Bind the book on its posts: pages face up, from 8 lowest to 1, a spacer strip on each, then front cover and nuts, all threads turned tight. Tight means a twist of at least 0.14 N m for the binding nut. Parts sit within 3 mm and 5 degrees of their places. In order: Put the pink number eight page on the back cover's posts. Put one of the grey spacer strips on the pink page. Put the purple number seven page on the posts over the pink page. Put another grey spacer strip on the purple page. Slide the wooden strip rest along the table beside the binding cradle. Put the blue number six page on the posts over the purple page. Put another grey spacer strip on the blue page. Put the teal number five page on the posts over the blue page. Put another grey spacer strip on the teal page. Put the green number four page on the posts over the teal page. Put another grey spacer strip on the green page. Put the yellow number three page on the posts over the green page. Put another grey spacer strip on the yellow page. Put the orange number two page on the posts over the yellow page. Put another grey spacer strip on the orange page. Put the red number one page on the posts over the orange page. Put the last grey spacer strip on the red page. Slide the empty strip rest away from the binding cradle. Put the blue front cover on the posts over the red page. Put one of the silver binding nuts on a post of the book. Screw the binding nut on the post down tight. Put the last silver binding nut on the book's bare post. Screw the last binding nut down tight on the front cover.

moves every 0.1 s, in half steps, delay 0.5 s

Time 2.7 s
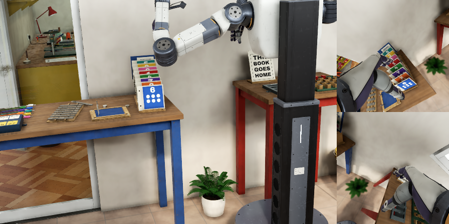C517 R585575824500600500482500598096t515488623i521606624m504606625r487607622l472604602e668520829 L490565787500600500518500402096t515512623i521394624m504394625r487393622l472396602e493568699

hold
B500500502
B500501509
B500502518
B500503528
B500504537
B500505546
B500506554
B500507562
B500508568
B501509574
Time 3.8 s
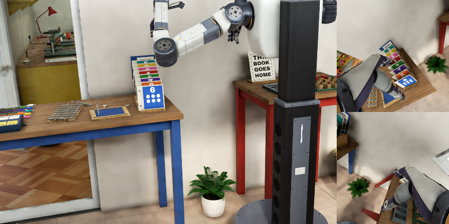C517 R579575822500600500476500597096t515488623i521606624m504606625r487607622l472604602e659520832 L486565779500600500524500403096t515512623i521394624m504394625r487393622l472396602e494568689

B502509578
B502510582
B503510584
B504510587
B504510586
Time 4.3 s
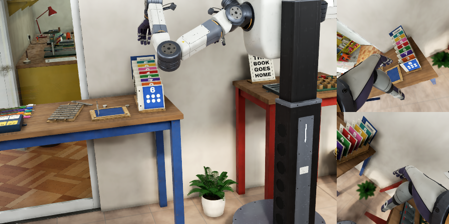C517 R555575808500600500456500590096t515488623i521606624m504606625r487607622l472604602e629520835 L473565747500600500544500410096t515512623i521394624m504394625r487393622l472396602e501568659

B504510586
B505509585
B506508583
B506507579
B506507573
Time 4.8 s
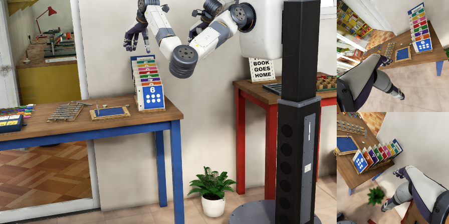C517 R526575783500600500432500573096t515488623i521606624m504606625r487607622l472604602e588520831 L465565700500600500568500427096t515512623i521394624m504394625r487393622l472396602e518568625

B505506568
B505505562
B505504555
B505503546
B504503538
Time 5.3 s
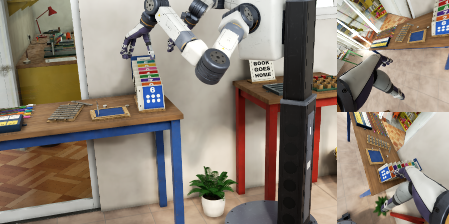C517 R505575753500600500413500550096t515488623i521606624m504606625r487607622l472604602e552520817 L472565656500600500587500450096t515512623i521394624m504394625r487393622l472396602e543568599

B502502529
B501501520
B501500509
hold
hold
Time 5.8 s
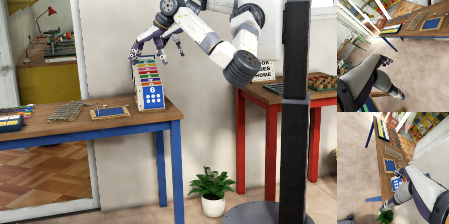C517 R497575730500600500405500532096t515488623i521606624m504606625r487607622l472604602e531520803 L483565628500600500595500468096t515512623i521394624m504394625r487393622l472396602e563568588

hold
hold
hold
hold
hold
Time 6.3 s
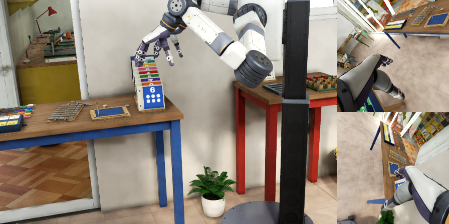C517 R496575724500600500404500527096t515488623i521606624m504606625r487607622l472604602e528520800 L487565622500600500596500473096t515512623i521394624m504394625r487393622l472396602e567568586

hold
R500504500 L500504500
R500514500e500514500 L500514500e500514500
R500528500e500528500 L500528500e500528500
R500540500e500542500 L500540500e500542500
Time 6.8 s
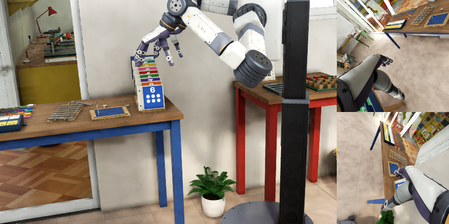C517 R496575724500600500404500527096t515488623i521606624m504606625r487607622l472604602e528520800 L487565622500600500596500473096t515512623i521394624m504394625r487393622l472396602e567568586

R498550500e500546500 L498550500e502548500
R500558500e498552500 L500558500e504554502
R500554500e500550500 L500554500e504550500
R500550498e500550500 L500550500e502548500
R500546500e500548500 L500546500e500548500
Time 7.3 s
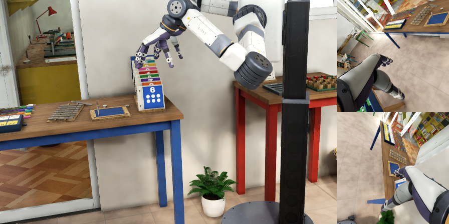C517 R496579724500600500404500527096t515488623i521606624m504606625r487607622l472604602e528525800 L487569622500600500596500473096t515512623i521394624m504394625r487393622l472396602e567573586

R500544500e500546500 L500544500e500546500
R500544500e500544500 L500544500e500544500
R500544500e500544500 L500544500e500544500
R500542500e500542500 L500542500e500544500
R500542500e500542500 L500542500e500544500
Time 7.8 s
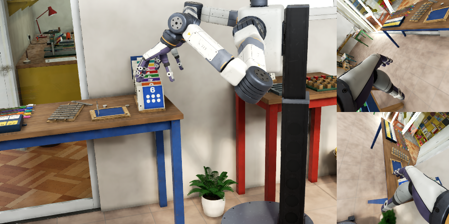C517 R496592724500600500404500527096t515488623i521606624m504606625r487607622l472604602e527537800 L487582622500600500596500473096t515512623i521394624m504394625r487393622l472396602e568585587

R500542500e500542500 L500542500e500542500
R500542500e500542500 L500542500e500542500
R500540500e500540500 L500540500e500540500
R500538500e500538500 L500538500e500538500
R500536500e500538500 L500536500e500538500
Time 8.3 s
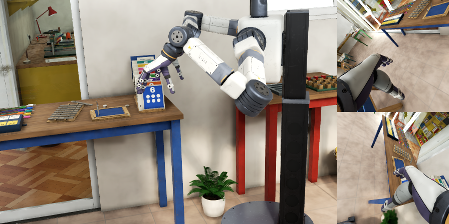C517 R496603724500600500404500527096t515488623i521606624m504606625r487607622l472604602e527548800 L487593622500600500596500473096t515512623i521394624m504394625r487393622l472396602e568596587

R500536500e500538500 L500536500e498538498
R500530500e502536500 L500530500e494536497
R500518500e502524500 L500520500e494524497
L500506500
hold
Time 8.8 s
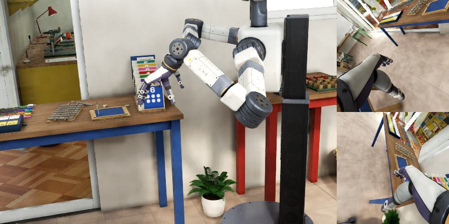C517 R496612724500600500404500527096t515488623i521606624m504606625r487607622l472604602e527557800 L487603622500600500596500473096t515512623i521394624m504394625r487393622l472396602e568605587

hold
hold
hold
hold
Li499500500m500507500r500502500
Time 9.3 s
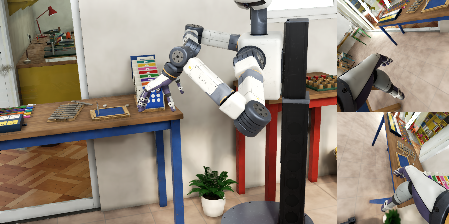C517 R495617724500600500404500527096t515488623i521606624m504606625r487607622l472604602e528562800 L487608622500600500596500473096t515512623i521394624m504394625r487393622l472396602e567610586

Li497500500m500533494r500520501l501508504
Li495500500m501555473r501551487l503537506
Li495500500m502551457r502562458l507561486
Lm502528461r502542447l506553460
Lm501508478r502515462l505527456
Lm500503492l501504474
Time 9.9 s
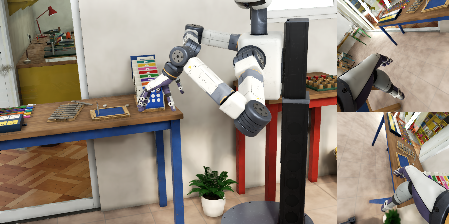C517 R496617724500600500404500527096t515488623i521606624m504606625r487607622l472604602e528562800 L487608622500600500596500473096t515512623i520394624m504406625r487399622l472397603e567610586

Lm500500494l500500491
Lr500500498
Lr500500498l500500498
Lr500500498l500500498
Rr500497501
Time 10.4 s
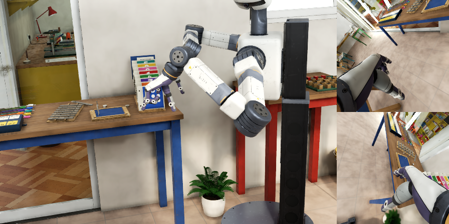C517 R496617724500600500404500527096t515488623i521606624m504606625r487607622l472604602e528562800 L487608622500600500596500473072t515512623i515395624m506457578r490460569l479462565e567610586

Ri501500500m501500500r500476499l501488505 Ll500500498
Ri502500500m502500500r501442481l504457504
Ri502500500r502440455l507437480
Rr503462450l506450456
Rl503478458
Rr501499489l500498476
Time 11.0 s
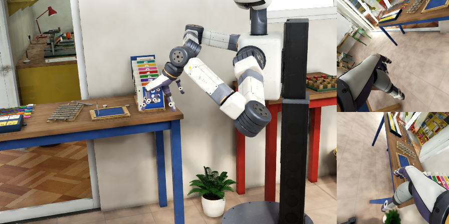C517 R496617724500600500404500527096t515488623i521606624m504606625r487599623l472602604e528562800 L487608622500600500596500473072t515512623i515395624m506456574r490460567l479462561e567610586

Rr500500498
Rr500501496l500501496
hold
hold
hold
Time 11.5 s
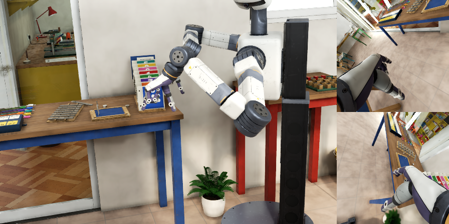C517 R496617724500600500404500527096t515488623i523606624m506606625r490539570l479538563e528562800 L487608622500600500596500473072t515512623i515395624m506456574r490460567l479461560e567610586

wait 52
R495508512502498500500t500504501i501494501m500495500
R487520527506496501500t500512501i500485501m500488500
R477536550510494501500i500486501m500488500 L500500500
R469546567512490501500t500513500i500489500m500488500
R463554583514488499500t500512500i500489500m500488500
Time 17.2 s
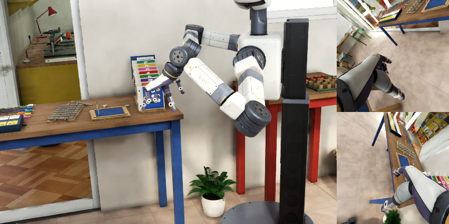C517 R496617724500600500404500527096t515488623i523606624m506606625r490540567l478539560e528562800 L487608622500600500596500473072t515512623i515395624m506456574r490460567l479461560e567610586

R461558586516488500500t500513500i500489500m500488500
R461560588518488502500t500513500i500489500m500488500
R459562588518488502500t500512500i500488500m501488500
R459560588516488502500t500510500i500488500m501488500
R461560586516488502500t500509500i500487500m500488500
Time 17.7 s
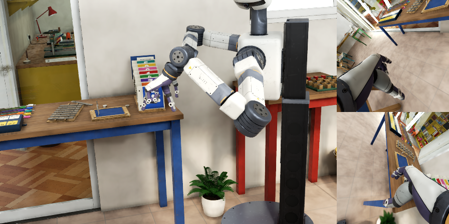C517 R490626737499600508402498521068t515505624i524587626m506589625r490540567l478539560e531565809 L487608622500600500596500473072t515512623i515395624m506456574r490460567l479461560e567610586

R463558585516490502500t500509500m500488500
R466554579516490502500t500510500i500494500m500494500
R471540561512492501500t500508500i500496500m500494500
R481528542508494501500t501508498i499493498m500495498r500500499l501500499
R490514521t500503500i500499500m500498500l501500500
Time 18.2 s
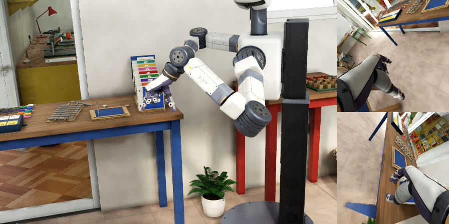C517 R480641759497598522401495510032t515522624i524568626m507570626r490540567l478539560e536571820 L487608622500600500596500473072t515512623i515395624m506456574r490460567l479461560e567610586

Rt501510497i499495498m500495498r500500498l500500499
Rt499499501i501502501m500501501r499500500l500500501
Rr500500501
Rr500500501
hold
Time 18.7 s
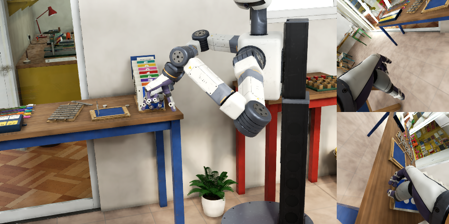C517 R474650773495595530400494504010t516534623i523558625m506560625r490540566l479539559e539574825 L487608622500600500596500473072t515512623i515395624m506456574r490460567l479461560e567610586

hold
hold
hold
hold
hold
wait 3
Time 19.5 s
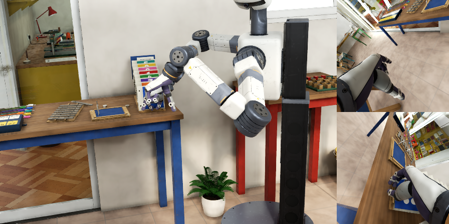C517 R473650773495595530400493504012t515533624i524560626m506561625r490540566l479539560e539574825 L487608622500600500596500473072t515512623i515395624m506456574r490460567l479461560e567610586

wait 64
R502512504
R501524510
R500528518
R498522520
R499512514
hold
hold
Ri500501500
hold
hold
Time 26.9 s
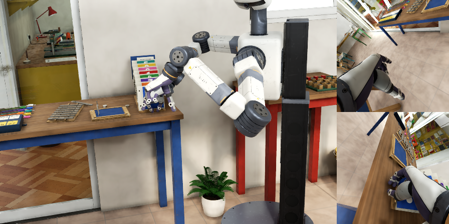C517 R473655776495595530400494504012t515533624i524560626m506561625r490540566l479539560e540577827 L487608622500600500596500473072t515512623i515395624m506456574r490460567l479461560e567610586

hold
R500500504
R499500508
R499500512
R497500512
R497500512
R496500516
R498502516
R498502520502500500500
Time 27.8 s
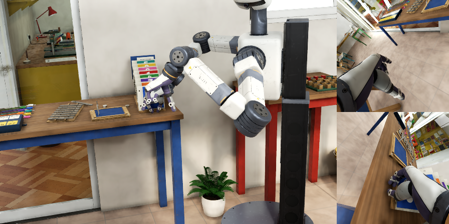C517 R473655777495595530400493504013t515533624i524561626m506561625r490540566l479539560e541577827 L487608622500600500596500473072t515512623i515395624m506456574r490460567l479461560e567610586

R498502522m499502501
R498502522
R496502522
R496502524
R496502524m499503501
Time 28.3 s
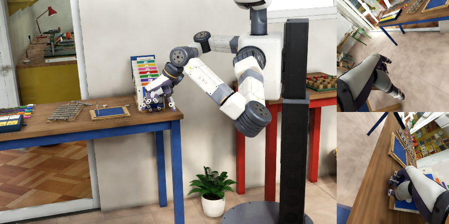C517 R473655779495595530400494503012t515533624i524561626m507559625r490540566l479539560e542576829 L487608622500600500596500473072t515512623i515395624m506456574r490460567l479461560e567610586

R498500520m499503501
R498500518
R496500520m499503502
R496500522
R496500522m499504502
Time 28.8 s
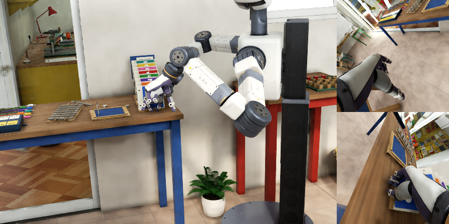C517 R472655782495595530400493503012t515533624i524561626m506559625r490540566l479539560e543576830 L487608622500600500596500473072t515512623i515395624m506456574r490460567l479461560e567610586

hold
R497502510m500504501
hold
hold
hold
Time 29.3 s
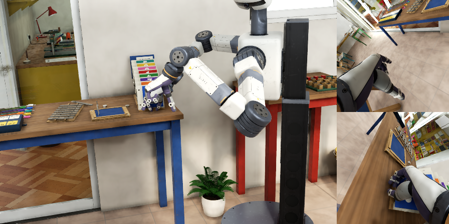C517 R472655785495595530400494503012t515533624i524561626m506560625r490540566l479539560e545576832 L487608622500600500596500473072t515512623i515395624m506456574r490460567l479461560e567610586

hold
hold
R501498490m500503501
R504490476
R506468458m501501500
R509446453m500498499
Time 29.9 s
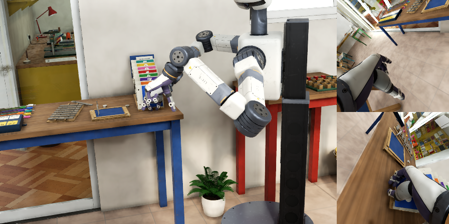C517 R472655786495595531400493503013t515533624i524561626m506561625r490540566l479539560e545576832 L487608622500600500596500473072t515512623i515395624m506456574r490460567l479461560e567610586

R509432449m500497499
R509432453
R506444462
R503460474
R501482486
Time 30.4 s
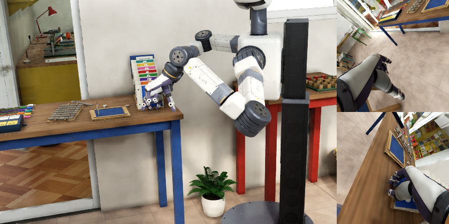C517 R473649780495595531400493503014t515533624i524561626m506563626r490540566l479539560e543573829 L487608622500600500596500473072t515512623i515395624m506456574r490460567l479461560e567610586

hold
R500500500
hold
hold
hold
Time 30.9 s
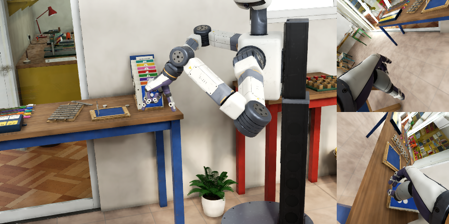C517 R474637772495595531400493503013t515533624i524561626m506561625r490540566l479539560e541567826 L487608622500600500596500473072t515512623i515395624m506456574r490460567l479461560e567610586

hold
hold
hold
hold
hold
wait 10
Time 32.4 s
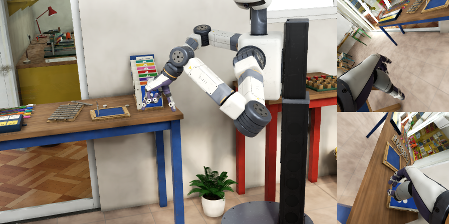C517 R474637772495595531400493503013t515533624i524561626m506561625r490540566l479539560e541567826 L487608622500600500596500473072t515512623i515395624m506456574r490460567l479461560e567610586

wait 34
R502502498498500500500
R507506495492498495500
R515510492487496491500
R524514486479494486500e516502520
R533518477470492483500e522502524
R540516468460490480500e529508533
R546508463452490479500e538512542
R549494455444490480500e542512543
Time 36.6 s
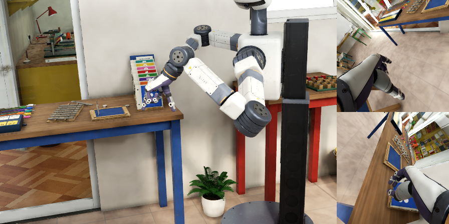C517 R475638771497596527400496502013t515533624i524561626m506561625r490540566l479539560e542568827 L487608622500600500596500473072t515512623i515395624m506456574r490460567l479461560e567610586

R550478449434490481500e550512545
R546456444425492486500e555520548
R538430448418498491500e563520551
R526406459414504499500e571518552
R513384475409512505500e575520548
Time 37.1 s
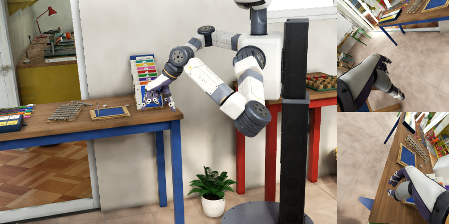C517 R486641762512599493401512493013t515533624i524561626m506561625r490540566l479539560e549569835 L487608622500600500596500473072t515512623i515395624m506456574r490460567l479461560e567610586

R498364500408522511500e580520545
R483350528410532517500e586518543
R473346564411542521500e591520538
R467352599417552522500
R466364633423562520500e590516525
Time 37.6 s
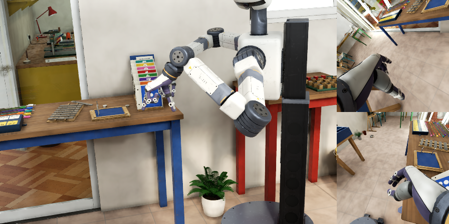C517 R494622748517572433402508484013t515533624i524561626m506561625r490540566l479539560e564574847 L487608622500600500596500473072t515512623i515395624m506456574r490460567l479461560e567611586

R471384658432570519500e590514522
R481406681438576514500e591514518
R494434692445578508500
R510458692453576503500
R523478687460574500500
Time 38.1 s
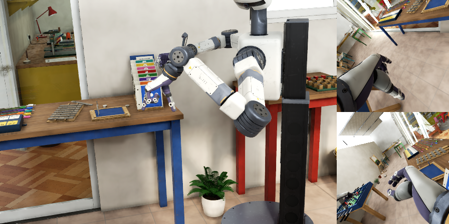C517 R486581768472505404404492528013t515533624i524561626m506561625r490540566l479539560e585577856 L487608622500600500596500473072t515512623i515395624m506456574r490460567l479461560e567610586

R536496677464570494500
R546512656469564491500
R553522632475558487500
R553526610479550486500
R547526587483540486500
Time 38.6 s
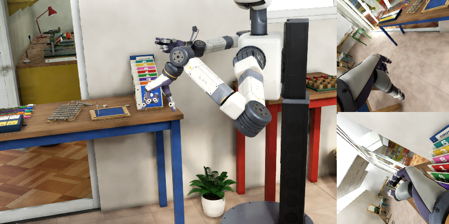C517 R484567811425471440436508576013t515533624i524561626m506561625r490540566l479539560e606579858 L487608622500600500596500473072t515512623i515395624m506456574r490460567l479461560e567610586

R539522568487532489500
R529516545491522493500
R519510526494514495500
hold
hold
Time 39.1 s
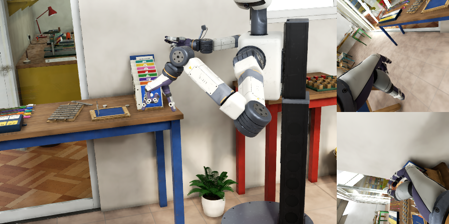C517 R495572844405472486478530593013t515533624i524561626m506561625r490540566l479539560e620579857 L487608622500600500596500473072t515512623i515395624m506456574r490460567l479461560e567610586

hold
hold
hold
hold
hold
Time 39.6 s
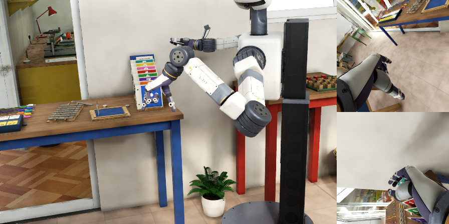C517 R499574851403476498489534593013t515533624i524561626m506561625r490540566l479539560e623579857 L487608622500600500596500473072t515512623i515395624m506456574r490460567l479461560e567610586

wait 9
R496514500t500503499i500498499m500499499
R490530499t501508498i499496499m500497499r500500498l500500498
R482556498t500503499i500498499m500499499r500500499l500500499
R474576497t501507498i499496499m500497499r500500498l500500498
R470596495t501511496i499494498m500495498r500500497l501500497
R468600495t501512496m500494498
R468604495t499492503i501504502m500502502r500500502l500500502
R466604494r500500502l500500502
R466606494r500500502
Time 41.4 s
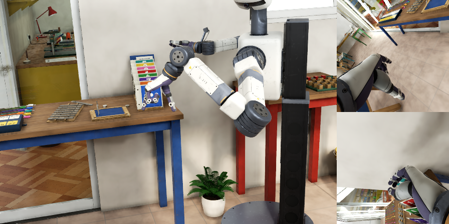C517 R497581851403476498489534593005t515538623i523558625m506559624r490540565l479539559e619580857 L487608622500600500596500473072t515512623i515395624m506456574r490460567l479461560e567610586

R466604494r500500501l500500501
R470596495m500501500
R472588495
R478568496
R484548496
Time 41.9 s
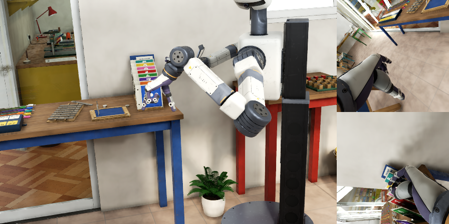C517 R489606849403475498489534593007t515537624i524558626m506558625r490540565l479539558e605587858 L487608622500600500596500473072t515512623i515395624m506456574r490460567l479461560e567610586

R492524499
hold
hold
hold
hold
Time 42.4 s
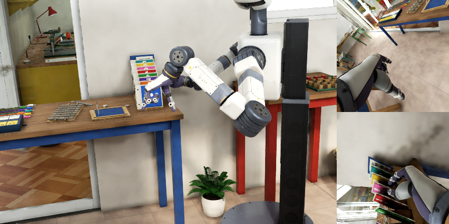C517 R482627848403475498489534593010t515535625i524559626m506559625r490540566l478539559e593595856 L487608622500600500596500473072t515512623i515395624m506456574r490460567l479461560e567610586

R500500500
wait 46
R486500497
R474502495
R468502495502500500500
R474502495504500500500
R484500496
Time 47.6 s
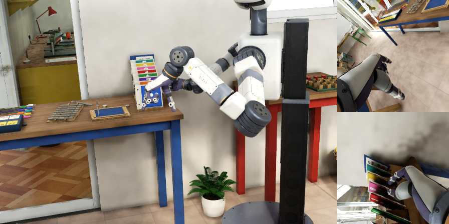C517 R482629848403476498489534593010t515535625i524559626m506559625r490540566l478539559e593596856 L487608622500600500596500473072t515512623i515395624m506456574r490460567l479461560e567610586

R492500497504500500500
R498500500504500500500
R498500498504500500500
R498500498504500500500
R498500498504500500500
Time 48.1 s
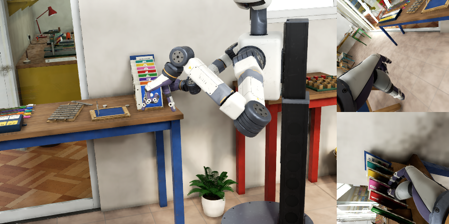C517 R476629847403475497489533594010t515535625i524559626m506559625r490540566l478539559e588597854 L487608622500600500596500473072t515512623i515395624m506456574r490460567l479461560e567610586

R500500500504500500500
R500500500504500500500
R498500498504500500500
R496500498504500500500
R494500497
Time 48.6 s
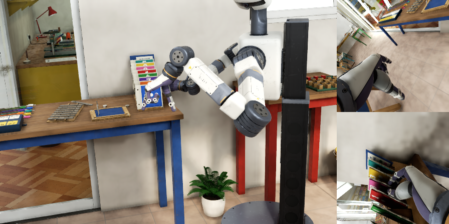C517 R476629846403475496489529595010t515535625i524559626m506560625r490540566l478539559e587598854 L487608622500600500596500473072t515512623i515395624m506456574r490460567l479461560e567610586

R492500497
R492500497
hold
hold
hold
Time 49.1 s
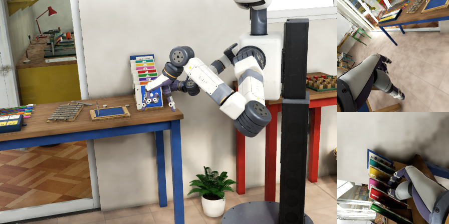C517 R475629846403475496489526596010t515535625i524559626m506560625r490540566l478539559e586598854 L487608622500600500596500473072t515512623i515395624m506456574r490460567l479461560e567610586

hold
Rt500506500i500494500m500497501
hold
Rt500506499i500493499m500496500
Rt500504499m501500500
Rt501509497i499495498m500497499r500501499
Rt502516494i498493497m499495497r500500497l501501498
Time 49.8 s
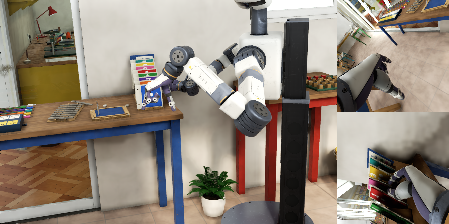C517 R474629846403475496489526596009t515535625i524559626m506558625r490540566l478539559e586599853 L487608622500600500596500473072t515512623i515395624m506456574r490460567l479461560e567610586

Rt502520492i497491496m499492496
Rt502515494i498493497m500494497r500500497l501501497
Rt502512496i498494498m500495498r500500497
Rr500500497l500500498
Rr500500497l500500498
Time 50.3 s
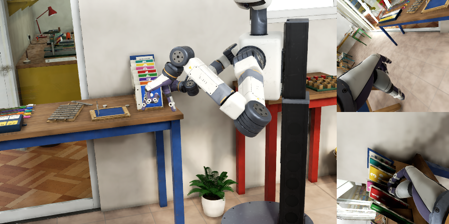C517 R474629846403475495489526596000t515541624i524552625m506555625r490540565l479539559e585599853 L487608622500600500596500473072t515512623i515395624m506456574r490460567l479461560e567610586

Rr500500497l500500498
hold
Rr500501498l500501498
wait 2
Rr499501499l500501498
hold
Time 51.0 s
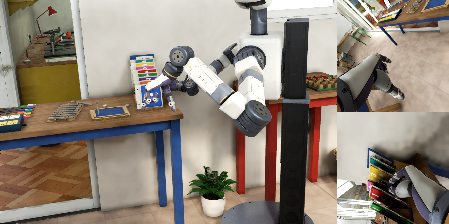C517 R474629846403475496489526596000t515541624i523552626m506555625r491540558l479541553e585599853 L487608622500600500596500473072t515512623i515395624m506456574r490460567l479461560e567610586

hold
Rr500502499
R500498500
R502488504
R501470510
R502442518
R501418524
R501400530
R499396532498500500500
R498406520494500501500e529458511
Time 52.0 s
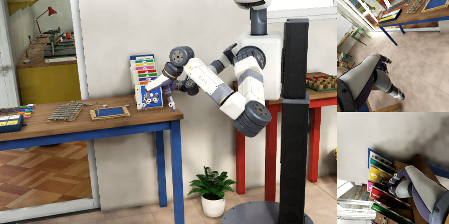C517 R474626847403475496489526596000t515541624i523553626m506555625r490543556l478542551e587597854 L487608622500600500596500473072t515512623i515395624m506456574r490460567l479461560e567610586

R500422504490500501500t501508497
R497442472482502498500t501508497
R494456443472502495500t502510496i499494498m500498499
R486476418467502490500t502512495i499493497m500497498
R482490408463502488500t502514494i498492497m500496498
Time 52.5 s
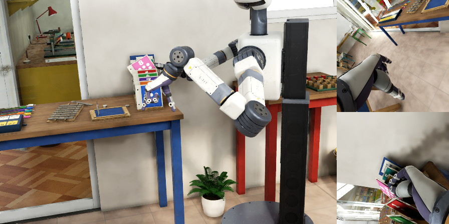C517 R474603853403475496489529595000t515545623i523551625m506551623r490543556l478542551e594588857 L487608622500600500596500473072t515512623i515395624m506456574r490460567l479461560e567610586

R474502403461500486500t502515494i497491497m500495498
R468512404461500486500i497492497
R464520406461500488500t501509497i498494497m499498499r500501498l500501499
R462528405461500490500t500501500i500498499m499502501
R459532407459500490500t500500499r500499501l500499501e419504463
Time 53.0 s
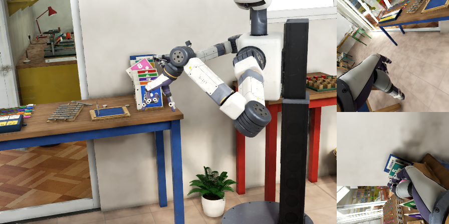C517 R472596840402480503492549587000t515545623i524551625m506552623r490543556l478542551e588584856 L487608622500600500596500473072t515512623i515395624m506456574r490460567l479461560e567610586

R457532407459500490500r500498503l501498503
R457532407459500490500t500501499r500498504l501498504
R459536409461498490500r500499503
R457542413461498490500m501500500r500500502
R454552417461498490500m501499500l500500501
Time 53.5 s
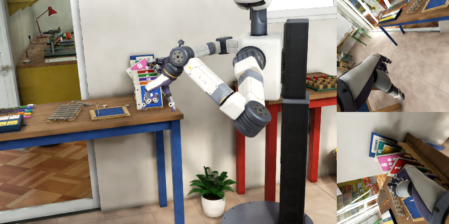C517 R464601817401492508499576565000t515544624i524552626m506553624r490544555l478542550e569586849 L487608622500600500596500473072t515512623i515395624m506456574r490460567l479461560e567610586

R451568427461498492500r500500501
R450580436460496494500
R455588447460496496500t501503500i499497499
R460586456462496496500
R471572467470496497500
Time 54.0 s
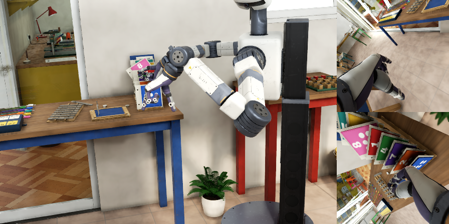C517 R453611795400503508506593536000t515543623i524551625m506553625r490542559l478540554e553590838 L487608622500600500596500473072t515512623i515395624m506456574r490460567l479461560e567610586

R480552478478498498500
R491528487
R496512496
hold
hold
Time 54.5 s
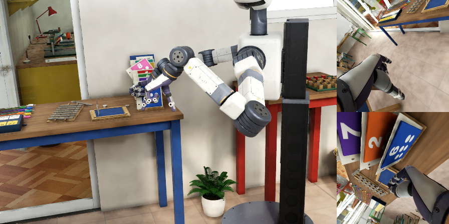C517 R443631782401509504510599506000t515543624i524551625m507553625r490542560l478540554e547601830 L487608622500600500596500473072t515512623i515395624m506456574r490460567l479461560e567610586

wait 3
Ri500498500
hold
Ri499497499
Rt500504499
hold
Ri499497499
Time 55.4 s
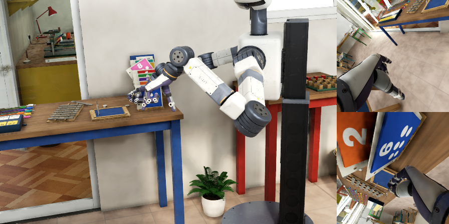C517 R442635780401510503510599501000t515544624i524551626m507553625r490542560l478540554e547604828 L487608622500600500596500473072t515512623i515395624m506456574r490460567l479461560e567610586

hold
hold
hold
Rt500503499i500497499
hold
hold
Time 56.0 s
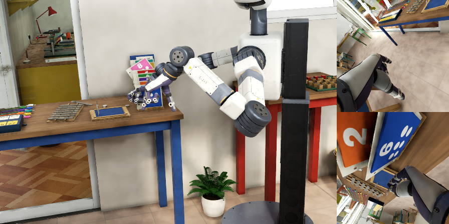C517 R442635780401510503510599502000t515544624i524551626m507553625r490542560l478540554e547604828 L487608622500600500596500473072t515512623i515395624m506456574r490460567l479461560e567610586

hold
Rt501503499i499497499
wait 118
R509488507504498498500r500500501l501500501
R522472516510498497500t500499500i499501500m500501500r500500502
R539446530521498496500t500493500i500507500m500504500l500500502
R552430540527498495500t500491500i501508500m500506500r500500502
R563416547533498495500i500506499r500500502l500500502
R567416553535496496500
R568422563537496496500i499501500r500500502l500500502
R567432573539496496500
R565448585538494498500r500499501
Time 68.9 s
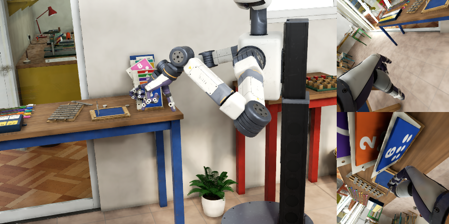C517 R447628784401512502512599511000t515540624i524554626m507556625r490542562l478540556e549597834 L487608622500600500596500473072t515512623i515395624m506456574r490460567l479461560e567610586

R564464595540494500500r500499501l500499501
R565478605540492502500
R565484605542492504500r500499501l501499501
R561496607540492504500
R557506607540492504500
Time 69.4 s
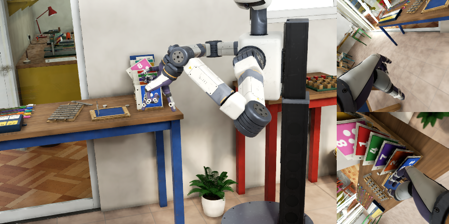C517 R463610799401514503514591540010t515535624i524559626m507559625r490542565l478540558e562585845 L487608622500600500596500473072t515512623i515395624m506456574r490460567l479461560e567610586

R545524609540490506500
R531538606539490508500
R513552602539490508500
R498556592536492506500
R489550571528494505500
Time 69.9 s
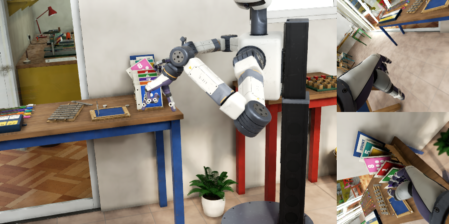C517 R478605824401511500508573568010t515535624i524559626m507559625r490540566l479539560e588583856 L487608622500600500596500473072t515512623i515395624m506456574r490460567l479461560e567610586

R483536543518496504500
R486518519
hold
R498500500500500500500
hold
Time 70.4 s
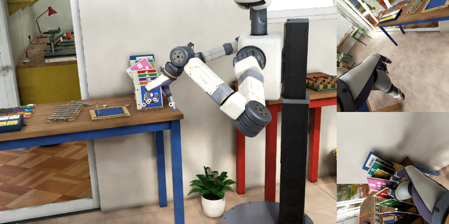C517 R483616848400506495498547588010t515535624i524559626m507559625r490540566l479539560e603586858 L487608622500600500596500473072t515512623i515395624m506456574r490460567l479461560e567610586

hold
hold
hold
hold
hold
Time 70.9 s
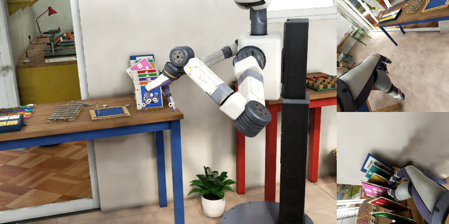C517 R481619852400505493496542591010t515535624i524559626m507559625r490540566l479539560e602587858 L487608622500600500596500473072t515512623i515395624m506456574r490460567l479461560e567610586

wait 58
R494500499500500496500
R488500497503498492500
R483502494503498490500
R479504494503498490500
R478506496
R480506496
R484506496
R486504497e482496498
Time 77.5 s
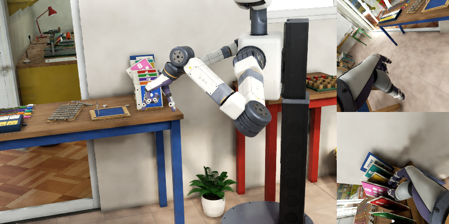C517 R479619851401509493497541591010t515535624i524559626m507559625r490540566l479539560e600587858 L487608622500600500596500473072t515512623i515395624m506456574r490460567l479461560e567610586

R486504497
R486502499
R492504499
hold
hold
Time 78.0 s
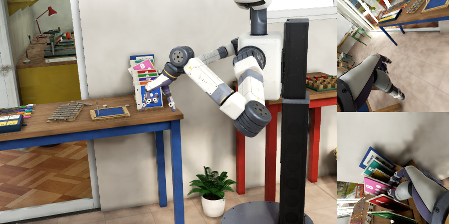C517 R474621850401512492498541591010t515535624i524559626m507559625r490540566l479539560e595587857 L487608622500600500596500473072t515512623i515395624m506456574r490460567l479461560e567610586

Rm500500501
hold
hold
Rt500504500i500495500m500495500
hold
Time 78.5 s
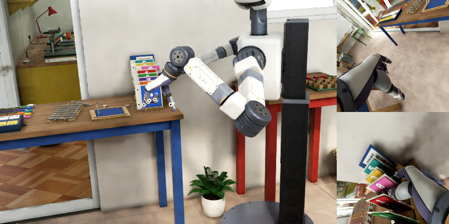C517 R473621850401512493498541591010t515535624i524559626m507559625r490540566l479539560e594587857 L487608622500600500596500473072t515512623i515395624m506456574r490460567l479461560e567610586

Rt500504500i500494500m500495500
Rt500499500i500494500m500495500
Rt501507498i499496498m499497498
Rt502517494i498492496m499493496r500500497l500500498
Rt503527488i497490494m499490494
Ri497489495r500500497l501500497
Ri497488495m499489495r500500497l501501497
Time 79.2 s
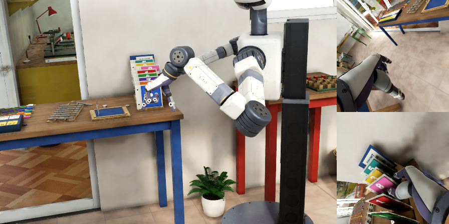C517 R473621850401512493498541591004t515536625i524554627m507555626r490540566l479539560e594587857 L487608622500600500596500473072t515512623i515395624m506456574r490460567l479461560e567610586

Rt503523490i497487495r500500497
Rr500500497l500500498
Rm499489494r500500497l500500498
hold
Rr500501498l500501498
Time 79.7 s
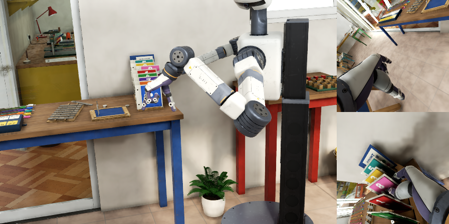C517 R473621850401512493498541591000t515539624i524554625m507554625r490540563l479539557e594587857 L487608622500600500596500473072t515512623i515395624m506456574r490460567l479461560e567610586

hold
R498498498
R498492500t502523490r499501498l500501498
R498484504
R499478506
R501478508r500502499
R501480508
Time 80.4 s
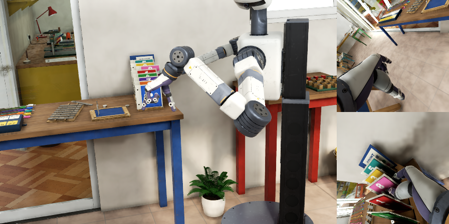C517 R473621850401512493498541591000t515539624i524554626m507554625r491541558l479541553e594587857 L487608622500600500596500473072t515512623i515395624m506456574r490460567l479461560e567610586

R501482508
R502488504
R502494502
hold
hold
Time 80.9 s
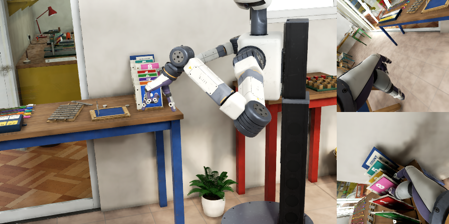C517 R473617851401512492498541591000t515539624i524554626m507554624r490543556l478541551e595585857 L487608622500600500596500473072t515512623i515395624m506456574r490460567l479461560e567610586

hold
hold
hold
hold
hold
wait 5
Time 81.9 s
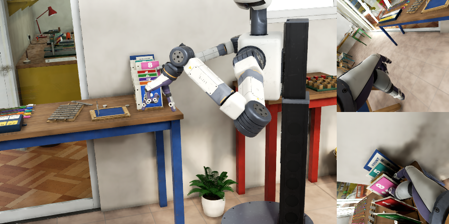C517 R473615852401512492498541591000t515539624i524554626m507554624r490543556l478541551e596585857 L487608622500600500596500473072t515512623i515395624m506456574r490460567l479461560e567610586

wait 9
Ri497487494m499490496
hold
hold
hold
Rt503523490m498489494
hold
hold
hold
hold
hold
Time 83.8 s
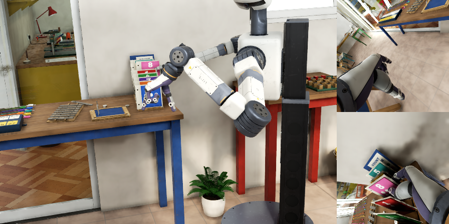C517 R473615852401512492498541591000t515539624i524553625m507555625r490543556l478541551e596585857 L487608622500600500596500473072t515512623i515395624m506456574r490460567l479461560e567610586

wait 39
Rt504523490m499489494
hold
hold
hold
hold
hold
hold
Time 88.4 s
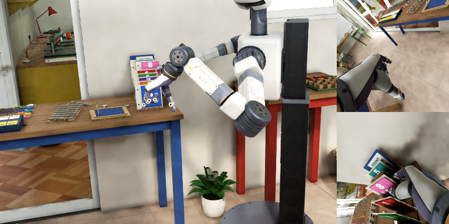C517 R473615852401512492498541591000t515539624i524553625m507554625r490543556l478541551e596585857 L487608622500600500596500473072t515512623i515395624m506456574r490460567l479461560e567610586

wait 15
R500504498502500500500
R500506498506500501500
R498510496508500501500
R498510496508500501500
R498512496508500501500
R500514496508500499500
R500516496
R500516496
R500516496
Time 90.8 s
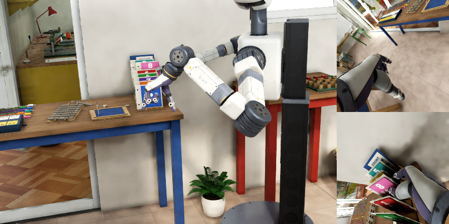C517 R473617851401512493498537593000t515539624i524553625m507554625r490543556l478541551e595586857 L487608622500600500596500473072t515512623i515395624m506456574r490460567l479461560e567610586

R500514496
R500508496
hold
hold
hold
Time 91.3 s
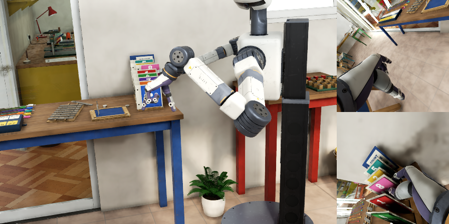C517 R473621850401513493498533594000t515539624i524553625m507554625r490543556l478541551e594587857 L487608622500600500596500473072t515512623i515395624m506456574r490460567l479461560e567610586

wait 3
R502500500t503519493i497490496m498491496
R504500500t501507498i499496499m499496499
R506500503t500499500i500501500m500501500
R510500503t500497500i501503500m501503500
R520500504t500496499i500505499m501505499
R530500505
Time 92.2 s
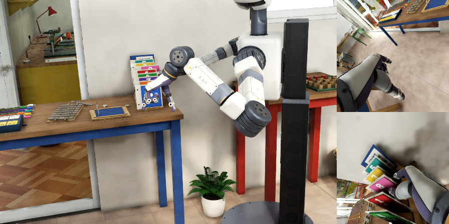C517 R473622850401513493498533594000t515538624i524553625m507554625r490543556l478541551e593588857 L487608622500600500596500473072t515512623i515395624m506456574r490460567l479461560e567610586

R536500506t500499500i500504500m500503500r500499502l500499501
R538500506t500499501r500498504l500499503
R540504506500500504500l500498506
R538508504499500508500m499500500r500499506l501499505
R526514499498502516500
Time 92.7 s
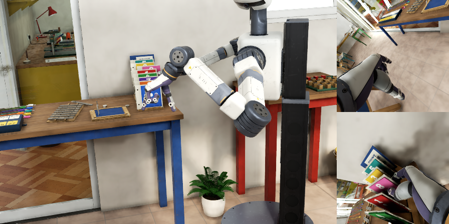C517 R476622850401513493498533594008t515535624i524557625m507558625r490543556l478541551e597587857 L487608622500600500596500473072t515512623i515395624m506456574r490460567l479461560e567610586

R515520495497502524500r500499504l501500502
R507526493497502528500r500500502l500500502
R505528492497504528500r500500502
R505526492497504528500r500500502l500500502
R505524490497504528500
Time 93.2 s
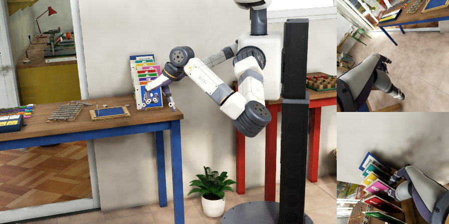C517 R485622852401509493497534594013t515533624i524560625m507560625r490541562l478539556e605587858 L487608622500600500596500473072t515512623i515395624m506456574r490460567l479461560e567610586

R505520494497502524500
R503514494498502518500
R502508498
hold
hold
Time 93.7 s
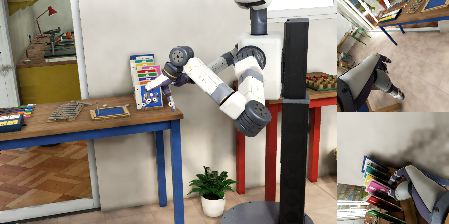C517 R487628850401484497491535593013t515533624i524560625m506560625r490540566l479539559e601594857 L487608622500600500596500473072t515512623i515395624m506456574r490460567l479461560e567610586

hold
hold
hold
hold
hold
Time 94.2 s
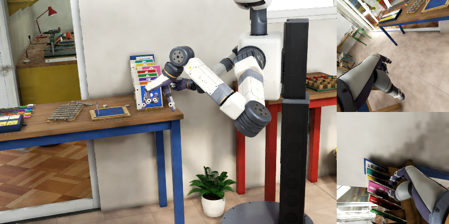C517 R488629849403476498489535593013t515533624i524560625m506560625r490540566l479539560e599596856 L487608622500600500596500473072t515512623i515395624m506456574r490460567l479461560e567610586

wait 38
R490502499502500502500
R480502498
R474502497502500500500
R476500497502500500500
R482500498
R486500499
R488500499
R488500499
hold
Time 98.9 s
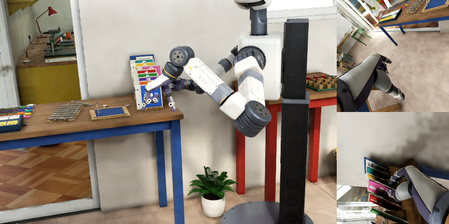C517 R484630849403476497489533594013t515533624i524560625m506560625r490540566l479539560e596598856 L487608622500600500596500473072t515512623i515395624m506456574r490460567l479461560e567610586

hold
hold
hold
hold
Rt500505500i500495500m500496500
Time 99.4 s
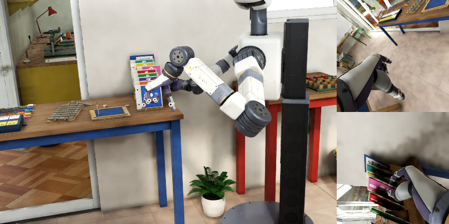C517 R481630848403475497489533594013t515533624i524560625m506560625r490540566l479539560e593599855 L487608622500600500596500473072t515512623i515395624m506456574r490460567l479461560e567610586

hold
Rt500505500i500495500m500496500
Rt500505500i500495500m500496500
Rt500500499i499500500m500496500
Rt500503499i499498499m500499500
Rt501513496i498495498m500496498r500500498l500500498
Rt503521492i498491496m499493495r500500497
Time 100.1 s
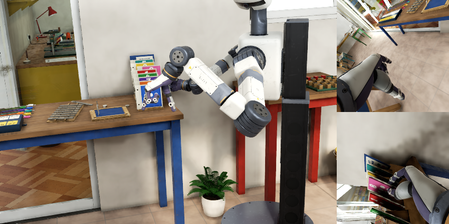C517 R481630848403475497489533594005t515537625i524556626m506557625r490540566l479539560e593599855 L487608622500600500596500473072t515512623i515395624m506456574r490460567l479461560e567610586

Rt503524490i498489495m499491494l501500497
Ri498488495r500500497
Rm499490495r500500497l501501498
Rr500500497l501500498
Rr500500497l500500498
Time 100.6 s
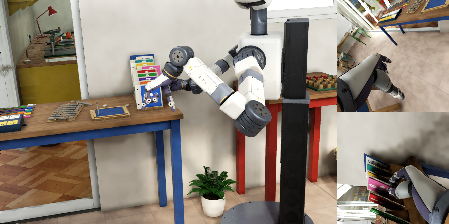C517 R481630848403475497489533594002t515539624i523555625m506555625r490540564l478539558e593599855 L487608622500600500596500473072t515512623i515395624m506456574r490460567l479461560e567610586

hold
Rr500501497l500500498
hold
Rl500501498
hold
Ri497488495r499501499
hold
Rr499501499l500501499
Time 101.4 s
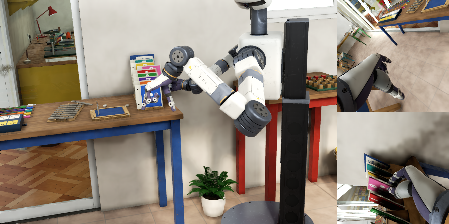C517 R481630848403475497489533594000t515540624i524555625m505555625r491541558l479540553e593599855 L487608622500600500596500473072t515512623i515395624m506456574r490460567l479461560e567610586

hold
R500498500
R499486506
R501468512e511476507
R502438522502500500500
R501416526504500500500
R501400530506500501500
R499394530506500501500
R496406518502500502500
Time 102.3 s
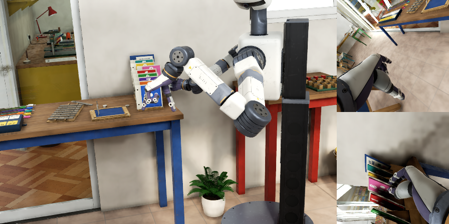C517 R481627849403475497489533594000t515540624i524555625m505555625r490542556l478542551e594597856 L487608622500600500596500473072t515512623i515395624m506456574r490460567l479461560e567610586

R492424499496500502500
R483448468484498498500
R476464439472498497500
R471482414465498492500
R468492404461500490500t502521491i496487495r500501499e431496491
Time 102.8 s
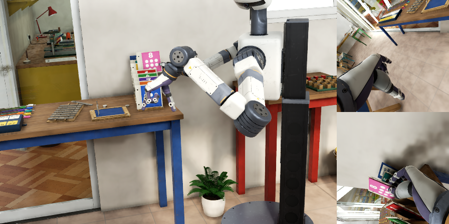C517 R481605856403475496489530595000t515540624i524555625m505555625r490542556l478542551e601588858 L487608622500600500596500473072t515512623i515395624m506456574r490460567l479461560e567610586

R464504402461500488500e419496485
R462512402461500486500e414494481
R458518401459500486500e410504475
R456522401459500488500e409506468
R454530403461500488500
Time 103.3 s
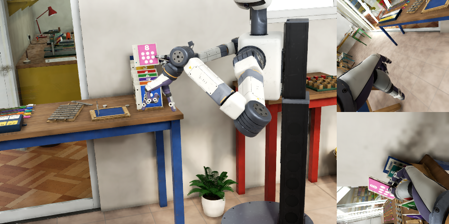C517 R475597841402479501490551586000t514540624i524555625m505555625r490542556l478542551e593587857 L487608622500600500596500473072t515512623i515395624m506456574r490460567l479461560e567610586

R452532402461500488500
R452532402461500488500
R452534402459500490500
R451542408461500490500
R448552416461498490500
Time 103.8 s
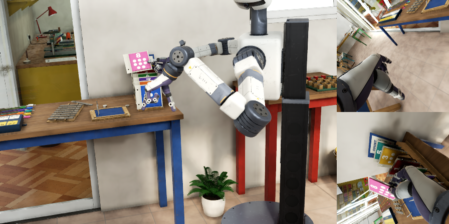C517 R465602817401491506497577564000t514539624i522555625m505555625r490543556l478542551e571587850 L487608622500600500596500473072t515512623i515395624m506456574r490460567l479461560e567610586

R447566428461496492500
R446578438460496494500
R451586449462496494500
R458586455466498494500
R469572467472498497500
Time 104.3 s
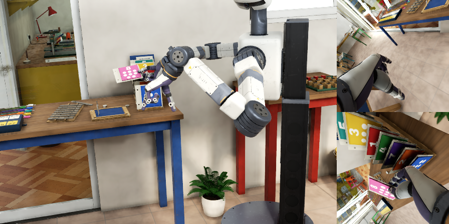C517 R451613792400504507506595532000t514539624i522555625m505555625r490543556l478542551e553592838 L487608622500600500596500473072t515512623i515395624m506456574r490460567l479461560e567610586

R480550476480498498500
R491526489
R498510496496500500500
hold
hold
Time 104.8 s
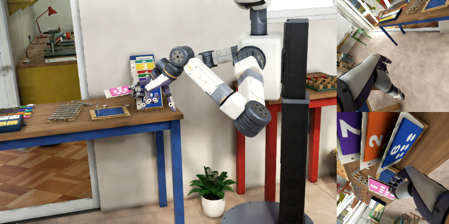C517 R442632781401510504510599506000t514539624i522555625m505555625r490543556l478542551e547603829 L487608622500600500596500473072t515512623i515395624m506456574r490460567l479461560e567610586

hold
R500500500
hold
hold
hold
hold
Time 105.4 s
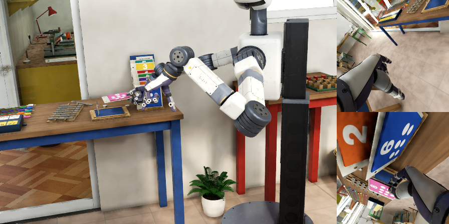C517 R441635780401510503510599501000t514539624i522555625m505555625r490543556l478542551e546605827 L487608622500600500596500473072t515512623i515395624m506456574r490460567l479461560e567610586

hold
hold
hold
hold
Rt502521491m501490495
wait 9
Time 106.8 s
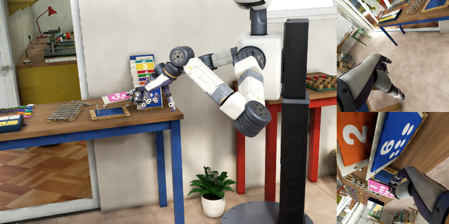C517 R441635780401510503510599501000t514539624i522554625m507555625r490543556l478542551e546605827 L487608622500600500596500473072t515512623i515395624m506456574r490460567l479461560e567610586

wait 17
Rt503521491i499488495m498490495
hold
hold
hold
hold
hold
hold
hold
hold
hold
hold
hold
hold
hold
Rt504522491i497489495
hold
hold
hold
hold
hold
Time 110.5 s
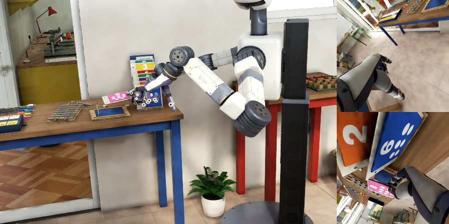C517 R441635780401510503510599501000t514539624i524554625m506555625r490543556l478542551e546605827 L487608622500600500596500473072t515512623i515395624m506456574r490460567l479461560e567610586

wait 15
R488498497498502498500
R475496493494502495500
R461494490492504495500
R457496487493504493500
R461500490496504496500
R467502492
R482502496
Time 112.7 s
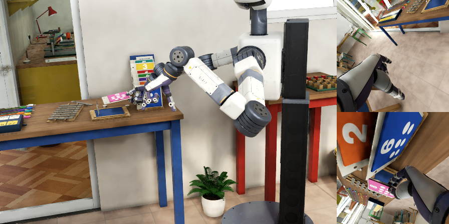C517 R438635779401511504511599500001t514539624i523554625m506555625r490543556l478542551e545605826 L487608622500600500596500473072t515512623i515395624m506456574r490460567l479461560e567610586

R492500497
R500500500
hold
hold
hold
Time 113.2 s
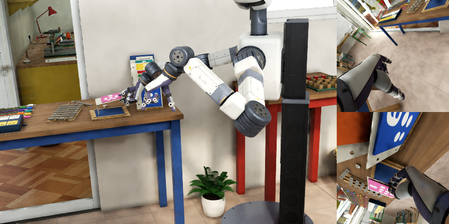C517 R430635777401515506514599496001t514539624i523554625m506555625r490543556l478542551e539603819 L487608622500600500596500473072t515512623i515395624m506456574r490460567l479461560e567610586

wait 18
Rt505522491i497488495
hold
hold
hold
hold
hold
hold
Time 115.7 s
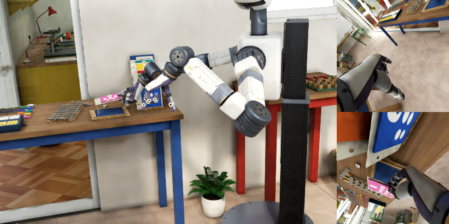C517 R430635777401514506514599496001t514539624i523554625m506555624r490543556l478542551e539603819 L487608622500600500596500473072t515512623i515395624m506456574r490460567l479461560e567610586

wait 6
R500502500500498500500
R500506500
R502510500502498500500t503521492
R500514500
R500516500
R500518500
R500516500
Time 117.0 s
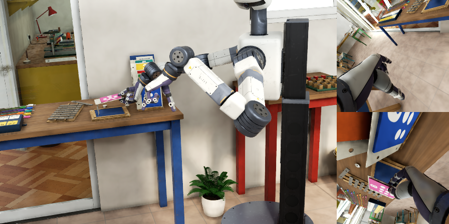C517 R430635777401515505514599496001t515539624i522554625m506555624r490543556l478542551e539604819 L487608622500600500596500473072t515512623i515395624m506456574r490460567l479461560e567610586

R500510500
hold
hold
hold
hold
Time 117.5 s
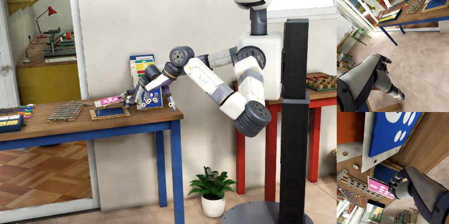C517 R430639777401514504514599497001t514539624i522554625m506555624r490543556l478542551e539605819 L487608622500600500596500473072t515512623i515395624m506456574r490460567l479461560e567610586

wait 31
R500506498502500498500
R500512498503500494500t503522491i499488495m500491496
R498516498505500492500
R498516500507500491500
R498518498507500491500i497490495
R498514500507500493500
R498508500
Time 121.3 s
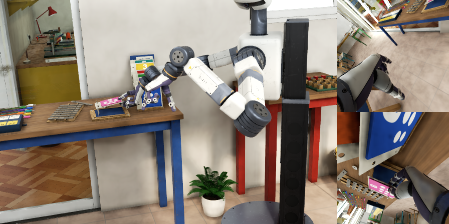C517 R430641777401516505516599498001t514539624i523554625m506555625r490543556l478542551e539606818 L487608622500600500596500473072t515512623i515395624m506456574r490460567l479461560e567610586

R500502500502500498500
hold
R500500500
hold
hold
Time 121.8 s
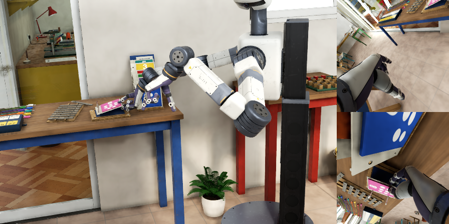C517 R429644777402522505522598503001t514539624i524554625m506555625r490543556l478542551e537605815 L487608622500600500596500473072t515512623i515395624m506456574r490460567l479461560e567610586

hold
hold
hold
hold
hold
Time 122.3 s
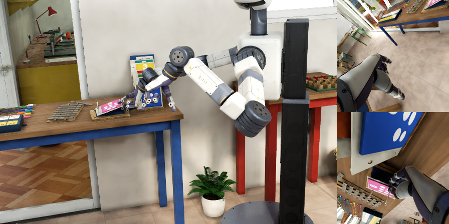C517 R429644777403522505522597503001t514539624i524554625m506555625r490543556l478542551e537605815 L487608622500600500596500473072t515512623i515395624m506456574r490460567l479461560e567610586

hold
hold
hold
hold
hold
hold
hold
Rt504522491i498490496m499490495
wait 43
Rt505522491m499489494
hold
hold
hold
hold
hold
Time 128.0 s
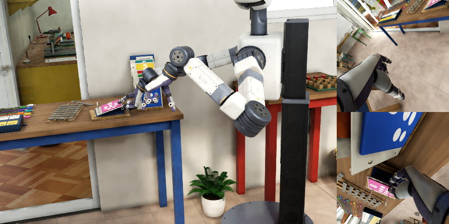C517 R429644777403522505522597503001t515539624i524554625m506555625r490543556l478542551e537605815 L487608622500600500596500473072t515512623i515395624m506456574r490460567l479461560e567610586

hold
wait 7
Rt503522491i497489496
Rm501491496
hold
hold
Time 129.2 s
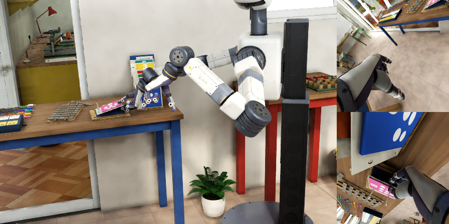C517 R429644777403522506522597503001t515539624i524554625m505554624r490543556l478542551e537605815 L487608622500600500596500473072t515512623i515395624m506456574r490460567l479461560e567610586

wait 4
Rt502516494i498492497m499493496 Lt500494502i500512502
R502500500t501505499i500498499m500498499 Lt500488502i500517502
R504500500500500496500t500499500i500501500m500501500 Lt500489501i500515501
R504500500501500494500t500497500i500503500m500503500 Lt500489500i500511500
R502500500503500492500t500497500i500503500m500504500 Lt500491499i500511500
R504500500503500490500 Lt500490500i500511500
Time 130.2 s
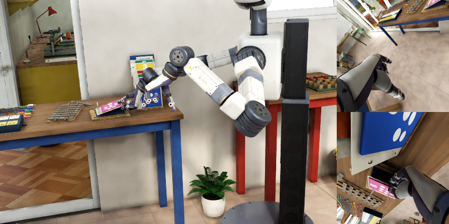C517 R429644777403522506522597503001t515539624i523554625m507555625r490543556l478542551e537605815 L487608622500600500596500473070t515511623i515397624m506456574r490460567l479461560e567610586

R504500500503500488500m500501500 Lt500489500i500511500
R504502502501500488500 Lt500489500i500512500
R504504502503500488500 Lt500490500i500506500
R504504500503500490500 Lt500491500i500506500
R504502500503500490500 Lt500490500
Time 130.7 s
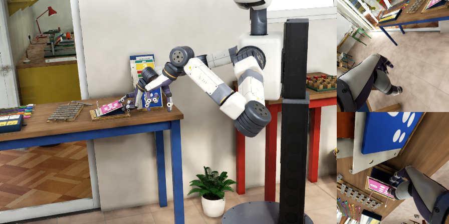C517 R430645777404527506527596505009t515535625i524558626m507559625r490543556l478542551e536604814 L487608622500600500596500473040t515493624i515420626m506456574r490460567l479461560e567610586

R508500503503500490500 Lt500497499i500508498r500499499
R519496506503500492500 Lt501484496i502520494m500500498r500500497l501499498
R535488508503500494500 Lt500496499i500505499m500500501r500500499l500499499
R545464515504500498500 Lt501485497i502510497m500500498r500500498l500499498
R546438517508498503500i500501500r500499501l500499501 Lt499505502i498488503m500500501r500500501l500500501
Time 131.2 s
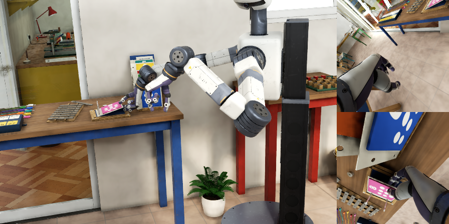C517 R431646777407535506536593507009t515535625i524559626m507559625r490543556l478542551e534602812 L487608622500600500596500473019t515478625i515431626m506456574r490460567l479461560e567610586

R540412520513498507500r500499502l500500503 Lm500500501
R534398520517498508500r500500505l500499503
R528390519519498508500r500499504l501498506
R526388519519496510500r500499507
R524388519519496510500m499500501l500500503
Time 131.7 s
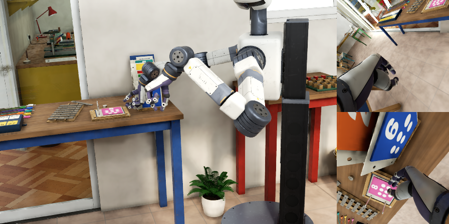C517 R439639780408538507539592511009t515535625i524558626m507559625r490542556l478541551e538599819 L487608622500600500596500473000t516465622i517444623m506456573r490460565l479460558e567610586

R524388519519498510500r500499504l500500502
R524390519521498510500r500500502
R526388519521498510500
R524394519519498510500l501500501
R522400518517498508500
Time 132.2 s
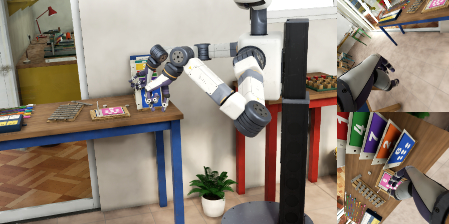C517 R447613785405529510531592526010t515535625i524559626m507559625r490541564l478539558e541587826 L487608622500600500596500473013t515473624i515433625m506456574r490460566l479461559e567610586

R519424514515498508500
R513448509512498505500
R506474505
hold
hold
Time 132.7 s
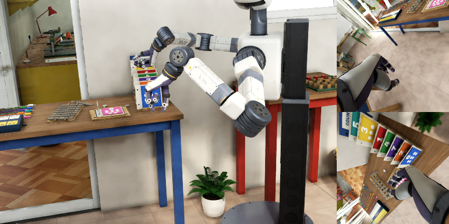C517 R453586790403520512523588541010t515535625i524559626m506559626r490540566l479539559e543574830 L487608622500600500596500473014t515473624i515433625m506456574r490460566l479461559e567610586

hold
hold
hold
L496502500
L490504497502496500500
L482506496502494500500
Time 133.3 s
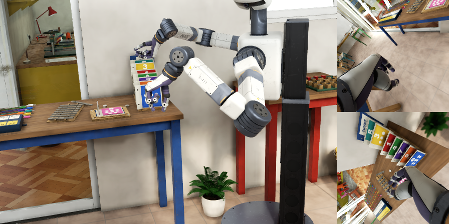C517 R454579791402517512520587546010t515535625i524559626m506559626r490541566l479539560e544570831 L487608622500600500596500473014t515473624i515433625m506456574r490460566l479461559e567610586

L474510495504490498500e488498501
L467514492504488498500e484500502
L459518490506486499500e479500504
L453520487504484498500e480496502
L447524484504482498500e478496502
L442530482504478500500e478494502
L436536477504476500500e474494503
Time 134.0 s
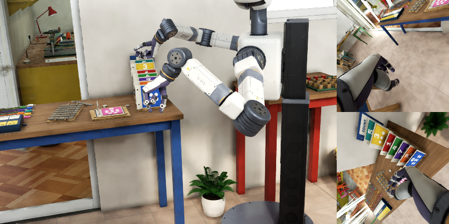C517 R454579791402517512520587546010t515535625i524559626m506559626r490541566l479539560e544571831 L483609622501600502597500477014t515473624i515433625m506456574r490460566l479461559e565610586

L433540471500472500500e472492503
L431542465498472500500e472490503
L432548459496470500500e472488503
L433552451494468501500e472486503
L434554441490466503500e472484503
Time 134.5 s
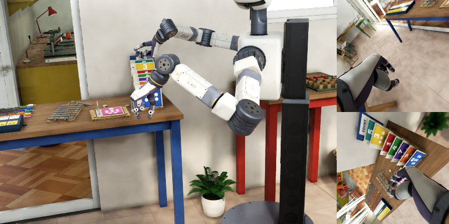C517 R454579791402517512520587546010t515535625i524559626m506559626r490541566l479539560e544571831 L470615618501600506600499492014t515473624i515433625m506456574r490460566l479461559e559608587

L437554431487466505500e472482503
L442552420483466504500e474480503
L449550408479468506500e476478501
L456546399477468508500e478476502
L465544390475468509500e482476500
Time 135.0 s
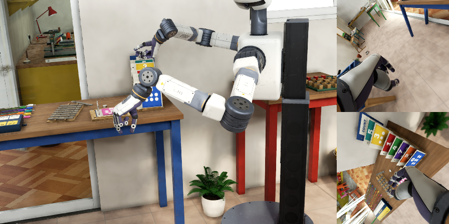C517 R454579791402517512520587546010t515535625i524559626m506559626r490541566l479539560e544571831 L454627608501600504598499517014t515473624i515433625m506456574r490460566l479461559e552605587

L476538387477470510500e484476500
L486538384479470510500e484478500
L494536389483472510500e486478501
L501536392485472510500e488482501
L507534398491474511500e490482501
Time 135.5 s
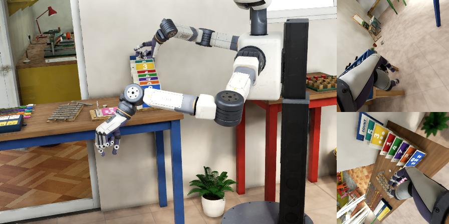C517 R454579791402517512520587546010t515535625i524559626m506559626r490541566l479539560e544570831 L441639586498599489590507543014t515473624i515433625m506456574r490460566l479461559e546599588

L512532403493474511500e490486503
L518526405495474514500e490490503
L522522408495476514500e492492503
L526514406496476516500e492490501
L528504406494478515500e496486502
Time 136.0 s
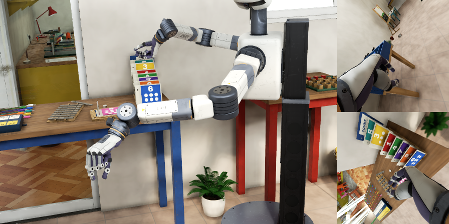C517 R454579791402517512520587546010t515535625i524559626m506559626r490541566l479539560e544571831 L439649556495596472575522563014t515473624i515433625m506456574r490460566l479461559e542594588

L532496409492480515500e496490500
L533490411493480513500e494492501
L535486417493482513500e496494500
L532480421493484513500e498492502
L534478427491486513500e498492500
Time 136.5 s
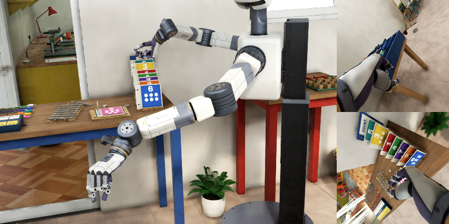C517 R454579791402517512520587546010t515535625i524559626m506559626r490541566l479539560e544571831 L444653535490594468559532575014t515473624i515433625m506456574r490460566l479461559e540592589

L531476435493488513500e498492500
L530476441493490511500e498492500
L528474447493490509500e496496500
L525476454493492507500e498496500
L522478462495494508500e502496498
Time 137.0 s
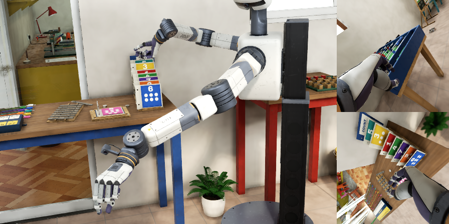C517 R454579791402517512520587546010t515535625i524559626m506559626r490541566l479539560e544570831 L451650513485591460543542580014t515473624i515433625m506456574r490460566l479461559e539590589

L517480470495496506500e500496498
L514484477495496506500e500496498
L508490485
L505494490
hold
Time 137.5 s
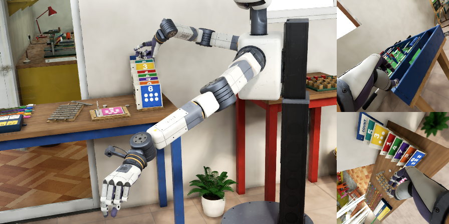C517 R454579791402517512520587546010t515535625i524559626m506559626r490541566l479539560e544571831 L458644500481587454532550580014t515473624i515433625m506456574r490460566l479461559e539588589

hold
B500500499
B500500495
B500500487
B500500477
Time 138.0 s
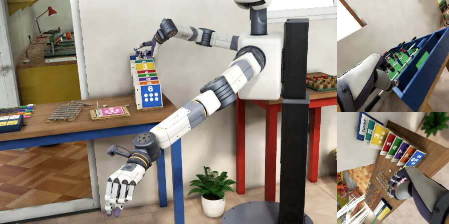C517 R454579791402517512520587546010t515535625i524559626m506559626r490541566l479539560e544570831 L461641495479585451529553580014t515473624i515433625m506456574r490460566l479461559e539588589

L500500502 B500500468
B500500460
B500500452
B500500444
B500500437
B500500432
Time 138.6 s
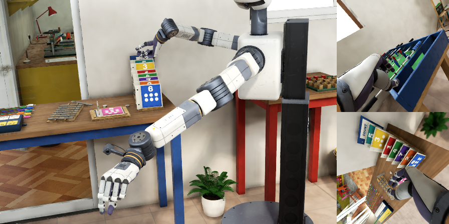C517 R458579797403517516522587545010t515535625i524559626m506559626r490541566l479539560e551570834 L451641502477585453532553578014t515473624i515433625m506456574r490460566l479461559e532588593

B500500427
B500500422
B500500417
B500500414
B500500413
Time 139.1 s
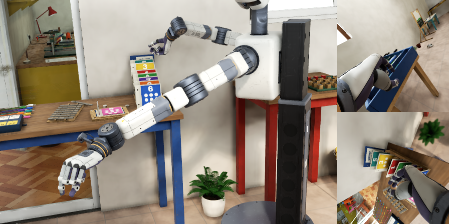C517 R476579824408517534530587540010t515535625i524559626m506559626r490541566l479539560e577570843 L414641536468585458547553571014t515473624i515433625m506456574r490460566l479461559e509588611

B500500412
B500500413
B500500413
B500500415
B500500418
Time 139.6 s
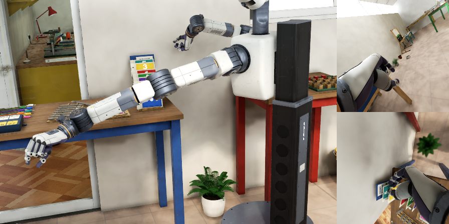C517 R513579857421517559540587529010t515535625i524559626m506559626r490541566l479539560e616570847 L371641599458585468565553555014t515473624i515433625m506456574r490460566l479461559e483588644

B500500422
B500500426
B500500431
B500500438
B500500444
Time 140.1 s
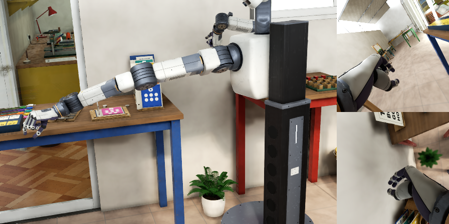C517 R561579880443517580547587516010t515535625i524559626m506559626r490541566l479539560e655570838 L347641676450585483579553532014t515473624i515433625m506456574r490460566l479461559e468588685

B500500452
B500500459
B500500468
B500500477
B500500486
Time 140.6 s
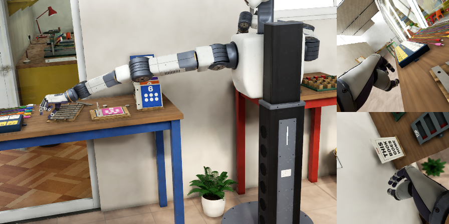C517 R603579886464517592550587504010t515535625i524559626m506559626r490541566l479539560e683570824 L346641742447585496584553512014t515473624i515433625m506456574r490460566l479461559e465588719

hold
hold
hold
hold
hold
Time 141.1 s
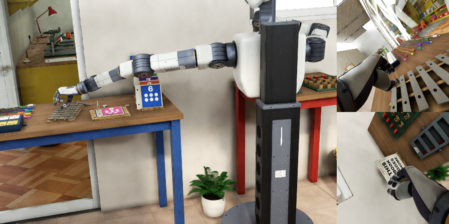C517 R624579885476517596550587498010t515535625i524559626m506559626r490541566l479539560e694570815 L351641773447585502585553502014t515473624i515433625m506456574r490460566l479461559e466588734

L502510502
L502522504
L501530506
L502530504
L502518502
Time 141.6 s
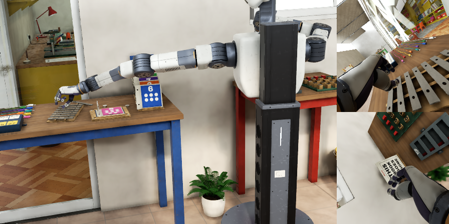C517 R625579885476517596550587497010t515535625i524559626m506559626r490541566l479539560e694570815 L351641774447585502585553501014t515473624i515433625m506456574r490460566l479461559e466588734

hold
L500500500
hold
hold
hold
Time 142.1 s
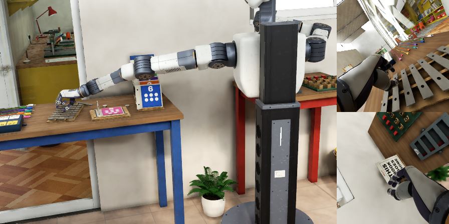C517 R625579885476517596550587497010t515535625i524559626m506559626r490541566l479539560e694570815 L351646775447585502585553501014t515473624i515433625m506456574r490460566l479461559e467591737

hold
L498506500
L498514500
L500520500
L500518500
L500516500
L500512500
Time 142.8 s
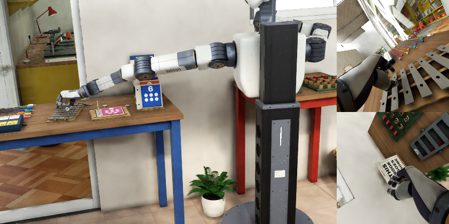C517 R625579885476517596550587497010t515535625i524559626m506559626r490541566l479539560e694570815 L351647775447585503585553501014t515473624i515433625m506456574r490460566l479461559e467592738

L500512500
L500510500
hold
hold
hold
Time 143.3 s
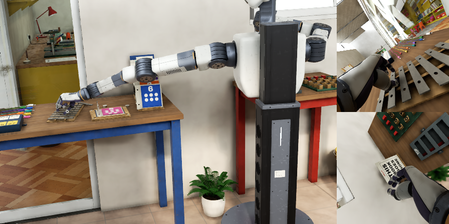C517 R625579885476517596550587497010t515535625i524559626m506559626r490541566l479539560e694570815 L351651775447585503585553501014t515473624i515433625m506456574r490460566l479461559e468595741

L506504501500496500500t500502500
L512504501500494498500
L518504502500492496500t500504501
L520502502500492496500
L522502502500490496500t500506501
L520502502500490496500
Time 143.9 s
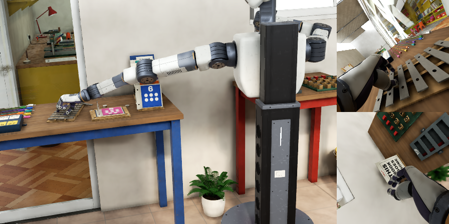C517 R625579885476517596550587497010t515535625i524559626m506559626r490541566l479539560e694570815 L351652775447585502585553502012t515472624i515433625m506456574r490460566l479461559e468596741

L520502502500492496500t499507501
L522502500500492496500
L522502500501492494500t499508501
L522502502501490494500
L520504502500490496500
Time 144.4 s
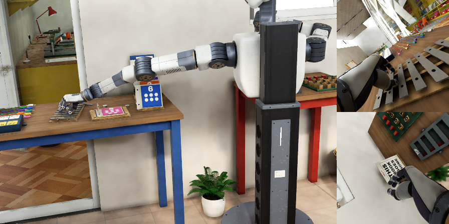C517 R625579885476517596550587497010t515535625i524559626m506559626r490541566l479539560e694570815 L356652775449586499586551508011t515471624i515433625m506456574r490460566l479461559e467592737

L522504502500492496500t499507501
L520504502500492496500
L520504502501492494500t499508502
L520504502500490496500
L518504502500492496500
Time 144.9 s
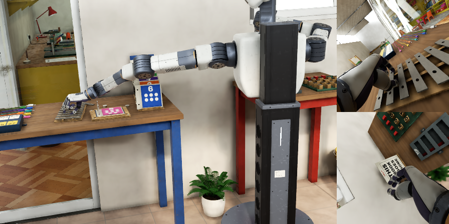C517 R625579885476517596550587497010t515535625i524559626m506559626r490541566l479539560e694570815 L361652775453588496587548515013t515473624i515433625m506456574r490460566l479461559e466589734

L512506501
Lt499509501
L502506502
hold
hold
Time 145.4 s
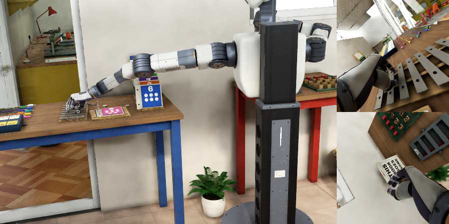C517 R625579885476517596550587497010t515535625i524559626m506559626r490541566l479539560e694570815 L366652775455589493587545522013t515472625i515433625m506456574r490460566l479461559e466588732

L500492502
L498478500t498510501
L499472494498506496500
L502474484495514493500t500499499
L507482473491524487500t501494499
L511490467488530485500t501493499
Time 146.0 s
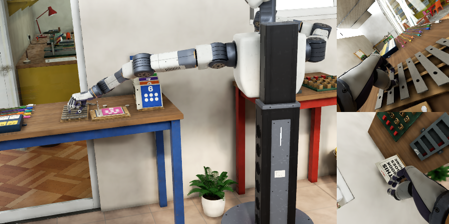C517 R625579885476517596550587497010t515535625i524559626m506559626r490541566l479539560e694570815 L367652775456590492587544523015t515474625i515433625m506456574r490460566l479461559e466587732

L514496463486534482500
L516498463486536482500t500497500
L516496463488536483500
L516494465488536483500
L513496467486536482500e508478463
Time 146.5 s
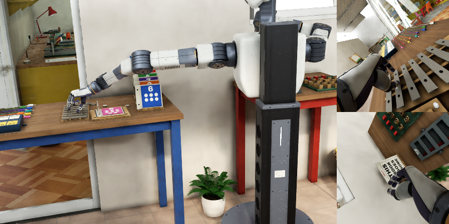C517 R625579885476517596550587497010t515535625i524559626m506559626r490541566l479539560e694570815 L368647771462592493592538508017t515476625i515433625m506456574r490460566l479461559e465581723

L511496471486538484500e507484469
L508498479485538488500
L506500485486538495500
L503502490486540499500
L501502494486540501500
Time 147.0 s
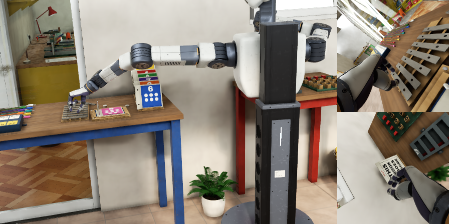C517 R625579885476517596550587497010t515535625i524559626m506559626r490541566l479539560e694570815 L372646762474596492594524476014t515474625i515433625m506456574r490460566l479461559e467573712

L500502500486540503500
L498504504487540505500
L497502506487542505500
L497504506487542505500
L497504506487540505500
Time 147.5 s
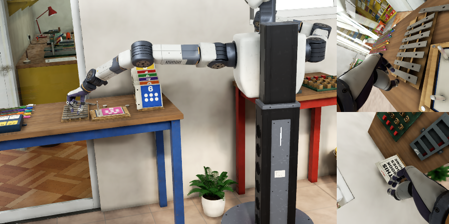C517 R625579885476517596550587497010t515535625i524559626m506559626r490541566l479539560e694571815 L374646759475596488582515444014t515474625i515433625m506456574r490460566l479461559e468571708

L495504506487540507500
L495502506487542507500
L496502504487540507500
L498504504487538505500
L498504504487536505500
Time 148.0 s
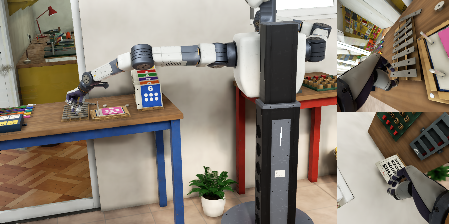C517 R625579885476517596550587497010t515535625i524559626m506559626r490541566l479539560e694571815 L373647760467594488558510419014t515474625i515433625m506456574r490460566l479461559e468575707

L498502502491530505500
L498500502494520503500
L498500500498510502500
hold
hold
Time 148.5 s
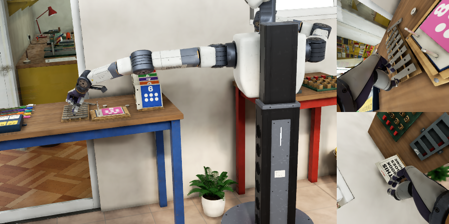C517 R625579885476517596550587497010t515535625i524559626m506559626r490541566l479539560e694571815 L372647761460591491529503404014t515474625i515433625m506456574r490460566l479461559e467580710

hold
hold
hold
L504512500498500500500
L506524501496498500500
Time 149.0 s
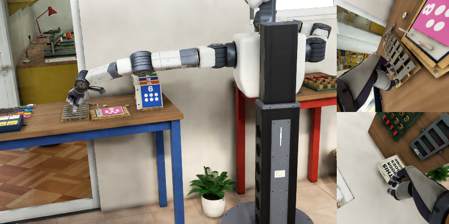C517 R625579885476517596550587497010t515535625i524559626m506559626r490541566l479539560e694571815 L371647761457590492520501402014t515474625i515433625m506456574r490460566l479461559e467581712

L506530503
L504526502
L502522502
L502518500
L500512500
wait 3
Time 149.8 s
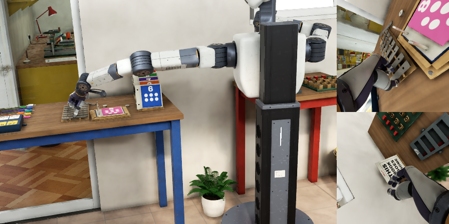C517 R625579885476517596550587497010t515535625i524559626m506559626r490541566l479539560e694571815 L372653761457590490521499402014t515474625i515433625m506456574r490460566l479461559e466582714

Lt500494500i500504501
hold
Lt500494500i501505500
Lt500500499i501506499
Lt501492498i502510497m500500499l500500499
Lt502485496i503517495m500500497r500500497l500500497
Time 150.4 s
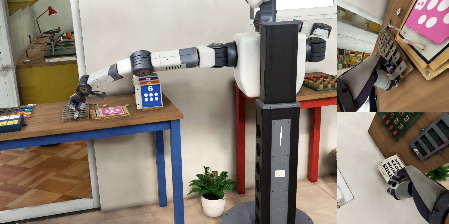C517 R625579885476517596550587497010t515535625i524559626m506559626r490541566l479539560e694571815 L372654761457590491520500402013t515473625i515434625m506456574r490460566l479461559e466582715

Lt502479493i503521492
Lm500500497r500500497l501499497
Li504521493m500500497r500500497l501499498
Lm500500497l501499498
Lm500500497r500500497l500500498
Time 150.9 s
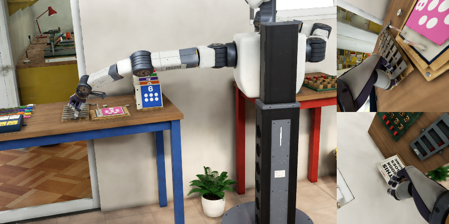C517 R625579885476517596550587497010t515535625i524559626m506559626r490541566l479539560e694571815 L372654762457590491520500402008t515470625i515437626m506456574r490460566l479461559e466582715

hold
L500498498t502482494m500500497r500500497l500500498
L500484498
L500470502498494500500m500500497r499499498l500499498
L497460508500482500500t502487496i501515495m500500497
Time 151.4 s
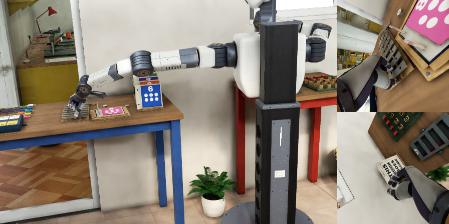C517 R625579885476517596550587497010t515535625i524559626m506559626r490541566l479539560e694571815 L372654761457590491521500402007t515468624i516437626m506456569r491460561l479460555e466582715

L497462514500472502500t502492498i500511497
L496470516500464502500m500499498r500499499l500499499
L498478518500462502500
L500482518500460502500r500498499
L503484514500460502500
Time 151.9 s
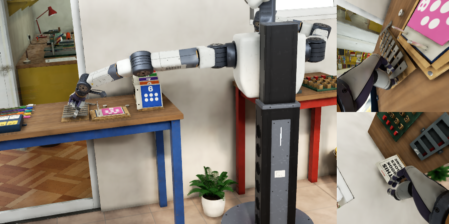C517 R625579885476517596550587497010t515535625i524559626m506559626r490541566l479539560e694571815 L372650761458590489523499403007t515468624i517437626m506456565r490460557l479459552e467581712

L507486513502460502500
L509486511502460502500
L511486511500458504500
L513484509500458504500
L517484510500460502500
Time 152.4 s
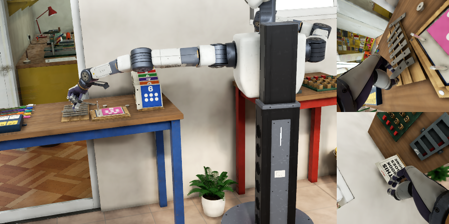C517 R625579885476517596550587497010t515535625i524559626m506559626r490541566l479539560e694571815 L372644765462589477551499414008t516469625i516437626m506455562r490458556l478458551e467576712

L521484508500460502500
L525486509500460502500
L527486509500460502500
L529486509500460502500
L533486511500460502500t501489497
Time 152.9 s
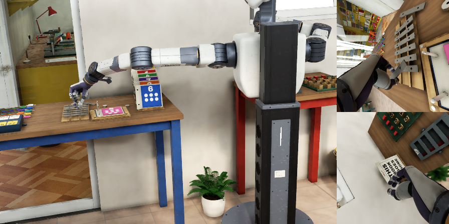C517 R625579885476517596550587497010t515535625i524559626m506559626r490541566l479539560e694571815 L375640767471589464579501438008t516470625i516437626m506455562r490457556l478458551e466576714

L537486512500460502500t501487497i502513496
L541486512500460502500t501490498i501510497
L545488513498460502500t501488497i501512496
L549492515498460500500t501486496i502514496
L552496518500460500500t501484495i502515495
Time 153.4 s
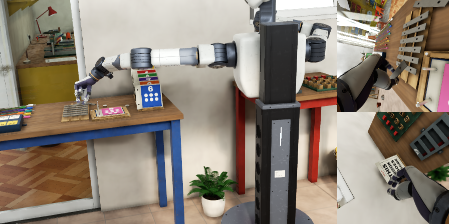C517 R625579885476517596550587497010t515535625i524559626m506559626r490541566l479539560e694571815 L382637769481588457594503465008t516470625i516437626m506455562r490457556l478458551e466578719

L554502520502462498500t502482494i503517494
L554512520502464496500t502481493i503519493
L548520519505470494500t502480493i504520493
L537524516505478494500t501483495i503517494
L523518512504486496500t501489497i502512496
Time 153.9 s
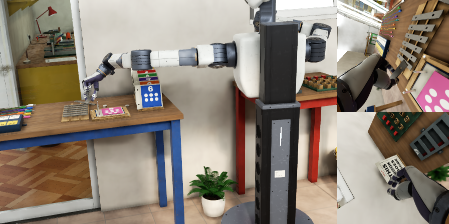C517 R625579885476517596550587497010t515535625i524559626m506559626r490541566l479539560e694571815 L394634772497588453600504502008t516469625i515438626m506455562r490457556l478458551e465580726

L510510505t500491498i500510497
L504504500500498498500
Lt501490497
L500500500
hold
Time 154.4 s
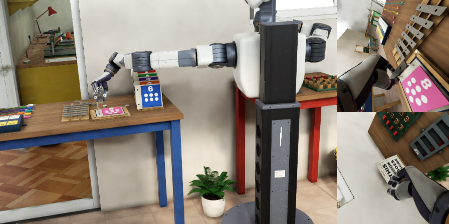C517 R625579885476517596550587497010t515535625i524559626m506559626r490541566l479539560e694571815 L405637777509590457597501523008t516469625i516438626m506455562r490457556l478458551e465583731

hold
L498498500
L494496499
L492494499500502502500
L490494497
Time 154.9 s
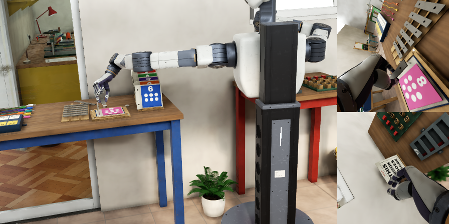C517 R625579885476517596550587497010t515535625i524559626m506559626r490541566l479539560e694571815 L406638777511590457597500525008t515470625i515438626m506455562r490457556l478458551e465583732

L490494497
L488496497
L488498499500500502500
L488500497
L488500497
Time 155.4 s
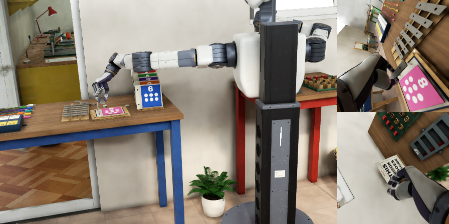C517 R625579885476517596550587497010t515535625i524559626m506559626r490541566l479539560e694571815 L404637777510590457597501524008t516470624i515438626m506455562r490457556l478458551e465583732

L488500497500500502500
L488502497
L490502497
L492504497500502502500
L496508500
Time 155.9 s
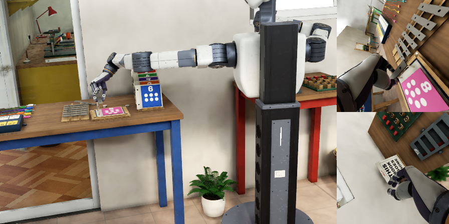C517 R625579885476517596550587497010t515535625i524559626m506559626r490541566l479539560e694571815 L401637776509590457597502524008t516470624i515438626m506455562r490457556l478458551e466583732

L498510498
L500512500
L500512500
L500512500
L500510500
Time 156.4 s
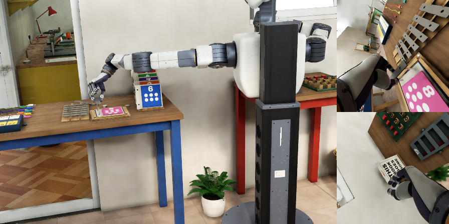C517 R625579885476517596550587497010t515535625i524559626m506559626r490541566l479539560e694571815 L399637775507590457597503523008t516470624i515438626m506455562r490457556l478458551e466583733

L502506500
hold
L500502502
L498502502
L496502502
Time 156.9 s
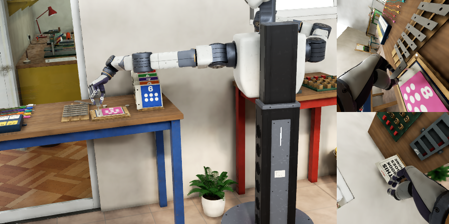C517 R625579885476517596550587497010t515535625i524559626m506559626r490541566l479539560e694571815 L399640775507590457597503523008t516470624i515438626m506455562r490457556l478458551e466584733

L496500498
L498502498
L500502496
L502502498
L502502498
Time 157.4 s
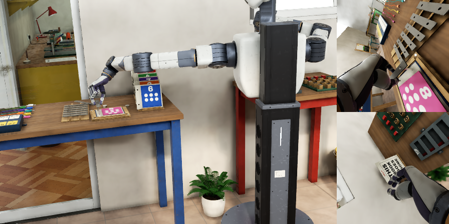C517 R625579885476517596550587497010t515535625i524559626m506559626r490541566l479539560e694571815 L399641776507590457597503524009t515470624i515438626m506455562r490457556l478458551e466584734

L502502502t500490497
L500502502
hold
hold
hold
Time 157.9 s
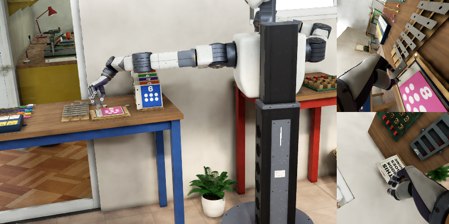C517 R625579885476517596550587497010t515535625i524559626m506559626r490541566l479539560e694571815 L399641775507590457597503523008t516470624i515438626m506455562r490457556l478458551e466584733

L502500500
L502500500498500500500
L502500502e500494504
L500500502
L498500502
hold
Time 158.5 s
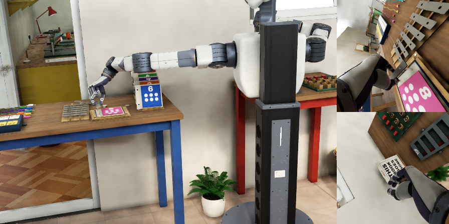C517 R625579885476517596550587497010t515535625i524559626m506559626r490541566l479539560e694571815 L399641775507590457597503523008t515470624i515438626m506455562r490457556l478458551e466584733

L498502500
L498502498
hold
L500500496
L502500498
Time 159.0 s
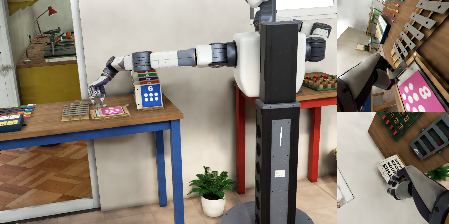C517 R625579885476517596550587497010t515535625i524559626m506559626r490541566l479539560e694570815 L399641776507589456597504524008t515470624i515437626m506455562r490457556l478458551e466584734

hold
L502502502
hold
hold
hold
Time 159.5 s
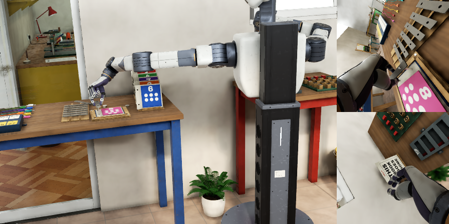C517 R625579885476517596550587497010t515535625i524559626m506559626r490541566l479539560e694570815 L399642775507589456597504523008t515470624i515437626m506455562r490457556l478458551e466583734

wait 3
L500502502
L500506500
L500510500
L500512500
L500512500
L500512500
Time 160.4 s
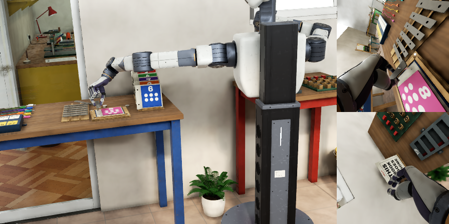C517 R625579885476517596550587497010t515535625i524559626m506559626r490541566l479539560e694570815 L399642775507589456597504524008t515470624i515437626m506455562r490457556l478458551e466584734

L500512500
L500512500
L500510500
L500510500
L500510500
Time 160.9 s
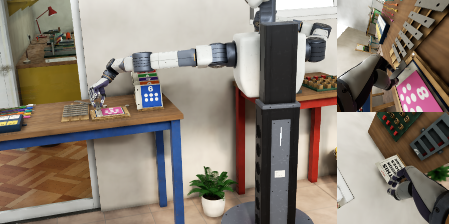C517 R625579885476517596550587497010t515535625i524559626m506559626r490541566l479539560e694570815 L399644775507590456597503524008t515470624i515437626m506455562r490457556l478458551e466584735

L500512500498500498500
L500512500
L500512500
L500512500
L500510500
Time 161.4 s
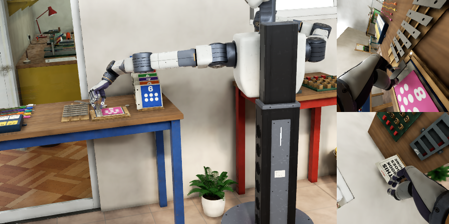C517 R625579885476517596550587497010t515535625i524559626m506559626r490541566l479539560e694570815 L399647775507589456597504523008t515470624i515437626m506455562r490457556l478458551e466585735

L500508500
L500500500t502489497i502512496
Lt502488497i502513496
Li502514496
Li502513496
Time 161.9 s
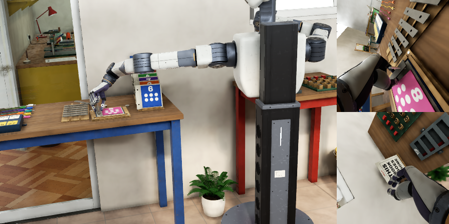C517 R625579885476517596550587497010t515535625i524559626m506559626r490541566l479539560e694570815 L399650775508589455597503523008t515470624i515437626m506455562r490457556l478458551e466586737

hold
hold
Lt502490498i502510497
L500504500498500502500
L500506500498498504500
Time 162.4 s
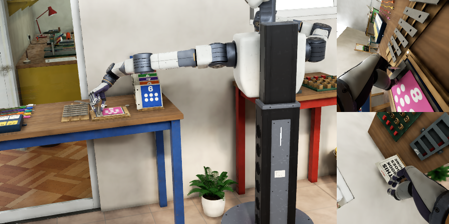C517 R625579885476517596550587497010t515535625i524559626m506559626r490541566l479539560e694570815 L399650775508589455597503523008t515470624i515438626m506455562r490457556l478458551e466586737

L500508500i501511497
L498500500502500498500t502488497i501513496
Lt503488497
hold
Li502513496
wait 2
L500504500t501491498i501510497
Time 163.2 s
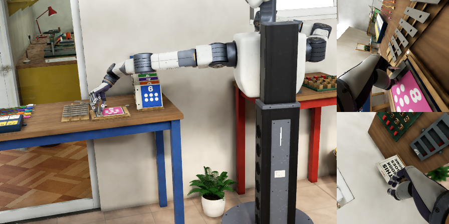C517 R625579885476517596550587497010t515535625i524559626m506559626r490541566l479539560e694570815 L399650775508589455597503524008t515469624i515437626m506455562r490457556l478458551e466586737

L502506500500500502500
L502508500
L500500500500500500500t502488497i502514496
hold
hold
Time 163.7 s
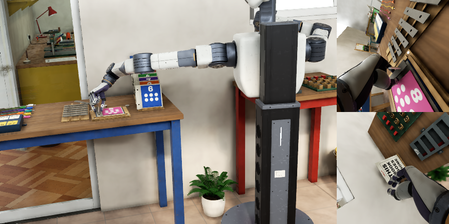C517 R625579885476517596550587497010t515535625i524559626m506559626r490541566l479539560e694570815 L399650775508589455597503524008t515469624i515437626m506455562r490457556l478458551e466586737

Li502513496
hold
hold
L500502498t502490498i502510497
L500506498
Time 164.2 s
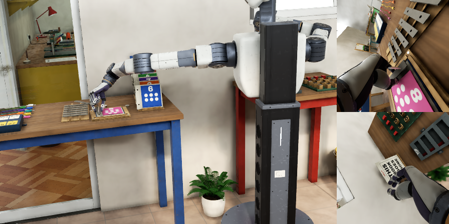C517 R625579885476517596550587497010t515535625i524559626m506559626r490541566l479539560e694570815 L399650775508589456597503524008t515469625i515438626m506455562r490457556l478458551e466586736

L500508498
L500500500t501489497i501513496
Lt502488497i502514496
Li502514496
hold
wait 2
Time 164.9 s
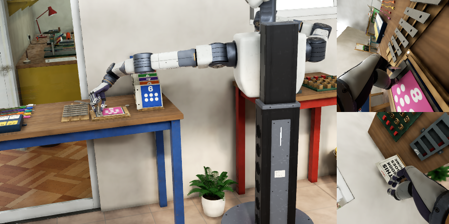C517 R625579885476517596550587497010t515535625i524559626m506559626r490541566l479539560e694570815 L399650775508589456597503524008t515469625i515437626m506455562r490457556l478458551e466586736

Lt501491497i501509497
Lt500497499i500503499
Lt500501500i500499500
Lt500503500i500497500
Lt500505500i500495500m500500501
Lt500509500i500492500m500500502r500502503l500500503
Lt500507500i500494500m500501507r500502506l501502505
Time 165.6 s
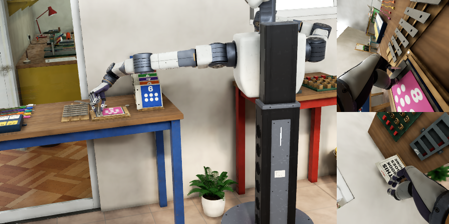C517 R625579885476517596550587497010t515535625i524559626m506559626r490541566l479539560e694570815 L399650775508589456597503524009t516470625i515437626m506455562r490457556l478458551e466586736

Lt500505500i500498500m500501508r500501504l501503505
Lm500501508r500500502l501502504
Lt500500499r500500502l500500503
Lt500499500l500500502
Lm500500502r500500502l500500502
Lt500499500r500500502
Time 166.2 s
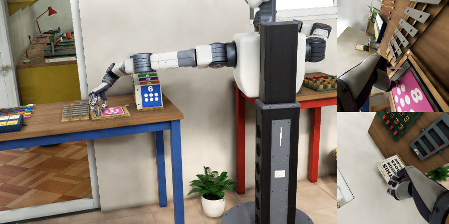C517 R625579885476517596550587497010t515535625i524559626m506559626r490541566l479539560e694570815 L399650775508589456597503524021t515478625i515428626m506456567r490459560l479459555e466586736

L500498500r500500502
L498494500t500499500r500500502
L498484500r500500502
L496474500500502500500
L488468495498510500500
L475468491498520500500
L461476486496530502500
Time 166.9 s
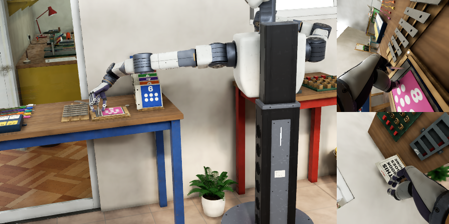C517 R625579885476517596550587497010t515535625i524559626m506559626r490541566l479539560e694570815 L399650775508589456597503524020t515477624i515429626m506457574r490460565l479461559e466586736

L455486487496536502500
L453494487496540502500
L455496489498540502500
L457496489498540504500
L461496492496540504500
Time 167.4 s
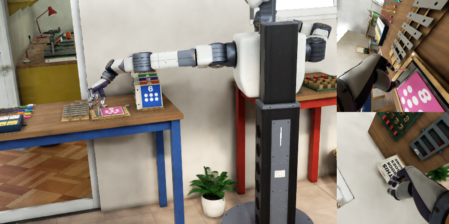C517 R625579885476517596550587497010t515535625i524559626m506559626r490541566l479539560e694570815 L396643774504589454599503515019t515477624i515429626m506457574r490460566l479461559e466583732

L464498494496540502500
L464498496496540502500
L468498497498540502500
L470500499498540502500
L474500497498540502500
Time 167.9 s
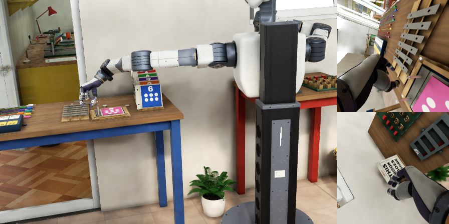C517 R625579885476517596550587497010t515535625i524559626m506559626r490541566l479539560e694570815 L384641771487587452598505482019t515477624i515429626m506457574r490460566l479461559e465581726

L478500500496540502500
L480500500496540502500
L484500502496540502500
L486500501498540502500
L490500499498540502500
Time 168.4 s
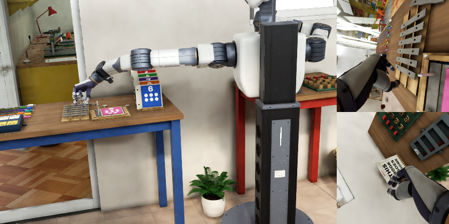C517 R625579885476517596550587497010t515535625i524559626m506559626r490541566l479539560e694570815 L376641771470585457587505450019t515477624i515429626m506457574r490460566l479461559e466578720

L492502499498540502500
L496502500496540502500
L498502498496540502500
L500502498496540502500
L502502498496538502500
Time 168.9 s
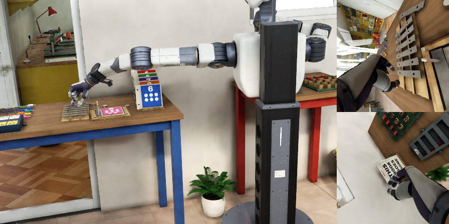C517 R625579885476517596550587497010t515535625i524559626m506559626r490541566l479539560e694570815 L371641771456583466565504424019t515477624i515429626m506457574r490460566l479461559e466576716

L504502496498534502500
L506502497498526502500
L504500496498518502500
L504500500498510500500
hold
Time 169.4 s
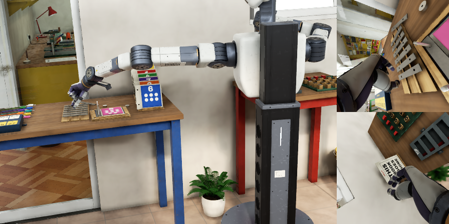C517 R625579885476517596550587497010t515535625i524559626m506559626r490541566l479539560e694570815 L370642771446582480536502407019t515477624i515429626m506457574r490460566l479461559e466575714

hold
hold
hold
B500500505
B500500513
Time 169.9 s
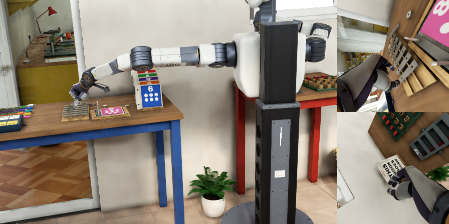C517 R625579885476517596550587497010t515535625i524559626m506559626r490541566l479539560e694570815 L370642771442581488520500402019t515477624i515429626m506457574r490460566l479461559e467576712

B500500522
B500500531
B500500540
B500500548
B500500555
B500500562
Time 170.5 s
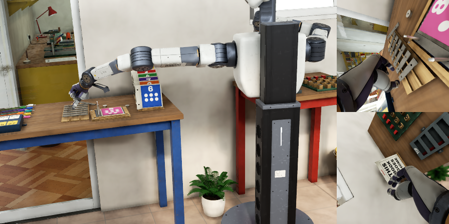C517 R621579886474517595550587498010t515535625i524559626m506559626r490541566l479539560e691570818 L369642766443581487523500403019t515477624i515429626m506457574r490460566l479461559e467576707

B500500568
B500500573
B500500578
B500500582
B500500586
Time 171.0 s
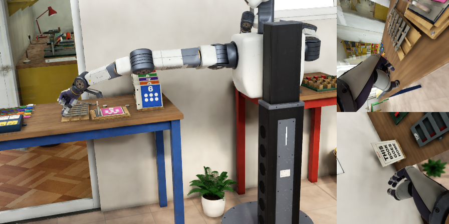C517 R593579885459517590550587506010t515535625i524559626m506559626r490541566l479539560e672570831 L364642727446581478538500407019t515477624i515429626m506457574r490460566l479461559e470576683

B500500586
B500500587
B500500587
B500500587
B500500585
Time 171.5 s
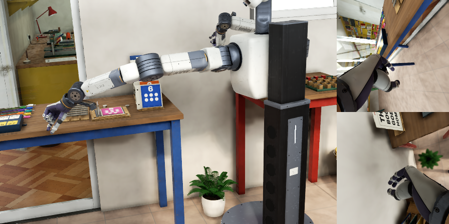C517 R547579875436517575546587519010t515535625i524559626m506559626r490541566l479539560e637570844 L370642660454581464562500421019t515477624i515429626m506457574r490460566l479461559e484576646

B500500582
B500500577
B500500573
B500500567
B500500561
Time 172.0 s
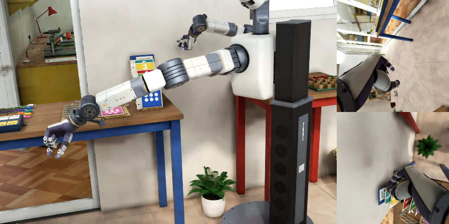C517 R501579849417517552538587533010t515535625i524559626m506559626r490541566l479539560e596570846 L398642590467581452583500444019t515477624i515429626m506457574r490460566l479461559e511576611

L500500500 B500500554
B500500546
B500500538
B500500529
B500500521
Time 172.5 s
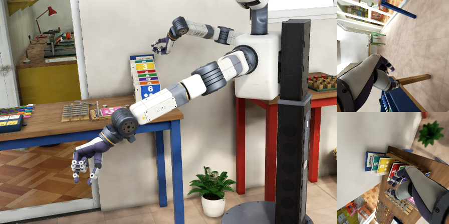C517 R470579816406517529528587541010t515535625i524559626m506559626r490541566l479539560e563570839 L437642540481581445594500467019t515477624i515429626m506457574r490460566l479461559e540576590

B500500512
hold
hold
hold
hold
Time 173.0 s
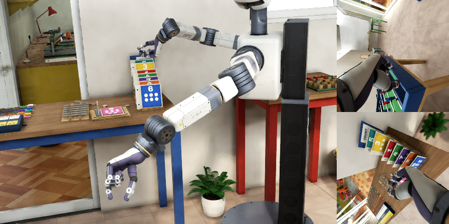C517 R457579796403517515522587545010t515535625i524559626m506559626r490541566l479539560e547570832 L464642517489581443598500481019t515477624i515429626m506457574r490460566l479461559e557576583

hold
R509512507504500502500
R523526514512498505500
R541546528519496508500
R554560538527496511500
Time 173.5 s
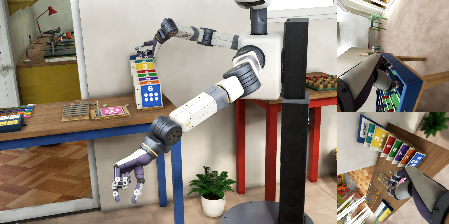C517 R456579794402517514521587545010t515535625i524559626m506559626r490541566l479539560e547570832 L467642515490581442598500482019t515477624i515429626m506457574r490460566l479461559e558576582

R566576545531496513500
R567582547533496515500
R571584550535494516500
R569582549535494516500
R571584550535494516500
R567584549533496515500
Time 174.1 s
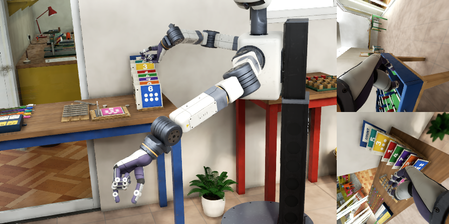C517 R464588799401509513515580558010t515535625i524559626m506559626r490541566l479539560e556576841 L467642515489581442598500482019t515477624i515429626m506457574r490460566l479461559e558576582

R558590544533496515500
R542596539533494515500
R521600530533492515500
R503598524529494515500
R492578515521494512500
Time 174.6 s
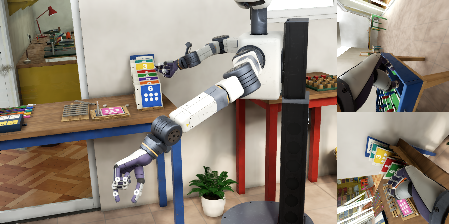C517 R481608811401492509502562579010t515535625i524559626m506559626r490541566l479539560e574587851 L467642515489581442598500482019t515477624i515429626m506457574r490460566l479461559e558576582

R489556509515496508500e481522488
R491526505e487508493
R496508502
hold
R500498500500500500500
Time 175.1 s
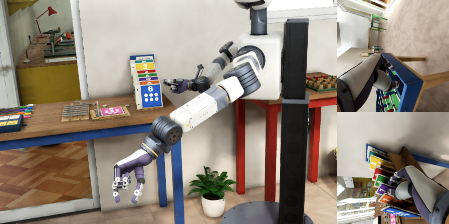C517 R488631819402478500491539592010t515535625i524559626m506559626r490541566l479539560e579599851 L467642515490581442598500482019t515477624i515429626m506457574r490460566l479461559e558576582

hold
hold
R500500500
hold
hold
R484500498
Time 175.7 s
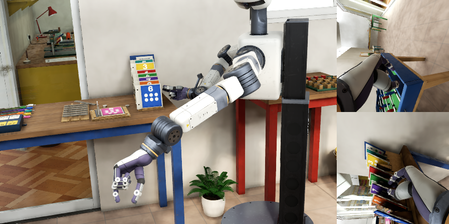C517 R487636820403476497489534593010t515535625i524559626m506559626r490541566l479539560e577600850 L467642515490581442598500482019t515477624i515429626m506457574r490460566l479461559e558576582

R468500497
R462498494502500502500
R470500495504500500500
R482500496504500500500
R492500499504500500500
R496500498504500500500
R498500498506500501500
R498500496
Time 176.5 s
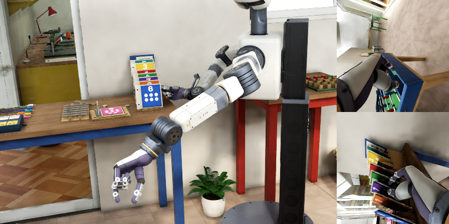C517 R481636819403475497488533594010t515535625i524559626m506559626r490541566l479539560e573601848 L467642515490581442598500482019t515477624i515429626m506457574r490460566l479461559e558576582

R496500496504500500500
R492500495m500500499
R488500495502500500500
R488498495
hold
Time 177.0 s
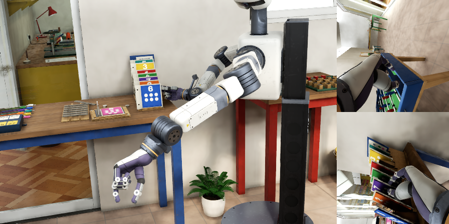C517 R480635819403475496489529595010t515535625i524559626m506559626r490541566l479539560e572601847 L467642515490581442598500482019t515477624i515429626m506457574r490460566l479461559e557576582

Rm500500501
hold
hold
R496500500
Rt500504500i500497500m500499501
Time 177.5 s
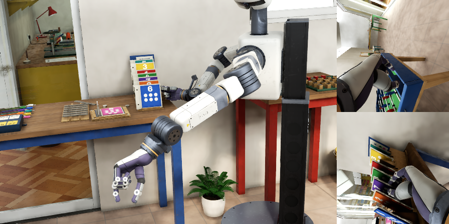C517 R479635818403475496489528595010t515535625i524559626m506559624r490541566l479539560e571601847 L467642515490581442598500482019t515477624i515429626m506457574r490460566l479461559e558576582

Rt500507500i500494500m500496501
hold
Rt500506500i500495500m500495500
Rt500504499i499497499
Rt501513495i498494497m500495497r500500499l500500499
Rt502521491i497490496m499492495r500500497l500500497
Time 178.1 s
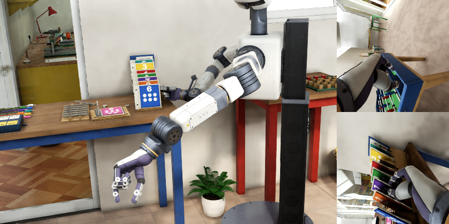C517 R478635818403475496489528595007t515536625i524558626m506558625r490541566l479539560e571601846 L467642515490581442598500482019t515477624i515429626m506457574r490460566l479461559e558576582

Rt503526488i497488495m499490494
Rt502522490m499489494r500500497l501500497
Ri498487495r500500497l501501498
Rl501501498
Rr500500497l500500498
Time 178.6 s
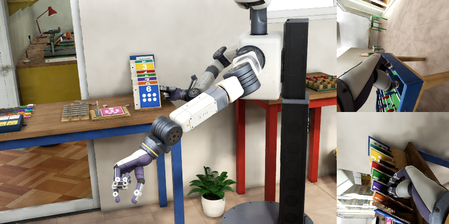C517 R478635818403475496489528595000t515540625i524555626m507555626r490541565l479539559e570601846 L467642515490581442598500482019t515477624i515429626m506457574r490460566l479461559e558576582

hold
Rr500501497l500500498
R502496502
R501482506
R503460512m499488494r500501498l500501498
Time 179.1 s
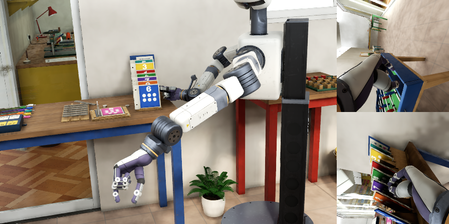C517 R478635818403475496489528595000t515543624i524554626m506555625r490540561l479540555e570601846 L467642515490581442598500482019t515477624i515429626m506457574r490460566l479461559e558576582

R502432522
R501410528
R499396532r499501499l500501500e536442526
R499398528e534444522
R496410518496500500500e525452515
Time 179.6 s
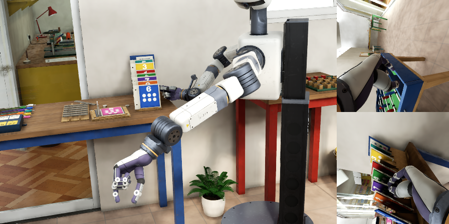C517 R478632819403475496489528595000t515543624i525554626m507555625r490541557l479540552e572600848 L467642515490581442598500482019t515477624i515429626m506457574r490460566l479461559e558576582

R492430501490502499500
R482452478478502496500
R474468457471502493500t501516494i497490496m498491495
R470482445465502488500t500514495i497491496m499492495
R466492438463500488500
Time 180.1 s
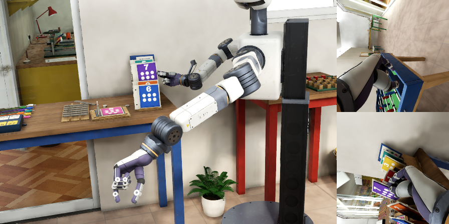C517 R478611825403475496489528595000t515542624i525554626m507555625r490543556l478542551e580587853 L467642515490581442598500482019t515477624i515429626m506457574r490460566l479461559e558576582

R464502438461500488500t501515494m500492496
R462510440461500488500i498493497
R458518439459500488500
R456522439459500490500
R456524441461500490500
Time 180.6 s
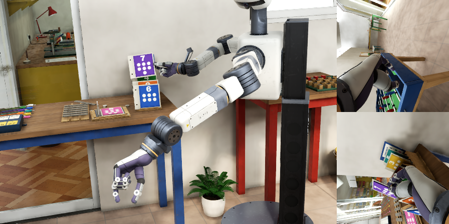C517 R473602817402481502493549587000t515541624i524553625m506554625r490543556l478542551e572584850 L467642515490581442598500482019t515477624i515429626m506457574r490460566l479461559e557576582

R458526443461500490500
R455532445461500490500
R455540451461500490500
R452550457461498490500
R450556463461496492500t501516494i499491497
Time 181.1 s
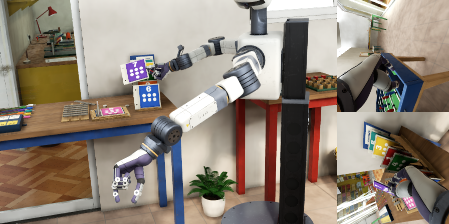C517 R463606803401492507499575566000t515542624i523554625m507555625r490543556l478542551e558586842 L467642515490581442598500482019t515477624i515429626m506457574r490460566l479461559e557576582

R449564469460496494500t502519493i498490496m498490495
R453566473460498494500t502521491i498489495m498489494
R460566480462498494500
R468562483466498494500
R477550492474498495500
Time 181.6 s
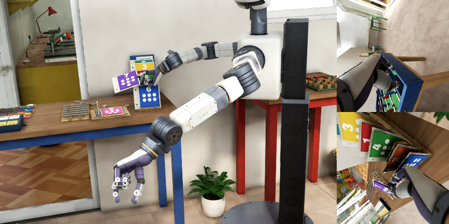C517 R452616790400503508506593537000t515542624i523554625m507555625r490543556l478542551e550592834 L467642515490581442598500482019t515477624i515429626m506457574r490460566l479461559e557576582

R486534495482498498500
R494516499i497490496
Rt501514495i498493498m500492496
hold
R500500500i498492497
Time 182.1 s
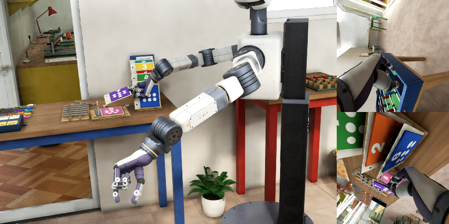C517 R442632784401510504511599507000t515542624i524553625m506555625r490543556l478542551e547600829 L467642515490581442598500482019t515477624i515429626m506457574r490460566l479461559e557576582

Rt501515494
hold
hold
R496498498498500504500
R490498497497500508500
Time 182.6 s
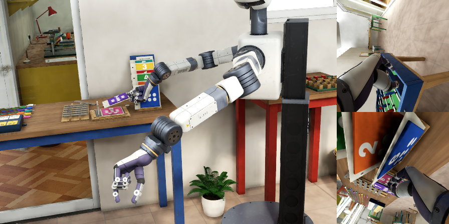C517 R440635784401511503511599502000t515542625i524553626m506555625r490543556l478542551e548601829 L467642515490581442598500482019t515477624i515429626m506457574r490460566l479461559e557576582

R486500497497502512500
R482500496496502516500
R479500494494500517500
R475500493494500515500
R473504493497500510500
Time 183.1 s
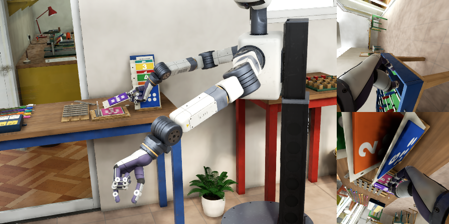C517 R440635784400510503510600501000t515542624i524553625m506555625r490543556l478542551e548602829 L467642515490581442598500482019t515477624i515429626m506457574r490460566l479461559e557576582

R473504491
R481504494500500502500
R492500497
hold
hold
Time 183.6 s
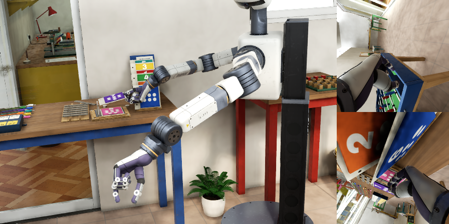C517 R435635783400498503498600497000t515542624i524553625m506555625r490543556l478542551e547606826 L467642515490581442598500482019t515477624i515429626m506457574r490460566l479461559e557576582

hold
hold
R500502502
R500504502500498500500
R500508502
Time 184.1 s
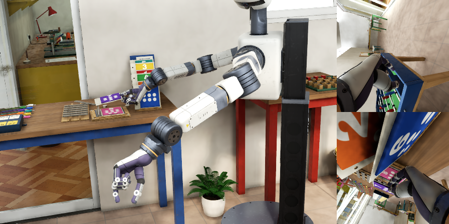C517 R432635782400496503496600497000t515541624i524553625m506555625r490543556l478542551e545606825 L467642515490581442598500482019t515477624i515429626m506457574r490460566l479461559e557576582

R500512500
R500514500
R500516500
R500516500
R500514500
R500508500
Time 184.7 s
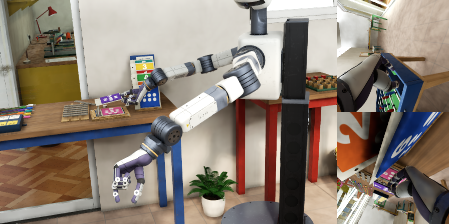C517 R432636782400497502496600497000t515541624i524553625m506555625r490543556l478542551e546606825 L467642515490581442598500482019t515477624i515429626m506457574r490460566l479461559e557576582

hold
hold
hold
hold
R500502500500500498500
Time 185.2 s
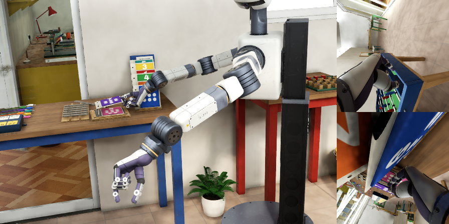C517 R432640782400497502497600497000t515541624i524553625m506555625r490543556l478542551e546608824 L467642515490581442598500482019t515477624i515429626m506457574r490460566l479461559e557576582

R500506500501500494500
R498512500503500490500
R498514500503500488500
R498514500503500488500
R498510498501500490500
R498506498
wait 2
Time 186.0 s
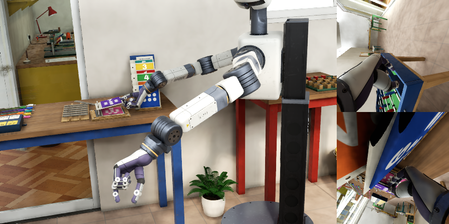C517 R431641782400501502501600498000t515542624i524553625m506555625r490543556l478542551e545607823 L467642515490581442598500482019t515477624i515429626m506457574r490460566l479461559e557576582

hold
R502500500t501507498i499496499m500496498
Rt500499500i500499500m500499500
R504502502502500496500t500498500i500502500m500502500
R504504502503500494500t500496500i500504500m500504500
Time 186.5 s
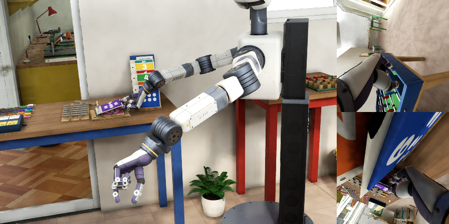C517 R431643782400506502506600499000t515541625i524554626m507555625r490543556l478542551e544606822 L467642515490581442598500482019t515477624i515429626m506457574r490460566l479461559e557576582

R504504502503500492500t500495500i500506500m500506500r500499502l500499501
R504506500501500490500t500495500m500504500r501497503l500500503
R504504500503500488500t500497500i500502500r500498506l500499504
R504504500503500488500r500499504
R504500500503500488500r500500503l501498505
R504500500501500490500r500500502l501498503
R504500500503500490500r500500502l501499503
R508502501503500490500r500500502
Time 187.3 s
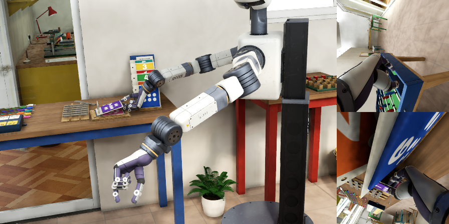C517 R432645782401513503513599501011t515534625i524560626m506561625r490540559l478541554e543604822 L467642515490581442598500482019t515477624i515429626m506457574r490460566l479461559e557576582

R520498500503500492500r500500502
R534490500501500494500r500500502l500500501
R543466496504502498500m500498500
R545440495508502501500
R539414496514500505500m500499500
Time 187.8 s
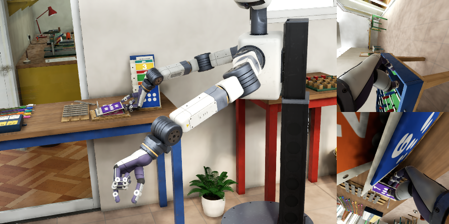C517 R433645782402521503521598503011t515534625i524560626m506561625r490540563l479539558e541602821 L467642515490581442598500482019t515477624i515429626m506457574r490460566l479461559e557576582

R529400507515500506500e505444525
R525388515519498506500
R522386518521498506500
R522386518521498508500
R522386518521500508500
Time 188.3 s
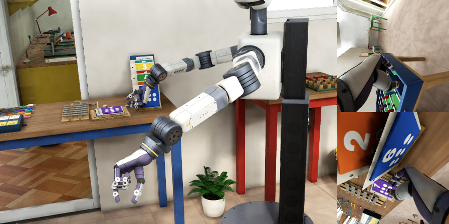C517 R442638782403523505524597507010t515534625i524560626m506559625r490540566l478539560e544597827 L467642515490581442598500482019t515477624i515429626m506457574r490460566l479461559e557576582

R522388518521500508500
R522390518521500508500
R522392518521500508500
R520402516519500506500
R515422514515500506500
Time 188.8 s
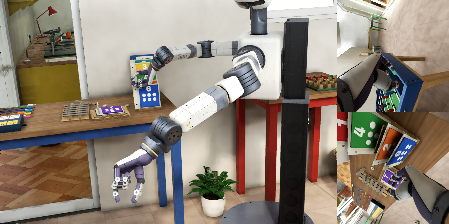C517 R448610785402516506517596523010t515534625i524560626m506559625r490540566l478539560e546583832 L467642515490581442598500482019t515477624i515429626m506457574r490460566l479461559e558576582

R509446509512500503500
R506474505506500503500
hold
hold
hold
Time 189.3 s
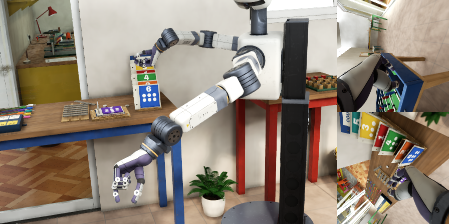C517 R454583790401508508511591541010t515534625i524559626m506559625r490540566l478539560e548570834 L467642515489581442598500482019t515477624i515429626m506457574r490460566l479461559e558576582

hold
B500500496
B500500488
B500500478
R500500502 B500500469
B500500461
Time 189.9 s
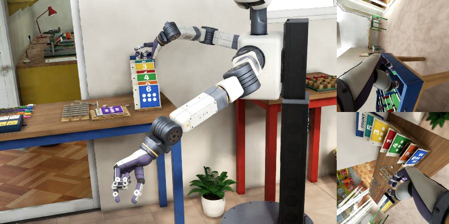C517 R455579791401507508510590543010t515534625i524559626m506559625r490540566l478539560e549568834 L467642515490581442598500482019t515477624i515429626m506457574r490460566l479461559e558576582

B500500453
B500500445
B500500438
B500500432
B500500426
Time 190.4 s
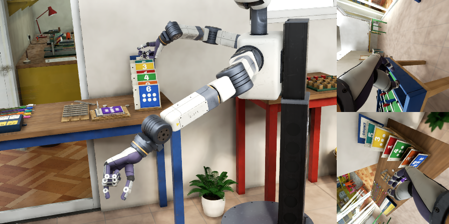C517 R460579801401507515513590542010t515534625i524559626m506559625r490540566l478539560e559568838 L453642525486581443597500476019t515477624i515429626m506457574r490460566l479461559e547576587

B500500421
B500500419
B500500415
B500500413
B500500413
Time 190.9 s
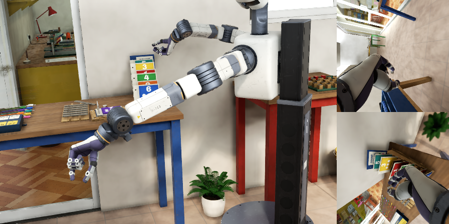C517 R482579830407507536522590539010t515534625i524559626m506559625r490540566l478539560e588568846 L417642562474581448590500456019t515477624i515429626m506457574r490460566l479461559e520576604

B500500414
B500500413
B500500415
B500500417
B500500423
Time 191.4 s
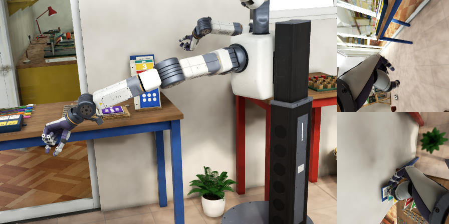C517 R521579862421507561532590531010t515534625i524559626m506559625r490540566l478539560e628568846 L381642625460581458573500431019t515477624i515429626m506457574r490460566l479461559e491576635

B500500427
B500500432
B500500439
B500500445
B500500453
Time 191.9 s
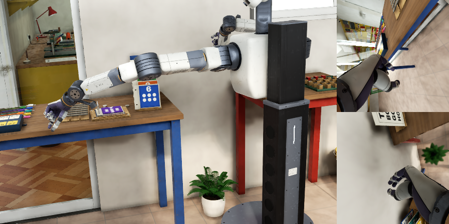C517 R569579881443507582540590520010t515534625i524559626m506559625r490540566l478539560e666568835 L364642697449581471549500413019t515477624i515429626m506457574r490460566l479461559e473576673

B500500461
B500500470
B500500480
B500500488
hold
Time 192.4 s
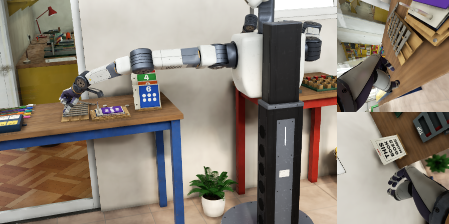C517 R607579886463507593543590510010t515534625i524559626m506559625r490540566l478539560e690568820 L367642751444581483529500404019t515477624i515429626m506457574r490460566l479461559e467576702

hold
hold
hold
hold
L502510500t500496500i500504500
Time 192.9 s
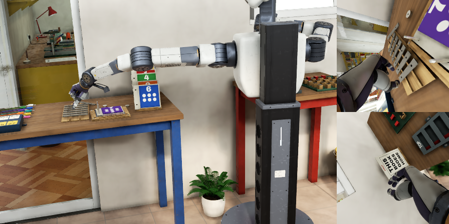C517 R622579885471507595544590507010t515534625i524559626m506559625r490540566l478539560e697568814 L370642771443581488520500402019t515477624i515429626m506457574r490460566l479461559e467576712

L502522502t500495499i500506499m500500499r500500499
L502530502t500497500i500503500m499500500r500501500
L500528502i500501500
L500518500502500500500m500500501
hold
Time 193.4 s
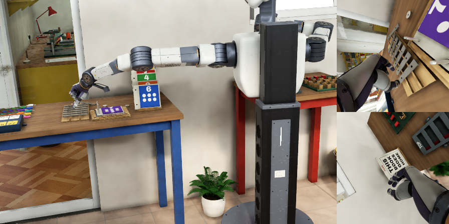C517 R621579885471507595544590507010t515534625i524559626m506559625r490540566l478539560e697568814 L370642771443581488521500402018t515476624i515430626m506457574r490460566l479461559e467576712

Lr500499500
L500500500
hold
hold
L500512500500502500500
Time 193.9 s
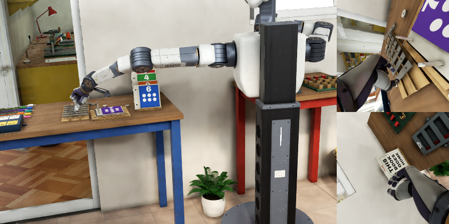C517 R621579885471507595544590507010t515534625i524559626m506559625r490540566l478539560e697568814 L371647771443581489520501402014t515474624i515433626m506457574r490460566l479461559e466578714

L500522500
L500526500
L498524500
L498520498498500502500
L500516500
L500510500
L500504500
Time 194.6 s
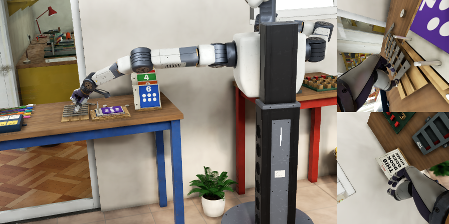C517 R621579885471507595544590507010t515534625i524559626m506559625r490540566l478539560e697568814 L371651771443581490520501402014t515474624i515433626m506457574r490460566l479461559e466579715

hold
hold
hold
Lt500495500i500506500
hold
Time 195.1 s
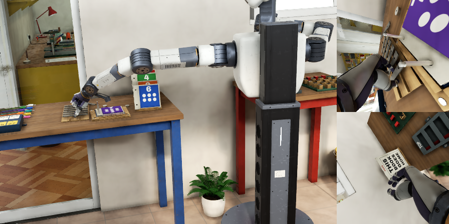C517 R621579885471507595544590507010t515534625i524559626m506559625r490540566l478539560e697568814 L370654771442581489520501402014t515474624i515433626m506457574r490460566l479461559e466580717

Lt500495500i500507500
Lt500497499i500505499
Lt501490497i502512496m500500498r500500498l500500499
Lt501483494i503518493m500500497r500500497l500500497
Lt502480493i503518493m500500497l501500497
Lt502479493i503518493m500500497r500500497
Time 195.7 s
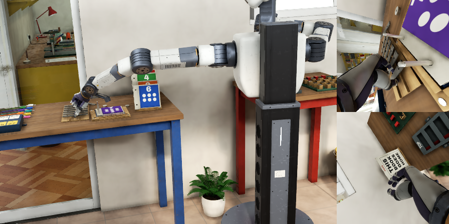C517 R621579885471507595544590507010t515534625i524559626m506559625r490540566l478539560e697568814 L370654771442581489520500402009t515471625i515437626m506457575r490460566l479461559e466580717

Lt502480494m500500497r500500497l501499498
Lm500500497l500500498
Lm500500497r500500497l500500498
L500498500m500500497l500500498
L500486500m500500497r500499497l500499498
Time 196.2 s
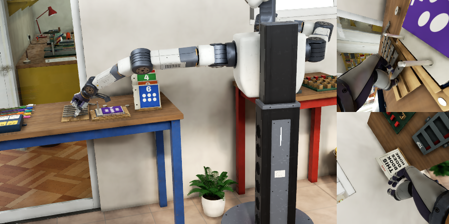C517 R621579885471507595544590507010t515534625i524559626m506559625r490540566l478539560e697568814 L370654771442581489520500402007t515470624i515439625m506456571r490460563l479460556e466580717

L500472500500498500500
L498464502500488500500m500500497r500499498l500499498
L495464506500478500500
L495472508500470500500
L495480506500466500500m500499498r499499499l500499499
L498484504500464502500
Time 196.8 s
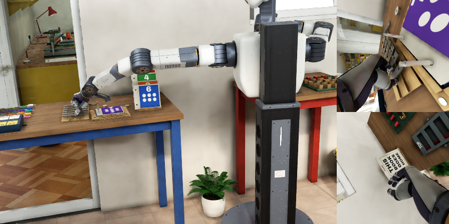C517 R621579885471507595544590507010t515534625i524559626m506559625r490540566l478539560e697568814 L370652771442581489520500402007t515470624i515439625m507456566r490459558l479460553e466579715

L498484502500460502500
L500484502500458502500
L504486500500458502500
L510486501500460504500
L512486499500460504500
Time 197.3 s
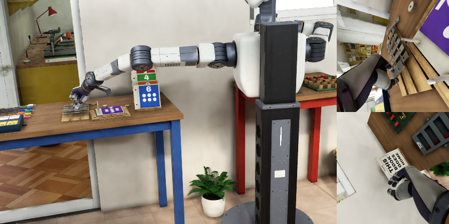C517 R621579885471507595544590507010t515534625i524559626m506559625r490540566l478539560e697568814 L370645772446581477539500408008t515470624i515439625m507456563r490458556l478458551e466576716

L516486500500460502500
L520486500500460502500
L526486501500460502500
L528484501498460502500
L532484501498460502500
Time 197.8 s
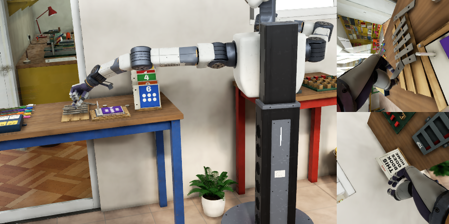C517 R621579885471507595544590507010t515534625i524559626m506559625r490540566l478539560e697568814 L371642771455580459568501427008t515470624i515439625m507455562r490458556l478458551e466577719

L536486502498460500500
L538486504500460500500
L542488504500460500500
L546488507498460502500
L547488509498460502500
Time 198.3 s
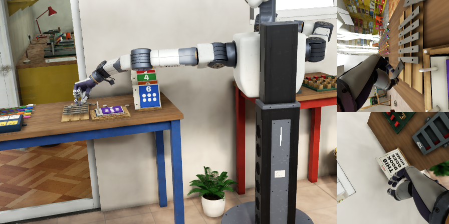C517 R621579885471507595544590507010t515534625i524559626m506559625r490540566l478539560e697568814 L377638771470579447588502453008t515470624i515439625m507455562r490458556l478458551e465580724

L551490513498460500500
L553494514500458500500
L556504518502460498500
L556514520504464498500
L548520519504472496500
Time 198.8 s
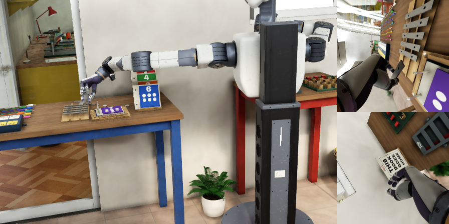C517 R621579885471507595544590507010t515534625i524559626m506559625r490540566l478539560e697568814 L388635771489579439599503485008t515470624i515439625m507455562r490458556l478458551e465583731

L535522516504480496500
L519518510504488496500
hold
hold
hold
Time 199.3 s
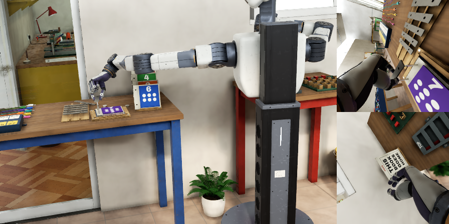C517 R621579885471507595544590507010t515534625i524559626m506559625r490540566l478539560e697568814 L402635776509580441598503518008t515470624i515439625m507455562r490458556l478458551e466587739

hold
hold
L496496500
L492494497
L488492497
L488494497498500502500
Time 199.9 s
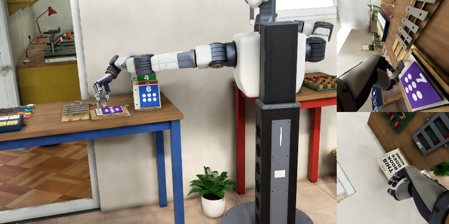C517 R621579885471507595544590507010t515534625i524559626m506559625r490540566l478539560e697568814 L406638777514581443597500525008t515470624i515439625m507455562r490458556l478458551e467588741

L488496497
L490500497
L488500497
L488500497
L486500497
L488500497500500502500
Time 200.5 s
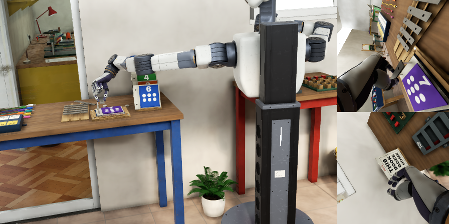C517 R621579885471507595544590507010t515534625i524559626m506559625r490540566l478539560e697568814 L404637777514581442597501525008t515470624i515439625m507455562r490458556l478458551e467588742

L488500497
L490502497498502502500
L492506497
L496510500
L498512500
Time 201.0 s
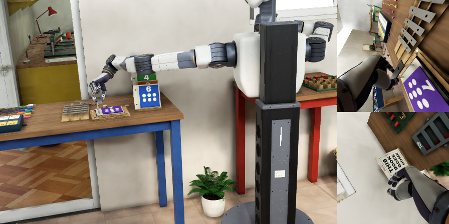C517 R621579885471507595544590507010t515534625i524559626m506559625r490540566l478539560e697568814 L401637776514581442597502525008t515470624i515439625m507455562r490458556l478458551e467588743

L500512500
L500512500
L502512500
hold
L502504500
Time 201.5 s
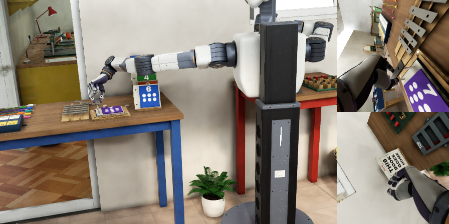C517 R621579885471507595544590507010t515534625i524559626m506559625r490540566l478539560e697568814 L399638775512580442597503524008t515470624i515439625m507455562r490458556l478458551e468589744

L500500502
L498502502
hold
L498502498
hold
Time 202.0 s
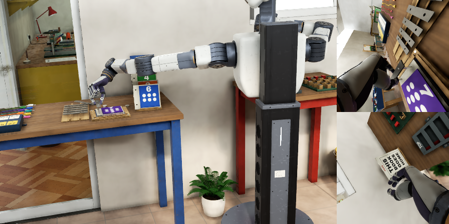C517 R621579885471507595544590507010t515534625i524559626m506559625r490540566l478539560e697568814 L399641775512580442597503524008t515470624i515439625m507455562r490458556l478458551e468590744

L498502496
L500502498
L502502498
L502502500
hold
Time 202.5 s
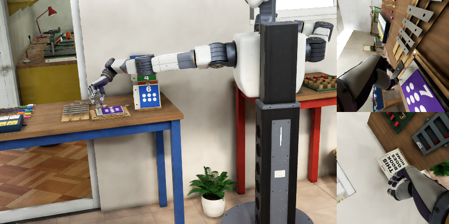C517 R621579885471507595544590507010t515534625i524559626m506559625r490540566l478539560e697568814 L399641775512580442597503524008t515470624i515439625m507455562r490458556l478458551e468590744

L500500502
hold
hold
hold
L500502500
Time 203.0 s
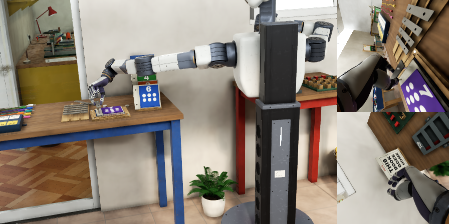C517 R621579885471507595544590507010t515534625i524559626m506559625r490540566l478539560e697568814 L399641775512580442597503524008t515470624i515439625m507455562r490458556l478458551e468590744

L500506500
L500510500
L500510500
L500510500
L500510500e500496504
L500512500500498498500
L498510500
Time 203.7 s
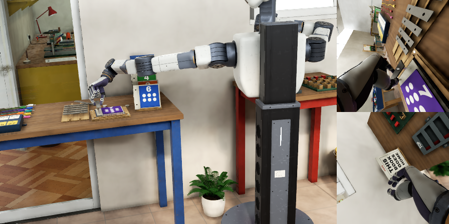C517 R621579885471507595544590507010t515534625i524559626m506559625r490540566l478539560e697568814 L399642775512580442597503524008t515470624i515439625m507455562r490458556l478458551e468590745

L500512500
L500512500
L500512500
L500510500
L500510500
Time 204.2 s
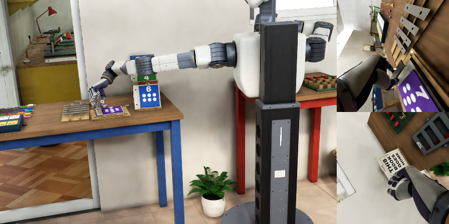C517 R621579885471507595544590507010t515534625i524559626m506559625r490540566l478539560e697568814 L399645775513580442597502525008t515470624i515439625m507455562r490458556l478458551e468590746

L500510500
L500510500
hold
hold
L500502500t502482495i503516495r500499500
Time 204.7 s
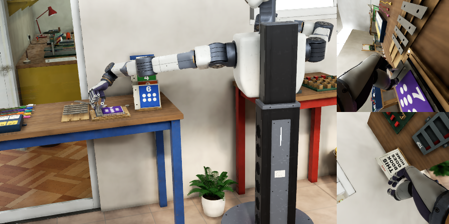C517 R621579885471507595544590507010t515534625i524559626m506559625r490540566l478539560e697568814 L399647775514580442597502525008t515470624i515439625m507455562r490458556l478458551e469591747

Lt501492498i501507498
Lt500501500i500499500r500501500
Lt500503500i499498500r500501500
Lt500505500i499496500
Lt501513500i500487499m500500502r500501502l500501501
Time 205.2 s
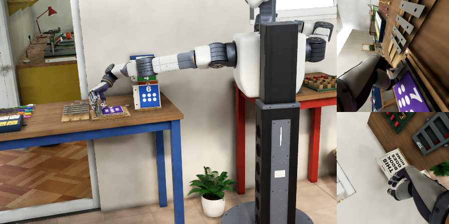C517 R621579885471507595544590507010t515534625i524559626m506559625r490540566l478539560e697568814 L399649775514580442597502525008t515470624i515439625m507455562r490458556l478458551e469592747

Lt501528499i500476499m500501507r500501506l501502505
Lt502530499i500480500m500501506l500502504
Lt502525498m500500506l501502506
Lt502514498m499500506r500500502
Lt502506499r500500502l501501504
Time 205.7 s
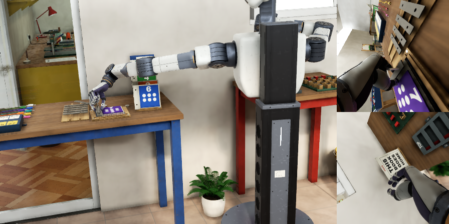C517 R621579885471507595544590507010t515534625i524559626m506559625r490540566l478539560e697568814 L399649775514580442597502525013t514473624i515434626m507455562r490458556l478458551e469592747

Lt502498500r500500502
Lt502493501m500500501r500500502
Lt501491502r500500502
Lt500491501
Lt500491501
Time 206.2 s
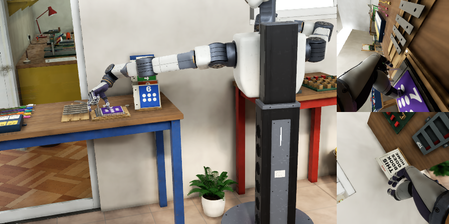C517 R621579885471507595544590507010t515534625i524559626m506559625r490540566l478539560e697568814 L399649775514580442597502525058t516507622i515412626m506456572r490459563l479461558e469592747

Lt500492500
Lt501494500
hold
hold
hold
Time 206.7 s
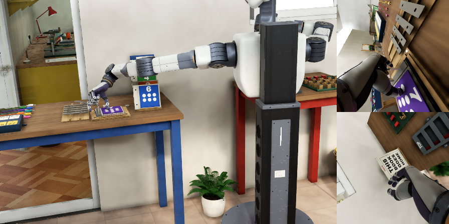C517 R622579885471507595544590507010t515534625i524559626m506559625r490540566l478539560e697568814 L399649775514580442597502525050t515499624i515412626m506456574r490459566l479461559e469592747

Lt501498501
L498498500
L498488500t501499501
L500478500
L492470495506500501500t500501500
L479468486514502503500t499502500
L458476476523502506500
L443492468529504509500t500501500
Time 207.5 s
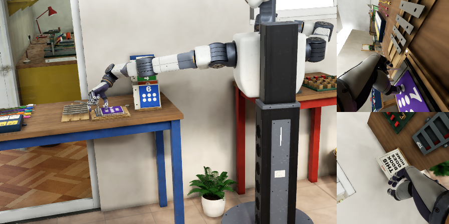C517 R621579885471507595544590507010t515534625i524559626m506559625r490540566l478539560e697568814 L399649775514580442597502525043t515492624i515412626m506456574r490459566l479461559e469592747

L435504467535504510500
L437510469539504510500
L441512472539504508500
L442514474539504508500
L446514478540504506500
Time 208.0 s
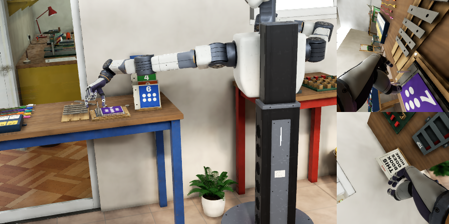C517 R621579885471507595544590507010t515534625i524559626m506559625r490540566l478539560e697568814 L394643773511586450597502524045t515494625i515412626m506456574r490459566l479461559e467588739

L450512481538502506500
L461508486532502505500
L473506491522502504500
L484504496512502501500
hold
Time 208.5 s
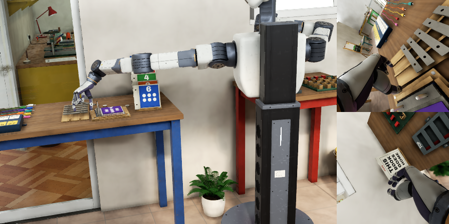C517 R621579885471507595544590507010t515534625i524559626m506559625r490540566l478539560e697568814 L379646767503598480598501522045t515494625i515412626m506456574r490459566l479461559e465584729

L500502500502500500500
hold
hold
hold
hold
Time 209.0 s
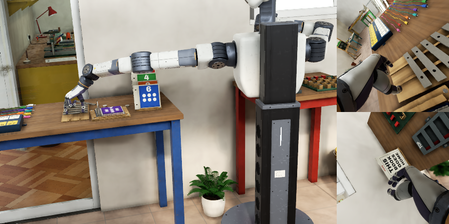C517 R621579885471507595544590507010t515534625i524559626m506559625r490540566l478539560e697568814 L371648765500600500598500520045t515494625i515412626m506456574r490459566l479461559e465583728

L500510500
L500520500
L500528500
L500526500
L500522500
L500518500
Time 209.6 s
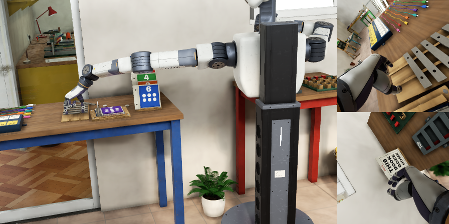C517 R621579885471507595544590507010t515534625i524559626m506559625r490540566l478539560e697568814 L371648765500600500598500520045t515494625i515412626m506456574r490459566l479461559e465583727

hold
L500504500
Lt500496500i500505500
Lt500488500i501512500m500500497r500500497l500499498
Lt501481499i502519499l501500497
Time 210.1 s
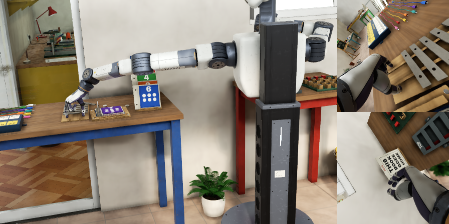C517 R621579885471507595544590507010t515534625i524559626m506559625r490540566l478539560e697568814 L371654765500600500598500520045t515494625i515412626m506456574r490459566l479461559e466586729

Lt501483498i502517498m500500497r500500497l501500497
Lt501484498i501516498m500500497r500500497l501500497
Li501516498m500500497
Lm500500497r500500497l500500498
Li501515498m500500497r500500497l500500498
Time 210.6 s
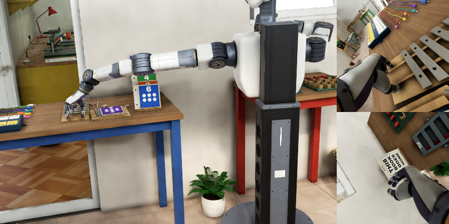C517 R622579885471507595544590507010t515534625i524559626m506559625r490540566l478539560e697568814 L371654764500600500598500520035t515488625i515419626m506456572r490459564l479461558e466586729

hold
Lt501485498m500500497r500499497l500499498
L500504498m501500497
L505504486500498500500
L509504473m500499498r499499499l500499499
L511504457498498500500
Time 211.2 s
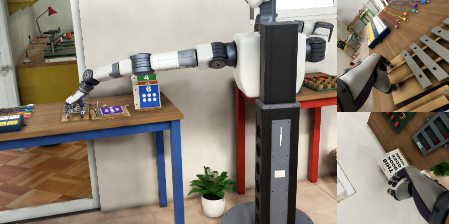C517 R622579885471507595544590507010t515534625i524559626m506559625r490540566l478539560e697568814 L371654764500600500598500520034t515487625i515419625m506456567r490460559l479461554e466586729

L511504449
L514504447t499486498r500498499l500499499
L514502447500498500500
L514502447
L514502447
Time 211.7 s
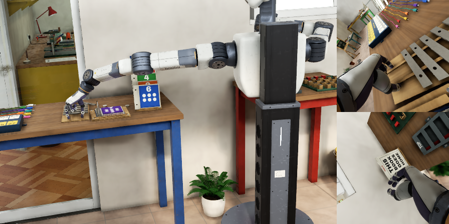C517 R622579885471507595544590507010t515534625i524559626m506559625r490540566l478539560e697568814 L372654762500600501598500521035t516487625i515419625m507456563r490458557l478459552e465582725

L513502449498498500500
L513502449e507474471
L513502451
L513502451500498500500
L513502449
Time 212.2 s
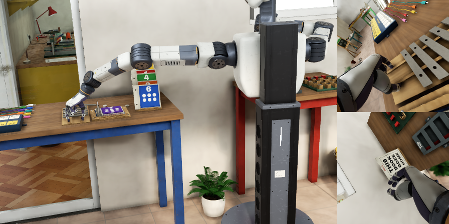C517 R621579885471507595544590507010t515534625i524559626m506559625r490540566l478539560e697568814 L375654749499600501598500522035t516487624i515419625m506455563r490457556l478458551e466572716

L513500449
L511500449
L511500449500498500500
L513500451
L513500453500498500500
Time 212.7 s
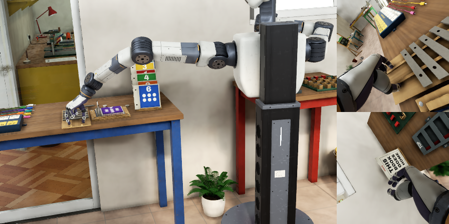C517 R621579885471507595544590507010t515534625i524559626m506559625r490540566l478539560e697568814 L379654737500600500597500524035t516487624i515419625m506455563r490457556l478458551e468565710

L513500455
L510500461
L506500477
L501500490
hold
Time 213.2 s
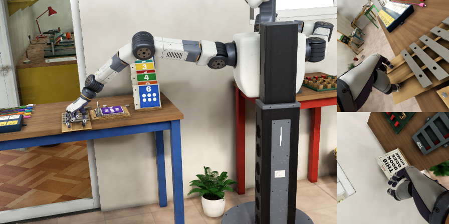C517 R621579885471507595544590507010t515534625i524559626m506559625r490540566l478539560e697568814 L382654725500600500597500525035t515487624i515419625m506455563r490457556l478458551e470560705

hold
hold
L500498502t500493500i501507500
L500494502t501500500i500501500
L500486500t500502500i500498500
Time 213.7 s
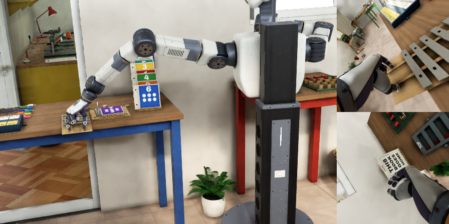C517 R621579885471507595544590507010t515534625i524559626m506559625r490540566l478539560e697568814 L384654718500600500597500525035t515487624i515419625m506455563r490457556l478458551e471558703

L500480500t500504500i500496500
L500484500t500506500i500493500m500501503r500501502l500501501
L500492500i500495500m500501507r500504504l501502505
Lt500503500m500502507r500501505l500501504
Lm500500506r500501503l501502504
Lm500500505r500500506l501501504
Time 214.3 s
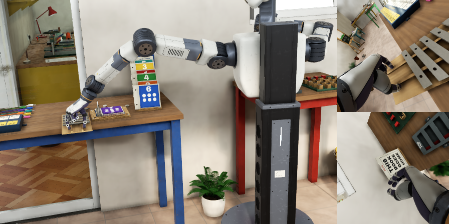C517 R621579885471507595544590507010t515534625i524559626m506559625r490540566l478539560e697568814 L383652719500600500597500525038t515489624i515417625m506455563r490457556l478458551e472557702

L500492500t500488500i500512500m500499504r500501506l501501505
L500478500t500489500
L496468504498508500500t500490500i500511500m500500501
L489468507498520502500t500491500i500511500
L483474512496530502500t500491500i500505500
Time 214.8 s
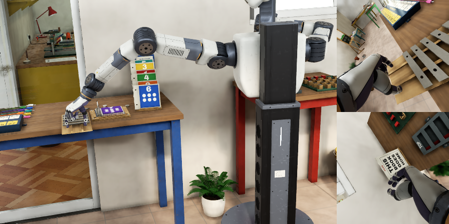C517 R621579885471507595544590507010t515534625i524559626m506559625r490540566l478539560e697568814 L383651719500600500597500525045t515494624i515413625m506457572r490459562l479461556e472556702

L478482516496536504500t500491500i500506500
L480490518496540504500t500499499i500505499r500500499l500500499
L482494518496542504500t501495498i501511498m500500498r500500498l500499498
L484494518496542504500t500498499i500503499m500499500r500500499l500499500
L486494519494542503500t500492499i500505499m500500499r500500499l500500499
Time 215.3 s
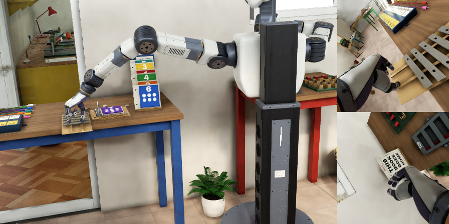C517 R621579885471507595544590507010t515534625i524559626m506559625r490540566l478539560e697568814 L382645720499600498599501514021t515479625i515430626m506457574r490460566l479461560e474555699

L490494519494542503500t499500501i499496501m500500501r500500501l500500501
L492496519496542504500t500500501i500501500
L494496517496542504500t500503501i500496501m500500501
L494496517496542504500
L498498518494542503500
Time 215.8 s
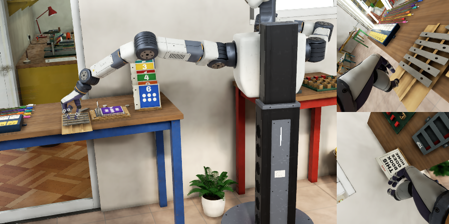C517 R621579885471507595544590507010t515534625i524559626m506559625r490540566l478539560e697568814 L377643725495600495597504476009t515471623i516437624m506456573r490460565l478461559e474562694

L500498518494542503500
L502498516494542503500
L503498514496542504500
L505498513496542504500
L507498513496542504500
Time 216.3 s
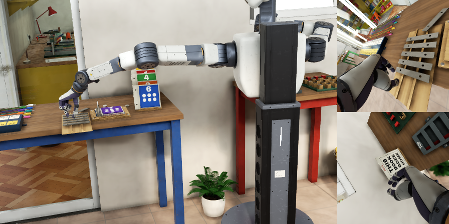C517 R621579885471507595544590507010t515534625i524559626m506559625r490540566l478539560e697568814 L375642729491599494585505447013t515473624i516434625m506456574r490460566l478461559e473572691

L511498511494542503500
L511500509494542503500
L513500507494542503500
L513500507496540504500
L512500503496532504500
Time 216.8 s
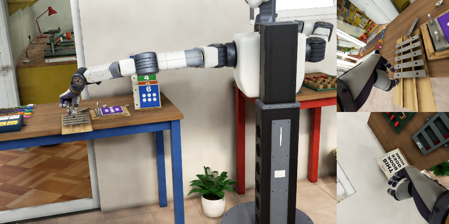C517 R621579885471507595544590507010t515534625i524559626m506559625r490540566l478539560e697568814 L376641732485599494561504421013t515473624i516433625m506456574r490460566l478461560e473580692

L508500501498524502500
L506500501498514500500
hold
L502500500500502500500
L500500500
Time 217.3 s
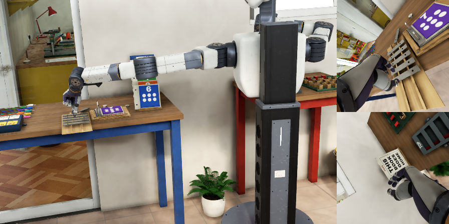C517 R621579885471507595544590507010t515534625i524559626m506559625r490540566l478539560e697568814 L379641734480598495532502405013t515473624i516433625m506456574r490460566l478461560e471584695

hold
hold
hold
hold
B500500504
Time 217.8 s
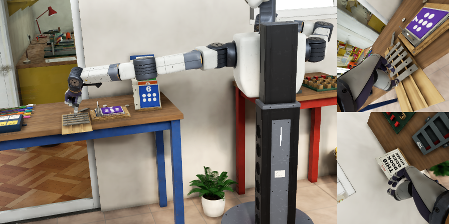C517 R621579885471507595544590507010t515534625i524559626m506559625r490540566l478539560e697568814 L380641734480598496525501403013t515473624i516433625m506456574r490460566l478461560e471584696

B500500512
B500500522
B500500531
B500500539
B500500546
B500500555
B500500561
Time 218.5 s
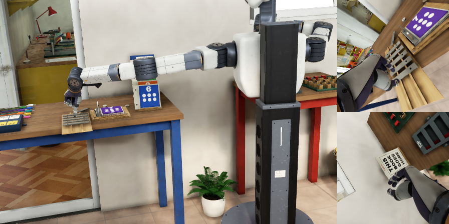C517 R618579886469507595543590508010t515534625i524559626m506559625r490540566l478539560e694568817 L379641730480598495527501404013t515473624i516433625m506456574r490460566l478461560e472584692

B500500568
B500500573
B500500577
B500500582
B500500584
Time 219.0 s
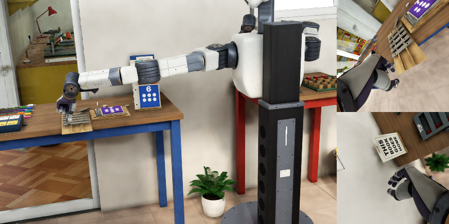C517 R591579885454507589542590514010t515534625i524559626m506559625r490540566l478539560e675568830 L380641693481598492542501409013t515473624i516433625m506456574r490460566l478461560e478584669

B500500587
B500500588
B500500588
B500500587
B500500584
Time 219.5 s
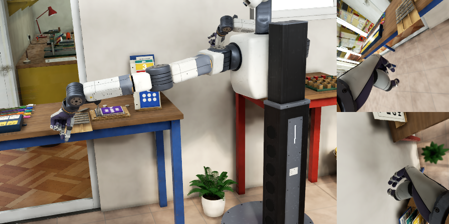C517 R545579874432507573536590525010t515534625i524559626m506559625r490540566l478539560e640568844 L394641633484598487565501424013t515473624i516433625m506456574r490460566l478461560e495584635

B500500581
B500500577
B500500574
B500500568
B500500561
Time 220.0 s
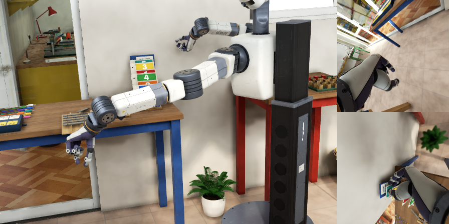C517 R499579847413507549527590535010t515534625i524559626m506559625r490540566l478539560e599568847 L429641571488598483585501448013t515473624i516433625m506456574r490460566l478461560e525584604

B500500555
B500500547
B500500539
B500500531
B500500522
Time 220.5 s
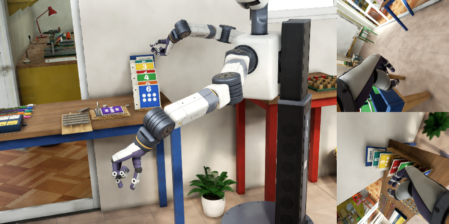C517 R468579814403507524517590541010t515534625i524559626m506559625r490540566l478539560e566568841 L473641529493598481596501472013t515473624i516433625m506456574r490460566l478461560e555584587

B500500512
hold
hold
hold
hold
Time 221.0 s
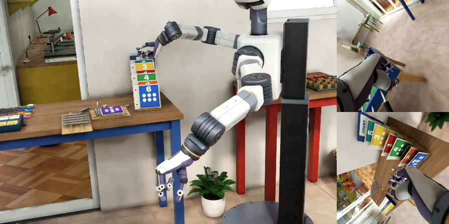C517 R455579792401507510511590543010t515534625i524559626m506559625r490540566l478539560e549568834 L502641511496598480599501486013t515473624i516433625m506456574r490460566l478461560e573584581

hold
R510510503504500502500
R521524506510500503500
R539544510519500506500
R553558514527498509500
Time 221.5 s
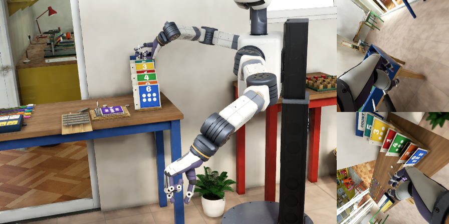C517 R454579790401507508510590543010t515534625i524559626m506559625r490540566l478539560e549568834 L504641510496598480599501487013t515473624i516433625m506456574r490460566l478461560e574584581

R565572517533498511500
R570580519535498512500
R572582520535500512500
R570582519535500512500
R570582519535498512500
R570582521535498514500
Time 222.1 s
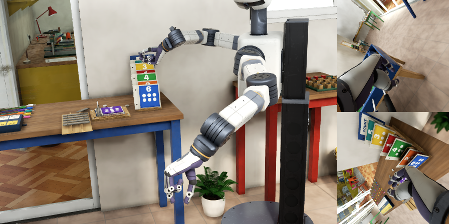C517 R463588792400501508505583555010t515534625i524559626m506559625r490540566l478539560e554573839 L504641510496598480599501487013t515473624i516433625m506456574r490460566l478461560e574584581

R570582523535498514500
R562584525535500514500
R542582524533500511500
R520578524529498511500
R500562520523498508500e510546497
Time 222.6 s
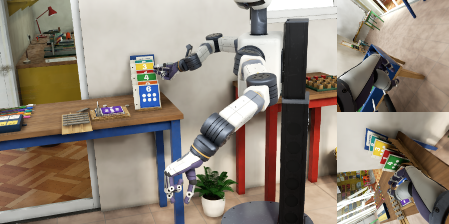C517 R480607797401489505497563577010t515534625i524559626m506559625r490540566l478539560e561583844 L504641510496598480599501487013t515473624i516433625m506456574r490460566l478461560e574584581

R490544515515498508500e514546497
R491522507508500503500e512532499
R496508504
hold
R500500500500500500500
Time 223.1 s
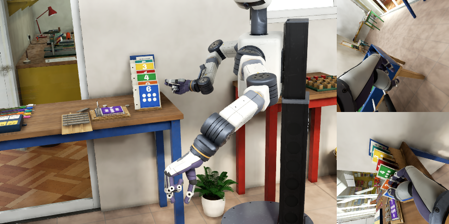C517 R491627803402478499490539591010t515534625i524559626m506559625r490540566l478539560e564595845 L504641510496598480599501487013t515473624i516433625m506456574r490460566l478461560e574584581

hold
hold
R498494500501498494500
R494486501501498488500
R490476503502496482500
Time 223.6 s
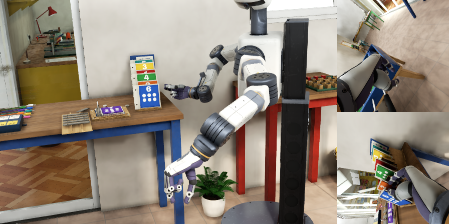C517 R489631804403476497489534593010t515534625i524559626m506559625r490540566l478539560e566599845 L504641510496598480599501487013t515473624i516433625m506456574r490460566l478461560e574584581

R485472505504496478500
R478472502504496478500
R470476501504496480500
R464488498
R466496496
R477504492502500500500
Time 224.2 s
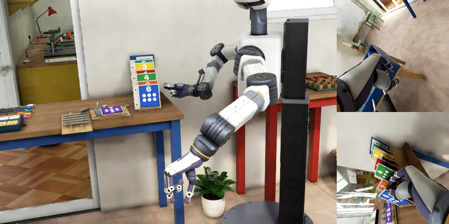C517 R488628804401484495490534593010t515534625i524559626m506559625r490540566l478539560e568594847 L504641510496598480599501487013t515473624i516433625m506456574r490460566l478461560e574584581

R489506491504500500500
R497510492506500501500
R497514492
R495518491
R495520491
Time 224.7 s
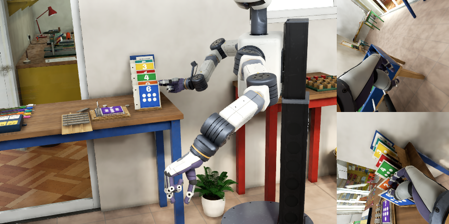C517 R481625804400495493492533594010t515534625i524559626m506559625r490540566l478539560e565590846 L504641510496598480599501487013t515473624i516433625m506456574r490460566l478461560e574584581

hold
hold
hold
Rt500506500i500494500m500495500
hold
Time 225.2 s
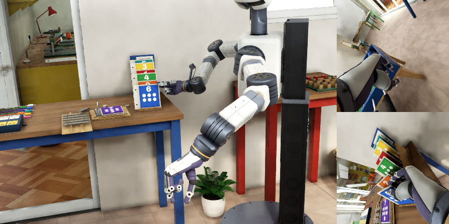C517 R479628802400495493492530595010t515534625i524559626m506559625r490540566l478539560e562592844 L504641510496598480599501487013t515473624i516433625m506456574r490460566l478461560e574584581

Rt500506500i500493500m500495500
Rt500503499i499497499m500499499
Rt501508497i499495498m499497498r500500499l501500499
Rt502514495i498494497m499495497r500500497l501500497
Rt502516494i498492497m499494497
Rr500500497l501500497
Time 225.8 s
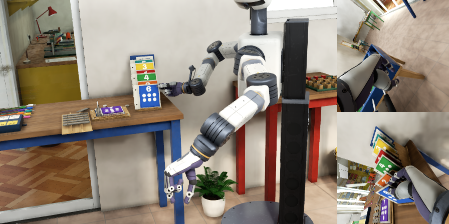C517 R479629801400495493492530595004t515537625i524556626m507556626r490540566l478539560e562593844 L504641510496598480599501487013t515473624i516433625m506456574r490460566l478461560e574584581

Rm500493497r500500497l501500497
Ri498491497
Rr500500497l500500498
Rr500501497l500500498
R504500500
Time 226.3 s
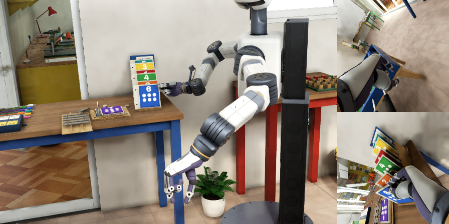C517 R479629801400495493492530595002t515539624i524555626m506555625r490540563l479539557e562593844 L504641510496598480599501487013t515473624i516433625m506456574r490460566l478461560e574584581

R512500501r500501498l500501498
R518498504
R522498504
R518498504r499501499l500501499
hold
hold
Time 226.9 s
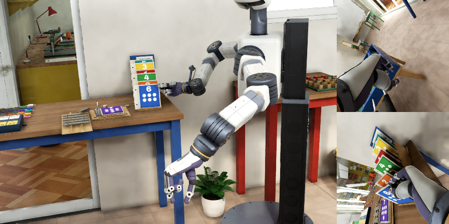C517 R480629802400495493492530595001t515539624i524554626m506555625r490540558l479540553e562593844 L504641510496598480599501487013t515473624i516433625m506456574r490460566l478461560e574584581

Rr500502499l500501499
hold
Rt501511496i499494497m500495498r500501500
Rt500504499i500498499m500498499r500499500l500500501
Rt500499500i500501500m500501500l500499501
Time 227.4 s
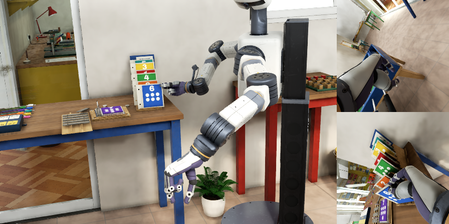C517 R483629802400495493492530595001t515539624i524554626m506555625r490541556l478541551e564592845 L504641510496598480599501487013t515473624i516433625m506456574r490460566l478461560e574584581

Rt500497500i500503500m500503500r500499500
Rt500496500i500504500m500504500
Ri499503500
Rt500499500i499504500m500501500r500499502l501500501
Ri500502500r500499503l501500503
Ri500501500r500499507l501499503
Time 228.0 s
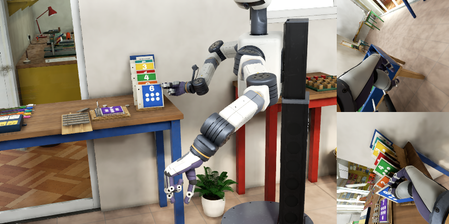C517 R483629802400495493492530595004t514537625i524555626m507556625r490542556l478541551e564592845 L504641510496598480599501487013t515473624i516433625m506456574r490460566l478461560e574584581

Rt501500500i500499500l501498506
R502500500r500500504
R508500501r500500502l500499504
R516500502r500500502
R526500503r500500502
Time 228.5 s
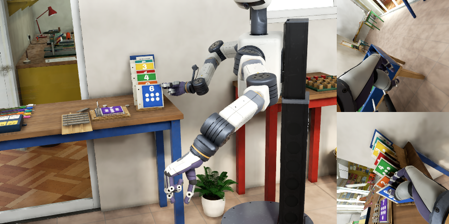C517 R483629802400495493492530595011t514534625i524560626m507559625r490541559l478541553e564592845 L504641510496598480599501487013t515473624i516433625m506456574r490460566l478461560e574584581

R534500506
R534504506499502506500
R526508505497504514500
R512512499494506519500e489524489
R500512498492508523500e480528482
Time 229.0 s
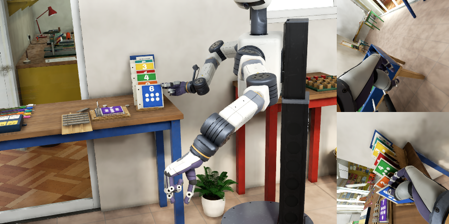C517 R485628802400495493492530595010t515534625i523559626m507559625r490540565l478539559e566592846 L504641510496598480599501487013t515473624i516433625m506456574r490460566l478461560e574584581

R494512497494508521500
R496510500494506517500
hold
R500502500
hold
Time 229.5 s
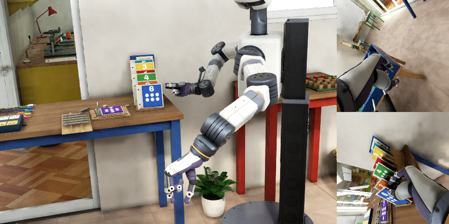C517 R491630803401486496492532594010t515534625i523559626m507559625r490540566l478539559e566597846 L504641510496598480599501487013t515473624i516433625m506456574r490460566l478461560e574584581

hold
hold
R486498499
R474498497
R468500497
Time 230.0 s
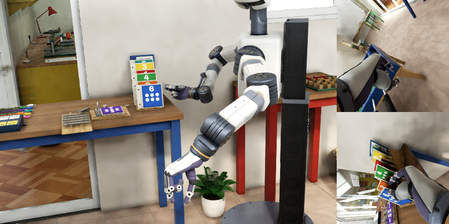C517 R490631803403476500491534594010t515534625i523559626m507559625r490540566l478539559e565600844 L504641510496598480599501487013t515473624i516433625m506456574r490460566l478461560e574584581

R472502497502502500500
R482504496
R491504493504500500500
R497506494506500501500
R497506494
R495512493504500500500
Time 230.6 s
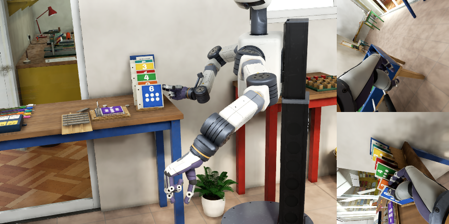C517 R485631803403476500492534594010t515534625i523559626m507559625r490540566l478539559e562600842 L504641510496598480599501487013t515473624i516433625m506456574r490460566l478461560e574584581

R493514491
R491518493
R491514493
R494510495
hold
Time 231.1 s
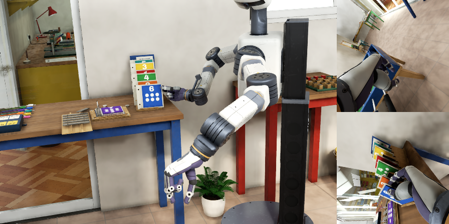C517 R483632801403475500492531595010t515534625i523559626m507559625r490540566l478539559e560601840 L504641510496598480599501487013t515473624i516433625m506456574r490460566l478461560e574584581

hold
hold
Rt500506500i500494500m500495500
hold
Rt500506500i500493499m500495500
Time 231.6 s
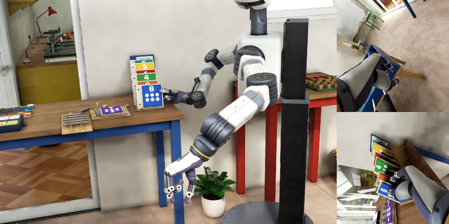C517 R482635800403475499492530595010t515534625i523559626m507559625r490540566l478539559e558603838 L504641510496598480599501487013t515473624i516433625m506456574r490460566l478461560e574584581

Rt500505498i500496498m499498499
Rt501514495i499493497m499495497r500500498l501501498
Rt502522491i498490496m499491495r500500497
Rt503524490i497489496m499490495l501501497
Ri497488495m499490495r500500497
Rr500500497l500500498
Rl500500498
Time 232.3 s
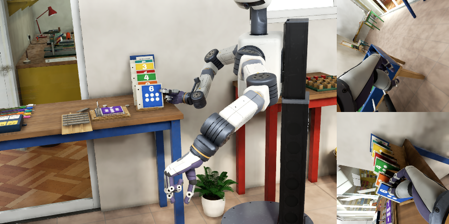C517 R482635800403475499492530595003t515537625i524554626m506555626r490540566l478539559e558603838 L504641510496598480599501487013t515473624i516433625m506456574r490460566l478461560e574584581

Rr500500497l500500498
R500498500
R501486506r500501497l500501498
R503470510
R505454507500496500500
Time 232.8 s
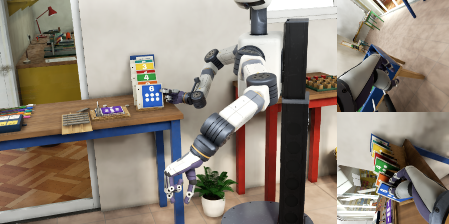C517 R482635800403475499492530595000t515539624i525554625m506555625r490540561l479540555e558603838 L504641510496598480599501487013t515473624i516433625m506456574r490460566l478461560e574584581

R504448496496492500500r499501499l500501498
R494454483486494499500
R479466472474498495500e485482494
R465478466465500490500r500501499
R457484467461500490500
R455490471461500490500
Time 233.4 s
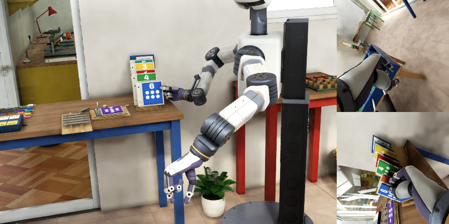C517 R483629801403475498490530595000t515539624i525554625m506555625r490541557l478541552e560598841 L504641510496598480599501487013t515473624i516433625m506456574r490460566l478461560e574584581

R454494475461500490500
R454500479461498490500
R452506481459498490500
R449512485459498490500
R449516487461500490500
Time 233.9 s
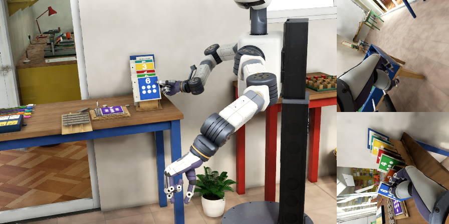C517 R476622794402481502491553584000t515539624i525554625m506555625r490542556l478542551e556596839 L504641510496598480599501487013t515473624i516433625m506456574r490460566l478461560e574584581

R449518491461500492500
R449520489461498492500
R447520490459498492500
R447520490461498492500
R447520492461498492500
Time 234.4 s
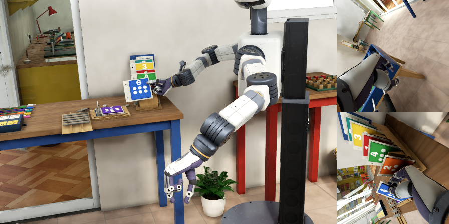C517 R464624790401491506496579561000t515539624i525554625m506555625r490542556l478542551e553597836 L504641510496598480599501487013t515473624i516433625m506456574r490460566l478461560e574584581

R448522493461496490500
R450522499461496490500t504523490i496488495
R453522503465496492500
R461520510472496495500
R472516513480496498500
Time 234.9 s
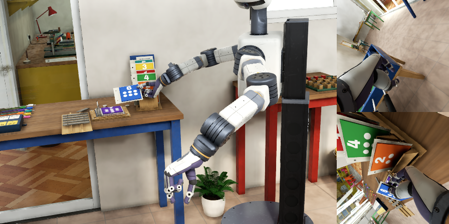C517 R451629787400500507502595532000t515539624i525554625m506555625r490542556l478542551e550599833 L504641510496598480599501487013t515473624i516433625m506456574r490460566l478461560e574584581

R487510511490498499500
hold
hold
hold
hold
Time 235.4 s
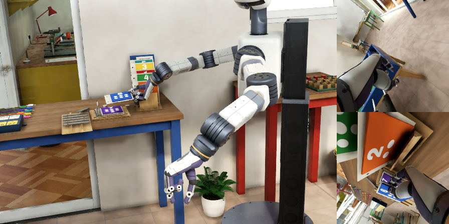C517 R440634787400508503508600504000t515539624i523554626m506555625r490542556l478542551e549601831 L504641510496598480599501487013t515473624i516433625m506456574r490460566l478461560e574584581

R488496503500500496500
R474494503499500492500
R460492500499500490500
R454494497499502490500
R456498495
R464502496498500496500
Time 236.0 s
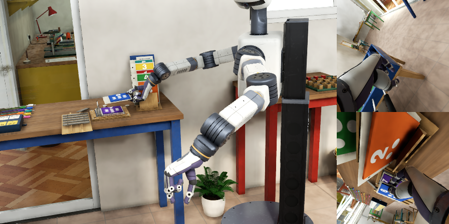C517 R438635789400509502509600501000t515539624i523554626m506555625r490542556l478542551e549601831 L504641510496598480599501487013t515473624i516433625m506456574r490460566l478461560e574584581

R480502498
R492500499500500500500
hold
hold
hold
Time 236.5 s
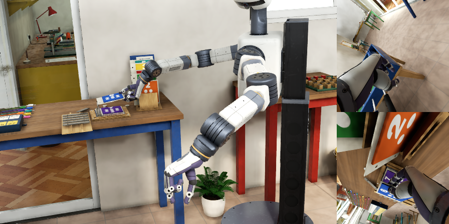C517 R428635788401516503516599500000t515539624i523554626m506555625r490542556l478542551e541598823 L504641510496598480599501487013t515473624i516433625m506456574r490460566l478461560e574584581

R500506500
R500510500
R500516500
R500516500
R500518500
R500514500
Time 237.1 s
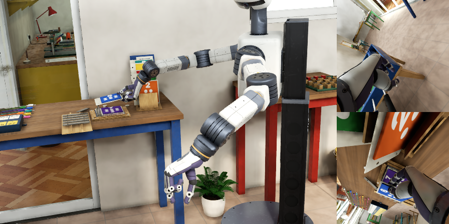C517 R427635788401516503516599500000t515539624i523554626m506555625r490542556l478542551e541598822 L504641510496598480599501487013t515473624i516433625m506456574r490460566l478461560e574584581

R500510500
hold
hold
hold
hold
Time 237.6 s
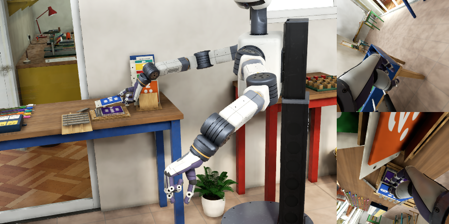C517 R427639788401516503516599500000t515539624i523554626m506555625r490542556l478542551e541600822 L504641510496598480599501487013t515473624i516433625m506456574r490460566l478461560e574584581

R500504498500500496500
R498508498501500494500
R498510498503500490500
R498512500503500488500
R498512500503500488500
R498512500501500490500
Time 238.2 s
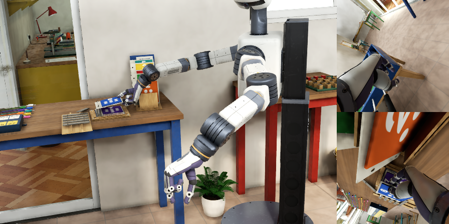C517 R427640788401517503517599500000t515539624i523554626m506555625r490542556l478542551e541600821 L504641510496598480599501487013t515473624i516433625m506456574r490460566l478461560e574584581

hold
hold
R500500502
hold
hold
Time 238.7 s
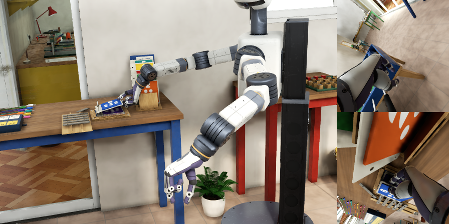C517 R427643788403525503525597502000t515539624i523554626m506555625r490542556l478542551e538599818 L504641510496598480599501487013t515473624i516433625m506456574r490460566l478461560e574584581

R500500500
Rt502518493i498490496m500492496
Rt501506498i499497499m500497499
R502500500t500499500i500501500m500501500
R504500500502500496500t500497500i500503500m499503500
R504502500503500494500t500496500i500505500m500505500
R502502500503500492500
R504506500501500490500m500502500
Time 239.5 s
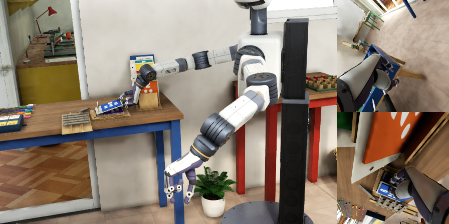C517 R427643788403526503526597502001t515538624i523554626m506555625r490542556l478542551e538599818 L504641510496598480599501487013t515473624i516433625m506456574r490460566l478461560e574584581

R504506500503500488500
R504506500503500488500
R504504500503500488500
R504504502503500488500
R504502500503500490500
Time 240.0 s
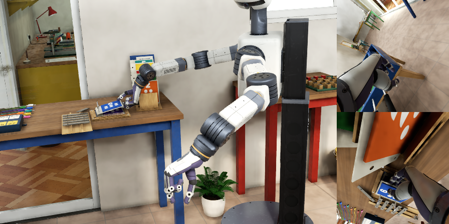C517 R427644788405530504531595504011t514534625i523560626m506560625r490542556l478542551e537598817 L504641510496598480599501487013t515473624i516433625m506456574r490460566l478461560e574584581

R508502501503500490500
R522496500501500492500
R536488500501500494500
R543464494504500500500
R541440488508500503500i500501500r500499501l500499501
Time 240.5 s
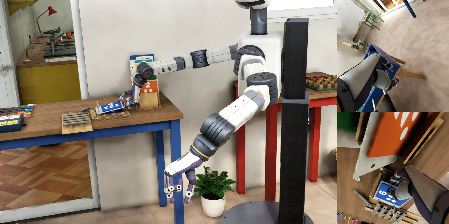C517 R429646788408540505540591507012t515534624i523560626m506560625r490542556l478542551e535597814 L504641510496598480599501487013t515473624i516433625m506456574r490460566l478461560e574584581

R537414488514500505500r500497503e511452529
R533398495517498508500r500498506l501498505
R532388505519498510500l501499504
R531388509521496510500l501498504
R531388509521496510500i501500500r500500502l501499503
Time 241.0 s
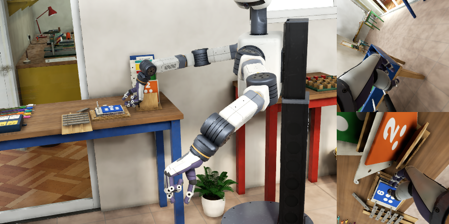C517 R437638787409541506542590510012t515534624i523560626m506560625r490542557l478541551e538594820 L504641510496598480599501487013t515473624i516433625m506456574r490460566l478461560e574584581

R531388507521496510500r500500502
R531386507521498510500r500500502l500500502
R531388509521498512500r500500502
R531392509519496512500r500500502l500500501
R529402507517496510500l500500501
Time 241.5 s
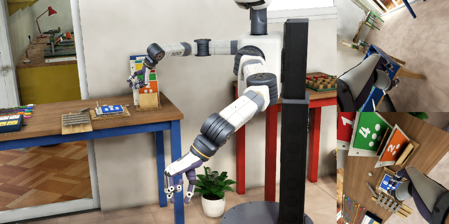C517 R444613788406533509534591525012t515534625i523561626m506560625r490540563l479539557e541580826 L504641510496598480599501487013t515473624i516433625m506456574r490460566l478461560e574584581

R521422506515498508500
R514446503512500505500
R506474503506500503500
hold
hold
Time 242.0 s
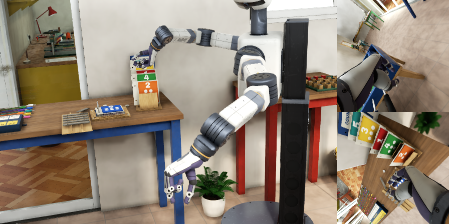C517 R452586790403522511525588540012t515534625i524561626m506560625r490540566l479539559e545568830 L504641510496598480599501487013t515473624i516433625m506456574r490460566l478461560e574584581

R500500500
hold
B500500498
B500500492
B500500483
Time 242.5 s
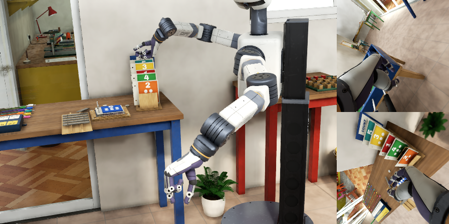C517 R454579791403520512523586545012t515534625i524561626m506560625r490540566l478539559e546564830 L504641510496598480599501487013t515473624i516433625m506456574r490460566l478461560e574584581

B500500474
B500500465
B500500456
B500500448
B500500441
B500500434
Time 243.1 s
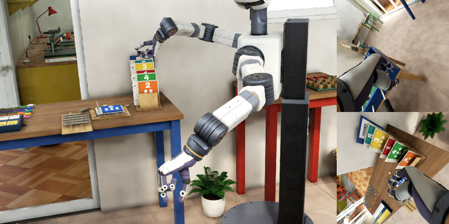C517 R457579797403519516525586544012t515534625i524561626m506560625r490540566l478539559e551564833 L496641514495598480599501483013t515473624i516433625m506456574r490460566l478461560e568584582

B500500429
B500500423
B500500419
B500500416
B500500415
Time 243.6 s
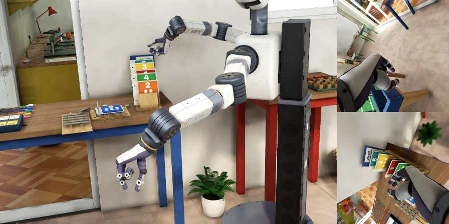C517 R476579824408519534532586539012t515534625i524561626m506560625r490540566l478539559e574564841 L460641539492598481594501465013t515473624i516433625m506456574r490460566l478461560e544584592

B500500413
B500500412
B500500414
B500500416
B500500418
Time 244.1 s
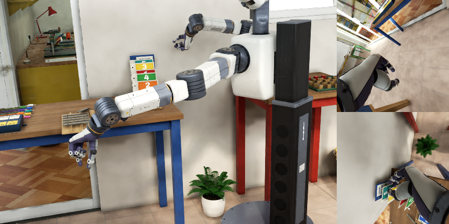C517 R513579857421519559542586528012t515534625i524561626m506560625r490540566l478539559e612564846 L416641589487598484580501440013t515473624i516433625m506456574r490460566l478461560e511584616

B500500421
B500500426
B500500432
B500500439
B500500445
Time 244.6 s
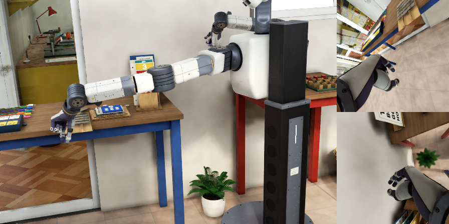C517 R560579879442519579548586514012t515534625i524561626m506560625r490540566l478539559e651564838 L387641652483598489558501419013t515473624i516433625m506456574r490460566l478461560e486584649

B500500453
B500500462
B500500471
B500500480
B500500489
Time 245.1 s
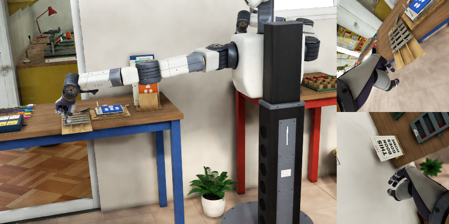C517 R600579886463519591550586502012t515534625i524561626m506560625r490540566l478539559e679564825 L379641706480598493537501407013t515473624i516433625m506456574r490460566l478461560e474584679

hold
hold
hold
hold
hold
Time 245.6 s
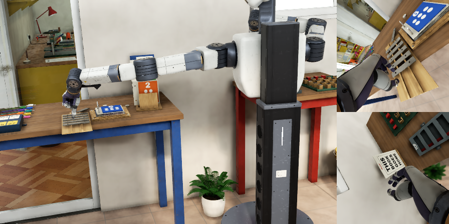C517 R617579886472519594550586497012t515534625i524561626m506560625r490540566l478539559e690564817 L379641728480598495528501404013t515473624i516433625m506456574r490460566l478461560e472584692

L501506508
L500512516
L501522528
L503526532500502500500
L503526530
L502518522
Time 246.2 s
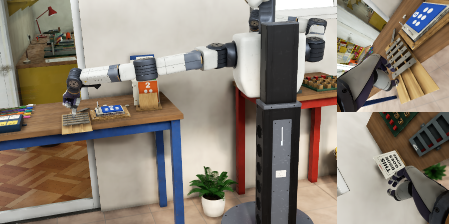C517 R617579886472520594550586497012t515534625i524561626m506560625r490540566l478539559e689564817 L379641728480598495528501404013t515473624i516433625m506456574r490460566l478461560e472584692

L501510512
hold
hold
L500500500
hold
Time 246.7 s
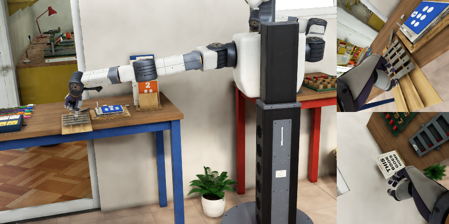C517 R617579886472520594550586497012t515534625i524561626m506560625r490540566l478539559e690564817 L380647735480598495527501404013t515473624i516433625m506456574r490460566l478461560e471586695

hold
L498510498
L498522498
L498528498
L500526500
L500520500
L500518500
hold
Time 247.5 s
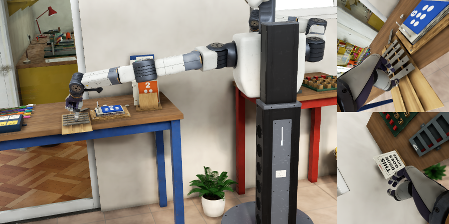C517 R617579886472520594550586497012t515534625i524561626m506560625r490540566l478539559e689564817 L380649735480598495527501404013t515473624i516433625m506456574r490460566l478461560e470587696

hold
hold
Lt500494500i500504500
hold
Li500505500
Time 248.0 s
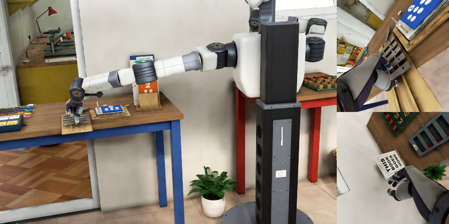C517 R617579886472520594550586497012t515534625i524561626m506560625r490540566l478539559e689564817 L379654735480598496527501404013t515473624i516433625m506456574r490460566l478461560e470589698

Li500503499
Lt501491497i501510497m500500498r500500498l501500499
L500502500t502483494i502516494m500500497r500500497l501500497
Lt502481494i503517494m500500497
Li503517494m500500497r500500497l501500497
Lt502482494m500500497r500500497
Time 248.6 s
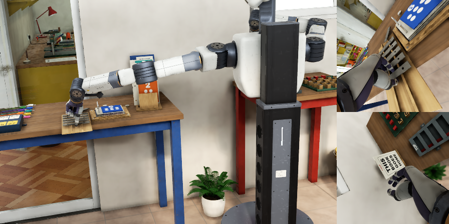C517 R617579886472519594550586497012t515534625i524561626m506560625r490540566l478539559e689564817 L380654735480598495527501404009t515470625i515436626m506456574r490460566l478461560e470589698

Lt502485495i502514495m500500497l500500498
Lt501490497i501509497m500500497r500500497l500500498
Lt501492498i501507498m500500497l500500498
L500492500500498500500m500500497r500499497l500499498
L500478502i501508498m500500497l500499498
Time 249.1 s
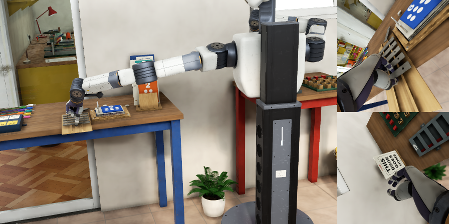C517 R617579886472520594550586497012t515534625i524561626m506560625r490540566l478539559e690564817 L380654735480598495527501404007t515469624i516437625m507456569r490460561l479460555e470589698

L499466510500492500500t501492498
L498460522500482502500m500499498r500499499l500499499
L498464536500470502500
L499470544500462502500
L499478548502460502500r499499499
L501482546502458502500
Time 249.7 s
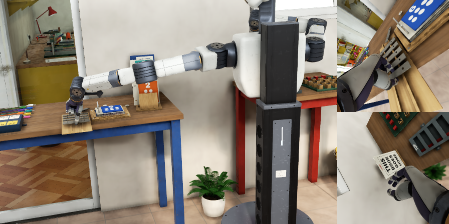C517 R617579886472519594550586497012t515534625i524561626m506560625r490540566l478539559e689564817 L379651736480598495529501404008t515469624i516436625m507456564r490459557l478459552e470587696

L504484543502458502500
L508484543502458502500
L510484541502458502500
L512484539502458502500
L512484535500458502500
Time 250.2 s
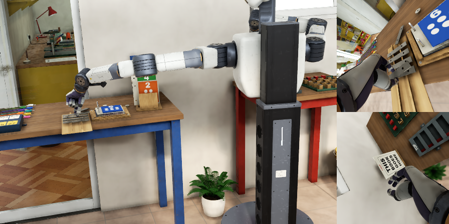C517 R617579886472519594550586497012t515534625i524561626m506560625r490540566l478539559e689564817 L379644745481598489556502417008t515469624i515436625m507455563r490458556l478459552e471579693

L517484534500458502500r500499500
L519484534500458502500
L523484535502456502500
L525484533502456502500l500500499
L527484533500458502500t501491498i501509498
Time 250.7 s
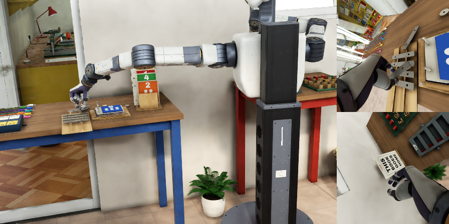C517 R617579886472520594550586497012t515534625i524561626m506560625r490540566l478539559e689564817 L382640755484597483581503441008t515469624i515436625m507455563r490458556l478459552e470571697

L531484533500458500500t501492498i501508498
L535486534500458500500t501491498i501509498
L541490534500458500500t501492498i501508498
L544494537500460500500t501490497i501510497
L549502535500460498500t501489497i502512497
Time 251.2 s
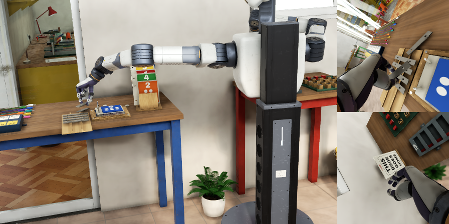C517 R617579886472520594550586497012t515534625i524561626m506560625r490540566l478539559e689564817 L388636763489597479596505473008t515469624i515436625m507455563r490457556l478459551e468572703

L551512535503462494500t501487496i502514496
L547520533503468492500t502485495i503516495
L537524526505476492500t501487496i502514496r500500499
L524520517503486494500t501493498i501508498
L512512505
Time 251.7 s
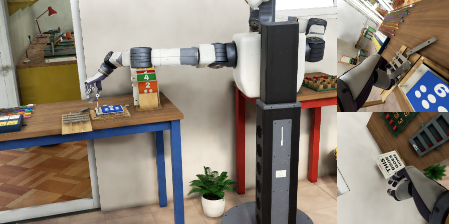C517 R617579886472520594550586497012t515534625i524561626m506560625r490540566l478539559e689564817 L398634771497597477600505508008t515469624i515437625m507455563r490457556l478459551e466576712

hold
hold
hold
hold
L496500500
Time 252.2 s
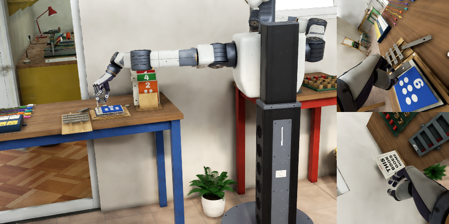C517 R617579886472520594550586497012t515534625i524561626m506560625r490540566l478539559e689564817 L406638777505598480597500526008t515469624i515437626m507455563r490457556l478459551e465579719

L494500499500500502500
L490500497500500504500
L490500497500502504500
L488500497
L490500497500502504500
L490500497
L490500497500500504500
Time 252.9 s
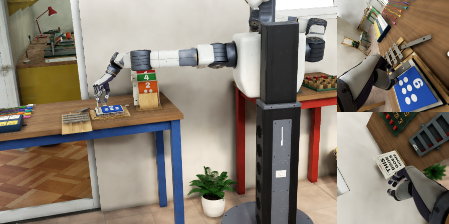C517 R617579886472520594550586497012t515534625i524561626m506560625r490540566l478539559e690564817 L405638776505598480597501526008t515469624i515437626m507455563r490457556l478459550e465579719

L490500497
L490502497500500504500
L490500497
L490500497500502504500
L490502497
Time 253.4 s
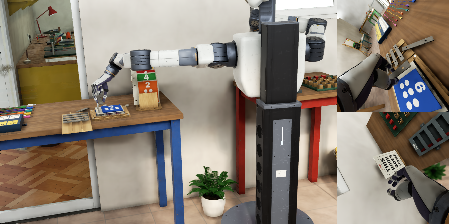C517 R617579886472520594550586497012t515534625i524561626m506560625r490540566l478539559e690564817 L403638776502598479597504524008t515469624i515437626m507455563r490457556l478459550e465579718

L494506497
L496510500
L500512500
L502510500
hold
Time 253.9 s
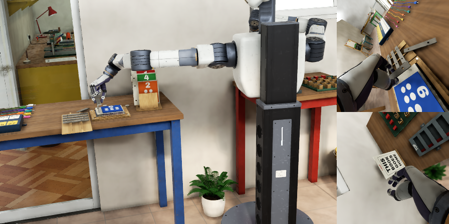C517 R617579886472520594550586497012t515534625i524561626m506560625r490540566l478539559e690564817 L400638775499598479597506524008t515469624i515437626m507455563r490457556l478459550e465579718

L502502502
L500502502t500493498
L498502502
L496502500
hold
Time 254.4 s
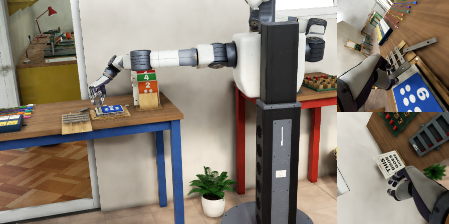C517 R617579886472520594550586497012t515534625i524561626m506560625r490540566l478539559e690564817 L400641775499598479597507524008t515469624i515437626m507455563r490457556l478459550e465579719

L498502498
L500502496
L502502496
hold
L502502500
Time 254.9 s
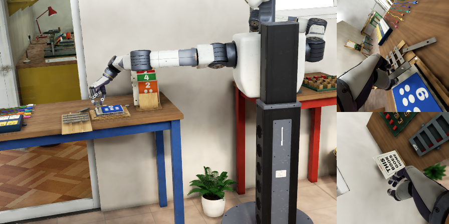C517 R617579886472520594550586497012t515534625i524561626m506560625r490540566l478539559e690564817 L399641775499598479597507524008t514469624i515437625m507455563r490457556l478459550e465579719

L500500502
hold
hold
hold
L500502500
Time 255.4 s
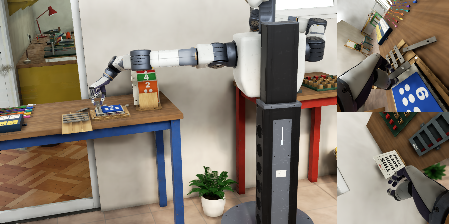C517 R617579886472520594550586497012t515534625i524561626m506560625r490540566l478539559e690564817 L400641775499598479597507524008t515469624i515437625m507455563r490457556l478459550e465579719

L500506500
L500510500
L500512500
L500512500
L500512500502498498500
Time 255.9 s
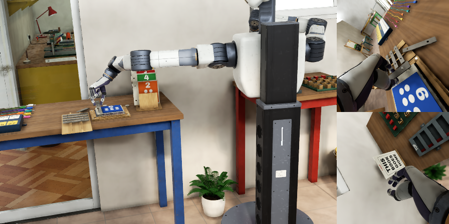C517 R617579886472520594550586497012t515534625i524561626m506560625r490540566l478539559e689564817 L400641775499598479597507524008t515469624i515437625m507455563r490457556l478459550e465579719

L500512500
L498514500
L500514500
L500512500500500498500
L500510500
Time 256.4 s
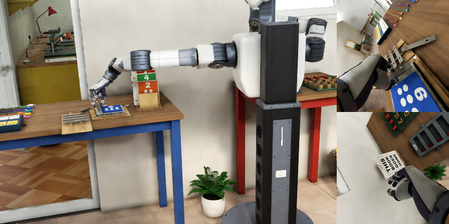C517 R617579886472520594550586497012t515534625i524561626m506560625r490540566l478539559e690564817 L400644775499598480597506524008t514469624i515437625m507455563r490457556l478459550e465580720

L500508500
L500500500t500491498i502510497
Lt501490497i502512496
hold
hold
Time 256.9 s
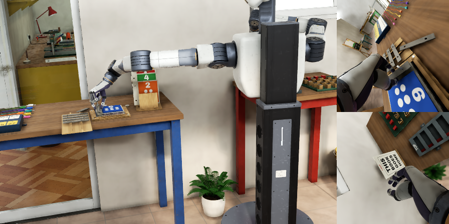C517 R617579886472520594550586497012t515534625i524561626m506560625r490540566l478539559e690564817 L400647775500598480597505525008t514469624i515437625m507455563r490457556l478459550e465580720

Li502510497
hold
Lt500490498i501509497
Lt500496499i500504499
Lt500501500i499500500
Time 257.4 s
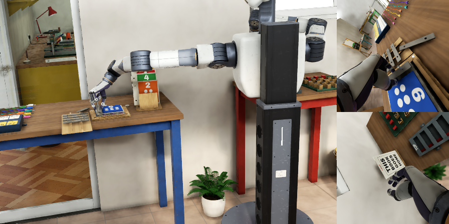C517 R617579886472520594550586497012t515534625i524561626m506560625r490540566l478539559e689564817 L400647775500598480597505525008t514470624i515438625m507455563r490457556l478459550e465580720

Lt500503500i500498500
Lt500505500i500496500
Lt500506500i500494500m500500502r500501502l500501501
Lt501507500m500500506r500502506l501502505
Lt502506500r500501505l501501504
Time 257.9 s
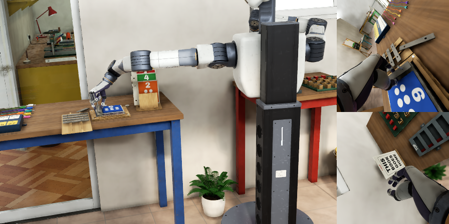C517 R617579886472520594550586497012t515534625i524561626m506560625r490540566l478539559e690564817 L400647775500598480597505525009t514470624i515436625m507455563r490457556l478459550e465580720

Lt502505501m500500506r500501503l501501506
Lr500502504
Ll500501504
L500500500m499500502r500501503
L500498500r500500502
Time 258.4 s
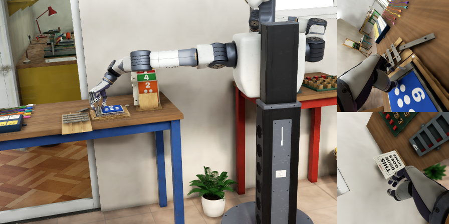C517 R617579886472519594550586497012t515534625i524561626m506560625r490540566l478539559e689564817 L400647775500598480597505525020t514477624i515430625m507455568r490459560l478460554e465580720

L500488500t501501500m500500502
L500476500r500499501
L490466495500508502500t500498500
L477466490498520502500t499497500m500501501
L462474482498530504500
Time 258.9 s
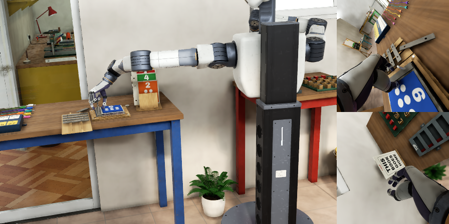C517 R617579886472520594550586497012t515534625i524561626m506560625r490540566l478539559e690564817 L400647775500598480597505525022t515480625i515429625m506456572r490461565l478461559e465580720

L456484479498536504500
L456494475498540504500
L460496476496542502500
L465498472496542502500
L467500472496542502500
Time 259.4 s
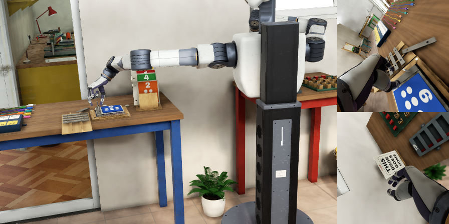C517 R617579886472519594550586497012t515534625i524561626m506560625r490540566l478539559e690564817 L396640773497598479599506514020t515478625i515429625m506456574r490460566l478461559e465578717

L471500473496542502500
L473500473494542501500
L477500473496542502500
L479502474496542502500
L483502472496540502500
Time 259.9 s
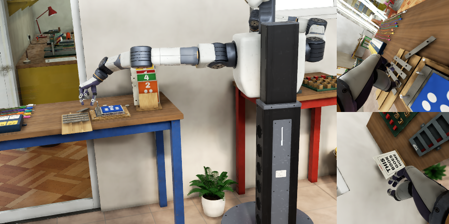C517 R617579886472519594550586497012t515534625i524561626m506560625r490540566l478539559e690564817 L386639767488597478597507479019t515477625i515429625m506457574r490460566l478461559e467573709

L485504472494542501500
L487502472494542501500
L489502473496542502500
L493504471496542502500
L495504469494542501500
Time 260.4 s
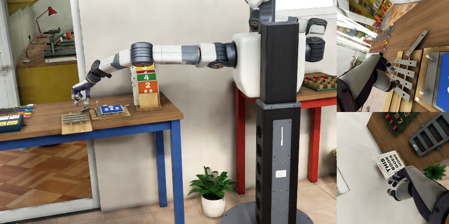C517 R617579886472519594550586497012t515534625i524561626m506560625r490540566l478539559e690564817 L380639760479596480584507446019t515477625i515429625m506457574r490460566l478461559e468570703

L497504468494542501500
L499504468494542499500
L502506466494542499500
L504506466494540501500
L503504470496532502500
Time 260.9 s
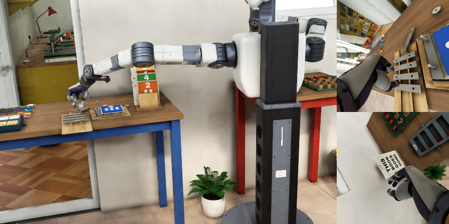C517 R617579886472519594550586497012t515534625i524561626m506560625r490540566l478539559e690564817 L377640753472595484560504420019t515477625i515429625m506457574r490460566l478461559e470571699

L504502478498524502500
L503502490498514500500
hold
L500500500
hold
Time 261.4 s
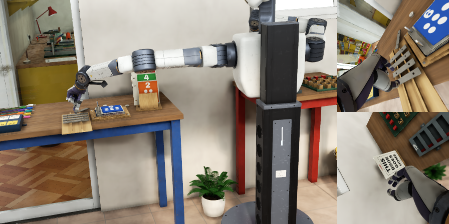C517 R617579886472520594550586497012t515534625i524561626m506560625r490540566l478539559e690564817 L377641746467594490531501405019t515477625i515429625m506457574r490460566l478461559e471577695

hold
hold
hold
B500500503
B500500509
B500500518
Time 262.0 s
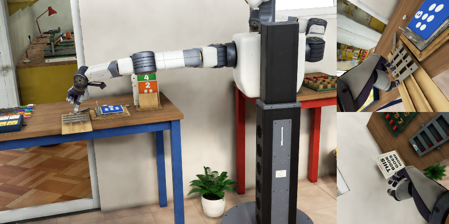C517 R617579886472519594550586497012t515534625i524561626m506560625r490540566l478539559e690564817 L378641744466594491525500403019t515477625i515429625m506457574r490460566l478461559e471578695

B500500528
B500500537
B500500545
B500500553
B500500560
B500500566
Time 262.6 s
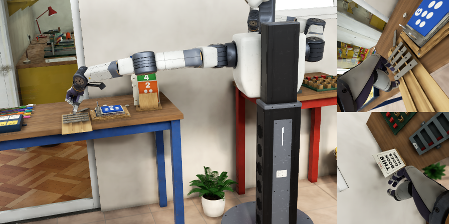C517 R611579886469520593550586499012t515534625i524561626m506560625r490540566l478539559e685564821 L377641737467594490529500404019t515477625i515429625m506457574r490460566l478461559e472578688

B500500572
B500500576
B500500581
B500500584
B500500587
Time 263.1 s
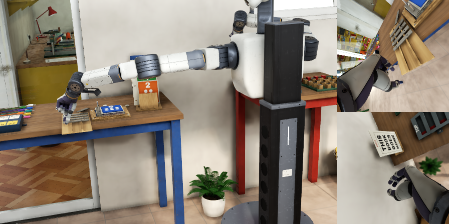C517 R580579884452520586550586508012t515534625i524561626m506560625r490540566l478539559e663564834 L376641695469594484546500411019t515477625i515429625m506457574r490460566l478461559e479578662

B500500588
B500500589
L500500500 B500500588
B500500584
B500500582
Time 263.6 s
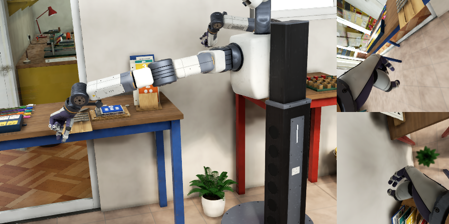C517 R534579869431520569546586521012t515534625i524561626m506560625r490540566l478539559e626564844 L391641631475594476569500427019t515477625i515429625m506457574r490460566l478461559e499578628

B500500579
B500500575
B500500569
B500500563
B500500556
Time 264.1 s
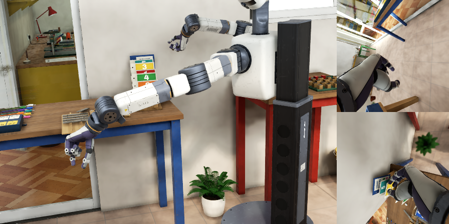C517 R490579839413520545537586534012t515534625i524561626m506560625r490540566l478539559e586564844 L427641569483594470587500452019t515477625i515429625m506457574r490460566l478461559e530578599

B500500548
B500500540
B500500531
B500500523
B500500514
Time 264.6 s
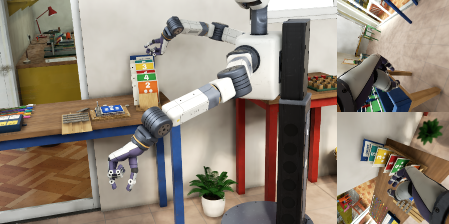C517 R463579806404520522527586542012t515534625i524561626m506560625r490540566l478539559e556564835 L469641528491594467597500475019t515477625i515429625m506457574r490460566l478461559e560578584

hold
hold
hold
hold
hold
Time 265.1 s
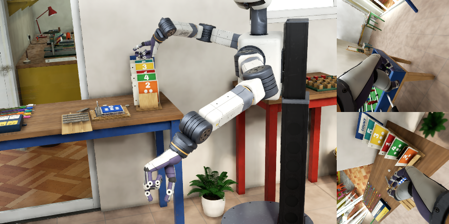C517 R453579788402520510522586545012t515534625i524561626m506560625r490540566l478539559e543564829 L492641513495594466599500487019t515477625i515429625m506457574r490460566l478461559e574578580

R507506513504500502500t500501500i500498500m500499500
R513512532508500505500
R524524559513498507500
R534530578519498510500
R541538593525498511500
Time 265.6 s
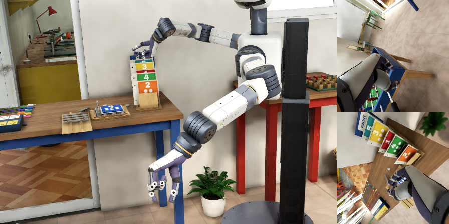C517 R452579787402519509522586545012t515534625i524561626m506560625r490540566l478539559e543564829 L493641512495594466599500487019t515477625i515429625m506457574r490460566l478461559e574578580

R542540599527496511500
R544540601525496513500
R544540601525496513500
R544542601525498513500
R544542601527498513500
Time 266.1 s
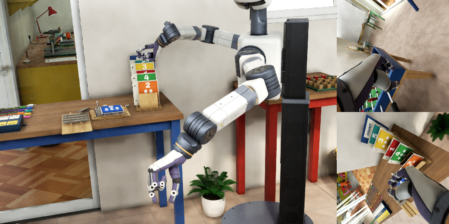C517 R458584802401512510516581556010t515535625i524559626m506559625r490540566l478539559e554568840 L493641512495594466599500487019t515477625i515429625m506457574r490460566l478461559e574578580

R544542601527498513500
R544542601527496513500
R542546601525496513500
R540552599525498513500
R536558598525498515500
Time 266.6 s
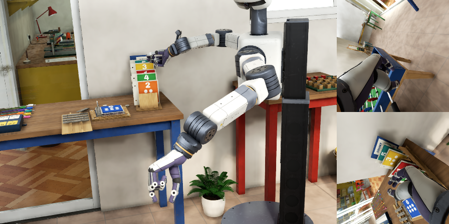C517 R469594826400499509506568573010t515535625i524559626m506559625r490540566l478539559e576576853 L493641512495594466599500487019t515477625i515429625m506457574r490460566l478461559e574578580

R528560595525496515500
R514560594525496515500
R499554586523496512500e500518498
R489544567517496510500e486510499
R485528543511498507500e480508498
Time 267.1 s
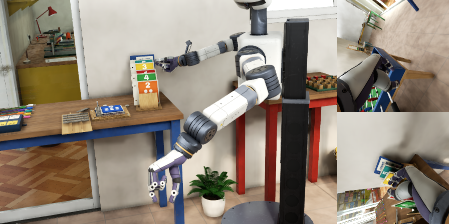C517 R479605850401486504497551586010t515535625i524559626m506559625r490540566l478539559e597583858 L493641512495594466599500487019t515477625i515429625m506457574r490460566l478461559e574578580

R490514521
hold
hold
R500498500500500500500
hold
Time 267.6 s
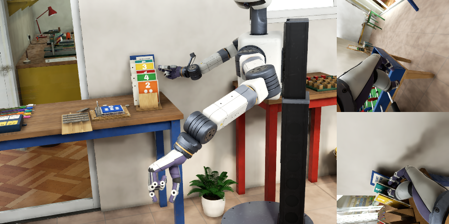C517 R479617869403477498489535593010t515535625i524559626m506559625r490540566l478539559e599587858 L493641513495594466599500487019t515477625i515429625m506457574r490460566l478461559e574578580

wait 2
R500486504502500496500
R497468510503498490500
R494448515504496482500
R492438517502496478500
R490436517504496478500
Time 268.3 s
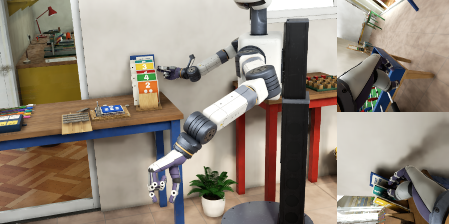C517 R478617870403476498489535593010t515535625i524559626m506559625r490540566l478539559e598587858 L493641512495594466599500487019t515477625i515429625m506457574r490460566l478461559e574578580

R484442514504494480500
R475462507
R466484500501498494500
R469502493502500498500
R479504494
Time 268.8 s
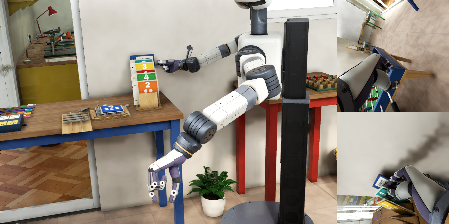C517 R477606873401489495492533594010t515535625i524559626m506559625r490540566l478539559e603582858 L493641512495594466599500487019t515477625i515429625m506457574r490460566l478461559e574578580

R493504493504500500500
R499502494506500501500
R499508492
R495516489
R493518491502500500500
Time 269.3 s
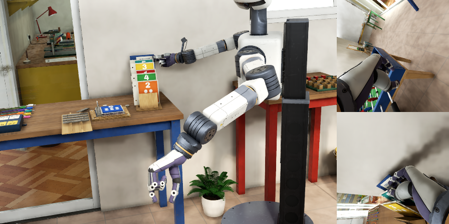C517 R470602873400495493492532594010t515535625i524559626m506559625r490540566l478539559e598580858 L493641512495594466599500487019t515477625i515429625m506457574r490460566l478461559e574578580

R495518493
R496512496
hold
hold
hold
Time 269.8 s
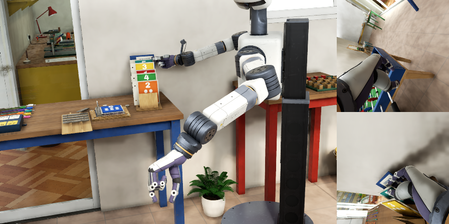C517 R469604871400495493492529595010t515535625i524559626m506559625r490540566l478539559e597581858 L493641512495594466599500487019t515477625i515429625m506457574r490460566l478461559e574578580

Rt500505500i500494500m500495500
hold
Rt500505500i500493499m500495500
Rt500502499i499497499m500499499
Rt501508497i498495498m500498498r500500499
Rt502514495i498494497m500496497r500500497l501501498
Rt502516494i498492497m500494497l501501497
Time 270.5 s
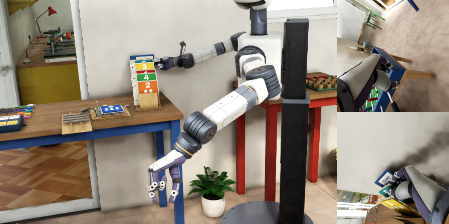C517 R469606870400495493492529595005t515537625i524556626m506557625r490540566l478539559e596582858 L493641512495594466599500487019t515477625i515429625m506457574r490460566l478461559e574578580

Rr500500497
Rr500500497l501500498
Ri498491497r500500497l500500498
Rr500500497l500500498
hold
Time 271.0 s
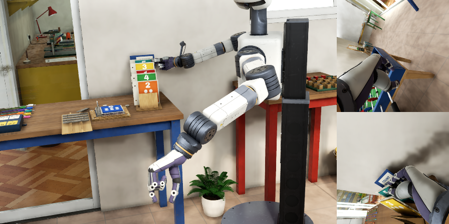C517 R469606870400495493492529595002t515538624i524554626m506555625r490540564l479539558e596582858 L493641512495594466599500487019t515477625i515429625m506457574r490460566l478461559e574578580

Rr500501497l500501498
hold
R506500503
R510498503r500501498l500501498
R514498503
R512498501
R508498501t502514495r499502499
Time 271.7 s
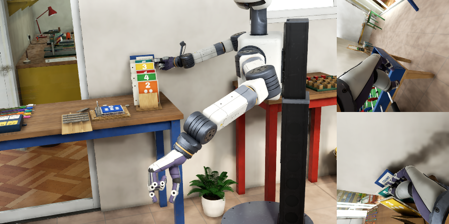C517 R469606870400495493492529595001t515539624i524554626m506555625r490540558l479540553e596582858 L493641512495594466599500487019t515477625i515429625m506457574r490460566l478461559e574578580

hold
hold
hold
Rt501507498i499496499m500497499
Rt500501500i500499500m500499500
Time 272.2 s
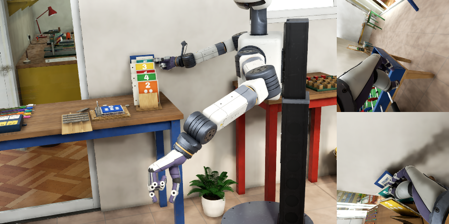C517 R471606871400495493492529595001t515539624i524554626m506555625r490542556l478541551e598581858 L493641512495594466599500487019t515477625i515429625m506457574r490460566l478461559e574578580

Rt500498500i500502500m500502500
Rt500497500i500504500m500504500
hold
Ri500502500m500501500
Ri500503499r500498504l500500503
Ri500502499l500499503
Ri500501499r500498507l501498506
Rm500501500r500500504l501499503
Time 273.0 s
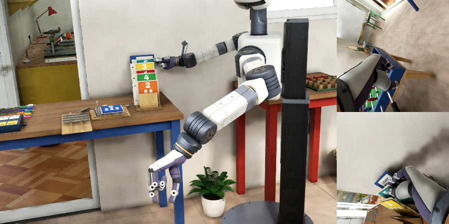C517 R471605871400495493492529595007t514536624i524557626m507558625r490543556l478541551e598581858 L493641512495594466599500487019t515477625i515429625m506457574r490460566l478461559e574578580

R504500500r500500502l500500503
R510500501r500500502l500500502
R516500502
R522500504r500500502
R528502503500500502500r500500502l501500501
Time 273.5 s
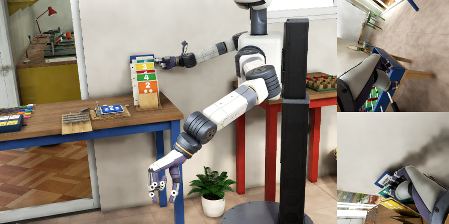C517 R471605871400495493492529595009t514535624i524560625m507559625r490541562l478540556e598581858 L493641512495594466599500487019t515477625i515429625m506457574r490460566l478461559e574578580

R536508502498502504500
R532520499497504508500
R519532496495504514500
R503542490494506517500
R495546487492506519500
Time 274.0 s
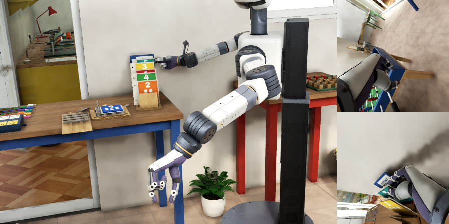C517 R475605872400495493492529595010t514535624i524559625m507560625r490541564l478540558e602581858 L493641512495594466599500487019t515477625i515429625m506457574r490460566l478461559e574578580

R495542487494506519500
R497534492494504515500
R499522494497504510500
hold
hold
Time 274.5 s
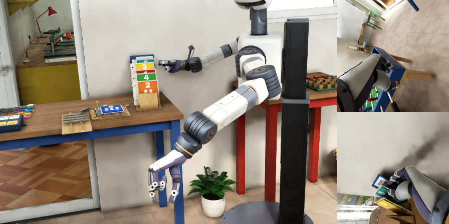C517 R480612871401485497492531595010t514535624i524559625m507560625r490541566l479540559e602585858 L493641512495594466599500487019t515477625i515429625m506457574r490460566l478461559e574578580

R500500500
hold
hold
R492500501504498500500
R484500500508496503500e482500498
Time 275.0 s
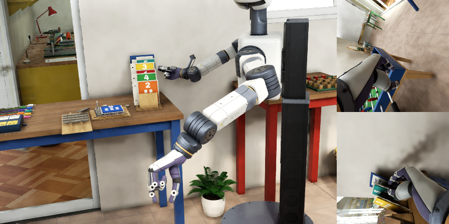C517 R479617869403476500492533594010t514535624i524559625m507560625r490541566l479540559e598588857 L493641512495594466599500487019t515477625i515429625m506457574r490460566l478461559e574578580

R474500499510496503500e472500497
R472502499508498501500
R478502496506500501500
R488502497506500501500
R496502496506500501500
R500502498506500501500
R500502496506500501500
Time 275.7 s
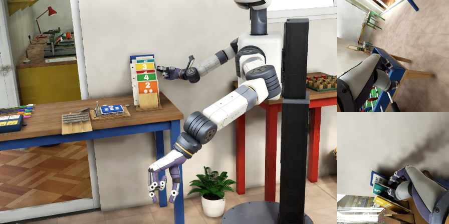C517 R476617869403475497490529595010t514535624i524559625m507560625r490541566l479540559e594588857 L493641512495594466599500487019t515477625i515429625m506457574r490460566l478461559e574578580

R498502496
R498502496506500501500
R498504496
R494510495506500501500
R491516493
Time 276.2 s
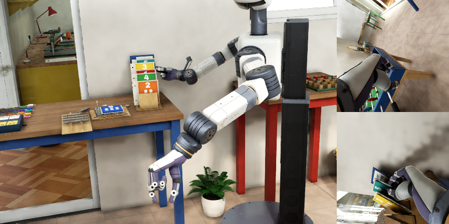C517 R474618868403475496490524597010t514535624i524559625m507560625r490541566l479540559e592589857 L493641512495594466599500487019t515477625i515429625m506457574r490460566l478461559e574578580

R489518493504500500500
R490516495
R494510495
hold
hold
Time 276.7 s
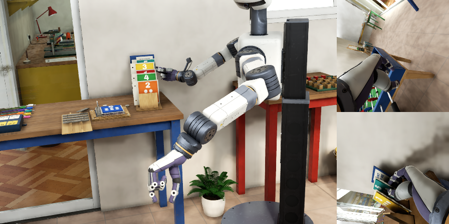C517 R473620867404474495489519598010t514535624i524559625m507560625r490541566l479540559e590591856 L493641512495594466599500487019t515477625i515429625m506457574r490460566l478461559e574578580

Rt501505500i500496500m500495500
hold
Rt500505500i499496500m500495500
Rt500500499i499500500m500495500
Rt501509497i499497499m499497498
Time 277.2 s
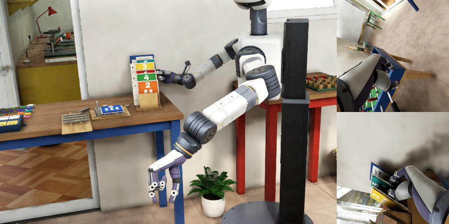C517 R471622866404474494489519598010t514535624i524559625m507560625r490541566l479540559e588592855 L493641512495594466599500487019t515477625i515429625m506457574r490460566l478461559e574578580

Rt502518493i498493497m499494496r500500497l500500498
Rt503524490i498489496m499491494
Rr500500497l501500497
Rt502521491m499490495r500500497
Rl501501498
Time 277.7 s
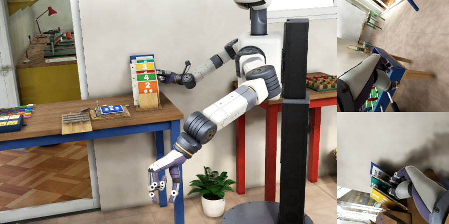C517 R471622866404474494489519598004t515537624i524557625m507554626r490541566l479540559e588592855 L493641512495594466599500487019t515477625i515429625m506457574r490460566l478461559e574578580

Rr500500497l500500498
hold
R502494502r500501497l500500498
R503478506
R503452512r500501498l500501498
R502426520496500500500
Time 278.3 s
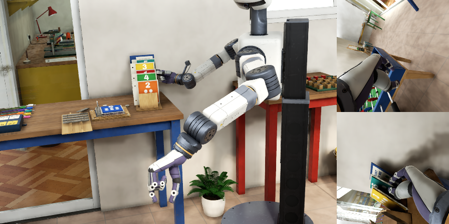C517 R471622866404474495489519598001t515540624i524556625m506555625r490541561l479540555e588592855 L493641512495594466599500487019t515477625i515429625m506457574r490460566l478461559e574578580

R499406528490500501500r500501498l500501498
R499398532488500499500
R497402526488498499500
R499418514488498499500
R495438485484498498500
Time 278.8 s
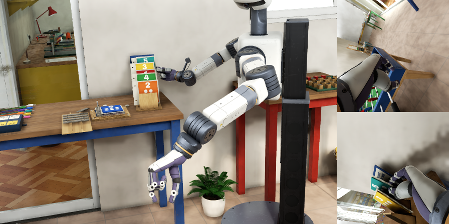C517 R472614868403474495490519598001t515540624i524556625m506555625r490542557l478541552e591589856 L493641512495594466599500487019t515477625i515429625m506457574r490460566l478461559e574578580

R491454453476500497500e494476501
R484472418470500495500e478478500
R479492395465500490500e462482498
R475510389463500488500e448486493 Le500500500
R472516386461500486500
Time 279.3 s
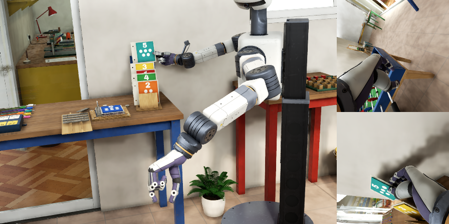C517 R471593873403475497489530595001t515540624i524556625m506555625r490542556l478541551e598582858 L493641512495594466599500487019t515477625i515429625m506457574r490460566l478461559e574578580

R469522390461500486500
R467528392463500488500
R465530396463500490500
R465534396463500488500
R464536398463500488500e423496466
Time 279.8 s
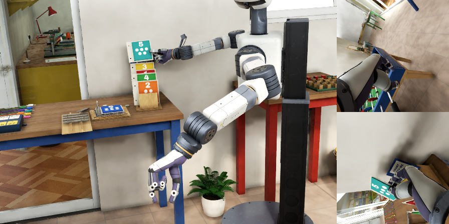C517 R466591849402483503493557582001t515540624i524556625m506555625r490542556l478541551e588577856 L493641512495594466599500487019t515477625i515429625m506457574r490460566l478461559e574578580

R465536396463498488500t502520492i498489495r500501500
R462538400465498490500
R464544404465498490500
R463556408465498490500
R463566416465498492500
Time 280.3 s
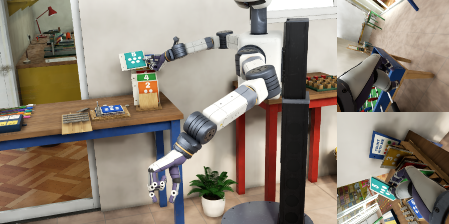C517 R458599823400495507500580560001t515540624i524556625m506555625r490542556l478541551e570577850 L493641512495594466599500487019t515477625i515429625m506457574r490460566l478461559e574578580

R462576424464498494500
R463582430466498494500
R467580432466498494500
R474578437468498495500
R482568446472500495500
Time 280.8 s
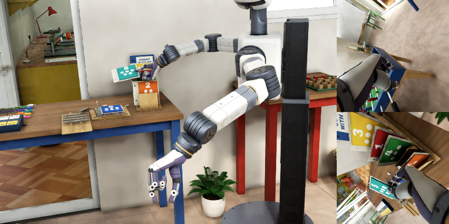C517 R449612800400505506507594534001t514539624i524555625m506555625r490543556l478541551e554581840 L493641512495594466599500487019t515477625i515429625m506457574r490460566l478461559e574579580

R486552460480500496500
R490530477488500499500
R497512490
hold
hold
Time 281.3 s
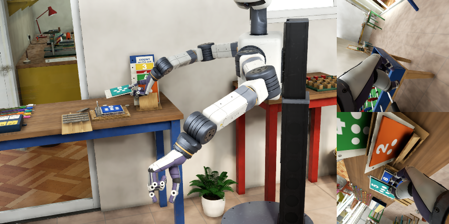C517 R442631784401511503511599507001t514539624i524555625m506555625r490543556l478541551e546593831 L493641512495594466599500487019t515477625i515429625m506457574r490460566l478461559e574579580

R500500502
hold
hold
hold
R488498499
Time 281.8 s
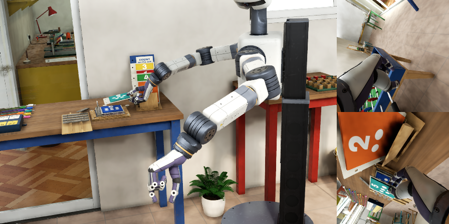C517 R441635781401512503512599502001t514539624i524555625m506555625r490543556l478541551e544595829 L493641512495594466599500487019t515477625i515429625m506457574r490460566l478461559e574579580

R474496495502498500500
R461494492
R457496489502498500500
R459500492
R467502492502498502500
R482502496
R494502497
hold
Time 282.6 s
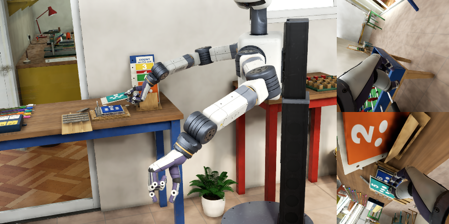C517 R436635780401512502512599503001t514539624i524555625m506555625r490543556l478541551e541595825 L493641512495594466599500487019t515477625i515429625m506457574r490460566l478461559e574579580

hold
Rt504521492
hold
hold
R500504500
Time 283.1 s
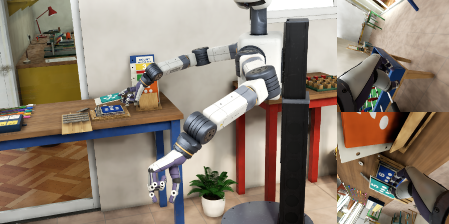C517 R430635779401511501511599504001t514539624i524555625m506555625r490543556l478541551e538595822 L493641512495594466599500487019t515477625i515429625m506457574r490460566l478461559e574579580

R500510500500500498500
R500514500
R500516500
R500518500
R500516500
R500510500
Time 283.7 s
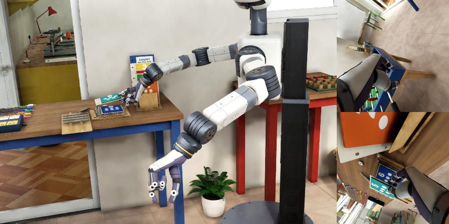C517 R430635779401511501511599504001t515539624i524555625m506555625r490543556l478541551e538595822 L493641512495594466599500487019t515477625i515429625m506457574r490460566l478461559e574579580

hold
hold
hold
hold
R498502500502500496500
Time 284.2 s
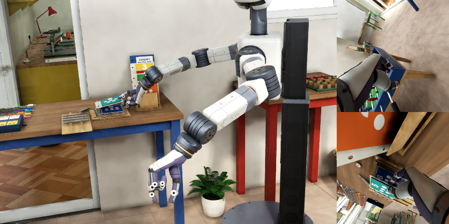C517 R430639778401512501512599504001t515539624i524555625m506555625r490543556l478541551e538597821 L493641512495594466599500487019t515477625i515429625m506457574r490460566l478461559e574579580

R498506500503500490500
R496510500505500488500
R498510498505500488500
R498506498503500492500
hold
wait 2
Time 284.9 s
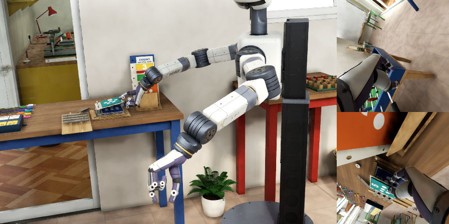C517 R430640778401515501515599505001t515539624i524555625m506555625r490543556l478541551e537596820 L493641512495594466599500487019t515477625i515429625m506457574r490460566l478461559e574579580

Rt501511496i498494498m500495497
R502502502t500501500i500499500m500499500
R502502502502500496500t500498500i500502500m500502500
R504504502503500494500t500496500i501504500m500504500
R504502500503500490500
R504504498501500490500
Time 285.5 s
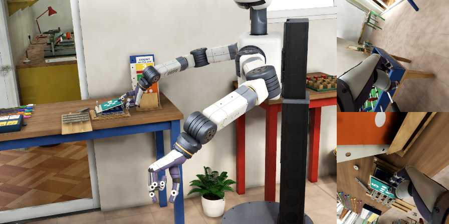C517 R429641778402520501520598507001t515539624i524555625m506555625r490543556l478541551e536595819 L493641512495594466599500487019t515477625i515429625m506457574r490460566l478461559e574579580

R502502498503500490500i500501500
R504506500503500490500
R504506500503500488500
R504506502503500488500
R504504500503500488500
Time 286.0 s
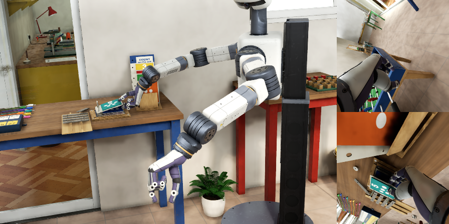C517 R430642779403524502524597509009t514535624i524559625m506559625r490543556l478541551e535594818 L493641512495594466599500487019t515477625i515429625m506457574r490460566l478461559e574579580

R508504503503500490500
R520500504501500492500
R533492510
R543468515504500498500i500499500
R546442517508500503500t500499500i500498500r500500501l500500501e520462540
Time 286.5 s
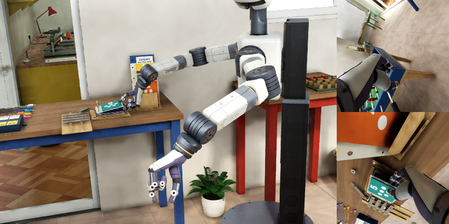C517 R431644779406533502533594511010t514535624i524560625m506559625r490543556l478541551e534593816 L493641512495594466599500487019t515477625i515429625m506457574r490460566l478461559e574579580

R541416516514498505500i500499500r500497503l500499503
R535400516517498508500t500499500i499501500m500501500r500498506l501497504
R528390517519498510500r500500504l501498505
R526388517519498510500r500500503l501500503
R524388517519498510500r500500502l500500502
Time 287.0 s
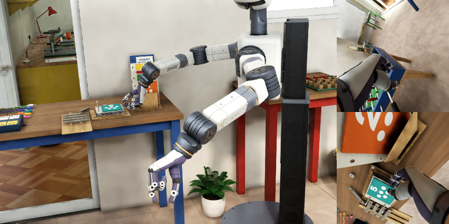C517 R438641781407537503537592514010t514535624i524560625m506560625r490543556l478541551e537589822 L493641512495594466599500487019t515477625i515429625m506457574r490460566l478461559e574579580

R524388517519498510500l500500502
R524390517519500510500r500500502
R524392517519500510500r500500502l500500502
R522394516519498510500
R523402514519498510500r500500502e519448508
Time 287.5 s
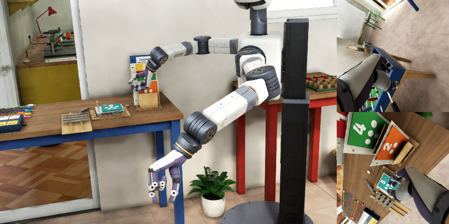C517 R446616785405529506530591528012t514534624i523560625m506560625r490541562l479539556e542576829 L493641512495594466599500487019t515477625i515429625m506457574r490460566l478461559e574579580

R517424512515498508500r500499501l501500501e516456504
R513448507510500505500r500499501
R506474505
R502490502502500500500
hold
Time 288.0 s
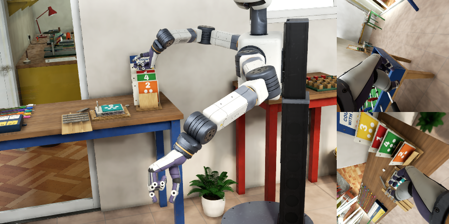C517 R452588789402520509521588542012t514534624i523560625m506561625r490541565l478539559e546563832 L493641512495594466599500487019t515477625i515429625m506457574r490460566l478461559e574579580

hold
hold
B500500498
B500500493
B500500484
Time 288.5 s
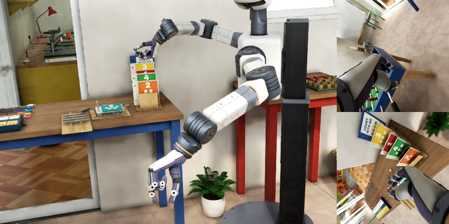C517 R454579791402516509519586548012t514534624i523560625m506561625r490540566l479539560e548559832 L493641512495594466599500487019t515477625i515429625m506457574r490460566l478461559e574579580

B500500475
B500500467
B500500459
B500500452
B500500444
B500500438
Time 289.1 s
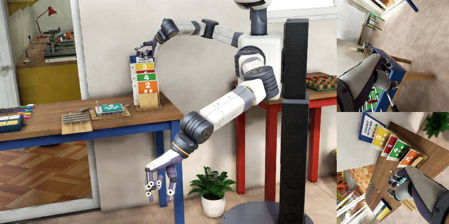C517 R456579795402516512520586548012t514534624i523560625m506561625r490540566l479539560e552559834 L487641516494594466599500484019t515477625i515429625m506457574r490460566l478461559e569579581

B500500431
B500500427
B500500422
B500500419
B500500415
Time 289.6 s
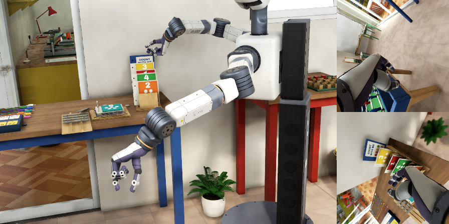C517 R472579819405516528528586544012t514534624i523560625m506561625r490540566l479539560e575559842 L456641538489594467595500468019t515477625i515429625m506457574r490460566l478461559e546579590

B500500413
B500500412
B500500411
B500500413
B500500414
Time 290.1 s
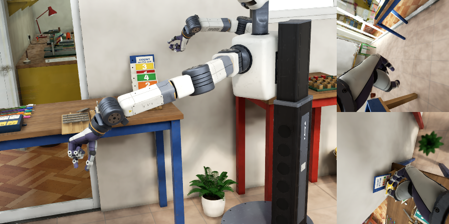C517 R505579852416516552538586535012t514534624i523560625m506561625r490540566l479539560e611559846 L414641586481594471583500444019t515477625i515429625m506457574r490460566l478461559e514579612

B500500416
B500500419
B500500422
B500500427
R498500500 B500500433
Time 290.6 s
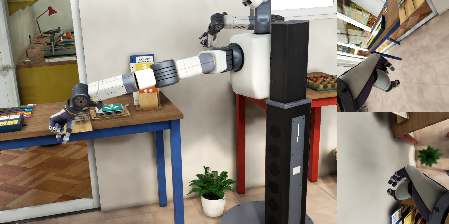C517 R552579877437516576547586521012t514534624i523560625m506561625r490540566l479539560e652559839 L384641652473594479561500421019t515477625i515429625m506457574r490460566l478461559e487579646

B500500439
B500500445
B500500452
B500500461
B500500469
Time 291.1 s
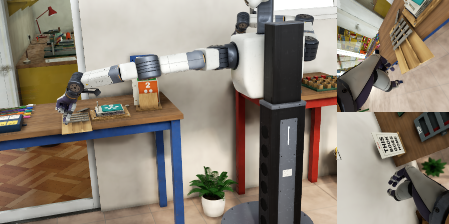C517 R599579886460516590551586507012t514534624i523560625m506561625r490540566l479539560e684559823 L376641716468594487537500407019t515477625i515429625m506457574r490460566l478461559e473579681

B500500477
B500500485
hold
hold
hold
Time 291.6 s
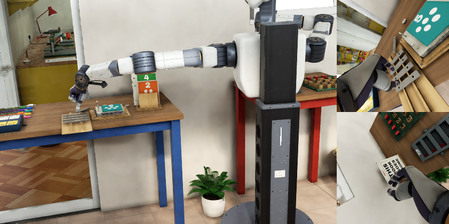C517 R629579885476516596551586498012t514534624i523560625m506561625r490540566l479539560e700559809 L379641756466594493520500402019t515477625i515429625m506457574r490460566l478461559e470579703

hold
hold
hold
L497502490500498500500t500497499i500503499
L495506475t501491498i501508498m500500499r500500499l501499499
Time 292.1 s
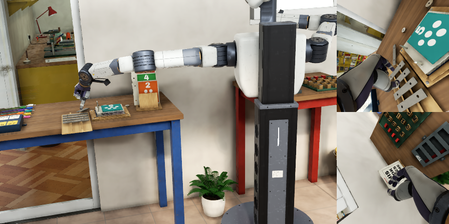C517 R635579884480516597551586496012t514534624i523560625m506561625r490540566l479539560e702559807 L381641764466594494517500401019t515477625i515429625m506457574r490460566l478461559e469579707

L491514453500494500500t500497499i500503499m500500501r500500501l501500500
L488518438500492500500t501492499i501507499m500500498r500500498l501500499
L487522428500490500500t501488497i502512497m500500497r500500497l500500497
L487520430500492500500t501485496i502514496l501500497
L492518445500494500500t499507502i499494502m500500502r500500502l500500502
L494514461500496500500m500500502r500500502l500500502
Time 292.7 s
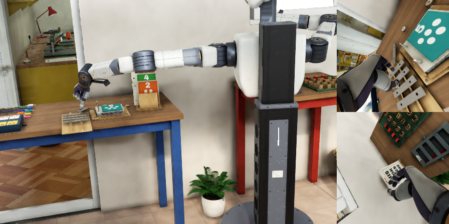C517 R635579884480516597551586496012t514534624i523560625m506561625r490540566l479539560e702559807 L380642761466594494518500402011t516472623i516434624m506457573r490460565l479461559e470579705

L498508482i498489503m500500502r500500502l500500502
Li499496501m500500501r500500501l500500501
hold
hold
hold
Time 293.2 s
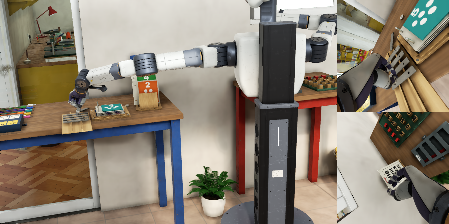C517 R635579884480516597551586496012t514534624i523560625m506561625r490540566l479539560e702559807 L378647746466594492524500403002t516465623i517440624m507457572r490460564l479461558e472582700

hold
L498510500500498498500
L498520502
L498526502
L498524502
L500520500
L500518500
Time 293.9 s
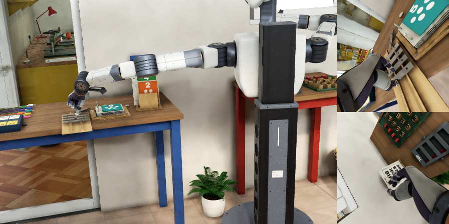C517 R635579884480516597551586496012t514534624i523560625m506561625r490540566l479539560e702559807 L378647745466594492525500403014t515474625i515433626m507457574r490460566l479461559e472583700

hold
hold
hold
Lt500494500i500505500
hold
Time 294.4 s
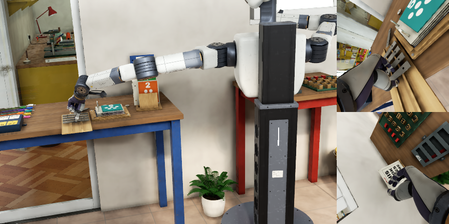C517 R635579884480516597551586496012t514534624i523560625m506561625r490540566l479539560e702559807 L377653745467594491526500403014t515474625i515433626m507457574r490460566l479461559e471586702

Lt500494500i500506500
Lt500497499i500504499
Lt501490497i502511497m500500499r500500498l500500499
Lt501483494i503517494m500500497r500500497l501500497
Lt502480493i503518493
Li503519493m500500497r500500497l501499497
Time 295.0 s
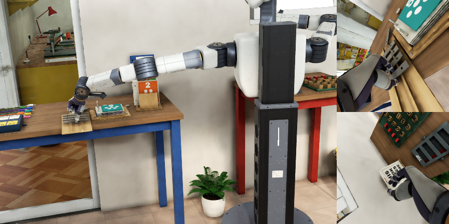C517 R635579884480516597551586496012t514534624i523560625m506561625r490540566l479539560e702559807 L377654745467594491526500403009t515470625i515436626m507457574r490460566l479461559e471586702

Lm500500497r500500497l501499497
Lm500500497
Lm500500497r500500497l500500498
hold
L500492500m500500497r500499497l500500498
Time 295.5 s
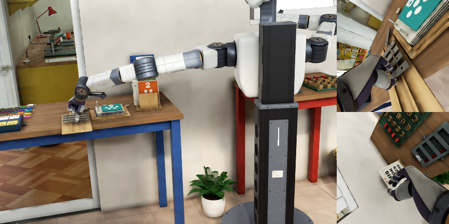C517 R635579884480516597551586496012t514534624i523560625m506561625r490540566l479539560e702559807 L377654745467594491526500403007t515469624i515437625m507457571r490460563l479461557e471586702

L500476502500498500500
L499464506500492500500m500500497l500499498
L498460516500480500500m500499498r499499499
L495466526500468502500
L496472534500462502500
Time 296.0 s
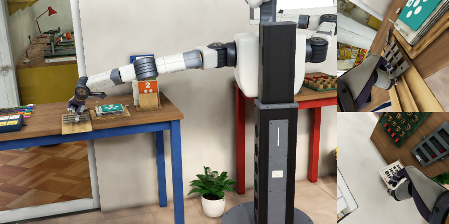C517 R635579884480516597551586496012t514534624i523560625m506561625r490540566l479539560e702559807 L377653745467594491526500403007t515469624i516437625m507457567r490460559l479460553e471586702

L498478534500460502500m500499499r500499499l500499499
L501482532500458502500e494434534
L503484528500458502500e498430542
L507484529500458502500
L511486527500458502500
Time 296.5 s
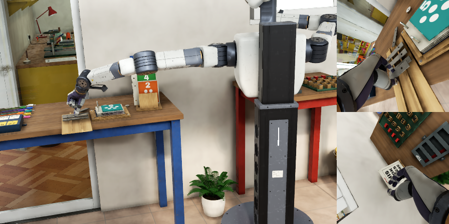C517 R635579884480516597551586496012t514534624i523560625m506561625r490540566l479539560e702559807 L377645749469594485543500410007t515468624i516437625m507456563r490459557l478459551e471576701

L513486528502458504500
L516486524502458504500
L520484524500456502500
L522482522500456502500
L524482523500456502500
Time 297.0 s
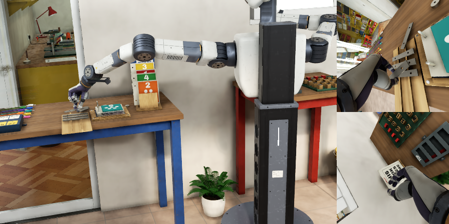C517 R635579884480516597551586496012t514534624i523560625m506561625r490540566l479539560e702559807 L378641756474593475571501430007t515468624i516437625m507455563r490458556l478458550e470561711

L528484523500458502500
L532484523500458502500
L536486524500458502500
L539486526500458502500
L543490529500458500500
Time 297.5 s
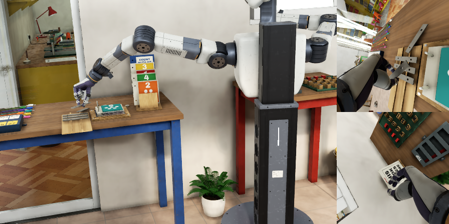C517 R635579884480516597551586496012t514534624i523560625m506561625r490540566l479539560e702559807 L383637761482593467591503459007t515468624i516437625m507455563r490458556l478458550e470555719

L547492531500458500500
L551502533502458498500
L555512536504462496500
L547520533505468494500
L537524528505476494500
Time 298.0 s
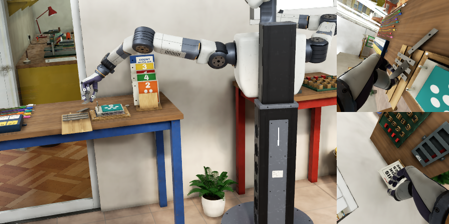C517 R635579884480516597551586496012t514534624i523560625m506561625r490540566l479539560e702559807 L392633767493593463600505493007t515468624i516437625m507455563r490458556l478458550e469558723

L522522518503486494500
L511512509
hold
hold
hold
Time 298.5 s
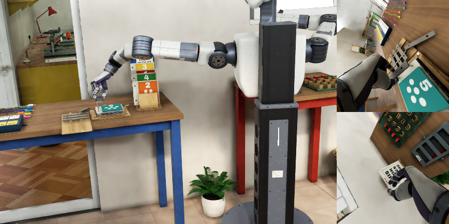C517 R635579884480516597551586496012t514534624i523560625m506561625r490540566l479539560e702559807 L404636776506594466597502523007t515468624i516437625m507455563r490458556l478458550e467568728

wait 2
L496500498
L490500497500500502500
L488502497
L488502497500500502500
L488502497500500502500
L486500495
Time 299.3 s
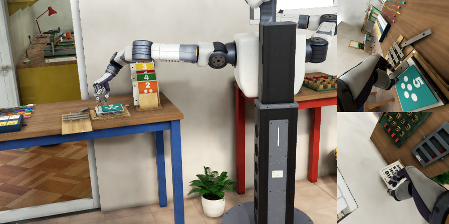C517 R635579884480516597551586496012t514534624i523560625m506561625r490540566l479539560e702559807 L406638777509594467597500525007t515468624i516437625m507455563r490458556l478458550e466571729

L488502497500500502500
L488500497500500504500
L488502497
L488502495t503482494r500499500
L490504497500498502500
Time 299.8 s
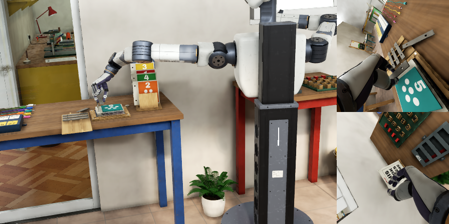C517 R635579884480516597551586496012t514534624i523560625m506561625r490540566l479539560e702559807 L403638776507594466597501525007t515468624i516437625m507455563r490458556l478458550e466572729

L494508499
L498512500
L500512500
L502508500
hold
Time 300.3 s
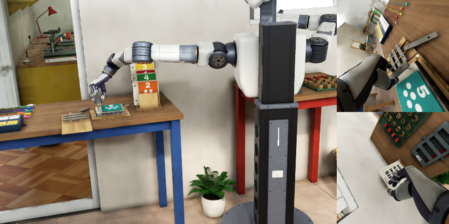C517 R635579884480516597551586496012t514534624i523560625m506561625r490540566l479539560e702559807 L400638775506594466597503525008t516469624i516437625m507455563r490457556l478458550e466573730

L500502502
hold
L498502502
L496500500
L498502498
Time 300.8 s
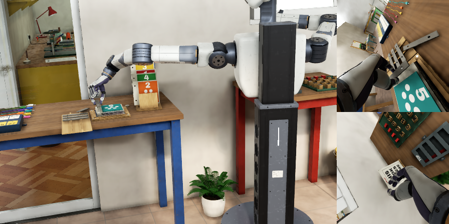C517 R635579884480516597551586496012t514534624i523560625m506561625r490540566l479539560e702559807 L400641775505594466596504526008t516469624i516437625m507455563r490457556l478458550e466574730

hold
L502502496
hold
L502502500
L500502502
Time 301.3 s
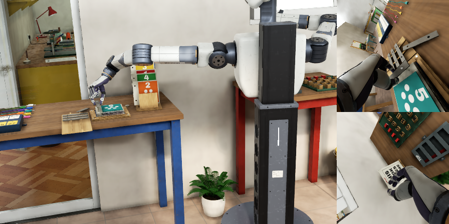C517 R635579884480516597551586496012t514534624i523560625m506561625r490540566l479539560e702559807 L399641775505594466596504526008t516469624i516438625m507455563r490457556l478458550e466575730

hold
hold
hold
L500502500
L500506500
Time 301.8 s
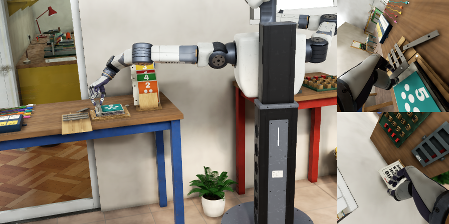C517 R635579884480516597551586496012t514534624i523560625m506561625r490540566l479539560e702559807 L400641775505594466596504526008t516469624i516437625m507455563r490457556l478458550e466574730

L500510500500502498500
L500512500
L500510500
L500510500
L500510500
L500512500500502498500
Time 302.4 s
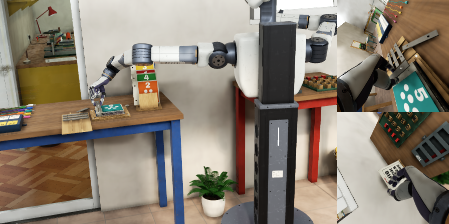C517 R635579884480516597551586496012t514534624i523560625m506561625r490540566l479539560e702559807 L400642775505594466597504526008t516469624i516437625m507455563r490457556l478458550e466575730

L498508500
L500504500
hold
hold
hold
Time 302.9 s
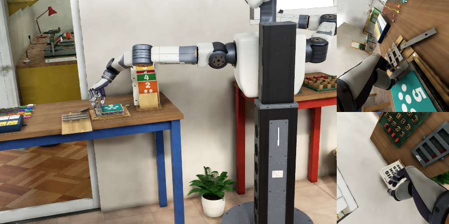C517 R635579884480516597551586496012t514534624i523560625m506561625r490540566l479539560e702559807 L400645775506594466597503525008t516469624i516437625m507455563r490457556l478458550e466576731

Lt500491497i501510497
Lt501500500i500501500
Lt500502500i500498500
Lt500504500i500496500
Lt500507500i500493500m500500502r500501502l500501501
Lt500508500m500501506r500500504l500501503
Lt500507500r500501504l501502506
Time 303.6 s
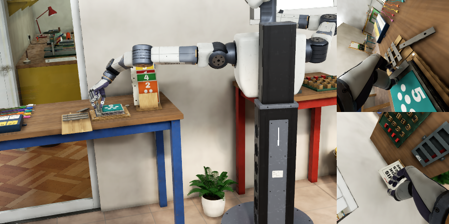C517 R635579884480516597551586496012t514534624i523560625m506561625r490540566l479539560e702559807 L400645775506594466597502524008t516469624i515437625m507455563r490457556l478458550e466576731

Lt499505500m499500506r500503504
Lm499500506r500502504l500501502
Lt500499500m500501505r500501505l500500502
Lt500498500m500500502
L500498500t500497500m500500501
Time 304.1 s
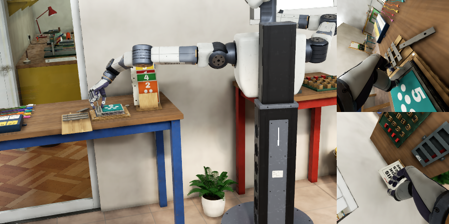C517 R635579884480516597551586496012t514534624i523560625m506561625r490540566l479539560e702559807 L400645775506594466597502524019t516477624i515429626m507456566r490458559l478459552e466576731

L498490500m500500501r500500501l500500502
L498478500
L488468501502502500500
L470462501508508503500l501500501
L447470507514516503500
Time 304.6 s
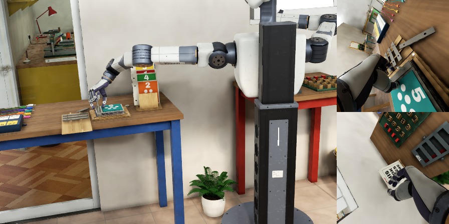C517 R635579884480516597551586496012t514534624i523560625m506561625r490540566l479539560e702559807 L400645775506594466597502524021t515479624i515429626m506456573r490460565l478461557e466576731

L428482515520524504500
L427502529526528503500
L435512541530528501500
L448516551532526499500
L458516556534526498500
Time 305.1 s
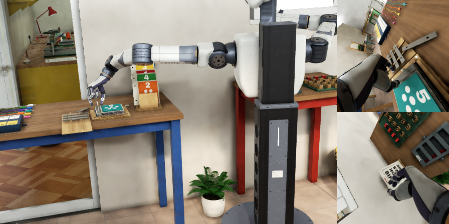C517 R635579884480516597551586496012t514534624i523560625m506561625r490540566l479539560e702559807 L396639775504595469598502521020t515477624i515429626m506457574r490460566l479461559e466573730

L464514557532526497500
L468512555530524497500
L475510548526520497500
L484506535520514498500
L492502521512510499500
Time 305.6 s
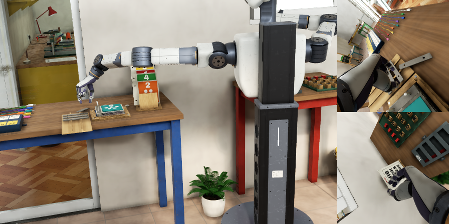C517 R635579884480516597551586496012t514534624i523560625m506561625r490540566l479539560e702559807 L380640784500600491600500500020t515477624i515429626m506457574r490460566l479461560e466581733

hold
hold
hold
hold
B500500504
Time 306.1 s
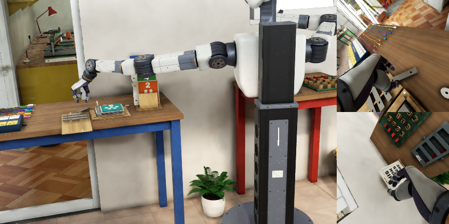C517 R635579884480516597551586496012t514534624i523560625m506561625r490540566l479539560e702559807 L374642796503599512599499483020t515477624i515429626m506457574r490460566l479461560e468591743

B500500511
B500500520
B500500529
B500500537
B500500545
B500500552
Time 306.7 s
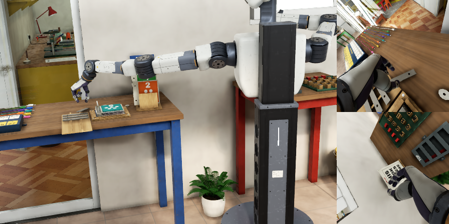C517 R634579884479516596551586497012t514534624i523560625m506561625r490540566l479539560e701559808 L374642795503599514598500482020t515477624i515429626m506457574r490460566l479461560e468591742

B500500559
B500500565
B500500570
B500500575
L500500500 B500500579
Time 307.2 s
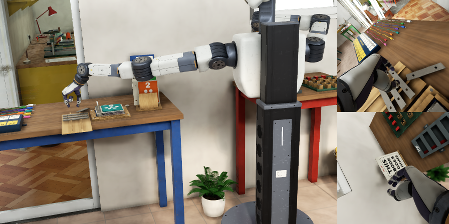C517 R613579886467516593551586503012t514534624i523560625m506561625r490540566l479539560e687559820 L365642766501599514600500494020t515477624i515429626m506457574r490460566l479461560e465591722

B500500583
B500500585
B500500588
B500500588
B500500588
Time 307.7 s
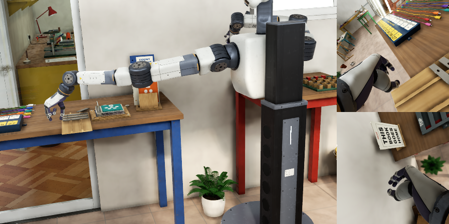C517 R571579882446516582549586515012t514534624i523560625m506561625r490540566l479539560e658559836 L360642705498599514598500519020t515477624i515429626m506457574r490460566l479461560e468591686

B500500587
B500500586
B500500584
B500500580
B500500575
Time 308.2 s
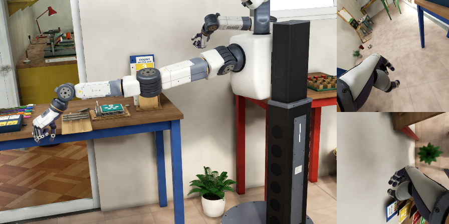C517 R521579863423516562542586530012t514534624i523560625m506561625r490540566l479539560e618559846 L375642630494599513588500548020t515477624i515429626m506457574r490460566l479461560e483591644

B500500571
B500500565
B500500559
B500500552
B500500545
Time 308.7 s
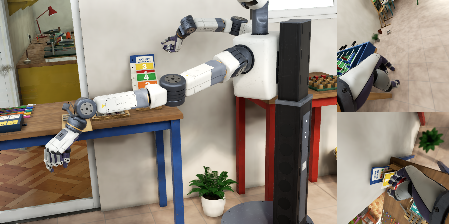C517 R482579831408516537532586541012t514534624i523560625m506561625r490540566l479539560e580559843 L410642565490599510570499572020t515477624i515429626m506457574r490460566l479461560e509591611

B500500537
B500500529
B500500521
B500500512
hold
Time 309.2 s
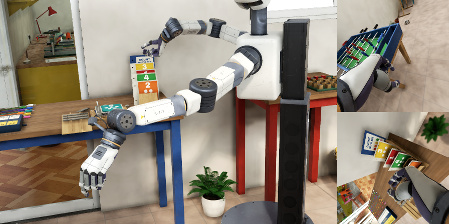C517 R460579801403516516522586547012t514534624i523560625m506561625r490540566l479539560e554559835 L446642526488599508553499585020t515477624i515429626m506457574r490460566l479461560e532591593

hold
hold
hold
hold
R509510509504500502500t501502500
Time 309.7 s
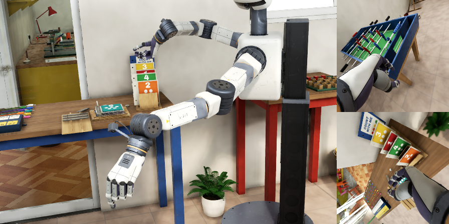C517 R453579789402516508518586548012t514534624i523560625m506561625r490540566l479539560e546559831 L462642514488599507546499589020t515477624i515429626m506457574r490460566l479461560e540591588

R520524520510500505500t501508498i500498499m500497499r500500499l500500499
R536546538519498508500t501504499i500499500m500499500r499500500
R549560551525498513500t500498500l500501500
R558572562531498515500r500500501l500500501
R561574567532498517500
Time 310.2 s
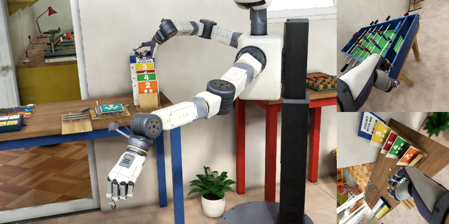C517 R454579789402516508518585549012t515534624i523560625m506561625r490540566l479539560e547559832 L462642514488599507546499589020t515477624i515429626m506457574r490460566l479461560e540591589

R561578569533498515500
R561578569533498515500
R559578569533496515500
R559578569533496515500
R559580569531498515500
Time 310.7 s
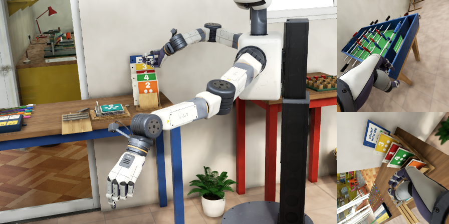C517 R465593802400503509508575566010t515535624i523559625m506559625r490540566l479539560e558567842 L462642514488599507546499589020t515477624i515429626m506457574r490460566l479461560e540591589

R555580566530498517500
R544584559530496517500
R527584551529496515500
R508570537523496512500
R494548523515498510500e493536493
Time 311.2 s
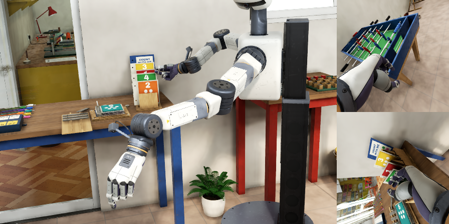C517 R480612819401488505498554584010t515534624i523559625m506559625r490540566l479539560e574579852 L462642514488599507546499589020t515477624i515429626m506457574r490460566l479461560e540591589

R491524509e494522495
Re498512498
hold
hold
hold
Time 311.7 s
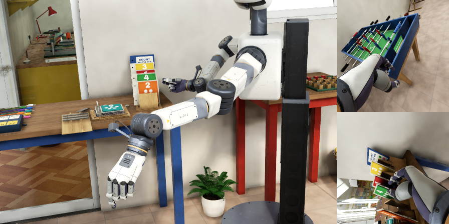C517 R486629830403476498490535593010t515534624i523559625m506559625r490540566l479539560e579589853 L462642514488599507546500589020t515477624i515429626m506457574r490460566l479461560e540591588

hold
R497484506501498494500
R495464512503496488500
R490442517504496480500
R488434519504496476500
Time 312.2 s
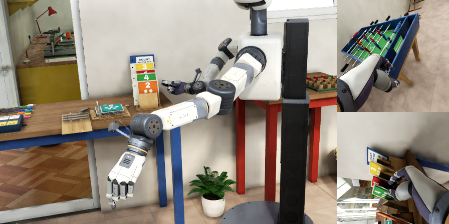C517 R485630830403476498490534593010t515534624i523559625m506559625r490540566l479539560e579591853 L462642514488599507546500589020t515477624i515429626m506457574r490460566l479461560e540591588

R480434518504494478500
R474446513504494482500
R465468506
R464490498501500494500
R473504493502500498500
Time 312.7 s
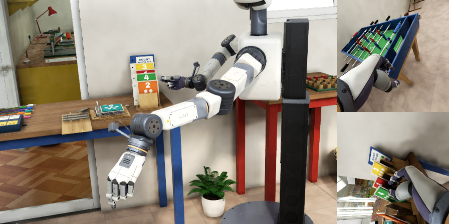C517 R483620833401489495492533594010t515534624i523559625m506559625r490540566l479539560e585584856 L462642514488599507546500589020t515477624i515429626m506457574r490460566l479461560e540591588

R487506491504500500500
R495510491
R497514490504500500500
R495520491
R495520491e481502494
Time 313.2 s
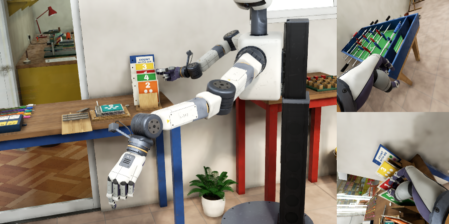C517 R476615834400496493492532594010t515534624i523559625m506559625r490540566l479539560e585580856 L462642514488599507546500589020t515477624i515429626m506457574r490460566l479461560e540591588

hold
R500504498
hold
hold
R500500500
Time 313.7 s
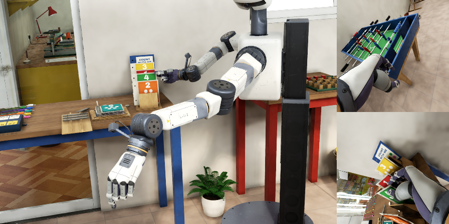C517 R475619832400495493492530595010t515534624i523559625m506559625r490540566l479539560e581581855 L462642514488599507546500589020t515477624i515429626m506457574r490460566l479461560e540591588

Rt500504500i500496500m500496500
hold
Rt500504500i500496500m500495500
Ri500495500m500495500
Rt500499500i500495500m501500500
Rt501505498i500499499m500499498r500500499l500500499
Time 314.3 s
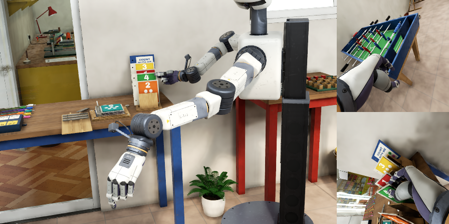C517 R475619831400495493492530595010t515534624i523559625m506559625r490540566l479539560e580581854 L462642514488599507546500589020t515477624i515429626m506457574r490460566l479461560e540591589

Rt501512496i499498498m500497497r500500497l500500497
Rt502517494i499496497m499494497l501500497
Rt501514496r500500497
Ri498494498r500500497l501501497
Rt501512496r500500497
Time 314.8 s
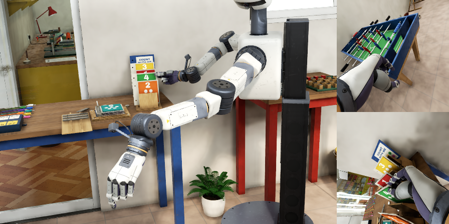C517 R475619831400495493492530595004t515535625i524554626m506555626r490540566l479539560e580581854 L462642514488599507546500589020t515477624i515429626m506457574r490460566l479461560e540591589

Rr500500497l500500498
Rm500493497r500500497l500500498
hold
R506500501r500501498l500501498
R512498501
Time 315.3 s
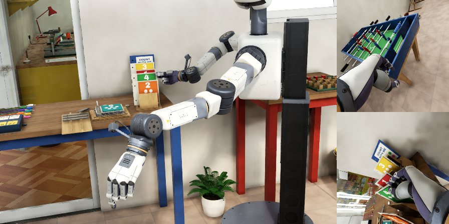C517 R475619831400495493492530595002t515539624i523555625m506555625r490540562l479540556e580581854 L462642514488599507546500589020t515477624i515429626m506457574r490460566l479461560e540591589

R518498504
R518496504r499501498l500501499
hold
R504498500
Rr500502499l500501499
hold
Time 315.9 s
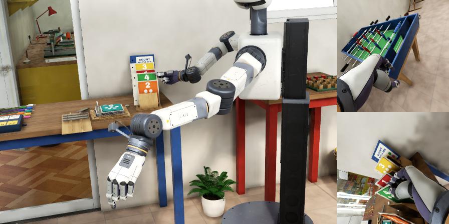C517 R476619832400495493492530595002t515539624i523555625m506555625r491541558l479540552e582581855 L462642514488599507546500589020t515477624i515429626m506457574r490460566l479461560e540591589

hold
Rt500506498i500497499m500497499r499500500
Rt500501500i500499500m500499500r500499500l500499501
Rt500498500i500502500m500502500
Rt500498500i500503500m500503500
hold
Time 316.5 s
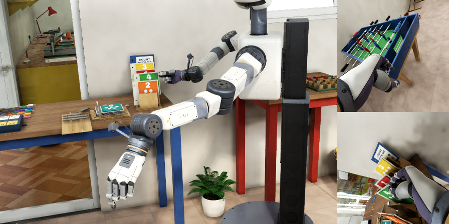C517 R478619832400495493492530595002t515538624i523555625m506555625r490543556l478542551e583581855 L462642514488599507546500589020t515477624i515429626m506457574r490460566l479461560e540591589

Rt500499500
Rt500499500r500499502l501500501
Rm500501500r500499503l500500503
R504500500t500499500r500499507l501499503
R508500501r500499506l501498506
R516500502
R522500502r500500502l500499504
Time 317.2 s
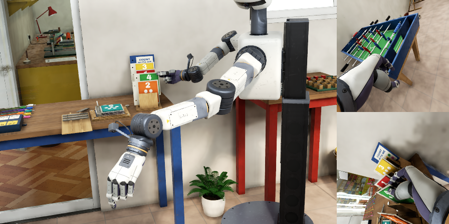C517 R478619832400495493492530595008t515536624i523559625m506558625r490542556l478541552e583581855 L462642514488599507546500589020t515477624i515429626m506457574r490460566l479461560e540591589

R530504503500500502500r500500502l500500502
R536508504500502504500r500500502
R532520501497504508500
R517532496495506514500
R501542488494506517500
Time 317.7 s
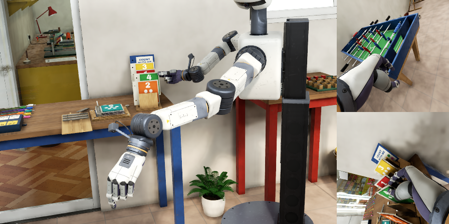C517 R481618832400495493492530595009t515535624i523559625m506559625r490540564l479539558e586581856 L462642514488599507546500589020t515477624i515429626m506457574r490460566l479461560e540591589

R495546485494506519500
R495542485494506517500
R499534490494504515500
R499522494497504512500
hold
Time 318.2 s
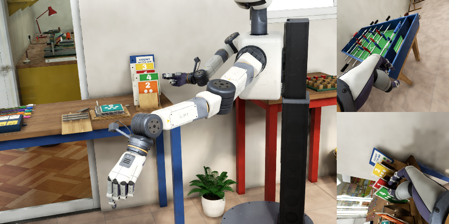C517 R486624832401487496492532595009t515535624i523559625m506559625r490540566l478539560e586585856 L462642514488599507546500589020t515477624i515429626m506457574r490460566l479461560e540591589

hold
hold
hold
hold
R488500499
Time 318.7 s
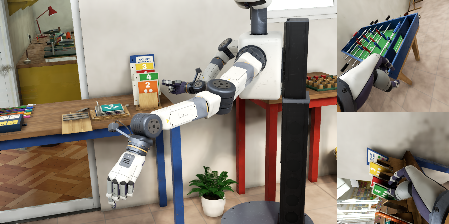C517 R486630830403476501492534594009t515535624i523559625m506559625r490540566l478539560e578592853 L462642514488599507546500589020t515477624i515429626m506457574r490460566l479461560e540591589

R474500495e479498494
R468502495e471496491
R472502495502498500500
R484502496504500500500
R494502495504500500500
R500504496504500500500
R500504496506500501500
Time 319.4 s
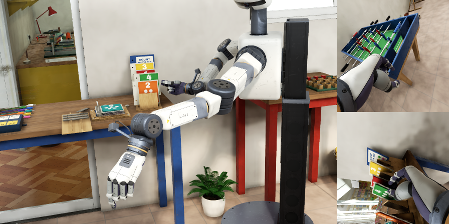C517 R483630829403476500492534594009t515535624i523559625m506559625r490540566l479539560e575591852 L462642514488599507546500589020t515477624i515429626m506457574r490460566l479461560e540591588

R498504496506500501500
R496504496506500501500
R494508495504500500500
R493514493504500500500
R491518491
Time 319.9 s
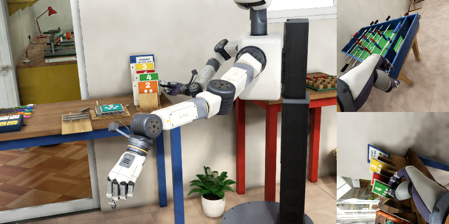C517 R480631828403475499491531595009t515535624i523559625m506559625r490540566l479539560e573592851 L462642514488599507546500589020t515477624i515429626m506457574r490460566l479461560e540591588

R491516493502500500500
R494510495
hold
hold
hold
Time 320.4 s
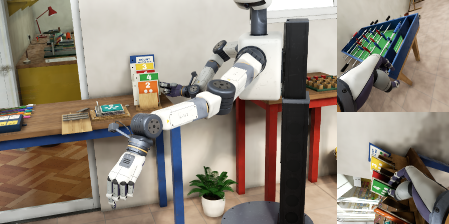C517 R479633827403475498491527596009t515535624i523559625m506559625r490540566l479539560e570594849 L462642514488599507546500589020t515477624i515429626m506457574r490460566l479461560e540591588

Rt500505500i500495500m500495500
hold
Rt500505500i500494500m500495500
Rt501502499i500498499m500499499
Rt501510497i499495498m499496498r500500499l500500499
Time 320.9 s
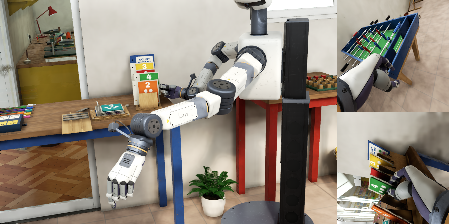C517 R478635826403475498491527596009t515535624i523559625m506559625r490540566l479539560e569595848 L462642514488599507546500589020t515477624i515429626m506457574r490460566l479461560e540591588

Rt502519492i498492496m499492495r500500497l501500497
Rt503523490i498489495m499489494
Rr500500497
Rr500500497l501500498
Ri497489496l501500498
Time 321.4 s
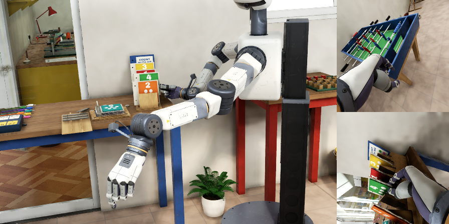C517 R478635826403475498491527596003t515537625i524555626m506556625r490540566l478539559e569595848 L462642514488599507546500589020t515477624i515429626m506457574r490460566l479461560e540591588

Rr500500497l500500498
Rl500500498
Rr500501497l500500498
R500498500
R502484504m499490495l500501498
R503464512
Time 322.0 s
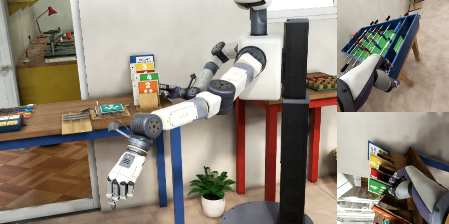C517 R478635826403475498491527596000t515539624i524554625m506555625r490540561l480539555e569595848 L462642514488599507546500589020t515477624i515429626m506457574r490460566l479461560e540591588

R502434522r499501499
R501412528498498500500
R501404528498496500500l500501499
R502412520496496500500r500501499e542450519
R499430494486498497500e519460508
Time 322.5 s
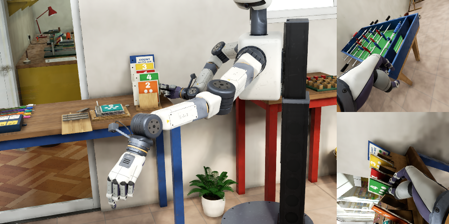C517 R478633827403475498491527596000t515539624i524554626m506555625r491541557l479540552e570593849 L462642514488599507546500589020t515477624i515429626m506457574r490460566l479461560e540591588

R494444463477500494500e496474500
R486456440467502490500e471480491
R481464428463502488500
R478472423461502486500
R476486423461500486500
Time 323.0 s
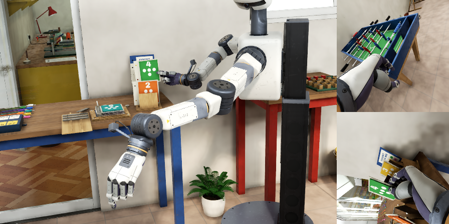C517 R478613832403475497490529595000t515539624i524554626m506555625r490542556l478541551e580582854 L462642514488599507546500589020t515477624i515429626m506457574r490460566l479461560e540591588

R466500424459500488500
R456516425459500488500
R447534428459498490500
R445544434459498490500
R442550438459498492500
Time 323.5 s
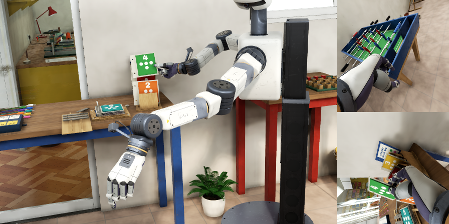C517 R475604817401485504495556583000t515539624i524554626m506555625r490542556l478541551e570577851 L462642514488599507546500589020t515477624i515429626m506457574r490460566l479461560e540591588

R442548440459496492500t503521491i497488494r500501500l500501500
R442552440459496492500
R442552440459496492500
R443554446459498492500
R445556452459498492500
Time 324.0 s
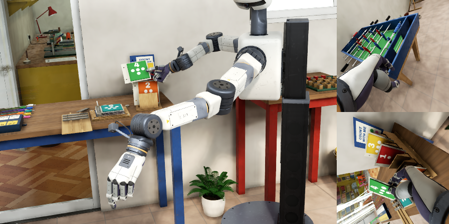C517 R463611800400497507501581559000t515539624i524554626m506555625r490542556l478541551e555581842 L462642514488599507546500589020t515477624i515429626m506457574r490460566l479461560e540591588

R453556467459498492500
R460554478463500492500
R471542489470500495500
R481530494480500496500
R492516497
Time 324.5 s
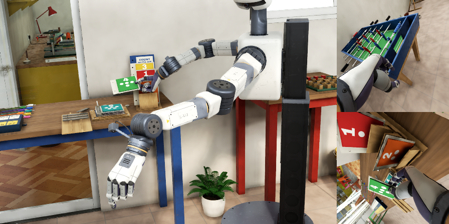C517 R449624785400506505507596527000t515539624i524554625m506555625r490543556l478542551e546589833 L462642514488599507546500589020t515477624i515429626m506457574r490460566l479461560e540591588

R498506500496500500500
R500500500
hold
hold
R488498497498498496500
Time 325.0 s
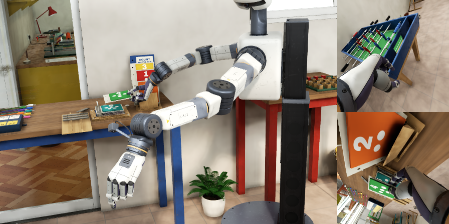C517 R441635781401512503512599502000t515539624i524554625m506555625r490543556l478542551e544594830 L462642514488599507546500589020t515477624i515429626m506457574r490460566l479461560e540591588

R477496494499498494500
R461492492497498494500
R457494491497500494500
R459498492496500496500
R467504490
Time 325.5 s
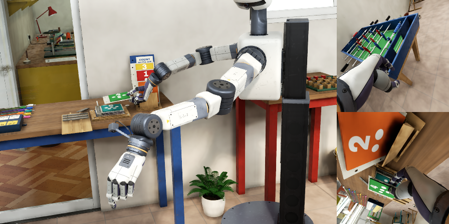C517 R440635781401512502512599501000t515539624i524554625m506555625r490543556l478542551e544594830 L462642514488599507546500589020t515477624i515429626m506457574r490460566l479461560e540591588

R480504496
R492502497
hold
hold
hold
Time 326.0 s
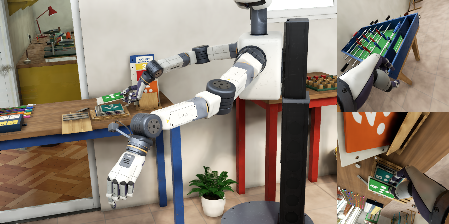C517 R431635778401517501517599499000t515539624i524554625m506555625r490543556l478542551e538593823 L462642514488599507546500589020t515477624i515429626m506457574r490460566l479461560e540591588

R500506500
R500510500
R500514500
R500516500
R500518500
R500516500
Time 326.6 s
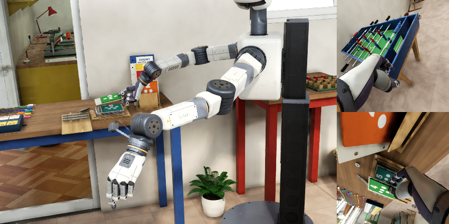C517 R430635778401517501517599499000t515539624i524554625m506555625r490543556l478542551e537593822 L462642514488599507546500589020t515477624i515429626m506457574r490460566l479461560e540591588

hold
R500504500
hold
hold
hold
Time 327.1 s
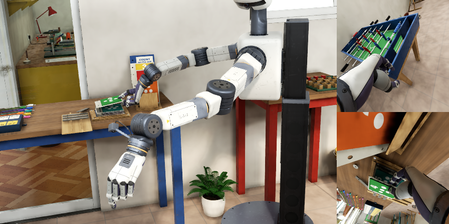C517 R430639778401517501517599499000t515539624i524554625m506555625r490543556l478542551e537595821 L462642514488599507546500589020t515477624i515429626m506457574r490460566l479461560e540591588

R500500500500500496500
R500500500503498492500
R498500500503498490500
R498502500503500488500
R498502500503500490500
R498502498503500490500
R498502500
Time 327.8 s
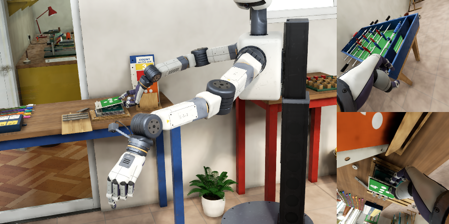C517 R430640778402518501518598499000t515539624i524554625m506555625r490543556l478542551e537595821 L462642514488599507546500589020t515477624i515429626m506457574r490460566l479461560e540591588

hold
hold
hold
hold
R502500500t502516494i498491497m500492497
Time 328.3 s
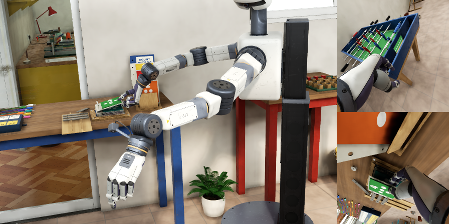C517 R429640778404526501526596502000t515539624i524554625m506555625r490543556l478542551e535593818 L462642514488599507546500589020t515477624i515429626m506457574r490460566l479461560e540591588

Rt500506498i499497499m500497499e500492502
R504502500500500498500t500499500i500501500m500501500
R504502502501500494500t500497500i500503500m499503500
R504504500503500492500t500497500i500504500m500504500
R504502500503500490500
R504504500503500490500
R502504500503500488500
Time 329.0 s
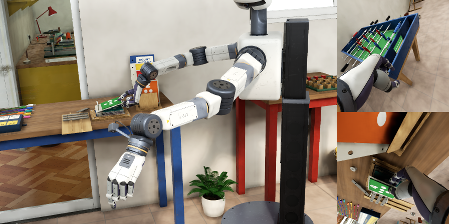C517 R429641778404527501527596502002t515538624i524555625m507556625r490543556l478542551e535592818 L462642514488599507546500589020t515477624i515429626m506457574r490460566l479461560e540591588

R502506500503500488500
R502506500503500488500
R506504503503500490500
R508502501501500490500
R518500504501500492500
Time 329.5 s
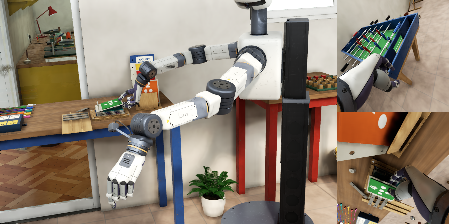C517 R431642778406534502534594504010t514535624i524559625m507560625r490543556l478542551e533591817 L462642514488599507546500589020t515477624i515429626m506457574r490460566l479461560e540591588

R525494507503500494500
R536476518
R541456528506500501500t500499500r500500501l500500501
R536432542510500505500r500500503l500500503
R525416553515498508500i500501500r500499504l501498505
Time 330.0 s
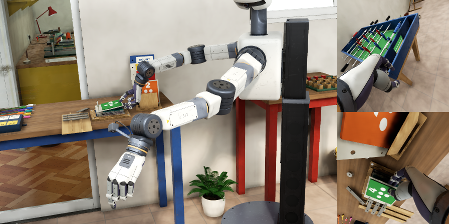C517 R432643779409542502542590506010t514535624i524559625m507560625r490543556l478542551e532590815 L462642514488599507546500589020t515477624i515429626m506457574r490460566l479461560e540591588

R516404560517498510500t501499500r500497506l501497506
R512406560517498508500m500501500r500498505
R512404560517498510500r500500503l500500502
R512404560519498510500r500500502l500500502e529450529
R512406562519498510500r500500502e531448527
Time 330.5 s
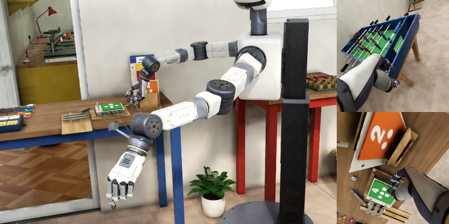C517 R440633785409541505542590511010t514534624i524559625m507560625r490543558l478542553e538584825 L462642514488599507546500589020t515477624i515429626m506457574r490460566l479461560e540591589

R510406559519498508500
R511406564519498508500
R512406560517498510500r500500501
R512410560517498510500
R510416555517498510500
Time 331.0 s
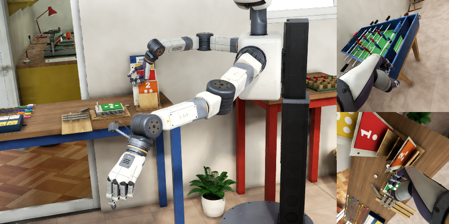C517 R443610800406533508534591525012t515534624i524560625m507561626r490541564l478539559e546572833 L462642514488599507546500589020t515477624i515429626m506457574r490460566l479461560e540591589

R508436543513498507500
R505456529510500505500
R501478514
hold
hold
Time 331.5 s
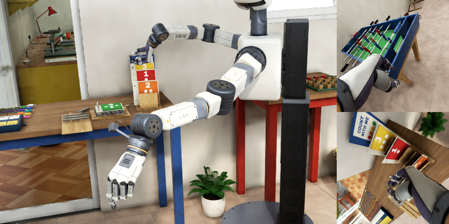C517 R446587815404524510526588540012t515534624i524560625m507561626r490541566l478539559e554564839 L462642514488599507546500589020t515477624i515429626m506457574r490460566l479461560e540591588

hold
hold
B500500498
B500500492
B500500484
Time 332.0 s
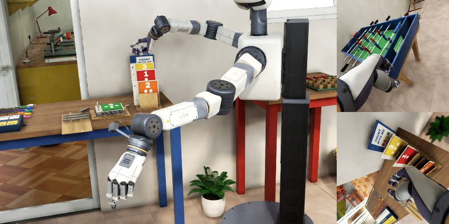C517 R447579820403521512524586545012t515534624i524560625m507561626r490541566l478539559e556562840 L462642514488599507546500589020t515477624i515429626m506457574r490460566l479461560e540591588

B500500475
B500500466
B500500457
B500500450
B500500443
B500500436
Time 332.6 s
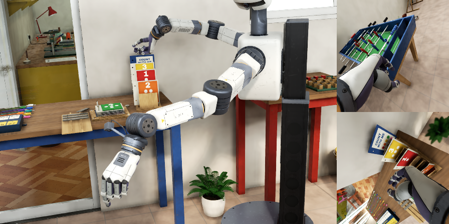C517 R451579826403521515525586544012t515534624i524560625m507561626r490541566l478539559e561562842 L454642520488599507549499587020t515477624i515429626m506457574r490460566l479461560e535591591

B500500430
B500500424
B500500420
B500500417
B500500415
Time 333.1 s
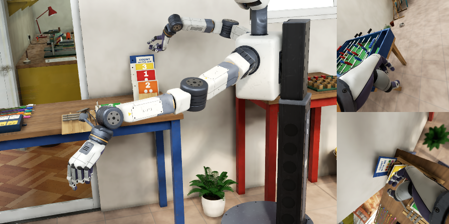C517 R474579853408521533533586538012t515534624i524560625m507561626r490541566l478539559e585562848 L421642551490599509564499577020t515477624i515429626m506457574r490460566l479461560e514591607

B500500414
B500500412
B500500413
B500500412
B500500415
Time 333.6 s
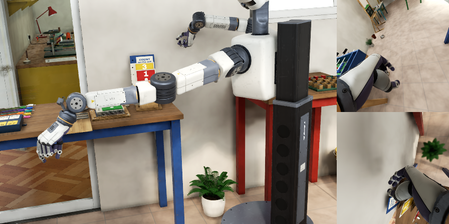C517 R519579885421521557542586527012t515534624i524560625m507561626r490541566l478539559e623562850 L383642611493599512583499555020t515477624i515429626m506457574r490460566l479461560e487591638

B500500418
B500500423
B500500427
B500500432
B500500438
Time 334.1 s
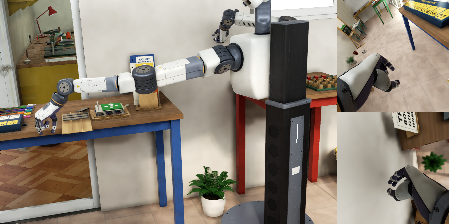C517 R576579904442521579549586513012t515534624i524560625m507561626r490541566l478539559e664562838 L362642685497599513596499527020t515477624i515429626m506457574r490460566l479461560e469591679

B500500445
B500500453
B500500461
B500500469
B500500478
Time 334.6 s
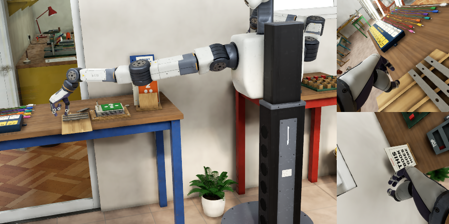C517 R625579906464521591550586500012t515534624i524560625m507561626r490541566l478539559e694562820 L362642748500599514600499502020t515477624i515429626m506457574r490460566l479461560e465591714

B500500487
hold
hold
hold
hold
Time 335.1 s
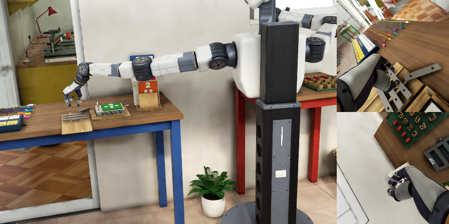C517 R650579903476521595550586494012t515534624i524560625m507561626r490541566l478539559e707562808 L369642780502599513599500489020t515477624i515429626m506457574r490460566l479461560e466591733

hold
L505506515500502500500i500502499
L509512529500504500500t500495499i500507498m500500499r500500499l500500499
L516522554500506500500t500496500i499504500m500500501r499500500l500501500
L521526565500506500500t500495499i500504499m500500499r500500499l500500499
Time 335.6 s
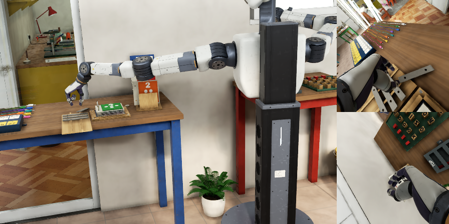C517 R651579902477521595550586493012t515534624i524560625m507561626r490541566l478539559e708562807 L369642782502599514599500488020t515477624i515429626m506457574r490460566l479461560e466591735

L522526563500506500500t500499501i500500501m500500501r500500501l500500501
L515518546500506500500t501495499i501505499m500500499r500500499l500500499
L508510523t500502501i500498501m500500501r500500501l500500501
Lt500502500i500499500
L500500500i499497501
Lt500501500
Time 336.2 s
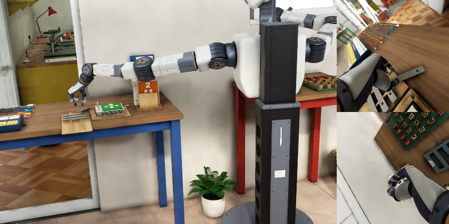C517 R651579902477521595550586493012t515534624i524560625m507561626r490541566l478539559e708562807 L373646792503599514599499484012t515473624i515434625m506457574r490460565l479461559e468594742

hold
hold
L498510500500500502500
L498522500
L500530500
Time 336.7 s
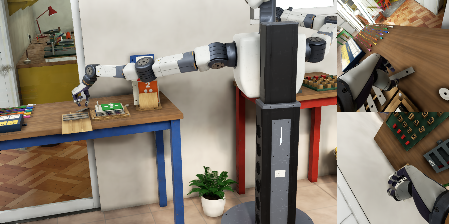C517 R652579902477521595550586493012t515534624i524560625m507561626r490541566l478539559e708562807 L374648797503599514598499482014t515474624i515432626m507457574r490460566l478461560e469595745

L500526500
L500522500
L500518500
hold
hold
hold
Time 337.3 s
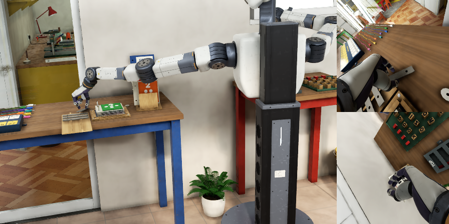C517 R651579902477521595550586493012t515534624i524560625m507561626r490541566l478539559e708562807 L374653797502599513598500482014t515474624i515432626m507457574r490460566l478461560e469597746

Lt500495500i501507500
hold
Li501507499
hold
Lt501491497i501511496m500500498r500500498l501500498
Lt501483494i502517494m500500497r500500497l501500497
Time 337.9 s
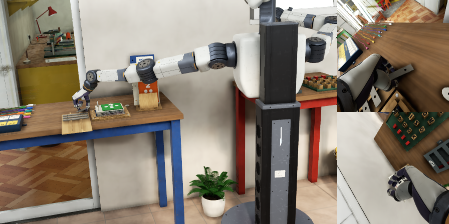C517 R652579902477521595550586493012t515534624i524560625m507561626r490541566l478539559e708562807 L374655797502599514598500482013t515473624i515434626m507457574r490460566l478461560e470597748

Lt502481494i503518494m500500497
Lm500500497r500500497l501500497
Lm500500497r500500497
Lm500500497r500500497l501500498
Li502518493m500500497r500500497l500500498
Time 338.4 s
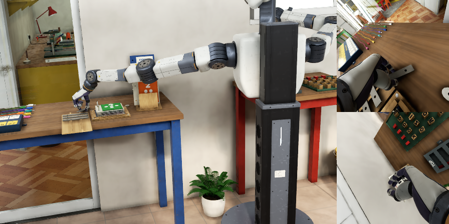C517 R652579902477521595550586493012t515534624i524560625m507561626r490541566l478539559e708562807 L374655797502599514598500482008t515471624i515439625m507457573r490460565l479461558e470597748

hold
L500492500m500500497r500499497l500500498
L500478500502500500500
L505460494504496502500i502517494m500500497l500499498
L517452490506492503500e477470409
L530452487506490503500m500499498r499499499e478444399
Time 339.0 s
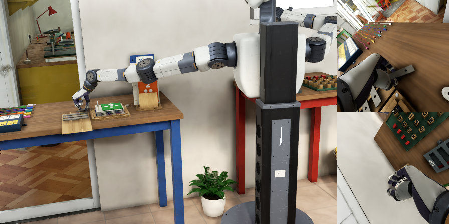C517 R652579902477521595550586493012t515534624i524560625m507561626r490541566l478539559e708562807 L374655797502599514598500482008t515470624i517439625m507456568r490460560l479461554e470597748

L542454484508486501500
L556448480512480501500m500499499l500499499
L573442471514476501500r500499499
L587446455514470501500e521334436
L593458441512466499500
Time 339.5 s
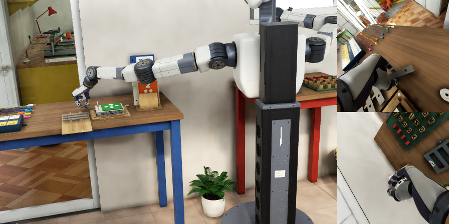C517 R651579902477521595550586493012t515534624i524560625m507561626r490541566l478539559e708562807 L376647796500599516599502485008t515470624i516439625m507456564r490459558l479460552e466592733

L586482431508466497500
L574506429505470492500
L554522443503476492500
L534526463503484492500
L514518481
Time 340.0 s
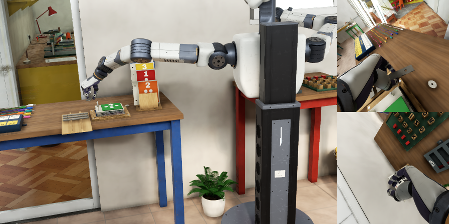C517 R652579902477521595550586493012t515534624i524560625m507561626r490541566l478539559e708562807 L392635789493597525600506505008t515470624i516439625m507455563r490458556l478459551e469558716

L505510492
hold
hold
hold
hold
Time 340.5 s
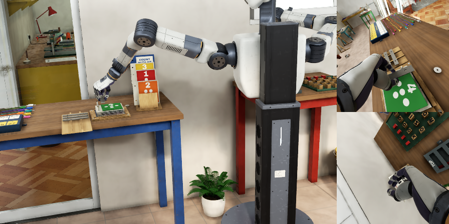C517 R652579902477521595550586493012t515534624i524560625m507561626r490541566l478539559e708562807 L406638776492596527597501525008t515470624i516439625m507455563r490458556l478459551e473548710

L494500499
L490500499
L488500499498498500500
L490500497
L488500497
L488500497500500502500
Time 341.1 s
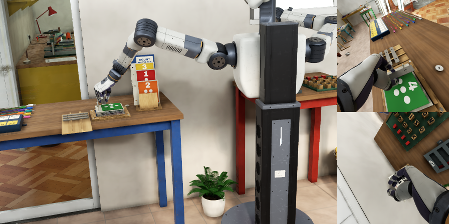C517 R652579902477521595550586493012t515534624i524560625m507561626r490541566l478539559e708562807 L406638776493596527597500525008t515470624i516439625m507455563r490458556l478459551e473548710

L488500499
L488500497
L488500497
L490500497498498500500
L490500499
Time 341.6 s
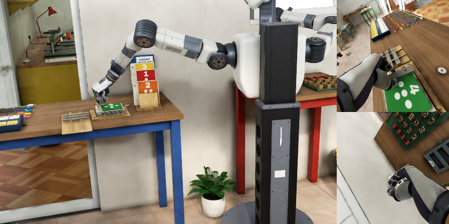C517 R652579902477521595550586493012t515534624i524560625m507561626r490541566l478539559e708562807 L403638775493596526597500526008t515470624i516439625m507455563r490458556l478459551e472549711

L488502499
L490504499
L496508498
L498510498
L500512500t503481494r500499499l500499500
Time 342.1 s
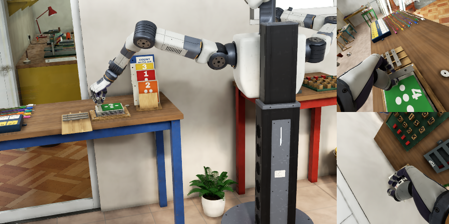C517 R652579902477521595550586493012t515534624i524560625m507561626r490541566l478539559e708562807 L401638774492596525596501527008t515470624i516439625m507455563r490458556l478459551e472550711

hold
L502504500
L500502500
L500502502
L498502502
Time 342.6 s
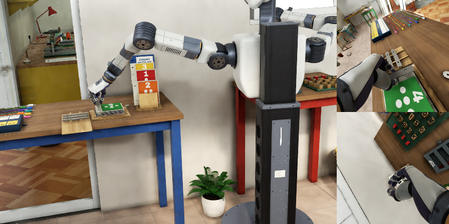C517 R652579902477521595550586493012t515534624i524560625m507561626r490541566l478539559e708562807 L400640774492596525596501527008t515470624i516439625m507455563r490458556l478459551e471552712

L496502500
hold
L500502496
hold
L504502498
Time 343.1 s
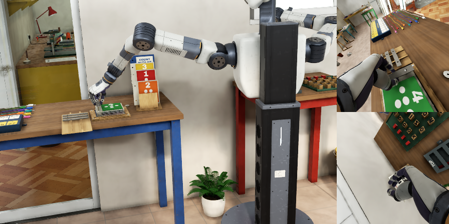C517 R652579902477521595550586493012t515534624i524560625m507561626r490541566l478539559e708562807 L399641774492596525596501527008t516470624i516439625m507455563r490457556l478458551e471552712

L502502500
L500502502
hold
hold
hold
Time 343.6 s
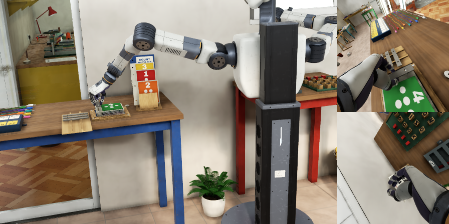C517 R652579902477521595550586493012t515534624i524560625m507561626r490541566l478539559e708562807 L399641774492596525596501527008t516470624i516439625m507455563r490457556l478458551e471552712

L500502500
L500506500
L500510500500502498500
L500512500
L500514502498502498500
L500514502
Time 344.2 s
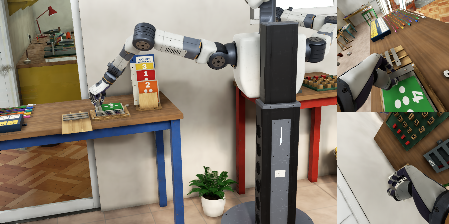C517 R652579902477521595550586493012t515534624i524560625m507561626r490541566l478539559e708562807 L399642774492596525596501527008t516470624i516439625m507455563r490457556l478458551e471553712

L498510502500500498500
L500500500500500500500
Lt501482494
hold
hold
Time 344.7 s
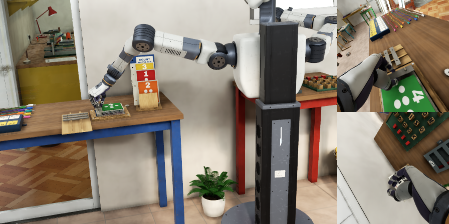C517 R652579902477521595550586493012t515534624i524560625m507561626r490541566l478539559e708562807 L399644774494597525597500526008t516470624i516439625m507455563r490457556l478458551e470554713

hold
hold
L498500500504500500500
L498500498506500501500
L500498498508500501500
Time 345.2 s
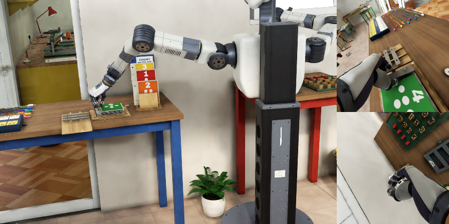C517 R652579902477521595550586493012t515534624i524560625m507561626r490541566l478539559e708562807 L400644774494597525597500526008t515470624i516439626m507455563r490457556l478458551e470554713

L500498498508500503500
L502496500508500503500
L502498498506500501500
L500498500504500500500
L500500500
hold
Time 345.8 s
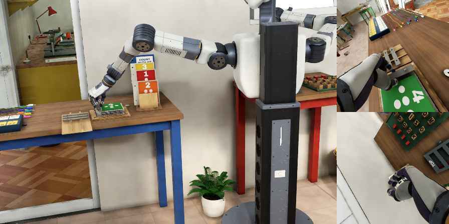C517 R651579902477521595550586493012t515534624i524560625m507561626r490541566l478539559e708562807 L399644774493595529597500526008t515470624i516439626m507455563r490457556l478458551e471553712

L500502502
hold
L498502500
hold
L498500498
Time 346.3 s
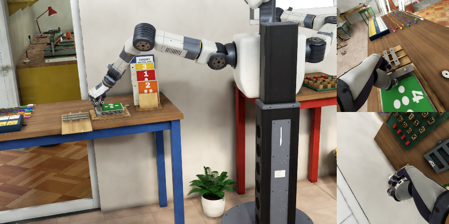C517 R651579902477521595550586493012t515534624i524560625m507561626r490541566l478539559e708562807 L400644774492594532597500526008t515470624i516439626m507455563r490457556l478458551e471553711

hold
L500500498
hold
L502502498
hold
L500500502
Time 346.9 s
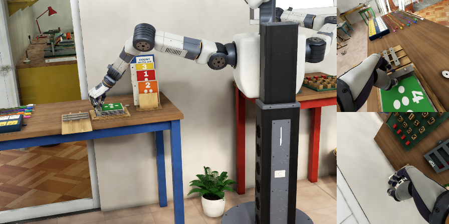C517 R652579902477521595550586493012t515534624i524560625m507561626r490541566l478539559e708562807 L399644774492594532597500526008t515470624i516439626m507455563r490457556l478458551e471553711

hold
hold
hold
hold
hold
L500502500496500500500
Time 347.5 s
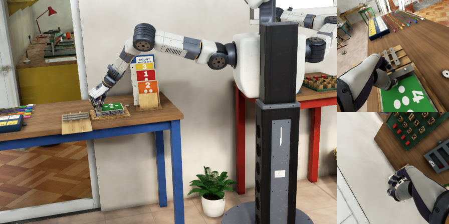C517 R652579902477521595550586493012t515534624i524560625m507561626r490541566l478539559e708562807 L399644774492594532597500526008t515470624i516439626m507455563r490457556l478458551e471553711

L500506502490500501500
L500506502488498501500
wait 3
Lt500491497i501509497
Lt499500500i500501500
Lt500502500i500498500
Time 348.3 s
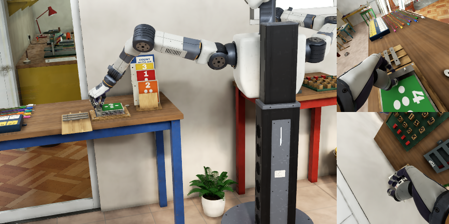C517 R652579902477521595550586493012t515534624i524560625m507561626r490541566l478539559e708562807 L399645774492596526596501526008t515470624i516439626m507455563r490457556l478458551e470554713

Lt500504500i500496500
Lt500508500i500491499m500500502r500501502l500501501
Lt500510501m500500504r500502506l501502505
Lt499511501i500495500m500500506r500502506l500501503
Lt499512501i500499500m499500506r500502504l501502505
Lt499513501m499500506r500501504l501501504
Lt498513502m500501505r500500504
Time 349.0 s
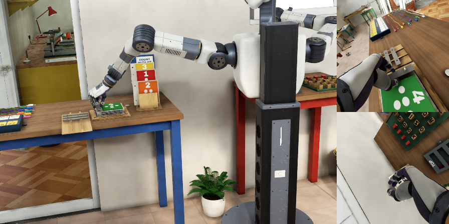C517 R652579902477521595550586493012t515534624i524560625m507561626r490541566l478539559e708562807 L399645774491596526596501526012t516471623i515433625m507455563r490457556l478458551e470554713

Lt498513502m500500502l500500502
L502502502t498509501m500500501l500500502
L502494502t498507501m500500501r500500501
L502482502t498505500
L494470499496506502500t499501500
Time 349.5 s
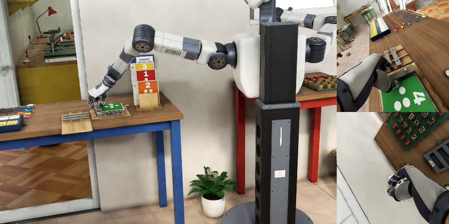C517 R652579902477521595550586493012t515534624i524560625m507561626r490541566l478539559e708562807 L399644774491596526596501527022t516479624i515429625m506456572r490460564l479461558e470554713

L486466499491516505500t501492499
L476474497487526509500t501491500
L470484497483532510500
L468494497481536510500t500496500
L470498499481536510500
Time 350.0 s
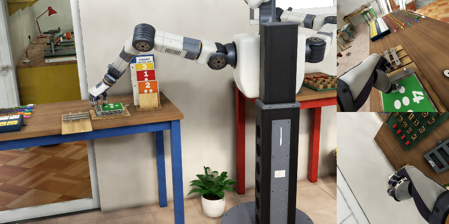C517 R651579902477521595550586493012t515534624i524560625m507561626r490541566l478539559e708562807 L399641774492596525597502525029t514487625i515429625m506456574r490460566l479461560e471552712

L470500501481536510500
L470500501481536512500
L472502501481536512500
L474502501483536512500
L474502501483536510500
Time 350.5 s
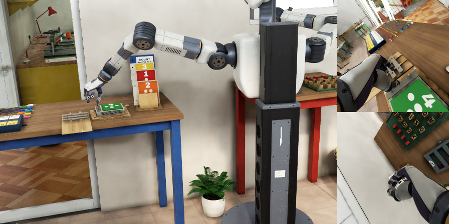C517 R651579902477521595550586493012t515534624i524560625m507561626r490541566l478539559e708562807 L393638773490598514599511498020t515478625i515429625m506456574r490460566l479461560e471552713

L472502501481536510500
L474502501481536510500
L476504503481536512500
L478504502481536512500
L479504504481536512500
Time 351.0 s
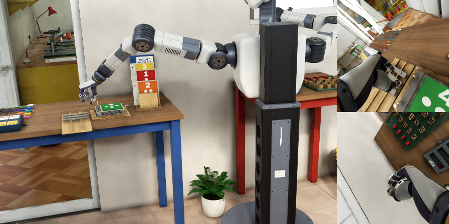C517 R652579902477521595550586493012t515534624i524560625m507561626r490541566l478539559e708562807 L385638773483599502593517466020t515477624i515429625m506456574r490460566l479461560e470554715

L480504502481536512500
L480504502481538512500
L480506502481538510500
L480506502481538510500
L482508502481536512500
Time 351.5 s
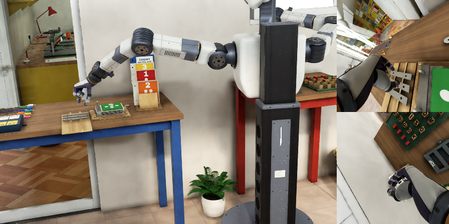C517 R652579902477521595550586493012t515534624i524560625m507561626r490541566l478539559e708562807 L379639773473596493577517438020t515477624i515429625m506456574r490460566l479461560e468559716

L484508500479536512500
L486510501479536512500
L486508499481534510500
L488508499485530508500
L490504499489522507500
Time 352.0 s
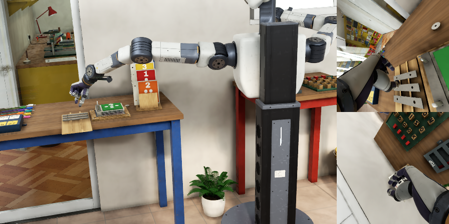C517 R651579902477521595550586493012t515534624i524560625m507561626r490541566l478539559e708562807 L374640773462592488552511416020t515477624i515429625m506456574r490460566l479461560e467569714

L494502501493514505500
L498502500
hold
hold
hold
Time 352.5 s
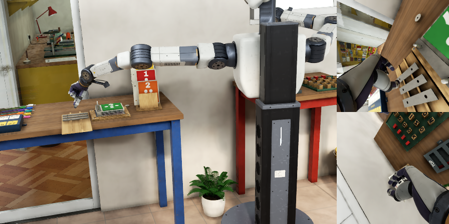C517 R651579902477521595550586493012t515534624i524560625m507561626r490541566l478539559e708562807 L370641774452587487528501404020t515477624i515429625m506456574r490460566l479461560e466575717

hold
B500500504
B500500512
B500500522
B500500530
B500500539
B500500547
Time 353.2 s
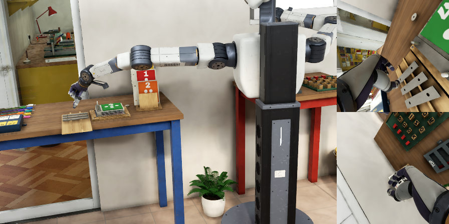C517 R651579902477521595550586493012t515534624i524560625m507561626r490541566l478539559e707562807 L370642773450586487526500403020t515477624i515429625m506456574r490460566l479461560e466576717

B500500555
B500500561
B500500568
B500500573
B500500578
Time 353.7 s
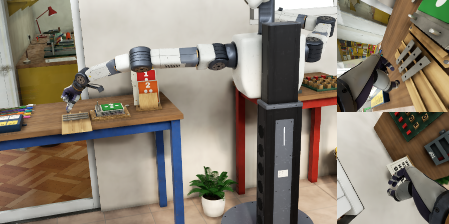C517 R625579906464521591550586500012t515534624i524560625m507561626r490541566l478539559e696562818 L364642740453586480539500408020t515477624i515429625m506456574r490460566l479461560e466576700

B500500582
B500500585
B500500587
B500500588
B500500588
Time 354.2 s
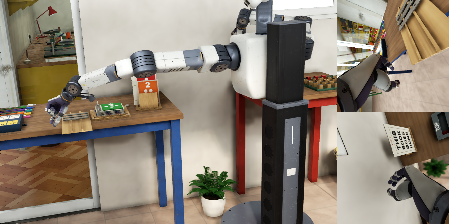C517 R582579905445521581549586511012t515534624i524560625m507561626r490541566l478539559e668562836 L365642685458586470558500419020t515477624i515429625m506456574r490460566l479461560e474576667

B500500586
B500500585
B500500581
B500500578
B500500573
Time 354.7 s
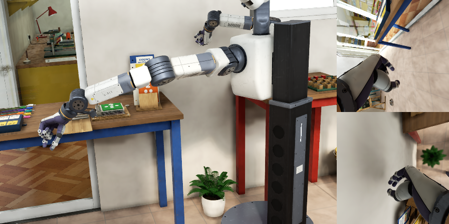C517 R525579888423521560544586526012t515534624i524560625m507561626r490541566l478539559e628562849 L385642612469586459580500440020t515477624i515429625m506456574r490460566l479461560e495576628

B500500569
B500500562
B500500555
B500500547
B500500539
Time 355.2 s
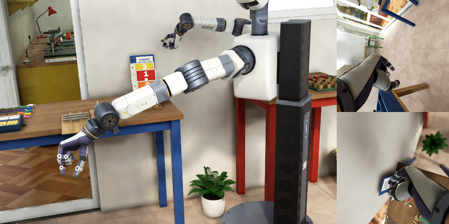C517 R479579858409521536534586537012t515534624i524560625m507561626r490541566l478539559e589562849 L423642553482586452594500466020t515477624i515429625m506456574r490460566l479461560e524576600

B500500531
B500500522
B500500513
hold
hold
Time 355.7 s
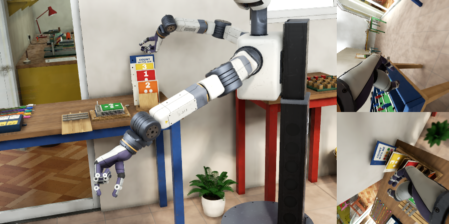C517 R454579831404521518527586543012t515534624i524560625m507561626r490541566l478539559e564562843 L457642521491586450599500484020t515477624i515429625m506456574r490460566l479461560e547576586

hold
hold
hold
R507508507504500502500
R518518518510498505500
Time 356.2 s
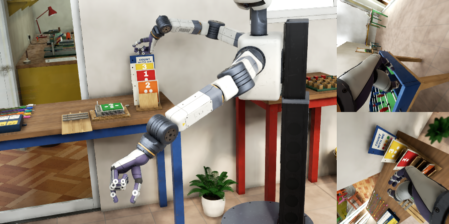C517 R449579824403521514525586544012t515534624i524560625m507561626r490541566l478539559e559562841 L465642515494586449599500488020t515477624i515429625m506456574r490460566l479461560e553576583

R534534536519498508500
R545544547527496513500
R555556554533496515500
R558558556534494518500
R560562559535494516500
R560560561535494516500
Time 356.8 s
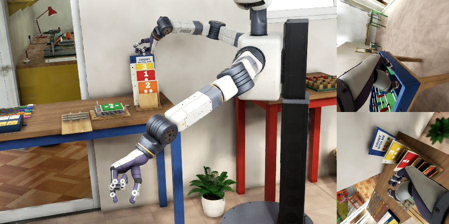C517 R452581826403518514523585548012t515534624i524560625m507561626r490541566l478539559e563564844 L465642515494586449599500488020t515477624i515429625m506456574r490460566l479461560e553576583

R560562561535496516500
R558564560534496518500
R556568560534494518500
R548570555534494518500
R535574550534494518500
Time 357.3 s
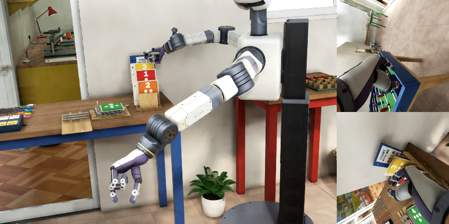C517 R465594840401502513510571570012t515534624i524560625m507561626r490541566l478539559e581574854 L465642515494586449599500488020t515477624i515429625m506456574r490460566l479461560e553576583

R518574540531494515500
R503562528523494512500
R492542517515496510500
R491520507e480508496
R496506502504500502500
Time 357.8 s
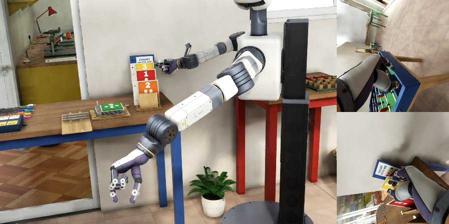C517 R479611855402483505497546589012t515534624i524560625m507561626r490541566l478539559e596584858 L465642515494586449599500488020t515477624i515429625m506456574r490460566l479461560e553576583

hold
hold
hold
R486506499
R472512495
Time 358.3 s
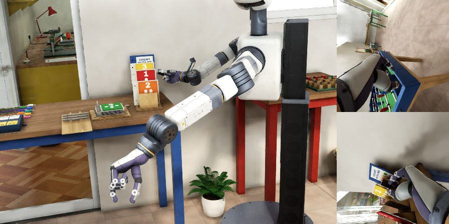C517 R479621859403476500491535593012t515534624i524560625m507561626r490541566l478539559e593588857 L465642515494586449599500488020t515477624i515429625m506456574r490460566l479461560e553576583

R463518490
R465520490502502498500
R473518491
R481516492
hold
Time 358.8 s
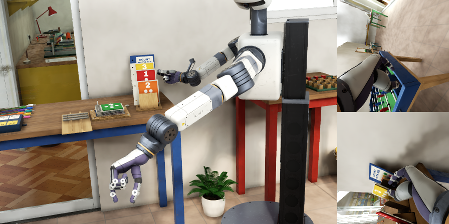C517 R476621858403475500491534594012t515534624i524560625m507561626r490541566l478539559e591589856 L465642515494586449599500488020t515477624i515429625m506456574r490460566l479461560e553576583

hold
Rm499501501
Rm499502501
hold
Rm500502501
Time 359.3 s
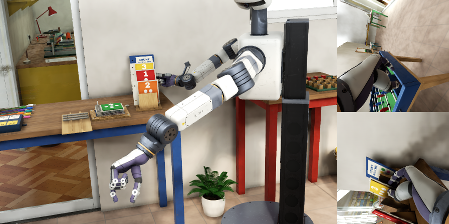C517 R471625857403476501492533594012t515534624i524560625m507560625r490541566l478539559e584592854 L466641515494586449599500488020t515477624i515429625m506456574r490460566l479461560e553576583

hold
hold
hold
R504494502m500502501
R507484507500498498500
R506468515501496492500m500501501
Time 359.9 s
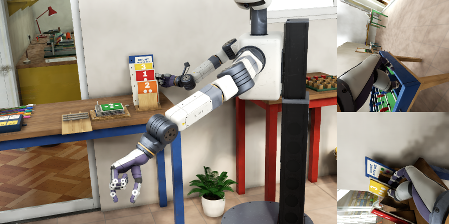C517 R470625857403476501492533594012t515534624i524560625m506560625r490541566l478539559e584592854 L465642515494586449599500488020t515477624i515429625m506456574r490460566l479461560e553576583

R502456516501494486500m500499500
R500450518502492482500
R498450516502492480500
R498450518502492480500
R494454515502492482500
R489470509
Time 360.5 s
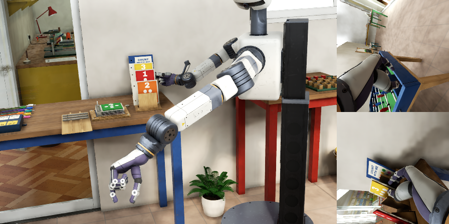C517 R471622858402479499492533594013t515534624i524560625m506562626r490541566l478539559e588588856 L465642515494586449599500488020t515477624i515429625m506456574r490460566l479461560e553576583

R486486501
R488498497
R494500499
hold
hold
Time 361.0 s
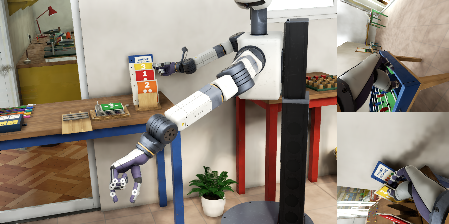C517 R470610862400495492491533594012t515534624i524560625m506561626r490541566l478539559e595581857 L465642515494586449599500488020t515477624i515429625m506456574r490460566l479461560e553576583

hold
Rt500504500i500495500m500494499
hold
Ri500495500m500495500
Rt500503500i500495500m500495500
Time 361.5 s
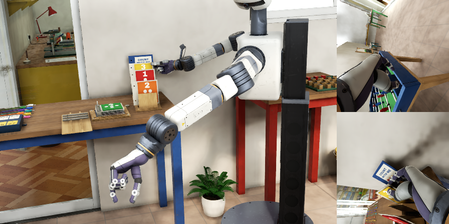C517 R469610862400495492491533594012t515534624i524560625m506561626r490541566l478539559e593581857 L465642515494586449599500488020t515477624i515429625m506456574r490460566l479461560e553576583

Rt500499500i500494500m500501500
Rt500505499i499498499m500498499
Rt501511496i498497497m500497497r500500497l501500498
Rt501517494i498496497m500494497
Rt501514495r500500497l501501497
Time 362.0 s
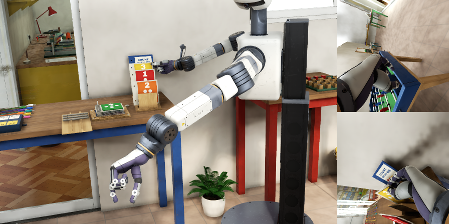C517 R469610862400495492491533594004t515536624i524555626m506555626r490541566l478539559e593581857 L465642515494586449599500488020t515477624i515429625m506456574r490460566l479461560e553576583

Ri499493498m499494498r500500497
Rl500500498
Rr500500497l500500498
Rm500494497r500500497l500500498
hold
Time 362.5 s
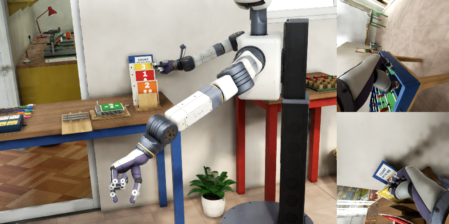C517 R469610862400495492491533594002t515538624i524555625m507555625r490541563l479540557e593581857 L465642515494586449599500488020t515477624i515429625m506456574r490460566l479461560e553576583

R506500501r500501497l500501498
R510498501
R516498504
R514498503r499501499l500501498
hold
R504500500
Rr500501499
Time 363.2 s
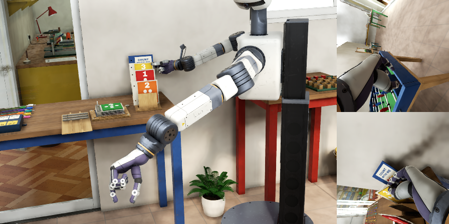C517 R470610862400495492491533594002t515538624i524554625m507554625r490541557l479541553e594581857 L465642515494586449599500488020t515477624i515429625m506456574r490460566l479461560e553576583

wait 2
Rt501506498i499497499m500497499
Rt500501500i500499500m500499500
Rt500498500i500502500m500502500
Rt500496500i500504500m500504500
hold
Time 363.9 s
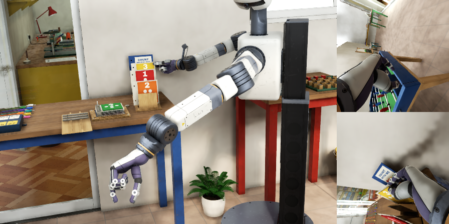C517 R472610862400495492491533594002t515538624i524554625m507555625r490543556l478542551e596581858 L465642515494586449599500488020t515477624i515429625m506456574r490460566l479461560e553576583

Rt500498500i500504500m500503500r500499501l500500501
Ri500503500m500502500r500497503l500499501
Rr500498506l501498505
Rl500499503
Rr500500503l501499506
R500508496500500502500r500500502
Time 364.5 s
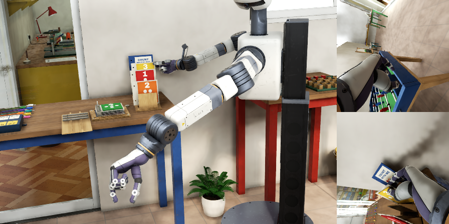C517 R472610862400495492491533594010t515534624i524558626m507558625r490543556l478542551e596581858 L465642515494586449599500488020t515477624i515429625m506456574r490460566l479461560e553576583

R503522492499502506500r500500502l501499504
R503540486499506512500r500500502e476518496
R502552484496508516500r500500502e470522495
R498556480496506520500r500500502
R496554481496506520500
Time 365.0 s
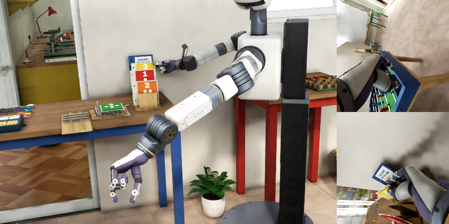C517 R472610862400495492491533594012t515533624i524561626m507560625r490540562l478540557e596581858 L465642515494586449599500488020t515477624i515429625m506456574r490460566l479461560e553576583

R496546481498504516500
R495534485499504512500
R497520492
R498510496500502504500
hold
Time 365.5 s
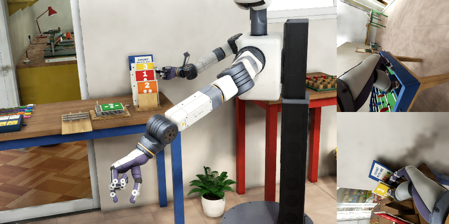C517 R472620859401483496491534594012t515533624i524561626m507560625r490540565l479539559e589587856 L465642515494586449599500488020t515477624i515429625m506456574r490460566l479461560e553576583

hold
hold
Rt500504500i500494500m499495500
hold
Rt500504500i499494499m500495500
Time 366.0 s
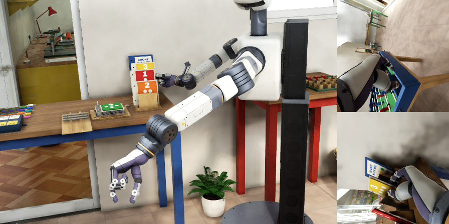C517 R471626856403476499491534594012t515533624i524561626m507560625r490540566l479539559e585591855 L465642515494586449599500488020t515477624i515429625m506456574r490460566l479461560e553576583

Rt500504500i499494499m500495500
Rt500504499i499497499m500498499
Rt501513495i499494498m499495497r500500498l500500498
Rt502521491i498491496m499492495r500500497
Rt502522491i498490496m499491495l501500497
Ri497489496m500490495r500500497
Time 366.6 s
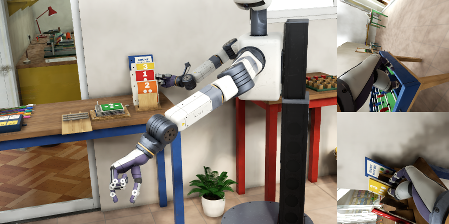C517 R471626856403476499491534594004t515536624i524555625m506556625r490540566l479539559e585591855 L465642515494586449599500488020t515477624i515429625m506456574r490460566l479461560e553576583

Rr500500497l501501497
R500500500
Rr500500497l500500498
Rl500500498
Rr500501497l500500498
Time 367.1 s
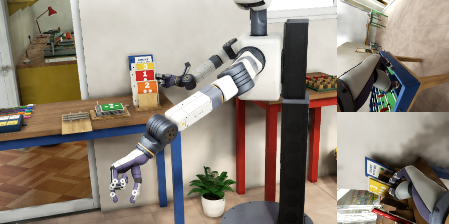C517 R471625856403476499491534594001t515538624i524554625m506555625r490540563l479539557e585591855 L465642515494586449599500488020t515477624i515429625m506456574r490460566l479461560e553576583

R500492504
R501478510
R502454518t503521491r499501499l500501499
R504430523504500500500
R501412528508500501500
R499410526510500501500i498489495r500501499l500501499
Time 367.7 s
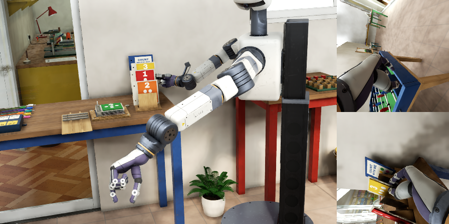C517 R471625856403476499491534594001t515538624i523554626m507554625r490540558l479540553e585591855 L465642515494586449599500488020t515477624i515429625m506456574r490460566l479461560e553576583

R499420512504500500500
R497436486494500499500e508474503
R493450451480498498500e494476499
R490458421470498497500e480476498
R486470400464498494500e466482496
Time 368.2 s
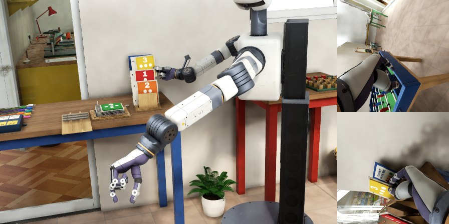C517 R472611861403476498491531595001t515539624i523554626m507554625r490542557l478541552e592585857 L465642515494586449599500488020t515477624i515429625m506456574r490460566l479461560e553576583

R483484394463500490500e451480487
R477500393461500488500
R469512394461500486500
R461520395463498486500
R455526397463498486500
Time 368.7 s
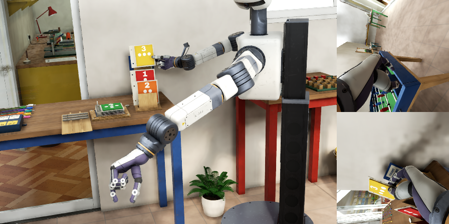C517 R470597852403477500490543590000t515538624i524554625m507554625r490542556l478542551e590580857 L465642515494586449599500488020t515477624i515429625m506456574r490460566l479461560e553576583

R454530399463498488500
R454530399461500488500
R456534403461498488500
R453542409461498488500
R452552419463496490500
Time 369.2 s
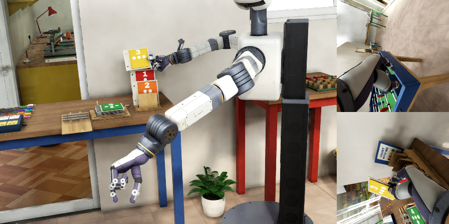C517 R463599826401489506496570572000t515538624i524554625m507554625r490542556l478542551e572577851 L465642515494586449599500488020t515477624i515429625m506456574r490460566l479461560e553576583

R450562424463496490500
R451570431463496490500
R453576433463496490500
R462576438465498492500e466536462
R477574447465502492500
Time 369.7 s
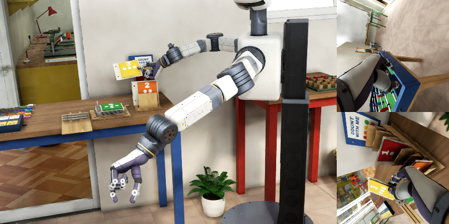C517 R452608803400501506504589545000t515538624i524554625m507554625r490542556l478542551e554581840 L465642515494586449599500488020t515477624i515429625m506456574r490460566l479461560e553576583

R492562459471504493500
R501548472477504494500i498490496m498489494r500501500
R502528484486502497500
R501512494494500499500
hold
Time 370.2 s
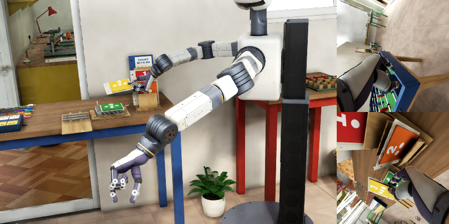C517 R441628785401511503511598513000t515538624i524554625m507554625r490542556l478542551e545590830 L465642515494586449599500488020t515477624i515429625m506456574r490460566l479461560e553576583

Rm499490495
hold
hold
R488498497500500498500
R477496494498502496500
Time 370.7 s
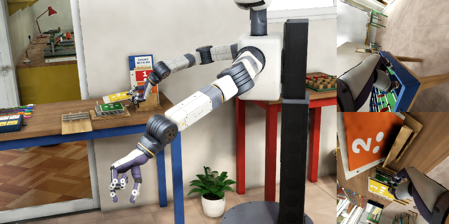C517 R441635781401514503514599502000t515538624i525553625m506554625r490543556l478542551e544594829 L465642515494586449599500488020t515477624i515429625m506456574r490460566l479461560e553576583

R461494490499502494500
R457498487497504494500
R457500489498502496500
R467502492
R480502496
hold
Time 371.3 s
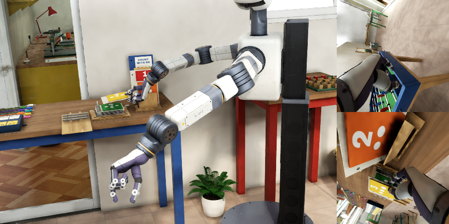C517 R437635780401516504516599501000t515538624i525554625m505554625r490543556l478542551e541593826 L465642515494586449599500488020t515477624i515429625m506456574r490460566l479461560e553576583

hold
hold
hold
R500504500
R500508500
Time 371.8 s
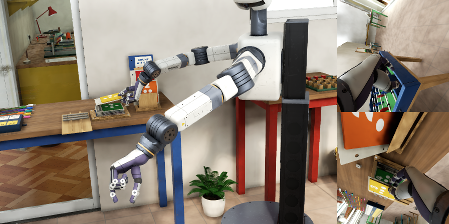C517 R430635778402518504518598500000t515538624i525554625m505554625r490543556l478542551e537593820 L465642515494586449599500488020t515477624i515429625m506456574r490460566l479461560e553576583

R502514500502500500500
R502516500
R500518500
R500516500
R500512500
hold
R500500500
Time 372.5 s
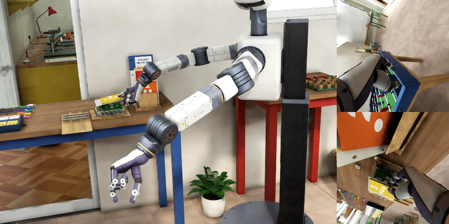C517 R430637778402518504518598501000t515538624i525554625m505554625r490543556l478542551e537594819 L465642515494586449599500488020t515477624i515429625m506456574r490460566l479461560e553576583

hold
hold
R500498500500500496500
R498498500501500492500
R498496500503500490500
R496496500503500488500
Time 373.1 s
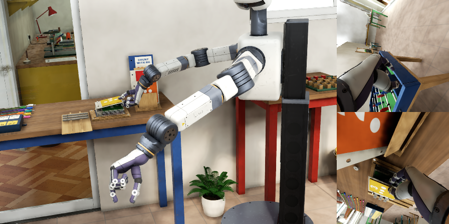C517 R430640778402518504518598501000t515538624i525554625m505554625r490543556l478542551e537595819 L465642515494586449599500488020t515477624i515429625m506456574r490460566l479461560e553576583

R498496500503500488500i497489495m501491495
R498496498501500490500
hold
hold
R500500502
hold
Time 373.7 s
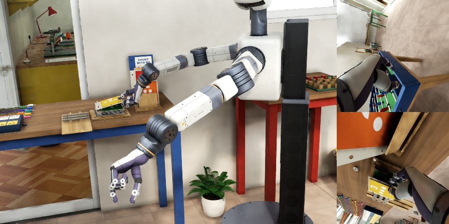C517 R430639778403525505525597503000t515538624i525554625m505554625r490543556l478542551e535593817 L465642515494586449599500488020t515477624i515429625m506456574r490460566l479461560e553576583

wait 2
Rt502516494i497492497m499492497
R502500500t501505498i499497499m500497499
R504502500502500496500t500499500i500501500m500501500
R504504500503500492500t500497500i501503500m500503500
R504504502503500490500t500497500i500504500m500505500
R504504500503500490500
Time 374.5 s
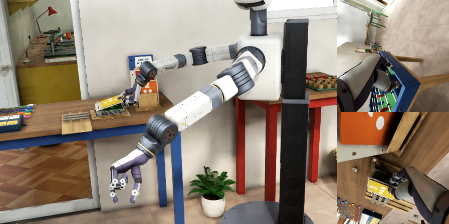C517 R429639778404528505528596503000t516538624i525553625m507555625r490543556l478542551e534593816 L465642515494586449599500488020t515477624i515429625m506456574r490460566l479461560e553576583

R504504500503500488500t500499500
R504506500503500488500
R504506500503500488500
R504506500503500488500
R506504501503500488500
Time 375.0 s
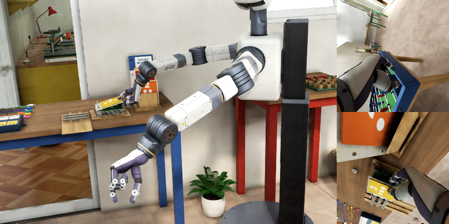C517 R430640778406533505533594505008t515535624i525557625m507559625r490543556l478542551e534592815 L465642515494586449599500488020t515477624i515429625m506456574r490460566l479461560e553576583

R510500503503500490500
R525492509
R541480516502500496500
R545456531506500501500
R538430544510498505500i500502500r500498503l500499503
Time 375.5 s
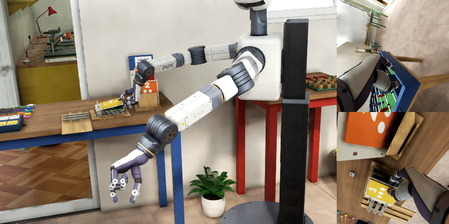C517 R431642778409542506542590507010t515534624i525559626m507560625r490543556l478542551e532591812 L465642515494586449599500488020t515477624i515429625m506456574r490460566l479461560e553576583

R524412555515498508500t500499500i499502500m499500500r500497504
R516404560517498510500r500498506l501498506e528446543
R511400564519498510500l500499503e530444539
R511400566519496510500r500500502l500500503e532446538
R509400565519496510500r500500502l500500502
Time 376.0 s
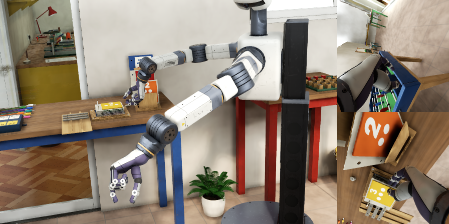C517 R439636783411544508545589511010t515534624i525558626m507560625r490543556l478542551e537587820 L465642515494586449599500488020t515477624i515429625m506456574r490460566l479461560e553576583

R509400565519496510500r500500502
R509398565519498510500r500500502
R511400566519498510500r500500502l501500501
R511404566519498510500r500500502
R510412559519496510500
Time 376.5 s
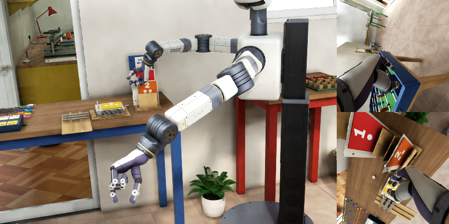C517 R443612798407535511537590525012t515533624i524560626m506560625r490540562l478540557e544574830 L465642515494586449599500488020t515477624i515429625m506456574r490460566l479461560e553576583

R507430547515498508500l500499501
R505452533510498505500
R500476516
R499492506502500502500
hold
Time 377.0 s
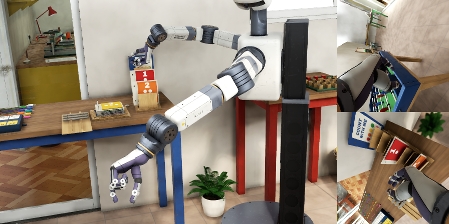C517 R445588814404525513529587540012t515533624i524560626m506560625r490540566l479540559e552565837 L465642515494586449599500488020t515477624i515429625m506456574r490460566l479461560e553576583

hold
hold
B500500496
B500500488
B500500479
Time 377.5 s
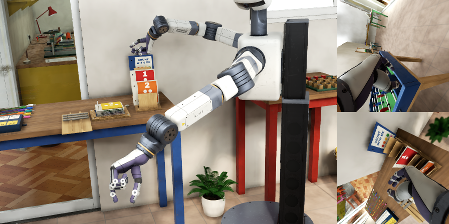C517 R446579820403521513525585546012t516533624i524560626m506560625r490540566l479539560e554563838 L465642515494586449599500488020t515477624i515429625m506456574r490460566l479461560e553576583

B500500470
B500500462
B500500454
B500500446
B500500439
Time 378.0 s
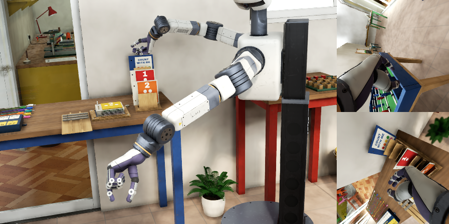C517 R449579824404521517526585545012t515533624i524560626m506560625r490540566l479539560e558563839 L459642519492586449599500485020t515477624i515429625m506456574r490460566l479461560e549576585

B500500433
B500500428
B500500422
B500500419
B500500415
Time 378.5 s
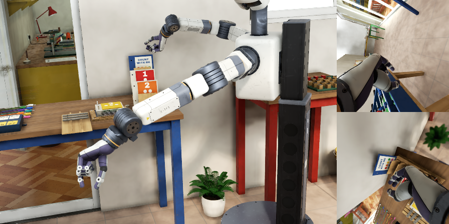C517 R470579850408521533533585540012t516533624i524560626m506560625r490540566l479539560e580563846 L428642548484586451595500469020t515477624i515429625m506456574r490460566l479461560e528576597

B500500413
B500500412
B500500413
B500500413
B500500415
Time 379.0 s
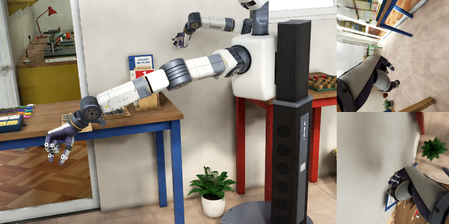C517 R512579882420521557543586529012t516533624i524560626m506560625r490540566l479539560e617563849 L390642603471586458583500444020t515477624i515429625m506456574r490460566l479461560e499576623

B500500416
B499500420
B500500424
B500500429
B500500436
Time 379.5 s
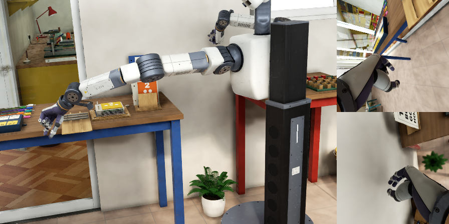C517 R568579904441521578550586514012t516533624i524560626m506560625r490540566l479539560e658563840 L366642675460586468562500421020t515477624i515429625m506456574r490460566l479461560e476576661

B500500442
B500500449
B500500458
B500500466
B500500474
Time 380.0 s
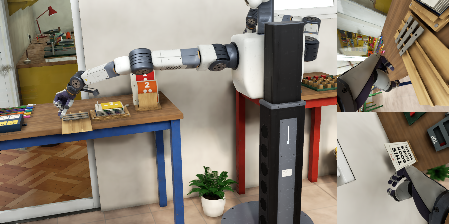C517 R619579907464521591552586501012t516533624i524560626m506560625r490540566l479539560e689563822 L364642740453586480539500408020t515477624i515429625m506456574r490460566l479461560e467576697

B500500483
B500500492
hold
hold
L495512489500498496500t500497500i499502500
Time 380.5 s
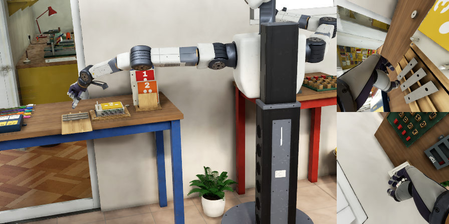C517 R648579903478521595551586493012t516533624i524560626m506560625r490540566l479539560e704563809 L371642776450586487525500403020t515477624i515429625m506456574r490460566l479461560e466576718

L492522481501498490500t500496500i499504500
L491528475503498486500i500504500
L490526477503498488500t500497500
L494518485t500491498i501508498m500500498r500500498l500500498
Lt500496499i500503499m500501500r499500500l500500499
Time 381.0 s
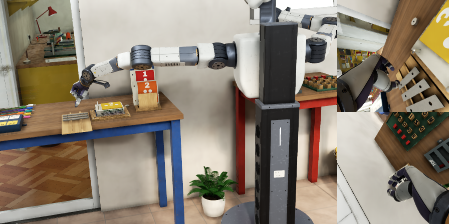C517 R650579903479521595551585493012t515533624i524560626m506560625r490540566l479539560e705563808 L371642777451586488524500403019t515477624i515429625m506456574r490460566l479461560e466576720

L500502498500500498500t500502500i500499500m500500501r500500501l501500500
Li499496501r500500501l500500501
hold
hold
L500510500
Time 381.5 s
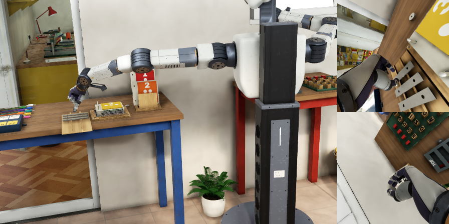C517 R650579903479521595551585493012t516533624i524560626m506560625r490540566l479539560e705563808 L370647773457590489525500403007t515468623i516437624m506456573r490460565l479461559e466581724

L500520502
L500526502
L500524500
L502522500
L500516500
L500510500
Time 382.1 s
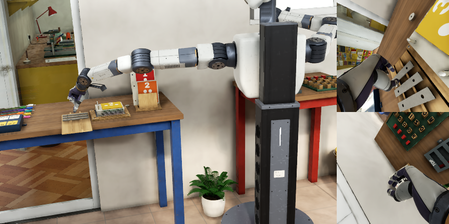C517 R650579903479521595551586493012t516533624i524560626m506560625r490540566l479539560e705563808 L370649773458590489525500403014t515473624i515433625m506456574r490460566l478461560e466582725

hold
hold
hold
hold
hold
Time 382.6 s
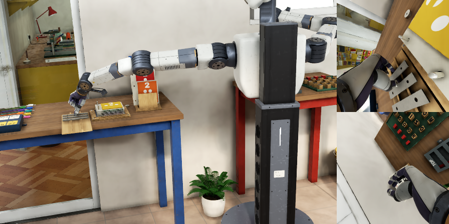C517 R650579903479521595551585493012t516533624i524560626m506560625r490540566l479539560e705563808 L370654773458590489526500403014t515473624i515433625m506456574r490460566l478461560e466584727

L500500502
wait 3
Lt500495500i500504500
hold
hold
Lt500501500i501500500
Lt501494498i501507498m500500499r500500499l501500499
Lt501487496i502513496m500500497r500500497l501500497
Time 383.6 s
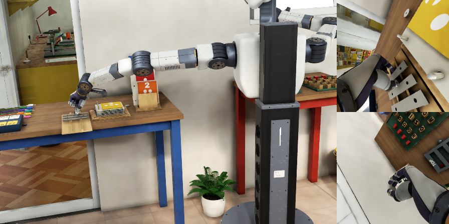C517 R650579903479521595551585493012t516533624i524560626m506560625r490540566l479539560e705563808 L370654774458590489526500403013t515472624i515433625m506456574r490460566l478461560e466584727

Lt502482494i502517494
Lm500500497r500500497l501500497
Lm500500497r500500497l501500498
Lm500500497l500500498
Lm500500497r500500497l500500498
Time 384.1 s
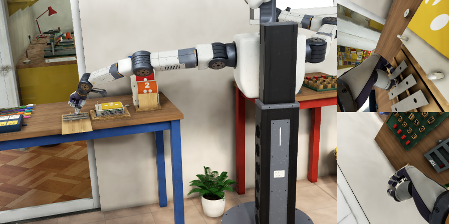C517 R650579903479521595551585493012t516533624i524560626m506560625r490540566l479539560e705563808 L370654774458590489525500403008t515469624i515436625m506456573r490460565l479461558e466584727

Lm500500497l500500498
L500490500m500500497r500499497l500499498
L500476502502498500500
L500464502500492500500m500500497r500499498l500499498
L500460502500480500500
L500466504500470502500
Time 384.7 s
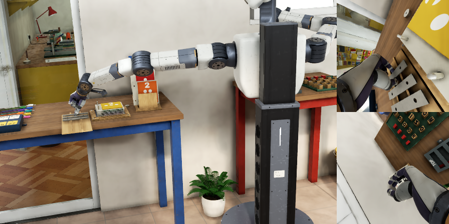C517 R650579903479521595551585493012t516533624i524560626m506560625r490540566l479539560e705563808 L370654774458590489525500403007t515468624i515437625m507456568r490460560l479461554e466584727

L499472506500462502500m500499498r499499499l500499499
L503480506500460502500
L506482503500458502500
L510484501500458502500r500498499
L512482499500456502500
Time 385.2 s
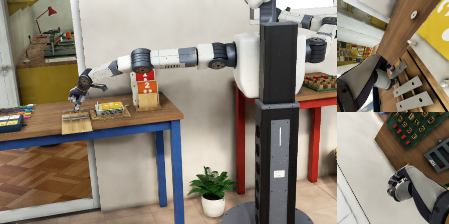C517 R650579903479521595551585493012t516533624i524560626m506560625r490540566l479539560e705563808 L370647774459590484536500407007t515468624i515437625m507456564r490459557l479459552e466579723

L514484499500456504500
L516484498500458504500
L520486498500458502500
L524484497500458502500
L530484499500456502500
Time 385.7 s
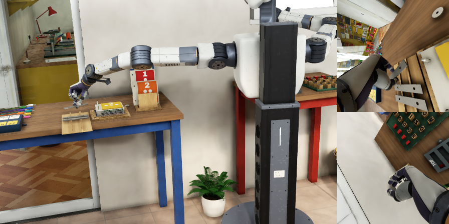C517 R650579903479521595551585493012t516533624i524560626m506560625r490540566l479539560e705563808 L372642774466589471566501425007t515468624i515437625m507455562r490457556l478458551e466576721

L532484499498458502500
L536484500500458502500
L540486500500458502500
L544486501500458502500
L548488503498458500500
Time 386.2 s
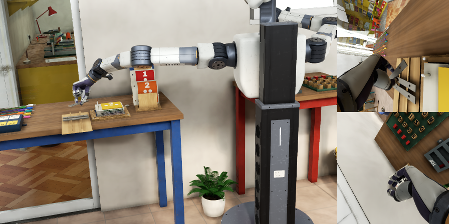C517 R650579903479521595551585493012t516533624i524560626m506560625r490540566l479539560e705563808 L378638773476589460588502452007t515468624i515437625m507455562r490457556l478458551e466576722

L550488505498458500500
L555492508500458500500
L557500510502458498500
L559512512502460496500
L553520514503468494500
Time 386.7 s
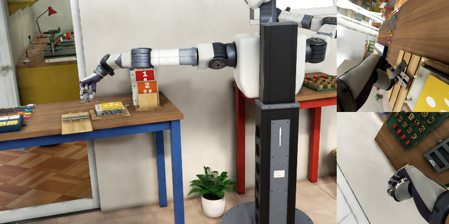C517 R650579903479521595551585493012t516533624i524560626m506560625r490540566l479539560e705563808 L388635773490588454599504486007t515468624i515437625m507455562r490457556l478458551e466578725

L541524512505478494500
L527518509504486496500
L514510503
L504504500500498498500
hold
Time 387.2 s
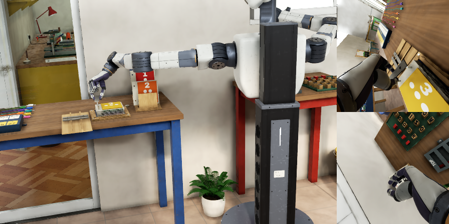C517 R650579903479521595551585493012t516533624i524560626m506560625r490540566l479539560e705563808 L402635776506589455598503519007t515468624i515437625m507455562r490457556l478458551e466584730

L498500500
hold
hold
hold
L498498500
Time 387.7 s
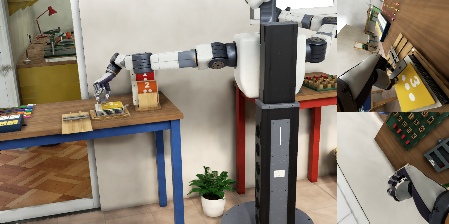C517 R650579903479521595551585493012t516533624i524560626m506560625r490540566l479539560e705563808 L406638777511590458597500525007t515468624i515437625m507455562r490457556l478458551e466585731

L494496499
L492494497500500502500
L490494497
L490496497500500502500
L488498497500500502500
L488500497
L488500497500500502500
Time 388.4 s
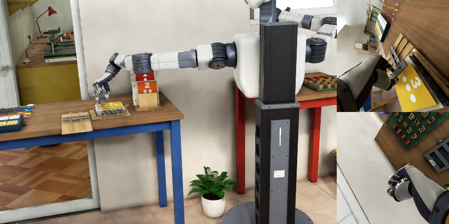C517 R650579903479521595551585493012t516533624i524560626m506560625r490540566l479539560e705563808 L405637777511590457597500525007t515468624i515437625m507455562r490457556l478458551e466585732

L488500497
L488500497500500502500
L490500499
L490502499500502502500
L490504497
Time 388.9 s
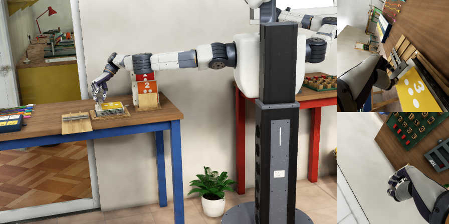C517 R650579903479521595551585493012t516533624i524560626m506560625r490540566l479539560e705563808 L402637776509590457597502525007t515468624i515437625m507455562r490457556l478458551e466585732

L494508497500500502500
L498510498
L500512500
L500512500
L500512500
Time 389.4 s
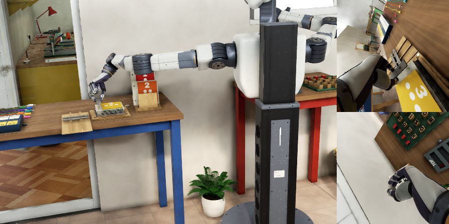C517 R650579903479521595551585493012t516533624i524560626m506560625r490540566l479539560e705563808 L400637775508590457597503524007t515468624i515437625m507455562r490457556l478458551e466586733

L500510500
L502506500
L502504502
hold
L498500502
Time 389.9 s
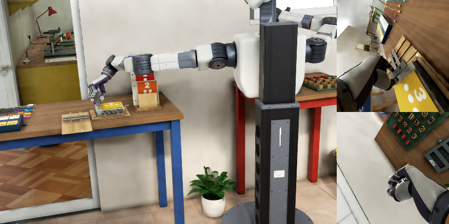C517 R650579903479521595551585493012t516533624i524560626m506560625r490540566l479539560e705563808 L399640775508590457597504525007t515468624i515437625m507455562r490457556l478458551e466586733

L496500500
L496502498
hold
L500502496
L502502498
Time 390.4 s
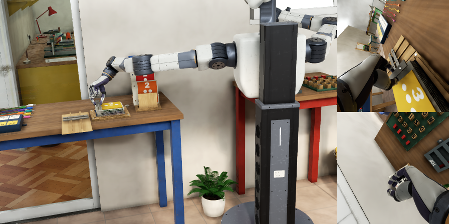C517 R650579903479521595551585493012t515533624i524560626m506560625r490540566l479539560e705563808 L400641776508590457597504525007t515468624i515437625m507455562r490457556l478458551e466587733

hold
L502504500
L500502502
hold
hold
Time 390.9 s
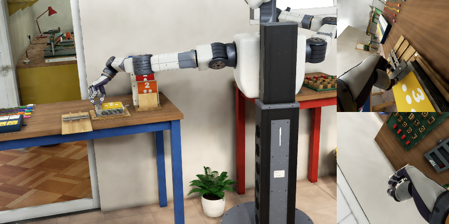C517 R650579903479521595551586493012t516533624i524560626m506560625r490540566l479539560e705563808 L399641775507590457597504525007t515468624i515437624m507455562r490457556l478458551e466586733

L500500500
hold
hold
L500502500
L500504500500500498500
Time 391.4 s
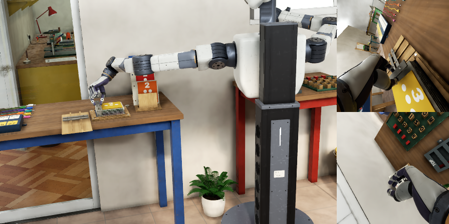C517 R650579903479521595551585493012t516533624i524560626m506560625r490540566l479539560e705563808 L399642775508590457597504525007t515468624i515437624m507455562r490457556l478458551e466587733

L500506500
L500508500500500496500
hold
L500504500
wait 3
Lt502488497i502512497
Lt501496499i501504499
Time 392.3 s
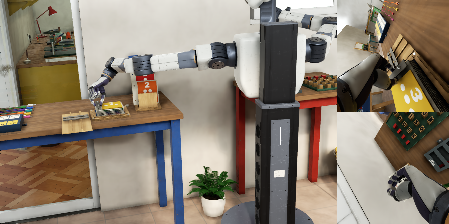C517 R650579903479521595551586493012t516533624i524560626m506560625r490540566l479539560e705563808 L400643775509590457597502525007t515468624i515437624m507455562r490457556l478458551e466587734

Lt500501500i500499500
Lt500503500i500497500
Lt500505500i500496500
hold
Li500499500
Lt501503501
hold
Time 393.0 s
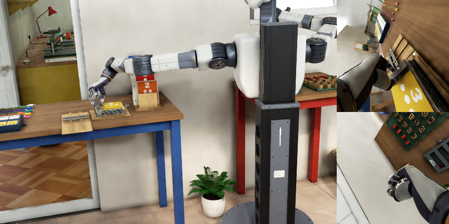C517 R650579903479521595551586493012t516533624i524560626m506560625r490540566l479539560e705563808 L400643775509590457597502525010t514470623i515434625m507455562r490457556l478458551e466587734

Lt501503501
Lt501503500
L500500500
L500496500
L498484500t502502500
L496472500500502500500t501502500m500501502r500501501l500501501
L485466494500512500500i500499500m500501506r500501502
L471472487500522500500i500498500r500502506l501502505
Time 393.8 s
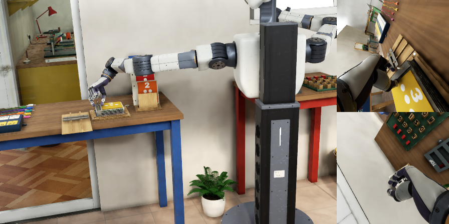C517 R650579903479521595551586493012t516533624i524560626m506560625r490540566l479539560e705563808 L400643775509590457597502525015t514474624i515432625m507455562r490457556l478458551e466587734

L458482481500532500500t500501501m500500506r500501504l501501504
L454494481500538500500m499500506r500501506
L452500483500542500500m499500505r500501505l501501503
L455504485500542500500i500499500m500500502
L457504487500542500500m500500502l500501502
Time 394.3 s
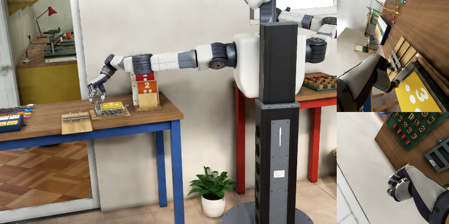C517 R650579903479521595551586493012t516533624i524560626m506560625r490540566l479539560e705563808 L397637774506590457598502518018t516476624i515431625m507456567r490458558l478460553e466585731

L461504488500542500500r500500501l500500502
L465506490500542500500
L467504490500542500500
L469504491502542500500e503484476
L473504491502542500500
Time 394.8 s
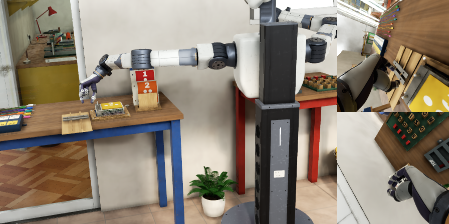C517 R650579903479521595551586493012t516533624i524560626m506560625r490540566l479539560e705563808 L385637770492590456599501484020t516477625i515429625m506456573r490460565l479461558e466578724

L477506492502542500500
L481506494500542500500
L485506492500542500500
L487506493500542498500
L491506491500542498500
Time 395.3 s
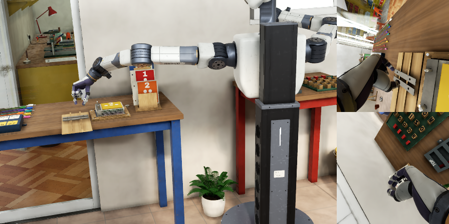C517 R650579903479521595551585493012t516533624i524560626m506560625r490540566l479539560e705563808 L377638768478590462587501451020t516477625i515429625m506456574r490460566l479461559e466573719

L493506491500542500500
L495506489500542500500
L499506490500542500500
L503506488498540500500
L505506488498538500500
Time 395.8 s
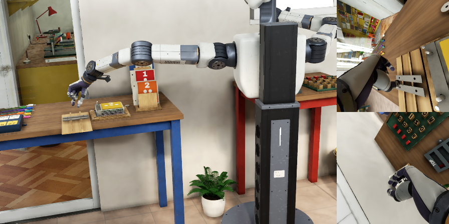C517 R650579903479521595551586493012t516533624i524560626m506560625r490540566l479539560e705563808 L372640767467590472564500424020t516477625i515429625m506456574r490460566l479461559e467571716

L505504490500530500500
L505502494500522500500
L502502496500512500500
L502500498
hold
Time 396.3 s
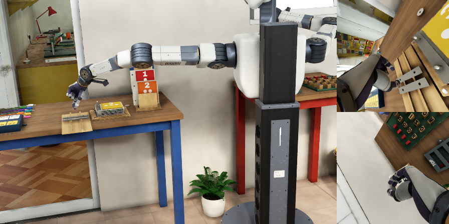C517 R650579903479521595551586493012t516533624i524560626m506560625r490540566l479539560e705563808 L372641764459590484536499407020t516477625i515429625m506456574r490460566l479461559e467574712

hold
hold
B500500501
B500500507
B500500516
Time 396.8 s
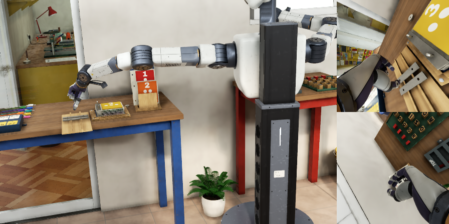C517 R650579903479521595551585493012t516533624i524560626m506560625r490540566l479539560e705563808 L373641764458590489526500403020t516477625i515429625m506456574r490460566l479461559e467575711

B500500526
B500500535
B500500543
B500500551
B500500558
B500500565
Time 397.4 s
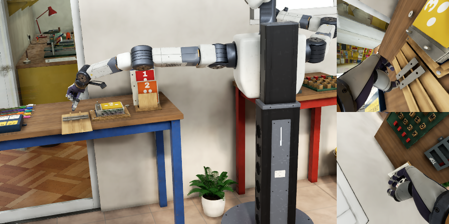C517 R643579905475521595552586495012t516533624i524560626m506560625r490540566l479539560e701563812 L371641755458590487530500404020t516477625i515429625m506456574r490460566l479461559e467575706

B500500571
B500500575
B500500580
B500500584
B500500585
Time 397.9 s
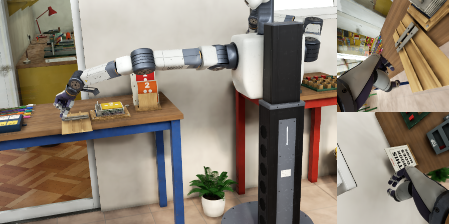C517 R606579908458521588552586504012t516533624i524560626m506560625r490540566l479539560e681563827 L368641709461590479547500412020t516477625i515429625m506456574r490460566l479461559e472575680

B500500587
B500500587
L500500500 B500500587
B500500587
B500500584
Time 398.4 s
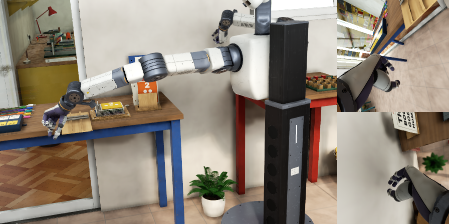C517 R551579899435521573548585519012t516533624i524560626m506560625r490540566l479539560e646563843 L379641641469590469570500429020t516477625i515429625m506456574r490460566l479461559e487575642

B500500579
B500500576
B500500570
B500500565
B500500557
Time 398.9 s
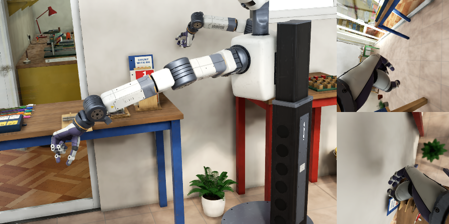C517 R498579873416521550541585533012t516533624i524560626m506560625r490540566l479539560e605563849 L411641575479590461588500453020t516477625i515429625m506456574r490460566l479461559e514575609

B500500550
B500500542
B500500534
B500500526
B500500516
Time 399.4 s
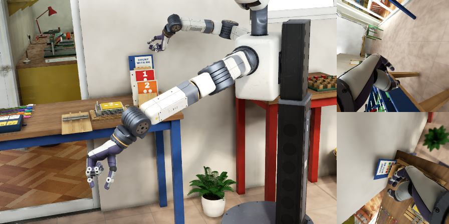C517 R463579842406521528531585541012t515533624i524560626m506560625r490540566l479539560e573563844 L451641532489590457597500476020t516477625i515429625m506456574r490460566l479461559e543575589

B500500507
hold
hold
R508508499504498500500
R519520496510496503500
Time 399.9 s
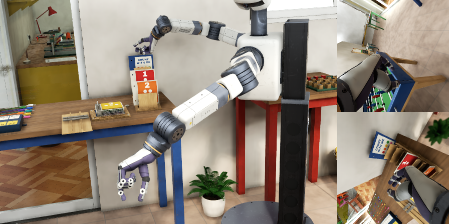C517 R449579824404521517526585545012t515533624i524560626m506560625r490540566l479539560e558563839 L473641515494590457599500487020t516477625i515429625m506456574r490460566l479461559e557575583

R533536491517492506500
R545548491525490507500
R555560490531488507500
R559566490533488510500
R562568488533486510500
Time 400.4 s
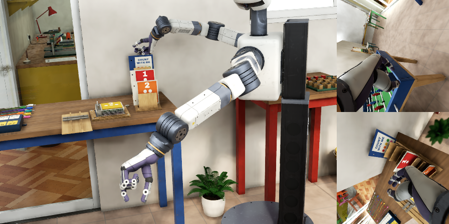C517 R451580824403520516525584547012t516533624i524560626m506560625r490540566l479539560e559564840 L473641515495590456599500487020t516477625i515429625m506456574r490460566l479461559e557575583

R562568488533486510500
R564568489533486510500
R562568488533488510500
R562568488533488510500
R560570488533486510500
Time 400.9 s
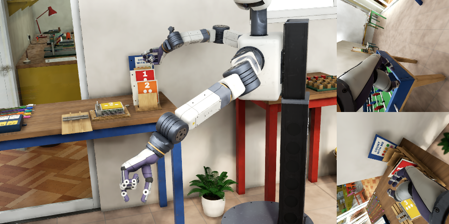C517 R463594821401510510514571569012t516533624i524560626m506560625r490540566l479539560e569570848 L473641515495590456599500487020t516477625i515429625m506456574r490460566l479461559e557575583

R552568487531486509500
R541562488529488509500
R523548488523490508500
R507534491515494506500
R498518496508496503500
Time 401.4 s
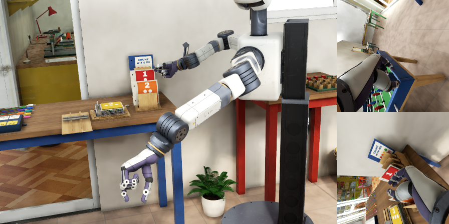C517 R479610818400500500500549587012t516533624i524560626m506560625r490540566l479539560e577580852 L473641515495590456599500487020t516477625i515429625m506456574r490460566l479461559e557575583

hold
R500502500
hold
hold
hold
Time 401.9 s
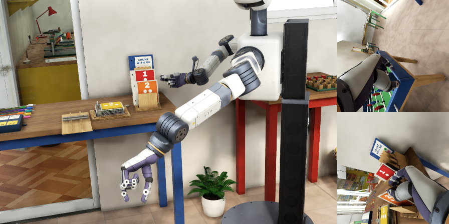C517 R484621815400495492491534594012t515533624i524560626m506560625r490540566l479539560e579586853 L473641515495590456599500487020t516477625i515429625m506456574r490460566l479461559e557575583

hold
R486504497e485498494
R475510491e469500487
R465518488
R467520489
R475518491
R485514492
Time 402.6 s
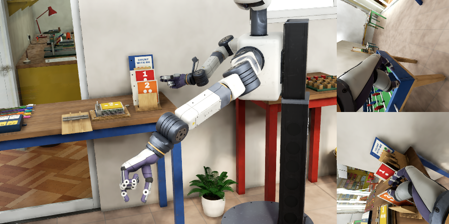C517 R484621815400495492491533594012t516533624i524560626m506560625r490540566l479539560e578586852 L473641515495590456599500487020t516477625i515429625m506456574r490460566l479461559e557575583

R492508495
hold
R500500500
hold
hold
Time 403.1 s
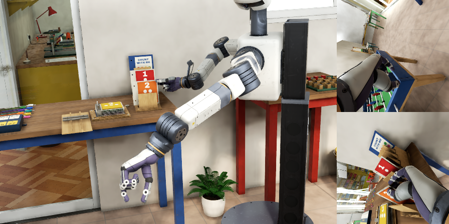C517 R477626813400495492490533594012t516533624i524560626m506560625r490540566l479539560e571588849 L473641515495590456599500487020t516477625i515429625m506456574r490460566l479461559e557575583

Rt499503501i500494500m500495500
hold
Rt500504500i500494500m500495500
Rt500506500i500494500m500495500
Rt500502499i500497499m500499499
Rt501507498i499496498m500498498r500500499l500500499
Rt501513495i498495497m500496497r500500497l501500497
Rt502516494i498494497m499494497
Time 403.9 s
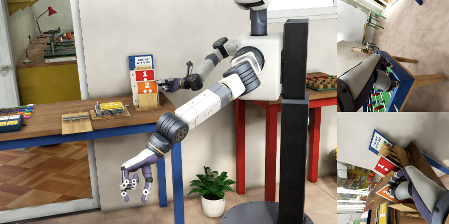C517 R476626812400495492490533594006t515536625i524556626m506556625r490540566l479539560e570588849 L473641515495590456599500487020t516477625i515429625m506456574r490460566l479461559e557575583

Ri498493497r500500497l501501497
Ri498492497m499493497r500500497l501501497
hold
Rr500500497l500500498
hold
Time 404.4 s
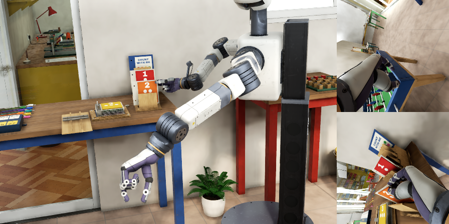C517 R476626812400495492490533594002t515538624i524554625m506555625r490540563l479539557e570588849 L473641515495590456599500487020t516477625i515429625m506456574r490460566l479461559e557575583

Rr500501497l500500498
R506500501
R512500501
R516500504r499501498l500501499
R514500503
R510500501
Rr500502499l500501499
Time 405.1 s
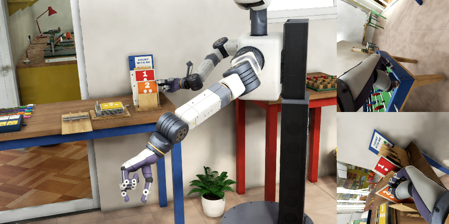C517 R477626812400495492490533594001t515538624i524554625m506554625r490541558l479540553e571588849 L473641515495590456599500487020t516477625i515429625m506456574r490460566l479461559e557575583

hold
hold
Rt501507498i499496499m500497499r500499500
Rt499500500i500499500m500499500
Rt500498500i500502500m500502500
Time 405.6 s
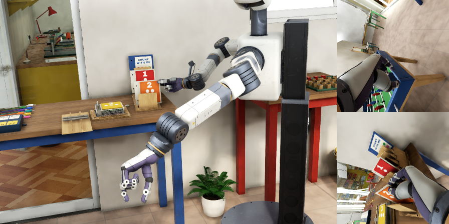C517 R479626813400495492490533594001t515538624i524554625m506554625r490542556l478541551e573588850 L473641515495590456599500487020t516477625i515429625m506456574r490460566l479461559e557575583

Rt500496500i500504500m500504500
Ri500504500m500504500
Ri500504500m500503500r500500501l500499501
Ri500503500m500502500r500500503l500498504
Rr500499504l500499503
Rm500501500r500499507l501499505
Rr500499505
R500504500500502504500r500499504l501499504
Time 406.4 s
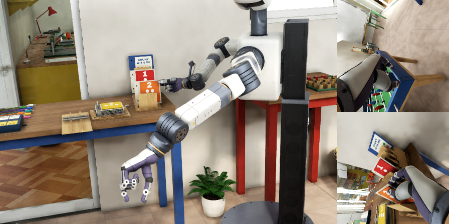C517 R479626813400495492491533594011t514533624i524558626m506559625r490542556l478541551e573588850 L473641515495590456599500487020t516477625i515429625m506456574r490460566l479461559e557575583

R502512496499504508500r500500502l500500502
R503524492499504512500r500500502l500500502
R501532488498506516500
R497534488498506518500
R495532487496506520500
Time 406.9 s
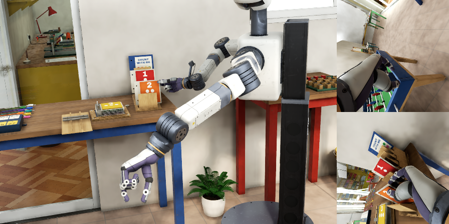C517 R479626813400495492491533594012t515533624i524560626m506560625r490540564l479539557e572589850 L473641515495590456599500487020t516477625i515429625m506456574r490460566l479461559e557575583

R495526489496506516500
R495520491497504512500
R497512494499502508500
R498508498
hold
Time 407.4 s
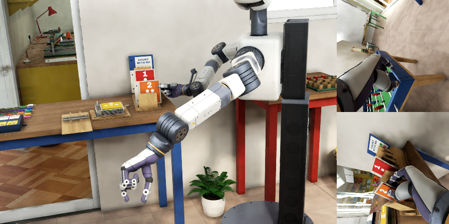C517 R479632810402482497490534594012t515533624i524560626m506560625r490540566l478539559e567597845 L473641515495590456599500487020t516477625i515429625m506456574r490460566l479461559e557575583

hold
hold
Rt500505500i500494500m500495500
hold
Rt500505500i499493499m500495500
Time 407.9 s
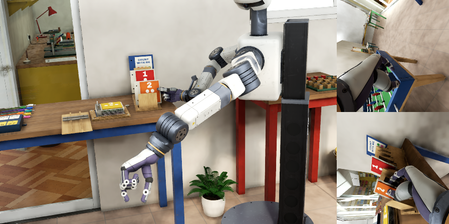C517 R479635809403475499490534593012t515533624i524560626m506560625r490540566l479539559e565601843 L473641515495590456599500487020t516477625i515429625m506456574r490460566l479461559e557575583

Rt500505500i499494499m500495500
Rt500501500i499498500m500499500
Rt501510496i499495498m500497497r500500499l500500499
Rt503519492i498492496m500493495r500500497l501500497
Rt503524490i497489495m499490495
Rt503522491r500500497l501501497
Ri498488495r500500497l501501498
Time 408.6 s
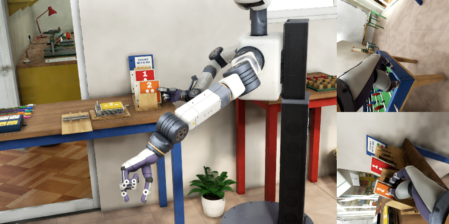C517 R479635809403476499490534593003t514536625i524554626m506555626r490540566l478539559e565601843 L473641515495590456599500487020t516477625i515429625m506456574r490460566l479461559e557575583

Ri498488495m500490495l500500498
Rr500500497l500500498
hold
R500498500r500501497l500501498
R501486506
R503468512
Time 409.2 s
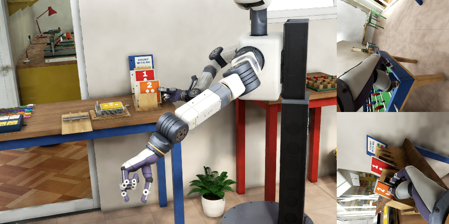C517 R479635809403476499490534593001t515539624i524554625m506554625r490540561l479540555e565601843 L473641515495590456599500487020t516477625i515429625m506456574r490460566l479461559e557575583

R502442520506500501500r499501498l500501499
R504424523510500501500e520452522
R502420516504500500500
R498432502496500500500r500502499l500500499
R485450486482500496500
R475468473470500495500
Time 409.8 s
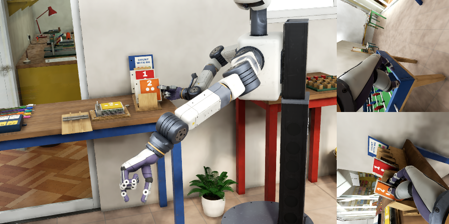C517 R479630811403476498490533594001t515539624i523554625m506554625r490541557l479541552e567598845 L473641515495590456599500487020t516477625i515429625m506456574r490460566l479461559e557575583

R465486466463500492500
R462498464461500492500
R458508463461500490500
R458512463463500488500
R458514461461500488500
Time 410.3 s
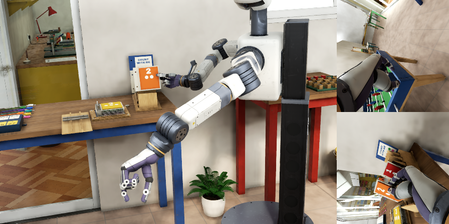C517 R477615811403478500491541591001t515539624i523554625m506554625r490543556l478541551e568590847 L473641515495590456599500487020t516477625i515429625m506456574r490460566l479461559e557575583

R458514461461500488500
R458514461461500488500
R458514463463500488500
R458516463463500488500
R456520463461500488500
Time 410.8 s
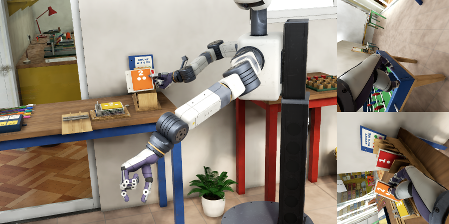C517 R467617802401487507496568573001t515539624i523554625m506554625r490543556l478541551e560591842 L473641515495590456599500487020t516477625i515429625m506456574r490460566l479461559e557575583

R455524467461498488500
R453528471461498488500
R452534475461498490500
R452536477461500490500
R454538483463498492500
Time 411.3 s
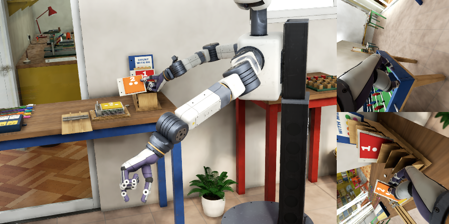C517 R456621793400500509504588547001t515539624i523554625m506554625r490543556l478541551e553593836 L473641515495590456599500487020t516477625i515429625m506456574r490460566l479461559e557575583

R457536489467498492500
R466532500475496493500
R475524505482496496500
R485514505490498499500
hold
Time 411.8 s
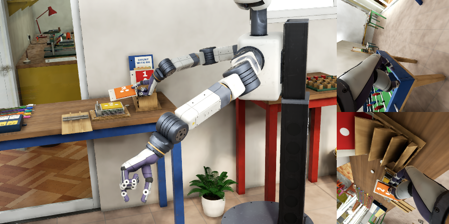C517 R443631786401512506513598513001t515539624i523554625m506554625r490543556l478541551e548597830 L473641515495590456599500487020t516477625i515429625m506456574r490460566l479461559e557575583

hold
hold
Rt502521491i498489496
hold
hold
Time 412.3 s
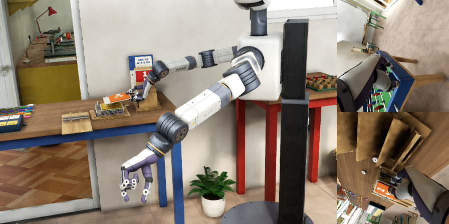C517 R439635787401515503515599502001t515539624i523554625m506554625r490543556l478541551e547600829 L473641515495590456599500487020t516477625i515429625m506456574r490460566l479461559e557575583

R488498499500500498500
R476496497498500498500
R463496492
R457498491498498498500
R457500489
R467502492
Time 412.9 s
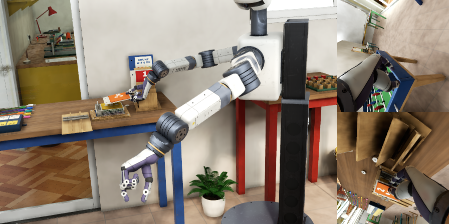C517 R439635787401515503515599502000t514539624i524554626m506554625r490543556l478541551e547599828 L473641515495590456599500487020t516477625i515429625m506456574r490460566l479461559e557575583

R481504494
hold
hold
hold
hold
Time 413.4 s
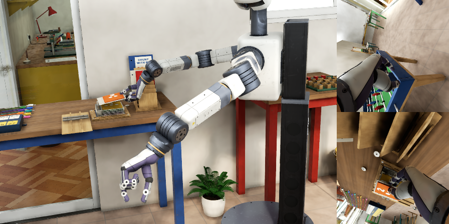C517 R430635785402517502517598501000t514539624i524554626m506554625r490543556l478541551e541598821 L473641515495590456599500487020t516477625i515429625m506456574r490460566l479461559e557575583

R500500500498502500500
hold
R500502500496502500500
hold
R502506500
R502508500498502498500
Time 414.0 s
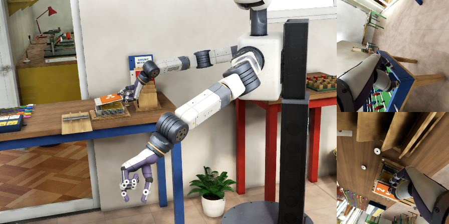C517 R428635785401517502517599501000t514539624i524554626m506554625r490543556l478541551e540598820 L473641515495590456599500487020t516477625i515429625m506456574r490460566l479461559e557575583

R500508500
R498506500500500496500
R498504500503500494500
R498502500503500492500
R498500498501500494500
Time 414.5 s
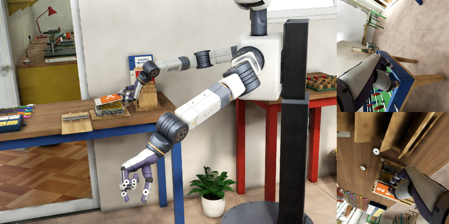C517 R428636785402517503517598499000t514539624i524554626m506554625r490543556l478541551e541599820 L473641515495590456599500487020t516477625i515429625m506456574r490460566l479461559e557575583

R498500498501500494500
R498500500501500494500
R498500500503500494500
R500500500503500494500
R500502500501500494500
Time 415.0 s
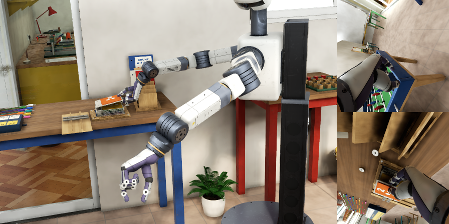C517 R428637785403522503522598500000t514539624i524554626m506554625r490543556l478541551e539598818 L473641515495590456599500487020t516477625i515429625m506456574r490460566l479461559e557575583

R500500500500500496500
hold
hold
hold
R500500500
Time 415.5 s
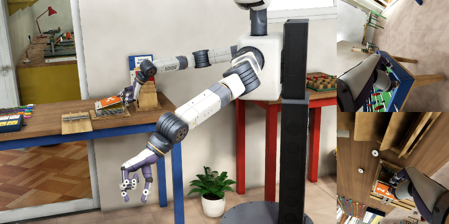C517 R428638785404527504527596501000t514539624i524554626m506554625r490543556l478541551e538597817 L473641515495590456599500487020t516477625i515429625m506456574r490460566l479461559e557575583

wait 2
Rt501511496i499495498m500495498
R502500500t500501500i500499500m500499500
R504502500500500496500t500498500i500502500m500502500
R504502500503500494500t500496500i500504500m500504500
R504502500503500490500i500505499m500504499
R504502500503500490500
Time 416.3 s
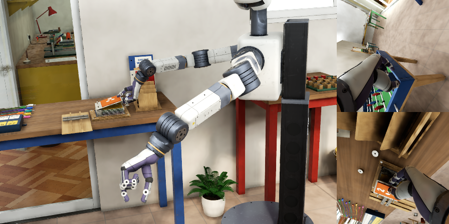C517 R428638785404528504528596501001t514538624i524554626m506554625r490543556l478541551e538597816 L473641515495590456599500487020t516477625i515429625m506456574r490460566l479461559e557575583

R504504502503500490500i500502500
R504506502503500490500
R502506502503500488500
R504504500501500488500
R504502500501500488500
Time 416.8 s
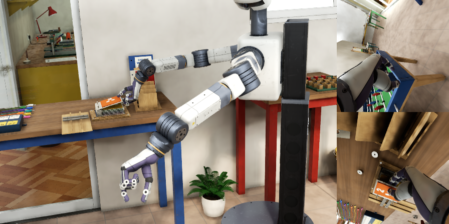C517 R428638785405532504532595502010t514534624i524558625m506559625r490543556l478541551e537596815 L473641515495590456599500487020t516477625i515429625m506456574r490460566l479461559e557575583

R510502503503500490500
R521498506503500492500
R537488510
R543460513504502498500e518474540
R539432514508502503500i500502500r500499502l500499501
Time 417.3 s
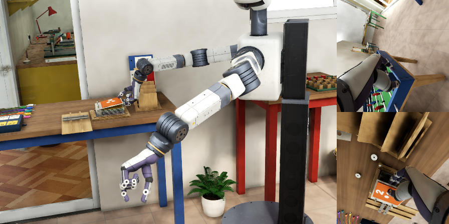C517 R429640785409540505541591504011t514534624i524560626m506560625r490543556l478541551e535595813 L473641515495590456599500487020t516477625i515429625m506456574r490460566l479461559e557575583

R527410527514500505500i500501500m500500501r500496504l501498505
R522404542517498508500t501500500m500501501r500499505l501499504
R516400556521496510500r500499503
R516402562521496510500r500501504l500499504
R513400564521496510500t500499500l500499504
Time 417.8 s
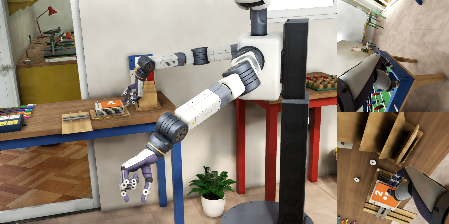C517 R436635787411544506545589507011t514534624i524560626m506560625r490543556l478541551e538590819 L473641515495590456599500487020t516477625i515429625m506456574r490460566l479461559e557575583

R513402564521496510500r500501503
R513400564521496512500r500500502l501500502
R515404564521496512500
R514408562519496510500r500499501
R512414556519496510500r500499501e532460523
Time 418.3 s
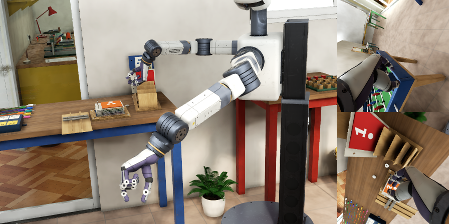C517 R441611799407536510537590522012t515534624i524561626m506561626r490541562l478539557e544579829 L473641515495590456599500487020t516477625i515429625m506456574r490460566l479461559e557575583

R510432543515498508500
R507452531512498505500r500499501
R504476517506500503500
hold
hold
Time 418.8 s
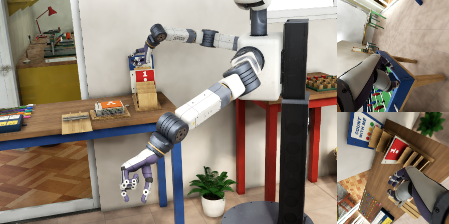C517 R445588814404525512528588538013t515533624i524561626m506561626r490541565l479539559e552569836 L473641515495590456599500487020t516477625i515429625m506456574r490460566l479461559e557575583

hold
hold
hold
R498502498
hold
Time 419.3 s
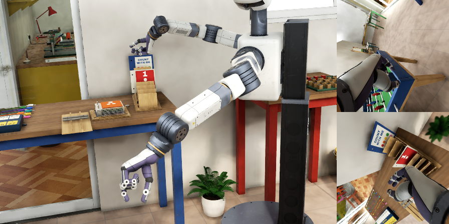C517 R446579820403521513525586544013t515533624i524561626m506561626r490540566l479539560e554566837 L473641515495590456599500487020t516477625i515429625m506456574r490460566l479461559e557575583

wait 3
B500500496
B500500489
B500500479
B500500470
B500500461
B500500453
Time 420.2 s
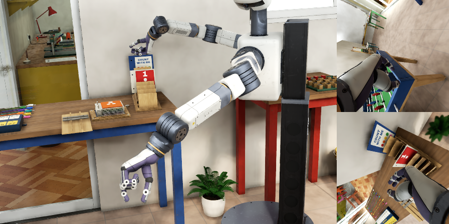C517 R446579819403521513525586544013t515533624i524561626m506561626r490540566l479539560e554567837 L473641515495590456599500487020t516477625i515429625m506456574r490460566l479461559e557575583

B500500446
B500500439
B500500432
B500500426
B500500422
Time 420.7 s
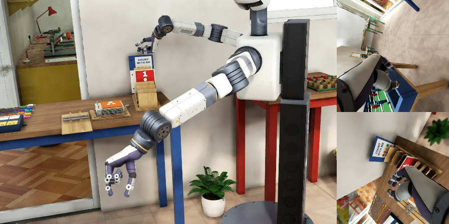C517 R457579835405521522529586542013t515533624i524561626m506561626r490540566l479539560e569567843 L454641529490590457597500478020t516477625i515429625m506456574r490460566l479461559e542575590

B500500419
B500500416
B500500413
B500500413
B500500412
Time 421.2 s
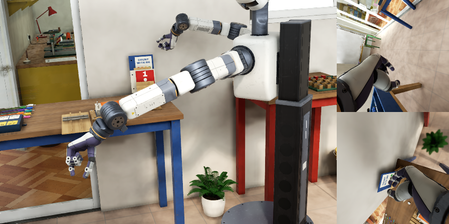C517 R489579867413521544538586534013t515533624i524561626m506561626r490540566l479539560e601567848 L415641570481590461590500456020t516477625i515429625m506456574r490460566l479461559e514575609

B500500414
B500500416
B500500419
B500500422
B500500426
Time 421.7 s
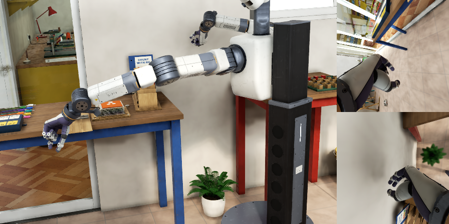C517 R540579896430521568546586521013t515533624i524561626m506561626r490540566l479539560e642567844 L381641635470590468572500431020t516477625i515429625m506456574r490460566l479461559e487575643

B500500431
B500500438
B500500446
B500500453
B500500461
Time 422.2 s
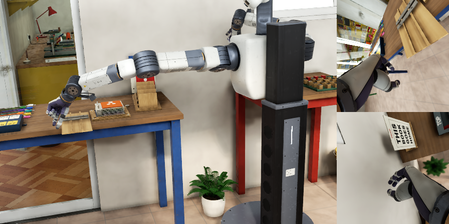C517 R596579907452521585550586507013t515533624i524561626m506561626r490540566l479539560e677567829 L368641703462590478549500413020t516477625i515429625m506456574r490460566l479461559e471575680

B500500470
B500500479
B500500487
hold
hold
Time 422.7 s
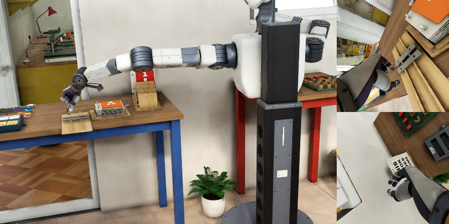C517 R635579906471521593550586497013t515533624i524561626m506561626r490540566l479539560e698567814 L370641752458590486531500405020t516477625i515429625m506456574r490460566l479461559e467575706

hold
hold
hold
L500510498t500496500i500502501
L498522496i500503501
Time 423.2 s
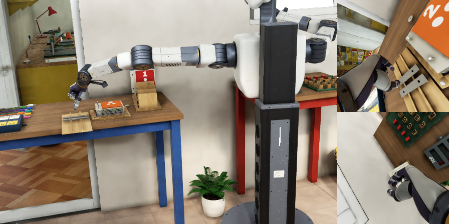C517 R645579904476521595550586494013t515533624i524561626m506561626r490540566l479539560e702567810 L373641765457590489525500403020t516477625i515429625m506456574r490460566l479461559e467575712

L499532494t499497500i499504500
L499530494t500494499i500506499
L500520496t499500500i500502500
hold
Li500499500
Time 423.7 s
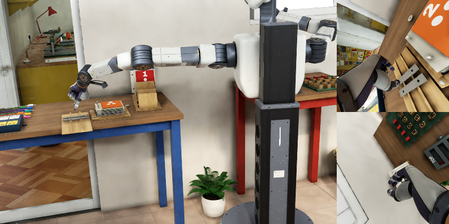C517 R645579904476521595550586494013t515533624i524561626m506561626r490540566l479539560e702566810 L373643765457590489525500403017t516475625i515430626m506456574r490460566l479461559e467576713

Lt500501500
hold
hold
hold
hold
L498500498
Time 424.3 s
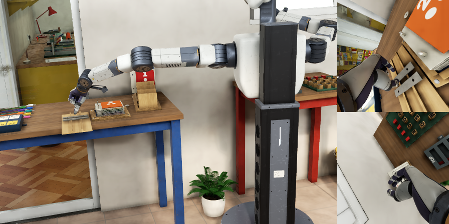C517 R645579904476521595550586494013t515533624i524561626m506561626r490540566l479539560e702566810 L373647764457590489525500403014t515474624i515433625m506456574r490460566l479461559e467577714

L498500496
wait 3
L496510498
L490520495502500500500
L490526497
L494526499
L498522500
L500516500
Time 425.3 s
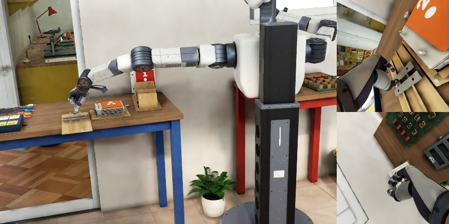C517 R645579904476521595550586494013t515533624i524561626m506561626r490540566l479539560e702566810 L372648763458590489525500403014t515474624i515433625m506456574r490460566l479461559e467577714

L500510500
hold
hold
hold
Lt500495500i500505500
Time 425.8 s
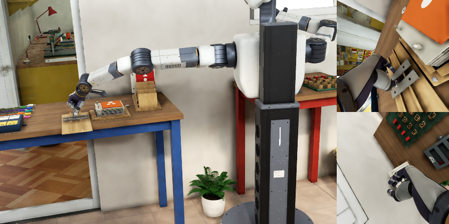C517 R645579904476521595550586494013t515533624i524561626m506561626r490540566l479539560e702566810 L371653763457590490525501403014t515473624i515433625m506456574r490460566l479461559e466580718

hold
Lt500495500i500505500
Li500503499
Lt501491497i501510497m500500498r500500498l500499499
Lt502484494i503516494m500500497r500500497l501500497
Lt502482494i503518494m500500497l501500497
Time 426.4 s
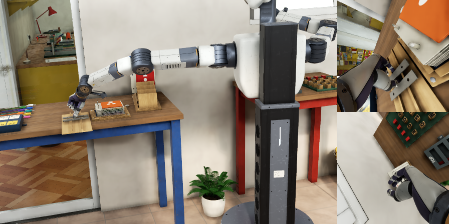C517 R645579904476521595550586494013t515533624i524561626m506561626r490540566l479539560e702567810 L371654763457590490525501403011t515471624i515435626m506456574r490460566l479461559e466580718

Lt502482494m500500497r500500497l501499497
Lm500500497r500500497l501500497
Lm500500497l500500498
Lm500500497r500500497l500500498
hold
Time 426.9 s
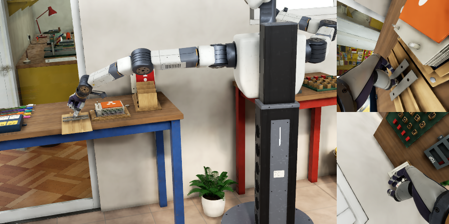C517 R645579904476521595550586494013t515533624i524561626m506561626r490540566l479539560e702567810 L371654763457590490525501403007t515469624i516438625m506456572r490460564l479461557e466580718

L500492500m500500497r500499497l500499498
L500476500
L500466502500492500500m500500497
L497462506500480500500r499499499l500499499
L499466512500470500500
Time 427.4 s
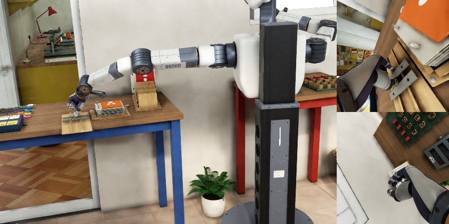C517 R645579904476521595550586494013t515533624i524561626m506561626r490540566l479539560e702567810 L371654763457590490525501403007t515469624i516438625m506456567r490460559l479460553e466580718

L499470514500462502500m500499499l500499499
L503478514500458502500m500499499r500499499e502476498
L505482515500458502500
L507482511500458502500
L511484509500458502500
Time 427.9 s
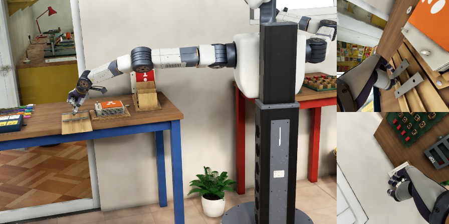C517 R645579904476521595550586494013t515533624i524561626m506561626r490540566l479539560e702566810 L371647764459590485536500407007t515469624i516438625m506456564r490459557l478459551e467577715

L513484507502456502500
L517484508502456502500
L519484506500456502500
L523484506500458504500
L527484507500458504500
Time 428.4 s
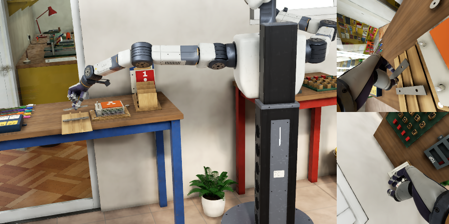C517 R645579904476521595550586494013t515533624i524561626m506561626r490540566l479539560e702567810 L373642766465589471565501424008t515469624i516438625m506455563r490458556l478458551e467572716

L533484510500458502500
L535484510500458500500
L539486510500458500500
L543486509500458502500
L547488511498458502500
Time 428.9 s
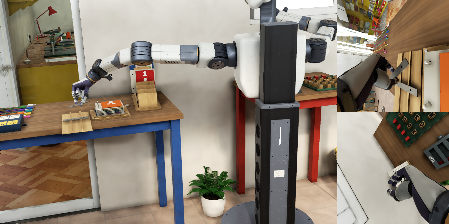C517 R645579904476521595550586494013t515533624i524561626m506561626r490540566l479539560e702567810 L378638768475589461588503452008t515469624i516438625m506455563r490458556l478458551e467572717

L551488511498458500500
L555492514500458498500
L557500516500458498500
L560512520502460496500
L552520520503468494500
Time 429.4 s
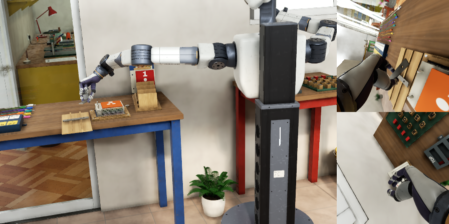C517 R645579904476521595550586494013t515533624i524561626m506561626r490540566l479539560e702567810 L389634770489589455599505486008t515469624i516438625m506455563r490458556l478458551e466575721

L541522516505476494500
L527520511505486494500
hold
L504504500500498498500
hold
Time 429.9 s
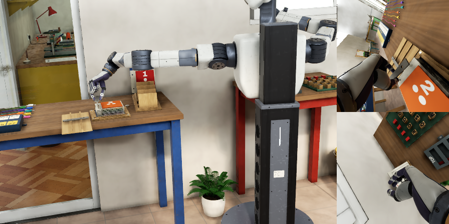C517 R645579904476521595550586494013t515533624i524561626m506561626r490540566l479539560e702567810 L403635774506589456598503519008t515469624i516438625m506455563r490458556l478458551e466581728

hold
hold
L498500500
L494500499500500502500
L490500499
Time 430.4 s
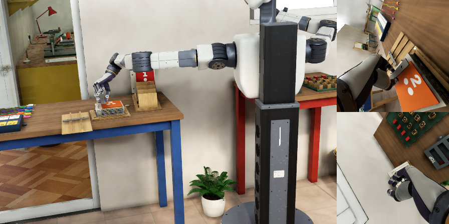C517 R645579904476521595550586494013t515533624i524561626m506561626r490540566l479539560e702567810 L407638775511590458597500526008t515469624i516438625m506455563r490458556l478458551e466583730

L488500497500500502500
L488500497500500502500
L488500497
L490502497500500502500
L490502497500500502500
L488502497
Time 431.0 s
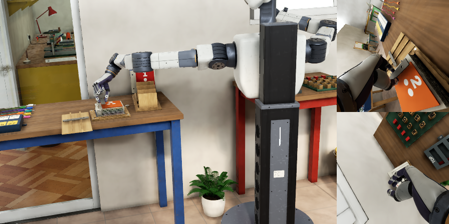C517 R645579904476521595550586494013t515533624i524561626m506561626r490540566l479539560e702567810 L405638775511590458597501526008t515469624i516438625m506455563r490458556l478458551e466583730

L488500497500500502500
L490500497
L490500497500500504500
L490504497
L494508499
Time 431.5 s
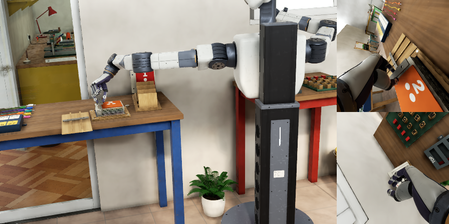C517 R645579904476521595550586494013t515533624i524561626m506561626r490540566l479539560e702567810 L403638774509590458597502526008t515469624i516438625m506455563r490458556l478458551e466584731

L498510500
L500510502
L500510500
L502506500
L502502500
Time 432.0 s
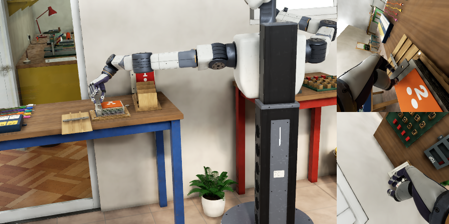C517 R645579904476521595550586494013t515533624i524561626m506561626r490540566l479539560e702567810 L400639773508590457597504526008t515469624i516438625m506455563r490458556l478458551e466584731

L500500502
L498502502
hold
L498502498
L498502496
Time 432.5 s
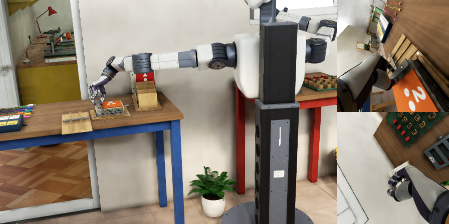C517 R645579904476521595550586494013t515533624i524561626m506561626r490540566l479539560e702567810 L400641774508590457597504526008t515469624i516438625m506455563r490458556l478458551e466584731

hold
L502502498
hold
L502502500
L500502502
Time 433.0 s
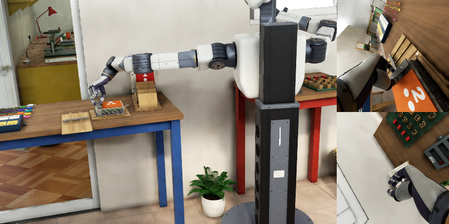C517 R645579904476521595550586494013t515533624i524561626m506561626r490540566l479539560e702567810 L400641774508590457597504526008t515469624i516438625m506455563r490458556l478458551e466585732

hold
hold
hold
hold
L502502502
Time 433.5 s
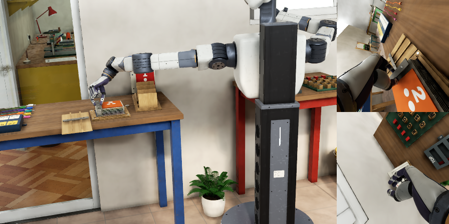C517 R645579904476521595550586494013t515533624i524561626m506561626r490540566l479539560e702567810 L400641773508590457597504526008t515469624i516437625m506455563r490458556l478458551e466585731

hold
L500502502
L498502502
L496502502
L496504500
L498504498
hold
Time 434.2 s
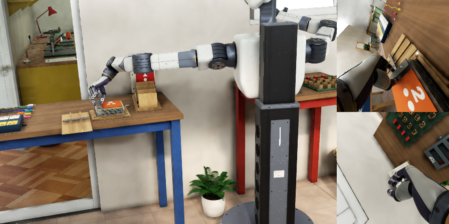C517 R645579904476521595550586494013t515533624i524561626m506561626r490540566l479539560e702567810 L400641774508590457597504526007t514468624i516437625m506455563r490458556l478458551e466585732

L500504496
hold
L500504498t504484495i503518493r500499499
hold
L500506500
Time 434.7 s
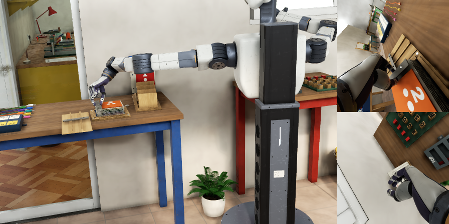C517 R645579904476521595550586494013t515533624i524561626m506561626r490540566l479539560e702567810 L400641774508590457597504526007t514468624i516437625m506455563r490458556l478458551e466585732

hold
hold
hold
hold
hold
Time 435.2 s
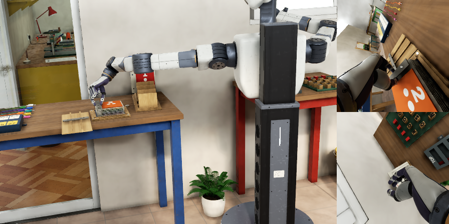C517 R645579904476521595550586494013t515533624i524561626m506561626r490540566l479539560e702567810 L400641774508590457597504526007t515469624i516437625m506455563r490457556l478458551e466585732

L498502500
hold
hold
L500502500
L500500500
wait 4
Lt502491498i501509498
Lt499500500i500501500
Lt500502500i500498500
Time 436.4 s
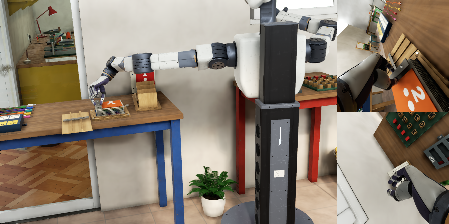C517 R645579904476521595550586494013t515533624i524561626m506561626r490540566l479539560e702567810 L400641774508590457597504526008t515469624i516438625m506455563r490457556l478458551e466585732

Lt500504500i500496500
Lt500507500i500494500m500500502r500501502l500501501
Lt501508500i500494500m500501507r500502506l501503503
Lt501507500i500497500m500502507r500501504l501502505
Lt501505500i499499500m500501507r500503504
Lm500500505r500501505l500500502
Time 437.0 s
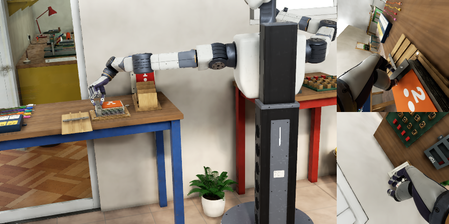C517 R645579904476521595550586494013t515533624i524561626m506561626r490540566l479539560e702567810 L400641774508590457597504526011t514471624i516435625m506455563r490457556l478458551e466585732

Lt501502501m500500502l500499503
L500502500m500500502r500499504
Ll500500503
L500496500
L500482500t501501501
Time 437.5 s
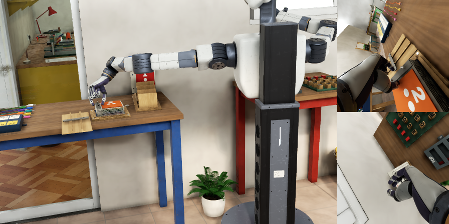C517 R645579904476521595550586494013t515533624i524561626m506561626r490540566l479539560e702567810 L400641774508590457597504526021t515479624i515429625m506457572r490461562l479461556e466585732

L490472495500506500500t501500500
L477468490500516500500t500498500
L461478484500528498500
L454488481502536498500
L450500479502542498500
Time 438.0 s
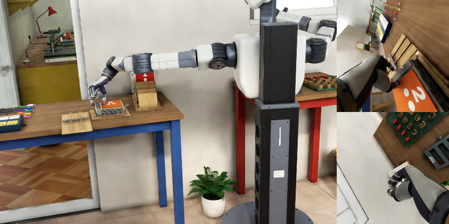C517 R645579904476521595550586494013t515533624i524561626m506561626r490540566l479539560e702567810 L400640774508590457597504526022t515480625i515429625m507457574r490460566l478461559e466584731

L452504479502542498500
L456506479502542498500
L460506482504542498500
L464506482504542498500
L467506485504542498500
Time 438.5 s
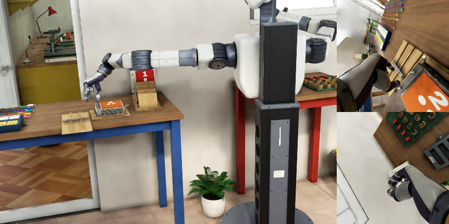C517 R645579904476521595550586494013t515533624i524561626m506561626r490540566l479539560e702567810 L391635770499590457600503503020t516478625i515429625m507457574r490460566l478461559e466579725

L471506485502542498500
L474506483502542498500
L478506484502542498500
L482508484502542496500
L486508484502542496500
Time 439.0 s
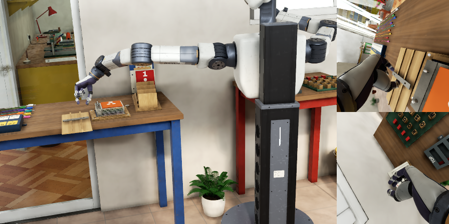C517 R645579904476521595550586494013t515533624i524561626m506561626r490540566l479539560e702567810 L381637766486591462595501468020t516478625i515429625m507457574r490460566l478461559e467571718

L488506485504542498500
L490506483504544498500
L494504481502542498500
L498506480502542498500
L502506480500542496500
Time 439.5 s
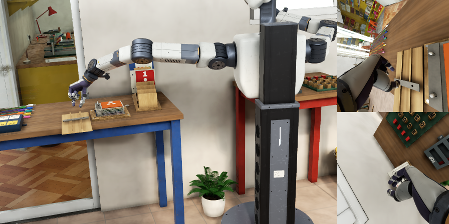C517 R645579904476521595550586494013t515533624i524561626m506561626r490540566l479539560e702567810 L375639762476592470577499437020t516478625i515429625m507457574r490460566l478461559e468568714

L502506478500542496500
L506506479502542498500
L508504481502536498500
L508502485502526498500
L505502490500516498500
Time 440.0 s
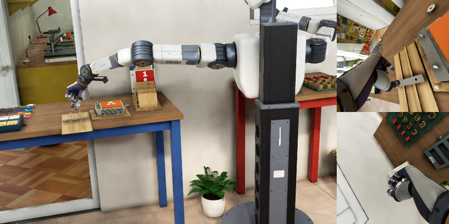C517 R645579904476521595550586494013t515533624i524561626m506561626r490540566l479539560e702567810 L374640758469593482551500414020t516478625i515429625m507457574r490460566l478461559e468572709

hold
hold
hold
hold
B500500502
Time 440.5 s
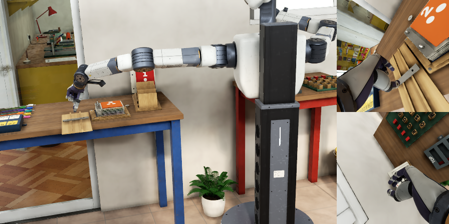C517 R645579904476521595550586494013t515533624i524561626m506561626r490540566l479539560e702567810 L375641754467594492527501404020t516478625i515429625m507457574r490460566l478461559e468577706

B500500508
B500500516
L498500500 B500500525
B500500534
B500500543
B500500550
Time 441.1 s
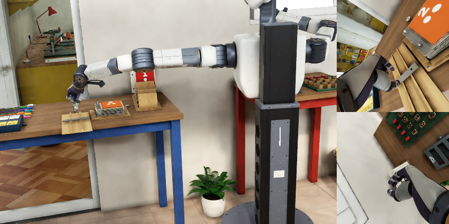C517 R644579904475521595550586494013t515533624i524561626m506561626r490540566l479539560e701567811 L375641752467594491527500404020t516478625i515429625m507457574r490460566l478461559e468577706

B500500558
B500500564
B500500570
B500500575
B500500579
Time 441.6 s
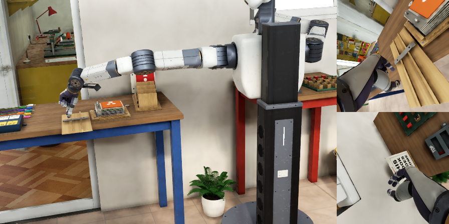C517 R619579907463521591551586500013t515533624i524561626m506561626r490540566l479539560e688567822 L372641722469594487539500408020t516478625i515429625m507457574r490460566l478461559e471577688

B500500583
B500500585
B500500587
B500500588
B500500587
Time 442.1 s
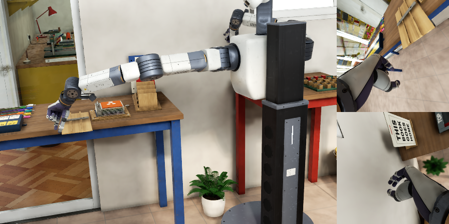C517 R570579904442521579549586513013t515533624i524561626m506561626r490540566l479539560e658567838 L377641663473594480561500421020t516478625i515429625m507457574r490460566l478461559e482577654

B500500587
B500500585
B500500581
B500500577
B500500573
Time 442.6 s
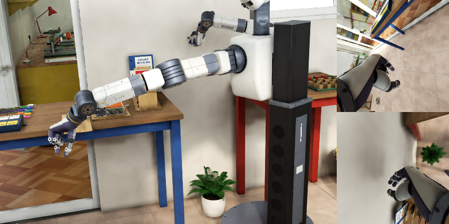C517 R514579884421521557543586527013t515533624i524561626m506561626r490540566l479539560e618567848 L404641595480594473582501443020t516478625i515429625m507457574r490460566l478461559e506577619

B500500567
B500500561
B500500554
B500500546
B500500539
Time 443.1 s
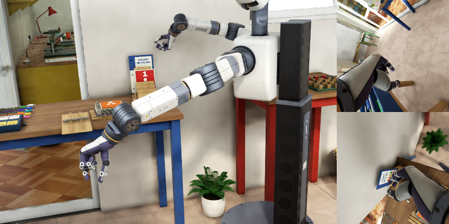C517 R470579850408521533533586538013t515533624i524561626m506561626r490540566l479539560e580567845 L446641542489594468595501468020t516478625i515429625m507457574r490460566l478461559e537577594

B500500530
B500500521
B500500513
hold
hold
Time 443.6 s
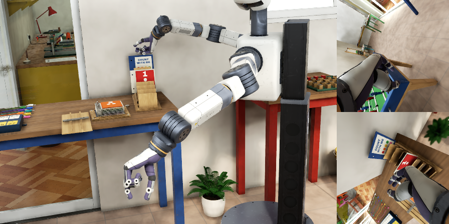C517 R448579822403521515526586544013t515533624i524561626m506561626r490540566l479539560e556567838 L480641515495594467599501486020t516478625i515429625m507457574r490460566l478461559e560577583

hold
hold
hold
R510506505504498500500
R521514514510496503500
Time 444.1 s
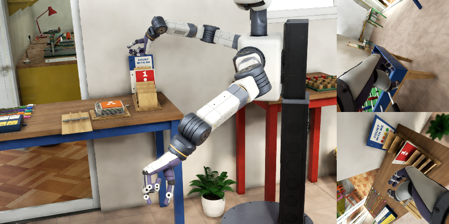C517 R443579816403521511524586545013t515533624i524561626m506561626r490540566l479539560e551567836 L489641510496594466600501491020t516478625i515429625m507457574r490460566l478461559e566577581

R537526528517494506500
R550534537525492509500
R559544546531492509500
R565548549533490510500
R567548549535490510500
R569548549535488510500
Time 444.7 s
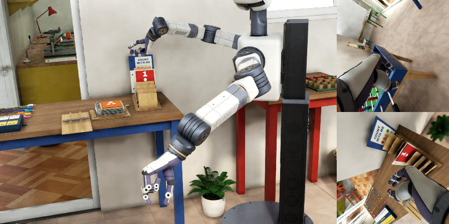C517 R446581817402519510522585549013t515533624i524561626m506561626r490540566l479539560e555568839 L489641510496594466600500491020t516478625i515429625m507457574r490460566l478461559e566577581

R569548549535488512500
R569548549533488511500
R565550549533490511500
R563550549533490510500
R550554543533490510500
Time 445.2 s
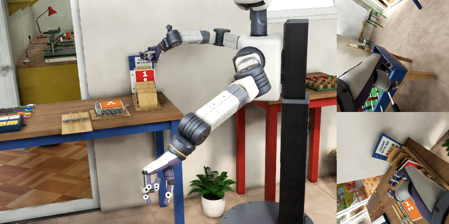C517 R461591828401509506511570571013t515533624i524561626m506561626r490540566l479539560e574575851 L489641510496594466600500491020t516478625i515429625m507457574r490460566l478461559e566577581

R534554538529490509500
R513548526523492508500
R500536516515494506500
R495518506
R498506502
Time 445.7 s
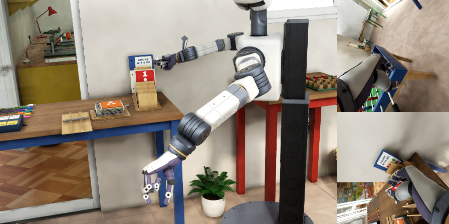C517 R477603840400500497498547588013t515533624i524561626m506561626r490540566l479539560e596583857 L489641510496594466600501491020t516478625i515429625m507457574r490460566l478461559e566577581

R500500500
hold
hold
hold
hold
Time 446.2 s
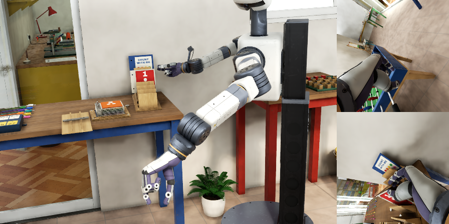C517 R479611845400496492491533594013t515533624i524561626m506561626r490540566l479539560e599586858 L489641510496594466600500491020t516478625i515429625m507457574r490460566l478461559e566577581

hold
R502498502
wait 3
R486506497
R473512493502500502500
R465520490
R467522490
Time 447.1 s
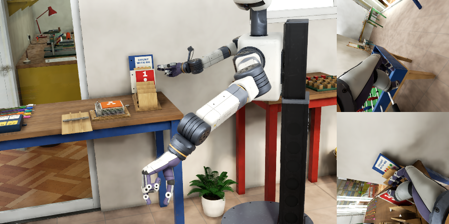C517 R479611845400496492491534594013t515533624i524561626m506561626r490540566l479539560e599586858 L489641510496594466600500491020t516478625i515429625m507457574r490460566l478461559e566577581

R475518491
R483514492
hold
R498504498
hold
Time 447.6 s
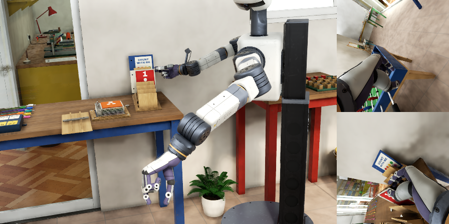C517 R474614843400495492490533594013t515533624i524561626m506561626r490540566l479539560e593588857 L489641510496594466600500491020t516478625i515429625m507457574r490460566l478461559e566577581

hold
Rt500505500i500494500m500495500
hold
Ri499494500m500494500
Ri499494499m500494499
Ri499498499m500499499
Rt501507498i499497499m500498499r500500499l500500499
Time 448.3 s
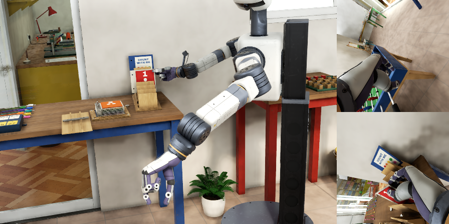C517 R472616842400495492490533594013t515533624i524560626m506561626r490540566l479539560e590589856 L489641510496594466600500491020t516478625i515429625m507457574r490460566l478461559e566577581

Rt502513496i499496498m500497498r500500497l500500498
Rt502515495i499493498m499494497l501500497
Ri499493497r500500497
Ri498492497m499493497r500500497l501501497
Rr500500497
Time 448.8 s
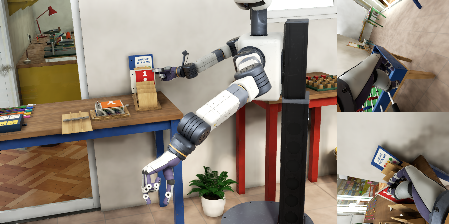C517 R472616842400495492490533594004t515536625i524554626m506555625r490540566l479539559e590589856 L489641510496594466600500491020t516478625i515429625m507457574r490460566l478461559e566577581

Rr500500497l500500498
Rt501514495r500500497l500500498
hold
R506500501r500501498l500501498
R512500501
R516500504
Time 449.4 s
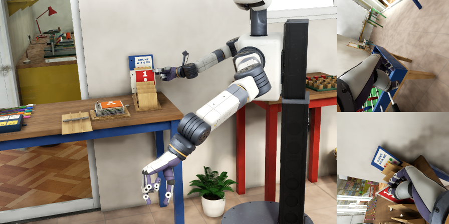C517 R472616842400495492490533594002t515538624i524554625m506554625r490540560l479539554e590589856 L489641510496594466600500491020t516478625i515429625m507457574r490460566l478461559e566577581

R514498503r499501499l500501499
R510498503
hold
Rr500501499l500501499
R500500500
hold
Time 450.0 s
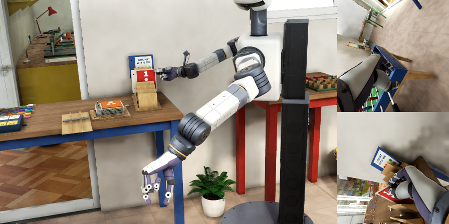C517 R474616843400495492491533594001t515538624i524554625m506554625r490541558l479540552e592588856 L489641510496594466600500491020t516478625i515429625m507457574r490460566l478461559e566577581

Rt501507498i499496499m500497499
Rt500501500i500499500m500499500l500499501
Rt500498500i500502500m500502500r500500501
Rt500496500i500504500m500504500
Rt500496500i500505500m500504500
Rt500497500i500503500m500503500
Rt500499500i500503500m500503500r500498503l501499502
Rr500497504l501498503
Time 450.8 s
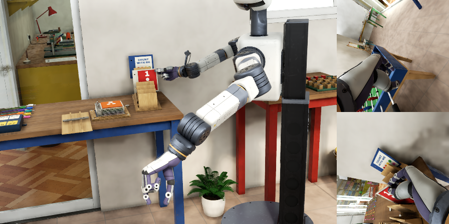C517 R475616843400495492491533594003t514536625i524554626m506555626r490542556l478542551e593588857 L489641510496594466600500491020t516478625i515429625m507457574r490460566l478461559e566577581

Rt501501500r500499506l501499505
hold
R500508496500500502500r500500502l500500504
R503524492497502508500r500500502l500499502e488510497
R503540486497504514500r500500502l500500502e477518494
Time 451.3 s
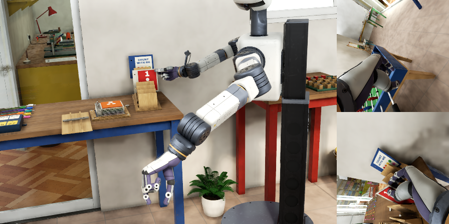C517 R475616843400495492490533594012t514533624i524560626m506560626r490541559l478540553e593588857 L489641510496594466600500491020t516478625i515429625m507457574r490460566l478461559e566577581

R500552484496506518500e467532489
R498556480498506518500r500500501
R496556481498506518500r500500501
R498546484498506516500
R495534487497504512500
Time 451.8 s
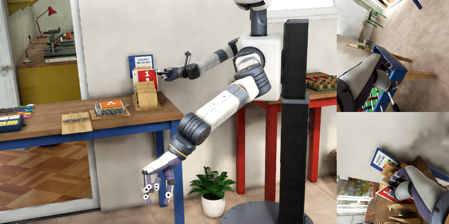C517 R475618842401492493490533594013t515533624i524561626m506561626r490540564l478539559e591590856 L489641510496594466600500491020t516478625i515429625m507457574r490460566l478461559e566577581

R497520492
R499510494500502502500
R500502498
hold
hold
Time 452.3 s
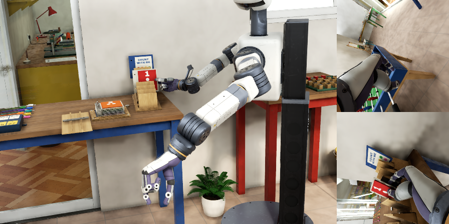C517 R475630838403477498490534594013t515533624i524561626m506561626r490540566l478539559e583600852 L489641510496594466600500491020t516478625i515429625m507457574r490460566l478461559e566577581

hold
Rt500505500i500494500m500494500
hold
Rt500505500i500493500m500494500
Rt500500499i500494500m500494500
Rt501508497i499495498m500496498r500500499
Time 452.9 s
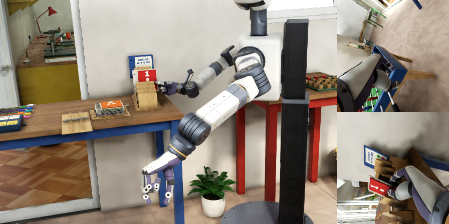C517 R474632837403476499490534594013t515533624i524561626m506561626r490540566l478539559e582601852 L489641510496594466600500491020t516478625i515429625m507457574r490460566l478461559e566577581

Rt502518493i498492496m500493495r500500497l501500498
Rt503526490i497491495m499492494
Rt503524491m499491495r500500497l501500497
Rt502522491i498489495m499490495r500500497
Rr500500497l500500498
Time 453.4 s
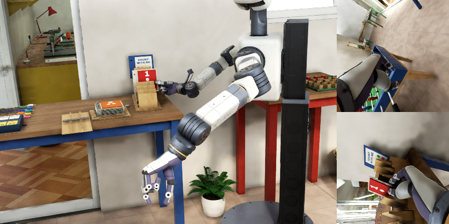C517 R474632837403476499490534594003t515535625i524553626m506554626r490540566l478539559e582601852 L489641510496594466600500491020t516478625i515429625m507457574r490460566l478461559e566577581

Rr500500497l500500498
hold
R500492504r500501497l500501498
R501478510
R502456518502500502500l500501498
R504432523506500503500
R504420519508500501500r499501499l500501498
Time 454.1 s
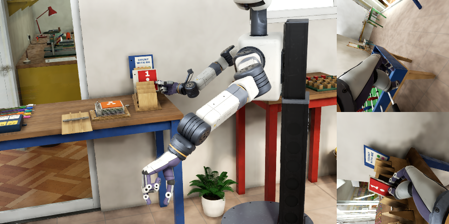C517 R474632837403476499490534594000t515539624i525554625m506554625r490540560l479540555e582601852 L489641510496594466600500491020t516478625i515429625m507457574r490460566l478461559e566577581

R503422508502500500500
R498440484490500497500
R486456458476500496500t503521491i496489495r500501499
R478474439467500492500e463488492
R471492431463500490500e447488486
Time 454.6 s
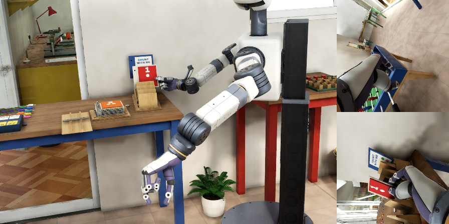C517 R475622840403475498490532594000t515539624i525554625m506554625r490541557l478541552e586595854 L489641510496594466600500491020t516478625i515429625m507457574r490460566l478461559e566577581

R469502428461500488500
R469508426461500488500
R469512426461500488500
R465514428463500488500
R461516430463500488500
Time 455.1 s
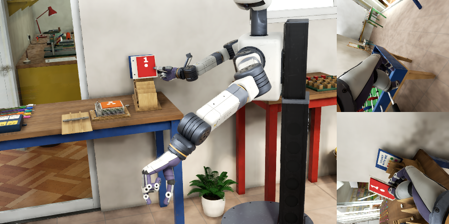C517 R472611833402479502492546588000t515539624i523555625m506554625r490542556l478542551e582591854 L489641510496594466600500491020t516478625i515429625m507457574r490460566l478461559e566577581

R459518429461500488500
R459520431461500488500
R459520429461500488500
R459522431461498488500
R459526431461498488500
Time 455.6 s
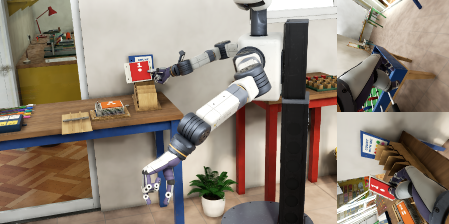C517 R464614816401491507498572569000t515539624i523555625m506554625r490542556l478542551e567592847 L489641510496594466600500491020t516478625i515429625m507457574r490460566l478461559e566577581

R456534437461498490500
R456546439461498490500
R455552445463498492500
R457554449463498492500
R464546458469498493500
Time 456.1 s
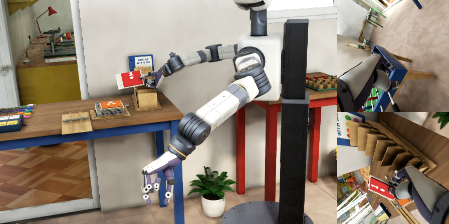C517 R454619798400504508506591542000t515539624i523555625m506554625r490542556l478542551e554595838 L489641510496594466600500491020t516478625i515429625m507457574r490460566l478461559e566577581

R473534471476498496500
R484520482486498499500
R493510493494500499500
hold
hold
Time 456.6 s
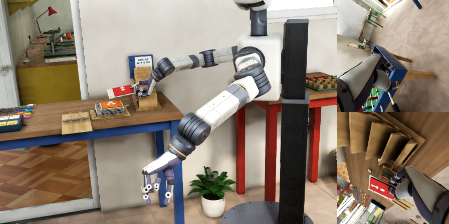C517 R444631784401513504514598511000t515539624i523555625m506554625r490542556l478542551e547602829 L489641510496594466600500491020t516478625i515429625m507457574r490460566l478461559e566577581

hold
hold
R488498497502498498500
R475496493t502520491r500501499
R461494490504498498500
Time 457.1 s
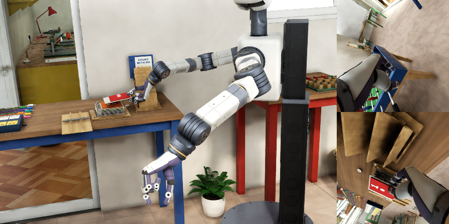C517 R441635781401515502515599502000t515539624i523555625m506554625r490542556l478542551e546603827 L489641510496594466600500491020t516478625i515429625m507457574r490460566l478461559e566577581

R457496489504500496500
R459500490
R467504490
R481504494
hold
hold
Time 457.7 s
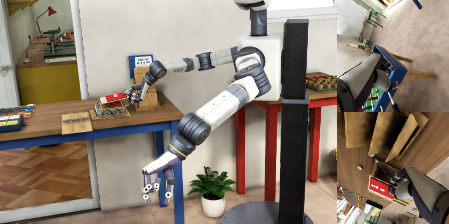C517 R434634779401517502517598505000t515539624i523554625m506554625r490543556l478542551e541602822 L489641510496594466600500491020t516478625i515429625m507457574r490460566l478461559e566577581

hold
hold
R500504502
R500506502
R500510502500500498500
R498510500
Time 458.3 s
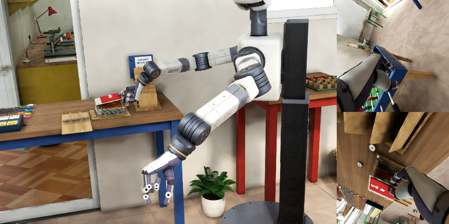C517 R430635778402518502518598505000t515539624i523554625m506554625r490543556l478542551e538601818 L489641510496594466600500491020t516478625i515429625m507457574r490460566l478461559e566577581

R498506500500500496500
R498502500501500494500
R498496500503500492500
R498496498503500492500
R498496498503500492500
R498498500501500492500
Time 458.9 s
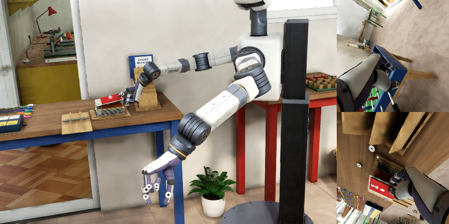C517 R429636778402519502519598505000t515539624i523554625m506554625r490543556l478542551e538602818 L489641510496594466600500491020t516478625i515429625m507457574r490460566l478461559e566577581

R498498500501500494500
R500498500501500494500
hold
Rt501520492
R500500500
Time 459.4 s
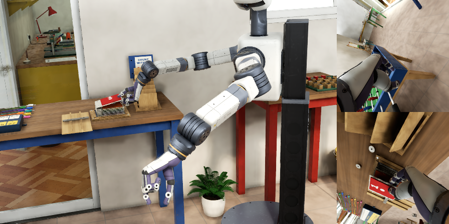C517 R429636778403525502525597507000t515539624i523554625m506554625r490543556l478542551e536600816 L489641510496594466600500491020t516478625i515429625m507457574r490460566l478461559e566577581

hold
hold
Rt501511496i499494498m500495497
R502500500t500501500i500501500m500500501
R504502500502500498500t500498500i500502500m500502500
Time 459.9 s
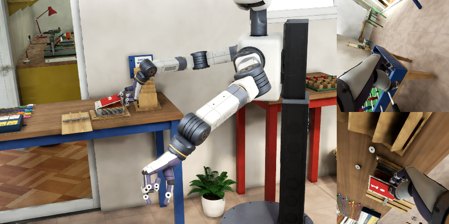C517 R429636778404528502528596507001t515539624i523554625m506554625r490543556l478542551e536599815 L489641510496594466600500491020t516478625i515429625m507457574r490460566l478461559e566577581

R504502500503500494500t500496500i500504500m500504500
R504502500503500490500
R504502500503500488500
R502504500503500488500
R502504502503500488500
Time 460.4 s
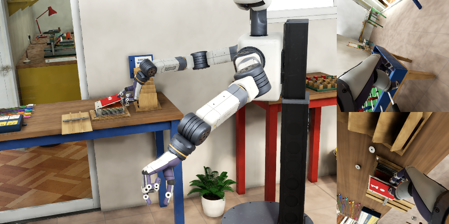C517 R429636778404528502528596508004t515537624i523556626m506556626r490543556l478542551e536599815 L489641510496594466600500491020t516478625i515429625m507457574r490460566l478461559e566577581

R504504502503500490500
R506506501501500490500
R506506501501500488500
R508502501503500488500
R521496506503500492500
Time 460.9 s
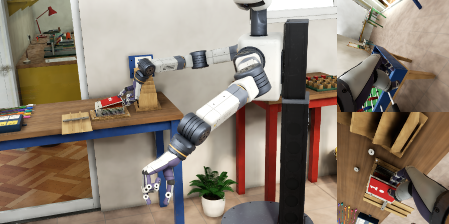C517 R430637778407537503537592510010t515534624i523559626m506559625r490543556l478542551e534597813 L489641510496594466600500491020t516478625i515429625m507457574r490460566l478461559e566577581

R539486512502500496500
R545462529504500500500
R540436542510498505500i500501500m500501500r500499502l500499501
R526416555513498507500r500499504l500498504
R518408560517498510500r500498507l500499503
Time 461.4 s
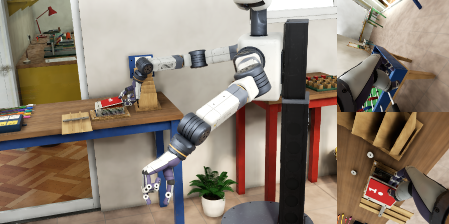C517 R432638779410544504544589512010t515534624i523559626m506559625r490543556l478542551e533596812 L489641510496594466600500491020t516478625i515429625m507457574r490460566l478461559e566577581

R513404564519498510500t500499501l501499505
R511402568519498510500r500500503
R511402568519496510500t500499500r500500502l500500503
R511402568519498512500r500500502l500500502e529450533
R511402566519498512500r500500502l500500502
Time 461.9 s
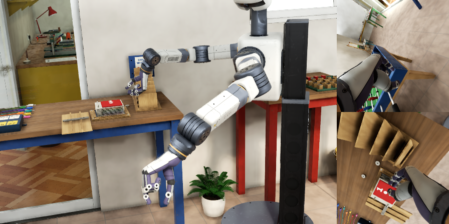C517 R441621791408539507540589522011t515534624i523560626m506560625r490541561l478540554e540590824 L489641510496594466600500491020t516478625i515429625m507457574r490460566l478461559e566577581

R511404566519498512500r500500502
R511408566519496510500
R512416562517498510500l501499501
R509432547513498507500
R505454531510498505500
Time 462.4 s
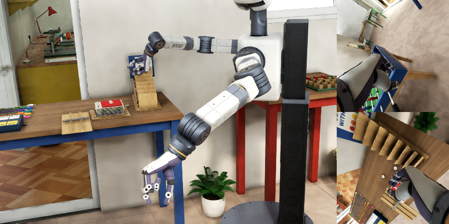C517 R443599806405530510532588535012t515533624i523560626m506560625r490541564l478540558e546578833 L489641510496594466600501491020t516478625i515429625m507457574r490460566l478461559e566577581

R502476516506500503500
hold
hold
hold
hold
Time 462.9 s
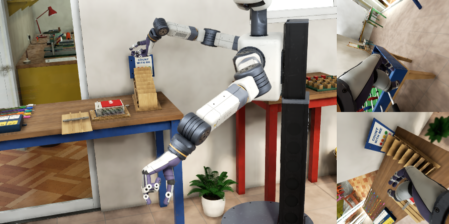C517 R446580819403522511524585547012t515533624i523560626m506560625r490541566l479539560e553571838 L489641510496594466600501491020t516478625i515429625m507457574r490460566l478461559e566577581

hold
hold
R498502500
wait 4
B500500496
B500500488
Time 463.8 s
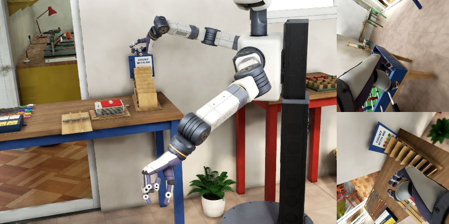C517 R446579820403521512524585548012t515533624i523560626m506560625r490541566l479539560e553571838 L489641510496594466600500491020t516478625i515429625m507457574r490460566l478461559e566577581

B500500478
B500500470
B500500462
B500500453
B500500445
B500500438
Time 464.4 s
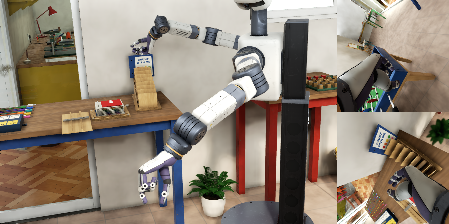C517 R449579824403521515526584547012t515533624i523560626m506560625r490541566l479539560e556571839 L483641513495594467599501488020t516478625i515429625m507457574r490460566l478461559e562577582

B500500432
B500500427
B500500423
B500500418
B500500415
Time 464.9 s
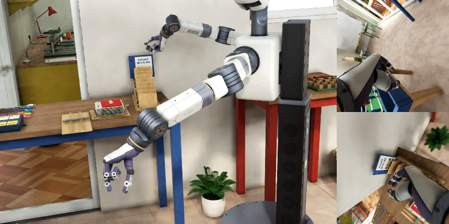C517 R470579850407521531533584542012t515533624i523560626m506560625r490541566l479539560e579571846 L450641538490594468596500471020t516478625i515429625m507457574r490460566l478461559e540577592

B500500413
B500500413
B500500413
B500500413
B500500416
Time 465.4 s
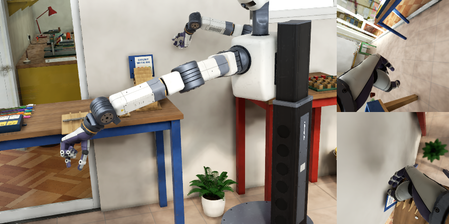C517 R513579883419521555544585531012t515533624i523560626m506560625r490541566l479539560e617571849 L407641589481594472584500445020t516478625i515429625m507457574r490460566l478461559e509577616

B500500418
B500500422
B500500426
B500500433
B500500438
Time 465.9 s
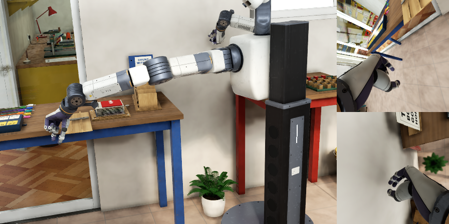C517 R569579904440521577551585516012t515533624i523560626m506560625r490541566l479539560e657571840 L379641656474594479563500422020t516478625i515429625m507457574r490460566l478461559e483577651

B500500446
B500500452
B500500461
B500500470
B500500478
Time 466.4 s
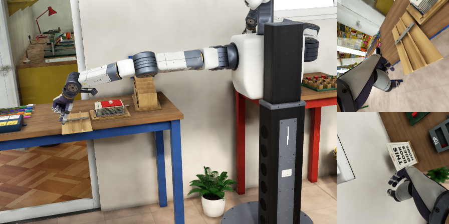C517 R618579908461521590553585503012t515533624i523560626m506560625r490541566l479539560e687571824 L371641716469594486542500409020t516478625i515429625m507457574r490460566l478461559e471577684

B500500487
hold
hold
hold
hold
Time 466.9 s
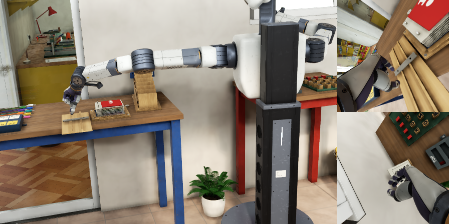C517 R644579904474521594553585496012t515533624i523560626m506560625r490541566l479539560e701571812 L374641747468594490529500404020t516478625i515429625m507457574r490460566l478461559e469577702

hold
L503510510500502500500t499496500i500504500
L504522521t500495499i501505499
L505532531500504500500t500496500i500503500
L503530526500504502500t501493499i501507499r500500499
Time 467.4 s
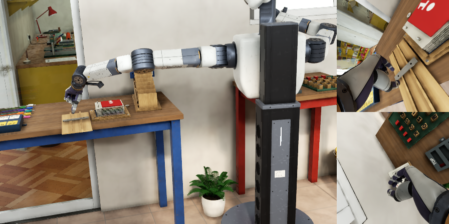C517 R645579904475521594553585495012t515533624i523560626m506560625r490541566l479539560e702571812 L374641749468594491528500404020t516478625i515429625m507457574r490460566l478461559e468577704

L504520519t500501500i500499500r499500500
Lt500501500i500499500
hold
hold
Lr501500500
hold
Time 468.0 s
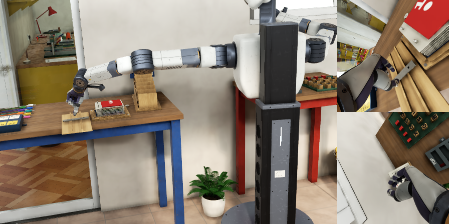C517 R645579904475521594553584495012t515533624i523560626m506560625r490541566l479539560e702571812 L375647754467594492526501403010t516471624i516436625m507457574r490460566l478461559e468579707

hold
L500506498500496500500
L500514498500490500500
L500524496498488498500
L500528498498490498500
L498526498
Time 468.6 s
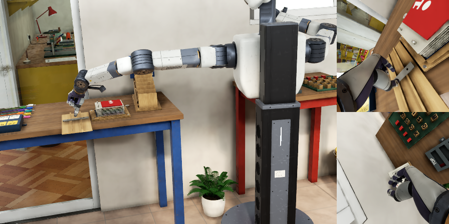C517 R645579904475521594553585495012t515533624i523560626m506560625r490541566l479539560e702571812 L375647754467594492526501403013t515473624i516433625m507457574r490460566l478461559e468579707

L500522500
L500512500
hold
L500500500
hold
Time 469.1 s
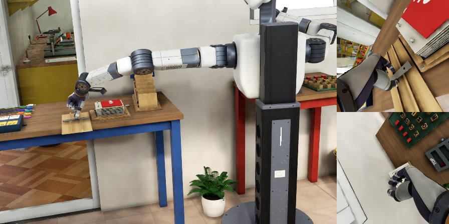C517 R645579904475521594553585495012t515533624i523560626m506560625r490541566l479539560e702571812 L375652753468594489533500406013t515473624i516433625m507457574r490460566l478461559e467579708

hold
Lt500495500i500504500
hold
Lt500495500i500504500
Lt500499500i500501500
Lt500493498i501507498m500500499r500500499l501500499
Lt501486495i502514495m500500497r500500497l501500497
Lt501482494i502518494
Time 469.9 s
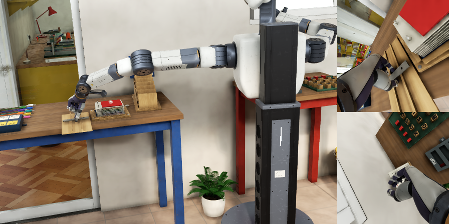C517 R645579904475521594553585495012t515533624i523560626m506560625r490541566l479539560e702571812 L375654753468594489533500405010t515471624i516435625m507457574r490460566l478461559e467580709

Lm500500497r500500497
Lm500500497r500500497l500500498
Li503517494m500500497l500500498
Lm500500497r499500497l501499498
Lm500500497r499500497l501499498
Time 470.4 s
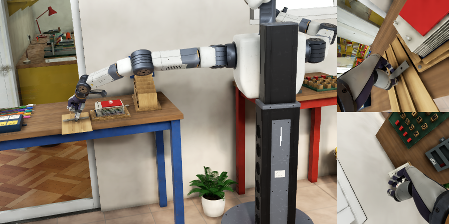C517 R645579904475521594553585495012t515533624i523560626m506560625r490541566l479539560e702571812 L375654753468594489533500405007t515469624i515437625m507457571r491460563l479461557e467580709

hold
L500498500t502482494m500500497r500499497l500500498
L500486500
L500472502500496500500
L499462508500488502500m500499498r500499499l500499499
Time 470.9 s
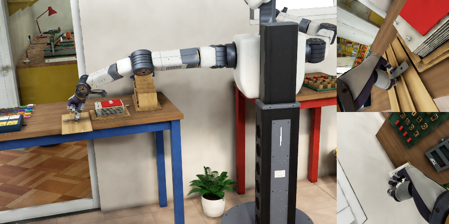C517 R645579904475521594553585495012t515533624i523560626m506560625r490541566l479539560e702571812 L375654753468594489533500405007t515469624i516437625m507456567r490460560l479460554e467580709

L498462516500476502500
L500468522500468502500
L501474524500462502500r500499499
L503480526502460502500
L505482525502460502500
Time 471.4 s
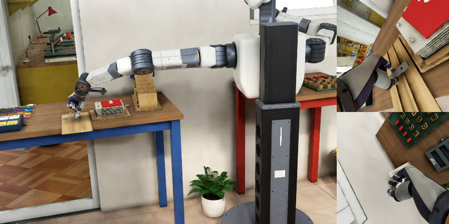C517 R645579904475521594553585495012t515533624i523560626m506560625r490541566l479539560e702571812 L375650754468594488536500407007t515469624i516437625m507456564r490459557l479460552e468578707

L510484523502460502500
L512484521500460502500
L514482520500458502500
L514482518500458502500
L518484518502458504500
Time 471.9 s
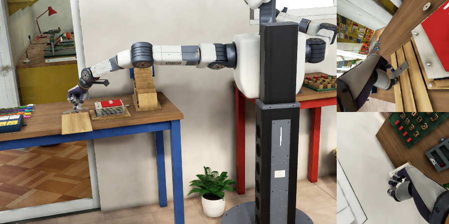C517 R645579904475521594553585495012t515533624i523560626m506560625r490541566l479539560e702571812 L376643759472594479562501421007t515469624i516437625m507455563r490458556l478459551e468570708

L522484518502460504500
L526484519500460502500
L528484517500460502500
L530486517500460502500
L534484518500460502500
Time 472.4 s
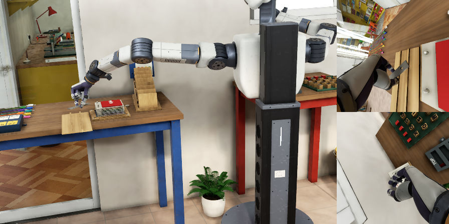C517 R645579904475521594553585495012t515533624i523560626m506560625r490541566l479539560e702571812 L379639763479593470585502447007t515469624i516437625m507455563r490458556l478459551e468567712

L538486520500460502500
L542488520500460500500
L548494523500460500500
L550498523500460498500
L554508526502462496500
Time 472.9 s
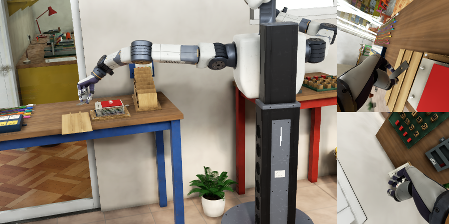C517 R645579904475521594553585495012t515533624i523560626m506560625r490541566l479539560e702571812 L387635768488593465597504478007t515469624i516437625m507455563r490458556l478459551e467571715

L554518526503464494500
L544522521505474494500
L533522515503482494500
L517514508502492496500
hold
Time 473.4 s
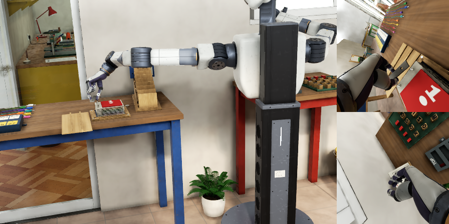C517 R645579904475521594553585495012t515533624i523560626m506560625r490541566l479539560e702571812 L399634773500593464599504511007t515469624i516437625m507455563r490458556l478459551e465578722

hold
hold
hold
L496500500
L492500497500498498500
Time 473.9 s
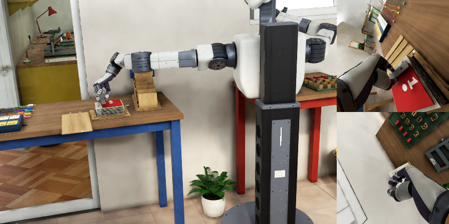C517 R645579904475521594553585495012t515533624i523560626m506560625r490541566l479539560e702571812 L406638777508594467597500525007t515469624i516437625m507455563r490458556l478459551e465582725

L490500497t503483494r499499500
L488502497
L488502499500500498500
L488502497
L490500497500500498500
L488500497500500498500
L488500497502500498500
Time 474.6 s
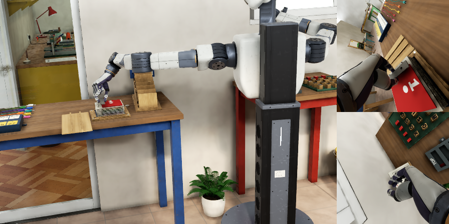C517 R645579904475521594553585495012t515533624i523560626m506560625r490541566l479539560e702571812 L405638776509594467597499526007t516468624i516437625m507455563r490457556l478459551e465583726

L488502497502500498500
L488502497
L488502499500500498500
L490502499500498496500
L494506499501498494500
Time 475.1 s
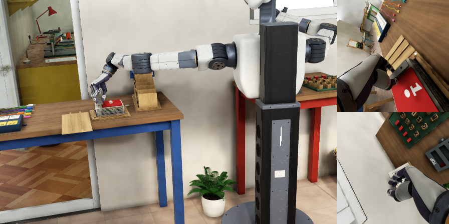C517 R645579904475521594553585495012t515533624i523560626m506560625r490541566l479539560e702571812 L402638776511594468597497526007t516468624i515437625m507455563r490457556l478459551e465584727

L496508498503500490500
L496512498504500484500
L498510500504500484500
L500508502503500490500
L500502500500500502500
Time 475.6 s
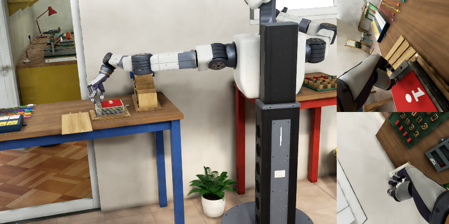C517 R645579904475521594553585495012t515533624i523560626m506560625r490541566l479539560e702571812 L399639775514594468596494527007t516468624i515437625m507455563r490457556l478459551e465585729

L500502500500500502500
hold
hold
hold
hold
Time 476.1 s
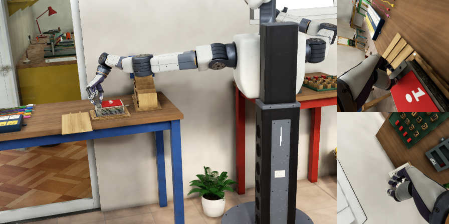C517 R645579904475521594553585495012t515533624i523560626m506560625r490541566l479539560e702571812 L399640775522593471595486527007t516468624i515437625m507455563r490457556l478459551e466587731

L502504502500500498500
hold
Lt501483495
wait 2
L502500500494500499500
L502500500490500497500
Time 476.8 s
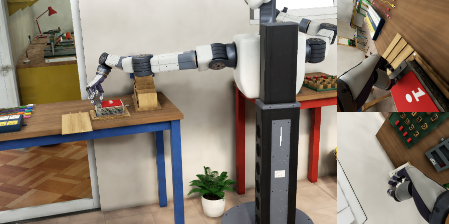C517 R645579904475521594553585495012t515533624i523560626m506560625r490541566l479539560e702571812 L399640775523593471595485526007t516468624i515437625m507455563r490457556l478459551e466587732

L502500504
L500500504
L500500502
L498500500
hold
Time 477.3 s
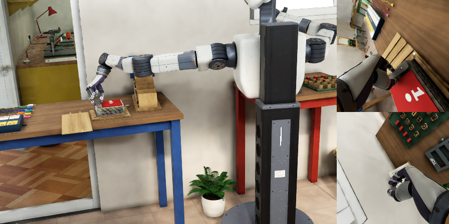C517 R645579904475521594553585495012t515533624i523560626m506560625r490541566l479539560e702571812 L400640775523592468595485527007t515468624i515437625m507455563r490457556l478459551e466588733

L498502498
hold
L500502496
hold
L502502498
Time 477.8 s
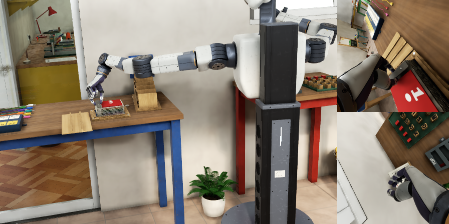C517 R645579904475521594553585495012t515533624i523560626m506560625r490541566l479539560e702571812 L400640775524591467595485527007t514468624i516437625m507455563r490457556l478459551e466589735

L502502500
L500504502
hold
hold
Lt504483494
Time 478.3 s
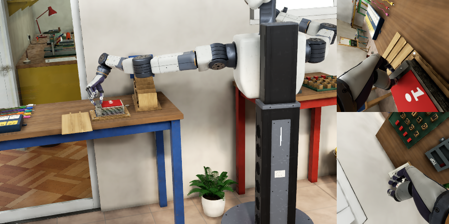C517 R645579904475521594553585495012t515533624i523560626m506560625r490541566l479539560e702571812 L400640775524591467595485527007t515468624i516437625m507455563r490457556l478459551e466589734

hold
hold
L500504500
L500508500
L500510500
L500502500
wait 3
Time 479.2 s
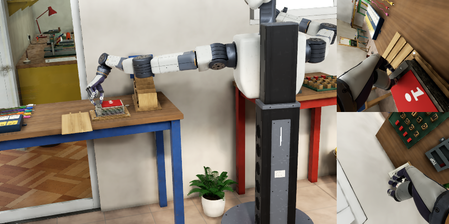C517 R645579904475521594553585495012t515533624i523560626m506560625r490541566l479539560e702571812 L400641775524591467595485527007t514468624i516437625m507455563r490457556l478459551e466589734

hold
hold
hold
L502502502
L502502502502500500500
L500502504
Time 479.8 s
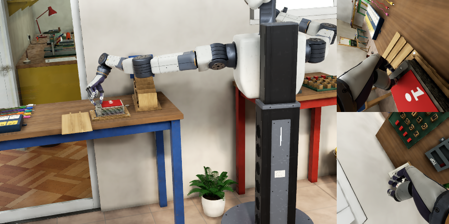C517 R645579904475521594553585495012t515533624i523560626m506560625r490541566l479539560e702571812 L400641775524591467595485527007t515468624i516437625m507455563r490457556l478459551e466589734

L498502502
L496504502
L496504500
L496504498
L498504496
L500504496
L502504498
L502506498
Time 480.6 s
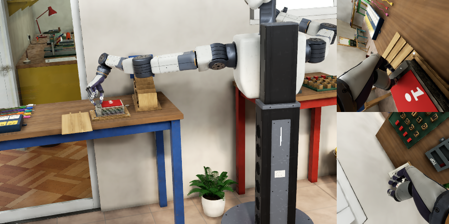C517 R645579904475521594553585495012t515533624i523560626m506560625r490541566l479539560e702571812 L399641775524592468595485527007t514468624i516437625m507455563r490457556l478459551e466589734

L502506500
L500508502
Lt504484495
hold
hold
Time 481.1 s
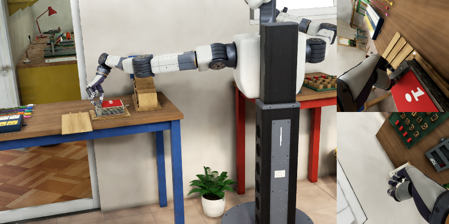C517 R645579904475521594553585495012t515533624i523560626m506560625r490541566l479539560e702571812 L400641775524592468595485527007t515468624i516437625m507455563r490457556l478459551e466588733

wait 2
L502508500
hold
L502508502
L500508504
L498508504
L496510502
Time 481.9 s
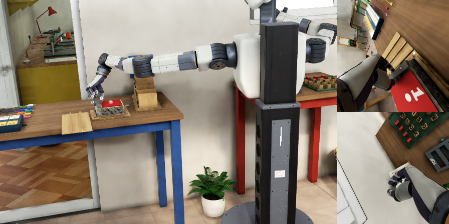C517 R645579904475521594553585495012t515533624i523560626m506560625r490541566l479539560e702571812 L400641775524592468595485527007t515468623i515437625m507455563r490457556l478459551e466589734

L496510500
L496510496
L498510496
L501510494
L502510496
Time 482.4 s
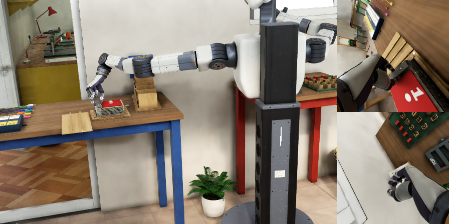C517 R646579904475521594553585495012t515533624i523560626m506560625r490541566l479539560e702571812 L400641775524592468595485527007t514468623i515437625m507455563r490457556l478459551e466589734

L502512498
hold
L500514502
hold
hold
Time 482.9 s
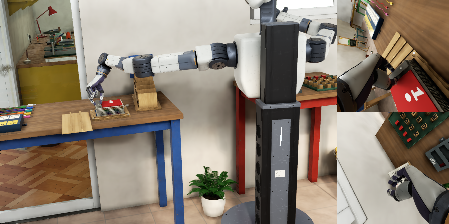C517 R646579904475521594553585495012t515533624i523560626m506560625r490541566l479539560e702571811 L400641775524592468595484527007t515468624i516437625m507455563r490457556l478459551e466588733

hold
hold
hold
L500512500500500504500
L500510500499500506500
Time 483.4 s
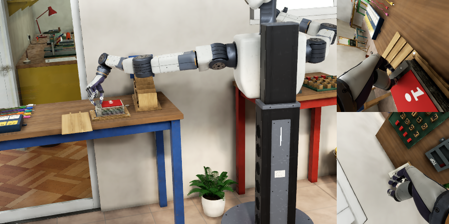C517 R646579904475521594553585495012t515533624i523560626m506560625r490541566l479539560e702571812 L400641775524592468595484527007t515468623i515437625m507455563r490457556l478459551e466589734

L500508500499500508500
L500508500499500508500t506484496
L500504500
L500500500500500504500
L500496500
L500490500
L500490500500500502500
hold
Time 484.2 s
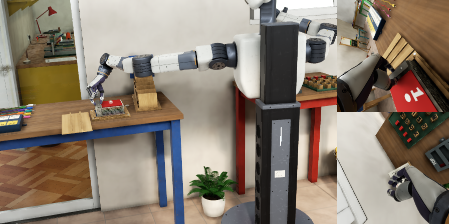C517 R646579904475521594553585495012t515533624i523560626m506560625r490541566l479539560e702571812 L400640775520593469596489527007t515468624i516437625m507455563r490457556l478459551e466587731

hold
hold
Lt502484494
hold
hold
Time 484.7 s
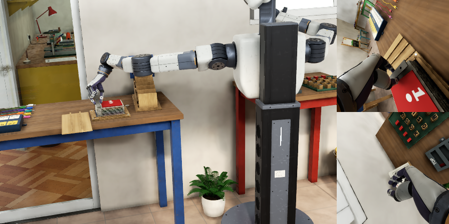C517 R645579904475521594553584495012t515533624i523560626m506560625r490541566l479539560e702571812 L400639775518593468596490527007t517468624i516437625m507455563r490457556l478459551e466586730

L502500502498500498500
L502498502496500496500
L500498502496500496500
L500498502496500496500
L500500502494500495500
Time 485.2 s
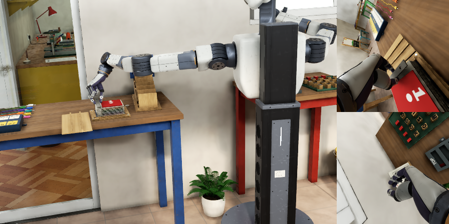C517 R645579904475521594553585495012t515533624i523560626m506560625r490541566l479539560e702571812 L400639775518593468596490527007t517468624i516437625m507455563r490457556l478459551e466586730

L500498502494500495500
L500498502494500495500
L500498500496500496500
L502498500497500494500
L502498502497500494500
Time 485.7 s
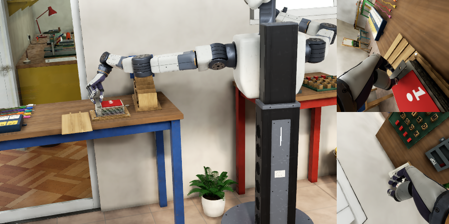C517 R645579904475521594553585495012t515533624i523560626m506560625r490541566l479539560e702571812 L400639775521592466596488527007t516468624i516437625m507455563r490457556l478459551e466588734

L500498502494500495500
L500496502494500495500
hold
L502494500498500496500
L500494500498500498500
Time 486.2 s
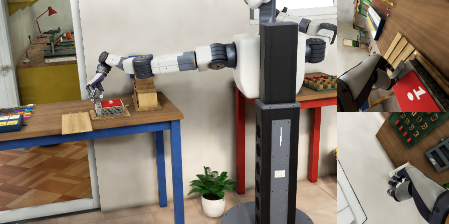C517 R645579904475521594553584495012t515533624i523560626m506560625r490541566l479539560e702571812 L400638775525589463595485527007t516468624i516437625m507455563r490457556l478459551e467590738

hold
hold
hold
hold
L500498500
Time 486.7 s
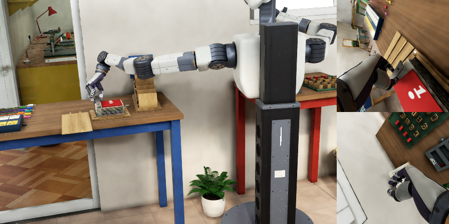C517 R645579904475521594553584495012t515533624i523560626m506560625r490541566l479539560e702571812 L400637775528587460595482527007t516468624i516437625m507455563r490457556l478459551e467591741

L500498498
hold
hold
Lt500484495i503518494
L498496500
L498494500
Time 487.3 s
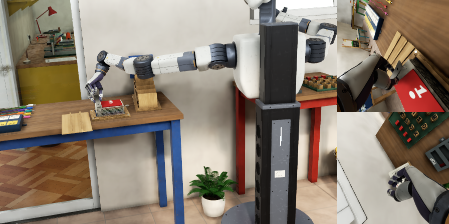C517 R645579904475521594553584495012t515533624i523560626m506560625r490541566l479539560e702571812 L399637775528587460595482527007t516468624i516437625m507455563r490457556l478459551e467591741

L500490500
L500492500
L500492500
L500496500
hold
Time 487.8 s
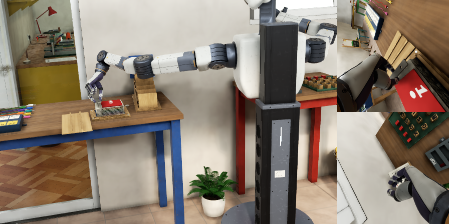C517 R645579904475521594553585495012t515533624i523560626m506560625r490541566l479539560e702571812 L399636775528587460594482527007t517469624i516437625m507455563r490457556l478459551e467590741

hold
hold
Lt499484495
hold
hold
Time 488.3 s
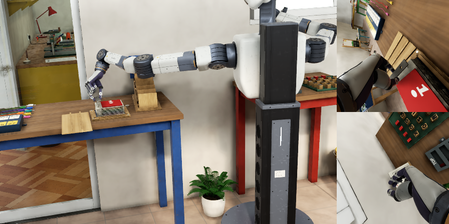C517 R645579904475521594553585495012t515533624i523560626m506560625r490541566l479539560e702571812 L399635775528587460594482527007t517469624i516437625m507455563r490457556l478459551e467590741

L504500500500502504500
L510502501501502508500
L514502501501504510500
L516504502503504512500
L516504504503506512500
L518506504503504512500
L518506504503504512500t503483495
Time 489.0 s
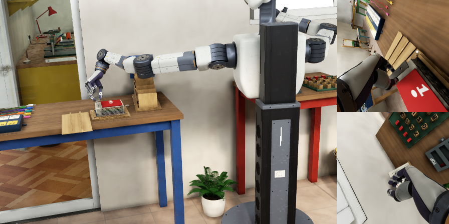C517 R645579904475521594553585495012t515533624i523560626m506560625r490541566l479539560e702571812 L400635775526587459595484527007t515469624i516437625m507455563r490457556l478459551e467590739

L518508504503504512500
L516508504503504512500
L514510503501504510500
hold
hold
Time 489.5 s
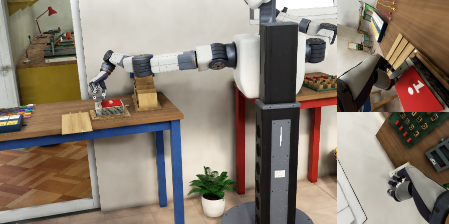C517 R645579904475521594553585495012t515533624i523560626m506560625r490541566l479539560e702571812 L403636776516590460597493523007t515469624i516437625m507455563r490457556l478459551e466586730

L500500500
hold
hold
L494498497502498496500
L486498497503498494500
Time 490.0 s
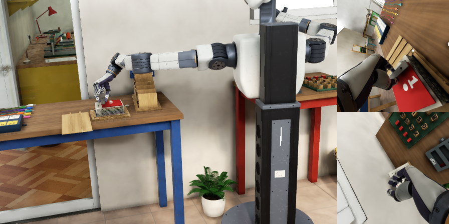C517 R645579904475521594553585495012t515533624i523560626m506560625r490541566l479539560e702571812 L406638777507592461598501520007t516469624i516437625m507455563r490457556l478459551e465583727

L478496496503496492500
L476498496503496492500
L474500495503494490500
L477504494503494492500
L482506496503496494500
L488508495502498496500
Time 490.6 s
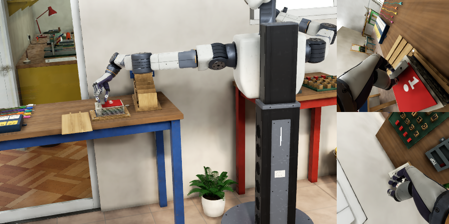C517 R645579904475521594553585495012t515533624i523560626m506560625r490541566l479539560e702571812 L405638776510592462598498521007t516469624i516437625m507455563r490457556l478459551e465584728

hold
hold
hold
hold
hold
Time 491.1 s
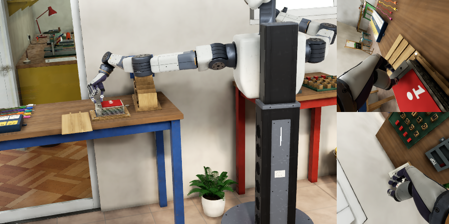C517 R645579904475521594553585495012t515533624i523560626m506560625r490541566l479539560e702571812 L400638775518592465596491525007t516469624i516437625m507455563r490457556l478459551e466587732

hold
L500500502
hold
L500502502
L500504500
L500506500
L500508500
L500506500
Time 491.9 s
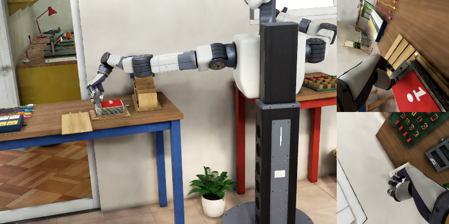C517 R645579904475521594553585495012t515533624i523560626m506560625r490541566l479539560e702571812 L399639775518592465596491525007t516469624i516437625m507455563r490457556l478459551e466588732

L500504500
hold
hold
hold
hold
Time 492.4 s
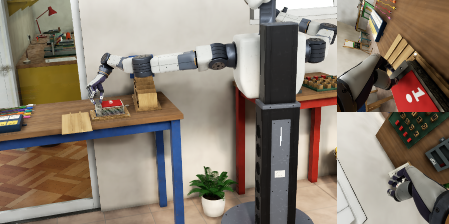C517 R645579904475521594553585495012t515533624i523560626m506560625r490541566l479539560e702571812 L399640775518592465596490525007t516469624i516437625m507455563r490457556l478459551e466588732

hold
Lt501491498i501509498
Lt500501500i500501500
Lt500502500i500498500
Lt500504500i500496500
Lt500511500i500489500m500501503r500501502l500501502
Lt500526500i500477500m500501506r500500504l501503503
Lt500526499i500481500m499500507r500501504l501502505
Lt500514500m499500506l500501503
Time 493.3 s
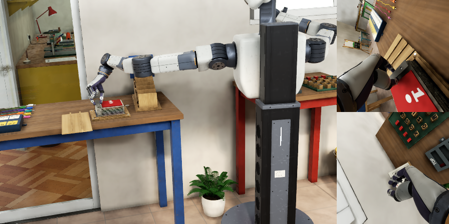C517 R645579904475521594553585495012t515533624i523560626m506560625r490541566l479539560e702571812 L399640775518592465596490525010t515471624i516436625m507455563r490457556l478459551e466588732

Lt500503500m500500505r501503504l500500502
Li499499500m500500504r500502505l500500502
Lt500498500l501500502
Lr500500502
Lr500500501l501500502
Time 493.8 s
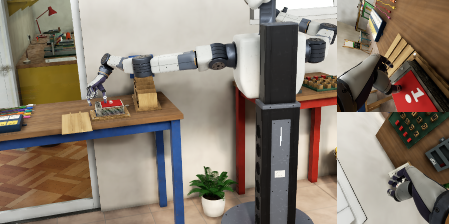C517 R645579904475521594553585495012t515533624i523560626m506560625r490541566l479539560e702571812 L399640775518592465596490525047t515496624i516413626m506456570r490458560l479461556e466588732

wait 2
L500498500
L500490500
L500478500
L497470488
L495466467504500502500
L488474438509500507500
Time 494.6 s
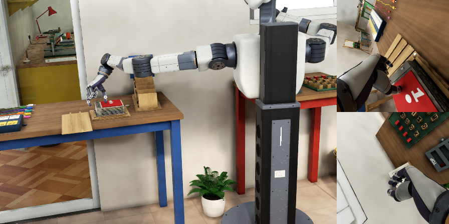C517 R645579904475521594553585495012t515533624i523560626m506560625r490541566l479539560e702571812 L399640775518592465596490525045t515494624i515412626m506456574r490460566l479461559e466588732

L483486412515498510500
L481504391521498512500e516384401
L480522387527498511500
L478534387531498511500
L474538387533498511500
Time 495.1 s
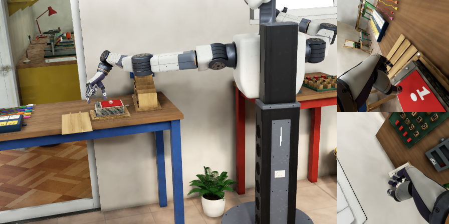C517 R645579904475521594553585495012t515533624i523560626m506560625r490541566l479539560e702571811 L399634771517593467596491525045t515494624i515412626m506456574r490460566l479461559e465581725

L474536387533498513500
L474534385533500513500
L475530389533500511500
L475528395531500511500
L477522411527498511500
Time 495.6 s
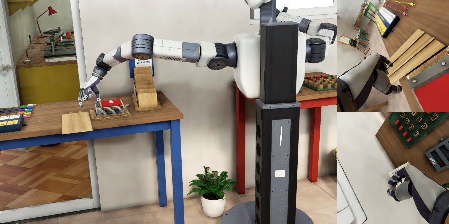C517 R645579904475521594553585495012t515533624i523560626m506560625r490541566l479539560e702571811 L393638747508599486597496525045t515494624i515412626m506456574r490460566l479461559e471559704

L483516432519500508500
L490510461512500505500
L496506481
hold
L500498500
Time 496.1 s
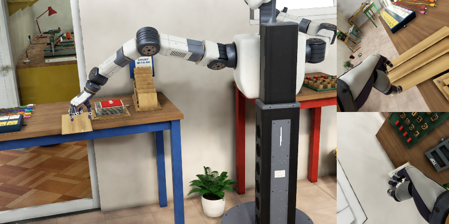C517 R645579904475521594553585495012t515533624i523560626m506560625r490541566l479539560e702571812 L387646721498599513597499525045t515494624i515412626m506456574r490460566l479461559e477557690

hold
hold
hold
L500512502
L500522502
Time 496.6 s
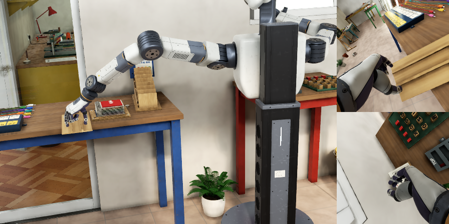C517 R645579904475521594553585495012t515533624i523560626m506560625r490541566l479539560e702571812 L385648714495598520597500526045t515494624i515412626m506456574r490460566l479461559e479558686

L500528502
L500526502
L500522502
L500518500
L500510500
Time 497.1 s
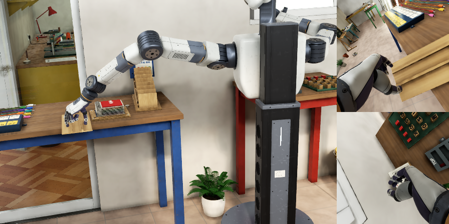C517 R645579904475521594553585495012t515533624i523560626m506560625r490541566l479539560e702571812 L385650714495598520597500526045t515494624i515412626m506456574r490460566l479461559e478559687

hold
hold
Lt499496500i500504500
hold
Lt499496500i500504500
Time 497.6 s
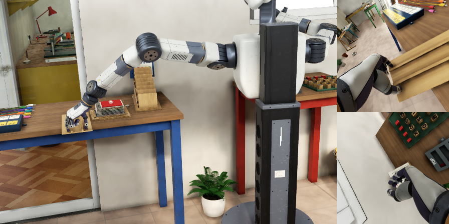C517 R645579904475521594553585495012t515533624i523560626m506560625r490541566l479539560e702571812 L385655714495598520597500525045t515494624i515412626m506456574r490460566l479461559e476561689

Lt500496500i500504500
Lt500496500i500504500
Lt500496500i500499500
Lt500496500
Lt500496500
Lt500496500
Lt500496500
Lt500496500
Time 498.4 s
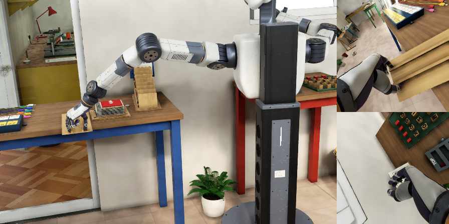C517 R645579904475521594553585495012t515533624i523560626m506560625r490541566l479539560e702571812 L385655714495598520597500526038t515489624i515416626m506456574r490460566l479461559e476561689

Lt500497500i500504500
Lt501492499i501509499m500500498r500499498l500499498
Lt501487498i502515499m500500497r500500497l501500497
Lt501486498m500500497l501500497
Lt500484498i501515499m500500497r500500497l501500497
Lm500500497r500500497
Lm500500497l500500498
Lt501485498m500500497r500500497l500500498
hold
Lm500500497r500499497l500499498
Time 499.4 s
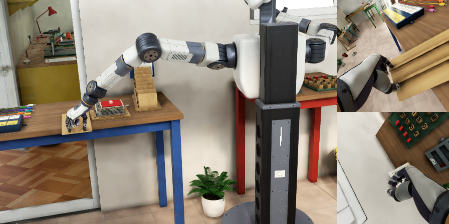C517 R645579904475521594553585495012t515533624i523560626m506560625r490541566l479539560e702571812 L385655714495598520597500526034t515485624i516417625m506456571r490460563l479461556e476561689

hold
L500504502m500500497
Lm500499498r500499499l500499499
hold
hold
L493500513r499499499l500499499
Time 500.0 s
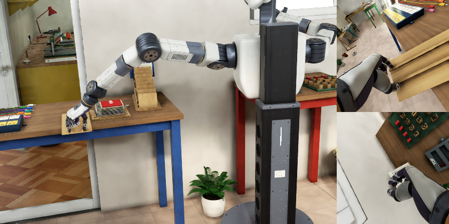C517 R645579904475521594553585495012t515533624i523560626m506560625r490541566l479539560e702571812 L385655714495598520597500526033t515485624i515418625m506456565r490460558l479460552e476561689

L487500527
L482502538500502500500
L479502544
L477502546500502500500
L477502546
L477504546500502500500
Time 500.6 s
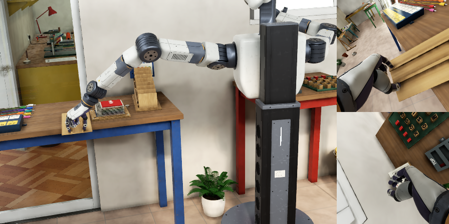C517 R645579904475521594553585495012t515533624i523560626m506560625r490541566l479539560e702571812 L385655715495598520597500526034t515485624i515418625m506455563r490458556l478458551e476562690

L477506548
L477506548
L477506548500502502500t505485498r500499500
L477506548
L477506548
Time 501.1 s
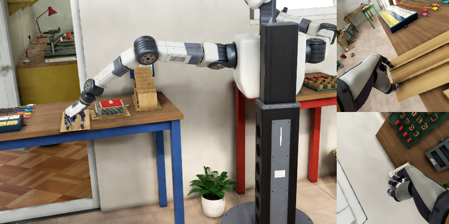C517 R645579904475521594553585495012t515533624i523560626m506560625r490541566l479539560e702571812 L380654725495598520597500524034t513485624i515417625m506455563r490458556l478458550e472566696

L477506548502502500500
L477504546
L477504548500502500500
L477504548
L477504548500502502500
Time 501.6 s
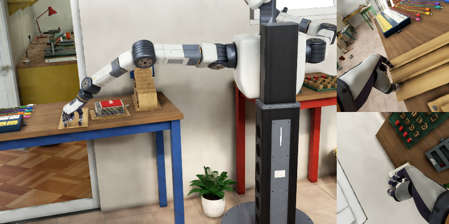C517 R646579904475521594553585495012t515533624i523560626m506560625r490541566l479539560e702571812 L375654736496598520597500522034t514485624i515417625m506455563r490457556l478458550e469571704

L479504546
L479504546500502500500
L479504546500502500500
L480504542
L482504536
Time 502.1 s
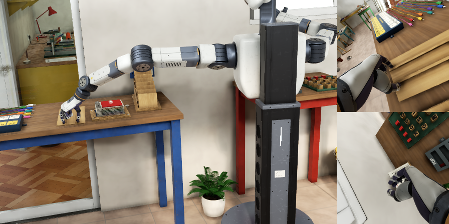C517 R645579904475521594553585495012t515533624i523560626m506560625r490541566l479539560e702571812 L369654747496598520598500521034t516485624i515418625m506455563r490457556l478458550e466578713

L488504523
Lt501485498
hold
hold
L498502502t500492499i500507499
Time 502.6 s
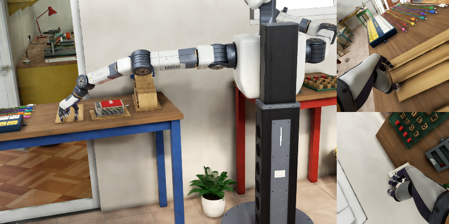C517 R645579904475521594553585495012t515533624i523560626m506560625r490541566l479539560e702571812 L365654757496598520598500520034t516485624i515418625m506455563r490457556l478458550e465584725

L498498502t501500500i500501500
L498490502t500502500i500498500
L500482500t500504500i500496500
L500484498t500508500i500494500m500501503r500501502l500501501
Li500497500m500501507r500501504l501502505
Lt499505500m500502507l500501504
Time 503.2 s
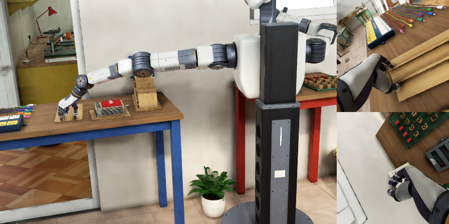C517 R645579904475521594553585495012t515533624i523560626m506560625r490541566l479539560e702571812 L364654759496598520598500520034t516486624i514417625m506455563r490457556l478458550e465586728

Lm500500506r500501506l501502504
Lm500500505l501501504
L500492500t500488500i501512500r500501505l501501505
L500476500
L509458493t500489500i500512500m500500501
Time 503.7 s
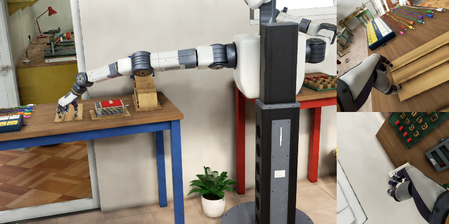C517 R645579904475521594553585495012t515533624i523560626m506560625r490541566l479539560e702571812 L364652759496598520598500520045t516494624i515412625m506456568r490458559l478460553e465584726

L526440485t500491500i500505500
L541428470t500497500i500505500
L554422463t500498500e522458386
L554432463t500501500i500501500
L545450473t500495499i500506499m500500499r500500499l500500499
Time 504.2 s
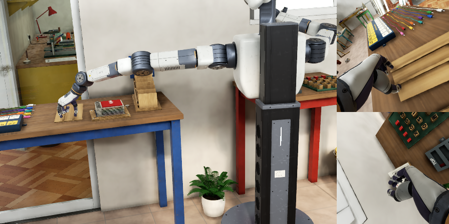C517 R645579904475521594553585495012t515533624i523560626m506560625r490541566l479539560e702571812 L363649759496598520598500520030t515485624i515423625m506457574r490460566l479461560e465583723

L528472483t500497500i500501500m500499500r500500501l501500500
Lt500495499i500505499r500500499l500500499
Lt500500501i500498500m500500501r500500501l500500501
Lt500501500
L500500500
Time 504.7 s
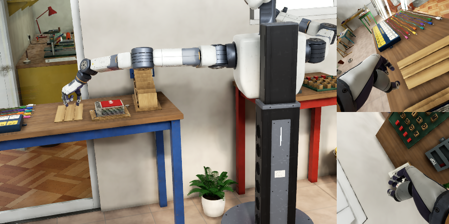C517 R645579904475521594553585495012t515533624i523560626m506560625r490541566l479539560e702571812 L374632752495598520598501520023t515480624i515428625m506457574r490460566l479461560e470573700

hold
hold
Ll500500499
hold
hold
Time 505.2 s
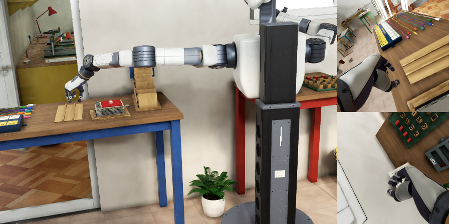C517 R645579904475521594553585495012t515533624i523560626m506560625r490541566l479539560e702571812 L377630751496598520598500520019t515477624i516429625m506457574r490460566l478461560e471572698

B500500504
Ll501500500 B500500512
B500500521
B500500530
B500500538
B500500547
B500500554
B500500561
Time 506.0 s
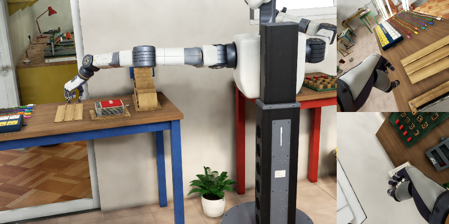C517 R642579905473521594553585496012t515533624i523560626m506560625r490541566l479539560e699571814 L376630746495598520598500522019t515477624i516429625m506457575r490460566l479461559e471572694

B500500567
B500500573
B500500577
B500500582
B500500585
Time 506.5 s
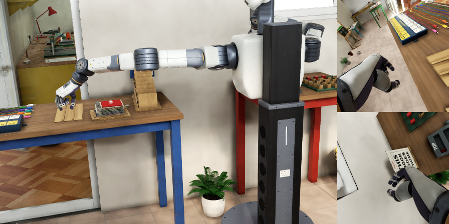C517 R611579908458521588553585505012t515533624i523560626m506560625r490541566l479539560e681571828 L374630709492598519593500537019t515477624i516429625m506457575r490460566l479461559e477572671

B500500587
B500500587
B500500588
B500500588
B500500585
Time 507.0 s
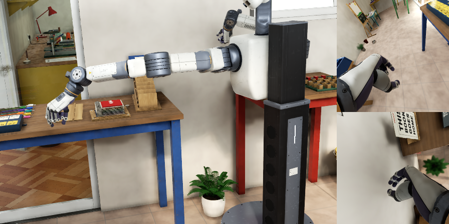C517 R559579902436521574550585519012t515533624i523560626m506560625r490541566l479539560e646571844 L384630647487598517580500560019t515477624i516429625m506457575r490460566l479461559e494572636

B500500583
B500500580
B500500576
B500500570
B500500563
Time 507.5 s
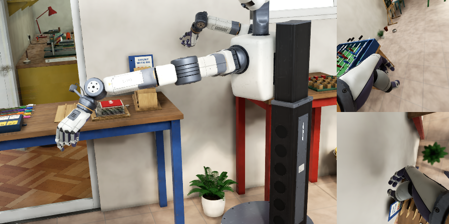C517 R504579877417521551542584533012t515533624i523560626m506560625r490541566l479539560e605571849 L415630581483598512557500582019t515477624i516429625m506457575r490460566l479461559e523572605

B500500558
B500500550
B500500543
B500500535
B500500526
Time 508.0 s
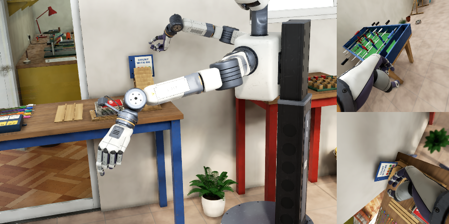C517 R464579843406521527531584543012t515533624i523560626m506560625r490541566l479539560e569571844 L458630534480598507533500594019t515477624i516429625m506457575r490460566l479461559e555572587

B500500517
B500500508
hold
hold
hold
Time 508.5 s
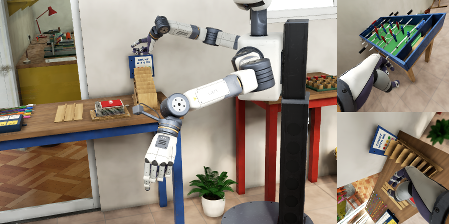C517 R445579819403521511524584548012t515533624i523560626m506560625r490541566l479539560e551571837 L489630513479598504518500598019t515477624i516429625m506457575r490460566l479461559e574572580

hold
R507506511504500502500
R515514526508500505500
R529526549515498508500
R539534566521496512500
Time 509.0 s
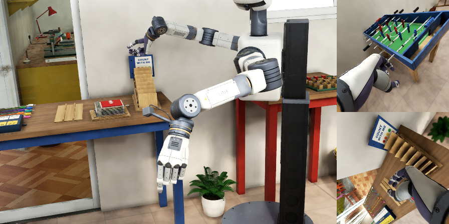C517 R443579815403521509523585548012t515533624i523560626m506560625r490541566l479539560e550571836 L493630510479598503516500599019t515477624i516429625m506457575r490460566l479461559e576572580

R546544581527496515500
R549546586527496515500
R551550588529498515500
R553550588528498517500
R551550588528496517500
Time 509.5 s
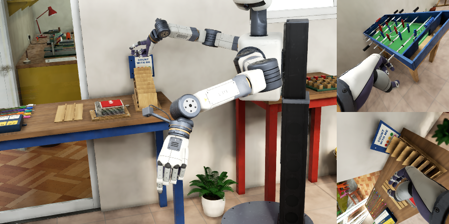C517 R448583824402515510518581556012t515533624i523560626m506560625r490541566l479539560e557574843 L493630510480598503516500599019t515477624i516429625m506457575r490460566l479461559e576572580

R551548588529496515500
R551550588529496515500
R551550588528498517500
R551550588526498517500
R549550588529498515500
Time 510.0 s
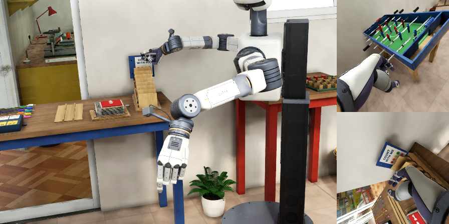C517 R461595847400498508505565576012t515533624i523560626m506560625r490541566l479539560e578583854 L493630510479598503516500599019t515477624i516429625m506457575r490460566l479461559e576572580

R539548587527496515500
R528546579525496515500
R510536561519496512500
R496526542515498508500
R490512519
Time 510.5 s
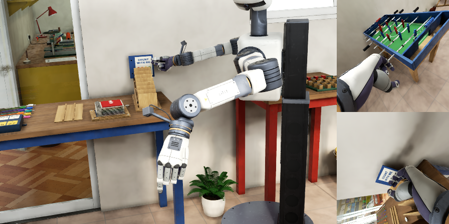C517 R472606866401485504496548588012t515533624i523560626m506560625r490541566l479539560e597588857 L493630510479598503516500599019t515477624i516429625m506457575r490460566l479461559e576572580

R495504506504500502500
hold
hold
R500500500
hold
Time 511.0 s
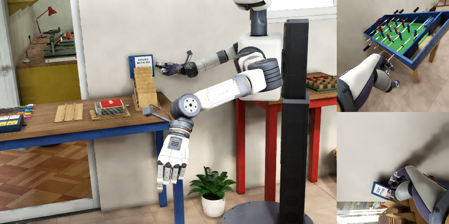C517 R475614879403476499490534594012t515533624i523560626m506560625r490541566l479539560e599592857 L493630510480598503516500599019t515477624i516429625m506457575r490460566l479461559e576572580

hold
R500488504500498496500
R501472510501498492500
R502454518501496486500
R502446518502494480500
R502442520504492478500
R498444518504492480500
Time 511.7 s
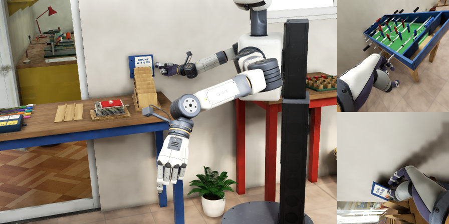C517 R475614879403476498490533594012t515533624i523560626m506560625r490541566l479539560e599592857 L493630510480598503516500599019t515477624i516429625m506457575r490460566l479461559e576572580

R487464513501494486500
R474484503501496490500
R466506494
R469514491
R479520492e478502498
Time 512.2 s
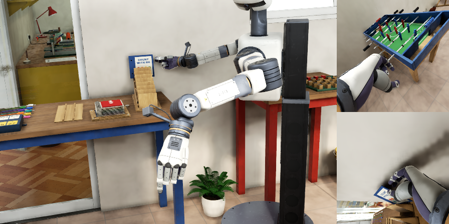C517 R475602883401489494490532594012t515533624i523560626m506560625r490541566l479539560e604585858 L493630510480598503516500599019t515477624i516429625m506457575r490460566l479461559e576572580

R487514493e484502498
R494508497e492500499
Re498502500
hold
hold
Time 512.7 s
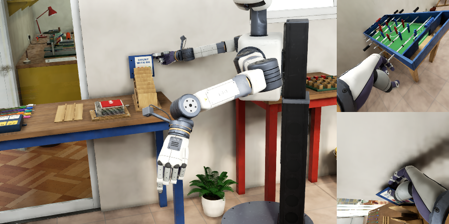C517 R469601883401495491490532594012t515533624i523560626m506560625r490541566l479539560e598585858 L493630510480598503516500599019t515477624i516429625m506457575r490460566l479461559e576572580

hold
hold
Rt500504500i500495500m501495500
hold
Rt500504501i500494500m500494500
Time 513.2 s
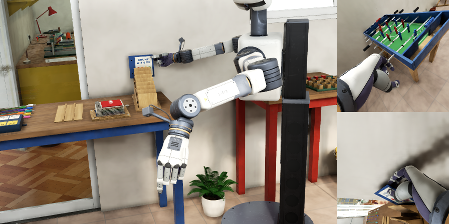C517 R467603883401495491490532594012t515533624i523560626m506560625r490541566l479539560e597585858 L493630510480598503516500599019t515477624i516429625m506457575r490460566l479461559e576572580

Rt500504500i500494499m500494499
Rt500505500i500495500m500495500
Rt500502499i500499499m500499499
Rt501507497i499498498m499498498r500500499l500500499
Rt502513495i499496497m499495496r500500497l500500497
Rt502515495i499494498m499493497l501500497
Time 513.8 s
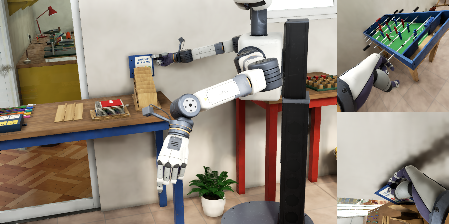C517 R467603883401495491490532594002t515537625i523554626m506554626r490541566l479539560e597585858 L493630510480598503516500599019t515477624i516429625m506457575r490460566l479461559e576572580

Ri499493498r500500497
Rr500500497l501501497
hold
Rr500500497l500500498
Rr500500497l500500498
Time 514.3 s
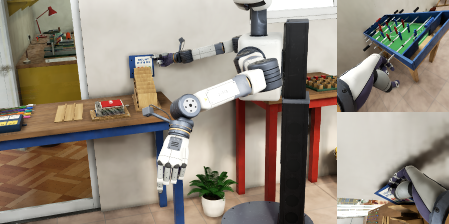C517 R467603883401495491490532594000t515539624i524553625m506553625r490541563l479539557e597585858 L493630510480598503516500599019t515477624i516429625m506457575r490460566l479461559e576572580

R502500500
R506498501
R510498501r500501498l500501498
R512498501
R510500501
R506500503r499501499l500501499
hold
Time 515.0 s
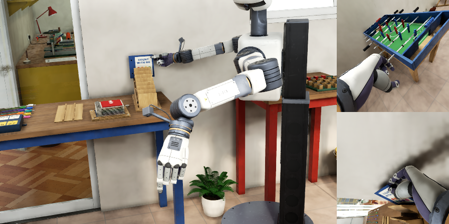C517 R468603883401495491490532594000t515539624i524552625m506552625r490540558l479540553e597585858 L493630510480598503516500599019t515477624i516429625m506457575r490460566l479461559e576572580

hold
hold
hold
hold
hold
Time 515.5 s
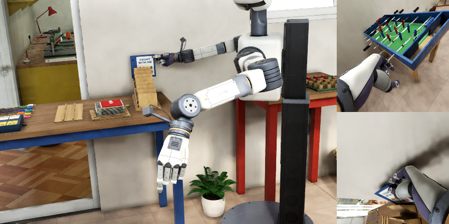C517 R470602883401495491490532594000t515539624i524552625m506552625r490542556l478541551e599585858 L493630510480598503516500599019t515477624i516429625m506457575r490460566l479461559e576572580

R500498500
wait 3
Rt501510497i498495498m500495498r500501500
Rt500503499i499498499m500498499
Rt500499500i500501500m500501500r500499500
Rt500497500i501503500m500503500r500499500
Rt500496500i501505500m500505500
Rt500494500i500507500m500507500r500500503l500499501
Rt500497500r500499504l500498505
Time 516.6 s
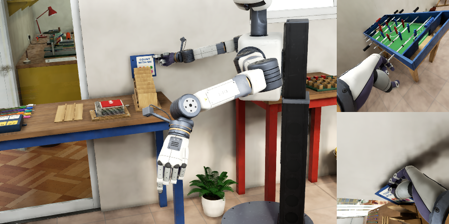C517 R470602883401495491490532594000t515539624i524552625m506552625r490542556l478541551e599585858 L493630510480598503516500599019t515477624i516429625m506457575r490460566l479461559e576572580

Rr500499508
Rr500499506
Rl500501503
R500502500r500500502l500501503
R502516496499502506500l501500502
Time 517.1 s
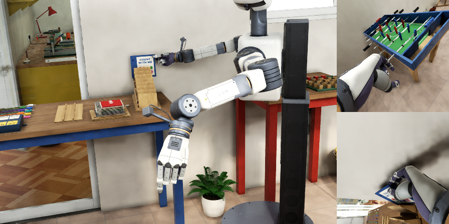C517 R470602883401495491490532594011t515533624i524559625m506559625r490541558l478541551e599585858 L493630510480598503516500599019t515477624i516429625m506457575r490460566l479461559e576572580

R503532490499504510500r500500501l501500501
R502548484498506516500l501500501
R500552482496506518500l500500501
R498556482496506520500l500499501
R496550481496506518500
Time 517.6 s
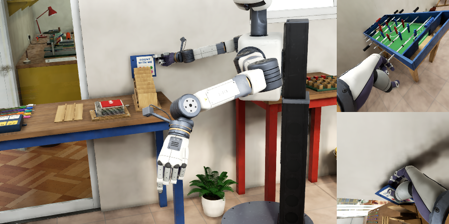C517 R470602883401495491490532594013t515533624i524561625m506561625r490540565l478540558e599585858 L493630510480598503516500599019t515477624i516429625m506457575r490460566l479461559e576572580

R495540485499506514500
R495528487499504510500
R497514494
hold
hold
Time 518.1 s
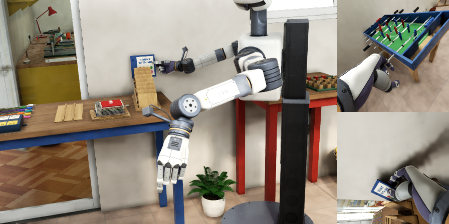C517 R470613879402481496490533594013t515533624i524561625m506561625r490540566l479539559e595593857 L493630510480598503516500599019t515477624i516429625m506457575r490460566l479461559e576572580

hold
Rt500505500i500495500m500495500
hold
Rt500505500i500495500m500495500
Rt500505500i500495500m500494500
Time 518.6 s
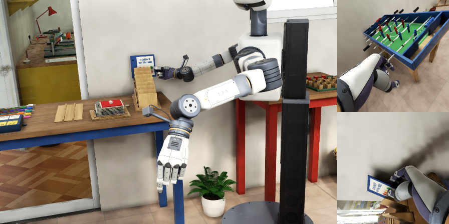C517 R469618877403476499490533594013t515533624i524561625m506561625r490540566l479539559e593596856 L493630510480598503516500599019t515477624i516429625m506457575r490460566l479461559e576572580

Rt500505500i500495500m500495500
Rt500502500m500498500
Rt501510496i498496498m500496497r500500499l500500499
Rt502519492i497493496m499492495r500500497l501500497
Rt503525488i497490495m499489493
Rt503523490r500500497l501501497
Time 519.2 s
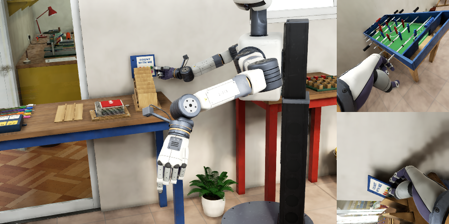C517 R469618877403476499490533594001t515538625i524554626m506554626r490540566l479539559e593596856 L493630510480598503516500599019t515477624i516429625m506457575r490460566l479461559e576572580

Ri498488495m499488494r500500497l501501498
Rl500500498
Rr500500497l500500498
hold
Ri496489496m501489494r500501497l500501498
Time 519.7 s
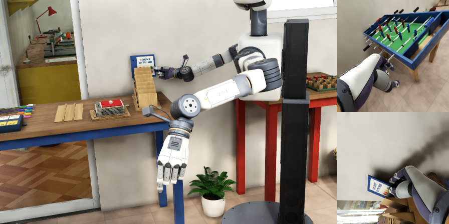C517 R469618877403476499490533594000t515541624i523553625m506553625r490540563l479539557e593596856 L493630510480598503516500599019t515477624i516429625m506457575r490460566l479461559e576572580

R500498502
R501486506
R503470512i498489495r500501499l500501499
R504444521504500500500
R504426523508500501500
R501422514506498503500r499501499l500501499
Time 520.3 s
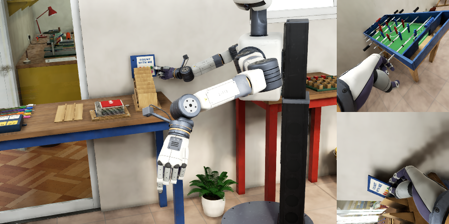C517 R469618877403476499490533594000t514540624i524553625m505553625r490540558l479540553e593596856 L493630510480598503516500599019t515477624i516429625m506457575r490460566l479461559e576572580

R496436496500498502500
R490452465488498499500
R483466434476498497500e490480501
R480486407469498493500e480478500
R477504395465500490500e464486496
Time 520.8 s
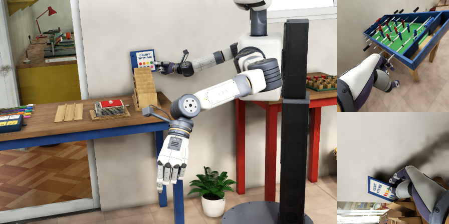C517 R470607881403476498490530595000t514540624i524552625m505553625r490541557l478541552e596592857 L493630510480598503516500599019t515477624i516429625m506457575r490460566l479461559e576572580

R477516389463500486500
R477520391463500486500
R475524391463500486500
R473530393463500488500
R471534392463500488500
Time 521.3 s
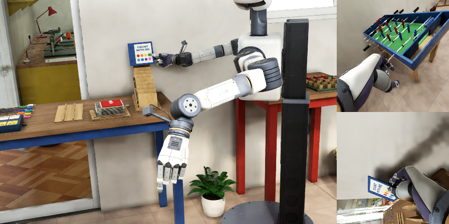C517 R467598868402478500490545589000t514540624i524552625m505553625r490542556l478542551e593587857 L493630510480598503516500599019t515477624i516429625m506457575r490460566l479461559e576572580

R469536396463500488500
R469534396465500488500
R469534396465502488500
R471534394465502488500
R469534394463500488500
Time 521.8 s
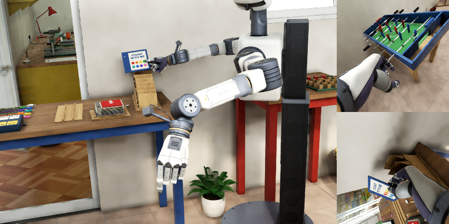C517 R460605839401491506498573568000t514540624i524552625m505553625r490542556l478542551e579588854 L493630510480598503516500599019t515477624i516429625m506457575r490460566l479461559e576572580

R469536396465500488500
R468536398465500490500
R468542400465500490500
R468546404465500490500
R469552412467498490500
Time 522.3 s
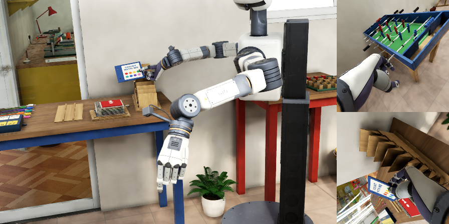C517 R453613816400502508506589546000t514540624i524552625m505553625r490542556l478542551e562592845 L493630510480598503516500599019t515477624i516429625m506457575r490460566l479461559e576572580

R470556424469498493500
R476546445476498496500
R484532462484500498500
R492516481492500499500
hold
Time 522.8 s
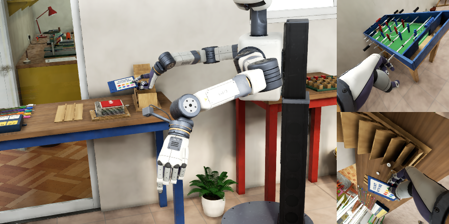C517 R446624792401513506514597518000t514540624i524552625m505553625r490542556l478542551e548598833 L493630510480598503516500599019t515477624i516429625m506457575r490460566l479461559e576572580

hold
hold
hold
R488496499500500496500
R474492495501500492500
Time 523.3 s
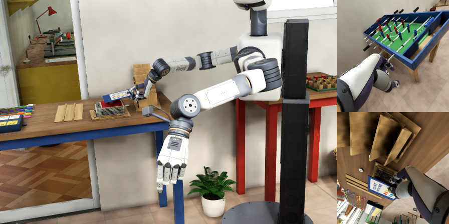C517 R441633781402517503517598503000t514540624i524552625m505553625r490542556l478542551e545603828 L493630510480598503516500599019t515477624i516429625m506457575r490460566l479461559e576572580

R459490490501502490500
R453492489503502488500
R455496489t502523490i497488495r500501499
R463500492
R480504496
hold
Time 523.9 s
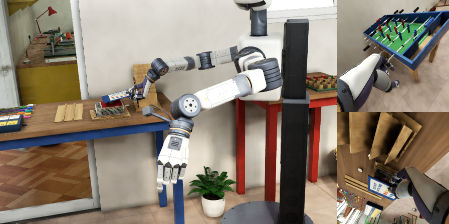C517 R438632780402520503520598503000t514540624i524552625m505553625r490542556l478542551e541601824 L493630510480598503516500599019t515477624i516429625m506457575r490460566l479461559e576572580

hold
R500500498
hold
hold
hold
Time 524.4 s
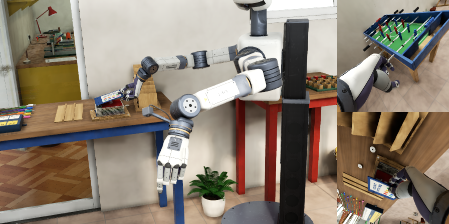C517 R430632779403525504525597504000t514540624i525552625m505553625r490543556l478542551e536599818 L493630510480598503516500599019t515477624i516429625m506457575r490460566l479461559e576572580

R500500500498500500500
R500502500
R500504502498500500500
R500504502498500502500
R500502500
R500502500496502502500
R500506500
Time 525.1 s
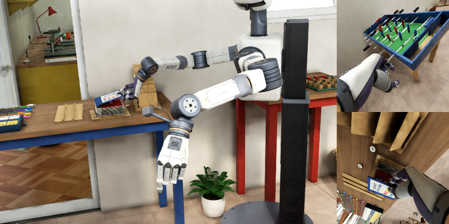C517 R430632778403525504525597503000t514540624i525552625m505553625r490543556l478542551e536599817 L493630510480598503516500599019t515477624i516429625m506457575r490460566l479461559e576572580

R500510500
R500512500
R500512500
Rt503523490i496488494
R502504500
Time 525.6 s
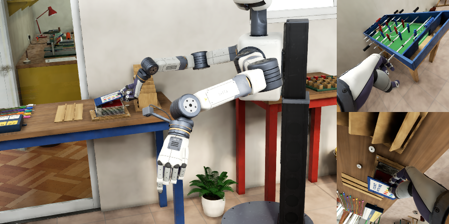C517 R430633778403524504524597501000t514540624i525552625m505553625r490543556l478542551e536600818 L493630510480598503516500599019t515477624i516429625m506457575r490460566l479461559e576572580

R500502500
hold
R498502500
hold
hold
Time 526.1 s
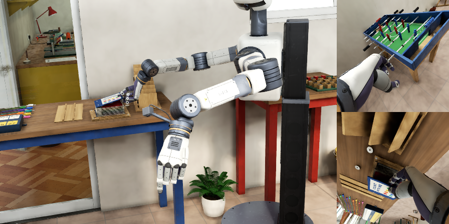C517 R430635778403524504524597501000t514540624i524552625m505553625r490543556l478542551e537601818 L493630510480598503516500599019t515477624i516429625m506457575r490460566l479461559e576572580

R500500498
hold
R502502498
hold
R500502502
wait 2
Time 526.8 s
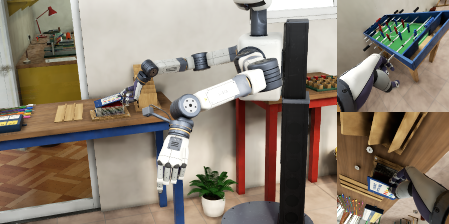C517 R429636778403524504524597501000t514540624i524552625m505553625r490543556l478542551e536601817 L493630510480598503516500599019t515477624i516429625m506457575r490460566l479461559e576572580

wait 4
R500500498
hold
hold
hold
R502496500t502518493i497491496m500492496
R502494500t501506498i499497499m500497499
R502494500500500498500t500499500i500501500m500501500
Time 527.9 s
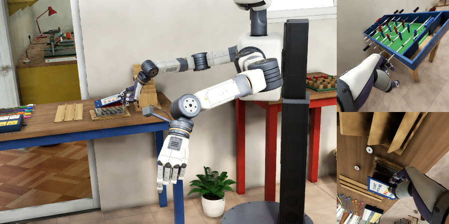C517 R429636778403524504524597501000t514540624i524552625m505553625r490543556l478542551e536601817 L493630510480598503516500599019t515477624i516429625m506457575r490460566l479461559e576572580

R504496500500500496500t500497500i501503500m500503500
R504498500503500494500t500496500i500505500m500505500
R504500500503500492500t501495500i500507500m500506500r500498504l501498503
R502500500503500488500t501496500m501504500r500499503l501497504
R502502500503500488500r500498507l500499504
R504504500503500488500r500499504l500499502
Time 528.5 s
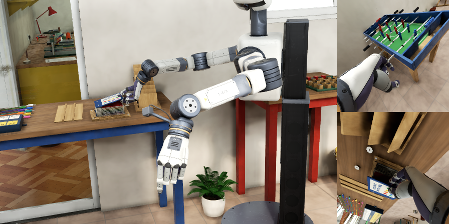C517 R430635778403525504525597501002t514538624i524554625m505555626r490543556l478542551e536601817 L493630510480598503516500599019t515477624i516429625m506457575r490460566l479461559e576572580

R506506503503500488500i499500500l500500502
R506504501503500488500r500500502
R506504501503500490500r500500502l500500502
R516504504501500490500r500500502
R527498509501500492500r500500502l501500502
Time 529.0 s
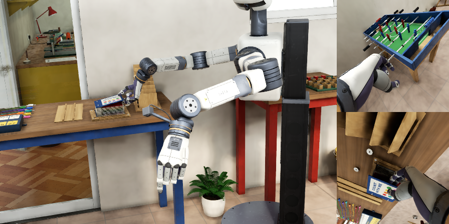C517 R431636778405532505532595503013t515533624i524561625m506560626r490541561l478540555e535599816 L493630510480598503516500599019t515477624i516429625m506457575r490460566l479461559e576572580

R547478511r500500502e520486538
R563458509
R580438504l500500501
R587426499l500499501
R585420495
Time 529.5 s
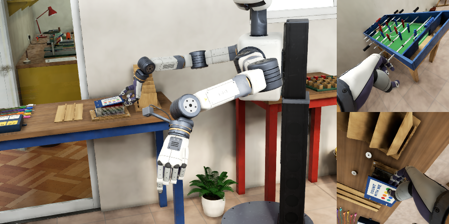C517 R433637779409541505541591505013t515533624i523561625m506560626r490540564l478540557e534598816 L493630510480598503516500599019t515477624i516429625m506457575r490460566l479461559e576572580

R579424494
R561440494
R543458496
R523478496
hold
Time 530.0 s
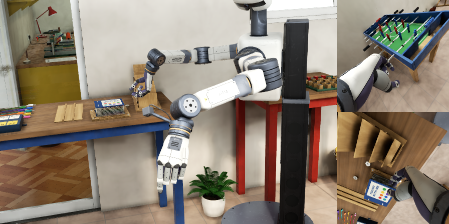C517 R453623780409541505541591506013t515533624i523561625m506560626r490540566l478539559e542592828 L493630510479598503516500599019t515477624i516429625m506457575r490460566l479461559e576572580

hold
hold
hold
hold
B500500496
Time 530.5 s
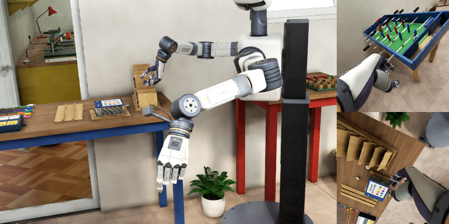C517 R462613779409541505542591505013t515533624i523561625m506560626r490540566l478539559e545588832 L493630510479598503516500599019t515477624i516429625m506457575r490460566l479461559e576572580

B500500489
B500500480
B500500472
B500500464
B500500456
B500500448
B500500441
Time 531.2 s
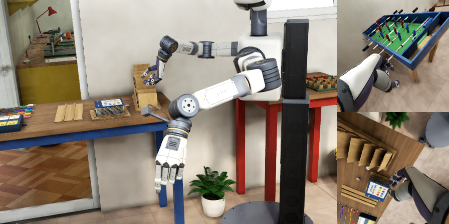C517 R463613782409541507542591505013t515533624i523561625m506560626r490540566l478539559e548588833 L489630512480598504518500598019t515477624i516429625m506457575r490460566l479461559e572572581

B500500436
B500500430
B500500426
B500500420
B500500417
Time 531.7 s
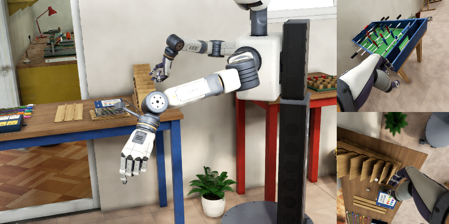C517 R475613803411541521542591498013t515533624i523561625m506560626r490540566l478539559e568588842 L460630532480598507532500595019t515477624i516429625m506457575r490460566l479461559e551572589

B500500415
B500500413
B500500412
B500500411
B500500412
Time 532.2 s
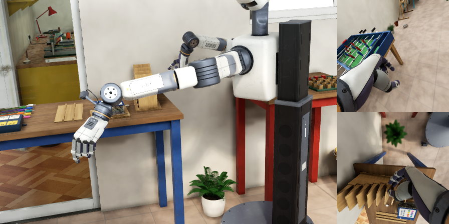C517 R502613834420541543540591487013t515533624i523561625m506560626r490540566l478539559e604588848 L418630577483598512556500583019t515477624i516429625m506457575r490460566l479461559e519572608

B500500414
B500500417
B500500419
B500500423
B500500427
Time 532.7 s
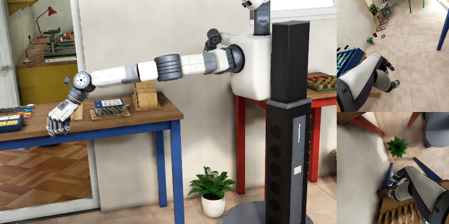C517 R545614861437541566534591476013t515533624i523561625m506560626r490540566l478539559e645588842 L385630642487598516579500562019t515477624i516429625m506457575r490460566l479461559e491572641

B500500434
B500500440
B500500445
B500500452
B500500460
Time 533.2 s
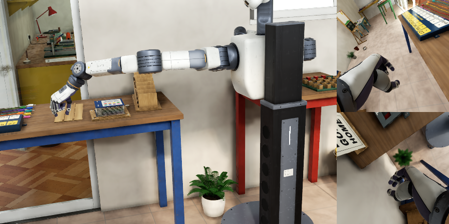C517 R589614873458541581526591467013t515533624i523561625m506560626r490540566l478539559e680588827 L374630709493598519593500537019t515477624i516429625m506457575r490460566l479461559e475572677

B500500468
B500500477
B500500485
hold
hold
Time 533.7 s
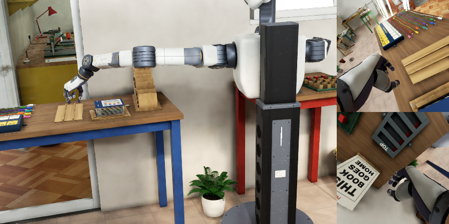C517 R621614873475541587519591462013t515533624i523561625m506560626r490540566l478539559e699588812 L377630755496598520598500518019t515477624i516429625m506457575r490460566l479461559e470572702

hold
L505502513 B500500499
L509506529498500500500
L518510556496502502500
L523514573494502501500
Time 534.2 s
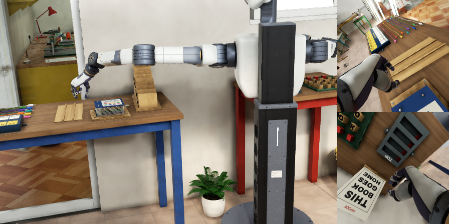C517 R631614872481541589516591461013t515533624i523561625m506560626r490540566l478539559e704588807 L380630769497598520599500512019t515477624i516429625m506457575r490460566l479461559e470572709

L529518589492504503500
L532522596492504503500
L536528596490504501500
L541536593488502499500
L543542589486502497500
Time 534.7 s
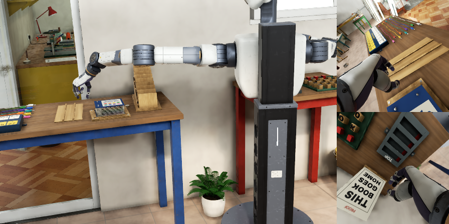C517 R631613872481541589516591461013t515533624i523561625m506560626r490540566l478539559e704588807 L383631776497598519599501511019t515477624i516429625m506457575r490460566l479461559e469573714

L543546585486502497500
L542544581486500497500
L537538570488500497500
L531530553490500497500
L520520536
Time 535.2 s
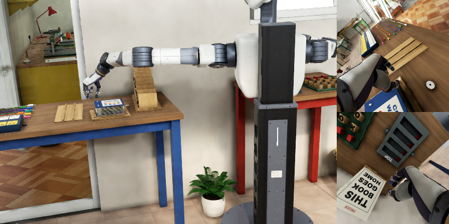C517 R631613872481542589516591461013t515533624i523561625m506560626r490540566l478539559e704588807 L391638799497599511600502508019t515477624i516429625m506457575r490460566l479461559e466579731

L510510519
hold
hold
hold
hold
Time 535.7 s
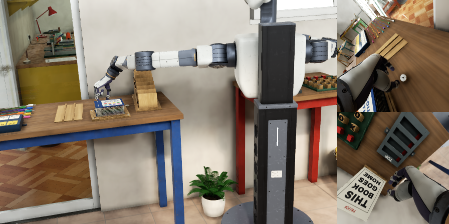C517 R631614872481542589516591461013t515533624i523561625m506560626r490540566l478539559e704588807 L400647815500600501600500508019t515477624i516429625m506457575r490460566l479461559e468585747

hold
hold
L500498498
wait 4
Lt500504501i500495502m500500504
Lt500514502i501485502m499498519
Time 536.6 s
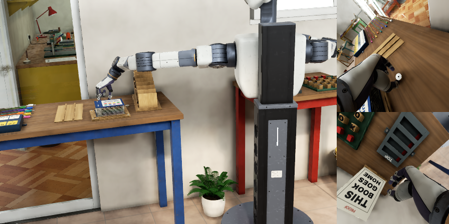C517 R631613872481541589516591461013t515533624i523561625m506560626r490540566l478539559e704588807 L401648817500600500600500508019t515477624i516429625m506457575r490460566l479461559e468586747

Lt500524501i504475501m498478541
Lt501526499i505477499m498448545
Lt501519498i506482497m499448529
Lt500513497i505490497m502465509
Lm502482499
Lm502489500
Li500500501
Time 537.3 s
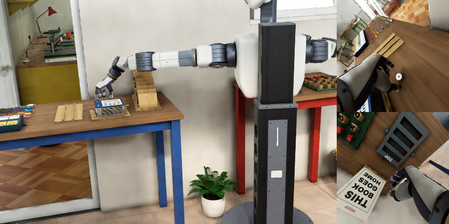C517 R631613872481541589516591461013t515533624i523561625m506560626r490540566l478539559e704588807 L401648817500600500600500508064t515499626i519405627m504436617r490460566l479461559e468586747

Lm500497500
L500502500t500487502i500511502m500508500
L500504500498500500500t500482502i500515501m500512500
L500506500t500484501i500513500m500512500
Lt500489500i500510500m500512500
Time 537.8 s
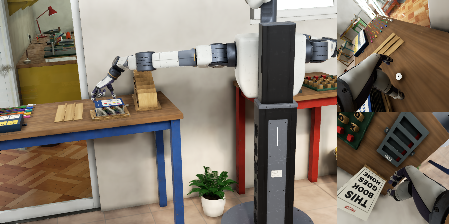C517 R631613872481541589516591461013t515533624i523561625m506560626r490540566l478539559e704588807 L401648817500600500600500508096t515512623i524395624m506394626r490460566l479461559e468586747

L500504500t500488500i500511500m500512500
L500504500t500486500i500512500m500512500
L500504500t500488500i500511500m500512500
L500504500500498500500t500491500m500512500
L500504500t500498500i500505500m500505500
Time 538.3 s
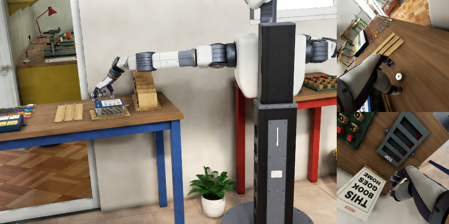C517 R631614872481542589516591461013t515533624i523561625m506560626r490540566l478539559e704588807 L401649817500600500600500508066t515492625i524413626m506410626r490460566l479461559e468586748

L500506500t500498500i500504500m500506500
L500508500t500498499i500504499m500502499r500500499
L500510498t500492498i500505499m500505499r500500497l500499498
L500512498500498500500t500497499i500502499m500502499r500500499l500499500
L500514498t500502500i500499500m500501500r500500501l500500501
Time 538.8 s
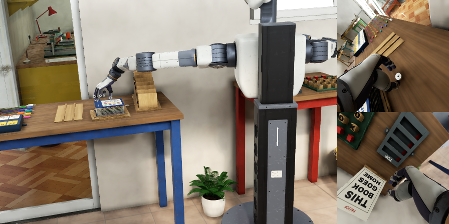C517 R631613872481541589516591461013t515533624i523561625m506560626r490540566l478539559e704588807 L401650817500600500600500509037t515478625i524426626m506426626r490460566l479461559e468586748

L500518500t500504501i500498501
L500518500m500499501
L500516500
L500510500
hold
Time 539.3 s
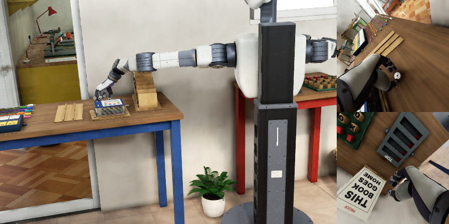C517 R631613872481541589516591461013t515533624i523561625m506560626r490540566l478539559e704588807 L401652816500600500600500509029t515474623i524431625m506430625r490460565l479460559e468587748

hold
Lt500499500i500502500m500502500
Lt500495500i500506500m500505500
Lm500506500
Lt500495500i500506500m500506500
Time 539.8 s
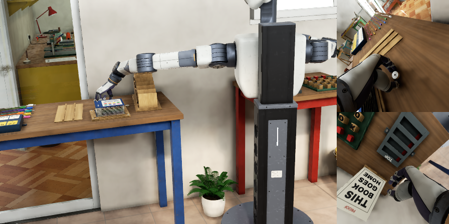C517 R631613872481541589516591461013t515533624i523561625m506560626r490540566l478539559e704588807 L401655816500600500600500509033t515477624i524429626m506429626r490460566l479461560e469588749

Lt500496500i500506500m500506500
Lt500496500i500506500m500506500
Lt500501500i500502499m500506499
Lt500497499i500503499m500501499
Lt501492498i499504499m500502499r500500498l500500498
Lt501487497i499505499m500502498r500500497l501500497
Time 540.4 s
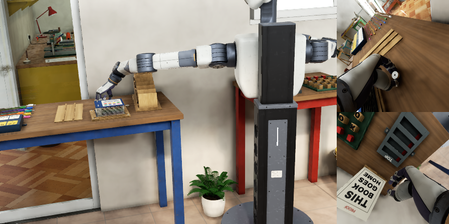C517 R631613872481541589516591461013t515533624i523561625m506560626r490540566l478539559e704588807 L401655816500600500600500509021t515472624i524436626m506437626r490460566l479461560e469588749

Lt501491498
Lt501491498i499506498m500504498r500500497l501499497
Lr500500497
Ll500500498
Lt501490498r500500497l500500498
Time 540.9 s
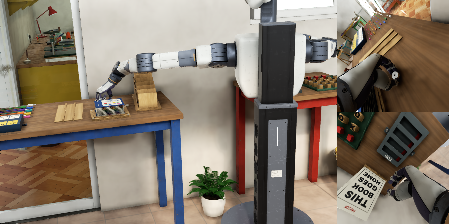C517 R631613872481541589516591461013t515533624i523561625m506560626r490540566l478539559e704588807 L401655816500600500600500509018t515471624i524438626m506439625r490460565l479461558e469588749

Ll500500498
L500498500r500499497l500499498
L500484500r500499497l500499498
L498468498500498500500t502489497m500505499l500499498
L493450487500492502500i499506498r500499498
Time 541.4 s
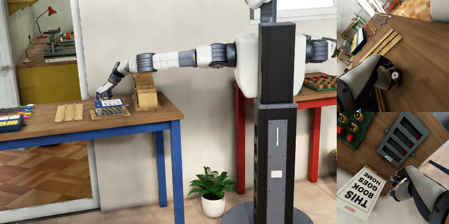C517 R631613872481541589516591461013t515533624i523561625m506560626r490540566l478539559e704588807 L401655816500600500600500509017t515471624i524439626m506439625r490460561l479460555e469588749

L488444477500482502500l500499499
L484446462500472502500
L483456454500464502500i499507498r499498499
L481462448500460502500t501488497
L483466448500460502500m499505498
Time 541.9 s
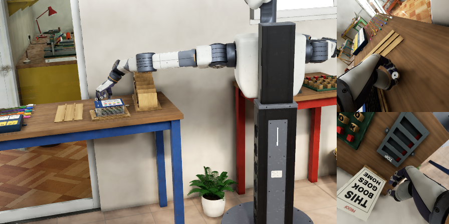C517 R631614872481542589516591461013t515533624i523561625m506560626r490540566l478539559e704588807 L401650816500600499599500511017t515471624i524438626m506439626r490459557l478459551e468587748

L485468448500462502500
L489472449500462502500
L493476449500462502500
L499482450500460500500
L503488452500460500500
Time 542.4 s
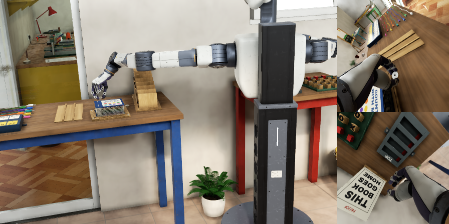C517 R631613872481541589516591461013t515533624i523561625m506560626r490540566l478539559e704588807 L396639805498600499592502539017t515470624i524438626m506439626r490457556l478458551e468584746

L505492454500462498500
L506496458500464496500
L508498463500468496500
L509500473500474498500
L506500483500482498500
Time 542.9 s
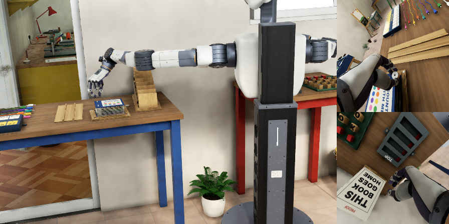C517 R631613872481541589516591461013t515533624i523561625m506560626r490540566l478539559e704588807 L395634791497600499572503569016t515470624i525438626m506439626r490457556l478458551e467583744

L503502492
hold
hold
hold
hold
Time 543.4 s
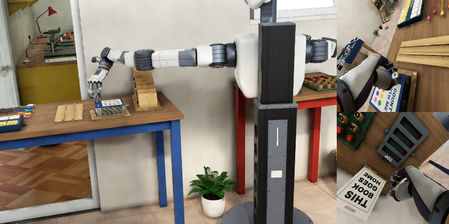C517 R631613872481541589516591461013t515533624i523561625m506560626r490540566l478539559e704588807 L397633784500600499556501583016t515470624i525438626m506439626r490457556l478458551e467583744

hold
L502504500
L502508500t503488497i498508498
L500510498502500502500
L500510498
L500510498
L502510500
L500508500
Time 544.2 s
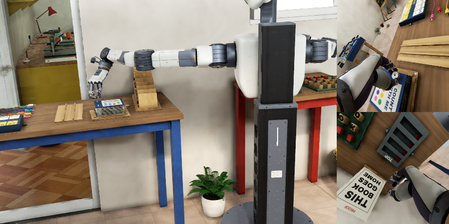C517 R631613872481541589516591461013t515533624i523561625m506560626r490540566l478539559e704588807 L397634784500600499555500584016t515470624i524438626m506439626r490457556l478458551e467583744

L500510500
L500510500
L502510500t501488496
hold
L500500500
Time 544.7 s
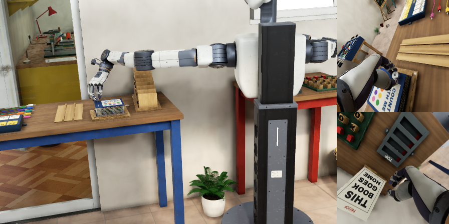C517 R631613872481542589516591461013t515533624i523561625m506560626r490540566l478539559e704588807 L397637784499600500555500584016t516470624i524438626m506440625r490457556l478458551e467583743

hold
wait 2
Lt500488497m501504498
hold
Lt500487497i498509497
L500500500500504500500t500485496i498510497m500506498
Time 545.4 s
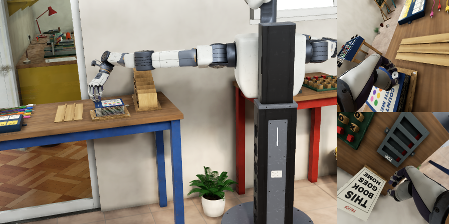C517 R631613872481541589516591461013t515533624i523561625m506560626r490540566l478539559e704588807 L397638784499600500555500584016t516470624i524438626m506440625r490457556l478458551e467583743

L500500500500512500500t501484495
L498500500500536500500
L498500500500562500500
L498500500500590500500
L498500500502610500500
L500500500502620498500
L500500502500622498500e515462411
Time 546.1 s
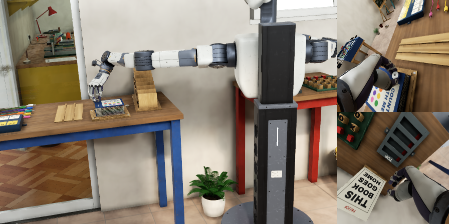C517 R631614872481541589516591461013t515533624i523561625m506560626r490540566l478539559e704588807 L397638784499600500559500581016t515470624i524438626m506439625r490457556l478458551e467582739

L500500502500610500500
L500500502502592500500
L500500502502580500500
L500500502502576500500
L500500502500574500500
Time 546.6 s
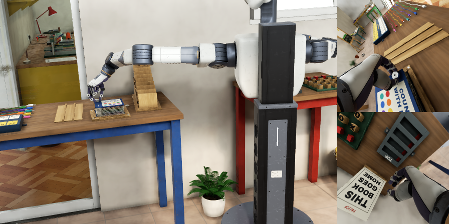C517 R631613872481541589516591461013t515533624i523561625m506560626r490540566l478539559e704588807 L397638784500600501599500511016t516470624i524438626m506439626r490457556l478458551e468571717

L500500502500574498500
L500500502500576498500
L502502502500580500500
L502502502500584500500
L502502502500582500500
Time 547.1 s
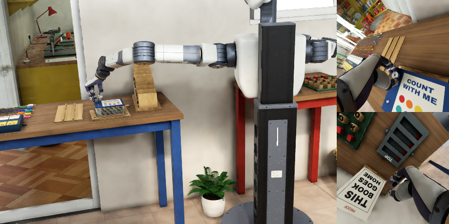C517 R631613872481541589516591461013t515533624i523561625m506560626r490540566l478539559e704588807 L397638784500600501580500441016t515470624i524438626m506439626r490457556l478458551e470571709

L502502502500574500500
L502500502500556502500
L502500502500530502500
hold
hold
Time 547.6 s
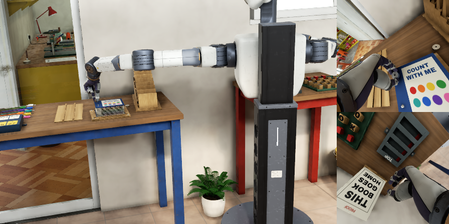C517 R631613872481541589516591461013t515533624i523561625m506560626r490540566l478539559e704588807 L397638784501600500528500404016t515470624i524438626m506439626r490457556l478458551e467580719

L502500500498496498500t502487497i498508498m500505498
L502502500498486498500t501495499i499503499m500502499
L502502500498464500500t500501500i500499500m500499500
L502502498498440502500t501502500i500496500m500497500
L500502496500424502500t501504500i500494500m500495500
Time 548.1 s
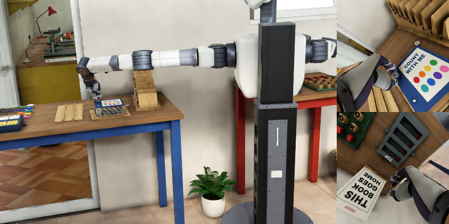C517 R631613872481541589516591461013t515533624i523561625m506560626r490540566l478539559e704588807 L397638785501600501496501400016t515470624i524439626m506440626r490457556l478458551e466581730

L500502498500420502500m500496500
L500500500500420502500t500501500
L500498502500422502500t500499500i500497500m500497500r500502504l501502502
L500498502502424502500i500499500l500501503
L500500502502426500500r500502507l501502506e504468502
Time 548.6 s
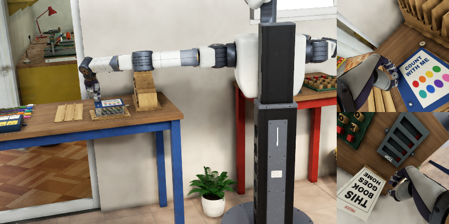C517 R631613872481541589516591461013t515533624i523561625m506560626r490540566l478539559e704588807 L397638785501600500523499403021t514473624i524437626m506437626r490457556l478458551e468579716

L500502500502422500500r500500504l500500504
L500502500500418500500r500500504l500500502
L500502500500412500500l500500502
L500500502500402500500r500500502
L498502502500388500500r500500502
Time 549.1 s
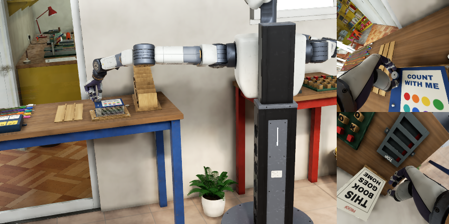C517 R631613872481541589516591461013t515533624i523561625m506560626r490540566l478539559e704588807 L397638784500600500578500437027t515474624i524432626m506432625r490459559l478459553e470570710

L498502502498382500500l501500501
L500502500498380500500r500501501
L500502500498386500500
L500502500500392500500l500501501
L502502500500408500500
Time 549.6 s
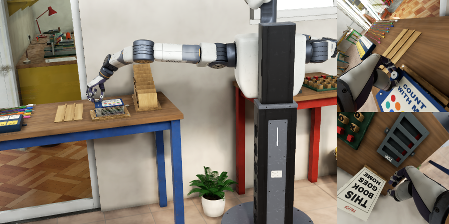C517 R631613872481541589516591461013t515533624i523561625m506560626r490540566l478539559e704588807 L397639784500600501600500506027t515474624i524432626m506432625r490459564l478460558e468571720

L504502500500424498500
L504502500498452498500
hold
hold
L500500498500500500500
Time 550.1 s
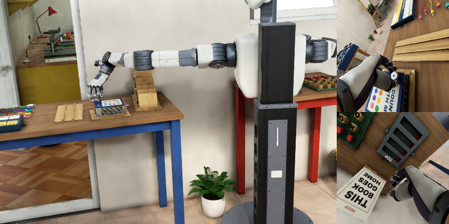C517 R631613872481542589516591461013t515533624i523561625m506560626r490540566l478539559e704588807 L396639784499600500554500584027t515474624i524432626m506432625r490460566l479461559e468586748

hold
Lt500495500i500507500m500505500
L500500502500506500500
L500500502500516500500t500495500i500508499m500506500
L498500500500538500500t500501500i500509499m500506500
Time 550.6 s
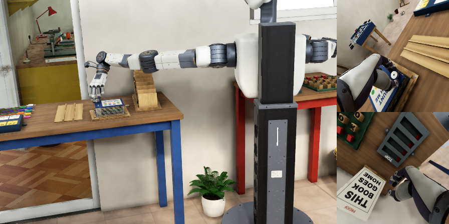C517 R631613872481541589516591461013t515533624i523561625m506560626r490540566l478539559e704588807 L397639784500600499528501596027t515474624i524432626m506432625r490460566l478461559e472588760

L498500500500560500500i499507499m500501500
L500500500502588500500t500492498i499504498m500502498
L502500500502606500500t501483496i499504498m500503498r500500497l501499498
L504500500500616500500t502479494i499507497m500506497e495426375
L502500500500618500500t501482494r500500497l501499497
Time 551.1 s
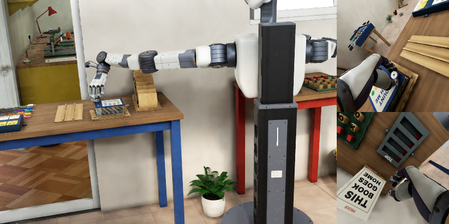C517 R631614872481541589516591461013t515533624i523561625m506560626r490540566l478539559e704588807 L397639785500600499534501594019t515471625i524438626m506437626r490460566l478461559e470588754

L500502500500620498500t501483495i498510497m499507497r500500497
L500500498500618498500t500484495m499508497l501500498
L500500500502602500500r500500497l500500498
L500500500502586500500
L500500500502578500500r500499497l500500498
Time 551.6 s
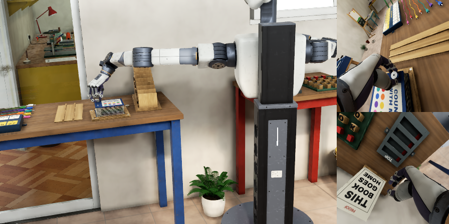C517 R631613872481541589516591461013t515533624i523561625m506560626r490540566l478539559e704588807 L397639785499600499591501541017t516470624i525438626m507438625r490460563l479460558e467574724

L498500502500576500500
L498500500500574500500r500499497l500499498
L498500500500572500500
L498502500500574500500
L500502500500580500500m500507497r500499499l500499499
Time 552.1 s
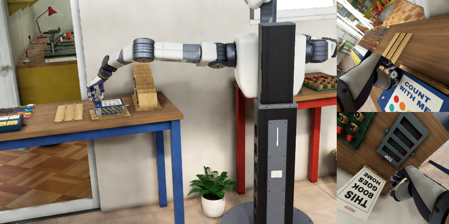C517 R631613872481541589516591461013t515533624i523561625m506560626r490540566l478539559e704588807 L397639784500600500590500457017t515469624i524438626m506438625r490460560l479460554e470567711

L500502502500584500500
L500502502500578500500t500486496r500498499l500499499
L500502502500568500500
L500500502500546500500t500484495
L500500502500524500500
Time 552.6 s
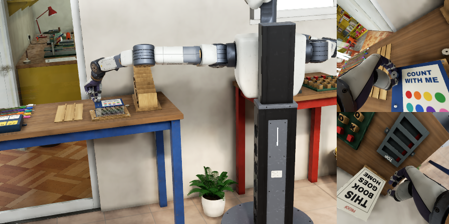C517 R631613872481541589516591461013t515533624i523561625m506560626r490540566l478539559e704588807 L397639784500600500549500413016t515469624i524438626m506438625r490459557l478459552e469576712

Lt500485495m500506498
Lt499488497i498508498m500504499
hold
hold
Li499507498
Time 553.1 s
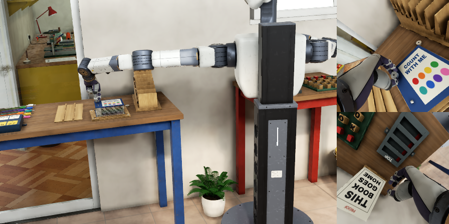C517 R631614872481542589516591461013t515533624i523561625m506560626r490540566l478539559e704588807 L397639784500600501497501400017t515470624i524438626m506439625r490457556l478458551e466581729

hold
L500502500
hold
hold
L500502500498496500500t500492498i499505499m500503499
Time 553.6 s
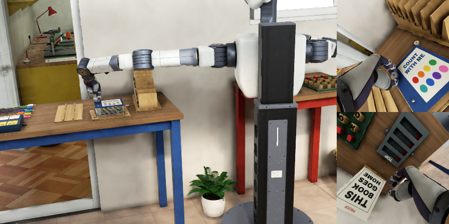C517 R631613872481541589516591461013t515533624i523561625m506560626r490540566l478539559e704588807 L397639785500600501496501400017t514471625i524439626m506438625r490457556l478458551e466581730

L500502500498486500500t500498500i500501500m500501500
L500504500498462500500t500502500i500498500m500498500
L500504498500440500500t500503500i500496500m500496500
L500502498500426500500t501505500i500491500m500494500r500501501l500500501
L498502500500422502500t502504500i500491500r500502504l501502503e515474431
L498502502500420502500i500493499m500497499l501503504
L500502502502424502500r500501507l500501503
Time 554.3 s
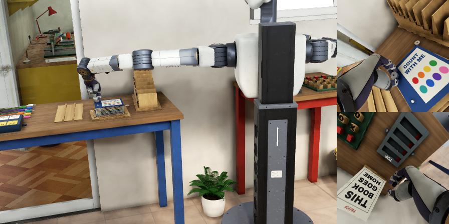C517 R631614872481542589516591461013t515533624i523561625m506560626r490540566l478539559e704588807 L397639785500600500502500400019t514472625i524439626m506438626r490457556l478458551e467580724

L502502502502426500500t502500500m500501500r500501505l500500502
L502502502502428500500i500502500r500501504l500500502
L500502502500424500500r500500502
L500502502500416500500t502499500r500500502l500500502
L500502502500410500500i500502501
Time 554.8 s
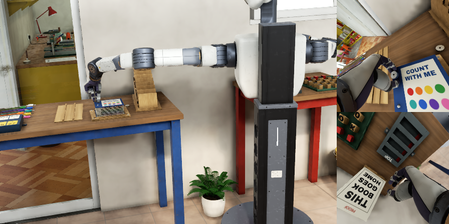C517 R631613872481541589516591461013t515533624i523561625m506560626r490540566l478539559e704588807 L397639784500600500560500420031t514477625i524430625m506431625r490459559l478460554e469573710

L498502502502400500500l500500502
L498502502500388500500i500501500l501501502
L498502502500380500500t500499500
L500502500500378500500t499498500
L500502500500384500500
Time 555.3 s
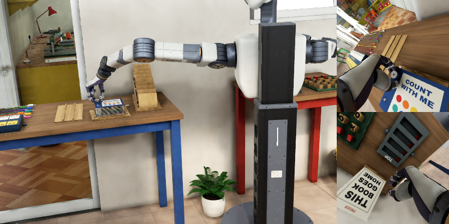C517 R631613872481541589516591461013t515533624i523561625m506560626r490540566l478539559e704588807 L397639785500600500596500472029t515476624i524431625m506433625r490460565l478460557e469567715

L502502500500392498500
L504504500498406498500e522552631
L504504500498424498500
L504502500498452498500
L504502498
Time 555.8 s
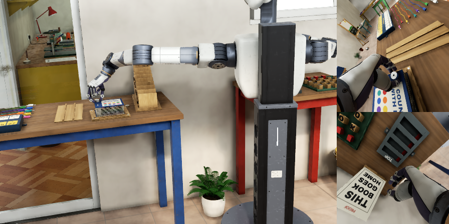C517 R631613872481542589516591461013t515533624i523561625m506560626r490540566l478539559e704588807 L397639785498600501580501561027t516475624i524433625m506433625r490460566l479461559e467581735

hold
hold
hold
L502502502500504500500t500495500i500505500m500505500
L500502502500512500500
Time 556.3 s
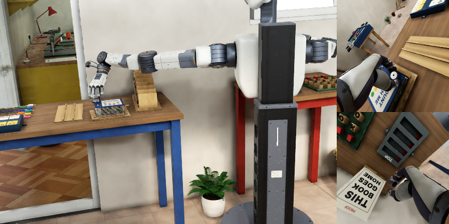C517 R631614872481542589516591461013t515533624i523561625m506560626r490540566l478539559e704588807 L397639785499600500529500596026t515474624i524433625m506433625r490460566l479461559e472588760

L498502500500534500500t500495500i500505500m500505500
L498502500500558500500t500495500i499500500m500501500
L498502500500586500500t499497499i499502499m500502499
L500502500500602498500t499491497i499505498m500505498r500500498l500500499
L502502498500590498500t499486495i499508497m500508496r500500497l500500497
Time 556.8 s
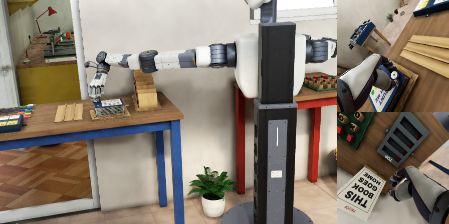C517 R631614872481542589516591461013t515533624i523561625m506560626r490540566l478539559e704588807 L397639785499600500530500595022t515472625i524435626m506435626r490460566l479461559e471588758

L504502498500564500500t499485495i499507498m500509496l501500497
L502502500500548500500r500500497
L502500500500542500500t497486496r500500497l501499498
L500500500500540498500t497487496i499507498l500500498
L500500500500542500500r500500497l500500498
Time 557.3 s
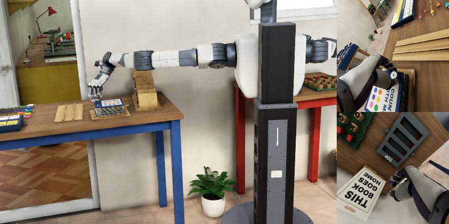C517 R631613872481541589516591461013t515533624i523561625m506560626r490540566l478539559e704588807 L397639785499600500579501562017t517469624i523438625m506437625r490460565l479461559e466578732

L500502500500566500500l500500498
L500502500500592500500t496487496r499500497l500499498e512468443
L500500498500582500500
L498500500502554500500
L498500500500532500500r500499499l500499499
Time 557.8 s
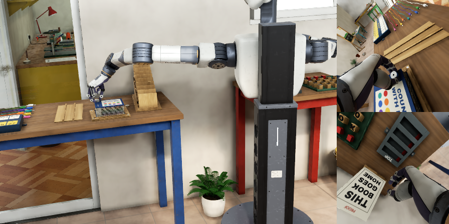C517 R631613872481541589516591461013t515533624i523561625m506560626r490540566l478539559e704588807 L397639785500600500597500523016t518468624i523438625m506437625r491460560l479461555e467571723

L500500500500524500500
L500500500500524502500t496488496i500504499m500507497l500499499
L500502500502524500500t496491497i500503499m500506498r500499499l500499499
L498502500500524500500
L498500500500524500500t497489497i499504499m500507498r500498499
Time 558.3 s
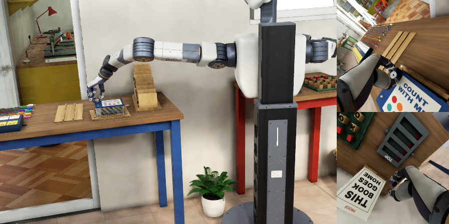C517 R631613872481541589516591461013t515533624i523561625m506560626r490540566l478539559e704588807 L397639785500600500596500472016t517469624i523439625m506437625r490460558l479460552e469566714

L498500500500524500500t497491497i499503499
L498502500500528500500t497489496i499504499
L500502498500542500500t497490497i500503499m499506497
L500502498500558500500
L498502498500568500500t498488496i500503499m500507497
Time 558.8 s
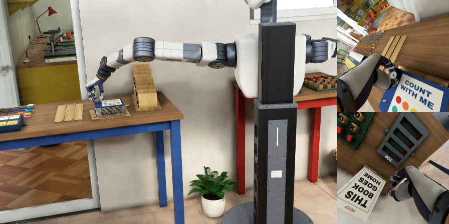C517 R631613872481541589516591461013t515533624i523561625m506560626r490540566l478539559e704588807 L397639785500600500588500453016t516469624i524439625m507437625r490459556l478458551e470567712

L498502500500574500500t498486496i499504499m500508497
L498502500500580500500i499505499
L498502500500584500500
L500502502500578500500t498486496
L500502502500566500500
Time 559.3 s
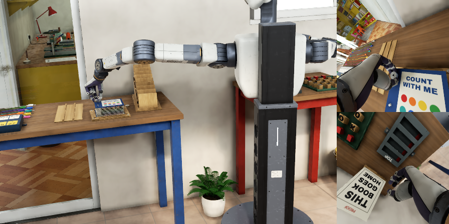C517 R631614872481541589516591461013t515533624i523561625m506560626r490540566l478539559e704588807 L397639785500600500567500426016t515469624i524439625m506437625r490457556l478458551e469572711

L500500502500542502500
hold
L500502502500504500500
hold
hold
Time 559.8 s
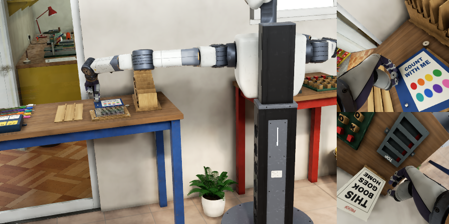C517 R631613872481541589516591461013t515533624i523561625m506560626r490540566l478539559e704588807 L397639784500600501509500400016t516469624i524439625m506437625r490457556l478458551e467580725

hold
L500502500500496500500t499492498i500503499m500505498
L500502500500488500500t500499500i500501500m500501500
L500502500500464500500t500502500i500498500m500498500
L500502500498442500500t500504500i500495500m500496500
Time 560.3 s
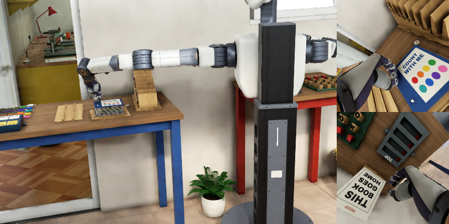C517 R631613872481541589516591461013t515533624i523561625m506560626r490540566l478539559e704588807 L397639785500600501496501400016t515469624i524439625m506437625r490457556l478458551e466581730

L500502498500428500500
L500502500500422500500m500498500
L500502500502422500500t501502500
L502502502502424500500m500499500
L500500500502426500500t502501500e507456493
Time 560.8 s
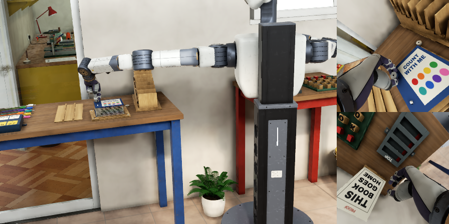C517 R631614872481541589516591461013t515533624i523561625m506560626r490540566l478539559e704588807 L397639785500600500512500401019t514471624i524438625m506435626r490457556l478458551e467579720

L502502502502428500500
L500502502500426500500
L500502502500422500500
L498502502500416500500
L498502500500406500500m500501500
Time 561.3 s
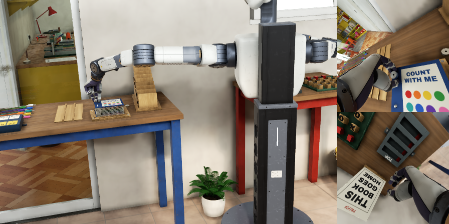C517 R631613872481541589516591461013t515533624i523561625m506560626r490540566l478539559e704588807 L397639784500600500568500427025t514474624i524435625m506432625r490457556l478458551e470569711

L498502500500394500500
L498502500500386500500
L498500502500384500500
L498500500500384500500
L500502500500388500500t500499500i500499500r500501502l500501501
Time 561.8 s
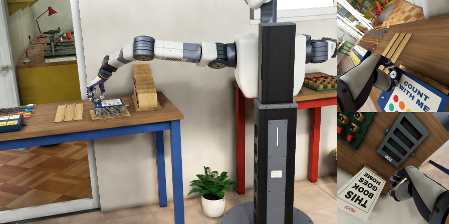C517 R631613872481541589516591461013t515533624i523561625m506560626r490540566l478539559e704588807 L397639785500600500598500483026t515474624i524434625m506432625r490457556l478458551e469566717

L502504500500406498500t499499500r500501504l501502503e518562617
L506504501500430498500t499500500l501502506
L506500501498460498500i500499500r500501506
hold
Lm500499500r500501503l500500502
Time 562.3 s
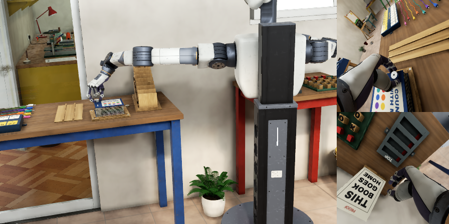C517 R631613872481542589516591461013t515533624i523561625m506560626r490540566l478539559e704588807 L396639785499600500572501570026t516474624i524434625m506433625r490457556l478458551e467583739

Lr500500502
Lr500500501
L500502502500502500500t500496500i500504500m500505500r500500502l500501502
L498502500500508500500
L498502500500524500500i500504500m500505500
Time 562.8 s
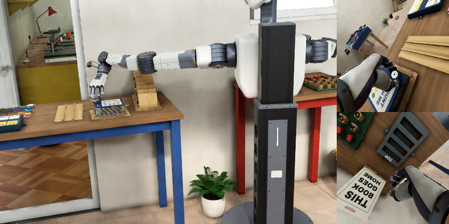C517 R631613872481541589516591461013t515533624i523561625m506560626r490540566l478539559e704588807 L397639785500600499537501593026t515474624i524433625m507433625r490459563l479460557e470588754

L498500500500546500500t500496500i500499500m500505500
L498500500500574500500m500501500
L500502500500596500500t499501500i499502500
L502502500500594500500t499495498i499505499m500503498r500500499l501499499
L502502500500570500500t500489496i499508498m500506497r500500497l501500497
L502502502502550498500t500488497m500507497l501500497
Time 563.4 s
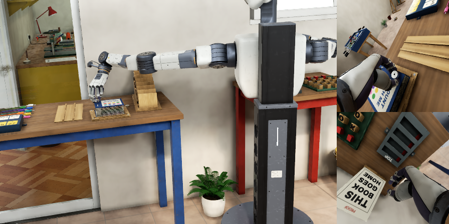C517 R631614872481542589516591461013t515533624i523561625m506560626r490540566l478539559e704588807 L397639785499600500546501589020t516471624i524435625m506437625r490459566l478461560e468587747

L500500502502540498500t499492498i499506498m500505498r500500497l501500497
L500500502500538500500r500500497l501499497
L500500502500538500500t499491498m500506498
L502502502500554500500t500489497i499507499r499500497l500500498
L502502502500582500500t500491498i499506499r499500497l500500498
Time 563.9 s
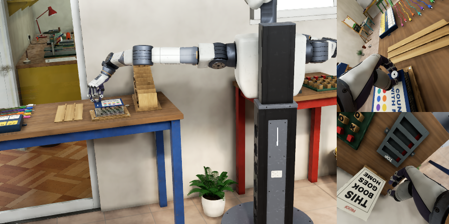C517 R631613872481541589516591461013t515533624i523561625m506560626r490540566l478539559e704588807 L397639784499600499591501542017t516469623i524436625m506438625r490459564l479461558e467573727

L502500502500584500500t500493498m500506498l500500498e511480453
L500500502502562500500t500491498i499507498r500499498l500499498
L500500502502536500500t500489497m499507497r500499498
L500500502500526500500t501487496i499508498l500499499
L500500502500524500500i499507498r500499499l500499499
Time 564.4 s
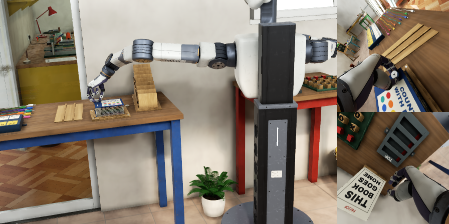C517 R631613872481541589516591461013t515533624i523561625m506560626r490540566l478539559e704588807 L397639784499600500600501504017t516468624i524436625m506438625r490460560l479460554e469566718

L500500502500524500500
L500500502502524500500r500498499
L500500502500524500500
L500500502500524500500
L500500502500526500500
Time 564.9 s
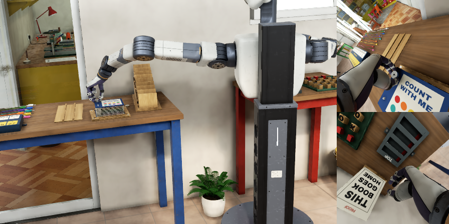C517 R631613872481541589516591461013t515533624i523561625m506560626r490540566l478539559e704588807 L397639784499600500592501461016t516469624i524437625m505439625r490459557l478459552e470565713

L502502502500538500500
L502502502500554500500
L500502502500566500500
L500502502500560500500
L502502502500548500500
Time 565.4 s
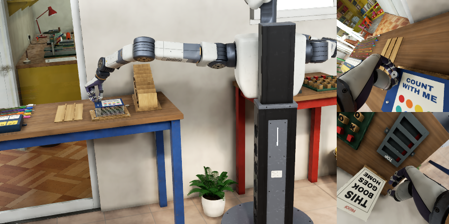C517 R631613872481541589516591461013t515533624i523561625m506560626r490540566l478539559e704588807 L397639784499600500582501443016t516469624i524437625m505439625r490457556l478459551e470567711

L502502502500536500500
L502502502500530500500
L502502502498528500500
L502502502498530500500
L502502502498530500500
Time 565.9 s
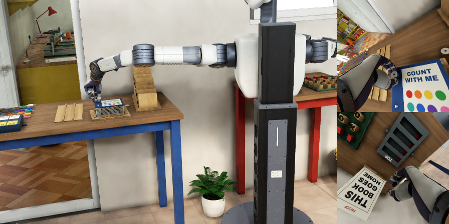C517 R631613872481541589516591461013t515533624i523561625m506560626r490540566l478539559e704588807 L397639784500600501550501414016t516469624i524437625m505439625r490457556l478459551e469575712

L502502500500530500500
L504502500500536500500
L502502500498546500500
L504502502498540500500t499487496m501506498
L504500502
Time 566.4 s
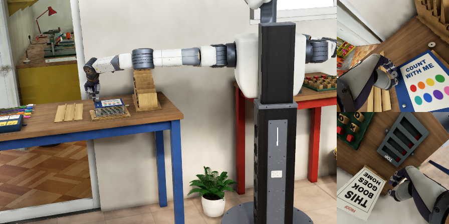C517 R631613872481541589516591461013t515533624i523561625m506560626r490540566l478539559e704588807 L397639785500600501527501404016t516469624i524437625m505439625r490457556l478459551e468578717

L504500500500506500500
hold
hold
L502500500500500500500
hold
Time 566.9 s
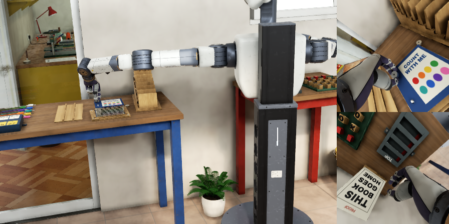C517 R631614872481542589516591461013t515533624i523561625m506560626r490540566l478539559e704588807 L397639785500600501497501400016t515469624i524437625m506439625r490457556l478459551e466581729

hold
Lt502487496i498506498
Lt501490497i499504499m500505498
L502500500498496500500t500497499i500502499m500502499
L502502500498486500500t500501500i500499500m500499500
L502504498496462498500t500503500i500496500m500496500
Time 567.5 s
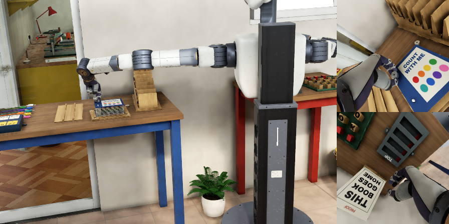C517 R631613872481541589516591461013t515533624i523561625m506560626r490540566l478539559e704588807 L397639785500600502496502400016t515469624i524438625m506439625r490457556l478459551e466581729

L502504498498440498500
L502502498498426500500t501502500m500497500
L500502498500420500500
L500502498500418500500t502501500m500499500
L500502498500424502500
L500502500500428502500t502501500
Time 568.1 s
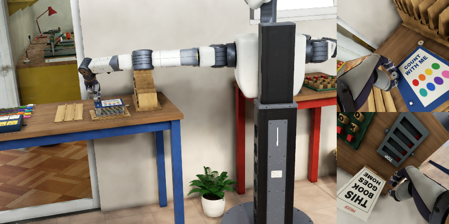C517 R631613872481541589516591461013t515533624i523561625m506560626r490540566l478539559e704588807 L397639785500600500517500402022t513472624i524435625m506436625r490457556l478459551e467579720

L500502502502430500500
L500502502502426500500i500499500
L500502502500420500500
L500502502500414500500e493506531
L498502502500402500500t501500501
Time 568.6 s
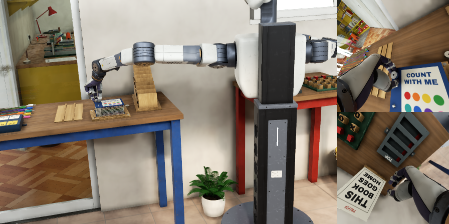C517 R631613872481541589516591461013t515533624i523561625m506560626r490540566l478539559e704588807 L397639785500600500573500431025t514474624i524434625m506434625r490457556l478459551e470568711

L498502502500390500500
L498502500500382500500
L498502500500380500500
L500502500500386500500
L500502500500390498500t500499500m500498500r500501501l500501501
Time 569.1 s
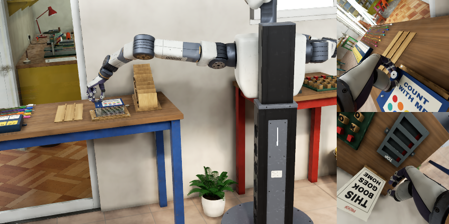C517 R631613872481541589516591461013t515533624i523561625m506560626r490540566l478539559e704588807 L397639785500600500600500493026t515474624i524433625m506434625r490457556l478459551e469566718

L502502500500404498500r500501502l501502502
L504504500498420498500m500499500l501502502
L506504501498446498500r500501502l500500502
L508502501498472498500l500500501
L504502498r500500502l500500501
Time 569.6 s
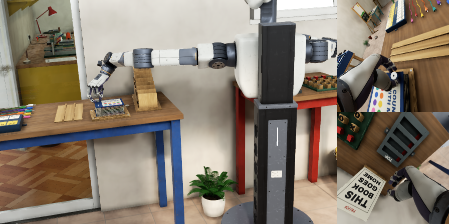C517 R631613872481542589516591461013t515533624i523561625m506560626r490540566l478539559e704588807 L396639785498600501563501577026t515474624i524433625m506434625r490457556l478459551e467584740

Lr500500502l500500501
Lt499501499
L500502500500502500500t499495500i500504500m500505500r500501506l501501506
L500502500500506500500t499496500l501501505
L498502500500514500500i500504500m500505500
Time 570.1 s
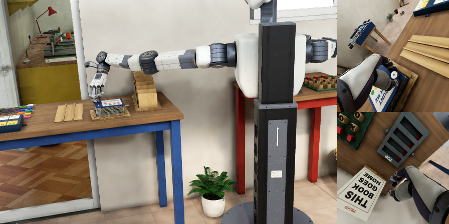C517 R631613872481541589516591461013t515533624i523561625m506560626r490540566l478539559e704588807 L397639785499600500527500596025t516473624i524433625m506433625r490459559l478460554e472589761

L498502500500536500500t499500500i500504500
L498502500500558500500i500502500m500500499
L498502500500586500500t500494499i499501500m500503499
L500502500500606498500t500487497i499503499m500505498r500500497l500499498
L504502500498618498500t500483495i499506498m500507498l501500497e496398381
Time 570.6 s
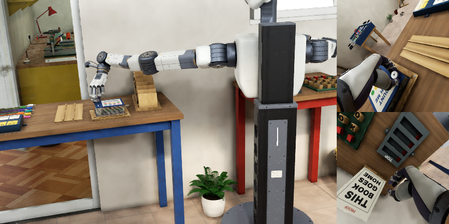C517 R631614872481541589516591461013t515533624i523561625m506560626r490540566l478539559e704588807 L397639785499600500531501595020t515471625i524436625m506436626r490460565l479461559e471590758

L504502498498618498500t499484495m500507497l501500497
L502504498500618498500t498484495i499506498m500509497r500500497l501500497
L502502498500620498500t497485496
L502502498500606500500r500500497l500500498
L500502498502590500500t497486496r500500497l500500498
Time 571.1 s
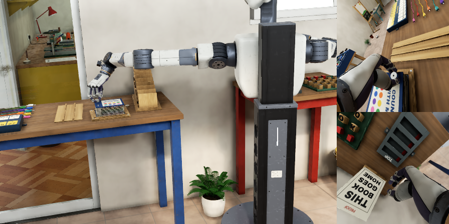C517 R631614872481541589516591461013t515533624i523561625m506560626r490540566l478539559e704588807 L397639785499600500586501551017t517470624i524439625m506437625r490460563l479461558e467575731

L498502500502578500500
L498502500502574500500i499507498m500510496r499499497l500499498
L498502500500572500500
L498504500500570500500
L498504500500570500500t496486495r500499499l500499499
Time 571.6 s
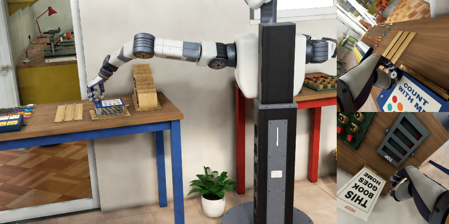C517 R631613872481541589516591461013t515533624i523561625m506560626r490540566l478539559e704588807 L397639785500600500593500464016t517468624i524438625m506436626r491460560l479461554e470562715

L498504500500576500500
L498504500500582500500
L498504500500580500500i499505498r500498499l500499499
L498504500500572502500
L500502502500554502500
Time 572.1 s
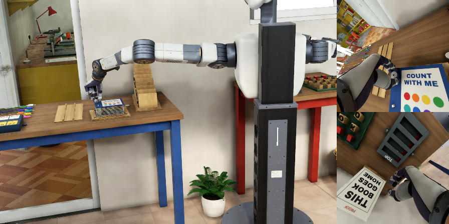C517 R631613872481541589516591461013t515533624i523561625m506560626r490540566l478539559e704588807 L397639785500600500557500418016t517469624i524439625m507437625r490459557l479460552e469571712

L500502502500530500500
hold
hold
hold
L498502500500496500500t498491498i499502500m500505499
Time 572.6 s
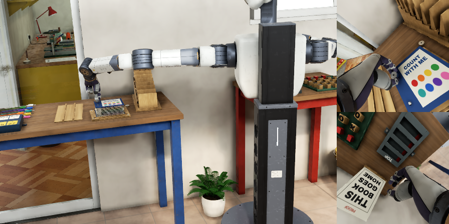C517 R631613872481541589516591461013t515533624i523561625m506560626r490540566l478539559e704588807 L397639785500600501501501400016t516469624i524439625m507437625r490457556l478458550e467580727

L498502500500486500500t500499500i500501500m500501500
L498504500500464500500t500502500i500498500m500498500
L500504498498440500500t500503500i500496500m500496500
L500504498498426500500
L500504500500420502500m500498500
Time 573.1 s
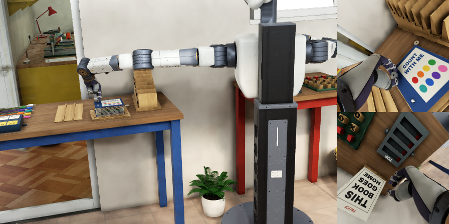C517 R631613872481541589516591461013t515533624i523561625m506560626r490540566l478539559e704588807 L397639785500600501497501400017t516470624i524439625m507437625r490457556l478458550e466581730

L500502500502420502500t502502500m500499500
L500502500502424500500
L500502502502428500500e506452501
L500502502500430500500t502501500
L502502502500426500500t502501500
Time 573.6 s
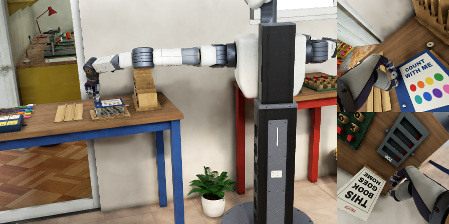C517 R631613872481541589516591461013t515533624i523561625m506560626r490540566l478539559e704588807 L397639784500600500543500410024t515473624i524435625m507434625r490457556l478458550e468575714

L500502502500422500500t502501500
L500502502500418502500
L500502502500408502500
L498502502500392500500t501500500
L498502502502384500500
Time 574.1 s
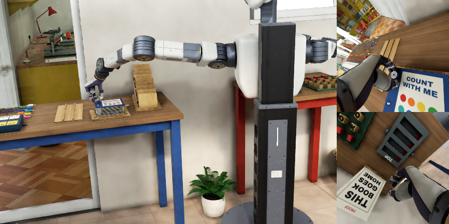C517 R631613872481541589516591461013t515533624i523561625m506560626r490540566l478539559e704588807 L397639784500600500587500451025t516474624i524435625m507433625r490457556l478458550e470563714

L498502500500380500500t499499500m500499500
L498502500500384500500r500501502l500501501
L500502498500390498500t498499500i500499500
L502504498500402498500r500502506l501502505e521582627
L504504500500418498500i500498500r500501504l501501504
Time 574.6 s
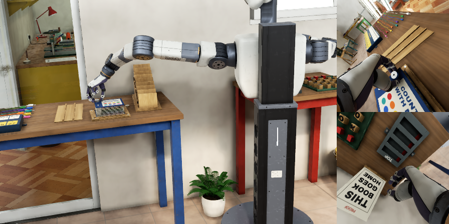C517 R631613872481541589516591461013t515533624i523561625m506560626r490540566l478539559e704588807 L397639785499600501596500529026t518475624i524435625m507433625r490457556l478458550e467569725

L506502503498442498500r500500504
L508502503498470498500r500500502l500500502
hold
L500502498m499501500r500501501l500500502
Lr500501501
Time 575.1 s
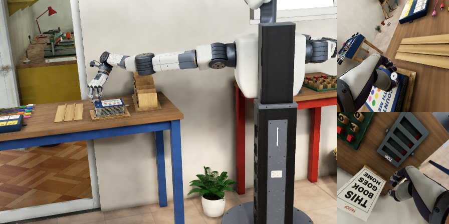C517 R631613872481541589516591461013t515533624i523561625m506560626r490540566l478539559e704588807 L396639784499600501540500591026t516474624i524434625m507432625r490459561l478460555e470590752

hold
Lt499496500i500504500m500505500r500501503l501501502
L500502500500504500500
L500502500500512500500t499496500i500504500m500505500
L498502500500532500500t500496500i500504500m501500500l500500501
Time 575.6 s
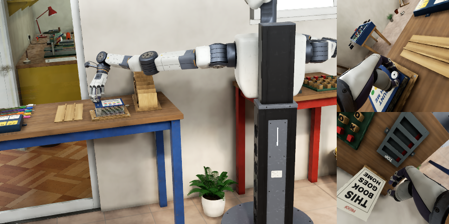C517 R631613872481541589516591461013t515533624i523561625m506560626r490540566l478539559e704588807 L397639785500600500528500596026t516474624i524433625m506433625r490459563l478460557e472590761

L498502502500556500500t500501500i500504500m500499500
L498502500500584500500t500498499i499500500m500502499
L500502500500604500500t499491498i499502499m500506498r500499498l500500498
L504502500500618498500t499485496i499505498m500508497r500500497e494382381
L506502501498620498500t498484495i499506498l501500497
L504502498500622498500t498485495i499506498m500508497r500500497l501499497
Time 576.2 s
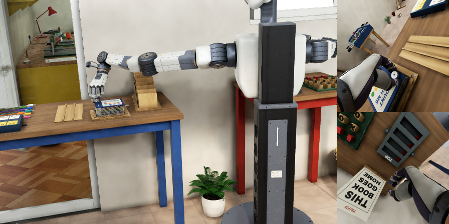C517 R631614872481541589516591461013t515533624i523561625m506560626r490540566l478539559e704588807 L397639785499600500541500591019t516471625i524437625m506436626r490460566l479461559e469590749

L502502498500620498500t497486496r500500497
L500502498502606500500m500509497r500500497l500500498
L500502498502588500500r500500497l500500498
L500502498500578500500
L498502498500572500500r500499497l500499498
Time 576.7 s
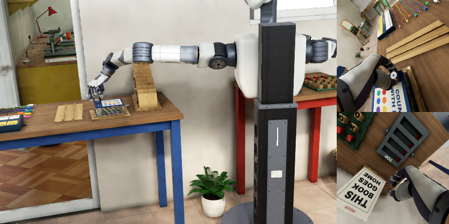C517 R631614872481541589516591461013t515533624i523561625m506560626r490540566l478539559e704588807 L397639785499600500597501526016t518469624i524438625m506437625r490460563l479461557e468566723

L498502500500570500500
L498502500502568500500
L498502500502568500500t497486496r499499499l500499499
L496504500500574500500
L496504500500582500500
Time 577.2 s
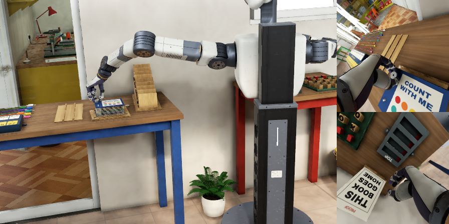C517 R631613872481541589516591461013t515533624i523561625m506560626r490540566l478539559e704588807 L398639785500600500586500449016t517469624i524439625m507437625r491460559l479460554e470562714

L498504502500584500500r500499499l500499499
L498504502502574500500
L498502502500560502500
L498502502500536502500
L498502504500514500500t496486496i499504499r500499500
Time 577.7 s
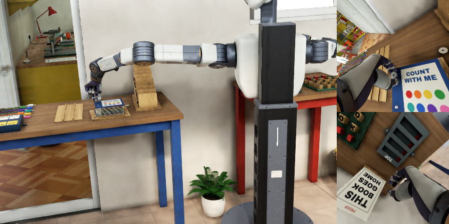C517 R631613872481541589516591461013t515533624i523561625m506560626r490540566l478539559e704588807 L397639784500600500543500410016t517469624i524439625m507437625r490459557l478459552e468575715

L498502502
hold
Lt496487496m499508497
L498502502500496500500t498494499i500502500m500504499
L498502502500492500500t500501500i500499500m500499500
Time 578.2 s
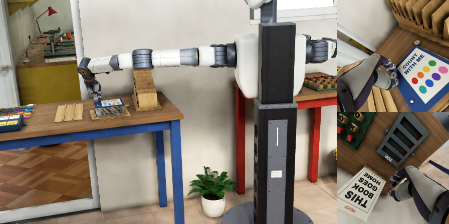C517 R631614872481542589516591461013t515533624i523561625m506560626r490540566l478539559e704588807 L397639784500600500496500400016t517470624i524440624m507437625r490458556l478458551e466581729

L498504500500472500500t500503500i500497500m500497500
L498504500500448500500t500503500i500496500m500496500
L500504498500430500500
L500502500500422500500t501503500i500498500
L502502500500420500500m500499500
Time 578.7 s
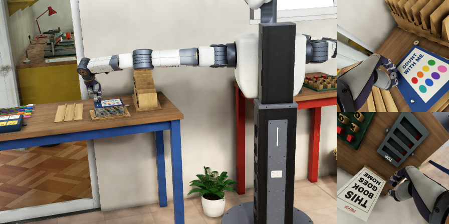C517 R631613872481541589516591461013t515533624i523561625m506560626r490540566l478539559e704588807 L397639785500600500497500400017t516470624i524439625m506437626r490457556l478458551e466580729

L500502502500422500500t503502500m500499500
L500502502502428500500t502501500
L500502502502430502500
L500502502502430502500e504456521
L502502504500428500500
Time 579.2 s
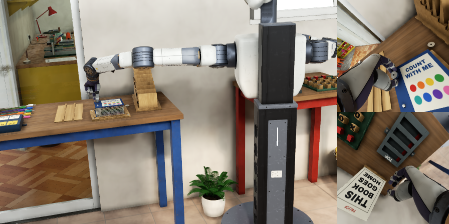C517 R631613872481541589516591461013t515533624i523561625m506560626r490540566l478539559e704588807 L397639784500600500544500410025t515473624i524435625m507433626r490457556l478458551e469572713

L500502504500424500500
L500502502500416500500
L500502502502404500500
L498502500502390500500
L498502500500384500500
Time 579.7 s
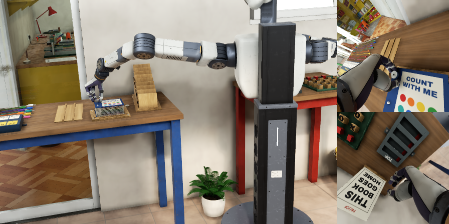C517 R631613872481541589516591461013t515533624i523561625m506560626r490540566l478539559e704588807 L397639784499600500587501451026t517475624i524435625m507432625r490457556l478458551e470561715

L498502500500384500500
L498502500500384500500t500499500r500501501l500501501
L500502500500394498500t499499500i500499500r500501502
L504504500500414498500t498499500r500502506l501503503
L506504501498442498500i500498500l501503504
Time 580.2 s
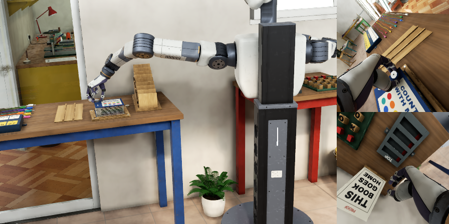C517 R631613872481541589516591461013t515533624i523561625m506560626r490540566l478539559e704588807 L397639785499600501596501526027t517475624i524434625m507432625r490457556l478458551e467569727

L506502501498472498500l501501505
Lr500500502
Lr500500502l500499503
L500502502500500500500m499501500
L500502502l500500501
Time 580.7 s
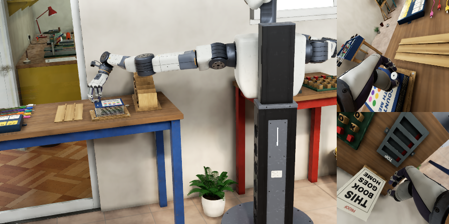C517 R631614872481542589516591461013t515533624i523561625m506560626r490540566l478539559e704588807 L396639785499600500544500590026t516474624i524434625m507432625r490459560l478460553e470592752

Lt499497501i500503501m500505500r500500502l500501502
L500502500500504500500t499496500m500505500
L500502500500512500500i500505500m500505500e493490473
L498504500500532500500t499495500i500505500m500501500
L496502500500556500500i500502500
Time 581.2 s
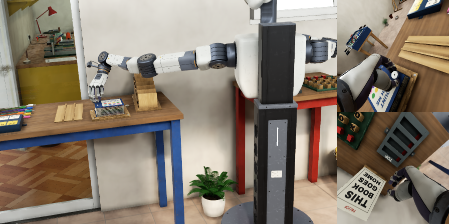C517 R631613872481541589516591461013t515533624i523561625m506560626r490540566l478539559e704588807 L397639785499600500538501593026t516473624i524433625m506432625r490459564l478460558e470592754

L498502500500584500500t500495499i499503499m500503499l501500499
L500502500500602498500t500490496i499505498m500507497r500500498l501500497
L504504498500588498500t500485494i499507497m500509496r500500497
L504502498500564498500t498485495l501500497
L502502500500546500500i499507498r500500497l501499497
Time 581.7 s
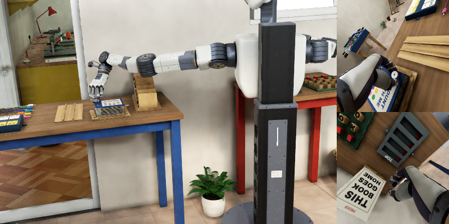C517 R631613872481541589516591461013t515533624i523561625m506560626r490540566l478539559e704588807 L397639785499600500550501587019t516470625i524437626m506436626r490459566l478461560e468588745

L502502500500540500500t497486496r500500497e505470472
L502502500500538500500m500509497l500500498
L500502500500542498500r500500497l500500498
L500502500500564498500
L500502500500590500500
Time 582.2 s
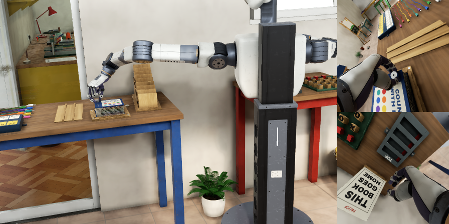C517 R631613872481541589516591461013t515533624i523561625m506560626r490540566l478539559e704588807 L397639785499600500592501539016t518469624i524438625m506437625r490459563l479461557e467568728

L500502500500596500500t497486496r499499498l500499498
L500502500500584502500
L500502500502572500500
L498502500500568500500i499506498r500499499l500499499
L498502500500568500500
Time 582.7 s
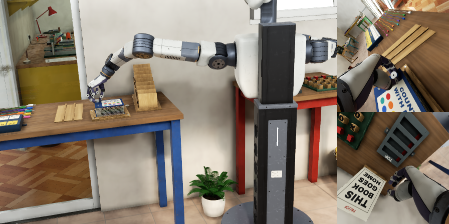C517 R631613872481541589516591461013t515533624i523561625m506560626r490540566l478539559e704588807 L397639785500600500600500498016t517469624i524438625m507437625r491460559l479461553e469561720

L498502500500568500500
L498502500502566500500r500499499l500499500
L498502500502552502500
L498502502500540502500
L498502500498532500500i499504499
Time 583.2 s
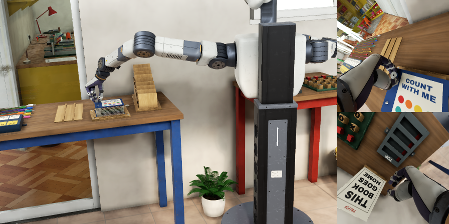C517 R631613872481541589516591461013t515533624i523561625m506560626r490540566l478539559e704588807 L397639785500600500577500437016t516469624i524439625m507437625r490458557l478459551e470564713

L498502502500530500500
L498502502500530500500
L498502502500530502500
L498502502500530500500
L498502500500528500500
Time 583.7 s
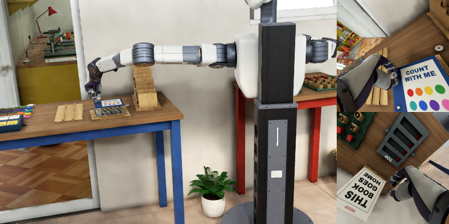C517 R631613872481541589516591461013t515533624i523561625m506560626r490540566l478539559e704588807 L397639785500600501543501409016t516469624i524439625m507437625r490457556l478458551e468574714

L498502500500524500500
L500502500500520502500
L500502500500518500500
L498502500498520500500
L498502502498520500500
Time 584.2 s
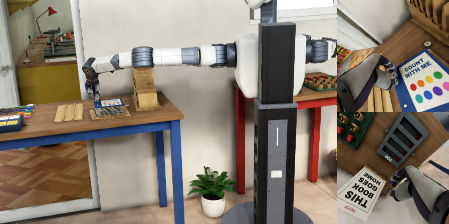C517 R631613872481541589516591461013t515533624i523561625m506560626r490540566l478539559e704588807 L397639785500600501519501402016t516469624i523439625m507437625r490457556l478458551e467578720

L500502502500516500500
hold
L500502500500504500500
hold
hold
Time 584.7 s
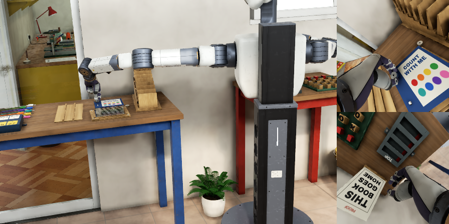C517 R631613872481541589516591461013t515533624i523561625m506560626r490540566l478539559e704588807 L397639785500600500501500400016t516469624i523439625m507437625r490457556l478458551e467580728

L498502502500494500500t498487496i500503499m499508497
L498502500500486500500t499495499i500501500m500503499
L498504500500464500500t500501500i500499500m500499500
L498504500500440500500t500503500i500497500m500497500
L500504500500424500500t501504500i500495500m500496500
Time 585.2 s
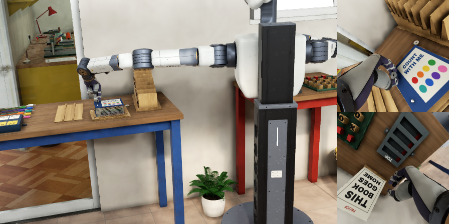C517 R631613872481541589516591461013t515533624i523561625m506560626r490540566l478539559e704588807 L397639785500600500496500400016t516469624i523439625m507437625r490457556l478458551e466580730

L500502498500420500500
L502502500502420500500
L500502500502424500500t502502500m500499500
L502502502502430500500t502502500m500499500
L500502502500432500500
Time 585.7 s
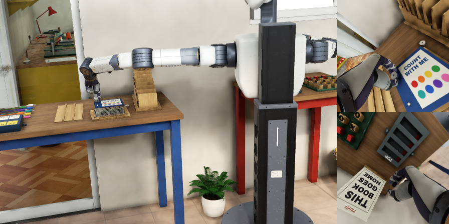C517 R631613872481541589516591461013t515533624i523561625m506560626r490540566l478539559e704588807 L397639785500600500524500403021t514472624i524437625m507435625r490457556l478458551e468576717

L502502502500430500500
L502502502500428500500e501474530
L500502502500424500500
L498502502500418500500
L498502502500402500500
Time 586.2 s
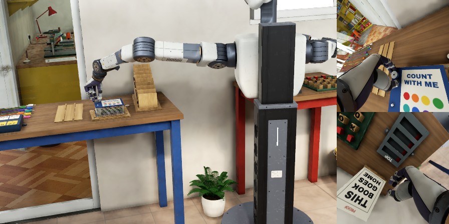C517 R631613872481541589516591461013t515533624i523561625m506560626r490540566l478539559e704588807 L397639784500600500576500435027t515475624i524434625m507432625r490457556l478458551e470562714

L498502502500390502500i499500500
L498502502500382502500t500499500r500500501l500500501
L498500500500382500500
L498502498502386500500r500501502
L500504496502394498500t499499500i501499500r500502503l501502504
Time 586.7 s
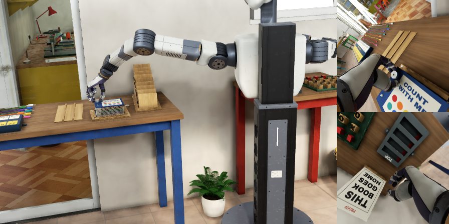C517 R631613872481541589516591461013t515533624i523561625m506560626r490540566l478539559e704588807 L397639785500600500600500493028t516475624i524434625m507432625r490457556l478458551e469561723

L504506498500412498500r500503504
L508504503498432496500r500501506
L508502503498460498500r500500505l500500502
Lm499500500l500500502
hold
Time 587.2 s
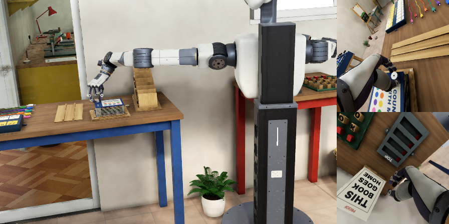C517 R631613872481542589516591461013t515533624i523561625m506560626r490540566l478539559e704588807 L396639785498600501563501577027t516474624i523433625m507432625r490458558l478458552e468589743

hold
Ll500501501
L500502502500502500500t500496500i500505500m500505500r500500501l501501502
L500502502500508500500
L498502500500522500500i500505500m500505500r500500501e485502450
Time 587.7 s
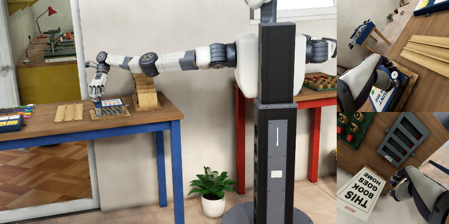C517 R631614872481542589516591461013t515533624i523561625m506560626r490540566l478539559e704588807 L397639785499600500528500596027t515474624i524433625m506432625r490460564l478460557e473592761

L496502500500544500500t500496500i499500500m501500500
L496500500500570500500t499501500i500501500m501500500e468454380
L498500502500594500500t500495499i500503499m500502499
L502502500498612500500t500490497i499506498m499507497r500500497l500500498
L506502499498618498500t500485496i499508498m499508497e502366400
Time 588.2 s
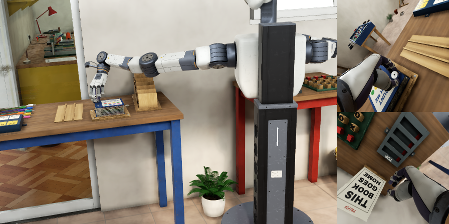C517 R631614872481541589516591461013t515533624i523561625m506560626r490540566l478539559e704588807 L397639785499600500531500595021t516471624i524436626m506436625r490460566l479461559e471593757

L506502497500620498500r500500497l501500497
L502502498500620496500m500508497r500500497
L502502496500614498500t497488496r500500497l501499498
L500502498500594500500i499507498r500500497l500500498e513478451
L500502498502578500500r500500497l500500498
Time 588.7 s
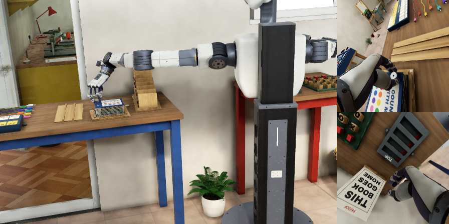C517 R631613872481541589516591461013t515533624i523561625m506560626r490540566l478539559e704588807 L396639785498600499585502553016t518469624i523439625m506437625r490460564l479461558e467571730

L498502498502570500500
L496502498500566500500t497489496r500499497l500499498
L496502498500566500500
L496502498500568500500
L496502498500572500500t497488496i499505498r499499499l500499499
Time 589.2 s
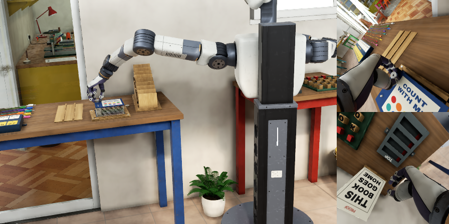C517 R631613872481541589516591461013t515533624i523561625m506560626r490540566l478539559e704588807 L397639785500600500594500467015t518468624i524439625m506437625r490460560l479461555e470560717

L496502498500578502500
L496502500500584500500
L496502502502582500500t496487496r500499499l500499499
L496502502502574500500
L498502502502554502500
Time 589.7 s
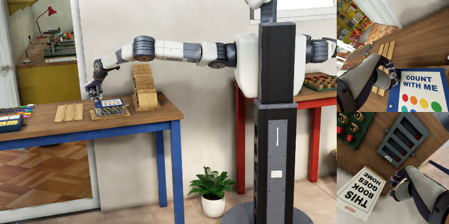C517 R631614872481541589516591461013t515533624i523561625m506560626r490540566l478539559e704588807 L398639785500600500562500422015t518469624i524440625m506437625r491459557l479460552e469570712

L498500502500530502500
hold
hold
hold
L498502502500494500500t498494498i499502499m500504499
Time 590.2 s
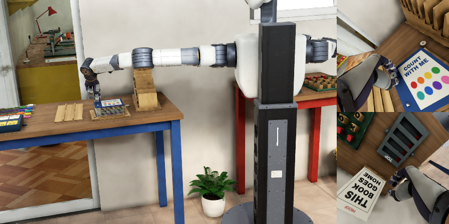C517 R631613872481541589516591461013t515533624i523561625m506560626r490540566l478539559e704588807 L397639784501600501504501400015t518469624i524440625m506438625r490458556l478458551e467580727

L498502502500486500500t501500500i500501500m500501500
L498502502500464500500t500502500i500498500m500498500
L498502500500442500500t500503500i500496500m500496500
L498502500500426500500
L500502500502420502500i500498500
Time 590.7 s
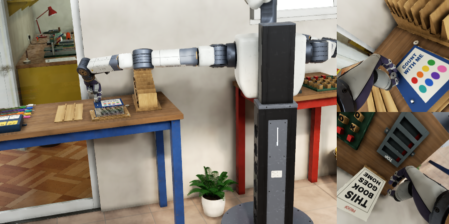C517 R631613872481541589516591461013t515533624i523561625m506560626r490540566l478539559e704588807 L397639784500600500496500400015t517469624i524440624m506438625r490458556l478458551e466580729

L500502502502420502500t501501500
L500502502502424500500t502501500
L500502502500430500500
L500500502502432500500
L500500502502430500500
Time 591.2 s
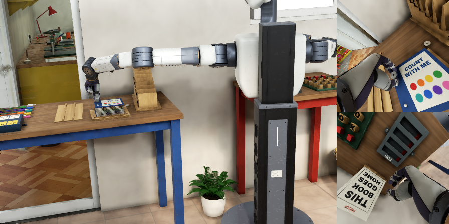C517 R631613872481541589516591461013t515533624i523561625m506560626r490540566l478539559e704588807 L397639784501600500536499407022t516472624i524437624m506434625r490458556l478458551e468574714

L500502502500426500500
L500502502500424500500
L498502502500414500500
L498502500500400500500t500500501m500501500
L498500500500386500500
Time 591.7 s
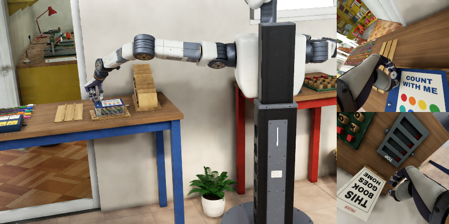C517 R631613872481541589516591461013t515533624i523561625m506560626r490540566l478539559e704588807 L397639784500600500583500444023t518473624i524436625m506434625r490458556l478458551e470560715

L498500502500382502500t501499500
L498502502500382502500t500498500i500501500
L498502498500388500500
L500504496502396498500
L504506498500414498500t499500500i500498500r500501502l500501501
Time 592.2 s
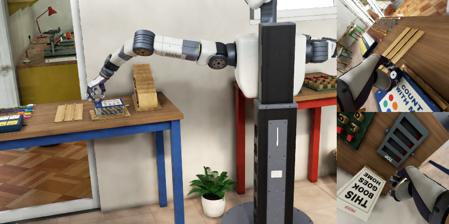C517 R631613872481541589516591461013t515533624i523561625m506560626r490540566l478539559e704588807 L397639785500600500599500513024t517473624i524436625m506433625r490458556l478458551e468565726

L506504503498434498500t499500500
L506502503498464498500m500499500
L504502502r500500501l501500501
L500502500500498500500t500501499
hold
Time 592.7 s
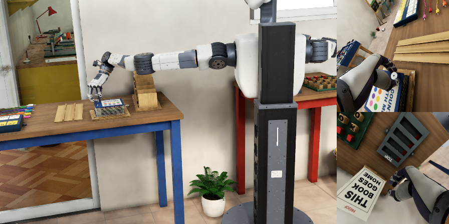C517 R631613872481542589516591461013t515533624i523561625m506560626r490540566l478539559e704588807 L396639784499600501543500590022t517472624i524437625m506434625r490458556l478458551e469592751

hold
hold
L500502502500506500500t498499501i500503501m500504500r500501508l500502507
L498502502500514500500i500498500
L496500500500536502500t499498501i500498500m500504500e474494423
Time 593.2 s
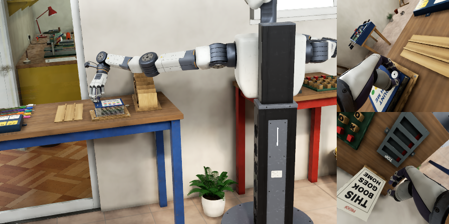C517 R631613872481541589516591461013t515533624i523561625m506560626r490540566l478539559e704588807 L397639784500600500528500596024t517472624i524434625m506433625r490459558l478459552e473592761

L496500502500558500500t499496500m500504500
L500500498500586500500t500496500m501500500
L502502500500602498500t499498499i499501500m500501499
L506502501500592498500t499490497i499505499m500505498r500500498l501500499e492388405
L506502499500564498500t499482494i499509498m499510496r500500497l501500497
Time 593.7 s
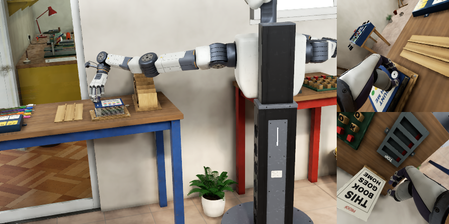C517 R631613872481541589516591461013t515533624i523561625m506560626r490540566l478539559e704588807 L397639785500600500533500594021t515471624i524434625m506436625r490460565l478461559e471592755

L502502500500546498500t498480493i499509497m500511495
L500502500500542500500i499508498m500513495r500500497l501500497
L500500500500540500500r500500497l501500498
L500500498500544500500t497482494l500500498
L500502500500566498500r500500497l500500498
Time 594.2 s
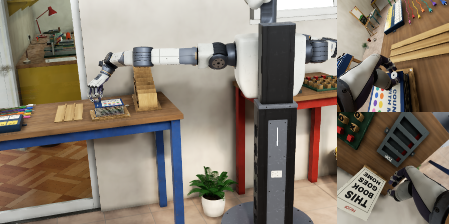C517 R631613872481541589516591461013t515533624i523561625m506560626r490540566l478539559e704588807 L397639785499600500585501552017t518468624i523435625m506436625r490460565l479461559e467573730

L500502500500592498500
L500502500502596500500t497482493i499506498r500499497l500499498e511474455
L500502500502582500500
L498502500502570500500
L498502500500566500500t497483494i499505498r499499498l500499499
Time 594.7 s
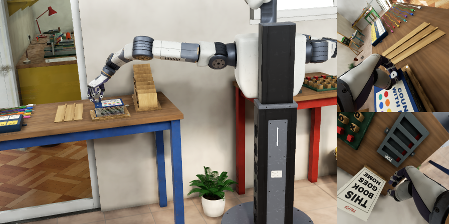C517 R631614872481542589516591461013t515533624i523561625m506560626r490540566l478539559e704588807 L397639785499600500599501511015t518467624i523437624m506437625r490460560l479461554e468563723

L498502500500568502500t496487496i500503499m499510496
L498502500500568500500l500499499
L498502500500568500500r500499499l500499499
L498502500500574500500t496484494i499504499m500511495
L498504500500582500500t496482493i499505499m500512495r500499499
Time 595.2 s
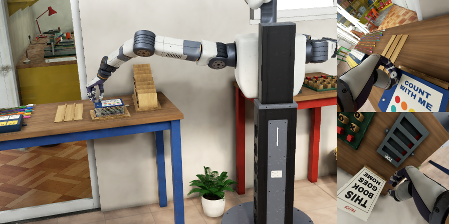C517 R631613872481541589516591461013t515533624i523561625m506560626r490540566l478539559e704588807 L397639785500600501587500450015t517467624i523437624m506437625r490459558l479460552e470562715

L498504502500586500500t496481493
L498502502500578502500
L500502504500562502500
L500502502500536500500
hold
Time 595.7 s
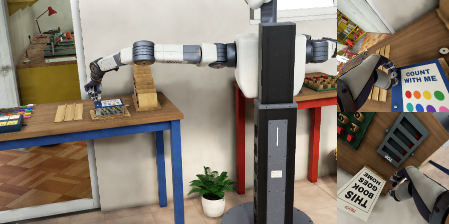C517 R631613872481541589516591461013t515533624i523561625m506560626r490540566l478539559e704588807 L397639784500600501545500411015t517468624i523437624m506437625r490458556l478458551e468574715

L500502502498504500500
L500502502498502500500
hold
hold
L500502500500500500500
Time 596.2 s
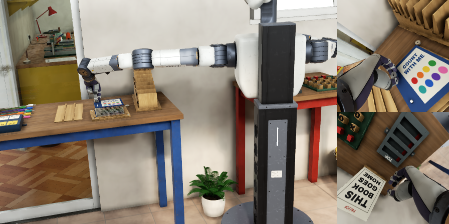C517 R631613872481541589516591461013t515533624i523561625m506560626r490540566l478539559e704588807 L397639784500600501497501400015t517468624i523438624m506437625r490457556l478458551e466580729

hold
hold
Lt495481493
hold
Lt497489497i500502499m500507497
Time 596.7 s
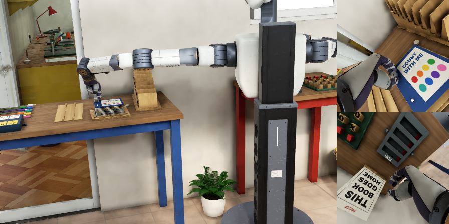C517 R631613872481541589516591461013t515533624i523561625m506560626r490540566l478539559e704588807 L397639784500600501496501400015t517468624i523438624m506437625r490457556l478458551e466580730

Lt500499500i500501500m500501500
Lt501502500i500498500m500498500
Lt501503500i500496500m500497500
L500502500i500497500
Li500499500
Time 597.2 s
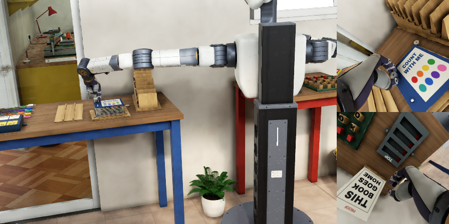C517 R631613872481541589516591461013t515533624i523561625m506560626r490540566l478539559e704588807 L397639784500600501496501400015t516468624i523438624m506437625r490457556l478458551e466580729

L500502500500498500500t500501500i500501500
L500502502500492500500
L500502500498478500500
L500504500498454498500
L500502500500434500500
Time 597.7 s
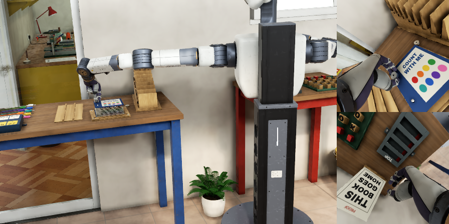C517 R631613872481541589516591461013t515533624i523561625m506560626r490540566l478539559e704588807 L397639785500600501496501400022t517471624i524435624m506434625r490457556l478458551e466580730

L500502500502424500500
L502502500502420500500
L502502500500422500500
L502502502500426500500
L500502502500430500500t502500500
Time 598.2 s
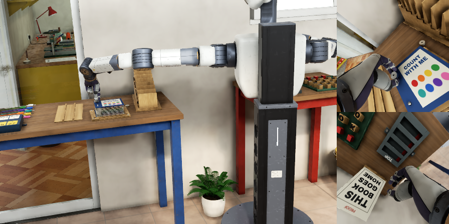C517 R631613872481541589516591461013t515533624i523561625m506560626r490540566l478539559e704588807 L397639784500600500522500403022t515471624i524436624m506434625r490457556l478458551e467577719

L500502502502430500500
L500502502502430500500
L500502502502426500500
L498502500500422500500
L498502500500410500500
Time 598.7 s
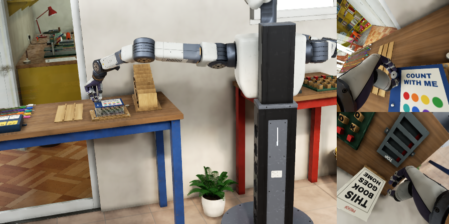C517 R631613872481541589516591461013t515533624i523561625m506560626r490540566l478539559e704588807 L397639785500600500576500435022t516472624i524435624m506434625r490457556l478458551e470564713

L498502500500394500500
L498502502500382500500
L498500502500380500500
L498500500500384500500t499501500m500499500r500500501l500500501
L498500498500390500500r500501502
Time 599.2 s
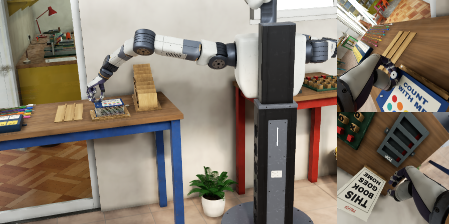C517 R631613872481541589516591461013t515533624i523561625m506560626r490540566l478539559e704588807 L397639785500600500600500492022t517472624i524435624m506434625r490457556l478458551e469560721

L502506498500402498500t498501500i500499500r500501504l501502503
L506508501500422498500i500498501l500501503
L508504503498446498500r500500503
Lr500500502l500500502
L504502502500492500500t500501501
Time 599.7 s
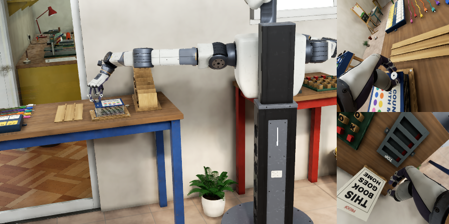C517 R631613872481542589516591461013t515533624i523561625m506560626r490540566l478539559e704588807 L396638785498600500563501577023t517472624i524436624m506433625r490458557l478458551e467586740

Lr500501501
Li499502499l501501501
Lt499496500i500505500m501504500r500501505l501502504
L500504502500504498500t499495500m501505500l501501504
L498502502500512498500t499495500i500504500
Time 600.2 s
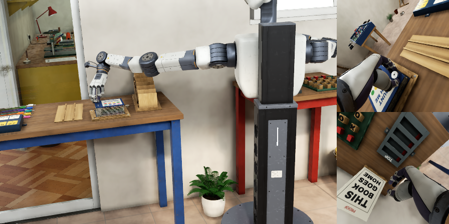C517 R631614872481542589516591461013t515533624i523561625m506560626r490540566l478539559e704588807 L397639785499600500528501596025t516473624i524433626m506433625r490458561l478459555e473592761

L496502500500534498500t499495500i500499500m500505500e481496432
L496502502500558500500t499499500m500505500
L498502500500584500500t500492498i499506499m500503499r500500499
L500502502500604498500t501483494i499510497m500505496r500500497l500500497
L502504504500618498500t501474490i498513496m499509495e496358389
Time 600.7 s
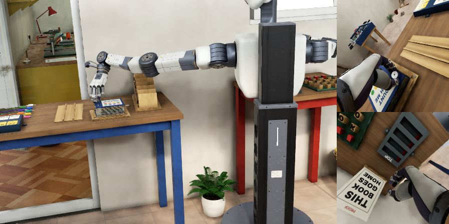C517 R631614872481541589516591461013t515533624i523561625m506560626r490540566l478539559e704588807 L397639785499600500530501595020t516471625i524436626m507437625r490460566l479461559e472592759

L504504502500620498500t501476491r500500497l501500497
L504502500500622496500r500500497l501499498
L504502500500618498500t501479492m500511495l501499498
L502502500500604498500t500480493r500500497l500500498
L502502500502586498500l500500498
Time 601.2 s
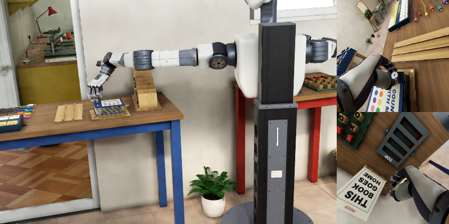C517 R631613872481541589516591461013t515533624i523561625m506560626r490540566l478539559e704588807 L397639785498600499585502553016t516468624i524438625m506438625r490460564l479461557e467574732

L500502500500572500500r500499497l500500498
L500502502500568500500
L500502500500568500500r500499498l500499498
L500502500500566498500
L500502500500566500500m501510496r500499498
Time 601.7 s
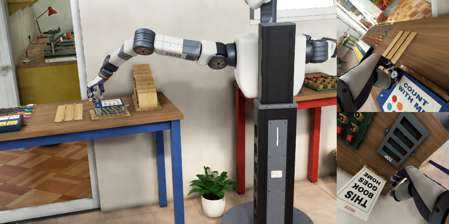C517 R631613872481541589516591461013t515533624i523561625m506560626r490540566l478539559e704588807 L397639785500600500594500466015t516468624i524437625m505438625r490460560l479460554e470558718

L500504502500572500500
L500504502500582500500
L502504502498586500500t497479493i498513496r499499499l500499499
L504504502498580500500
L502500500500470500500t493479492m500508496
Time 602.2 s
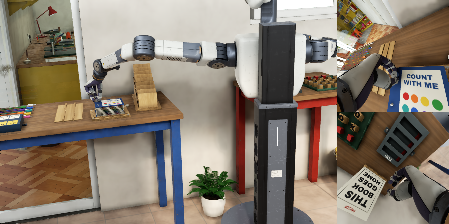C517 R631613872481541589516591461013t515533624i523561625m506560626r490540566l478539559e704588807 L397639784500600500562500422015t517468624i524437625m505438625r490459557l478459552e469568712

hold
L502500498t497478491i498512496
Lt502479492m500510495
hold
Lt504478492
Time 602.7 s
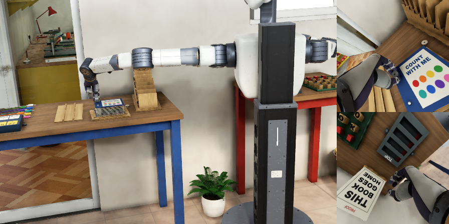C517 R631614872481542589516591461013t515533624i523561625m506560626r490540566l478539559e704588807 L396639785501600500517500402015t521468624i524437625m506440624r490457556l478458551e467578722

L500502500
hold
hold
Lt505478492
L500500500
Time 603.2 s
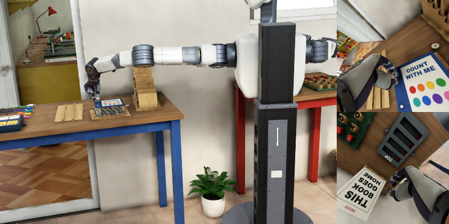C517 R631613872481541589516591461013t515533624i523561625m506560626r490540566l478539559e704588807 L397639784500600501539501408015t517468624i524437625m505439624r490457556l478458551e468574715

hold
hold
Lt506478492
Lt504484495i499508497m500507497
Lt501495499i500502499m500502499
Lt500501500i500499500m500499500
Lt500503500i499497500m500496500
Lt500504500i499496500m500496500
hold
Lt500503500m500499500
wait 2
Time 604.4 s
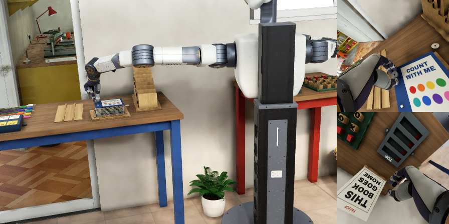C517 R631613872481541589516591461013t515533624i523561625m506560626r490540566l478539559e704588807 L397639784500600501539501408019t518470624i524435625m505437625r490457556l478458551e468574714

L498502500500494500500
L498502500500484500500
L498502498498460500500t500501500
L500502500498440500500
L502502502500430500500
L502502502500430500500
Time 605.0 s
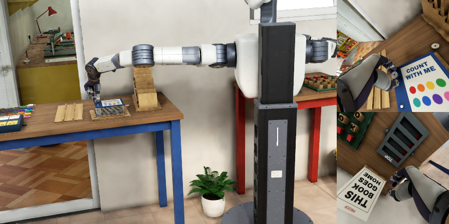C517 R631613872481541589516591461013t515533624i523561625m506560626r490540566l478539559e704588807 L397639784500600501540501408025t518473624i523432625m505434625r490457556l478458551e468574714

L500502504500430500500
L500502504502432500500
L500502502502438500500
L498502500502454500500t501499500i501499500
L498502500500476500500
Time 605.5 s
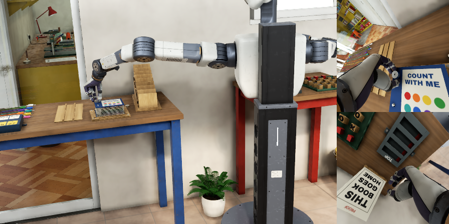C517 R631613872481541589516591461013t515533624i523561625m506560626r490540566l478539559e704588807 L397639784500600500576500435026t517474624i523433625m505434625r490457556l478458551e470563714

hold
hold
Lt498498500i499502500m501501500r500502505l501502504
Lt498496500i499505500m501504500r500502511l501503509
Lt498496500
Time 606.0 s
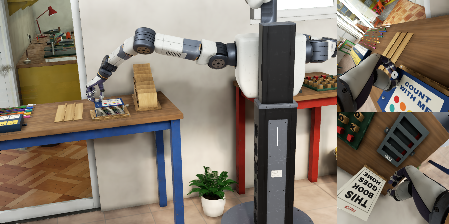C517 R631613872481541589516591461013t515533624i523561625m506560626r490540566l478539559e704588807 L397639784500600500596500474026t517474624i524432625m505434625r490457556l478458551e470558720

Lt498496500i500505500m500504501
L498502500t499501500i500505500m500504501
Lt500495498i500502499m500502499
Lt501486496i499505498m500505497r500500497l500500498
Lt502477493i498508497m499507496l501500497
Lt502477493i498509497m499508496r500500497
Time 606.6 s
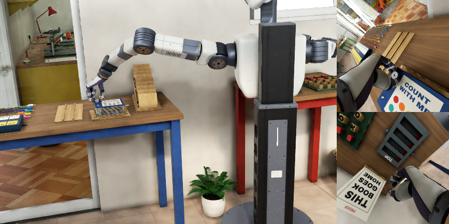C517 R631613872481541589516591461013t515533624i523561625m506560626r490540566l478539559e704588807 L397639785500600500596500473020t516472624i523436625m506437625r490460566l479461559e470558720

Li499511497m499509496r500500497l501499497
hold
Lr500500497l500500498
Lr500499497l500500498
L498502500500510500500
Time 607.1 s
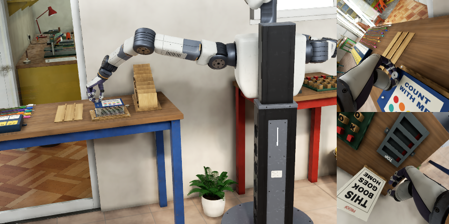C517 R631613872481541589516591461013t515533624i523561625m506560626r490540566l478539559e704588807 L397639784500600500596500473016t516469624i523437625m506439625r490459564l479461557e470558720

L498502500500524500500r500499497l500499498
L498502500500534500500
L498502500500536500500
L498502502500536500500t499479492i497511496r500499498l500499499
L500502502500536500500
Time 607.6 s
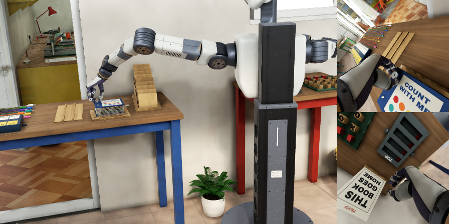C517 R631613872481541589516591461013t515533624i523561625m506560626r490540566l478539559e704588807 L397639784500600500596500472015t516469624i525438625m505440624r490459559l479460554e470558720

L500502502500538500500
L500502502500538500500t495479492m501506497r500499499l500499499
L500502502500532500500
L502502502500522500500t492480493
L502502504500516500500
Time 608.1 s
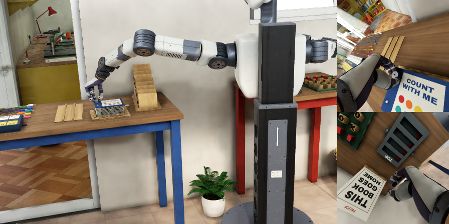C517 R631613872481541589516591461013t515533624i523561625m506560626r490540566l478539559e704588807 L396639784500600500584500445014t520469624i523437625m505441624r490458556l478459552e470561716

L504502504500514500500t489480493i499513496m501504498
L500500500500500500500
Lt488480493
hold
Lt487480492
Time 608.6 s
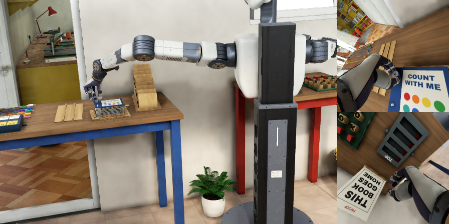C517 R631613872481541589516591461013t515533624i523561625m506560626r490540566l478539559e704588807 L396639784500600500570501428014t523468624i523437625m505442624r490457556l478458551e470565713

hold
Lt490481493i498512496
Lt494491497i499506498m500502499
Lt501500500i500499500m500500499
Lt501502500i500498500m500498500
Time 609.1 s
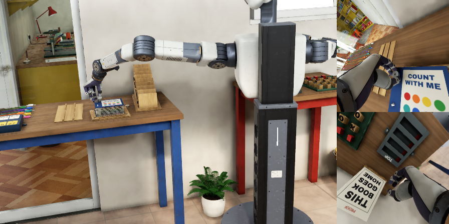C517 R631613872481541589516591461013t515533624i523561625m506560626r490540566l478539559e704588807 L396639784499600500570501429014t522468624i524437625m506442624r490457556l478458551e470565713

Lt500504500i500496500m500495500
Lt497506500i500494500m500491501r500502502l501502502
Lt494506500m501490501r500501504l500501503
Lt492505500i500497500m501494501r500503505l500501504
Lt493504500r500501506l501503504
Lt494503500l501502504
Lt496502500i500501500m500501500r500500504l501501503
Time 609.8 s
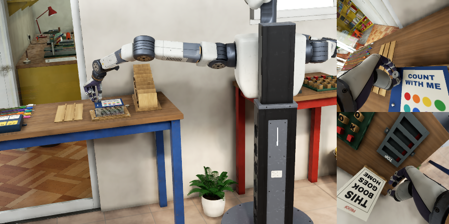C517 R631613872481541589516591461013t515533624i523561625m506560626r490540566l478539559e704588807 L396639784500600500570501428021t522472624i524433625m506438624r490457556l478458551e470565713

Lt498501500
Lt499500500r500500502l500500502
Lt500499500i500501500
Lr500500501
Lt501499501
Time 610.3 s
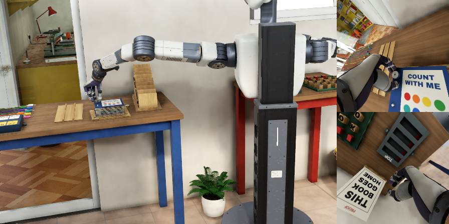C517 R631613872481541589516591461013t515533624i523561625m506560626r490540566l478539559e704588807 L396639784500600500570500428033t513478624i524430625m506430625r490460563l479461557e470565713

Lt501498501
Lt502498500
L500498502t502500500i500498500m500498500
L500484502
L502470504
L511460511502502500500
L525466529504502500500
L545482553506504501500
L559500573506506503500
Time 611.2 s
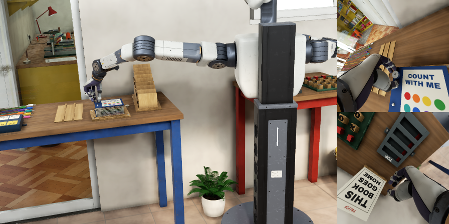C517 R631613872481541589516591461013t515533624i523561625m506560626r490540566l478539559e704588807 L396639784500600500570500428031t514477625i524430625m506430625r490460566l478461559e470565713

L572514584508508503500
L577522587508510503500
L582532577506508501500
L585542567500508498500
L586556547494506497500
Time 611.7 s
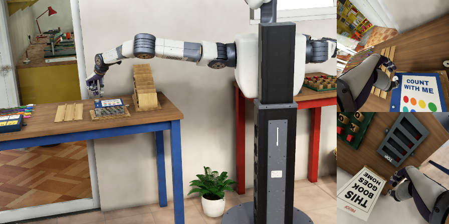C517 R631613872481541589516591461013t515533624i523561625m506560626r490540566l478539559e704588807 L402632791499600503568503427033t515477625i524429625m506429625r490460566l478461559e471562713

L577558528490504497500
L561550512490504497500
L540532504
L520518500496502500500
L508508499498500500500
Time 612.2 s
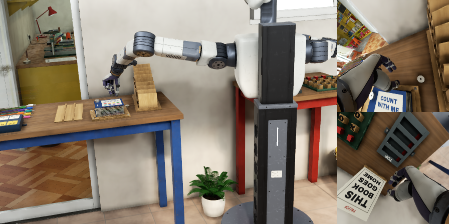C517 R631613872481541589516591461013t515533624i523561625m506560626r490540566l478539559e704588807 L421639810498600506563506423033t515477625i524429625m506429625r490460566l478461559e469562719

hold
hold
hold
L500510498500498500500
L502520498500496500500
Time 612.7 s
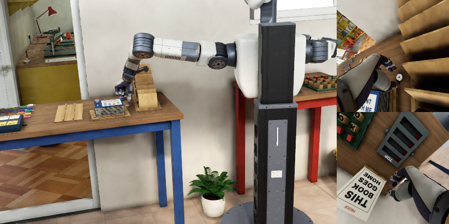C517 R631613872481541589516591461013t515533624i523561625m506560626r490540566l478539559e704588807 L433648812500600500561500421033t515477625i524429625m506429625r490460566l478461559e469563721

L502528498
L502526500500498500500
L500522500
L500520500
hold
L500506500
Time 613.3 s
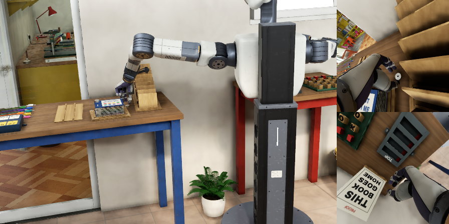C517 R631613872481541589516591461013t515533624i523561625m506560626r490540566l478539559e704588807 L433651812500600500563500422033t515477625i524429625m506429625r490460566l478461559e468564722

hold
hold
Lt500494500i500505500m500505500
hold
Lt500494500i500505500m500505500
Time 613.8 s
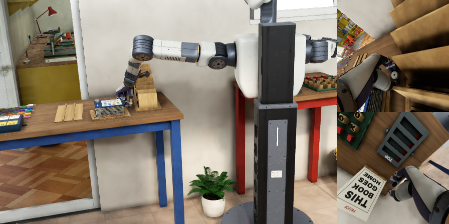C517 R631613872481541589516591461013t515533624i523561625m506560626r490540566l478539559e704588807 L433655812500600500563500422033t515477625i524429625m506429625r490460566l478461559e468566723

Lt500494500i500505500m500505500
Lt500495500i500505500m500505500
Lt500494499i500505500m500505500
Lt500496499i500501500m500501500
Lt501492498i499502499m500502499r500500499
Lt501487496i499504498m500504497r500500497l501499498
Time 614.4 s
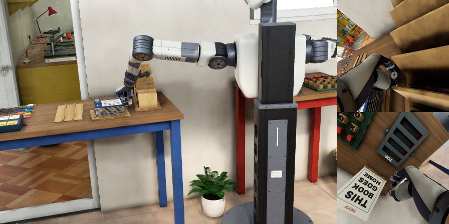C517 R631613872481541589516591461013t515533624i523561625m506560626r490540566l478539559e704588807 L433655812500600500563500422021t515471625i524435625m506435625r490460566l478461559e468566723

Lt501486496i499506498m499506497
Lr500500497l501499497
Lr500500497
Lr500500497l500500498
Lr500500497l500500498
hold
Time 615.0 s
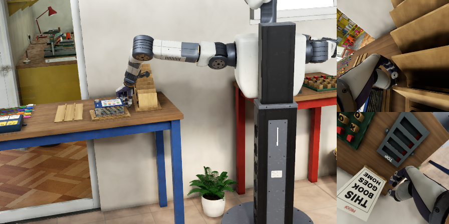C517 R631613872481541589516591461013t515533624i523561625m506560626r490540566l478539559e704588807 L433655812500600500563500422017t515469625i524437625m507436625r490460564l479461558e468566723

L500498500r500499497l500499498
L500484500
L496468500500498500500
L485446494504492500500r499499498l500499498
L469434489506484503500
L448426478510474505500
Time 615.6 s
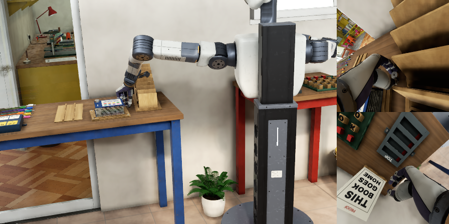C517 R631613872481541589516591461013t515533624i523561625m506560626r490540566l478539559e704588807 L433655812500600500563500422017t515469624i524437625m506437625r490460559l479460554e468566723

L437434469512468505500i499506498r500498499
L432446455510462503500
L438460443506460503500
L443472432502460500500
L450482422498462498500
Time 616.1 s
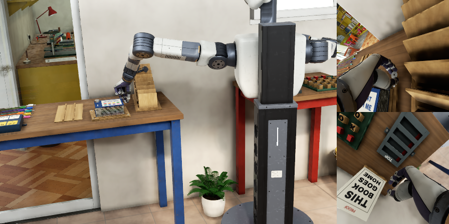C517 R631613872481541589516591461013t515533624i523561625m506560626r490540566l478539559e704588807 L429644811499600503568503427017t515469624i524437625m506437625r490458556l478458551e470561719

L455490415496460498500
L459494411494460497500
L465498412494460495500t500489497
L467498412495462493500
L473502417497464494500
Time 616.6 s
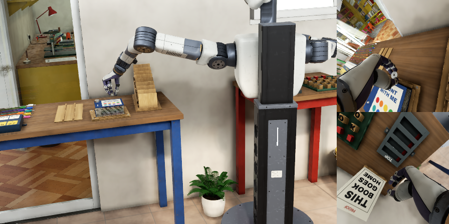C517 R631613872481541589516591461013t515533624i523561625m506560626r490540566l478539559e704588807 L414634798495600507588508453016t515469624i524438625m506437625r490457556l478458551e472554714

L476502423496466496500
L484504440496472496500
L490502459496480498500
L494502479
hold
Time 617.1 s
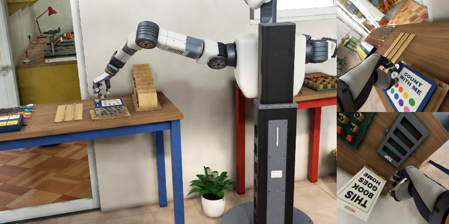C517 R631613872481541589516591461013t515533624i523561625m506560626r490540566l478539559e704588807 L405633776497600502599503484016t514469624i524438625m506437625r490457556l478458551e475549710

hold
hold
hold
L502502502500500498500
L502506502
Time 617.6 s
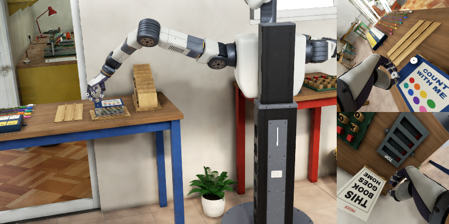C517 R631613872481541589516591461013t515533624i523561625m506560626r490540566l478539559e704588807 L402633765499600500600501501016t514469624i524438625m506437625r490457556l478458551e476548709

L500508502
L500510502
L500510502500500498500
L500510502
L500510502
L500512502
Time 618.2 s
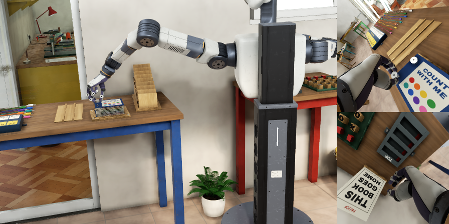C517 R631613872481541589516591461013t515533624i523561625m506560626r490540566l478539559e704588807 L402634765500600500600500501016t514469624i524438625m506437625r490457556l478458551e476548709

L500512500
L500510500
L500508500
hold
L500500500
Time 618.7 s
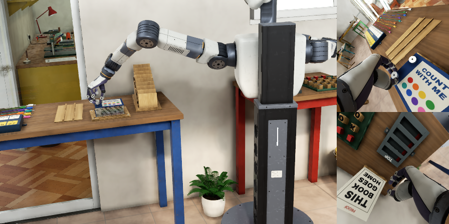C517 R631613872481541589516591461013t515533624i523561625m506560626r490540566l478539559e704588807 L402637766501600500600499501016t514469624i524438625m506437625r490457556l478458551e475550710

hold
hold
hold
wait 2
L500500500500504500500
L500500500500512500500t501485495i498508498m501508497
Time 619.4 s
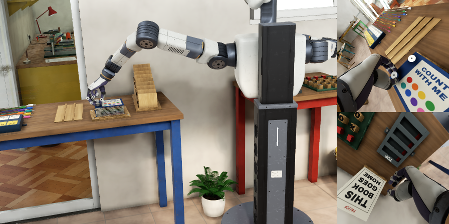C517 R631613872481541589516591461013t515533624i523561625m506560626r490540566l478539559e704588807 L402638766501600500600499501016t514469624i524438625m506437625r490457556l478458551e475550710

L500500500500534500500t501484495
L500500500500554500500
L502500500500566500500
L502500500500566500500
L500500500500566500500
L500500500500570500500
L500500500500572500500
L502500500500574500500
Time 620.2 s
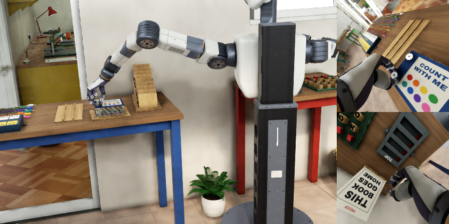C517 R631613872481541589516591461013t515533624i523561625m506560626r490540566l478539559e704588807 L402638765501600499595499470016t514468624i524438625m507437625r490457556l478458551e476550706

L502500500500580500500
L502500500500588500500
L500502500500596500500
L500502500500602500500
L500500500500594502500
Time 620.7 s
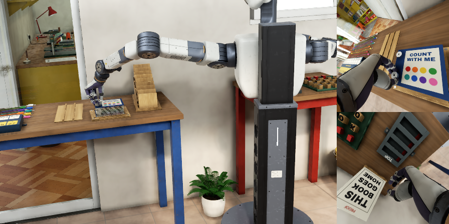C517 R631613872481541589516591461013t515533624i523561625m506560626r490540566l478539559e704588807 L402638765501600499564499423016t514469624i524438625m507437625r490457556l478458551e476566696

L502502500498578502500
L502500500498552500500
L502500500498526500500
hold
hold
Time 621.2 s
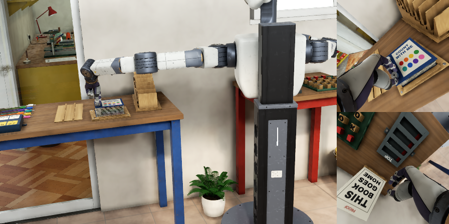C517 R631613872481541589516591461013t515533624i523561625m506560626r490540566l478539559e704588807 L402638765501600499499499400016t514469624i524438625m507437625r490457556l478458551e469581709

L500502500498494500500t501487496i499505498m500505498
L500502500498486500500t500496499i500502499m500502499
L500502500498462500500t500501500i500499500m500499500
L500502498498436502500t500503500i500496500m500497500
L498502498500412502500t501503500i500495500m500495500
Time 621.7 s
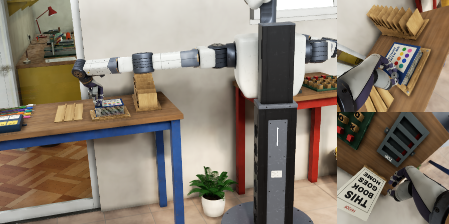C517 R631613872481541589516591461013t515533624i523561625m506560626r490540566l478539559e704588807 L402638765500600500469500405016t514469625i524439625m507437625r490457556l478458551e467582720

L498502498500400502500
L500500500502402502500t501502500i500498500m500498500r500501502l500501501
L502500500502412502500i500498501r500502504l501502503
L500500498502420502500r500503505l501502505e513414493
L498502498502426500500t500499500r500501506l500501503
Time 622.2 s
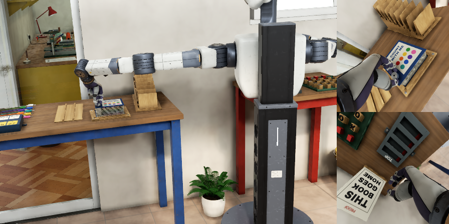C517 R631613872481541589516591461013t515533624i523561625m506560626r490540566l478539559e704588807 L402638765500600498498498400022t513473625i524436625m507435625r490457556l478458551e471580704

L500502500502430500500t500499500l500500502
L502502502502432500500r500499503l500500502
L502502502500432500500r500500502
L500502502500428500500r500500502l500500502e498454556
L500502500500424500500
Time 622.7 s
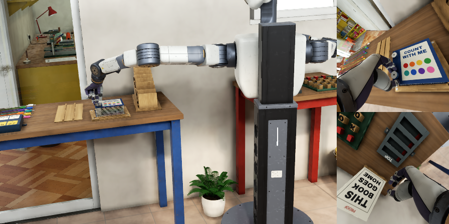C517 R631613872481541589516591461013t515533624i523561625m506560626r490540566l478539559e704588807 L402639765500600499567499426027t515475625i524432626m507433625r490459560l479460555e476563696

L498502500502420500500r500501501l501500502
L498502498500408500500r500501501
L498502500500394502500
L500502502500382502500
L498502502500378500500
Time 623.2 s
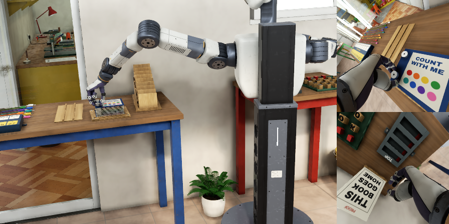C517 R631614872481542589516591461013t515533624i523561625m506560626r490540566l478539559e704588807 L402639765500600499597499475026t515474625i524432626m507433625r490459565l478460558e476548709

L498502500500376500500t501500500
L500502500500378498500
L502502498500394498500
L504504498500416498500
L504504498500448498500
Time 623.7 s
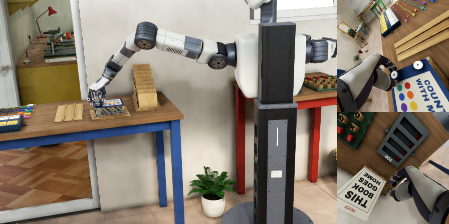C517 R631614872481542589516591461013t515533624i523561625m506560626r490540566l478539559e704588807 L402639765499600500583501556026t514474625i524433626m507433625r490460566l479461559e470557722

L504504498500476498500
hold
L500502500
L500502502500500500500t499500500
hold
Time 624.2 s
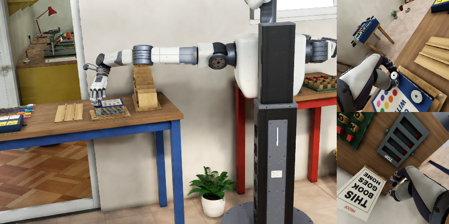C517 R631614872481542589516591461013t515533624i523561625m506560626r490540566l478539559e704588807 L402639765500600500512500599026t515474625i524433626m507433625r490460566l479461559e467582737

hold
L500502500500506500500t499494500i500507500m500504501
L498502500500514500500
L498500500500538500500i500507499m500505500
L498500500500564500500t500500499i500502499m500506499e501418450
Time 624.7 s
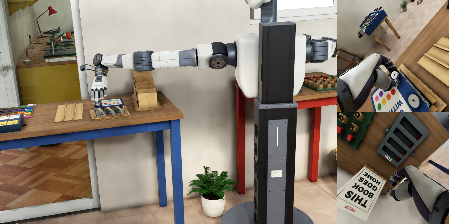C517 R631613872481541589516591461013t515533624i523561625m506560626r490540566l478539559e704588807 L402639765500600500506500600026t515474625i524433626m507433625r490460566l479461559e467583738

L500502500500592500500m500503500
L502502500500610498500t500491498i499505499m499502499r500500499
L502502498500622498500t499485496i499507498m499503498r500500497l500500497
L502502500500622500500i499507498m500503498
L502502500500622500500t498486496i498509497m500505498r500500497
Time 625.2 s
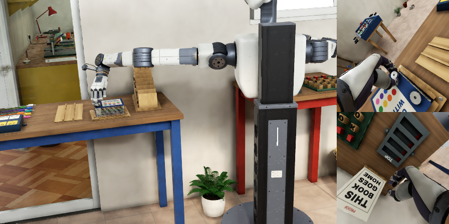C517 R631614872481542589516591461013t515533624i523561625m506560626r490540566l478539559e704588807 L402639765499600500529501596019t516471625i524438626m507437625r490460566l479461559e467574732

L500502500500620500500t498486496i498510497m500506498r500500497l501499498
L500502500500604500500t498485496i498511497r500500497l501499498
L500502500502586500500i498513496r500500497l501499498e515484467
L500500502500490500500i498514496r500500497l500500498e498502504
Lt499485495m500504498l500500498
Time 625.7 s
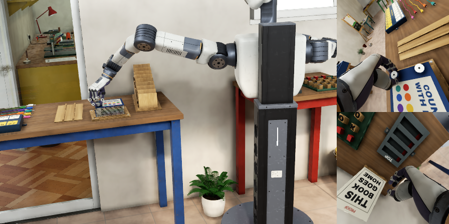C517 R631614872481541589516591461013t515533624i523561625m506560626r490540566l478539559e704588807 L402639765500600500595500530016t517468624i525437626m506438625r490460563l479460557e473551716

hold
Lt505486495m500503498r500499498l500499498
hold
Lt506486496
L499500506500504500500m500503499r499499499
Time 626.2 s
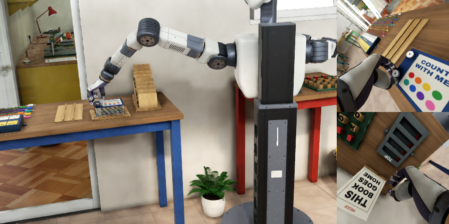C517 R631613872481541589516591461013t515533624i523561625m506560626r490540566l478539559e704588807 L402639764500600499600500497013t512466624i525434627m506442624r490460559l479460553e475548711

L499500506500510500500
L497500506502530500500t507486495r499498499
L497500506502552500500
L497500508502564500500
L499500510502564500500
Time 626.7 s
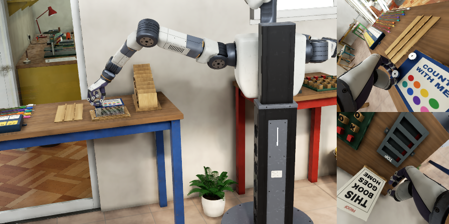C517 R631613872481541589516591461013t515533624i523561625m506560626r490540566l478539559e704588807 L402639764500600499600500497013t513467624i525435627m506442623r490459557l479459551e475548711

L500500502500498500500e500500502
Lt498485495
hold
hold
hold
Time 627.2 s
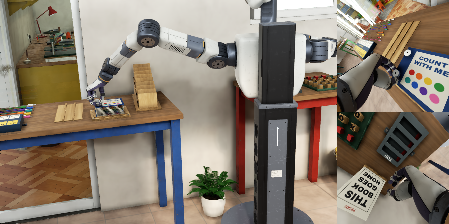C517 R631613872481541589516591461013t515533624i523561625m506560626r490540566l478539559e704588807 L401639763499600499590500457013t518467624i523434627m506445622r490458556l478458551e476550705

L500500498500500500500
L500500500
hold
hold
hold
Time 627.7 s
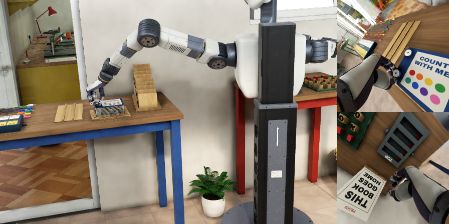C517 R631613872481541589516591461013t515533624i523561625m506560626r490540566l478539559e704588807 L401639763499600499595500470010t513465623i524434627m506445622r490458556l478458551e476548707

L500500500
hold
hold
hold
L502500502500494500500t502493498i499509498
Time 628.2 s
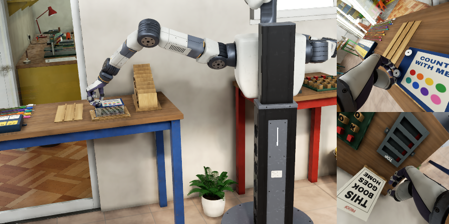C517 R631613872481541589516591461013t515533624i523561625m506560626r490540566l478539559e704588807 L401639763499600499596501471009t513464623i524435627m506445622r490458556l478458551e476548707

L503500506500486498500t500499500i500501500
L505500509500462498500t500502500i500498500m500498500
L507500509502436498500t501504500i500496500m500496500
L505500511502406498500t502506500i499493499m500492501r500501501l500501501
L503500512502386500500t504508501i499496499m500492502r500503503l500501504
L499500510500374500500t503507501i499500499m500492503r500502506l500501503
L497502508500372500500i500503499m500493502l501501506
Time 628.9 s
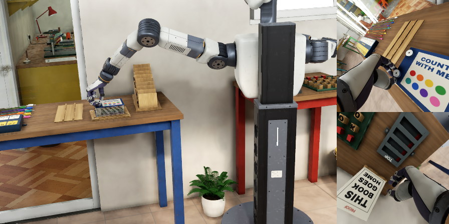C517 R631613872481541589516591461013t515533624i523561625m506560626r490540566l478539559e704588807 L401639763500600499598500481010t511465623i525434627m506445622r490458556l478458551e476548709

L497502506500374500500t500501501m500496502l501501504
L500500502500378500500m500499501r500500502l501501504
L500502498498398498500m500501500r500500502
L502504496498422498500r500500502
L504506496498456498500r500500502
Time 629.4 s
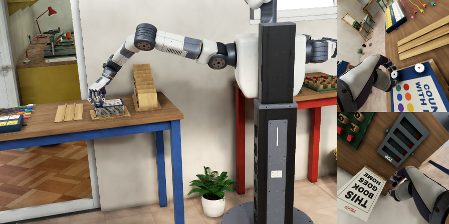C517 R631614872481542589516591461013t515533624i523561625m506560626r490540566l478539559e704588807 L402639766500600501575499566027t515474624i523431626m506433625r490460561l478460555e470558723

Lr500500502
L500502498500496500500
Lt501500500
hold
L500502500498502500500t500494500i500504500m500505500
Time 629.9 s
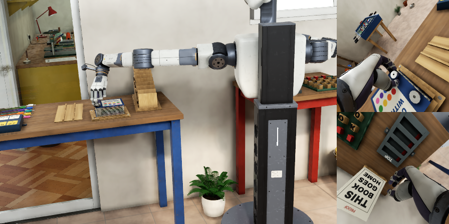C517 R631614872481542589516591461013t515533624i523561625m506560626r490540566l478539559e704588807 L402639766501600501509499600027t515474625i524432625m506433625r490460565l479461559e467583737

L500500500498508500500
L498500500500526500500t500494500i500504500m500505500
L498500500500550502500t500493500i500499500m500505500
L498500500500578502500m500501500
L500502500500602500500t500495498i499503499m500503498e516382441
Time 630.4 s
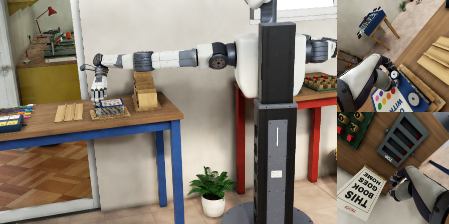C517 R631613872481541589516591461013t515533624i523561625m506560626r490540566l478539559e704588807 L402639766501600501507499600026t515474625i524433625m506434625r490460566l479461559e467583737

L500502500500616498500t500487495i499508498m500507496r500499498l500500498
L500502500500622498500t501479492i499512497m500512495r500500497
L500502500502622500500t501478492i499512497m500512495l501500497
L500502502502622500500t500480493i498510498m500510496r500500497
L500502502502612500500t499485495i498507498m500507497r500500497l501499497
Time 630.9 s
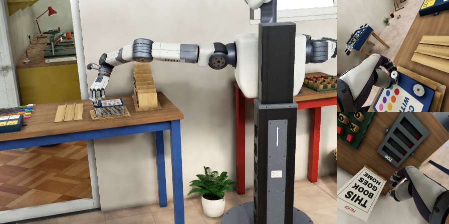C517 R631613872481541589516591461013t515533624i523561625m506560626r490540566l478539559e704588807 L402639766500600500553500585018t516468625i524433625m506437626r490460566l479461559e468564728

L500502504502592500500t499483494i498508497m500508496e516482463
L502502504502576500500t499485495i499507498m500507497r500500497l500500498
L500500504502568500500t499482493i499509497m500509496l500500498
L500500504502566500500t500480492i498511497m500511495r500499497l500500498
L498500504500564500500t500479492l500499498
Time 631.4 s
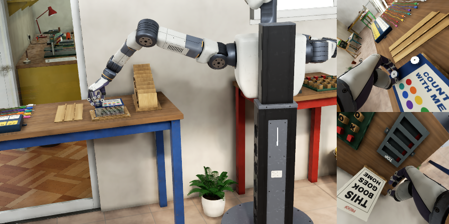C517 R631613872481541589516591461013t515533624i523561625m506560626r490540566l478539559e704588807 L402639765501600500600499500015t516467624i524435625m506438625r490460562l479461556e475548713

L500500504500562500500r500499498
L500500504500560500500r500499499l500499499
L500502504500568500500
L500502504500578500500
L502502504500586500500r499499499l500499499
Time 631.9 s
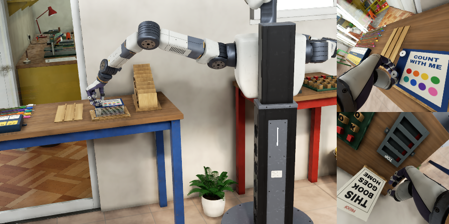C517 R631613872481541589516591461013t515533624i523561625m506560626r490540566l478539559e704588807 L402639765501600500583500445015t516467624i524436625m505438625r490459558l479460552e476554702

L502502504500594500500
L502502504500602500500
L502502504500596500500
L502502504500580500500
L504500504500554500500
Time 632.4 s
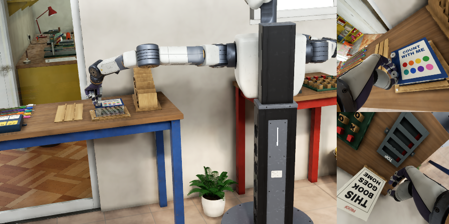C517 R631613872481541589516591461013t515533624i523561625m506560626r490540566l478539559e704588807 L402639765501600500539500408015t516467624i524436625m505438625r490458557l478459551e474575697

hold
hold
Lt499478492m501509497r500499500
hold
L500500502500500500500
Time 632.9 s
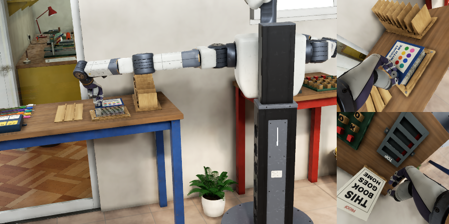C517 R631613872481541589516591461013t515533624i523561625m506560626r490540566l478539559e704588807 L402639765500600501471501404015t516468624i523437625m505439625r490458556l478458551e467583720

hold
hold
hold
L500500500500500500500
hold
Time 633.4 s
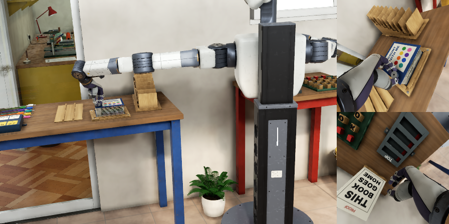C517 R631613872481541589516591461013t515533624i523561625m506560626r490540566l478539559e704588807 L402639765500600501468501405016t515468624i523437625m506439625r490457556l478458551e467583722

hold
hold
Lt499480493i499508497m499508496
Lt499491497i500504499m500504498
Lt500501500i500499500m500499500
Lt500503500i499497500m501497500
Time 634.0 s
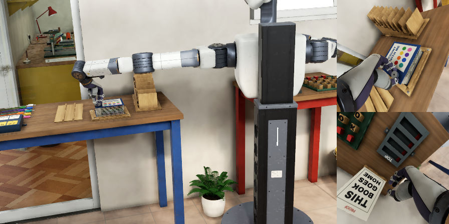C517 R631613872481541589516591461013t515533624i523561625m506560626r490540566l478539559e704588807 L401639765499600502468502405016t515468624i524436625m506439625r490457556l478458551e467583721

Lt500504500i499495500m500495500
L500502500
Li501500500
Lt500502500i500502500
hold
L502502498498496500500
L504502500498492498500t499502500
L504502498498472498500
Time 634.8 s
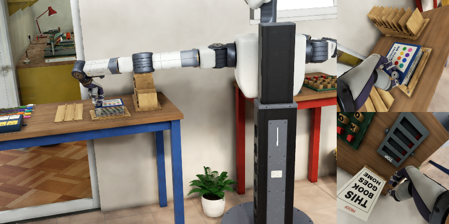C517 R631613872481541589516591461013t515533624i523561625m506560626r490540566l478539559e704588807 L401639766500600502468501405025t516473624i524432625m506434625r490457556l478458551e467583722

L502502500498446498500
L500502498498420500500
L498502498500404500500t501500500i500499500
L498502498500400500500
L500500500502408500500t501499500
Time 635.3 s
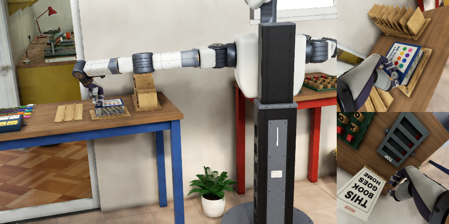C517 R631614872481542589516591461013t515533624i523561625m506560626r490540566l478539559e704588807 L402639766501600500475501403025t514474624i523434625m506434625r490457556l478458551e468582717

L500500500500418502500
L500500500500424502500
L500500502500428500500e506398537
L500500502502432498500
L502502502502434498500m500499500r500501502l500501501
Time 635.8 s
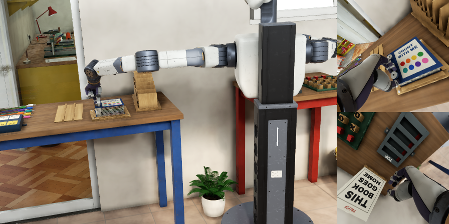C517 R631613872481541589516591461013t515533624i523561625m506560626r490540566l478539559e704588807 L402639765501600500547499412026t515474624i523433625m506434625r490457556l478458551e475574696

L502502502500432500500r500500504l501503503
L500502500500428500500r500501503l500501504e497470548
L498502500500424500500l501501503
L498500500502418500500r500500502e485518527
L498500500500402500500r500500502l500500502
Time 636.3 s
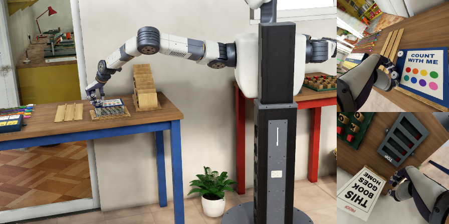C517 R631613872481541589516591461013t515533624i523561625m506560626r490540566l478539559e704588807 L402639765501600500588499453025t515474624i523433625m506433625r490457556l478458551e476551704

L498500500500388500500l500500502
L500502502498378500500r500500502l501501503
L500502502498376498500r500500502l501501503
L500502502500376498500r500500502
L500502500500386498500r500500502
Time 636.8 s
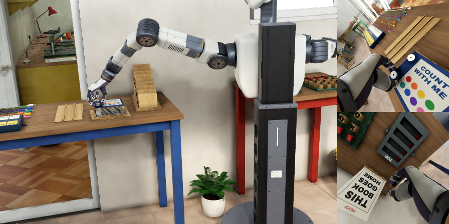C517 R631613872481541589516591461013t515533624i523561625m506560626r490540566l478539559e704588807 L402639765500600501598499518026t515474624i523433625m506433625r490458561l478460555e474550714

L500502498500406498500l500500501
L502504496500430498500r500501501
L504504496498462498500
Lr500501501
hold
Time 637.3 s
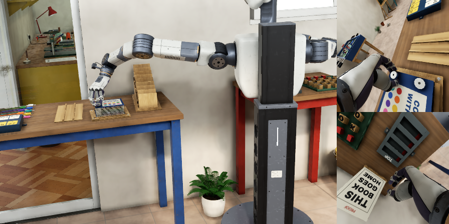C517 R631613872481542589516591461013t515533624i523561625m506560626r490540566l478539559e704588807 L401639766500600501538500592026t515474624i523433625m506432625r490458564l479461559e467571730

Lt499500500
Lt499499500i500501500m500502500
L498500502502504500500t499496500i500504500m500505500
L498500502502510500500
L498500500500530502500i500504500m500505500
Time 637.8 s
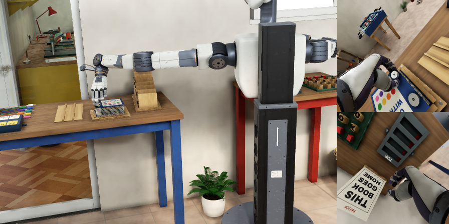C517 R631613872481541589516591461013t515533624i523561625m506560626r490540566l478539559e704588807 L402639765501600500507500600026t516474624i523433625m506433625r490459566l478461560e467584738

L500500500500556502500t500499500i500499500m500500499
L500500500500586502500t501495499i500503499m500503499
L500500500500606500500t501486496i499507498m500506497r500500497l501499498e521380436
L502500498500616498500t501481493i499511497m500510496
L500500498500622498500t500483494i499509497r500500497l501499497
L500500498500622500500t500482494i498510497r500500497
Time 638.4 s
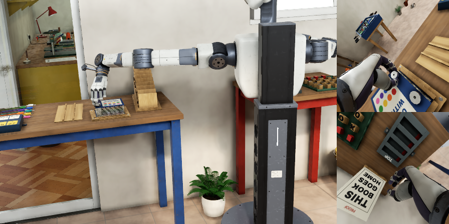C517 R631613872481541589516591461013t515533624i523561625m506560626r490540566l478539559e704588807 L402639765500600500526500597019t515471624i523436625m506437625r490459566l478461560e467575733

L500500500500622500500l500500498
L500500500502608500500t500481494r500500497l500500498
L500502502502588500500l500500498e516482465
L500502502502574500500t498482493i499512496r500499497l500499498
L498500504500568502500
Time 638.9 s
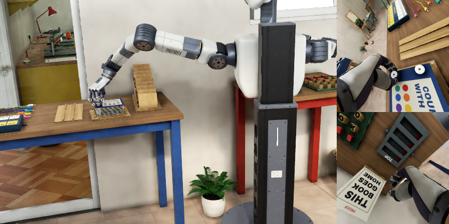C517 R631613872481541589516591461013t515533624i523561625m506560626r490540566l478539559e704588807 L402639765500600499594500535016t517468623i524437625m507438625r490459562l479460556e473551718

L498500502500564502500r500499498l500499498
L498500502500560500500
L498500502500558500500t498489497i499507498m499506498r500499498l500499498
L498500502500560500500t497489497
L498500502500568500500
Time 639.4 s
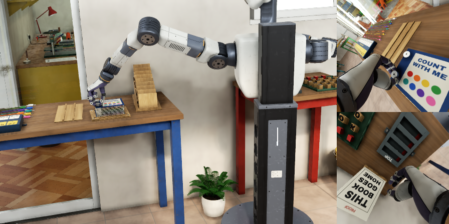C517 R631614872481542589516591461013t515533624i523561625m506560626r490540566l478539559e704588807 L402639765500600500593500462016t517468623i524436625m507438625r490459558l478459553e477547708

L498502502500578500500t498488496r499499499
L498502502500584500500t499485495i498507498
L498502502500594502500t499483494i498508497m500507497
L498502502500600502500t499481493i498509497m500509496
L500502502500596502500
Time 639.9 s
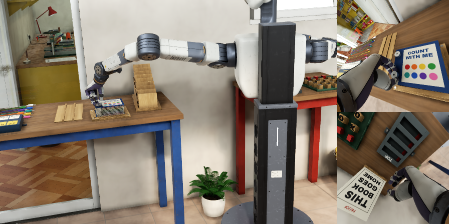C517 R631613872481541589516591461013t515533624i523561625m506560626r490540566l478539559e704588807 L402639765500600500562500422016t515469624i524437625m506438625r490458556l478458551e476566696

L500502502498580500500i499510497
L500500502498554500500
L500500502498526500500
hold
hold
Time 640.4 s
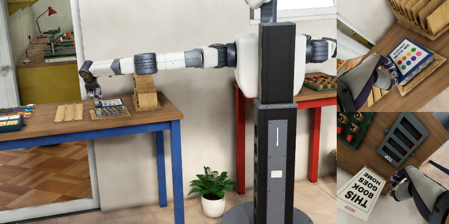C517 R631613872481541589516591461013t515533624i523561625m506560626r490540566l478539559e704588807 L402639765500600501491501400016t515468623i523437625m505438625r489457555l478458551e470582709

hold
hold
hold
hold
hold
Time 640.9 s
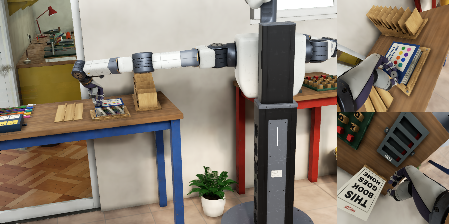C517 R631613872481541589516591461013t515533624i523561625m506560626r490540566l478539559e704588807 L402639765500600501468501405015t514469623i524438625m505438625r489457555l478458551e467583722

Lt500485495i498506498m500506498
Lt500495499i499502500m500502500
Lt500501500i500499500m500499500
Lt500503500i501497500m500497500
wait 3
L500502500500496500500
L500502500500486500500
L500502500500462500500
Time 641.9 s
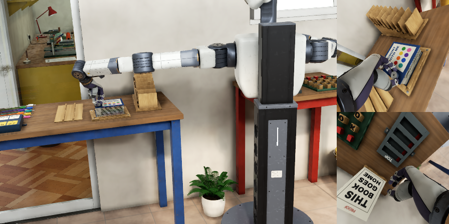C517 R631613872481541589516591461013t515533624i523561625m506560626r490540566l478539559e704588807 L402639765500600500468500405020t514471624i524436625m505436625r489457555l478458551e467582722

L498502498500438500500
L498502498500414500500t501500500
L498502498500400500500
L500500500502400502500i499500500e532438423
L500500500502412502500
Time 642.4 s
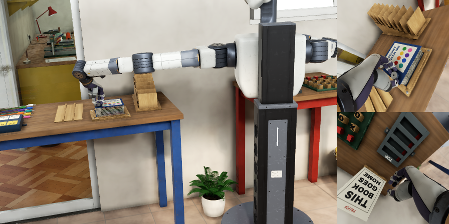C517 R631614872481542589516591461013t515533624i523561625m506560626r490540566l478539559e704588807 L402639765500600500478500402022t513472624i524435625m505435625r489457555l478458551e468582716

L500500500502420502500
L500500502502426500500
L502500502502430500500
L502500502502434498500
L500502502500436498500i500499500m500498500r500501502l500501501
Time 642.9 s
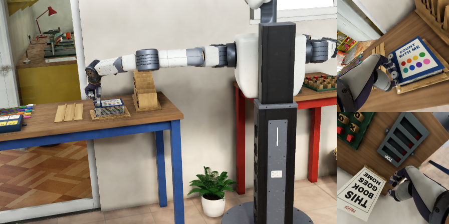C517 R631614872481541589516591461013t515533624i523561625m506560626r490540566l478539559e704588807 L402639765500600500550500414022t514472623i524435625m505435625r489457555l478458551e475572695

L500502502500434498500t500501500m501498500r500502506l501502505e499444568
L500502500500428500500e495478544
L500500500502420500500t501501501i500499501l500500503
L498500500502410500500r500500502l500500502
L496502500500394500500r500500502
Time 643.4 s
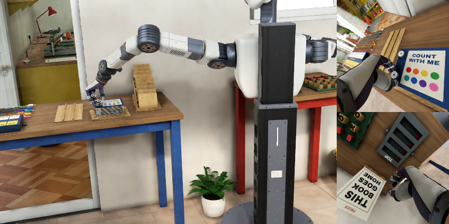C517 R631613872481541589516591461013t515533624i523561625m506560626r490540566l478539559e704588807 L402639765500600500589500455023t514472624i524435625m505435625r490457556l478458551e476550706

L498502500500384500500
L500502502500378500500
L500502502500376500500
L498502502500376498500r500501501l501501501
L500502500500390498500m500499500r500500502l501500501
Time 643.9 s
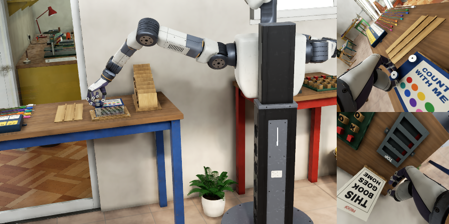C517 R631613872481541589516591461013t515533624i523561625m506560626r490540566l478539559e704588807 L402639765500600501597500523025t515474624i524433626m506433625r490459562l478460557e474549716

L502504496500410498500i500499500l501500501
L505504494500442498500r500500502l500500501
L504504496500470498500
Ll500501501
hold
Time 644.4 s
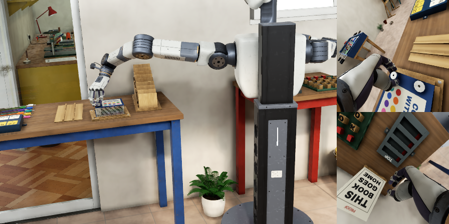C517 R631613872481542589516591461013t515533624i523561625m506560626r490540566l478539559e704588807 L401639766499600501533500594025t515473624i524433626m506433625r490460564l478461558e467572732

hold
L500502502500506500500t500495500i500506500m500504500
L500502502500516500500
L498500502500540500500t500495500i500506500m500504500
L498500500500564500500t499500499i500501499m500504500e503410454
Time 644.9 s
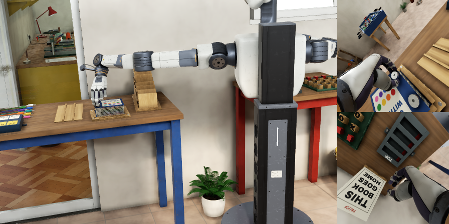C517 R631613872481541589516591461013t515533624i523561625m506560626r490540566l478539559e704588807 L402639765499600500507500600026t515474624i524432626m506432625r490460566l478461559e467583737

L500502500500590500500t499498499i500503499m500500501
L500502498500610498500t500490497i499506498m500503498r500500499l501499499
L502502498500620498500t501483495i499509498m500506497r500500497l501499497
L502502500500622500500t501482495m500507497
L500502500500622500500t500481494i498510497m500508497r500500497l501500497
L500502500500620500500t499480493i498511496m500509496r500500497
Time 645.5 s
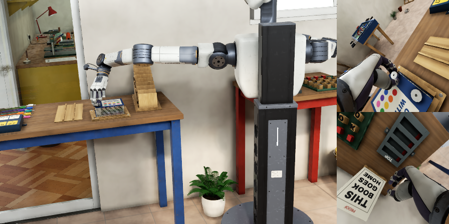C517 R631613872481541589516591461013t515533624i523561625m506560626r490540566l478539559e704588807 L401639765499600500545500589019t516471624i524437625m506437625r490460566l478461559e467568729

L500502500500604500500t498479493i497513496l500500498
L500502502502584500500i498515495r500500497l500500498e513488467
L500500502500490500500t495480493m499506498l500499498e498502504
L500502504t494481493i499517495r500499497l500499498e492508515
Lt496480493i498520493m500504499l500499498e495506512
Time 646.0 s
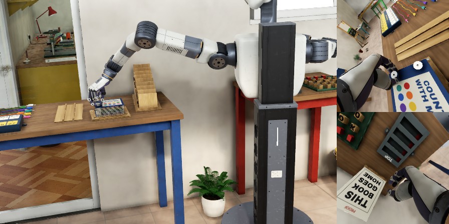C517 R631614872481541589516591461013t515533624i523561625m506560626r490540566l478539559e704588807 L402639765500600500598500519016t519468624i524437626m506438625r490460562l479460556e475548714

hold
Lm500506498r500499498l500499499
Lt500484495i498515495m500505498r500499499
Lt500494498i499506498m500502499
Lt500501500i500499500m500499500r500501501l500501501
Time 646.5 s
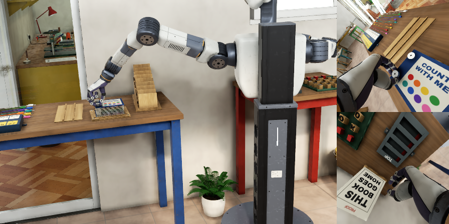C517 R631614872481542589516591461013t515533624i523561625m506560626r490540566l478539559e704588807 L402639764500600500600500497016t515467624i524434627m506439624r490459558l478459553e475547712

Lt500503500i500497500m500497500
Lt500504500i500495500m500496500
hold
Lt499504500m500498500
hold
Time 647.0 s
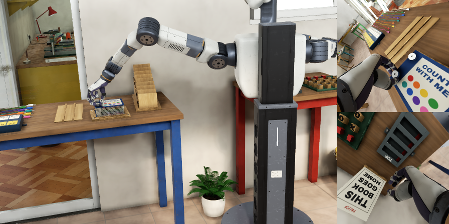C517 R631614872481542589516591461013t515533624i523561625m506560626r490540566l478539559e704588807 L402639764500600500600500497017t515468624i524434626m506439624r490458557l478458551e475547712

Lt500504501
L498500502500496500500m500501500
L500500502500490500500
L500502502500470500500
L500502502500448500500t501502500
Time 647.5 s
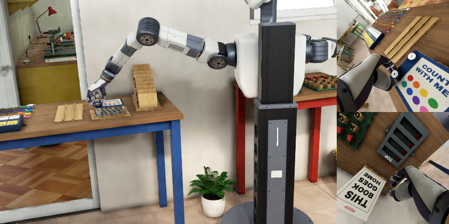C517 R631613872481541589516591461013t515533624i523561625m506560626r490540566l478539559e704588807 L402639764500600500600500497025t515471623i524429626m506434624r490459558l478459552e475547712

L500502504500424500500
L500502504500406500500t501501500
L498502504500396500500t501500500
L498502504498394500500t501499500
L498502504498396500500t500498500
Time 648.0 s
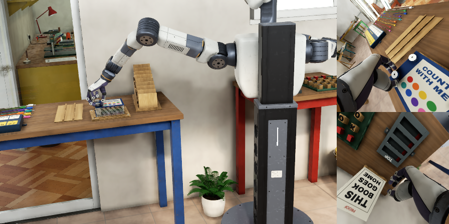C517 R631613872481541589516591461013t515533624i523561625m506560626r490540566l478539559e704588807 L402639765500600500599500510027t514473624i524429626m506435624r490459558l478459552e474548715

L498500502500398500500m500499500r500500501
L500502498500414500500
L502502496500434498500
L502502498498462498500m500501500
Ll501500501
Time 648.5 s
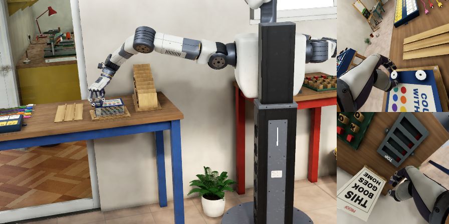C517 R631613872481541589516591461013t515533624i523561625m506560626r490540566l478539559e704588807 L401639766500600500555500584027t515474624i524429626m506435624r490459558l478459552e468564728

L500502500r500500501
Li499501499
hold
L500502500500502500500t500496500i499509499m500503501r500500507l500501506
L500502500500508500500i499507499
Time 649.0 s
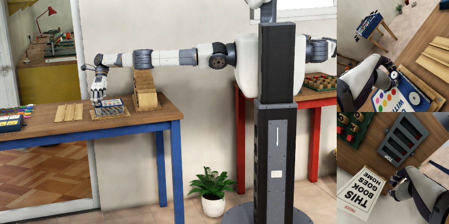C517 R631613872481542589516591461013t515533624i523561625m506560626r490540566l478539559e704588807 L402639765501600500510499600027t515473624i525429626m506434624r490459559l478459553e467583737

L500502502500524502500i499508499m500504500
L500500502500548502500t500495500i499508499m500502500
L500500502500576500500t500501500m500499500
L500502500500600498500i500503500
L500502500500616498500t500493498i499503499m500505498r500500499
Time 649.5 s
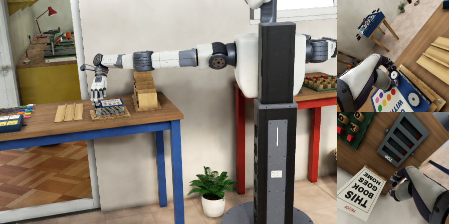C517 R631613872481541589516591461013t515533624i523561625m506560626r490540566l478539559e704588807 L402639765501600500510500599024t515472624i525430626m506436625r490460563l479460557e467582737

L502502498500620500500t501484495i498506497m500509496r500500497l501500498
L500502500502622500500t501477492i498510496m500512495
L500502500502624500500t499479493r500500497l501500497
L500500500502614500500t498481493r500500497
L500500500500592502500r500500497l500500498
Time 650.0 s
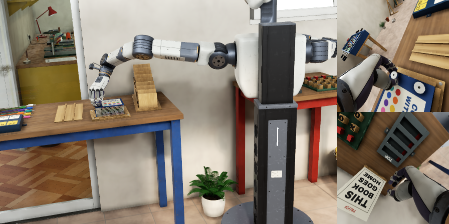C517 R631613872481541589516591461013t515533624i523561625m506560626r490540566l478539559e704588807 L401639766500600500562500579020t516471624i524438626m506435625r490459566l478461559e470558726

L498502502500572502500t497481493r500500497l500500498
L498500502500564502500
L496500502502562500500r500500497l500499498
L496500500502560500500
L496500500500560500500t497481493r500499498l500499498
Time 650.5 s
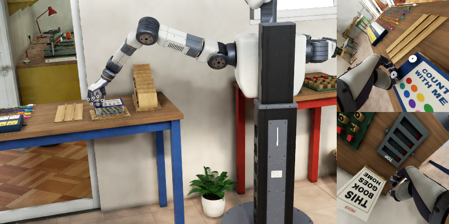C517 R631613872481541589516591461013t515533624i523561625m506560626r490540566l478539559e704588807 L402639765501600500600499492015t518468624i524438625m506437625r490459562l479460556e476546713

L498502500500562500500
L498502502500568500500
L498502502500578502500i499509497r499499499l500499499
L498502502500584502500
L498502502500592502500
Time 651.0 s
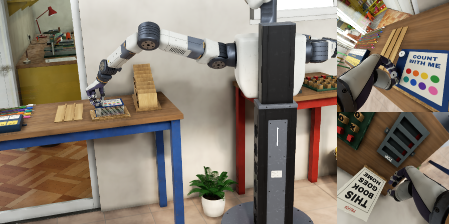C517 R631613872481541589516591461013t515533624i523561625m506560626r490540566l478539559e704588807 L402639765501600501582500443015t518468624i524438625m506437625r490460558l479460553e476557700

L498502502500596500500t496481493r500499499l500500499
L500502502500598500500
L500504502500586500500
L500502502500564500500
L500500504500536502500i498507498
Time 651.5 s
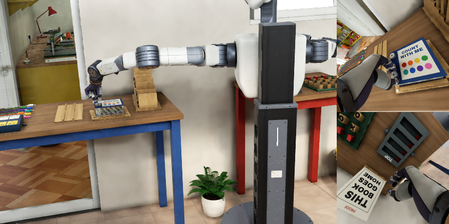C517 R631613872481541589516591461013t515533624i523561625m506560626r490540566l478539559e704588807 L402639765501600500534500406015t518468624i524439625m506437625r490458557l478458552e473577699

hold
hold
hold
L500500502500500500500
hold
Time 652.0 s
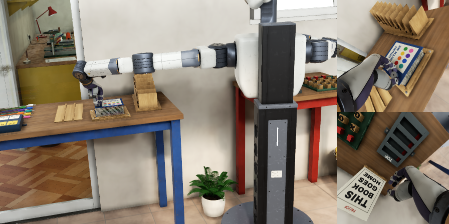C517 R631613872481541589516591461013t515533624i523561625m506560626r490540566l478539559e704588807 L402639765501600501468501405015t517468624i524439624m506437625r490457556l478458551e467583724

hold
hold
hold
Lt498489497i500504499m500505498
Lt500499500i500501500m500501500
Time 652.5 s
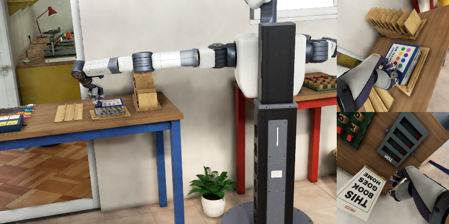C517 R631613872481541589516591461013t515533624i523561625m506560626r490540566l478539559e704588807 L402639765500600501465501406015t517469624i523439625m507438625r490457556l478458551e467583724

Lt500502500i500498500m500498500
Lt500503500i500496500m500496500
L500502500
Li500498500
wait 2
L500502500500498500500
L500502500498492500500t499501500
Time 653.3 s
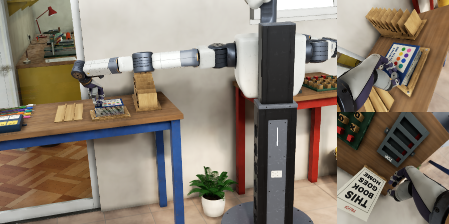C517 R631613872481541589516591461013t515533624i523561625m506560626r490540566l478539559e704588807 L402639766500600501465501406023t517472624i524436625m507434625r490457556l478458551e467583724

L498504500498476500500
L498504500498452500500
L498502498500428500500t500500499
L498502498500406500500
L498502498500396500500i500499500
L500502500500402500500t501499500
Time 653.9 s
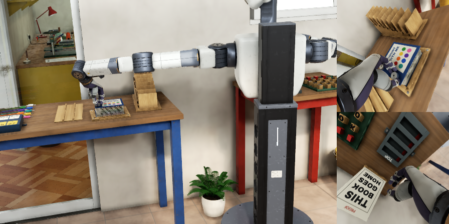C517 R631614872481542589516591461013t515533624i523561625m506560626r490540566l478539559e704588807 L402639766500600500471500404024t516473624i524435625m507433625r490457556l478458551e467582720

L500502500502412500500
L500502500502420502500
L500502500500428500500
L500500502500432500500m500501500
L500500502500434498500e501410566
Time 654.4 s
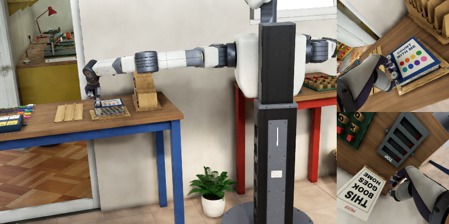C517 R631613872481541589516591461013t515533624i523561625m506560626r490540566l478539559e704588807 L402639765501600499542499409024t516473623i524435625m507433625r490457556l478458551e474575697

L500502502502434500500
L502502502500432500500e498454558
L500502500500428500500t499501500i500499500m500499500r500501502l500501502
L498502500500424500500
L498502498500408500500m500499500
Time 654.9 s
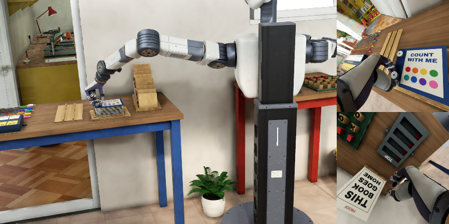C517 R631613872481541589516591461013t515533624i523561625m506560626r490540566l478539559e704588807 L402639765501600500589499454023t517472623i524435625m507434625r490457556l478458551e476553703

L500500500500392500500t499502501i500498501r500502509l501502507
L500500502500380500500t499496500i500501500m499502499r500501507
L498500502500378500500t500490498i499504499m499505498r500500503l501500503
L498502500500378498500t499501500i500499500m500499500r500500502l501500502
L500502500500380498500t500504501m500498501
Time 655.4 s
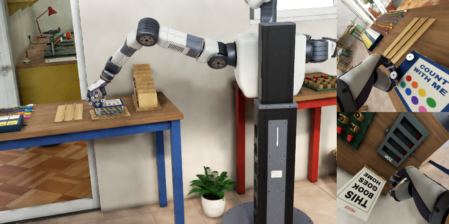C517 R631613872481541589516591461013t515533624i523561625m506560626r490540566l478539559e704588807 L402639765500600500600500510024t516473623i524434625m507433625r490458558l478459552e474548715

L502502498500398498500t500505501r500500502l500500502
L502504498500422498500m500499501
L502504498500454498500t500501500
hold
L502502500t500499500
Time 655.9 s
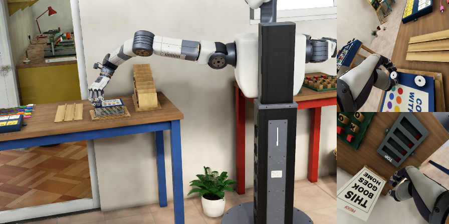C517 R631613872481542589516591461013t515533624i523561625m506560626r490540566l478539559e704588807 L401639766499600501545500589024t515472624i523434625m506433625r490460565l479461559e467567729

hold
hold
L500502502500506500500t500495500i500504500m500505500
L500502502500514500500
L498502502500538500500i500504500m500505500
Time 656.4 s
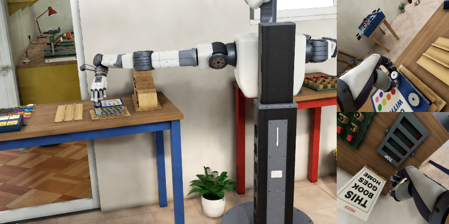C517 R631613872481541589516591461013t515533624i523561625m506560626r490540566l478539559e704588807 L402639765500600500509500600027t515475624i524433625m506433625r490460566l479461560e467583737

L498500502500564500500t500496500i500499500m500500499e505410454
L498500502500592500500t500499500m500499500
L500502500502610500500t500493498i499504499m500505498r500500499l500500499
L502502496500620500500t499486496i499509498m500510497r500500497l500500497
L502502496500622500500t499480493i499512497m500513495l501500497
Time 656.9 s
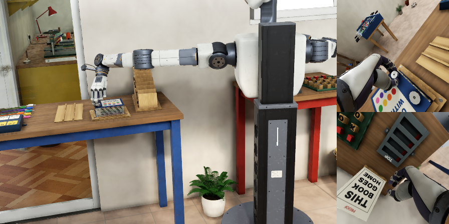C517 R631613872481541589516591461013t515533624i523561625m506560626r490540566l478539559e704588807 L402639765500600500520500598020t515470624i524436625m506436626r490460566l479461560e467578734

L500502498500624500500i499510497r500500497
L500502498500620500500t498480492m499513495r500500497l501499498
L500502498500600500500l501500498
L498502500502578500500t497481493r500500497l500500498
L498502500502564500500r500500497l500500498
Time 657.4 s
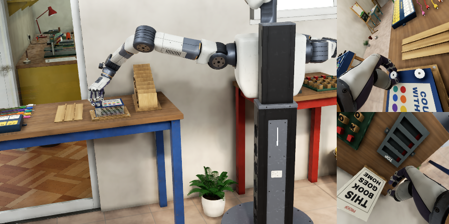C517 R631613872481541589516591461013t515533624i523561625m506560626r490540566l478539559e704588807 L402639766500600500589500546016t518468624i524438625m506436625r490460564l479461557e472552720

L496500500502562502500
L496500500500562502500t496481493r500499497l500499498
L496500500500562500500
L494500499500562500500
L496502502500564500500r499499499l500499499
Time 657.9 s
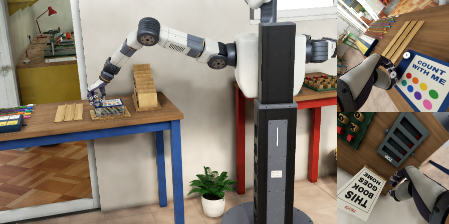C517 R631614872481541589516591461013t515533624i523561625m506560626r490540566l478539559e704588807 L402639765501600500595499469014t518467624i524439625m505437625r490460560l479460554e476548709

L496502502500572500500
L496502502500580500500
L494502503500590500500t496480493m501512495r500499499l500499499
L494502503500596500500
L496502504500600500500
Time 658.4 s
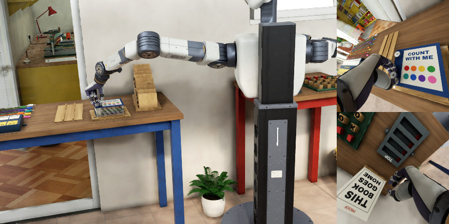C517 R631613872481541589516591461013t515533624i523561625m506560626r490540566l478539559e704588807 L402639765500600500567500426014t517468624i524440624m505437625r490459557l479459552e476564696

L496502504502590500500
L495504506502574498500t495480492i499506498r500499500
L495500506502548500500
hold
hold
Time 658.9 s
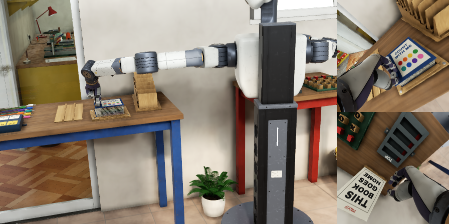C517 R631613872481541589516591461013t515533624i523561625m506560626r490540566l478539559e704588807 L402639765500600500501500400015t517468624i524440624m506437625r490458556l478458551e470581706

hold
L498502500
hold
hold
hold
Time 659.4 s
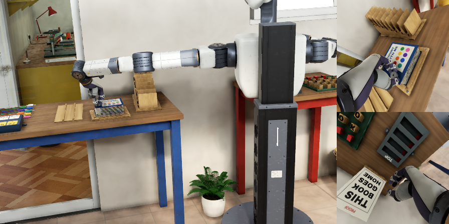C517 R631613872481541589516591461013t515533624i523561625m506560626r490540566l478539559e704588807 L402639765500600500466500406015t517468624i524440624m506437625r490457556l478458551e467583724

Lt496486496i499504499m500509497
Lt499496499i500501500m500503499
Lt500501500i500499500m500499500
Lt500503500i500497500m500497500
Lt500503500i500497500m500497500
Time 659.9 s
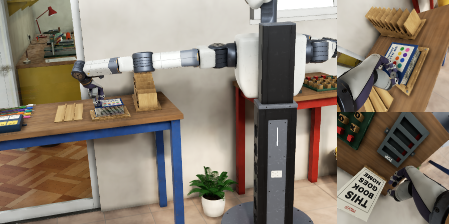C517 R631613872481541589516591461013t515533624i523561625m506560626r490540566l478539559e704588807 L402639765500600501466501406015t516468624i524440624m506437625r490457556l478458551e467583724

hold
hold
Lt500502500i500499500
Lt500503500i500498500
L500502504500494498500
L499502506498484498500
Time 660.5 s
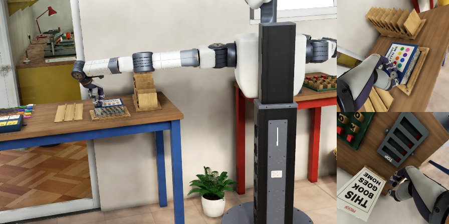C517 R631613872481541589516591461013t515533624i523561625m506560626r490540566l478539559e704588807 L402639765500600501465501406021t517471623i525437625m506433625r490457556l478458551e467583724

L500502504498462500500m500498501
L498502502498438500500
L498502498500414500500
L496502498500398500500t499499500i499498500m500501500r500503510l501503508
L496500498500398500500t499493499i498501500m499504499r500503508l501503507
L496500502500408500500t500487497i498504499m499507498r500501503l501501503
L498500502500416500500i499505499r500500497l501499498
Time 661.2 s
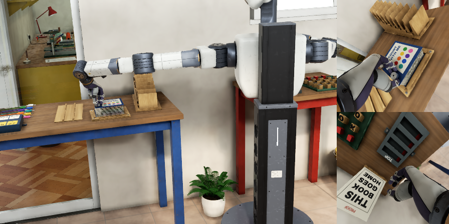C517 R631614872481541589516591461013t515533624i523561625m506560626r490540566l478539559e704588807 L402639765500600500487500401024t516474623i525436624m507433625r490457556l478458551e469582712

L498500502500424502500t501495499i500502500m500503499
L498500502500428502500t501501501i500499501m500500501r500500497l500500498e506400539
L496500500500434500500t500503501r500499498l500500498
L498500502502434500500r500499500l500500499
L500502502502432500500t500502500i500499500r500500502l500500501
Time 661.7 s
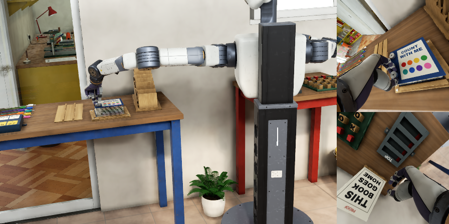C517 R631613872481541589516591461013t515533624i523561625m506560626r490540566l478539559e704588807 L402639765501600500560499420018t515469623i523437624m506435624r490459561l479460556e475569695

L500502502500430500500t500501500i500501500m500501500r500500503l500501503e494480542
L500502500500428500500r500500503
L498502500500416500500r500500503l501501503
L498502498500398500500t500502501i500497500m500498500l500500502
L500502502500384498500i500496500m500497500r500500502l500500502
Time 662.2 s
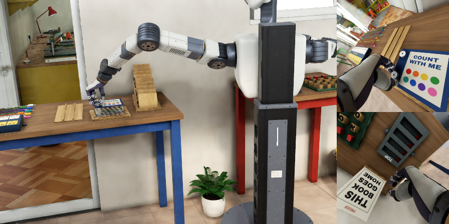C517 R631613872481541589516591461013t515533624i523561625m506560626r490540566l478539559e704588807 L402639765500600500594500466022t515471624i523435625m506434625r490459560l479460554e476549707

L500502502500378498500r500500502l500500502
L498502502500376498500t500501500
L498502502500376500500t501501500r500501501
L500502500500390500500i500501500
L502504498500412498500
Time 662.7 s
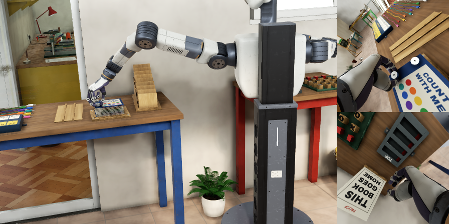C517 R631613872481541589516591461013t515533624i523561625m506560626r490540566l478539559e704588807 L402639765500600500592500540025t515473624i523434625m506433625r490459564l478461558e472553717

L504502498500442498500
L504502500500472498500t500499500
Lt500499500
hold
L498502500500500500500
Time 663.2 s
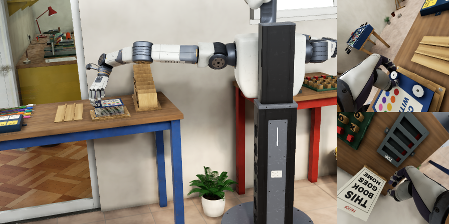C517 R631614872481542589516591461013t515533624i523561625m506560626r490540566l478539559e704588807 L401639765500600500522500598027t515474624i524433625m506432625r490460566l479461559e467577733

hold
hold
L500502502500506500500t500494500i500504500m500505500
L500502502500514500500
L498502500500538500500i500504500m500505500
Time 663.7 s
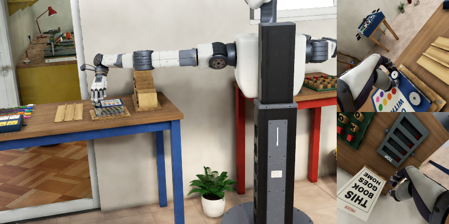C517 R631613872481541589516591461013t515533624i523561625m506560626r490540566l478539559e704588807 L402639765500600500510500600027t515474625i524433625m506432625r490460566l479461559e467582737

L498502500500564500500t500494500i500499500m500505500
L500502500500592500500t500494500m500501500e513392435
L502502500500610500500t500494498i500503499m500502498
L500504498500620500500t500487495i499508498m500507496r500499498l500500498
L500504498500622500500t500479492i498512497m500512495r500500497l501500497
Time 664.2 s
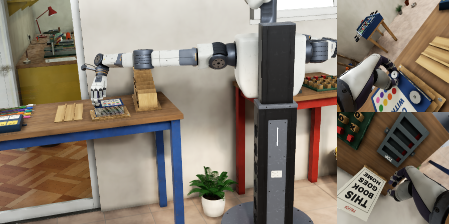C517 R631614872481541589516591461013t515533624i523561625m506560626r490540566l478539559e704588807 L401639766500600501520499598020t515470625i524435626m506436626r490460566l479461559e466578734

L500502500500624500500t499478492i498511497
L500502502500618500500r500500497l501499497
L498502502502602500500t498480492r500500497
L498502502502584500500l500500498e511492467
L498502502502570500500r500500497l500500498
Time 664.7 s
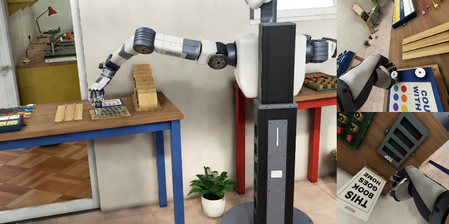C517 R631614872481541589516591461013t515533624i523561625m506560626r490540566l478539559e704588807 L402639765500600500589500545016t518468624i524436625m506438625r490460564l479461558e472554719

L498502504500566500500
L498502504500564500500r500499497l500499498
L498502502500562500500t497481493i499510497m500510496l500499498
L498502502500562500500t497483494i499508497m500508496r499499498
L498502502500566500500r499499499l500499499
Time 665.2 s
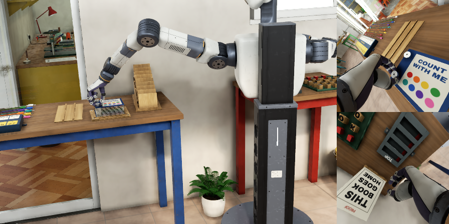C517 R631613872481541589516591461013t515533624i523561625m506560626r490540566l478539559e704588807 L402639765501600500594499467015t517467624i524436625m506438625r491460560l479460554e476548708

L498502502500576500500t497485495i499507498m500508497l500499499
L498502502500584500500t498482494i499508498m500509497r500498499
L500502502500590502500t498480493i498509498m500510496
L500502502500596502500t499479492
L500504502500596500500i498509497
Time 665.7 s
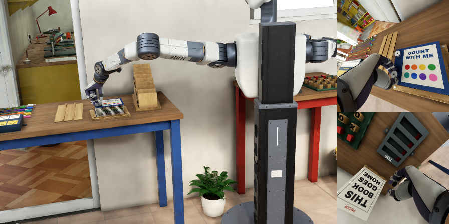C517 R631613872481541589516591461013t515533624i523561625m506560626r490540566l478539559e704588807 L402639765501600500565499424015t516468624i524437625m506438625r490459557l478459551e475566696

L500504502500586500500
L500502502500568500500
L500500502500540502500
hold
hold
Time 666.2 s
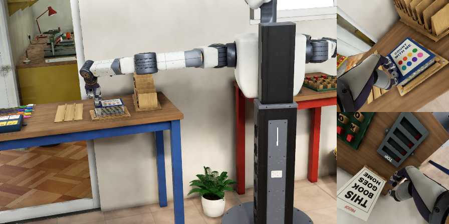C517 R631613872481541589516591461013t515533624i523561625m506560626r490540566l478539559e704588807 L402639765501600500496500400015t515468624i524437625m506438625r490457556l478458551e470582708

L502502502498500500500t499480493
Lt499490497i499504499m500505498
Lt500501500i500499500m500499500
Lt500502500i500497500m500497500
L500502500t500503500i500496500m500496500
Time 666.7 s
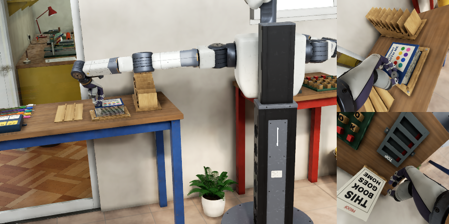C517 R631613872481541589516591461013t515533624i523561625m506560626r490540566l478539559e704588807 L402639765500600501465501406015t515468624i524438625m506438625r490457556l478458551e467583724

hold
Li500499500m500498500
hold
hold
L498502500500496500500t500501500
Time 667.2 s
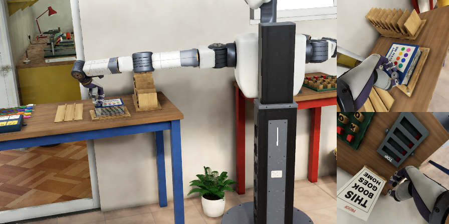C517 R631613872481541589516591461013t515533624i523561625m506560626r490540566l478539559e704588807 L402639766500600501465501406023t516472624i524434625m506435625r490457556l478458551e467583725

L498502500500492500500
L500504498500474500500
L500504498500450500500
L498502496500424500500t500501500
L498502498500404500500
L500502500500396500500t502501500
L502502500500404500500t502501500
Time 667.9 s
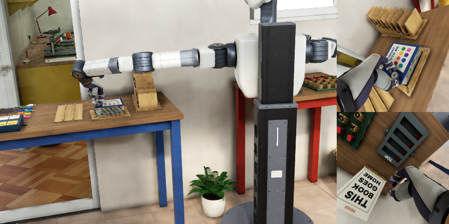C517 R631614872481542589516591461013t515533624i523561625m506560626r490540566l478539559e704588807 L402639766500600500469500405024t516472624i524434625m506434625r490457556l478458551e467583720

L500502502502414500500e519418474
L498502502502422502500t500499500
L500500502500426500500
L502500502500432500500
L502502502500436500500
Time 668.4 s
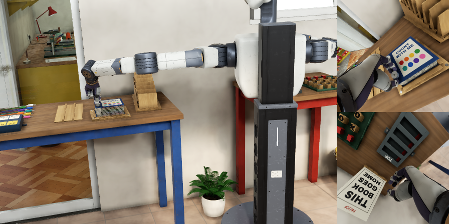C517 R631613872481541589516591461013t515533624i523561625m506560626r490540566l478539559e704588807 L402639765501600499537499407024t515473624i524435625m506434625r490457556l478458551e474575696

L500502502502434500500t500501500i500499500r500502502l500502502
L500502500502430500500m500499500e498462554
L500502500500428500500r500501502
L500502500500424500500r500500502l501500501
L498502502500408500500t501501501
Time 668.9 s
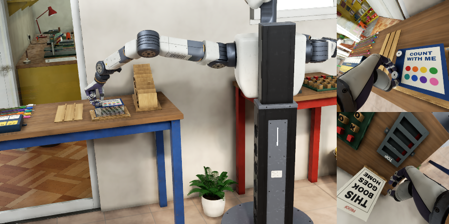C517 R631613872481541589516591461013t515533624i523561625m506560626r490540566l478539559e704588807 L402639765500600500584499446024t515473624i524434625m506434625r490457556l478458551e476552704

L498502502500390500500l500500501
L498502502500378500500l500500501
L498502500500376498500
L498502500500376498500
L500502500500380498500t500499500
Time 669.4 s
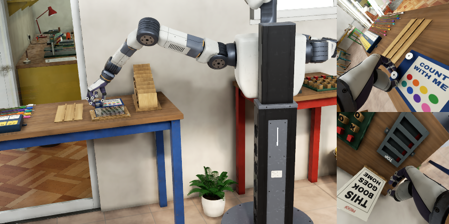C517 R631613872481541589516591461013t515533624i523561625m506560626r490540566l478539559e704588807 L402639765500600500600500503025t515473624i524433625m506433625r490459559l478460553e474548715

L502502498498400498500r500500502l500500502
L504504496498426498500r500501505l501501504
L504504496500458498500i500499501
Lr500501503
L502502500500496500500t500500499r500500502l500500502
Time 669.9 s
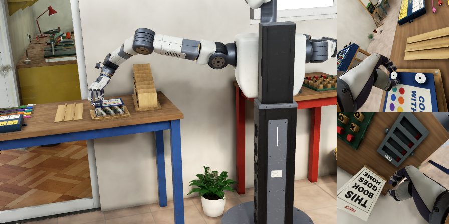C517 R631613872481542589516591461013t515533624i523561625m506560626r490540566l478539559e704588807 L401639766500600501552499586026t516474625i524433625m506433625r490459559l478460554e467568730

hold
Lt499500500l500500501
hold
L500502502500504498500t500497501i500506500m500504501r500500501
L500502502500508498500t500495500
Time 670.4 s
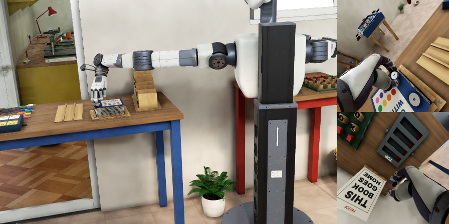C517 R631613872481541589516591461013t515533624i523561625m506560626r490540566l478539559e704588807 L402639765500600500510500600026t515474625i524433626m506433625r490460564l479461558e467582737

L498502502500526500500t500495500i500507499m500505500
L498502500500550500500t500494500i500505500m500506500e502420460
L498502500500580500500t500499499i499503499m500501499
L500502500502602500500t500491497i499506498m500504498r500500499l500500499
L500502500502616500500t500483494i498509497m500508496r500500497l500500497
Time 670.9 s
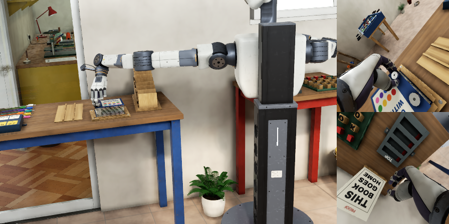C517 R631613872481541589516591461013t515533624i523561625m506560626r490540566l478539559e704588807 L402639765501600500512500599021t515472625i524436626m506435626r490460566l479461559e467582737

L500502498500622498500t500480494i498510497m500509496l501500497
L500502500500622500500t499480493i498510496m500509496r500500497
L500502500500622500500t499478493i498512496m500510496r500500497l501499498
L500502500502612500500l501499498
L500502502502592500500t497479492i498514495m500509496r500500497l500500498
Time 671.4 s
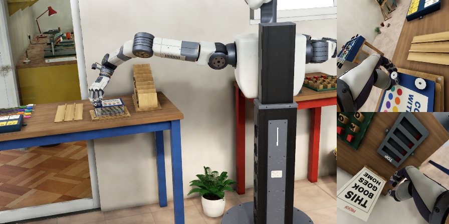C517 R631613872481541589516591461013t515533624i523561625m506560626r490540566l478539559e704588807 L401639765500600500571500570016t517469624i524438626m506438625r490460565l478461558e470558725

L500502500500500500500t494479492i498515495m500507497r500500497l500500498
L500502504
Lt495480492i498519493m500505498r500499497l500499498
hold
hold
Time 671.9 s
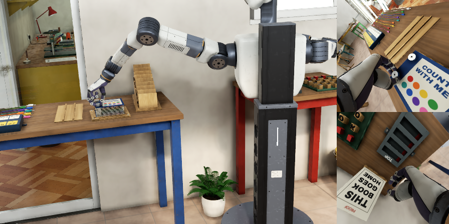C517 R631613872481541589516591461013t515533624i523561625m506560626r490540566l478539559e704588807 L402639764501600500599499485016t520468624i523434627m506441624r491460561l479460554e476547711

Lt499481493i498516494r499499499l500499499
Lt499490497i499508498m500503499
Lt500499500i500499500m500499500r500500501l500500501
Lt500502500i500497500m500497500r501501501l500501501
Lt500504500i500495500m500496500
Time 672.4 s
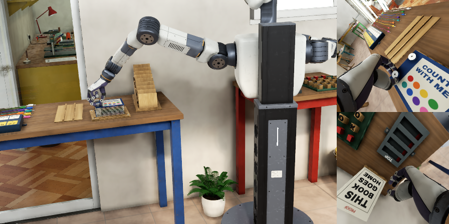C517 R631613872481541589516591461013t515533624i523561625m506560626r490540566l478539559e704588807 L402639764501600500600499498016t515468624i524435626m506440624r491459557l479459552e475546714

Lm500496500
Lt500503500i500497500
hold
Lt501503500
L500500500500498500500
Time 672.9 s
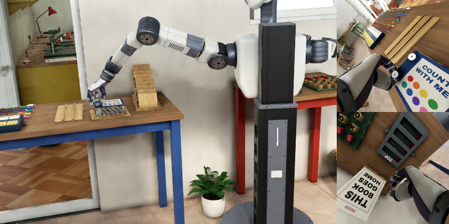C517 R631613872481541589516591461013t515533624i523561625m506560626r490540566l478539559e704588807 L402639765501600500600499498021t515470624i524432626m506437624r491459558l478460552e475546714

L500500500500496500500
L500500502500484500500
L500500504500470502500
L500500504500460502500t500500501
L500502504500460502500i500501500m500499501r499501502l501501503
L500500502500472500500i500502500l501501504
L500502500500486500500t500499500
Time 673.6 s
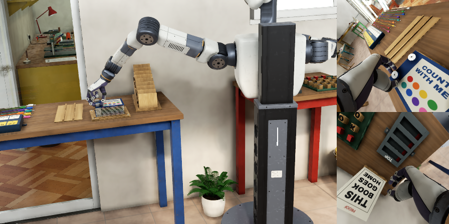C517 R631613872481541589516591461013t515533624i523561625m506560626r490540566l478539559e704588807 L402639765501600500600499500027t516474624i524430626m506434624r491459558l478460552e475547714

Lr500500502
Ll500500501
hold
Lt500495500i499508499m500505500r500500505l500500503
Ll500500503
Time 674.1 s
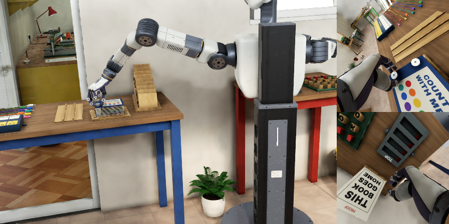C517 R631613872481541589516591461013t515533624i523561625m506560626r490540566l478539559e704588807 L402639766500600500596500527027t515474624i524431626m506433625r490460560l479461555e474549718

Lt500495500i500507500m500505500
Lt500495500i500501500m500500499
Lt500494498i500503499m500503498
Lt501485495i499507497m499508497r500499498l500500498
Lt502478492i498512496m499512495r500500497l501500497
Lr500500497
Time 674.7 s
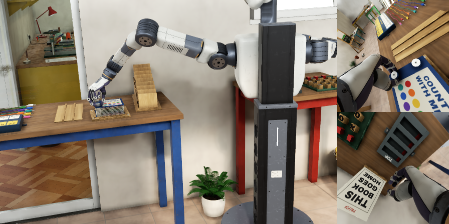C517 R631613872481541589516591461013t515533624i523561625m506560626r490540566l478539559e704588807 L402639765500600500596500528020t515471625i524437626m506436626r490460565l479461559e474549718

Lt502478492m500512495r500500497l501499497
Lr500500497
Lr500500497l500500498
Li498511496r500500497l500500498
L500502500500504500500
L500502500500516500500r500499497l500499498
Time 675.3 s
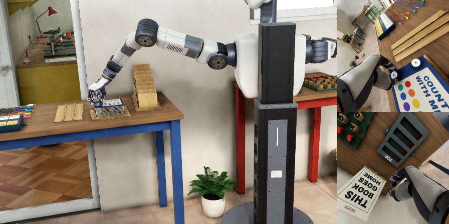C517 R631613872481541589516591461013t515533624i523561625m506560626r490540566l478539559e704588807 L402639766500600500596500528016t515469624i524439625m506437625r490460563l479460556e474549718

L500502500500528500500
L500500500500534500500
L500500500500536500500m499511496r499499499l500499499
L500502500500536500500
L500502500500538500500
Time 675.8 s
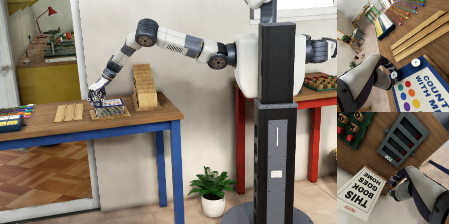C517 R631613872481541589516591461013t515533624i523561625m506560626r490540566l478539559e704588807 L402639765500600500597500524016t516469624i524439625m507437625r490460558l479460553e474548718

L500500500500536500500t500479492r500498499
L498500500500536500500
L498500500500536500500
L498500500502534500500t500482494i499509497m500509496
L500500500502522500500
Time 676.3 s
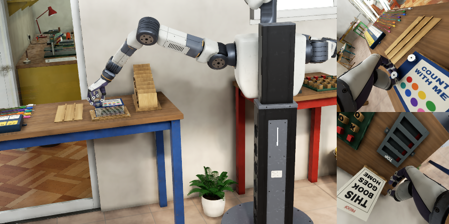C517 R631613872481541589516591461013t515533624i523561625m506560626r490540566l478539559e704588807 L402639765500600500600500494015t516469624i524439625m506438625r490459557l478458551e475546714

Lt499482494
Li498509497
hold
hold
L500502500500508500500
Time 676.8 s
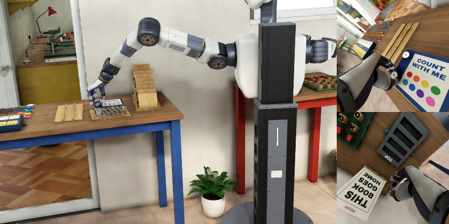C517 R631613872481541589516591461013t515533624i523561625m506560626r490540566l478539559e704588807 L402639765500600501595500468016t516469624i524439625m506438625r490457556l478458551e476547709

L500502500500522500500
L500502500500534500500
L498502500500538500500
L498500500500536500500
L498500500498536500500t500481494
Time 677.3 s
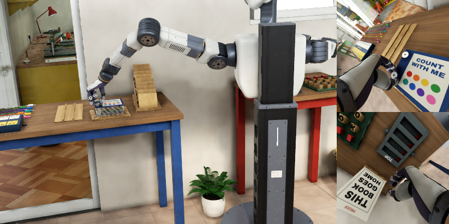C517 R631613872481541589516591461013t515533624i523561625m506560626r490540566l478539559e704588807 L402639765500600500594500466016t516469624i524439625m506438625r490457556l478458551e476548709

L500502500498538500500t500478492i498510496m500510496
L500502500500538500500
L500502500500538500500
L498500500500538500500
L500500500500528502500
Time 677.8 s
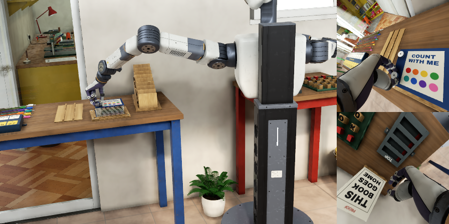C517 R631613872481541589516591461013t515533624i523561625m506560626r490540566l478539559e704588807 L402639765500600500580500440016t515469624i524439625m506438625r490457556l478458551e476556700

L500500500500514502500
L500500500500504500500
hold
hold
L500500502500514500500
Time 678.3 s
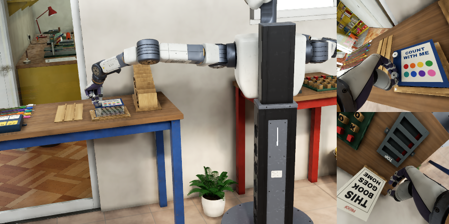C517 R631613872481541589516591461013t515533624i523561625m506560626r490540566l478539559e704588807 L402639765500600500558500419016t515469624i523439625m507438625r490457556l478458551e475568696

L500500502500528500500
L500500502502536500500
L500500500502538500500
L500500500500538500500
L500500502500538500500
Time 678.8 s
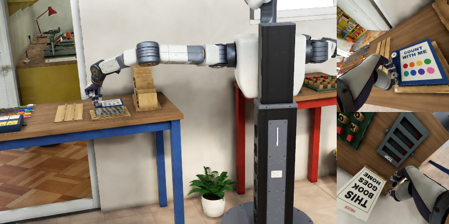C517 R631613872481541589516591461013t515533624i523561625m506560626r490540566l478539559e704588807 L402639765500600500556500417016t515469624i523439625m507438625r490457556l478458551e475570696

L500500502500536500500
L500500502500536500500
L500500502500536500500
L500502502500534500500
L500502502500524500500
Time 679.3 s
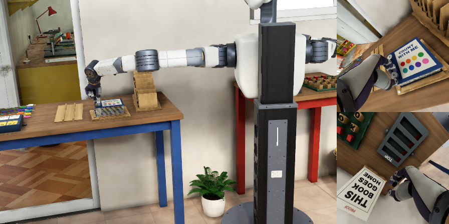C517 R631613872481541589516591461013t515533624i523561625m506560626r490540566l478539559e704588807 L402639765500600500528500404016t515469624i523439625m507438625r490457556l478458551e473578698

hold
hold
hold
L500500502500512500500
L500502502500524500500
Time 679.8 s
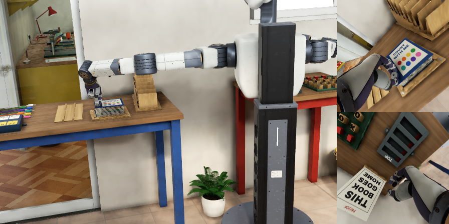C517 R631613872481541589516591461013t515533624i523561625m506560626r490540566l478539559e704588807 L402639765500600500500500400016t515469624i523439625m507438625r490457556l478458551e470581706

L498502502500532500500
L500502502500534500500
L500502502500534500500
L500502502500532500500
L500500502500522500500
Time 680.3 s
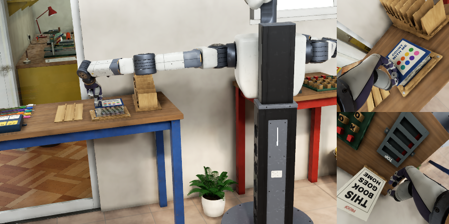C517 R631613872481541589516591461013t515533624i523561625m506560626r490540566l478539559e704588807 L402639765500600500492500400016t515469624i523439625m507438625r490457556l478458551e469582709

hold
hold
hold
Lt500489497i499505499m499505498
Lt501500500i500501500m500501500
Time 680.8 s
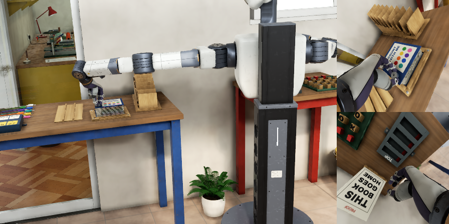C517 R631613872481541589516591461013t515533624i523561625m506560626r490540566l478539559e704588807 L402639765500600501466501406016t516469624i523439625m507438625r490457556l478458551e467583723

Lt500502500i500498500m500498500
L500502502t500504500i500496500m501496500
Lt499504500i500493500m500493500r500501502l500501501
Lt499504500m500495500r500503503l500500503
Lt499504500r500501505l500501504
Lr500501503
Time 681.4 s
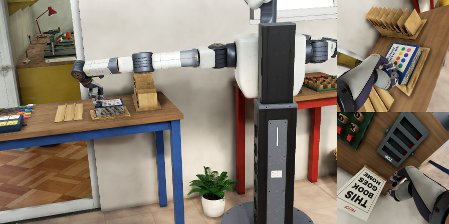C517 R631613872481541589516591461013t515533624i523561625m506560626r490540566l478539559e704588807 L402639765500600501466501406018t516471624i523439625m506437625r490457556l478458551e467583724

Li500499500r500500502l501502504
Lr500500502
Lr500500502l501501503
Lr500500502
Lt499502501m499500500r500500502l500500502
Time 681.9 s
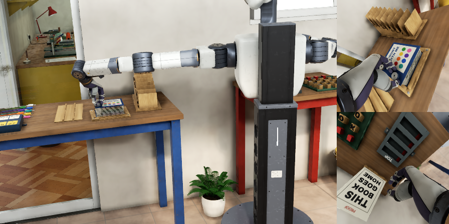C517 R631614872481541589516591461013t515533624i523561625m506560626r490540566l478539559e704588807 L402639766500600501466501406029t515475624i524432625m507431625r490459560l478459555e467583724

Lt500498500m499501500r500501503
Lt500493499i500503500m500504499r500500501l500500499
Lt500499500i500500501m501500500r500500502l501500500
Lt500501500m500499500
Li500499500l500500501
Lt500500501i500501499m500501500
L500502500498494500500t500499500m500501500
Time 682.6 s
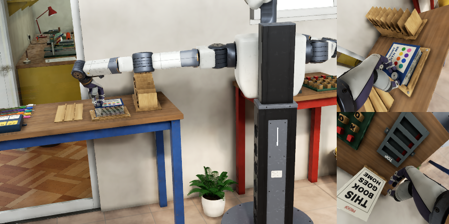C517 R631613872481541589516591461013t515533624i523561625m506560626r490540566l478539559e704588807 L402639766500600500466500406029t515476624i524431625m506431625r490460565l478461560e467583724

L500502500498486500500t501494499i500504499m500503499r500500499l500500499
L498504500500462500500t500499500i500499501m500500501r500501500l501500500
L498502500500438500500r500501500
L500502498500412500500m500499501r500500501
L500502498500398500500t501501500
L498502500502398502500r500499500e532434421
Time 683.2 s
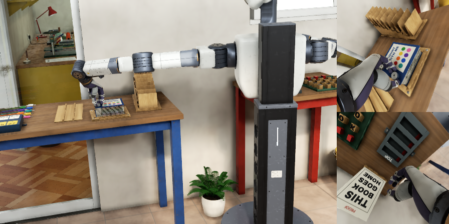C517 R631614872481542589516591461013t515533624i523561625m506560626r490540566l478539559e704588807 L402639765500600500468500405027t515474624i523433625m506432625r490460566l478461560e467583721

L498502502502410502500
L500502502500418500500i500498500
L500502500500424500500
L500502502500430500500i501498500m500500499
L500502500502434500500
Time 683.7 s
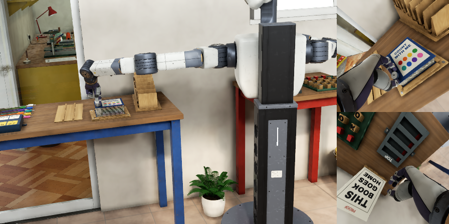C517 R631613872481541589516591461013t515533624i523561625m506560626r490540566l478539559e704588807 L402639765501600499530499404026t515474624i523433626m506433626r490460567l479461560e474576697

L500502502502434500500e503424571
L500502502500432500500
L500502502500430500500i499501500m500500501e495480546
L500502500500426500500
L498502500500416500500i499501500
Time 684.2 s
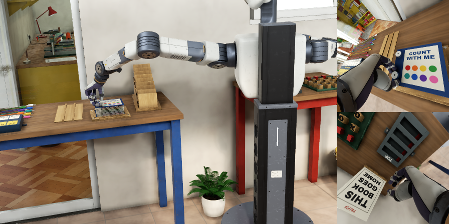C517 R631613872481541589516591461013t515533624i523561625m506560626r490540566l478539559e704588807 L402639765500600500581500442027t515474624i524432625m506433625r490460566l479461560e476553703

L498502498500398500500i500501500
L498502502500384500500
L500502502500376500500
L498502502500376500500
L500500500500376498500
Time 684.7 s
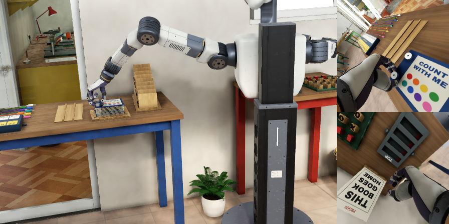C517 R631613872481541589516591461013t515533624i523561625m506560626r490540566l478539559e704588807 L402639765500600500600500496027t515474624i524432625m506432626r490460566l479461560e475547714

L502502498500390498500m500501499
L502504496500410498500
L504506496500442498500
L504504496500470498500
hold
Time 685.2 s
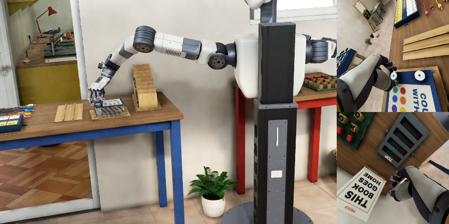C517 R631613872481542589516591461013t515533624i523561625m506560626r490540566l478539559e704588807 L401639766499600500560500580027t515474624i524433625m506432626r490460566l479461560e468565729

hold
hold
L500502502500506498500t500495500i500505500m500504500
L500502502500514498500
L498500502500538500500i500505500m500505500
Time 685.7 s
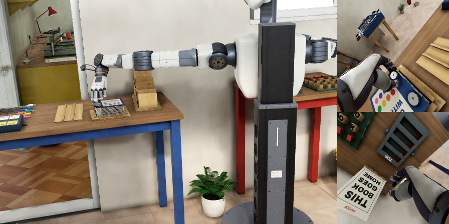C517 R631613872481542589516591461013t515533624i523561625m506560626r490540566l478539559e704588807 L402639765500600500509500600027t515474624i524433625m506433625r490460566l479461560e467583737

L500500502500564500500t499495500i500506500m500499500e505396456
L500500500500592500500i500506500m500499500
L502502498502610498500t499501500i500504500
L504502496500618498500t499493498i499504498m500506498r500500499l500500499
L504502496500622498500t499485495i498506497m500510497r500500497l500500497
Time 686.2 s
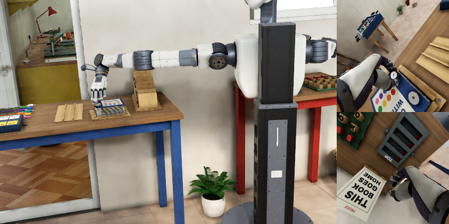C517 R631614872481541589516591461013t515533624i523561625m506560626r490540566l478539559e704588807 L401639766500600500519500598020t516471624i524437626m506434626r490460566l479461560e467579735

L502502498500624500500t499479492i498509496m499512496
L500502498500620500500i498510496r500500497l501500497
L500500498500602502500t494481493r500500497l501500497
L500500498500580500500t492483494i499510496
L498500498500566500500t493483494i499509497r500500497l500500498
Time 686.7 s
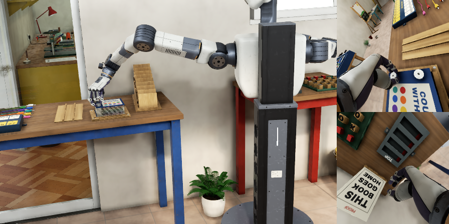C517 R631614872481542589516591461013t515533624i523561625m506560626r490540566l478539559e704588807 L402639766501600500588499547014t520467624i524441625m507436625r490460565l479461559e472552722

L496500498502560500500t493483494i498510497m501510496r499500497l500500498
L496500496502548502500
L496500498500534502500r500499497l500499498
L498500496498524500500
L498500498498522500500
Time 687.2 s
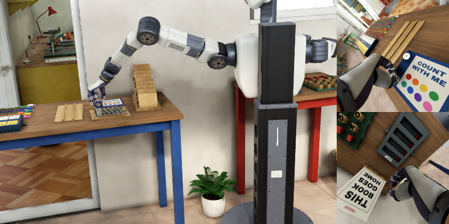C517 R631614872481542589516591461013t515533624i523561625m506560626r490540566l478539559e704588807 L402639766501600500595499470005t525462623i524444624m505439624r491460561l479461554e476547710

L499500494500520500500t491488495i499510497m499510496r499499499l500499499
L497500494500520500500
L495500493498520500500
L497500494498522502500t492488495m500510496r500498499l500499500
L497502494498522502500
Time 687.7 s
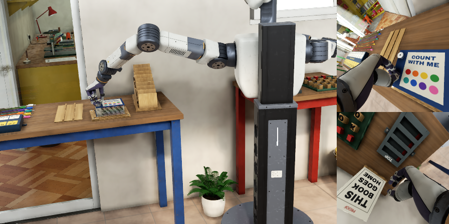C517 R631614872481542589516591461013t515533624i523561625m506560626r490540566l478539559e704588807 L402639766500600500582500442000t526456621i522446624m506440624r491459557l479460552e476554702

L495500491498520500500
L495500491498520500500
L497500492498524500500i498509496
L497500492498546500500m500509496
L497502492498570500500
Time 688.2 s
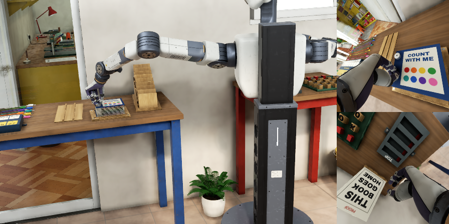C517 R631614872481542589516591461013t515533624i523561625m506560626r490540566l478539559e704588807 L402639766500600501572501431000t527455621i523447624m506442624r490457556l478458551e476561697

L497502492500580500500
L497502492500566500500
L497502492498548500500
L497500490498538500500
L495500489498536500500
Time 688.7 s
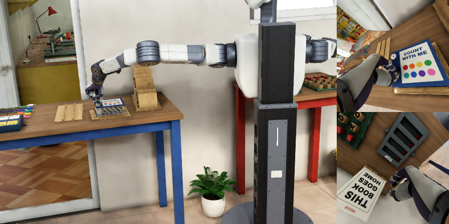C517 R631614872481542589516591461013t515533624i523561625m506560626r490540566l478539559e704588807 L402639766500600500547500412000t529453620i523446625m506444623r490457556l478458551e475572696

L495502489498536500500m500506498
L495502489498536502500
L495502489498538500500t489492497
L493504487498546500500i498511496
L493502489498548500500
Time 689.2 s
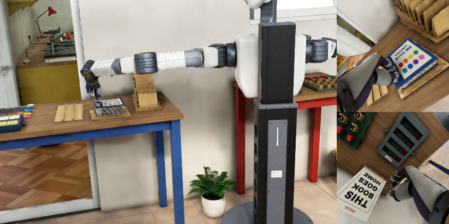C517 R631614872481542589516591461013t515533624i523561625m506560626r490540566l478539559e704588807 L402639767501600501506501400000t529451619i523446625m506446623r490457556l478458551e471581704

L493502489498534502500t489493497i499512496
Lt489493497i499513496m499504498
Lm499504498
Lt489492497
Li497514495
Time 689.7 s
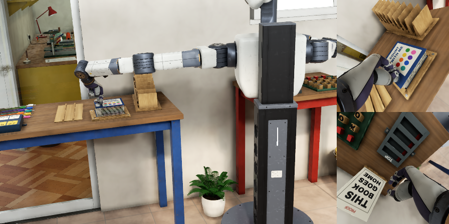C517 R631614872481542589516591461013t515533624i523561625m506560626r490540566l478539559e704588807 L402639767501600501472501404000t529449619i522445625m506449623r490457556l478458551e467582720

L497502490
L497502492t489491496
L497500494m500505498
L498498496
L498492498
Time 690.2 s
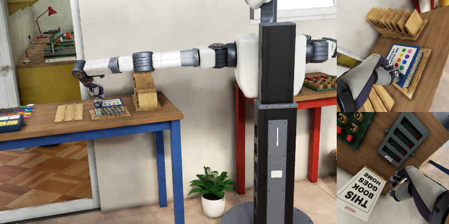C517 R631614872481542589516591461013t515533624i523561625m506560626r490540566l478539559e704588807 L402639767500600501466501406000t529450619i523445626m505449623r490457556l478458551e467582724

L498484496i498515494m500505497
L497476494
L497474492
L499480494
Lt492488495m500501500
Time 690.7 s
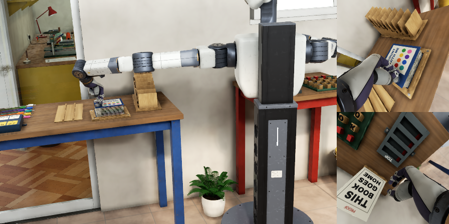C517 R631614872481542589516591461013t515533624i523561625m506560626r490540566l478539559e704588807 L403639767500600500466500406000t528450620i523445626m505450623r490457556l478458551e467582722

hold
hold
hold
L500500500500496500500t495489495
L500500500500488500500t494496498i498508497m500495502r500501502l501501501
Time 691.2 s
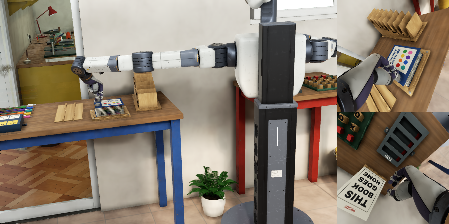C517 R631613872481541589516591461013t515533624i523561625m506560626r490540566l478539559e704588807 L402634766500600500466500406000t527452621i524445626m505454620r490457556l478458551e467582722

L498500498500470500500t491513502i500493500m501484504r500504504l501502505
L496500496500448500500t489525503i501484500m501478504r500502508
L496500496500426500500t489525503i501484501m501481503r500501505
L498500498500412500500i500489500r500500503l500500502
L500498498502408502500t498506500r500500502l500500502
L500498498502412502500r500500502
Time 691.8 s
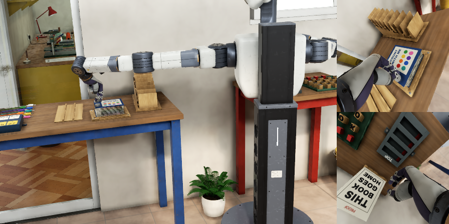C517 R631614872481542589516591461013t515533624i523561625m506560626r490540566l478539559e704588807 L402634766500600500471500404000t527452621i523445626m505452622r490458557l478459552e468582717

L500498498502418500500r500500502l500500502
L500500500502426500500r500500502
L500500500502432500500t500499501i500501499
L502500500502436500500l501501501
L502500500502440500500
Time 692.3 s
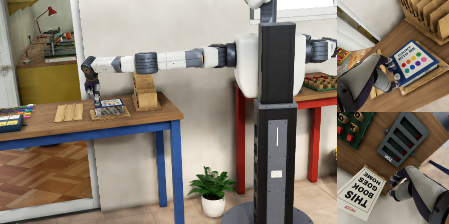C517 R631613872481541589516591461013t515533624i523561625m506560626r490540566l478539559e704588807 L401635765500600499535499406034t515478624i524428626m507430625r490460564l478460557e475575695

L502500500500440500500
L500500500500436500500
L500502500500428498500
L500502500502414500500
L498500500502398500500
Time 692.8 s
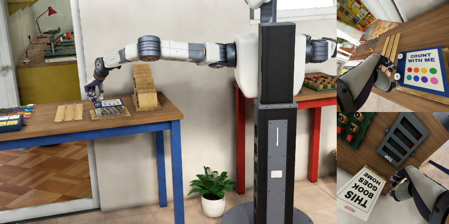C517 R631613872481541589516591461013t515533624i523561625m506560626r490540566l478539559e704588807 L402634765500600500581500442033t515477625i524429625m507430625r490460566l479461559e477558697

L498500502500386500500
L498500502500380500500
L500502502500378500500
L500500500500382500500
L502502500500402498500
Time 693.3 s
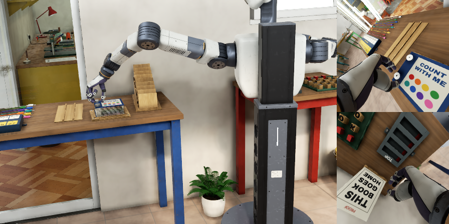C517 R631613872481541589516591461013t515533624i523561625m506560626r490540566l478539559e704588807 L402635765500600500600500499033t515477625i524429625m507430625r490460566l479461560e475551708

L502502500500424498500
L502502498500458498500
L502502498
L502500498500498500500
hold
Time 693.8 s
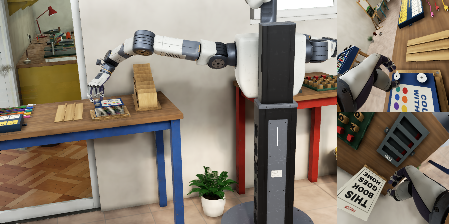C517 R631613872481542589516591461013t515533624i523561625m506560626r490540566l478539559e704588807 L401634765499600500557501583033t515477625i524429625m507430625r490460566l479461560e468566725

hold
hold
L500510502
L500520502
L500526502
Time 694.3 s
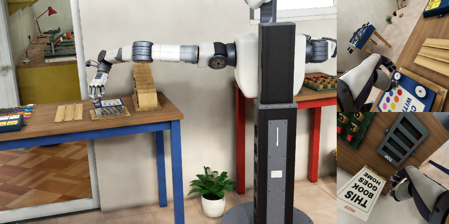C517 R631613872481541589516591461013t515533624i523561625m506560626r490540566l478539559e704588807 L402634765500600500533500594033t515477625i524429625m507430625r490460566l479461560e467572729

L500522502
L500514502
hold
hold
hold
Lt500494500i500504500m500505500
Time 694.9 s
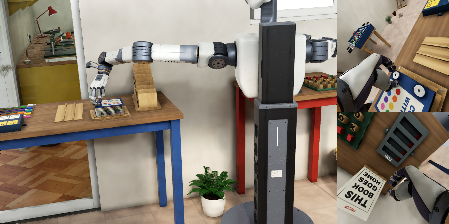C517 R631613872481542589516591461013t515533624i523561625m506560626r490540566l478539559e704588807 L402638765500600500534500594033t515477625i524429625m507430625r490460566l479461560e467573730

hold
Lt500494500i500504500m500506500
Lt500493499i500504500m500506499
Li500504500m500501499
Lt500494499i500505500
Lt500499500i500501500m500501500
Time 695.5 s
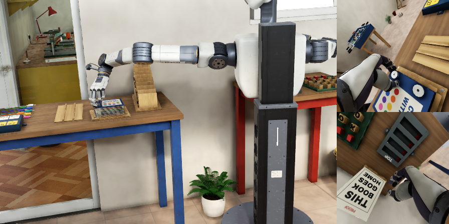C517 R631613872481541589516591461013t515533624i523561625m506560626r490540566l478539559e704588807 L402639765500600500534500594029t515476625i524431625m507432626r490460566l479461560e467573730

Lt501491498i499504499m499506499r500500498l500500499
Lt502483494i499508497m499510496r500500497l500500497
Lt502478492i498511496m499512495
L500500500r500500497l501500497
Li498511497m500511496r500500497
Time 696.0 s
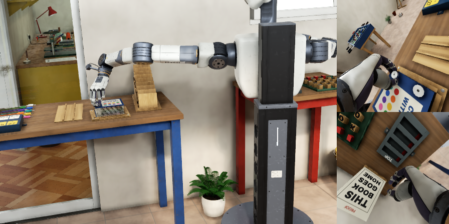C517 R631613872481541589516591461013t515533624i523561625m506560626r490540566l478539559e704588807 L402639765500600500534500594019t515469625i524435626m506436625r490460566l479461559e467573730

Lr500500497l501499498
Lr500500497l500500498
hold
Lr500499497l500500498
L500500500500508500500
L500500500500524500500
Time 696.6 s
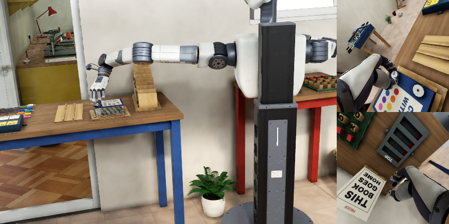C517 R631613872481541589516591461013t515533624i523561625m506560626r490540566l478539559e704588807 L402639765500600500534500594016t515467624i523436625m506437625r490460562l479461556e467573730

L500500500500536500500r499499498l500499499
L500500500500542500500
L500500500500542500500
L498500502500542500500t499479492i499512496m500509496r500498499l500499499
L498500502500538498500
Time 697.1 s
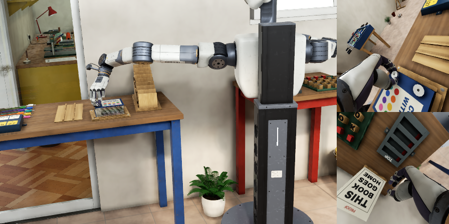C517 R631613872481541589516591461013t515533624i523561625m506560626r490540566l478539559e704588807 L402639765500600500540500592016t515468624i523436625m506438625r490459558l479460553e467571729

L498500502500528500500t495479492m500507497l500499499
L498500500500486500500
hold
L498502500500484500500t493480492
hold
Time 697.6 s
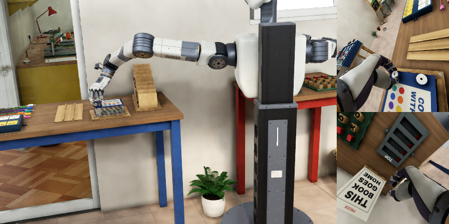C517 R631613872481541589516591461013t515533624i523561625m506560626r490540566l478539559e704588807 L402639765500600500568500573015t520467624i524435625m506440625r490457556l478459551e469562723

hold
L500502498500516500500
L500500500500530500500t493479492
L500500498500538500500
L500500500500540500500
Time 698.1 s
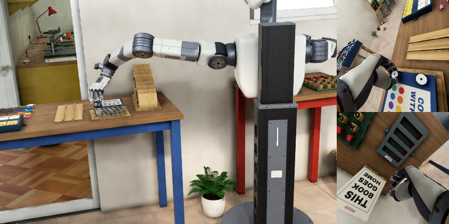C517 R631614872481541589516591461013t515533624i523561625m506560626r490540566l478539559e704588807 L402639765500600500563500577015t519467624i524436625m505440625r490457556l478458551e468563724

L500500500500540500500
L500500500500538500500t491480492
L498500500500526500500
hold
hold
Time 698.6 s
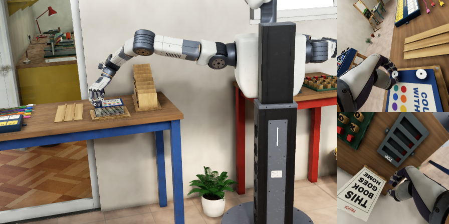C517 R631613872481541589516591461013t515533624i523561625m506560626r490540566l478539559e704588807 L402639765500600499578500562014t519467624i524436625m505440625r490457556l478458551e470559720

Lt490480492
hold
Lt494490497i499507498m501503499
Lt501500500i500500501m500501500
Lt501502500i500498500m500498500
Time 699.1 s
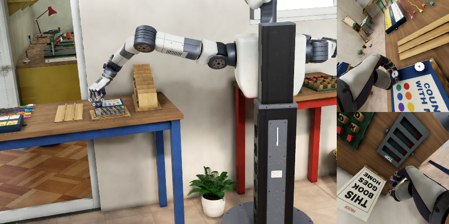C517 R631613872481541589516591461013t515533624i523561625m506560626r490540566l478539559e704588807 L402639765500600499588500547014t519467624i524435625m505440625r490457556l478458551e471555717

Lt500504500i500496500m500496500
Lt498505500i500495499m500491500r500501502l500501501
Lt496506500m501491500r500503504l501503503
Lt495506500i499500500r500501505l500501504
Lt495505500m501498500r500501503l501501503
Lr500500502l501500505
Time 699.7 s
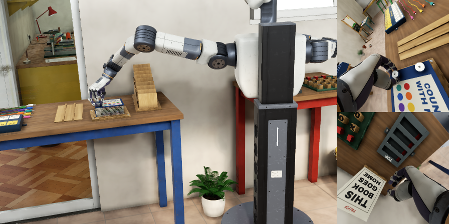C517 R631613872481541589516591461013t515533624i523561625m506560626r490540566l478539559e704588807 L402639765500600499588500547018t520470624i524434626m505439625r490457556l478458551e471555717

Lr500500502
Lr500500502l500500504
Lr500500502
Lr500500502
Lt500500501r500500502
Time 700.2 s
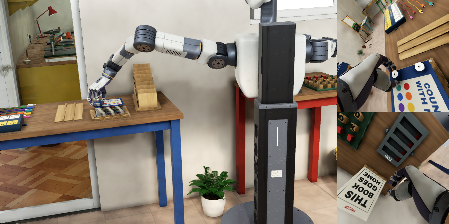C517 R631613872481541589516591461013t515533624i523561625m506560626r490540566l478539559e704588807 L402639765500600499588500547031t514477624i523431625m506430625r490459561l478460555e471555717

Lr500500502
hold
Lr500501501
Rt500494500i500506500m500506499 L500500500t501506500i500494500m500494501
Rt500482500i500518500m500518499 L500490500t501518500i500485500m500485501
Rt500482500i500518500m500518500 L500476500t501520499
Rt500488500i500512500 L500466500t501511499
L498466500t500501500
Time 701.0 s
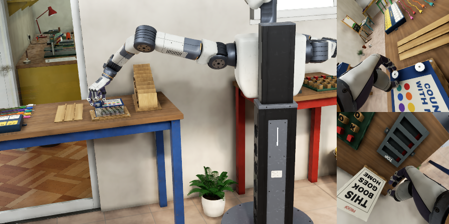C517 R631613872481541589516591461013t515533624i523561625m506560626r490540566l478539559e704588807 L402639765500600499588500547031t514477625i523431625m506430625r490459566l478461560e471555717

L488466497t500497500
L471460493t500497500
L447450486
L427446482
L422446480
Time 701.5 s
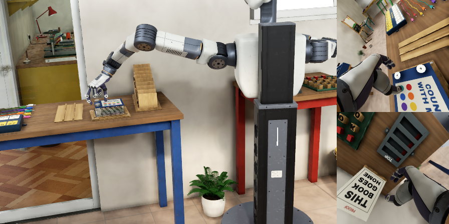C517 R631613872481541589516591461049t515515624i523579625m506579625r490540566l478539559e704588807 L402634765500600499588500547063t515494624i523416626m506416626r490460566l478461560e472553716

L425452482
L443464484
L461476490
L481488494
L492494497
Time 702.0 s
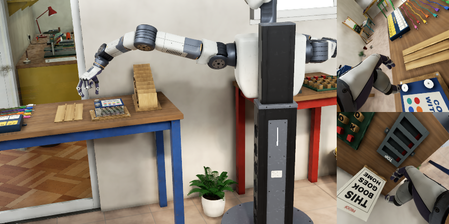C517 R631613872481541589516591461050t515514624i523579625m506579625r490540566l478539559e704588807 L389622761500600499588500547060t515491624i523416625m506415626r490460566l478461560e471555718

hold
hold
hold
hold
hold
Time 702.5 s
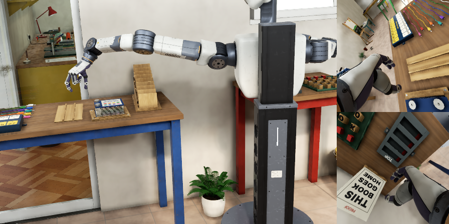C517 R631613872481541589516591461050t515514624i523579625m506579625r490540566l478539559e704588807 L380616759500600499588500547060t515491624i523416625m506415626r490460566l478461560e470559721

hold
hold
hold
hold
hold
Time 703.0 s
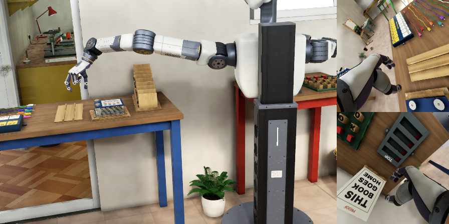C517 R631613872481541589516591461050t515514624i523579625m506579625r490540566l478539559e704588807 L380616759500600499588500547060t515491624i523416625m506415626r490460566l478461560e470559721

hold
hold
hold
hold
hold
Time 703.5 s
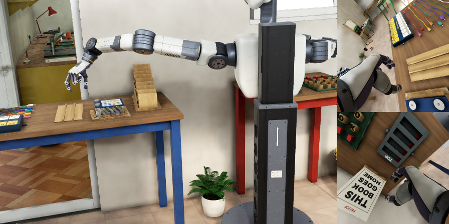C517 R631613872481541589516591461050t515514624i523579625m506579625r490540566l478539559e704588807 L380616759500600499588500547060t515491624i523416625m506415626r490460566l478461560e470559721

done
